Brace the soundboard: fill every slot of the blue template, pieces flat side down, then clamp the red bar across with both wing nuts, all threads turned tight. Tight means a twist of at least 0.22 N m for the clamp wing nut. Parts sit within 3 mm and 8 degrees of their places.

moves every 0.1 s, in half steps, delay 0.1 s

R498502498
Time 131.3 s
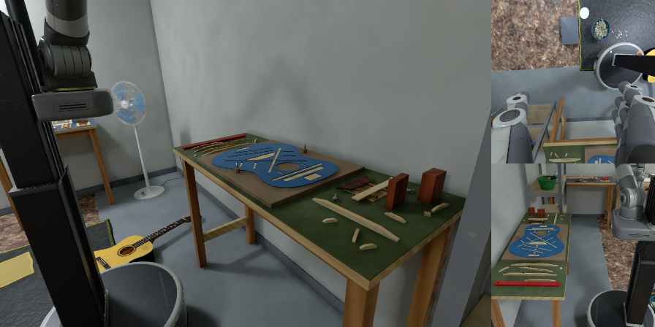C520 R390518322500600500456500590152t500408676i530590678m500590678r470590678e401422413

R498502498i500503499r500503499
Ri500513494r500513494
Ri500520490r500520490
Ri500527483r500527483
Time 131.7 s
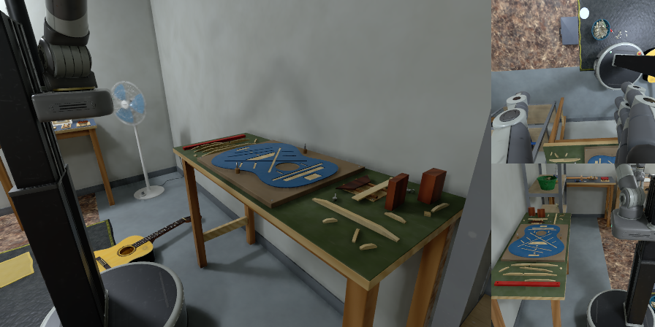C520 R390518322500600500456500590152t500408676i530602673m500590678r470602673e401422413

Ri500521485r500521485
Ri500513490r500513490
Ri500507494r500507494
hold
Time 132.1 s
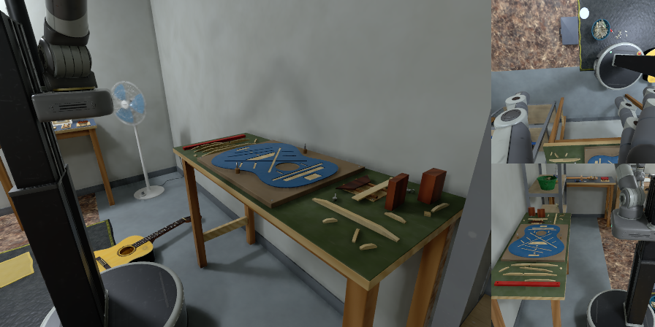C520 R390518322500600500456500590152t500407676i530623659m500590678r470623659e401422413

Rt500501500m500499500
R504504500500496500500t500509500m500491500
R512504504500492500500t500512500m500488500
R528506510500484500500t500511499m500489499
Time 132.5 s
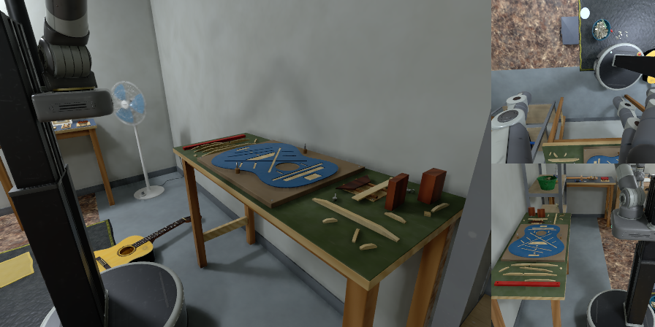C520 R392518322500600500454500589143t500415677i530625657m500581679r470625657e401422414

R546508516500474500500t500509499m500490499
R568510524500462500500t500507500m500489500
R586512534500450500500t500507500m500488500
R602516548500440500500t500507500m500488500
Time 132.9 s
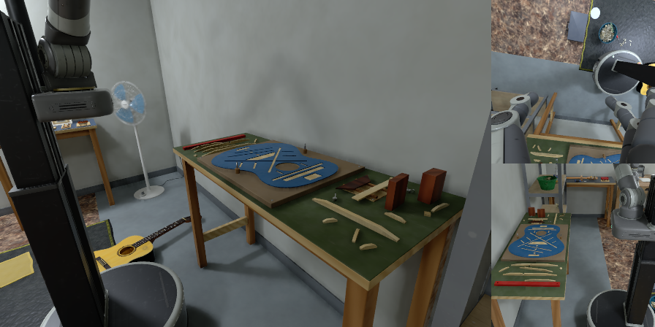C520 R406520328500600499430500572119t500425676i530625657m500567678r470625657e404420419

R612518560502432500500t500507500m500488500
R618518570502426500500t500508500m500488500
R616518578500424500500t500508499m500488500
R612518586500424498500t500509500m500488497
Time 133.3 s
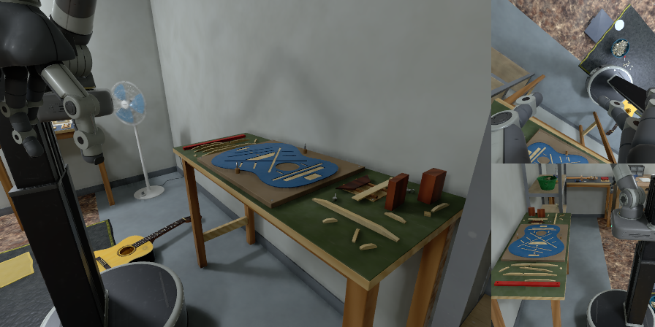C520 R433524343500600500403500523096t500434676i530625657m500553678r470625657e408416430

R606518592500424498500t500509500m500488491
R600518596500424500500t500510500m500487484e518492552
R594518600502426500500t500510500m500488486
R588518606502426500500t500510500m500489492
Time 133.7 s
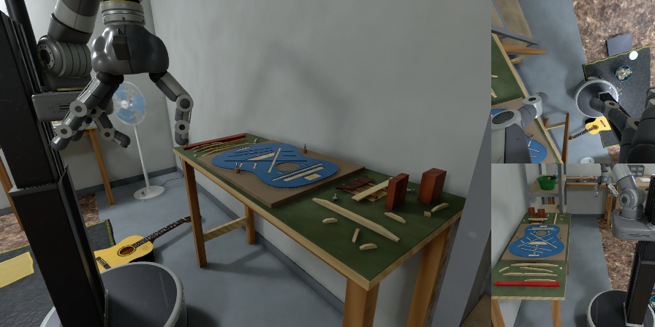C520 R456527365500600500407500464067t500444676i530625657m500535663r470625657e409412440

R582518612500424500500t500511494m500490497
R576518616500424498500t500512489m500489499
R568518618502424498500t500511485m500487499
R560518620502424500500t500513487m500489500
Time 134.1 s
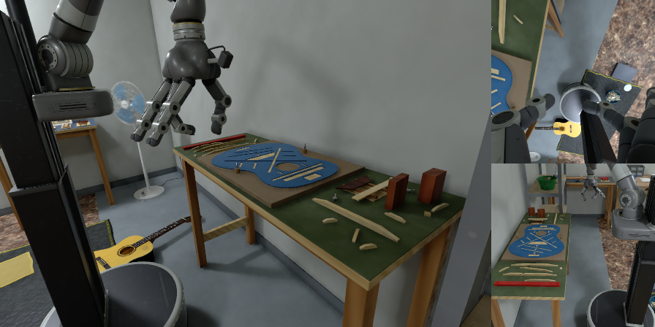C520 R474531391500600500444500417039t500459666i530625657m500522660r470625657e410410449

R554518624502426500500t500510492m500495500
R546518628502426500500t500508496m500497500
R538518630500424498500t500505499
R530518632500424498500t500505501
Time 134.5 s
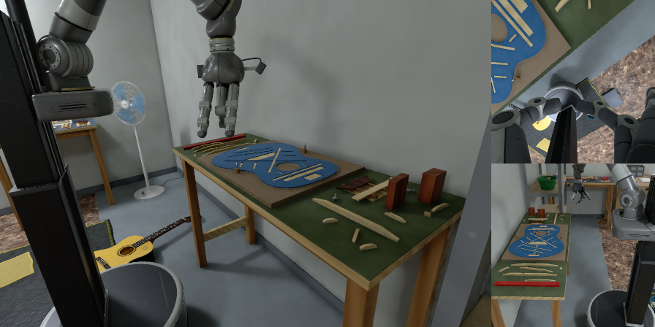C520 R486535420500600500500500400022t500470657i530625657m500515660r470625657e410408458

R522516632502424500500t500509501m500499500
R514518632502426500500t500502500m500499499
R508518632502426500500t500505498i500497503m500493497r500497503
R500518632500424500500t500505500i500500501m500499500r500500501
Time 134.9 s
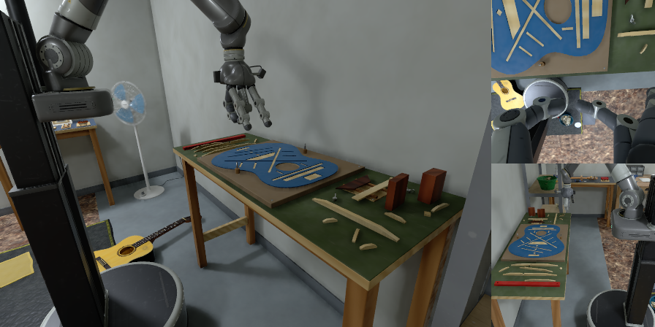C520 R490539450499600500556500417014t500475658i530625657m500513659r470625657e410407465

R494516634500424500500m500501501
R484518632502426500500t500505501e524522534
R478518630502424500500t500502499m500498499e526522532
R470516624502424500500t500505497i500497502m500492496r500497502
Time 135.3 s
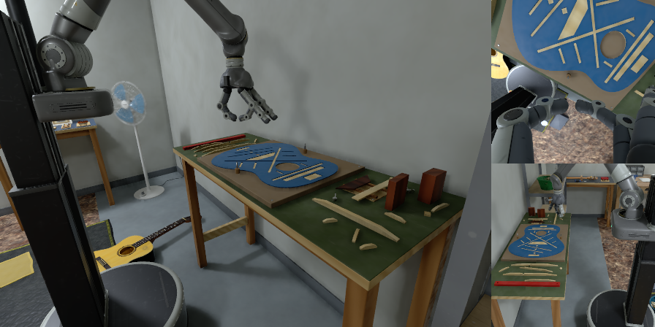C520 R488543480500600499593500464009t500481658i530624658m500513660r470624658e409407472

R464516624502426500500t500502500i500501499m500501501r500501499
R462516614502432500500i500503497m500504502r500504497
R460514598502440500500i500505496r500505496
R464512578500450500500i500505496
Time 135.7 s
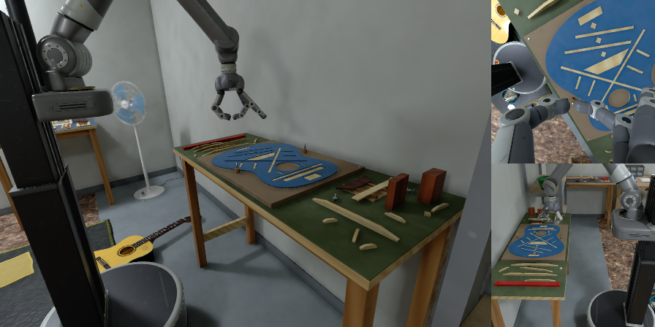C520 R481546503500600500599500512007t500483658i530621660m500513660r470623659e408407477

R470510560500462500500i500503497r500501499
R476508542502474500500
R484504524502482500500
R490502510i500503497
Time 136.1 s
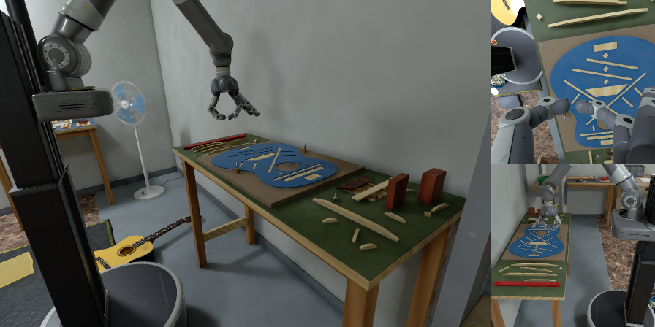C520 R475548516500600500592500539008t500483658i530622659m500514660r470625657e408407482

R494500502500498500500
R498500500
hold
hold
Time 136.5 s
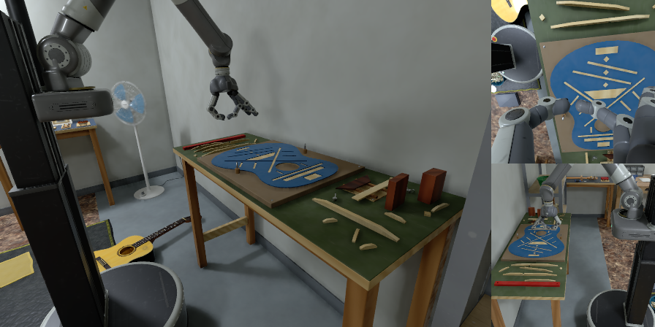C520 R475548517500600499591500540008t500483658i530622659m500514660r470625657e408407482

hold
hold
R496502498
R494502496
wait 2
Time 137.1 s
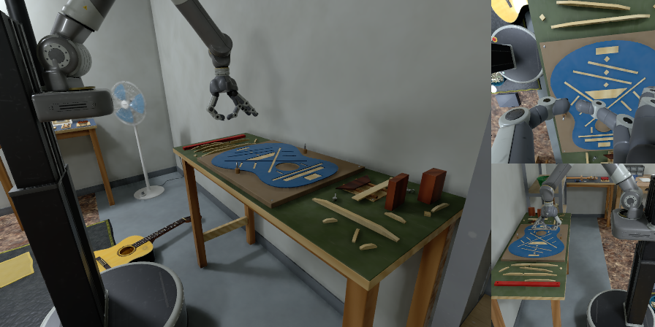C520 R475548516500600500592500540008t500483658i530622659m500514660r470625657e408407482

hold
B500500497
B500500489
B500500477
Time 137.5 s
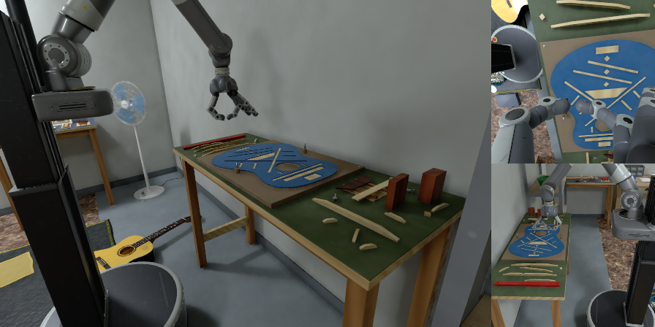C520 R475548516500600499592500540008t500483658i530622659m500514660r470625657e408407482

B500500466
R498500496 B500500457
R498500496 B500500448
B500500441
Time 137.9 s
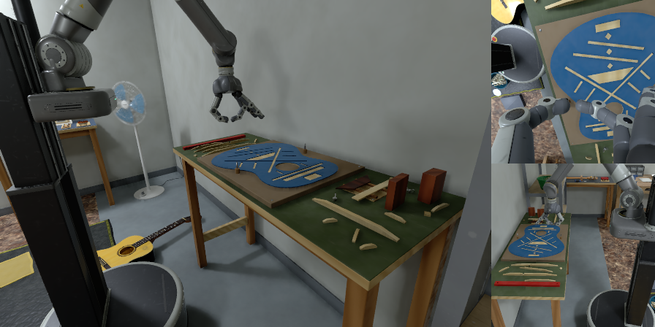C520 R480548499500600499596500529008t500483658i530622659m500514660r470625657e410407475

B500500434
B499500430
B498500428
R494498498 B499500424
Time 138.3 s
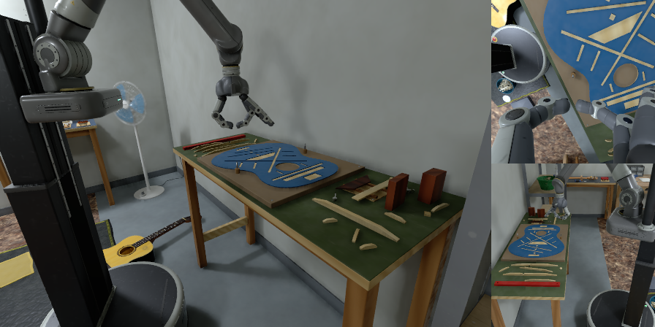C520 R485548468499600500600501508008t500483658i530622659m500514660r470625657e411407460

B500500423
B501500424
B501500427
B501500432
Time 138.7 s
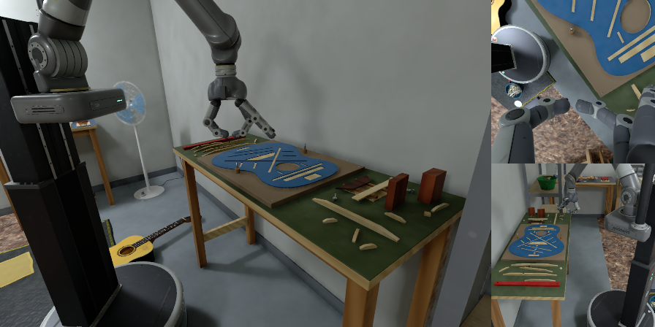C520 R482547430500600500598500482008t500483658i530622659m500514660r470625657e408407438

B498500434
R504516478 B498499441
B501499452
R476496468 B501499464
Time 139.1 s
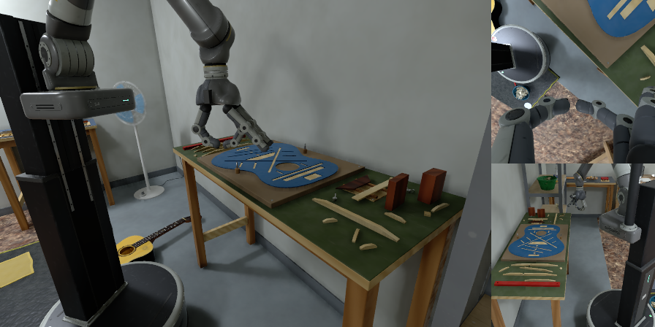C520 R477549409498600499594501467008t500483658i530622659m500514660r470625657e403408425

B500499475
B500499486
R512508508 B502499495
B506499497
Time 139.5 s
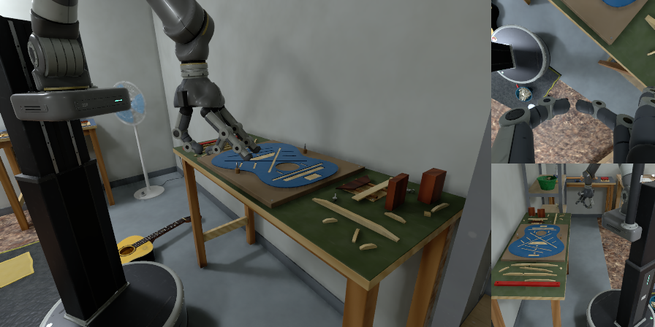C520 R470548397500600500592500460008t500483658i530622659m500514660r470625657e400408419

B514499495
B522499491
B530499489
B537499487
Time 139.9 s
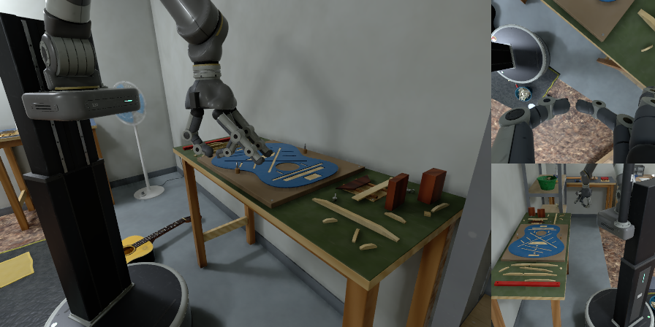C520 R477548392499600499590500457008t500483658i530622659m500514660r470625657e403408415

B544499483
B550499478
B556498475
R498504494 B561498472
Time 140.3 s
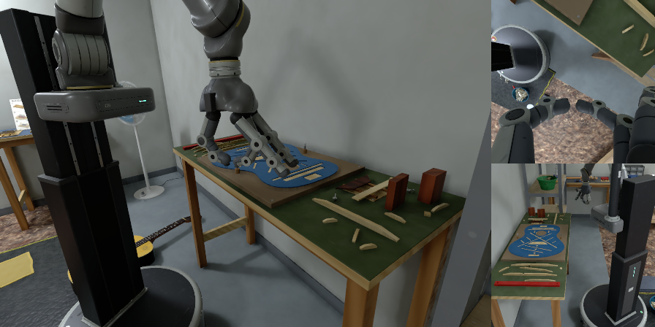C520 R491548370500600499586500450008t500483658i530622659m500514660r470625657e422408398

B563498472
B566498470
B569498469
B569499469
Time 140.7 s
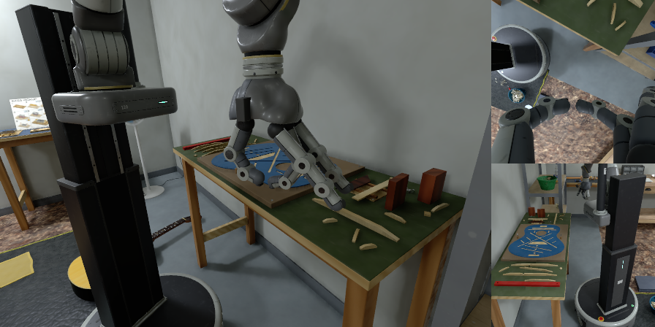C520 R508549340499600500581501441008t500483658i530622659m500514660r470625657e444411375

B567499468
B565498467
B563499468
B560499471
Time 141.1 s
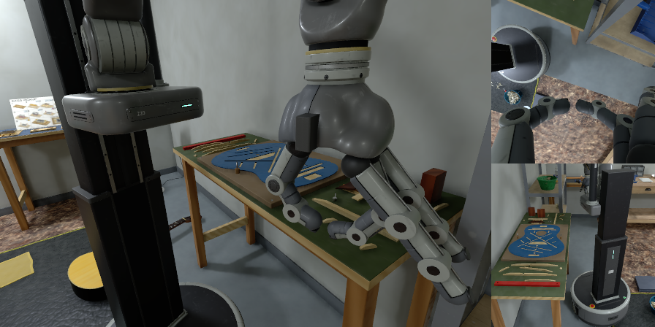C520 R521549308499600501574501433008t500483658i530622659m500514660r470625657e462408356

B554499472
B548499475
B543499478
B536499481
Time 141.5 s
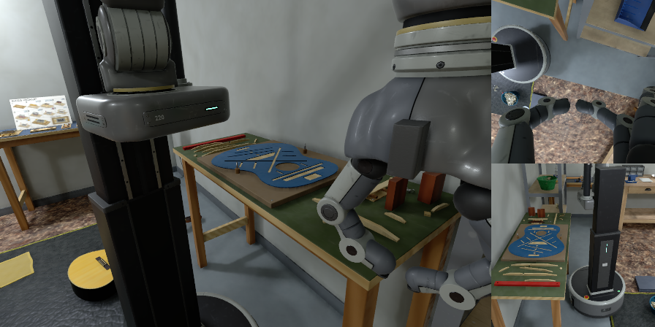C520 R529547289499600500569500427008t500483658i530622659m500514660r470625657e474407339

R494504494 B529500486
B521500491
B513500493
hold
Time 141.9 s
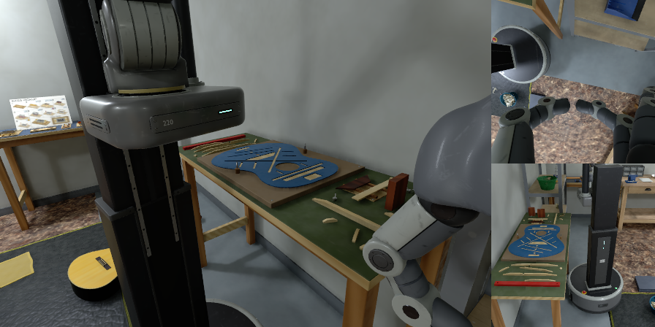C520 R533548277499600501566501425008t500483658i530622659m500514660r470625657e479407331

hold
R494498500
hold
hold
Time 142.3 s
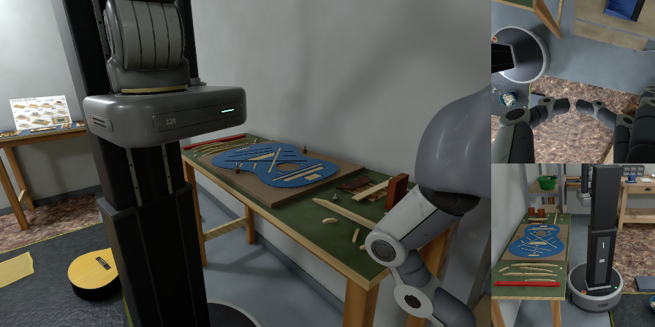C520 R533547279499600500566500425008t500483658i530622659m500514660r470625657e479407331

hold
hold
hold
hold
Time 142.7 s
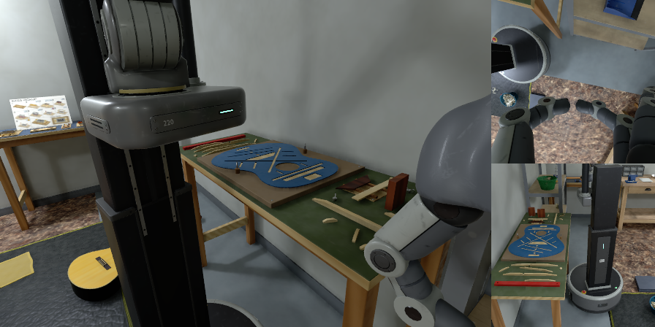C520 R532548278499600500566500425008t500483658i530622659m500514660r470625657e479407331

hold
R490502514
R484502530500498500500
R478500556500496498500
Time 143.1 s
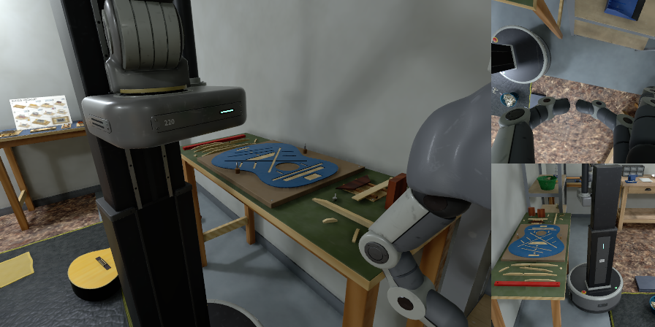C520 R531548281499600500567500425008t500483658i530622659m500514660r470625657e478406333

R472500584498496498500
R464500606498494500500
R462500620500492500500
R466500626500492498500
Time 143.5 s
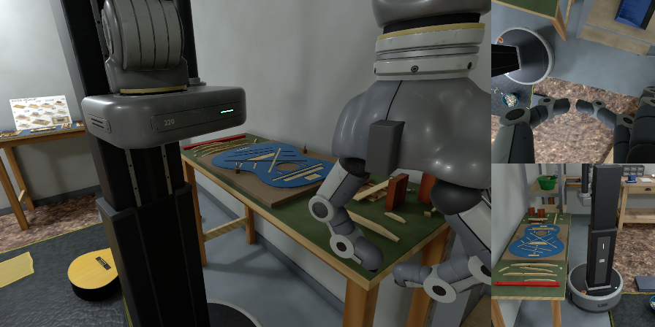C520 R524548303500600499570499428008t500483658i530622659m500514660r470625657e475398345

R472500628500492498500
R484502630500492500500
R498504628500492500500
R516512626500492498500
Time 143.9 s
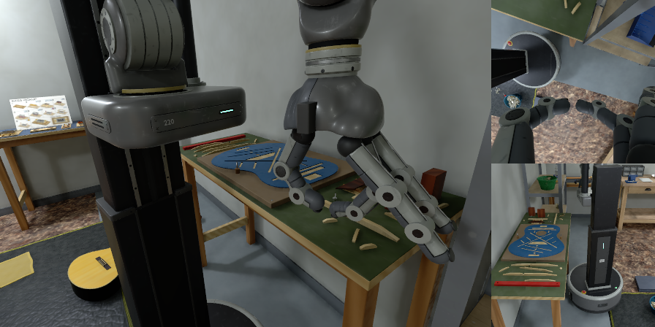C520 R521548328501600498574497432008t500483658i530622659m500514660r470625657e472393356

R530522620500492498500
R544538602502490500500e578528494
R556550584502492498500e598542488
R562562566502492498500
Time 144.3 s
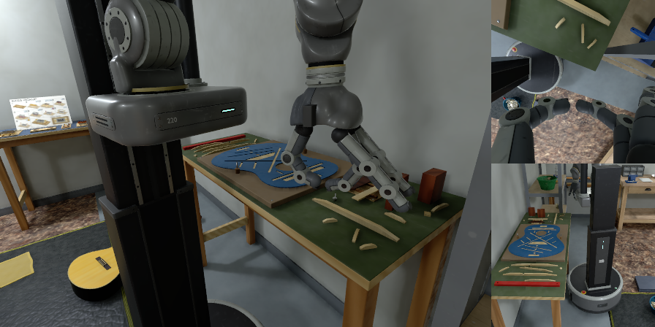C520 R532555357503600496578496438008t500483658i530622659m500514660r470625657e485396364

R564574554502492498500
R568582542502494496500
R568590532502494496500
R564596524502494496500
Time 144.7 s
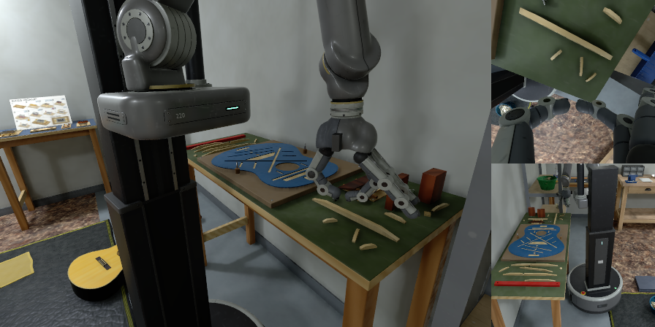C520 R549573371503600496582496442008t500483658i530622659m500514660r470625657e509410366

R550588524500496496500
R532570522
R514544512
R502524502
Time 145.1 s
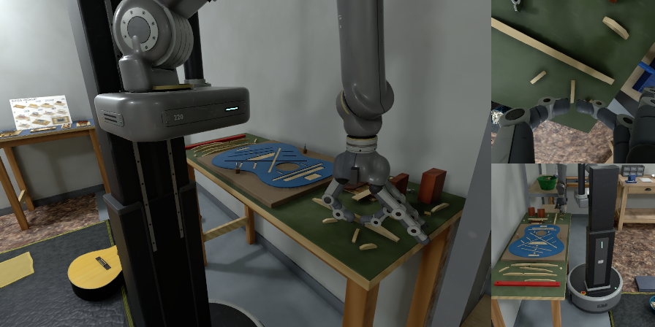C520 R557589376504600496583495444008t500483658i530622659m500514660r470625657e524423373

R498512494
hold
R496502494
hold
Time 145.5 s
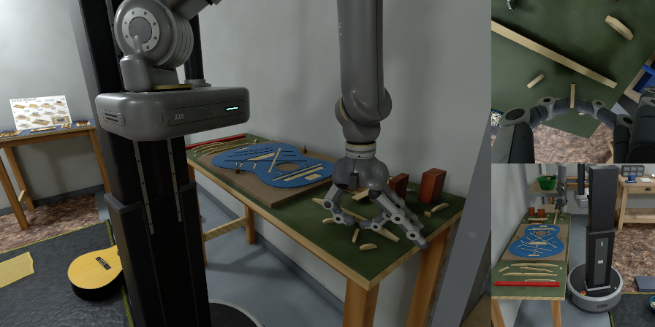C520 R557591375505600497583494444008t500483658i530622659m500514660r470625657e524424373

hold
hold
hold
hold
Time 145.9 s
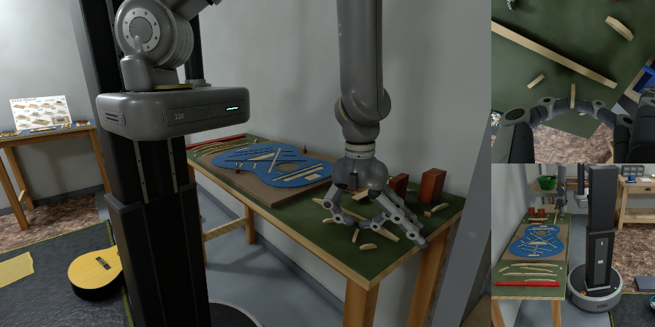C520 R557591375505600496583494444008t500483658i530622659m500514660r470625657e524424373

hold
R500502494
R500504490
R498504492
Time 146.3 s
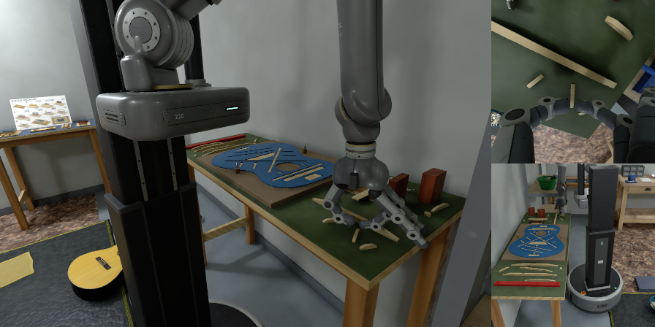C520 R557591375505600496583494444008t500483658i530622659m500514660r470625657e524425372

hold
hold
R498506496
R500512494
R498518494
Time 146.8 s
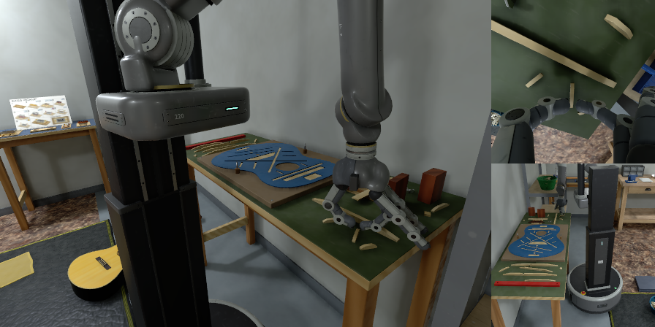C520 R557591375505600496583494444008t500483658i530622659m500514660r470625657e525425372

R498522494
R498520496
R498514496
R498508496
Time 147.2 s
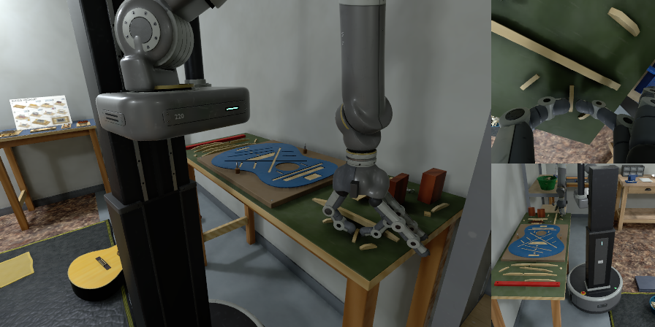C520 R557595374504600497583494444008t500483658i530622659m500514660r470625657e528429373

hold
hold
Rt500504500i500503497m500496500
Rt500505500m500495500
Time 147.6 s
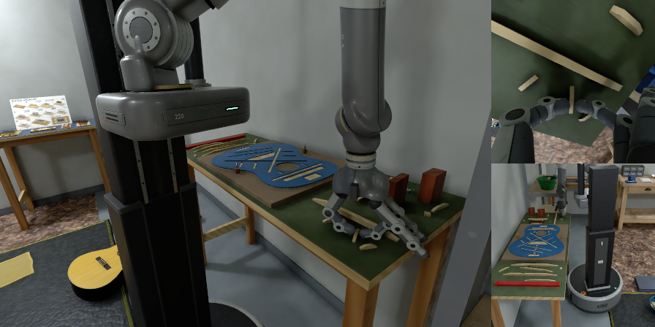C520 R557596374505600496583494444007t500483658i530622659m500514660r470625657e528429373

Rt500505500m500495500
Rt500501500i500503497m500495500
Rt500501499i500502498m500497498r500498502
Ri500499500r500494505
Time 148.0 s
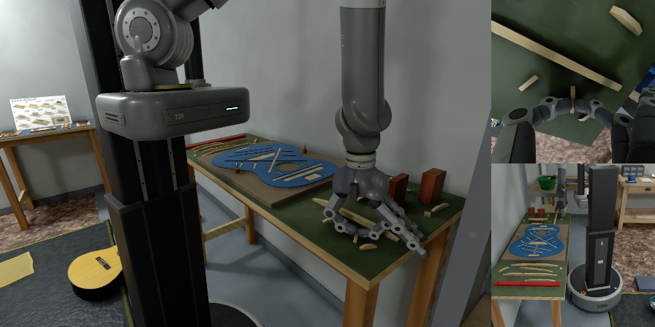C520 R557596374505600496583494444001t500486659i530621660m500510661r470625657e528429373

Rt500501498i500498501r500493506
Ri500499501r500494505
Rt500502499i500501499m500498499r500494505
hold
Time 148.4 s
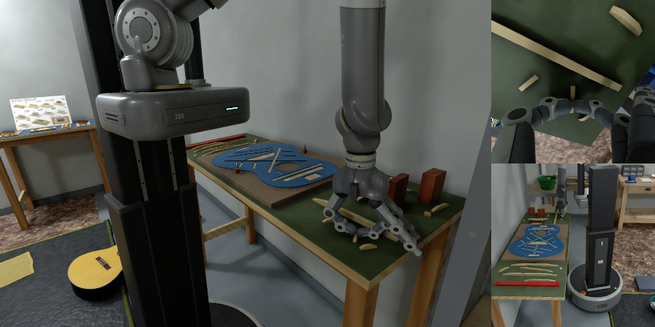C520 R557596374505600496583494444000t500486657i530616664m500510659r470617664e528429373

hold
R498494500500498500500i500497502r500500499
R496480508500496500500
R494462530500488498500i500495503r500499500
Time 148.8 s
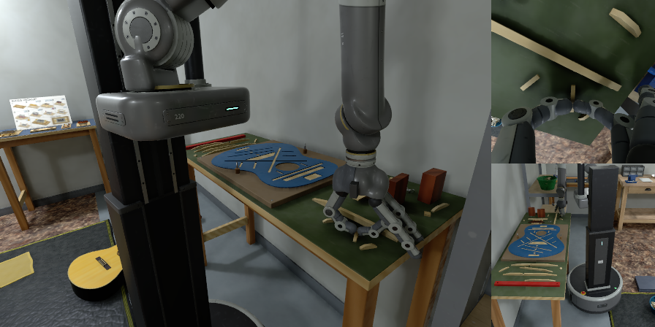C520 R557594375505600496583494445000t500486658i530615665m500510659r470614666e527428373

R492450558500478498500r500496502
R488454588500468498500i500497502r500496503
R484468610500460496500
R482486622500456496500
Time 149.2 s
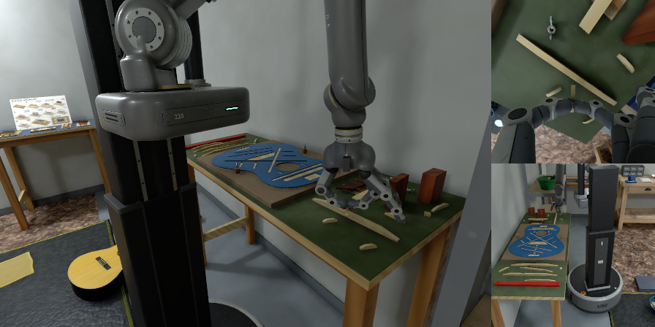C520 R555583394508600498594492466000t500486658i530611667m500510660r470611667e519418386

R484498626500454496500
R484502626500454496500
R482502628500454496500
R480502628502454496500
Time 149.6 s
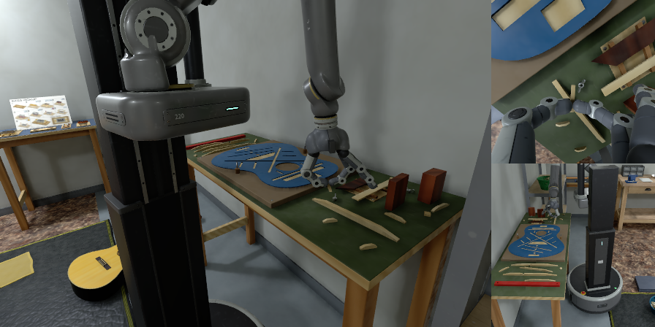C520 R552583423511599501599489501000t500486658i530610668m500510660r470610668e514417407

R482502628502454496500
R484504628502454498500
R484504628504452496500e524548540
R482502626504454496500
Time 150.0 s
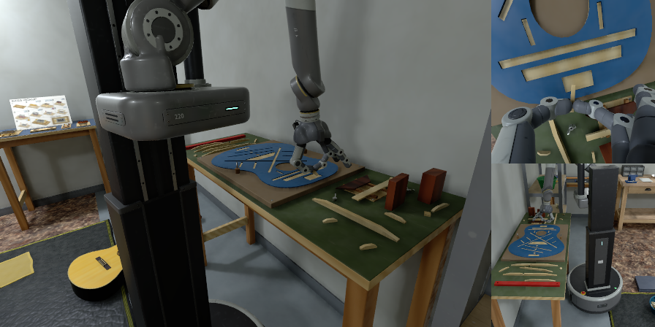C520 R549583449511599506594488532000t500486658i530610668m500510660r470610668e511418417

R482502626504454496500
R482502628504454496500
R484502626504454498500
R484502626504454498500
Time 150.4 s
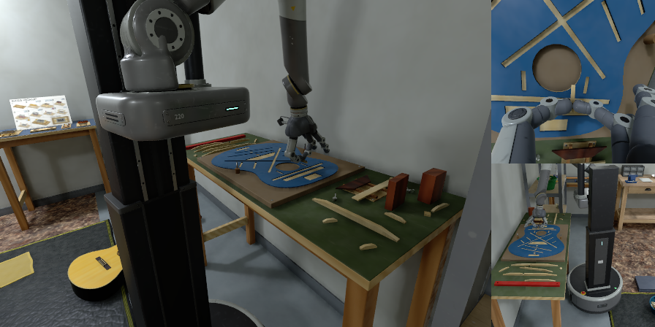C520 R546583479510599512576485563000t500486658i530610668m500510660r470610668e511423425

R484502626506454498500
R482502626506454498500
R484502624506456498500
R484502614506460498500
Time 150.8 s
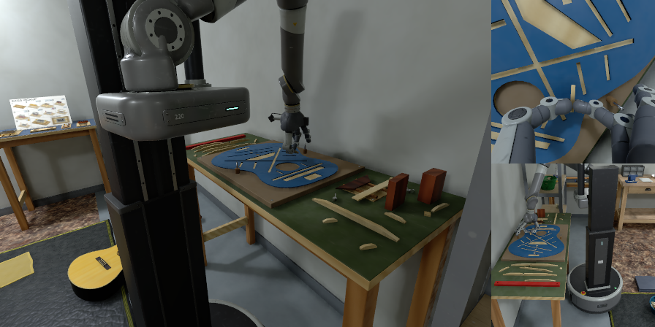C520 R543583511504598518546482587000t500486658i530610668m500510660r470610668e517437431

R486502596504464498500
R488510568504476498500
R490520540504486498500
R494524516
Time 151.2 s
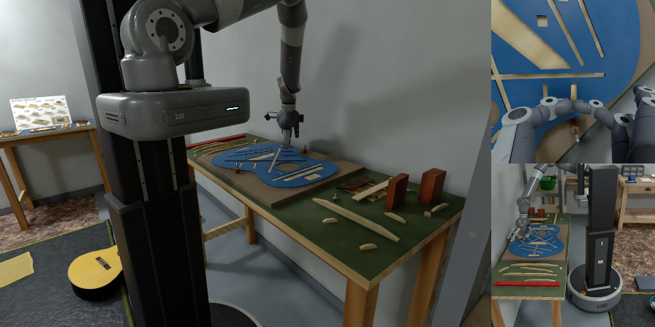C520 R541585527501598520528480594000t500486658i530610668m500510660r470610668e519447437

R496520504502498500500
R496512500
hold
hold
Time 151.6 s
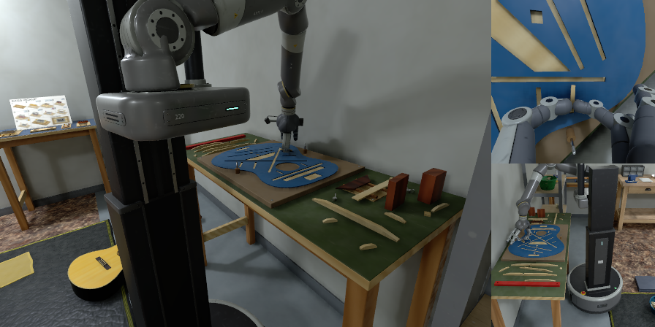C520 R541588528500598521527480594000t500486658i530610668m500510660r470610668e520450438

R496500498
hold
hold
R496500500
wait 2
R498498500
R500498500
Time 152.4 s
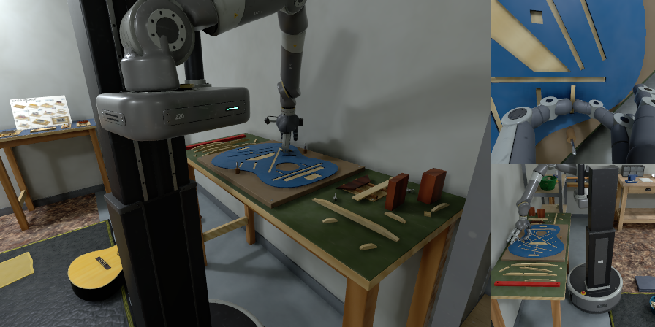C520 R541589528500598521527480594000t500486658i530610668m500510660r470610668e520450438

R502498500
R502498500
hold
R498498500
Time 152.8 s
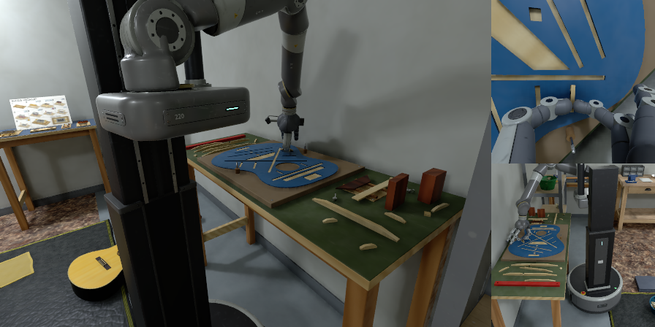C520 R542588528500598521527480594000t500486658i530610668m500510660r470610668e521450437

R496498500
hold
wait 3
R496502498502498498500
R496504498
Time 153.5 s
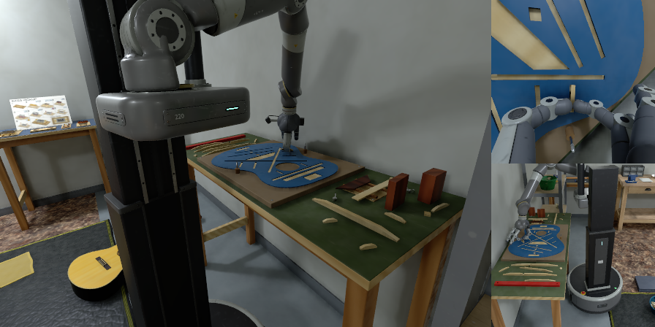C520 R542588528500598522526479594000t500486658i530610668m500510660r470610668e521450437

R498504498
R496504498502500498500
hold
R496502498
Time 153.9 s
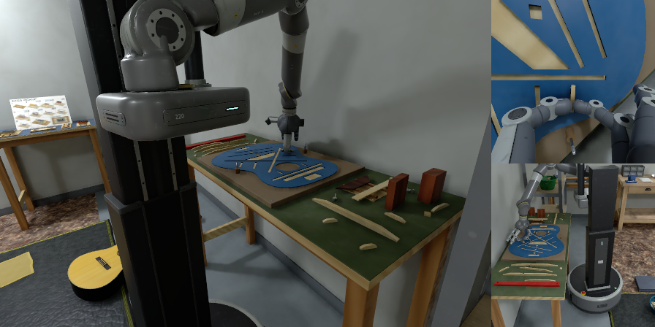C520 R542589528501597522526478594000t500486658i530610668m500510660r470610668e521450437

hold
R496500498
R498500498496500498500
R500500498494498500500
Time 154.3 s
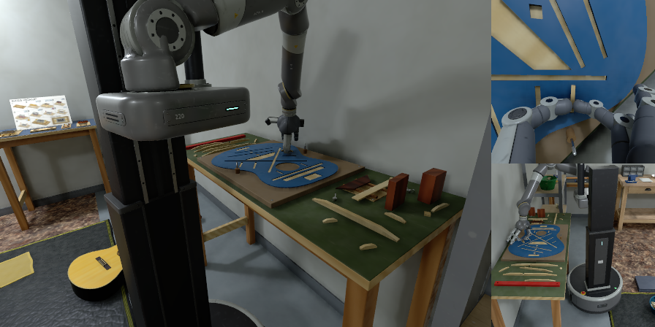C520 R542589528501598521526479594000t500486658i530610668m500510660r470610668e520450438

R500500500492498502500
R500500500492500502500
R498500502490500498500
R496502502488500496500
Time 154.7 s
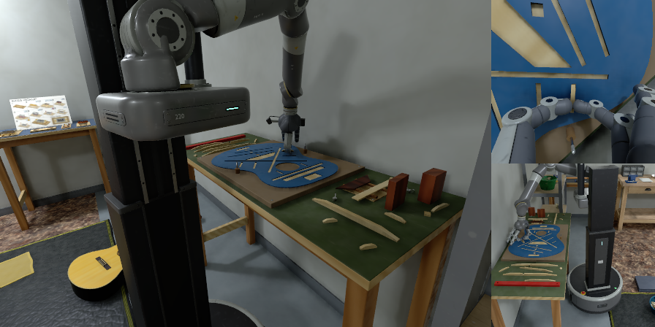C520 R543589528500599515526486596000t500487658i530610668m500510660r470610668e520453440

R496504502486500496500
R496504500486500496500
R494502498
hold
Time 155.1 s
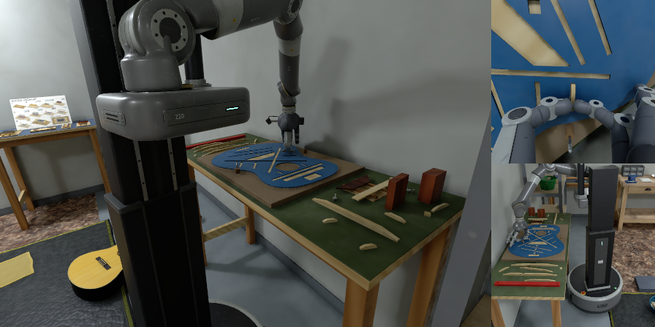C520 R543590529502600506526494596000t500486658i530610668m500510660r470610668e517455445

hold
hold
hold
R490500494
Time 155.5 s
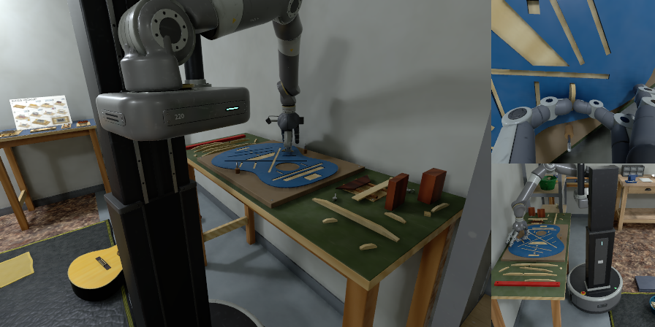C520 R544589529502600506526493596000t500486658i530610668m500510660r470610668e516455445

R490498494
R490496494
R490496494502498500500
R492500492518498500500
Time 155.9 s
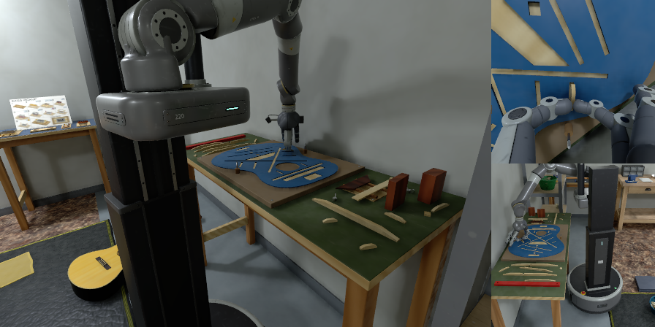C520 R543588529502600507526493596000t500486658i530610668m500510660r470610668e517453444

R492502490536498500500
R496500492546498498500
R494500496544498500500
R494500500528498500500
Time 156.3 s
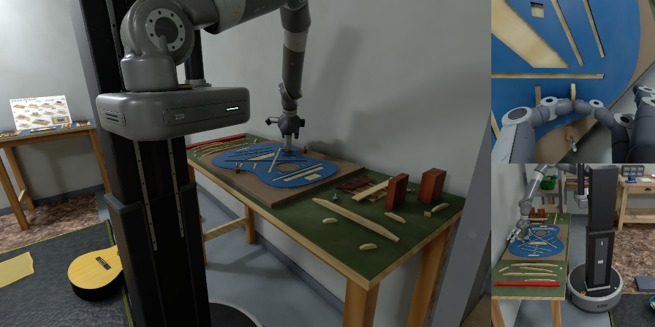C520 R542588527501595532525468592000t500486658i530610668m500510660r470610668e521448435

hold
Rm500498499
hold
hold
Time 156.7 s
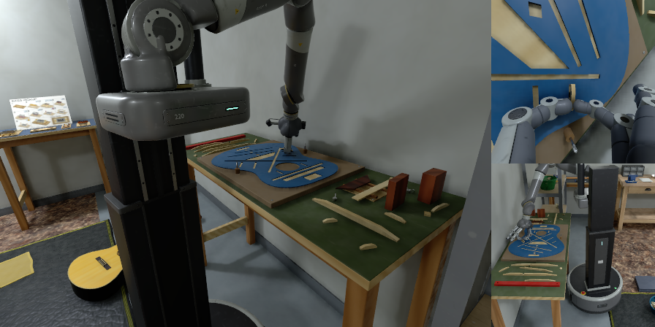C520 R542588528501592540524461589000t500487658i530610668m500510660r470610668e524447431

R496502500494500500500
R498504502490500502500
R496504502492500502500
R498504498494502502500
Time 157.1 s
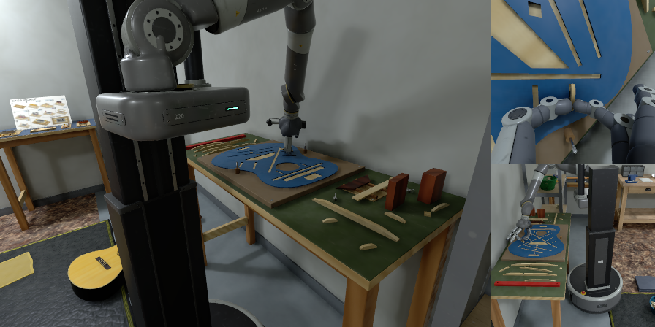C520 R543589528499594535525466591000t500487658i530610668m500510660r470610668e525450431

R496502498
hold
R494502498
hold
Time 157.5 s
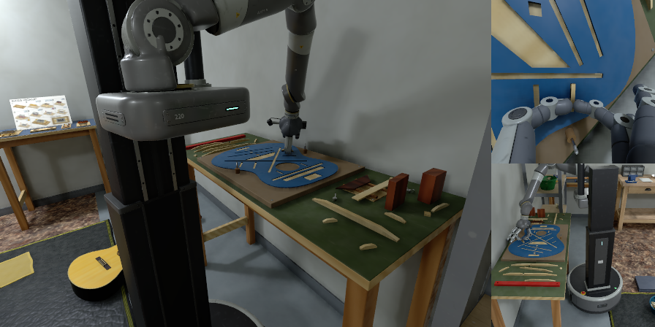C520 R543589528499594534526468591000t500487657i530610668m500510660r470610668e525450431

R496502498498498500500
R498502500496498500500
R502500500494500500500
R500500500494500500500
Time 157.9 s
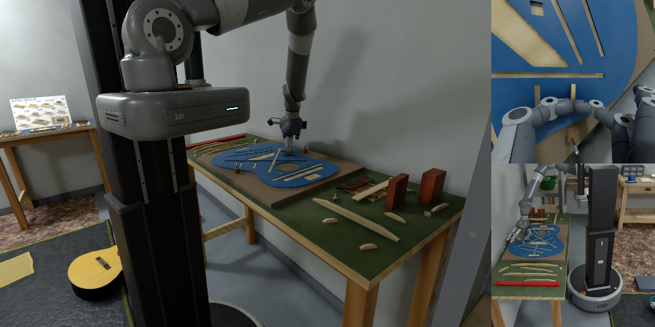C520 R543589527498595530526471592000t500487657i530610668m500510660r470610668e525451431

R498500502492500498500
R496502502488500496500
R496502504486500496500
R496502504486500496500
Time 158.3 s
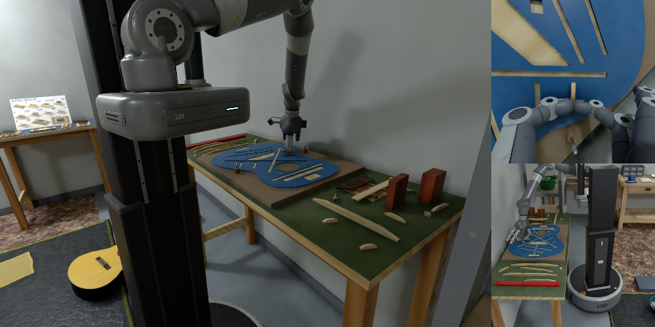C520 R544590528498597524526478594000t500487657i530610668m500510660r470610668e524452434

hold
hold
hold
hold
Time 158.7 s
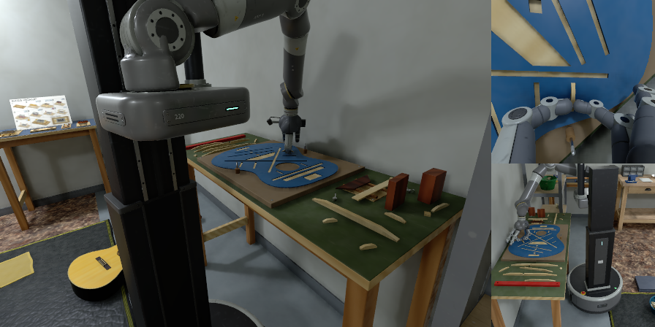C520 R544590528499598519526482595000t500487657i530610668m500510660r470610668e521453438

hold
Rt500501500m500499500
Rt500500501m500499500
Rt500498500m500502500
Rt500497500m500503500
Ri500502499m500504500r500502499
Rt500498500i500508494r500508494
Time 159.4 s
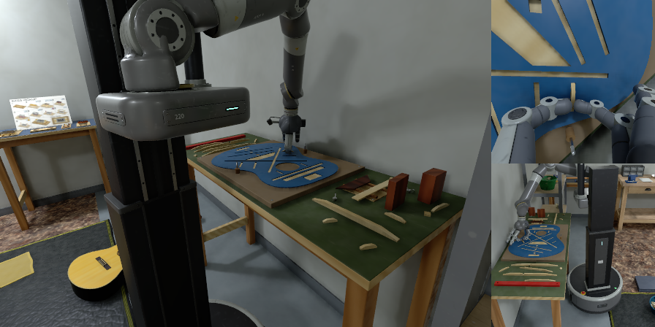C520 R544590528499598519526482595004t500485658i530610668m500512660r470610668e521453438

Ri500510492r500510492
R496498500t500499500i500510492r500510492
Rr500507494
Ri500504497
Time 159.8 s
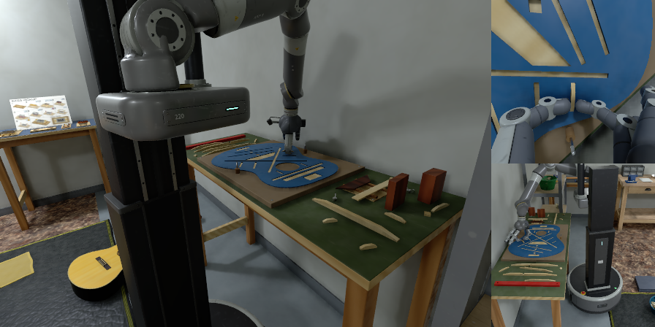C520 R544590528499598519526482595007t500484658i530621660m500514660r470621660e521453438

Ri500502498r500503498
Ri500501499
Ri500501499
R496494496
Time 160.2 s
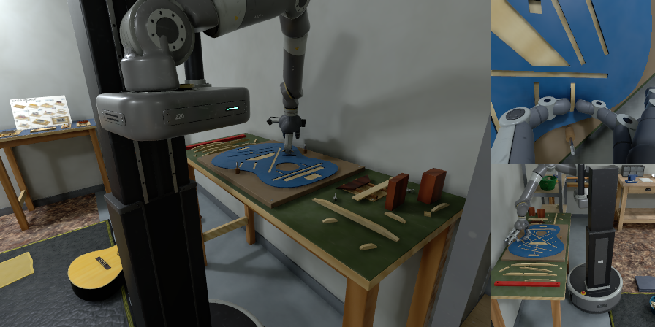C520 R543590528499598519526482595007t500484658i530624657m500514660r470625656e521453438

R496486494
R494478478
R488476454
R484480426
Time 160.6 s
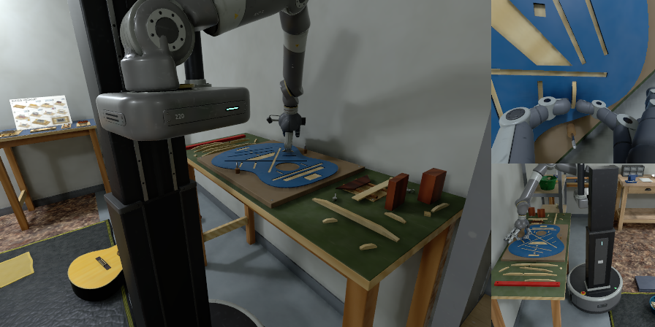C520 R543586524500598519526482595007t500484658i530624657m500514660r470625657e521446434

R480492398e526502462
R482500380
R486502372
R490502370498512500500
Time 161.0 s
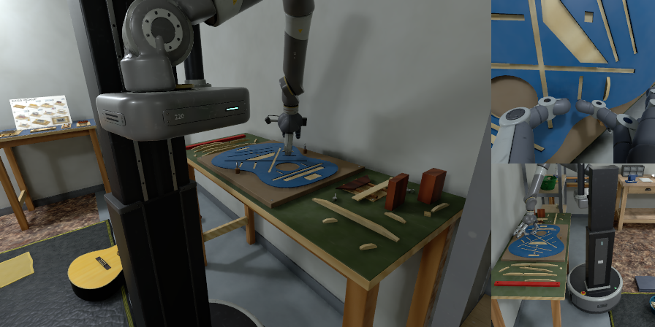C520 R539584501500598520526481595008t500484658i530625657m500514660r470625657e522434421

R492504374496534500500
R496504384494552500500
R498504398494566500500
R500506406494574500500
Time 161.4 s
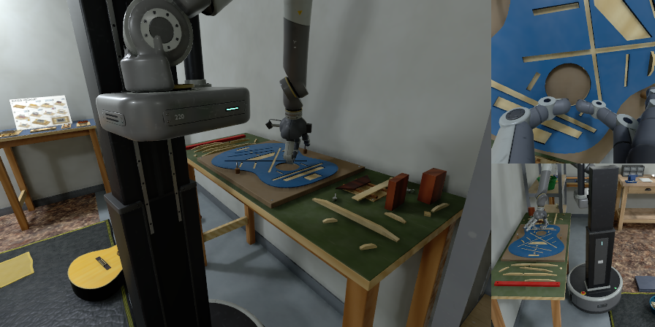C520 R539584477503598518548483586008t500484658i530625657m500514660r470625657e516425419

R502506412494576500500
R506506412494576500500
R508506410494576502500
R508504408496574502500
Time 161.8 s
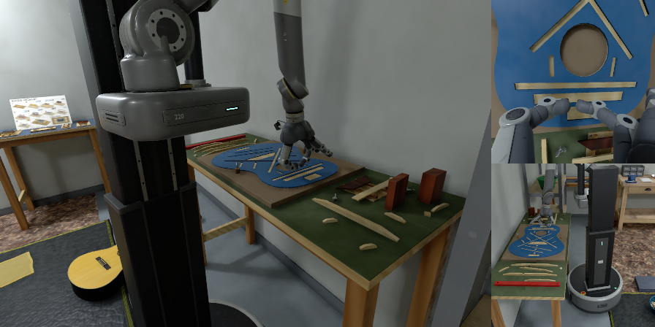C520 R541584454512599509591486538008t500484658i530625657m500514660r470625657e506419425

R510502408496574502500
R512502406496574504500
R516504404498572504500
R520504400500572502500
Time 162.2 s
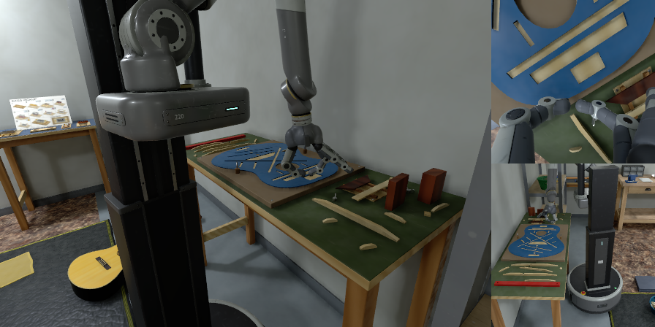C520 R543584437512599501599489488008t500484658i530625657m500514660r470625657e507418422

R520502400500572502500
R518502400500572504500
R520502398500572504500
R524502394500568502500
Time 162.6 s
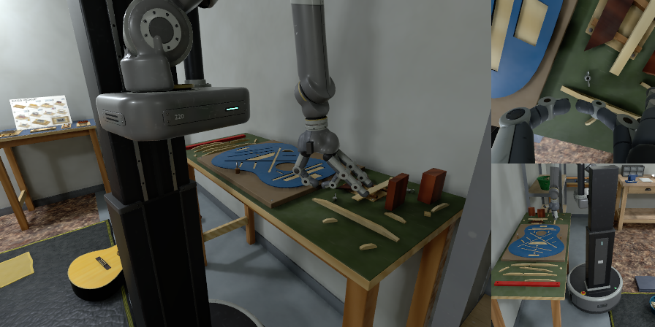C520 R548584412507600495572491431008t500484658i530625657m500514660r470625657e515418406

R524502390502566502500
R526502384502562502500
R528502374502554502500
R526502378500540502500e530530448
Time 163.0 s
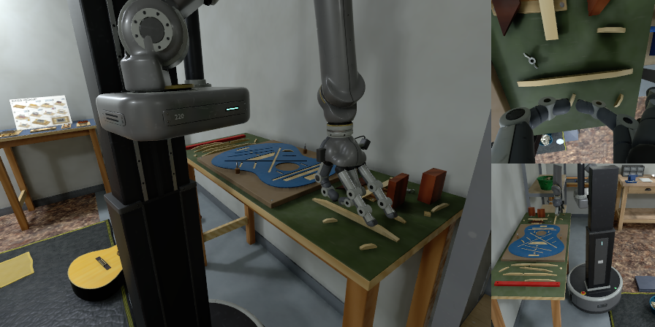C520 R554584388503600494530493405008t500484658i530625657m500514660r470625657e520419387

R524502388500524500500e528530458
R518510412500512500500e528534482
R510524444500506500500
R504530470
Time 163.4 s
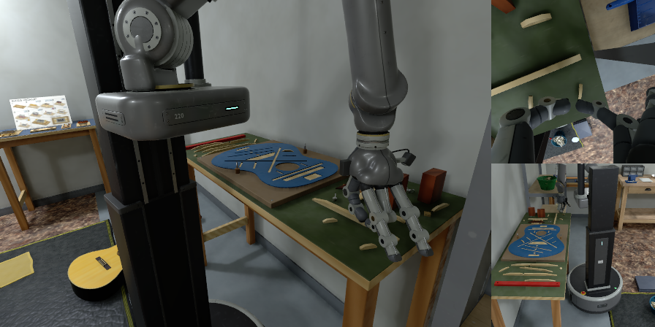C520 R559586366501600494513494401008t500484658i530625657m500514660r470625657e523423372

R500526488
R496518496
R496510496
hold
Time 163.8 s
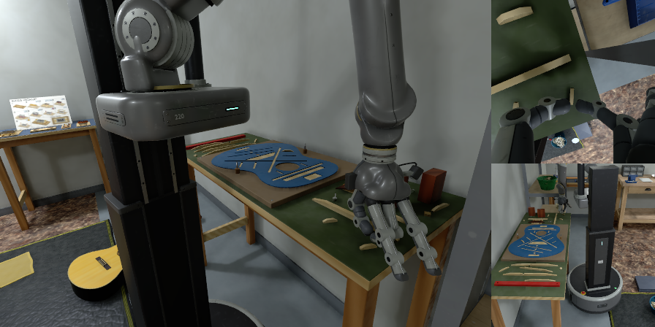C520 R560590364501600494513494401008t500484658i530625657m500514660r470625657e525426371

hold
R498502498
hold
hold
hold
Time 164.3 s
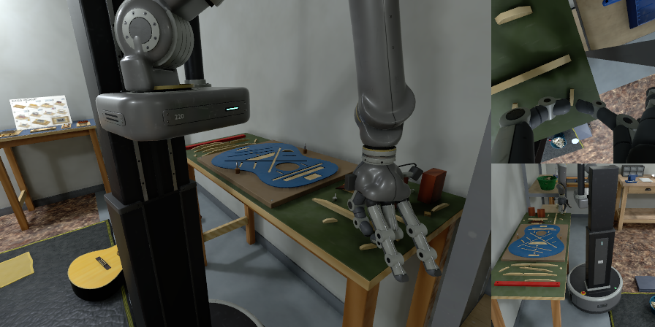C520 R560591364501600494513494401008t500484658i530625657m500514660r470625657e525426371

R496506496
R496512496
R494520498
R494524498
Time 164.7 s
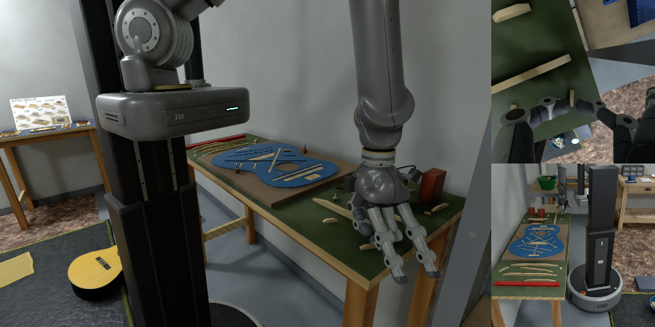C520 R559593364501600494513494401008t500484658i530625657m500514660r470625657e527428371

R496520496
R498514496
R498508496
hold
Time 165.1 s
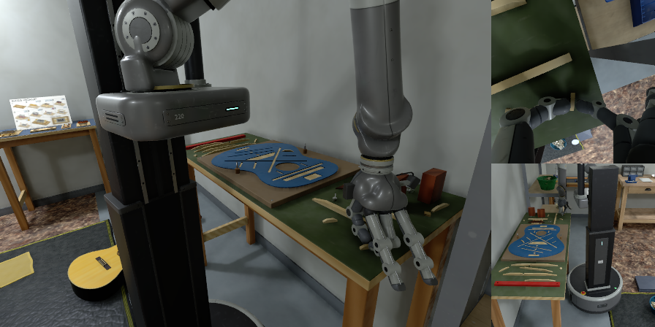C520 R559596364501600494513494401008t500484658i530625657m500514660r470625657e528430371

hold
Rt500505500m500495500
hold
Rm500495500
Rt500499500m500498500
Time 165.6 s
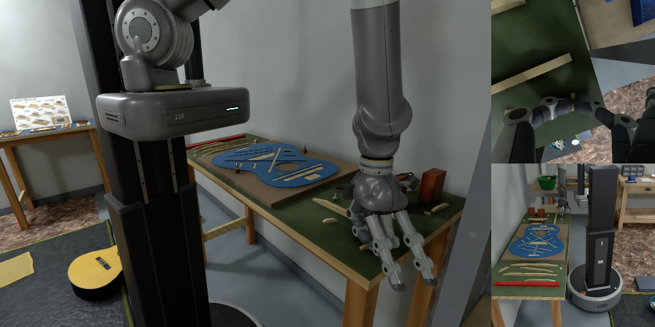C520 R559596364501600494513494401001t500487658i530625657m500511660r470625657e528430371

Rt500500499i500497502m500497498r500498502
Ri500493506r500496504
Rt500502499m500497498r500494505
Ri500494505m500498499r500495504
Ri500493505r500496503
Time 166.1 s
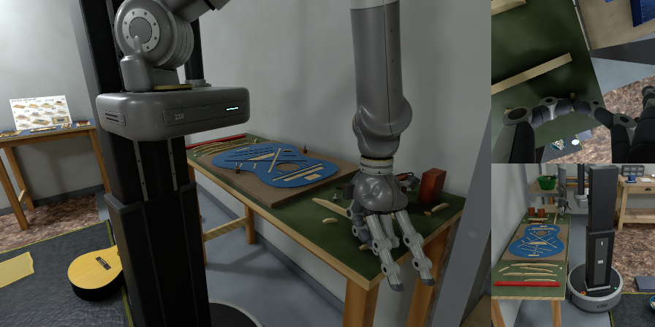C520 R559596364501600494513494401000t500486658i530618662m500510660r470620661e528430371

Ri500493505r500495504
Rr500495504
R496504496
hold
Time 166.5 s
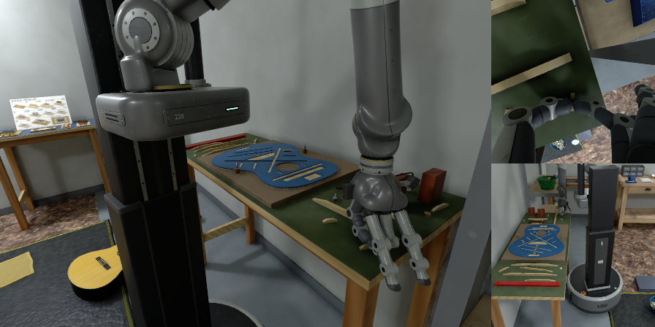C520 R559596364501600494513494401000t500486658i530611667m500510660r470614666e528430371

hold
R494496498
R492484506500496500500
R488466524500486500500
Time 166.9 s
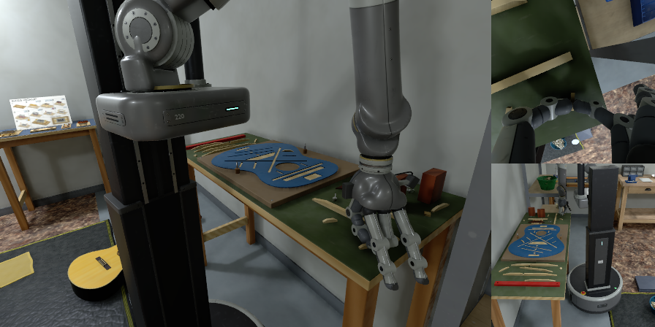C520 R559594365501600494514494401000t500486658i530611667m500510660r470613667e527429372

R482456546498474498500
R472464570498458498500
R466478590498448498500
R462492602496442496500
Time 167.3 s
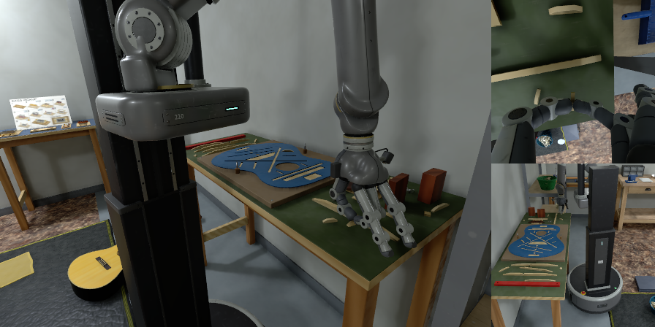C520 R554586380505600493543492410000t500486658i530611668m500510660r470613667e521420384

R460500606496440496500
R458504606498440496500
R460504606500440496500
R460504606500438496500
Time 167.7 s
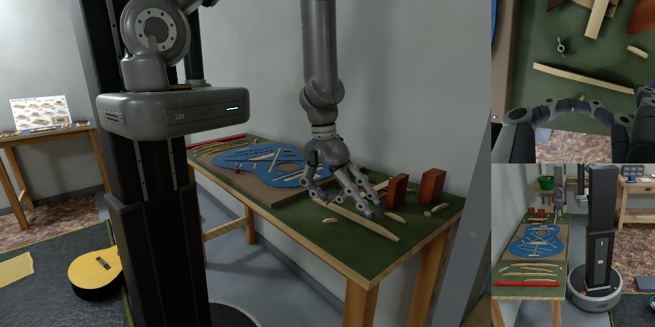C520 R545586405511599495579488439000t500486658i530611668m500510660r470613667e515418407

R458502608500438496500
R458502608500440494500
R460504608502438494500
R458504608502438496500
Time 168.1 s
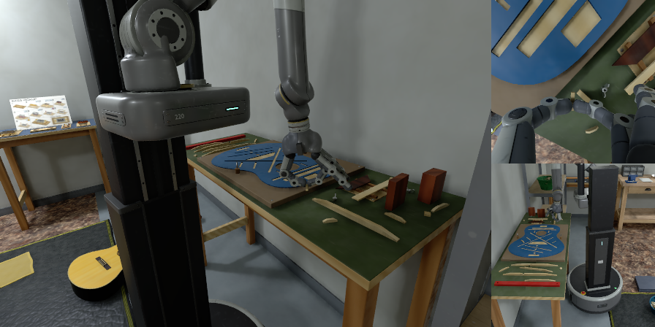C520 R537585429516599501597484483000t500486658i530611668m500510660r470613667e505418426

R458504608502438496500
R458504606504440496500
R458504606504440496500
R464504594504446496500
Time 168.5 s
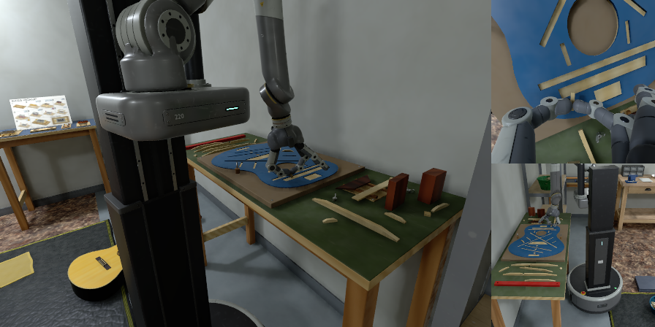C520 R530586451516598510596482523000t500487658i530611668m500510660r470613667e497419436

R468506576504456498500
R476508554504470500500
R484512530502482500500
R490514512
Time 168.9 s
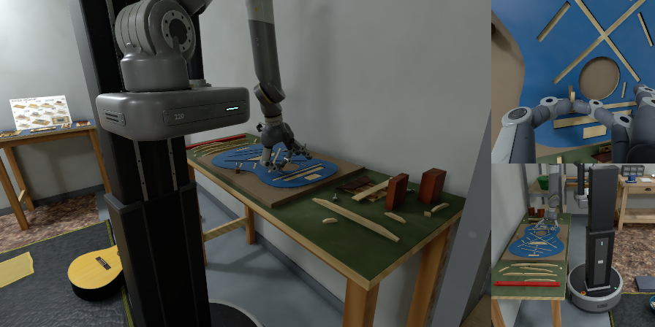C520 R525587467514598516584480551000t500487658i530611668m500510660r470613667e492420442

R492516500500498500500e536534508
R494512496
R494508496
hold
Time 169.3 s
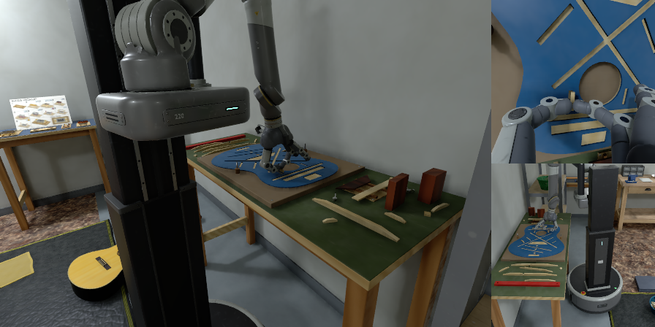C520 R525588468514598516583480551000t500487658i530611668m500510660r470613667e491422444

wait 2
R494506498
hold
R492508496
R490508496
R490508498
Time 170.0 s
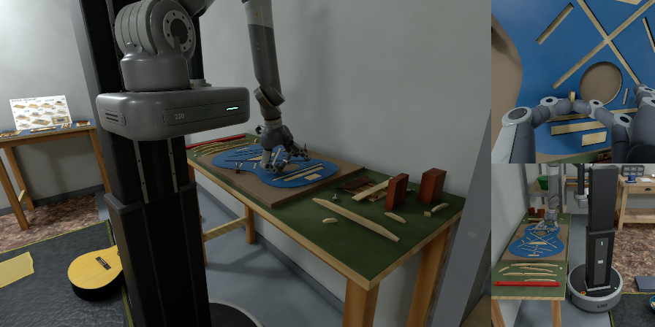C520 R524589468514598517583480551000t500487658i530611668m500510660r470613667e491422444

R492510498
hold
R492506496
R490506496
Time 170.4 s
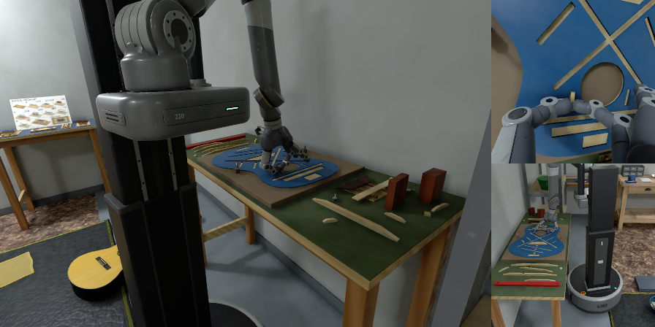C520 R524589468514598516583480551000t500487658i530611668m500510660r470613667e491423445

hold
R494506494498498502500
R496506494498498504500
R498504494498498506500
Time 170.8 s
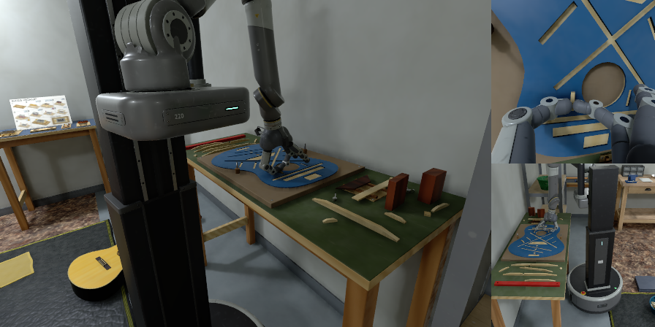C520 R524590467512598516583481552000t500487658i530611668m500510660r470613667e493423444

R498504494496498506500
R496506496492498506500
R494508498486498506500
R496508500484498504500
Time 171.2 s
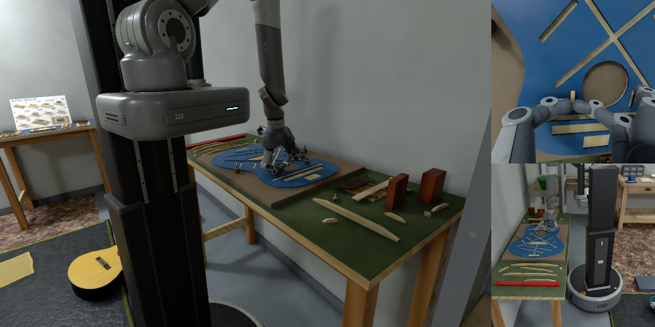C520 R524590467507599510584489554000t500487658i530611668m500510660r470613667e499423439

R496506500486500504500
hold
R496504498
hold
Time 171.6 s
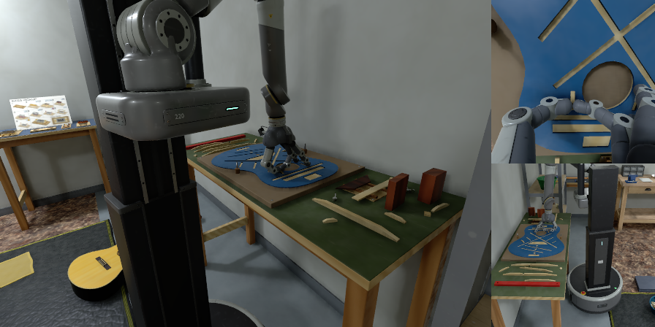C520 R525590467505600504584494554000t500487658i530611668m500510660r470613667e501424438

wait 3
R496504498
hold
hold
R496504498m500499500
Rt500501500
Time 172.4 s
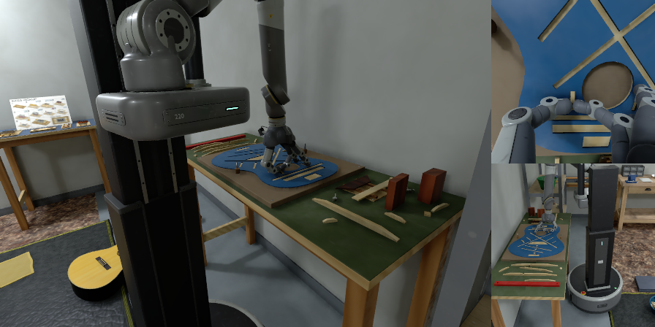C520 R525590467505600504584494554000t500487658i530611668m500510660r470613667e501424438

Rt500499500m500501500
Rt500497500m500502500
Rt500496500m500504500
Rt500498500i500506496m500504500r500505496
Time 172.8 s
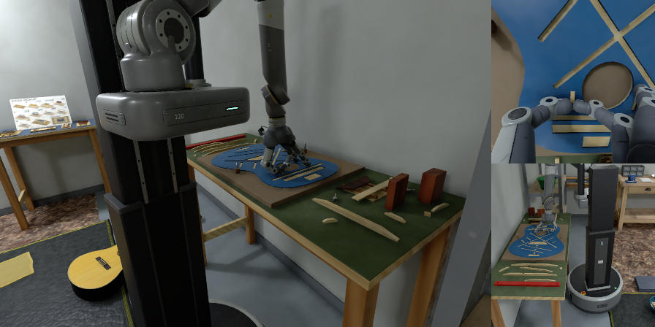C520 R525590467505600504584494554003t500485658i530611668m500511660r470613667e501424438

Rt500499500i500509493r500508494
Ri500510492r500509493
Ri500508494r500507494
Ri500505496
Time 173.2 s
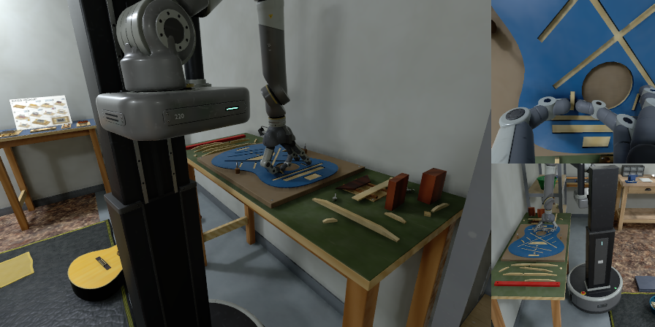C520 R525590467505600504584494554007t500484658i530619662m500514660r470620661e501424438

Ri500503498
Rr500503497
hold
R496502498
R496494496r500504496
R496486494498502500500
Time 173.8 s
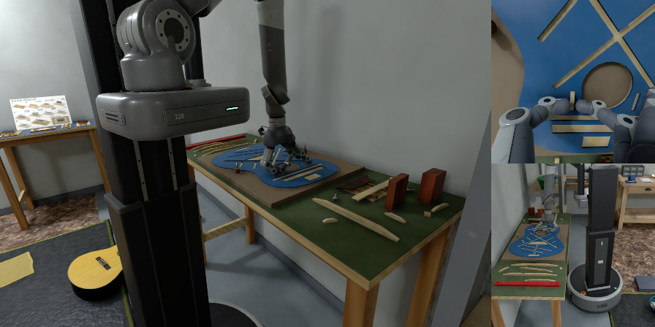C520 R525589467505600504584494554008t500483658i530625657m500514660r470622660e501423437

R500480482498512500500
R506478466500522500500
R512486444500538500500
R518498426500554498500
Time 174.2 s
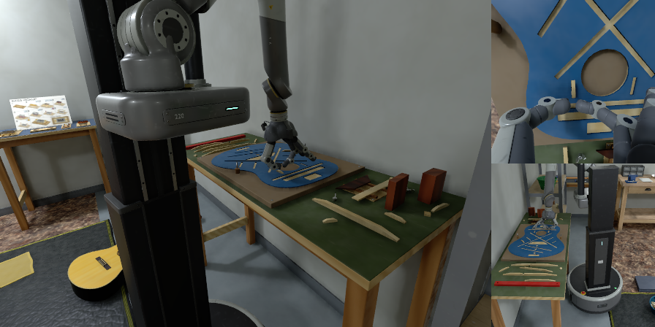C520 R527585460505600502592495538008t500483658i530625657m500514660r470622659e501418432

R522502414500566498500
R524504406500570500500
R526504402500570500500
R526502402498572500500
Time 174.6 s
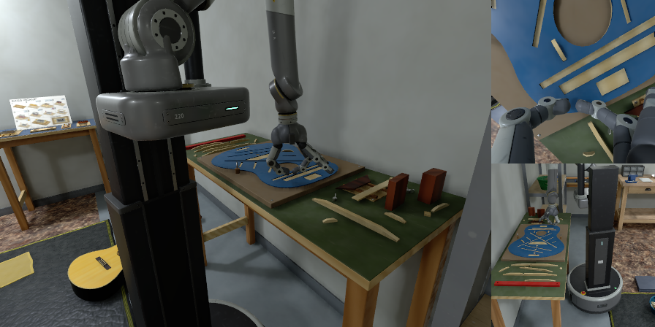C520 R532585440506600500599494485008t500483658i530625657m500514660r470622659e505417425

R524502404498572500500
R526502404500570500500
R526502404500570500500
R528502402500572500500
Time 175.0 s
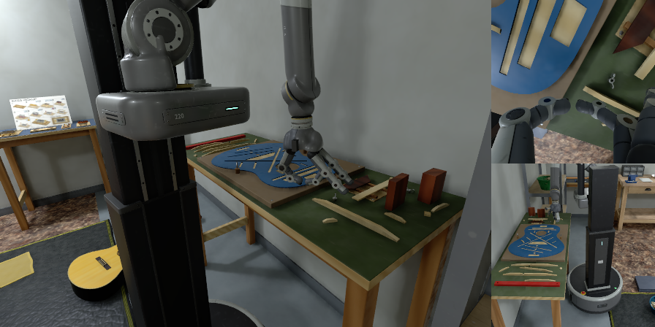C520 R538584419504600496576495435008t500483658i530625657m500514660r470622659e512417412

R528502402500572498500
R526504404498570498500
R522504412498562500500
R520506426500552500500e530526484
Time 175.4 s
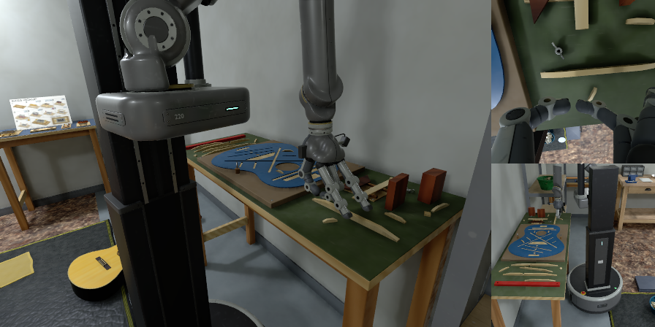C520 R544585399502600494532494405008t500483658i530625657m500514660r470622659e517417399

R514518448500536500500
R506528466500520500500
R500528484500510500500
R498522494
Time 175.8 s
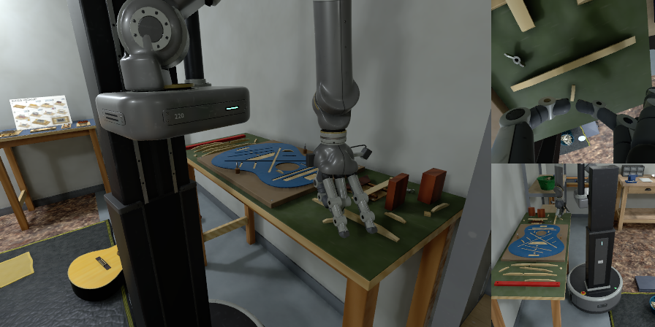C520 R547589392500600494513494401008t500483658i530625657m500514660r470622659e522422392

R498514496
hold
R496504498
hold
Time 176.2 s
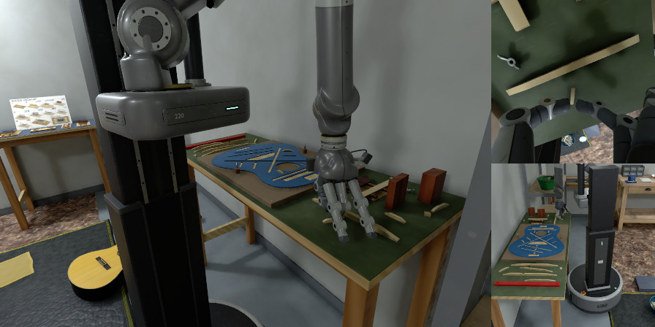C520 R547591392501600494513494401008t500483658i530625657m500514660r470622659e523423393

hold
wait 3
R498502494
hold
hold
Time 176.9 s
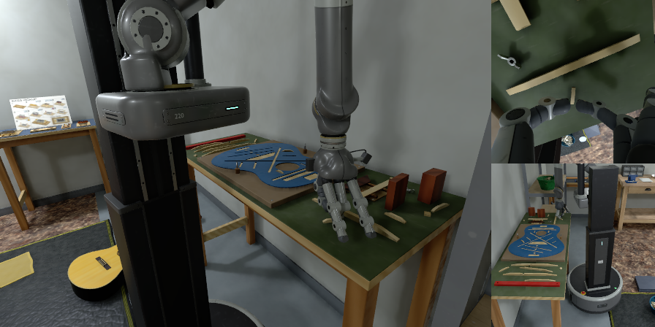C520 R547591392501600494513494401008t500483658i530625657m500514660r470622659e523423393

hold
R498506494500502500500
R498512492500504500500
R498520492500506500500
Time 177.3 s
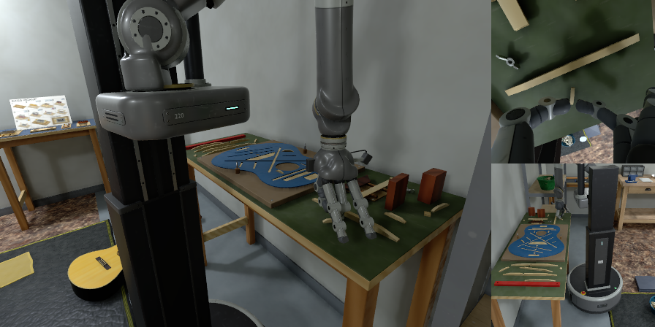C520 R547592391500600494511494401008t500483658i530625657m500514660r470622659e524424393

R498524494
R498522496
R498514496
R498508496
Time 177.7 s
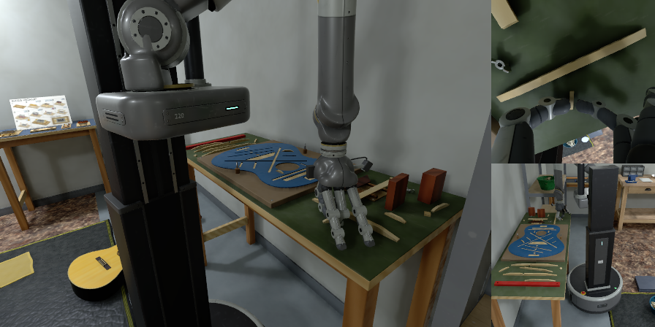C520 R547596391500600494510494401008t500483658i530625657m500514660r470622659e527427393

hold
hold
Rt500504500m500496500r500503497
Rt500505500m500495500
Rm500495500
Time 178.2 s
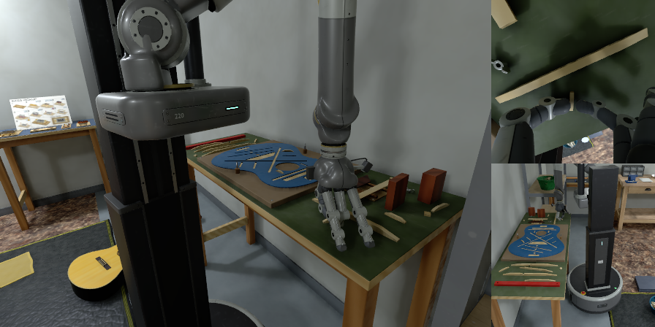C520 R547596391500600494510494401004t500485658i530625657m500513660r470622660e527428393

Rt500504500m500495500r500503497
Rt500500499i500499501m500498498r500503498
Ri500496503m500497498r500499500
Ri500495504r500498502
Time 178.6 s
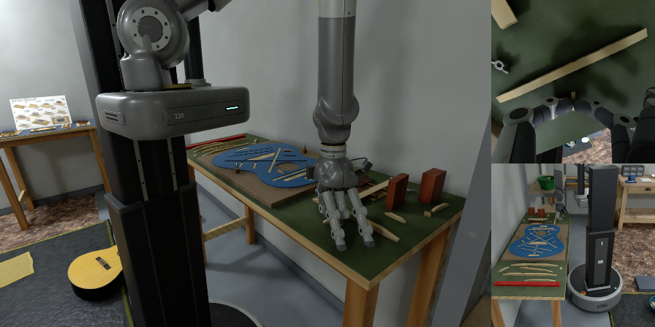C520 R547596391500600494510494401000t500487658i530624658m500510660r470622659e527428393

Rt500502499i500494505r500494505
Ri500492506r500492506
Rr500495503
Ri500495504r500497502
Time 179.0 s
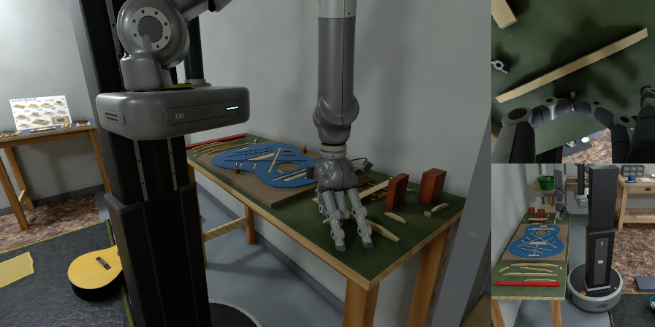C520 R547596391500600494510494401000t500487658i530617663m500510660r470616664e527428393

R498502496i500496502r500497502
R498494500
R498482506500496500500
R498466524498482498500
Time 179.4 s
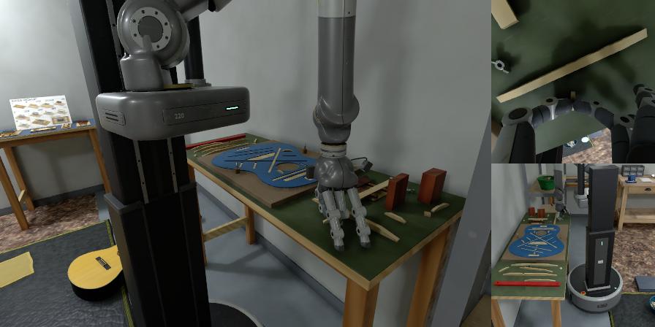C520 R547594391500600494510494401000t500487658i530610668m500510660r470611667e525426394

R500456546498468498500
R500466574498452498500
R500482594496440498500
R500494604496434496500
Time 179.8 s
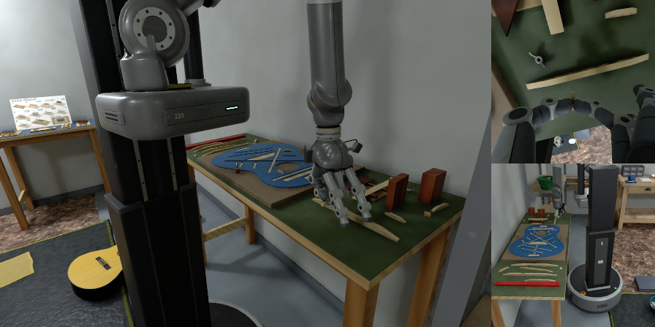C520 R547586405504600493539492408000t500487658i530610667m500510660r470611667e516419408

R502498608498430494500
R500502608498430494500
R500504608498430494500
R500502610500430494500
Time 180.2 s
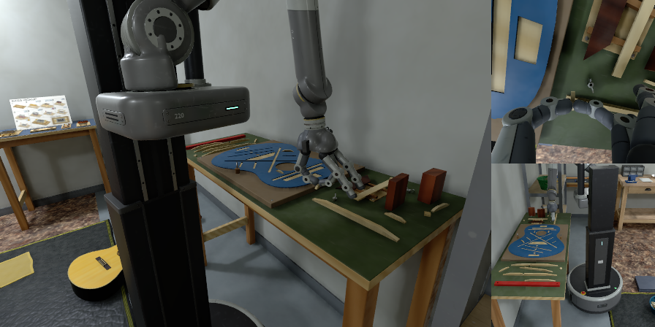C520 R548586429511599495580488441000t500487658i530610667m500510660r470611667e508420424

R500502608502432494500
R502502606502432494500
R502502606502430494500
R502502606504430494500
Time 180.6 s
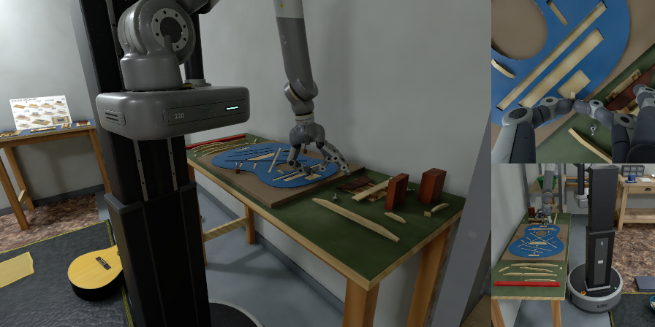C520 R549586451516599502598485484000t500487658i530610667m500510660r470611667e505421431

R502502606504432494500
R502502594504440496500
R500504580504448498500
R500506554504462498500e562560486
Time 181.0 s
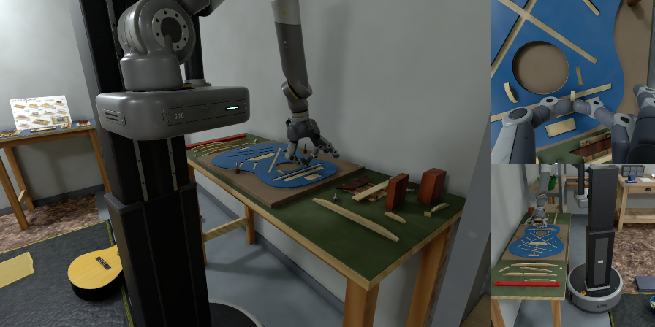C520 R550586477515598513590481539000t500487658i530610667m500510660r470611667e508426432

R498510532504478498500e554558492
R498512514502490498500
R496514502
R496512496
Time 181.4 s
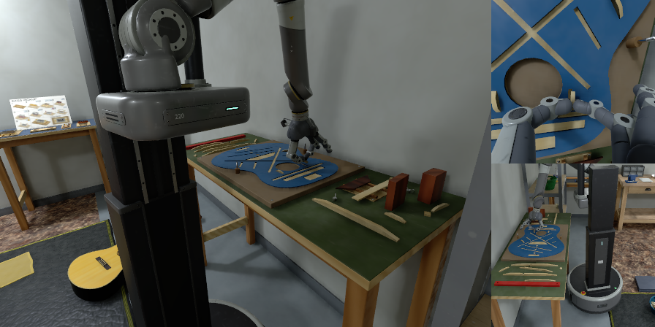C520 R551587484514598516583480552000t500487658i530610667m500510660r470611667e511429432

R496508496
hold
hold
hold
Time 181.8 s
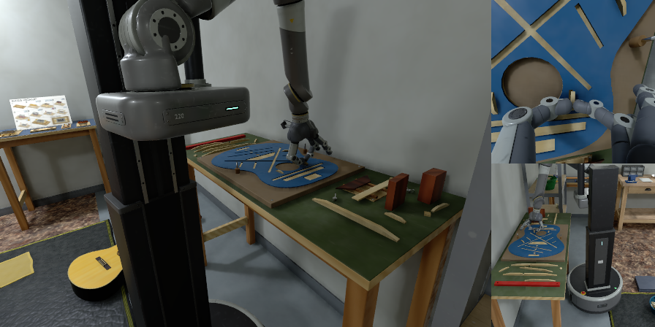C520 R551588484514598517583480552000t500487658i530610667m500510660r470611667e511429432

hold
hold
R496502500
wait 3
R494504500
R494506500
R494508498
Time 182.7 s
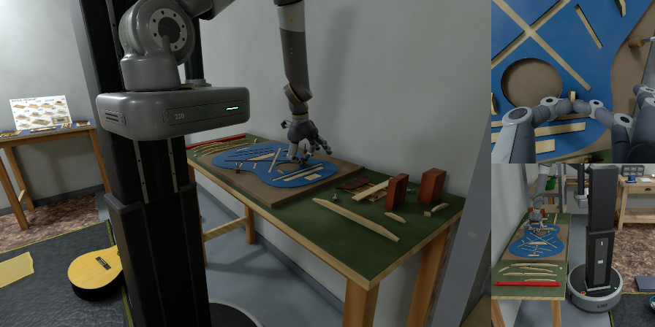C520 R551589484513598517583480552000t500487658i530610667m500510660r470611667e511429432

R494508498
hold
R494504498
R492504496
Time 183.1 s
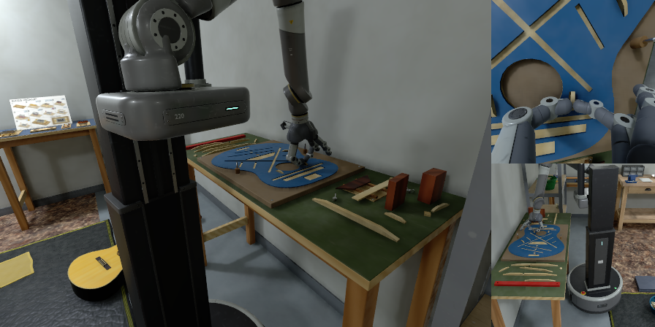C520 R551589484514598517583480552000t500487658i530610667m500510660r470611667e511430433

R492504496500500500500
R496504496500500502500
R500504496498498504500
R502502494498498506500
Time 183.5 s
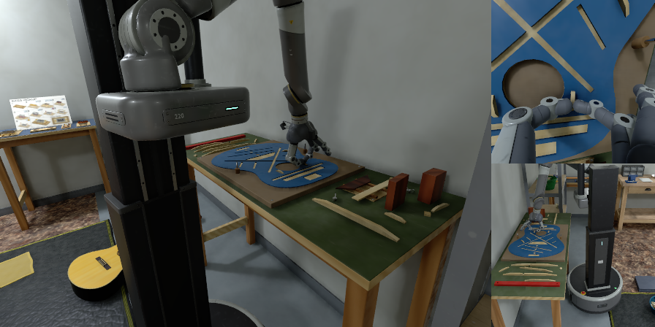C520 R550590484512598516583481552000t500487658i530610667m500510660r470611667e513430431

R500502496498500506500
R500504498494500504500
R498504500488500504500
R498504502486500506500
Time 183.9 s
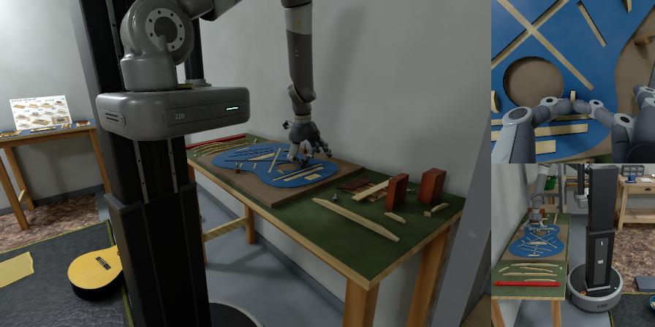C520 R551590483508599512584487553000t500487658i530610667m500510660r470611667e517433428

R498504502486500506500
hold
hold
hold
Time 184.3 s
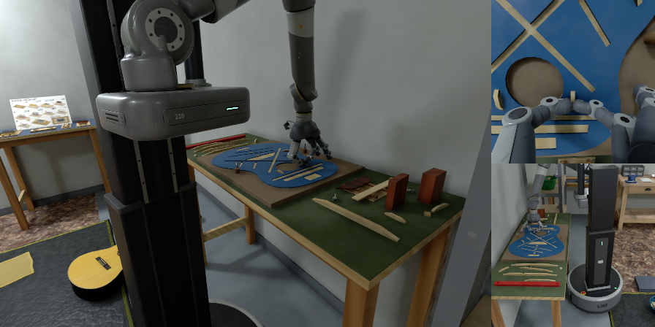C520 R551590484504600505585494553000t500487658i530610667m500510660r470611667e518435428

Rt500501500m500499500
Rt500499500m500499500
Rt500498500m500502500
Rt500497500m500504500
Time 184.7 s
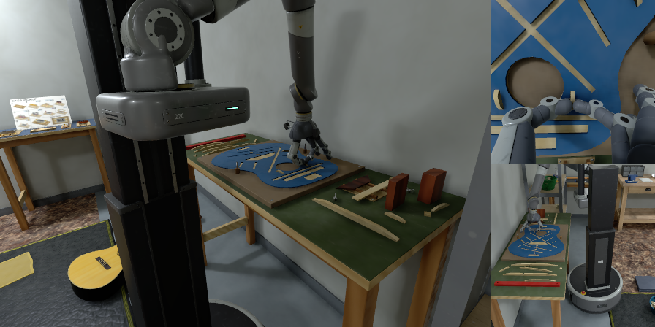C520 R551590484504600505585494553000t500486658i530610667m500510660r470611667e518435429

Ri500505497r500504497
Rt500498500i500509494m500503500r500509494
Ri500509493r500510492
Ri500508494r500508494
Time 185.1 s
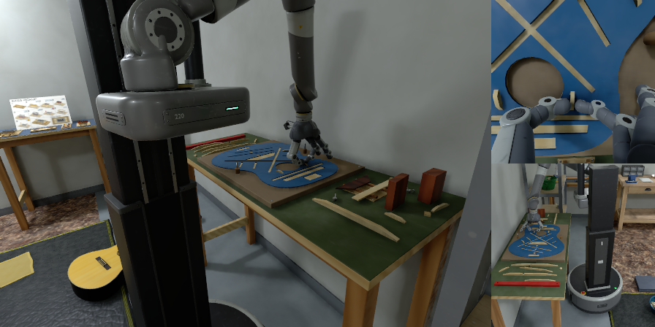C520 R551590484504600505585494553006t500484658i530615665m500514660r470615664e518435429

Ri500506495r500504496
Ri500504497
Ri500502498r500505496
hold
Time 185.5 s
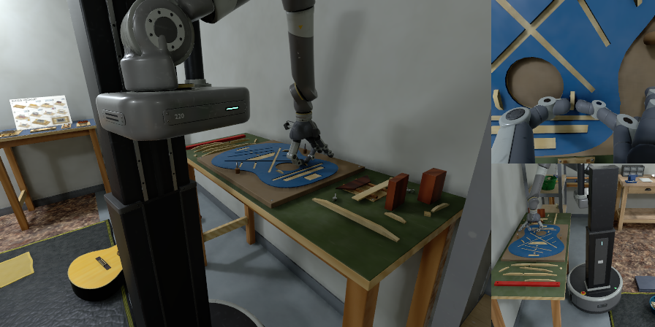C520 R551590484504600505585494553008t500483658i530624658m500514660r470620661e518435429

hold
R498492496498498500500
R502478488498494500500i500501500
R516456472500482498500
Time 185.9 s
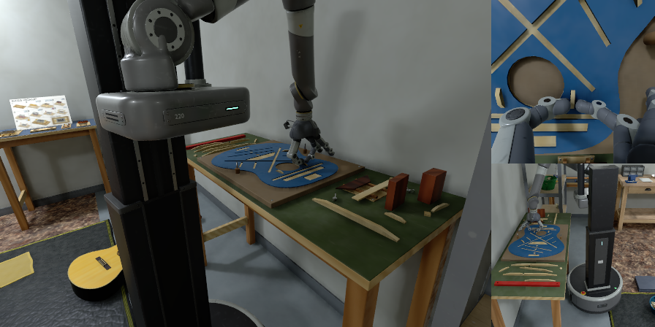C520 R551588483504600504583495555008t500483658i530625657m500514660r470625657e518433427

R528440450500470498500t500496500m500504500
R544436426500456500500t500489500m500511500
R556442408500444500500m500510500
R564460396500440500500t500493500
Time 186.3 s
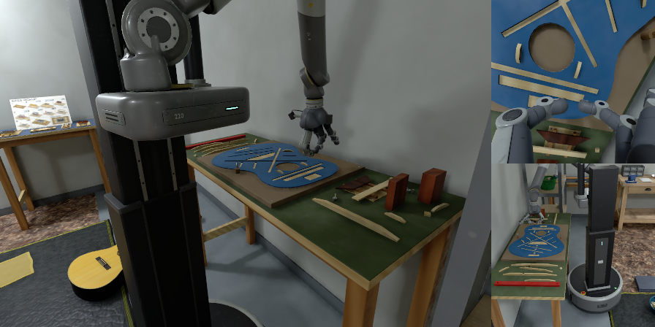C520 R561574468503600506561494579024t500476658i530625657m500523660r470625657e521424407

R564478394500438500500
R564492394500436500500
R566500394500436500500
R566502394498436500500
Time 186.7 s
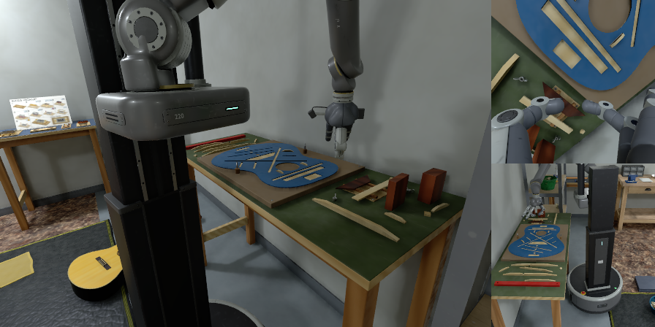C520 R573571448501600506522494597029t500473658i530625657m500525660r470625657e525425389

R564502394498436500500
R564502394500436500500
R564502394500438498500
R558500404500444498500
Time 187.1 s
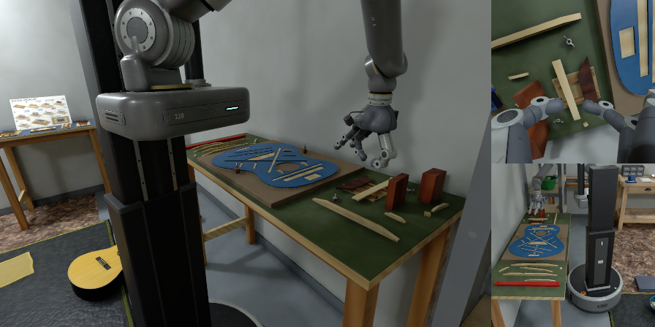C520 R588571424497600506473494596029t500473658i530625657m500525660r470625657e529432369

R548500420500450498500
R532502442500464498500
R518502464500478500500
R508500484
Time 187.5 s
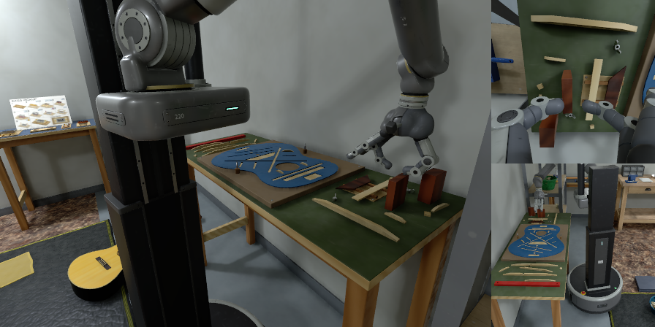C520 R598571408496600505442493581029t500473658i530625657m500525660r470625657e530439356

hold
R498502498
R498502498
R498502498
hold
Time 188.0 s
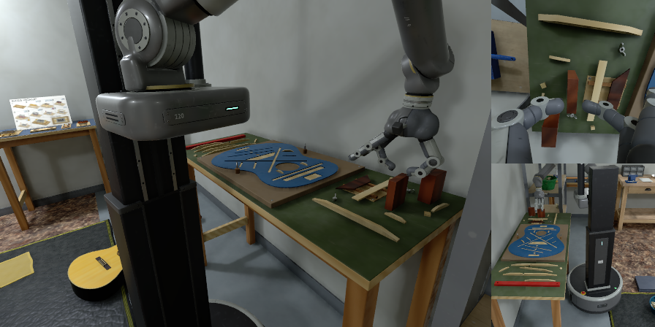C520 R598572408496600505442494581029t500473658i530625657m500525660r470625657e530439356

hold
R496508498
R496516498
R496528496
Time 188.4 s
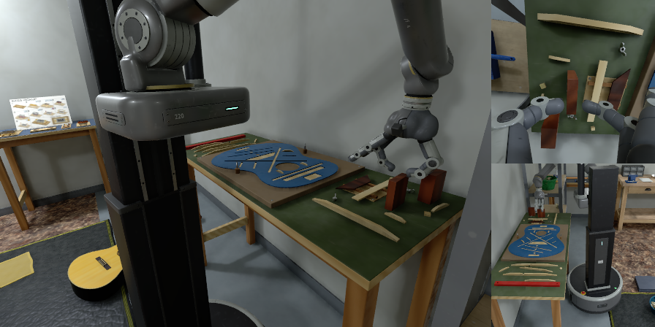C520 R598573408496600505442494581029t500473658i530625657m500525660r470625657e531440357

R498538496
R498542496
R498542496e538568536
R498530498e534562534
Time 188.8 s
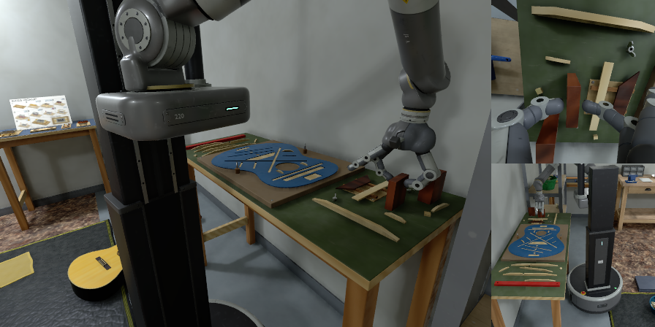C520 R598581408496600505442494581029t500473658i530625657m500525660r470625657e533444357

R498518498
R498508498
hold
hold
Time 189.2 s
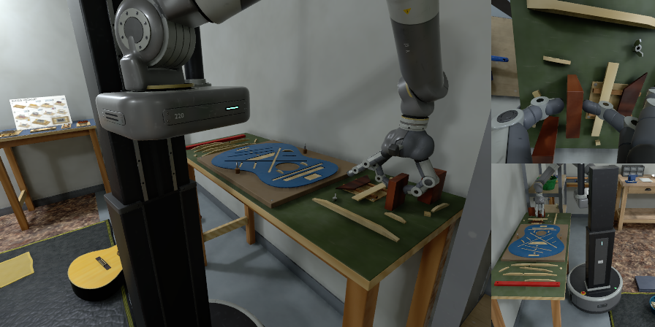C520 R598585408496600505442494581029t500473658i530625657m500525660r470625657e534448357

Rt500506500m500496500
Rm500495500
Rt500506500m500495500
Rm500495500
Rm500495500
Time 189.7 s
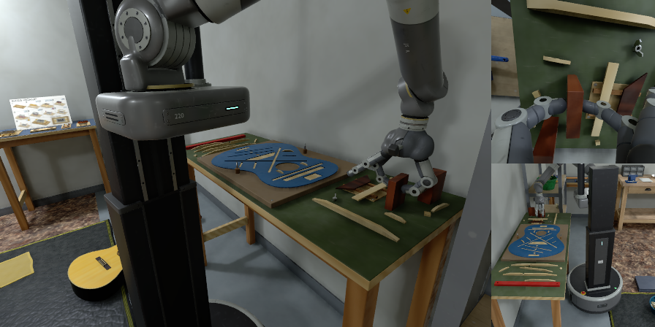C520 R598585408496600505442494581019t500478658i530625657m500520660r470625657e534448357

Rt500498500m500499500
Rt500500499i500498502m500497498r500497503
Rt500502498i500493506m500495497r500493506
Ri500492507r500493506
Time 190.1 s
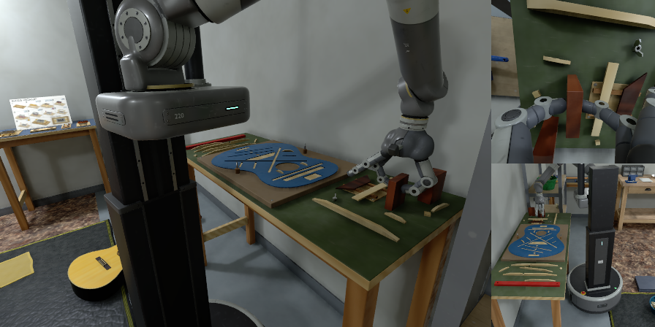C520 R598585408496600505442494581017t500478658i530623659m500518660r470622659e534448357

Rt500504498i500492506m500495498r500492506
Ri500492506r500492506
Ri500492506r500492506
Rt500503499i500492505r500492505
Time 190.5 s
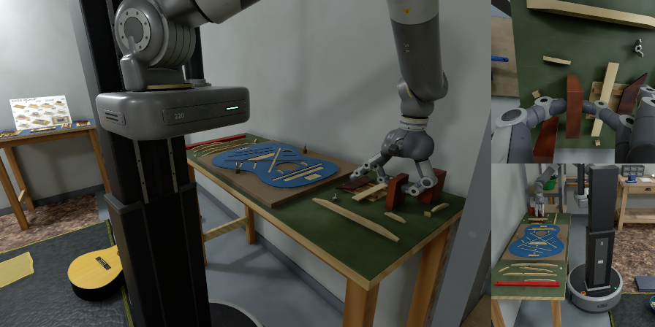C520 R598585408496600505442494581016t500479657i530612667m500518660r470612667e534448357

Ri500493505m500495498r500492505
Rr500492505
R498498496i500496502r500492504
Ri500501499
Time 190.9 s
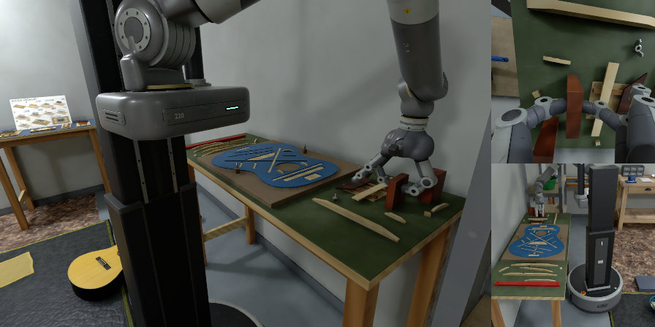C520 R598585408496600505442494581016t500479657i530606671m500518660r470604672e534448357

Ri500501499r500496502
Ri500498501r500495502
hold
hold
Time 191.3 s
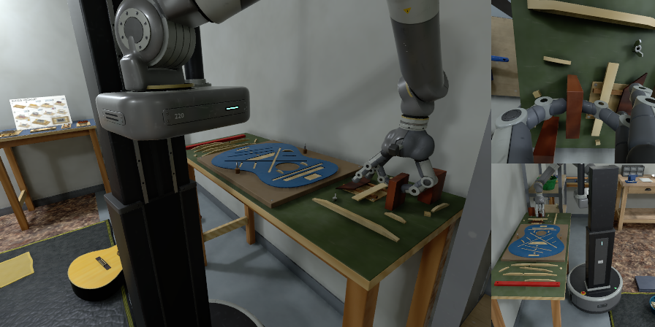C520 R598584408496600505442494581016t500479657i530604672m500518660r470597675e534448356

R496492496i500497502
R490482492
R474470480
R458464466i500500499
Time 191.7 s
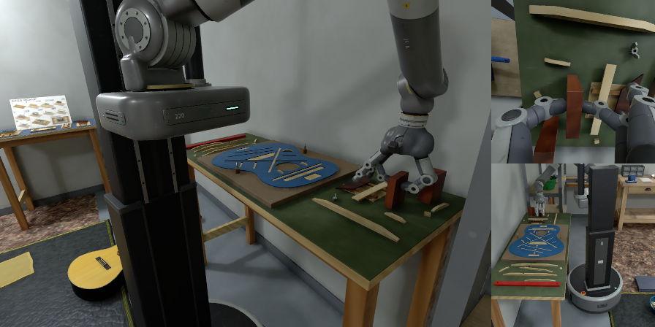C520 R596581406496600505442494581016t500479657i530601674m500518660r470595676e532443355

R434474448
R416488432t500504499i500500499
R404498424i500496502
R400500422i500494503
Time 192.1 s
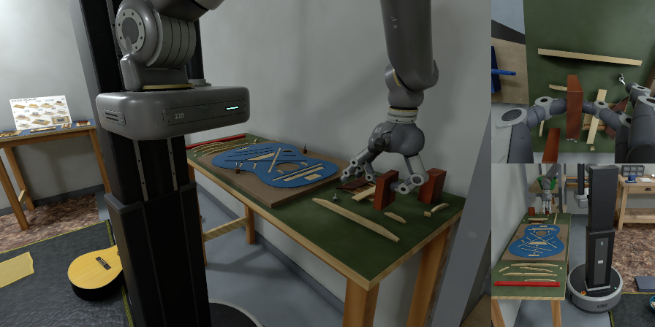C520 R578577393497600505442494581016t500479658i530600674m500518660r470595676e522432346

R400502422
R404504424
R420512436
R438522450
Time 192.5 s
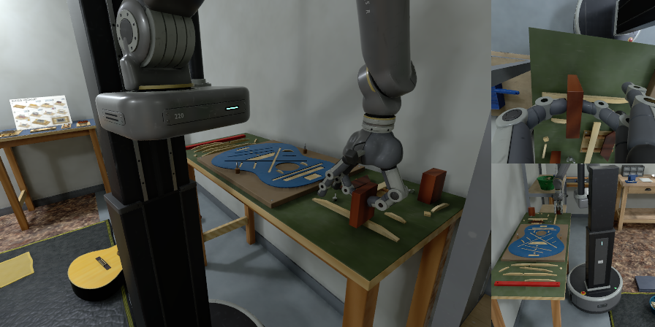C520 R559578379497600505442494581016t500479658i530595676m500518660r470595676e513425340

R460526468
R478522484
R490516492
R496514494
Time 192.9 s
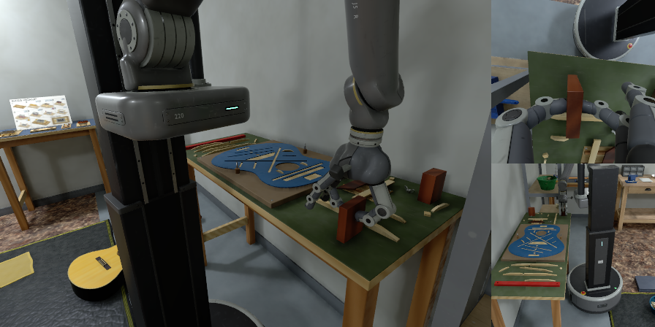C520 R552583373496600505442494581016t500479658i530595676m500518660r470595676e511425337

R498510496
R500506498
R500504498
R498504496
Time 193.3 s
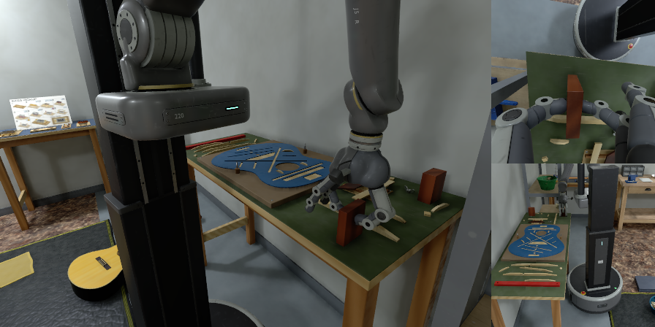C520 R552584373496600505442494581016t500479658i530595676m500518660r470595676e512426337

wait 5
R498502496
hold
hold
Rt500502499m500496498
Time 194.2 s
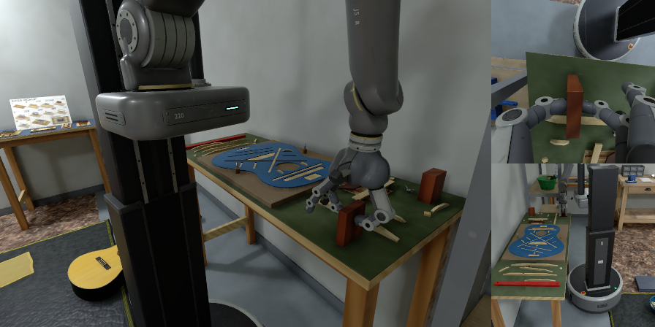C520 R552584373496600505442494581016t500479658i530595676m500518660r470595676e513427337

Rt500501500m500498500
Rt500499500m500501500
Rt500498500m500502500
Rt500496499m500503499
Rt500496500m500504499
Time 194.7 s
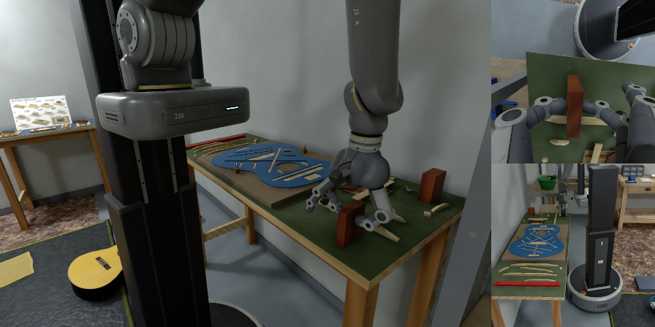C520 R552584373496600505442494581019t500477658i530595676m500520660r470595676e513427337

Rt500497500i500504498r500504498
Ri500516491r500515492
Ri500519489r500520488
Ri500518488r500519488
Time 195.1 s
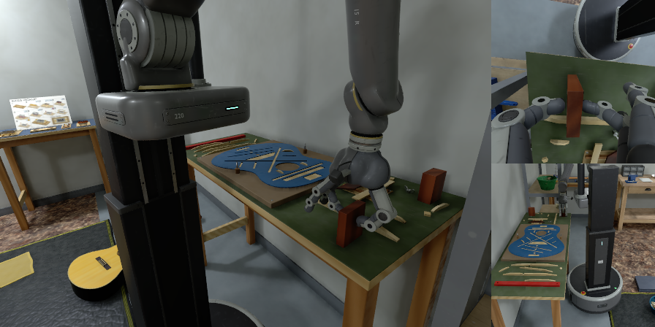C520 R552584373496600505442494581026t500474658i530605671m500523660r470604671e513427337

Ri500514489r500515489
Ri500510492
Ri500507495r500506495
hold
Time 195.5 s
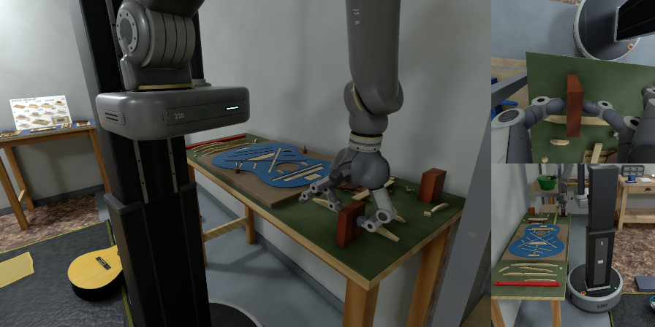C520 R552584373496600505442494581026t500474658i530622659m500524660r470622659e513427337

R498492496i500501499
R498480496r500501499
R498462496t500502499i500498501m500497499r500499501
R500448500t500502500i500501499m500499500r500501500
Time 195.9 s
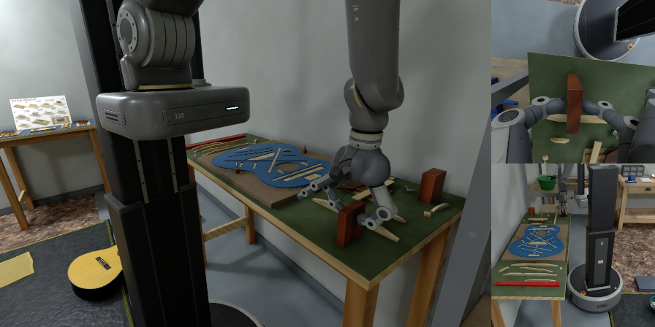C520 R552582373496600505442494581026t500474658i530624658m500524660r470624657e511425337

R506454510i500500501m500498500r500499501
R516466526t500503499i500496504m500496499r500494505
R536482550t500501500i500500501m500499500r500500499
R552496576502502500500i500502498m500501501e576544552
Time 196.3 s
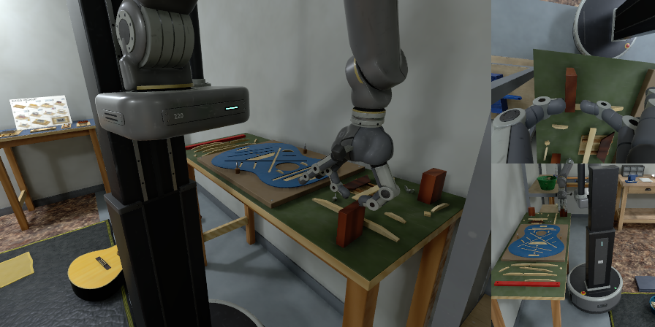C520 R555571377496600505442494581021t500476657i530622659m500520659r470618663e507419339

R566502596502504500500t500499501r500505496e590558564
R574502604500504500500r500505496
R574502610500504500500i500504497r500505496
R570508608502504500500r500504496
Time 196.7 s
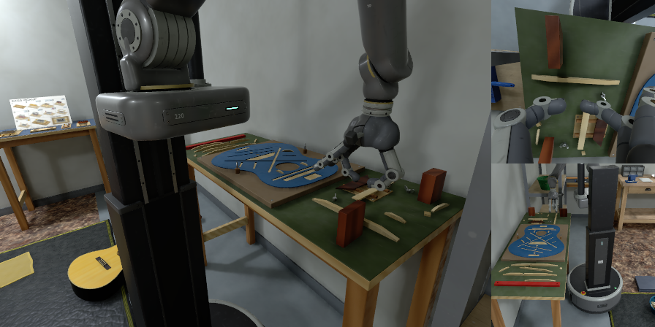C520 R571572399496600505444493583022t500476658i530622660m500522660r470621660e520427350

R564524596502504500500i500502498
R556540582r500503497
R540554558502502498500r500503497
R522560532
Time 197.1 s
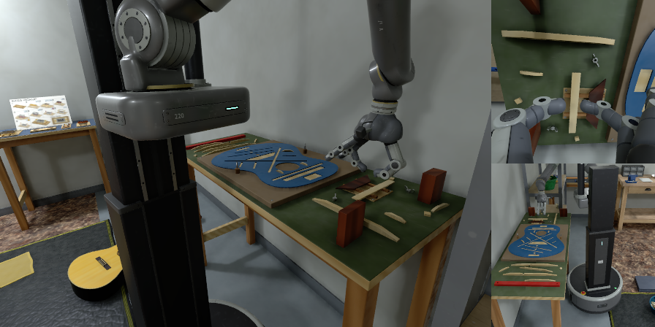C520 R585578421494600506446492584023t500476658i530625657m500522660r470621660e532439363

R510548510
R502528498
R498512496r500503497
hold
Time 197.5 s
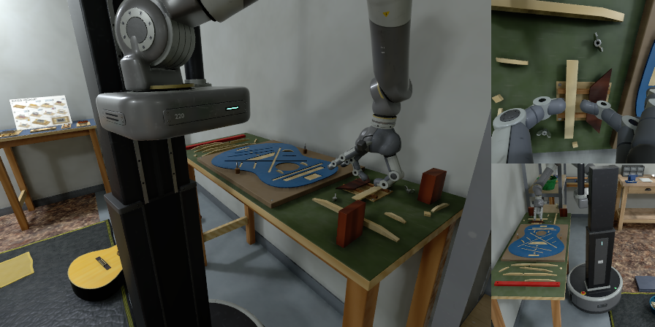C520 R587587424495600506447492584023t500476658i530625657m500522660r470620661e535445365

R498502496
Rr500503497
hold
Rr500503497
Rr500507494
Rr500507494
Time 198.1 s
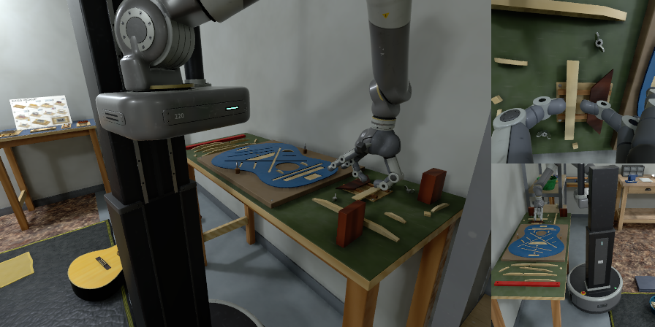C520 R587587424495600507447492584023t500476658i530625657m500522660r470618663e535445365

Rr500505496
R502504500r500503497
R508508502
R514516508
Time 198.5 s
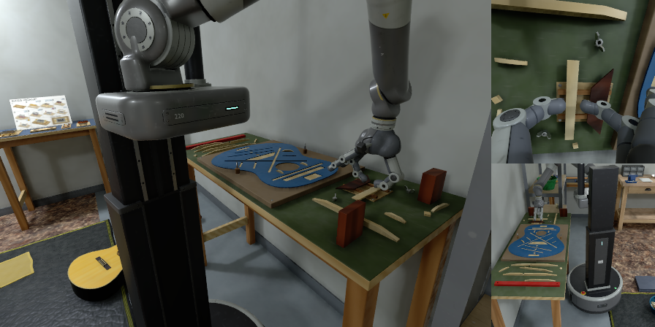C520 R588588424495600507447492584023t500476658i530625657m500522660r470624658e536446365

R520522512
R520524512
R514522508
R506516504
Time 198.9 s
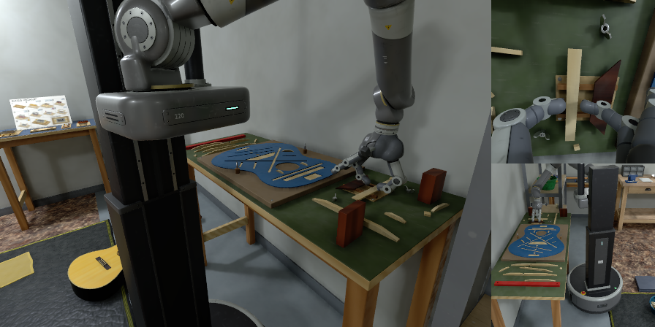C520 R592592427495600507447492584023t500476658i530625657m500522660r470625657e539452368

R502508500
hold
R498502498
Rt500504500m500496500
Rt500505500m500495500
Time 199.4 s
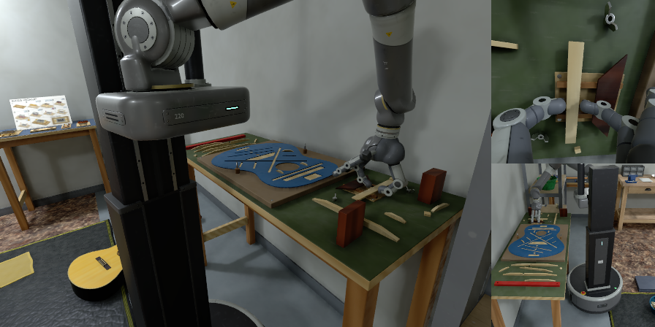C520 R593594427495600507447492584022t500476658i530625657m500522660r470625657e539453369

Rt500505500m500495500
Rt500504500m500495500
Rt500499499m500499499r500499501
Rt500499499i500496503m500498499r500496504
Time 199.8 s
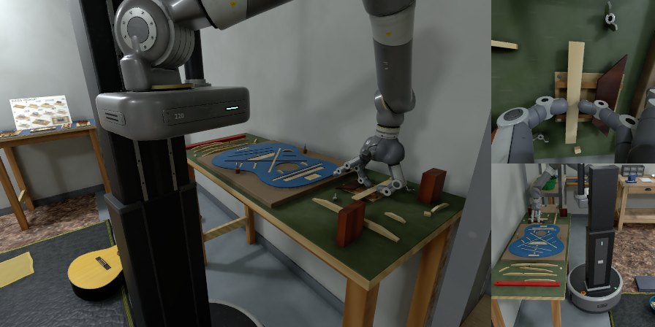C520 R593594427495600507447492584015t500480659i530625657m500518661r470625657e539453369

Ri500494505r500494505
Rt500501499i500494505m500498499
Ri500495504
Rr500497502
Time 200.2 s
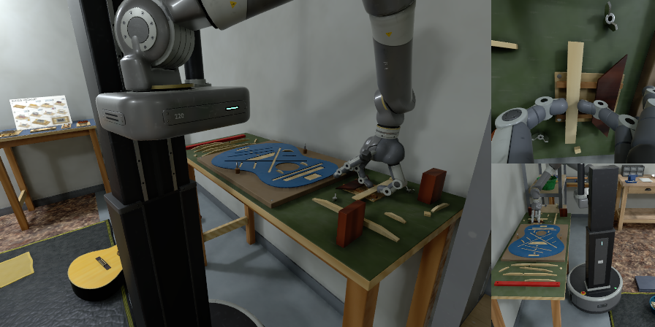C520 R593594427495600507447492584015t500479657i530619662m500517660r470619662e539453369

Rr500497502
Rt500501500i500499501
Ri500499501
hold
R500500500
hold
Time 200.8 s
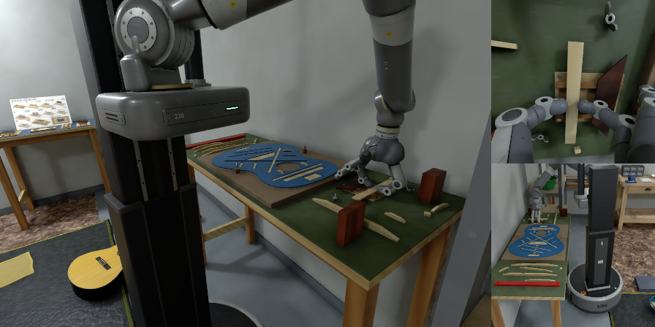C520 R593594427495600507447492584015t500479658i530616664m500517660r470616664e539453369

R498500498
hold
hold
R496492500
R490482504
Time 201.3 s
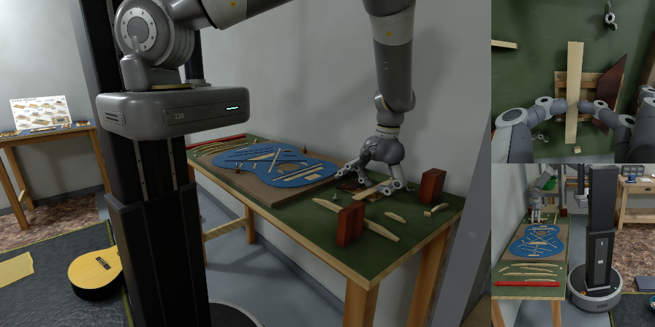C520 R593594427495600507447492584015t500479658i530616664m500517660r470616664e539453369

R476472514
R458468526
R436478544502500502500
R418490558
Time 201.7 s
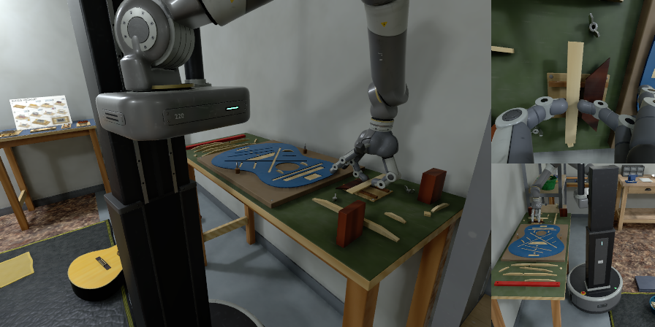C520 R586588432495600507447492584015t500479658i530616664m500517660r470616664e536445371

R408498566502500500500e510514568
R402500570502500500500
R400502570504498502500
R402500568
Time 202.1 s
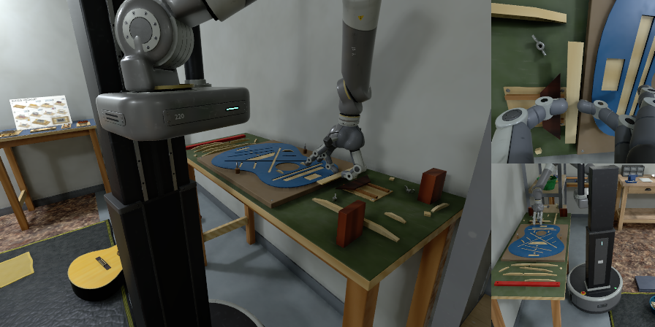C520 R565587448494599509447489584015t500479658i530616664m500517660r470616664e534439382

R414500560502500502500
R432502550502500502500
R454506532
R472510516
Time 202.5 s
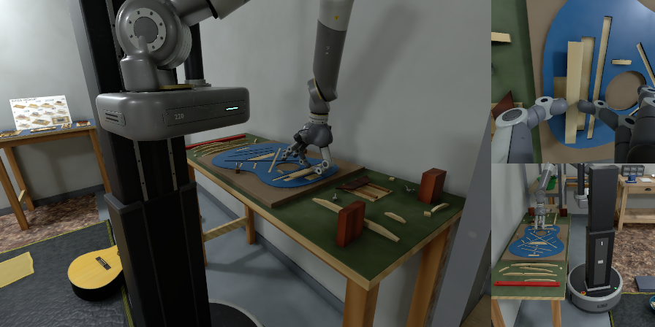C520 R548587460493599510447487584015t500479658i530616664m500517660r470616664e532436393

R488512506
R496512500
hold
R498504498
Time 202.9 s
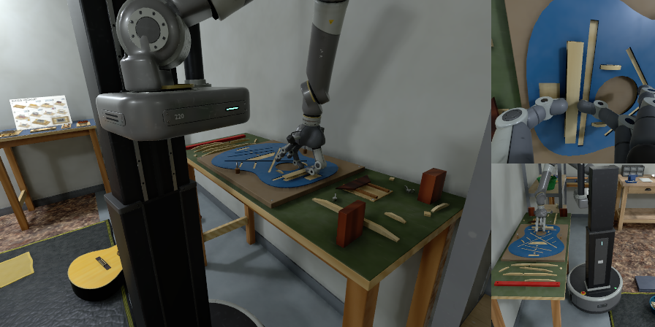C520 R546589462492599510447487584015t500479658i530616664m500517660r470616664e532437394

hold
R498502498
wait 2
R498504498
R498506498
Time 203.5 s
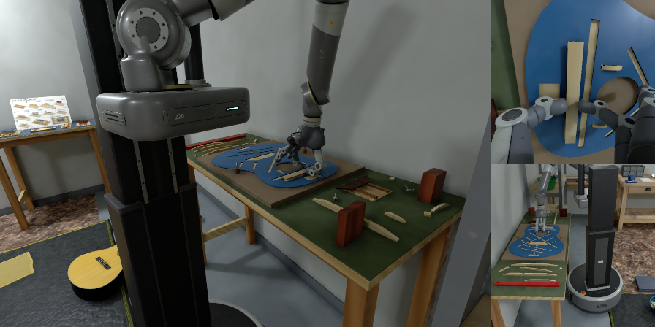C520 R546589462492599511447487584015t500479658i530616664m500517660r470616664e533438394

R498506498
R498506498
hold
R498504496
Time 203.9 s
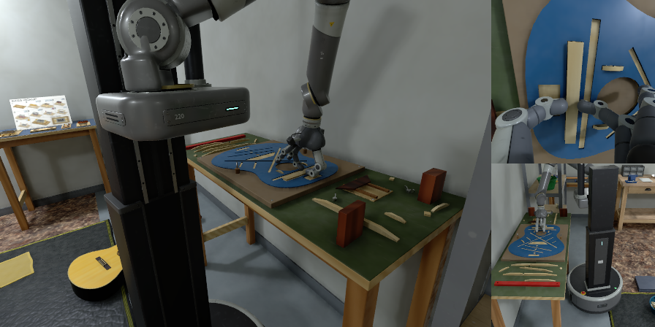C520 R546590462492599510447487584015t500479657i530616664m500517660r470616664e533438395

R500504496
R500506496500500498500
R498506498496500496500
R496506498492500494500
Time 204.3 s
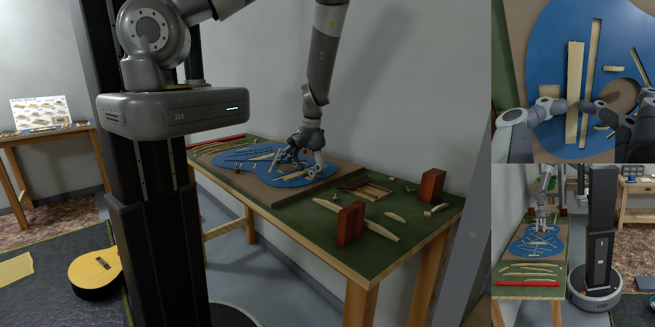C520 R546591462493599510447488584015t500480657i530616664m500518660r470616664e532438396

R496506498494500494500
R496504498
R496504496
R494504496
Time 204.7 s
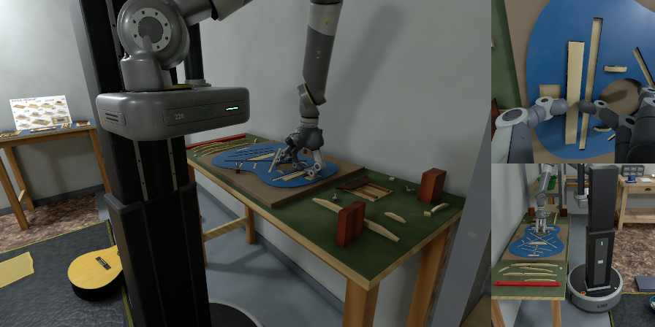C520 R546591462495600507447492584015t500480657i530616664m500518660r470616664e531436400

hold
R498504498
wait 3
Rm500498499
Rm500499500
Rt500498500m500502500
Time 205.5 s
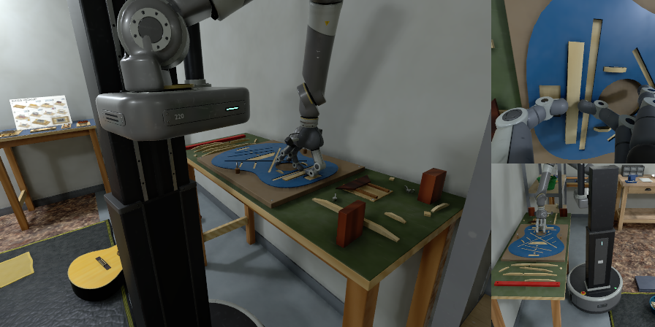C520 R546591462495600507447492584015t500480657i530616664m500518660r470616664e531436400

Rt500497500m500503500
R498504498t500496500m500504500
hold
Rt500497501m500501500
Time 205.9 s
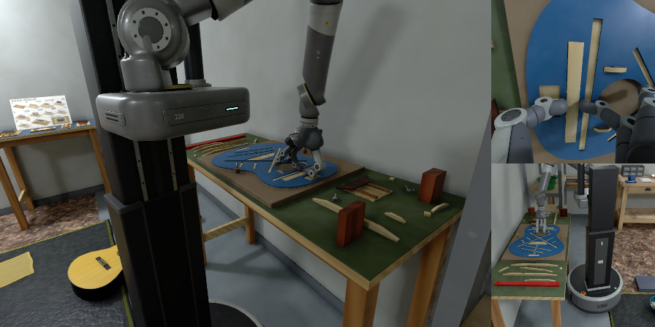C520 R546591462495600507447492584020t500478656i530616664m500521660r470616664e531436400

Rt500497501
hold
hold
Rt500498502
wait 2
R498494496
R498484492500504500500t500503502i500509492m500496500r500509493
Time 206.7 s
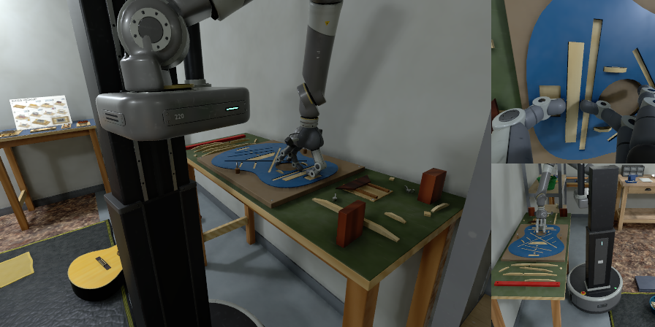C520 R546591461495600506447492584023t500475657i530616664m500522660r470616664e531436399

R502476478500518498500t500505501
R504472460500532498500t500502499i500506495m500498499r500506495
R506482440500548500500t500502499i500499501m500498499r500498502
R510496422500562500500t500500499i500501500r500501500
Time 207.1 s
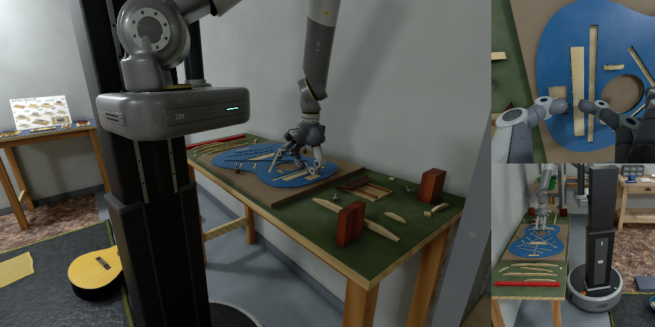C520 R547585455497600507463492593017t500478658i530624657m500518660r470624658e527429395

R512502414500570498500i500498502m500498500r500497502
R510502410500572498500i500496503r500498502
R508502410500572500500t500502500i500501499m500500501r500502498
R510504408498574500500t500501500i500501499m500499500r500504496
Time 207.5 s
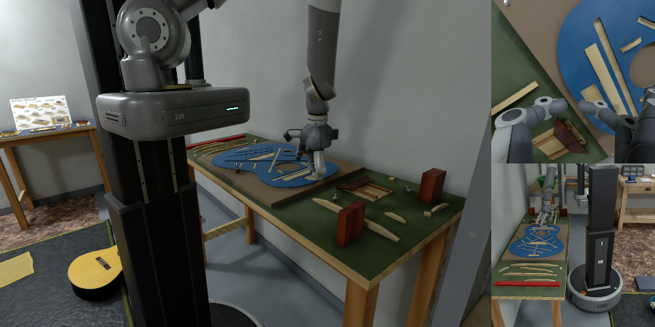C520 R549585439501600508510492599015t500478657i530621660m500517660r470619662e524423392

R510504408498574500500t500502500i500504497m500501500r500505496
R510502412498570498500r500505496
R508504420498562498500r500503497
R508504434500554500500r500503497
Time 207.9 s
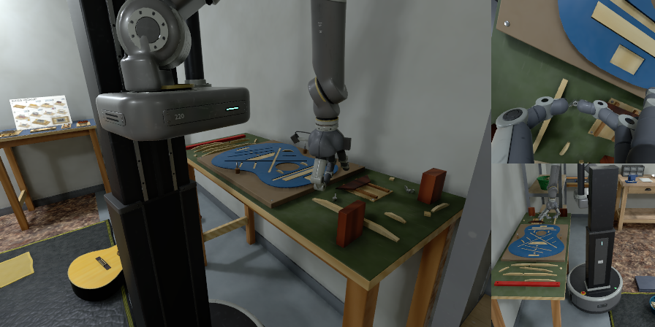C520 R552584417505600506567492573014t500480658i530625657m500517660r470623659e520419389

R504502452500538500500
R502500470498522500500
R498502486
hold
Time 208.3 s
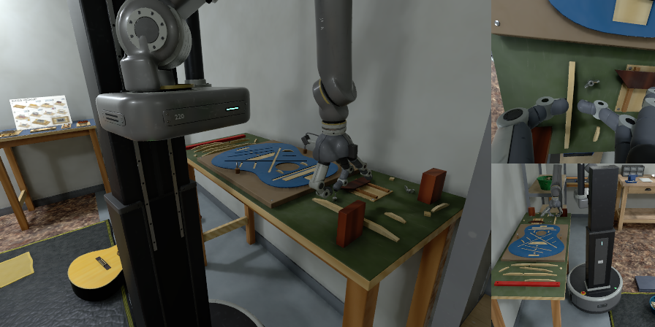C520 R554584408506600504584492553014t500480658i530625657m500517660r470624657e520419386

R498504496
hold
hold
hold
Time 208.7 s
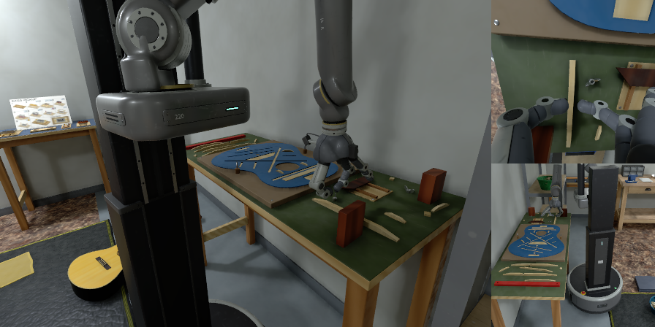C520 R553585408506600504584493554014t500480658i530625657m500517660r470625657e520419387

hold
hold
R498504496
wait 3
R500506492
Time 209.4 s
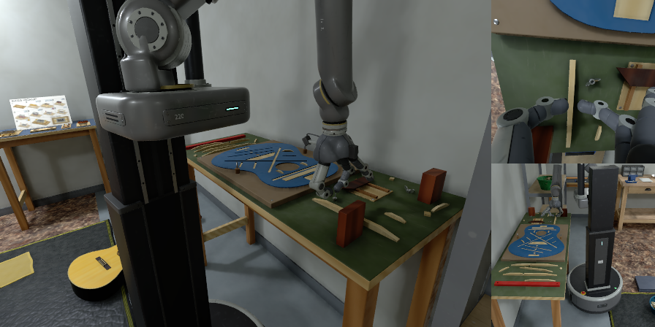C520 R554585408506600504584493554014t500480658i530625657m500517660r470625657e520419387

R504510484
R512516474
R520522464
R524528458
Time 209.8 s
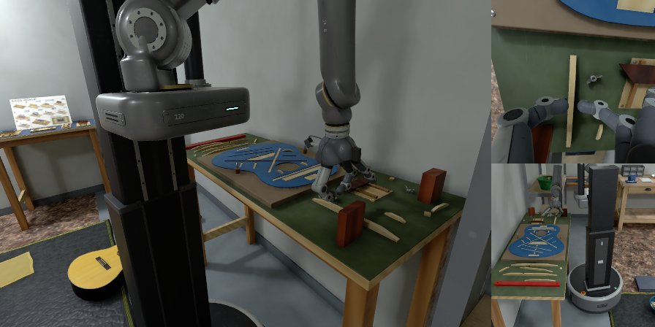C520 R555586405506600504584493554014t500480658i530625657m500517660r470625657e522421385

R524530458500502498500
R518528466
R510522476
R504516486
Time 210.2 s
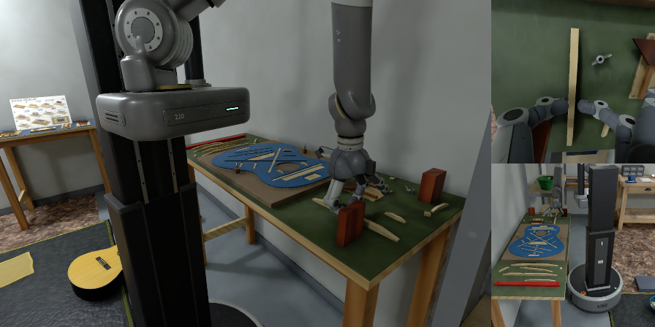C520 R561593396506600504584492553014t500480658i530625657m500517660r470625657e527428377

R500512492
hold
hold
hold
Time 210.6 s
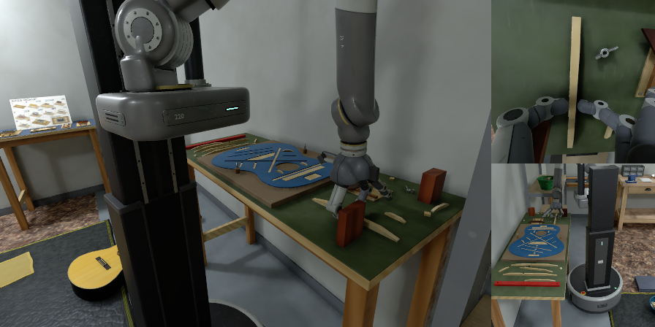C520 R561595395507600504584492553014t500480658i530625657m500517660r470625657e528429377

Rt500504500m500496500
Rt500505500m500495500
Rm500495500
Rt500504500m500495500
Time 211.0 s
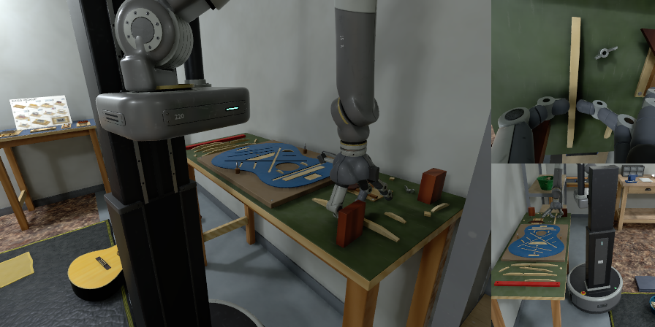C520 R561594395507600504584492553007t500484658i530625657m500514660r470625657e528429377

Rt500500499m500498499r500499501
Rt500501498i500496503m500496497r500494505
Ri500492506r500493506
Rt500503499i500493506m500495498r500492506
Ri500492506r500492506
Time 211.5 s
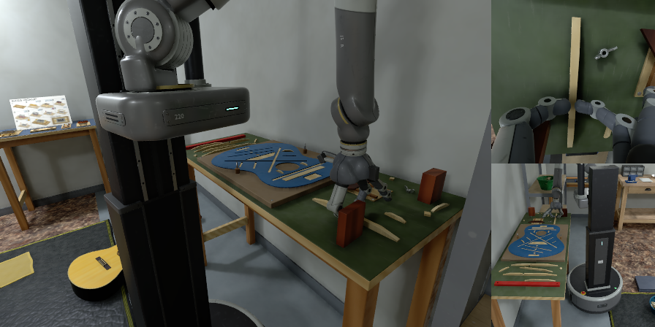C520 R561594395507600504584492553005t500484657i530619662m500512659r470619662e528428377

Ri500492506r500492506
Ri500492506r500492505
R498502498i500492505r500492505
R498494498i500495503r500492505
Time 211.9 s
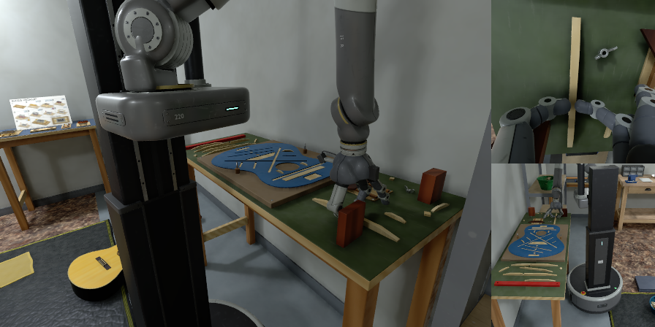C520 R561594395507600504584492553005t500484658i530610668m500512660r470609669e528428377

R496484500500502500500r500492504
R492464514502510498500i500497502m500496498
R488446530502520498500
R482432556502536496500
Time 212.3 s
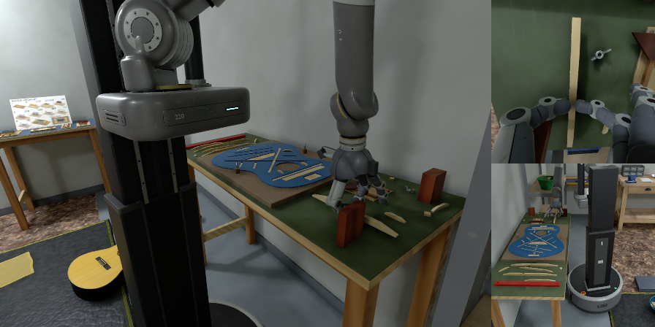C520 R561588398508600504587491548005t500484658i530605672m500512660r470600673e522421379

R478428576502548496500
R474440584500552496500e466474600
R474458584500552494500e474490600
R476476580500552494500e480506602
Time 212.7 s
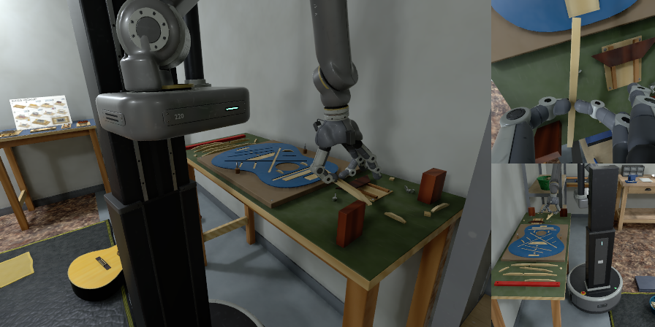C520 R556573415512599502598488514005t500484658i530603673m500512660r470600673e509410397

R476488582500552494500e488520602
R476496586498554494500e492530600
R474500592498558494500e496538598
R470504598498560492500e498546596
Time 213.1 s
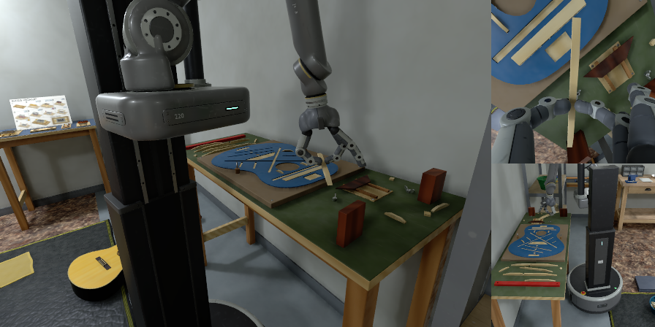C520 R552570431516599496596484478005t500484658i530603673m500512660r470600673e503409412

R470508602496562492500
R470514602496564494500
R472530594496558494500
R476546578496548496500
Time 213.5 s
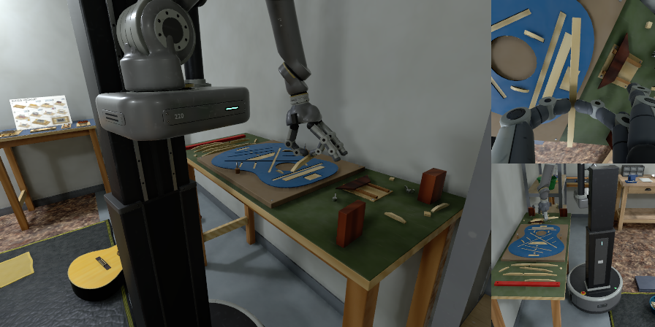C520 R546572457515598485570478432005t500484658i530603673m500512660r470600673e494416435

R484556552498532496500
R490558530500518498500
R494546512500508498500
R498528500500502498500
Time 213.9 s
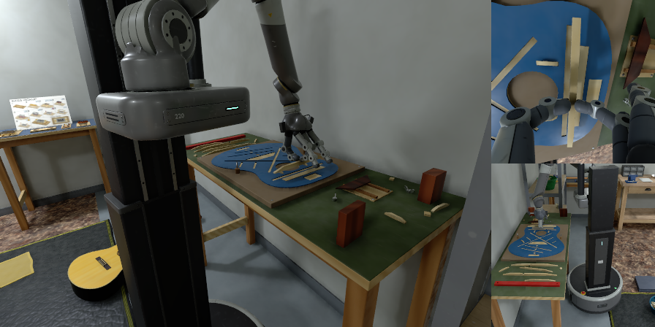C520 R543584467513597479552475418005t500484658i530603673m500512660r470600673e495428447

R498512496
hold
R500502498
hold
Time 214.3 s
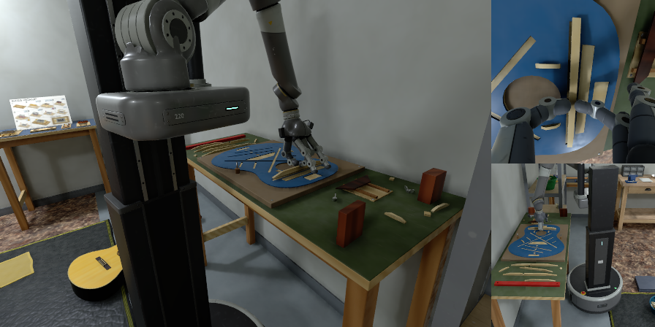C520 R543587467513597479552475418005t500484658i530603673m500512660r470600673e495429447

R498502498
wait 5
R498500498
hold
hold
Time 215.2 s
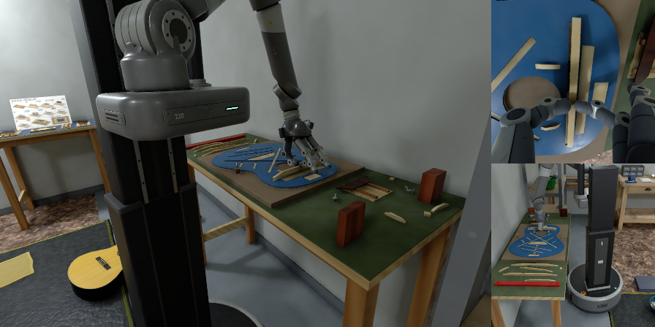C520 R543587468513597479552475418005t500484658i530603673m500512660r470600673e495429447

R498504498
R496506498
R496508500
hold
R496504498
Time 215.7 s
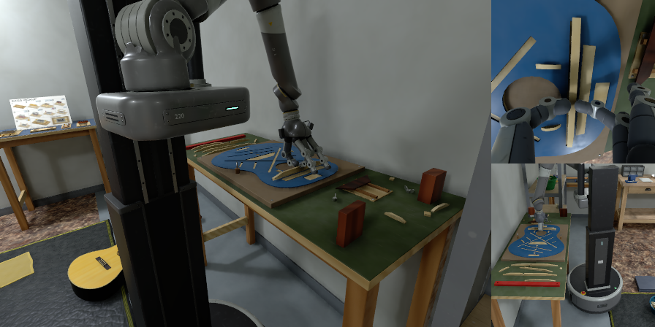C520 R543588468513597479552475418005t500484658i530603673m500512660r470600673e495430448

hold
R494502498
R494502498
R494504498
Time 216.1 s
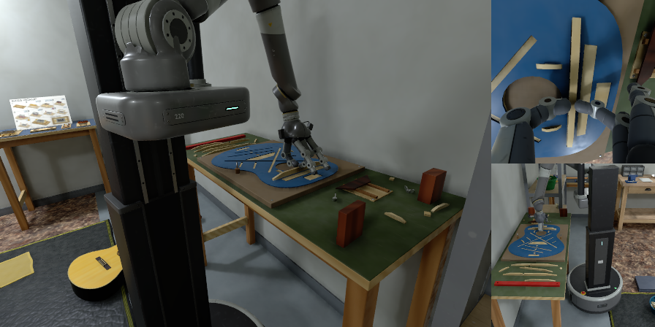C520 R542588468513597479552475418005t500484658i530603673m500512660r470600673e495430448

R496504498502500500500
R498504496508500506500
R500504494514500510500
R502504492518500512500
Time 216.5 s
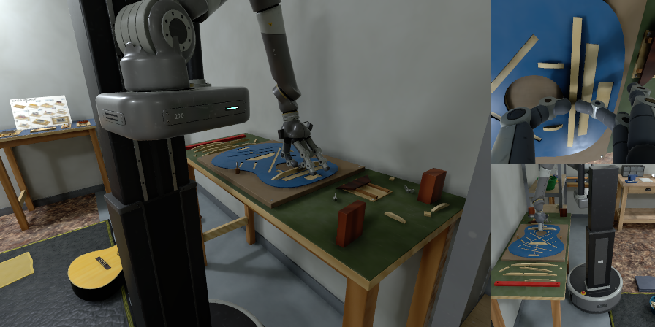C520 R542588468511598482552478417005t500485658i530603673m500513660r470600673e497429446

R502504492518500512500
hold
R500504498504500502500
hold
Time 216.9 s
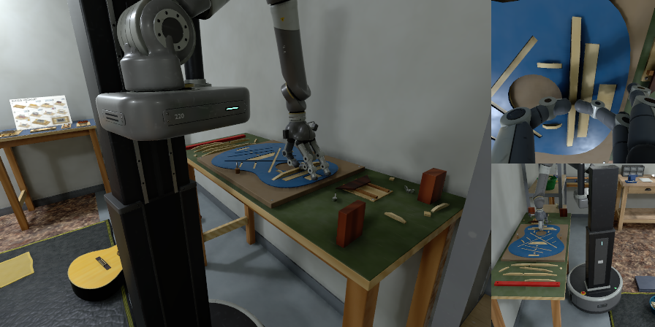C520 R543588467504600493553492416005t500484658i530603673m500513660r470600673e506427436

hold
hold
R496502498t500502499m500498499
Rt500501500m500499500
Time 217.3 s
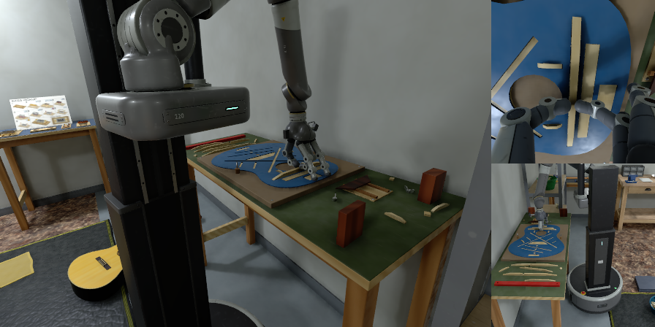C520 R543588467504600493553492416005t500484658i530603673m500513660r470600673e506427436

Rt500498500m500502500
Rt500497500m500503500
Rt500496500
Rt500498500i500509494m500503500r500510494
R498502498i500513491r500517490
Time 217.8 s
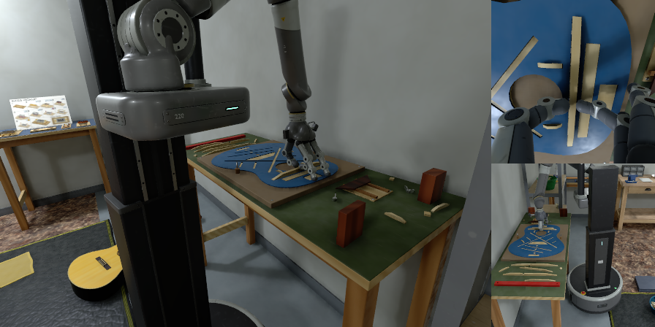C520 R543589467504600493553492416010t500482658i530604673m500515660r470600673e506427436

Ri500514490r500518489
Ri500513490r500514490
Ri500509493r500508493
Ri500506495r500505496
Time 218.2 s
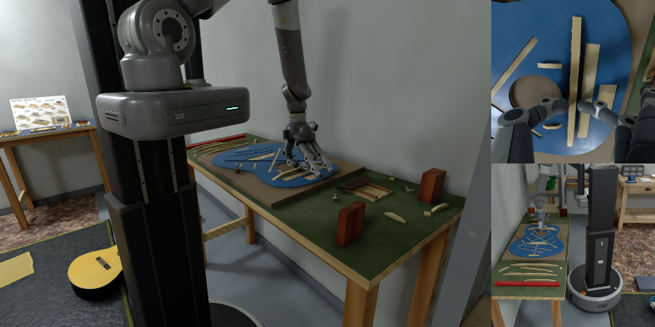C520 R543589467504600493553492416012t500481658i530620661m500517660r470620661e506427436

Rr500503497
hold
R498498498i500502498
R498488498r500501499
R500482494500492500500
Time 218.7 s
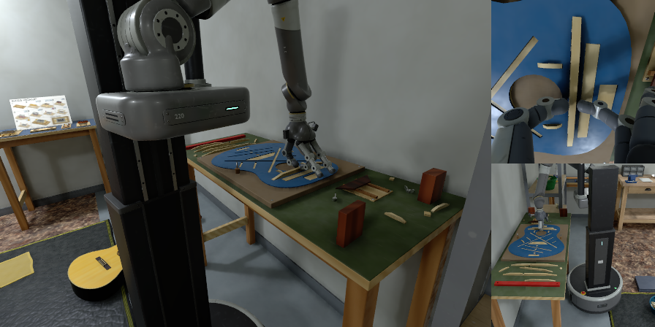C520 R543588467504600493553492416012t500481658i530623659m500517660r470624657e506426435

R506480490500480500500
R516484486498464500500t500499500m500501500
R524494480496448500500
R530500474496434500500
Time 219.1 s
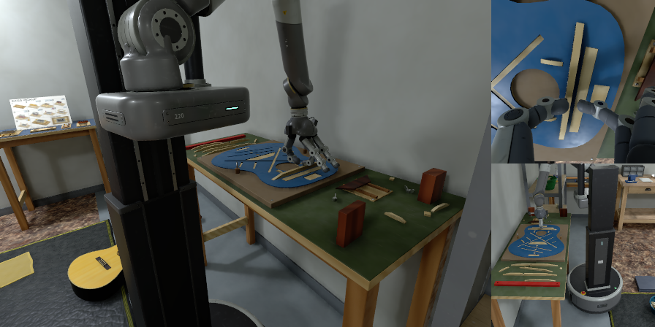C520 R545584465505600493570492429013t500481658i530623659m500517660r470625657e508424431

R536502470496426500500
R540502470496422500500
R542502472496422500500e562548464
R544502474496422498500
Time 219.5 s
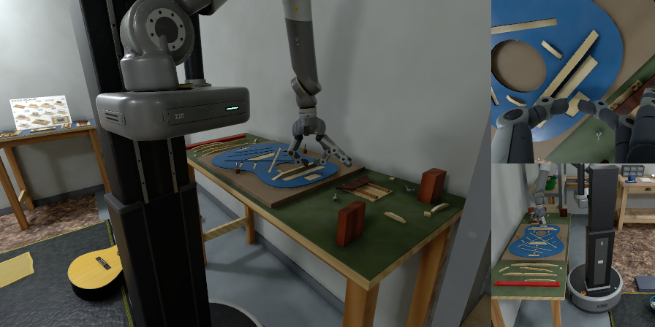C520 R554584459508599494597491479014t500480658i530623659m500518660r470625656e515425422

R546502474496422498500
R548502476496422498500
R552502478496422496500
R556500480498422496500
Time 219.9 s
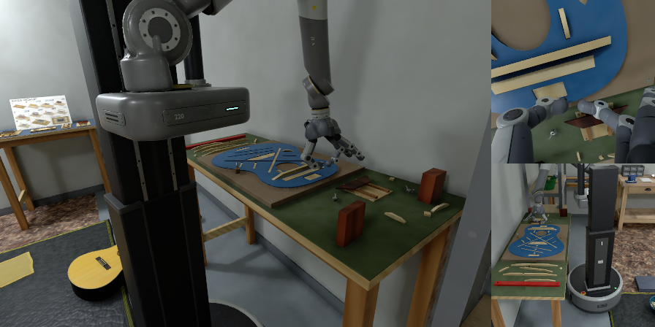C520 R565584454512599497591490539014t500480658i530623659m500518660r470625656e522427411

R556500482498420496500
R560502484498422494500
R560502488500428494500e560578446
R560502490500432496500e560586440
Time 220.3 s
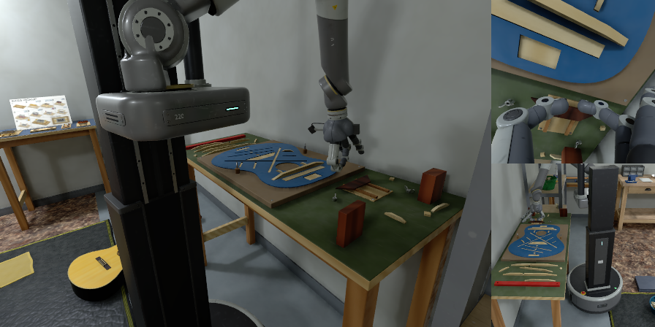C520 R579584451514599503552490585014t500480658i530623659m500518660r470625656e529433397

R560500490502434496500e554590450
R558500492502436494500e548592460
R558500494502438494500
R558502496502440496500
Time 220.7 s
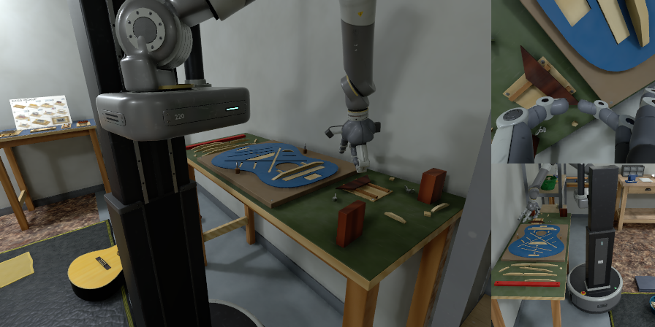C520 R593584450514598511504488599014t500480658i530623659m500518660r470625656e536443381

R558502496502442496500
R556500496502444496500
R556498498502444496500
R556500498504446496500
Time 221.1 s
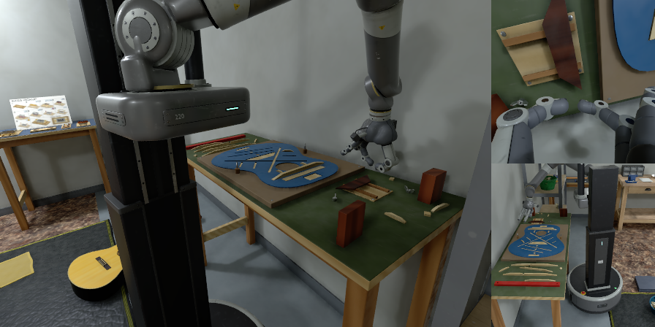C520 R606584450509598517460488591014t500480658i530623659m500518660r470625656e540456373

R554504498504448498500
R540514500502452498500
R520528504502464498500
R506536504502478500500
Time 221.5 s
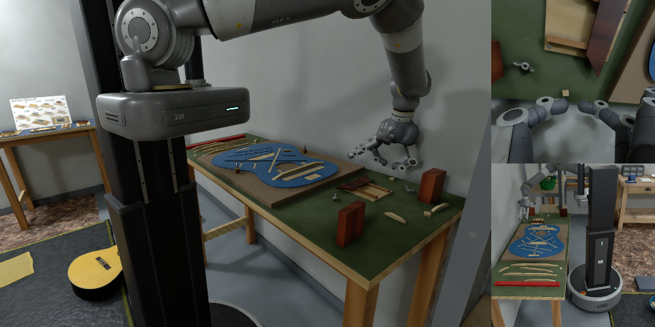C520 R617586450502598522429486569014t500480658i530623659m500518660r470625656e543470374

R498528502
R490520502
R484512504
hold
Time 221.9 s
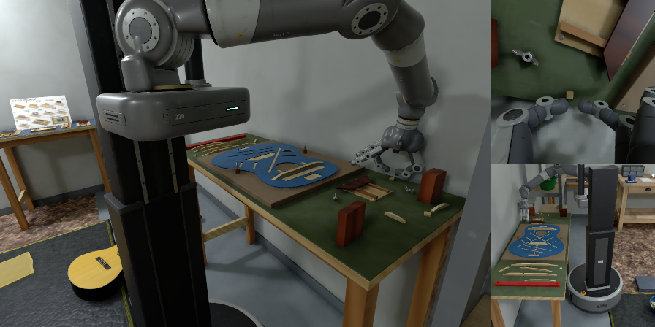C520 R619591450501597522426486565014t500480658i530623659m500518660r470625657e544474375

hold
R480506504
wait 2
R480510504
R478516504500496502500
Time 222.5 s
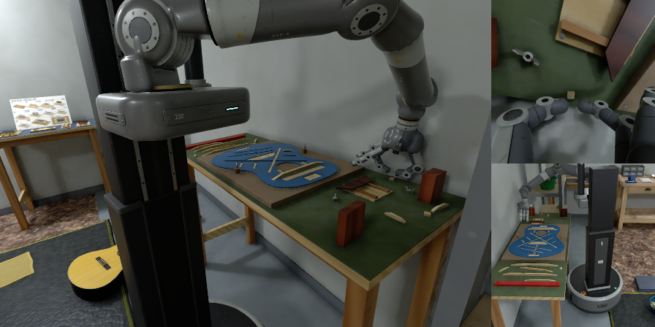C520 R619591450501597522426486566014t500480658i530623659m500518660r470625657e544474375

R476524504
R478528504
R478526504
R476518506
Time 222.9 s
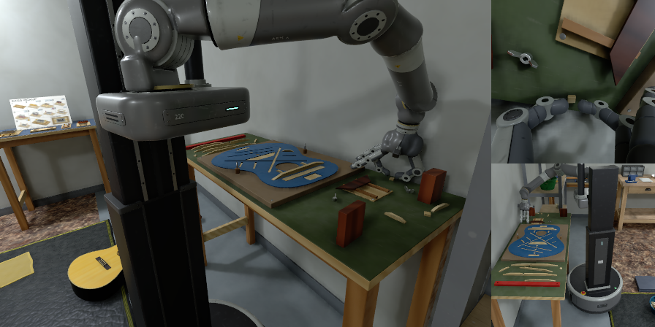C520 R619595450501597522426486565014t500480658i530623659m500518660r470625657e544477376

R476510506i500502498
Ri500502498
R478508504t500504500m500496500
Rt500505500i500501499m500495500
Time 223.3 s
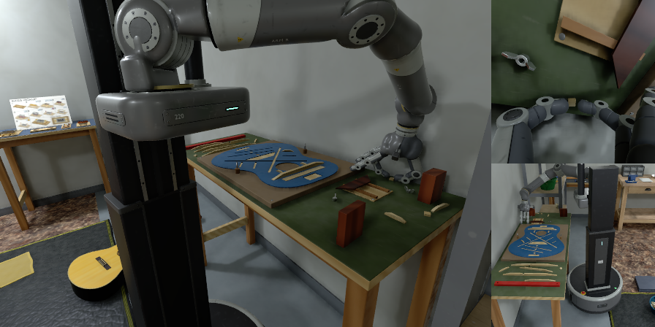C520 R619596450501597522426486565013t500481657i530623658m500517660r470625656e544477376

Rm500495500
Rt500504500m500495500
Rt500499500m500498499r500498502
Ri500499501r500497503
Rt500499499i500498502r500496504
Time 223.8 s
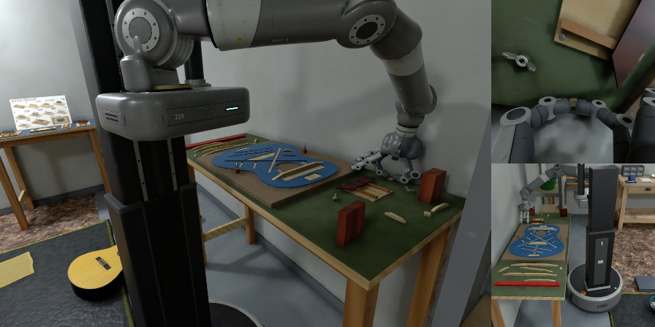C520 R619596450501597522426486565007t500483658i530623658m500514660r470624657e544477376

Rt500501499i500497502m500498499r500495504
Ri500497503r500494505
hold
Ri500494505
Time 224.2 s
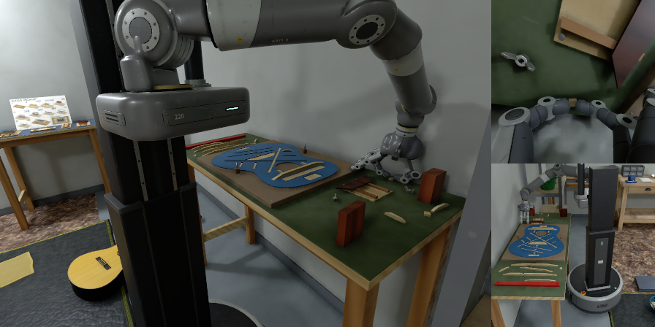C520 R619596450501597522426486565007t500483657i530623659m500513660r470619662e544477376

R480506504i500496503r500498501
R482498504
R482486504i500495504
R474464510498504498500i500495504
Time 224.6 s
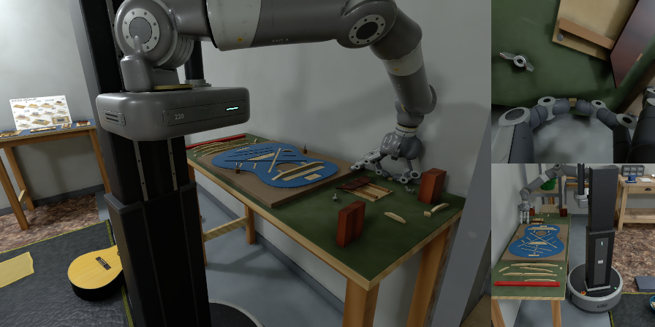C520 R619595450501597522426485565007t500483657i530620661m500513660r470615664e544476376

R456448522498510498500
R432446542498516498500e500478552
R406460558498520500500
R394480566498524500500
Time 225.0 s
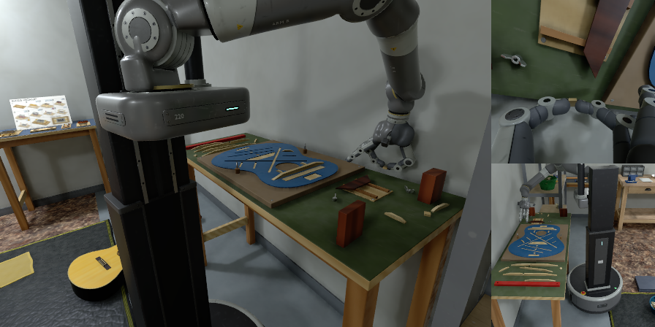C520 R612585455504598521431487571007t500483657i530616664m500513660r470615664e543464375

R392492570496528500500
R388496572496530502500
R388498572498530502500
R388500570498530500500e488506608
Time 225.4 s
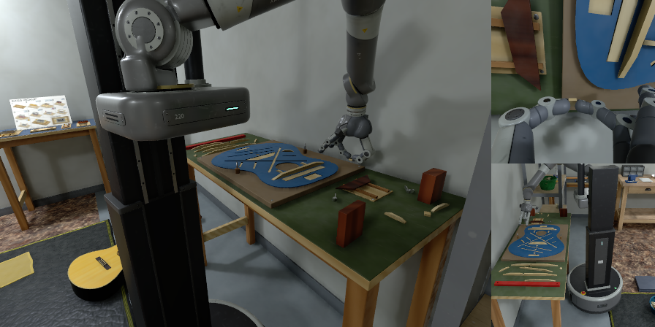C520 R585583473508598517450489586007t500483657i530616664m500513660r470615664e537446391

R388498570498530500500
R388498570498530502500
R388500572496530502500
R388502572496528500500
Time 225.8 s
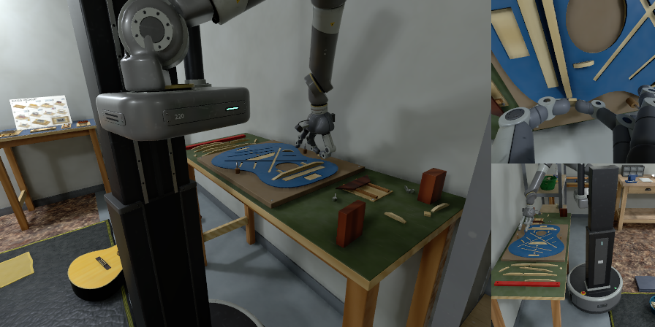C520 R560582488510599513471490595007t500483657i530616664m500513660r470615664e528438412

R386500572498528500500
R384500572498530502500e472544596
R386500570498530502500e474552592
R386500570498528502500e470554590
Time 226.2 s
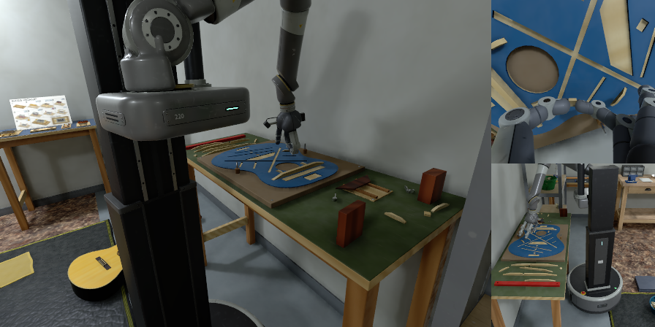C520 R535582505511599509494492599007t500483657i530616664m500513660r470615664e517436431

R388502570498528502500e466556586
R398502562500526500500e470562578
R414504552500520500500e476562566
R440516536500514502500
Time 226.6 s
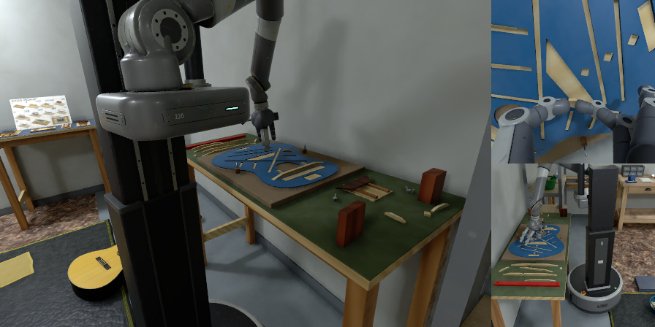C520 R513583520512599505515494599007t500483657i530616664m500513660r470615664e506439446

R464528520500508500500
R484528506502504500500
R494520500
R498512498
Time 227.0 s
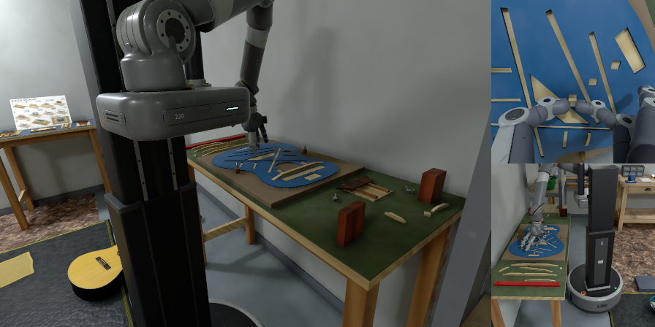C520 R506588524511599504521494598007t500483657i530616664m500513660r470615664e504443451

hold
hold
hold
hold
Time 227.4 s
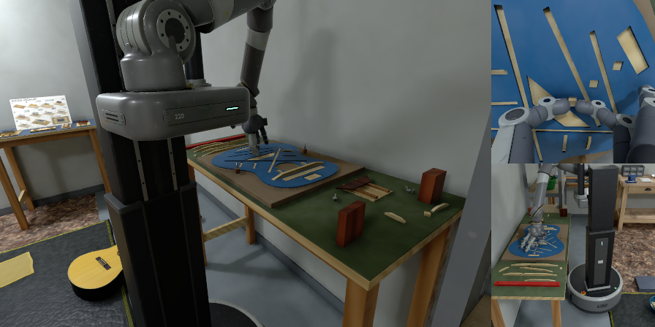C520 R506589524511599504521494598007t500483657i530616664m500513660r470615664e504443451

R498504498
R498506498
R498506498
R496506500
R496504500
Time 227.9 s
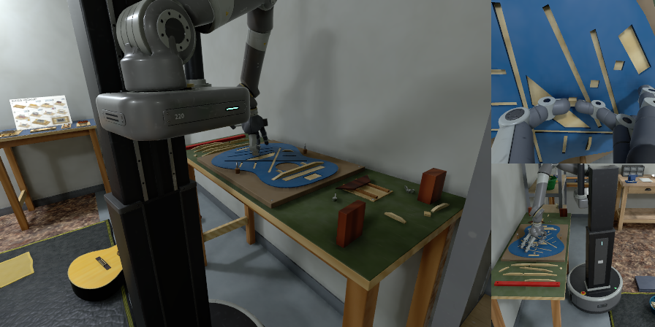C520 R507590524511599504521494598007t500483657i530616664m500513660r470615664e504444451

R498502500
hold
R498502498
hold
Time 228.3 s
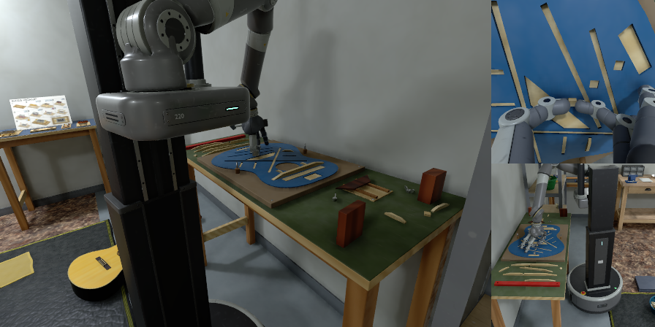C520 R507590524511599504521494598007t500483657i530616664m500513660r470615664e504445451

R498502500
R498502500500498496500
R496500500500498492500m500499500
R494500498500498490500
R496502498500498490500
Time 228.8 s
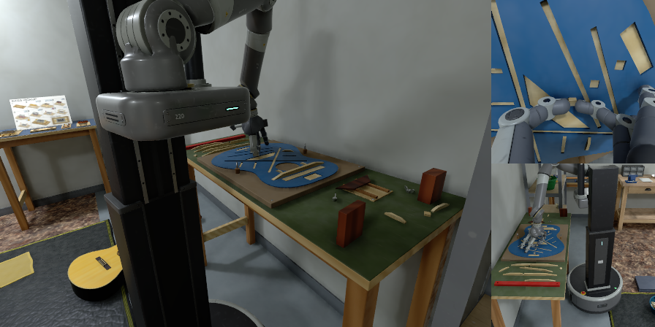C520 R507590524514599504520493598007t500483658i530616664m500513660r470615664e501444453

Rt500502499
hold
hold
Rt500501500
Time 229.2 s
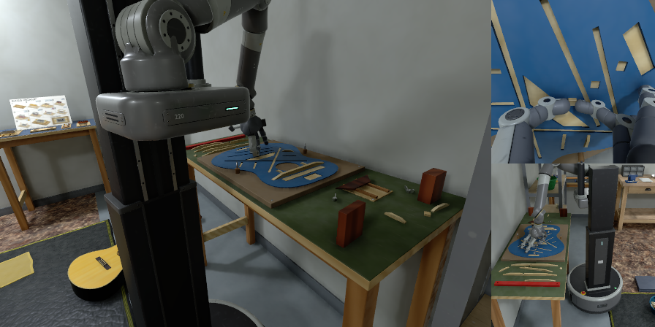C520 R507590524517599504519493598007t500483658i530616664m500513660r470615664e500443454

Rt500499500m500499500
Rt500498500m500502500
Rt500497500m500503500
Ri500502499m500505500r500502499
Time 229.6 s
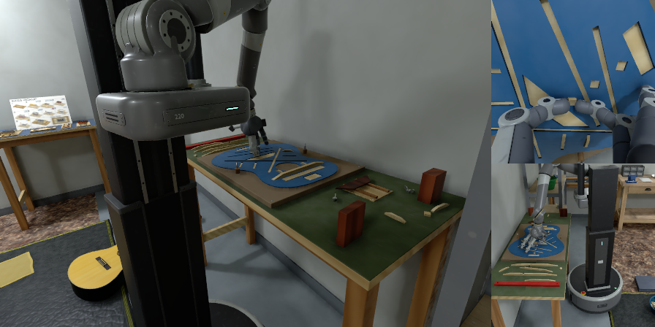C520 R507590524517598504519493598009t500482658i530616664m500514660r470615664e500443454

Ri500505496r500506496
Ri500506495m500502500r500507495
Ri500504496r500505495
Ri500505496r500503497
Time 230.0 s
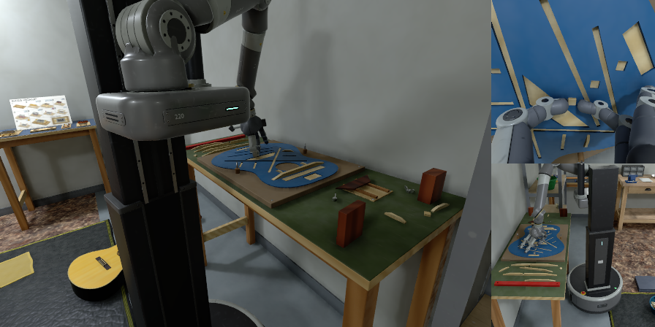C520 R507590524517598504519493598014t500480658i530619662m500518660r470622659e500444454

Rr500502498
Ri500505496r500505496
Ri500504496
Rr500503497
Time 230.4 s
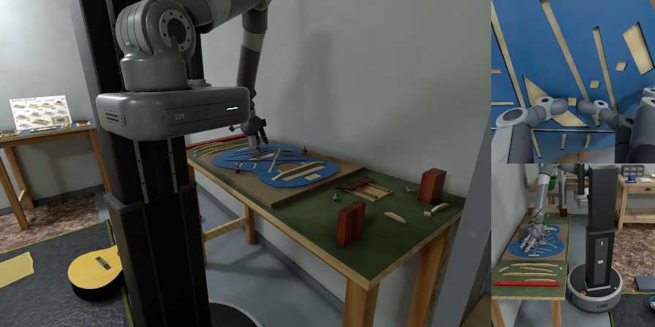C520 R507590524517598504519493598015t500480658i530623659m500518660r470623659e500444454

R496496496
R500486494
R510476482500496500500
R526472460500490502500
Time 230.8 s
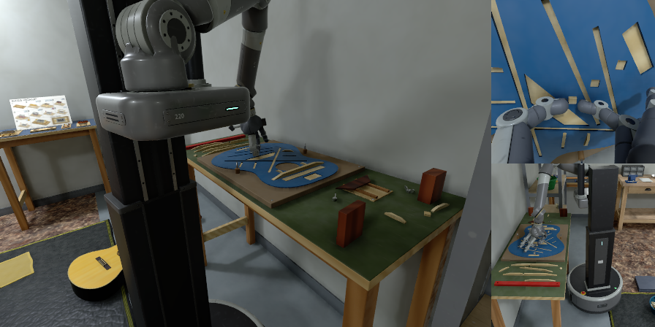C520 R508588523517598504518493598015t500480658i530625657m500518660r470625657e501441452

R548476436500484502500t500492500m500508500
R566488416500480504500t500486502m500513500
R578498402500476504500
R584502396500474504500t500492501
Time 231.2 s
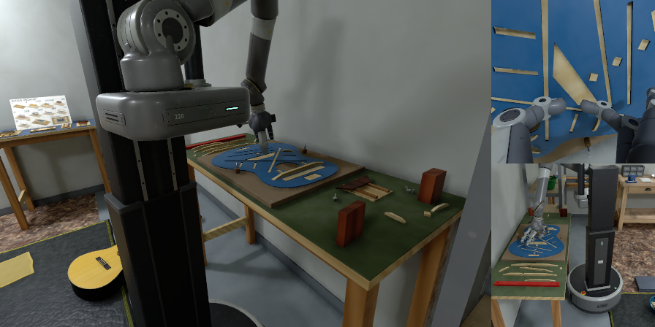C520 R518584511514599506507493600027t500474658i530625657m500524660r470625657e507435441

R584502394500476504500t500497500e590538412
R584502394498476504500t500499499
R584502392498474506500
R582502394498474506500
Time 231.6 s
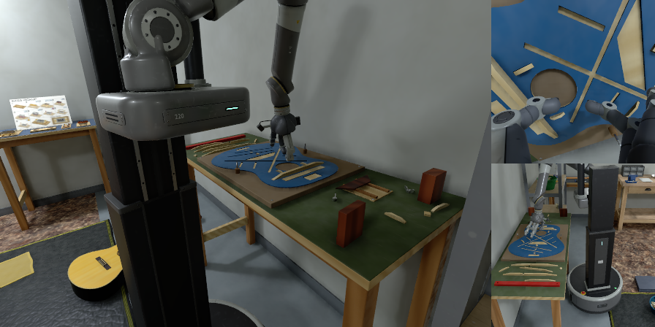C520 R539584485508599508485493599041t500467658i530625657m500531660r470625657e524432414

R584502394498476504500
R586502394498476504500
R586502394498474504500
R586502392498474504500
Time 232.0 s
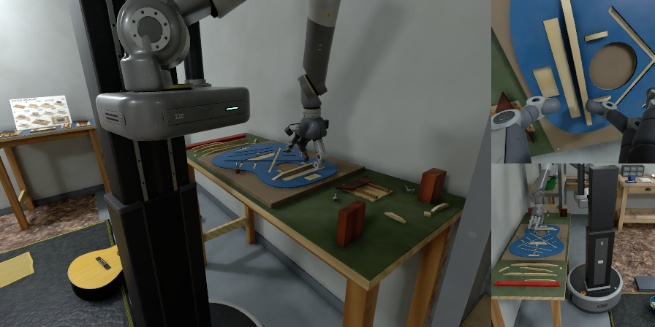C520 R558584461502600508466493594041t500467658i530625657m500531660r470625657e532436389

R582502398496476502500
R570502410496478502500
R554504430498482502500
R536512452498488502500
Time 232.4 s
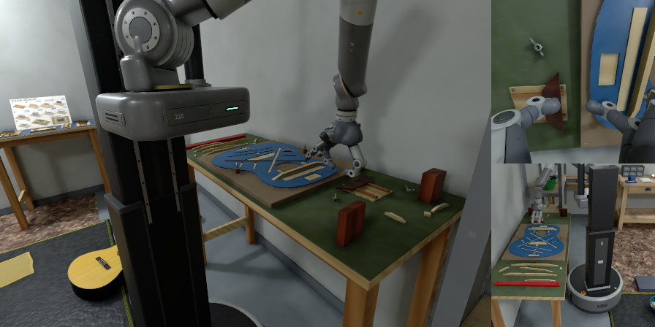C520 R573584442498600506452494587041t500467658i530625657m500531660r470625657e534440375

R520516474498494500500
R506518490e526556528
R500512498e524552532
R498508498
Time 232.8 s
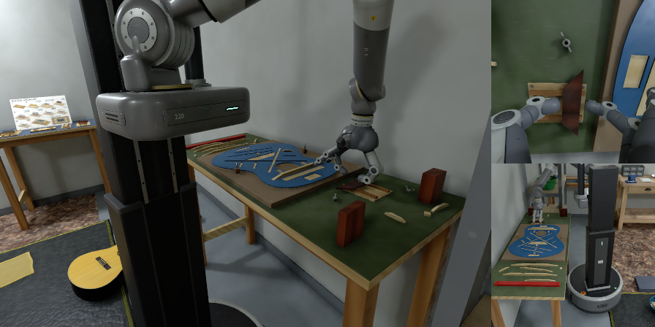C520 R578587436496600505447494585041t500467658i530625657m500531660r470625657e536445370

hold
hold
hold
hold
R500504500
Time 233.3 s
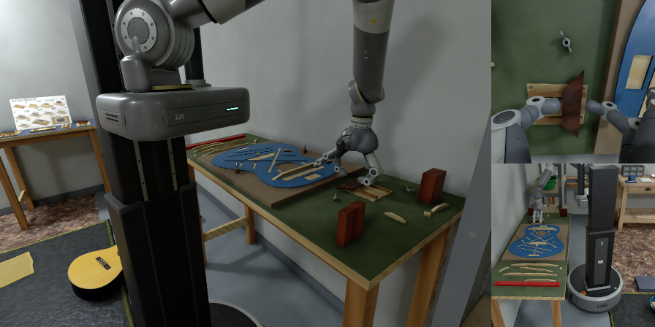C520 R578588436496600505447494585041t500467658i530625657m500531660r470625657e536445370

R502508502
R506514504
R512518506
R512520506
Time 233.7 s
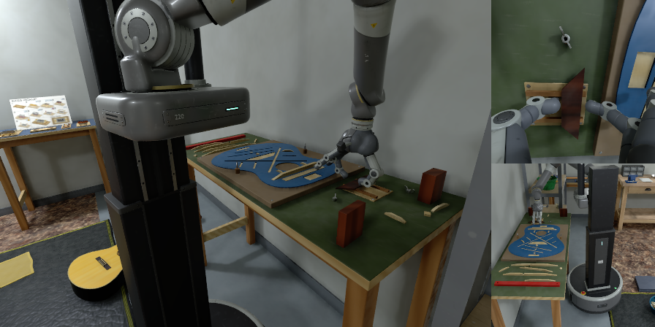C520 R580590437496600505447494585041t500467658i530625657m500531660r470625657e537447371

R506520504
R504514502
R500508500
hold
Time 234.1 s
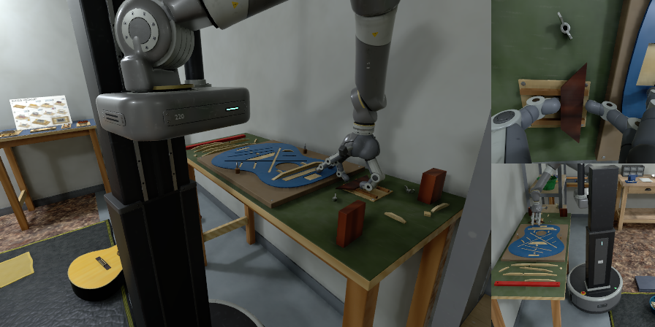C520 R582594438496600505447494585041t500467658i530625657m500531660r470625657e539451373

hold
Rt500506500m500496500
Rm500495500
Rm500495500
Rt500503500m500495500
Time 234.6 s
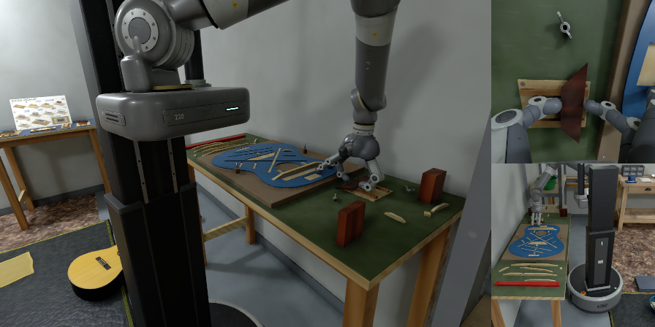C520 R582594438496600505447494585033t500471658i530625656m500527660r470625656e539451373

Rt500498499m500498499
Rt500499499i500496504m500497498r500496504
Rt500501499i500494505m500496498r500493506
Ri500493506m500497499
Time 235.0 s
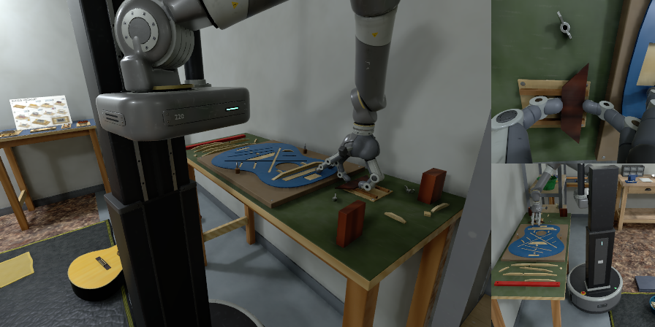C520 R582594438496600505447494585032t500470658i530624657m500526660r470624657e539451373

Ri500494505m500498500r500495504
Ri500493506r500494505
Rr500493505
Ri500495504m500497499
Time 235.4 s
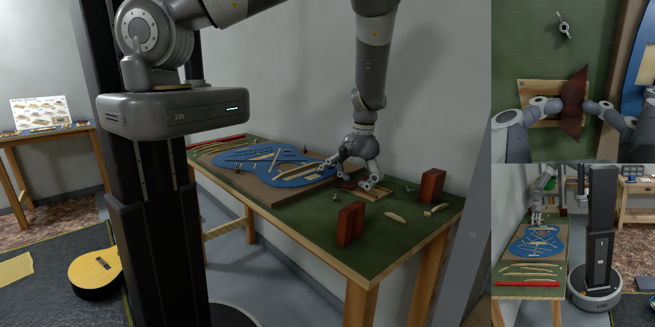C520 R581593438496600506447493584032t500470658i530621660m500526660r470621660e539451372

R498496496i500497502r500494505
R494486500
R478470518t500502499i500496503r500494504
R460458538i500495503r500498501
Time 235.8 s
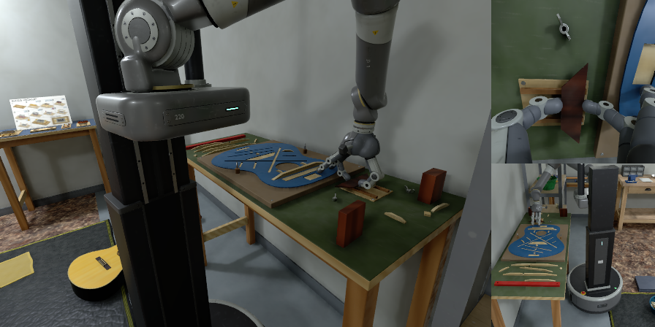C520 R580591439496600506447493585032t500470658i530617663m500525660r470616665e538448373

R440462560r500499501
R424476576
R416490584500498500500
R412498588r500500499e510532592
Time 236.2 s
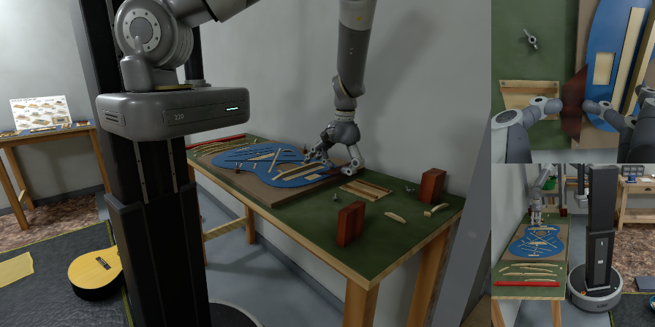C520 R566584454496600505447494585032t500470658i530612666m500525660r470614666e535440385

R410500588r500502498e510540592
R408500588r500500499e504540598
R408500590502500502500e500542602
R408500590e498546598
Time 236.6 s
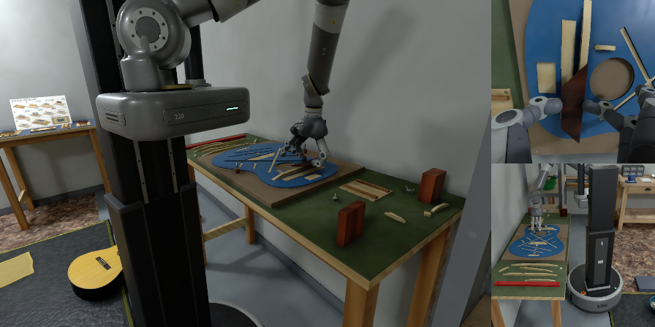C520 R547584474496600505447493584032t500470658i530612666m500525660r470614665e532439402

R410500588e494550598
R410502588e490552598
R408500590e486556598
R410500588
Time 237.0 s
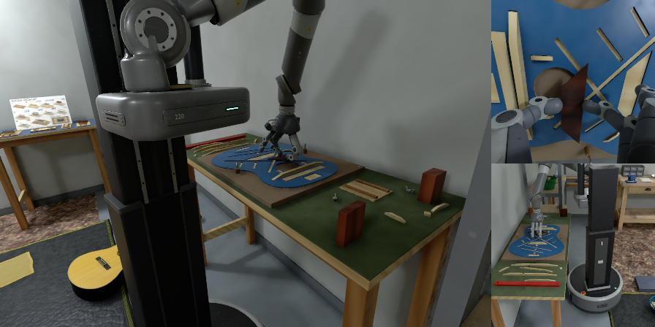C520 R527584494495600505447493584032t500470658i530612666m500525660r470613665e526440420

R420500578502500500500
R434502562
R454512540
R474520524
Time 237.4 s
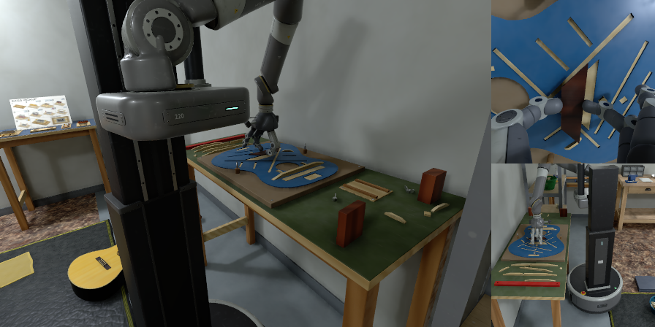C520 R511585510495600505447493584032t500470658i530612666m500526660r470613665e520444433

R488522510
R496518502
R498512498
hold
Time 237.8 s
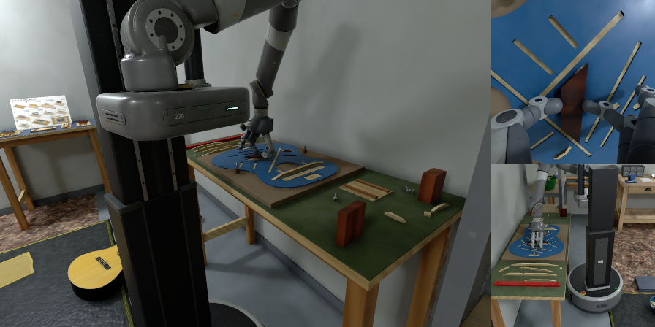C520 R509589513494600506447492584032t500470658i530612666m500526660r470613665e520447436

R496502498
hold
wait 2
R498502498
R496506498502500498500
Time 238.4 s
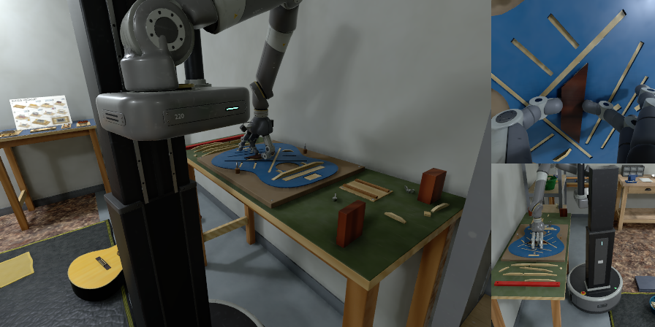C520 R509589513494600506447492584032t500470658i530612666m500526660r470613665e520447436

R496506498
R496506500502498498500
hold
R496502500500500498500
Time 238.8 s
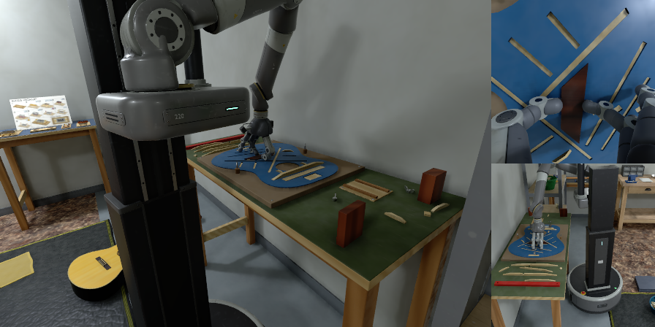C520 R509590513495600507446491584032t500470658i530612666m500526660r470613665e520447436

R496502502
R496502502
R498502500
hold
R500502500500500498500
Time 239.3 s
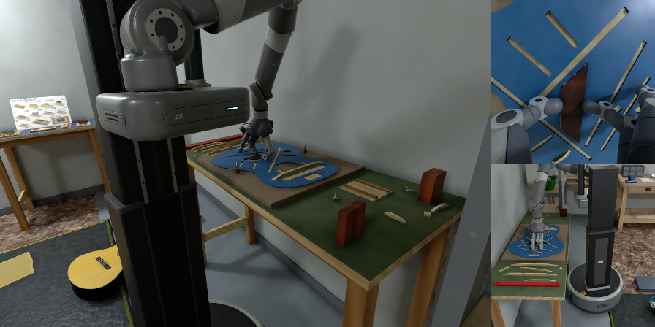C520 R509590513495600506446492584032t500471658i530612666m500526660r470613665e520447437

hold
R498504500500500498500
hold
R498504498500500496500
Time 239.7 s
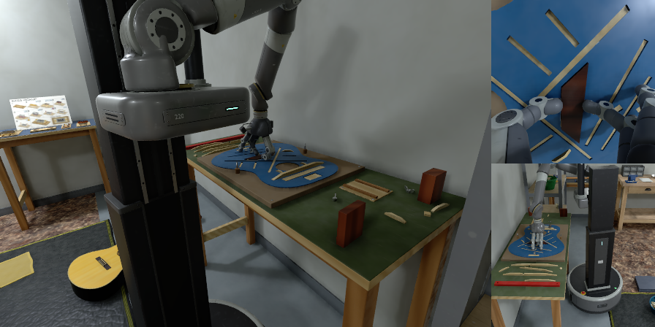C520 R509591513496600506446493584032t500471657i530612666m500526661r470613665e519447437

R496504498
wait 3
Rt500501500m500498499
Rt500501500m500499500
Rt500498500m500502500
Rt500497500m500503500
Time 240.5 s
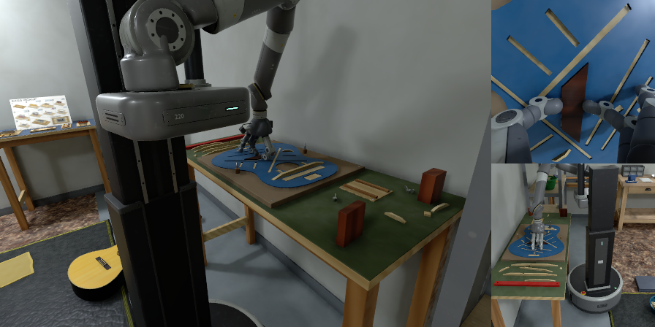C520 R509591513497600506446494584032t500471657i530612666m500526661r470613665e518447438

Rt500496500m500503500
Rm500502500
hold
R498502498t500497501
hold
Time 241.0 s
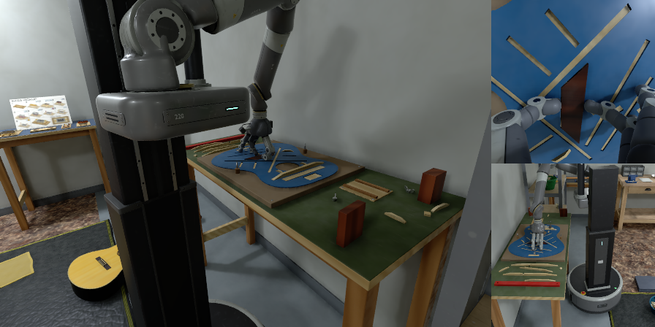C520 R509591513497600506446494584038t500468656i530612666m500529661r470613665e518447438

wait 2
R498502500498500498500t500498502
R498502502494500496500
R498502502494500496500t500498502
R498502502496502498500
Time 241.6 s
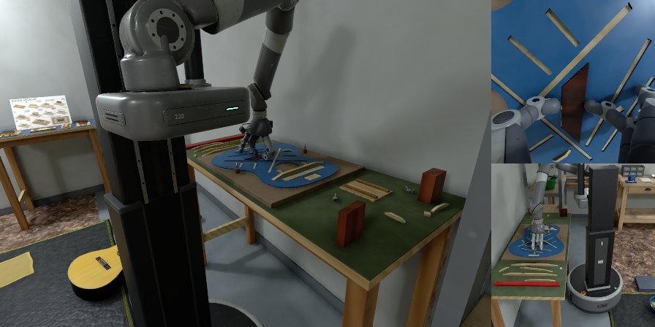C520 R509591513498600502446497584040t500466658i530613666m500529661r470613665e517447440

Rt500499500
R500504500
Rt500505500i500511492m500495499r500511492
Rt500507500m500494500
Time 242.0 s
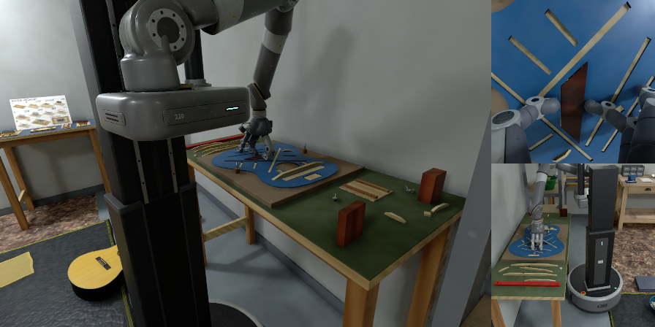C520 R509591514498600502447498585040t500465658i530614665m500529661r470615664e517447440

hold
Ri500503497m500495500
Rt500499500i500501499m500498499
Rt500500499i500496503m500497498r500497502
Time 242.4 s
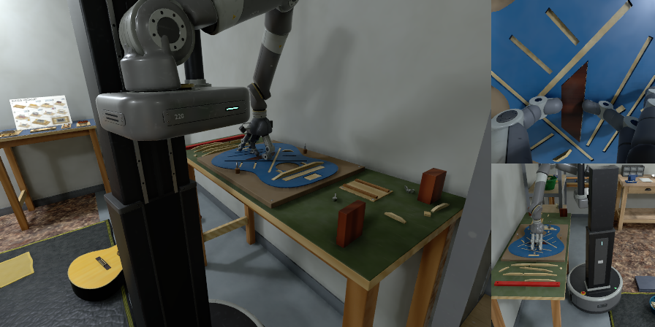C520 R509591513499600501447498585032t500470658i530624657m500525661r470625657e517447440

Ri500494505r500495504
Rt500502499i500493505m500496498r500494505
Ri500494505m500496499r500493505
Ri500495504r500493505
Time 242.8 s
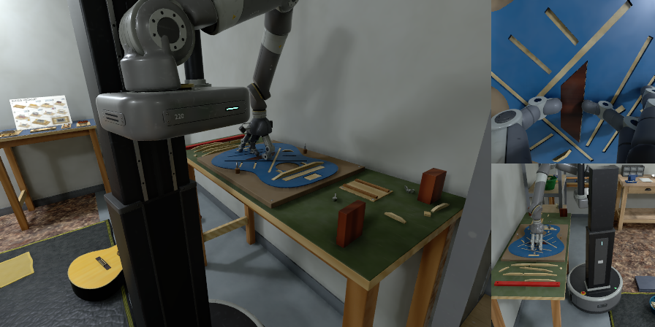C520 R509591514499600501447499585032t500469658i530617663m500524660r470618662e517448440

hold
hold
R496502496
hold
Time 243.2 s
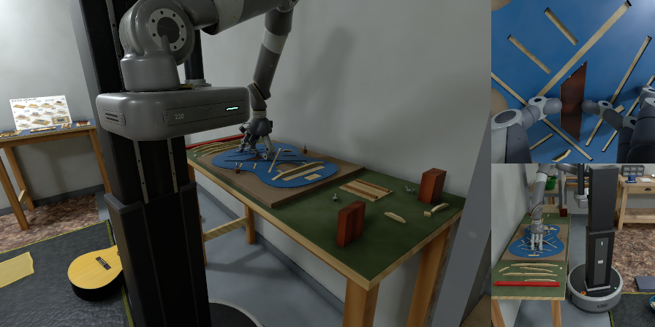C520 R509591514498600502447498585032t500469658i530616664m500524661r470615664e517447440

R498502494
hold
hold
hold
R498502498
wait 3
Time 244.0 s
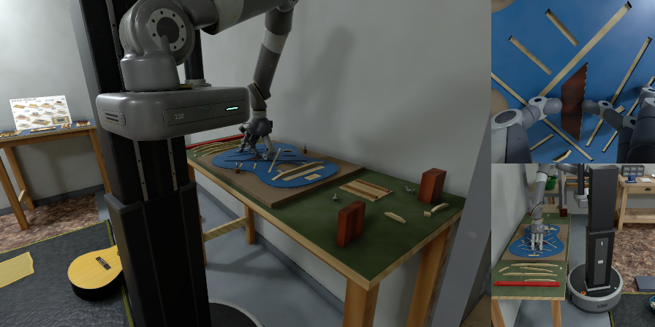C520 R509591513498600502447498585032t500470658i530615664m500525661r470615664e517447440

hold
Rt500501500i500499501m500498499r500499501
Rt500499500i500500501m500499500r500500501
Rt500498500m500502500r500499500
Rt500497500i500500499m500503500r500501499
R498502500t500498500i500498501m500503500r500502499
Rt500499500i500499500r500499500
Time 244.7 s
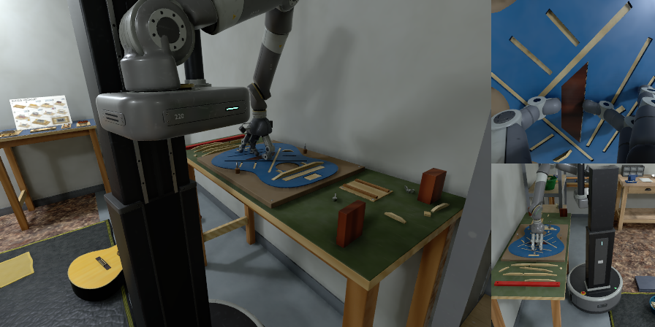C520 R509591513498600502447498585036t500468658i530616664m500527661r470617663e517447440

Rm500502500r500498501
Rm500502500r500500499
Rr500499501
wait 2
R502492494i500499501
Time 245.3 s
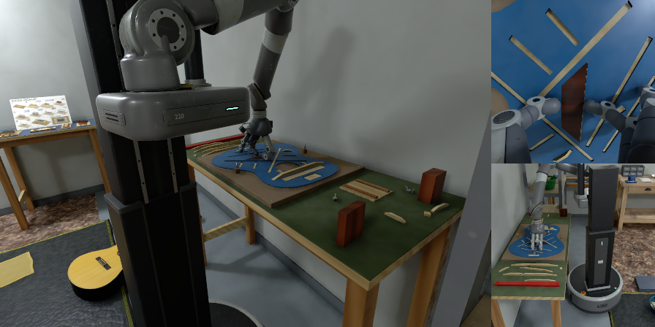C520 R509591513498600501447498585038t500467658i530616664m500529661r470616664e517447440

R512482486
R532462470t500501500i500502499m500501500r500502498
R552444454t500498500i500506496m500504500r500506496
R572436436t500498500i500507494r500507494e542496434
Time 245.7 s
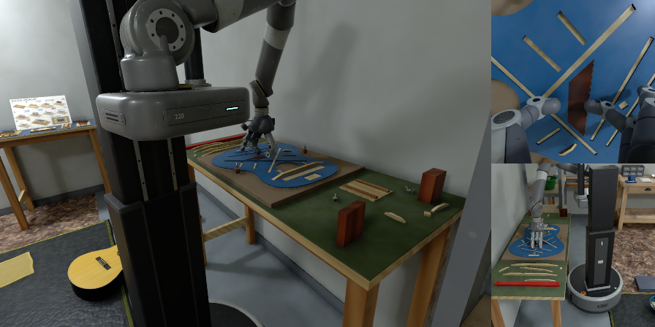C520 R513586510499600501447498585038t500467658i530616664m500529661r470616664e518443436

R588436424502500500500i500505495r500505496
R598452416i500503497r500502498
R598470414m500500499r500505496
R596488416
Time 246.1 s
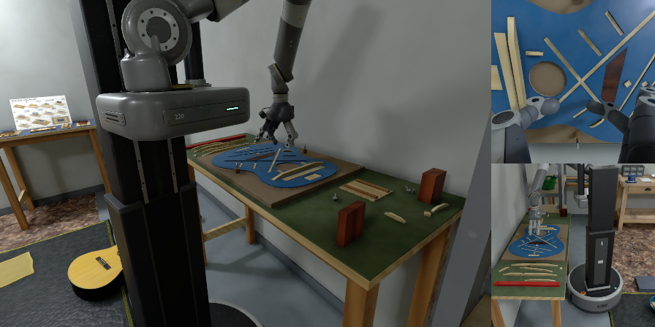C520 R535572491499600503447497585044t500466657i530619662m500533661r470621661e525432410

R598496418500502500500
R600500416i500505496
R598502414
R596500414500500500500e542564460
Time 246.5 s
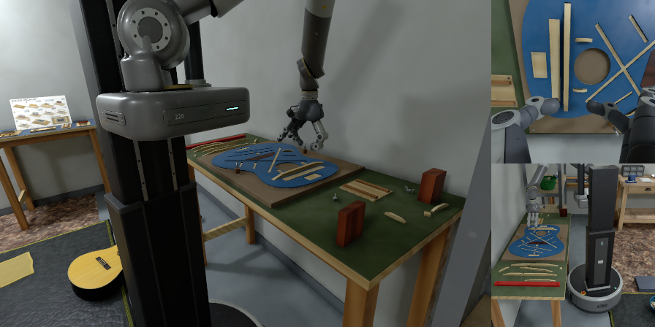C520 R557571473498600503447497585043t500466658i530623659m500532660r470625657e530433394

R596500414
R598502414502502500500
R598500416
R596500416
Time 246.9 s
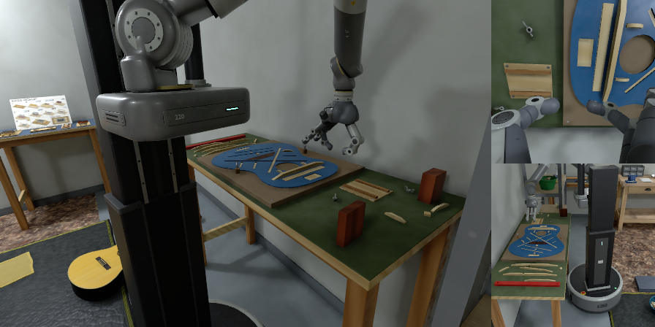C520 R579571454497600504448495585043t500466658i530625657m500532660r470625657e533438379

R596500416
R596502414
R596500414502500500500
R596500414
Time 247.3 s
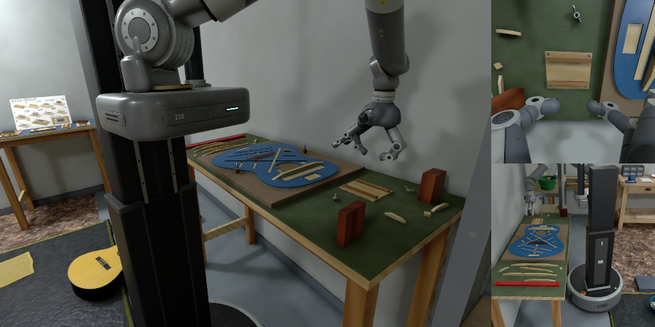C520 R601571435497600504448495585043t500466658i530625657m500532660r470625657e536446371

R592500414
R580502424e536602536
R560504440500500500500
R534508460
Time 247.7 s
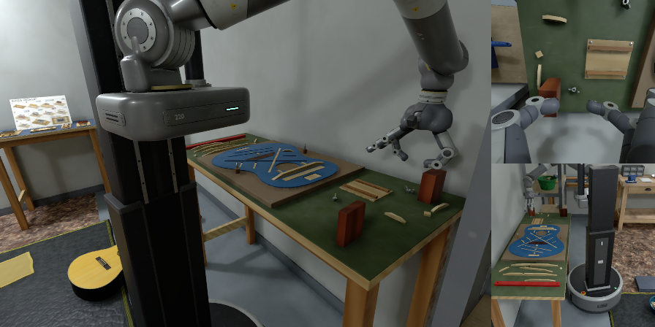C520 R621571418496600505448493585043t500466658i530625657m500532660r470625657e540457367

R516506478500500500500
R504502490
hold
R488506500
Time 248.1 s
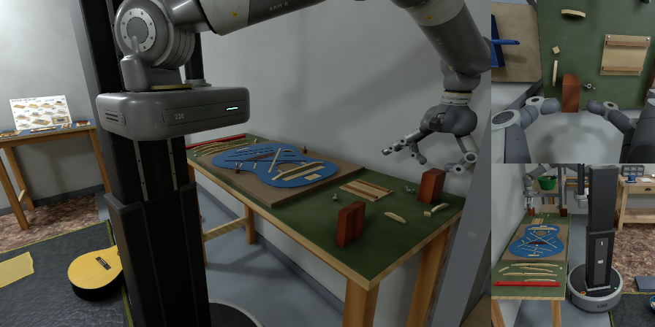C520 R626572413495600505449493585043t500466658i530625657m500532660r470625657e541459367

R486508502
hold
hold
hold
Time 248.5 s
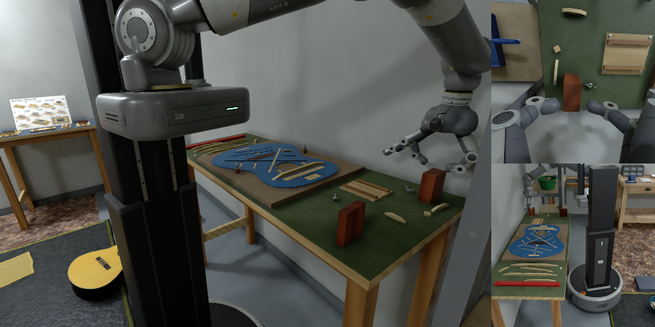C520 R626572413496600505449494586043t500466658i530625657m500532660r470625657e541459367

R482514502
R482522502
R482534502
R484544502
R482550502
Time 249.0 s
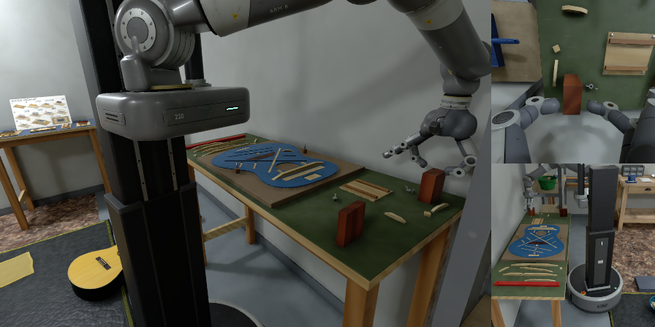C520 R626576413496600505449494586043t500466658i530625657m500532660r470625657e542463368

R482548502
R484534502
R482524502
hold
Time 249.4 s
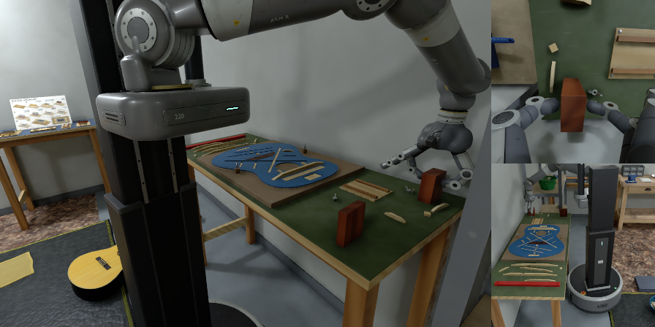C520 R626584413496600505449494586043t500466658i530625657m500532660r470625657e542467369

R480510504
hold
Rt500505500m500496500
Rt500506500m500495500
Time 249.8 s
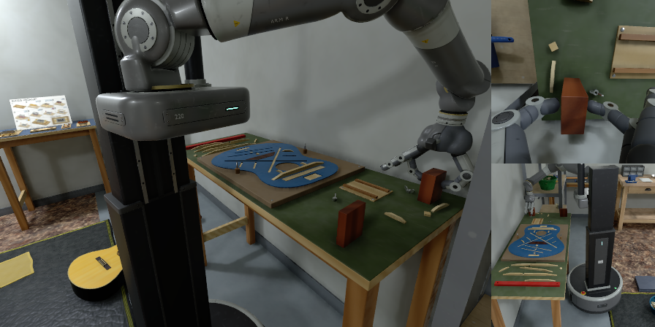C520 R626584413496600505449494586043t500466658i530625657m500532660r470625657e542467369

hold
Rt500504500m500495500
Rm500495500
Rt500498500
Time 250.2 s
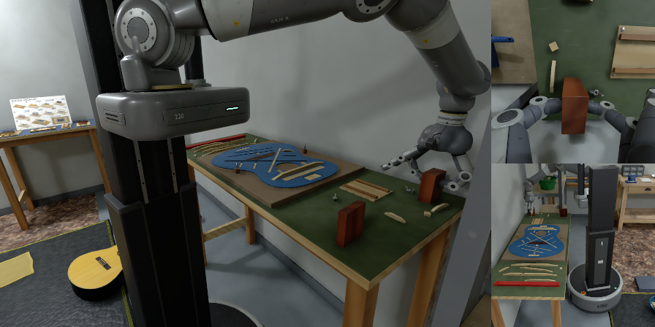C520 R626584413496600505449494586031t500471658i530625657m500526660r470625657e542467369

Rt500499499i500499501m500499499r500499501
Rt500502499i500496504m500496498r500496504
Rt500503499i500493506r500493506
Rt500505499i500491507m500495498r500491508
Ri500490508r500490507
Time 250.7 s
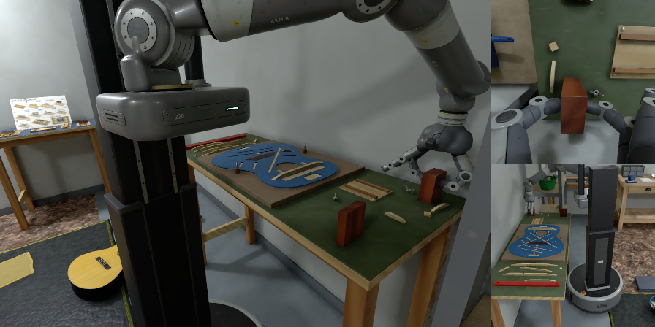C520 R626584413496600505449494586031t500471657i530619662m500525659r470619662e542467369

Ri500493505r500493505
Rm500494499r500493505
R478506504i500498501r500492505
R478500504i500497502m500494498r500494503
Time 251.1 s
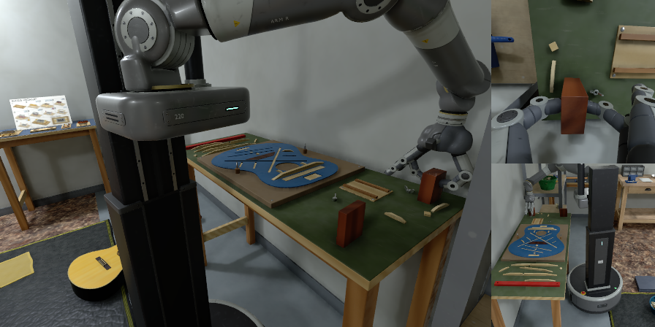C520 R626584413496600505449494586030t500472658i530609670m500525660r470609669e542467369

R478490504i500496502r500497501
R470472508500500502500i500496502r500496502
R456458516r500494503
R434462530502498502500i500496502r500494503
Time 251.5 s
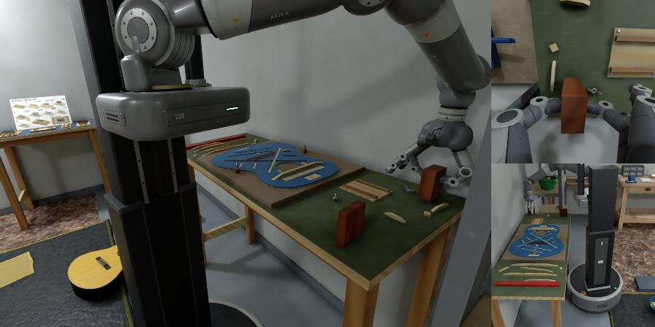C520 R625579414497600505450494586030t500472658i530604672m500525660r470602673e541460367

R410478544i500495502r500495502
R396492552502498504500i500495502r500496502e502494534
R392496556i500495502r500497501e506500538
R390500554502500504500i500495502
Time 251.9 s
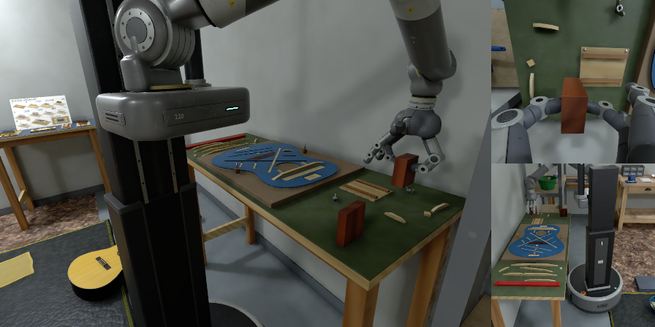C520 R605574425495600506448492585030t500472658i530598675m500524660r470596676e536447365

R390498556502498504500
R388498558502498504500
R388500556502498504500
R388500554504498504500
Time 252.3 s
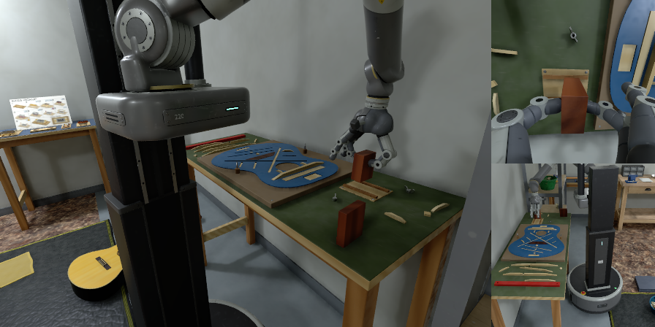C520 R580574438493599507448490585030t500472658i530595676m500524660r470595676e532438369

R390500554
R404498548502498504500
R422500540
R448504526e524538544
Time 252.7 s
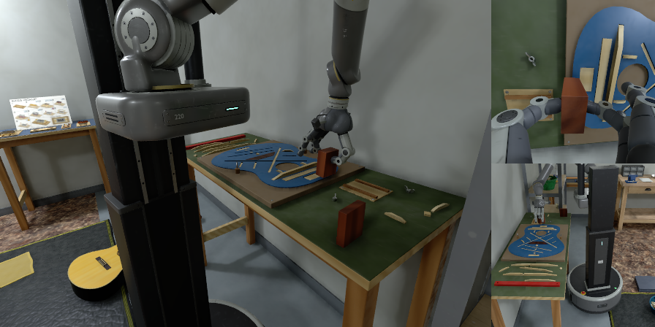C520 R557574450490599508447488584030t500472658i530594676m500524660r470595676e530432376

R470508512e528544536
R486508504e528546532
R494508502e526546530
R498506500502500500500e526546528
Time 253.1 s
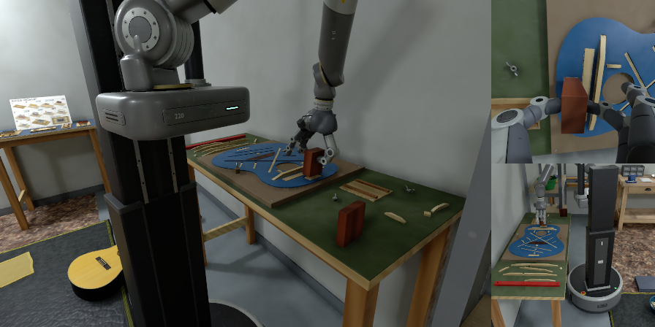C520 R551576453490599509447487584030t500472658i530594676m500524660r470595676e531433377

R500504498e524542528
R500502496
hold
hold
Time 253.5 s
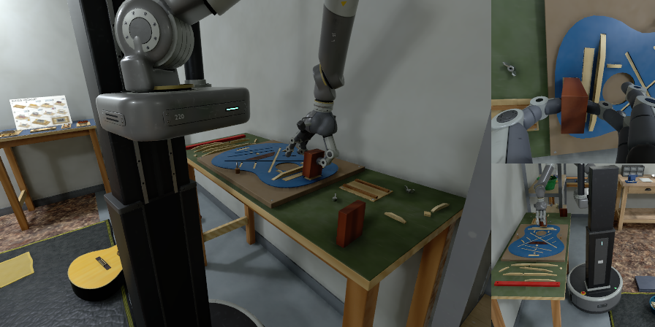C520 R551577453489599509447487584030t500472658i530594676m500524660r470595676e531434377

R500502498
R500506496502500500500
R498506496
R498504496
R500502498
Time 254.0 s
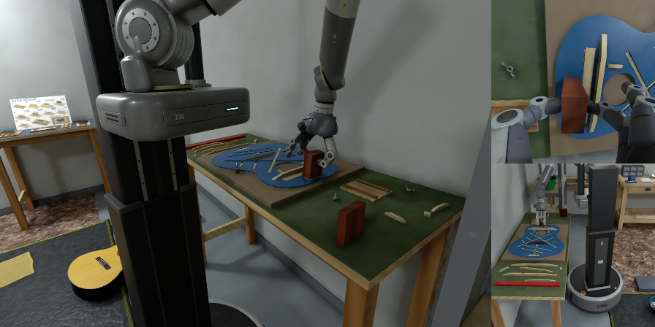C520 R551578453489599510447486584030t500472658i530594676m500524660r470595676e531435377

R502502498
R504502498
R504500496
R502500496
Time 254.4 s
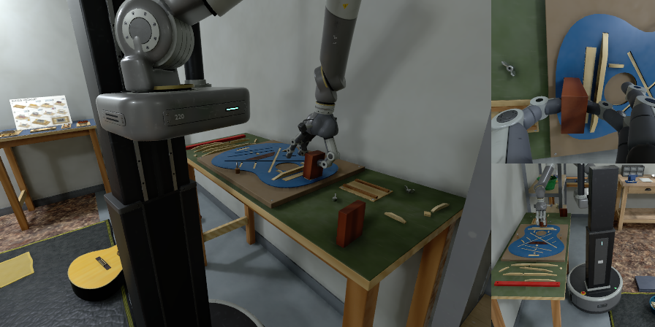C520 R552578453489599510447486584030t500472658i530594676m500524660r470595676e532435377

R502500498
R498502500498500496500
R496502500496500494500
R494502502496500492500
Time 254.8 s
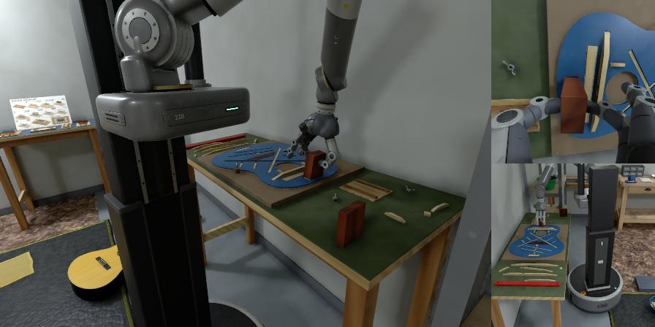C520 R552578453490599509447487584030t500472658i530594676m500524660r470595676e531434379

R494502502496500492500
R494504500496500492500
R494502500496500492500
R496502500
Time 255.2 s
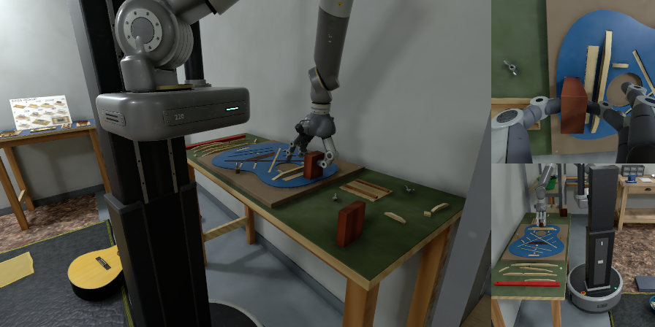C520 R552579453496600506447493584029t500472658i530594676m500524660r470595676e529431384

hold
hold
Rt500502499m500496498
Rt500501500m500499500
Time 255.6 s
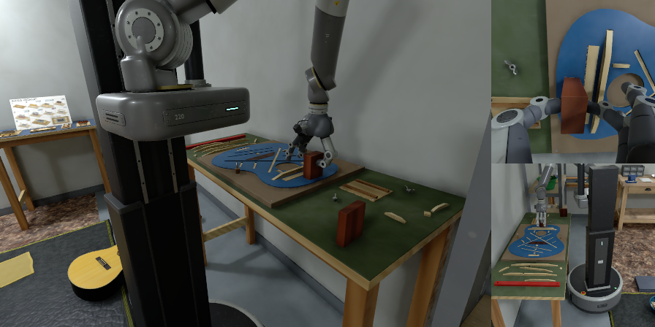C520 R551579454497600505447494584030t500472658i530594676m500525660r470595676e529431385

Rt500499500m500501500
Rt500498500m500502500
Rt500496500m500503500
Rt500495501m500503500
Rt500497500i500502499m500503500r500502499
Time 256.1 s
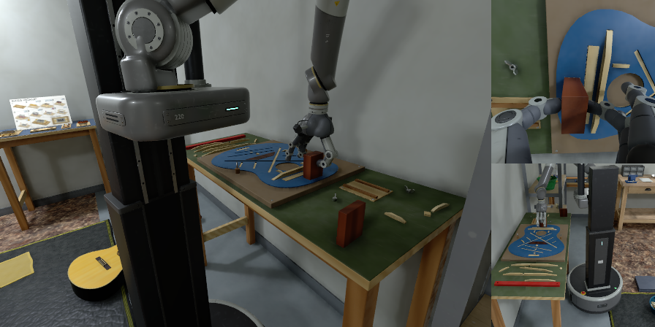C520 R551579453497600505447494584037t500468658i530594676m500528660r470595676e529431385

Ri500515492r500515492
Ri500520489m500502500r500520489
Ri500520488r500520488
Ri500516489r500514490
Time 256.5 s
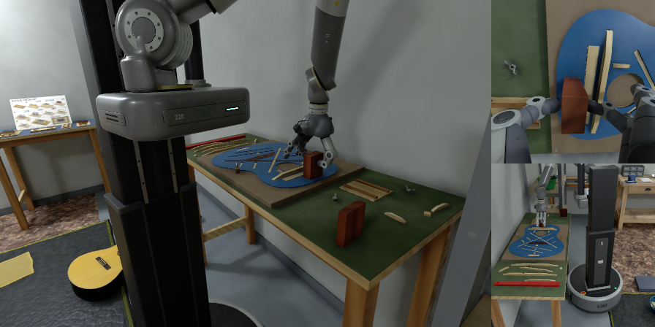C520 R551579453497600505447494584040t500467658i530613666m500531660r470614666e529431385

Ri500510492r500510492
Ri500506495
Ri500503497r500504497
Rr500502498
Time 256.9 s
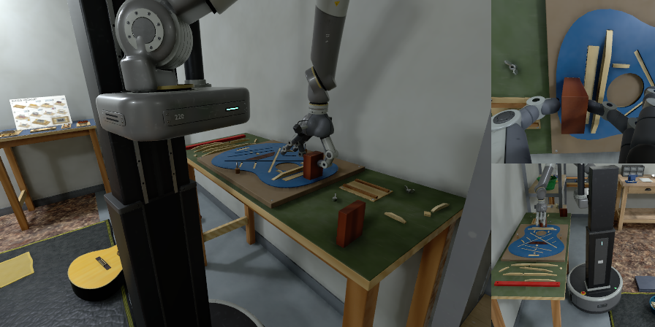C520 R551579453497600505447494584041t500467658i530624657m500531660r470624658e529431385

R498500498
R498492498i500504496r500501499
R498482498i500503497r500504496
R498466498
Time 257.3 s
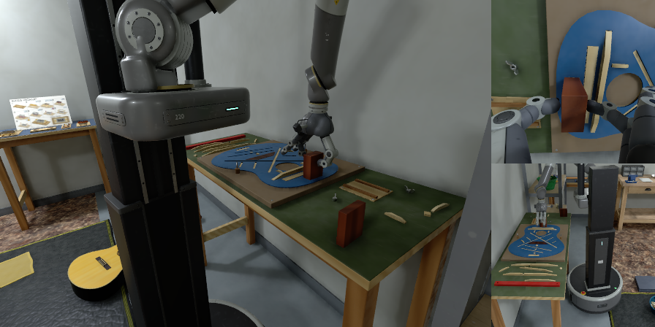C520 R551577453496600505447494584041t500467658i530621660m500531660r470622659e528430384

R500454500t500498500m500503500
R502454504500494500500i500503497
R504462510500488500500
R510476528502476500500i500503497
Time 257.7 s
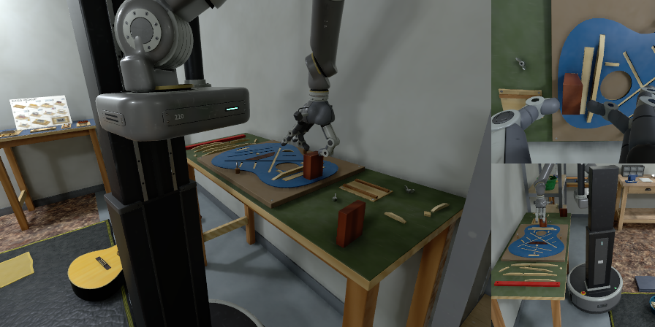C520 R552567455496600505443494582045t500465658i530619662m500533660r470622659e525425381

R518490546502462502500i500503497
R524500560502448502500i500503497
R528506574502436502500i500503497
R528518578502432504500i500503497
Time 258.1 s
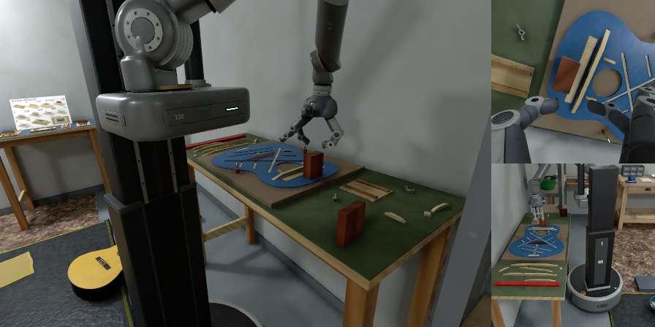C520 R557567468493600504416491554045t500465658i530617664m500534660r470622659e531433386

R528532578502434504500i500504496
R526552566502442502500
R518566552502452500500i500506495
R510566534502468500500
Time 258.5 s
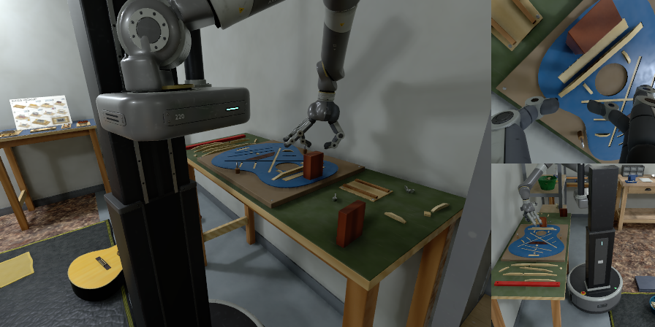C520 R563577483488599500401488512046t500465658i530616665m500534660r470622659e537450400

R506556518502482498500
R502538506i500505496
R498520500i500505496
R498508498i500505496
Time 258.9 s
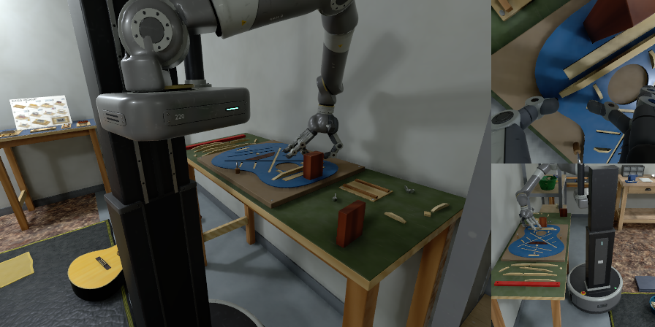C520 R564586486488599500401488504046t500465658i530620662m500534660r470622659e539457404

R498504498i500504496
hold
R498500498500500500500
hold
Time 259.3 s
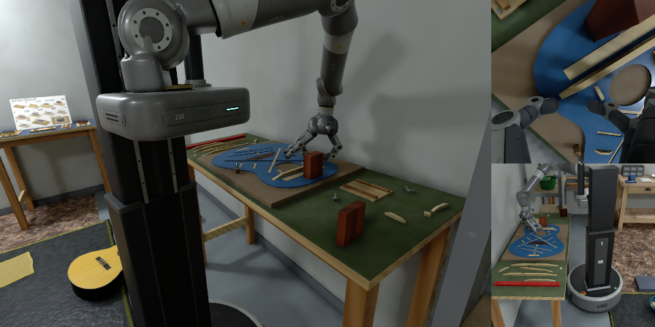C520 R564587486488599500401488504046t500465658i530624657m500534660r470622659e539458404

hold
R498506498
R498510498
R500510498
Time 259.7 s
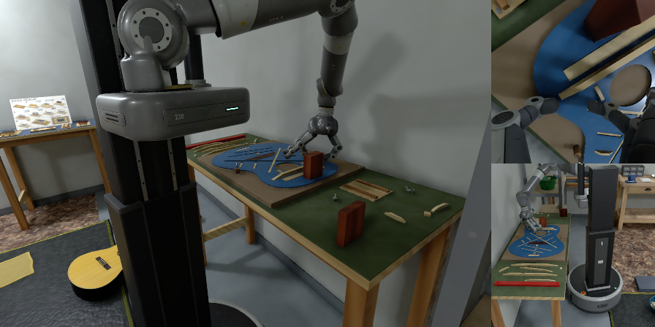C520 R564588486488599500401488504046t500465658i530624657m500534660r470622659e539459405

R500510498
R498508498
R498504498
R496502496
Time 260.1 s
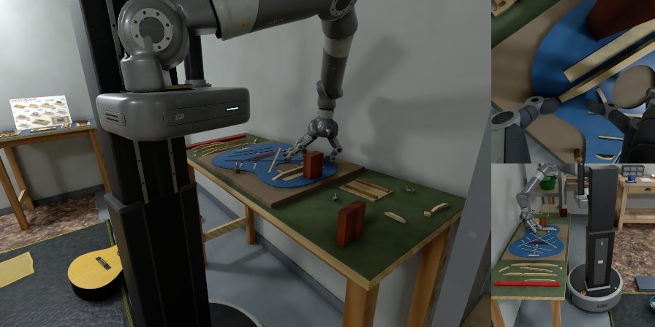C520 R564590486488599500401488504046t500465658i530624657m500534660r470622659e539460405

hold
R494500496
R494500496t500499500
R494500496
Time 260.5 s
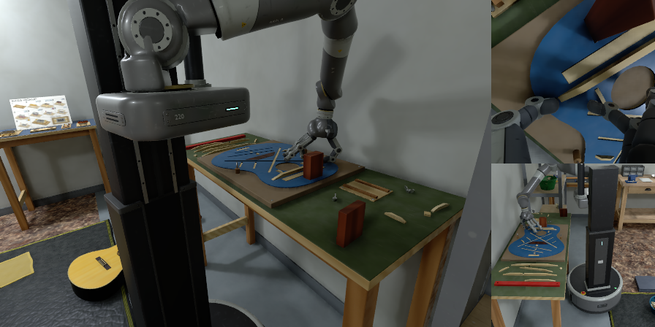C520 R564590485488599500401488504046t500465658i530624657m500534660r470622659e539460405

R494500496e502550532
R496500496e504556532
Re502554536
hold
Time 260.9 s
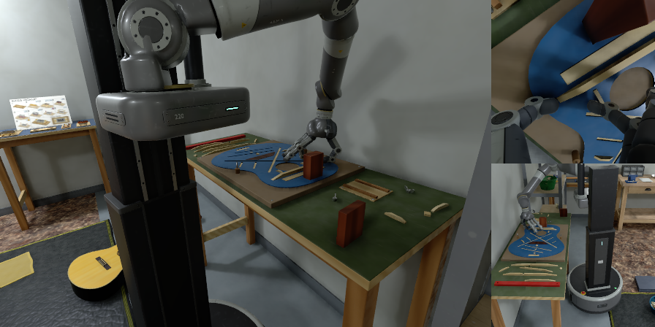C520 R563590485488599500401488504046t500464657i530624657m500534660r470622659e540460404

hold
R500500500
R500498500t500500501
R500492500
R502488502
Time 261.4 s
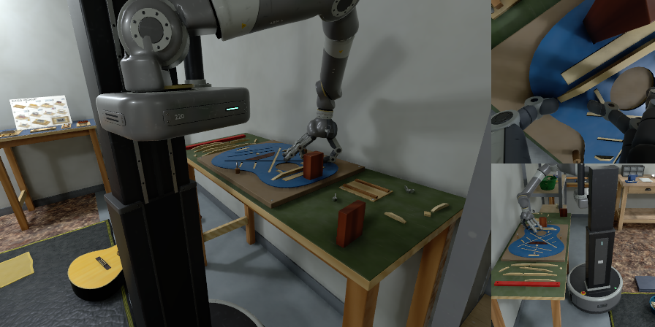C520 R563590485488599500401488504046t500464658i530624657m500534660r470622659e540460404

R502486500
R500488498
R498494498
hold
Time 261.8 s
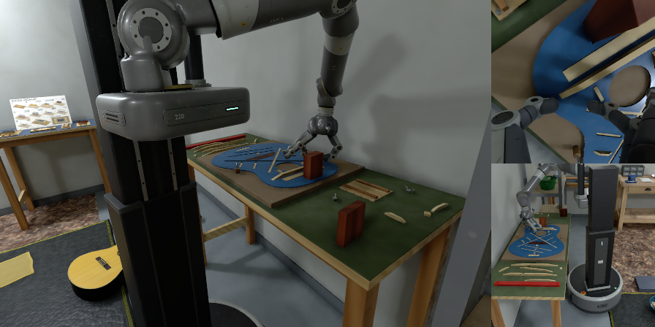C520 R564587485488599500401488504046t500464658i530624657m500534660r470622659e539459403

hold
hold
R502494490500508500500
R508490480500520498500t500503500m500495500r500503498
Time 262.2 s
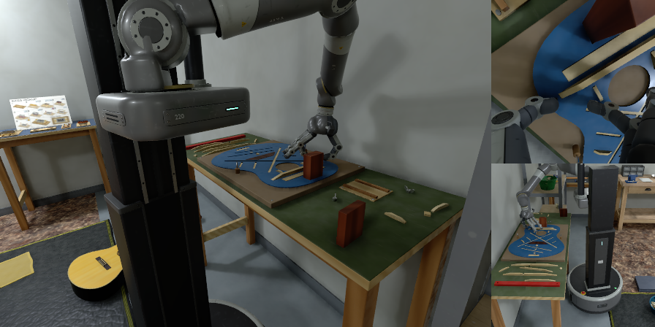C520 R564586485487599500401487506046t500464658i530624657m500534660r470622659e539458403

R516492466502536498500t500511500m500488500
R522494452502552498500m500488500
R530496438500566498500t500512499m500489499
R532498432500574500500t500501499i500499501m500498499r500499501
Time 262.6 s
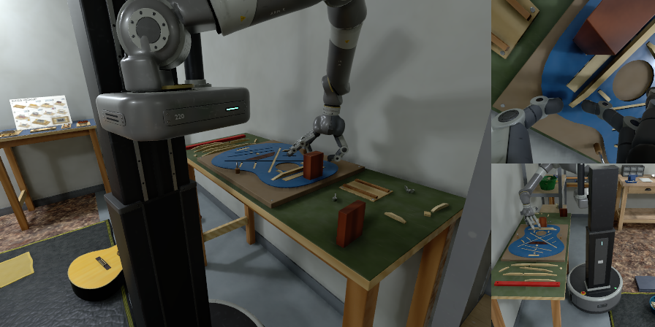C520 R569585475490599505411489543024t500474658i530624657m500521660r470624657e539453394

R534500430500576500500t500499500i500501500m500497500r500501500
R534500428500578498500t500501500m500498500
R534500428498578498500t500503500
R534500430498578498500t500505499
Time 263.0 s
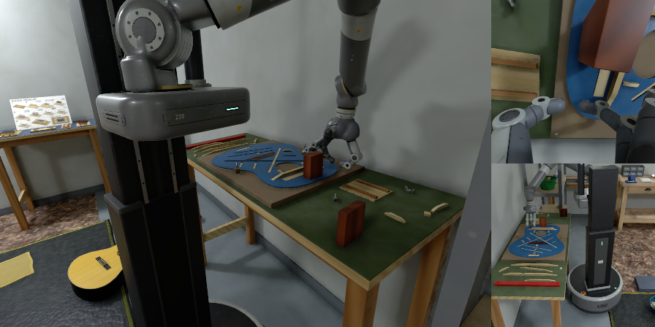C520 R577585459494599509451489587020t500476658i530624658m500519660r470624657e538448384

R534500430500578498500t500502499i500499500m500497499r500499500
R532500430500578500500t500503500i500501499m500499500r500501499e510526502
R534500428498576500500t500501499i500501499m500498499r500501499e512528506
R534500430498576500500t500502500i500504496m500501501r500503497
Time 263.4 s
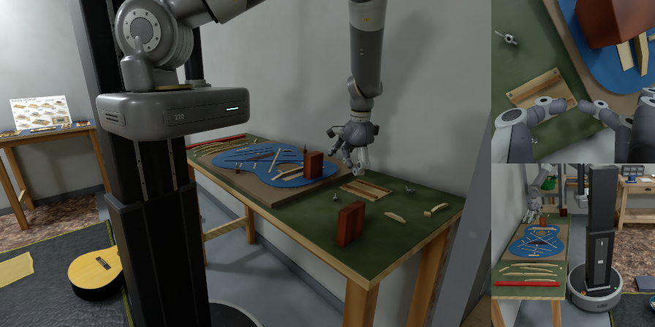C520 R585585444501600510510490599015t500479658i530621660m500517659r470622660e536443378

R532500430498578500500i500504496r500504497
R532500430498578500500i500505496r500504496
R534500430498576498500r500502498
R534500430498576498500i500503497r500501499
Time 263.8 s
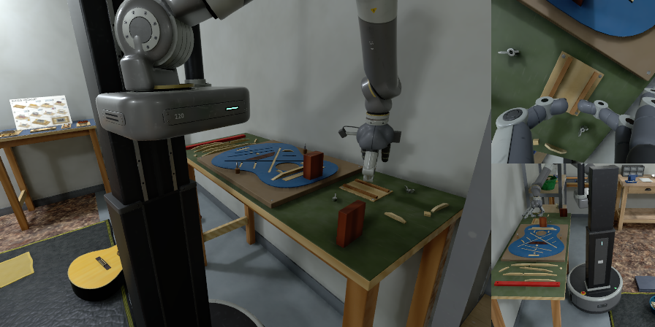C520 R593585429505600507565491575015t500480658i530624658m500518660r470625657e534439376

R532502430500578500500
R534500432500578500500
R534500430498576500500
R532500430498576500500
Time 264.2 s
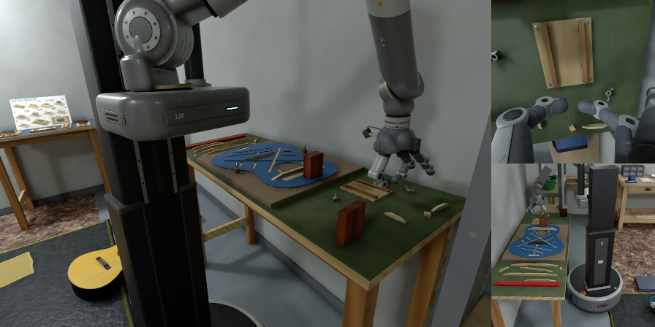C520 R601585413508600502597492524015t500480658i530625657m500518660r470625657e534438376

R532500430500578500500
R534500430500576500500
R530502438500568500500e528558522
R524506448500556500500
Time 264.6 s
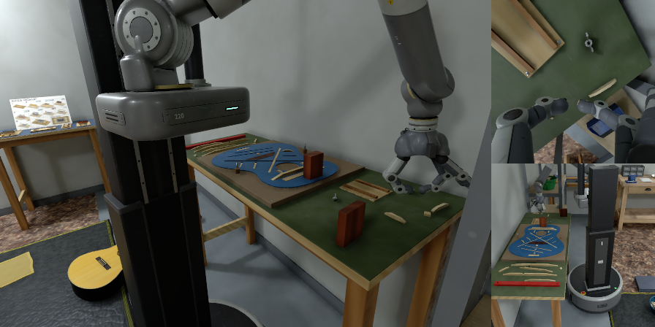C520 R609585399507600498594493467015t500480658i530625657m500518660r470625657e535441375

R514516462500538500500
R508526478500522500500
R502528488500510500500
R498522494
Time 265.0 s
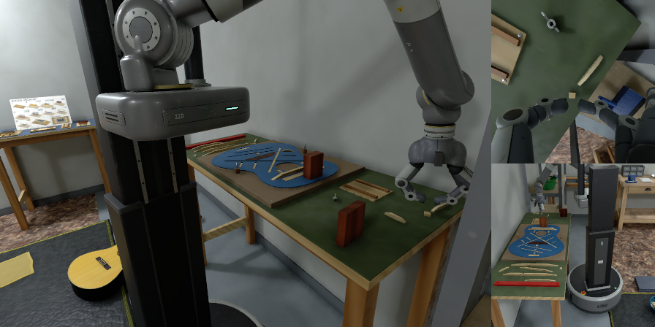C520 R612590393505600497585494448015t500480658i530625657m500518660r470625657e537446374

R496512496
R496506498
hold
hold
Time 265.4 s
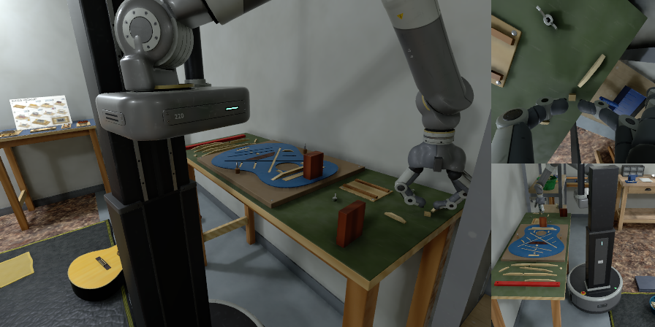C520 R612591393505600497585494448015t500480658i530625657m500518660r470625657e537447374

hold
R498504496
R498510496
R498518496500498500500
R498522498
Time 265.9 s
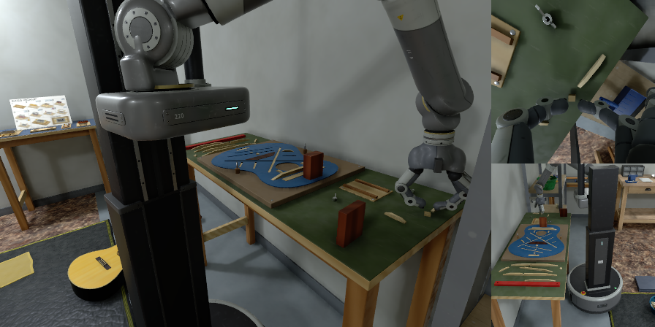C520 R612593393505600497585494448015t500480658i530625657m500518660r470625657e538448374

R498520498
R498514496
R496506496
hold
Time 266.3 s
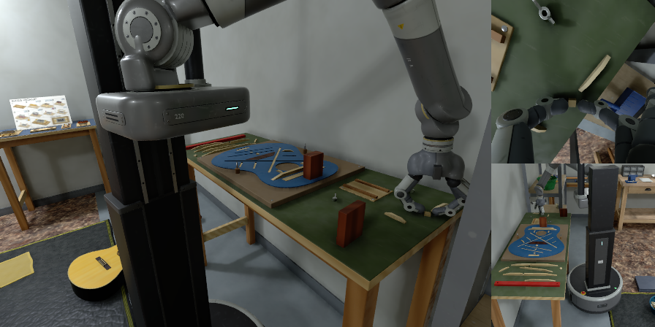C520 R612596393505600497586494449015t500480658i530625657m500518660r470625657e539451375

hold
R498500498t500504500m500495500
Rt500505500
Rm500494500
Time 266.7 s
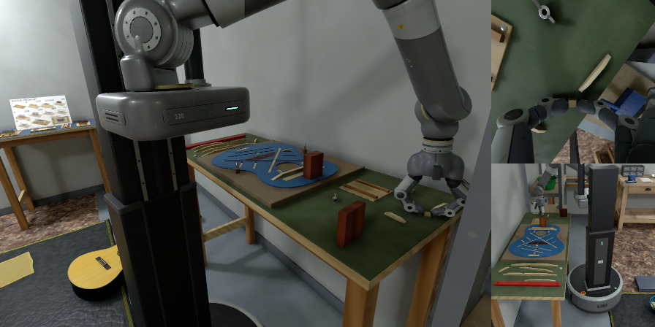C520 R612596393505600497586494449011t500481658i530625657m500516660r470625657e539451375

Rt500504500m500494500
Rt500500499i500498502m500498498r500498502
Ri500495504r500495504
Ri500493505r500494505
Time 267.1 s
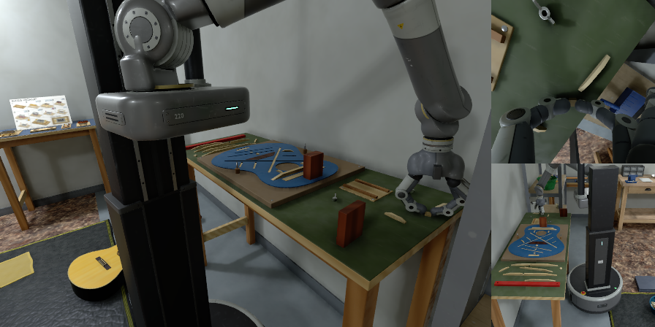C520 R612596393506600497586494449007t500483658i530623658m500513660r470623659e539451375

Ri500494505m500499499r500495504
Rm500499500r500496503
hold
Ri500498502r500498502
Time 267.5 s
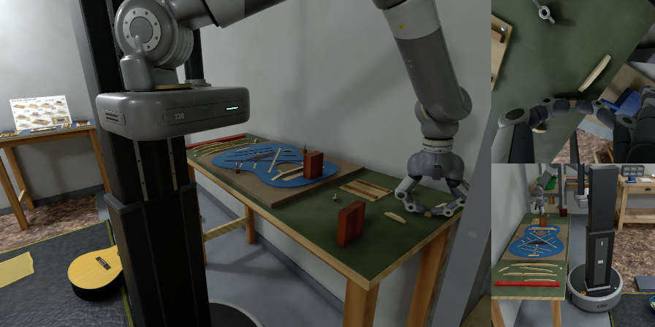C520 R612596393505600497586494449007t500483657i530617663m500513660r470617663e539451375

hold
Rr500499501
Ri500501499
hold
Ri500501499
Ri500499501
Ri500498501
Ri500499501
Re516548516
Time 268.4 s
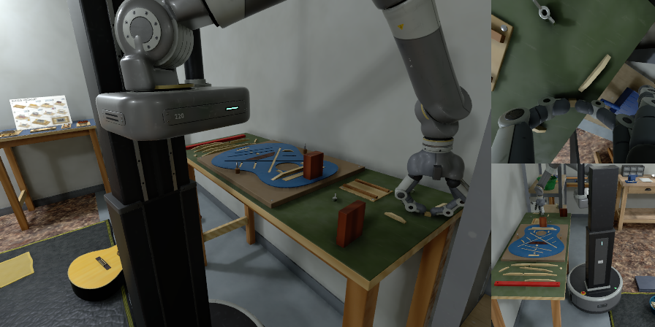C520 R612596393505600497586494449007t500483657i530615665m500513660r470616664e539451375

Re516552500
Ri500501499e516556492
Ri500502498e516556496
Rt500501500e516558496
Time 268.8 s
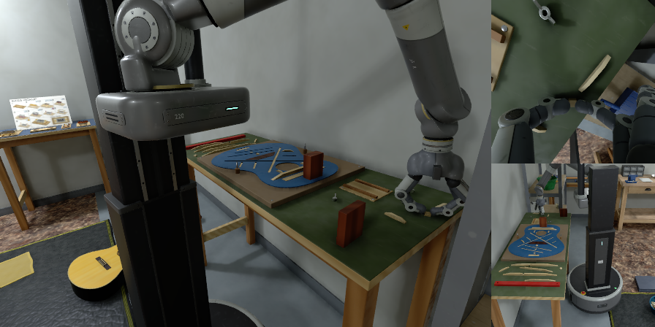C520 R612596393505600497586494449007t500483657i530617664m500513660r470616664e539453367

Ri500499501e516560494
Re516562494
Re516564496
Ri500501499m500498500e516566498
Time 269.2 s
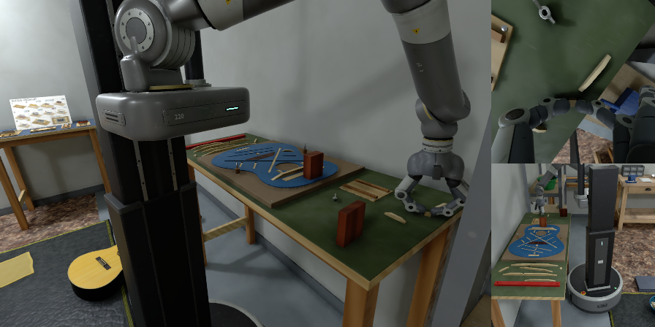C520 R612596393505600497586494449007t500483657i530617664m500513660r470616664e538457358

Ri500502498e518568502
R496494500
R492486504i500499501
R482464520500498498500e514508540
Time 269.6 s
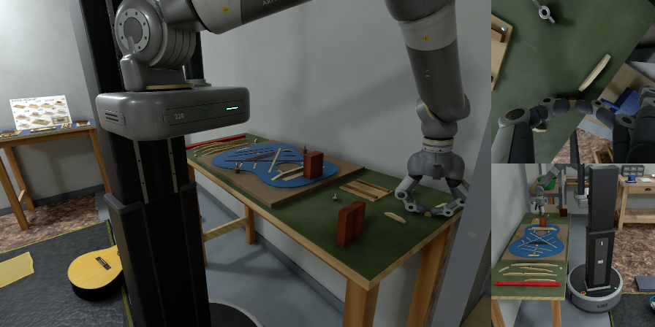C520 R611595393505600497586494449007t500483658i530618663m500513660r470616664e537459353

R468446538500496498500e508486544
R448426560500496498500t500502499i500501499e504464554
R432412582500494498500e500452564
R424412596500494498500e498454572
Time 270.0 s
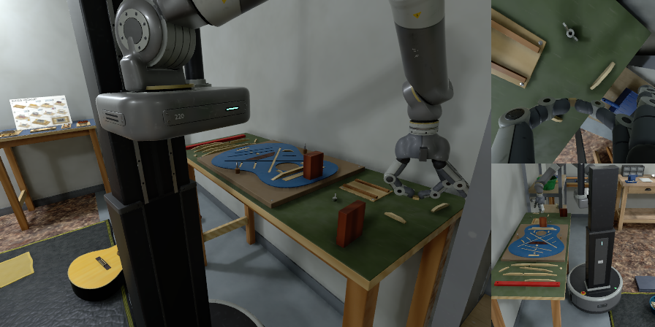C520 R603582404507600497587492451007t500483658i530617664m500513661r470616664e532443356

R420424600500494498500i500499501m500498499e502466576
R418444600502494500500e508480580
R418464600502492500500e514496586
R418482602502492498500i500502498e522512590
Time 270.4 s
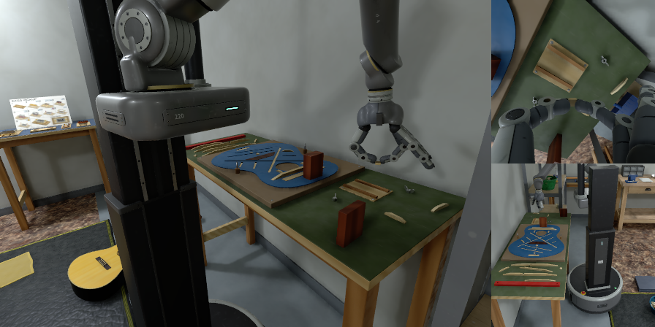C520 R585567426509600498589491455007t500483658i530617664m500513661r470616664e526429366

R418494602502494498500e526522594
R418500600502494498500e528530596
R420500600502492498500i500498501e526536598
R418500600502492498500e524538600
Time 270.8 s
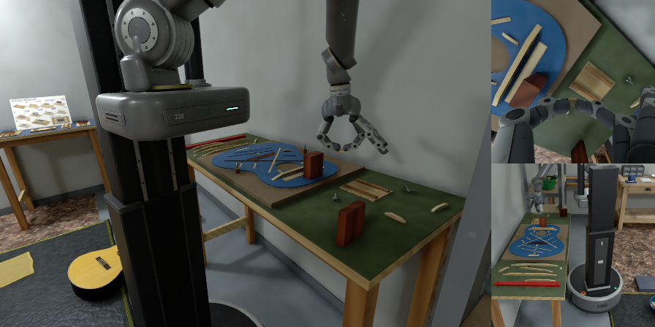C520 R570565447510599499591490459007t500483658i530619662m500513661r470616664e526426377

R418500600502494498500e522542602
R418498600502494498500e520546604
R418500600502494498500
R418500600502492498500
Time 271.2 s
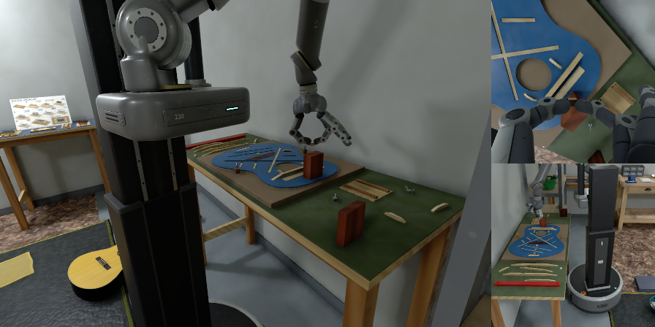C520 R550565472512599500593489465007t500483658i530616664m500513661r470616664e524425399

R418500602502492498500
R416500602502494498500e504560604
R416500600502494498500e500564602
R418502598502494498500e492566604
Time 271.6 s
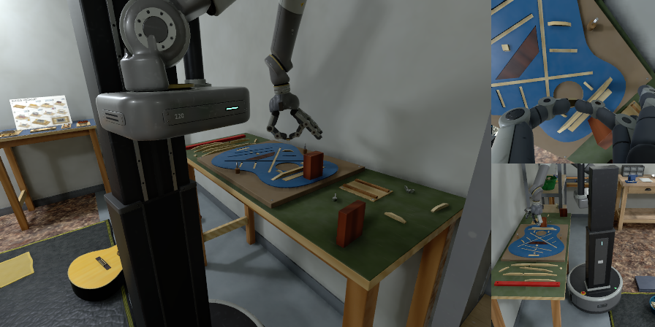C520 R532565495513599501594488469007t500483658i530616664m500513661r470616664e520429417

R418504600502494498500e486568604
R416518600504492498500e482580608
R416534598504492498500e478592610
R426554588502494498500e476604606
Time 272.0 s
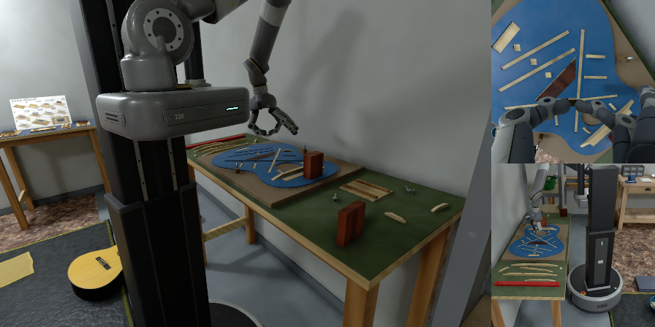C520 R514568518514599503596487474007t500483658i530616664m500513661r470616664e513438437

R436570576502496498500e476616598
R454574552502496498500
R472568530
R486548512
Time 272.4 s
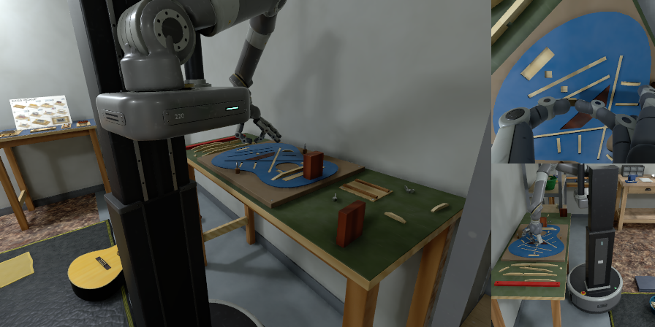C520 R502583534515599503596486477007t500483658i530616664m500513661r470616664e507452452

R496528500
R498512498
hold
R498502496
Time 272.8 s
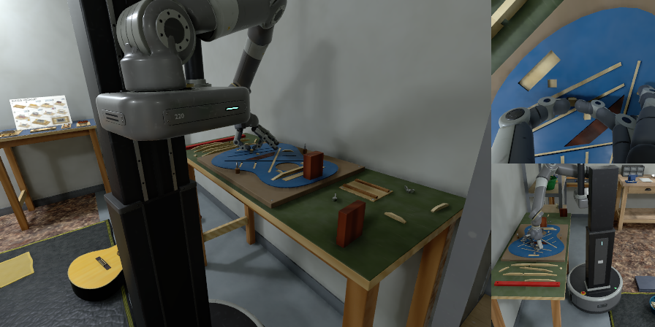C520 R501589535515599504596486477007t500483658i530616664m500513661r470616664e507455454

hold
hold
hold
R496502498
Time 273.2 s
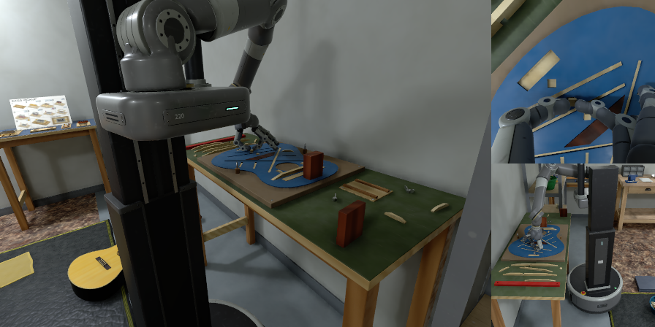C520 R501589534515599504596486477007t500483658i530616664m500513661r470616664e507455454

hold
R496504496
hold
R496502498
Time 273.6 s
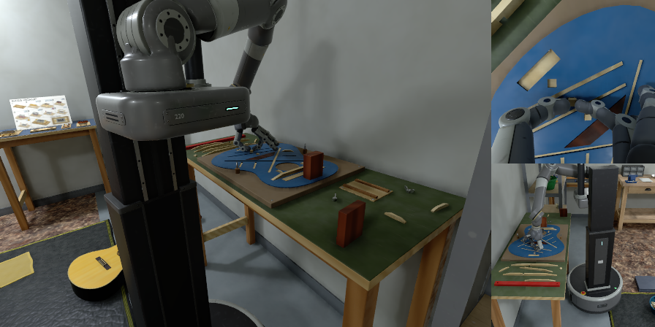C520 R501589534515599504596486477007t500483658i530616664m500513661r470616664e507455454

R496502498
hold
R494502496
hold
hold
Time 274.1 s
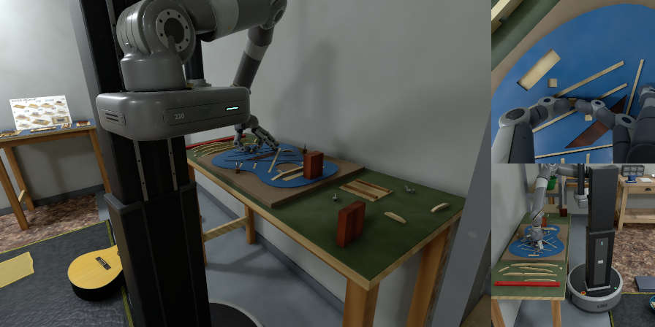C520 R500590534515599504596486477007t500483658i530616664m500513661r470616664e507455454

R496500498496500504500
R498502500490500510500
R500502500486500512500
R498502500488500512500
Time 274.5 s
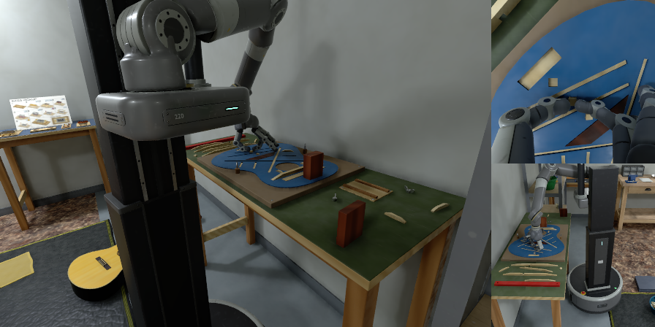C520 R501590534510599499597490478007t500483658i530616664m500513661r470616664e508459454

R496500498492500508500
hold
hold
hold
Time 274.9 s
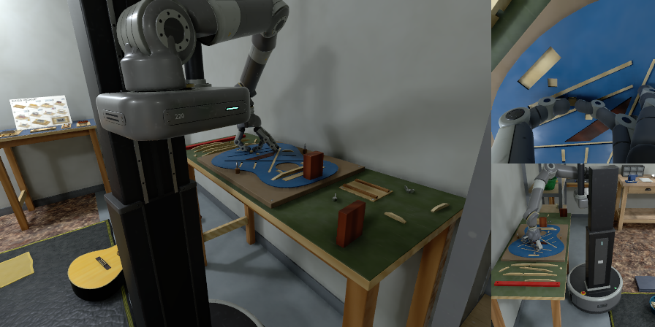C520 R501590534505600494597494478007t500483658i530616664m500513661r470616664e509461454

Rt500501500
Rm500499500
Rt500499500m500501500
Rt500497500m500503500
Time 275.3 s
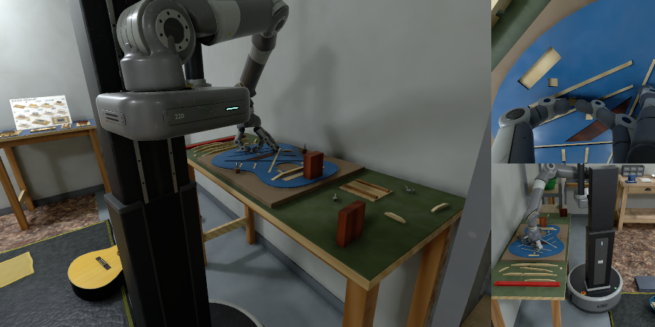C520 R500590534505600494597494478007t500483658i530616664m500513661r470616664e509461454

Rt500496500m500504500
Rt500498500i500504497r500504497
Ri500506495r500506495
Ri500507495r500507494
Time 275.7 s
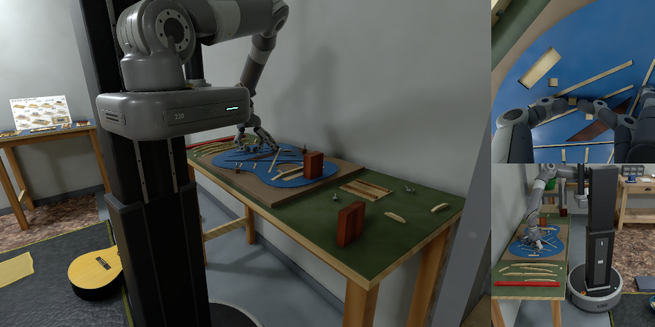C520 R500590534505600494597494478013t500480658i530619661m500517661r470619662e509461454

Ri500505496
Rm500500499r500503497
hold
Ri500504497r500501499
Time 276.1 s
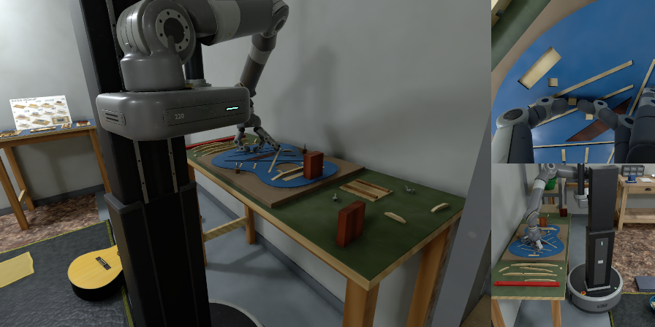C520 R500590534505600494597494478013t500480658i530621660m500517660r470624658e509461454

Rr500501499
R498500498i500503497
R500492496
R504482490502502498500t500503500m500498500
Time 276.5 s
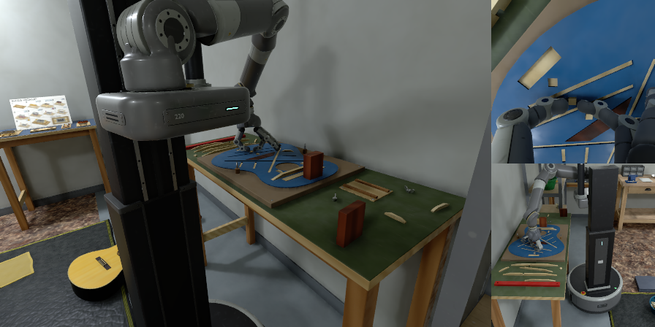C520 R501590534505600493597494479013t500480658i530625657m500517660r470624657e509461454

R520472474502504498500t500501499i500498502m500498499r500498502
R538470456500508500500t500503500i500500501m500498500r500501500
R560480434500514500500t500501500i500498502m500499500r500499501e544514462
R576494418500516500500t500501501i500500499r500501499e554518450
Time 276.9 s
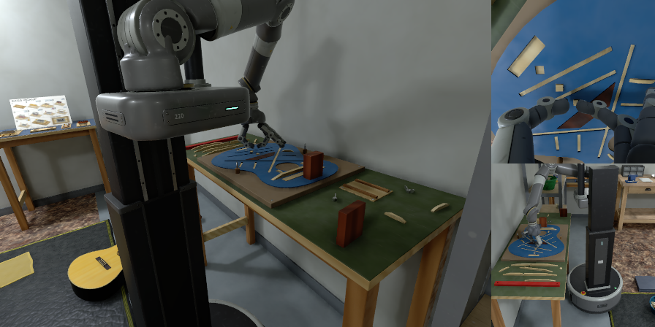C520 R509584524505600494596493472009t500482658i530624658m500515660r470624657e515453445

R584500408502518500500t500501500i500499500m500498500r500498502e554518446
R588500404502518500500t500499500i500503498m500500501r500501499e550518444
R588500404500518498500t500501500i500503497e548524444
R588500404500520498500i500505496
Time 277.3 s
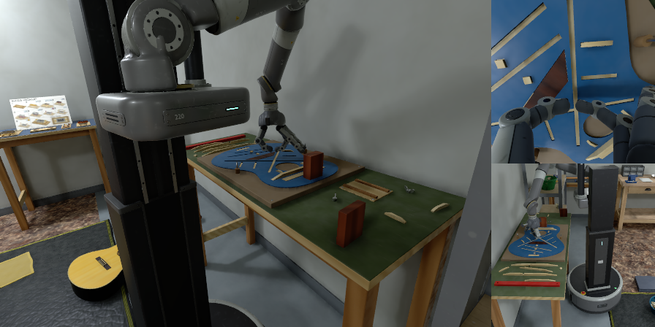C520 R529584504505600494591493459008t500483658i530622659m500514660r470624657e526447428

R588500402500520500500t500501500
R590500402500518500500
R590500404500518498500e536536448
R586502402500518498500
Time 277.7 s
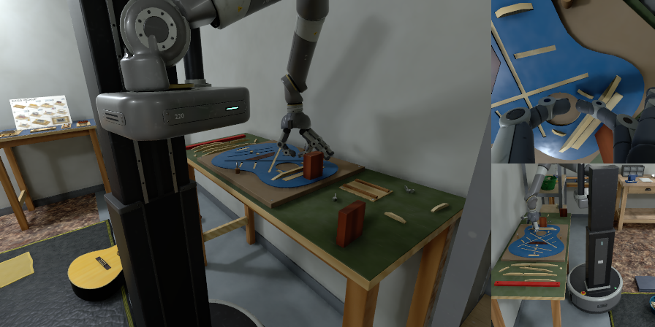C520 R549584482504600494584494446008t500483658i530625657m500514660r470625657e532444410

R588500402500518498500
R590500404500520498500
R588500404500520498500e528548458
R588500402500518498500
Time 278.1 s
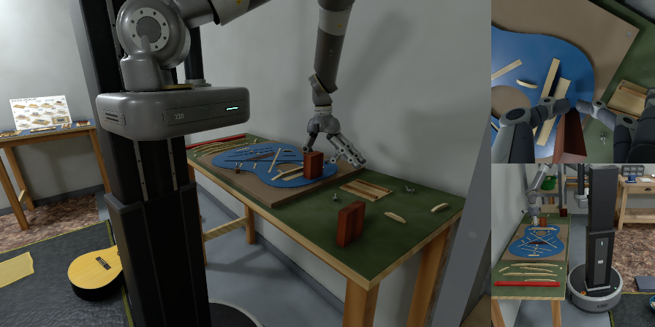C520 R569584461503600494575494434008t500483658i530625657m500514660r470625657e535443393

R590500402500518500500
R588500404502518498500
R586502404502520498500e526564476
R588500402500520498500e526570480
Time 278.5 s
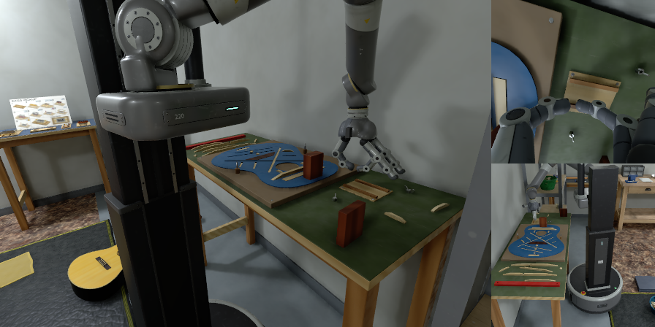C520 R587584442503600495566494425008t500483658i530625657m500514660r470625657e537445382

R588500402500518498500e526574490
R588500402500518498500
R588500402500518498500
R584500404500518498500
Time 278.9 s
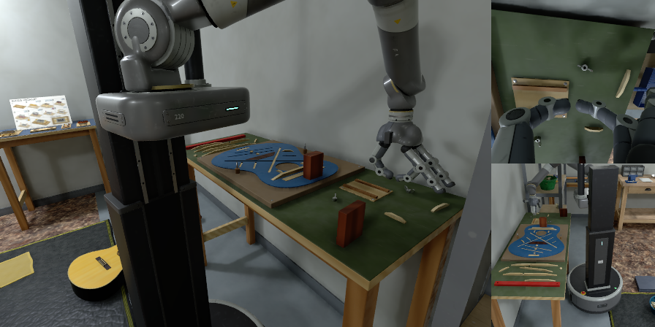C520 R609584417502600494553494415008t500483658i530625657m500514660r470625657e539453368

R574500414500516498500
R562504426500514498500e526592528
R542516448500510498500
R524530468500506498500
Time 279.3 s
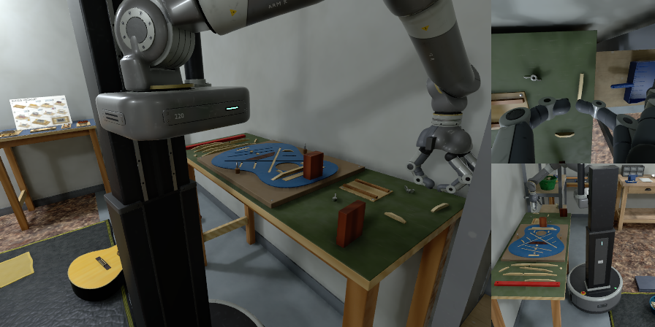C520 R624585401501600495544495410008t500483658i530625657m500515660r470625657e541462364

R508528486
R500520496
R496512498
hold
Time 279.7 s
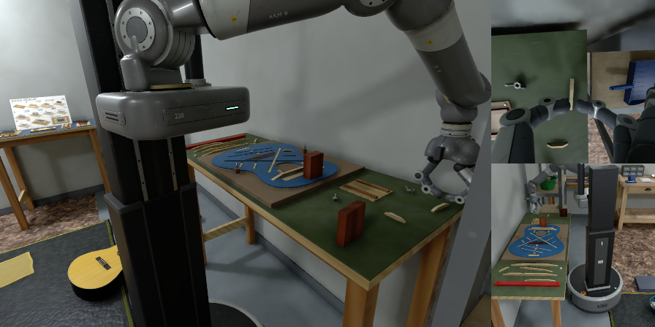C520 R625590400501600495543495410008t500483658i530625657m500515660r470625657e542466364

R496500498
hold
R496500498
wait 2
R496504498
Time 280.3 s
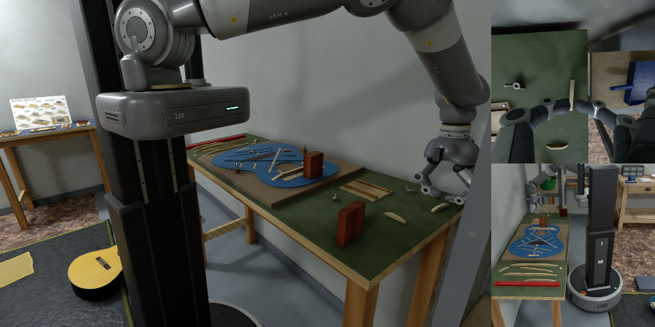C520 R626590400502600494543494410008t500483658i530625657m500515660r470625657e542466364

R496510498
R494518498
R494522496
R496518496
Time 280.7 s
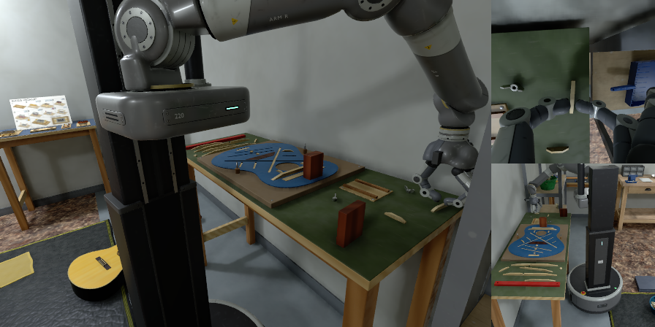C520 R625594400502600494543494410008t500483658i530625657m500515660r470625657e542469365

R496512498
R496506498
hold
hold
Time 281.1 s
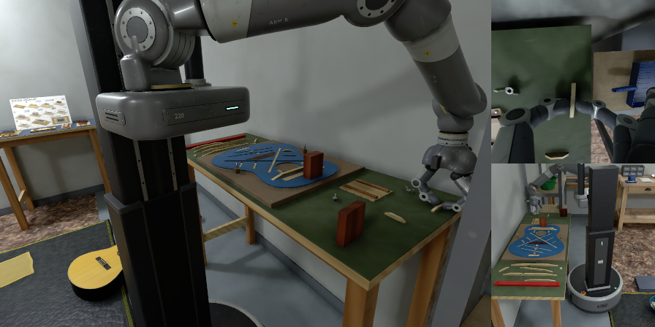C520 R625595400502600494543494410008t500483658i530625657m500515660r470625657e542470365

Rt500504500m500495500
R494500498t500505500
Rm500494499
Rt500504500m500495499
Rt500500499i500499501m500498498r500499501
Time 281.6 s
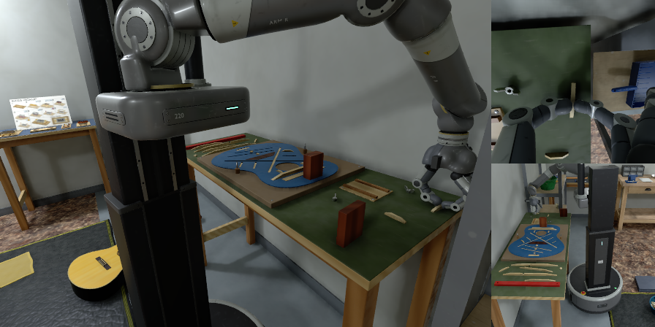C520 R625595400502600494543494410000t500487658i530625657m500510660r470625657e542470365

Rt500501498i500495505m500497498r500494505
Ri500493506r500493506
Rt500502499m500496499r500492506
Rr500493505
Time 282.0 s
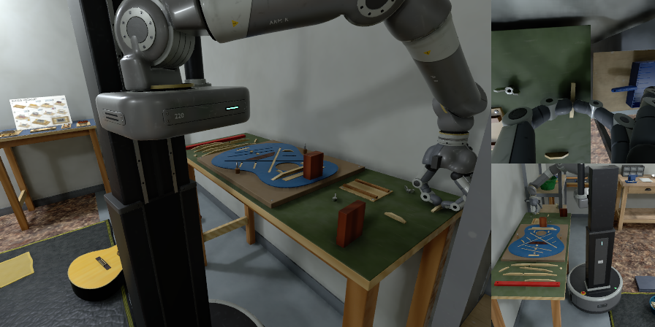C520 R625595400502600495543494410000t500486658i530620661m500510660r470620661e542470365

Ri500501499m500497499r500493505
hold
hold
hold
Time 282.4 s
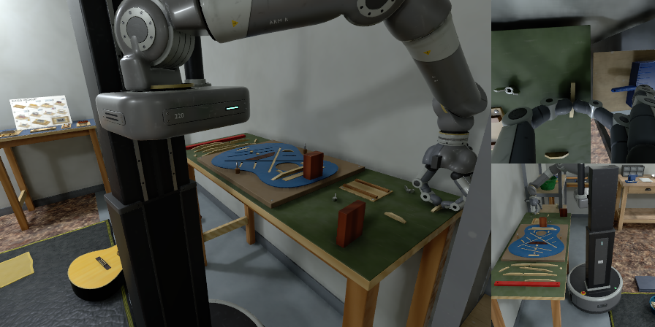C520 R625595400502600495543494410000t500486658i530614666m500510660r470611667e542470365

hold
R494502500
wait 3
R492492498
R486480504
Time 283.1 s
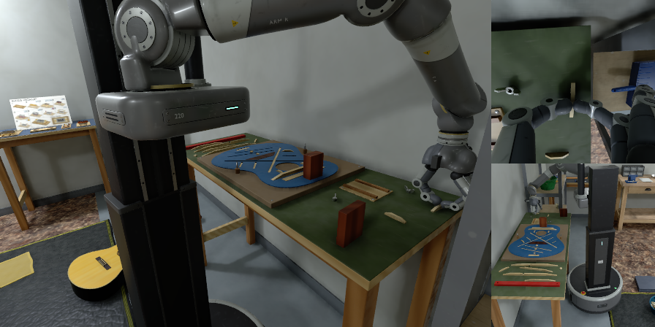C520 R625595400502600494543494410000t500486658i530614666m500509660r470611667e542469365

R470460516500496498500
R450442532498490498500
R432422548498484498500e496456540
R414414562498480498500e488444540
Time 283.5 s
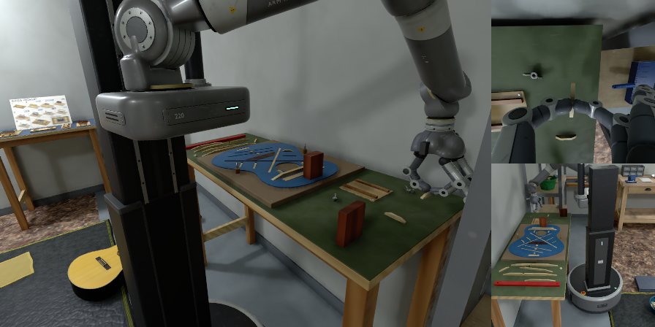C520 R615582408504600494549493413000t500486658i530614666m500509660r470611667e538453364

R402418568498478498500e486442550
R394428574498476498500e488450560
R392446578498476498500e492466564
R394466576498476498500e500484568
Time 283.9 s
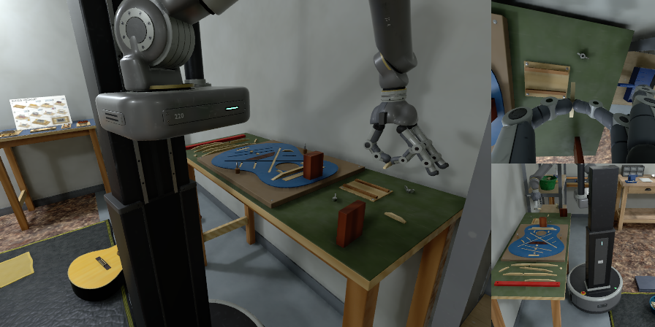C520 R593567424508599493563490423000t500486658i530614666m500509660r470611667e529432368

R394484576498476498500e506496574
R394496574498476498500e512506578
R392500576498476498500e514514580
R392500576498476498500e514518582
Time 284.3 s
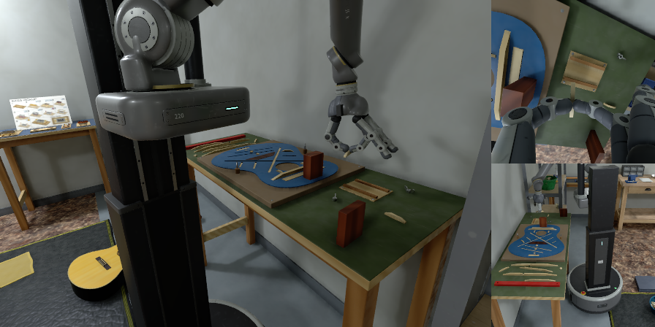C520 R569565441511599493576487437000t500486658i530614666m500509660r470611667e524423379

R394500576500476496500e512520584
R394500574500478496500e512522586
R392500576500478498500e512528590
R392500576500476498500e510532590
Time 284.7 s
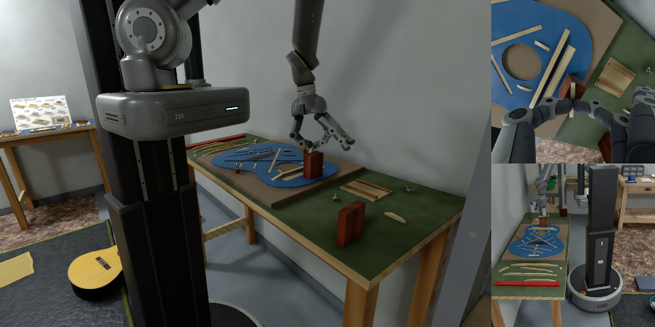C520 R545565459515599494586484451000t500486658i530614666m500509660r470611667e520419393

R394502576500476496500e508536592
R392506574500476496500e508542596
R390518574500476496500e508552604
R394534576500476496500e510566610
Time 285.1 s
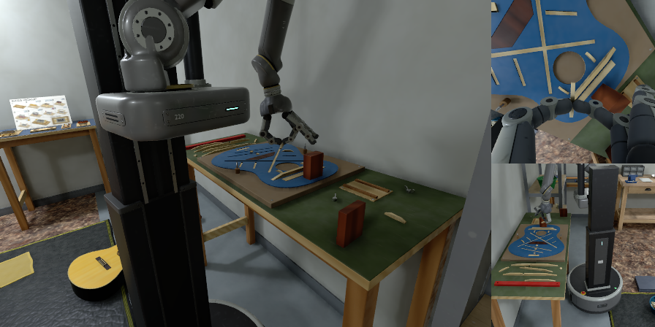C520 R522566476519598497593481469000t500486658i530614666m500509660r470611667e516420411

R404558568500480498500
R416574556502482498500
R440574536502486498500
R462566520502492498500
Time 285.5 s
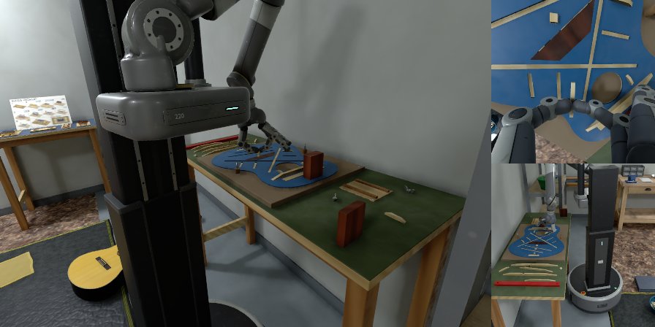C520 R505581489521598499596479482000t500486658i530614666m500509660r470611667e514433432

R482548508
R494528500
R496514496
hold
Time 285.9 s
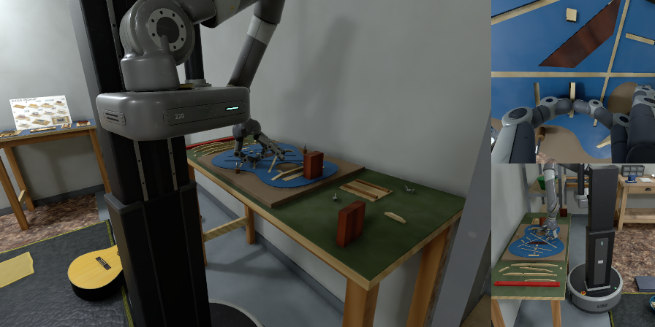C520 R503588490521598500596479483000t500486658i530614666m500509660r470611667e515438437

R498502498
hold
hold
hold
R496504496
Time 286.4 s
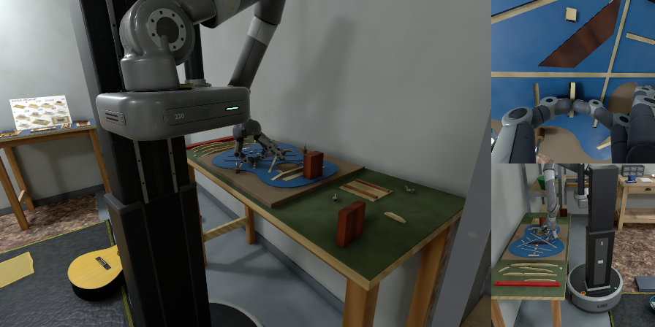C520 R503588490521598500596479483000t500486658i530614666m500509660r470611667e515438436

R496508496
R494508498
R494506498
R496506498
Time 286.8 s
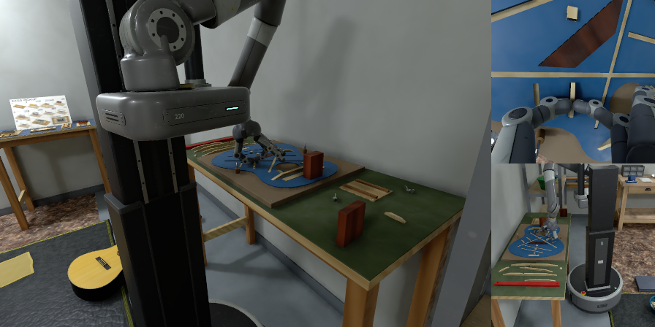C520 R502589490521598500596479483000t500486658i530614666m500509660r470611667e515439437

R496504496
R494504496
hold
R496502496500500502500
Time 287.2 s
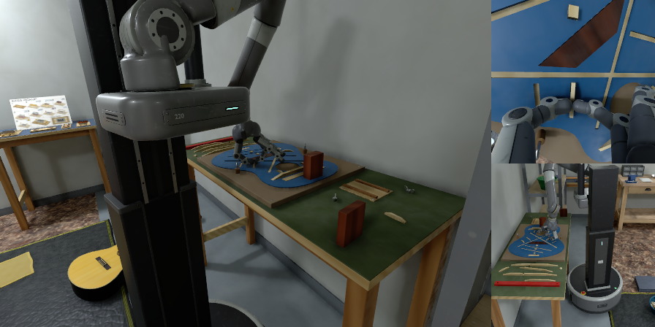C520 R502589490521598500596479483000t500486658i530614666m500509660r470611667e515439437

R498502494500500504500
R498502494500500506500
R498504494500500506500
R500504496498500508500
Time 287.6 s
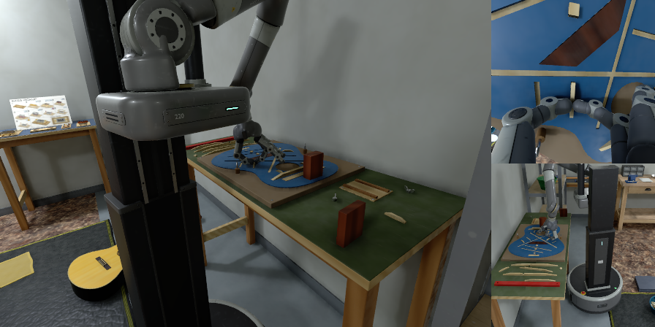C520 R502589490516599500597484483000t500486658i530614666m500509660r470611667e517440435

R500504496498500512500
R500504498498500514500
R500504498498500512500
hold
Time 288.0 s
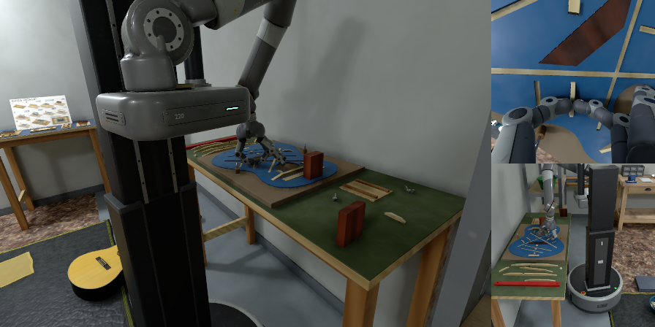C520 R502590489507600498598493483000t500486658i530614666m500510660r470611667e522442430

R496504500500500502500
hold
hold
Ri500502498m500498500
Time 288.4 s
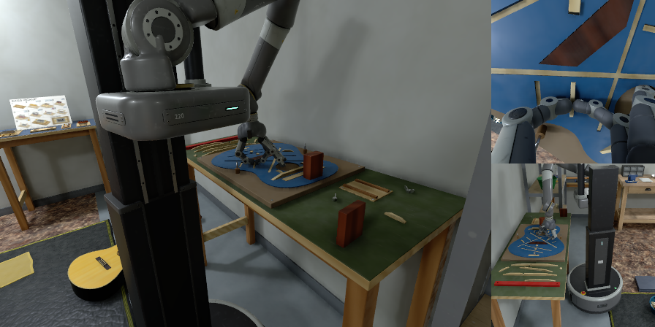C520 R502590490505600498598494483000t500486658i530614666m500510660r470611667e522443430

Rt500501500i500501499m500499500
R498502498t500499500i500501500m500501500
Rt500497500m500502500
Rt500496500m500504500
Rt500498500i500506496m500504500r500506496
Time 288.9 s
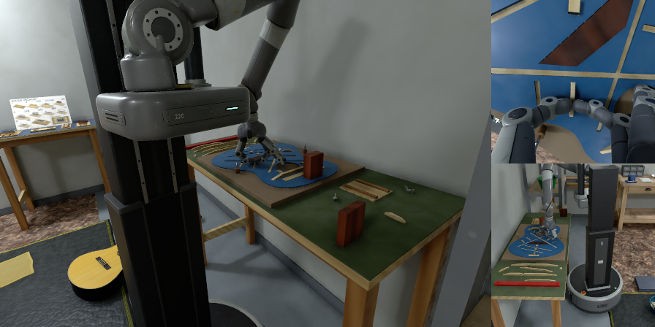C520 R502590489505600498598494483002t500485658i530613667m500511660r470611667e522443430

Ri500508493r500509493
Ri500509493r500510492
Ri500507494r500508494
Rr500505496
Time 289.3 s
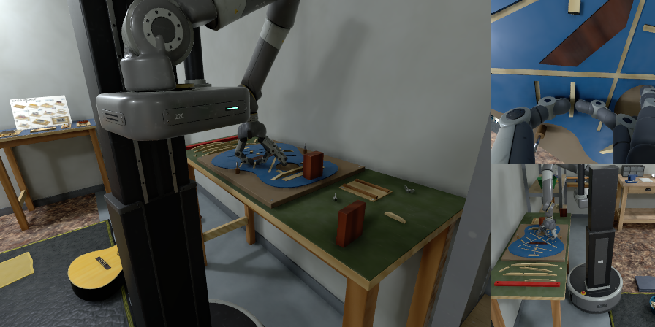C520 R502590490505600498598494483007t500484658i530622659m500514660r470620660e522443430

Ri500501499
Ri500504497
Rr500504496
Ri500502498r500503497
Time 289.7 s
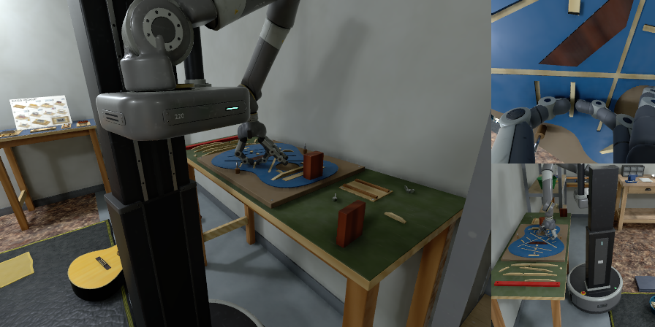C520 R502590490505600498598494483007t500484658i530623659m500514660r470621661e522443430

R498494496
R500482494
R510462484500498498500r500503497
R524446468500494500500
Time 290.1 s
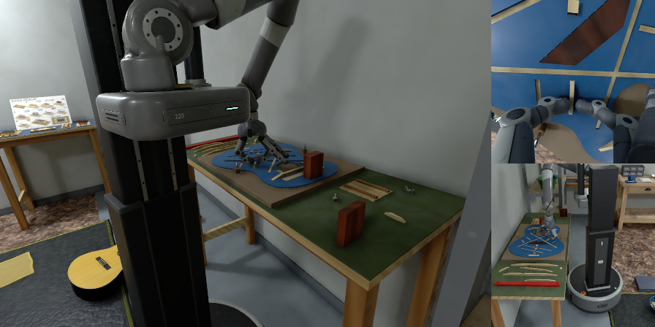C520 R503587489506600498598494484007t500484658i530625657m500514660r470619662e522438426

R544432446500490500500r500503497
R562428426500486500500r500503497e522470410
R574438412500484500500r500507494e524480400
R582456406500484500500e524492404
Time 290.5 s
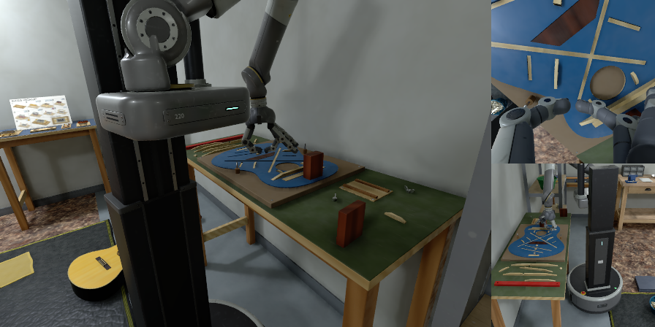C520 R515572475506600499600494493007t500484658i530625657m500514660r470617663e522425405

R586476404500482500500r500507493e526508414
R586492402500482500500r500503497e530520424
R584498402500482500500r500502498e530528432
R584500404500482498500r500503498e528534436
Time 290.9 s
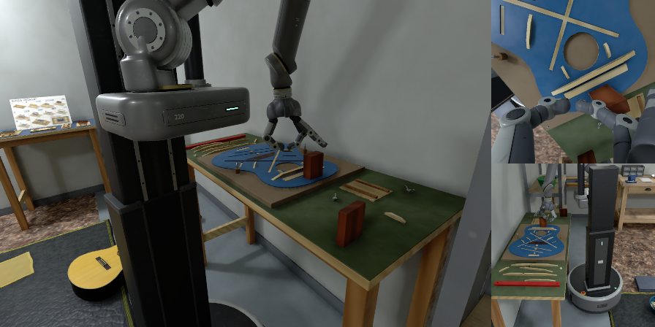C520 R533567454505600500600495507007t500484658i530625657m500514660r470622659e521420382

R586502402500482498500r500504496e528540440
R586502402500482498500r500502498e528542444
R584502402500482498500e528546446
R584502402500482498500e528552450
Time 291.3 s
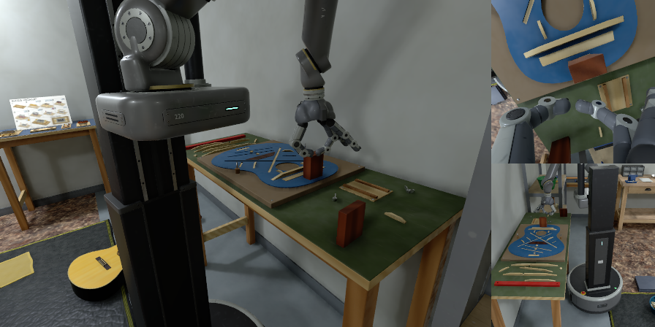C520 R553567433505600501598494521007t500484658i530625657m500514660r470625656e520421363

R584502402500482498500e530556456
R584508402500482500500e534562462
R584522402498482500500e542572470
R582540404498482498500e550586478
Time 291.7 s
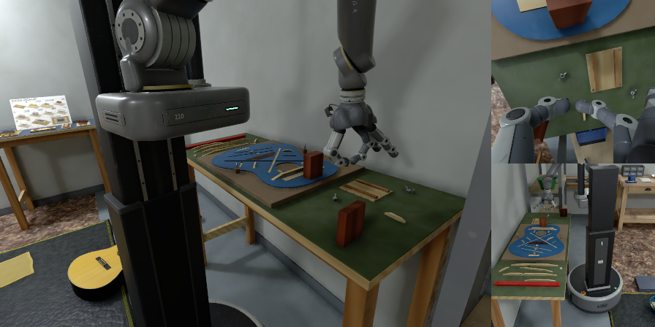C520 R572568411505600502594495534007t500484658i530625657m500514660r470625657e520429347

R572560416500484498500
R558574430500486498500
R540574452500490498500
R522564474500494498500
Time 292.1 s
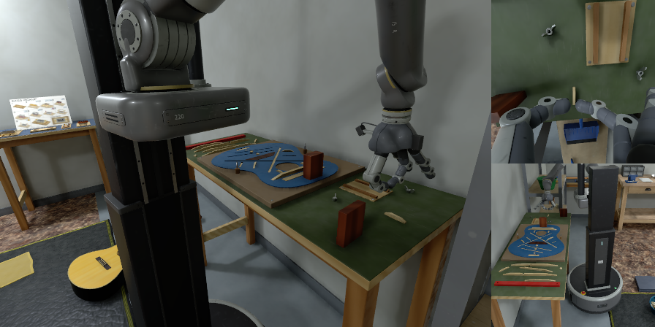C520 R586580395504600503590495543007t500484658i530625657m500514660r470625657e524440340

R508542488
R500524496498498496500
R496512500
hold
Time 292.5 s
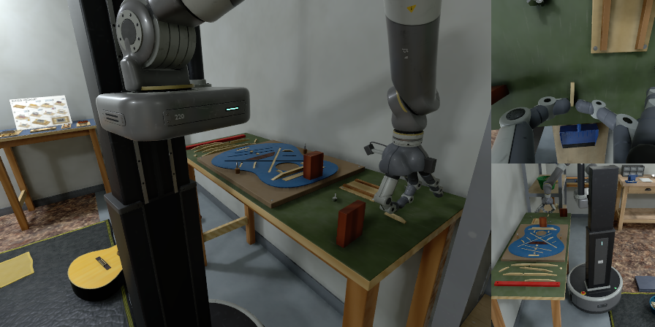C520 R589590391505600503589495546007t500484658i530625657m500514660r470625657e528448340

hold
R498502498
hold
hold
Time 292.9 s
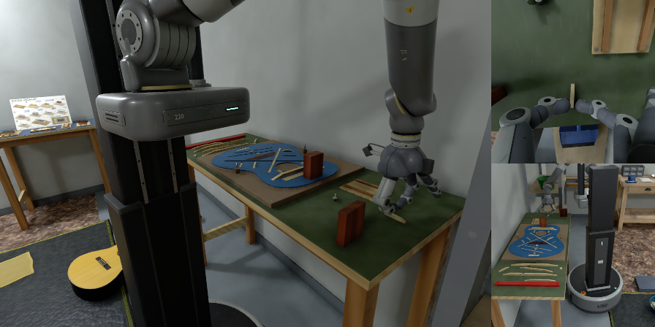C520 R589590391505600503589494546007t500484658i530625657m500514660r470625657e528448340

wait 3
R498500496
hold
R500500496
hold
R498500498
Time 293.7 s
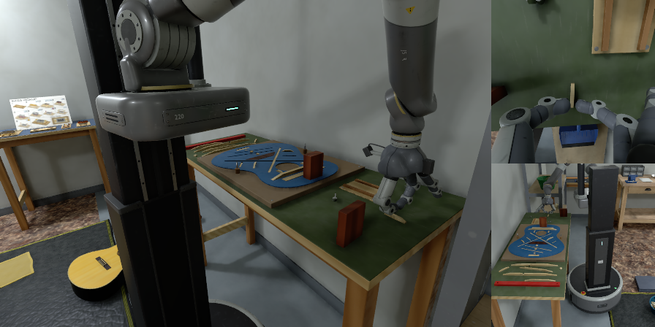C520 R589590391505600503589494546007t500484658i530625657m500514660r470625657e528448340

hold
R500504498
R500510496500498500500
R500518496
R500522496
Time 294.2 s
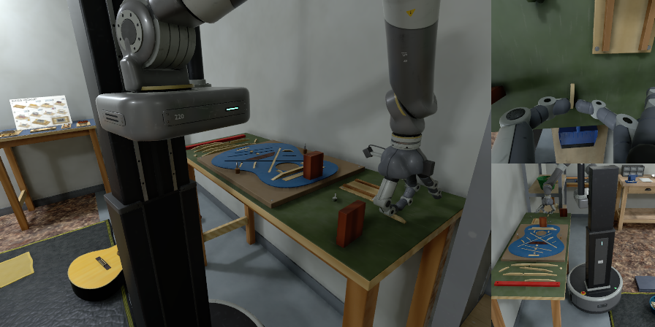C520 R589592391505600503588495547007t500484658i530625657m500514660r470625657e528450340

R500520496
R500514498
R498506498
hold
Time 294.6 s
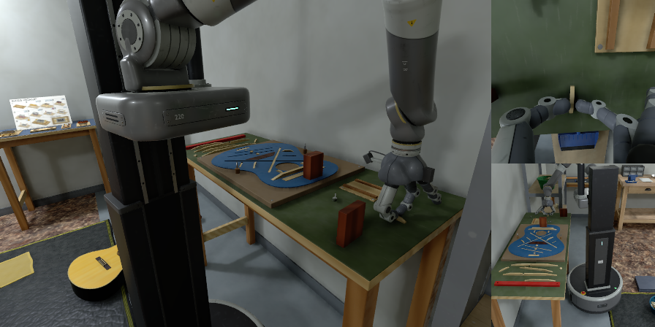C520 R590595391505600503588495547007t500484658i530625657m500514660r470625657e530452341

hold
Rt500504500m500495500
Rt500505500
Rt500505500m500494500
Rt500504500m500496500
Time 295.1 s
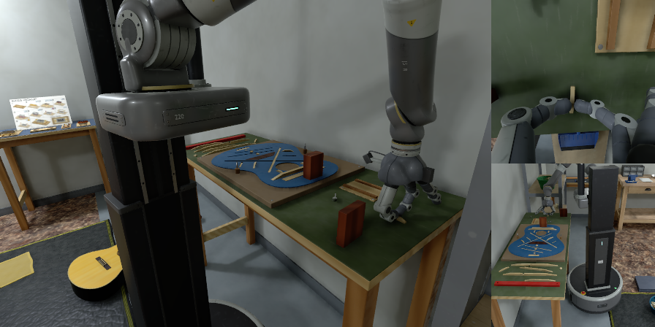C520 R590595391505600503588494547001t500487658i530625657m500511661r470625657e529452341

Rt500500499i500499501m500497498r500498501
Rt500501498i500494505m500496497r500494505
Ri500493506r500493506
Ri500492506m500497498r500494505
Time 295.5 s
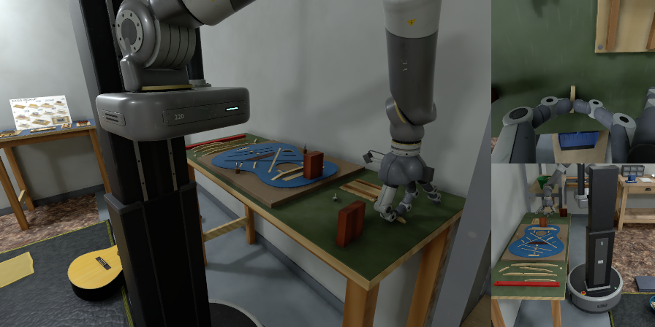C520 R590595391505600503588494547000t500487658i530623658m500510660r470622659e529451341

Ri500493505r500493505
Ri500494504m500498499r500493505
Ri500495503
R498500498
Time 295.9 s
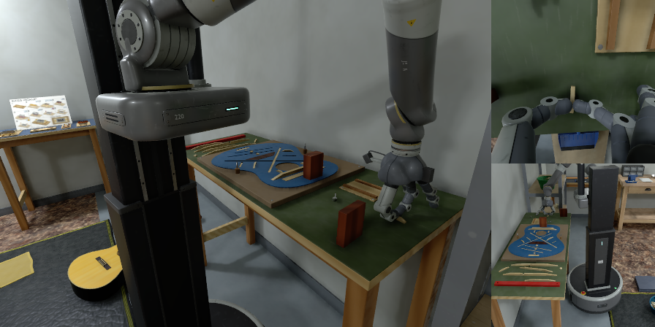C520 R590595391505600503588494547000t500486658i530613666m500510660r470613666e529452341

R496492500500498500500
R492480504500494498500e520518526
R476458520502484498500
R458440536502474498500
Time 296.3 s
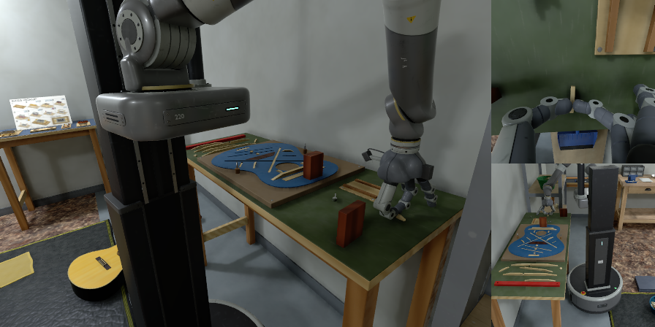C520 R589593392505600503587494549000t500486658i530611667m500510660r470611667e529450340

R440422556502460498500
R424414572502448498500
R414424580502442500500e504472542
R412442582504438500500
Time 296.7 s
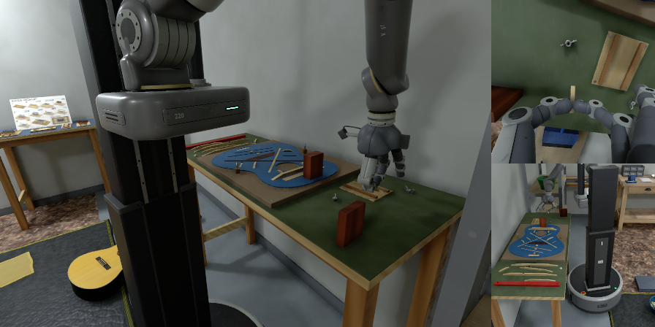C520 R574574407505600506565492576000t500486658i530611667m500510660r470611667e520432342

R414464582506438500500
R414482584504440500500
R412494586504440502500e552534562
R412500586504440502500e556544564
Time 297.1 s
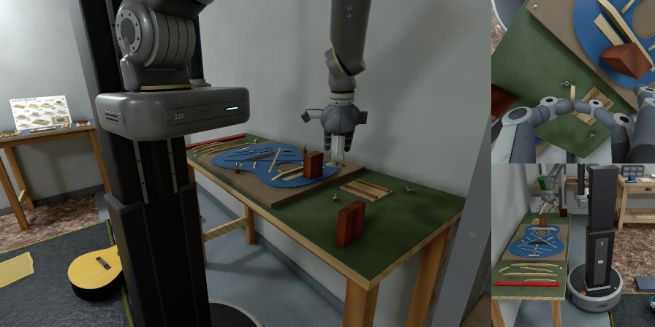C520 R554567426501599511523489597000t500486658i530611667m500510660r470611667e520428349

R414502584504440502500e558546572
R412500584504440502500
R412500586506440502500
R414502586504440502500
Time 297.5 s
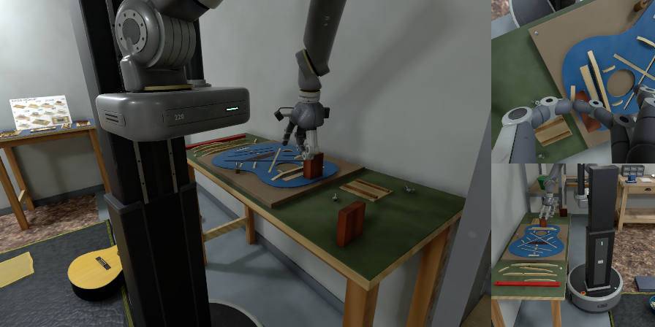C520 R535567446494599512476487596000t500486658i530611667m500510660r470611667e526431361

R414500586504440504500e554560600
R412500586504440504500e550566604
R412502586504442504500e542564614
R412502586502442504500e534564622
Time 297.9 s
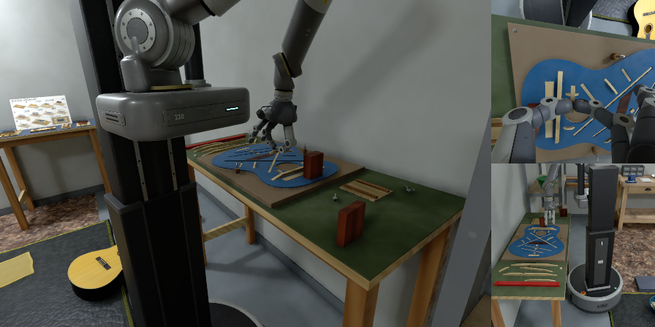C520 R516567465486599510435483574000t500486658i530611667m500510660r470611667e533437379

R412510586502440502500e528572630
R412524586502442504500
R420546578502448504500
R432562566502454502500
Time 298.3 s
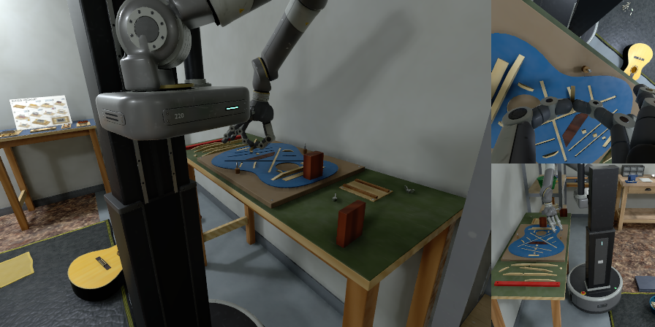C520 R497571485480598503410480538000t500486658i530611667m500510660r470611667e535447405

R450568546502468502500
R468564526502482500500
R486548510502492500500
R496528500e506554518
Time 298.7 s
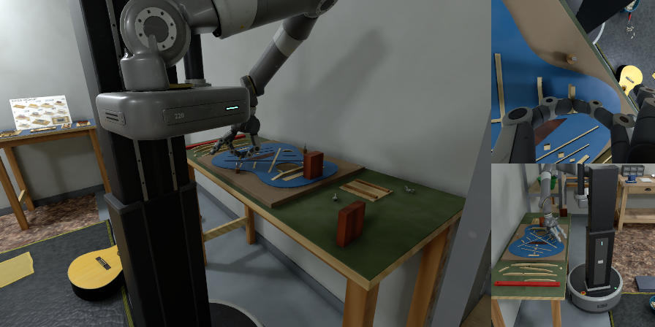C520 R488584493478598498404479518000t500486658i530611667m500510660r470611667e534457418

R500512496e506542510
R498504498e504532510
Re502528512
hold
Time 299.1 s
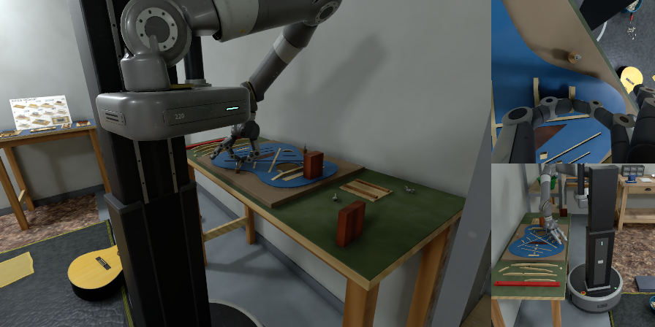C520 R487588494478598498404478517000t500486658i530611667m500510660r470611667e534460419

R498502498
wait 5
R498502500
hold
hold
hold
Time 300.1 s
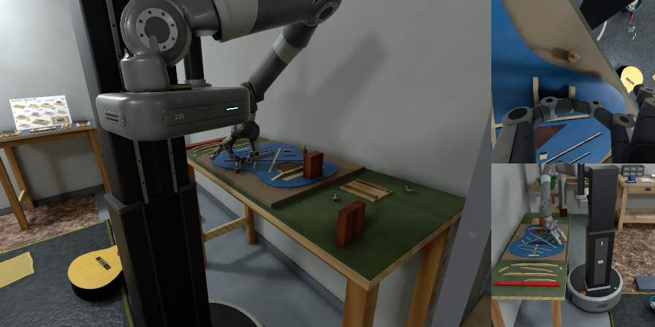C520 R487588494478598498404478517000t500486658i530611667m500510660r470611667e534460419

R498504500
R500506500
R500506500
R498506500
hold
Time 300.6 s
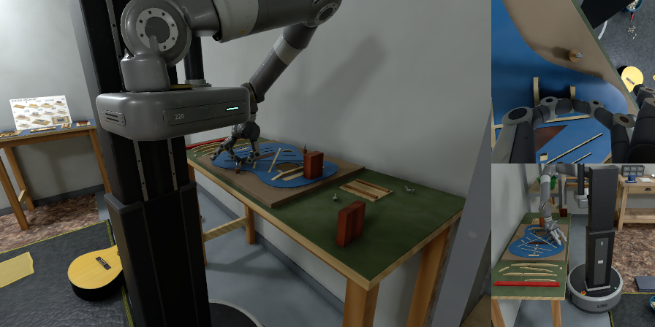C520 R488589494478597498404478517000t500486658i530611667m500510660r470611667e534460419

R500504498
hold
R500502500500500498500
R498502502500500496500
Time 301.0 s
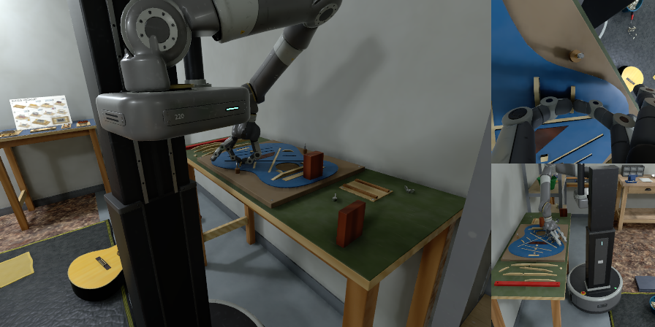C520 R488589494478598498404479517000t500486658i530611667m500510660r470611667e534461420

R498502502500500492500
R496502502500500492500
R496502502500500492500
R496502500500498488500
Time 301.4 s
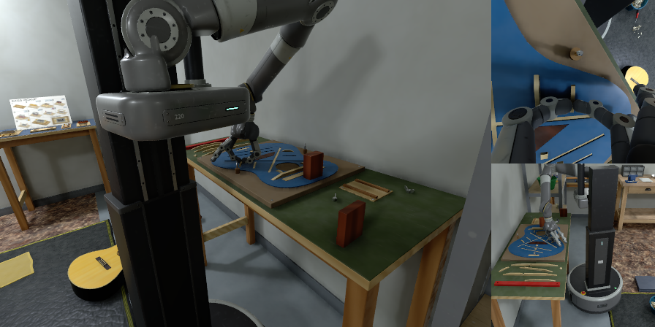C520 R488589495483599498403484517000t500486658i530611667m500510660r470611667e532459423

R494504498502500486500
R494504498504500486500
R496504498504500486500
hold
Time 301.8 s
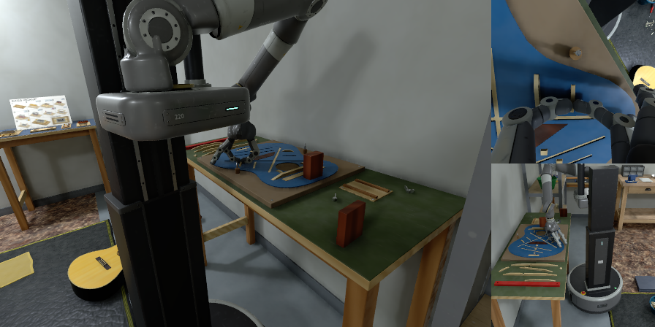C520 R488590495493600500402493516000t500487658i530611667m500510660r470611667e529454427

R496502498502500496500
hold
hold
hold
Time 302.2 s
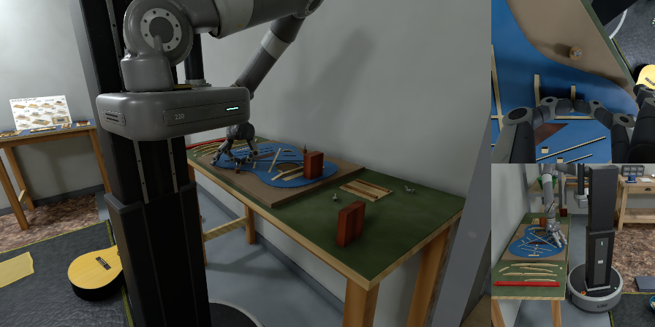C520 R488590495494600501402494516000t500487658i530611667m500510660r470611667e528454428

Rm500499499
Rt500501500m500499500
Rt500498500m500502500
Rt500497500m500503500
Ri500502499m500505500r500502499
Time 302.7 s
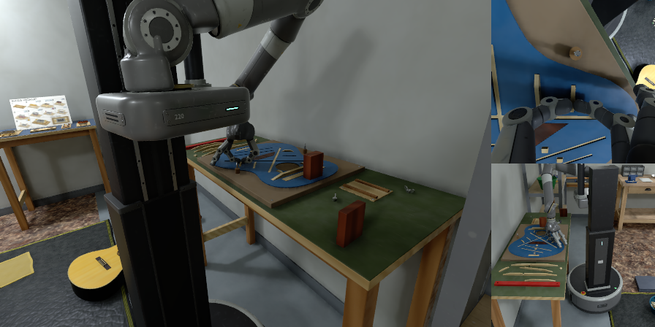C520 R488590495494600501402494516002t500485658i530611667m500511660r470611667e528454428

Ri500508495m500503500r500507495
Ri500509493r500509493
Ri500509493r500509493
Ri500507495r500507495
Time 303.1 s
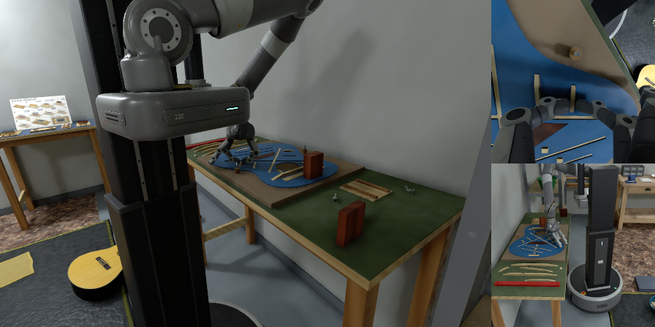C520 R488590495494600501402494516007t500484658i530619661m500514660r470620661e528454428

hold
Ri500502498r500501499
Rr500502498
hold
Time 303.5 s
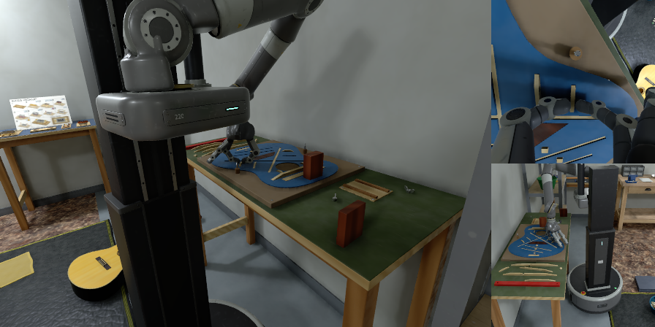C520 R488590495494600501402494516007t500484658i530624658m500514660r470622659e528454428

R496498498
R496490498
R498474498
R498456498e508502488
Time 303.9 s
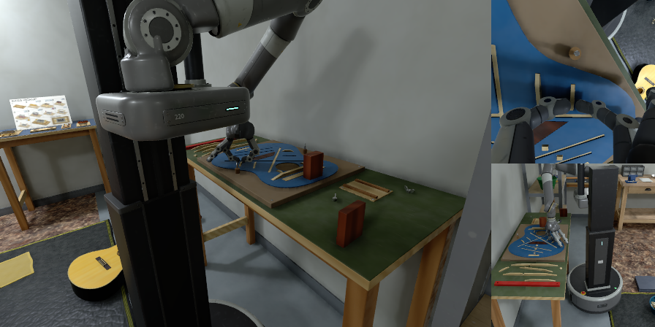C520 R488587495494600501402494516007t500484658i530624657m500514660r470623659e528451427

R498440498t500499500m500501500e506494486
R496426498e502484484
R496424498
R496434500
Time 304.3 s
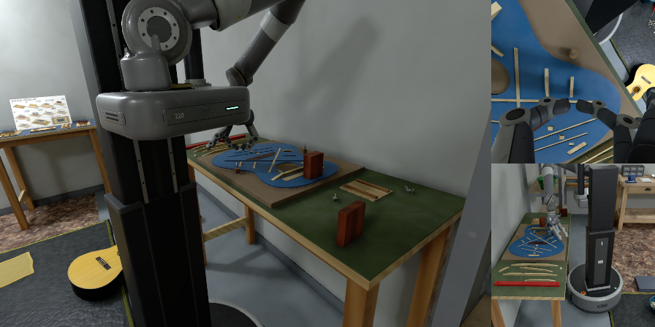C520 R488573495494600501401494516008t500483658i530624657m500515660r470623659e527444422

R496452500
R496470500
R498484500
hold
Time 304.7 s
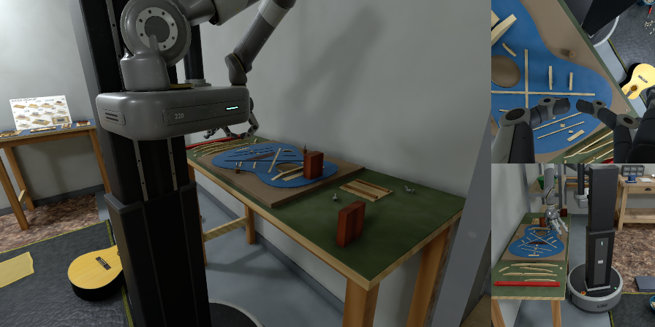C520 R488563495494600501401494516009t500483658i530624657m500515660r470623659e525436417

hold
hold
hold
B500500498
B500500489
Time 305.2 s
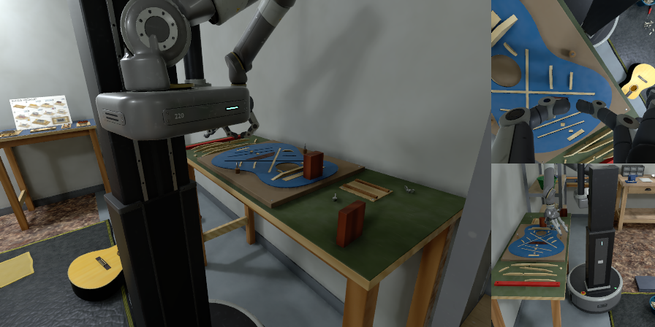C520 R488563495494600501402494516009t500483658i530624657m500515660r470623659e525436417

B500500472
R498500496 B500500456
R500500496 B500500447
B500500448
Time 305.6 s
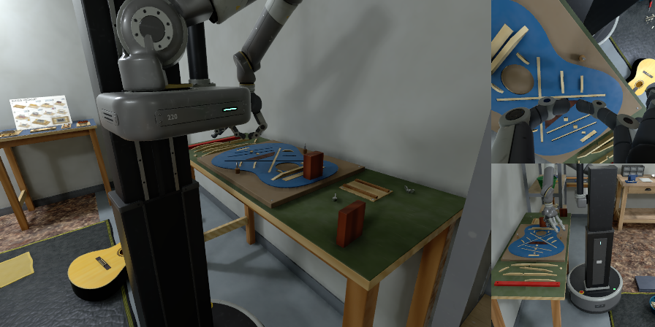C520 R498563489495600501404494526009t500483658i530624657m500515660r470623659e527436410

B501500459
B501500476
B498500492
R502504508 B491500501
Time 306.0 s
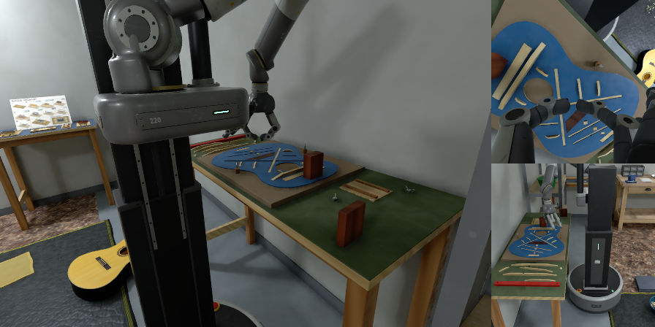C520 R507562481495600503407494536009t500483658i530624657m500515660r470623659e529437398

B481500503
B470500504
R494500500 B460500503
B452500502
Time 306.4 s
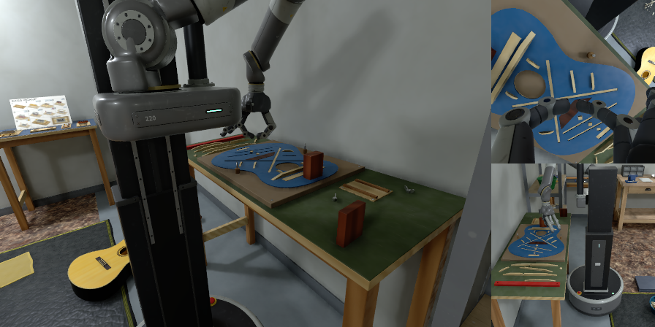C520 R501563493495600502407494536009t500483658i530624657m500515660r470623659e522438410

B445500502
B440500502
B437500502
B435500501
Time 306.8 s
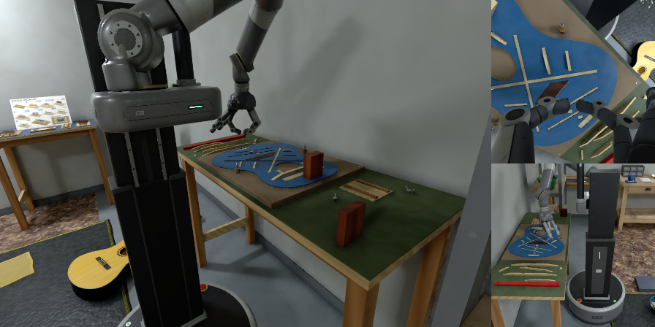C520 R487563516495600502407494536009t500483658i530624657m500515660r470623659e509438432

B435500500
B438500499
B443500500
B449500500
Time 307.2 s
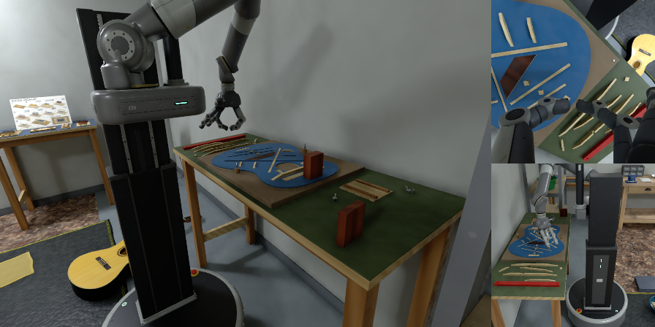C520 R472563539495600502407495536009t500483658i530624657m500515660r470623659e494437456

B456500500
B465500500
B474500500
B485500500
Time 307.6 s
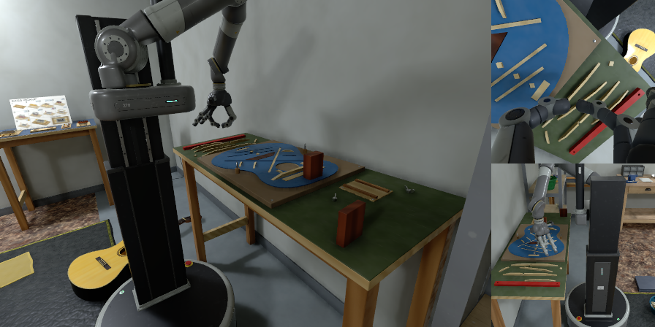C520 R463563554495600502407495536009t500483658i530624657m500515660r470623659e485437470

B495500501
B500500509
B501500523
B500500540
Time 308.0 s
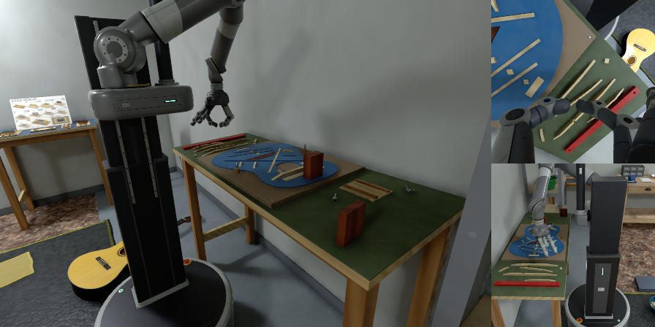C520 R461563556494600502406494533009t500483658i530624657m500515660r470623659e484437474

R490502502 B500500554
B500500562
B500500566
R492498494 B499500568
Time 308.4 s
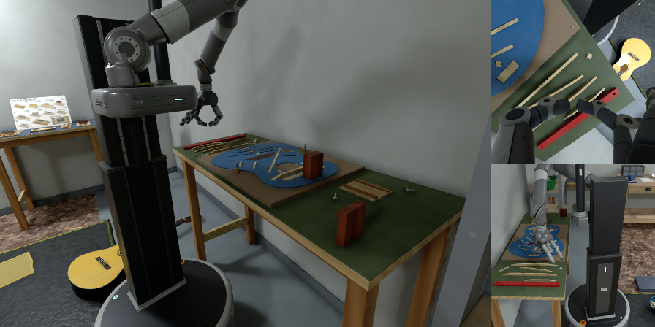C520 R441563567494600501401494515009t500483658i530624657m500515660r470623659e481436491

B500500565
B500500559
B500500550
B499500537
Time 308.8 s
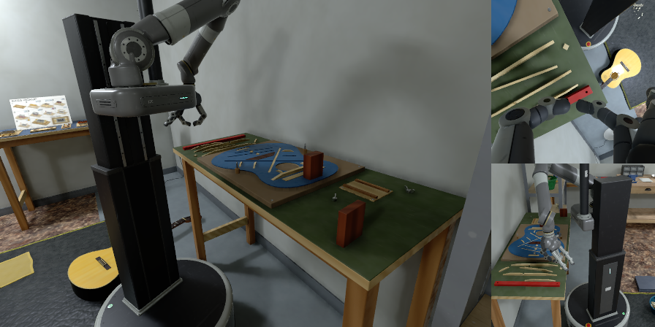C520 R421563575494600500400494496009t500483658i530624657m500515660r470623659e474436507

B500500522
R502502500
hold
hold
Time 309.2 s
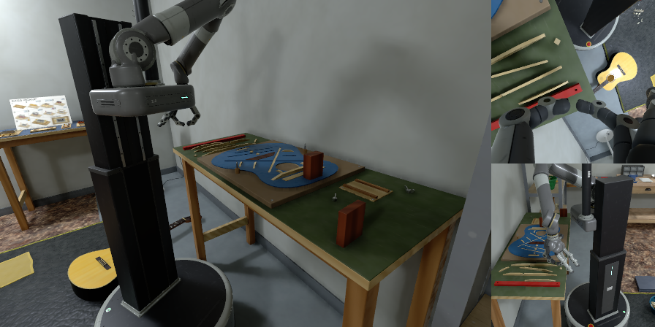C520 R418563576495600499400495492009t500483658i530624657m500515660r470623659e472436510

hold
hold
hold
R504502494500508500500
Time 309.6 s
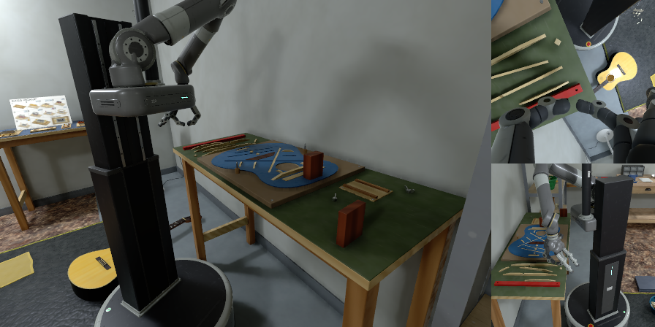C520 R418563576494600499400494492009t500483658i530624657m500515660r470623659e473436509

R510502494500518502500
R522502498500532504500
R534500498502546506500
R542500498504560508500
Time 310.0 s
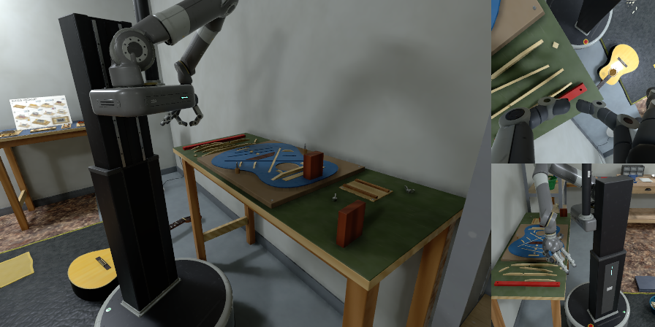C520 R423563575491600501402491516009t500483658i530624657m500515660r470623659e476436505

R548502498504570508500e538536474
R552510498504572508500e538540476
R550522496506570508500e534542484
R542540496506562506500e528548500
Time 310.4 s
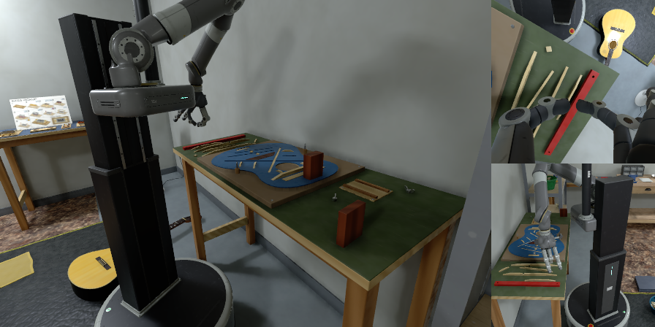C520 R433565576488599509421485560009t500483658i530624657m500515660r470623659e481437497

R534554496506552504500e524558516
R522560500504534502500e520564528
R510556498504518500500e514566536
R502540498502508498500e510558534
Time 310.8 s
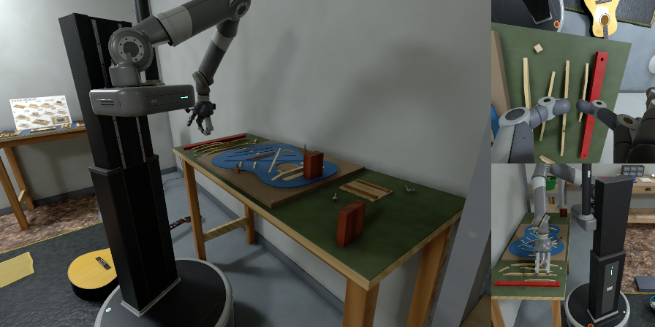C520 R440578575488598516447480582009t500483658i530624657m500515660r470623659e485443495

R498522498
R498512498
hold
hold
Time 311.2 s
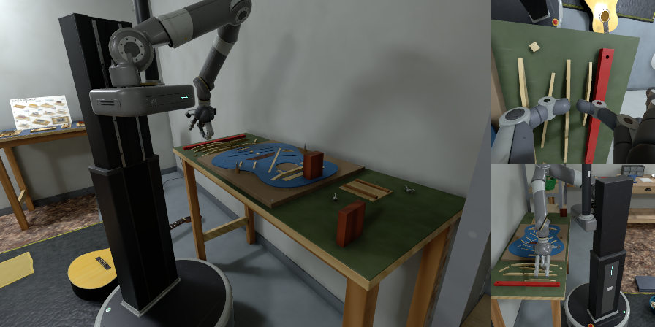C520 R440581576489598516448480583009t500483658i530624657m500515660r470623659e486445497

R496502496
hold
R498502498
hold
hold
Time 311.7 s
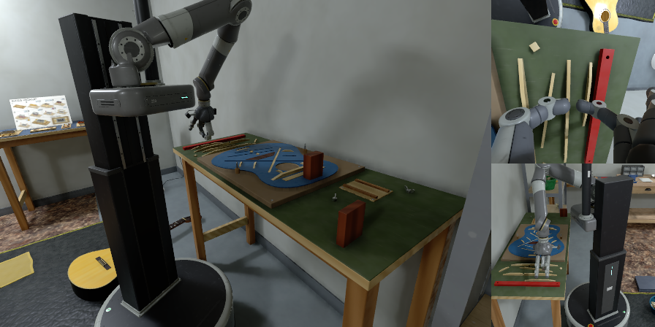C520 R440581575489598516447480583009t500483658i530624657m500515660r470623659e485445497

R494502496500510498500
R490502494500522498500
R484502494498538498500
R480502492496554498500t500497500m500503500e496532534
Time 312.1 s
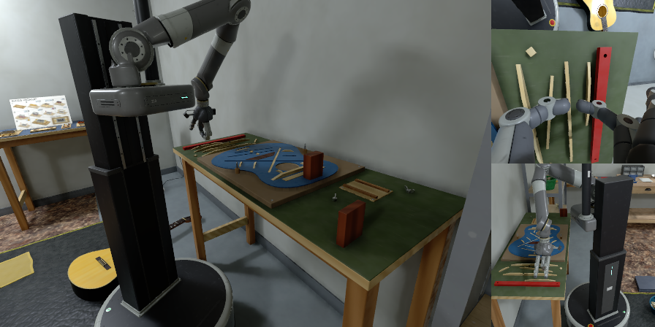C520 R439581575492598517462481591009t500483658i530624657m500515660r470623659e484444499

R476502490496566498500e500540534
R474502488496574498500e496540538
R472502490494578498500e490538544
R470502490494580500500t500499500e488538546
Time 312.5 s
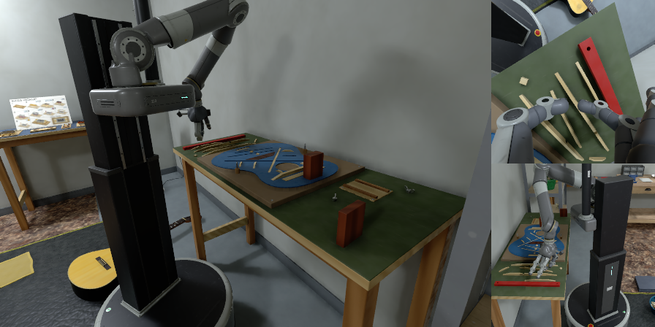C520 R434581573502599514516485598014t500480658i530624657m500518661r470623659e482446504

R470502490494580500500e490542544
R472502488494582502500
R470502488496582504500
R472502490496582504500
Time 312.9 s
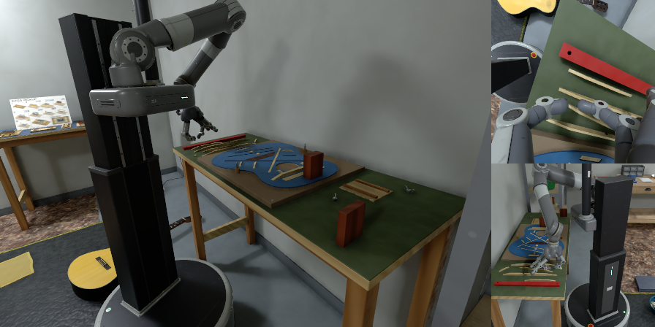C520 R428581571507600507571490569015t500480658i530624657m500518661r470623659e480450510

R472502490496582504500
R472502490498580504500e504550520
R476508490498574504500e510556514
R480516490500564504500
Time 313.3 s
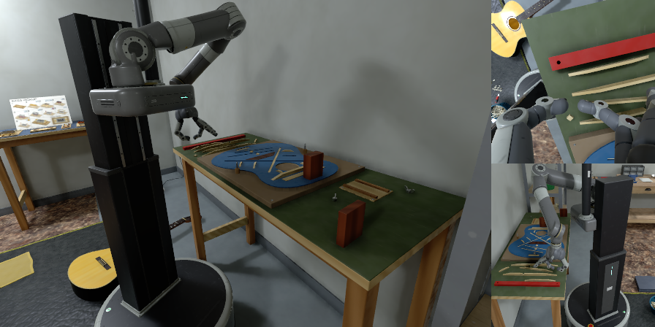C520 R423581569506600501599494515015t500480658i530624657m500518661r470623659e481457512

R484530492500546502500
R488546494500530502500
R492542496
R496528496500504500500
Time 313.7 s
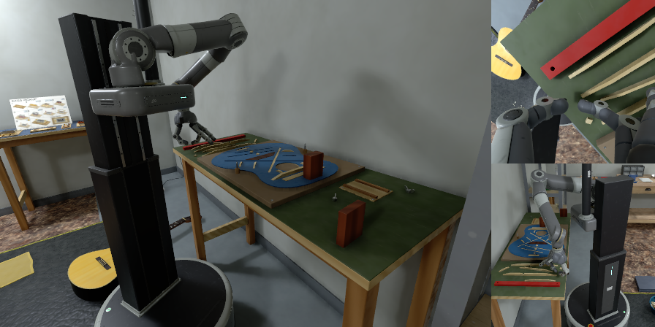C520 R421589569504600499599496490015t500480658i530624657m500518661r470623659e482465515

R498516498
hold
R498504498
hold
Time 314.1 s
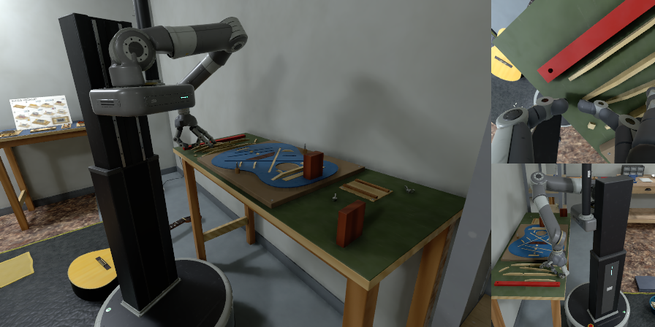C520 R421591569504600499599496489015t500480658i530624657m500518661r470623659e482466515

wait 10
R496502496
hold
hold
hold
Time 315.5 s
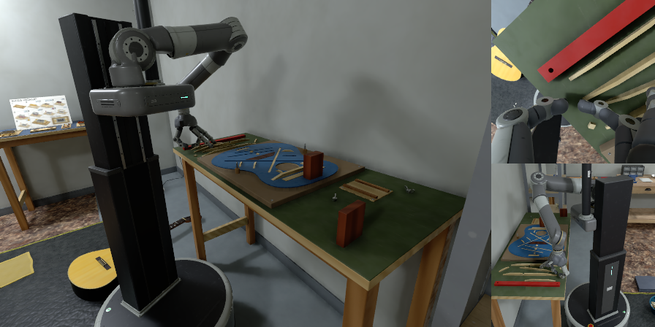C520 R420591569504600499599496489015t500480658i530624657m500518661r470623659e481466515

R498494498
R498482498
R496466496
R496450496
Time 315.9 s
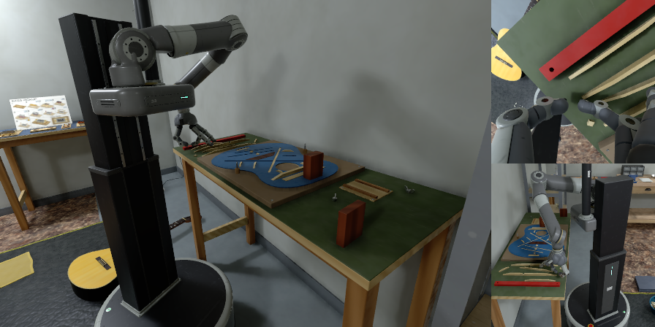C520 R420588569504600499599496489015t500480658i530624657m500518661r470623659e482465515

R498444498
R498446498e504490490
R496460498e502498496
R496476498e498504504
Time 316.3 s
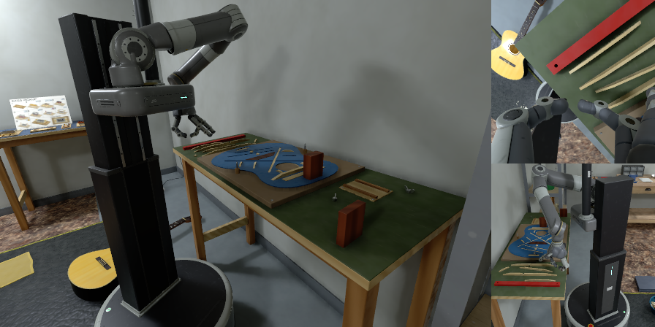C520 R420575568504600500599496489015t500480658i530624657m500518661r470623659e482455510

hold
hold
hold
hold
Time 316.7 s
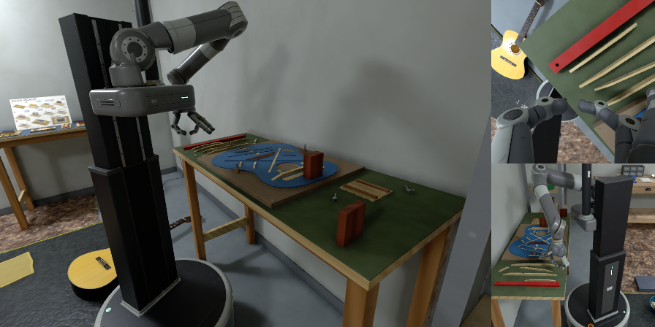C520 R420574569504600499599496489015t500480658i530624657m500518661r470623659e482455510

hold
R500502492500490500500
R504502486500480498500
R508502478502464498500
R512502468502446498500
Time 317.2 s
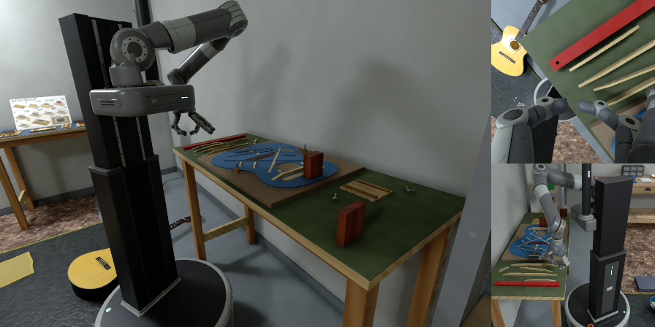C520 R421574567504600500600496500015t500480658i530624657m500518661r470623659e482452508

R516502458500432498500
R518502456500422498500e514492474
R520506454500420498500e516498472
R522516454500422498500
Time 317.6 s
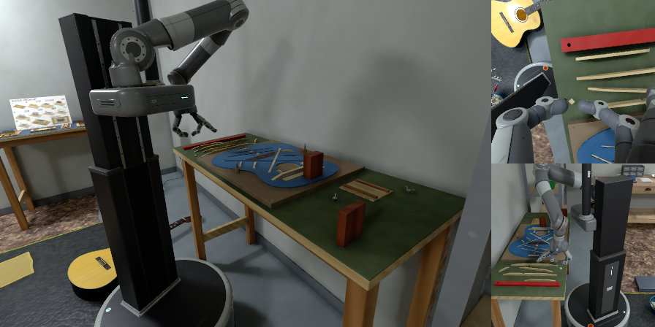C520 R426574558505600503585494553015t500480658i530624657m500518661r470623659e484446501

R518534458500428498500
R514552464500440498500
R510562474500458498500
R504562482500476500500
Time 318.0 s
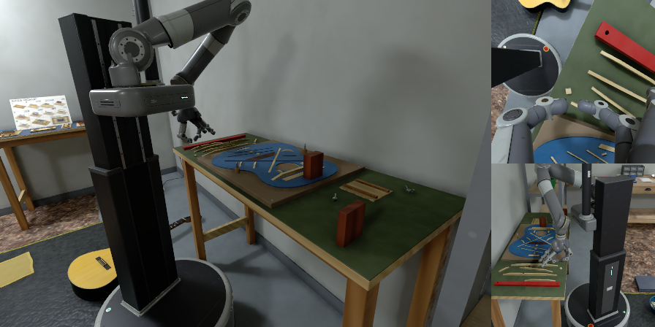C520 R430582550503600506548494588015t500480658i530624657m500518661r470623659e486448499

R500548490500490500500
R498530494
R498514496
R498506496
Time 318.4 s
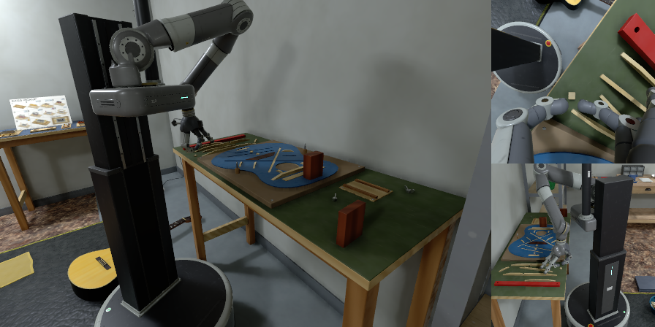C520 R430591549502600506541494591015t500480658i530624657m500518661r470623659e487453501

R498504496
hold
hold
R498508496
R498514496
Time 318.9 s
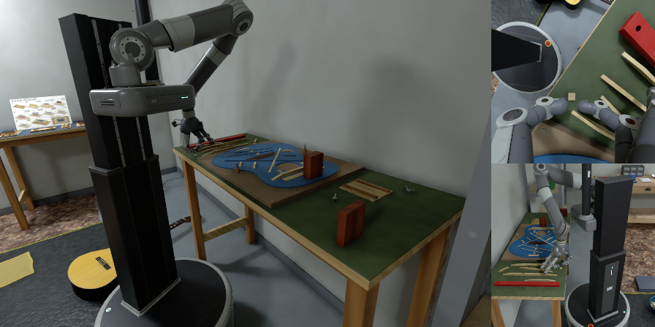C520 R431591549502600506541494591015t500480658i530624657m500518661r470623659e487454501

R496520496
R496526496
R498522496
R498516496
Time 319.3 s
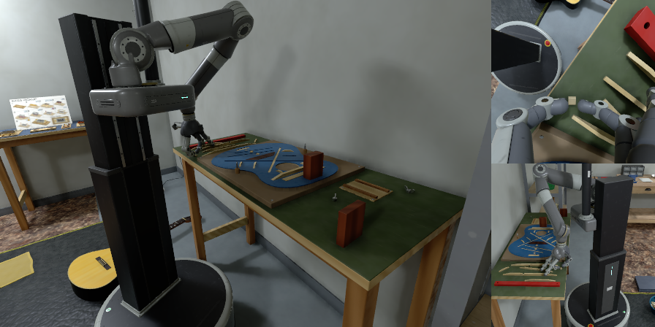C520 R431595549502600506541494591015t500480658i530624657m500518661r470623659e487457503

hold
hold
hold
Rt500505500m500494499r500502498
hold
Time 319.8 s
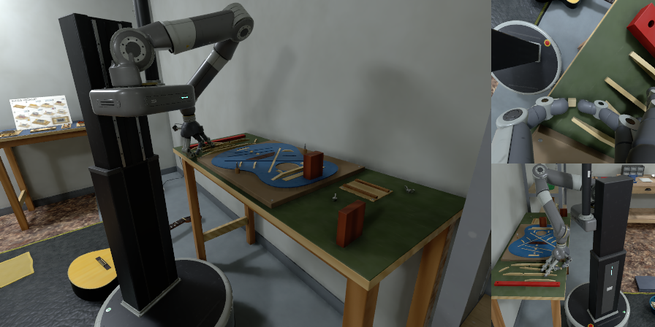C520 R430596549502600506541494591013t500481658i530624657m500517660r470623659e487458503

Rt500505500m500495500
Rt500504500m500495500
Rt500500499i500498502m500498499r500502498
Ri500496504r500500499
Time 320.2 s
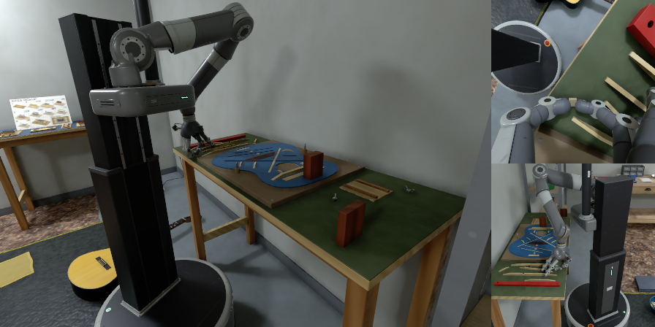C520 R430596549502600506541494591007t500484659i530624657m500513661r470622660e487458503

Ri500495504r500499501
Ri500494505
hold
hold
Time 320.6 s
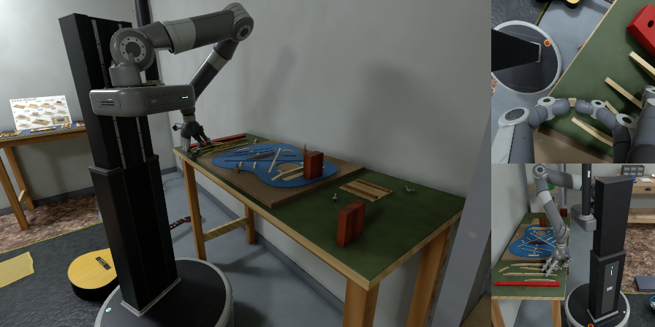C520 R430596549502600506541494591007t500483658i530618663m500513660r470620661e487458503

Ri500498502r500499500
R498502496
R500496494
R508484494i500500499r500497502
R528470494502498500500i500501499
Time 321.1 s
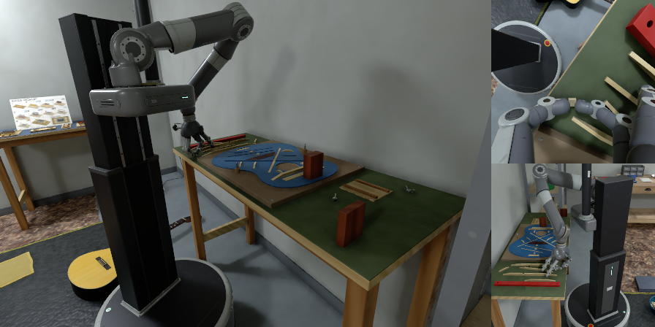C520 R431595549502600506541494591007t500483658i530616664m500513660r470619662e487457503

R554460492504494500500i500499500
R584466488504492500500
R608480488504490502500i500499501e522482424
R622494490504488502500e524500428
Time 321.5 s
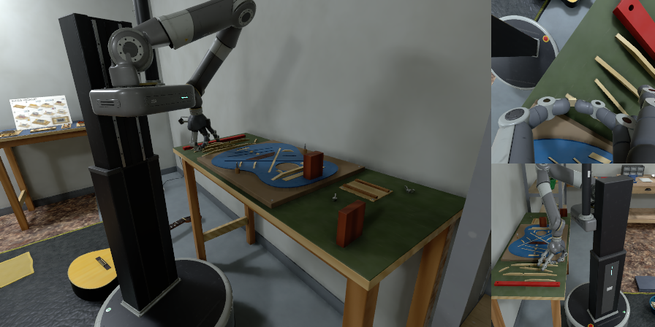C520 R443587548502600508538492592007t500483658i530615664m500513660r470616664e489447490

R628502488506488502500e522512436
R628502488506490502500e522522446
R626502488506490502500t500501500m500498499e522534456
R612504490504490502500e522544472
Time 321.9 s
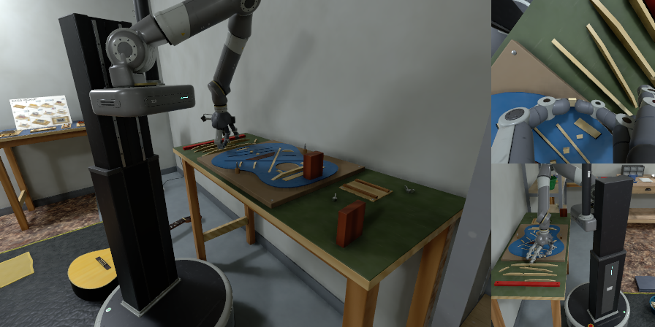C520 R474586546498599513529489595007t500483658i530615665m500513660r470616664e494443465

R592504492504490500500e522552486
R560506494504494500500
R534508494502496500500
R514512496t500502499
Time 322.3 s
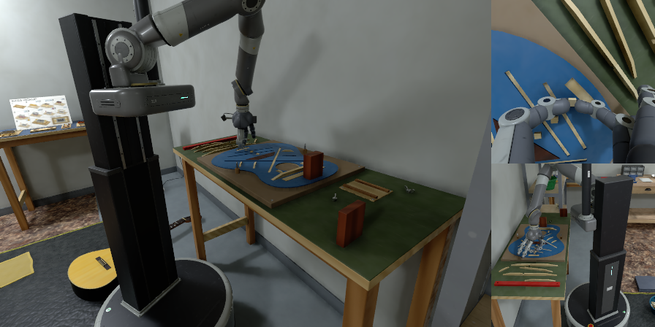C520 R493587545495599515523486596007t500483658i530615665m500513660r470616664e496447457

R504512498
R498508498
R498504498
hold
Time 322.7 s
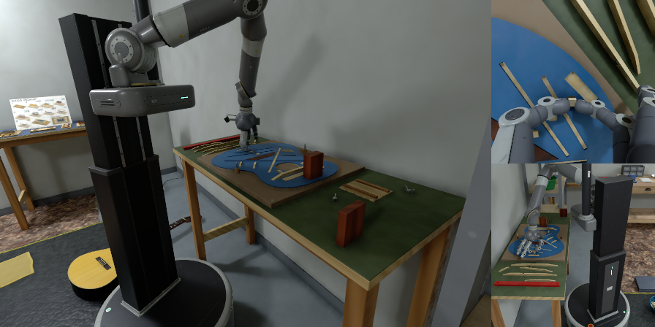C520 R494589545495599515523486596007t500483658i530615665m500513660r470616664e496448458

R498502498
hold
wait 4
R500500500
hold
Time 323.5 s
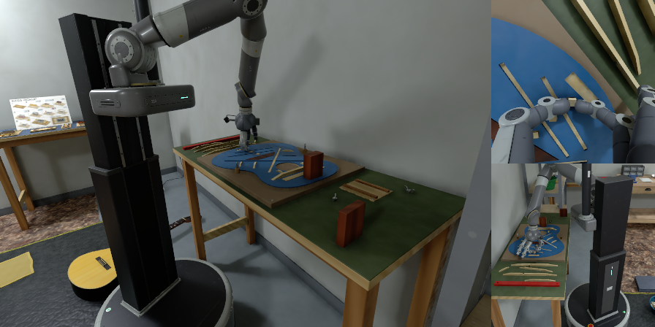C520 R494589545495599515523486596007t500483658i530615665m500513660r470616664e496448458

R500502498
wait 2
R500504496
R500506496
R500506496
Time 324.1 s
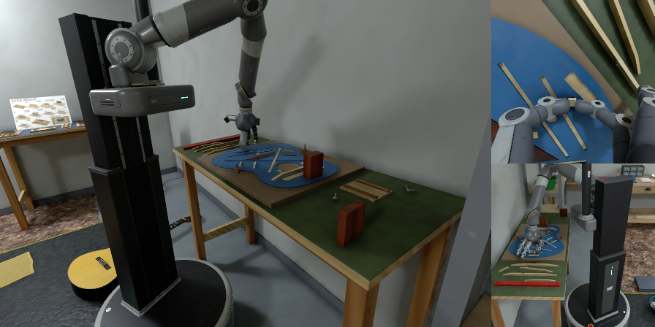C520 R494589545495599515523486596007t500483658i530615665m500513660r470616664e496449458

R498506496
hold
hold
R500502496
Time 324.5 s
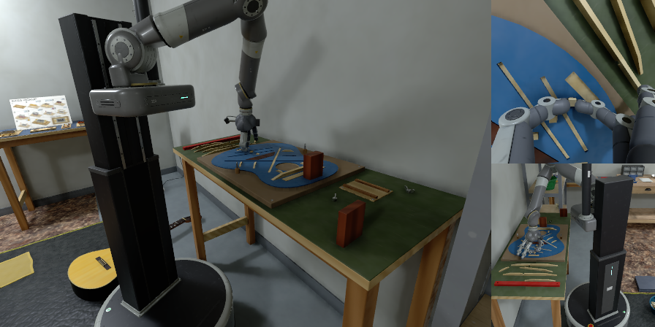C520 R494590545495599515523486596007t500483658i530615665m500513660r470616664e497449458

hold
R502502496
R500502496500500498500
R500504496496500492500
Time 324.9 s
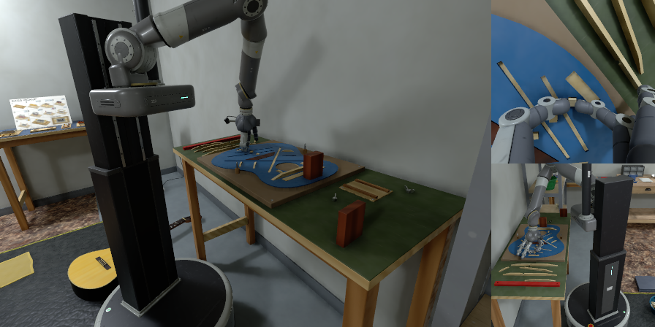C520 R494590544495599515523486596007t500483658i530615665m500513660r470616664e497449458

R498504498490500486500
R498502500488502484500
R498502500488502486500
R498502498492500490500
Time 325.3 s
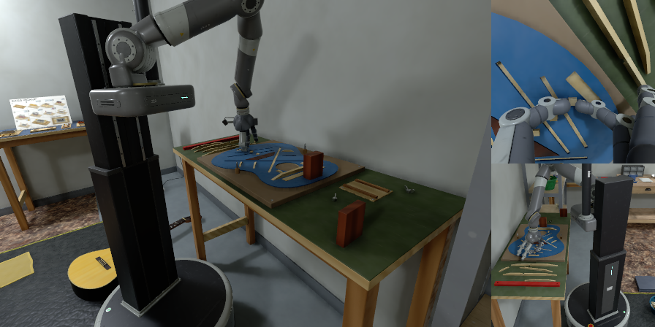C520 R494590544504600508522491597007t500483658i530615665m500513660r470616664e495445466

hold
hold
hold
hold
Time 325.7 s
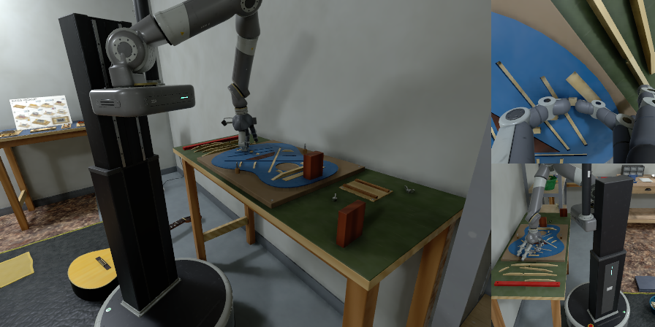C520 R494590544506600506522493597007t500483658i530615665m500513660r470616664e493444471

hold
Rt500501500m500499500
Rt500500501m500499500
Rt500498500m500502500
Rt500497500m500503500
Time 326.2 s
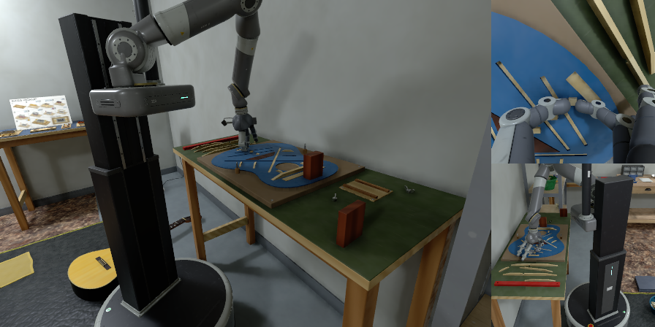C520 R494590544506600506522493597007t500483658i530615665m500513660r470616664e494444471

Ri500503498m500504500r500502498
Rt500498500i500506495m500503500r500506496
Ri500506495r500507495
Ri500505495r500505496
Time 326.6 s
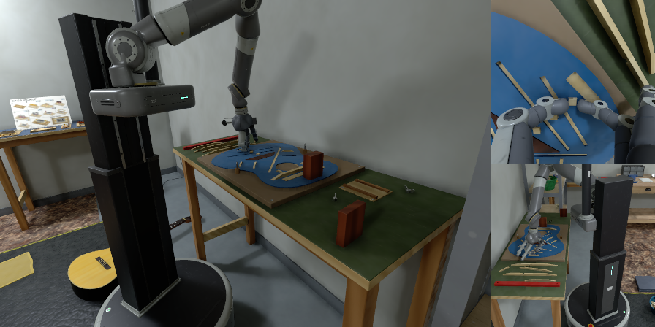C520 R494590545506600506522493597013t500481658i530619662m500517660r470621660e494444471

Ri500504497r500502498
Rr500503497
Ri500502499r500505496
hold
Rr500503498
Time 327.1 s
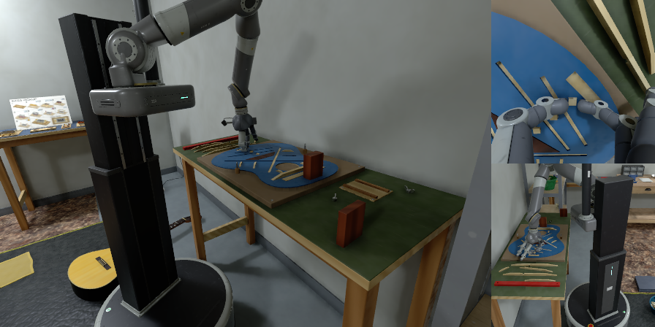C520 R494590545506600506522493597014t500480658i530625657m500518660r470623658e494444470

R498496498i500501499
R496488500500498500500
R482476506502492500500t500501499i500501499m500498499r500499501
R462462518504486500500i500499500r500498501
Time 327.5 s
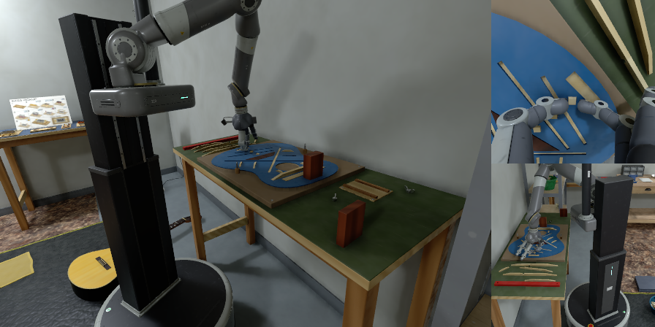C520 R493588545506600506520493598014t500480658i530623659m500518660r470624658e493442470

R440462532504476500500t500501500i500502498r500501499e498512540
R416474544506466500500t500501500i500501499r500499501e500524554
R402488554506458502500i500501499m500499500r500496503e502534570
R394496558508454502500r500496504e502544580
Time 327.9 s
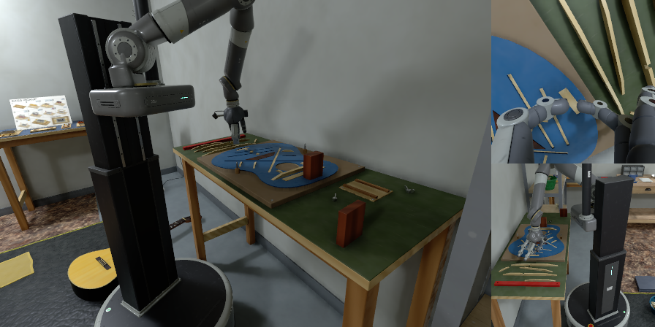C520 R478581554503599511499489599011t500481657i530620661m500516659r470623658e490439476

R390502560508454504500t500502501i500505495m500499501r500503497e500548584
R390502560508456504500t500501500i500505496m500499500r500502498e498556586
R398502554506458504500i500506494m500500501r500504497e498558580
R410502548506462504500i500505496
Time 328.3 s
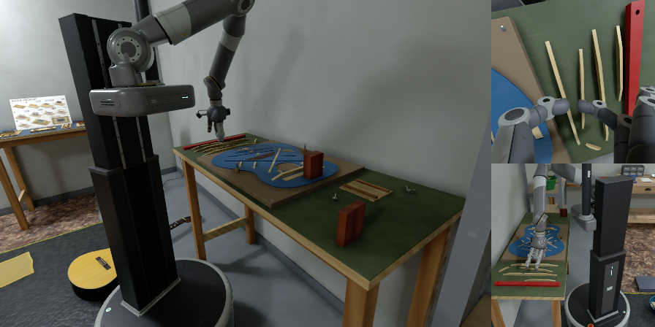C520 R454581568495599516465484592009t500482658i530620661m500515660r470622659e488443490

R430502536504472504500i500505496
R454500522502482502500
R476500512502490502500
R490502502
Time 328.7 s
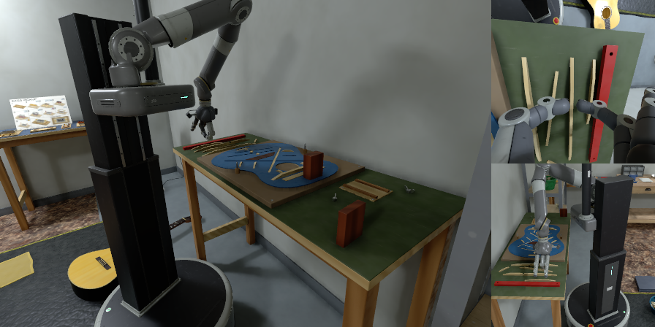C520 R441581575490598516448481583010t500482658i530624658m500515661r470625657e486445497

hold
hold
hold
hold
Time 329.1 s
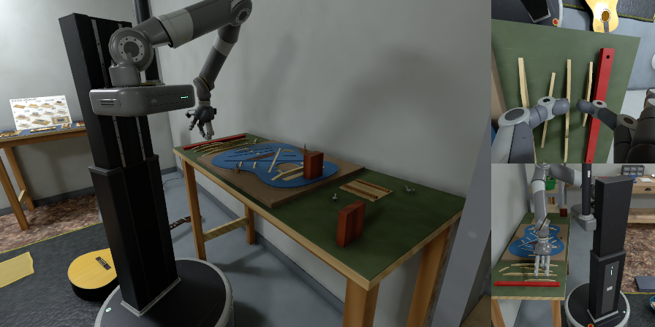C520 R441581575489598516448481583010t500482658i530625657m500515661r470625657e486445497

R504504500
R510508504
R518512512
R528514520
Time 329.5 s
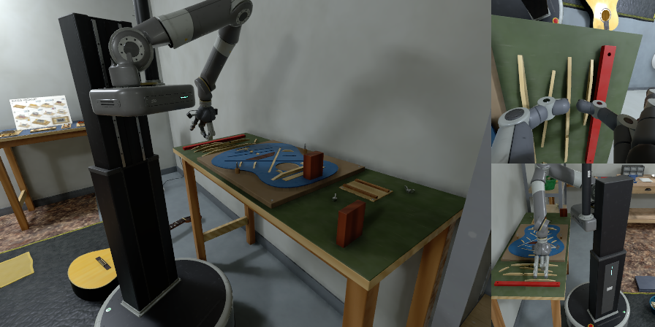C520 R443582577489598516448480583010t500482658i530625657m500515661r470625657e487447497

R542520526
R552524530
R554528530e516576520
R550530530
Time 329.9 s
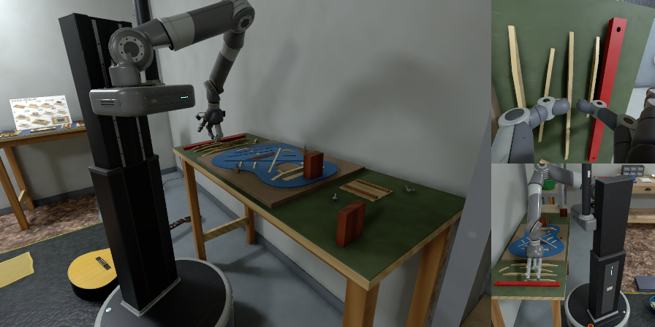C520 R454587584489598516448481583010t500482658i530625657m500515661r470625657e489454497

R542528526
R532524520
R520520514
R512516506
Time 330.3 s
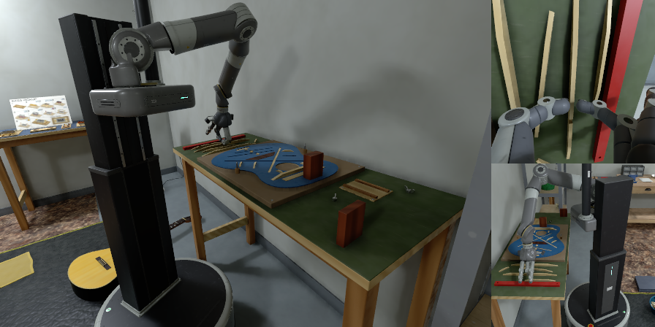C520 R462593589489598516448481583010t500482658i530625657m500515661r470625657e490460499

R504510502
R500506500
hold
hold
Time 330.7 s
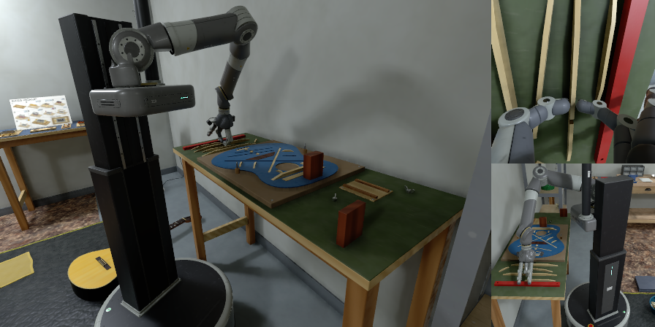C520 R463594590489598516448481583010t500482658i530625657m500515661r470625657e490461499

hold
Rt500505500m500494499
hold
hold
Rt500501500m500500501
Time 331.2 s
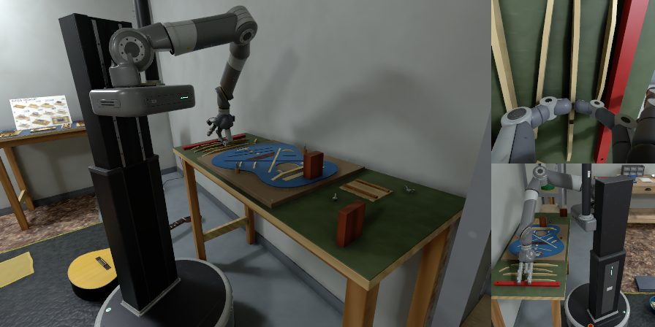C520 R463594589489598516448480583002t500486658i530625657m500511660r470625657e490461499

Rt500500499i500498502m500497498r500498501
R498502498t500502498i500494505m500495497r500494505
Ri500493506r500493506
Ri500493506r500492506
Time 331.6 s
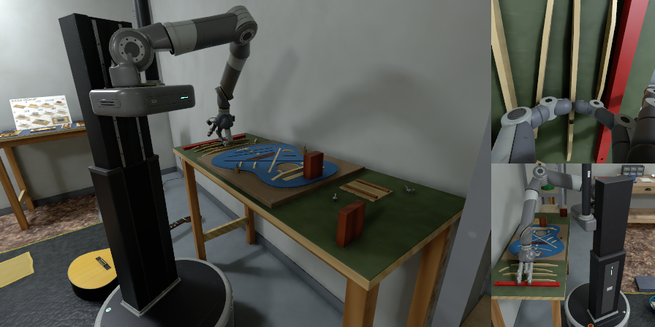C520 R463594590489598516448480583002t500486657i530621660m500510659r470621660e490461499

Ri500492506r500492506
R500496496i500492506r500492506
R500488494502502498500r500492505
R506474484502504498500i500494504r500492505
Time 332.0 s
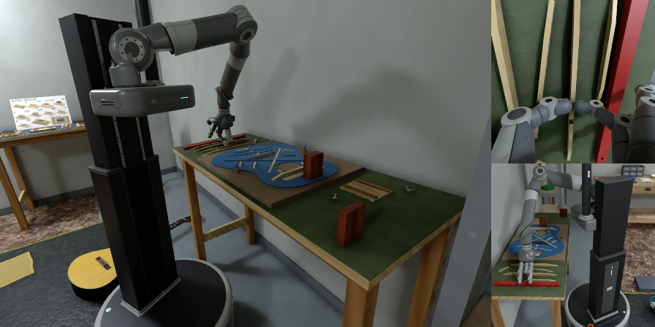C520 R463593589489598517448480583001t500486657i530612668m500510659r470610668e490460498

R518458464502508500500r500493504
R532454440502514500500m500496499r500493504e518498458
R546462418504520502500i500497501
R554476402504524502500
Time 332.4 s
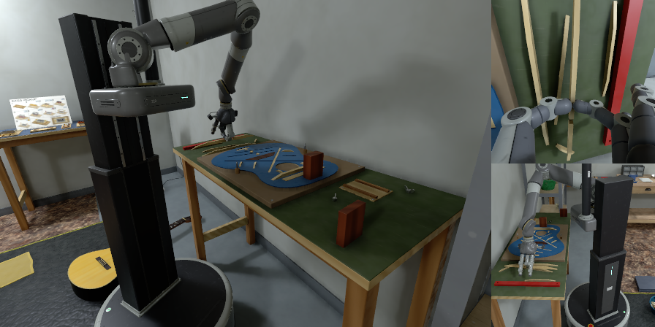C520 R470584577490598519457478588001t500486658i530607671m500510660r470602673e493451483

R560492392504524500500t500503499i500497502m500496498
R560500390504524500500i500495503e518512426
R562502390504526500500e516518424
R562504388502526500500t500503498i500498501e512518426
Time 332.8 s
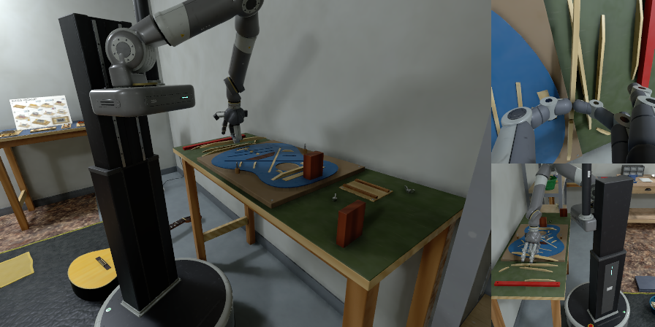C520 R481582556493597524472475593001t500486658i530602673m500510660r470601674e495445466

R562504388502526500500i500499500
R560502390504526500500
R560502388504526500500
R560504388504526500500
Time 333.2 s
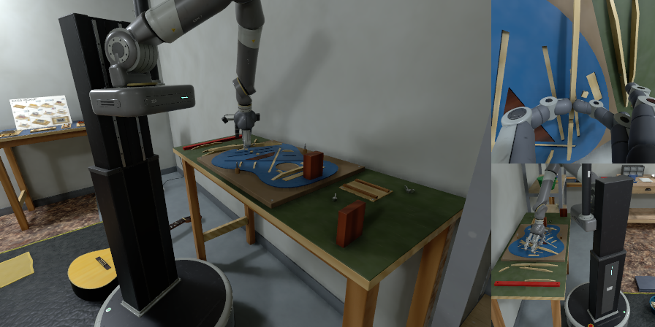C520 R497582528498596528494472596001t500486658i530600674m500510660r470601674e491440437

R560504390504526498500
R554502398502524498500e496526452
R546502412502520498500
R534506436502514498500
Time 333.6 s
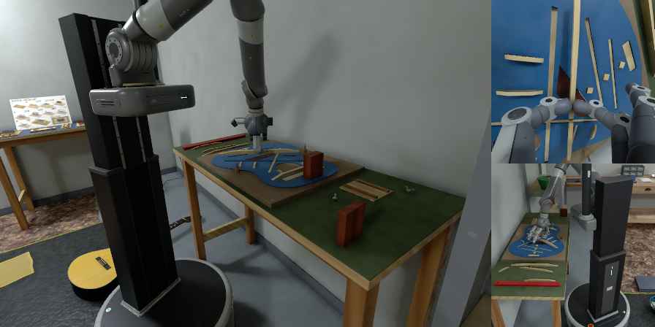C520 R509582506503595531512469594001t500486658i530600673m500510660r470600674e483440418

R522514460502510500500
R510520478
R502520490498502498500
R498512498
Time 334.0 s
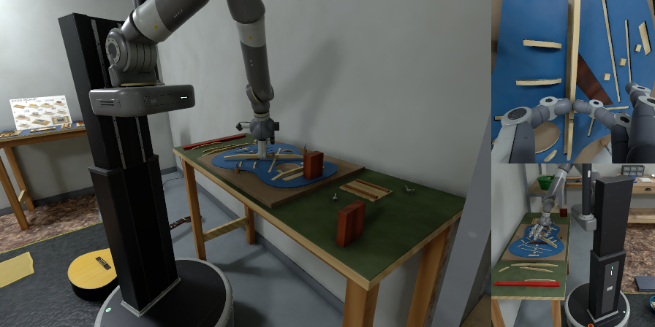C520 R513586501505595531516468594001t500486658i530600673m500510660r470600674e483443414

R498506500
hold
hold
hold
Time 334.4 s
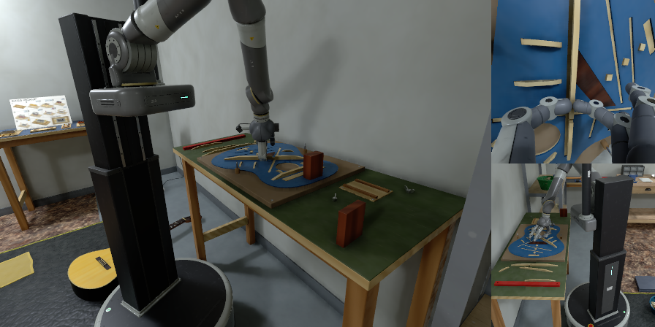C520 R513586501505595531516469594001t500486658i530600673m500510660r470600674e483442415

hold
hold
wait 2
R498506496500500500500
hold
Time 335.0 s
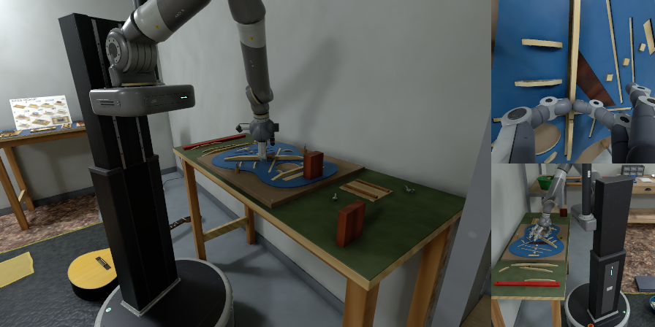C520 R513586501505595531516469594001t500486658i530600673m500510660r470600674e483442415

R498506494498500500500
R498506494
R498508496
R500508498500500500500
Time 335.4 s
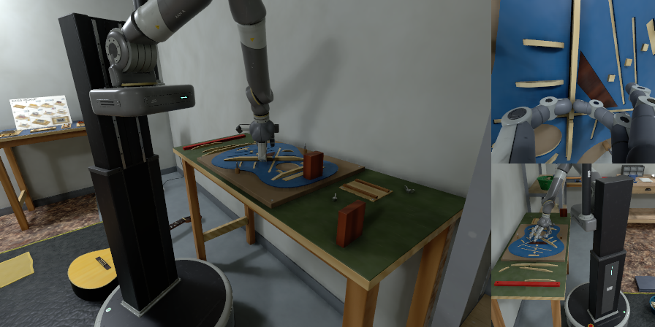C520 R512587501505595530516470594001t500486658i530600673m500510660r470600674e484443416

R500504496
R500504494
hold
R500504494
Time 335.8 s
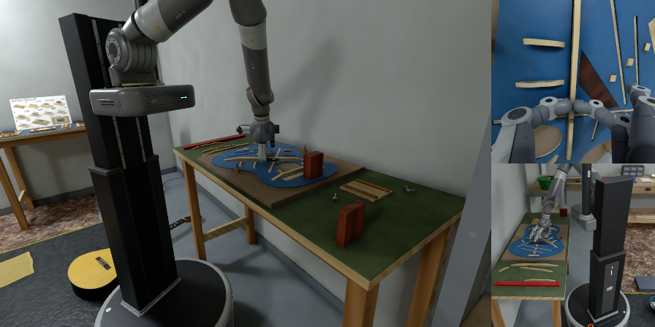C520 R513588500504595530516470594001t500486658i530600673m500510660r470600674e484444415

hold
R500504494
R500504498494500502500
R500504500486500502500
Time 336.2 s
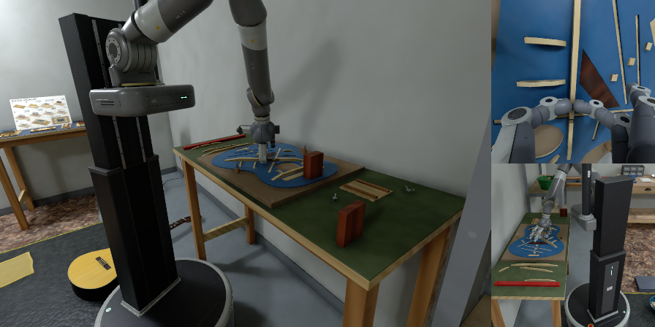C520 R513588500504596529516471594001t500486658i530600673m500510660r470600674e485444416

R498504504484500502500
R498504504486500502500
R498502500492500500500
hold
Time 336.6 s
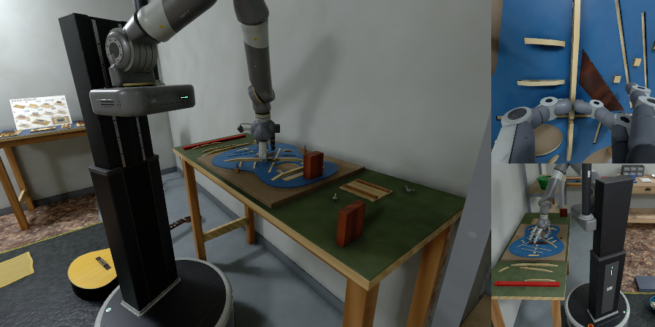C520 R513588501502598519517481597001t500486657i530600673m500511660r470600674e487441424

hold
hold
Rt500502499m500496498
Rt500501500m500499500
Rt500499500m500501500
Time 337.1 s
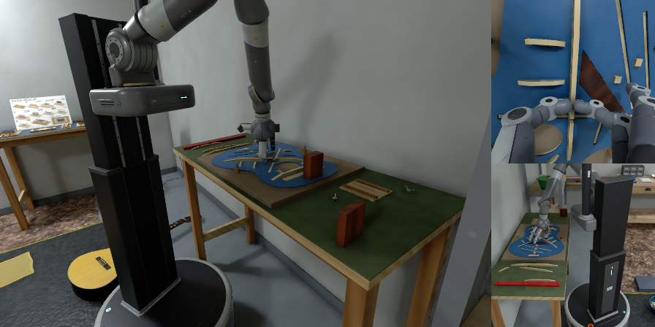C520 R513588501502598519517481597001t500486657i530600673m500511660r470600674e487441424

Rt500498500m500502500
Rt500496500m500504500
Rt500498500i500510494m500504500r500510494
Rt500498500i500515490r500516490
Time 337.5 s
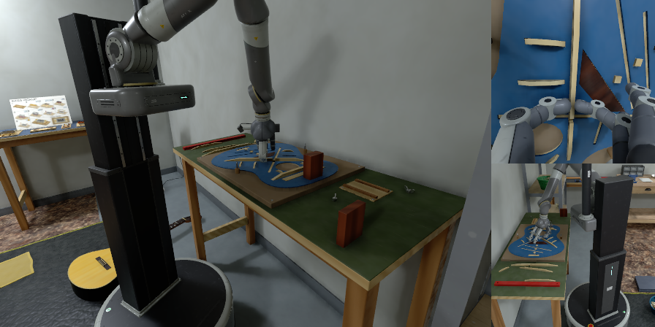C520 R513588501502598519517481597007t500483657i530603672m500514660r470602673e487441424

Ri500518488r500518488
Ri500514490r500514490
Ri500509493r500509493
Ri500505496
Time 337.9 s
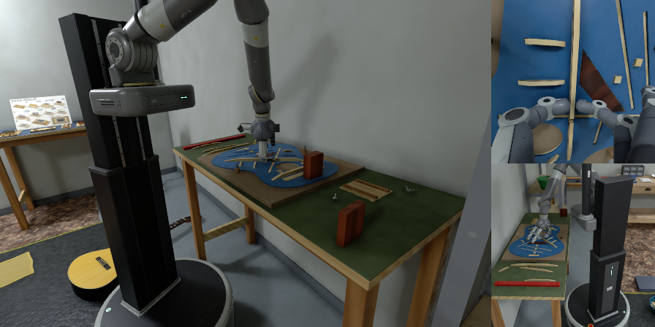C520 R513588501502598519517481597009t500483657i530620660m500515660r470621660e487441424

Rr500502498
hold
hold
R498492498r500503497
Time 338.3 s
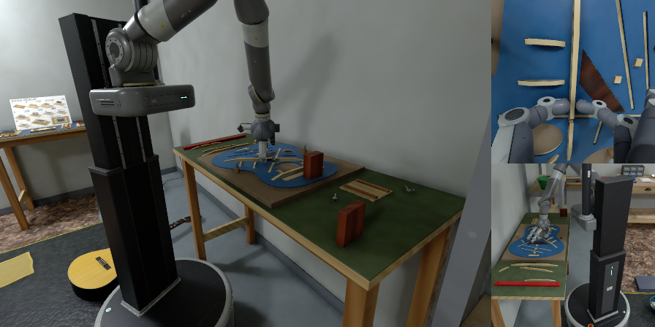C520 R513588501502598519517481597009t500483657i530624657m500515660r470622659e487441424

R496482502498498500500
R482474514498494500500
R466472530498488498500
R444482552496480498500e530510576
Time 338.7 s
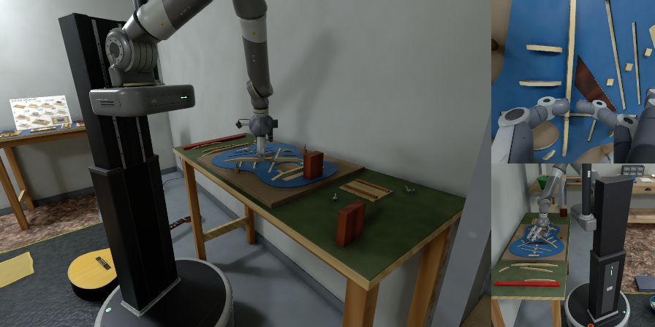C520 R509583504501598518512482598009t500483657i530624657m500515660r470622659e485436427

R426492574496470500500
R412500586494466500500
R406502592494466498500
R404502594494466498500e534538636
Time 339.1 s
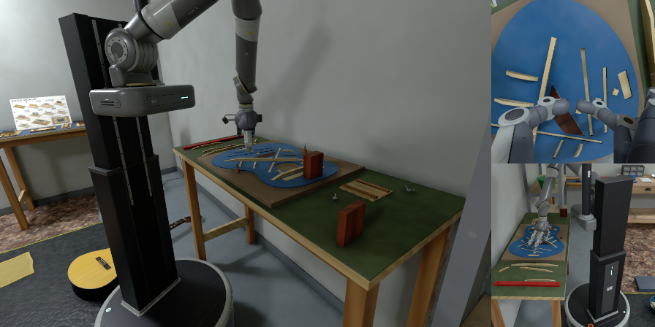C520 R493582521498599514491486599009t500483657i530624657m500515660r470622659e488435439

R404502592494464498500e528544636
R404502592494464498500e518546642
R406502592496466498500e508548642
R412502584496468498500e500548630
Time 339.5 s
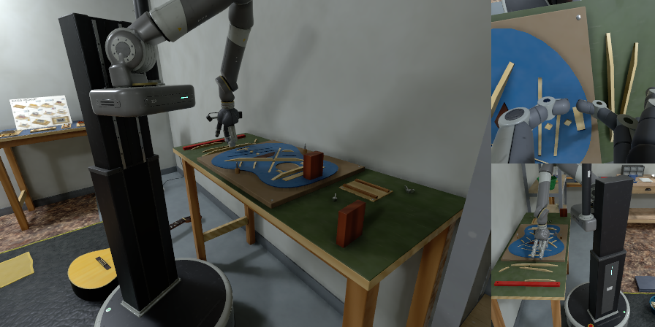C520 R470582545496600508461491592009t500483657i530624657m500515660r470622659e490438470

R426502570496472496500e496548614
R446500550498482498500e496544586
R470498530500490498500e500538558
R486500510e506536536
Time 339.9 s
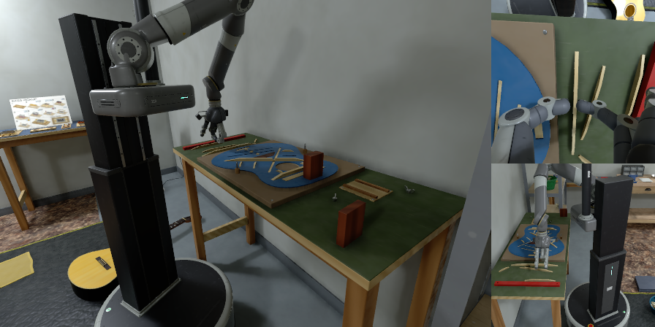C520 R457582557497600504447495585009t500483657i530624657m500515660r470622659e488440486

R496504500502498500500e508534524
hold
hold
hold
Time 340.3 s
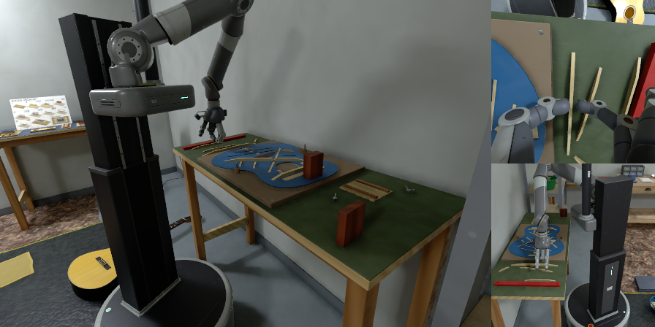C520 R457582557496600505447494584009t500483657i530624657m500515660r470622659e488440486

hold
R504504502
R512508506
R524514514
R534518522
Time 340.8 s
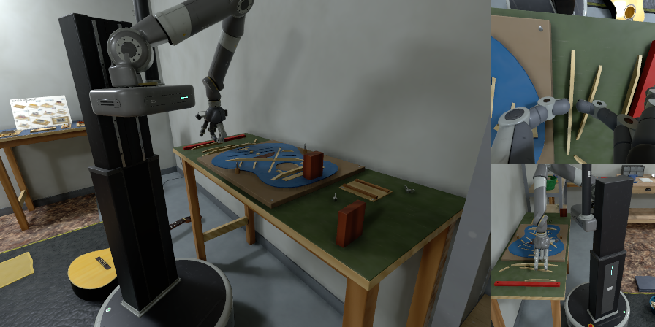C520 R459583558496600505446494584009t500483657i530624657m500515660r470622659e488442487

R548524530
R556530534
R552532530
R540530524
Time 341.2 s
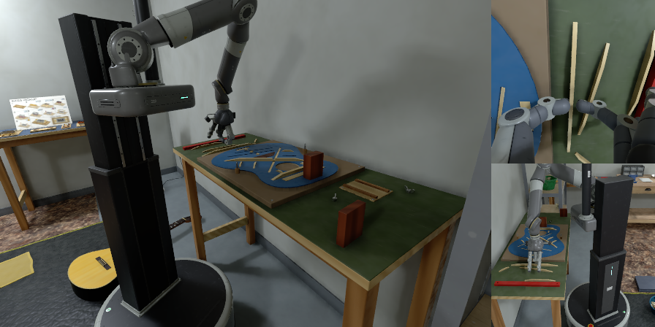C520 R469588565496600504446494584009t500483657i530624657m500515660r470622659e490447488

R528524518
R518518510
R508512504e506552526
R502508500
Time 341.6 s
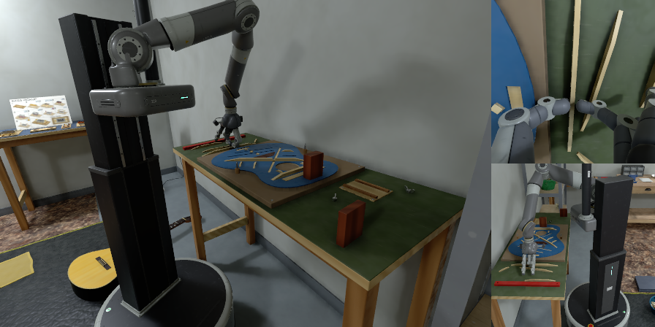C520 R476593569496600504447494584009t500483657i530624657m500515660r470622659e492453490

Rt500500501
hold
hold
Rt500503501m500496500r500502498
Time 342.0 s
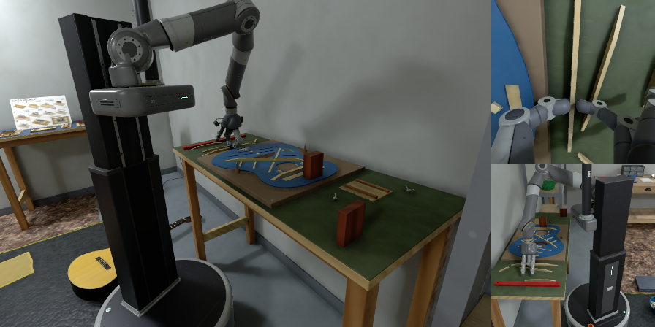C520 R477594570497600504447495584008t500483657i530624657m500515660r470622659e492454491

Rt500504501m500495500
Rt500504501m500495500
Rt500504501m500495500r500503497
Rt500500499m500498499
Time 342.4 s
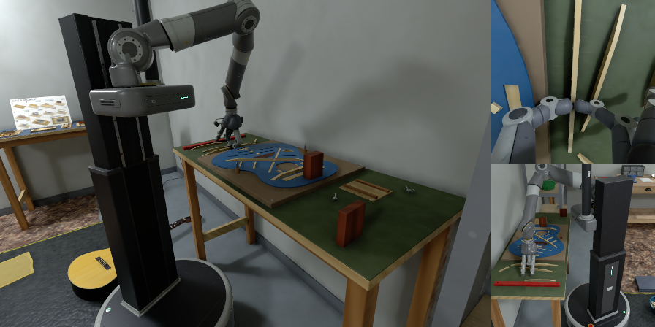C520 R477594570497600504447494584001t500487658i530624657m500511661r470621660e492454490

Rt500501498i500496503m500495497r500501499
Rt500502498i500493506r500497502
Ri500492506m500494497r500495504
Ri500492506m500495498r500495504
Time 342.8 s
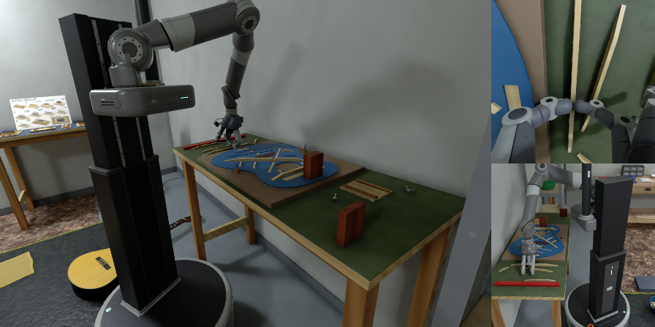C520 R477594570496600505447494584001t500486658i530619661m500511660r470616664e492454490

Ri500492506r500498502
R498494496i500492505r500499501
R500482494500504498500i500492505
R508462486500512498500t500503498i500492505r500499501
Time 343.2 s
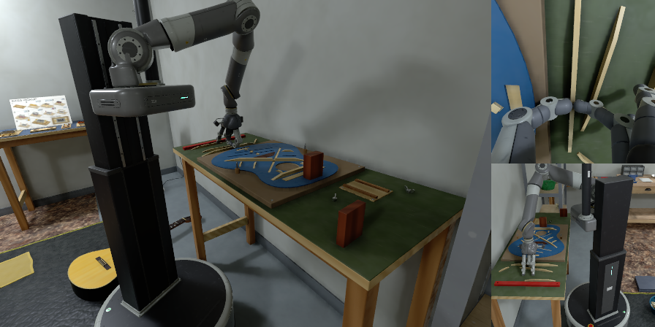C520 R477592569497600505447494585001t500486658i530608669m500510660r470612668e492453490

R516448474502524500500i500493504
R528452458502542500500
R540464444500558500500e508500474
R546480434500568500500e512510470
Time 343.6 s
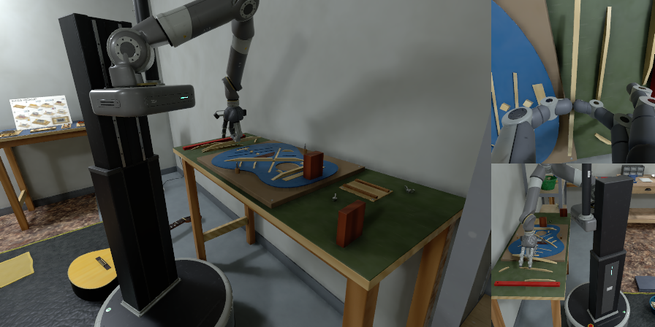C520 R482583562498600506470494595001t500486658i530602673m500510660r470611668e491445482

R550494428500574500500e512512474
R552500426500576500500e512516480
R552500426500576498500e512520484
R552502426498574498500e512520486
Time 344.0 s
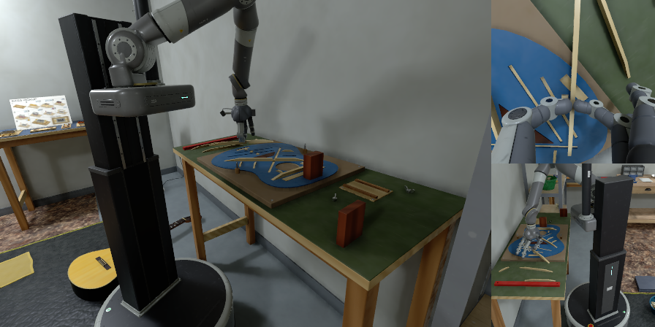C520 R493581547501600506527494596001t500486658i530601673m500510660r470611668e491439469

R554502426498574500500e514524486
R552502426500574500500e514524486
R552500428500574498500e512522488
R552500428500574498500
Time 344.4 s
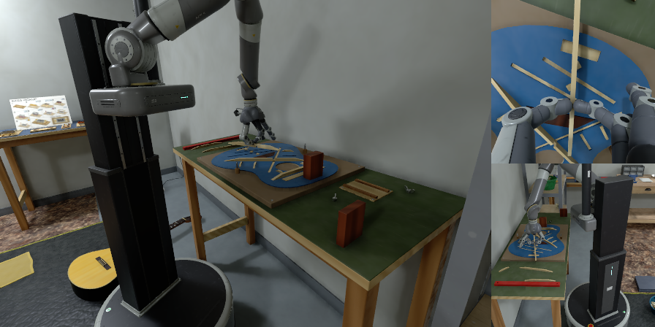C520 R506581529504600503580495560001t500486658i530601673m500510660r470611668e490435455

R552502428500576498500
R552502426500576498500
R550502428500572498500
R546500436500564498500e518534500
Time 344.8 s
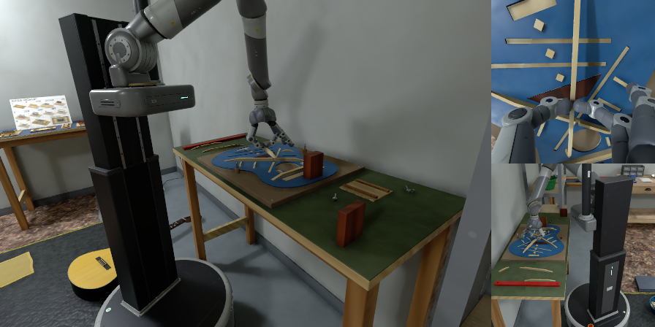C520 R516581515506600501599494513001t500486658i530601673m500510660r470611668e489434449

R538502444500556500500
R526506460500538500500
R516510476498522498500
R506512490
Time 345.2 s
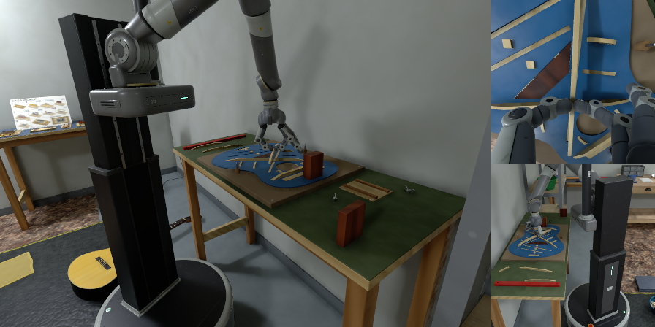C520 R524582504505600498596494474001t500486658i530601673m500510660r470611668e488434443

R500512496500502498500
R500508496
R500504496
hold
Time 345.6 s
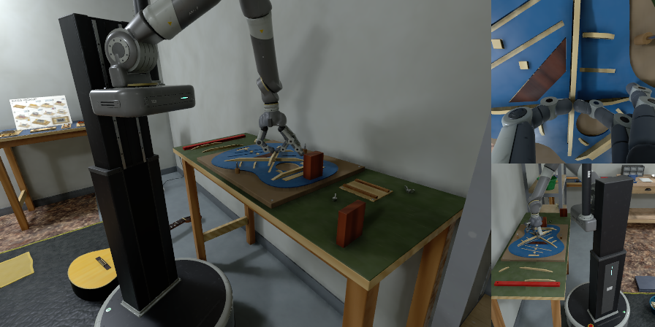C520 R525584504506600498596494473001t500486658i530601673m500510660r470611668e489435443

hold
hold
R498502498504500500500
R498502498506500498500
R498502494506500498500
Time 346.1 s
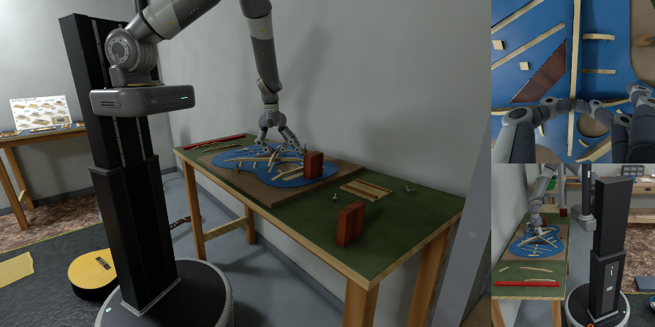C520 R524584504506600500596494473001t500486658i530601673m500510660r470611668e489436442

R496500496506500498500
R496500498506500498500
hold
hold
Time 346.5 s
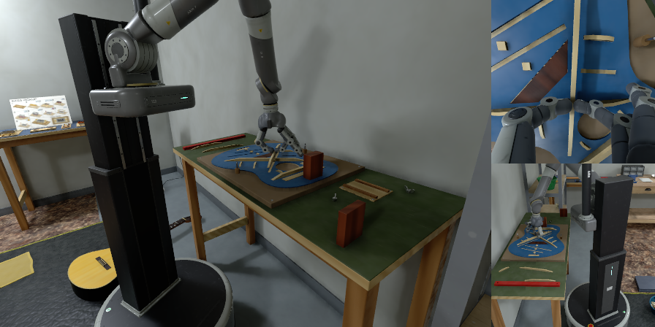C520 R524584504507600504596494473001t500486658i530601673m500510660r470611668e488435440

hold
R500502496
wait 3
R500504496
R500508496
R500508496
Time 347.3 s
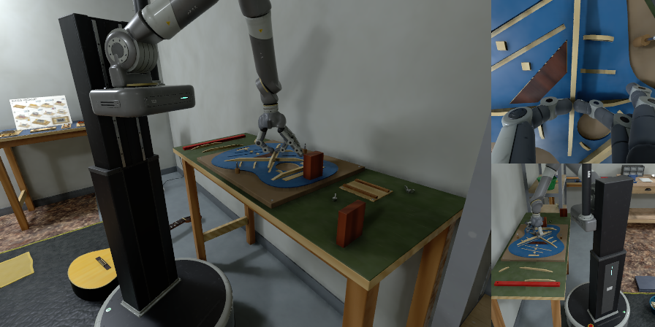C520 R524584504507600504596494473001t500486658i530601673m500510660r470611668e489436440

R500508496
R500508496
R498508496
R498508496
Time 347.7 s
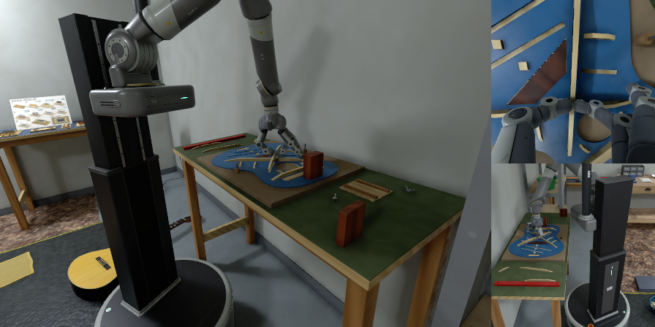C520 R524586504507600504596494473001t500486658i530601673m500510660r470611668e489437440

R498506498
R500506498
R500506496
hold
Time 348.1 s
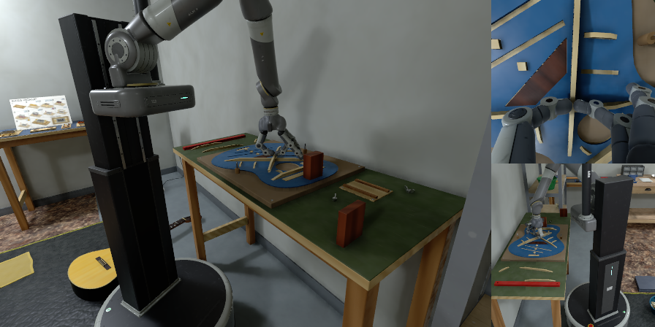C520 R524587504507600504596495473001t500486658i530601673m500510660r470611668e490438441

hold
hold
R498502498498500492500
R498502500498498488500
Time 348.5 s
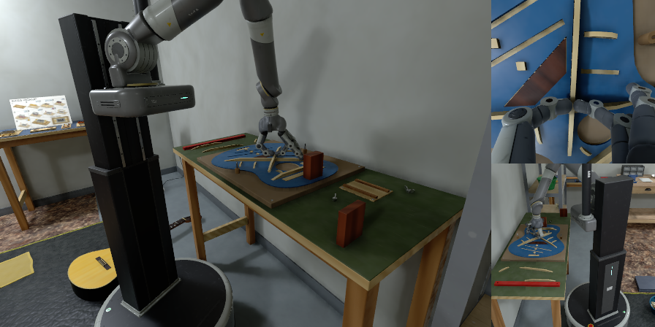C520 R524587504508600504596494472001t500486658i530601673m500510660r470611668e490438441

R498502500502498492500
R498502498504500496500
hold
R498502496
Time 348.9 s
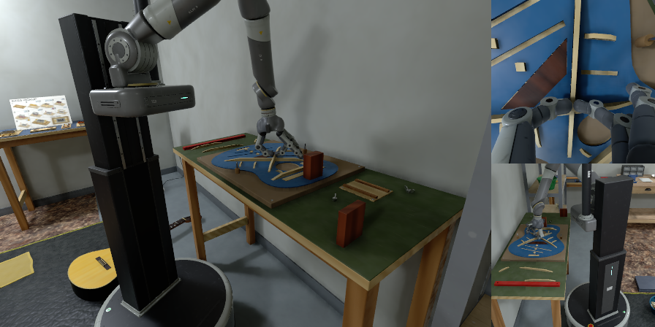C520 R524587504512599505596490473001t500486658i530601673m500510660r470611668e489435444

hold
R498504496
hold
R498502496500500500500
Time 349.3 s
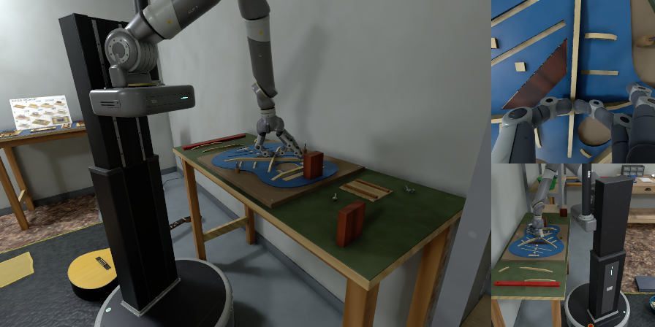C520 R524588504512599505596490473001t500486658i530601673m500510660r470611668e489435444

R500502496500500502500
R500504494
R500504494500500502500
R500504496500500504500
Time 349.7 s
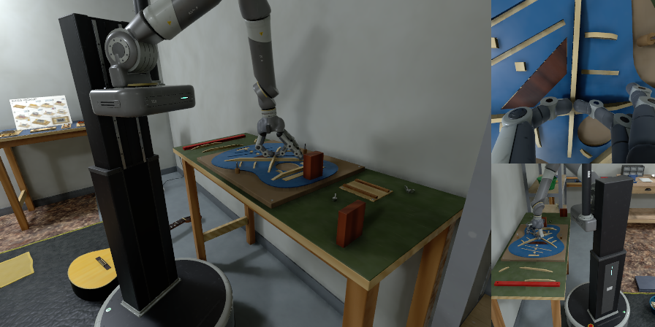C520 R524588504510599505596492473001t500486658i530601673m500510660r470611668e489436443

R500504496
R500504496500500502500
R500504496500500502500
hold
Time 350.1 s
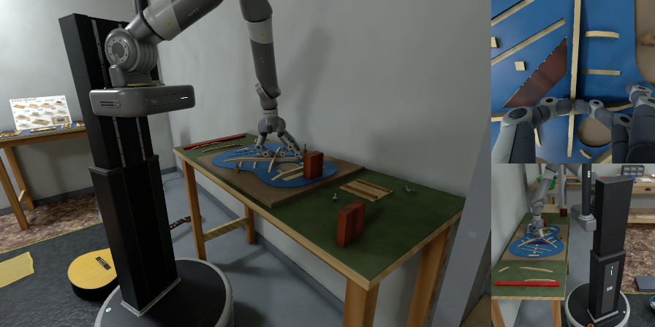C520 R524588504507600505596494473001t500487658i530601673m500511660r470611668e490438441

hold
hold
hold
R500502498498500498500
hold
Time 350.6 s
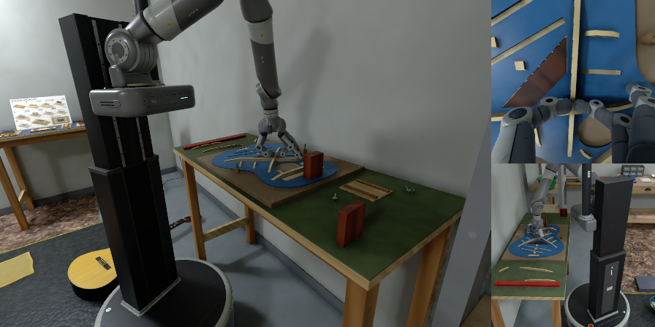C520 R524588504508600504596494473001t500486658i530601673m500511660r470611668e490438442

hold
R498502496500500498500
hold
hold
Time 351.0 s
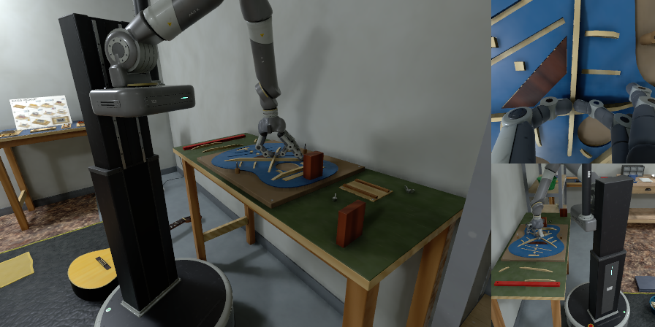C520 R524588504508600504596493473001t500486658i530601673m500511660r470611668e490437442

hold
hold
hold
R500504498
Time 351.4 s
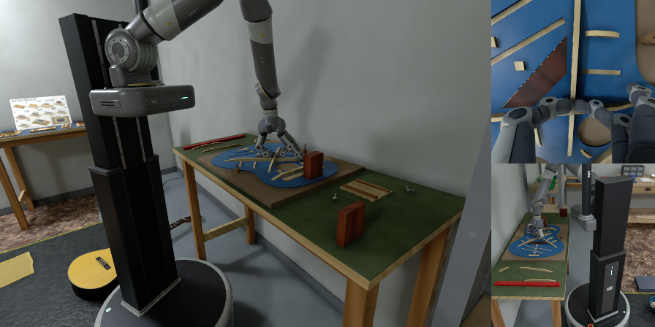C520 R524588504508600504596493473001t500486658i530601673m500511660r470611668e490437442

hold
hold
R494502498500500500500
hold
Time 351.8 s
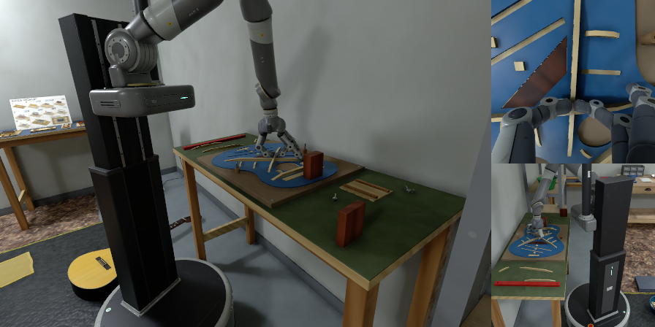C520 R524588504508600504596493473001t500486658i530601673m500511660r470611668e490437442

R496502498
Ri500499501
R498502498t500502499m500497498
R500504498t500501500i500500499m500499500
R502504496t500499500i500500499m500501500
Rt500497500m500503500
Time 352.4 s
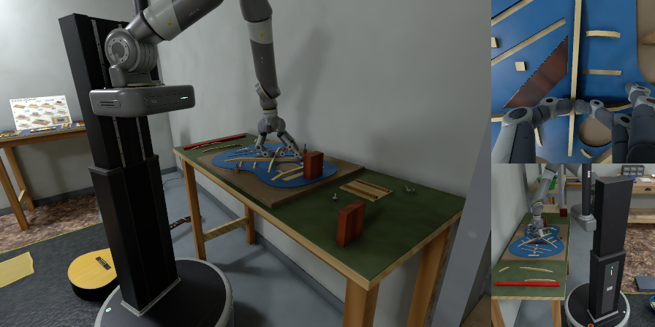C520 R524588504508600504596494473001t500487658i530600673m500511660r470611668e490438442

R500502498500500498500t500496500i500501500
Rt500498500i500506497m500503500r500503498
Rt500499500i500512493r500508494
R500502496i500514491
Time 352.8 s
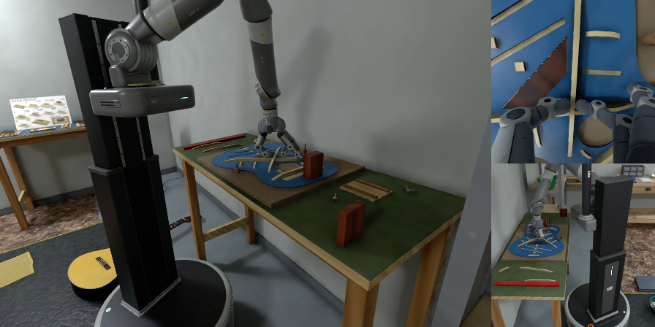C520 R524588504508600504596493473007t500484658i530606670m500514660r470614666e490437442

Rt500499500i500513491r500509492
Ri500510493r500506495
Ri500508494r500505496
Ri500506496r500505496
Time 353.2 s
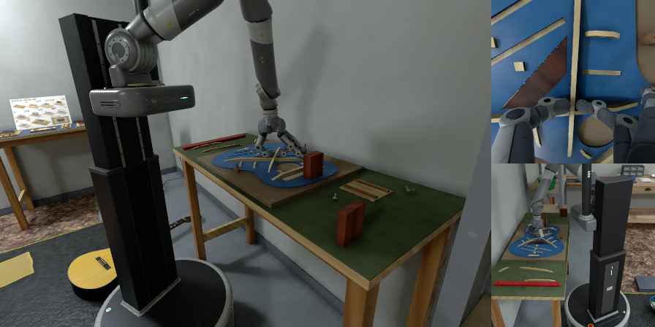C520 R524589504508600504596493473008t500483657i530621660m500515660r470621660e490437442

Rr500504497
R500498496i500501499
R498488498
R492480502500494498500i500502498
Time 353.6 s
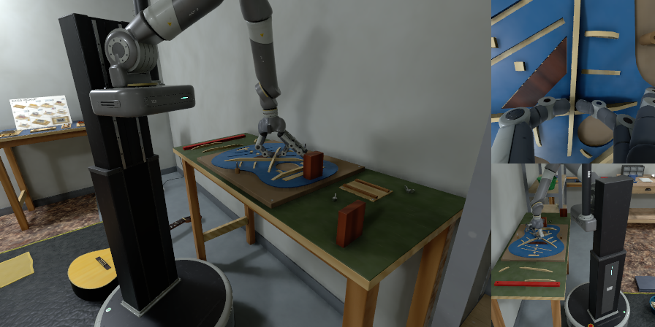C520 R524587504508600504596493473008t500483657i530622659m500515660r470624658e489436442

R480474514500484498500
R462474530498472498500
R442486550498458496500
R426498564498446496500e520522576
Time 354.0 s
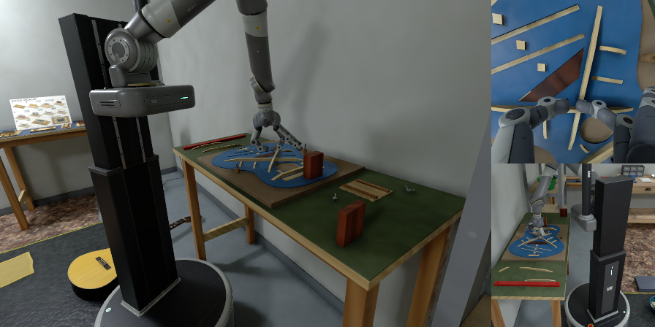C520 R518582509509600505599492489008t500483657i530623659m500515660r470624658e487432444

R418502572498438494500e522528582
R414502574500436494500
R412502576500434494500
R412504576500434494500
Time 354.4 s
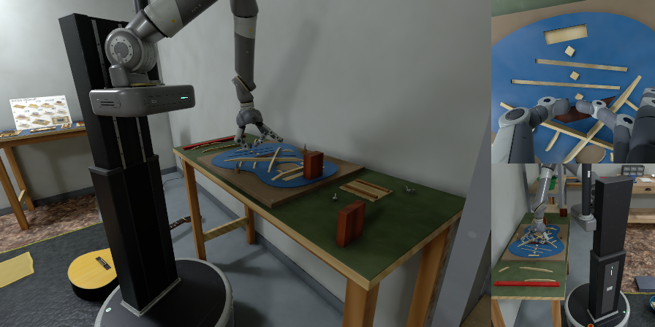C520 R497582528509599509590488543008t500483657i530623659m500515660r470624658e487430461

R412504576502434494500
R412504576504434496500e512542586
R412502574504436496500e510544584
R412502574504436496500e504544588
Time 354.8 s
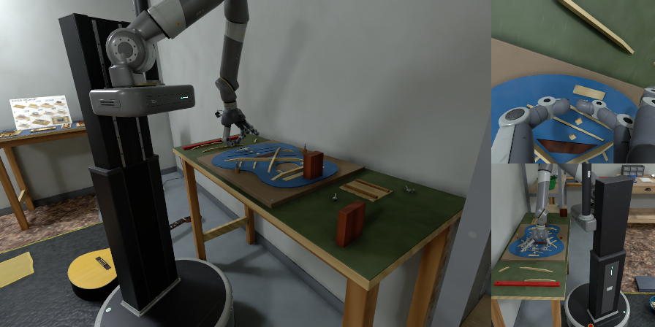C520 R480582544507599514561485577008t500483657i530623659m500515660r470624658e486431472

R412504574504434496500e500546590
R410504576506434496500e496548588
R412504576506436498500e494550586
R412502574506436498500e494554582
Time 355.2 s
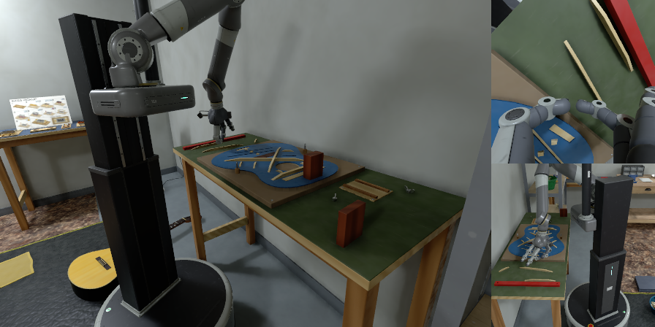C520 R459583564500598519509481598008t500483657i530623659m500515660r470624658e482434491

R412502576506434498500e496560578
R416502574506438498500
R424502566506444500500
R438506552506454500500
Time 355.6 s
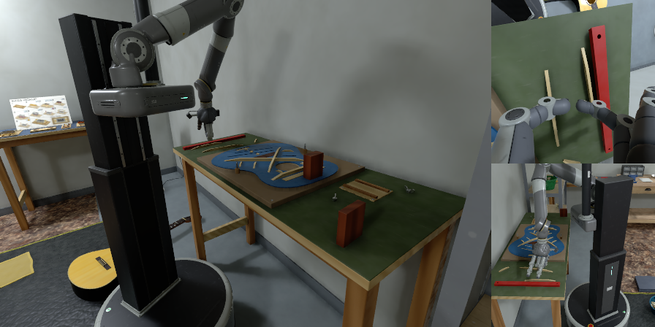C520 R440582582490597520462478590008t500483657i530623659m500515660r470624658e478440504

R458514534506468500500
R474522518504482500500
R488524506
R496520498
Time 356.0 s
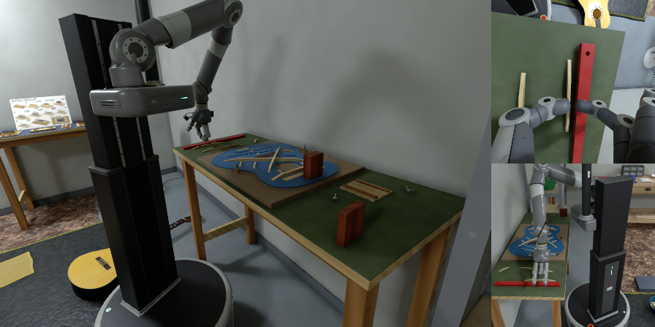C520 R434586587486597520448476582008t500483657i530623659m500515660r470624658e478446510

R498510498
R498504498
R498504496
hold
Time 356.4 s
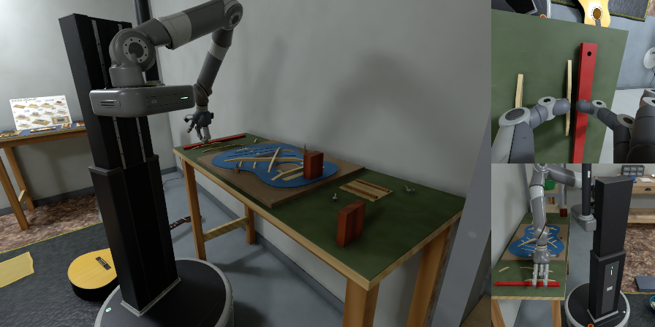C520 R434588587486597520448475582008t500483657i530623659m500515660r470624658e478446510

hold
R500506500
R506510502
R514516506
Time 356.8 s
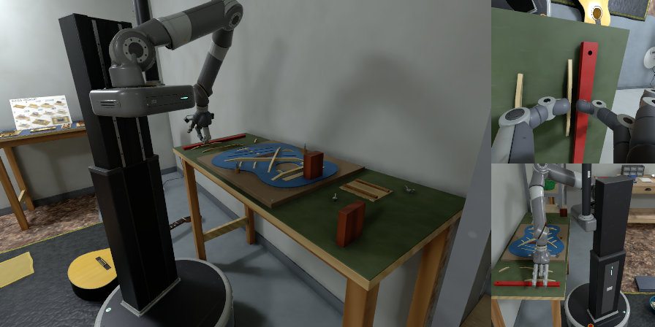C520 R435588587486597521448475582008t500483657i530623659m500515660r470624658e478447510

R518522510
R518526510
R512526506
R506518502
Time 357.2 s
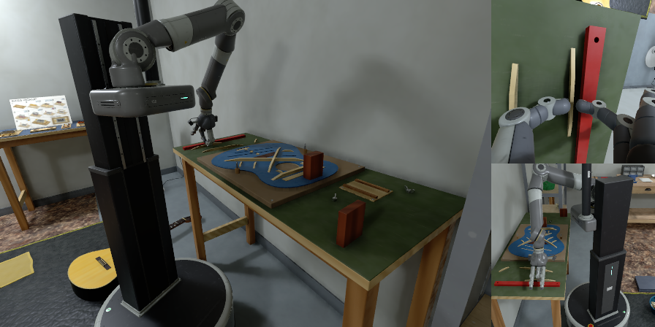C520 R439594590486597520449475582008t500483657i530623659m500515660r470624658e480452511

R500510500
hold
hold
hold
Rt500504501i500502498m500496500
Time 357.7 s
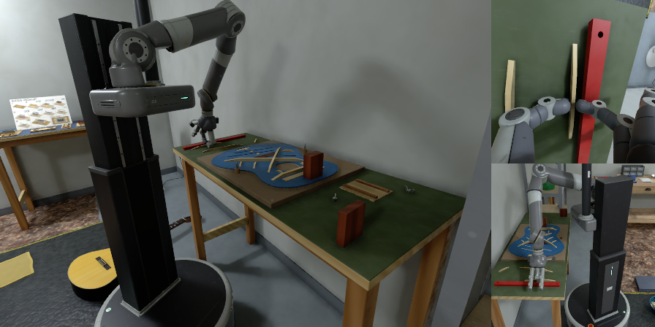C520 R440595590486597520448475582008t500483657i530623659m500515660r470624658e480453512

Rm500495500
Rt500505500m500495500
Rt500505500m500495500
Rt500500499m500499499
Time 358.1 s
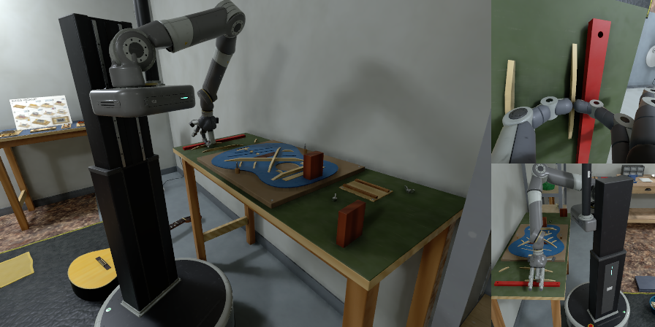C520 R440595590486597521448475582001t500487658i530622659m500511661r470624658e480453512

R498504498t500501498i500501499m500496497r500499500
Rt500502497i500497503m500495496r500495504
Rt500502498i500494505m500495497r500493506
Ri500493505r500495504
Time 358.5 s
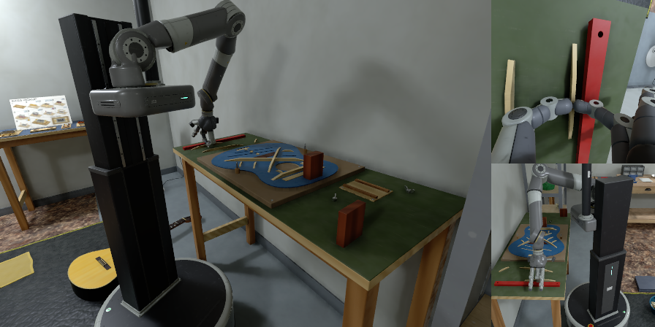C520 R440595590486597521448475582000t500486658i530620661m500510660r470617663e480453512

R498500496i500494505r500497502
R500494494i500494504r500497502
R504482492i500493504m500496498r500497502
R522466478502504500500i500495503r500495503
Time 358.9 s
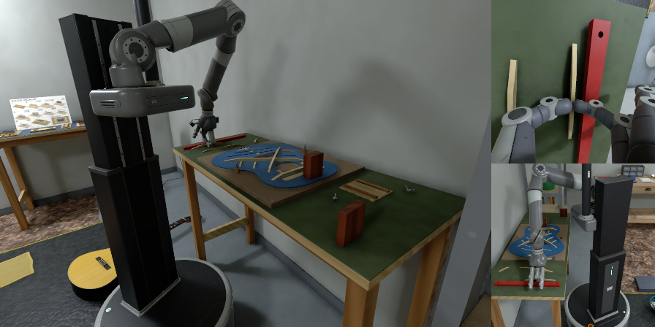C520 R441593590486597521448475582000t500486658i530610668m500510660r470612667e480451510

R544454462502506500500i500494503
R570462444502510500500i500493504r500496503e544510434
R588476430502512500500r500495503e550518422
R598490422504514500500i500495502r500497502e550526418
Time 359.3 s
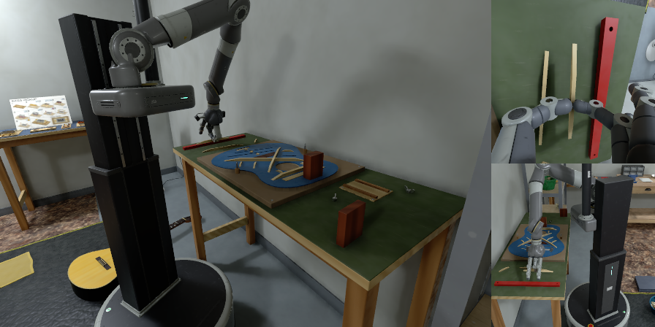C520 R455584578487597523455474585000t500486658i530603672m500510660r470607671e486443493

R602500418504514500500r500500499e548534416
R604504416504514500500r500500499e542540418
R604504418502516500500r500498501e538544420
R602502418502516500500r500495503e534548420
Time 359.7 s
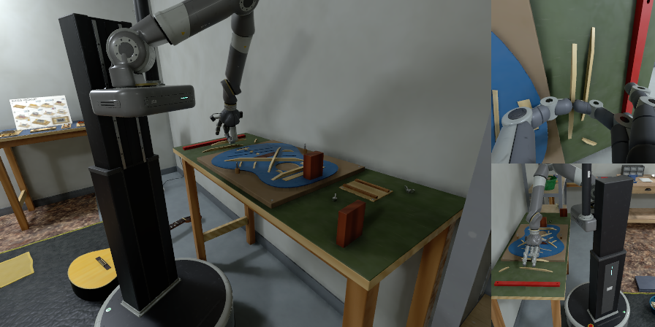C520 R476584562488596526463471588000t500486658i530599673m500510660r470605671e491442476

R600502418502514500500e530552424
R592502426502512498500e524554438
R576504438502510498500e520552456
R552508458502508500500e518550484
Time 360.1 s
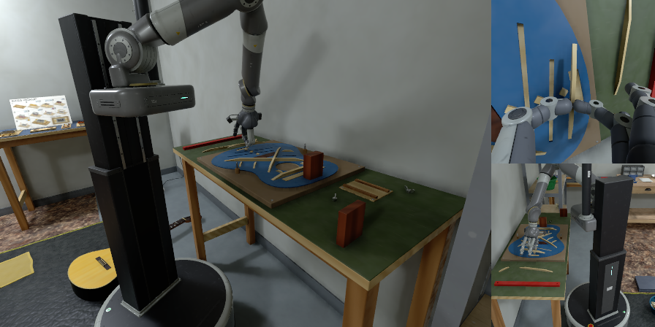C520 R497584546491595529473469591000t500486658i530599673m500510660r470601674e495445452

R530512476e518544510
R512514488500502498500e520544528
R504514494
R500510496
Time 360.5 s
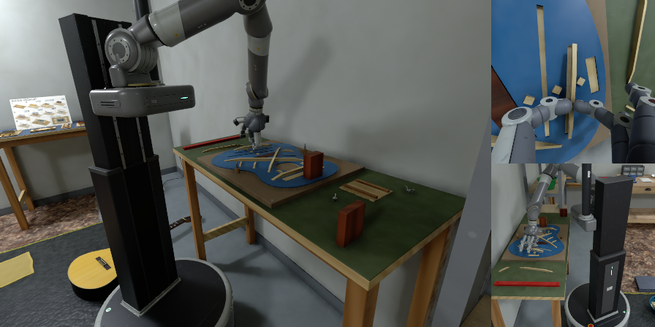C520 R503586541491595530476468592000t500486658i530599673m500510660r470600674e495448445

R498506498
hold
hold
hold
R498502498
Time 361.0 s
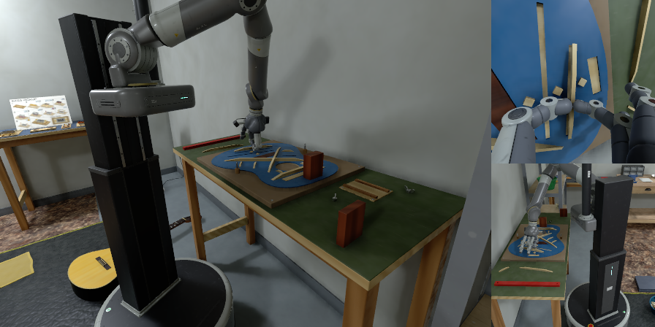C520 R503587541491595530476469592000t500486658i530599673m500510660r470600674e496448445

R498506496
R500506496
R500506498
R500506498
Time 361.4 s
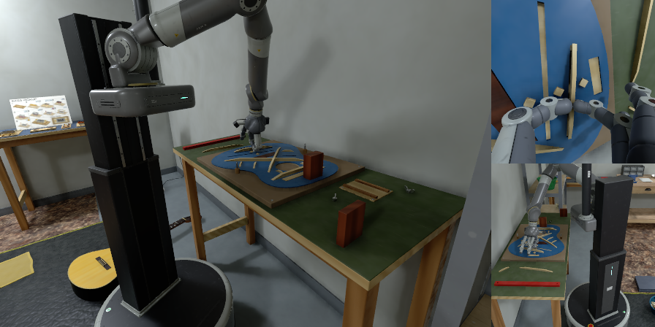C520 R503588541491595530476469592000t500486658i530599673m500510660r470600674e496449446

R498506498
R498504496
R500502496
R502502496
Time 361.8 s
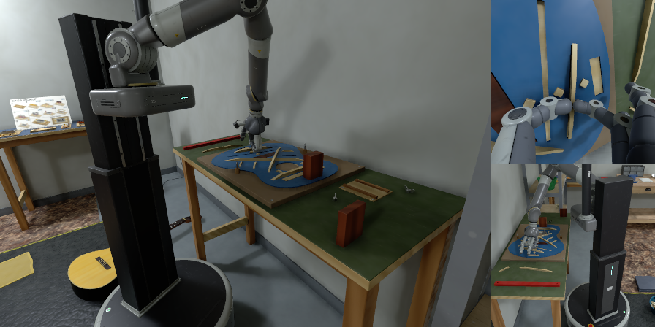C520 R503589541491595530475469592000t500486658i530599673m500510660r470600674e496449446

hold
R502504496
hold
R500502498496500498500
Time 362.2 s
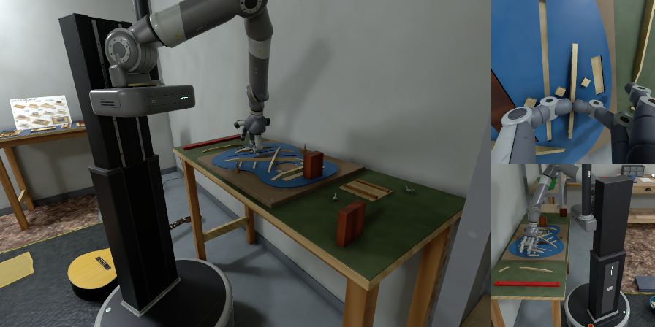C520 R504589540491595530476469592000t500486658i530599673m500510660r470600674e496450445

R498502500492500498500
R498502502492500498500
R498502500492500496500
hold
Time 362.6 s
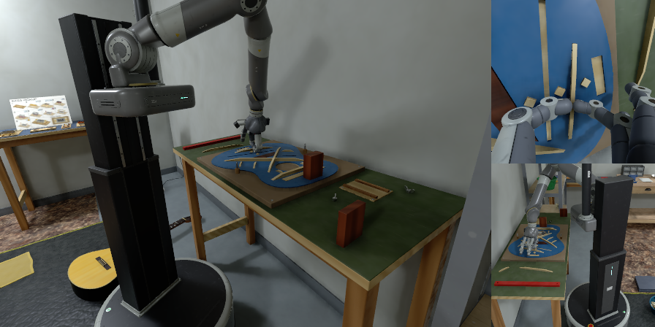C520 R504589541493597525475474593000t500486657i530599673m500510660r470600674e496448451

R498502498498500498500
hold
hold
Rt500501499m500498499
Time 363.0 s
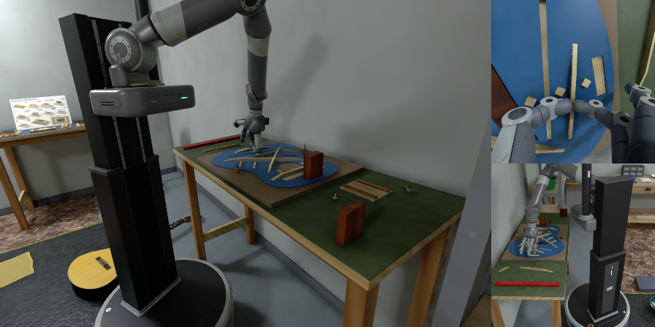C520 R504589541493597524475475594000t500486657i530599673m500510660r470600674e496447452

R498502498500500500500t500500499m500499500
Rt500498500m500502500
Rt500497500m500503500
Rm500504500
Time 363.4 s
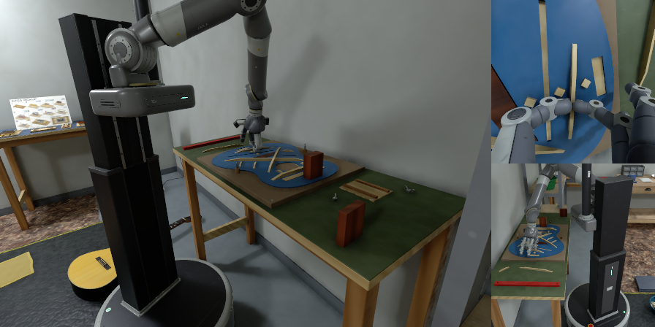C520 R503589541492597523475475594002t500486657i530599673m500511660r470600674e496447452

Ri500511494m500503500r500511493
Ri500518489m500502500r500516490
Ri500518489r500516489
Ri500513490r500513490
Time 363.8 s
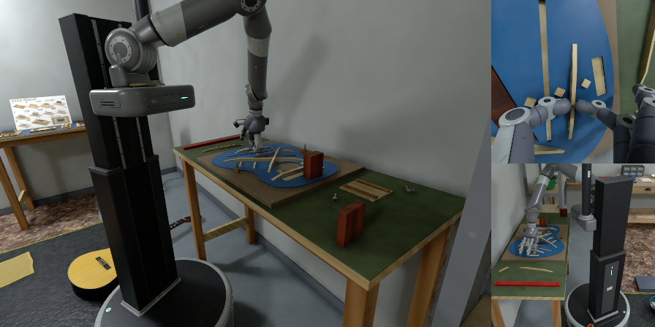C520 R503589541492597524475475594007t500484657i530616664m500514660r470614665e496448452

Rt500499501i500508494r500509493
Ri500505496r500506495
Rr500503497
hold
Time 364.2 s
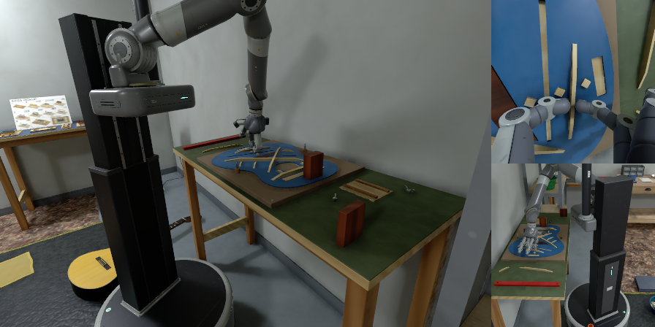C520 R503589541492597524475475594008t500483658i530624657m500514660r470623658e496447452

R500496498
R498488498
R490480502i500500499
R474472512498498498500
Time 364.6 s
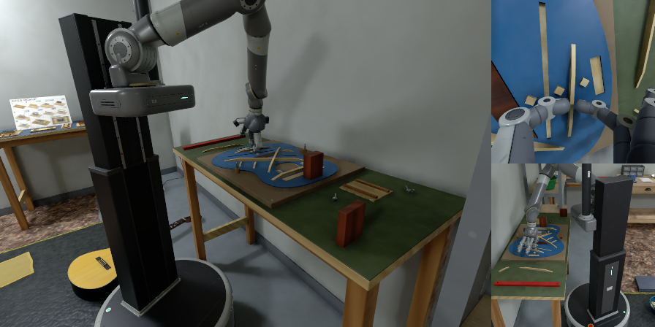C520 R503587541493597524475475594008t500483658i530624658m500514660r470624657e495445451

R452476526496496498500i500502498
R426488542494494496500
R406498552494492496500e498514616
R394500558492492496500e494522622
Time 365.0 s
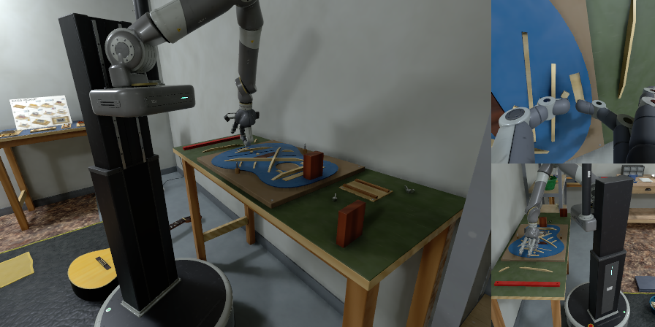C520 R490583548493598520471479593008t500483658i530622659m500514660r470624657e492440460

R390500560492492496500e488528628
R386502562492492496500e482532630
R394502558492492496500e480538620
R408502550494492496500e482544602
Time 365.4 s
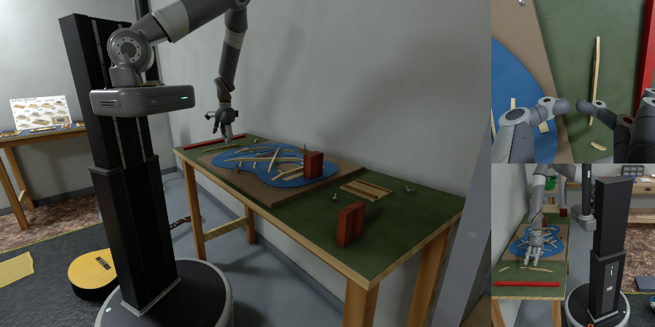C520 R464583564494599512464487593008t500483658i530623658m500514660r470624657e485437489

R432504536496494496500e488546580
R456508522e498550558
R476512510
R490514502
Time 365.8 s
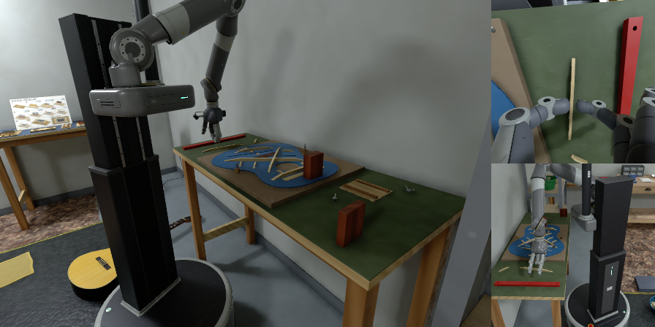C520 R453584570496599510462489592008t500483658i530623658m500514660r470624657e481438499

R498512498
R500508498
hold
hold
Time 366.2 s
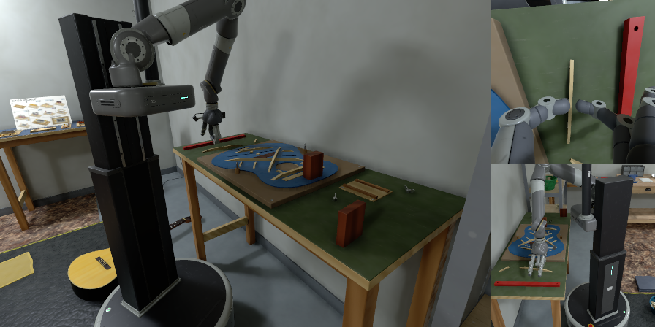C520 R453586570495599510462489592008t500483658i530623658m500514660r470624657e481440500

R498502498
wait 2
R502504500
R508508502
R518514506
R528520508
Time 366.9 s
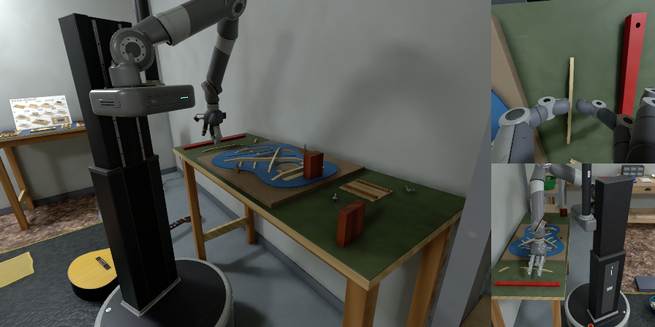C520 R455587571495599510462489592008t500483658i530623658m500514660r470624657e482441500

R532524510
R532526512
R524524510
R516522506
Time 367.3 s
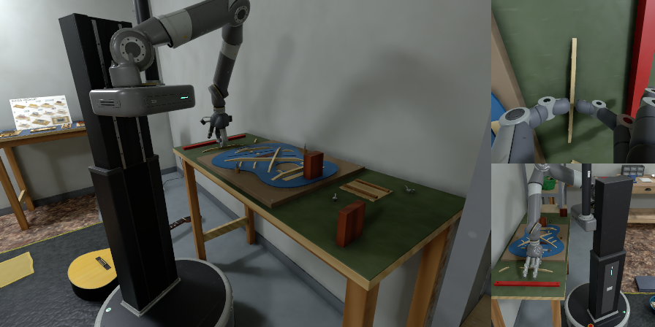C520 R462593574495599510462489592008t500483658i530623658m500514660r470624657e485447500

R506514502
R500508498
R498504498
hold
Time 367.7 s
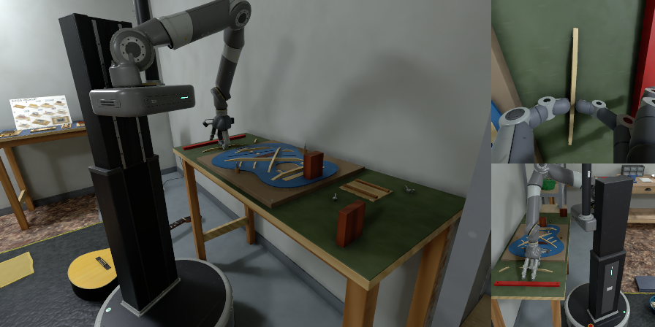C520 R463595574495599510462489592008t500483658i530623658m500514660r470624657e485448501

hold
Rt500504500i500502498m500496500
Rt500505500m500495500
Rt500505500
Rt500504500i500502498m500495500
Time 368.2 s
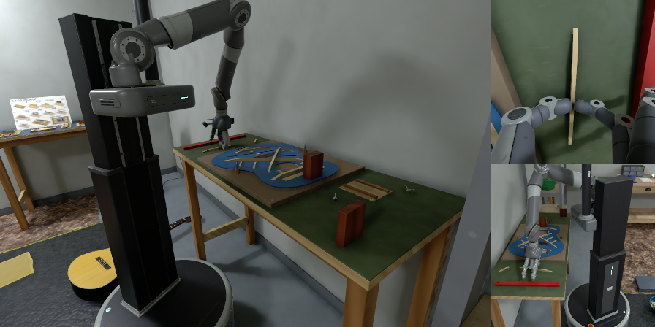C520 R463595574495599510462489592001t500487658i530623659m500511660r470624657e485448501

Rt500500499m500499499
Rt500501498i500500499m500496498r500497503
Rt500502498i500496503m500496497r500494505
Rt500503498i500494505r500493506
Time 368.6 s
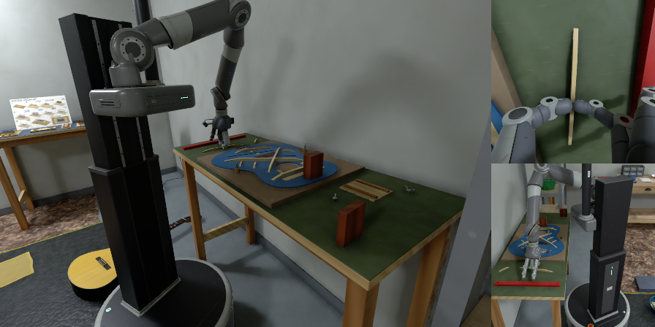C520 R463595574495599510462489592000t500486658i530618663m500510660r470622659e485448501

Ri500496503m500495498r500492506
Ri500497502r500492506
R500494496r500492505
R504484490r500492505
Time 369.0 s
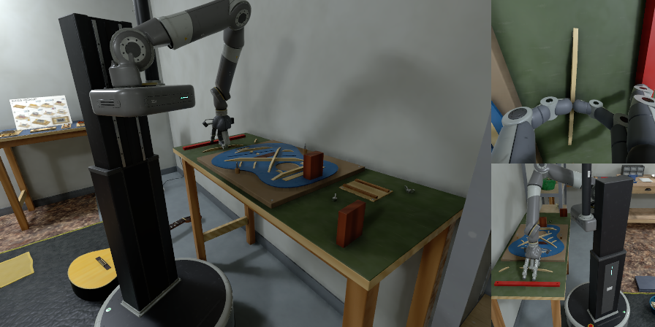C520 R463594574495599510462489592000t500486658i530609670m500510660r470612666e485448500

R516468476502502500500i500502498r500492505
R530454458504504500500
R548454436506506500500r500494504
R564466420508506502500i500505497r500495503
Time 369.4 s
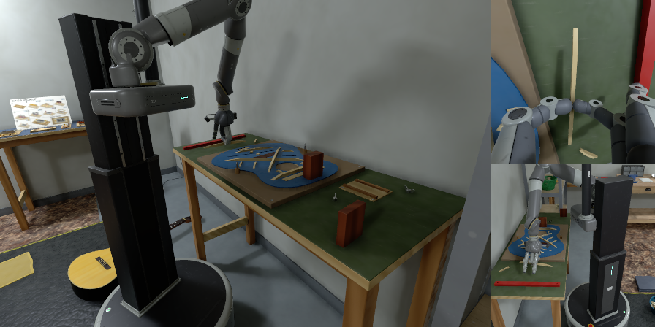C520 R468586568495599512464487592000t500486658i530606672m500510660r470605671e486442493

R574482408508508502500e540524406
R578496402508508502500e540534404
R576502402508508502500
R574502404508508502500
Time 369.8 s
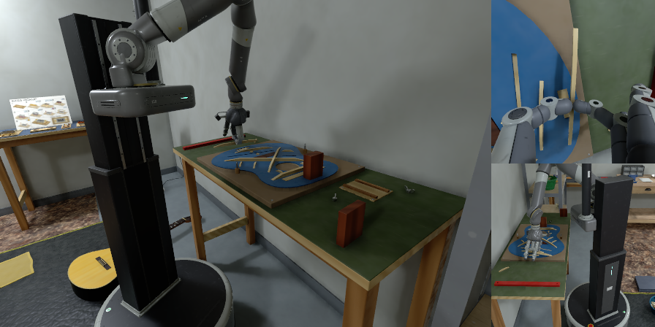C520 R487582545493598519470480593000t500486658i530609669m500510660r470601673e490436462

R562504416508508502500
R552506430506506500500
R536512454504504500500
R520520474
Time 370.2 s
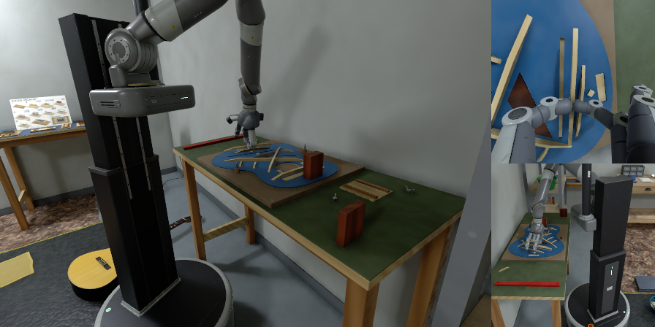C520 R498583531493597524474475593000t500486658i530610669m500510660r470601673e491438446

R506522488
R500518494
R498512498
hold
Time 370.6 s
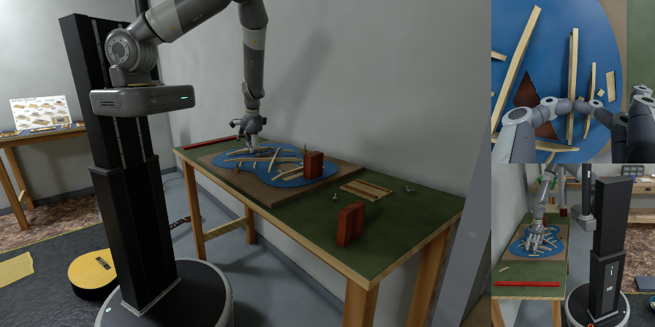C520 R500587529493597525475474593000t500486658i530610669m500510660r470601673e492441443

hold
hold
hold
R500506498
R500508496
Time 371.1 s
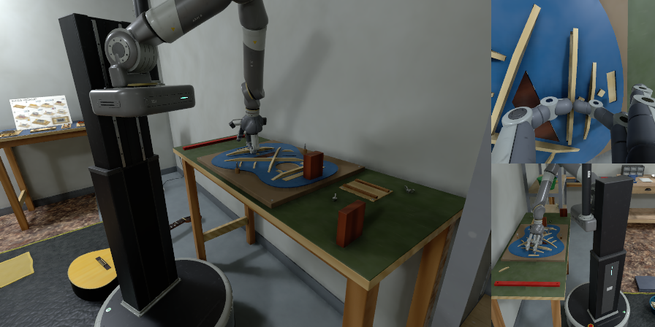C520 R500587529493597524475474593000t500486658i530610669m500510660r470601673e492442444

R500506496
R500506498
R498506498
R498506498
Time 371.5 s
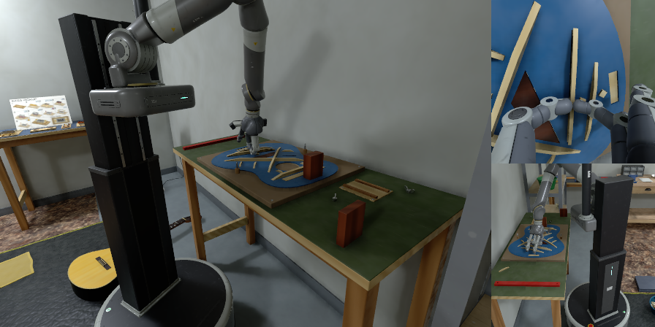C520 R500588529493597525475474593000t500486658i530610669m500510660r470601673e493442444

R500506496
R502504496
R502504494
R502504496
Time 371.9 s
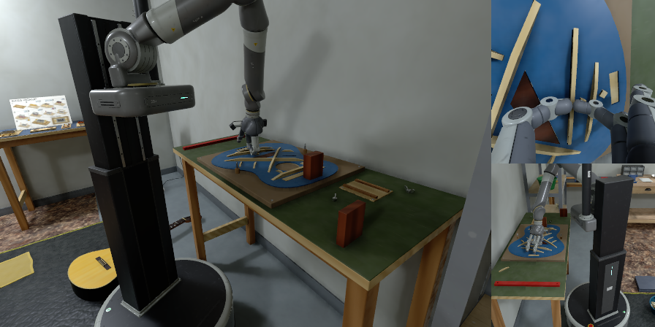C520 R500589529493597525475474593000t500486658i530610669m500510660r470601673e493443444

R502504496
R502504496
R502506498492500496500
R498504500484500494500
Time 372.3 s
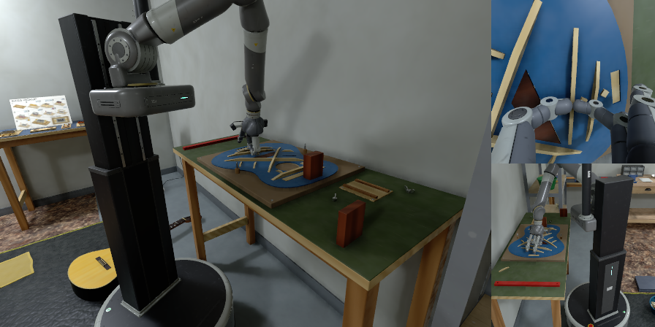C520 R501589528493597522475477594000t500486658i530610669m500510660r470601673e493442446

R496502504482502494500e514520582
R496504504484500494500
R498504498490500494500
hold
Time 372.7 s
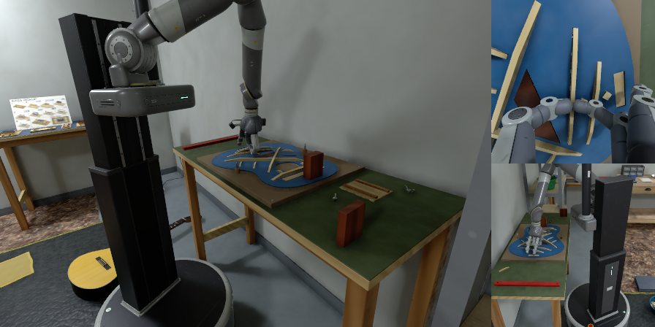C520 R500589529497599511474488596000t500487658i530610669m500510660r470601673e492439456

hold
R500502498500500500500t500502499m500496498
Rt500501500i500501500m500499499
Rt500499500m500501500
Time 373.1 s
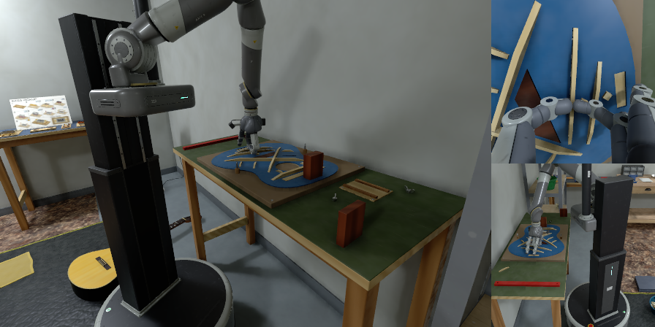C520 R500589529497599511475489596000t500486658i530610669m500510660r470601673e492439457

Rt500498500m500502500
Rt500496500i500499501m500504500
Rt500498500i500504497m500504500r500508496
Ri500509493r500515491
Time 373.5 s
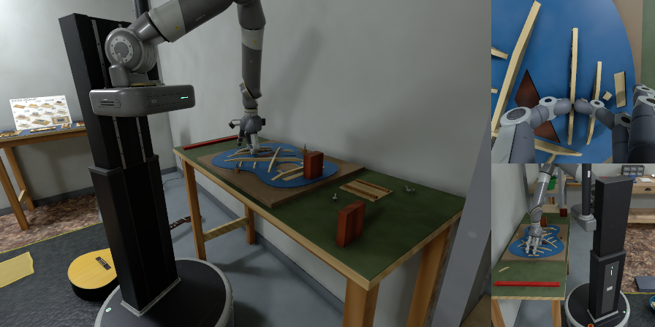C520 R500589529497599511475489596006t500484658i530611668m500513660r470603673e492439457

Ri500506495r500516489
Ri500507495r500513490
Ri500513489r500510492
Ri500512490
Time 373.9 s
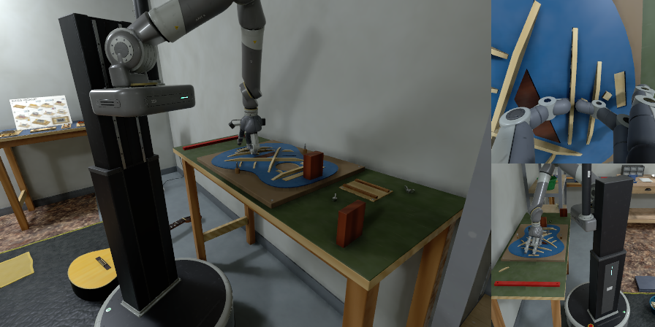C520 R500589529497599511475489596007t500484658i530616664m500514660r470621660e492439456

Rr500504497
hold
hold
R500492496500502498500
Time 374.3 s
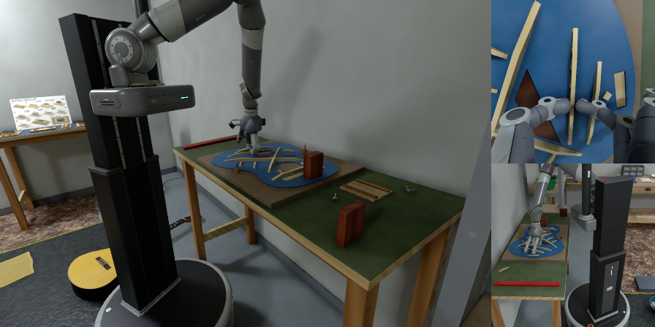C520 R500589529497599511475489596007t500484658i530624658m500514660r470625657e492439456

R502482494500506498500
R508478488500520500500
R516478482500538500500t500496500m500504500
R524488476500558498500t500487501m500513500
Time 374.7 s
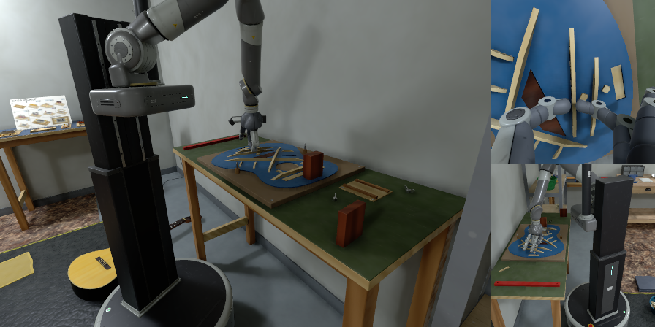C520 R502584527499599511491489599009t500483658i530624658m500515660r470625657e490435454

R532498472500572498500t500487501
R534502470500578500500e512522526
R536502468500582498500e512522526
R536502466500582498500t500498500e512520534
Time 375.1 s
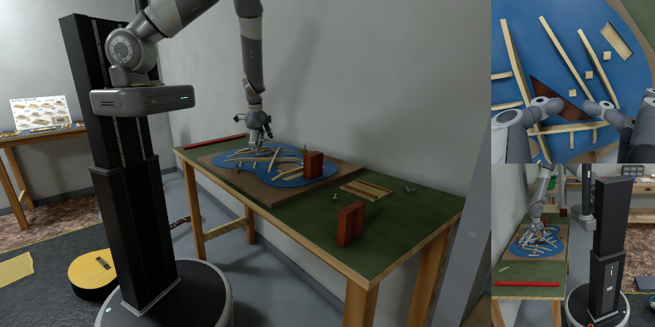C520 R510584521505599510548489587032t500471658i530624658m500527660r470625657e487431455

R536502468500582498500
R536502468500582498500
R536502468500582498500
R536500468500582498500
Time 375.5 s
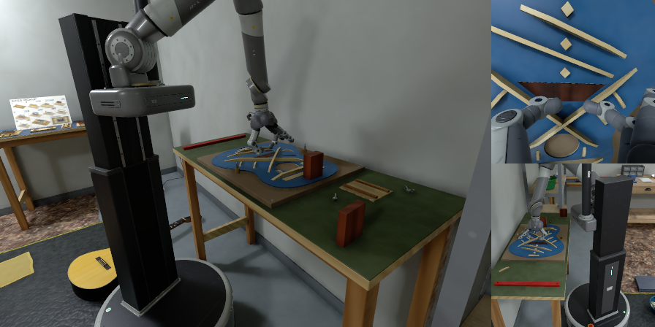C520 R519584514510599504591489540034t500470658i530624658m500527660r470625657e486428459

R534502470500580498500
R532502472500572498500e522538528
R528502474500562498500e524540526
R520506480500544498500e524540530
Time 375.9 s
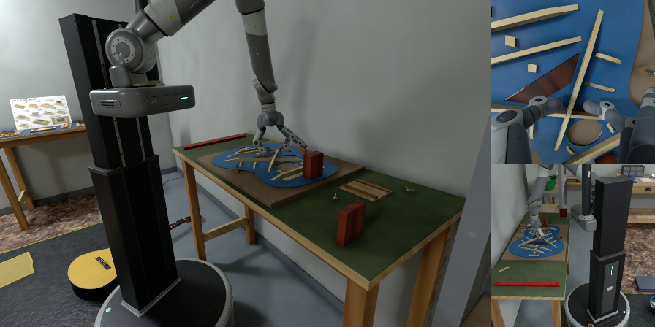C520 R525584509511599499599489491034t500470658i530624658m500527660r470625657e486428460

R510510488500526498500t500500499e526542532
R504514494500512498500
R500514496
R498512496
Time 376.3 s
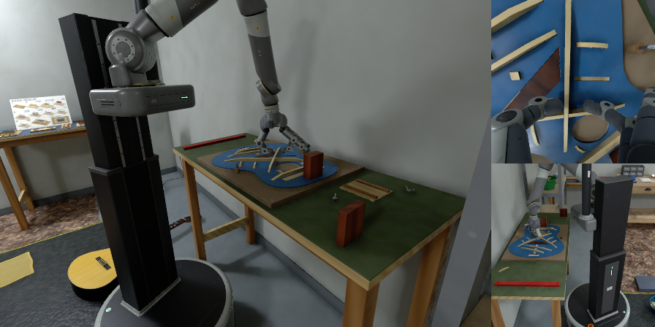C520 R528586507511599497595489472034t500470658i530624658m500527660r470625657e487430461

hold
hold
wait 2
R498508496
R498512496
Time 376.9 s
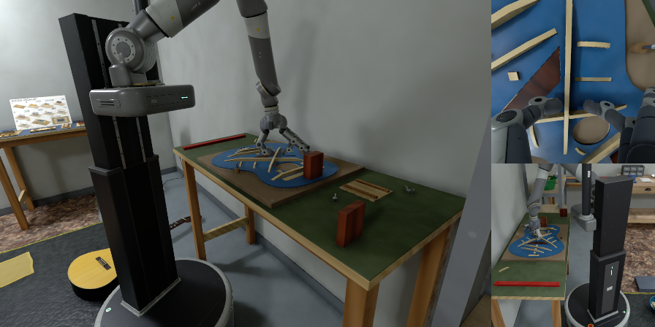C520 R528587507511599497596488473034t500470658i530624658m500527660r470625657e487431462

R500512496
R500512496
R498510498
R498508498
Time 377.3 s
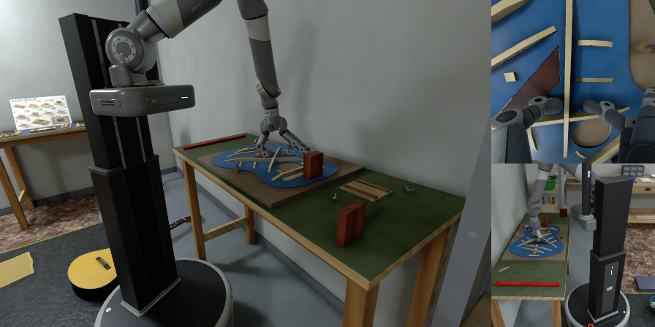C520 R528589507511599497596489473034t500470658i530624658m500527660r470625657e488432463

R500504496
R502502496
R504502496
R504502496
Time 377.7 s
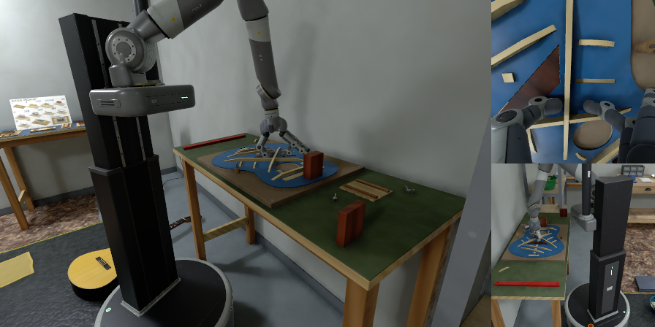C520 R528590507511599497596488473034t500470658i530624658m500527660r470625657e488433463

hold
R500502496
R500502496
hold
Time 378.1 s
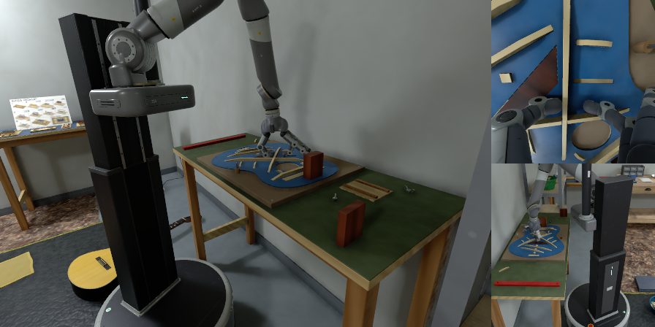C520 R528590507511599497596489473034t500470658i530624658m500527660r470625657e489433463

hold
hold
R498500498
R496498498
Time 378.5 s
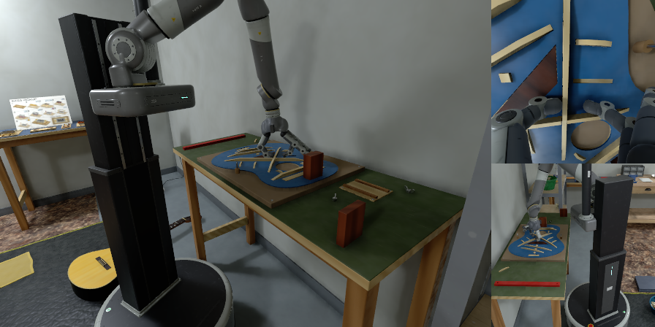C520 R529590507511599497596488473034t500470658i530624658m500527660r470625657e489433463

R494494498
R494492498
R496490498
R498490496
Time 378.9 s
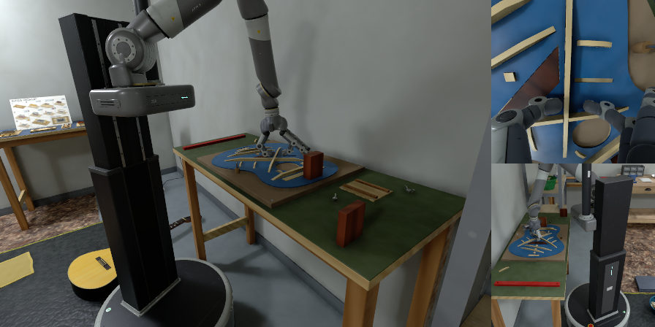C520 R528588507511599497596488473034t500470658i530624658m500527660r470625657e488432463

hold
R500500496
hold
hold
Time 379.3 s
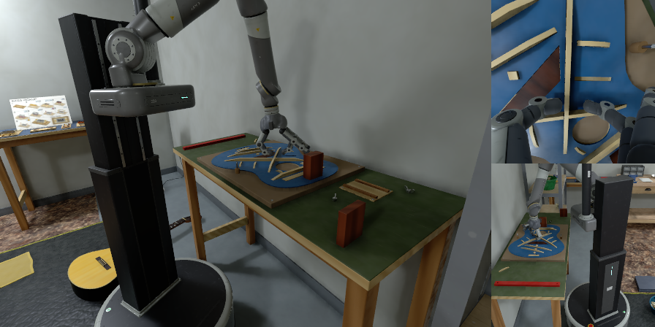C520 R528587507511599497596488473034t500470658i530624658m500527660r470625657e487430462

hold
R498494498498498500500
R498486504498492500500t500504500m500496500
R496484518500480498500t500512500m500488500
R490486532502466500500m500488500
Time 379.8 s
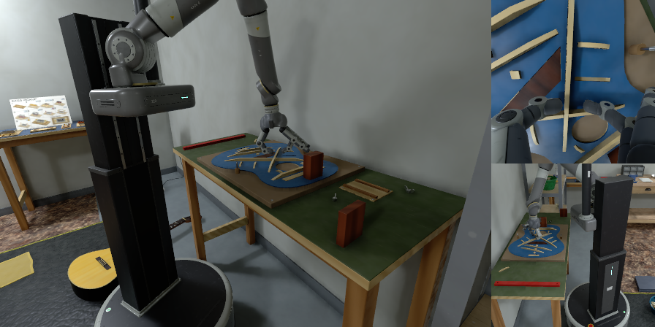C520 R527585508511599497597488477030t500472658i530624658m500525660r470625657e486429462

R488494552500448500500t500509500m500495500
R486500566500434500500t500497500m500499499
R482502576500426500500t500498499i500499501m500496498r500498502e534562532
R482500578500424500500t500502500i500501499m500498500r500500499
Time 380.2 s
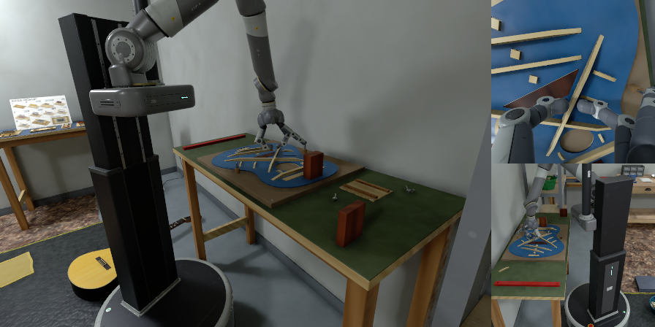C520 R525583521510599502597489520014t500479658i530624658m500517660r470624657e488432463

R484500576500424502500
R484500580500424502500t500502500i500501499m500498500r500501499
R482502580500422500500t500502500m500499500r500504497
R482502580500422500500t500501499i500501499m500498499r500504497
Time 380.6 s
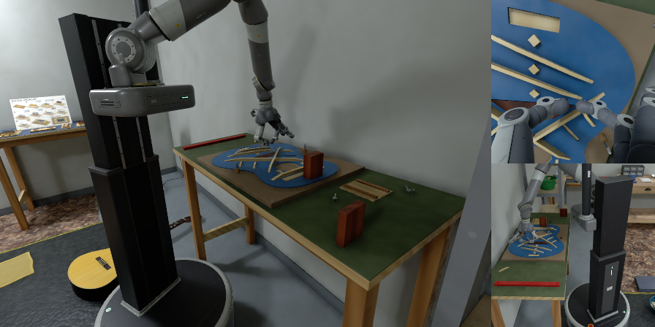C520 R521583540506600507569491572009t500481658i530623659m500514660r470621661e492439467

R482500578500424500500t500502500i500502498m500501501r500503497
R482500580500422500500
R484500580500422498500i500503497r500502498e518588576
R482500580500422498500r500504496
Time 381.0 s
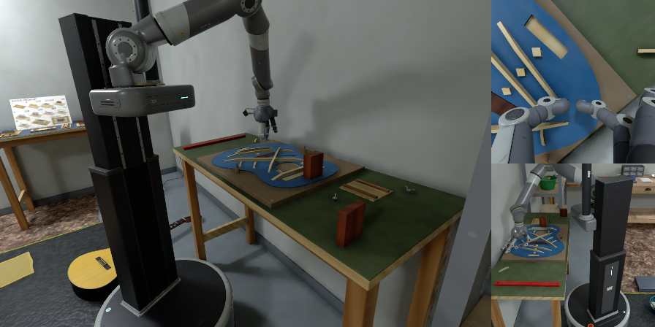C520 R517583558501600508516492598008t500483658i530622659m500514660r470622660e494448475

R482500578500422500500r500504496
R482500580500424500500
R482500582500424498500
R482500580500422498500r500504496
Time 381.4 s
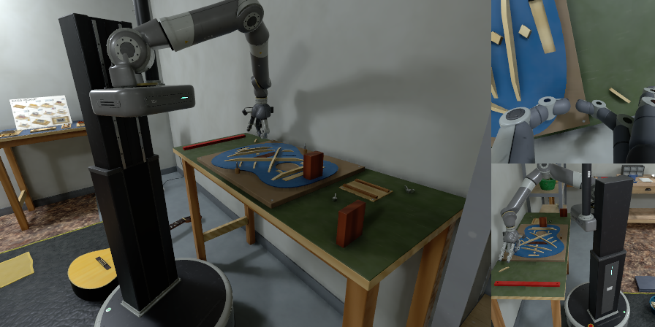C520 R514583577496600506457493590008t500483658i530622659m500514660r470622659e494457487

R476500578500422498500
R468504574500422500500e464598618
R466508564500428500500
R466514552500440500500
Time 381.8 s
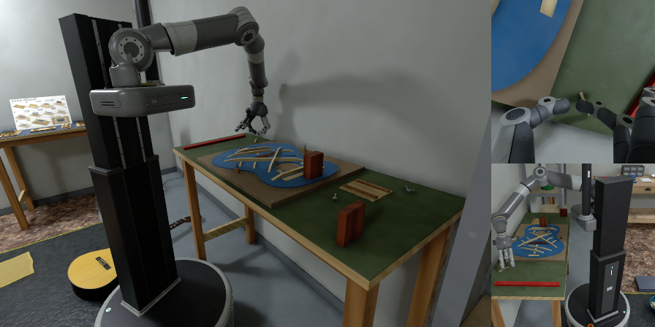C520 R509584595493600502414493550008t500483658i530622659m500515660r470622660e490466502

R464526532498456500500
R462540514498470502500
R466540500
R466532490498492502500
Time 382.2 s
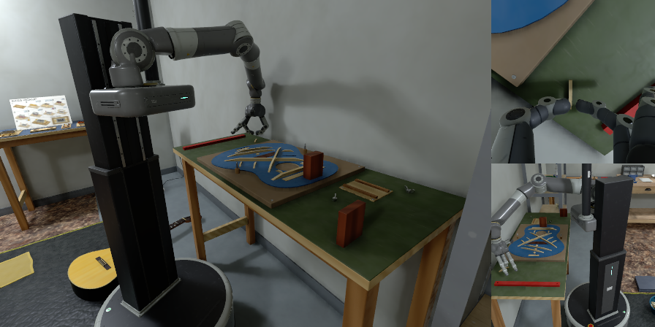C520 R507589603493600500403493525008t500483658i530622659m500515660r470622660e486473510

R466520486
R462516486
hold
hold
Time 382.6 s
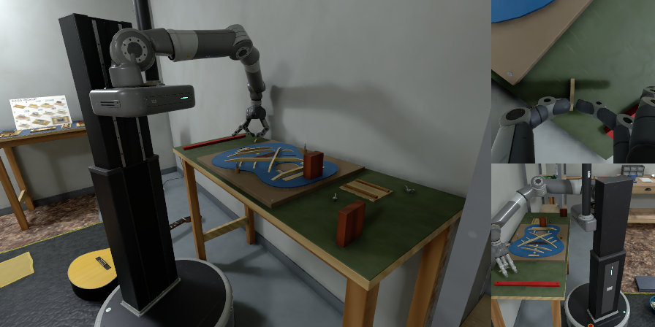C520 R509590603494600501403494525008t500483658i530622659m500515660r470622660e486474511

R456514484
hold
hold
hold
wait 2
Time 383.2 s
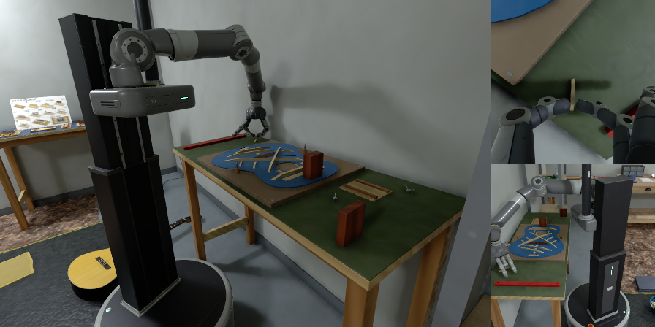C520 R509590603494600501403494525008t500483658i530622659m500515660r470622660e486474510

R454514482
hold
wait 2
R456518486
R454522486
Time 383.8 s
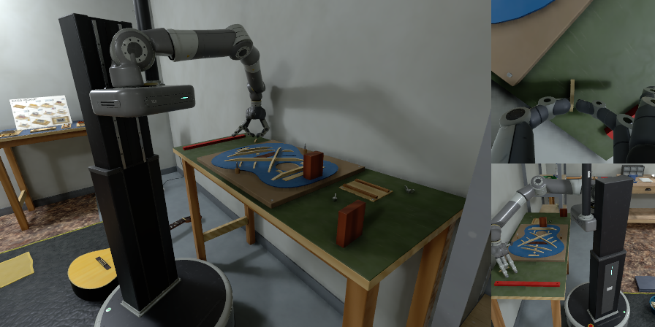C520 R508591603494600501403494525008t500483658i530622659m500515660r470622660e486474510

R454530484
R456534484498492504500
R458532484
R458524484
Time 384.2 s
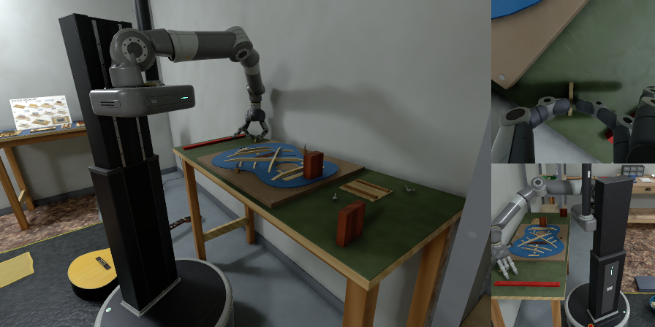C520 R507594603494600501403494525008t500483658i530622659m500515660r470622660e486476511

hold
hold
Rt500504500i500503497m500495500r500503497
Rt500505500
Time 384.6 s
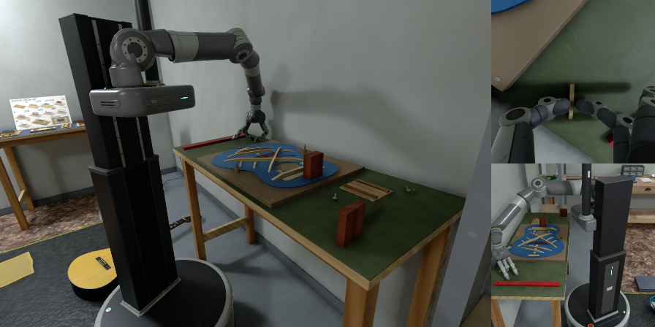C520 R508595603494600501403494525006t500484658i530622659m500514661r470622660e486476511

Rm500494499
Rt500504500i500503497m500495499
Rt500500499i500502498m500497498r500503498
R456516484i500499500r500499500
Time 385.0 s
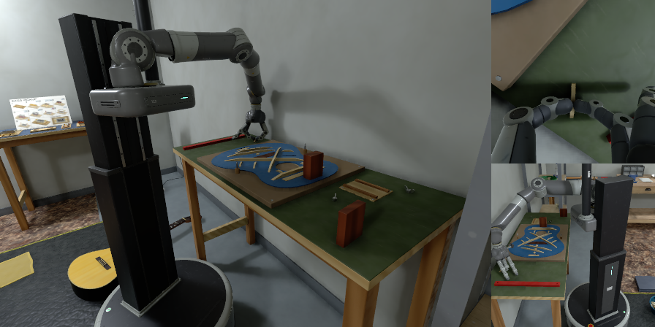C520 R508595603494600501403494525000t500487659i530621660m500510661r470621660e486476511

Rt500500498i500498501r500498502
Rt500501499i500499501r500494505
Ri500501499r500492506
Rr500496503
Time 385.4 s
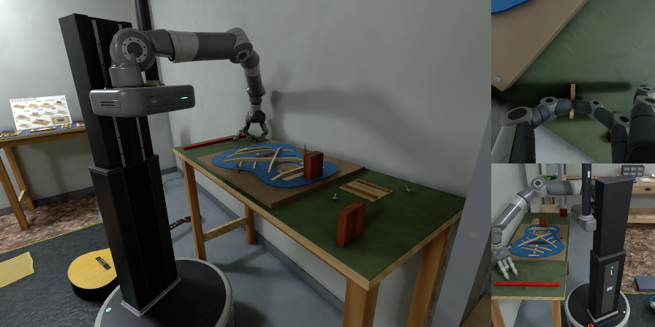C520 R508595603494600501403494525000t500486657i530616665m500510660r470618663e486476511

Ri500500499r500497502
Ri500497502r500497502
R458504484i500495504
R464494478496498504500
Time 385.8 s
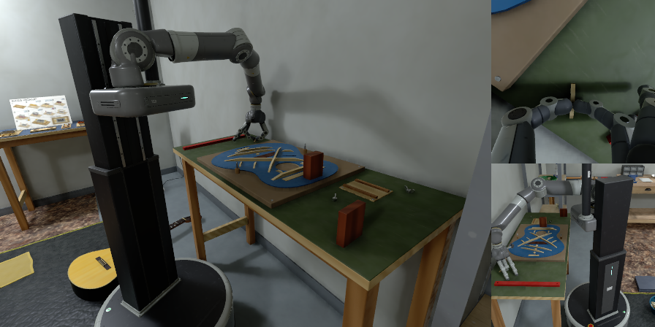C520 R508595603494600501403494525000t500486658i530614665m500510660r470612667e486476511

R476474462496508504500
R488458444498518506500i500499500r500499501e504514496
R502458422500532506500
R516468400500544506500
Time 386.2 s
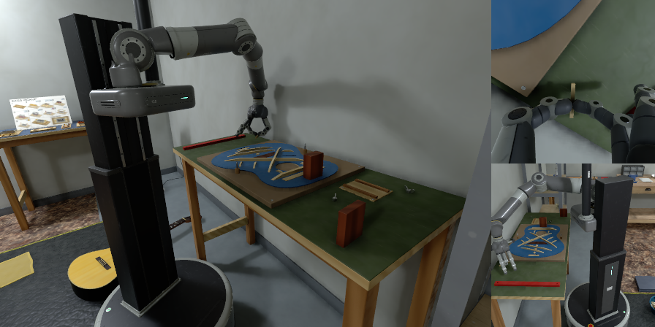C520 R513585593494600503410493543000t500486658i530611667m500510660r470611668e491467499

R526480394502550506500i500499500
R526494388502552508500
R528502386502554508500
R536500388502556506500e518520448
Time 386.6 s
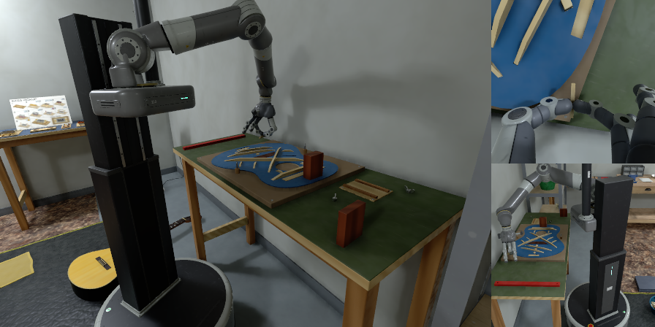C520 R519583569491599508435488575000t500486658i530610667m500510660r470611668e497458477

R542500388502556504500e516522448
R540500388504556504500e512520450
R538500388504554502500e508518454
R538500388504554502500
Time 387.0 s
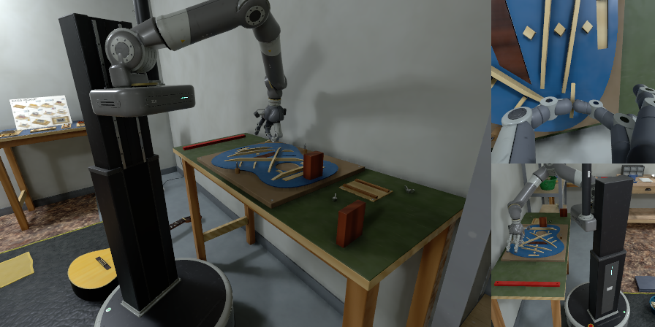C520 R528583545493599515473484595000t500486658i530610667m500510660r470611668e498453454

R538500390504556502500
R536502392504554502500
R530502404504546500500
R524504420504538500500
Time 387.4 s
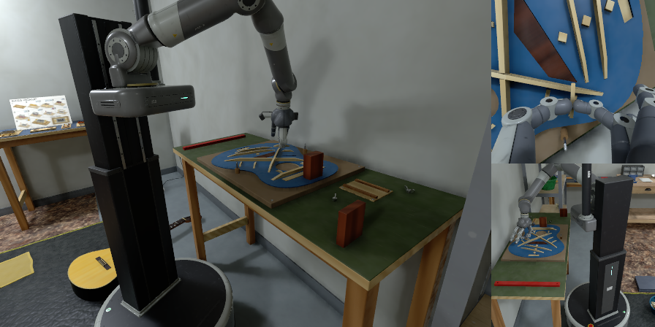C520 R536583522499598520513481597000t500486658i530610667m500510660r470611668e494448437

R518514446502526500500
R510524470500514500500
R502526486500506500500
R498520494
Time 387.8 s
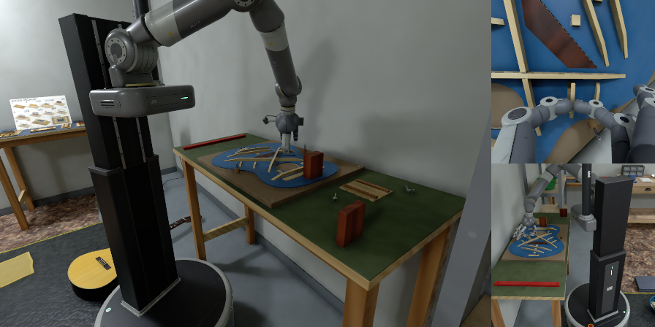C520 R539587514501598521527480594000t500486658i530610667m500510660r470611668e493449433

R498512496500500498500
hold
hold
Rt500502499m500499500r500501499
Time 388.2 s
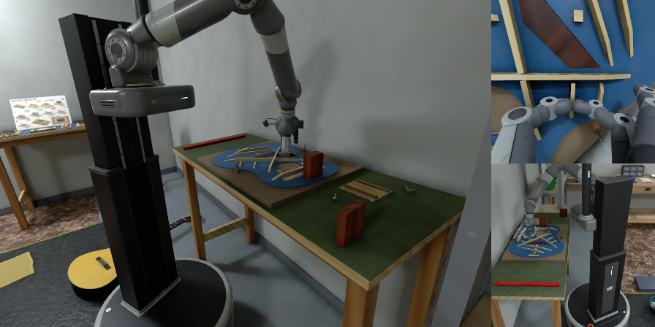C520 R539588514502598521527479594000t500486658i530610667m500510660r470611668e494450434

hold
hold
Rr500499500
Rm500498499
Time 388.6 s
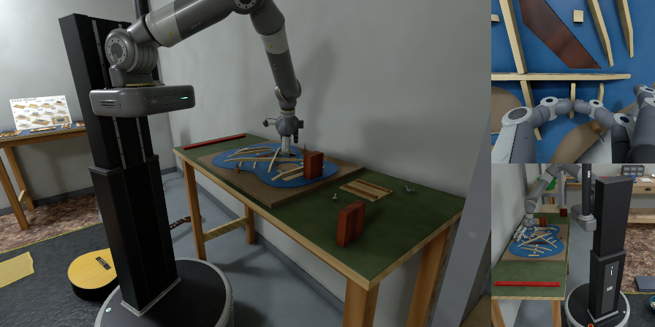C520 R539588514502598521527479594000t500487657i530610667m500510660r470611667e494450434

R500500498
hold
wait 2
R500504496
hold
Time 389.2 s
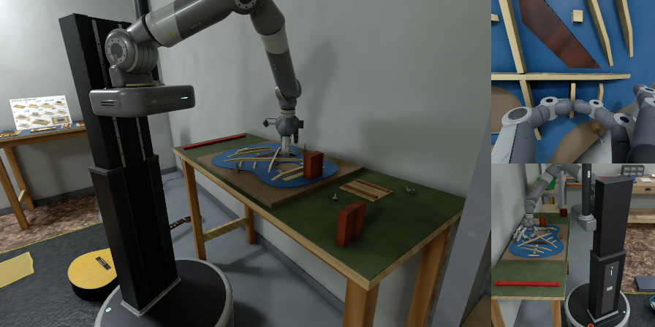C520 R539588514502598521527479594000t500487657i530610667m500510660r470610668e494450434

R500506496
hold
R500504496
R500502494
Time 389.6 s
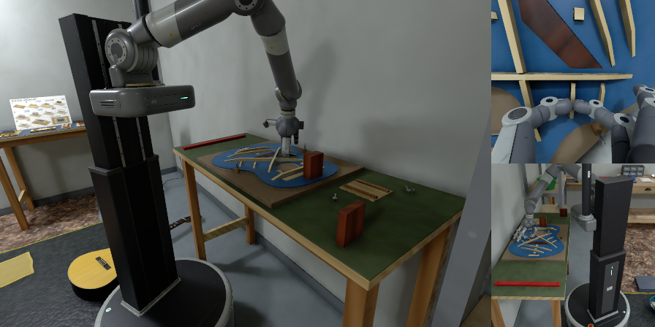C520 R539589514502598521527479594000t500487657i530610667m500510660r470610668e494451434

hold
hold
R500502496498500500500
R502502498494500500500
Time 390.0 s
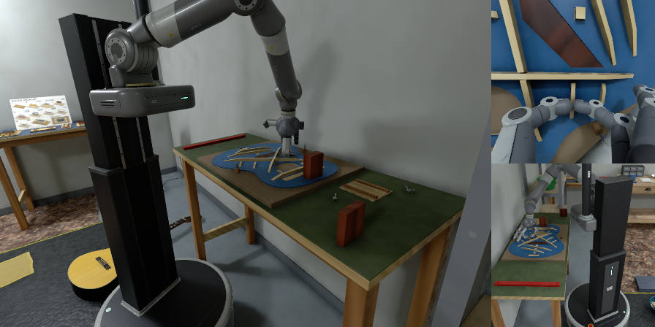C520 R539589513502598520527480594000t500487657i530610667m500510660r470610668e494451434

R504500498494500498500
R502500500494500498500
R500502498490502498500
R498504500488500498500
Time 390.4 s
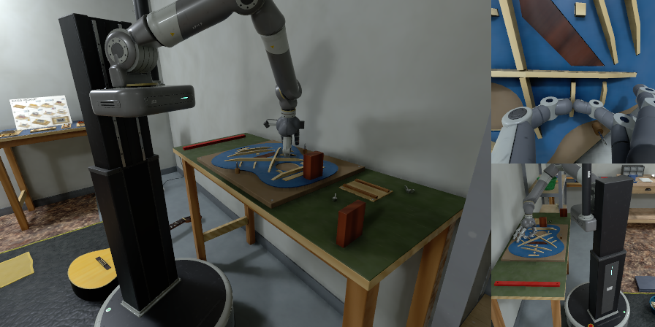C520 R540590513503599514527486595000t500487657i530610667m500510660r470610668e495449439

R498504502486500498500
R498502500486500498500
hold
R500502498498500500500
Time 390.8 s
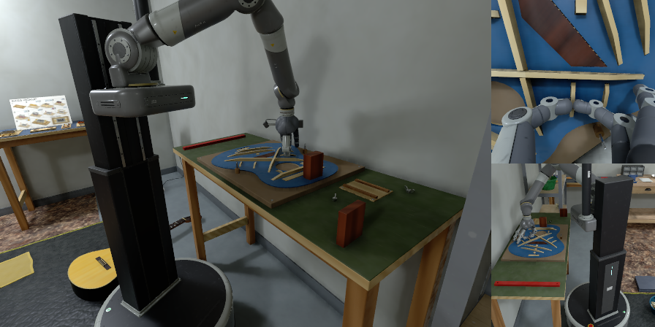C520 R540590514503600506527493596000t500487657i530610667m500510660r470610668e495447446

R500502496
hold
hold
Rt500501500m500499500
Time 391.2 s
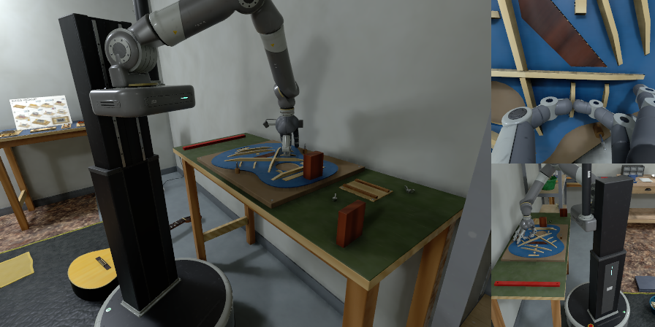C520 R540590514503600506527494596000t500487657i530610667m500510660r470610668e495447447

Rt500501500m500499500
Rt500498500m500502500
Rt500497500m500503500
Rt500497500m500504500
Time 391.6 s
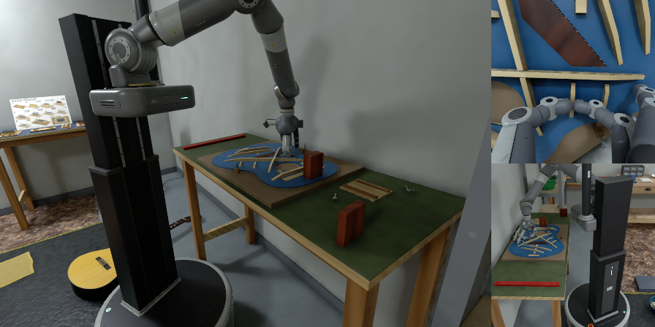C520 R540590514503600506527494596003t500485658i530610667m500511660r470610668e495447447

Ri500507495m500503500r500507495
Ri500509494r500510493
Ri500509494r500510493
Ri500507495r500508494
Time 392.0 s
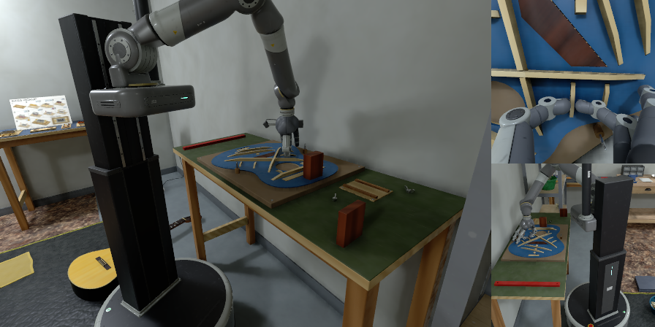C520 R540590514503600506527494596007t500484658i530619662m500514660r470619661e495447447

Ri500505496r500505496
Ri500504497
hold
Rr500501499
R498496496
R498486496e514528530
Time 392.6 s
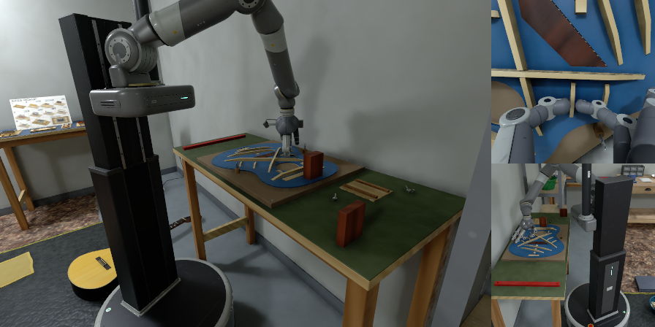C520 R540590514503600506527494596007t500484658i530625657m500514660r470624657e495447447

R500470486500506500500e508516522
R502450468500514500500e500496512
R504432440500524500500t500491500m500508500e490478496
R508422412500538500500t500489501m500511500e480466482
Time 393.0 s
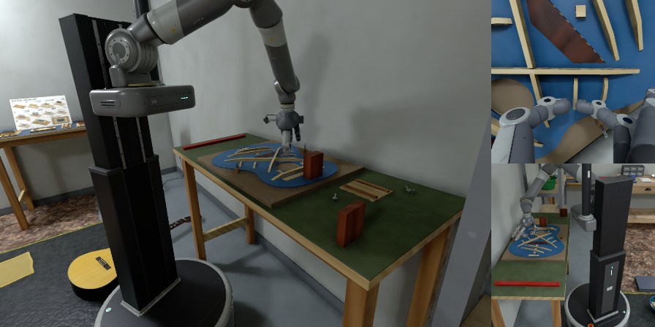C520 R540581509503600505534494594008t500483658i530625657m500514660r470625657e490439440

R510430392500548500500e478470476
R510446380500554500500t500495500
R510466374502556502500
R512484374502556502500
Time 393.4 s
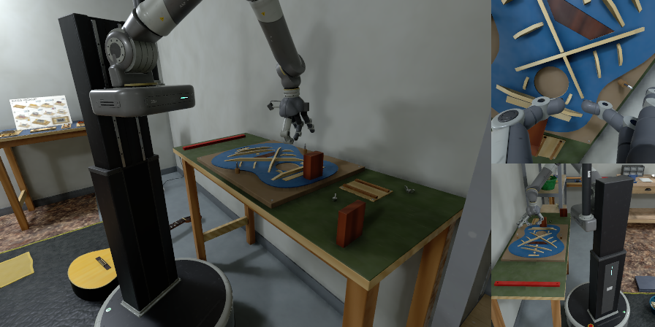C520 R542567485506600504567494574028t500474658i530625657m500525660r470625657e479427427

R510498374500556502500
R512500374498556500500
R510502374500554500500
R510502374500554500500e510520488
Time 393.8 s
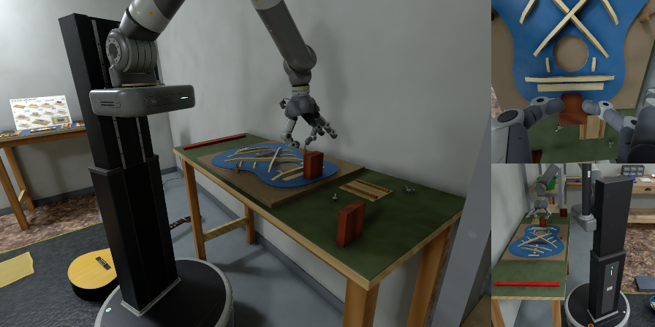C520 R545566458506600501592494539029t500473658i530625657m500525660r470625657e473426417

R510502372500556500500e512522490
R510502374500556500500e514522496
R510502378500556500500
R508500378500556500500
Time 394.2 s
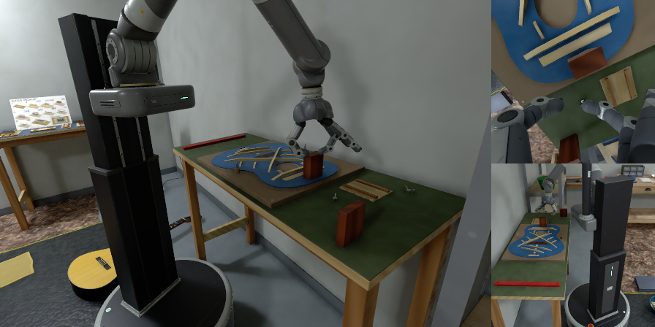C520 R547566429506600499600494496029t500473658i530625657m500525660r470625657e469428408

R508500380500554500500
R508500380498554500500
R508500382498556500500
R510498386498556498500
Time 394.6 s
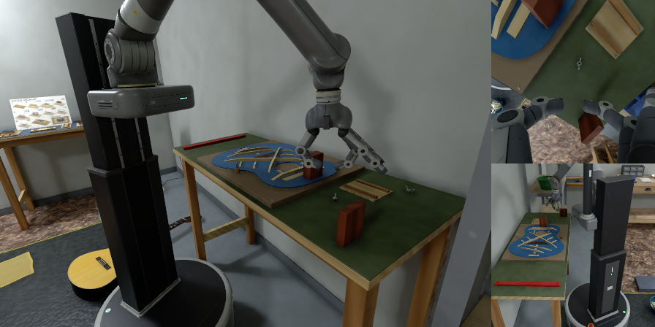C520 R550566401505600498588495454029t500473658i530625657m500525660r470625657e468432403

R508496396498552498500e522542488
R504496412498544500500
R502502438498534500500
R502514472496522498500
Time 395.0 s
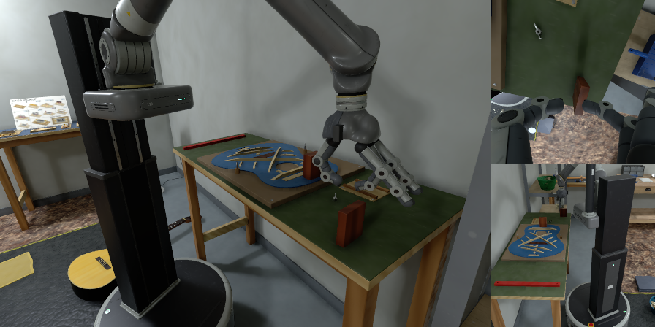C520 R552567375503600497565495424029t500473658i530625657m500525660r470625657e468437399

R500518490496512498500
R496522492
R494518494
R496510494
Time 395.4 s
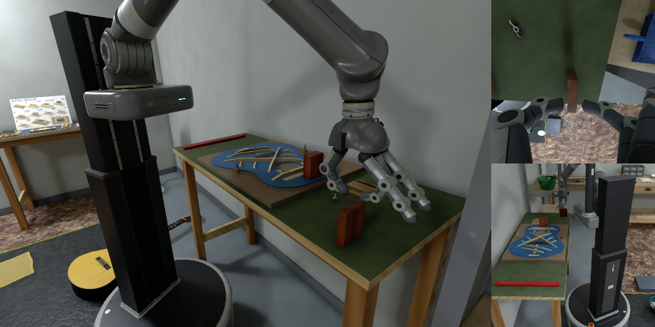C520 R552571373503600495558494419029t500473658i530625657m500525660r470625657e470440399

R496504496
hold
hold
hold
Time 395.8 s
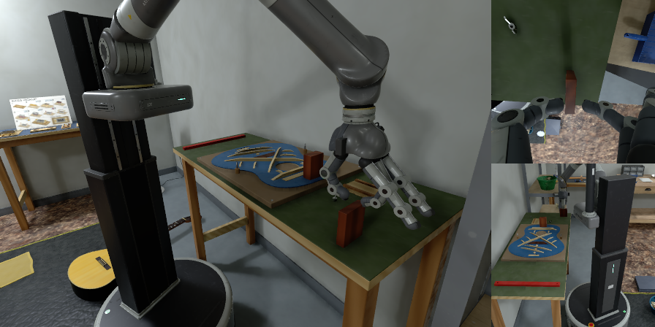C520 R552572372503600495558494419029t500473658i530625657m500525660r470625657e470440399

hold
hold
hold
hold
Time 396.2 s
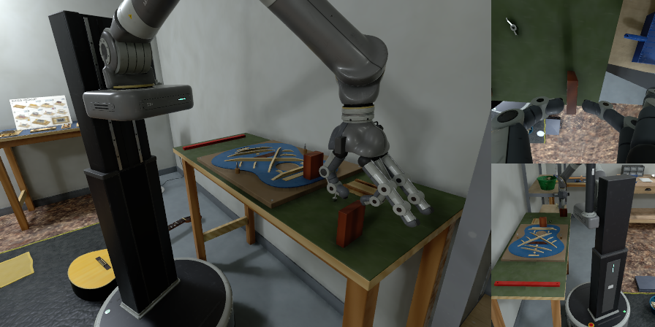C520 R552571373503600495558494419029t500473658i530625657m500525660r470625657e470440399

hold
R494500504
R494500504
hold
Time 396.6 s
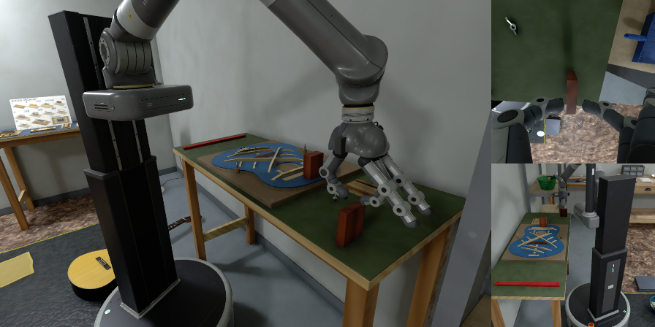C520 R552572373504600495558494419029t500473658i530625657m500525660r470625657e470439399

hold
R496506502
R496514500
R494528500
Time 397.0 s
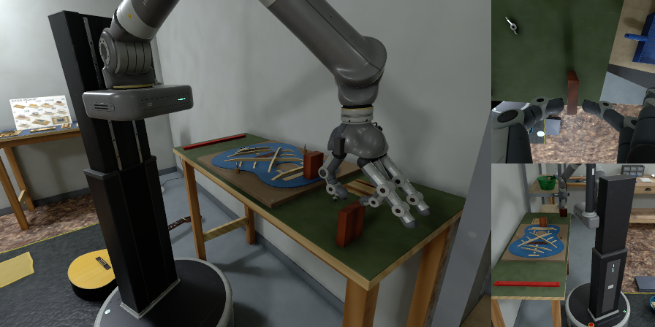C520 R552573373504600495558494419029t500473658i530625657m500525660r470625657e471440399

R494540502500498500500
R496544502
R498540500
R496530502
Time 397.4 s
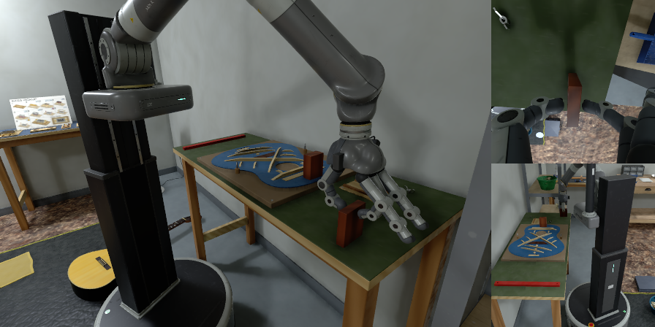C520 R552582373503600495559494419029t500473658i530625657m500525660r470625657e473446398

R496518502
hold
hold
hold
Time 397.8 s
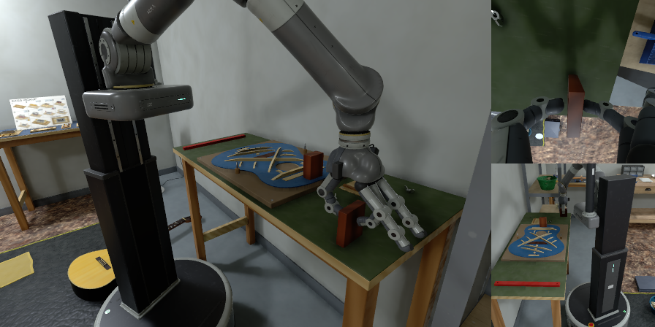C520 R552584373503600495559494420029t500473658i530625657m500525660r470625657e474448398

Rt500505500m500496500
Rt500506500m500495500
Rm500495500
Rt500504500m500495500
Rm500495500
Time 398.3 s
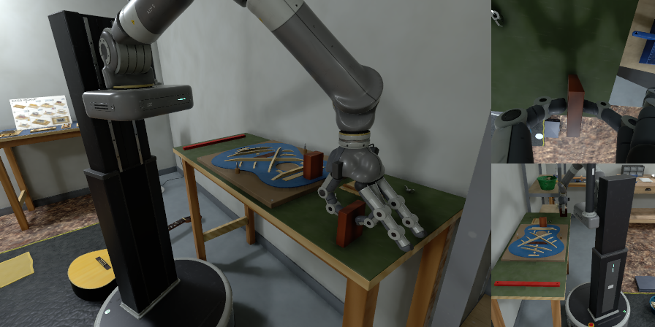C520 R552584373503600495559494420019t500478658i530625657m500520660r470625657e474447398

Rt500498500m500499500
Rt500499499i500499501m500497498r500498502
R496502502t500502498i500494505m500495497r500493506
Ri500491507r500493506
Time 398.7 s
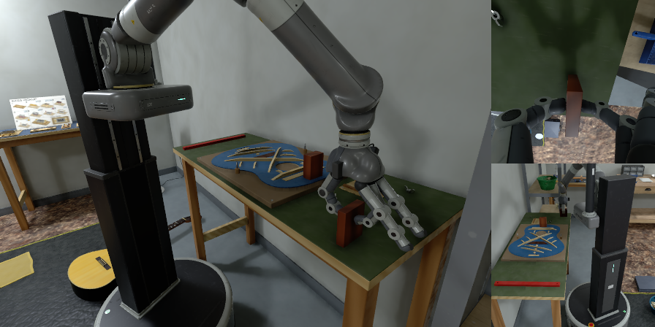C520 R552584373503600495559494420017t500478657i530623659m500518660r470622659e474447398

Rt500504499i500492506m500495498r500492506
Ri500492506r500492506
Ri500492505r500492506
Ri500492505m500495498r500492505
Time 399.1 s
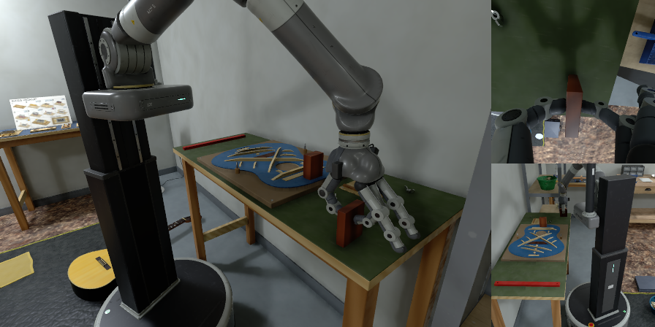C520 R552584373503600495559494420016t500479657i530612667m500518660r470612667e474447398

R496498502i500492505r500492505
R496490504500498500500i500492505r500492505
R494478510500496500500i500492505r500492505
R486458530500486498500i500492504
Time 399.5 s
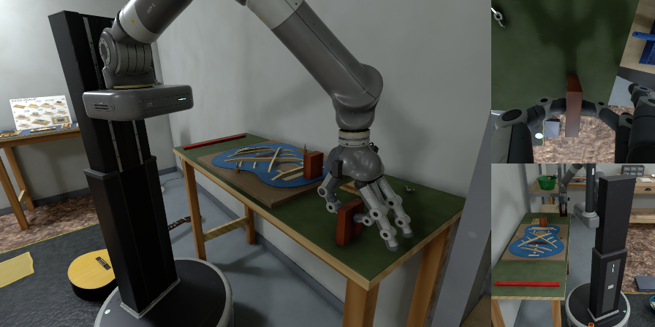C520 R551582374503600495560494420016t500479658i530602673m500518660r470603673e473445398

R478440554498474498500e488470506
R468432582498460498500
R460438602500448498500i500497501
R458458612500444500500
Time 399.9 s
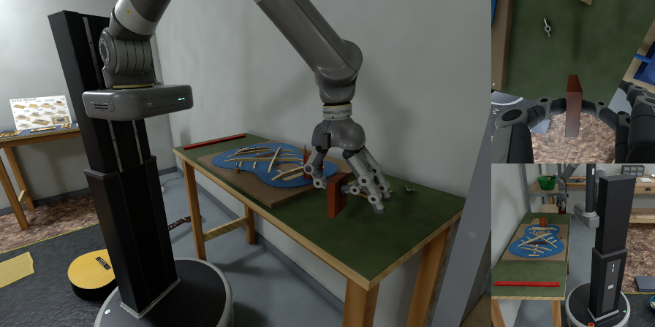C520 R546570388506600496577492437016t500479658i530597675m500518660r470599675e468433401

R456476616500442500500
R456490618500442498500
R456498618500442498500
R456500616500442500500e512506506
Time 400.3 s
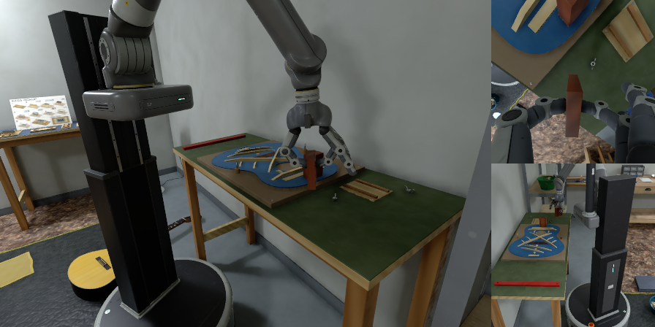C520 R536565417510600499598490483016t500479658i530595676m500518660r470599675e462419411

R456502618502442500500
R456502614502442498500
R456502614502442498500
R456500614502442498500
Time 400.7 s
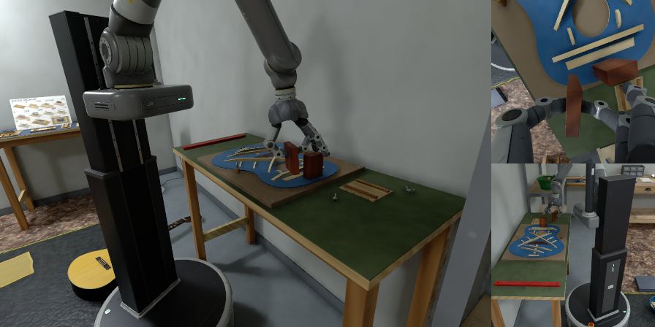C520 R528565440510599503597489522016t500479658i530595676m500518660r470599675e462416415

R456502614504442498500
R454502610504444500500
R456502608504444500500
R456502606504442498500e540528518
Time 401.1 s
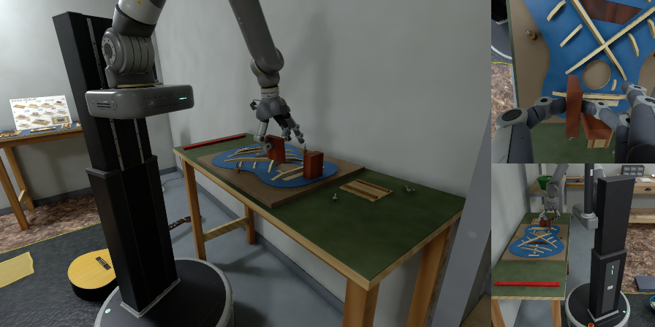C520 R518565471508599509574488567016t500479658i530595676m500518660r470599675e466415424

R456500602504442498500e546532524
R456498598504444500500
R456498596506444500500
R456500594506442500500
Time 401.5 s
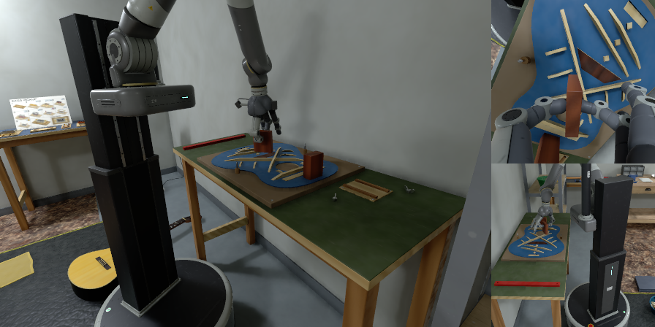C520 R509565497503599513537486592016t500479658i530595676m500518660r470599675e471417428

R456500604504442500500
R458500616504442500500
R458500620504442500500
R458500620502442502500
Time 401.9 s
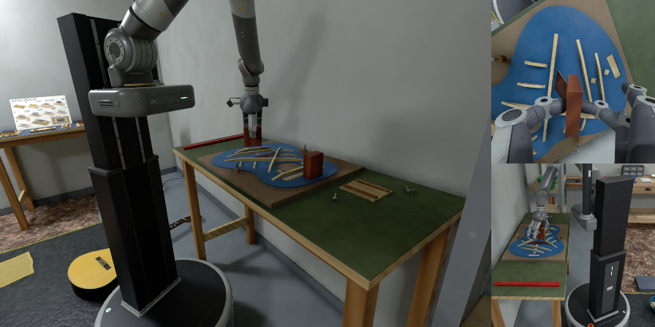C520 R500565522496599516493484598016t500479658i530595676m500518660r470599675e480423439

R458502616502444502500e568578592
R462508598504450500500
R468518578504458500500
R476536558504470500500
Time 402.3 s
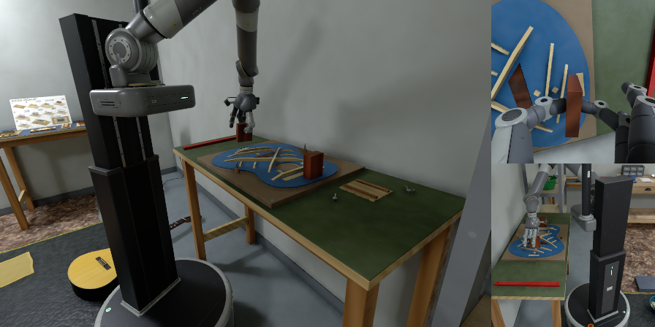C520 R492567543490598514459483589016t500479658i530595676m500518660r470599675e487431450

R486550536502482500500
R496540514502492500500
R498524500
R500510494
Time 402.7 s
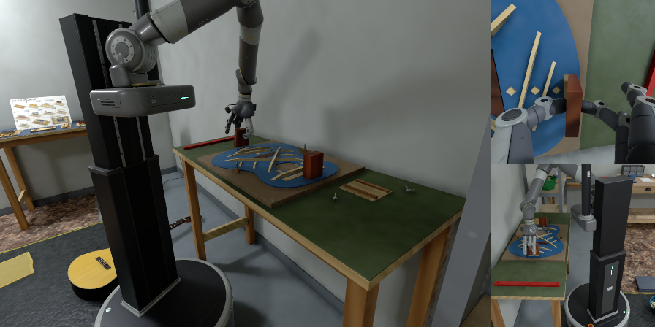C520 R490576550487598513448482583016t500479658i530595676m500518660r470599675e493440460

R500504496
R500502498
hold
hold
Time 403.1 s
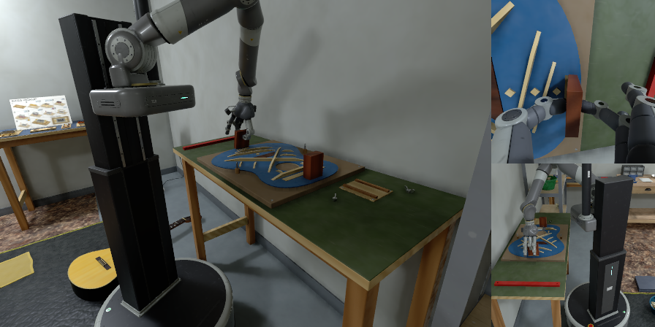C520 R490577550487598514448481583016t500479658i530595676m500518660r470599675e493441460

hold
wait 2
R502500496
R504500496
hold
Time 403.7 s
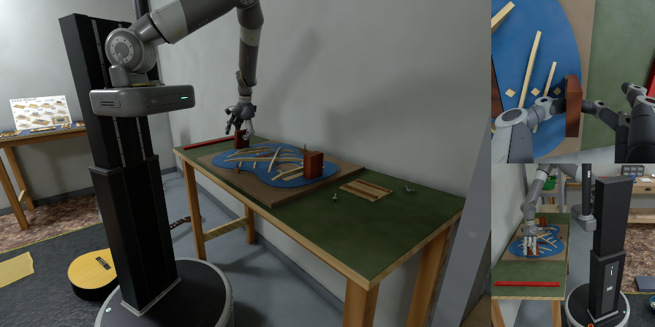C520 R490577550487598514448481583016t500479658i530595676m500518660r470599675e493441460

hold
hold
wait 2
R500502498498500496500
R500504498496498496500
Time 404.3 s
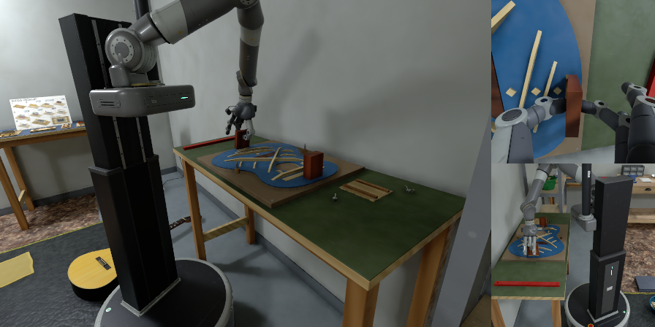C520 R491577550488598513448482583016t500479658i530595676m500518660r470599675e493440460

R498506498
R498506498498500498500
R500504496
R502500498
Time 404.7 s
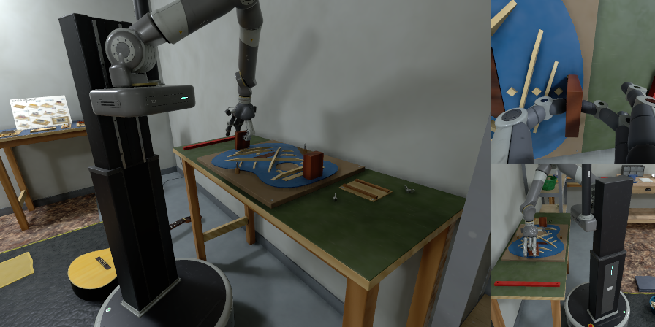C520 R490578550489599511447485583016t500479658i530595676m500518660r470599675e493440463

R504500498
R504500496
R504502496
R502502496500500498500
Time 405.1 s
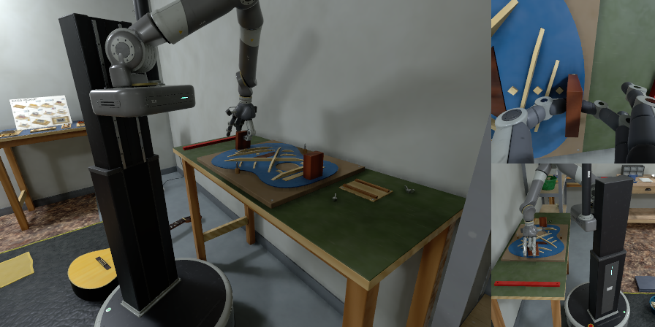C520 R492578550489599511447485583016t500479658i530595676m500518660r470599675e493441462

R500502498498500494500
R496502502496500492500
R492502504494500492500
R492502502492500490500t500504498m500495499
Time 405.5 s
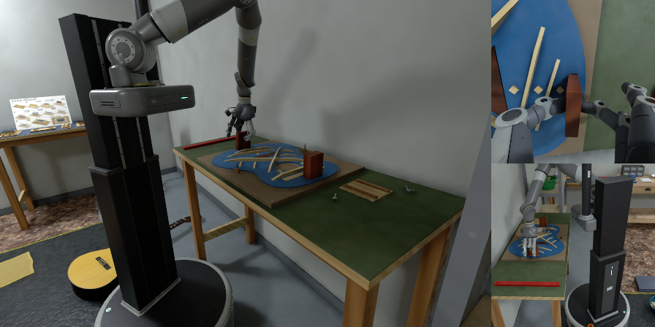C520 R491579550493599508447489584016t500479658i530595676m500518660r470599675e491438467

R494502502492500490500
R494502504492500492500
R498500500496500494500
R498500498
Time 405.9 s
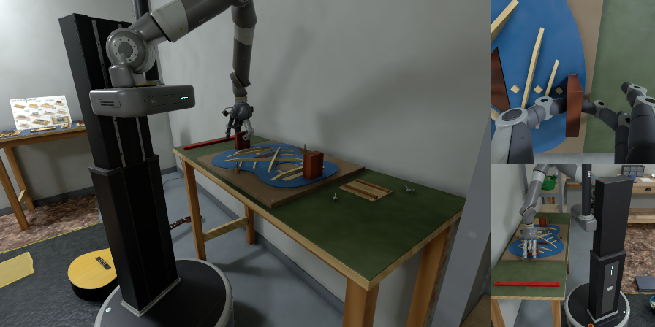C520 R490579551498600503446497584016t500479658i530595676m500518661r470599675e489436474

R498500498500500498500
hold
R500500498
hold
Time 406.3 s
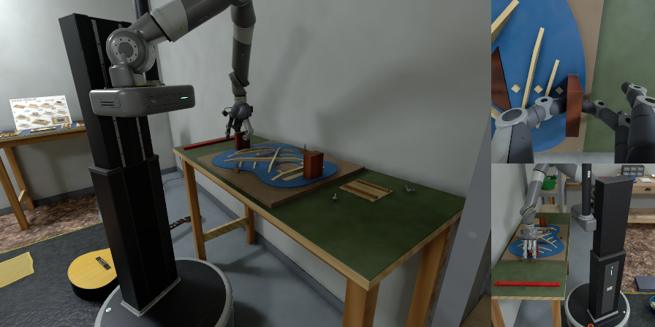C520 R490579551499600502446497584016t500479658i530595676m500518661r470599675e489436474

Rt500503498m500496498
Rt500501499m500498499
Rt500499500m500501500
Rt500498500m500502500
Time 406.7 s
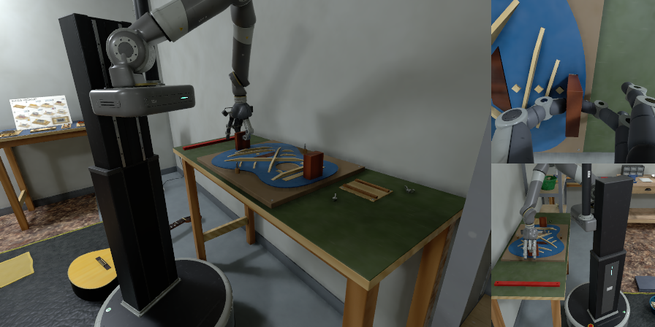C520 R490579551499600502446497584017t500478658i530595676m500519661r470599675e489436474

Rt500496500m500503500
Rt500496500m500504500
Ri500502499m500504500r500502499
Rt500499500i500515492r500513492
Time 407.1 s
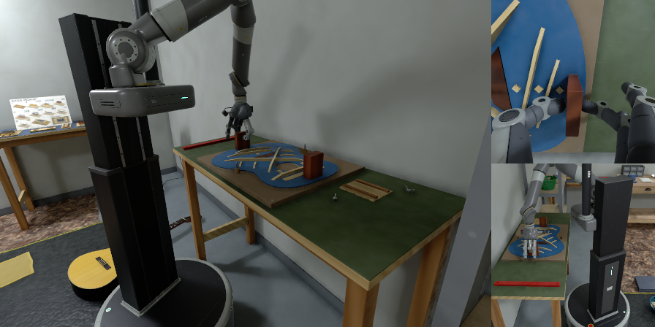C520 R490579551499600502446497584024t500475658i530595676m500522661r470599675e489436474

Ri500520489r500515491
Ri500519488m500500499r500514491
Ri500515489r500511492
Ri500510492
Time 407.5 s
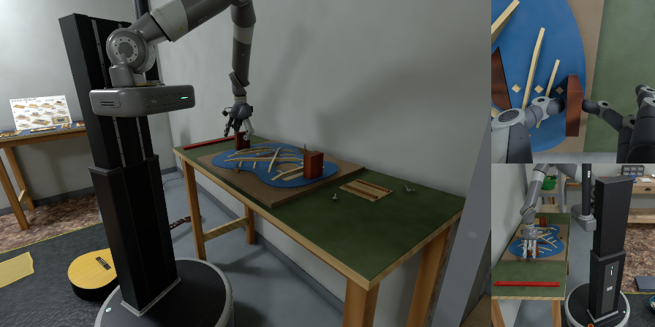C520 R490579551499600502446497584026t500474658i530615664m500524660r470616665e489436474

Ri500507495r500505496
Ri500504497r500505496
Rr500505496
Rt500500501m500500501
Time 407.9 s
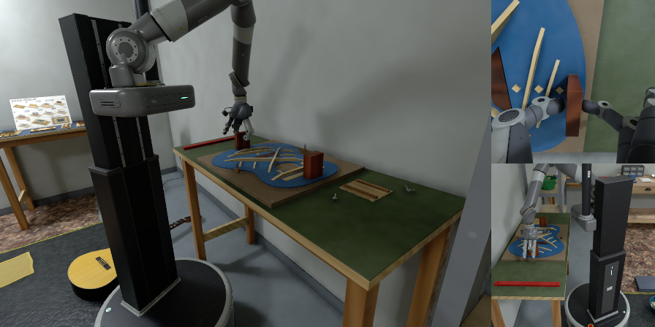C520 R490579551499600502446497584026t500474658i530625657m500523660r470622660e489436474

Rt500493508i500495504m500507506r500498501
Rt500474519i500486511m500528518r500487510
Rt500449519i500478515m500551518r500478515
Rt500445510i500475515m500556509r500474515
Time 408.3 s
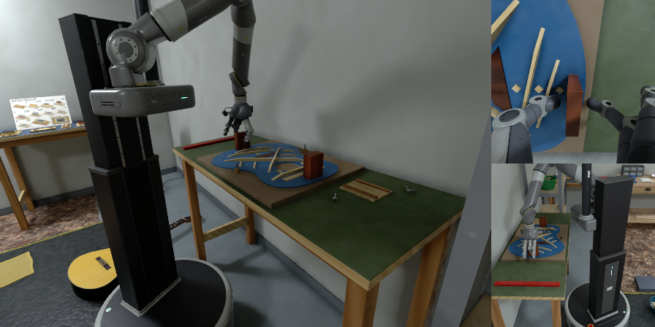C520 R490579551499600502446497584060t500459672i530616664m500542674r470615665e489436474

Rt500462501i500479511r500479510
Rt500481497r500488505
Rt500490497m500506499
hold
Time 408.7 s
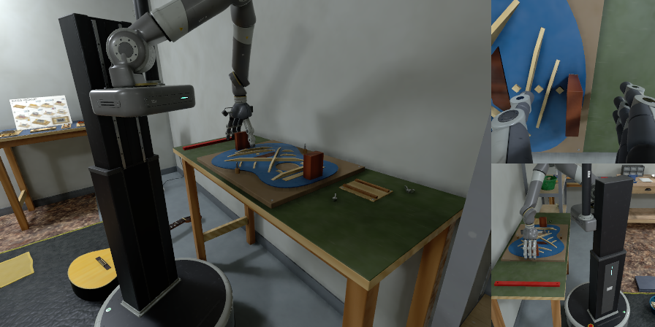C520 R490579551499600502446497584152t500412677i530592678m500590678r470591678e489436474

Rt500497499i500497501m500499500r500498501
R498492498i500498500
R498480498t500504500i500496500m500496500r500495500
R500462498t500512500i500489500m500489500r500488500
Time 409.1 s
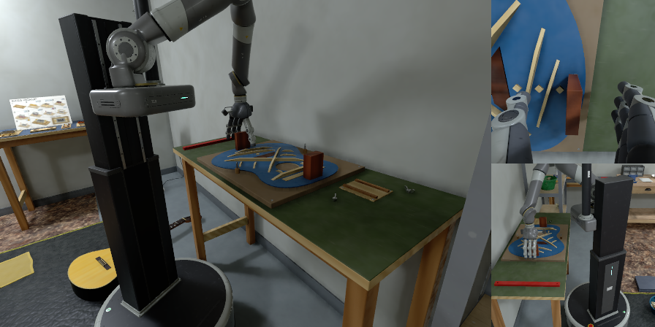C520 R490577551499600502446497584152t500410676i530588678m500588678r470588678e488434473

R500446498i500489500m500489500r500489500e504512510
R498440498t500510499i500489499m500490499r500489499
R494446500t500507499i500490499m500490499r500489499
R486462508t500506500i500489500m500489500r500489500
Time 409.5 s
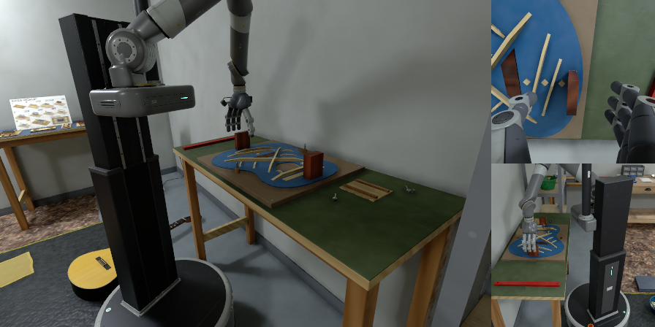C520 R489564551499600503446497584127t500423676i530573678m500573678r470572678e484427468

R478478514t500506500i500488500m500488500r500488500
R468490518t500507500i500488500m500488500r500487500
R460496520500500500500t500508500i500488500m500488500r500488500
R454500524t500509499i500488500m500488500r500488500
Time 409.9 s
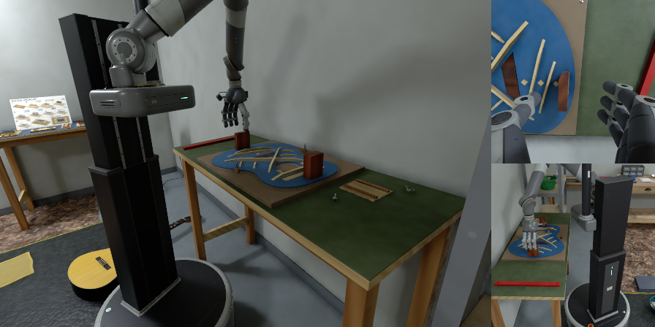C520 R483561555499600502446498584105t500430676i530558678m500558678r470557678e482425472

R454502524t500509499i500488500m500488500r500488500
R456500524t500510500i500488500m500488500r500488500
R456498524t500511500i500488500m500488500r500488500
R454500524500500500500t500511500i500488500m500488500r500488500
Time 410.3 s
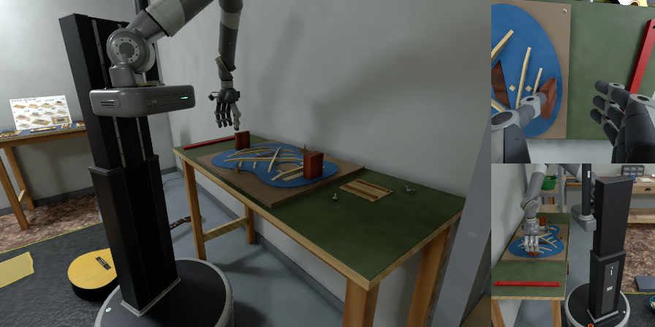C520 R474561560499600502446498584083t500439676i530545678m500545678r470544678e480425477

R454500524t500511500i500488500m500488500r500488500e510544566
R454500526t500512500i500489500m500489500r500495500e510544564
R454500524t500512500i500495500m500495500r500495500e508544564
R454500524500500498500t500512500i500496500m500496500r500496500e504544564
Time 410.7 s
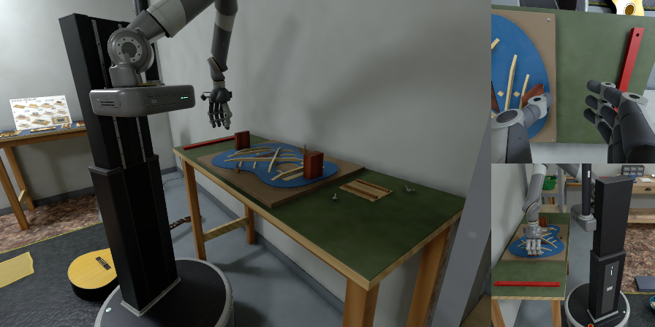C520 R463562567499600501446498584053t500454676i530531678m500531678r470532678e478425486

R454498524t500512500
R454498524t500504500i500499500m500499500r500499500
R454498526t500502500i500498500m500498500r500498500
R454500524t500504500i500499500m500499500r500499500
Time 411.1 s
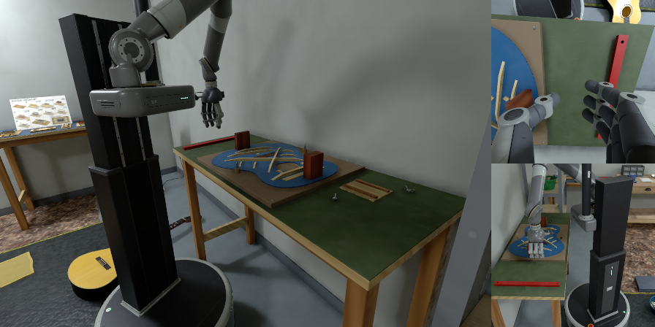C520 R453561572500600501446499584043t500463676i530529678m500529678r470529678e475426494

R454500524t500505500i500500501
R454500524500500500500t500505500i500501500r500501500
R454500524t500503500i500499500m500499500r500499500
R454500524t500502500i500500499m500501500r500501500
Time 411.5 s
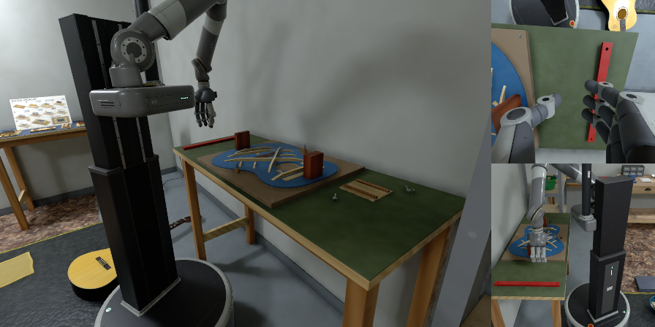C520 R444561578500600500446500584037t500468676i530529678m500528678r470529678e471427501

R454500524
R454500524m500501500
R452500524500502500500e496552558
R452500524
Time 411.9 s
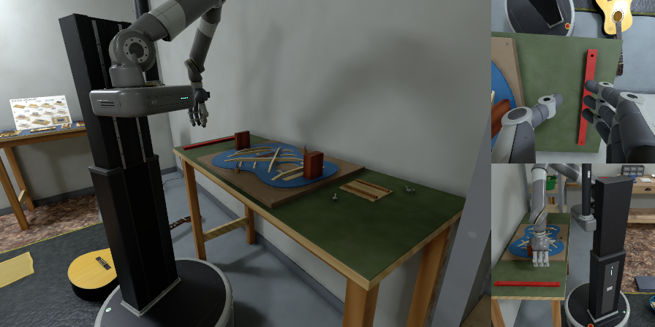C520 R434561584500600500447500585037t500469676i530529678m500529678r470529678e467429509

R454502524
R458506522
R466510518
R476514510
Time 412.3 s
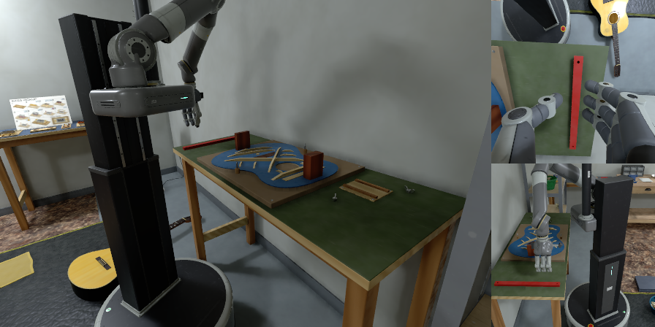C520 R425563589500600500447500585037t500469676i530529678m500529678r470529678e463432516

R484516506
hold
hold
R498500498
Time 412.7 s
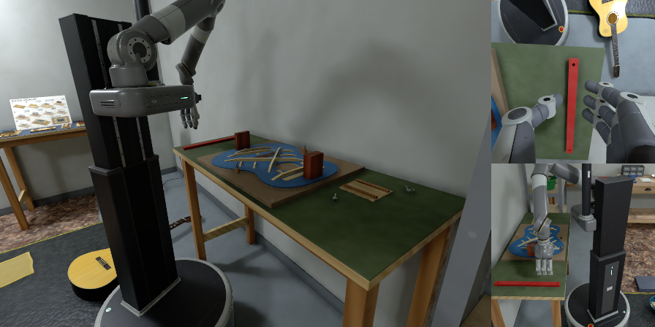C520 R423565590500600500447500585037t500469676i530529678m500529678r470529678e462433518

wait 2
R496500498
hold
R496508498
R498518498
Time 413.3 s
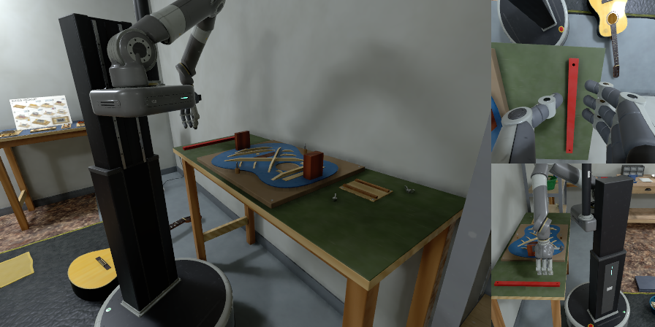C520 R423565590499600500447500585037t500469676i530529678m500529678r470529678e462434518

R498532500
R498542500
R496538498
R496524498
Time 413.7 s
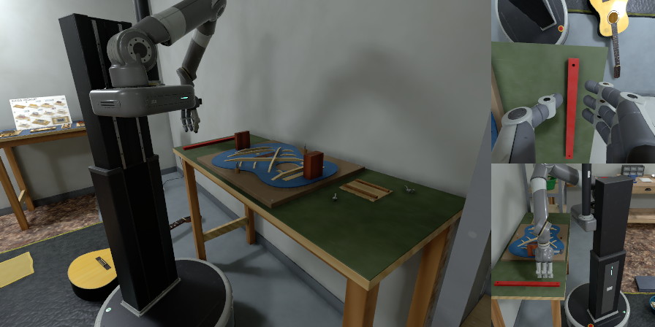C520 R423572590499600500447500585037t500469676i530529678m500529678r470529678e462438521

R498512496
hold
hold
hold
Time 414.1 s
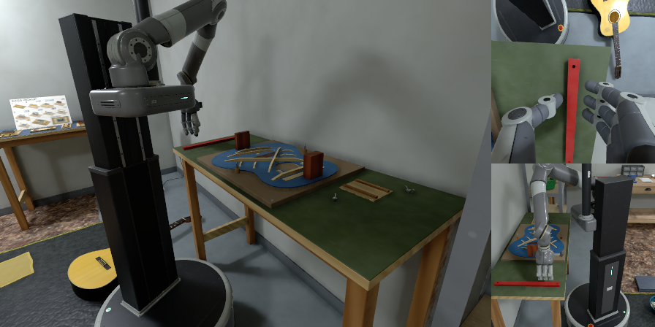C520 R423575590499600500447500585037t500469676i530529678m500529678r470529678e463439522

R496502500
hold
hold
R498500498500500498500
hold
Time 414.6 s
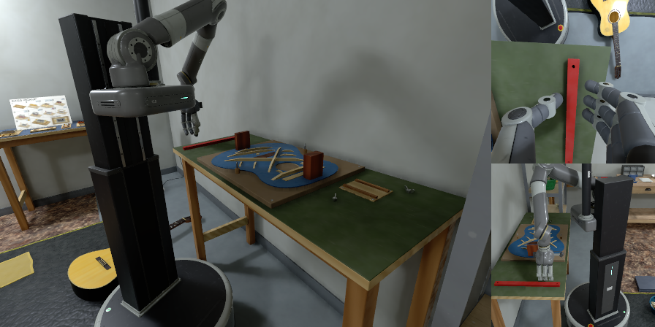C520 R423575590499600500447500585037t500469676i530529678m500529678r470529678e462439522

hold
R502502500
R508504504
R518510510
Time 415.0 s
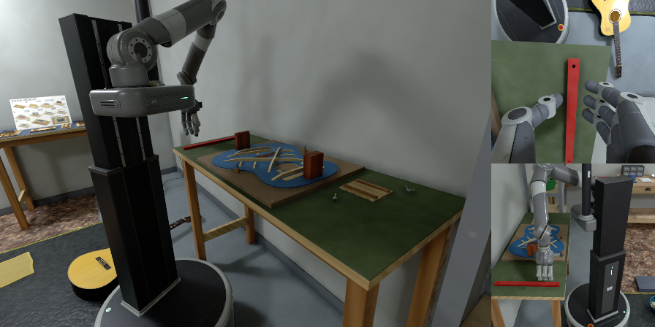C520 R424575591500600500447500585037t500469676i530529678m500529678r470529678e462439522

R526514516
R538520524e522568520
R546524530e524576522
R556528534
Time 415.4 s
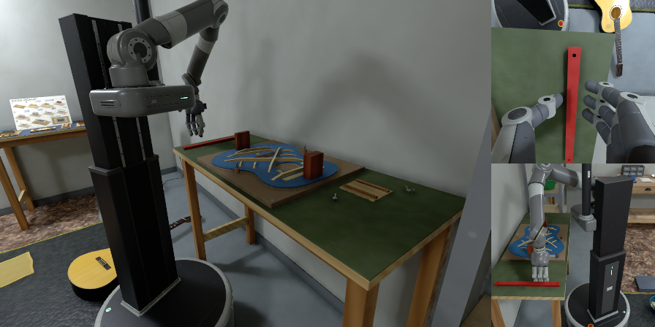C520 R431578596500600500447500585037t500469676i530529678m500529678r470529678e466445523

R560532536
R554534534
R546532528
R536528522
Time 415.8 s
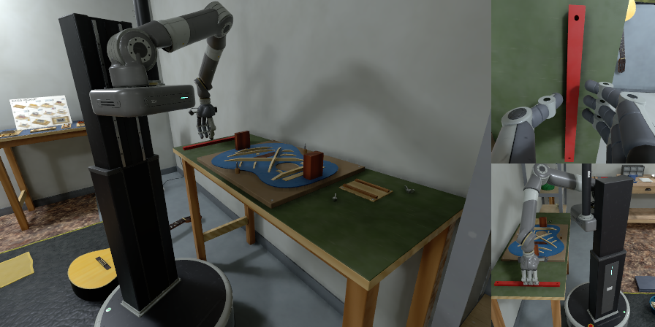C520 R444586604500600499447500585037t500469676i530529678m500529678r470529678e469454525

R526524516
R514520510
R506516504
R500510500
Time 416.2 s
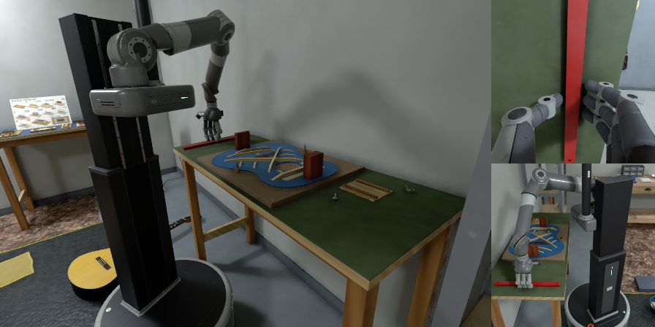C520 R450591607500600499447500585037t500469676i530529678m500529678r470529678e469458526

R498504498
hold
R498500498
Rt500505500i500496500m500495500r500495500
hold
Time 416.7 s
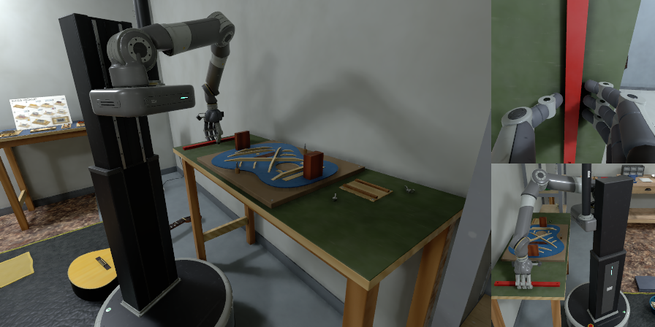C520 R450592607500600500447500585037t500469676i530529678m500529678r470529678e469459526

Rt500505500m500495500r500495500
Rt500505500i500496500m500495500r500495500
Rt500505500i500496500m500495500r500495500
Rt500499500m500499500r500495500
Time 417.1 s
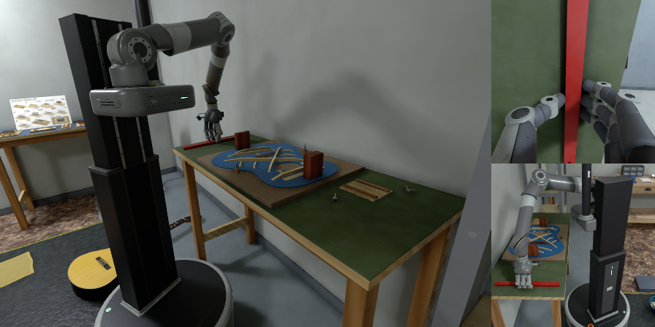C520 R450592607500600500447500585026t500474676i530524678m500523678r470523678e469459526

Rt500499500i500496501r500501500
Rt500506498i500499500m500497499r500498499
Rt500513496i500498499m500494498r500496498
Rt500517495i500496498m500492498r500492498
Rt500515495i500494498
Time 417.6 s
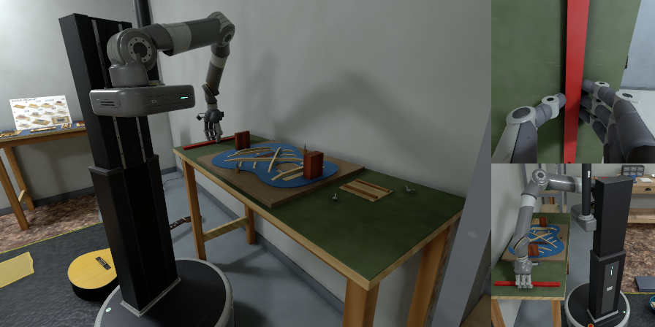C520 R450592607500600500447500585023t500476676i530523678m500522678r470522678e469459526

Rr500492498
Rt500513495m500491497
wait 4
R496500500
hold
hold
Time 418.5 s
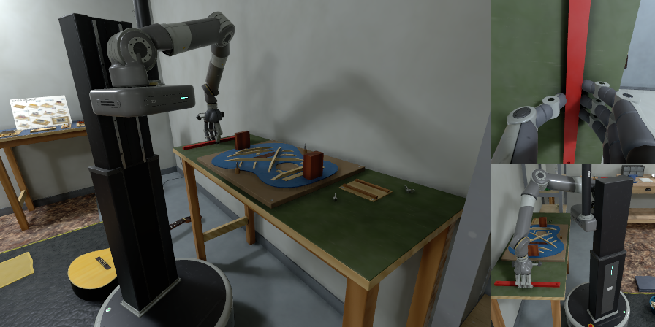C520 R450592607500600500447500585023t500476676i530523678m500522678r470522678e469459526

hold
R504492492
R510478480
R524456460
R540436438e532484460
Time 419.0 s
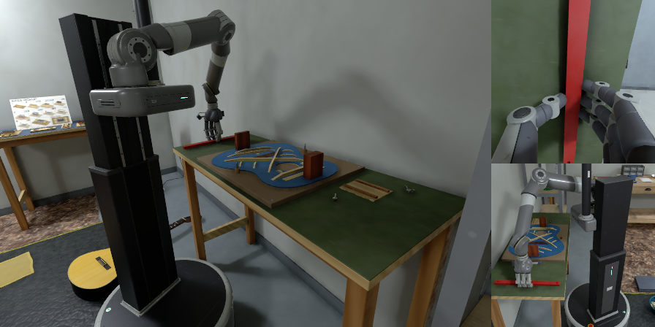C520 R452589604500600500447500585023t500476676i530523678m500522678r470522678e471453522

R558418412e544470436
R570408396
R574416390
R574432388
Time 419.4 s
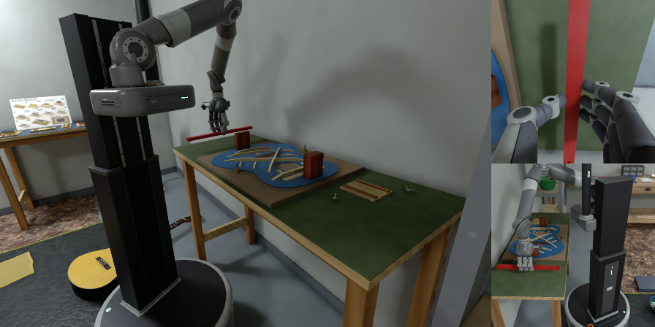C520 R463573588500600501447500585023t500476676i530523678m500522678r470522678e478440505

R574452388
R576472388e530504430
R576486386
R576496386
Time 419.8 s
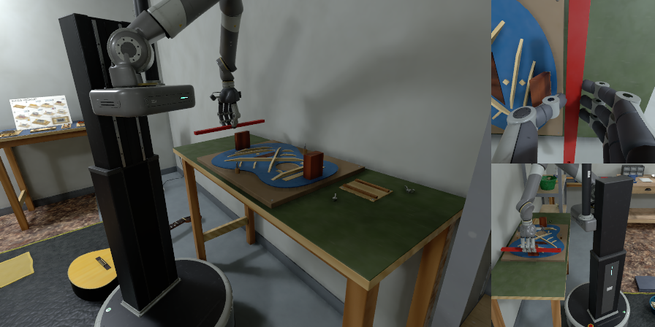C520 R481562560500600500447500585023t500476676i530523678m500522678r470522678e481425474

R576500388i500493497
R574500388
R574500388e526530450
R574500386
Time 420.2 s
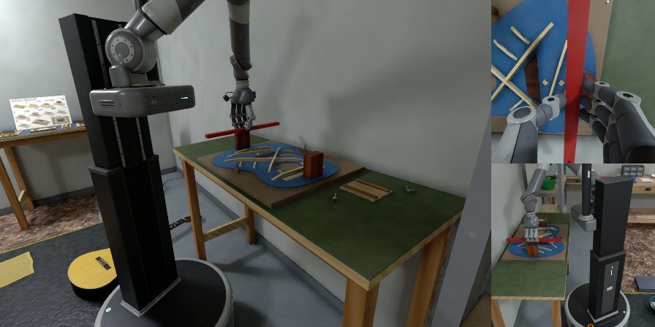C520 R496561538500600500447500585023t500476676i530522678m500522678r470522678e481422459

R576500386
R574504390
R564516400
R554528414
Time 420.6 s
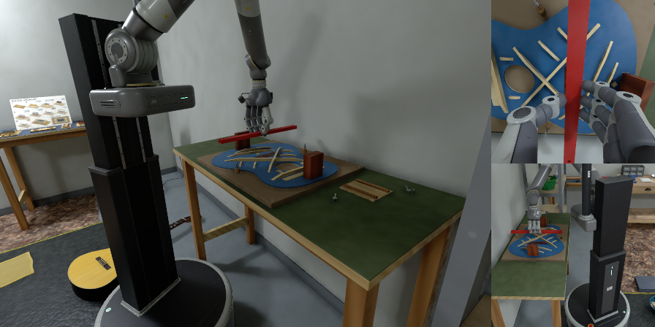C520 R513562513500600500447500585023t500476676i530522677m500522678r470522678e479422441

R540544438
R522552464e554568524
R508542484
R500526494
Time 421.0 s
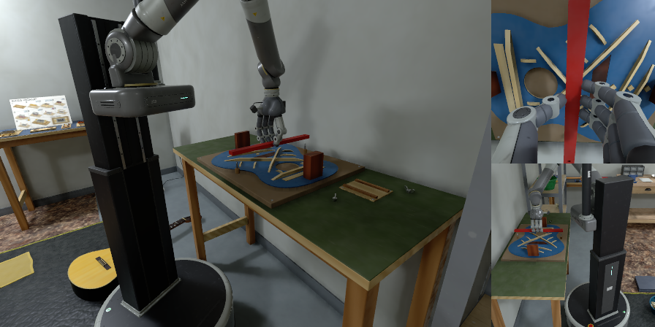C520 R522572499499600500447499585023t500476676i530522677m500522678r470522678e484431433

R498512498
hold
hold
hold
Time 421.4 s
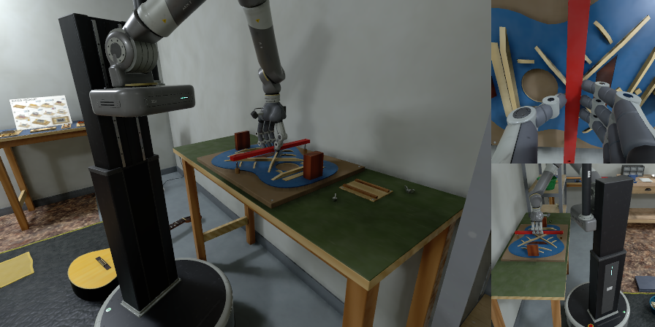C520 R522574499500600500447500585023t500476676i530522677m500522678r470522678e484431433

hold
hold
hold
R500500496
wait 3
R498502496502498500500
R498506494502498498500
R498506494
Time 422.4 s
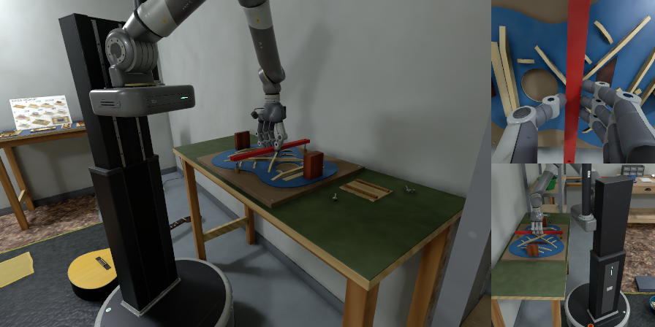C520 R522575499500600501446500584023t500476676i530522677m500522678r470522678e484432433

R498506496
R500504498
R500502500
R502502498
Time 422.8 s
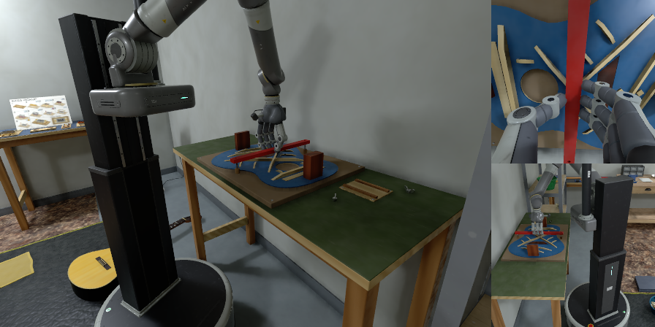C520 R522576499501600501446500584023t500476676i530522677m500522678r470522678e485432433

hold
R502502494
R500502494
hold
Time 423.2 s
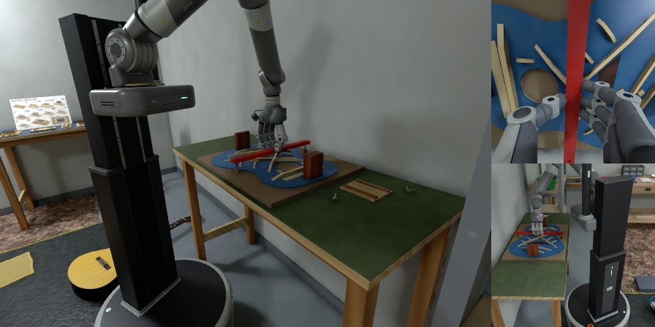C520 R523576498501600501446500584023t500476676i530522677m500522678r470522678e485432433

R496502498
R498504498
R498508496
R498510496
R498510496t500512496r500491497
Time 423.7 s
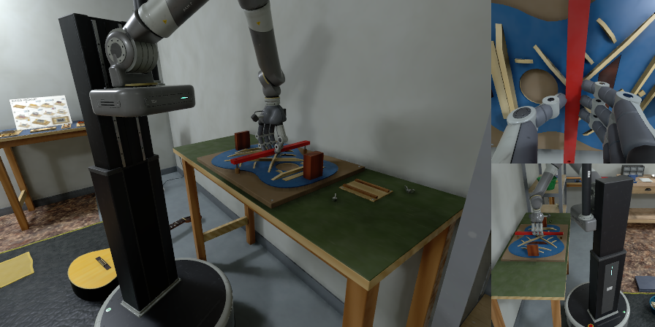C520 R522577499501600501446500584023t500476676i530522677m500522678r470522678e486433434

hold
R498504496
R498504496
R498502498
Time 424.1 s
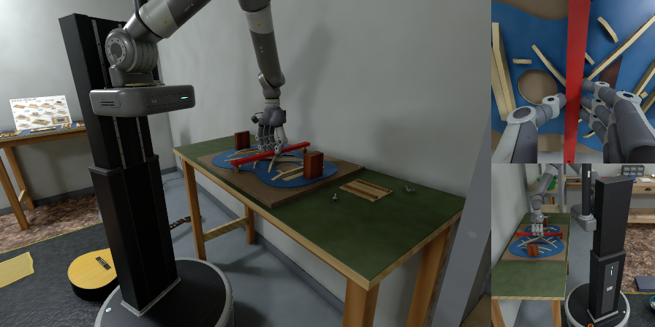C520 R522579499501600501446500584023t500476676i530522677m500522678r470522678e486434434

R500502498
R502502496
hold
R500500494
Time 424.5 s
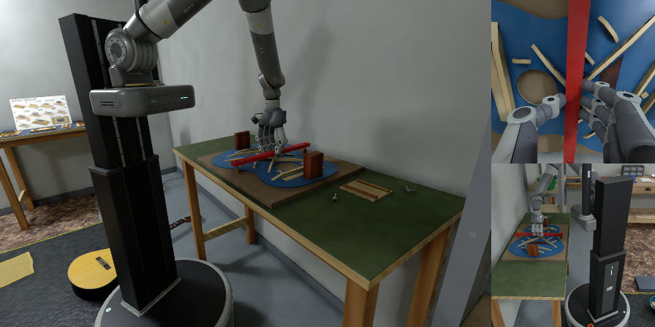C520 R523579499501600501446500584023t500476676i530522677m500522678r470522678e486434434

R498500494
R496502496
R498504496
R498506498
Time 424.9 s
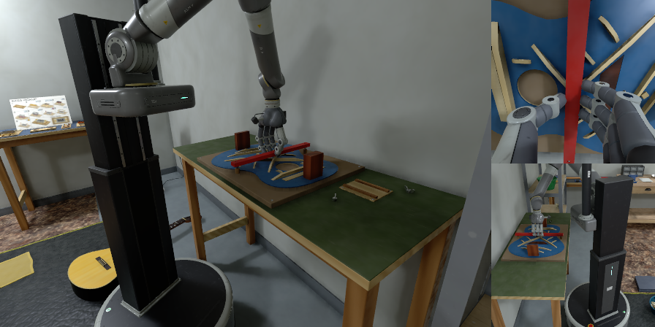C520 R522579499501600501446500584023t500476676i530522677m500522678r470522678e486434434

R498506498
hold
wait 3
R498502496
R498506496
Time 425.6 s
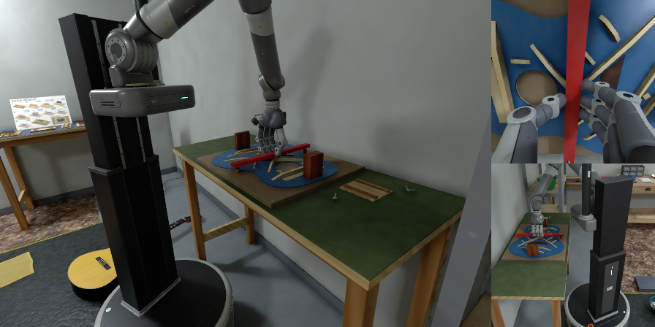C520 R522580499501600501446500584023t500476676i530522677m500522678r470522678e487435434

R498510496
R498512496
R498510496
R498506496
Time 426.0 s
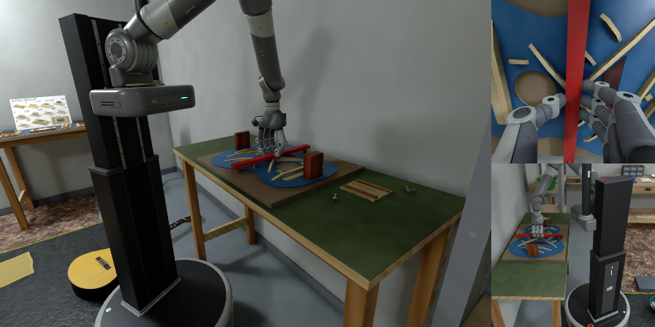C520 R522582499501600501446500584023t500476676i530522677m500522678r470522678e488436435

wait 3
Rt500508498i500496499m500495499r500495498
Rt500501500i500499500m500499500r500499500
Rt500499500i500501500m500501500r500501500
Rt500498500i500503500m500503500r500503500
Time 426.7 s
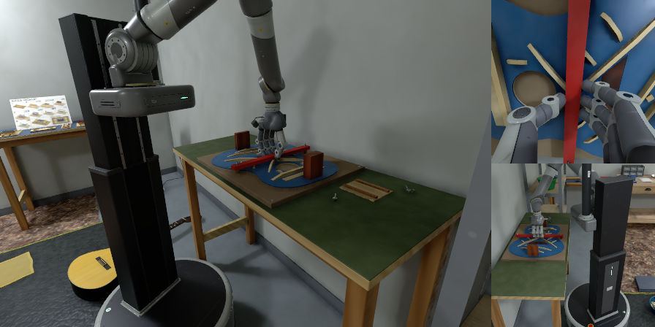C520 R522582499501600501446500584026t500474676i530523678m500523678r470523678e488436435

Rt500497500i500504500m500504500r500504500
Rt500496500i500505500m500505500r500505500
Rt500496499i500502500
Ri500501501
hold
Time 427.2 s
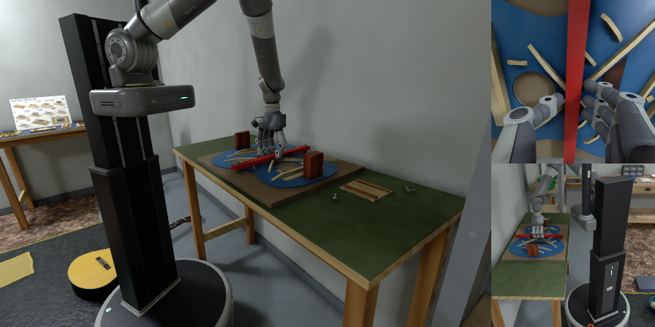C520 R522583499501600501446500584036t500469676i530528678m500528678r470528678e488436435

Ri500501500
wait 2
R500494498
R500486500502498498500
R502472508502496500500
R506458522500494500500t500498500i500502500m500502499r500502499
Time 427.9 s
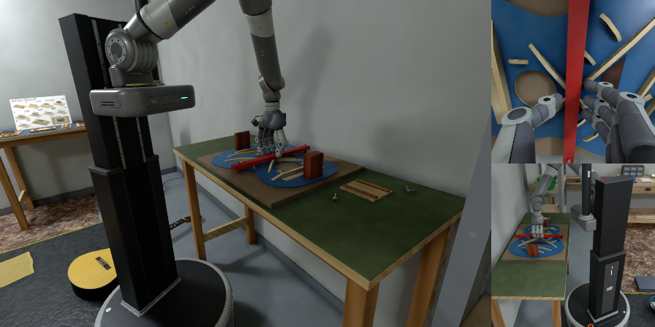C520 R522581499501600501446500584036t500469675i530529678m500528678r470528678e487435435

R510444544498490500500
R512440564498486500500m500502500r500502500
R514446568500486500500
R512458562500488502500
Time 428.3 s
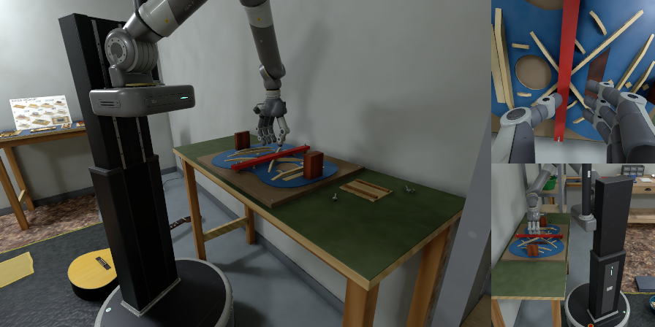C520 R525569509501600500440500580039t500467676i530530678m500530678r470530678e485430439

R510474544500490502500e534540564
R506488526500494500500e534544556
R502496510
hold
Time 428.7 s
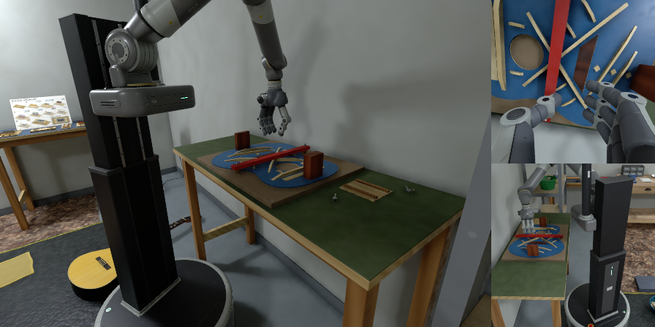C520 R527563520500600500434500575040t500467676i530530678m500531678r470530678e486431444

hold
hold
B500500496
B500500485
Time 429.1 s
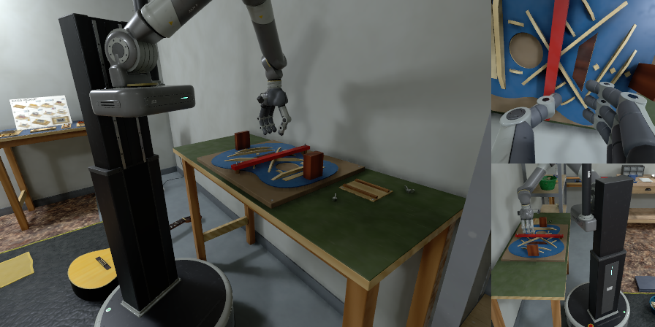C520 R527563520500600500434500575040t500467676i530530678m500531678r470530678e486431444

B500500469
R502500492 B500500454
B500500444
B500500436
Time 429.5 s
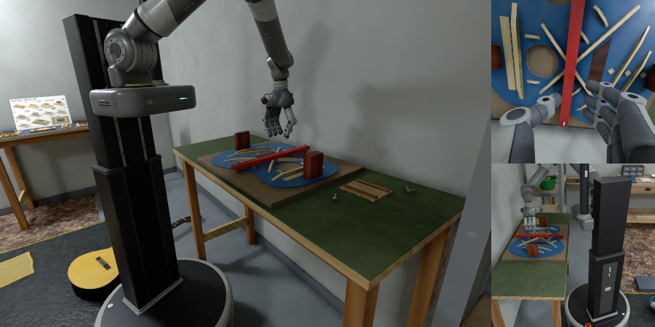C520 R533563501500600500444500583040t500467676i530530678m500531678r470530678e482431432

B500500433
R498500496 B500500434
B500500439
R498500498 B500500447
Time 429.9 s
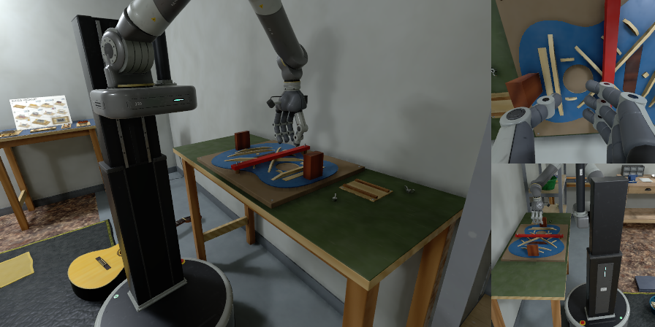C520 R537563475500600500460500592040t500467676i530530678m500531678r470530678e476431418

R498500500 B500500459
B500500474
R500500502 B501500490
R504502506 B506500500
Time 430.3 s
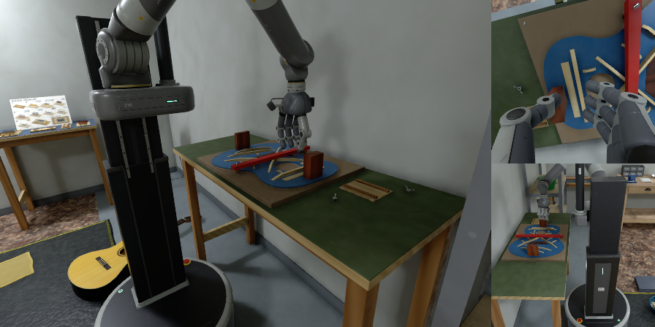C520 R537562458500600501471499596040t500467676i530530678m500531678r470530678e469431407

B516500503
B528500502
B539500501
B548500500
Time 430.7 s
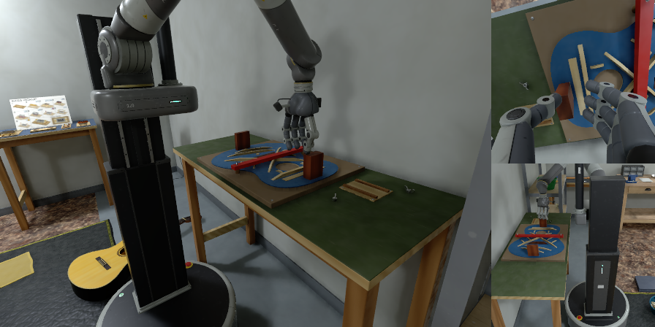C520 R544563451500600500470500595040t500467676i530530678m500531678r470530678e477431399

B554500500
B559500500
B563500500
B564500500
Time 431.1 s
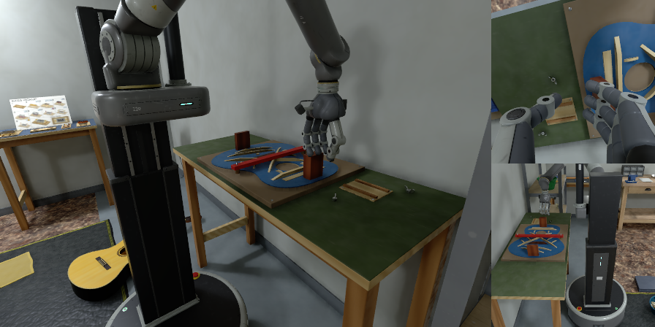C520 R558563429500600500470500595040t500467676i530530678m500531678r470530678e491432377

B562500500
B558500501
R498500504500498500500 B553500501
B545500501
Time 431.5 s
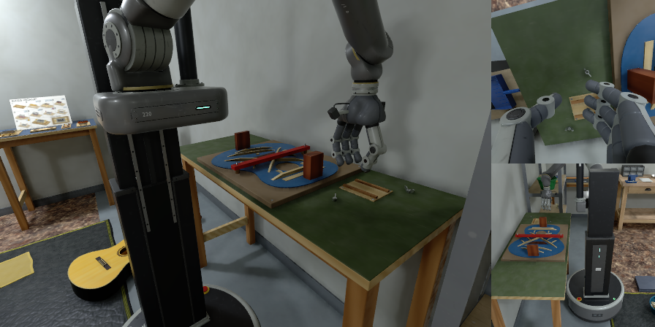C520 R573563407500600500470500595040t500467676i530530678m500531678r470530678e506432355

B536500500
B525500500
R496500502 B513500500
B504500504
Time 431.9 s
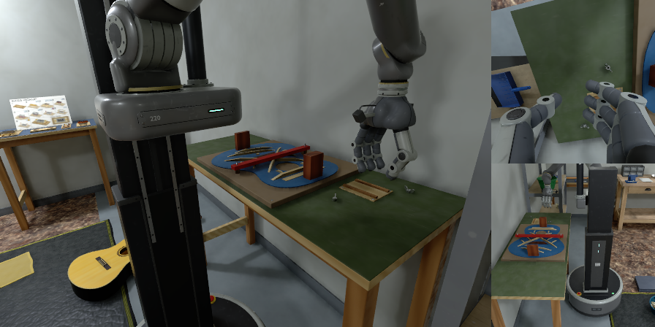C520 R579563397500600501469499595040t500467676i530530678m500531678r470530678e513432346

B500500518
B499500536
R494500500 B500500550
B500500553
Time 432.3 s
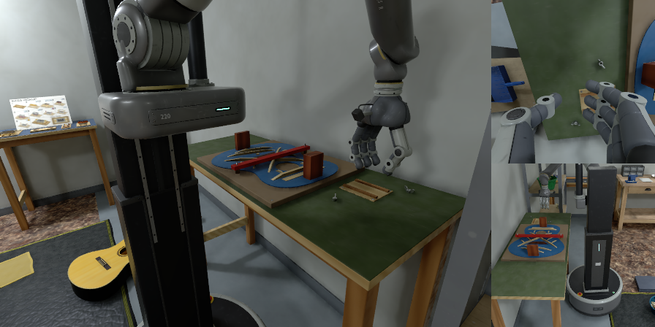C520 R581564408499600500462499593040t500467676i530530678m500531678r470530678e516432349

B500500547
B500500533
B500500515
R502502496
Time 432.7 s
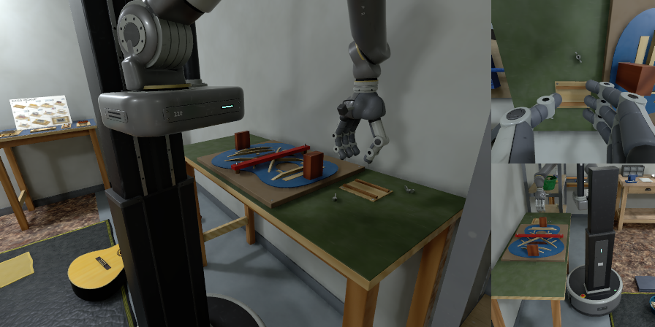C520 R577563426500600500451500587040t500467676i530530678m500531678r470531678e521431361

hold
hold
hold
hold
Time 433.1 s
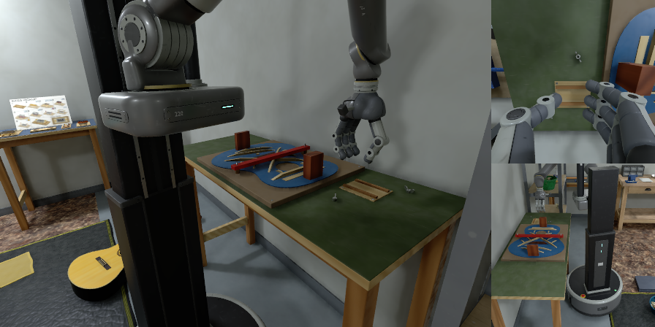C520 R577563426500600500451500587040t500467676i530530678m500531678r470530678e521431361

hold
hold
R498500496
hold
R496500500
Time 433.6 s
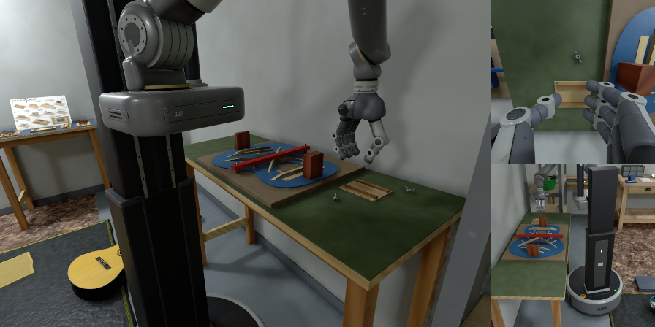C520 R577563426500600500451500587040t500467676i530530678m500531678r470530678e521431361

R506500498500502500500
R524500498500504500500
R556502496500510500500
R584504494500514498500
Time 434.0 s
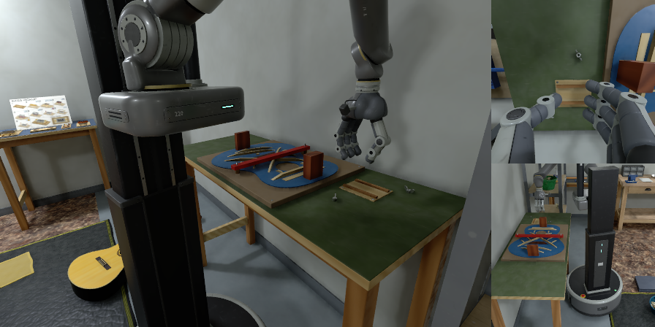C520 R581563426499600500453500588040t500467676i530530678m500531678r470531678e523433362

R602514496500516498500
R614528496500520500500
R610548496500518500500
R596566494500516498500
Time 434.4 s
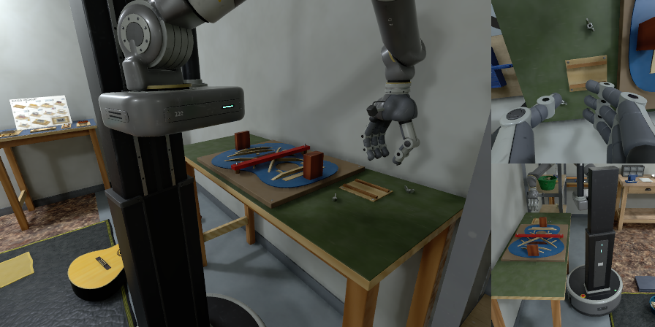C520 R605567426498600500466500594040t500467676i530530678m500531678r470530678e533449370

R566570494500512496500
R536566496500506496500
R514548496500504496500
R502530496e520576554
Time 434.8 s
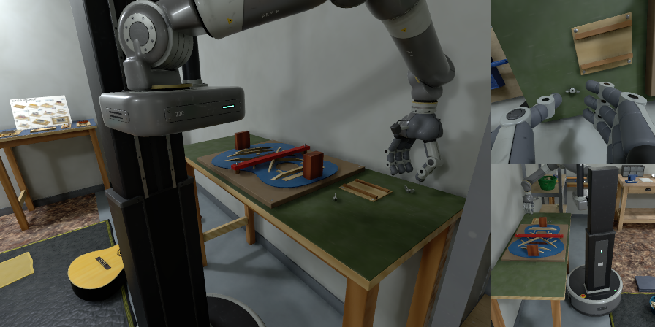C520 R619582425498600500473500596040t500467676i530530678m500531678r470530678e539464376

R496514498
hold
R496502498
hold
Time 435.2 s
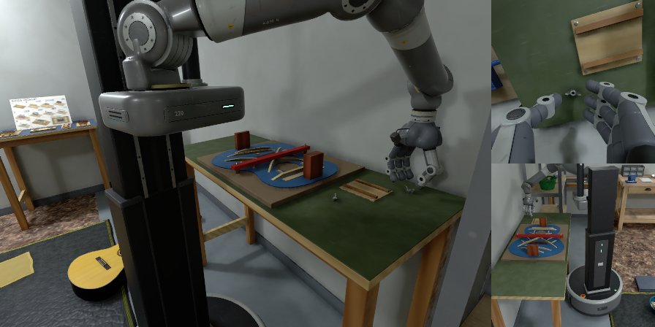C520 R619585425499600500474500597040t500467676i530530678m500531678r470530678e539465375

hold
R496500496
hold
hold
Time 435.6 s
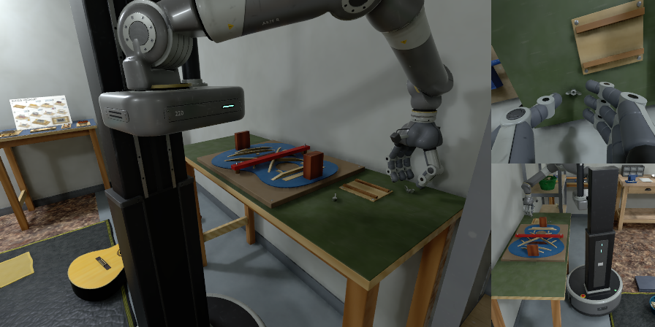C520 R619585425500600500474500597040t500467676i530530678m500531678r470531678e539465375

hold
hold
hold
R492502500
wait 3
R494504500
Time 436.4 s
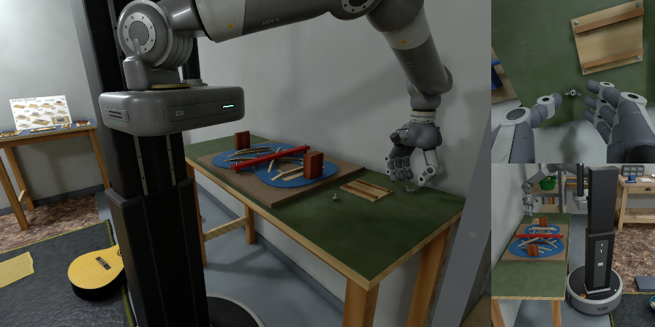C520 R619585425500600500474500597040t500467676i530530678m500531678r470530678e539465375

R494510500
R494516500
R494522500
R492524500
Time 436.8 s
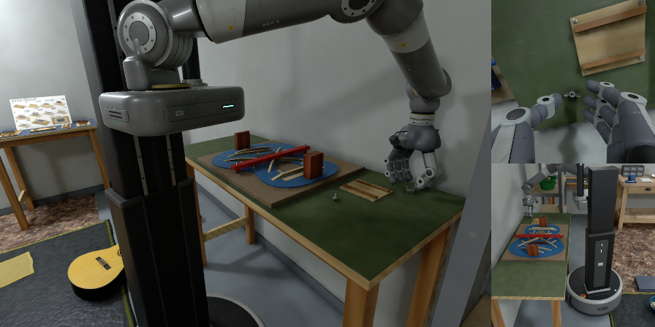C520 R619588426499600500474500597040t500467676i530530678m500531678r470530678e540467376

R494524500500498500500
R496518498
R494510498
R492504498
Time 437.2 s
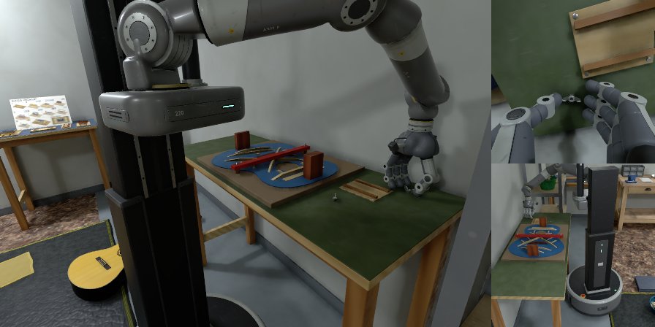C520 R619592426499600500473500596040t500467676i530530678m500531678r470530678e540470377

hold
hold
Rt500503500i500496500m500496500r500496500
Rt500504500i500495500m500495500r500495500
Rt500504500i500495500m500495500r500495500
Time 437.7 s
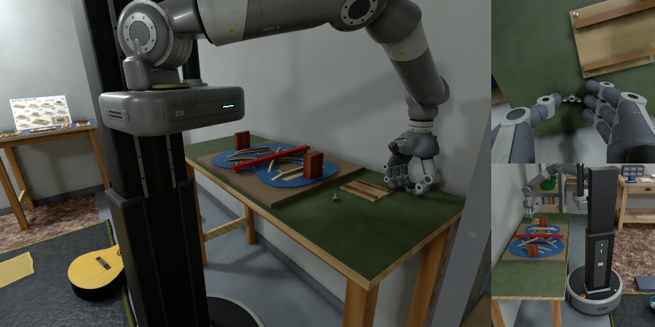C520 R619592426500600500473500596039t500467676i530530678m500530678r470530678e540470377

Rt500504500i500495500m500495500r500495500
Rt500504500i500496500m500496500r500496500
Rt500501500i500500499m500499500r500500499
Rt500503499i500500499m500498499r500500499
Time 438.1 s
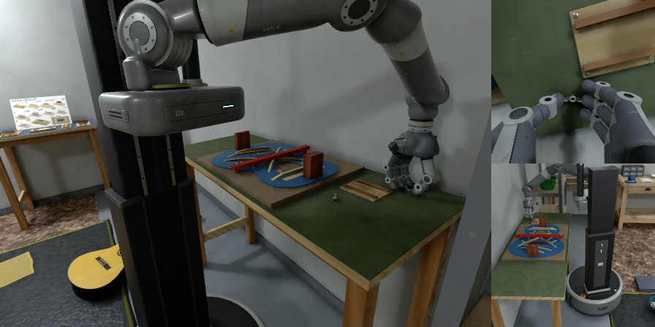C520 R619592426500600500473500596031t500471676i530523678m500526679r470523678e540470377

hold
Rt500505499i500498500m500496499r500498500
Rt500504499
hold
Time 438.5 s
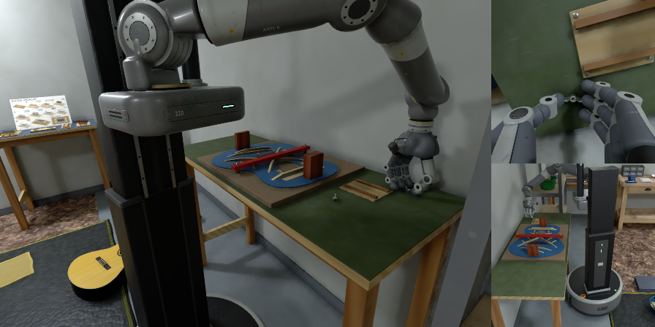C520 R619592426500600500473500596030t500472675i530523677m500526678r470523677e540470377

Rm500495499
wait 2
R490494502
R488480508500496500500
R478456528500490500500
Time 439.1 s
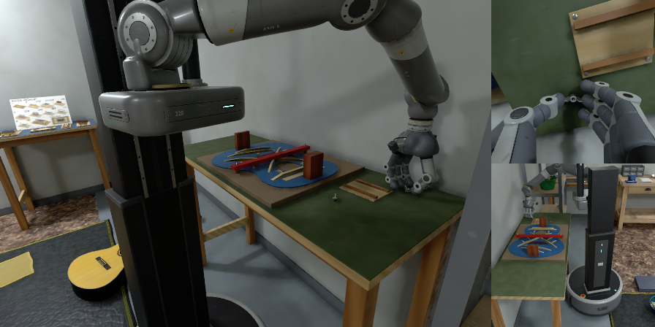C520 R619590427500600500472500596030t500473675i530522677m500526678r470522677e540468377

R462440552500484500500
R444436580500474500500
R432442600500466500500e506498584
R428458610500464502500e508514592
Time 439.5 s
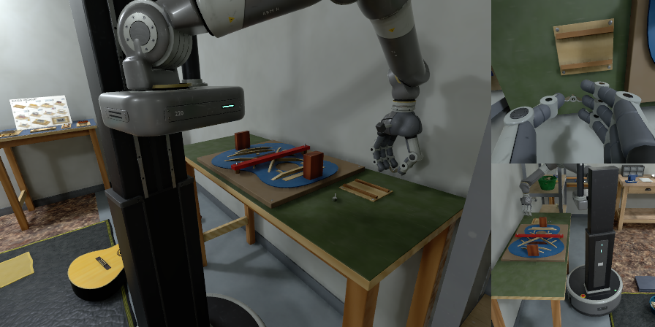C520 R608576444501600500455500589030t500473675i530522677m500526678r470522677e537455381

R428476612500464502500e510528602
R428490614500464500500
R428498612500464500500
R428498612502464500500
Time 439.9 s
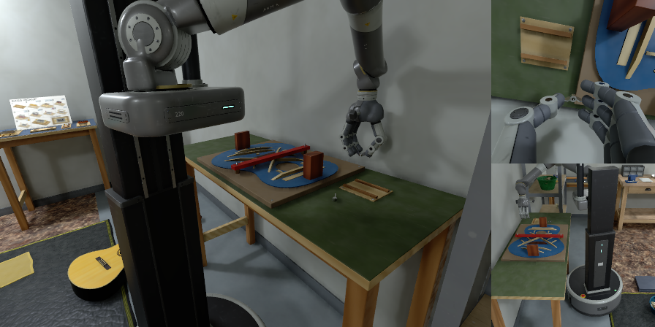C520 R595573466500600499434500576030t500473675i530522677m500526678r470522677e537452390

R428500612502464500500
R430500612500464500500e500564622
R428500612500462500500e494568622
R424502610502462502500e486566626
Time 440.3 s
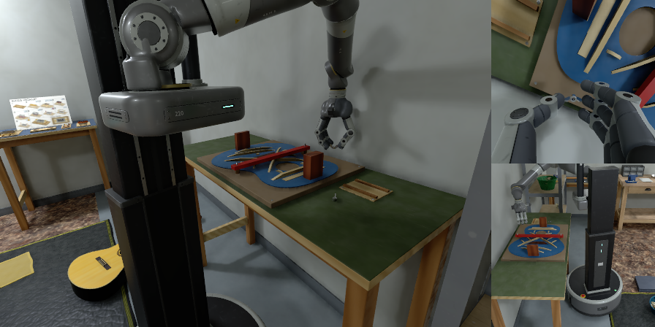C520 R577573495499600499414500550030t500473675i530522677m500526678r470522677e535453410

R424500608502464500500e480568628
R428500598500468500500e476574622
R434506582500470500500
R446508556500478502500
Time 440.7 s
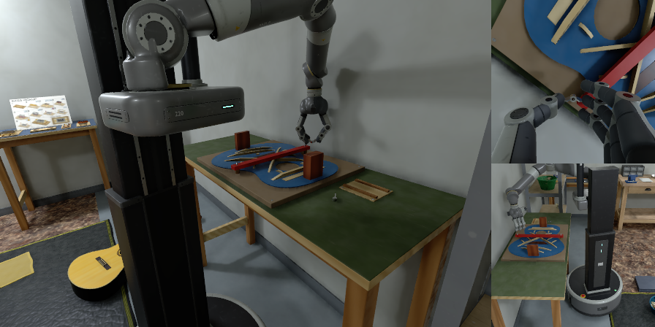C520 R563573518499600499404500527030t500473675i530522677m500526678r470522677e531457427

R462510530500486502500
R474512508
R480514498
hold
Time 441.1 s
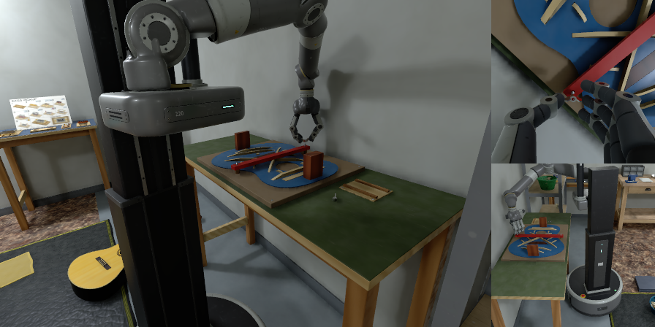C520 R561574523499600499403499523030t500473675i530522677m500526678r470522677e530459432

hold
R478508492
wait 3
R476508492
hold
R476508490
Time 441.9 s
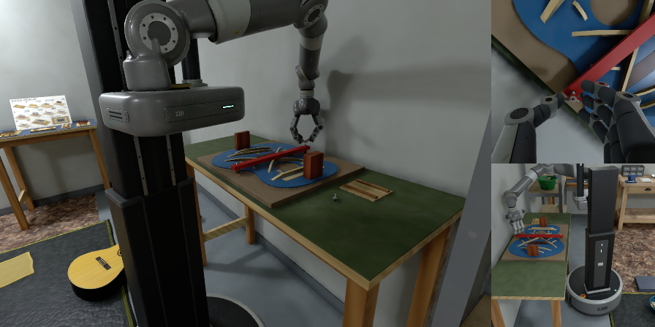C520 R561575523499600500403499523030t500473675i530522677m500526678r470522677e530459432

R474508490
R476508492
hold
R478508492
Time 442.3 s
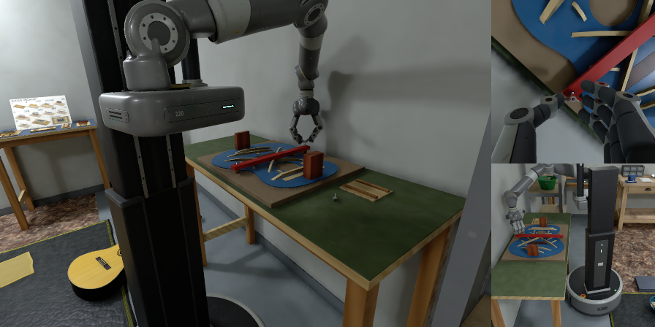C520 R561575523499600500403499523030t500473675i530522677m500526678r470522677e530459431

R478508492
R480508492
R480510492
R478512492
R478512492
R480512492
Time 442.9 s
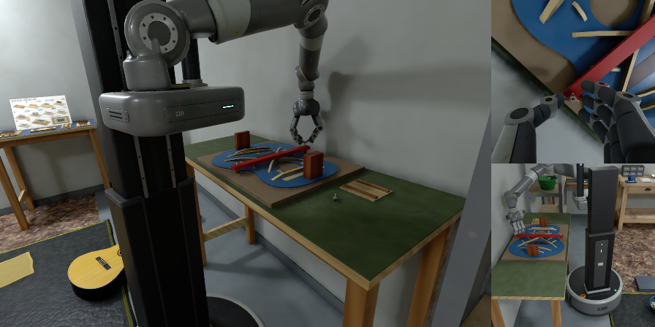C520 R561575522499600500403499523030t500473675i530522677m500526679r470522677e530460431

R480510492500496502500
hold
hold
R478508492
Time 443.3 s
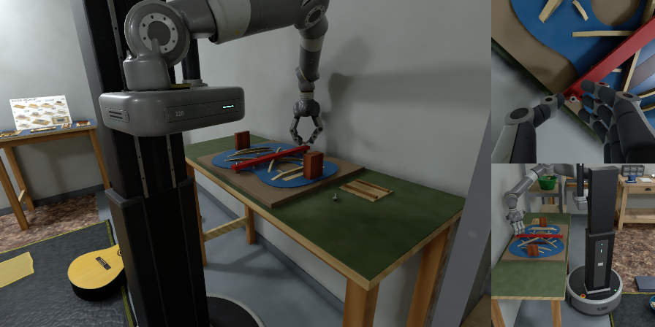C520 R561576522499600500402499522030t500473675i530522677m500526678r470522677e530460431

R476508494
R478510494
R480510492
R478512492
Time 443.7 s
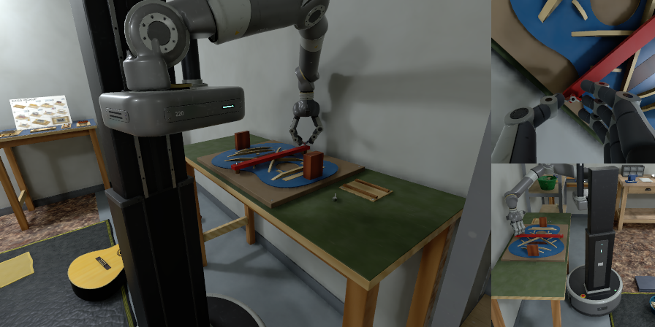C520 R561577522499600500402499522030t500473675i530522677m500526679r470522677e530460431

R478512492m500494498
R478514494
hold
R478510494
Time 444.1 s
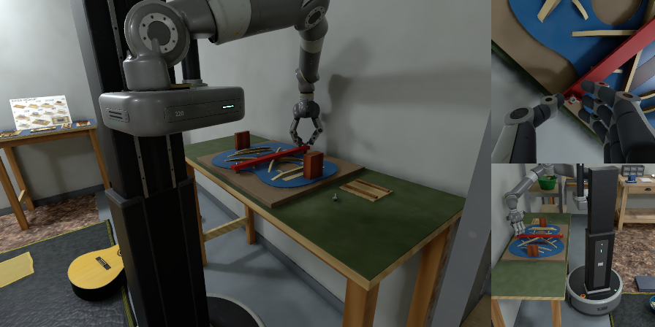C520 R561578522499600500402499522030t500472676i530522677m500525678r470522677e530461431

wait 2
Rt500503499m500497499
Rt500501500m500499500
Rt500499500i500501500m500501500r500501500
Rt500498500i500503500m500502500r500503500
Rt500497500i500504500m500503500r500504500
Rt500496500i500504500m500504500r500504500
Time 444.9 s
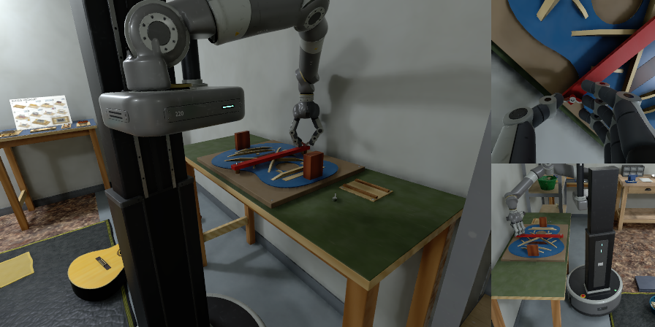C520 R560578522499600500403499522034t500470676i530523677m500527678r470523677e530461431

Rt500497500m500503500
Rt500499500i500504500r500504500
Ri500504501r500504501
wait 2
R478506500i500501500r500501500
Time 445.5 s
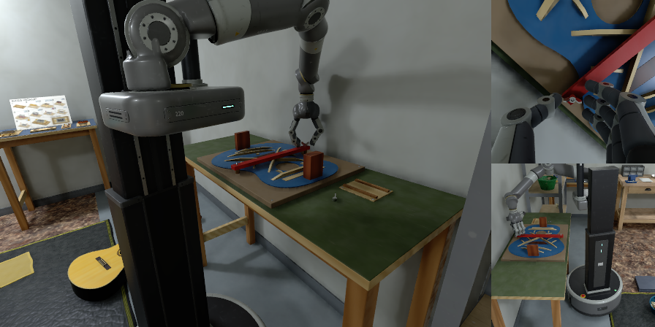C520 R560578522499600500403499522040t500467676i530530678m500530678r470530678e530461431

R474506510496496502500
R466510518
R460512520
R456512516
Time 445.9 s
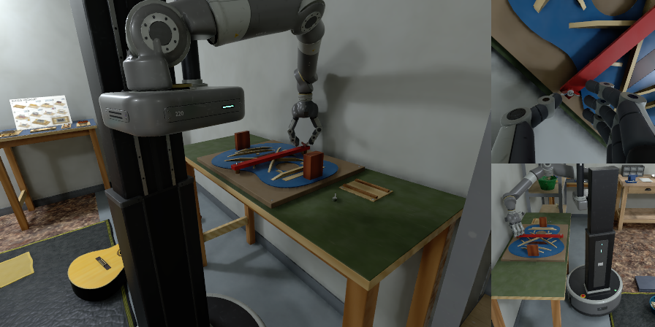C520 R559578528499600500403499522040t500467676i530530678m500530678r470530678e528463437

R454512512498494502500
R456512504
hold
R476510474
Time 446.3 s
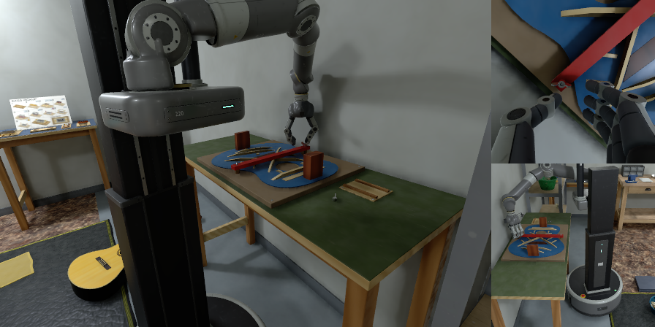C520 R557578531500600500402500522040t500467676i530530678m500530678r470530678e527464439

R480508458498496502500
R478506456498498502500e502546514
R474506464
R472508468498498502500
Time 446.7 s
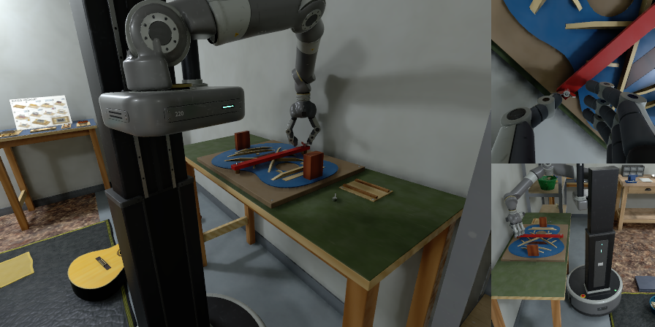C520 R558578524500600500403500522040t500467676i530530678m500530678r470530678e530461433

R474506470
R472504474
R470502480500498500500
R468500488
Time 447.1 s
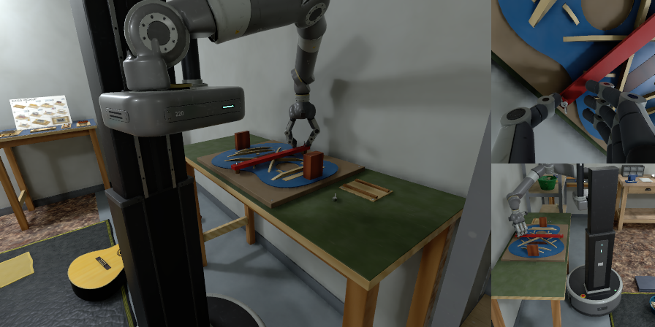C520 R556578520500600500403500522041t500466676i530530678m500530678r470530678e531459430

R468500494500500500500
R468500502
R472500508
R476500514t500503499
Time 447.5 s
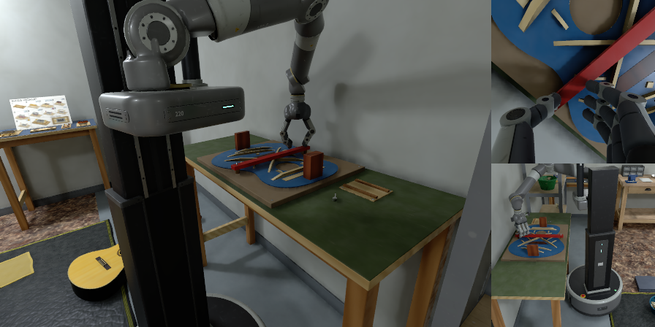C520 R550578520500600500403500522041t500466676i530530678m500530678r470530678e530457430

R480500518
R486500520
R490502522500498500500t500503500
R496502520
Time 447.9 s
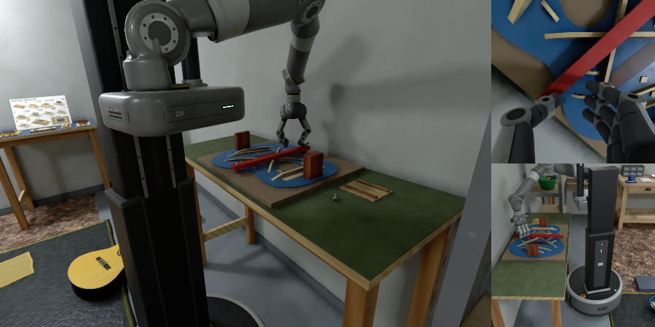C520 R547578524500600500403500522040t500467675i530530678m500530678r470530678e529457433

R500504516500498500500
R504504512
R504506506498496502500t500499500
R506506498t500498500
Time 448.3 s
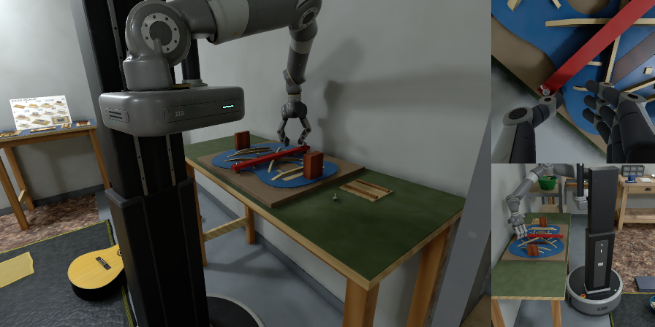C520 R550578529500600499402500522036t500471675i530530678m500530678r470530678e527461437

R504508492t500497501
R502508484t500495501
R500508478
R498508474t500494501
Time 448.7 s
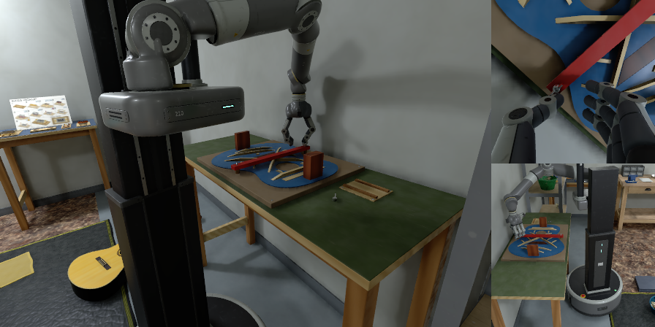C520 R555578528500600500402500522036t500471675i530530678m500530678r470530678e528462437

R494508470t500494501
R488508466t500494501
R482506464
R478504468e500548518
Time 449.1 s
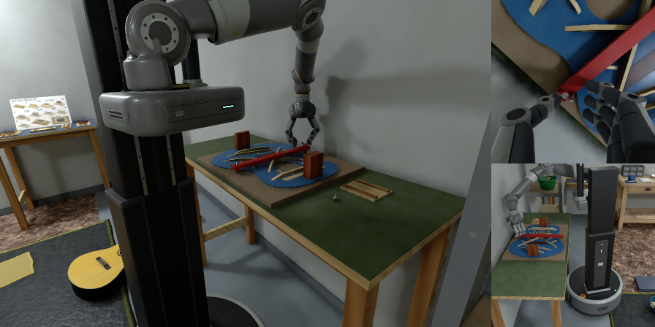C520 R557578523500600500402500521042t500465676i530530678m500530678r470530678e529460433

R474504472500498500500
R470504480t500501500
R470502486500500500500t500503500
R468500494t500504500
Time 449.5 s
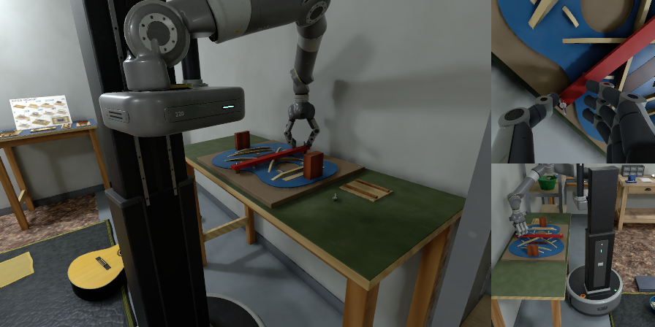C520 R555578520500600500402500521045t500462677i530530678m500530678r470530678e531459429

R470500500t500505500
R472500506t500505499
R474500512t500506499
R478500516
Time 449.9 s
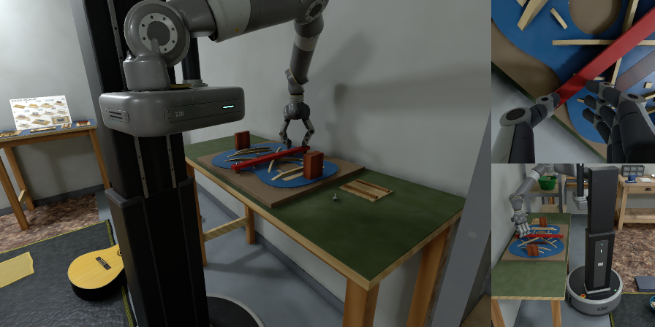C520 R549578521500600500402500521042t500465677i530530678m500530678r470530678e530457430

R484500520t500506499
R490502522500498500500
R494502522t500503499
R500502518500498500500
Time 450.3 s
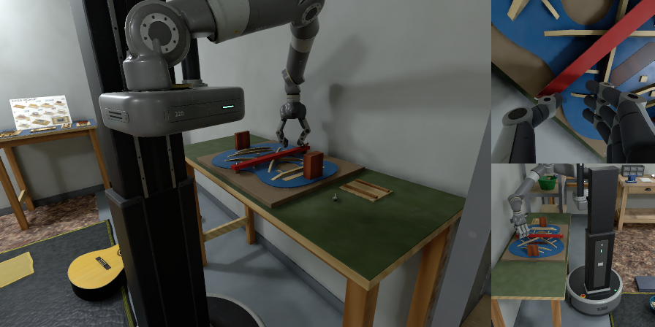C520 R547578526500600500402500521037t500470676i530530678m500530678r470530678e528459435

R502504512
R504504506t500498500
R506506502498496502500
R504508496t500496501
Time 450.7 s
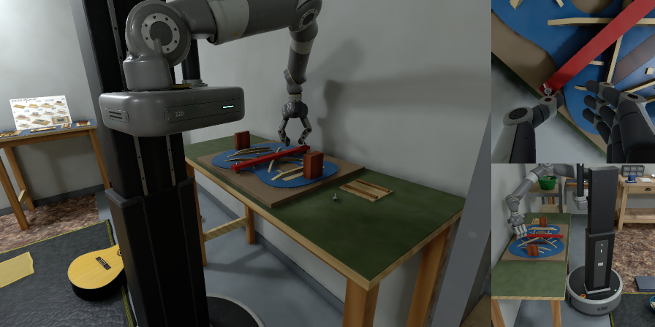C520 R551578529500600499402500521035t500472675i530530678m500530678r470530678e527461437

R502508488t500495501
R500508480t500494501
R498508476t500494501
R490508478t500493501
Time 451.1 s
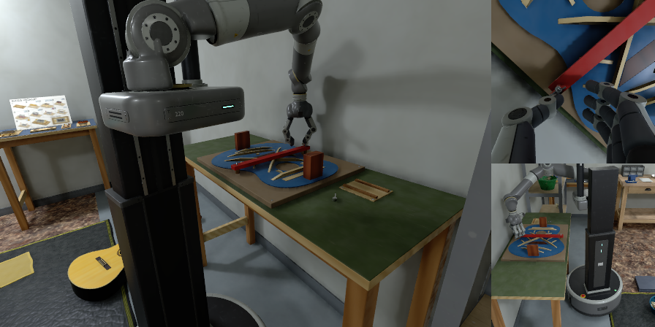C520 R556578528500600499402500521037t500470675i530530678m500530678r470530678e528462436

hold
Rt500495501
R478508490498496502500t500496501
hold
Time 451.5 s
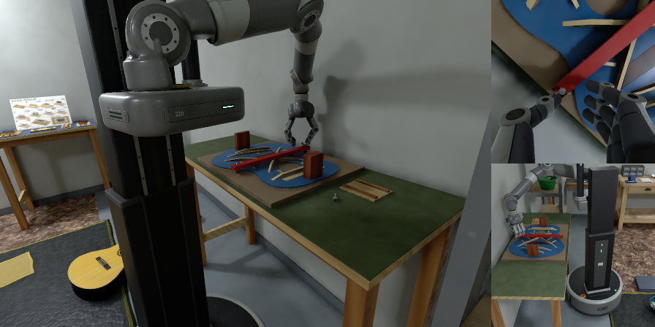C520 R556578527500600500402500520041t500466676i530530678m500530678r470530678e528462436

Rt500498501
R478508488
R482508480t500499501
R484508472t500500501
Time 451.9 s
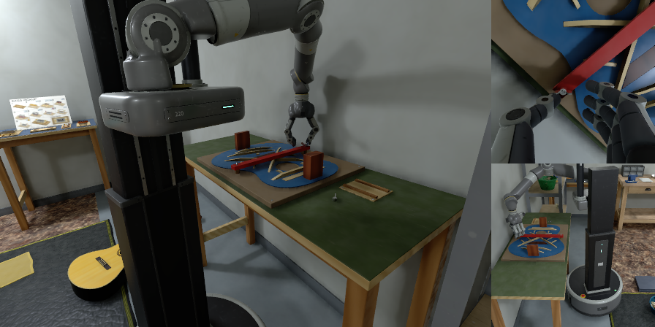C520 R557578526500600500402500520042t500465676i530530678m500530678r470530678e529461435

R482506468500498502500
R478504468t500501500
R476504472498498500500t500502499
R472502478498500500500
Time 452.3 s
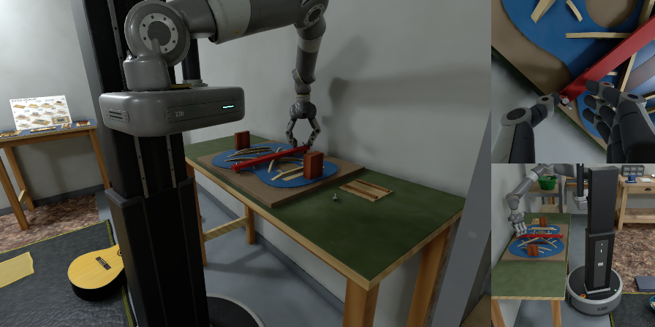C520 R557578521500600500402500520043t500464677i530530678m500530678r470530678e530459431

R470502486500500500500t500503499
R468500490t500504499e498548532
R468500496
R472500504t500504499
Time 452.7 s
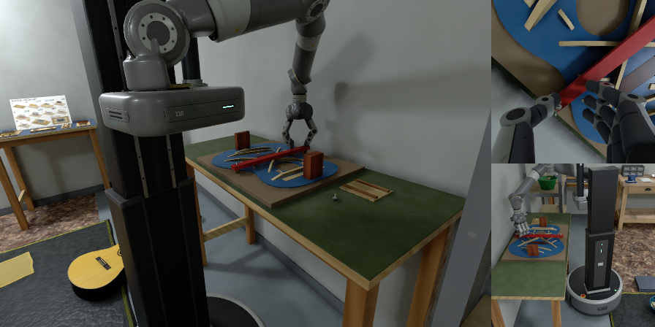C520 R551578519500600500402500521042t500465676i530530678m500530678r470530678e531457429

R474500512t500505499
R478500518
R484500520t500505498
R488502520
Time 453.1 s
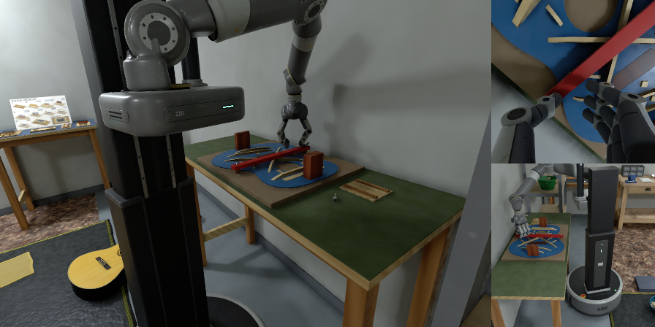C520 R548578523500600500402500521039t500468676i530530678m500530678r470530678e529457432

R492502520500498500500
R498502520t500501500
R502504514500498500500t500499501
R504504508500496502500t500498501
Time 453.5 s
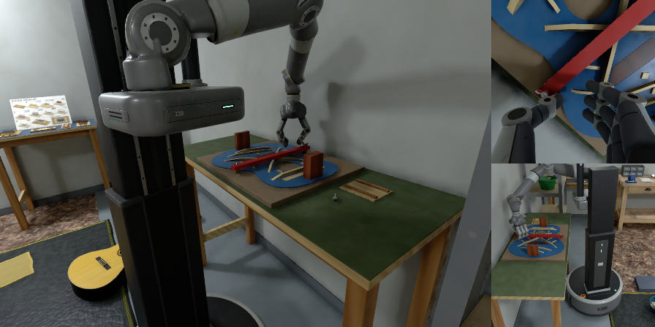C520 R548578527500600500402500520036t500471674i530530678m500530678r470530678e528459435

R506504502t500496501
R506506496498496502500t500496501
R504508490t500495502
R500510484t500494502
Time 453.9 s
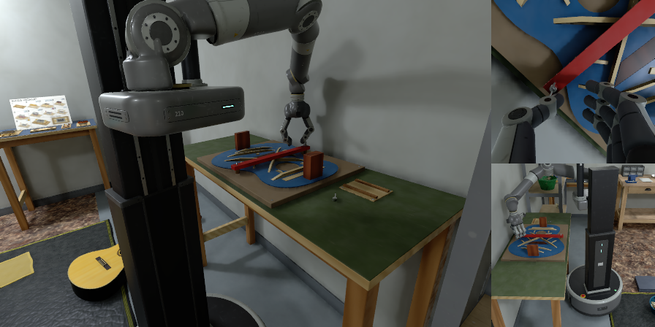C520 R553578529499600499402499520036t500471675i530530678m500530678r470530678e528462437

R498508476t500494502
R496508472t500494501
R492506468t500494501
R486506466498498500500
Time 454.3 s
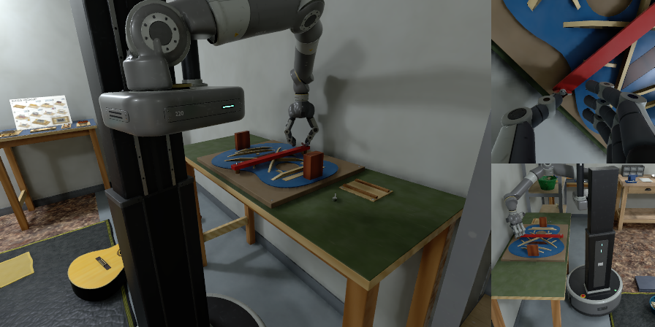C520 R557578525499600500402499519040t500467676i530530678m500530678r470530678e529461434

R480506466
R476504470500498500500
R474502476
R470502482t500502499
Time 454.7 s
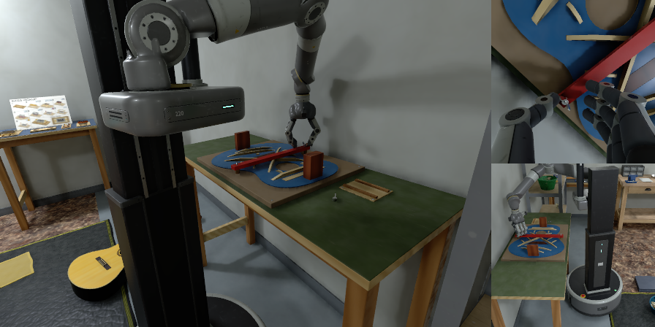C520 R556578520500600500402500519045t500462677i530530678m500530678r470530678e530458430

R470502490t500504499
R468500496500500500500t500505499
R470500504t500505499e494552542
R474500510t500506499
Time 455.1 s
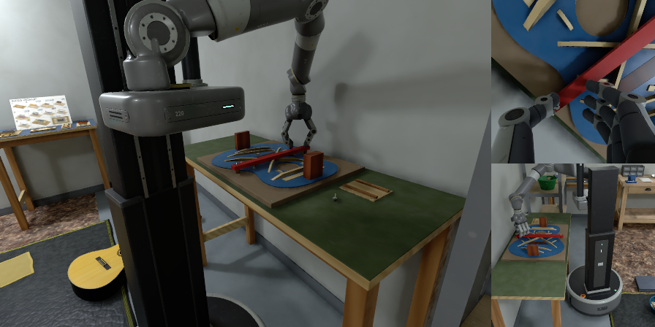C520 R550578520500600500402500519044t500463676i530530678m500530678r470530678e530457429

R478500514t500506499
R482500518t500506499
R486500522500500500500t500505499
R492500522t500504499
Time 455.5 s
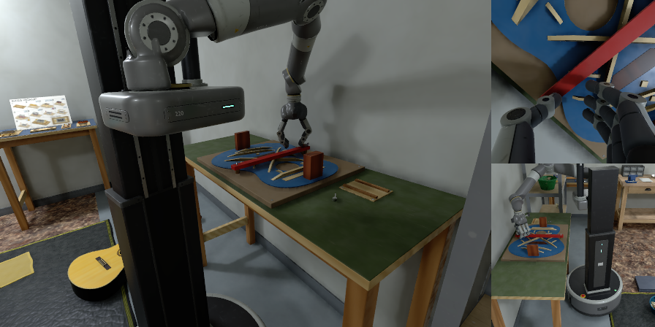C520 R547578523500600500402500519040t500467676i530530678m500530678r470530678e529457432

R498502520500498500500
R502504516
R504504510500496502500t500499500
R506504504t500498501
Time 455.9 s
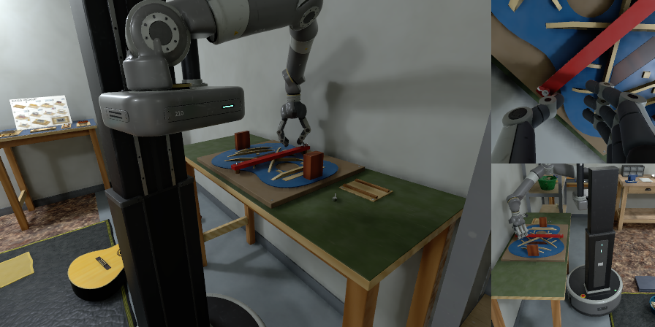C520 R549578528499600500402499519035t500472675i530530678m500530678r470530678e528460436

R506506498t500496501
R504508492
R502508484498496502500t500495502
R500508478t500494502
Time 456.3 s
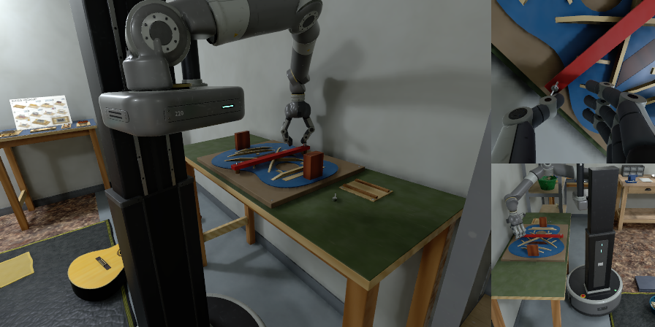C520 R554578529499600500402499519035t500471675i530530678m500530678r470530678e528462437

R498508472t500493502
R494506470498498500500t500493501
R488506470
R484506474
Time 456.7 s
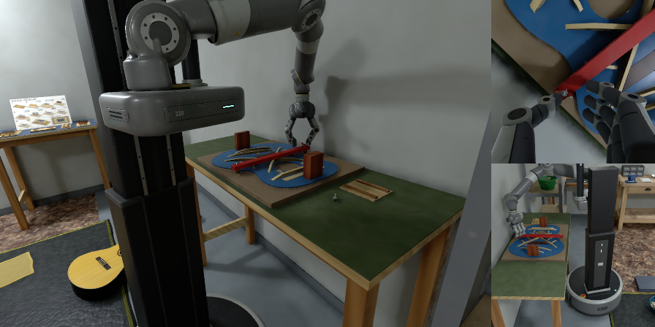C520 R557578525500600500402500519041t500466676i530530678m500530678r470530678e529461434

hold
hold
R478508490
Rt500501500
Rt500500499i500496500m500496500r500496500
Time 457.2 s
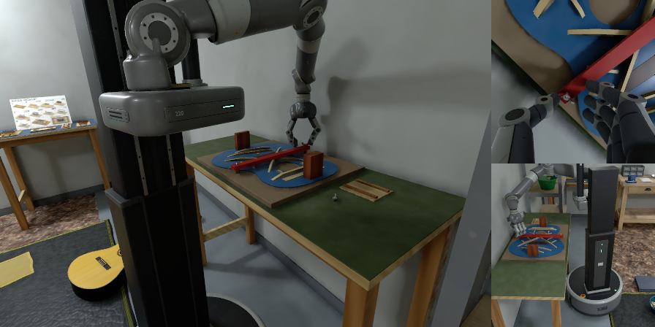C520 R558578523500600500402500519044t500463676i530530678m500530678r470530678e530460433

R480506490t500501499i500488500m500488500r500488500
R482506490i500488500m500488500r500488500
R484508490t500503500i500501500m500501500r500501500
R486508490t500510498i500502499m500502499r500502499
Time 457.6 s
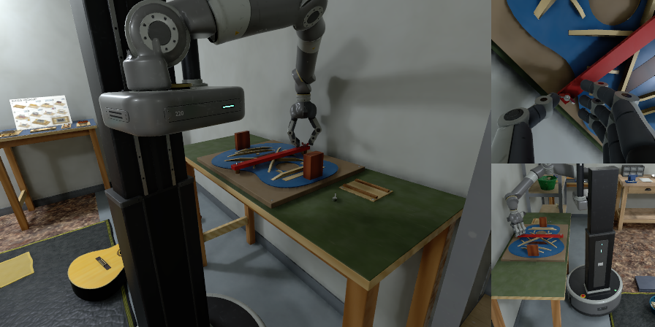C520 R558578523500600500402500519034t500463676i530521678m500521678r470521678e530460433

R486508492t500517496i500499498m500499498r500498498
R486508492t500522493i500493497m500493497r500493497
hold
R480506494t500519494i500492498m500492498r500492498
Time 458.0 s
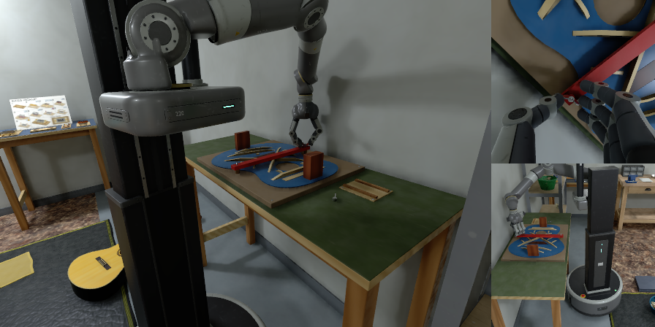C520 R560579522500600499402500519019t500476673i530518675m500518675r470518675e530461432

Ri500493499m500493499r500493499
R476506492498500502500t500513496i500494499m500494499r500494499
R474506492498512502500t500512496i500495499m500494499r500495499
R474506494498524502500i500496500m500493499r500496500
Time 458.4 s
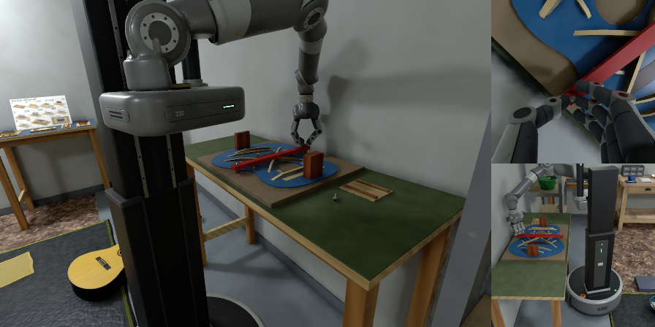C520 R561579522500600499403500523007t500483672i530511674m500514675r470510674e530461432

R474506494498530502500t500512496i500497500r500497500
R472506494500532502500i500497500m500492498r500497500e492560542
R472506496500532502500
R474508494498532502500t500510497
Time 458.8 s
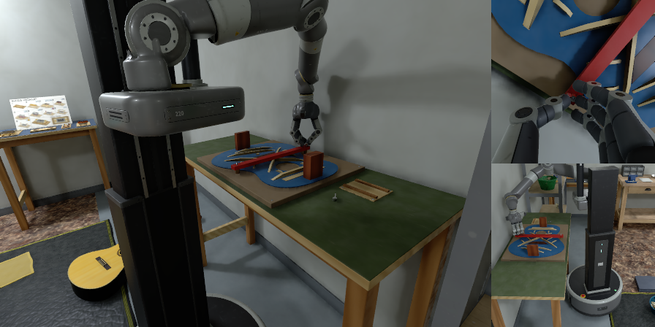C520 R561579522500600500412500547006t500484672i530507674m500513676r470507674e530461432

R472508496498532502500t500508498i500500501m500493498r500500501
R472508496498532502500t500506498i500502501m500493498r500502501
R474508496498532502500t500505499i500502502m500495499r500503502
R474510496498532502500t500504499i500503501m500496499r500503501
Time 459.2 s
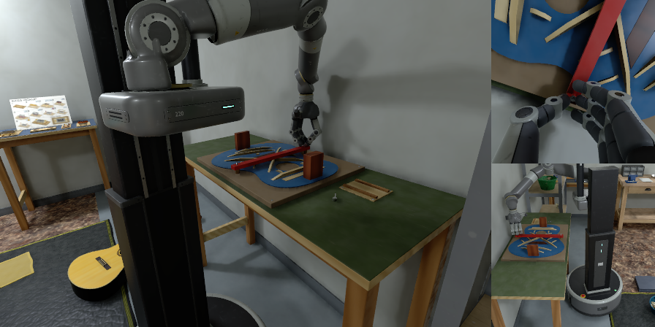C520 R561578523500600499424500566008t500483673i530508675m500514677r470507675e530461433

R474510494498532502500t500502500i500503501m500496499r500503501
R474510494498532502500t500501500i500503501m500497499r500503501
R474510494500532502500
R474510494500532502500t500501500i500502501m500497499r500502501
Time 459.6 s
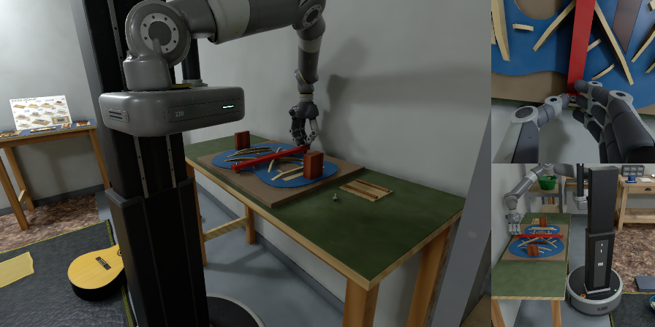C520 R561578523500600500446500584010t500481674i530511676m500514677r470511676e529459434

R474512494498534502500t500501500
R474512494498534502500e490562546
R474510494498534502500m500497499e492564542
R476512494498534504500t500501500i500501500
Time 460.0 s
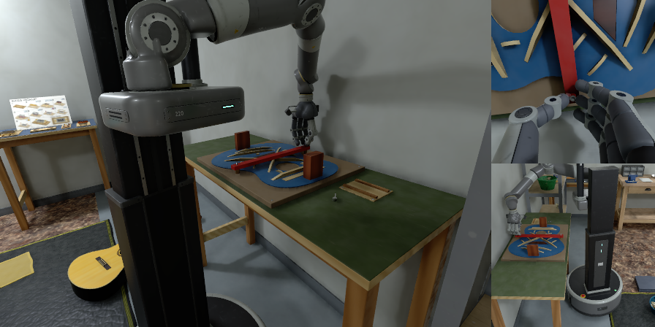C520 R561578523500600499469501595011t500481674i530512677m500515678r470512677e529460434

R476512494500534504500
R474512494500532502500
R474512494498520502500
Rt500502500i500499500
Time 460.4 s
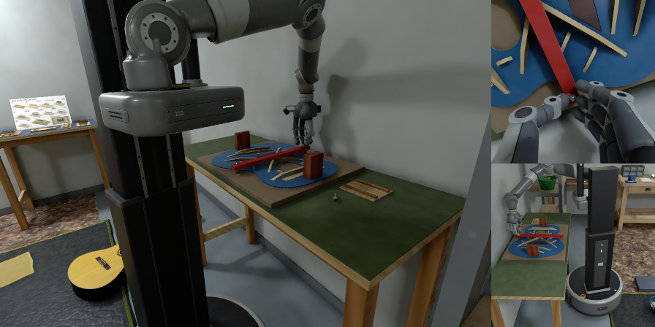C520 R561578523500600500489500599011t500480674i530513677m500515678r470512677e529459434

hold
hold
R476508492498496502500
hold
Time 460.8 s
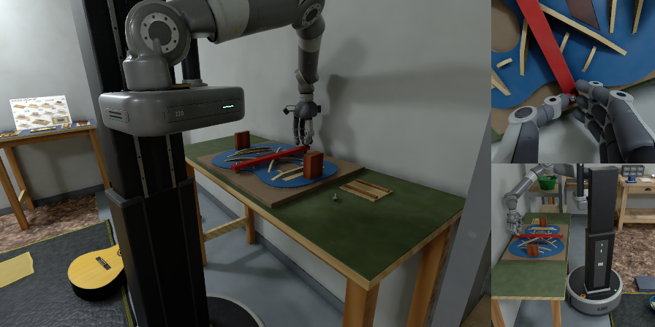C520 R561578523499600499489501599012t500481674i530512677m500516678r470512677e529459434

hold
hold
R476508492498496502500
hold
hold
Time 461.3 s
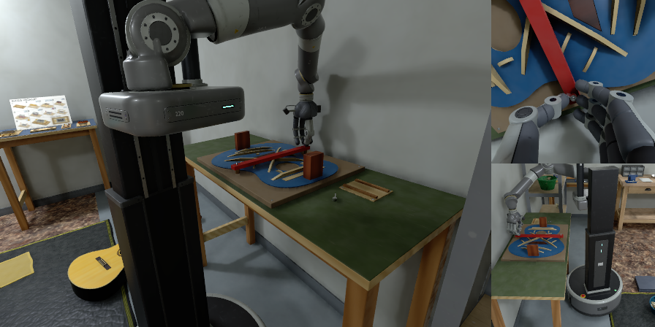C520 R561578523500600498487501599012t500481674i530512677m500516678r470512677e528459434

hold
R476510494500498502500m500496499
R476512494500490502500t500501500m500499500
R476510494500484502500t500499500i500501500m500501500r500501500
R476508494500484502500t500497500i500503500m500503500r500503500
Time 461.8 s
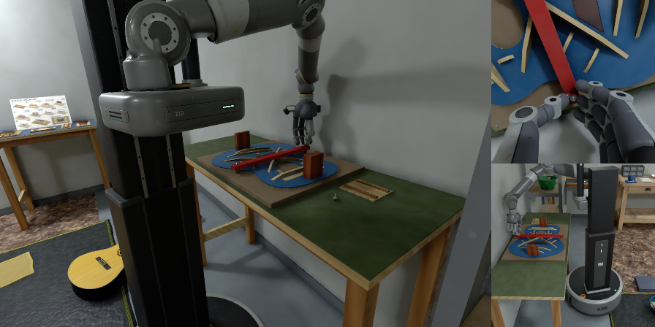C520 R561578523500600499482501598012t500481675i530512677m500516678r470512677e529459434

Rt500496500i500504500m500504500r500504500
R476508494498494502500
hold
Rt500499500
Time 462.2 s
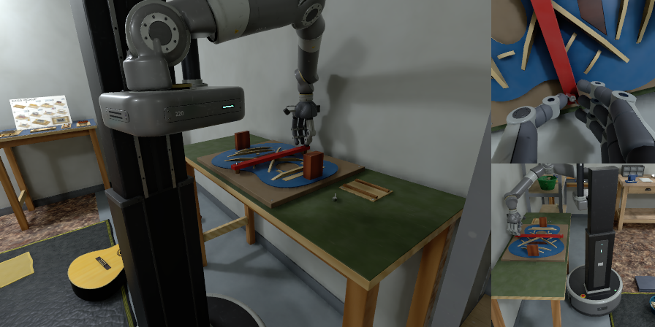C520 R560578523500600499478501597019t500477675i530516677m500520678r470516677e529459434

R478508492
hold
R478508492
R480508492
hold
Ri500503500m500502500r500503500
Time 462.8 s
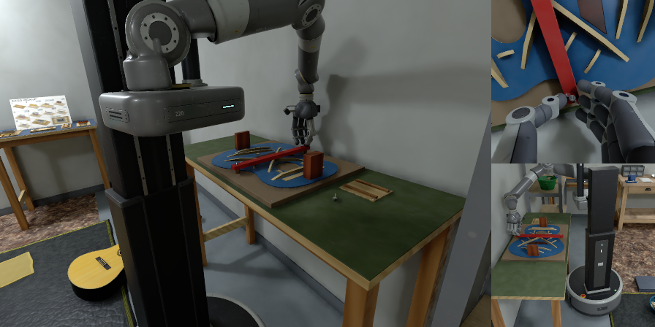C520 R561578523500600499478500598020t500476675i530516677m500520678r470516677e529460434

Rt500501501i500505501r500504501
Rr500504501
R476504492t500500501r500503501
R476496492i500502500
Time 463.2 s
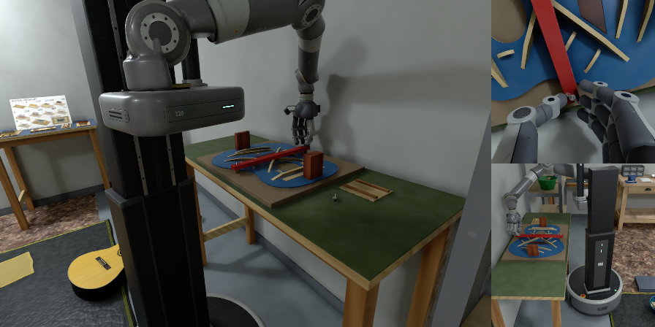C520 R561578523500600499478500598021t500477675i530520678m500522678r470520678e529460434

R478482488498498502500i500501500
R482462476500502502500
R484448456500506502500t500493500i500507500m500506500r500507500
R490444428500512500500t500491500i500509500m500509500r500510500
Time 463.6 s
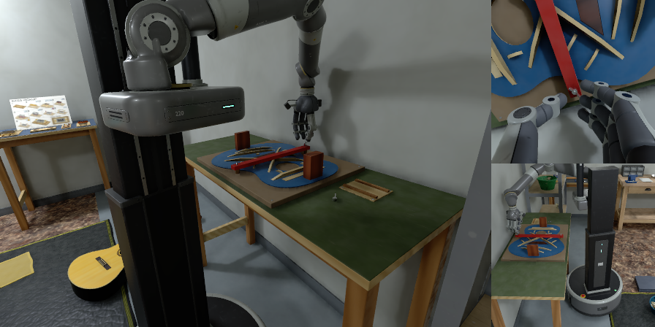C520 R562570521500600500481500598022t500476676i530521678m500522678r470521678e528455432

R490456402500516500500t500492500r500508500e512488462
R488474382498520502500e516494448
R492490370498524502500
R496496368500526502500i500501500
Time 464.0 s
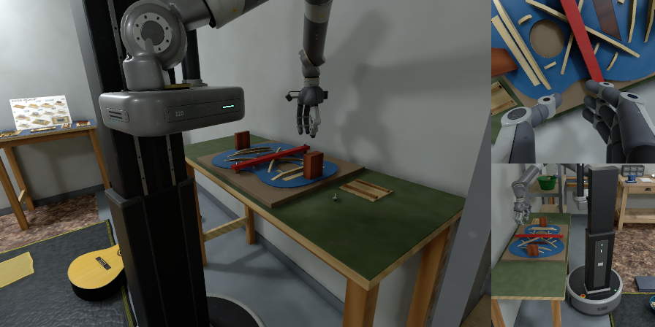C520 R560562499500600500495500600039t500468676i530530678m500530678r470530678e529440414

R500498368500526502500
R500500368500526500500
R500500368498526500500
R498500368498526500500e506510450
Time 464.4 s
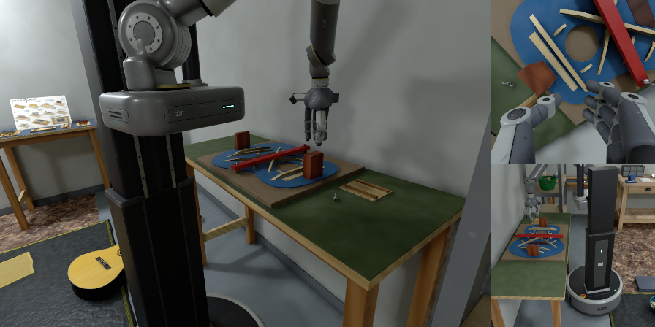C520 R560561466500600500517500598040t500468676i530530678m500531678r470530678e524427389

R498502368500526500500
R500504368500524500500
R498510370500524502500
R498524382500524502500
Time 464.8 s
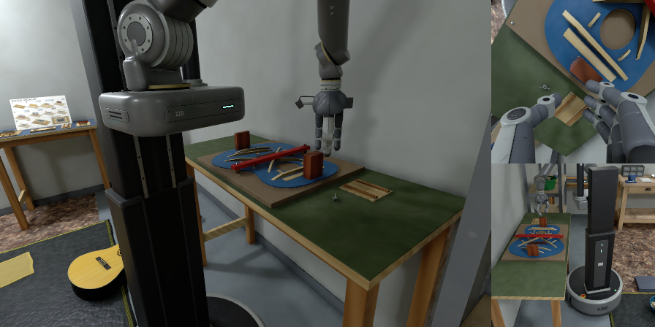C520 R559562437500600501536499593040t500468676i530530678m500531678r470530678e517422370

R500544398498520500500
R500564426498514500500
R498574454498508500500
R498572478e562574528
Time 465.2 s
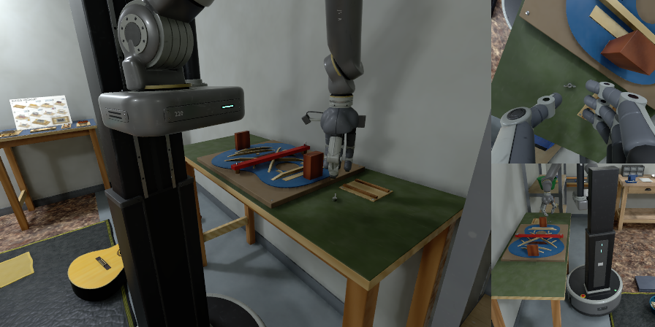C520 R559575420499600500547500588040t500468676i530530678m500531678r470530678e519427364

R498560492500500498500
R498538498
R498520498
hold
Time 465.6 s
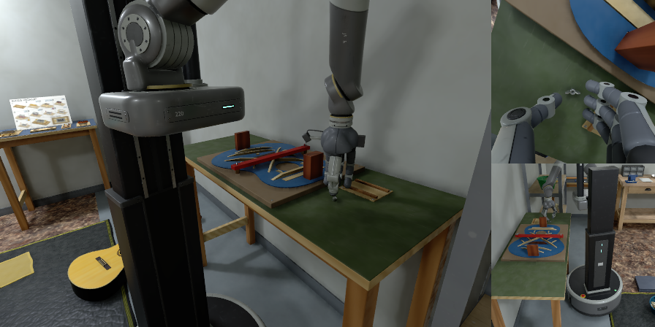C520 R559584419499600500547500588040t500468676i530530678m500531678r470530678e524432365

R500504498
hold
hold
R498500498
hold
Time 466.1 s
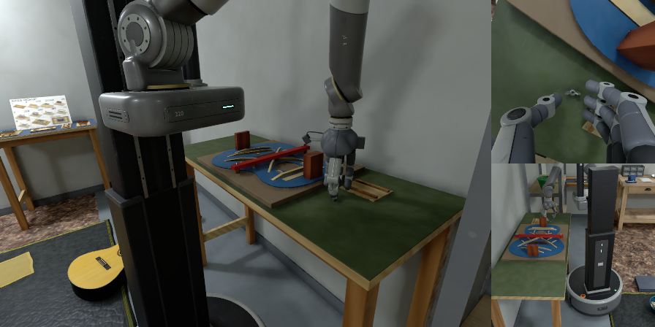C520 R559585419499600500547500588040t500468676i530530678m500531678r470530678e524433365

hold
R498504498
R500510498
R500518498
R498522498
R498524496
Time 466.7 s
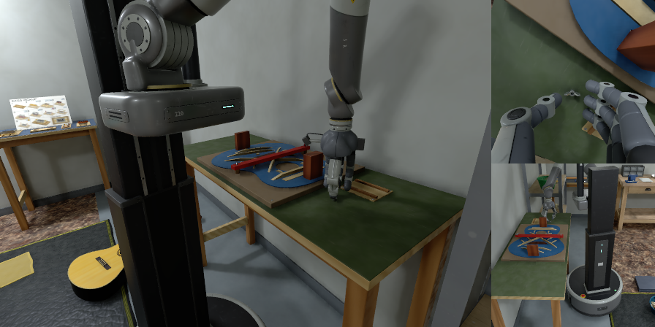C520 R559587420499600500547500588040t500468676i530530678m500531678r470530678e526435366

R500524496
R500518498
R498512498
hold
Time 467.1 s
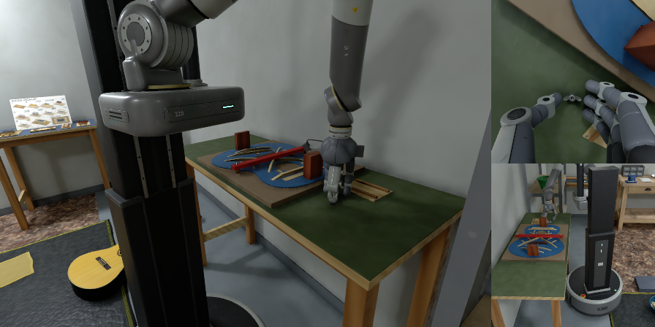C520 R559591420499600500547500588040t500468676i530530678m500531678r470530678e527437367

hold
hold
Rt500505500i500495500m500495500r500495500
hold
Rt500505500m500495500r500495500
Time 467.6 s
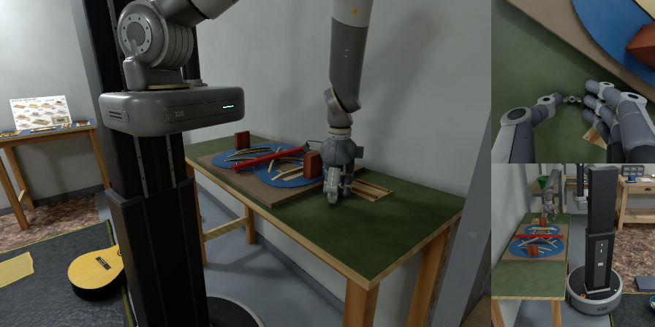C520 R559592420499600500547500588035t500470676i530528678m500528678r470528678e528438368

Rt500505500i500495500m500495500r500495500
Rt500501500i500499500m500498500r500499500
Rt500504499m500497499r500499500
Ri500500499r500500499
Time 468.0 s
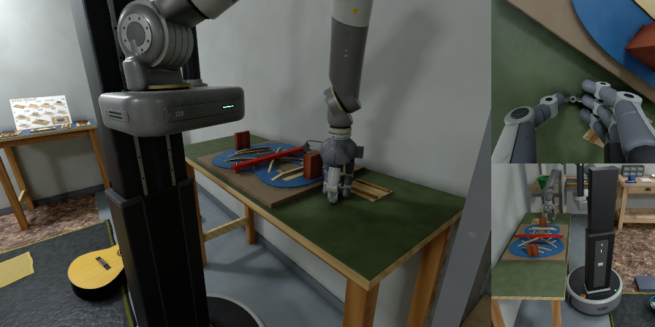C520 R559592420499600500547500588031t500472676i530524678m500526679r470524678e528438368

Rt500506498i500498499m500495498r500498499
Ri500498500
Rm500494499
Rt500504499
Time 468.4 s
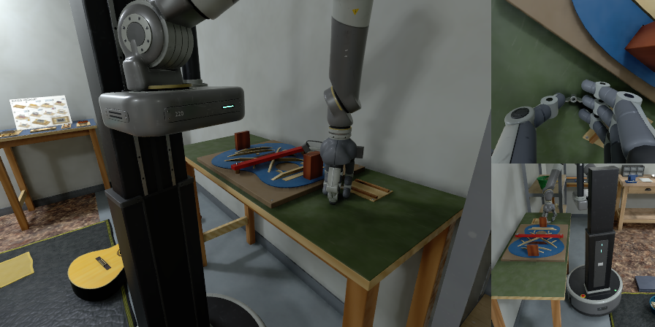C520 R559592420499600500547500588030t500474675i530523677m500527678r470522677e528438368

R500498498
R500488496
R498470496
R496450498
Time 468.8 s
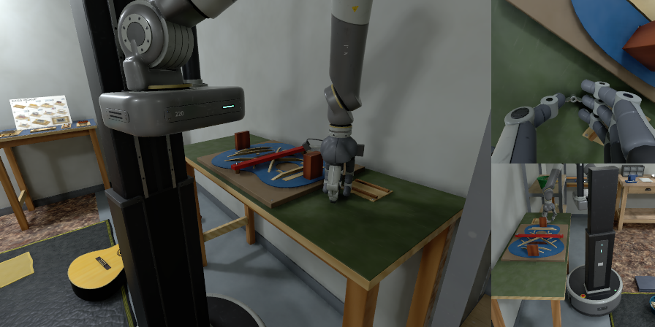C520 R559588420499600500547500588030t500474675i530523678m500527679r470522677e526435367

R488434506
R472422516500502500500
R450424534e490472532
R426438552500504500500e496478550
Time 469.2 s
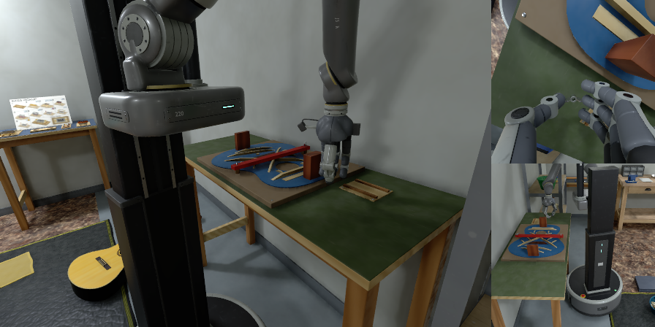C520 R553572424500600500548500588030t500474675i530523678m500527679r470522677e517422367

R408460566500504500500e506488570
R398480574500504500500e518500582
R392494578500506500500e528510592
R392500578500506500500e530518596
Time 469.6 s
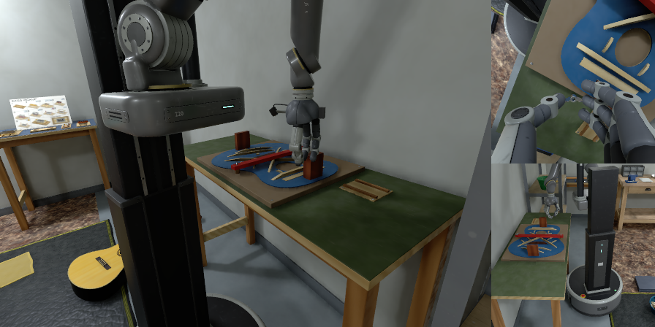C520 R531566441500600500552500586030t500474675i530523678m500527679r470522677e512413381

R392502576500504500500e530524598
R392502578500504500500e528528598
R390502578502506500500e526534600
R390502578502506500500e522538600
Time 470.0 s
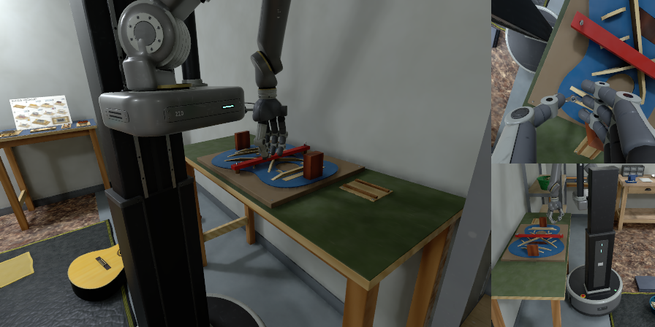C520 R507566458500600499555501584030t500474675i530523678m500527679r470522677e510412400

R396504574502504500500e522544598
R404508566500504500500e522550592
R426520550500504500500e526556582
R450536532e534564568
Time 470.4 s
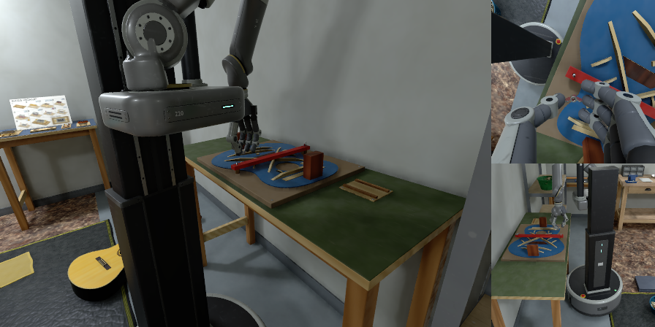C520 R488568473500600499557501582030t500474675i530523678m500527679r470522677e508415419

R474540516
R488534504
R496520498
R498510498
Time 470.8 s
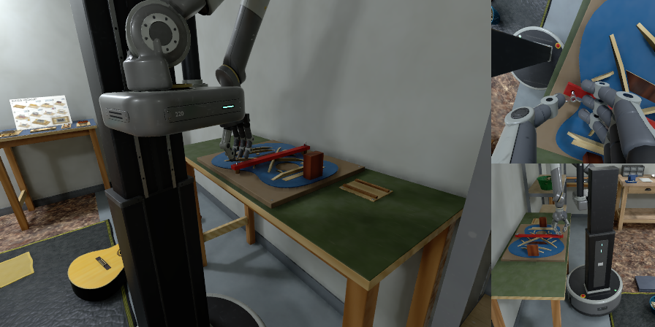C520 R484574475499600499557501582030t500474675i530523678m500527679r470522677e510420426

R498506498
hold
R496504498
hold
Rm500493498
hold
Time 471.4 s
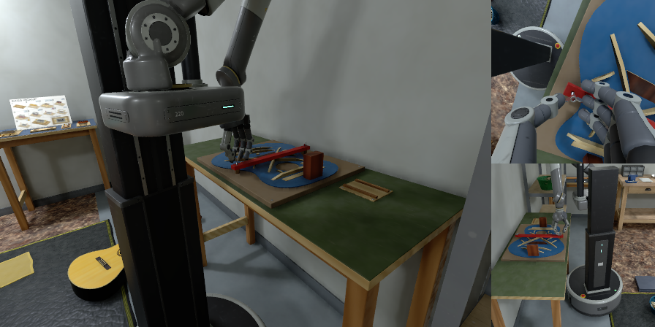C520 R485574475499600499557501582030t500474675i530523678m500527679r470522677e510420427

hold
R496506496502500498500
R494508496502500496500
R494508496502500496500
R494510496
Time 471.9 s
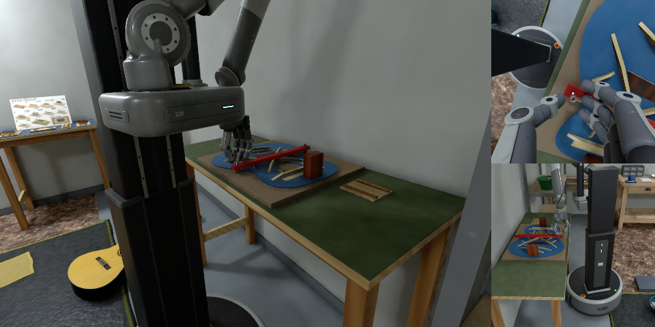C520 R484575475501600500557500582030t500474675i530523678m500527679r470522677e509420428

hold
R494506498
hold
R494506500
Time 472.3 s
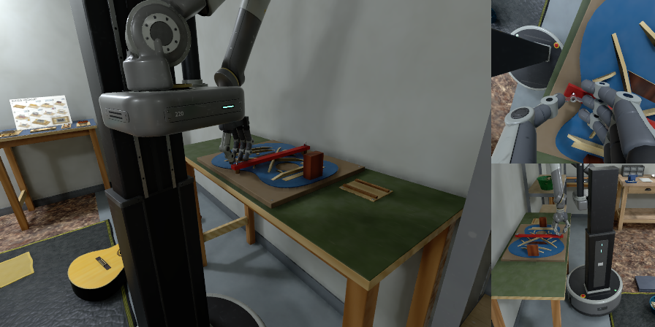C520 R484576475501600500557499582030t500474675i530523678m500527679r470522677e509421428

R496506500
R498506498
R498508498
R496508496
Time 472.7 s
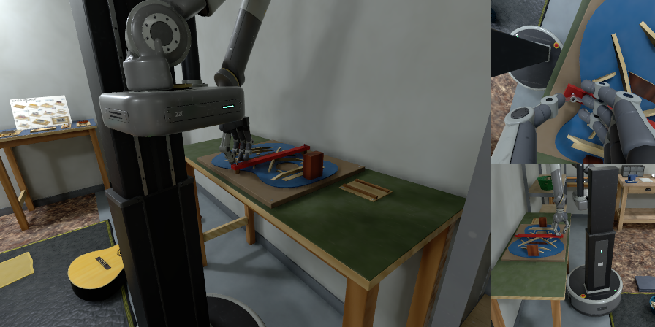C520 R484576475501600500557499582030t500474675i530523678m500527679r470522677e510421429

R496510496
R496510498
R496510498
R496510498
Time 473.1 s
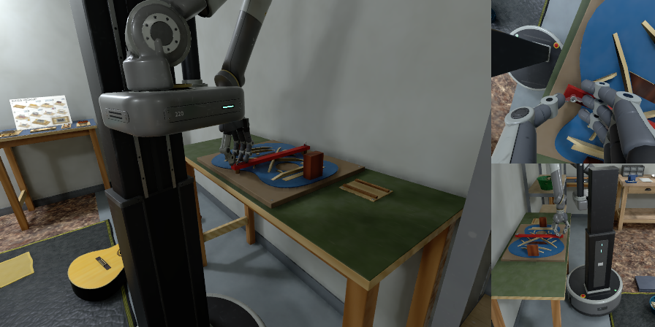C520 R484577475501600500557499582030t500474675i530523678m500527679r470522677e510422429

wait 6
R496506498
hold
hold
Rt500503500m500495499
Rt500501500m500498500
Rt500499500i500501500m500501500r500501500
Rt500498500i500503500m500502500r500503500
Rt500497500i500504500m500503500r500504500
Rt500496500i500505500m500504500r500505500
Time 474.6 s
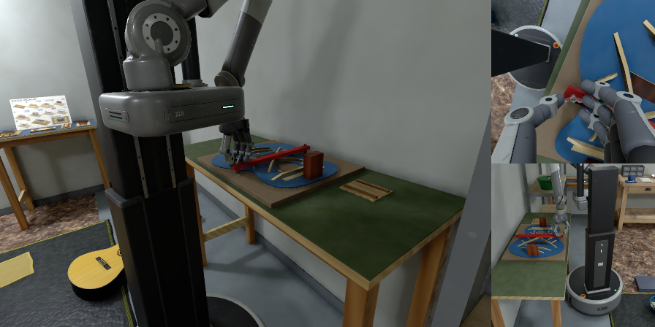C520 R484578475501600500557499582033t500471676i530524678m500528679r470524677e510423430

Ri500505500r500504500
Rm500501499r500504500
hold
Rr500502501
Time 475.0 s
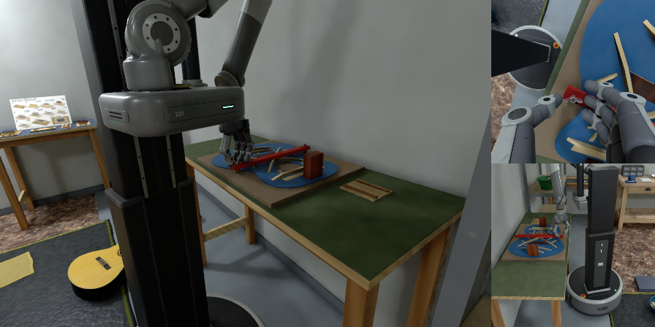C520 R484578475501600500557499582039t500468676i530530678m500531678r470530678e510423430

hold
Ri500501500
R498504496
R504502494500504500500
R512502490498506502500
R522504490
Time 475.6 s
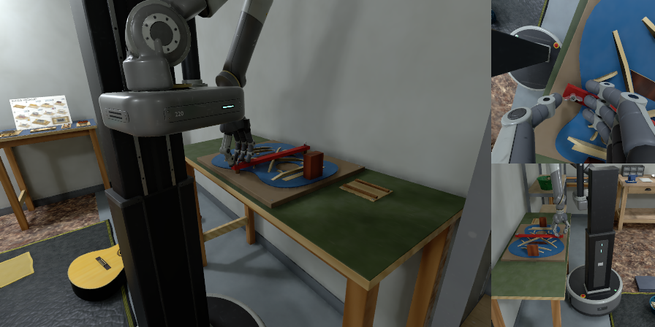C520 R486578474499600499559501580039t500468676i530531678m500531678r470530678e511423428

R528506492
R528506498
R524506502
R516504504
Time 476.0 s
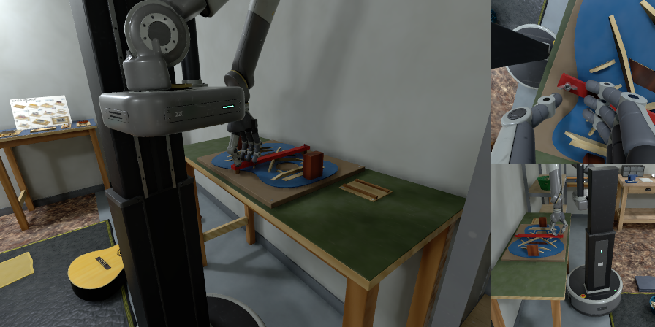C520 R493578474499600499560501580039t500468676i530531678m500531678r470530678e513423424

R502504502
R480504502
R466504506
R464504512
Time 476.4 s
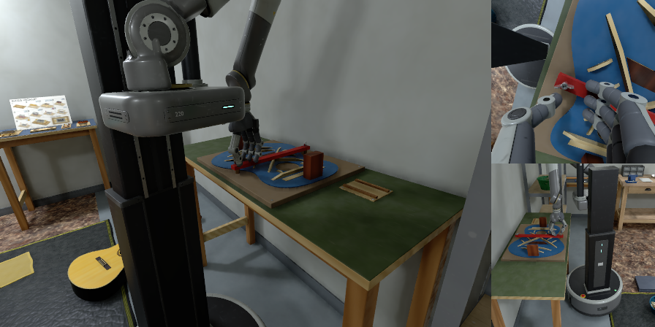C520 R491578475499600499560501580040t500468676i530531678m500531678r470530678e513423425

R470504516
R476504518t500499500
R478504518
R482502520
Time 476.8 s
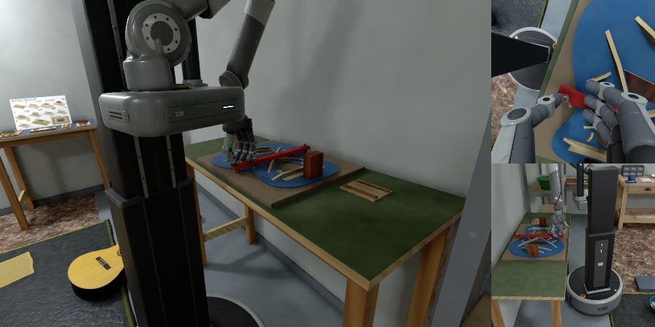C520 R485578479499600499559501580041t500466676i530531678m500531678r470530678e511424431

R490502522
R498504524
R504504522t500502499
R510502518502500498500t500503499
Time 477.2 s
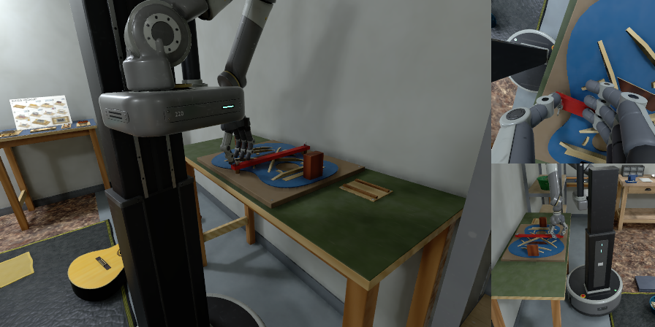C520 R485578484499600499559501580042t500465676i530531678m500531678r470530678e511426433

R516502514
R520504510t500504499
R522504504t500504499
R522504496t500504499
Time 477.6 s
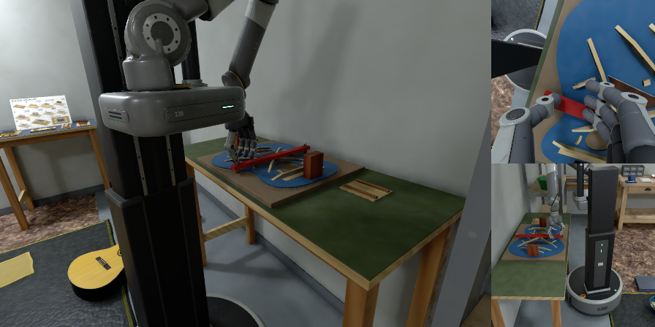C520 R490578487499600500559501580041t500466676i530531678m500531678r470530678e512427432

R520502488t500504499
R518502482
R514504478
R506504474t500499500
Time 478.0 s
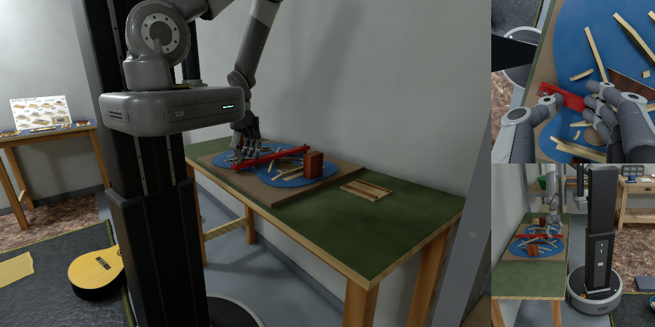C520 R494578485499600500560500580037t500470675i530531678m500531678r470530678e513426429

R500504472t500498501
R494504474t500497501
R488504476t500496501
R482504478e524530502
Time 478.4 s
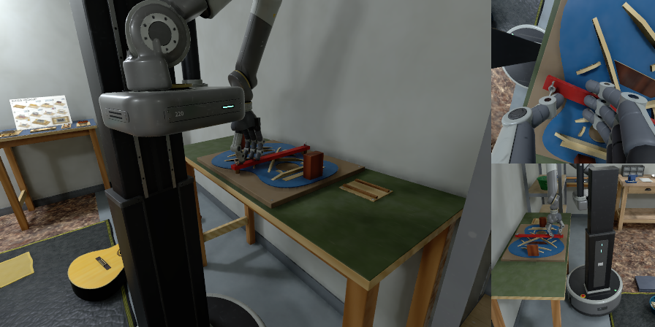C520 R494578479499600500560501580036t500471675i530531678m500531678r470530678e514424427

R476504482t500495502e524532506
R472504488t500494502
R470504496t500494502
R470504504t500495501
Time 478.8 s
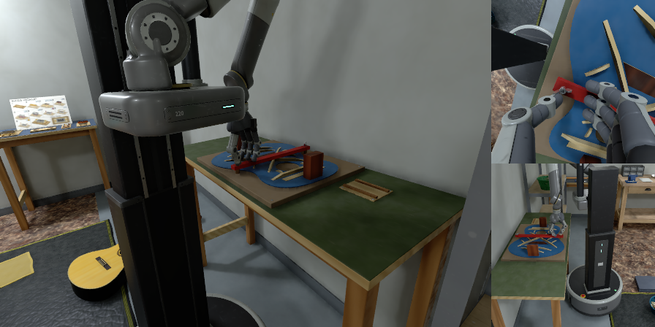C520 R489578476500600500559500580040t500468676i530531678m500531678r470530678e513424427

R472504510t500496501
R476504516
R480504520t500499500
R488504522
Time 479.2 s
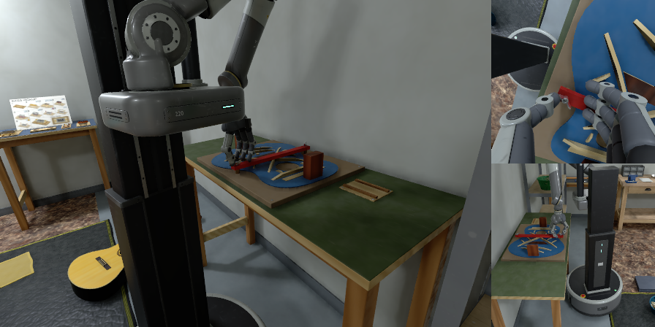C520 R485578480500600499559501581044t500463677i530531678m500531678r470530678e511425431

R494502524t500502499
R502502522t500504499
R508502520
R514502516t500505498
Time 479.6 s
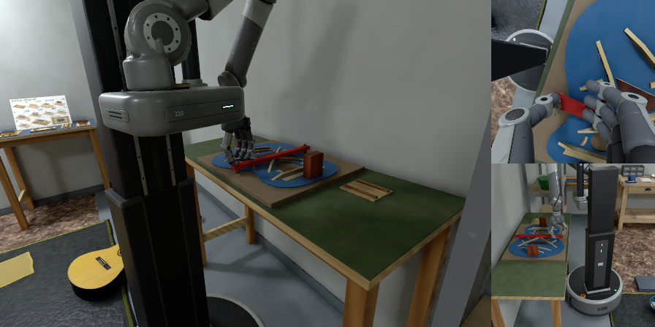C520 R485578484500600499559501581044t500463677i530531678m500531678r470530678e511426433

R518504512500498498500t500506498
R522504506t500506498
R522502498t500506499
R522502490
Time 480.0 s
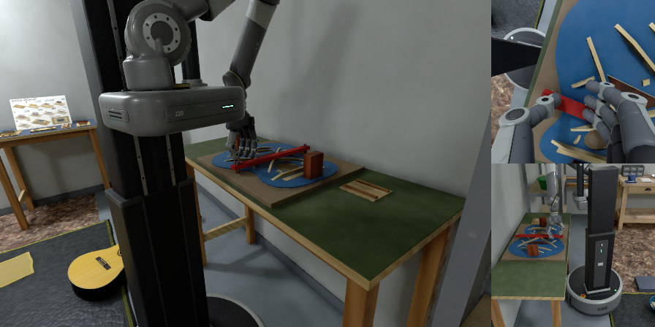C520 R490578487500600499559501581040t500468675i530531678m500531678r470530678e513427431

R520502484
R514504480
R508504476
R502504474t500498501
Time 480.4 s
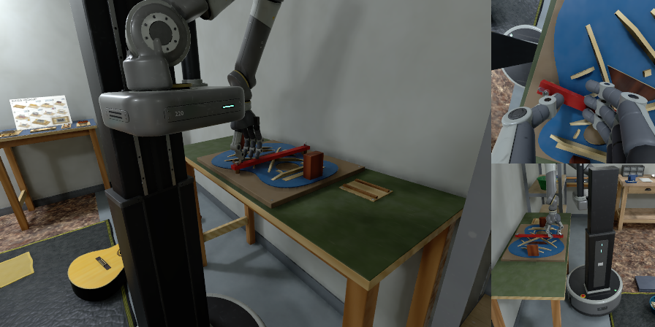C520 R494578484500600499559501581036t500471675i530531678m500531678r470530678e514426429

R494504472t500497501
R488504474t500496501
R484504478t500495501
R478504482t500494501
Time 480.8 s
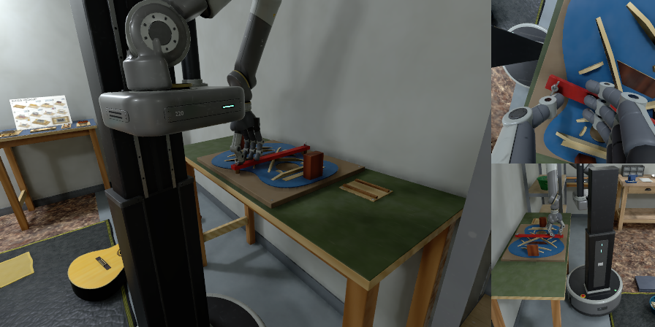C520 R493578478500600499559501581036t500471675i530531678m500531678r470530678e513424426

R474504486t500494502
Rt500494502
R490504498t500495501
Rt500496501
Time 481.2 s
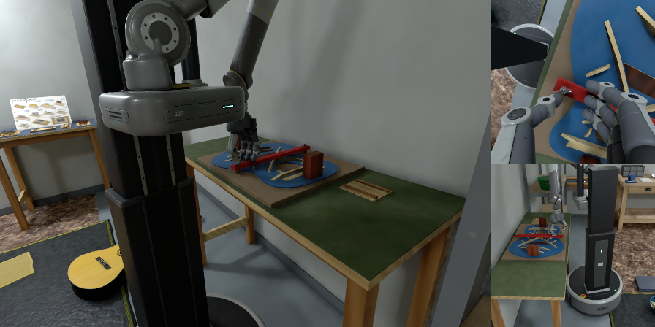C520 R490578476500600499559501581040t500467676i530531678m500531678r470530678e512423427

hold
R492504500
R484504500
R476504502t500498500
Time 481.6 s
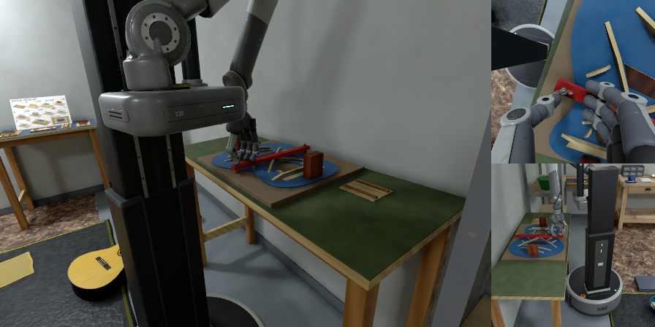C520 R490578477500600499559501581042t500466677i530531678m500531678r470530678e512423428

R474504508t500499500
R476502514
R480502518502500500500t500501499
R486504520
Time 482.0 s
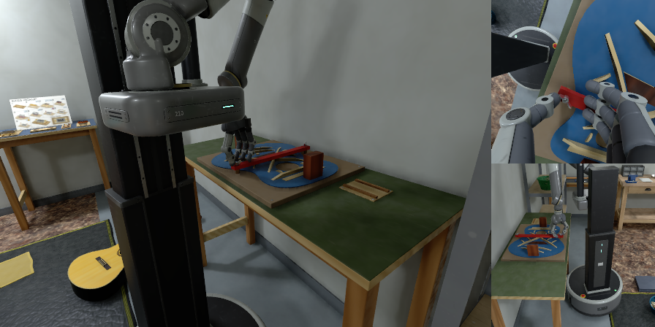C520 R485578480500600500558501581043t500464677i530531678m500531678r470530678e511424431

R494504522t500503499
R502504524500500498500
R508502522t500504499
R512502518t500505499
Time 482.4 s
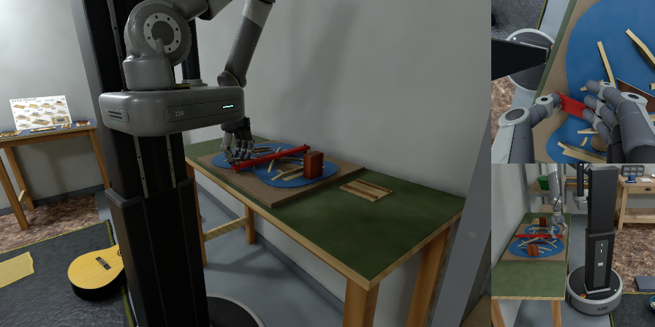C520 R485578485500600499558501581043t500464676i530531678m500531678r470530678e511426433

R516504510
R520504506t500506499
R522502500
R522502494
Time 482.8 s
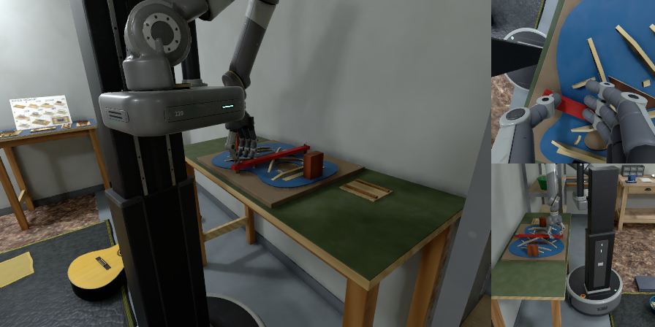C520 R490578487500600499558501581040t500468676i530531678m500531678r470530678e512426432

R520502486
R516504482
R510504478
R504504474500498498500t500499500e532532488
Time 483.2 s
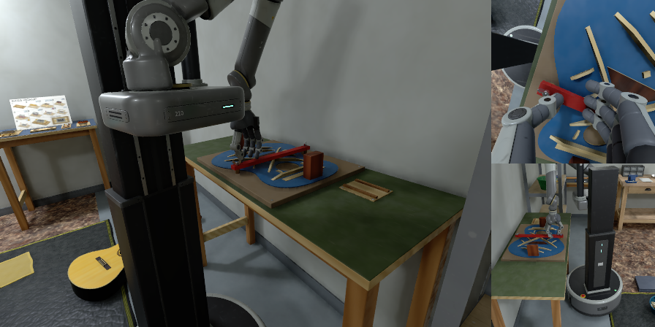C520 R494578484500600500558501581036t500471675i530531678m500531678r470530678e514426428

R496504472t500498501e530532490
R490504474t500497501e524528498
R484504476t500496501e518524504
R480504480t500495501e516524508
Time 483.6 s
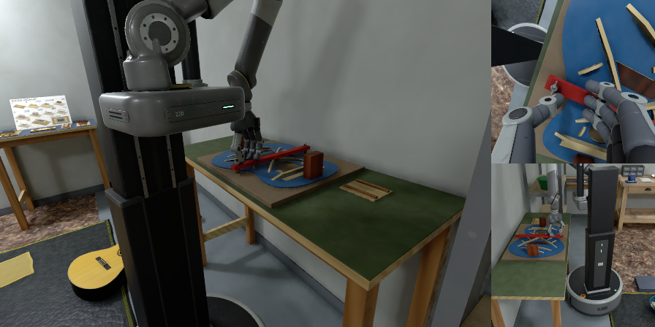C520 R493578479500600499558501581036t500472675i530531678m500531678r470530678e514425426

R474504486t500494501
R472504492t500493502
R470504500
R470504506t500495501
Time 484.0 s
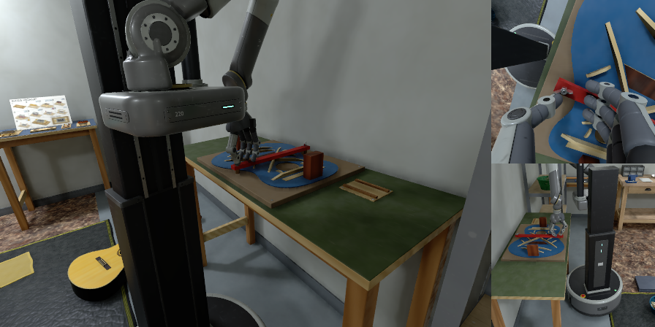C520 R489578477500600499558501582040t500467676i530531678m500531678r470530678e512424428

R472504512
R478504518
R484502522
R490502524t500502500
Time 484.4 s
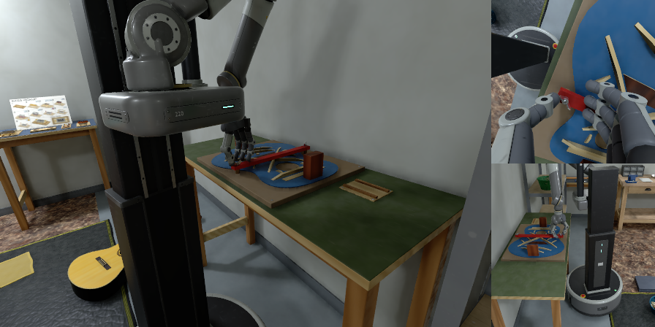C520 R485578480500600499558501582045t500463677i530531678m500531678r470530678e511425432

R498504524502498500500
R506504522t500504499
R512502518t500505499
R516502514t500506499
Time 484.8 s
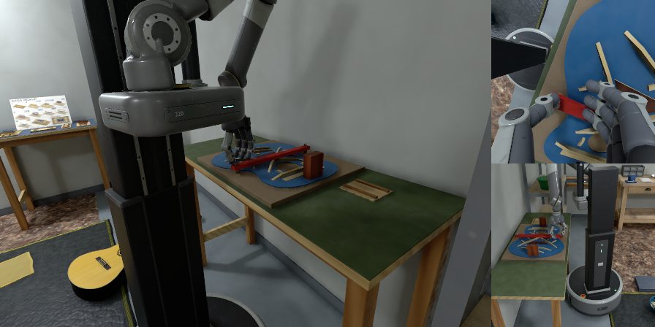C520 R486578485499600500557501582044t500463677i530531678m500531678r470530678e512426432

R520504508t500506499
R522504502t500506499
R522502494t500506499
R522502488
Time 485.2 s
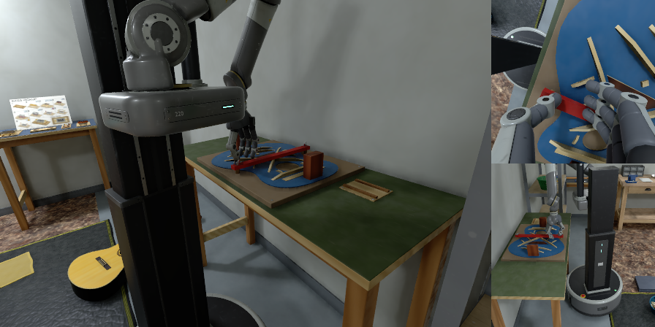C520 R491578486499600500557501582039t500468676i530531678m500531678r470530678e513427430

R518504482
R512504478
R504502474t500499500
R498502472t500497500
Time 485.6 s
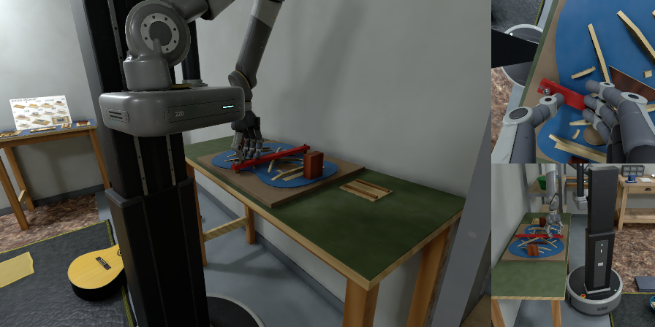C520 R494578482499600500557501582035t500472675i530531678m500531678r470530678e514426427

R492504474
R486504476t500495501
R480504480t500494501
R476504484t500493501
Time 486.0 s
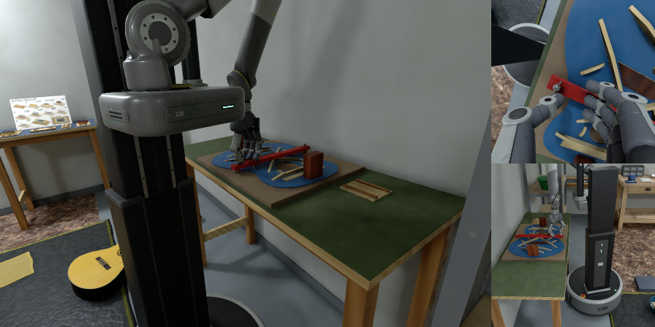C520 R492578478499600500557500582036t500471675i530531678m500531678r470530678e513424426

R472504490
R472504498t500493502
R474506502
R478506504
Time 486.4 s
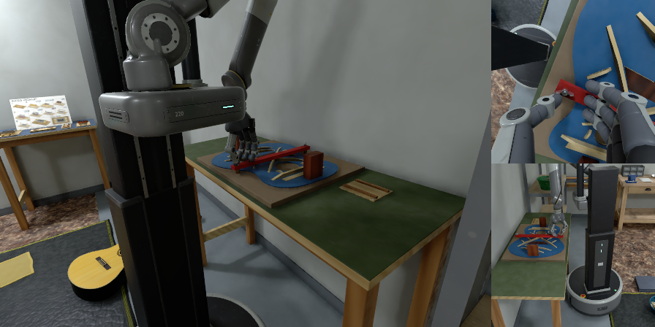C520 R488578477500600500557500582041t500466676i530531678m500531678r470530678e512423428

R484504504
hold
Rt500501500
Rt500502500
Rt500501499i500497500m500496500r500495500
R494504500t500502499i500489500m500488500r500487500
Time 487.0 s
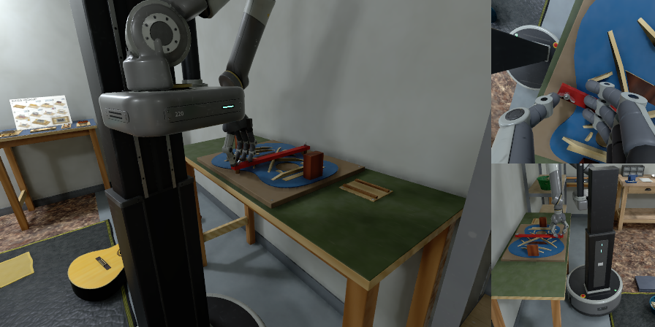C520 R487578477499600500557501582044t500463677i530531678m500530678r470530678e511424429

R492504498i500489500
R492504496i500490500m500494500r500494499
R492506496500500498500i500495500m500495500r500496500
R492506494t500503500i500501500m500499500r500498500
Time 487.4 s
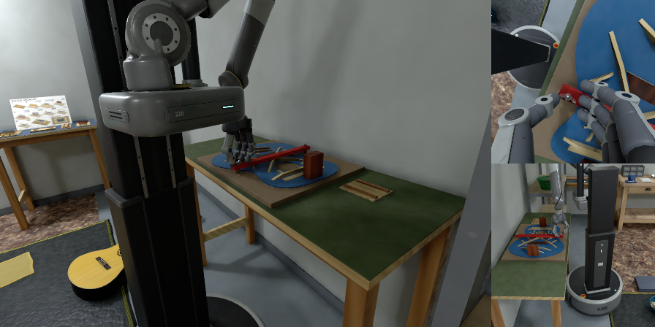C520 R486578477499600500557501582033t500464676i530519678m500520678r470519678e511423429

R492506492t500510498i500498499m500496499r500495499
R492504492t500518495i500493497m500492497r500491497
R492504492t500522493i500489497m500489496r500489496
Rt500518494m500488496
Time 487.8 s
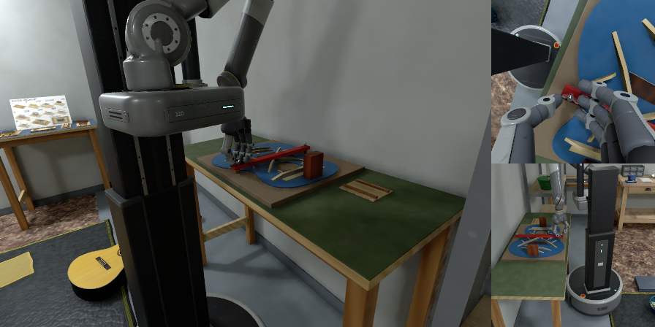C520 R485578476500600499557501582025t500470675i530516677m500518678r470514677e511423430

R496504498500502498500t500514495i500493498m500487496r500493498
R496504498500516500500t500510497i500495499m500487496r500494499
R496504498500528500500t500508498i500496499m500487496e532534498
R498504498502534498500t500506499i500498500
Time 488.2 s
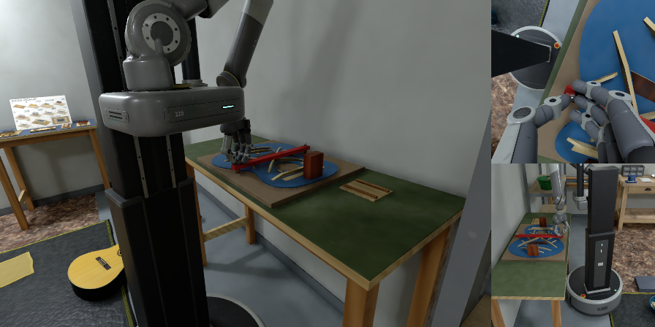C520 R485578475499600499563501578007t500482672i530506674m500512677r470503674e511424429

R498506498500534498500t500505499i500499501m500488496r500499501
R496506498500534498500t500503500i500501502m500492498r500501502
R496506496500534498500t500502500m500493498
R496506496500534498500t500499501i500503501m500494498r500503501
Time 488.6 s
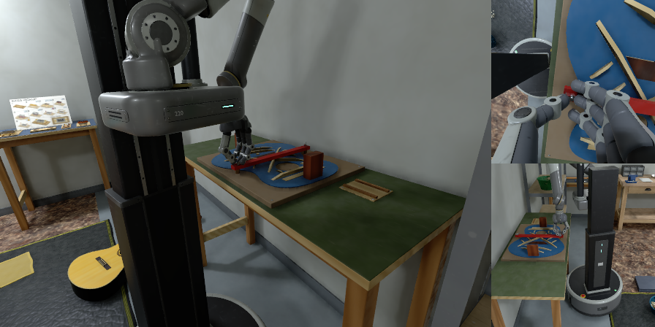C520 R485578475499600499581501559008t500481673i530505675m500512678r470502675e511423429

R496508498500534498500t500497501i500503501m500495498r500503501
R496508496500534498500t500496502i500504502m500495499r500504502
R496508496500536498500t500496502m500496499
R496508496500536498500i500502501r500502501
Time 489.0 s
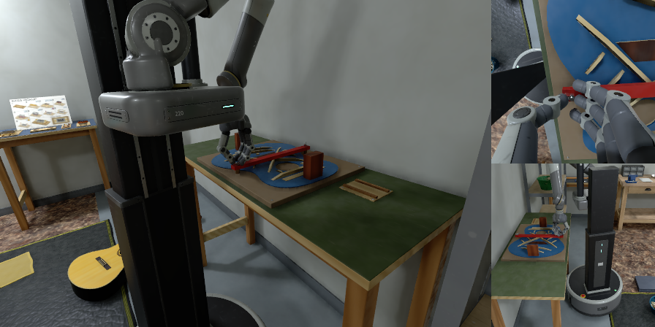C520 R485578475500600499593501537011t500478674i530509677m500512678r470506677e511423429

R496508496500534498500i500502500m500497499r500502500
R494508496500534500500t500498501
R494508496500536500500
R496508496500536498500
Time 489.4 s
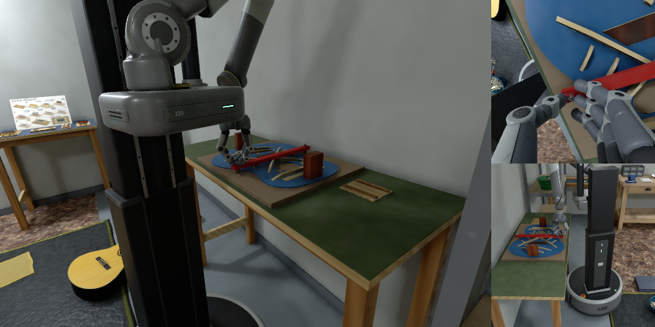C520 R485578475499600499599501515013t500476675i530511677m500513678r470508677e511423429

R496508494500536498500t500502499i500499500m500495498r500499500
R496508492500536498500t500507498i500498500m500495499r500498500
R496508492500534498500t500509497i500498499m500494498r500498499
R496506490500534498500t500511497i500498499m500493498r500498499
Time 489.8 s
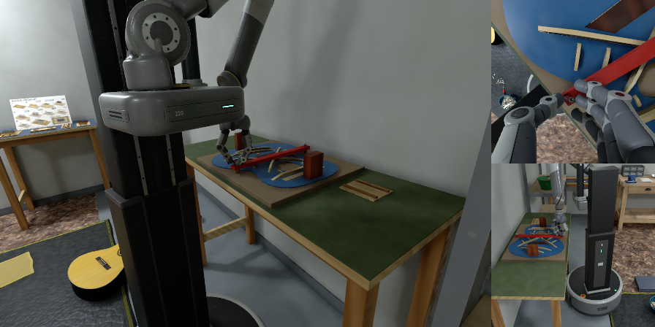C520 R485578476499600500599500486019t500472676i530510677m500514678r470507677e511423430

R496506488500534498500t500510497
R494508486498522500500
R494508486498508500500
hold
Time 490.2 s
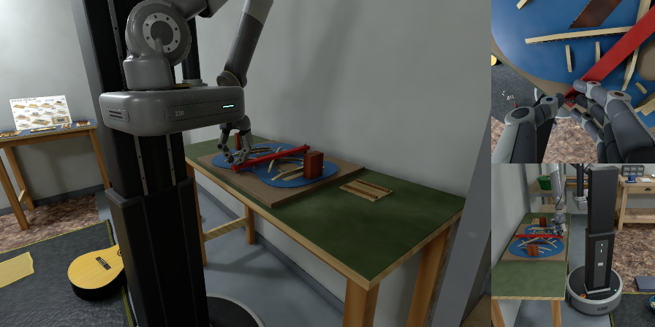C520 R485578476500600500595500468018t500473676i530509677m500515679r470506676e511423430

hold
R494508484500516500500e530536500
R494508484498530500500e530536500
R492508484498532498500e528534502
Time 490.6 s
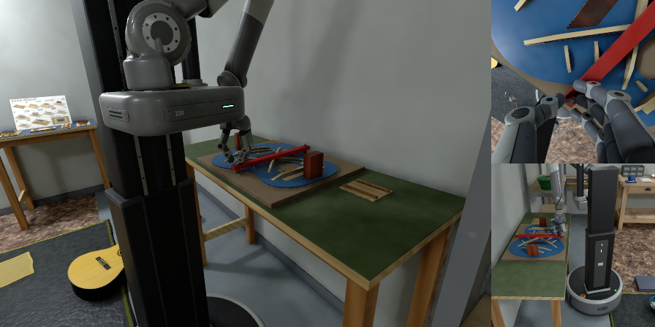C520 R486578477500600500592501460017t500474676i530509677m500514679r470506676e511423429

R490508482498532498500t500506498m500494498e526532504
R488508482498534500500
R486508480498534500500t500502500i500505501m500501499r500508501
R484506482498534502500t500500501i500506501r500509501
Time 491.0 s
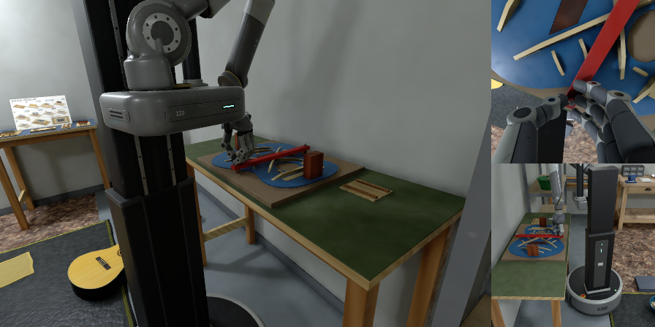C520 R487578477500600500581500442010t500479674i530509677m500513678r470506676e511423429

R484504484496530504500t500501502i500507501m500505500r500510501
R484504482496518504500m500505501r500506501
hold
hold
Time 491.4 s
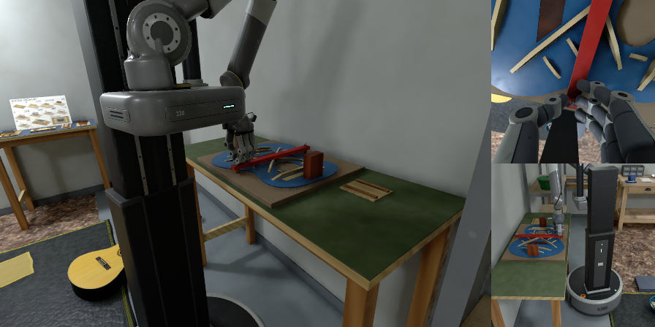C520 R487578477498600499569501427011t500480676i530516678m500515677r470516678e512424428

R494502494500500498500m500505501
hold
Rm500504501
hold
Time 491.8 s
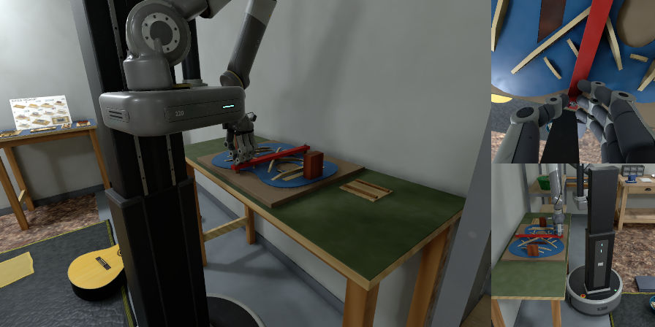C520 R487578477499600499569500428013t500481676i530516678m500517678r470517678e512424428

hold
R494504496
hold
Rm500503501
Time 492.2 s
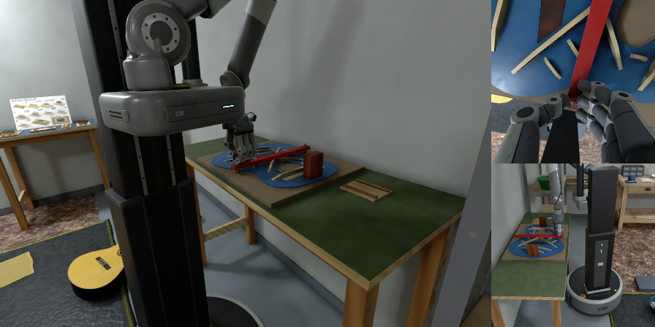C520 R487578477499600499569500427013t500481676i530516678m500517678r470517678e512424429

R496502494
hold
R496504496m500502501
hold
hold
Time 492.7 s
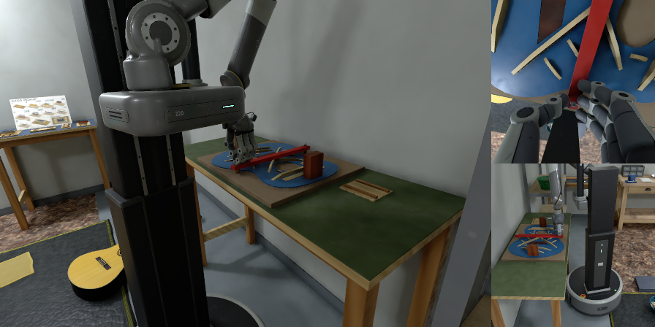C520 R487578477499600499568500427013t500481676i530516678m500517679r470517678e512424429

hold
Rm500501501
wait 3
Rt500495500i500506500m500507500r500505500
Rt500487500i500514500m500517500r500514500
Rm500516500
Rt500491500m500513499
Rm500502499
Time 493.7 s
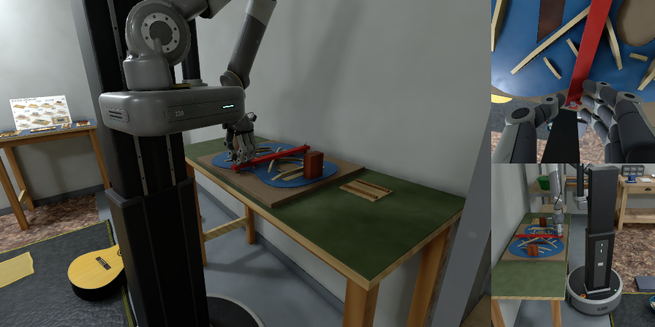C520 R487578477499600499568500427035t500472676i530527678m500530679r470527678e512424429

Rm500498500
R494504496502492500500
R486506488502464498500
R482506482502436496500m500499500
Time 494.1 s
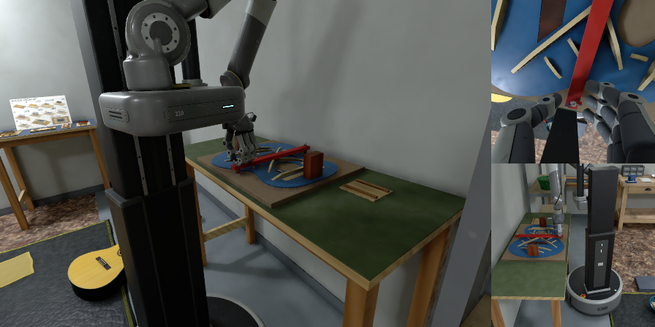C520 R486578477498600499573501432041t500467676i530530678m500532678r470531678e512424429

R486506488502426496500m500499500
R492506494500424498500e526532502
R496504496500424500500
R498504496500424500500
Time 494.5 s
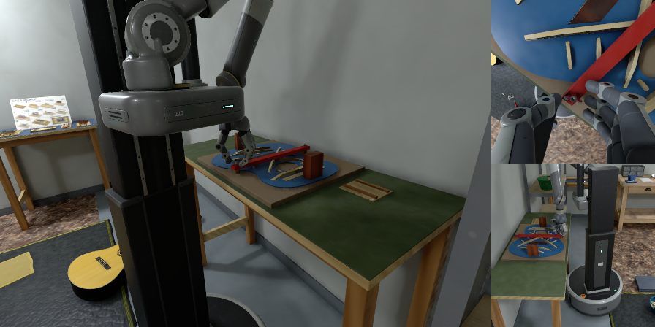C520 R484579475500600500597500475040t500467676i530530678m500531678r470531678e511424429

R496504498500424498500
R496504498500424498500
R496504498500424500500
R496504498500426500500
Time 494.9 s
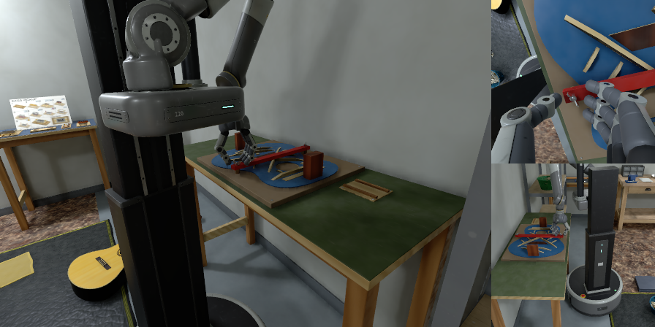C520 R485578475500600499591501541040t500467676i530530678m500531678r470531678e511424429

R496504498500424498500
R496504498502430498500
R496504498502460500500
hold
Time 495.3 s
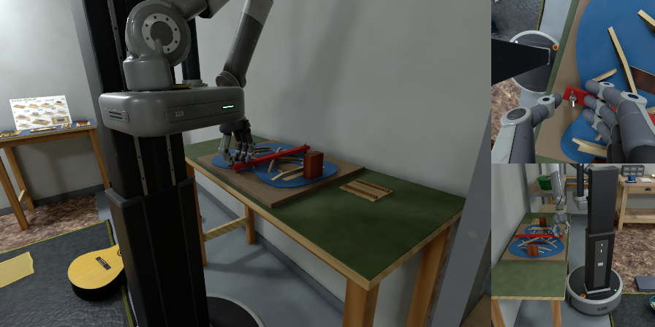C520 R484578475500600500558500582040t500467676i530530678m500531678r470531678e511423429

R498506498500500498500
R496506498
hold
hold
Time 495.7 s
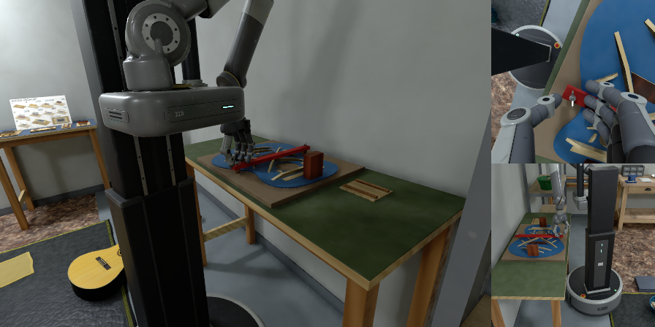C520 R485579475500600500557501582040t500467676i530530678m500531678r470531678e511423429

hold
R496504496
hold
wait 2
R496504500
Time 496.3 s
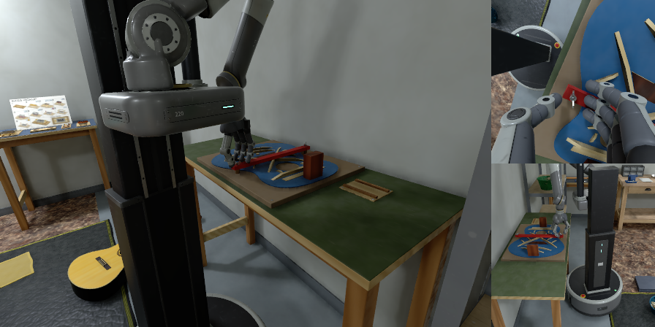C520 R485579475500600500557501582040t500467676i530530678m500531678r470531678e511423429

R494504506
R492504508
R492504508
R494504508
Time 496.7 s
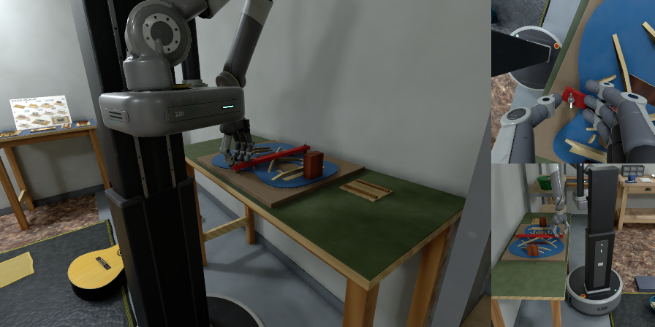C520 R484578477500600500557501582040t500467676i530530678m500531678r470531678e511424430

R494504508
R494504508
R496504510
R498502510
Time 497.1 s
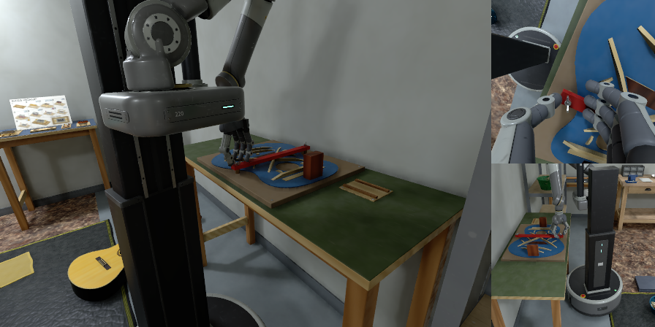C520 R484579479500600500557501582040t500467676i530530678m500531678r470531678e511425432

R498502508
R498504508
R498504510
R500504510
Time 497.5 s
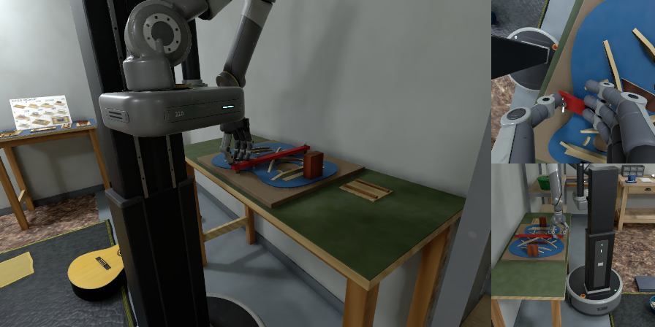C520 R484578481500600499557501582041t500466676i530530678m500531678r470531678e511425432

R500502510
R502502512
R502504514t500505499
R502504514t500507499
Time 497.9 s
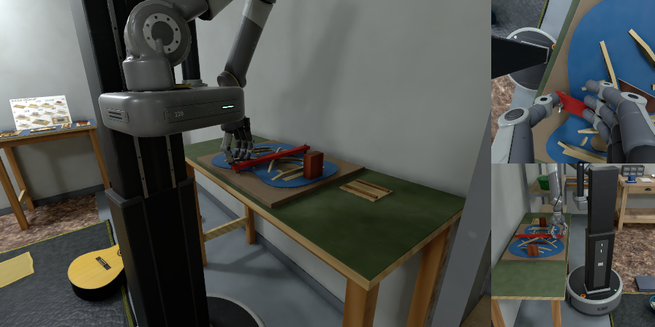C520 R485578483500600499557501582047t500461677i530530678m500531678r470531678e511426433

R506504514t500509498
R496504496500500500500t500512498
Rt500515498
Rt500514498
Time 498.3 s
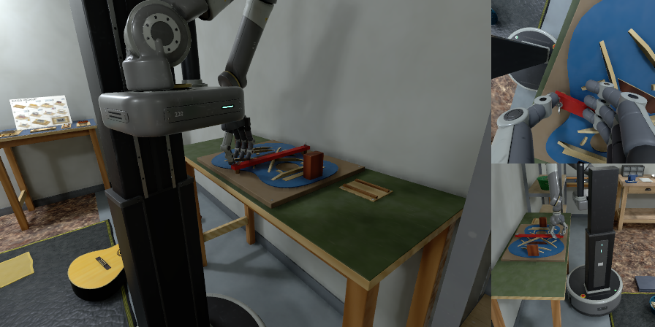C520 R485578482499600498557502582044t500463676i530530678m500531678r470531678e511426432

Rt500512498
Rt500512497
hold
R494504500t500512497
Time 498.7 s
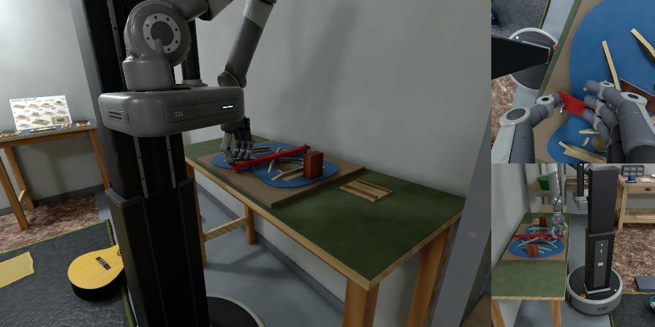C520 R484578482499600498557502582042t500465676i530530678m500531678r470531678e511426432

R486504492504500498500
R484504488504510496500
R488502488502528498500
R494504488500540498500t500503499
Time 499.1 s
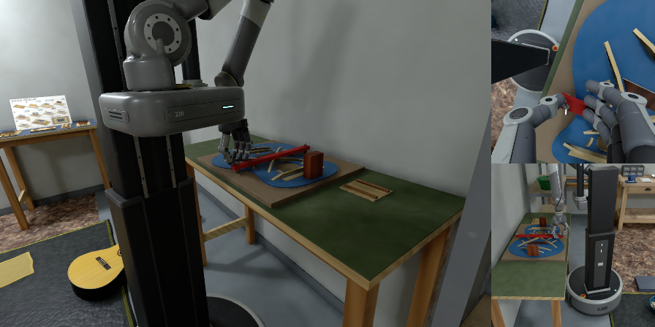C520 R482578480499600500565501576032t500475674i530530678m500531678r470531678e510424433

R500504488500542498500t500497501
R502504488500542498500t500493502
R504504486500542500500t500492502
R502504486500542500500
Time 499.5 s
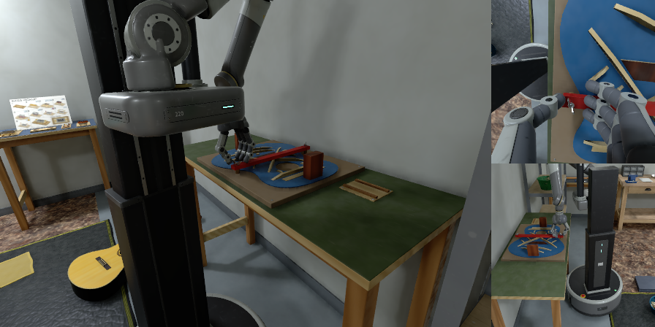C520 R483578478499600499586501551037t500471675i530530678m500531678r470531678e510424432

R502504486500542498500e530530494
R500506488500542498500
R498506486502542498500
R498504488502532498500
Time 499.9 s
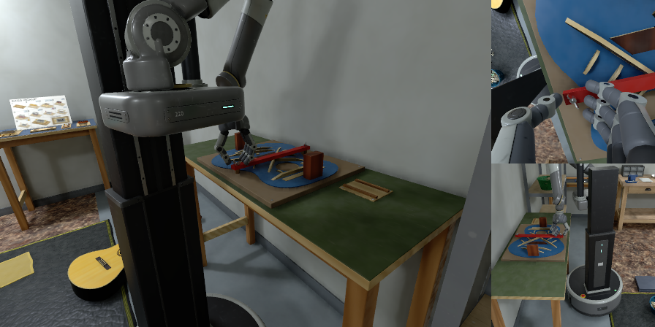C520 R484579475499600500598501520039t500468676i530530678m500531678r470531678e510423430

R496504494500514498500
hold
R496504498
hold
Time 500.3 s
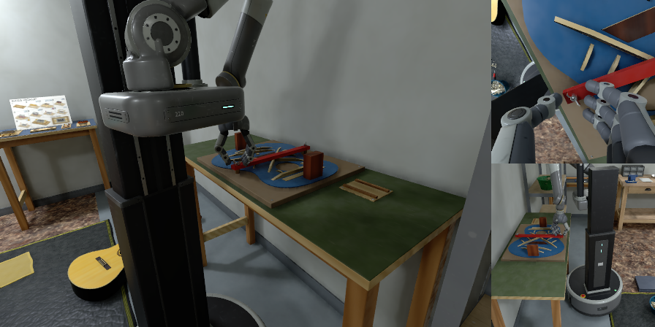C520 R484579475500600499599500514039t500468676i530530678m500531678r470531678e510423430

Rt500508500i500492500m500491500r500492500
Rt500512500i500489500m500488500r500488500
Rt500512500i500488500m500488500r500488500
Rt500504499i500499500m500498499r500498500
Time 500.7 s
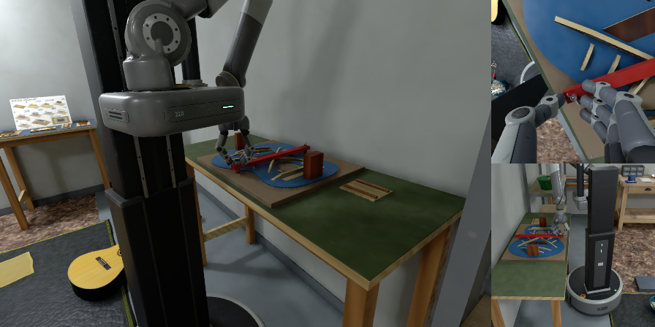C520 R484578475500600499599500514023t500476676i530522678m500522678r470522678e510423430

Rt500510496i500495498m500494498r500495498
Rt500502500i500499500m500498500r500499500
Rt500507498i500495499m500495499r500495499
Rt500512495i500493498m500492497r500493498
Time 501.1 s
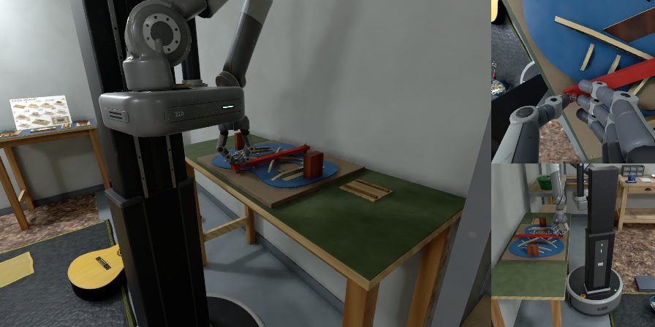C520 R484578475500600499599500514013t500482675i530518677m500518678r470518677e510423430

R498506498t500514495i500493498m500491497r500493498
Rt500510496i500496499
Rt500507498i500499500m500492498r500499500
Rt500504499i500501501m500494499r500501501
Rt500503499i500502501m500495499r500502501
R500504498t500502500i500503501m500496499r500503501
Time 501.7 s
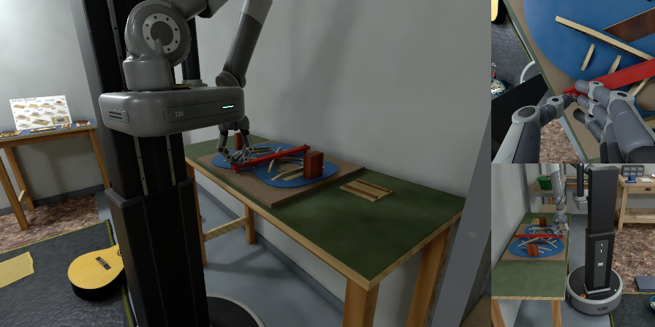C520 R484578475500600499599500514010t500484674i530512676m500517678r470512676e510423430

Rt500501500i500503501m500497499r500503501
R500506500t500499500i500503501m500498499r500503501
R500506498500510498500i500503501r500503501
R498506498500524498500m500499500
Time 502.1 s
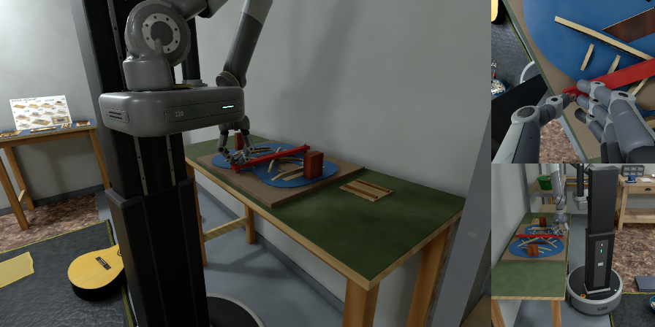C520 R485578475500600499599500513011t500482675i530515677m500517678r470515677e510423430

R498506498500532500500
R498506498502534500500t500504499i500499500m500498499r500499500
R498506498502536498500t500505499m500496499
R498506498500536498500t500506498r500498499
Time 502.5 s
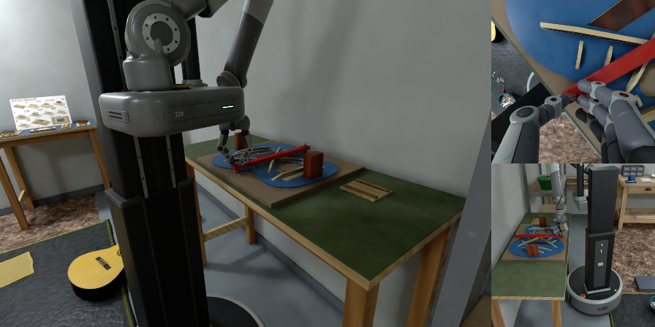C520 R485578475499600500599501487014t500481675i530516677m500518678r470516678e510423429

R498506498500536498500
R498506498500538498500
R498506498500538498500t500505499
R498506498500538498500t500504499r500501501
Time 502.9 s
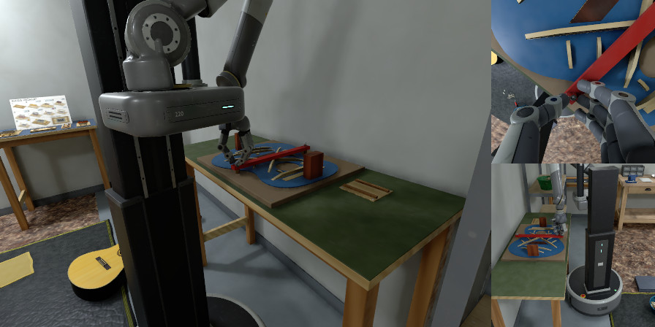C520 R484578475499600500593501463014t500481675i530516677m500519679r470514677e510422430

R498506496500532498500
R498508496500524498500r500501500
R498508496500518498500t500504499
R498506496500516498500t500503499i500501500m500496499
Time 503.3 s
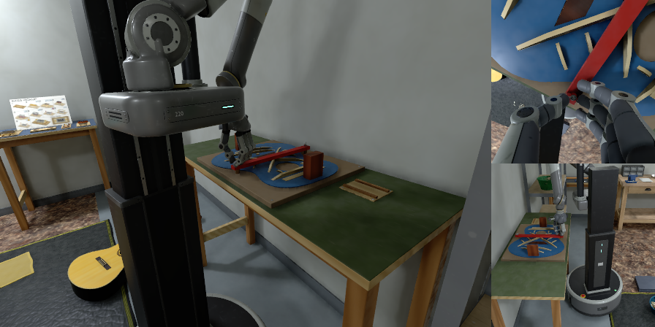C520 R484578475500600500586500448014t500481675i530516677m500519679r470515677e509422430

R498508496500516498500
R498508496498518498500
R498508496498518500500t500504499
R498508496500516500500i500499500m500495498
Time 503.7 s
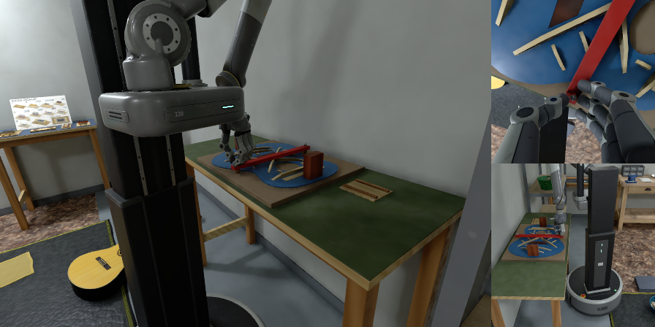C520 R484578475500600499581500442015t500481675i530516677m500519679r470515677e509422430

R498508496500516498500t500505499
R498508496500518498500
R498506496498518498500
R500506496498516500500e536540498
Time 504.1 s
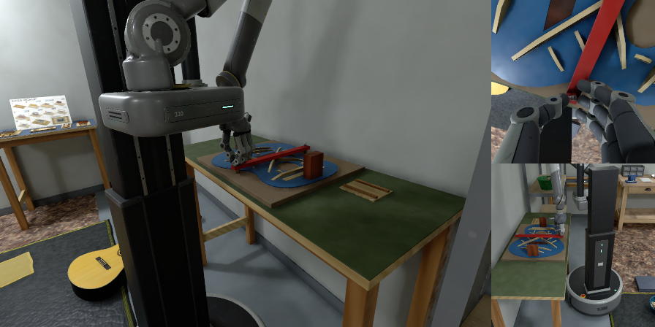C520 R484578475499600500576500435015t500481676i530516677m500519679r470516677e509422430

R500506496498514500500
R500506496498512500500
R500506496498510500500t500503499i500501500
R500506496498510498500m500495499e520528508
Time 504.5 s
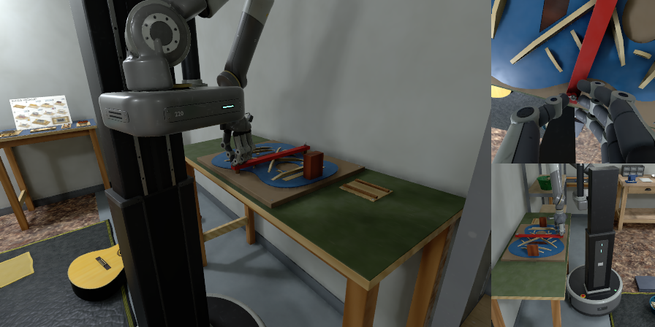C520 R484578475498600499573500431015t500481676i530516677m500519679r470516677e511423429

R500506496498510498500
R500506498498510498500e518528510
R500506496500510500500m500495498
R500506496500510500500e518526510
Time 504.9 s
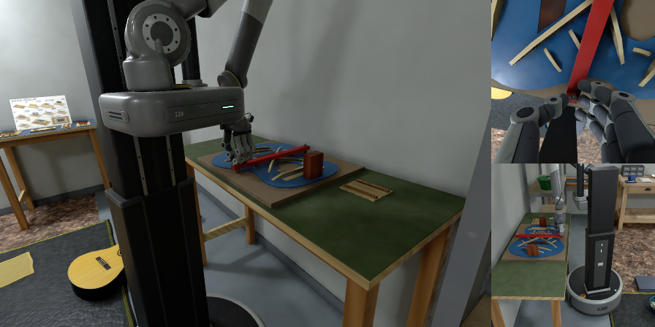C520 R484578475498600498571501429015t500481676i530516677m500519679r470516677e510422430

R500506496498510498500e514524516
R498508496498510498500e510524520
R496510492498510498500t500505498e498518528
R494512488496510498500i500499499e490516534
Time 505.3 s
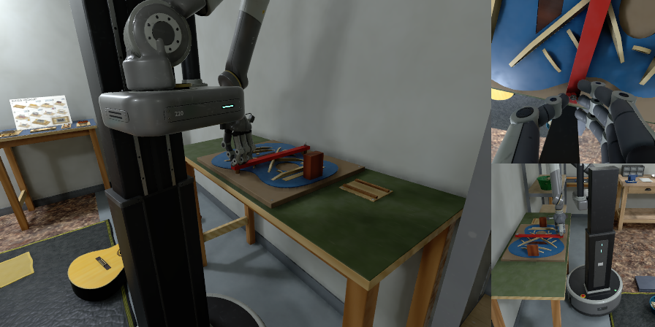C520 R484578475497600498569501427016t500480676i530516677m500520679r470516677e507420432

R492514488t500506498r500499500e494520534
R492514490498506498500t500508498i500498500m500492498e500522530
R494510494500506498500t500508498i500499500r500498500e506522524
R494510496500506496500t500507498m500492498e510524520
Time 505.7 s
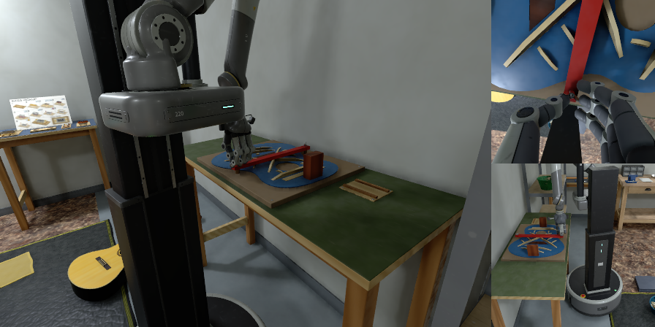C520 R484579473497600497565499424015t500482675i530514677m500521679r470515677e495416439

R496508498502506496500t500506498e514524518
R500506500502506496500t500503499m500492498e516522516
R502506504504504496500t500501500i500501501m500493498r500501501
R502504506i500502501m500494498r500502501e530526506
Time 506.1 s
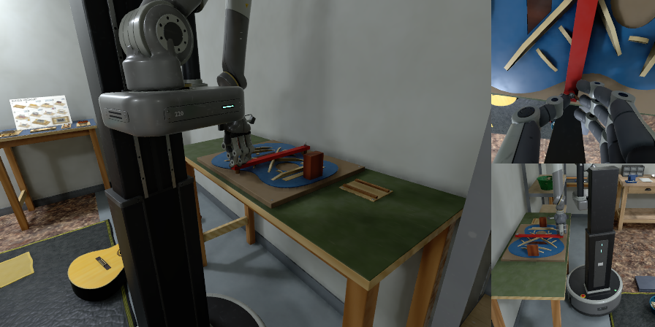C520 R484579473498600498562499422015t500483675i530514677m500521679r470514677e489414442

R502506506502502496500t500501500e538528504
Rt500501499m500494498r500502500
Rt500500499i500502501
Rt500499500m500494499
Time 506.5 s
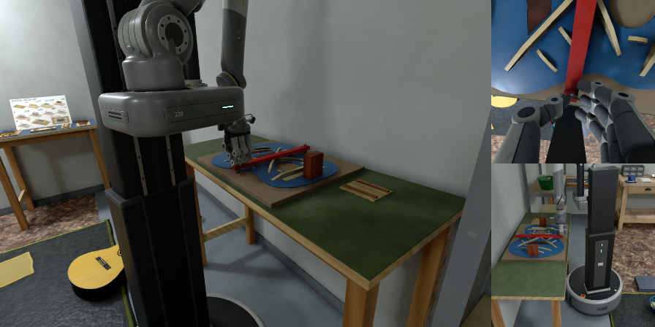C520 R484579473499600498562499421016t500482675i530517678m500521679r470516678e486413444

hold
Rt500501500m500494498
R502506506502506498500
R502506506502508498500
hold
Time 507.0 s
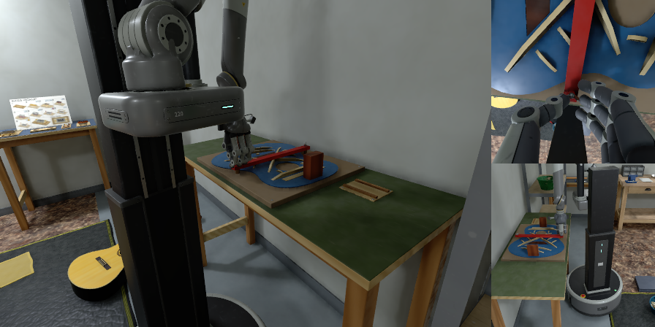C520 R484579473498600498560500420016t500482676i530517678m500521679r470516678e486413444

hold
R496508498500500498500
hold
R498508498500500498500
Rm500495499
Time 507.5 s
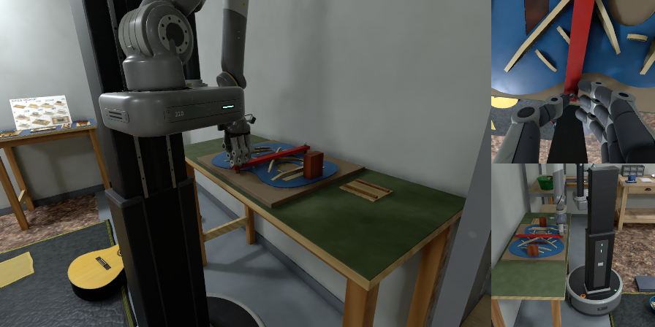C520 R484579473498600498560499420016t500482676i530517678m500521679r470516678e486413444

R496508496
hold
hold
R496508496500500498500
hold
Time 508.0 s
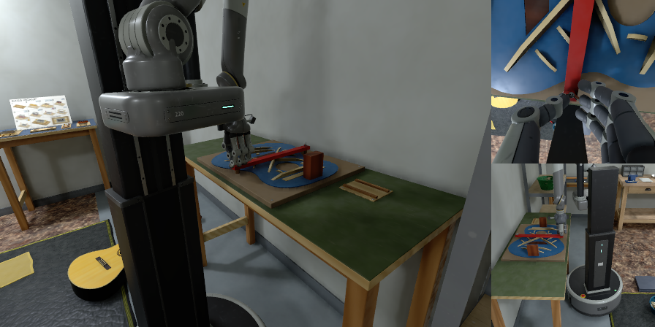C520 R484579473498600498560499420016t500482676i530517678m500521679r470516678e486413444

R496508496
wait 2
Rt500501500m500496499
Rt500501500m500498500
Rt500499500m500501500
Rt500498500i500502500m500502500r500502500
Rt500496500i500504500m500503500r500504500
Rt500495500i500505500m500504500r500505500
Rt500488500i500510500m500509499r500511500
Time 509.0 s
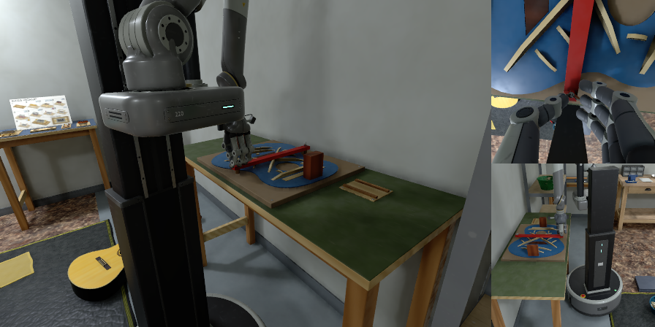C520 R484579473498600498560499420022t500478676i530520678m500524680r470520678e486413443

Rt500485500i500510500r500511500
Rt500490500m500505499
Rt500496500m500501499
hold
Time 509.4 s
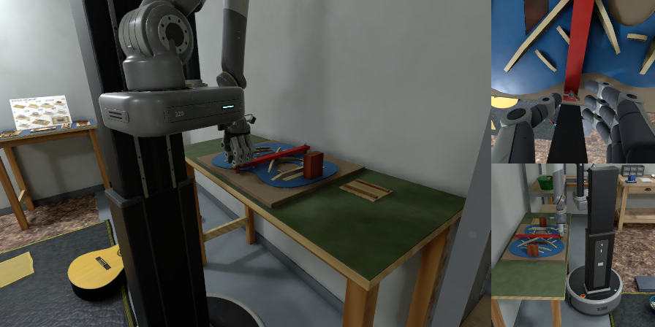C520 R484579473498600498560499420041t500466676i530530678m500531679r470530678e486413443

Rt500501500
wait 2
R496508498500488498500e544530502
R498508500502476498500e540530506
R498508502502456498500e552532500
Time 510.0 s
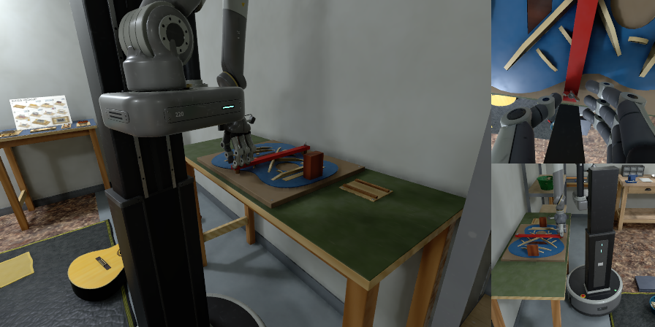C520 R484579473498600498567500426040t500467676i530530678m500530678r470531678e485413444

R500508500502436498500e568536492
R500508500502418498500e580540484
R500506500502404498500e584542480
R496506504504398500500
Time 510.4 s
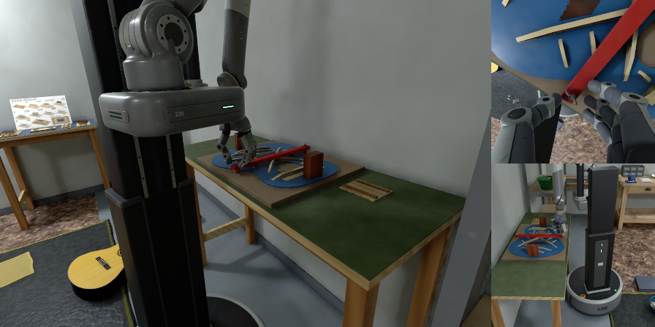C520 R485579473499600498597500476040t500467676i530541680m500530678r470531678e490414442

R492506512504396500500i500488497
R488506524506394500500i500481497e574546484
R482508542508394504500i500475496e574550486
R472508556508390506500i500470494e562546490
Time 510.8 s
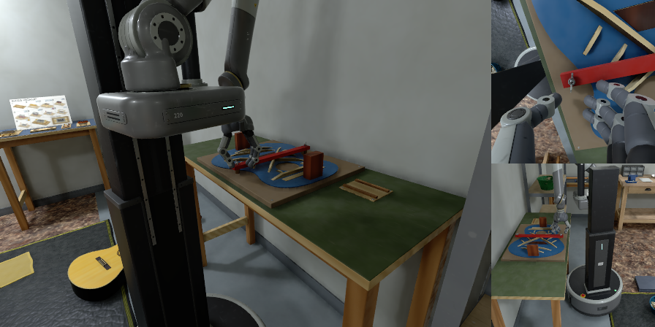C520 R490579466502600495590500544040t500467676i530551681m500530678r470531678e498417437

R458508568508382508500i500466493e554542492
R490516538496516500500t500496500i500466493m500504500r500504500 B500500500
Ri500463492
Ri500499499
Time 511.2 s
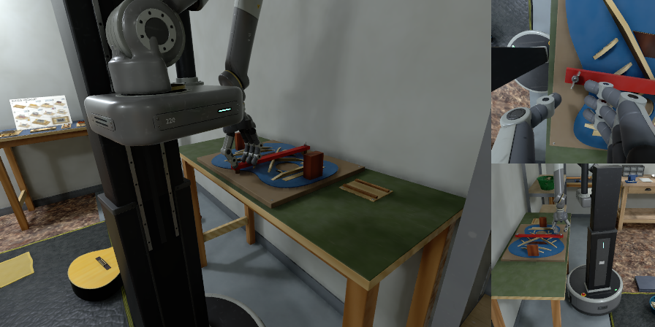C520 R489579469504600492587500550045t500465676i530519673m500533678r470533678e502422440

R506508500502498502500i500512504
R498500476i500521508m500501500
R490494466t500504499i500517509m500499500r500499500
R486490464t500512497i500508506m500496499r500495499
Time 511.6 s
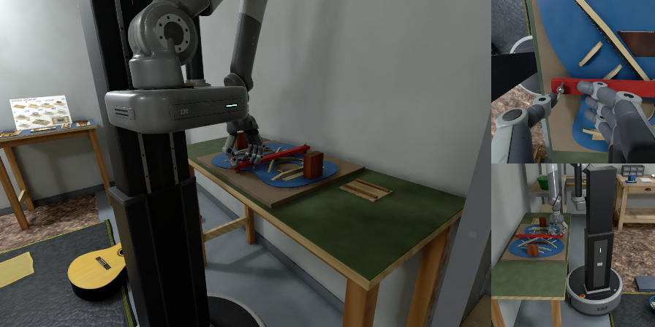C520 R492579472501600493586502550049t500461676i530521674m500534678r470534678e499416436

R486484480t500519495i500501502m500491498r500491498
R496480500t500520494i500494498m500490498r500490498
R506480512t500513497i500497499r500493499
R500480510t500491504i500508502m500504502r500504502
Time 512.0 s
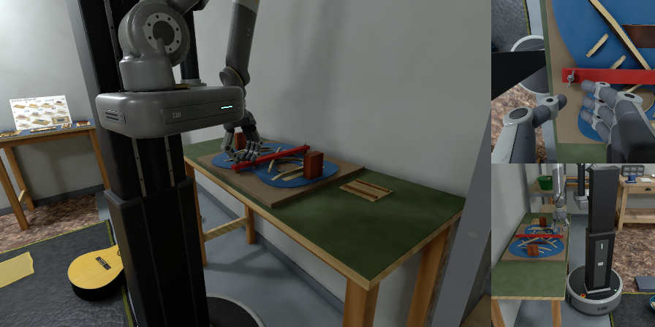C520 R492574469503600493587501550020t500481671i530521676m500524676r470525676e498413432

R492482502500496500500
R490488490502490498500t500488504m500506502
R494496492502480498500
R494500504500468500500
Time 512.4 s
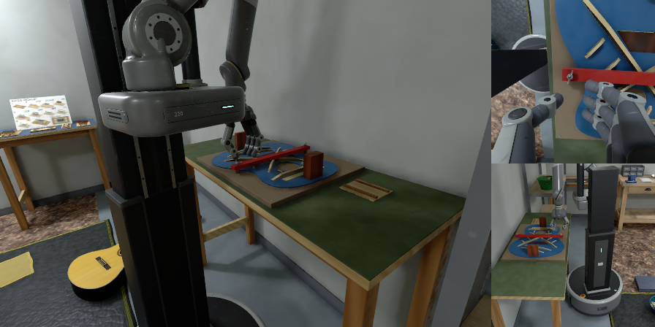C520 R491570469503600494582501557038t500469676i530530678m500530678r470530678e497410429

R492502508500454500500
R490500502502442500500
R488500500502436500500
R488502504502432502500
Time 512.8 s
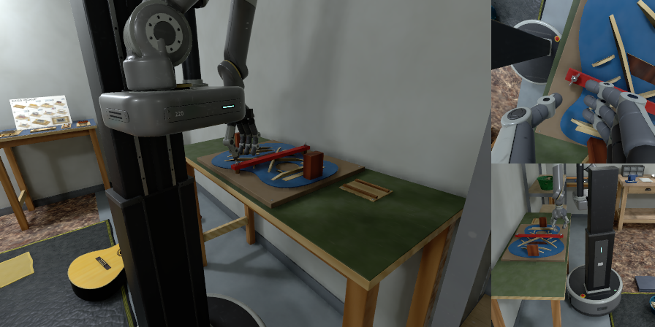C520 R489569471504600496551501586039t500468676i530530678m500530678r470530678e497410428

R488504506502430502500
R490504504502430502500
R490504504502432502500
R488506504502432502500
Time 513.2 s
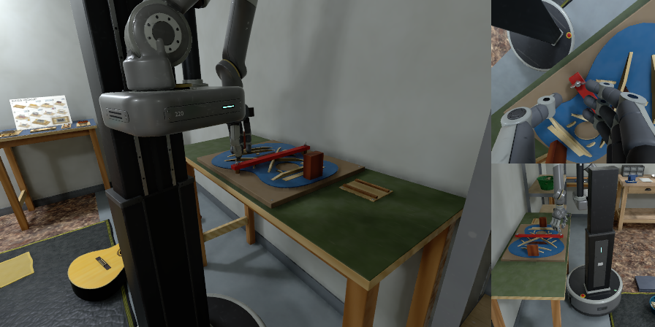C520 R488569472503600499506501600039t500468676i530530678m500530678r470530678e499411426

R488508504500430500500
R490508504500430500500
R488508506500432502500
R488508506500432502500
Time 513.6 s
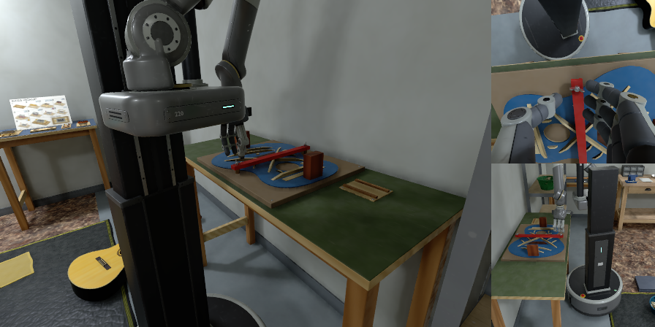C520 R486570474501600500448500585039t500468676i530530678m500530678r470530678e503413425

R492508504500440500500
R492508502500450500500
R490510502500462500500e546546506
R492510502500476500500
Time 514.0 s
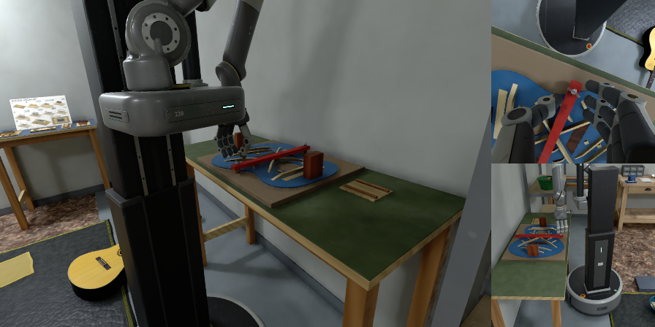C520 R484571475499600500419500558039t500468676i530530678m500530678r470530678e506416426

R496508500500488498500
hold
hold
R496510498t500503500i500497500m500497500r500497500
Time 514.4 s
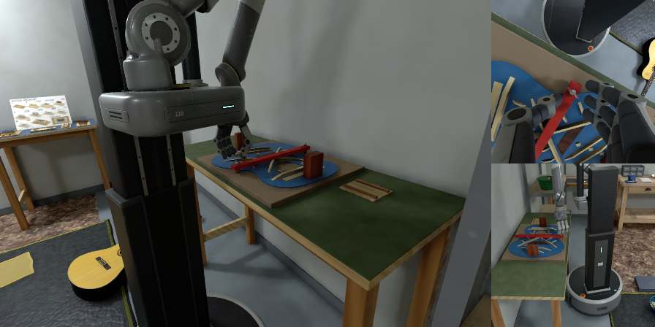C520 R484572475500600500416500554039t500468676i530530678m500530678r470530678e506417426

R496518498t500504499i500498500r500498500
R496524498t500503500i500497500m500497500r500497500
R496526498t500502500i500499500
R496524498t500509498i500495499m500495499r500495499
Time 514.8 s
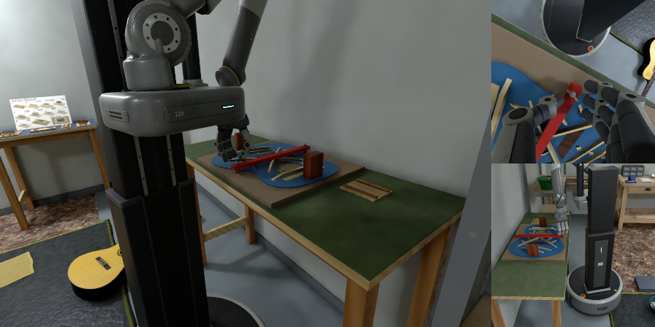C520 R484576475500600500416500554033t500471676i530527678m500527678r470527678e508420429

R496520498t500504500i500495500m500495500r500495500
R496516498t500504500m500495500r500495500
R496512498t500503501i500496500m500496500r500496500
R496508498i500496500m500496500r500495500
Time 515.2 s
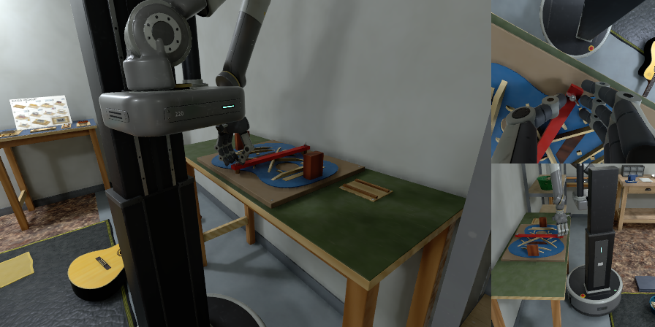C520 R484579475500600500416500554022t500476675i530522678m500522678r470522678e508422431

Rt500503500i500498500m500498500r500498500
Rt500509497i500495499m500495499r500495499
Rt500501500i500501500m500499500r500499500
Rt500504499i500498500m500498500r500498500
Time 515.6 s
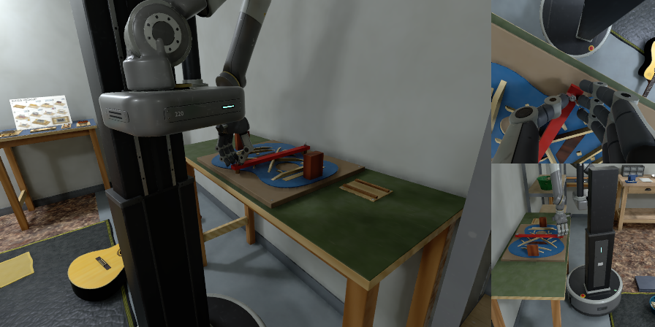C520 R485579475500600500416500554014t500481675i530519677m500518678r470518678e508422431

R494506496t500508497i500496499m500496499r500496499
Rt500510496m500495498r500495498
Rt500510496i500496498
Rt500509497i500497499m500495498r500497499
Rt500507498m500496499
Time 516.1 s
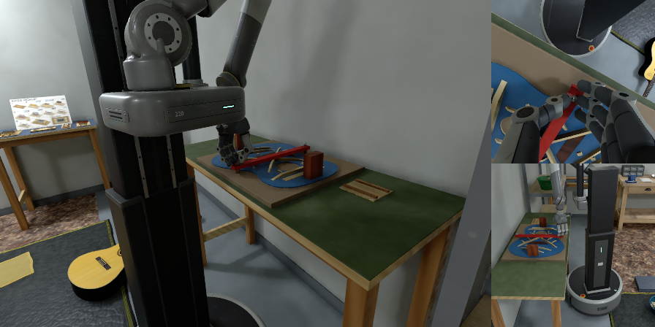C520 R485579475500600500416500554009t500484674i530514676m500516677r470513676e509422431

Rr500499500
R492504498500502500500t500506498i500500501
R492504498500512500500t500505498i500501501r500501501
R492504498500522498500t500504499m500497499
R492504498500528498500t500504499i500501501r500501501
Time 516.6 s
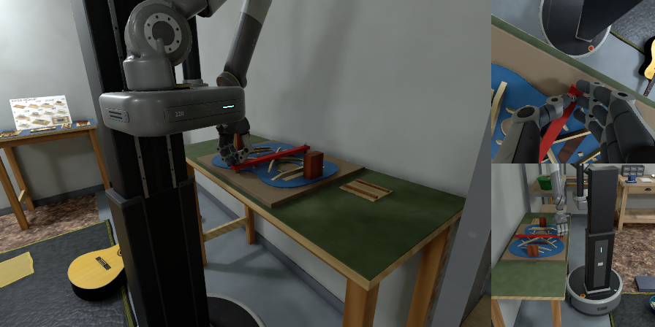C520 R485579475499600499418500557010t500483675i530514676m500516677r470513676e509422431

R492506498500532498500t500503499i500502501m500498500r500501501
R494506498502536500500r500501501
R494506498502536500500t500503499r500501500
R494504496500488498500i500501500r500501500
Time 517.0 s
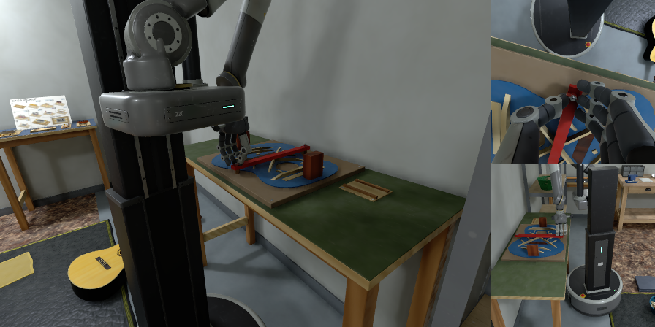C520 R485579475499600500434500575014t500481675i530515677m500519678r470514677e508422431

hold
R494506496500496498500
hold
hold
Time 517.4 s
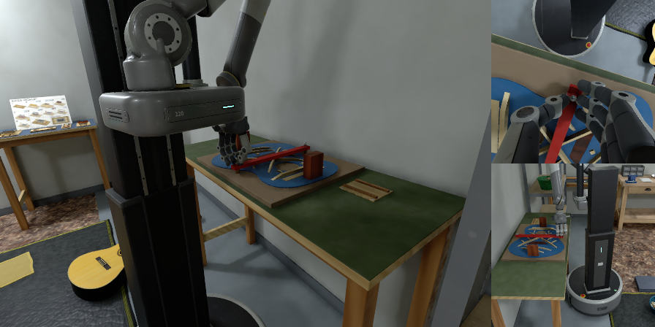C520 R485579475500600499428500569013t500481675i530516677m500518678r470515677e508422431

R494506498500510498500
R492506498500518500500m500498499
R492506498502514500500i500501500r500501500
hold
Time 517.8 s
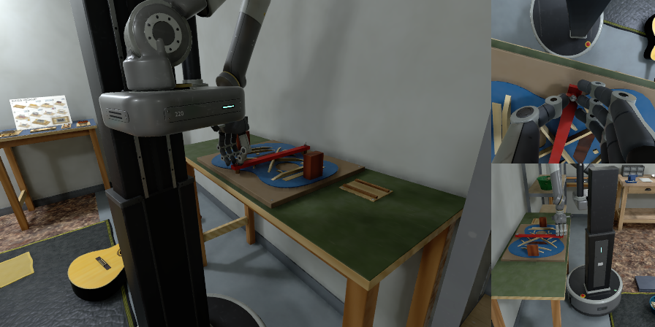C520 R485579475499600499433500574014t500480676i530516677m500518678r470515677e508422431

Rm500497499
R492506496500504498500t500505499i500499500r500499500
Rt500506498m500496499
hold
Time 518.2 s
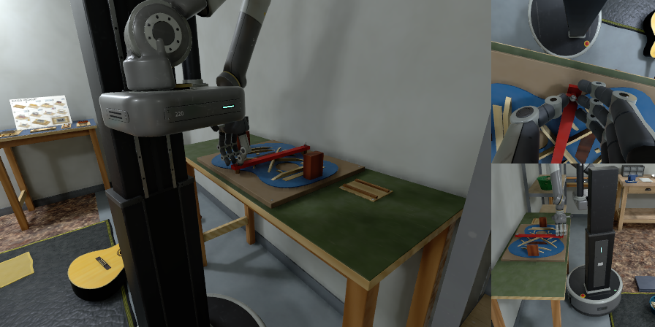C520 R485579475500600500433500574015t500480676i530517677m500518678r470516677e508422432

hold
R494504496500500498500t500505498
hold
hold
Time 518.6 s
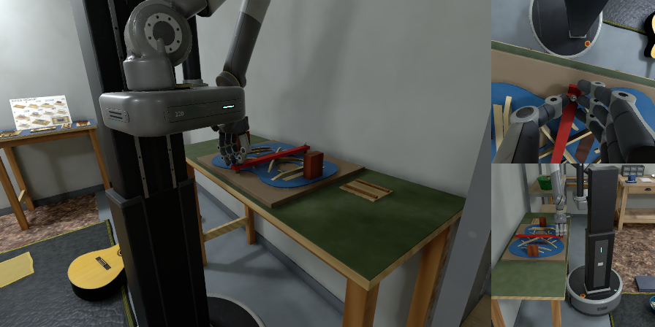C520 R485579475500600499432501573014t500481675i530516677m500518678r470515677e508421432

hold
R494504496500500498500
hold
hold
hold
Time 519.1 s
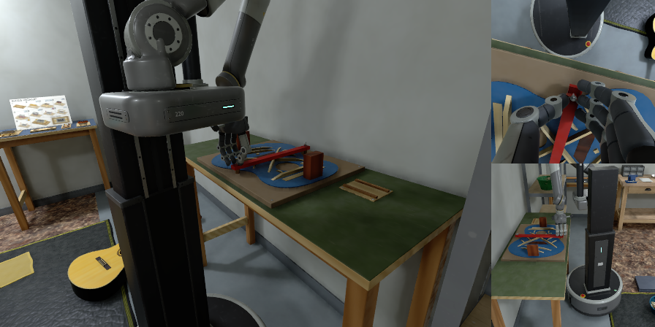C520 R485579475500600499431501573014t500481675i530516677m500518678r470515677e508421432

R494504496502498500500t500503499m500497499
R492506498502486500500t500501500m500499500
R492504498500480500500t500499500i500501500m500501500r500501500
R494500498500478500500
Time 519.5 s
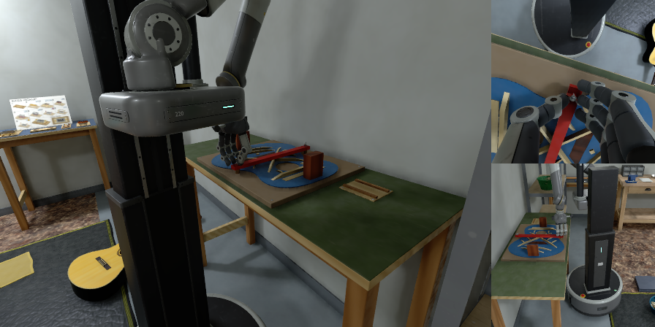C520 R485578475500600499425500566014t500480676i530516677m500518678r470515677e508422432

R494494496500482500500t500498500i500502500m500503500r500502500
R496488496500488498500t500500499i500501500m500501500r500501500
R496476498t500494500i500506500m500506500r500507500
R498460498t500496500m500504500
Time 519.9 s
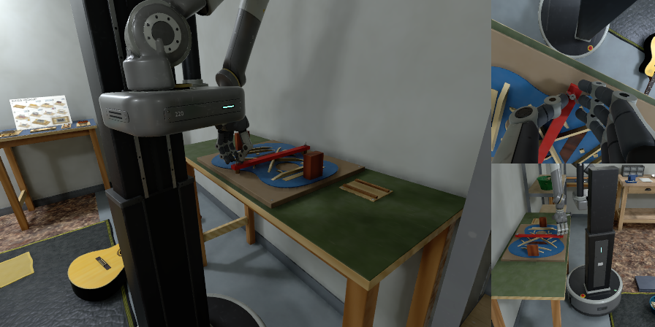C520 R484575475500600499418500558019t500478675i530518677m500521678r470517677e507419429

R500442494502500500500t500488501i500513501m500511500r500514501
R504430488t500486501i500514501m500512500r500515501
R506422486i500512500
R506420488t500493500
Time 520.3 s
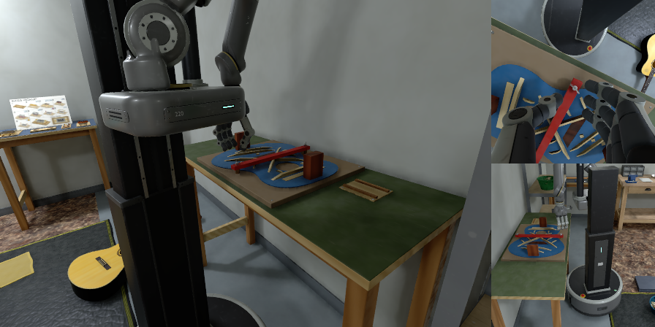C520 R485561473500600500418500557042t500467676i530531678m500532678r470532678e503410419

R504428490
R502440492
R500458494
R498472498
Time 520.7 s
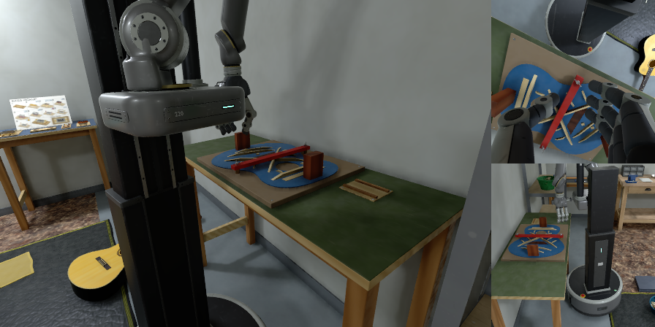C520 R487546470500600500418500557049t500462676i530536678m500535678r470535678e494400402

R498486500
hold
hold
hold
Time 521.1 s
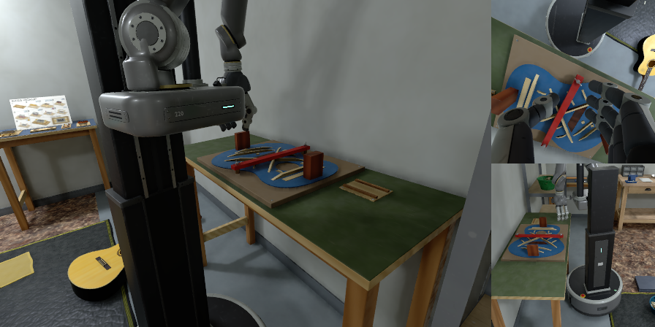C520 R487545470500600499418500558049t500462676i530536678m500535678r470535678e493399401

R496496500
hold
hold
hold
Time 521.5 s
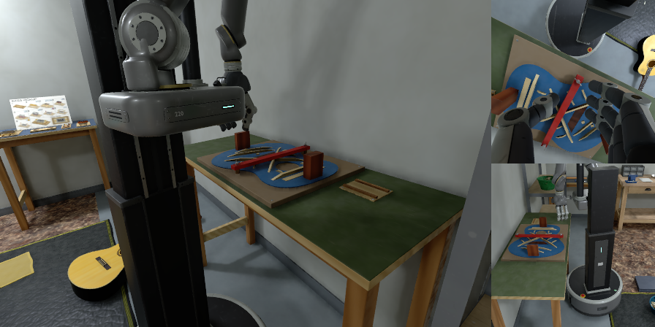C520 R487545470500600499418500558049t500462676i530536678m500535678r470535678e493399401

hold
hold
hold
hold
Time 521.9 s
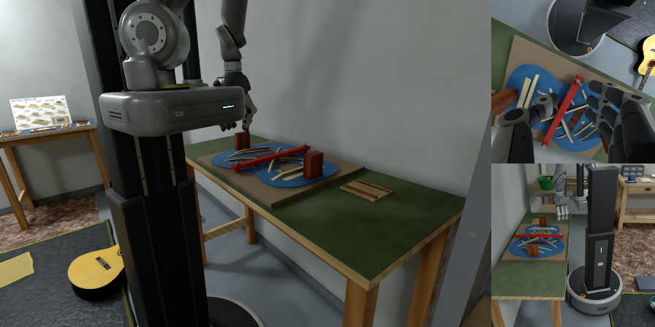C520 R487545470500600499418500558049t500462676i530536678m500535678r470535678e493399401

done
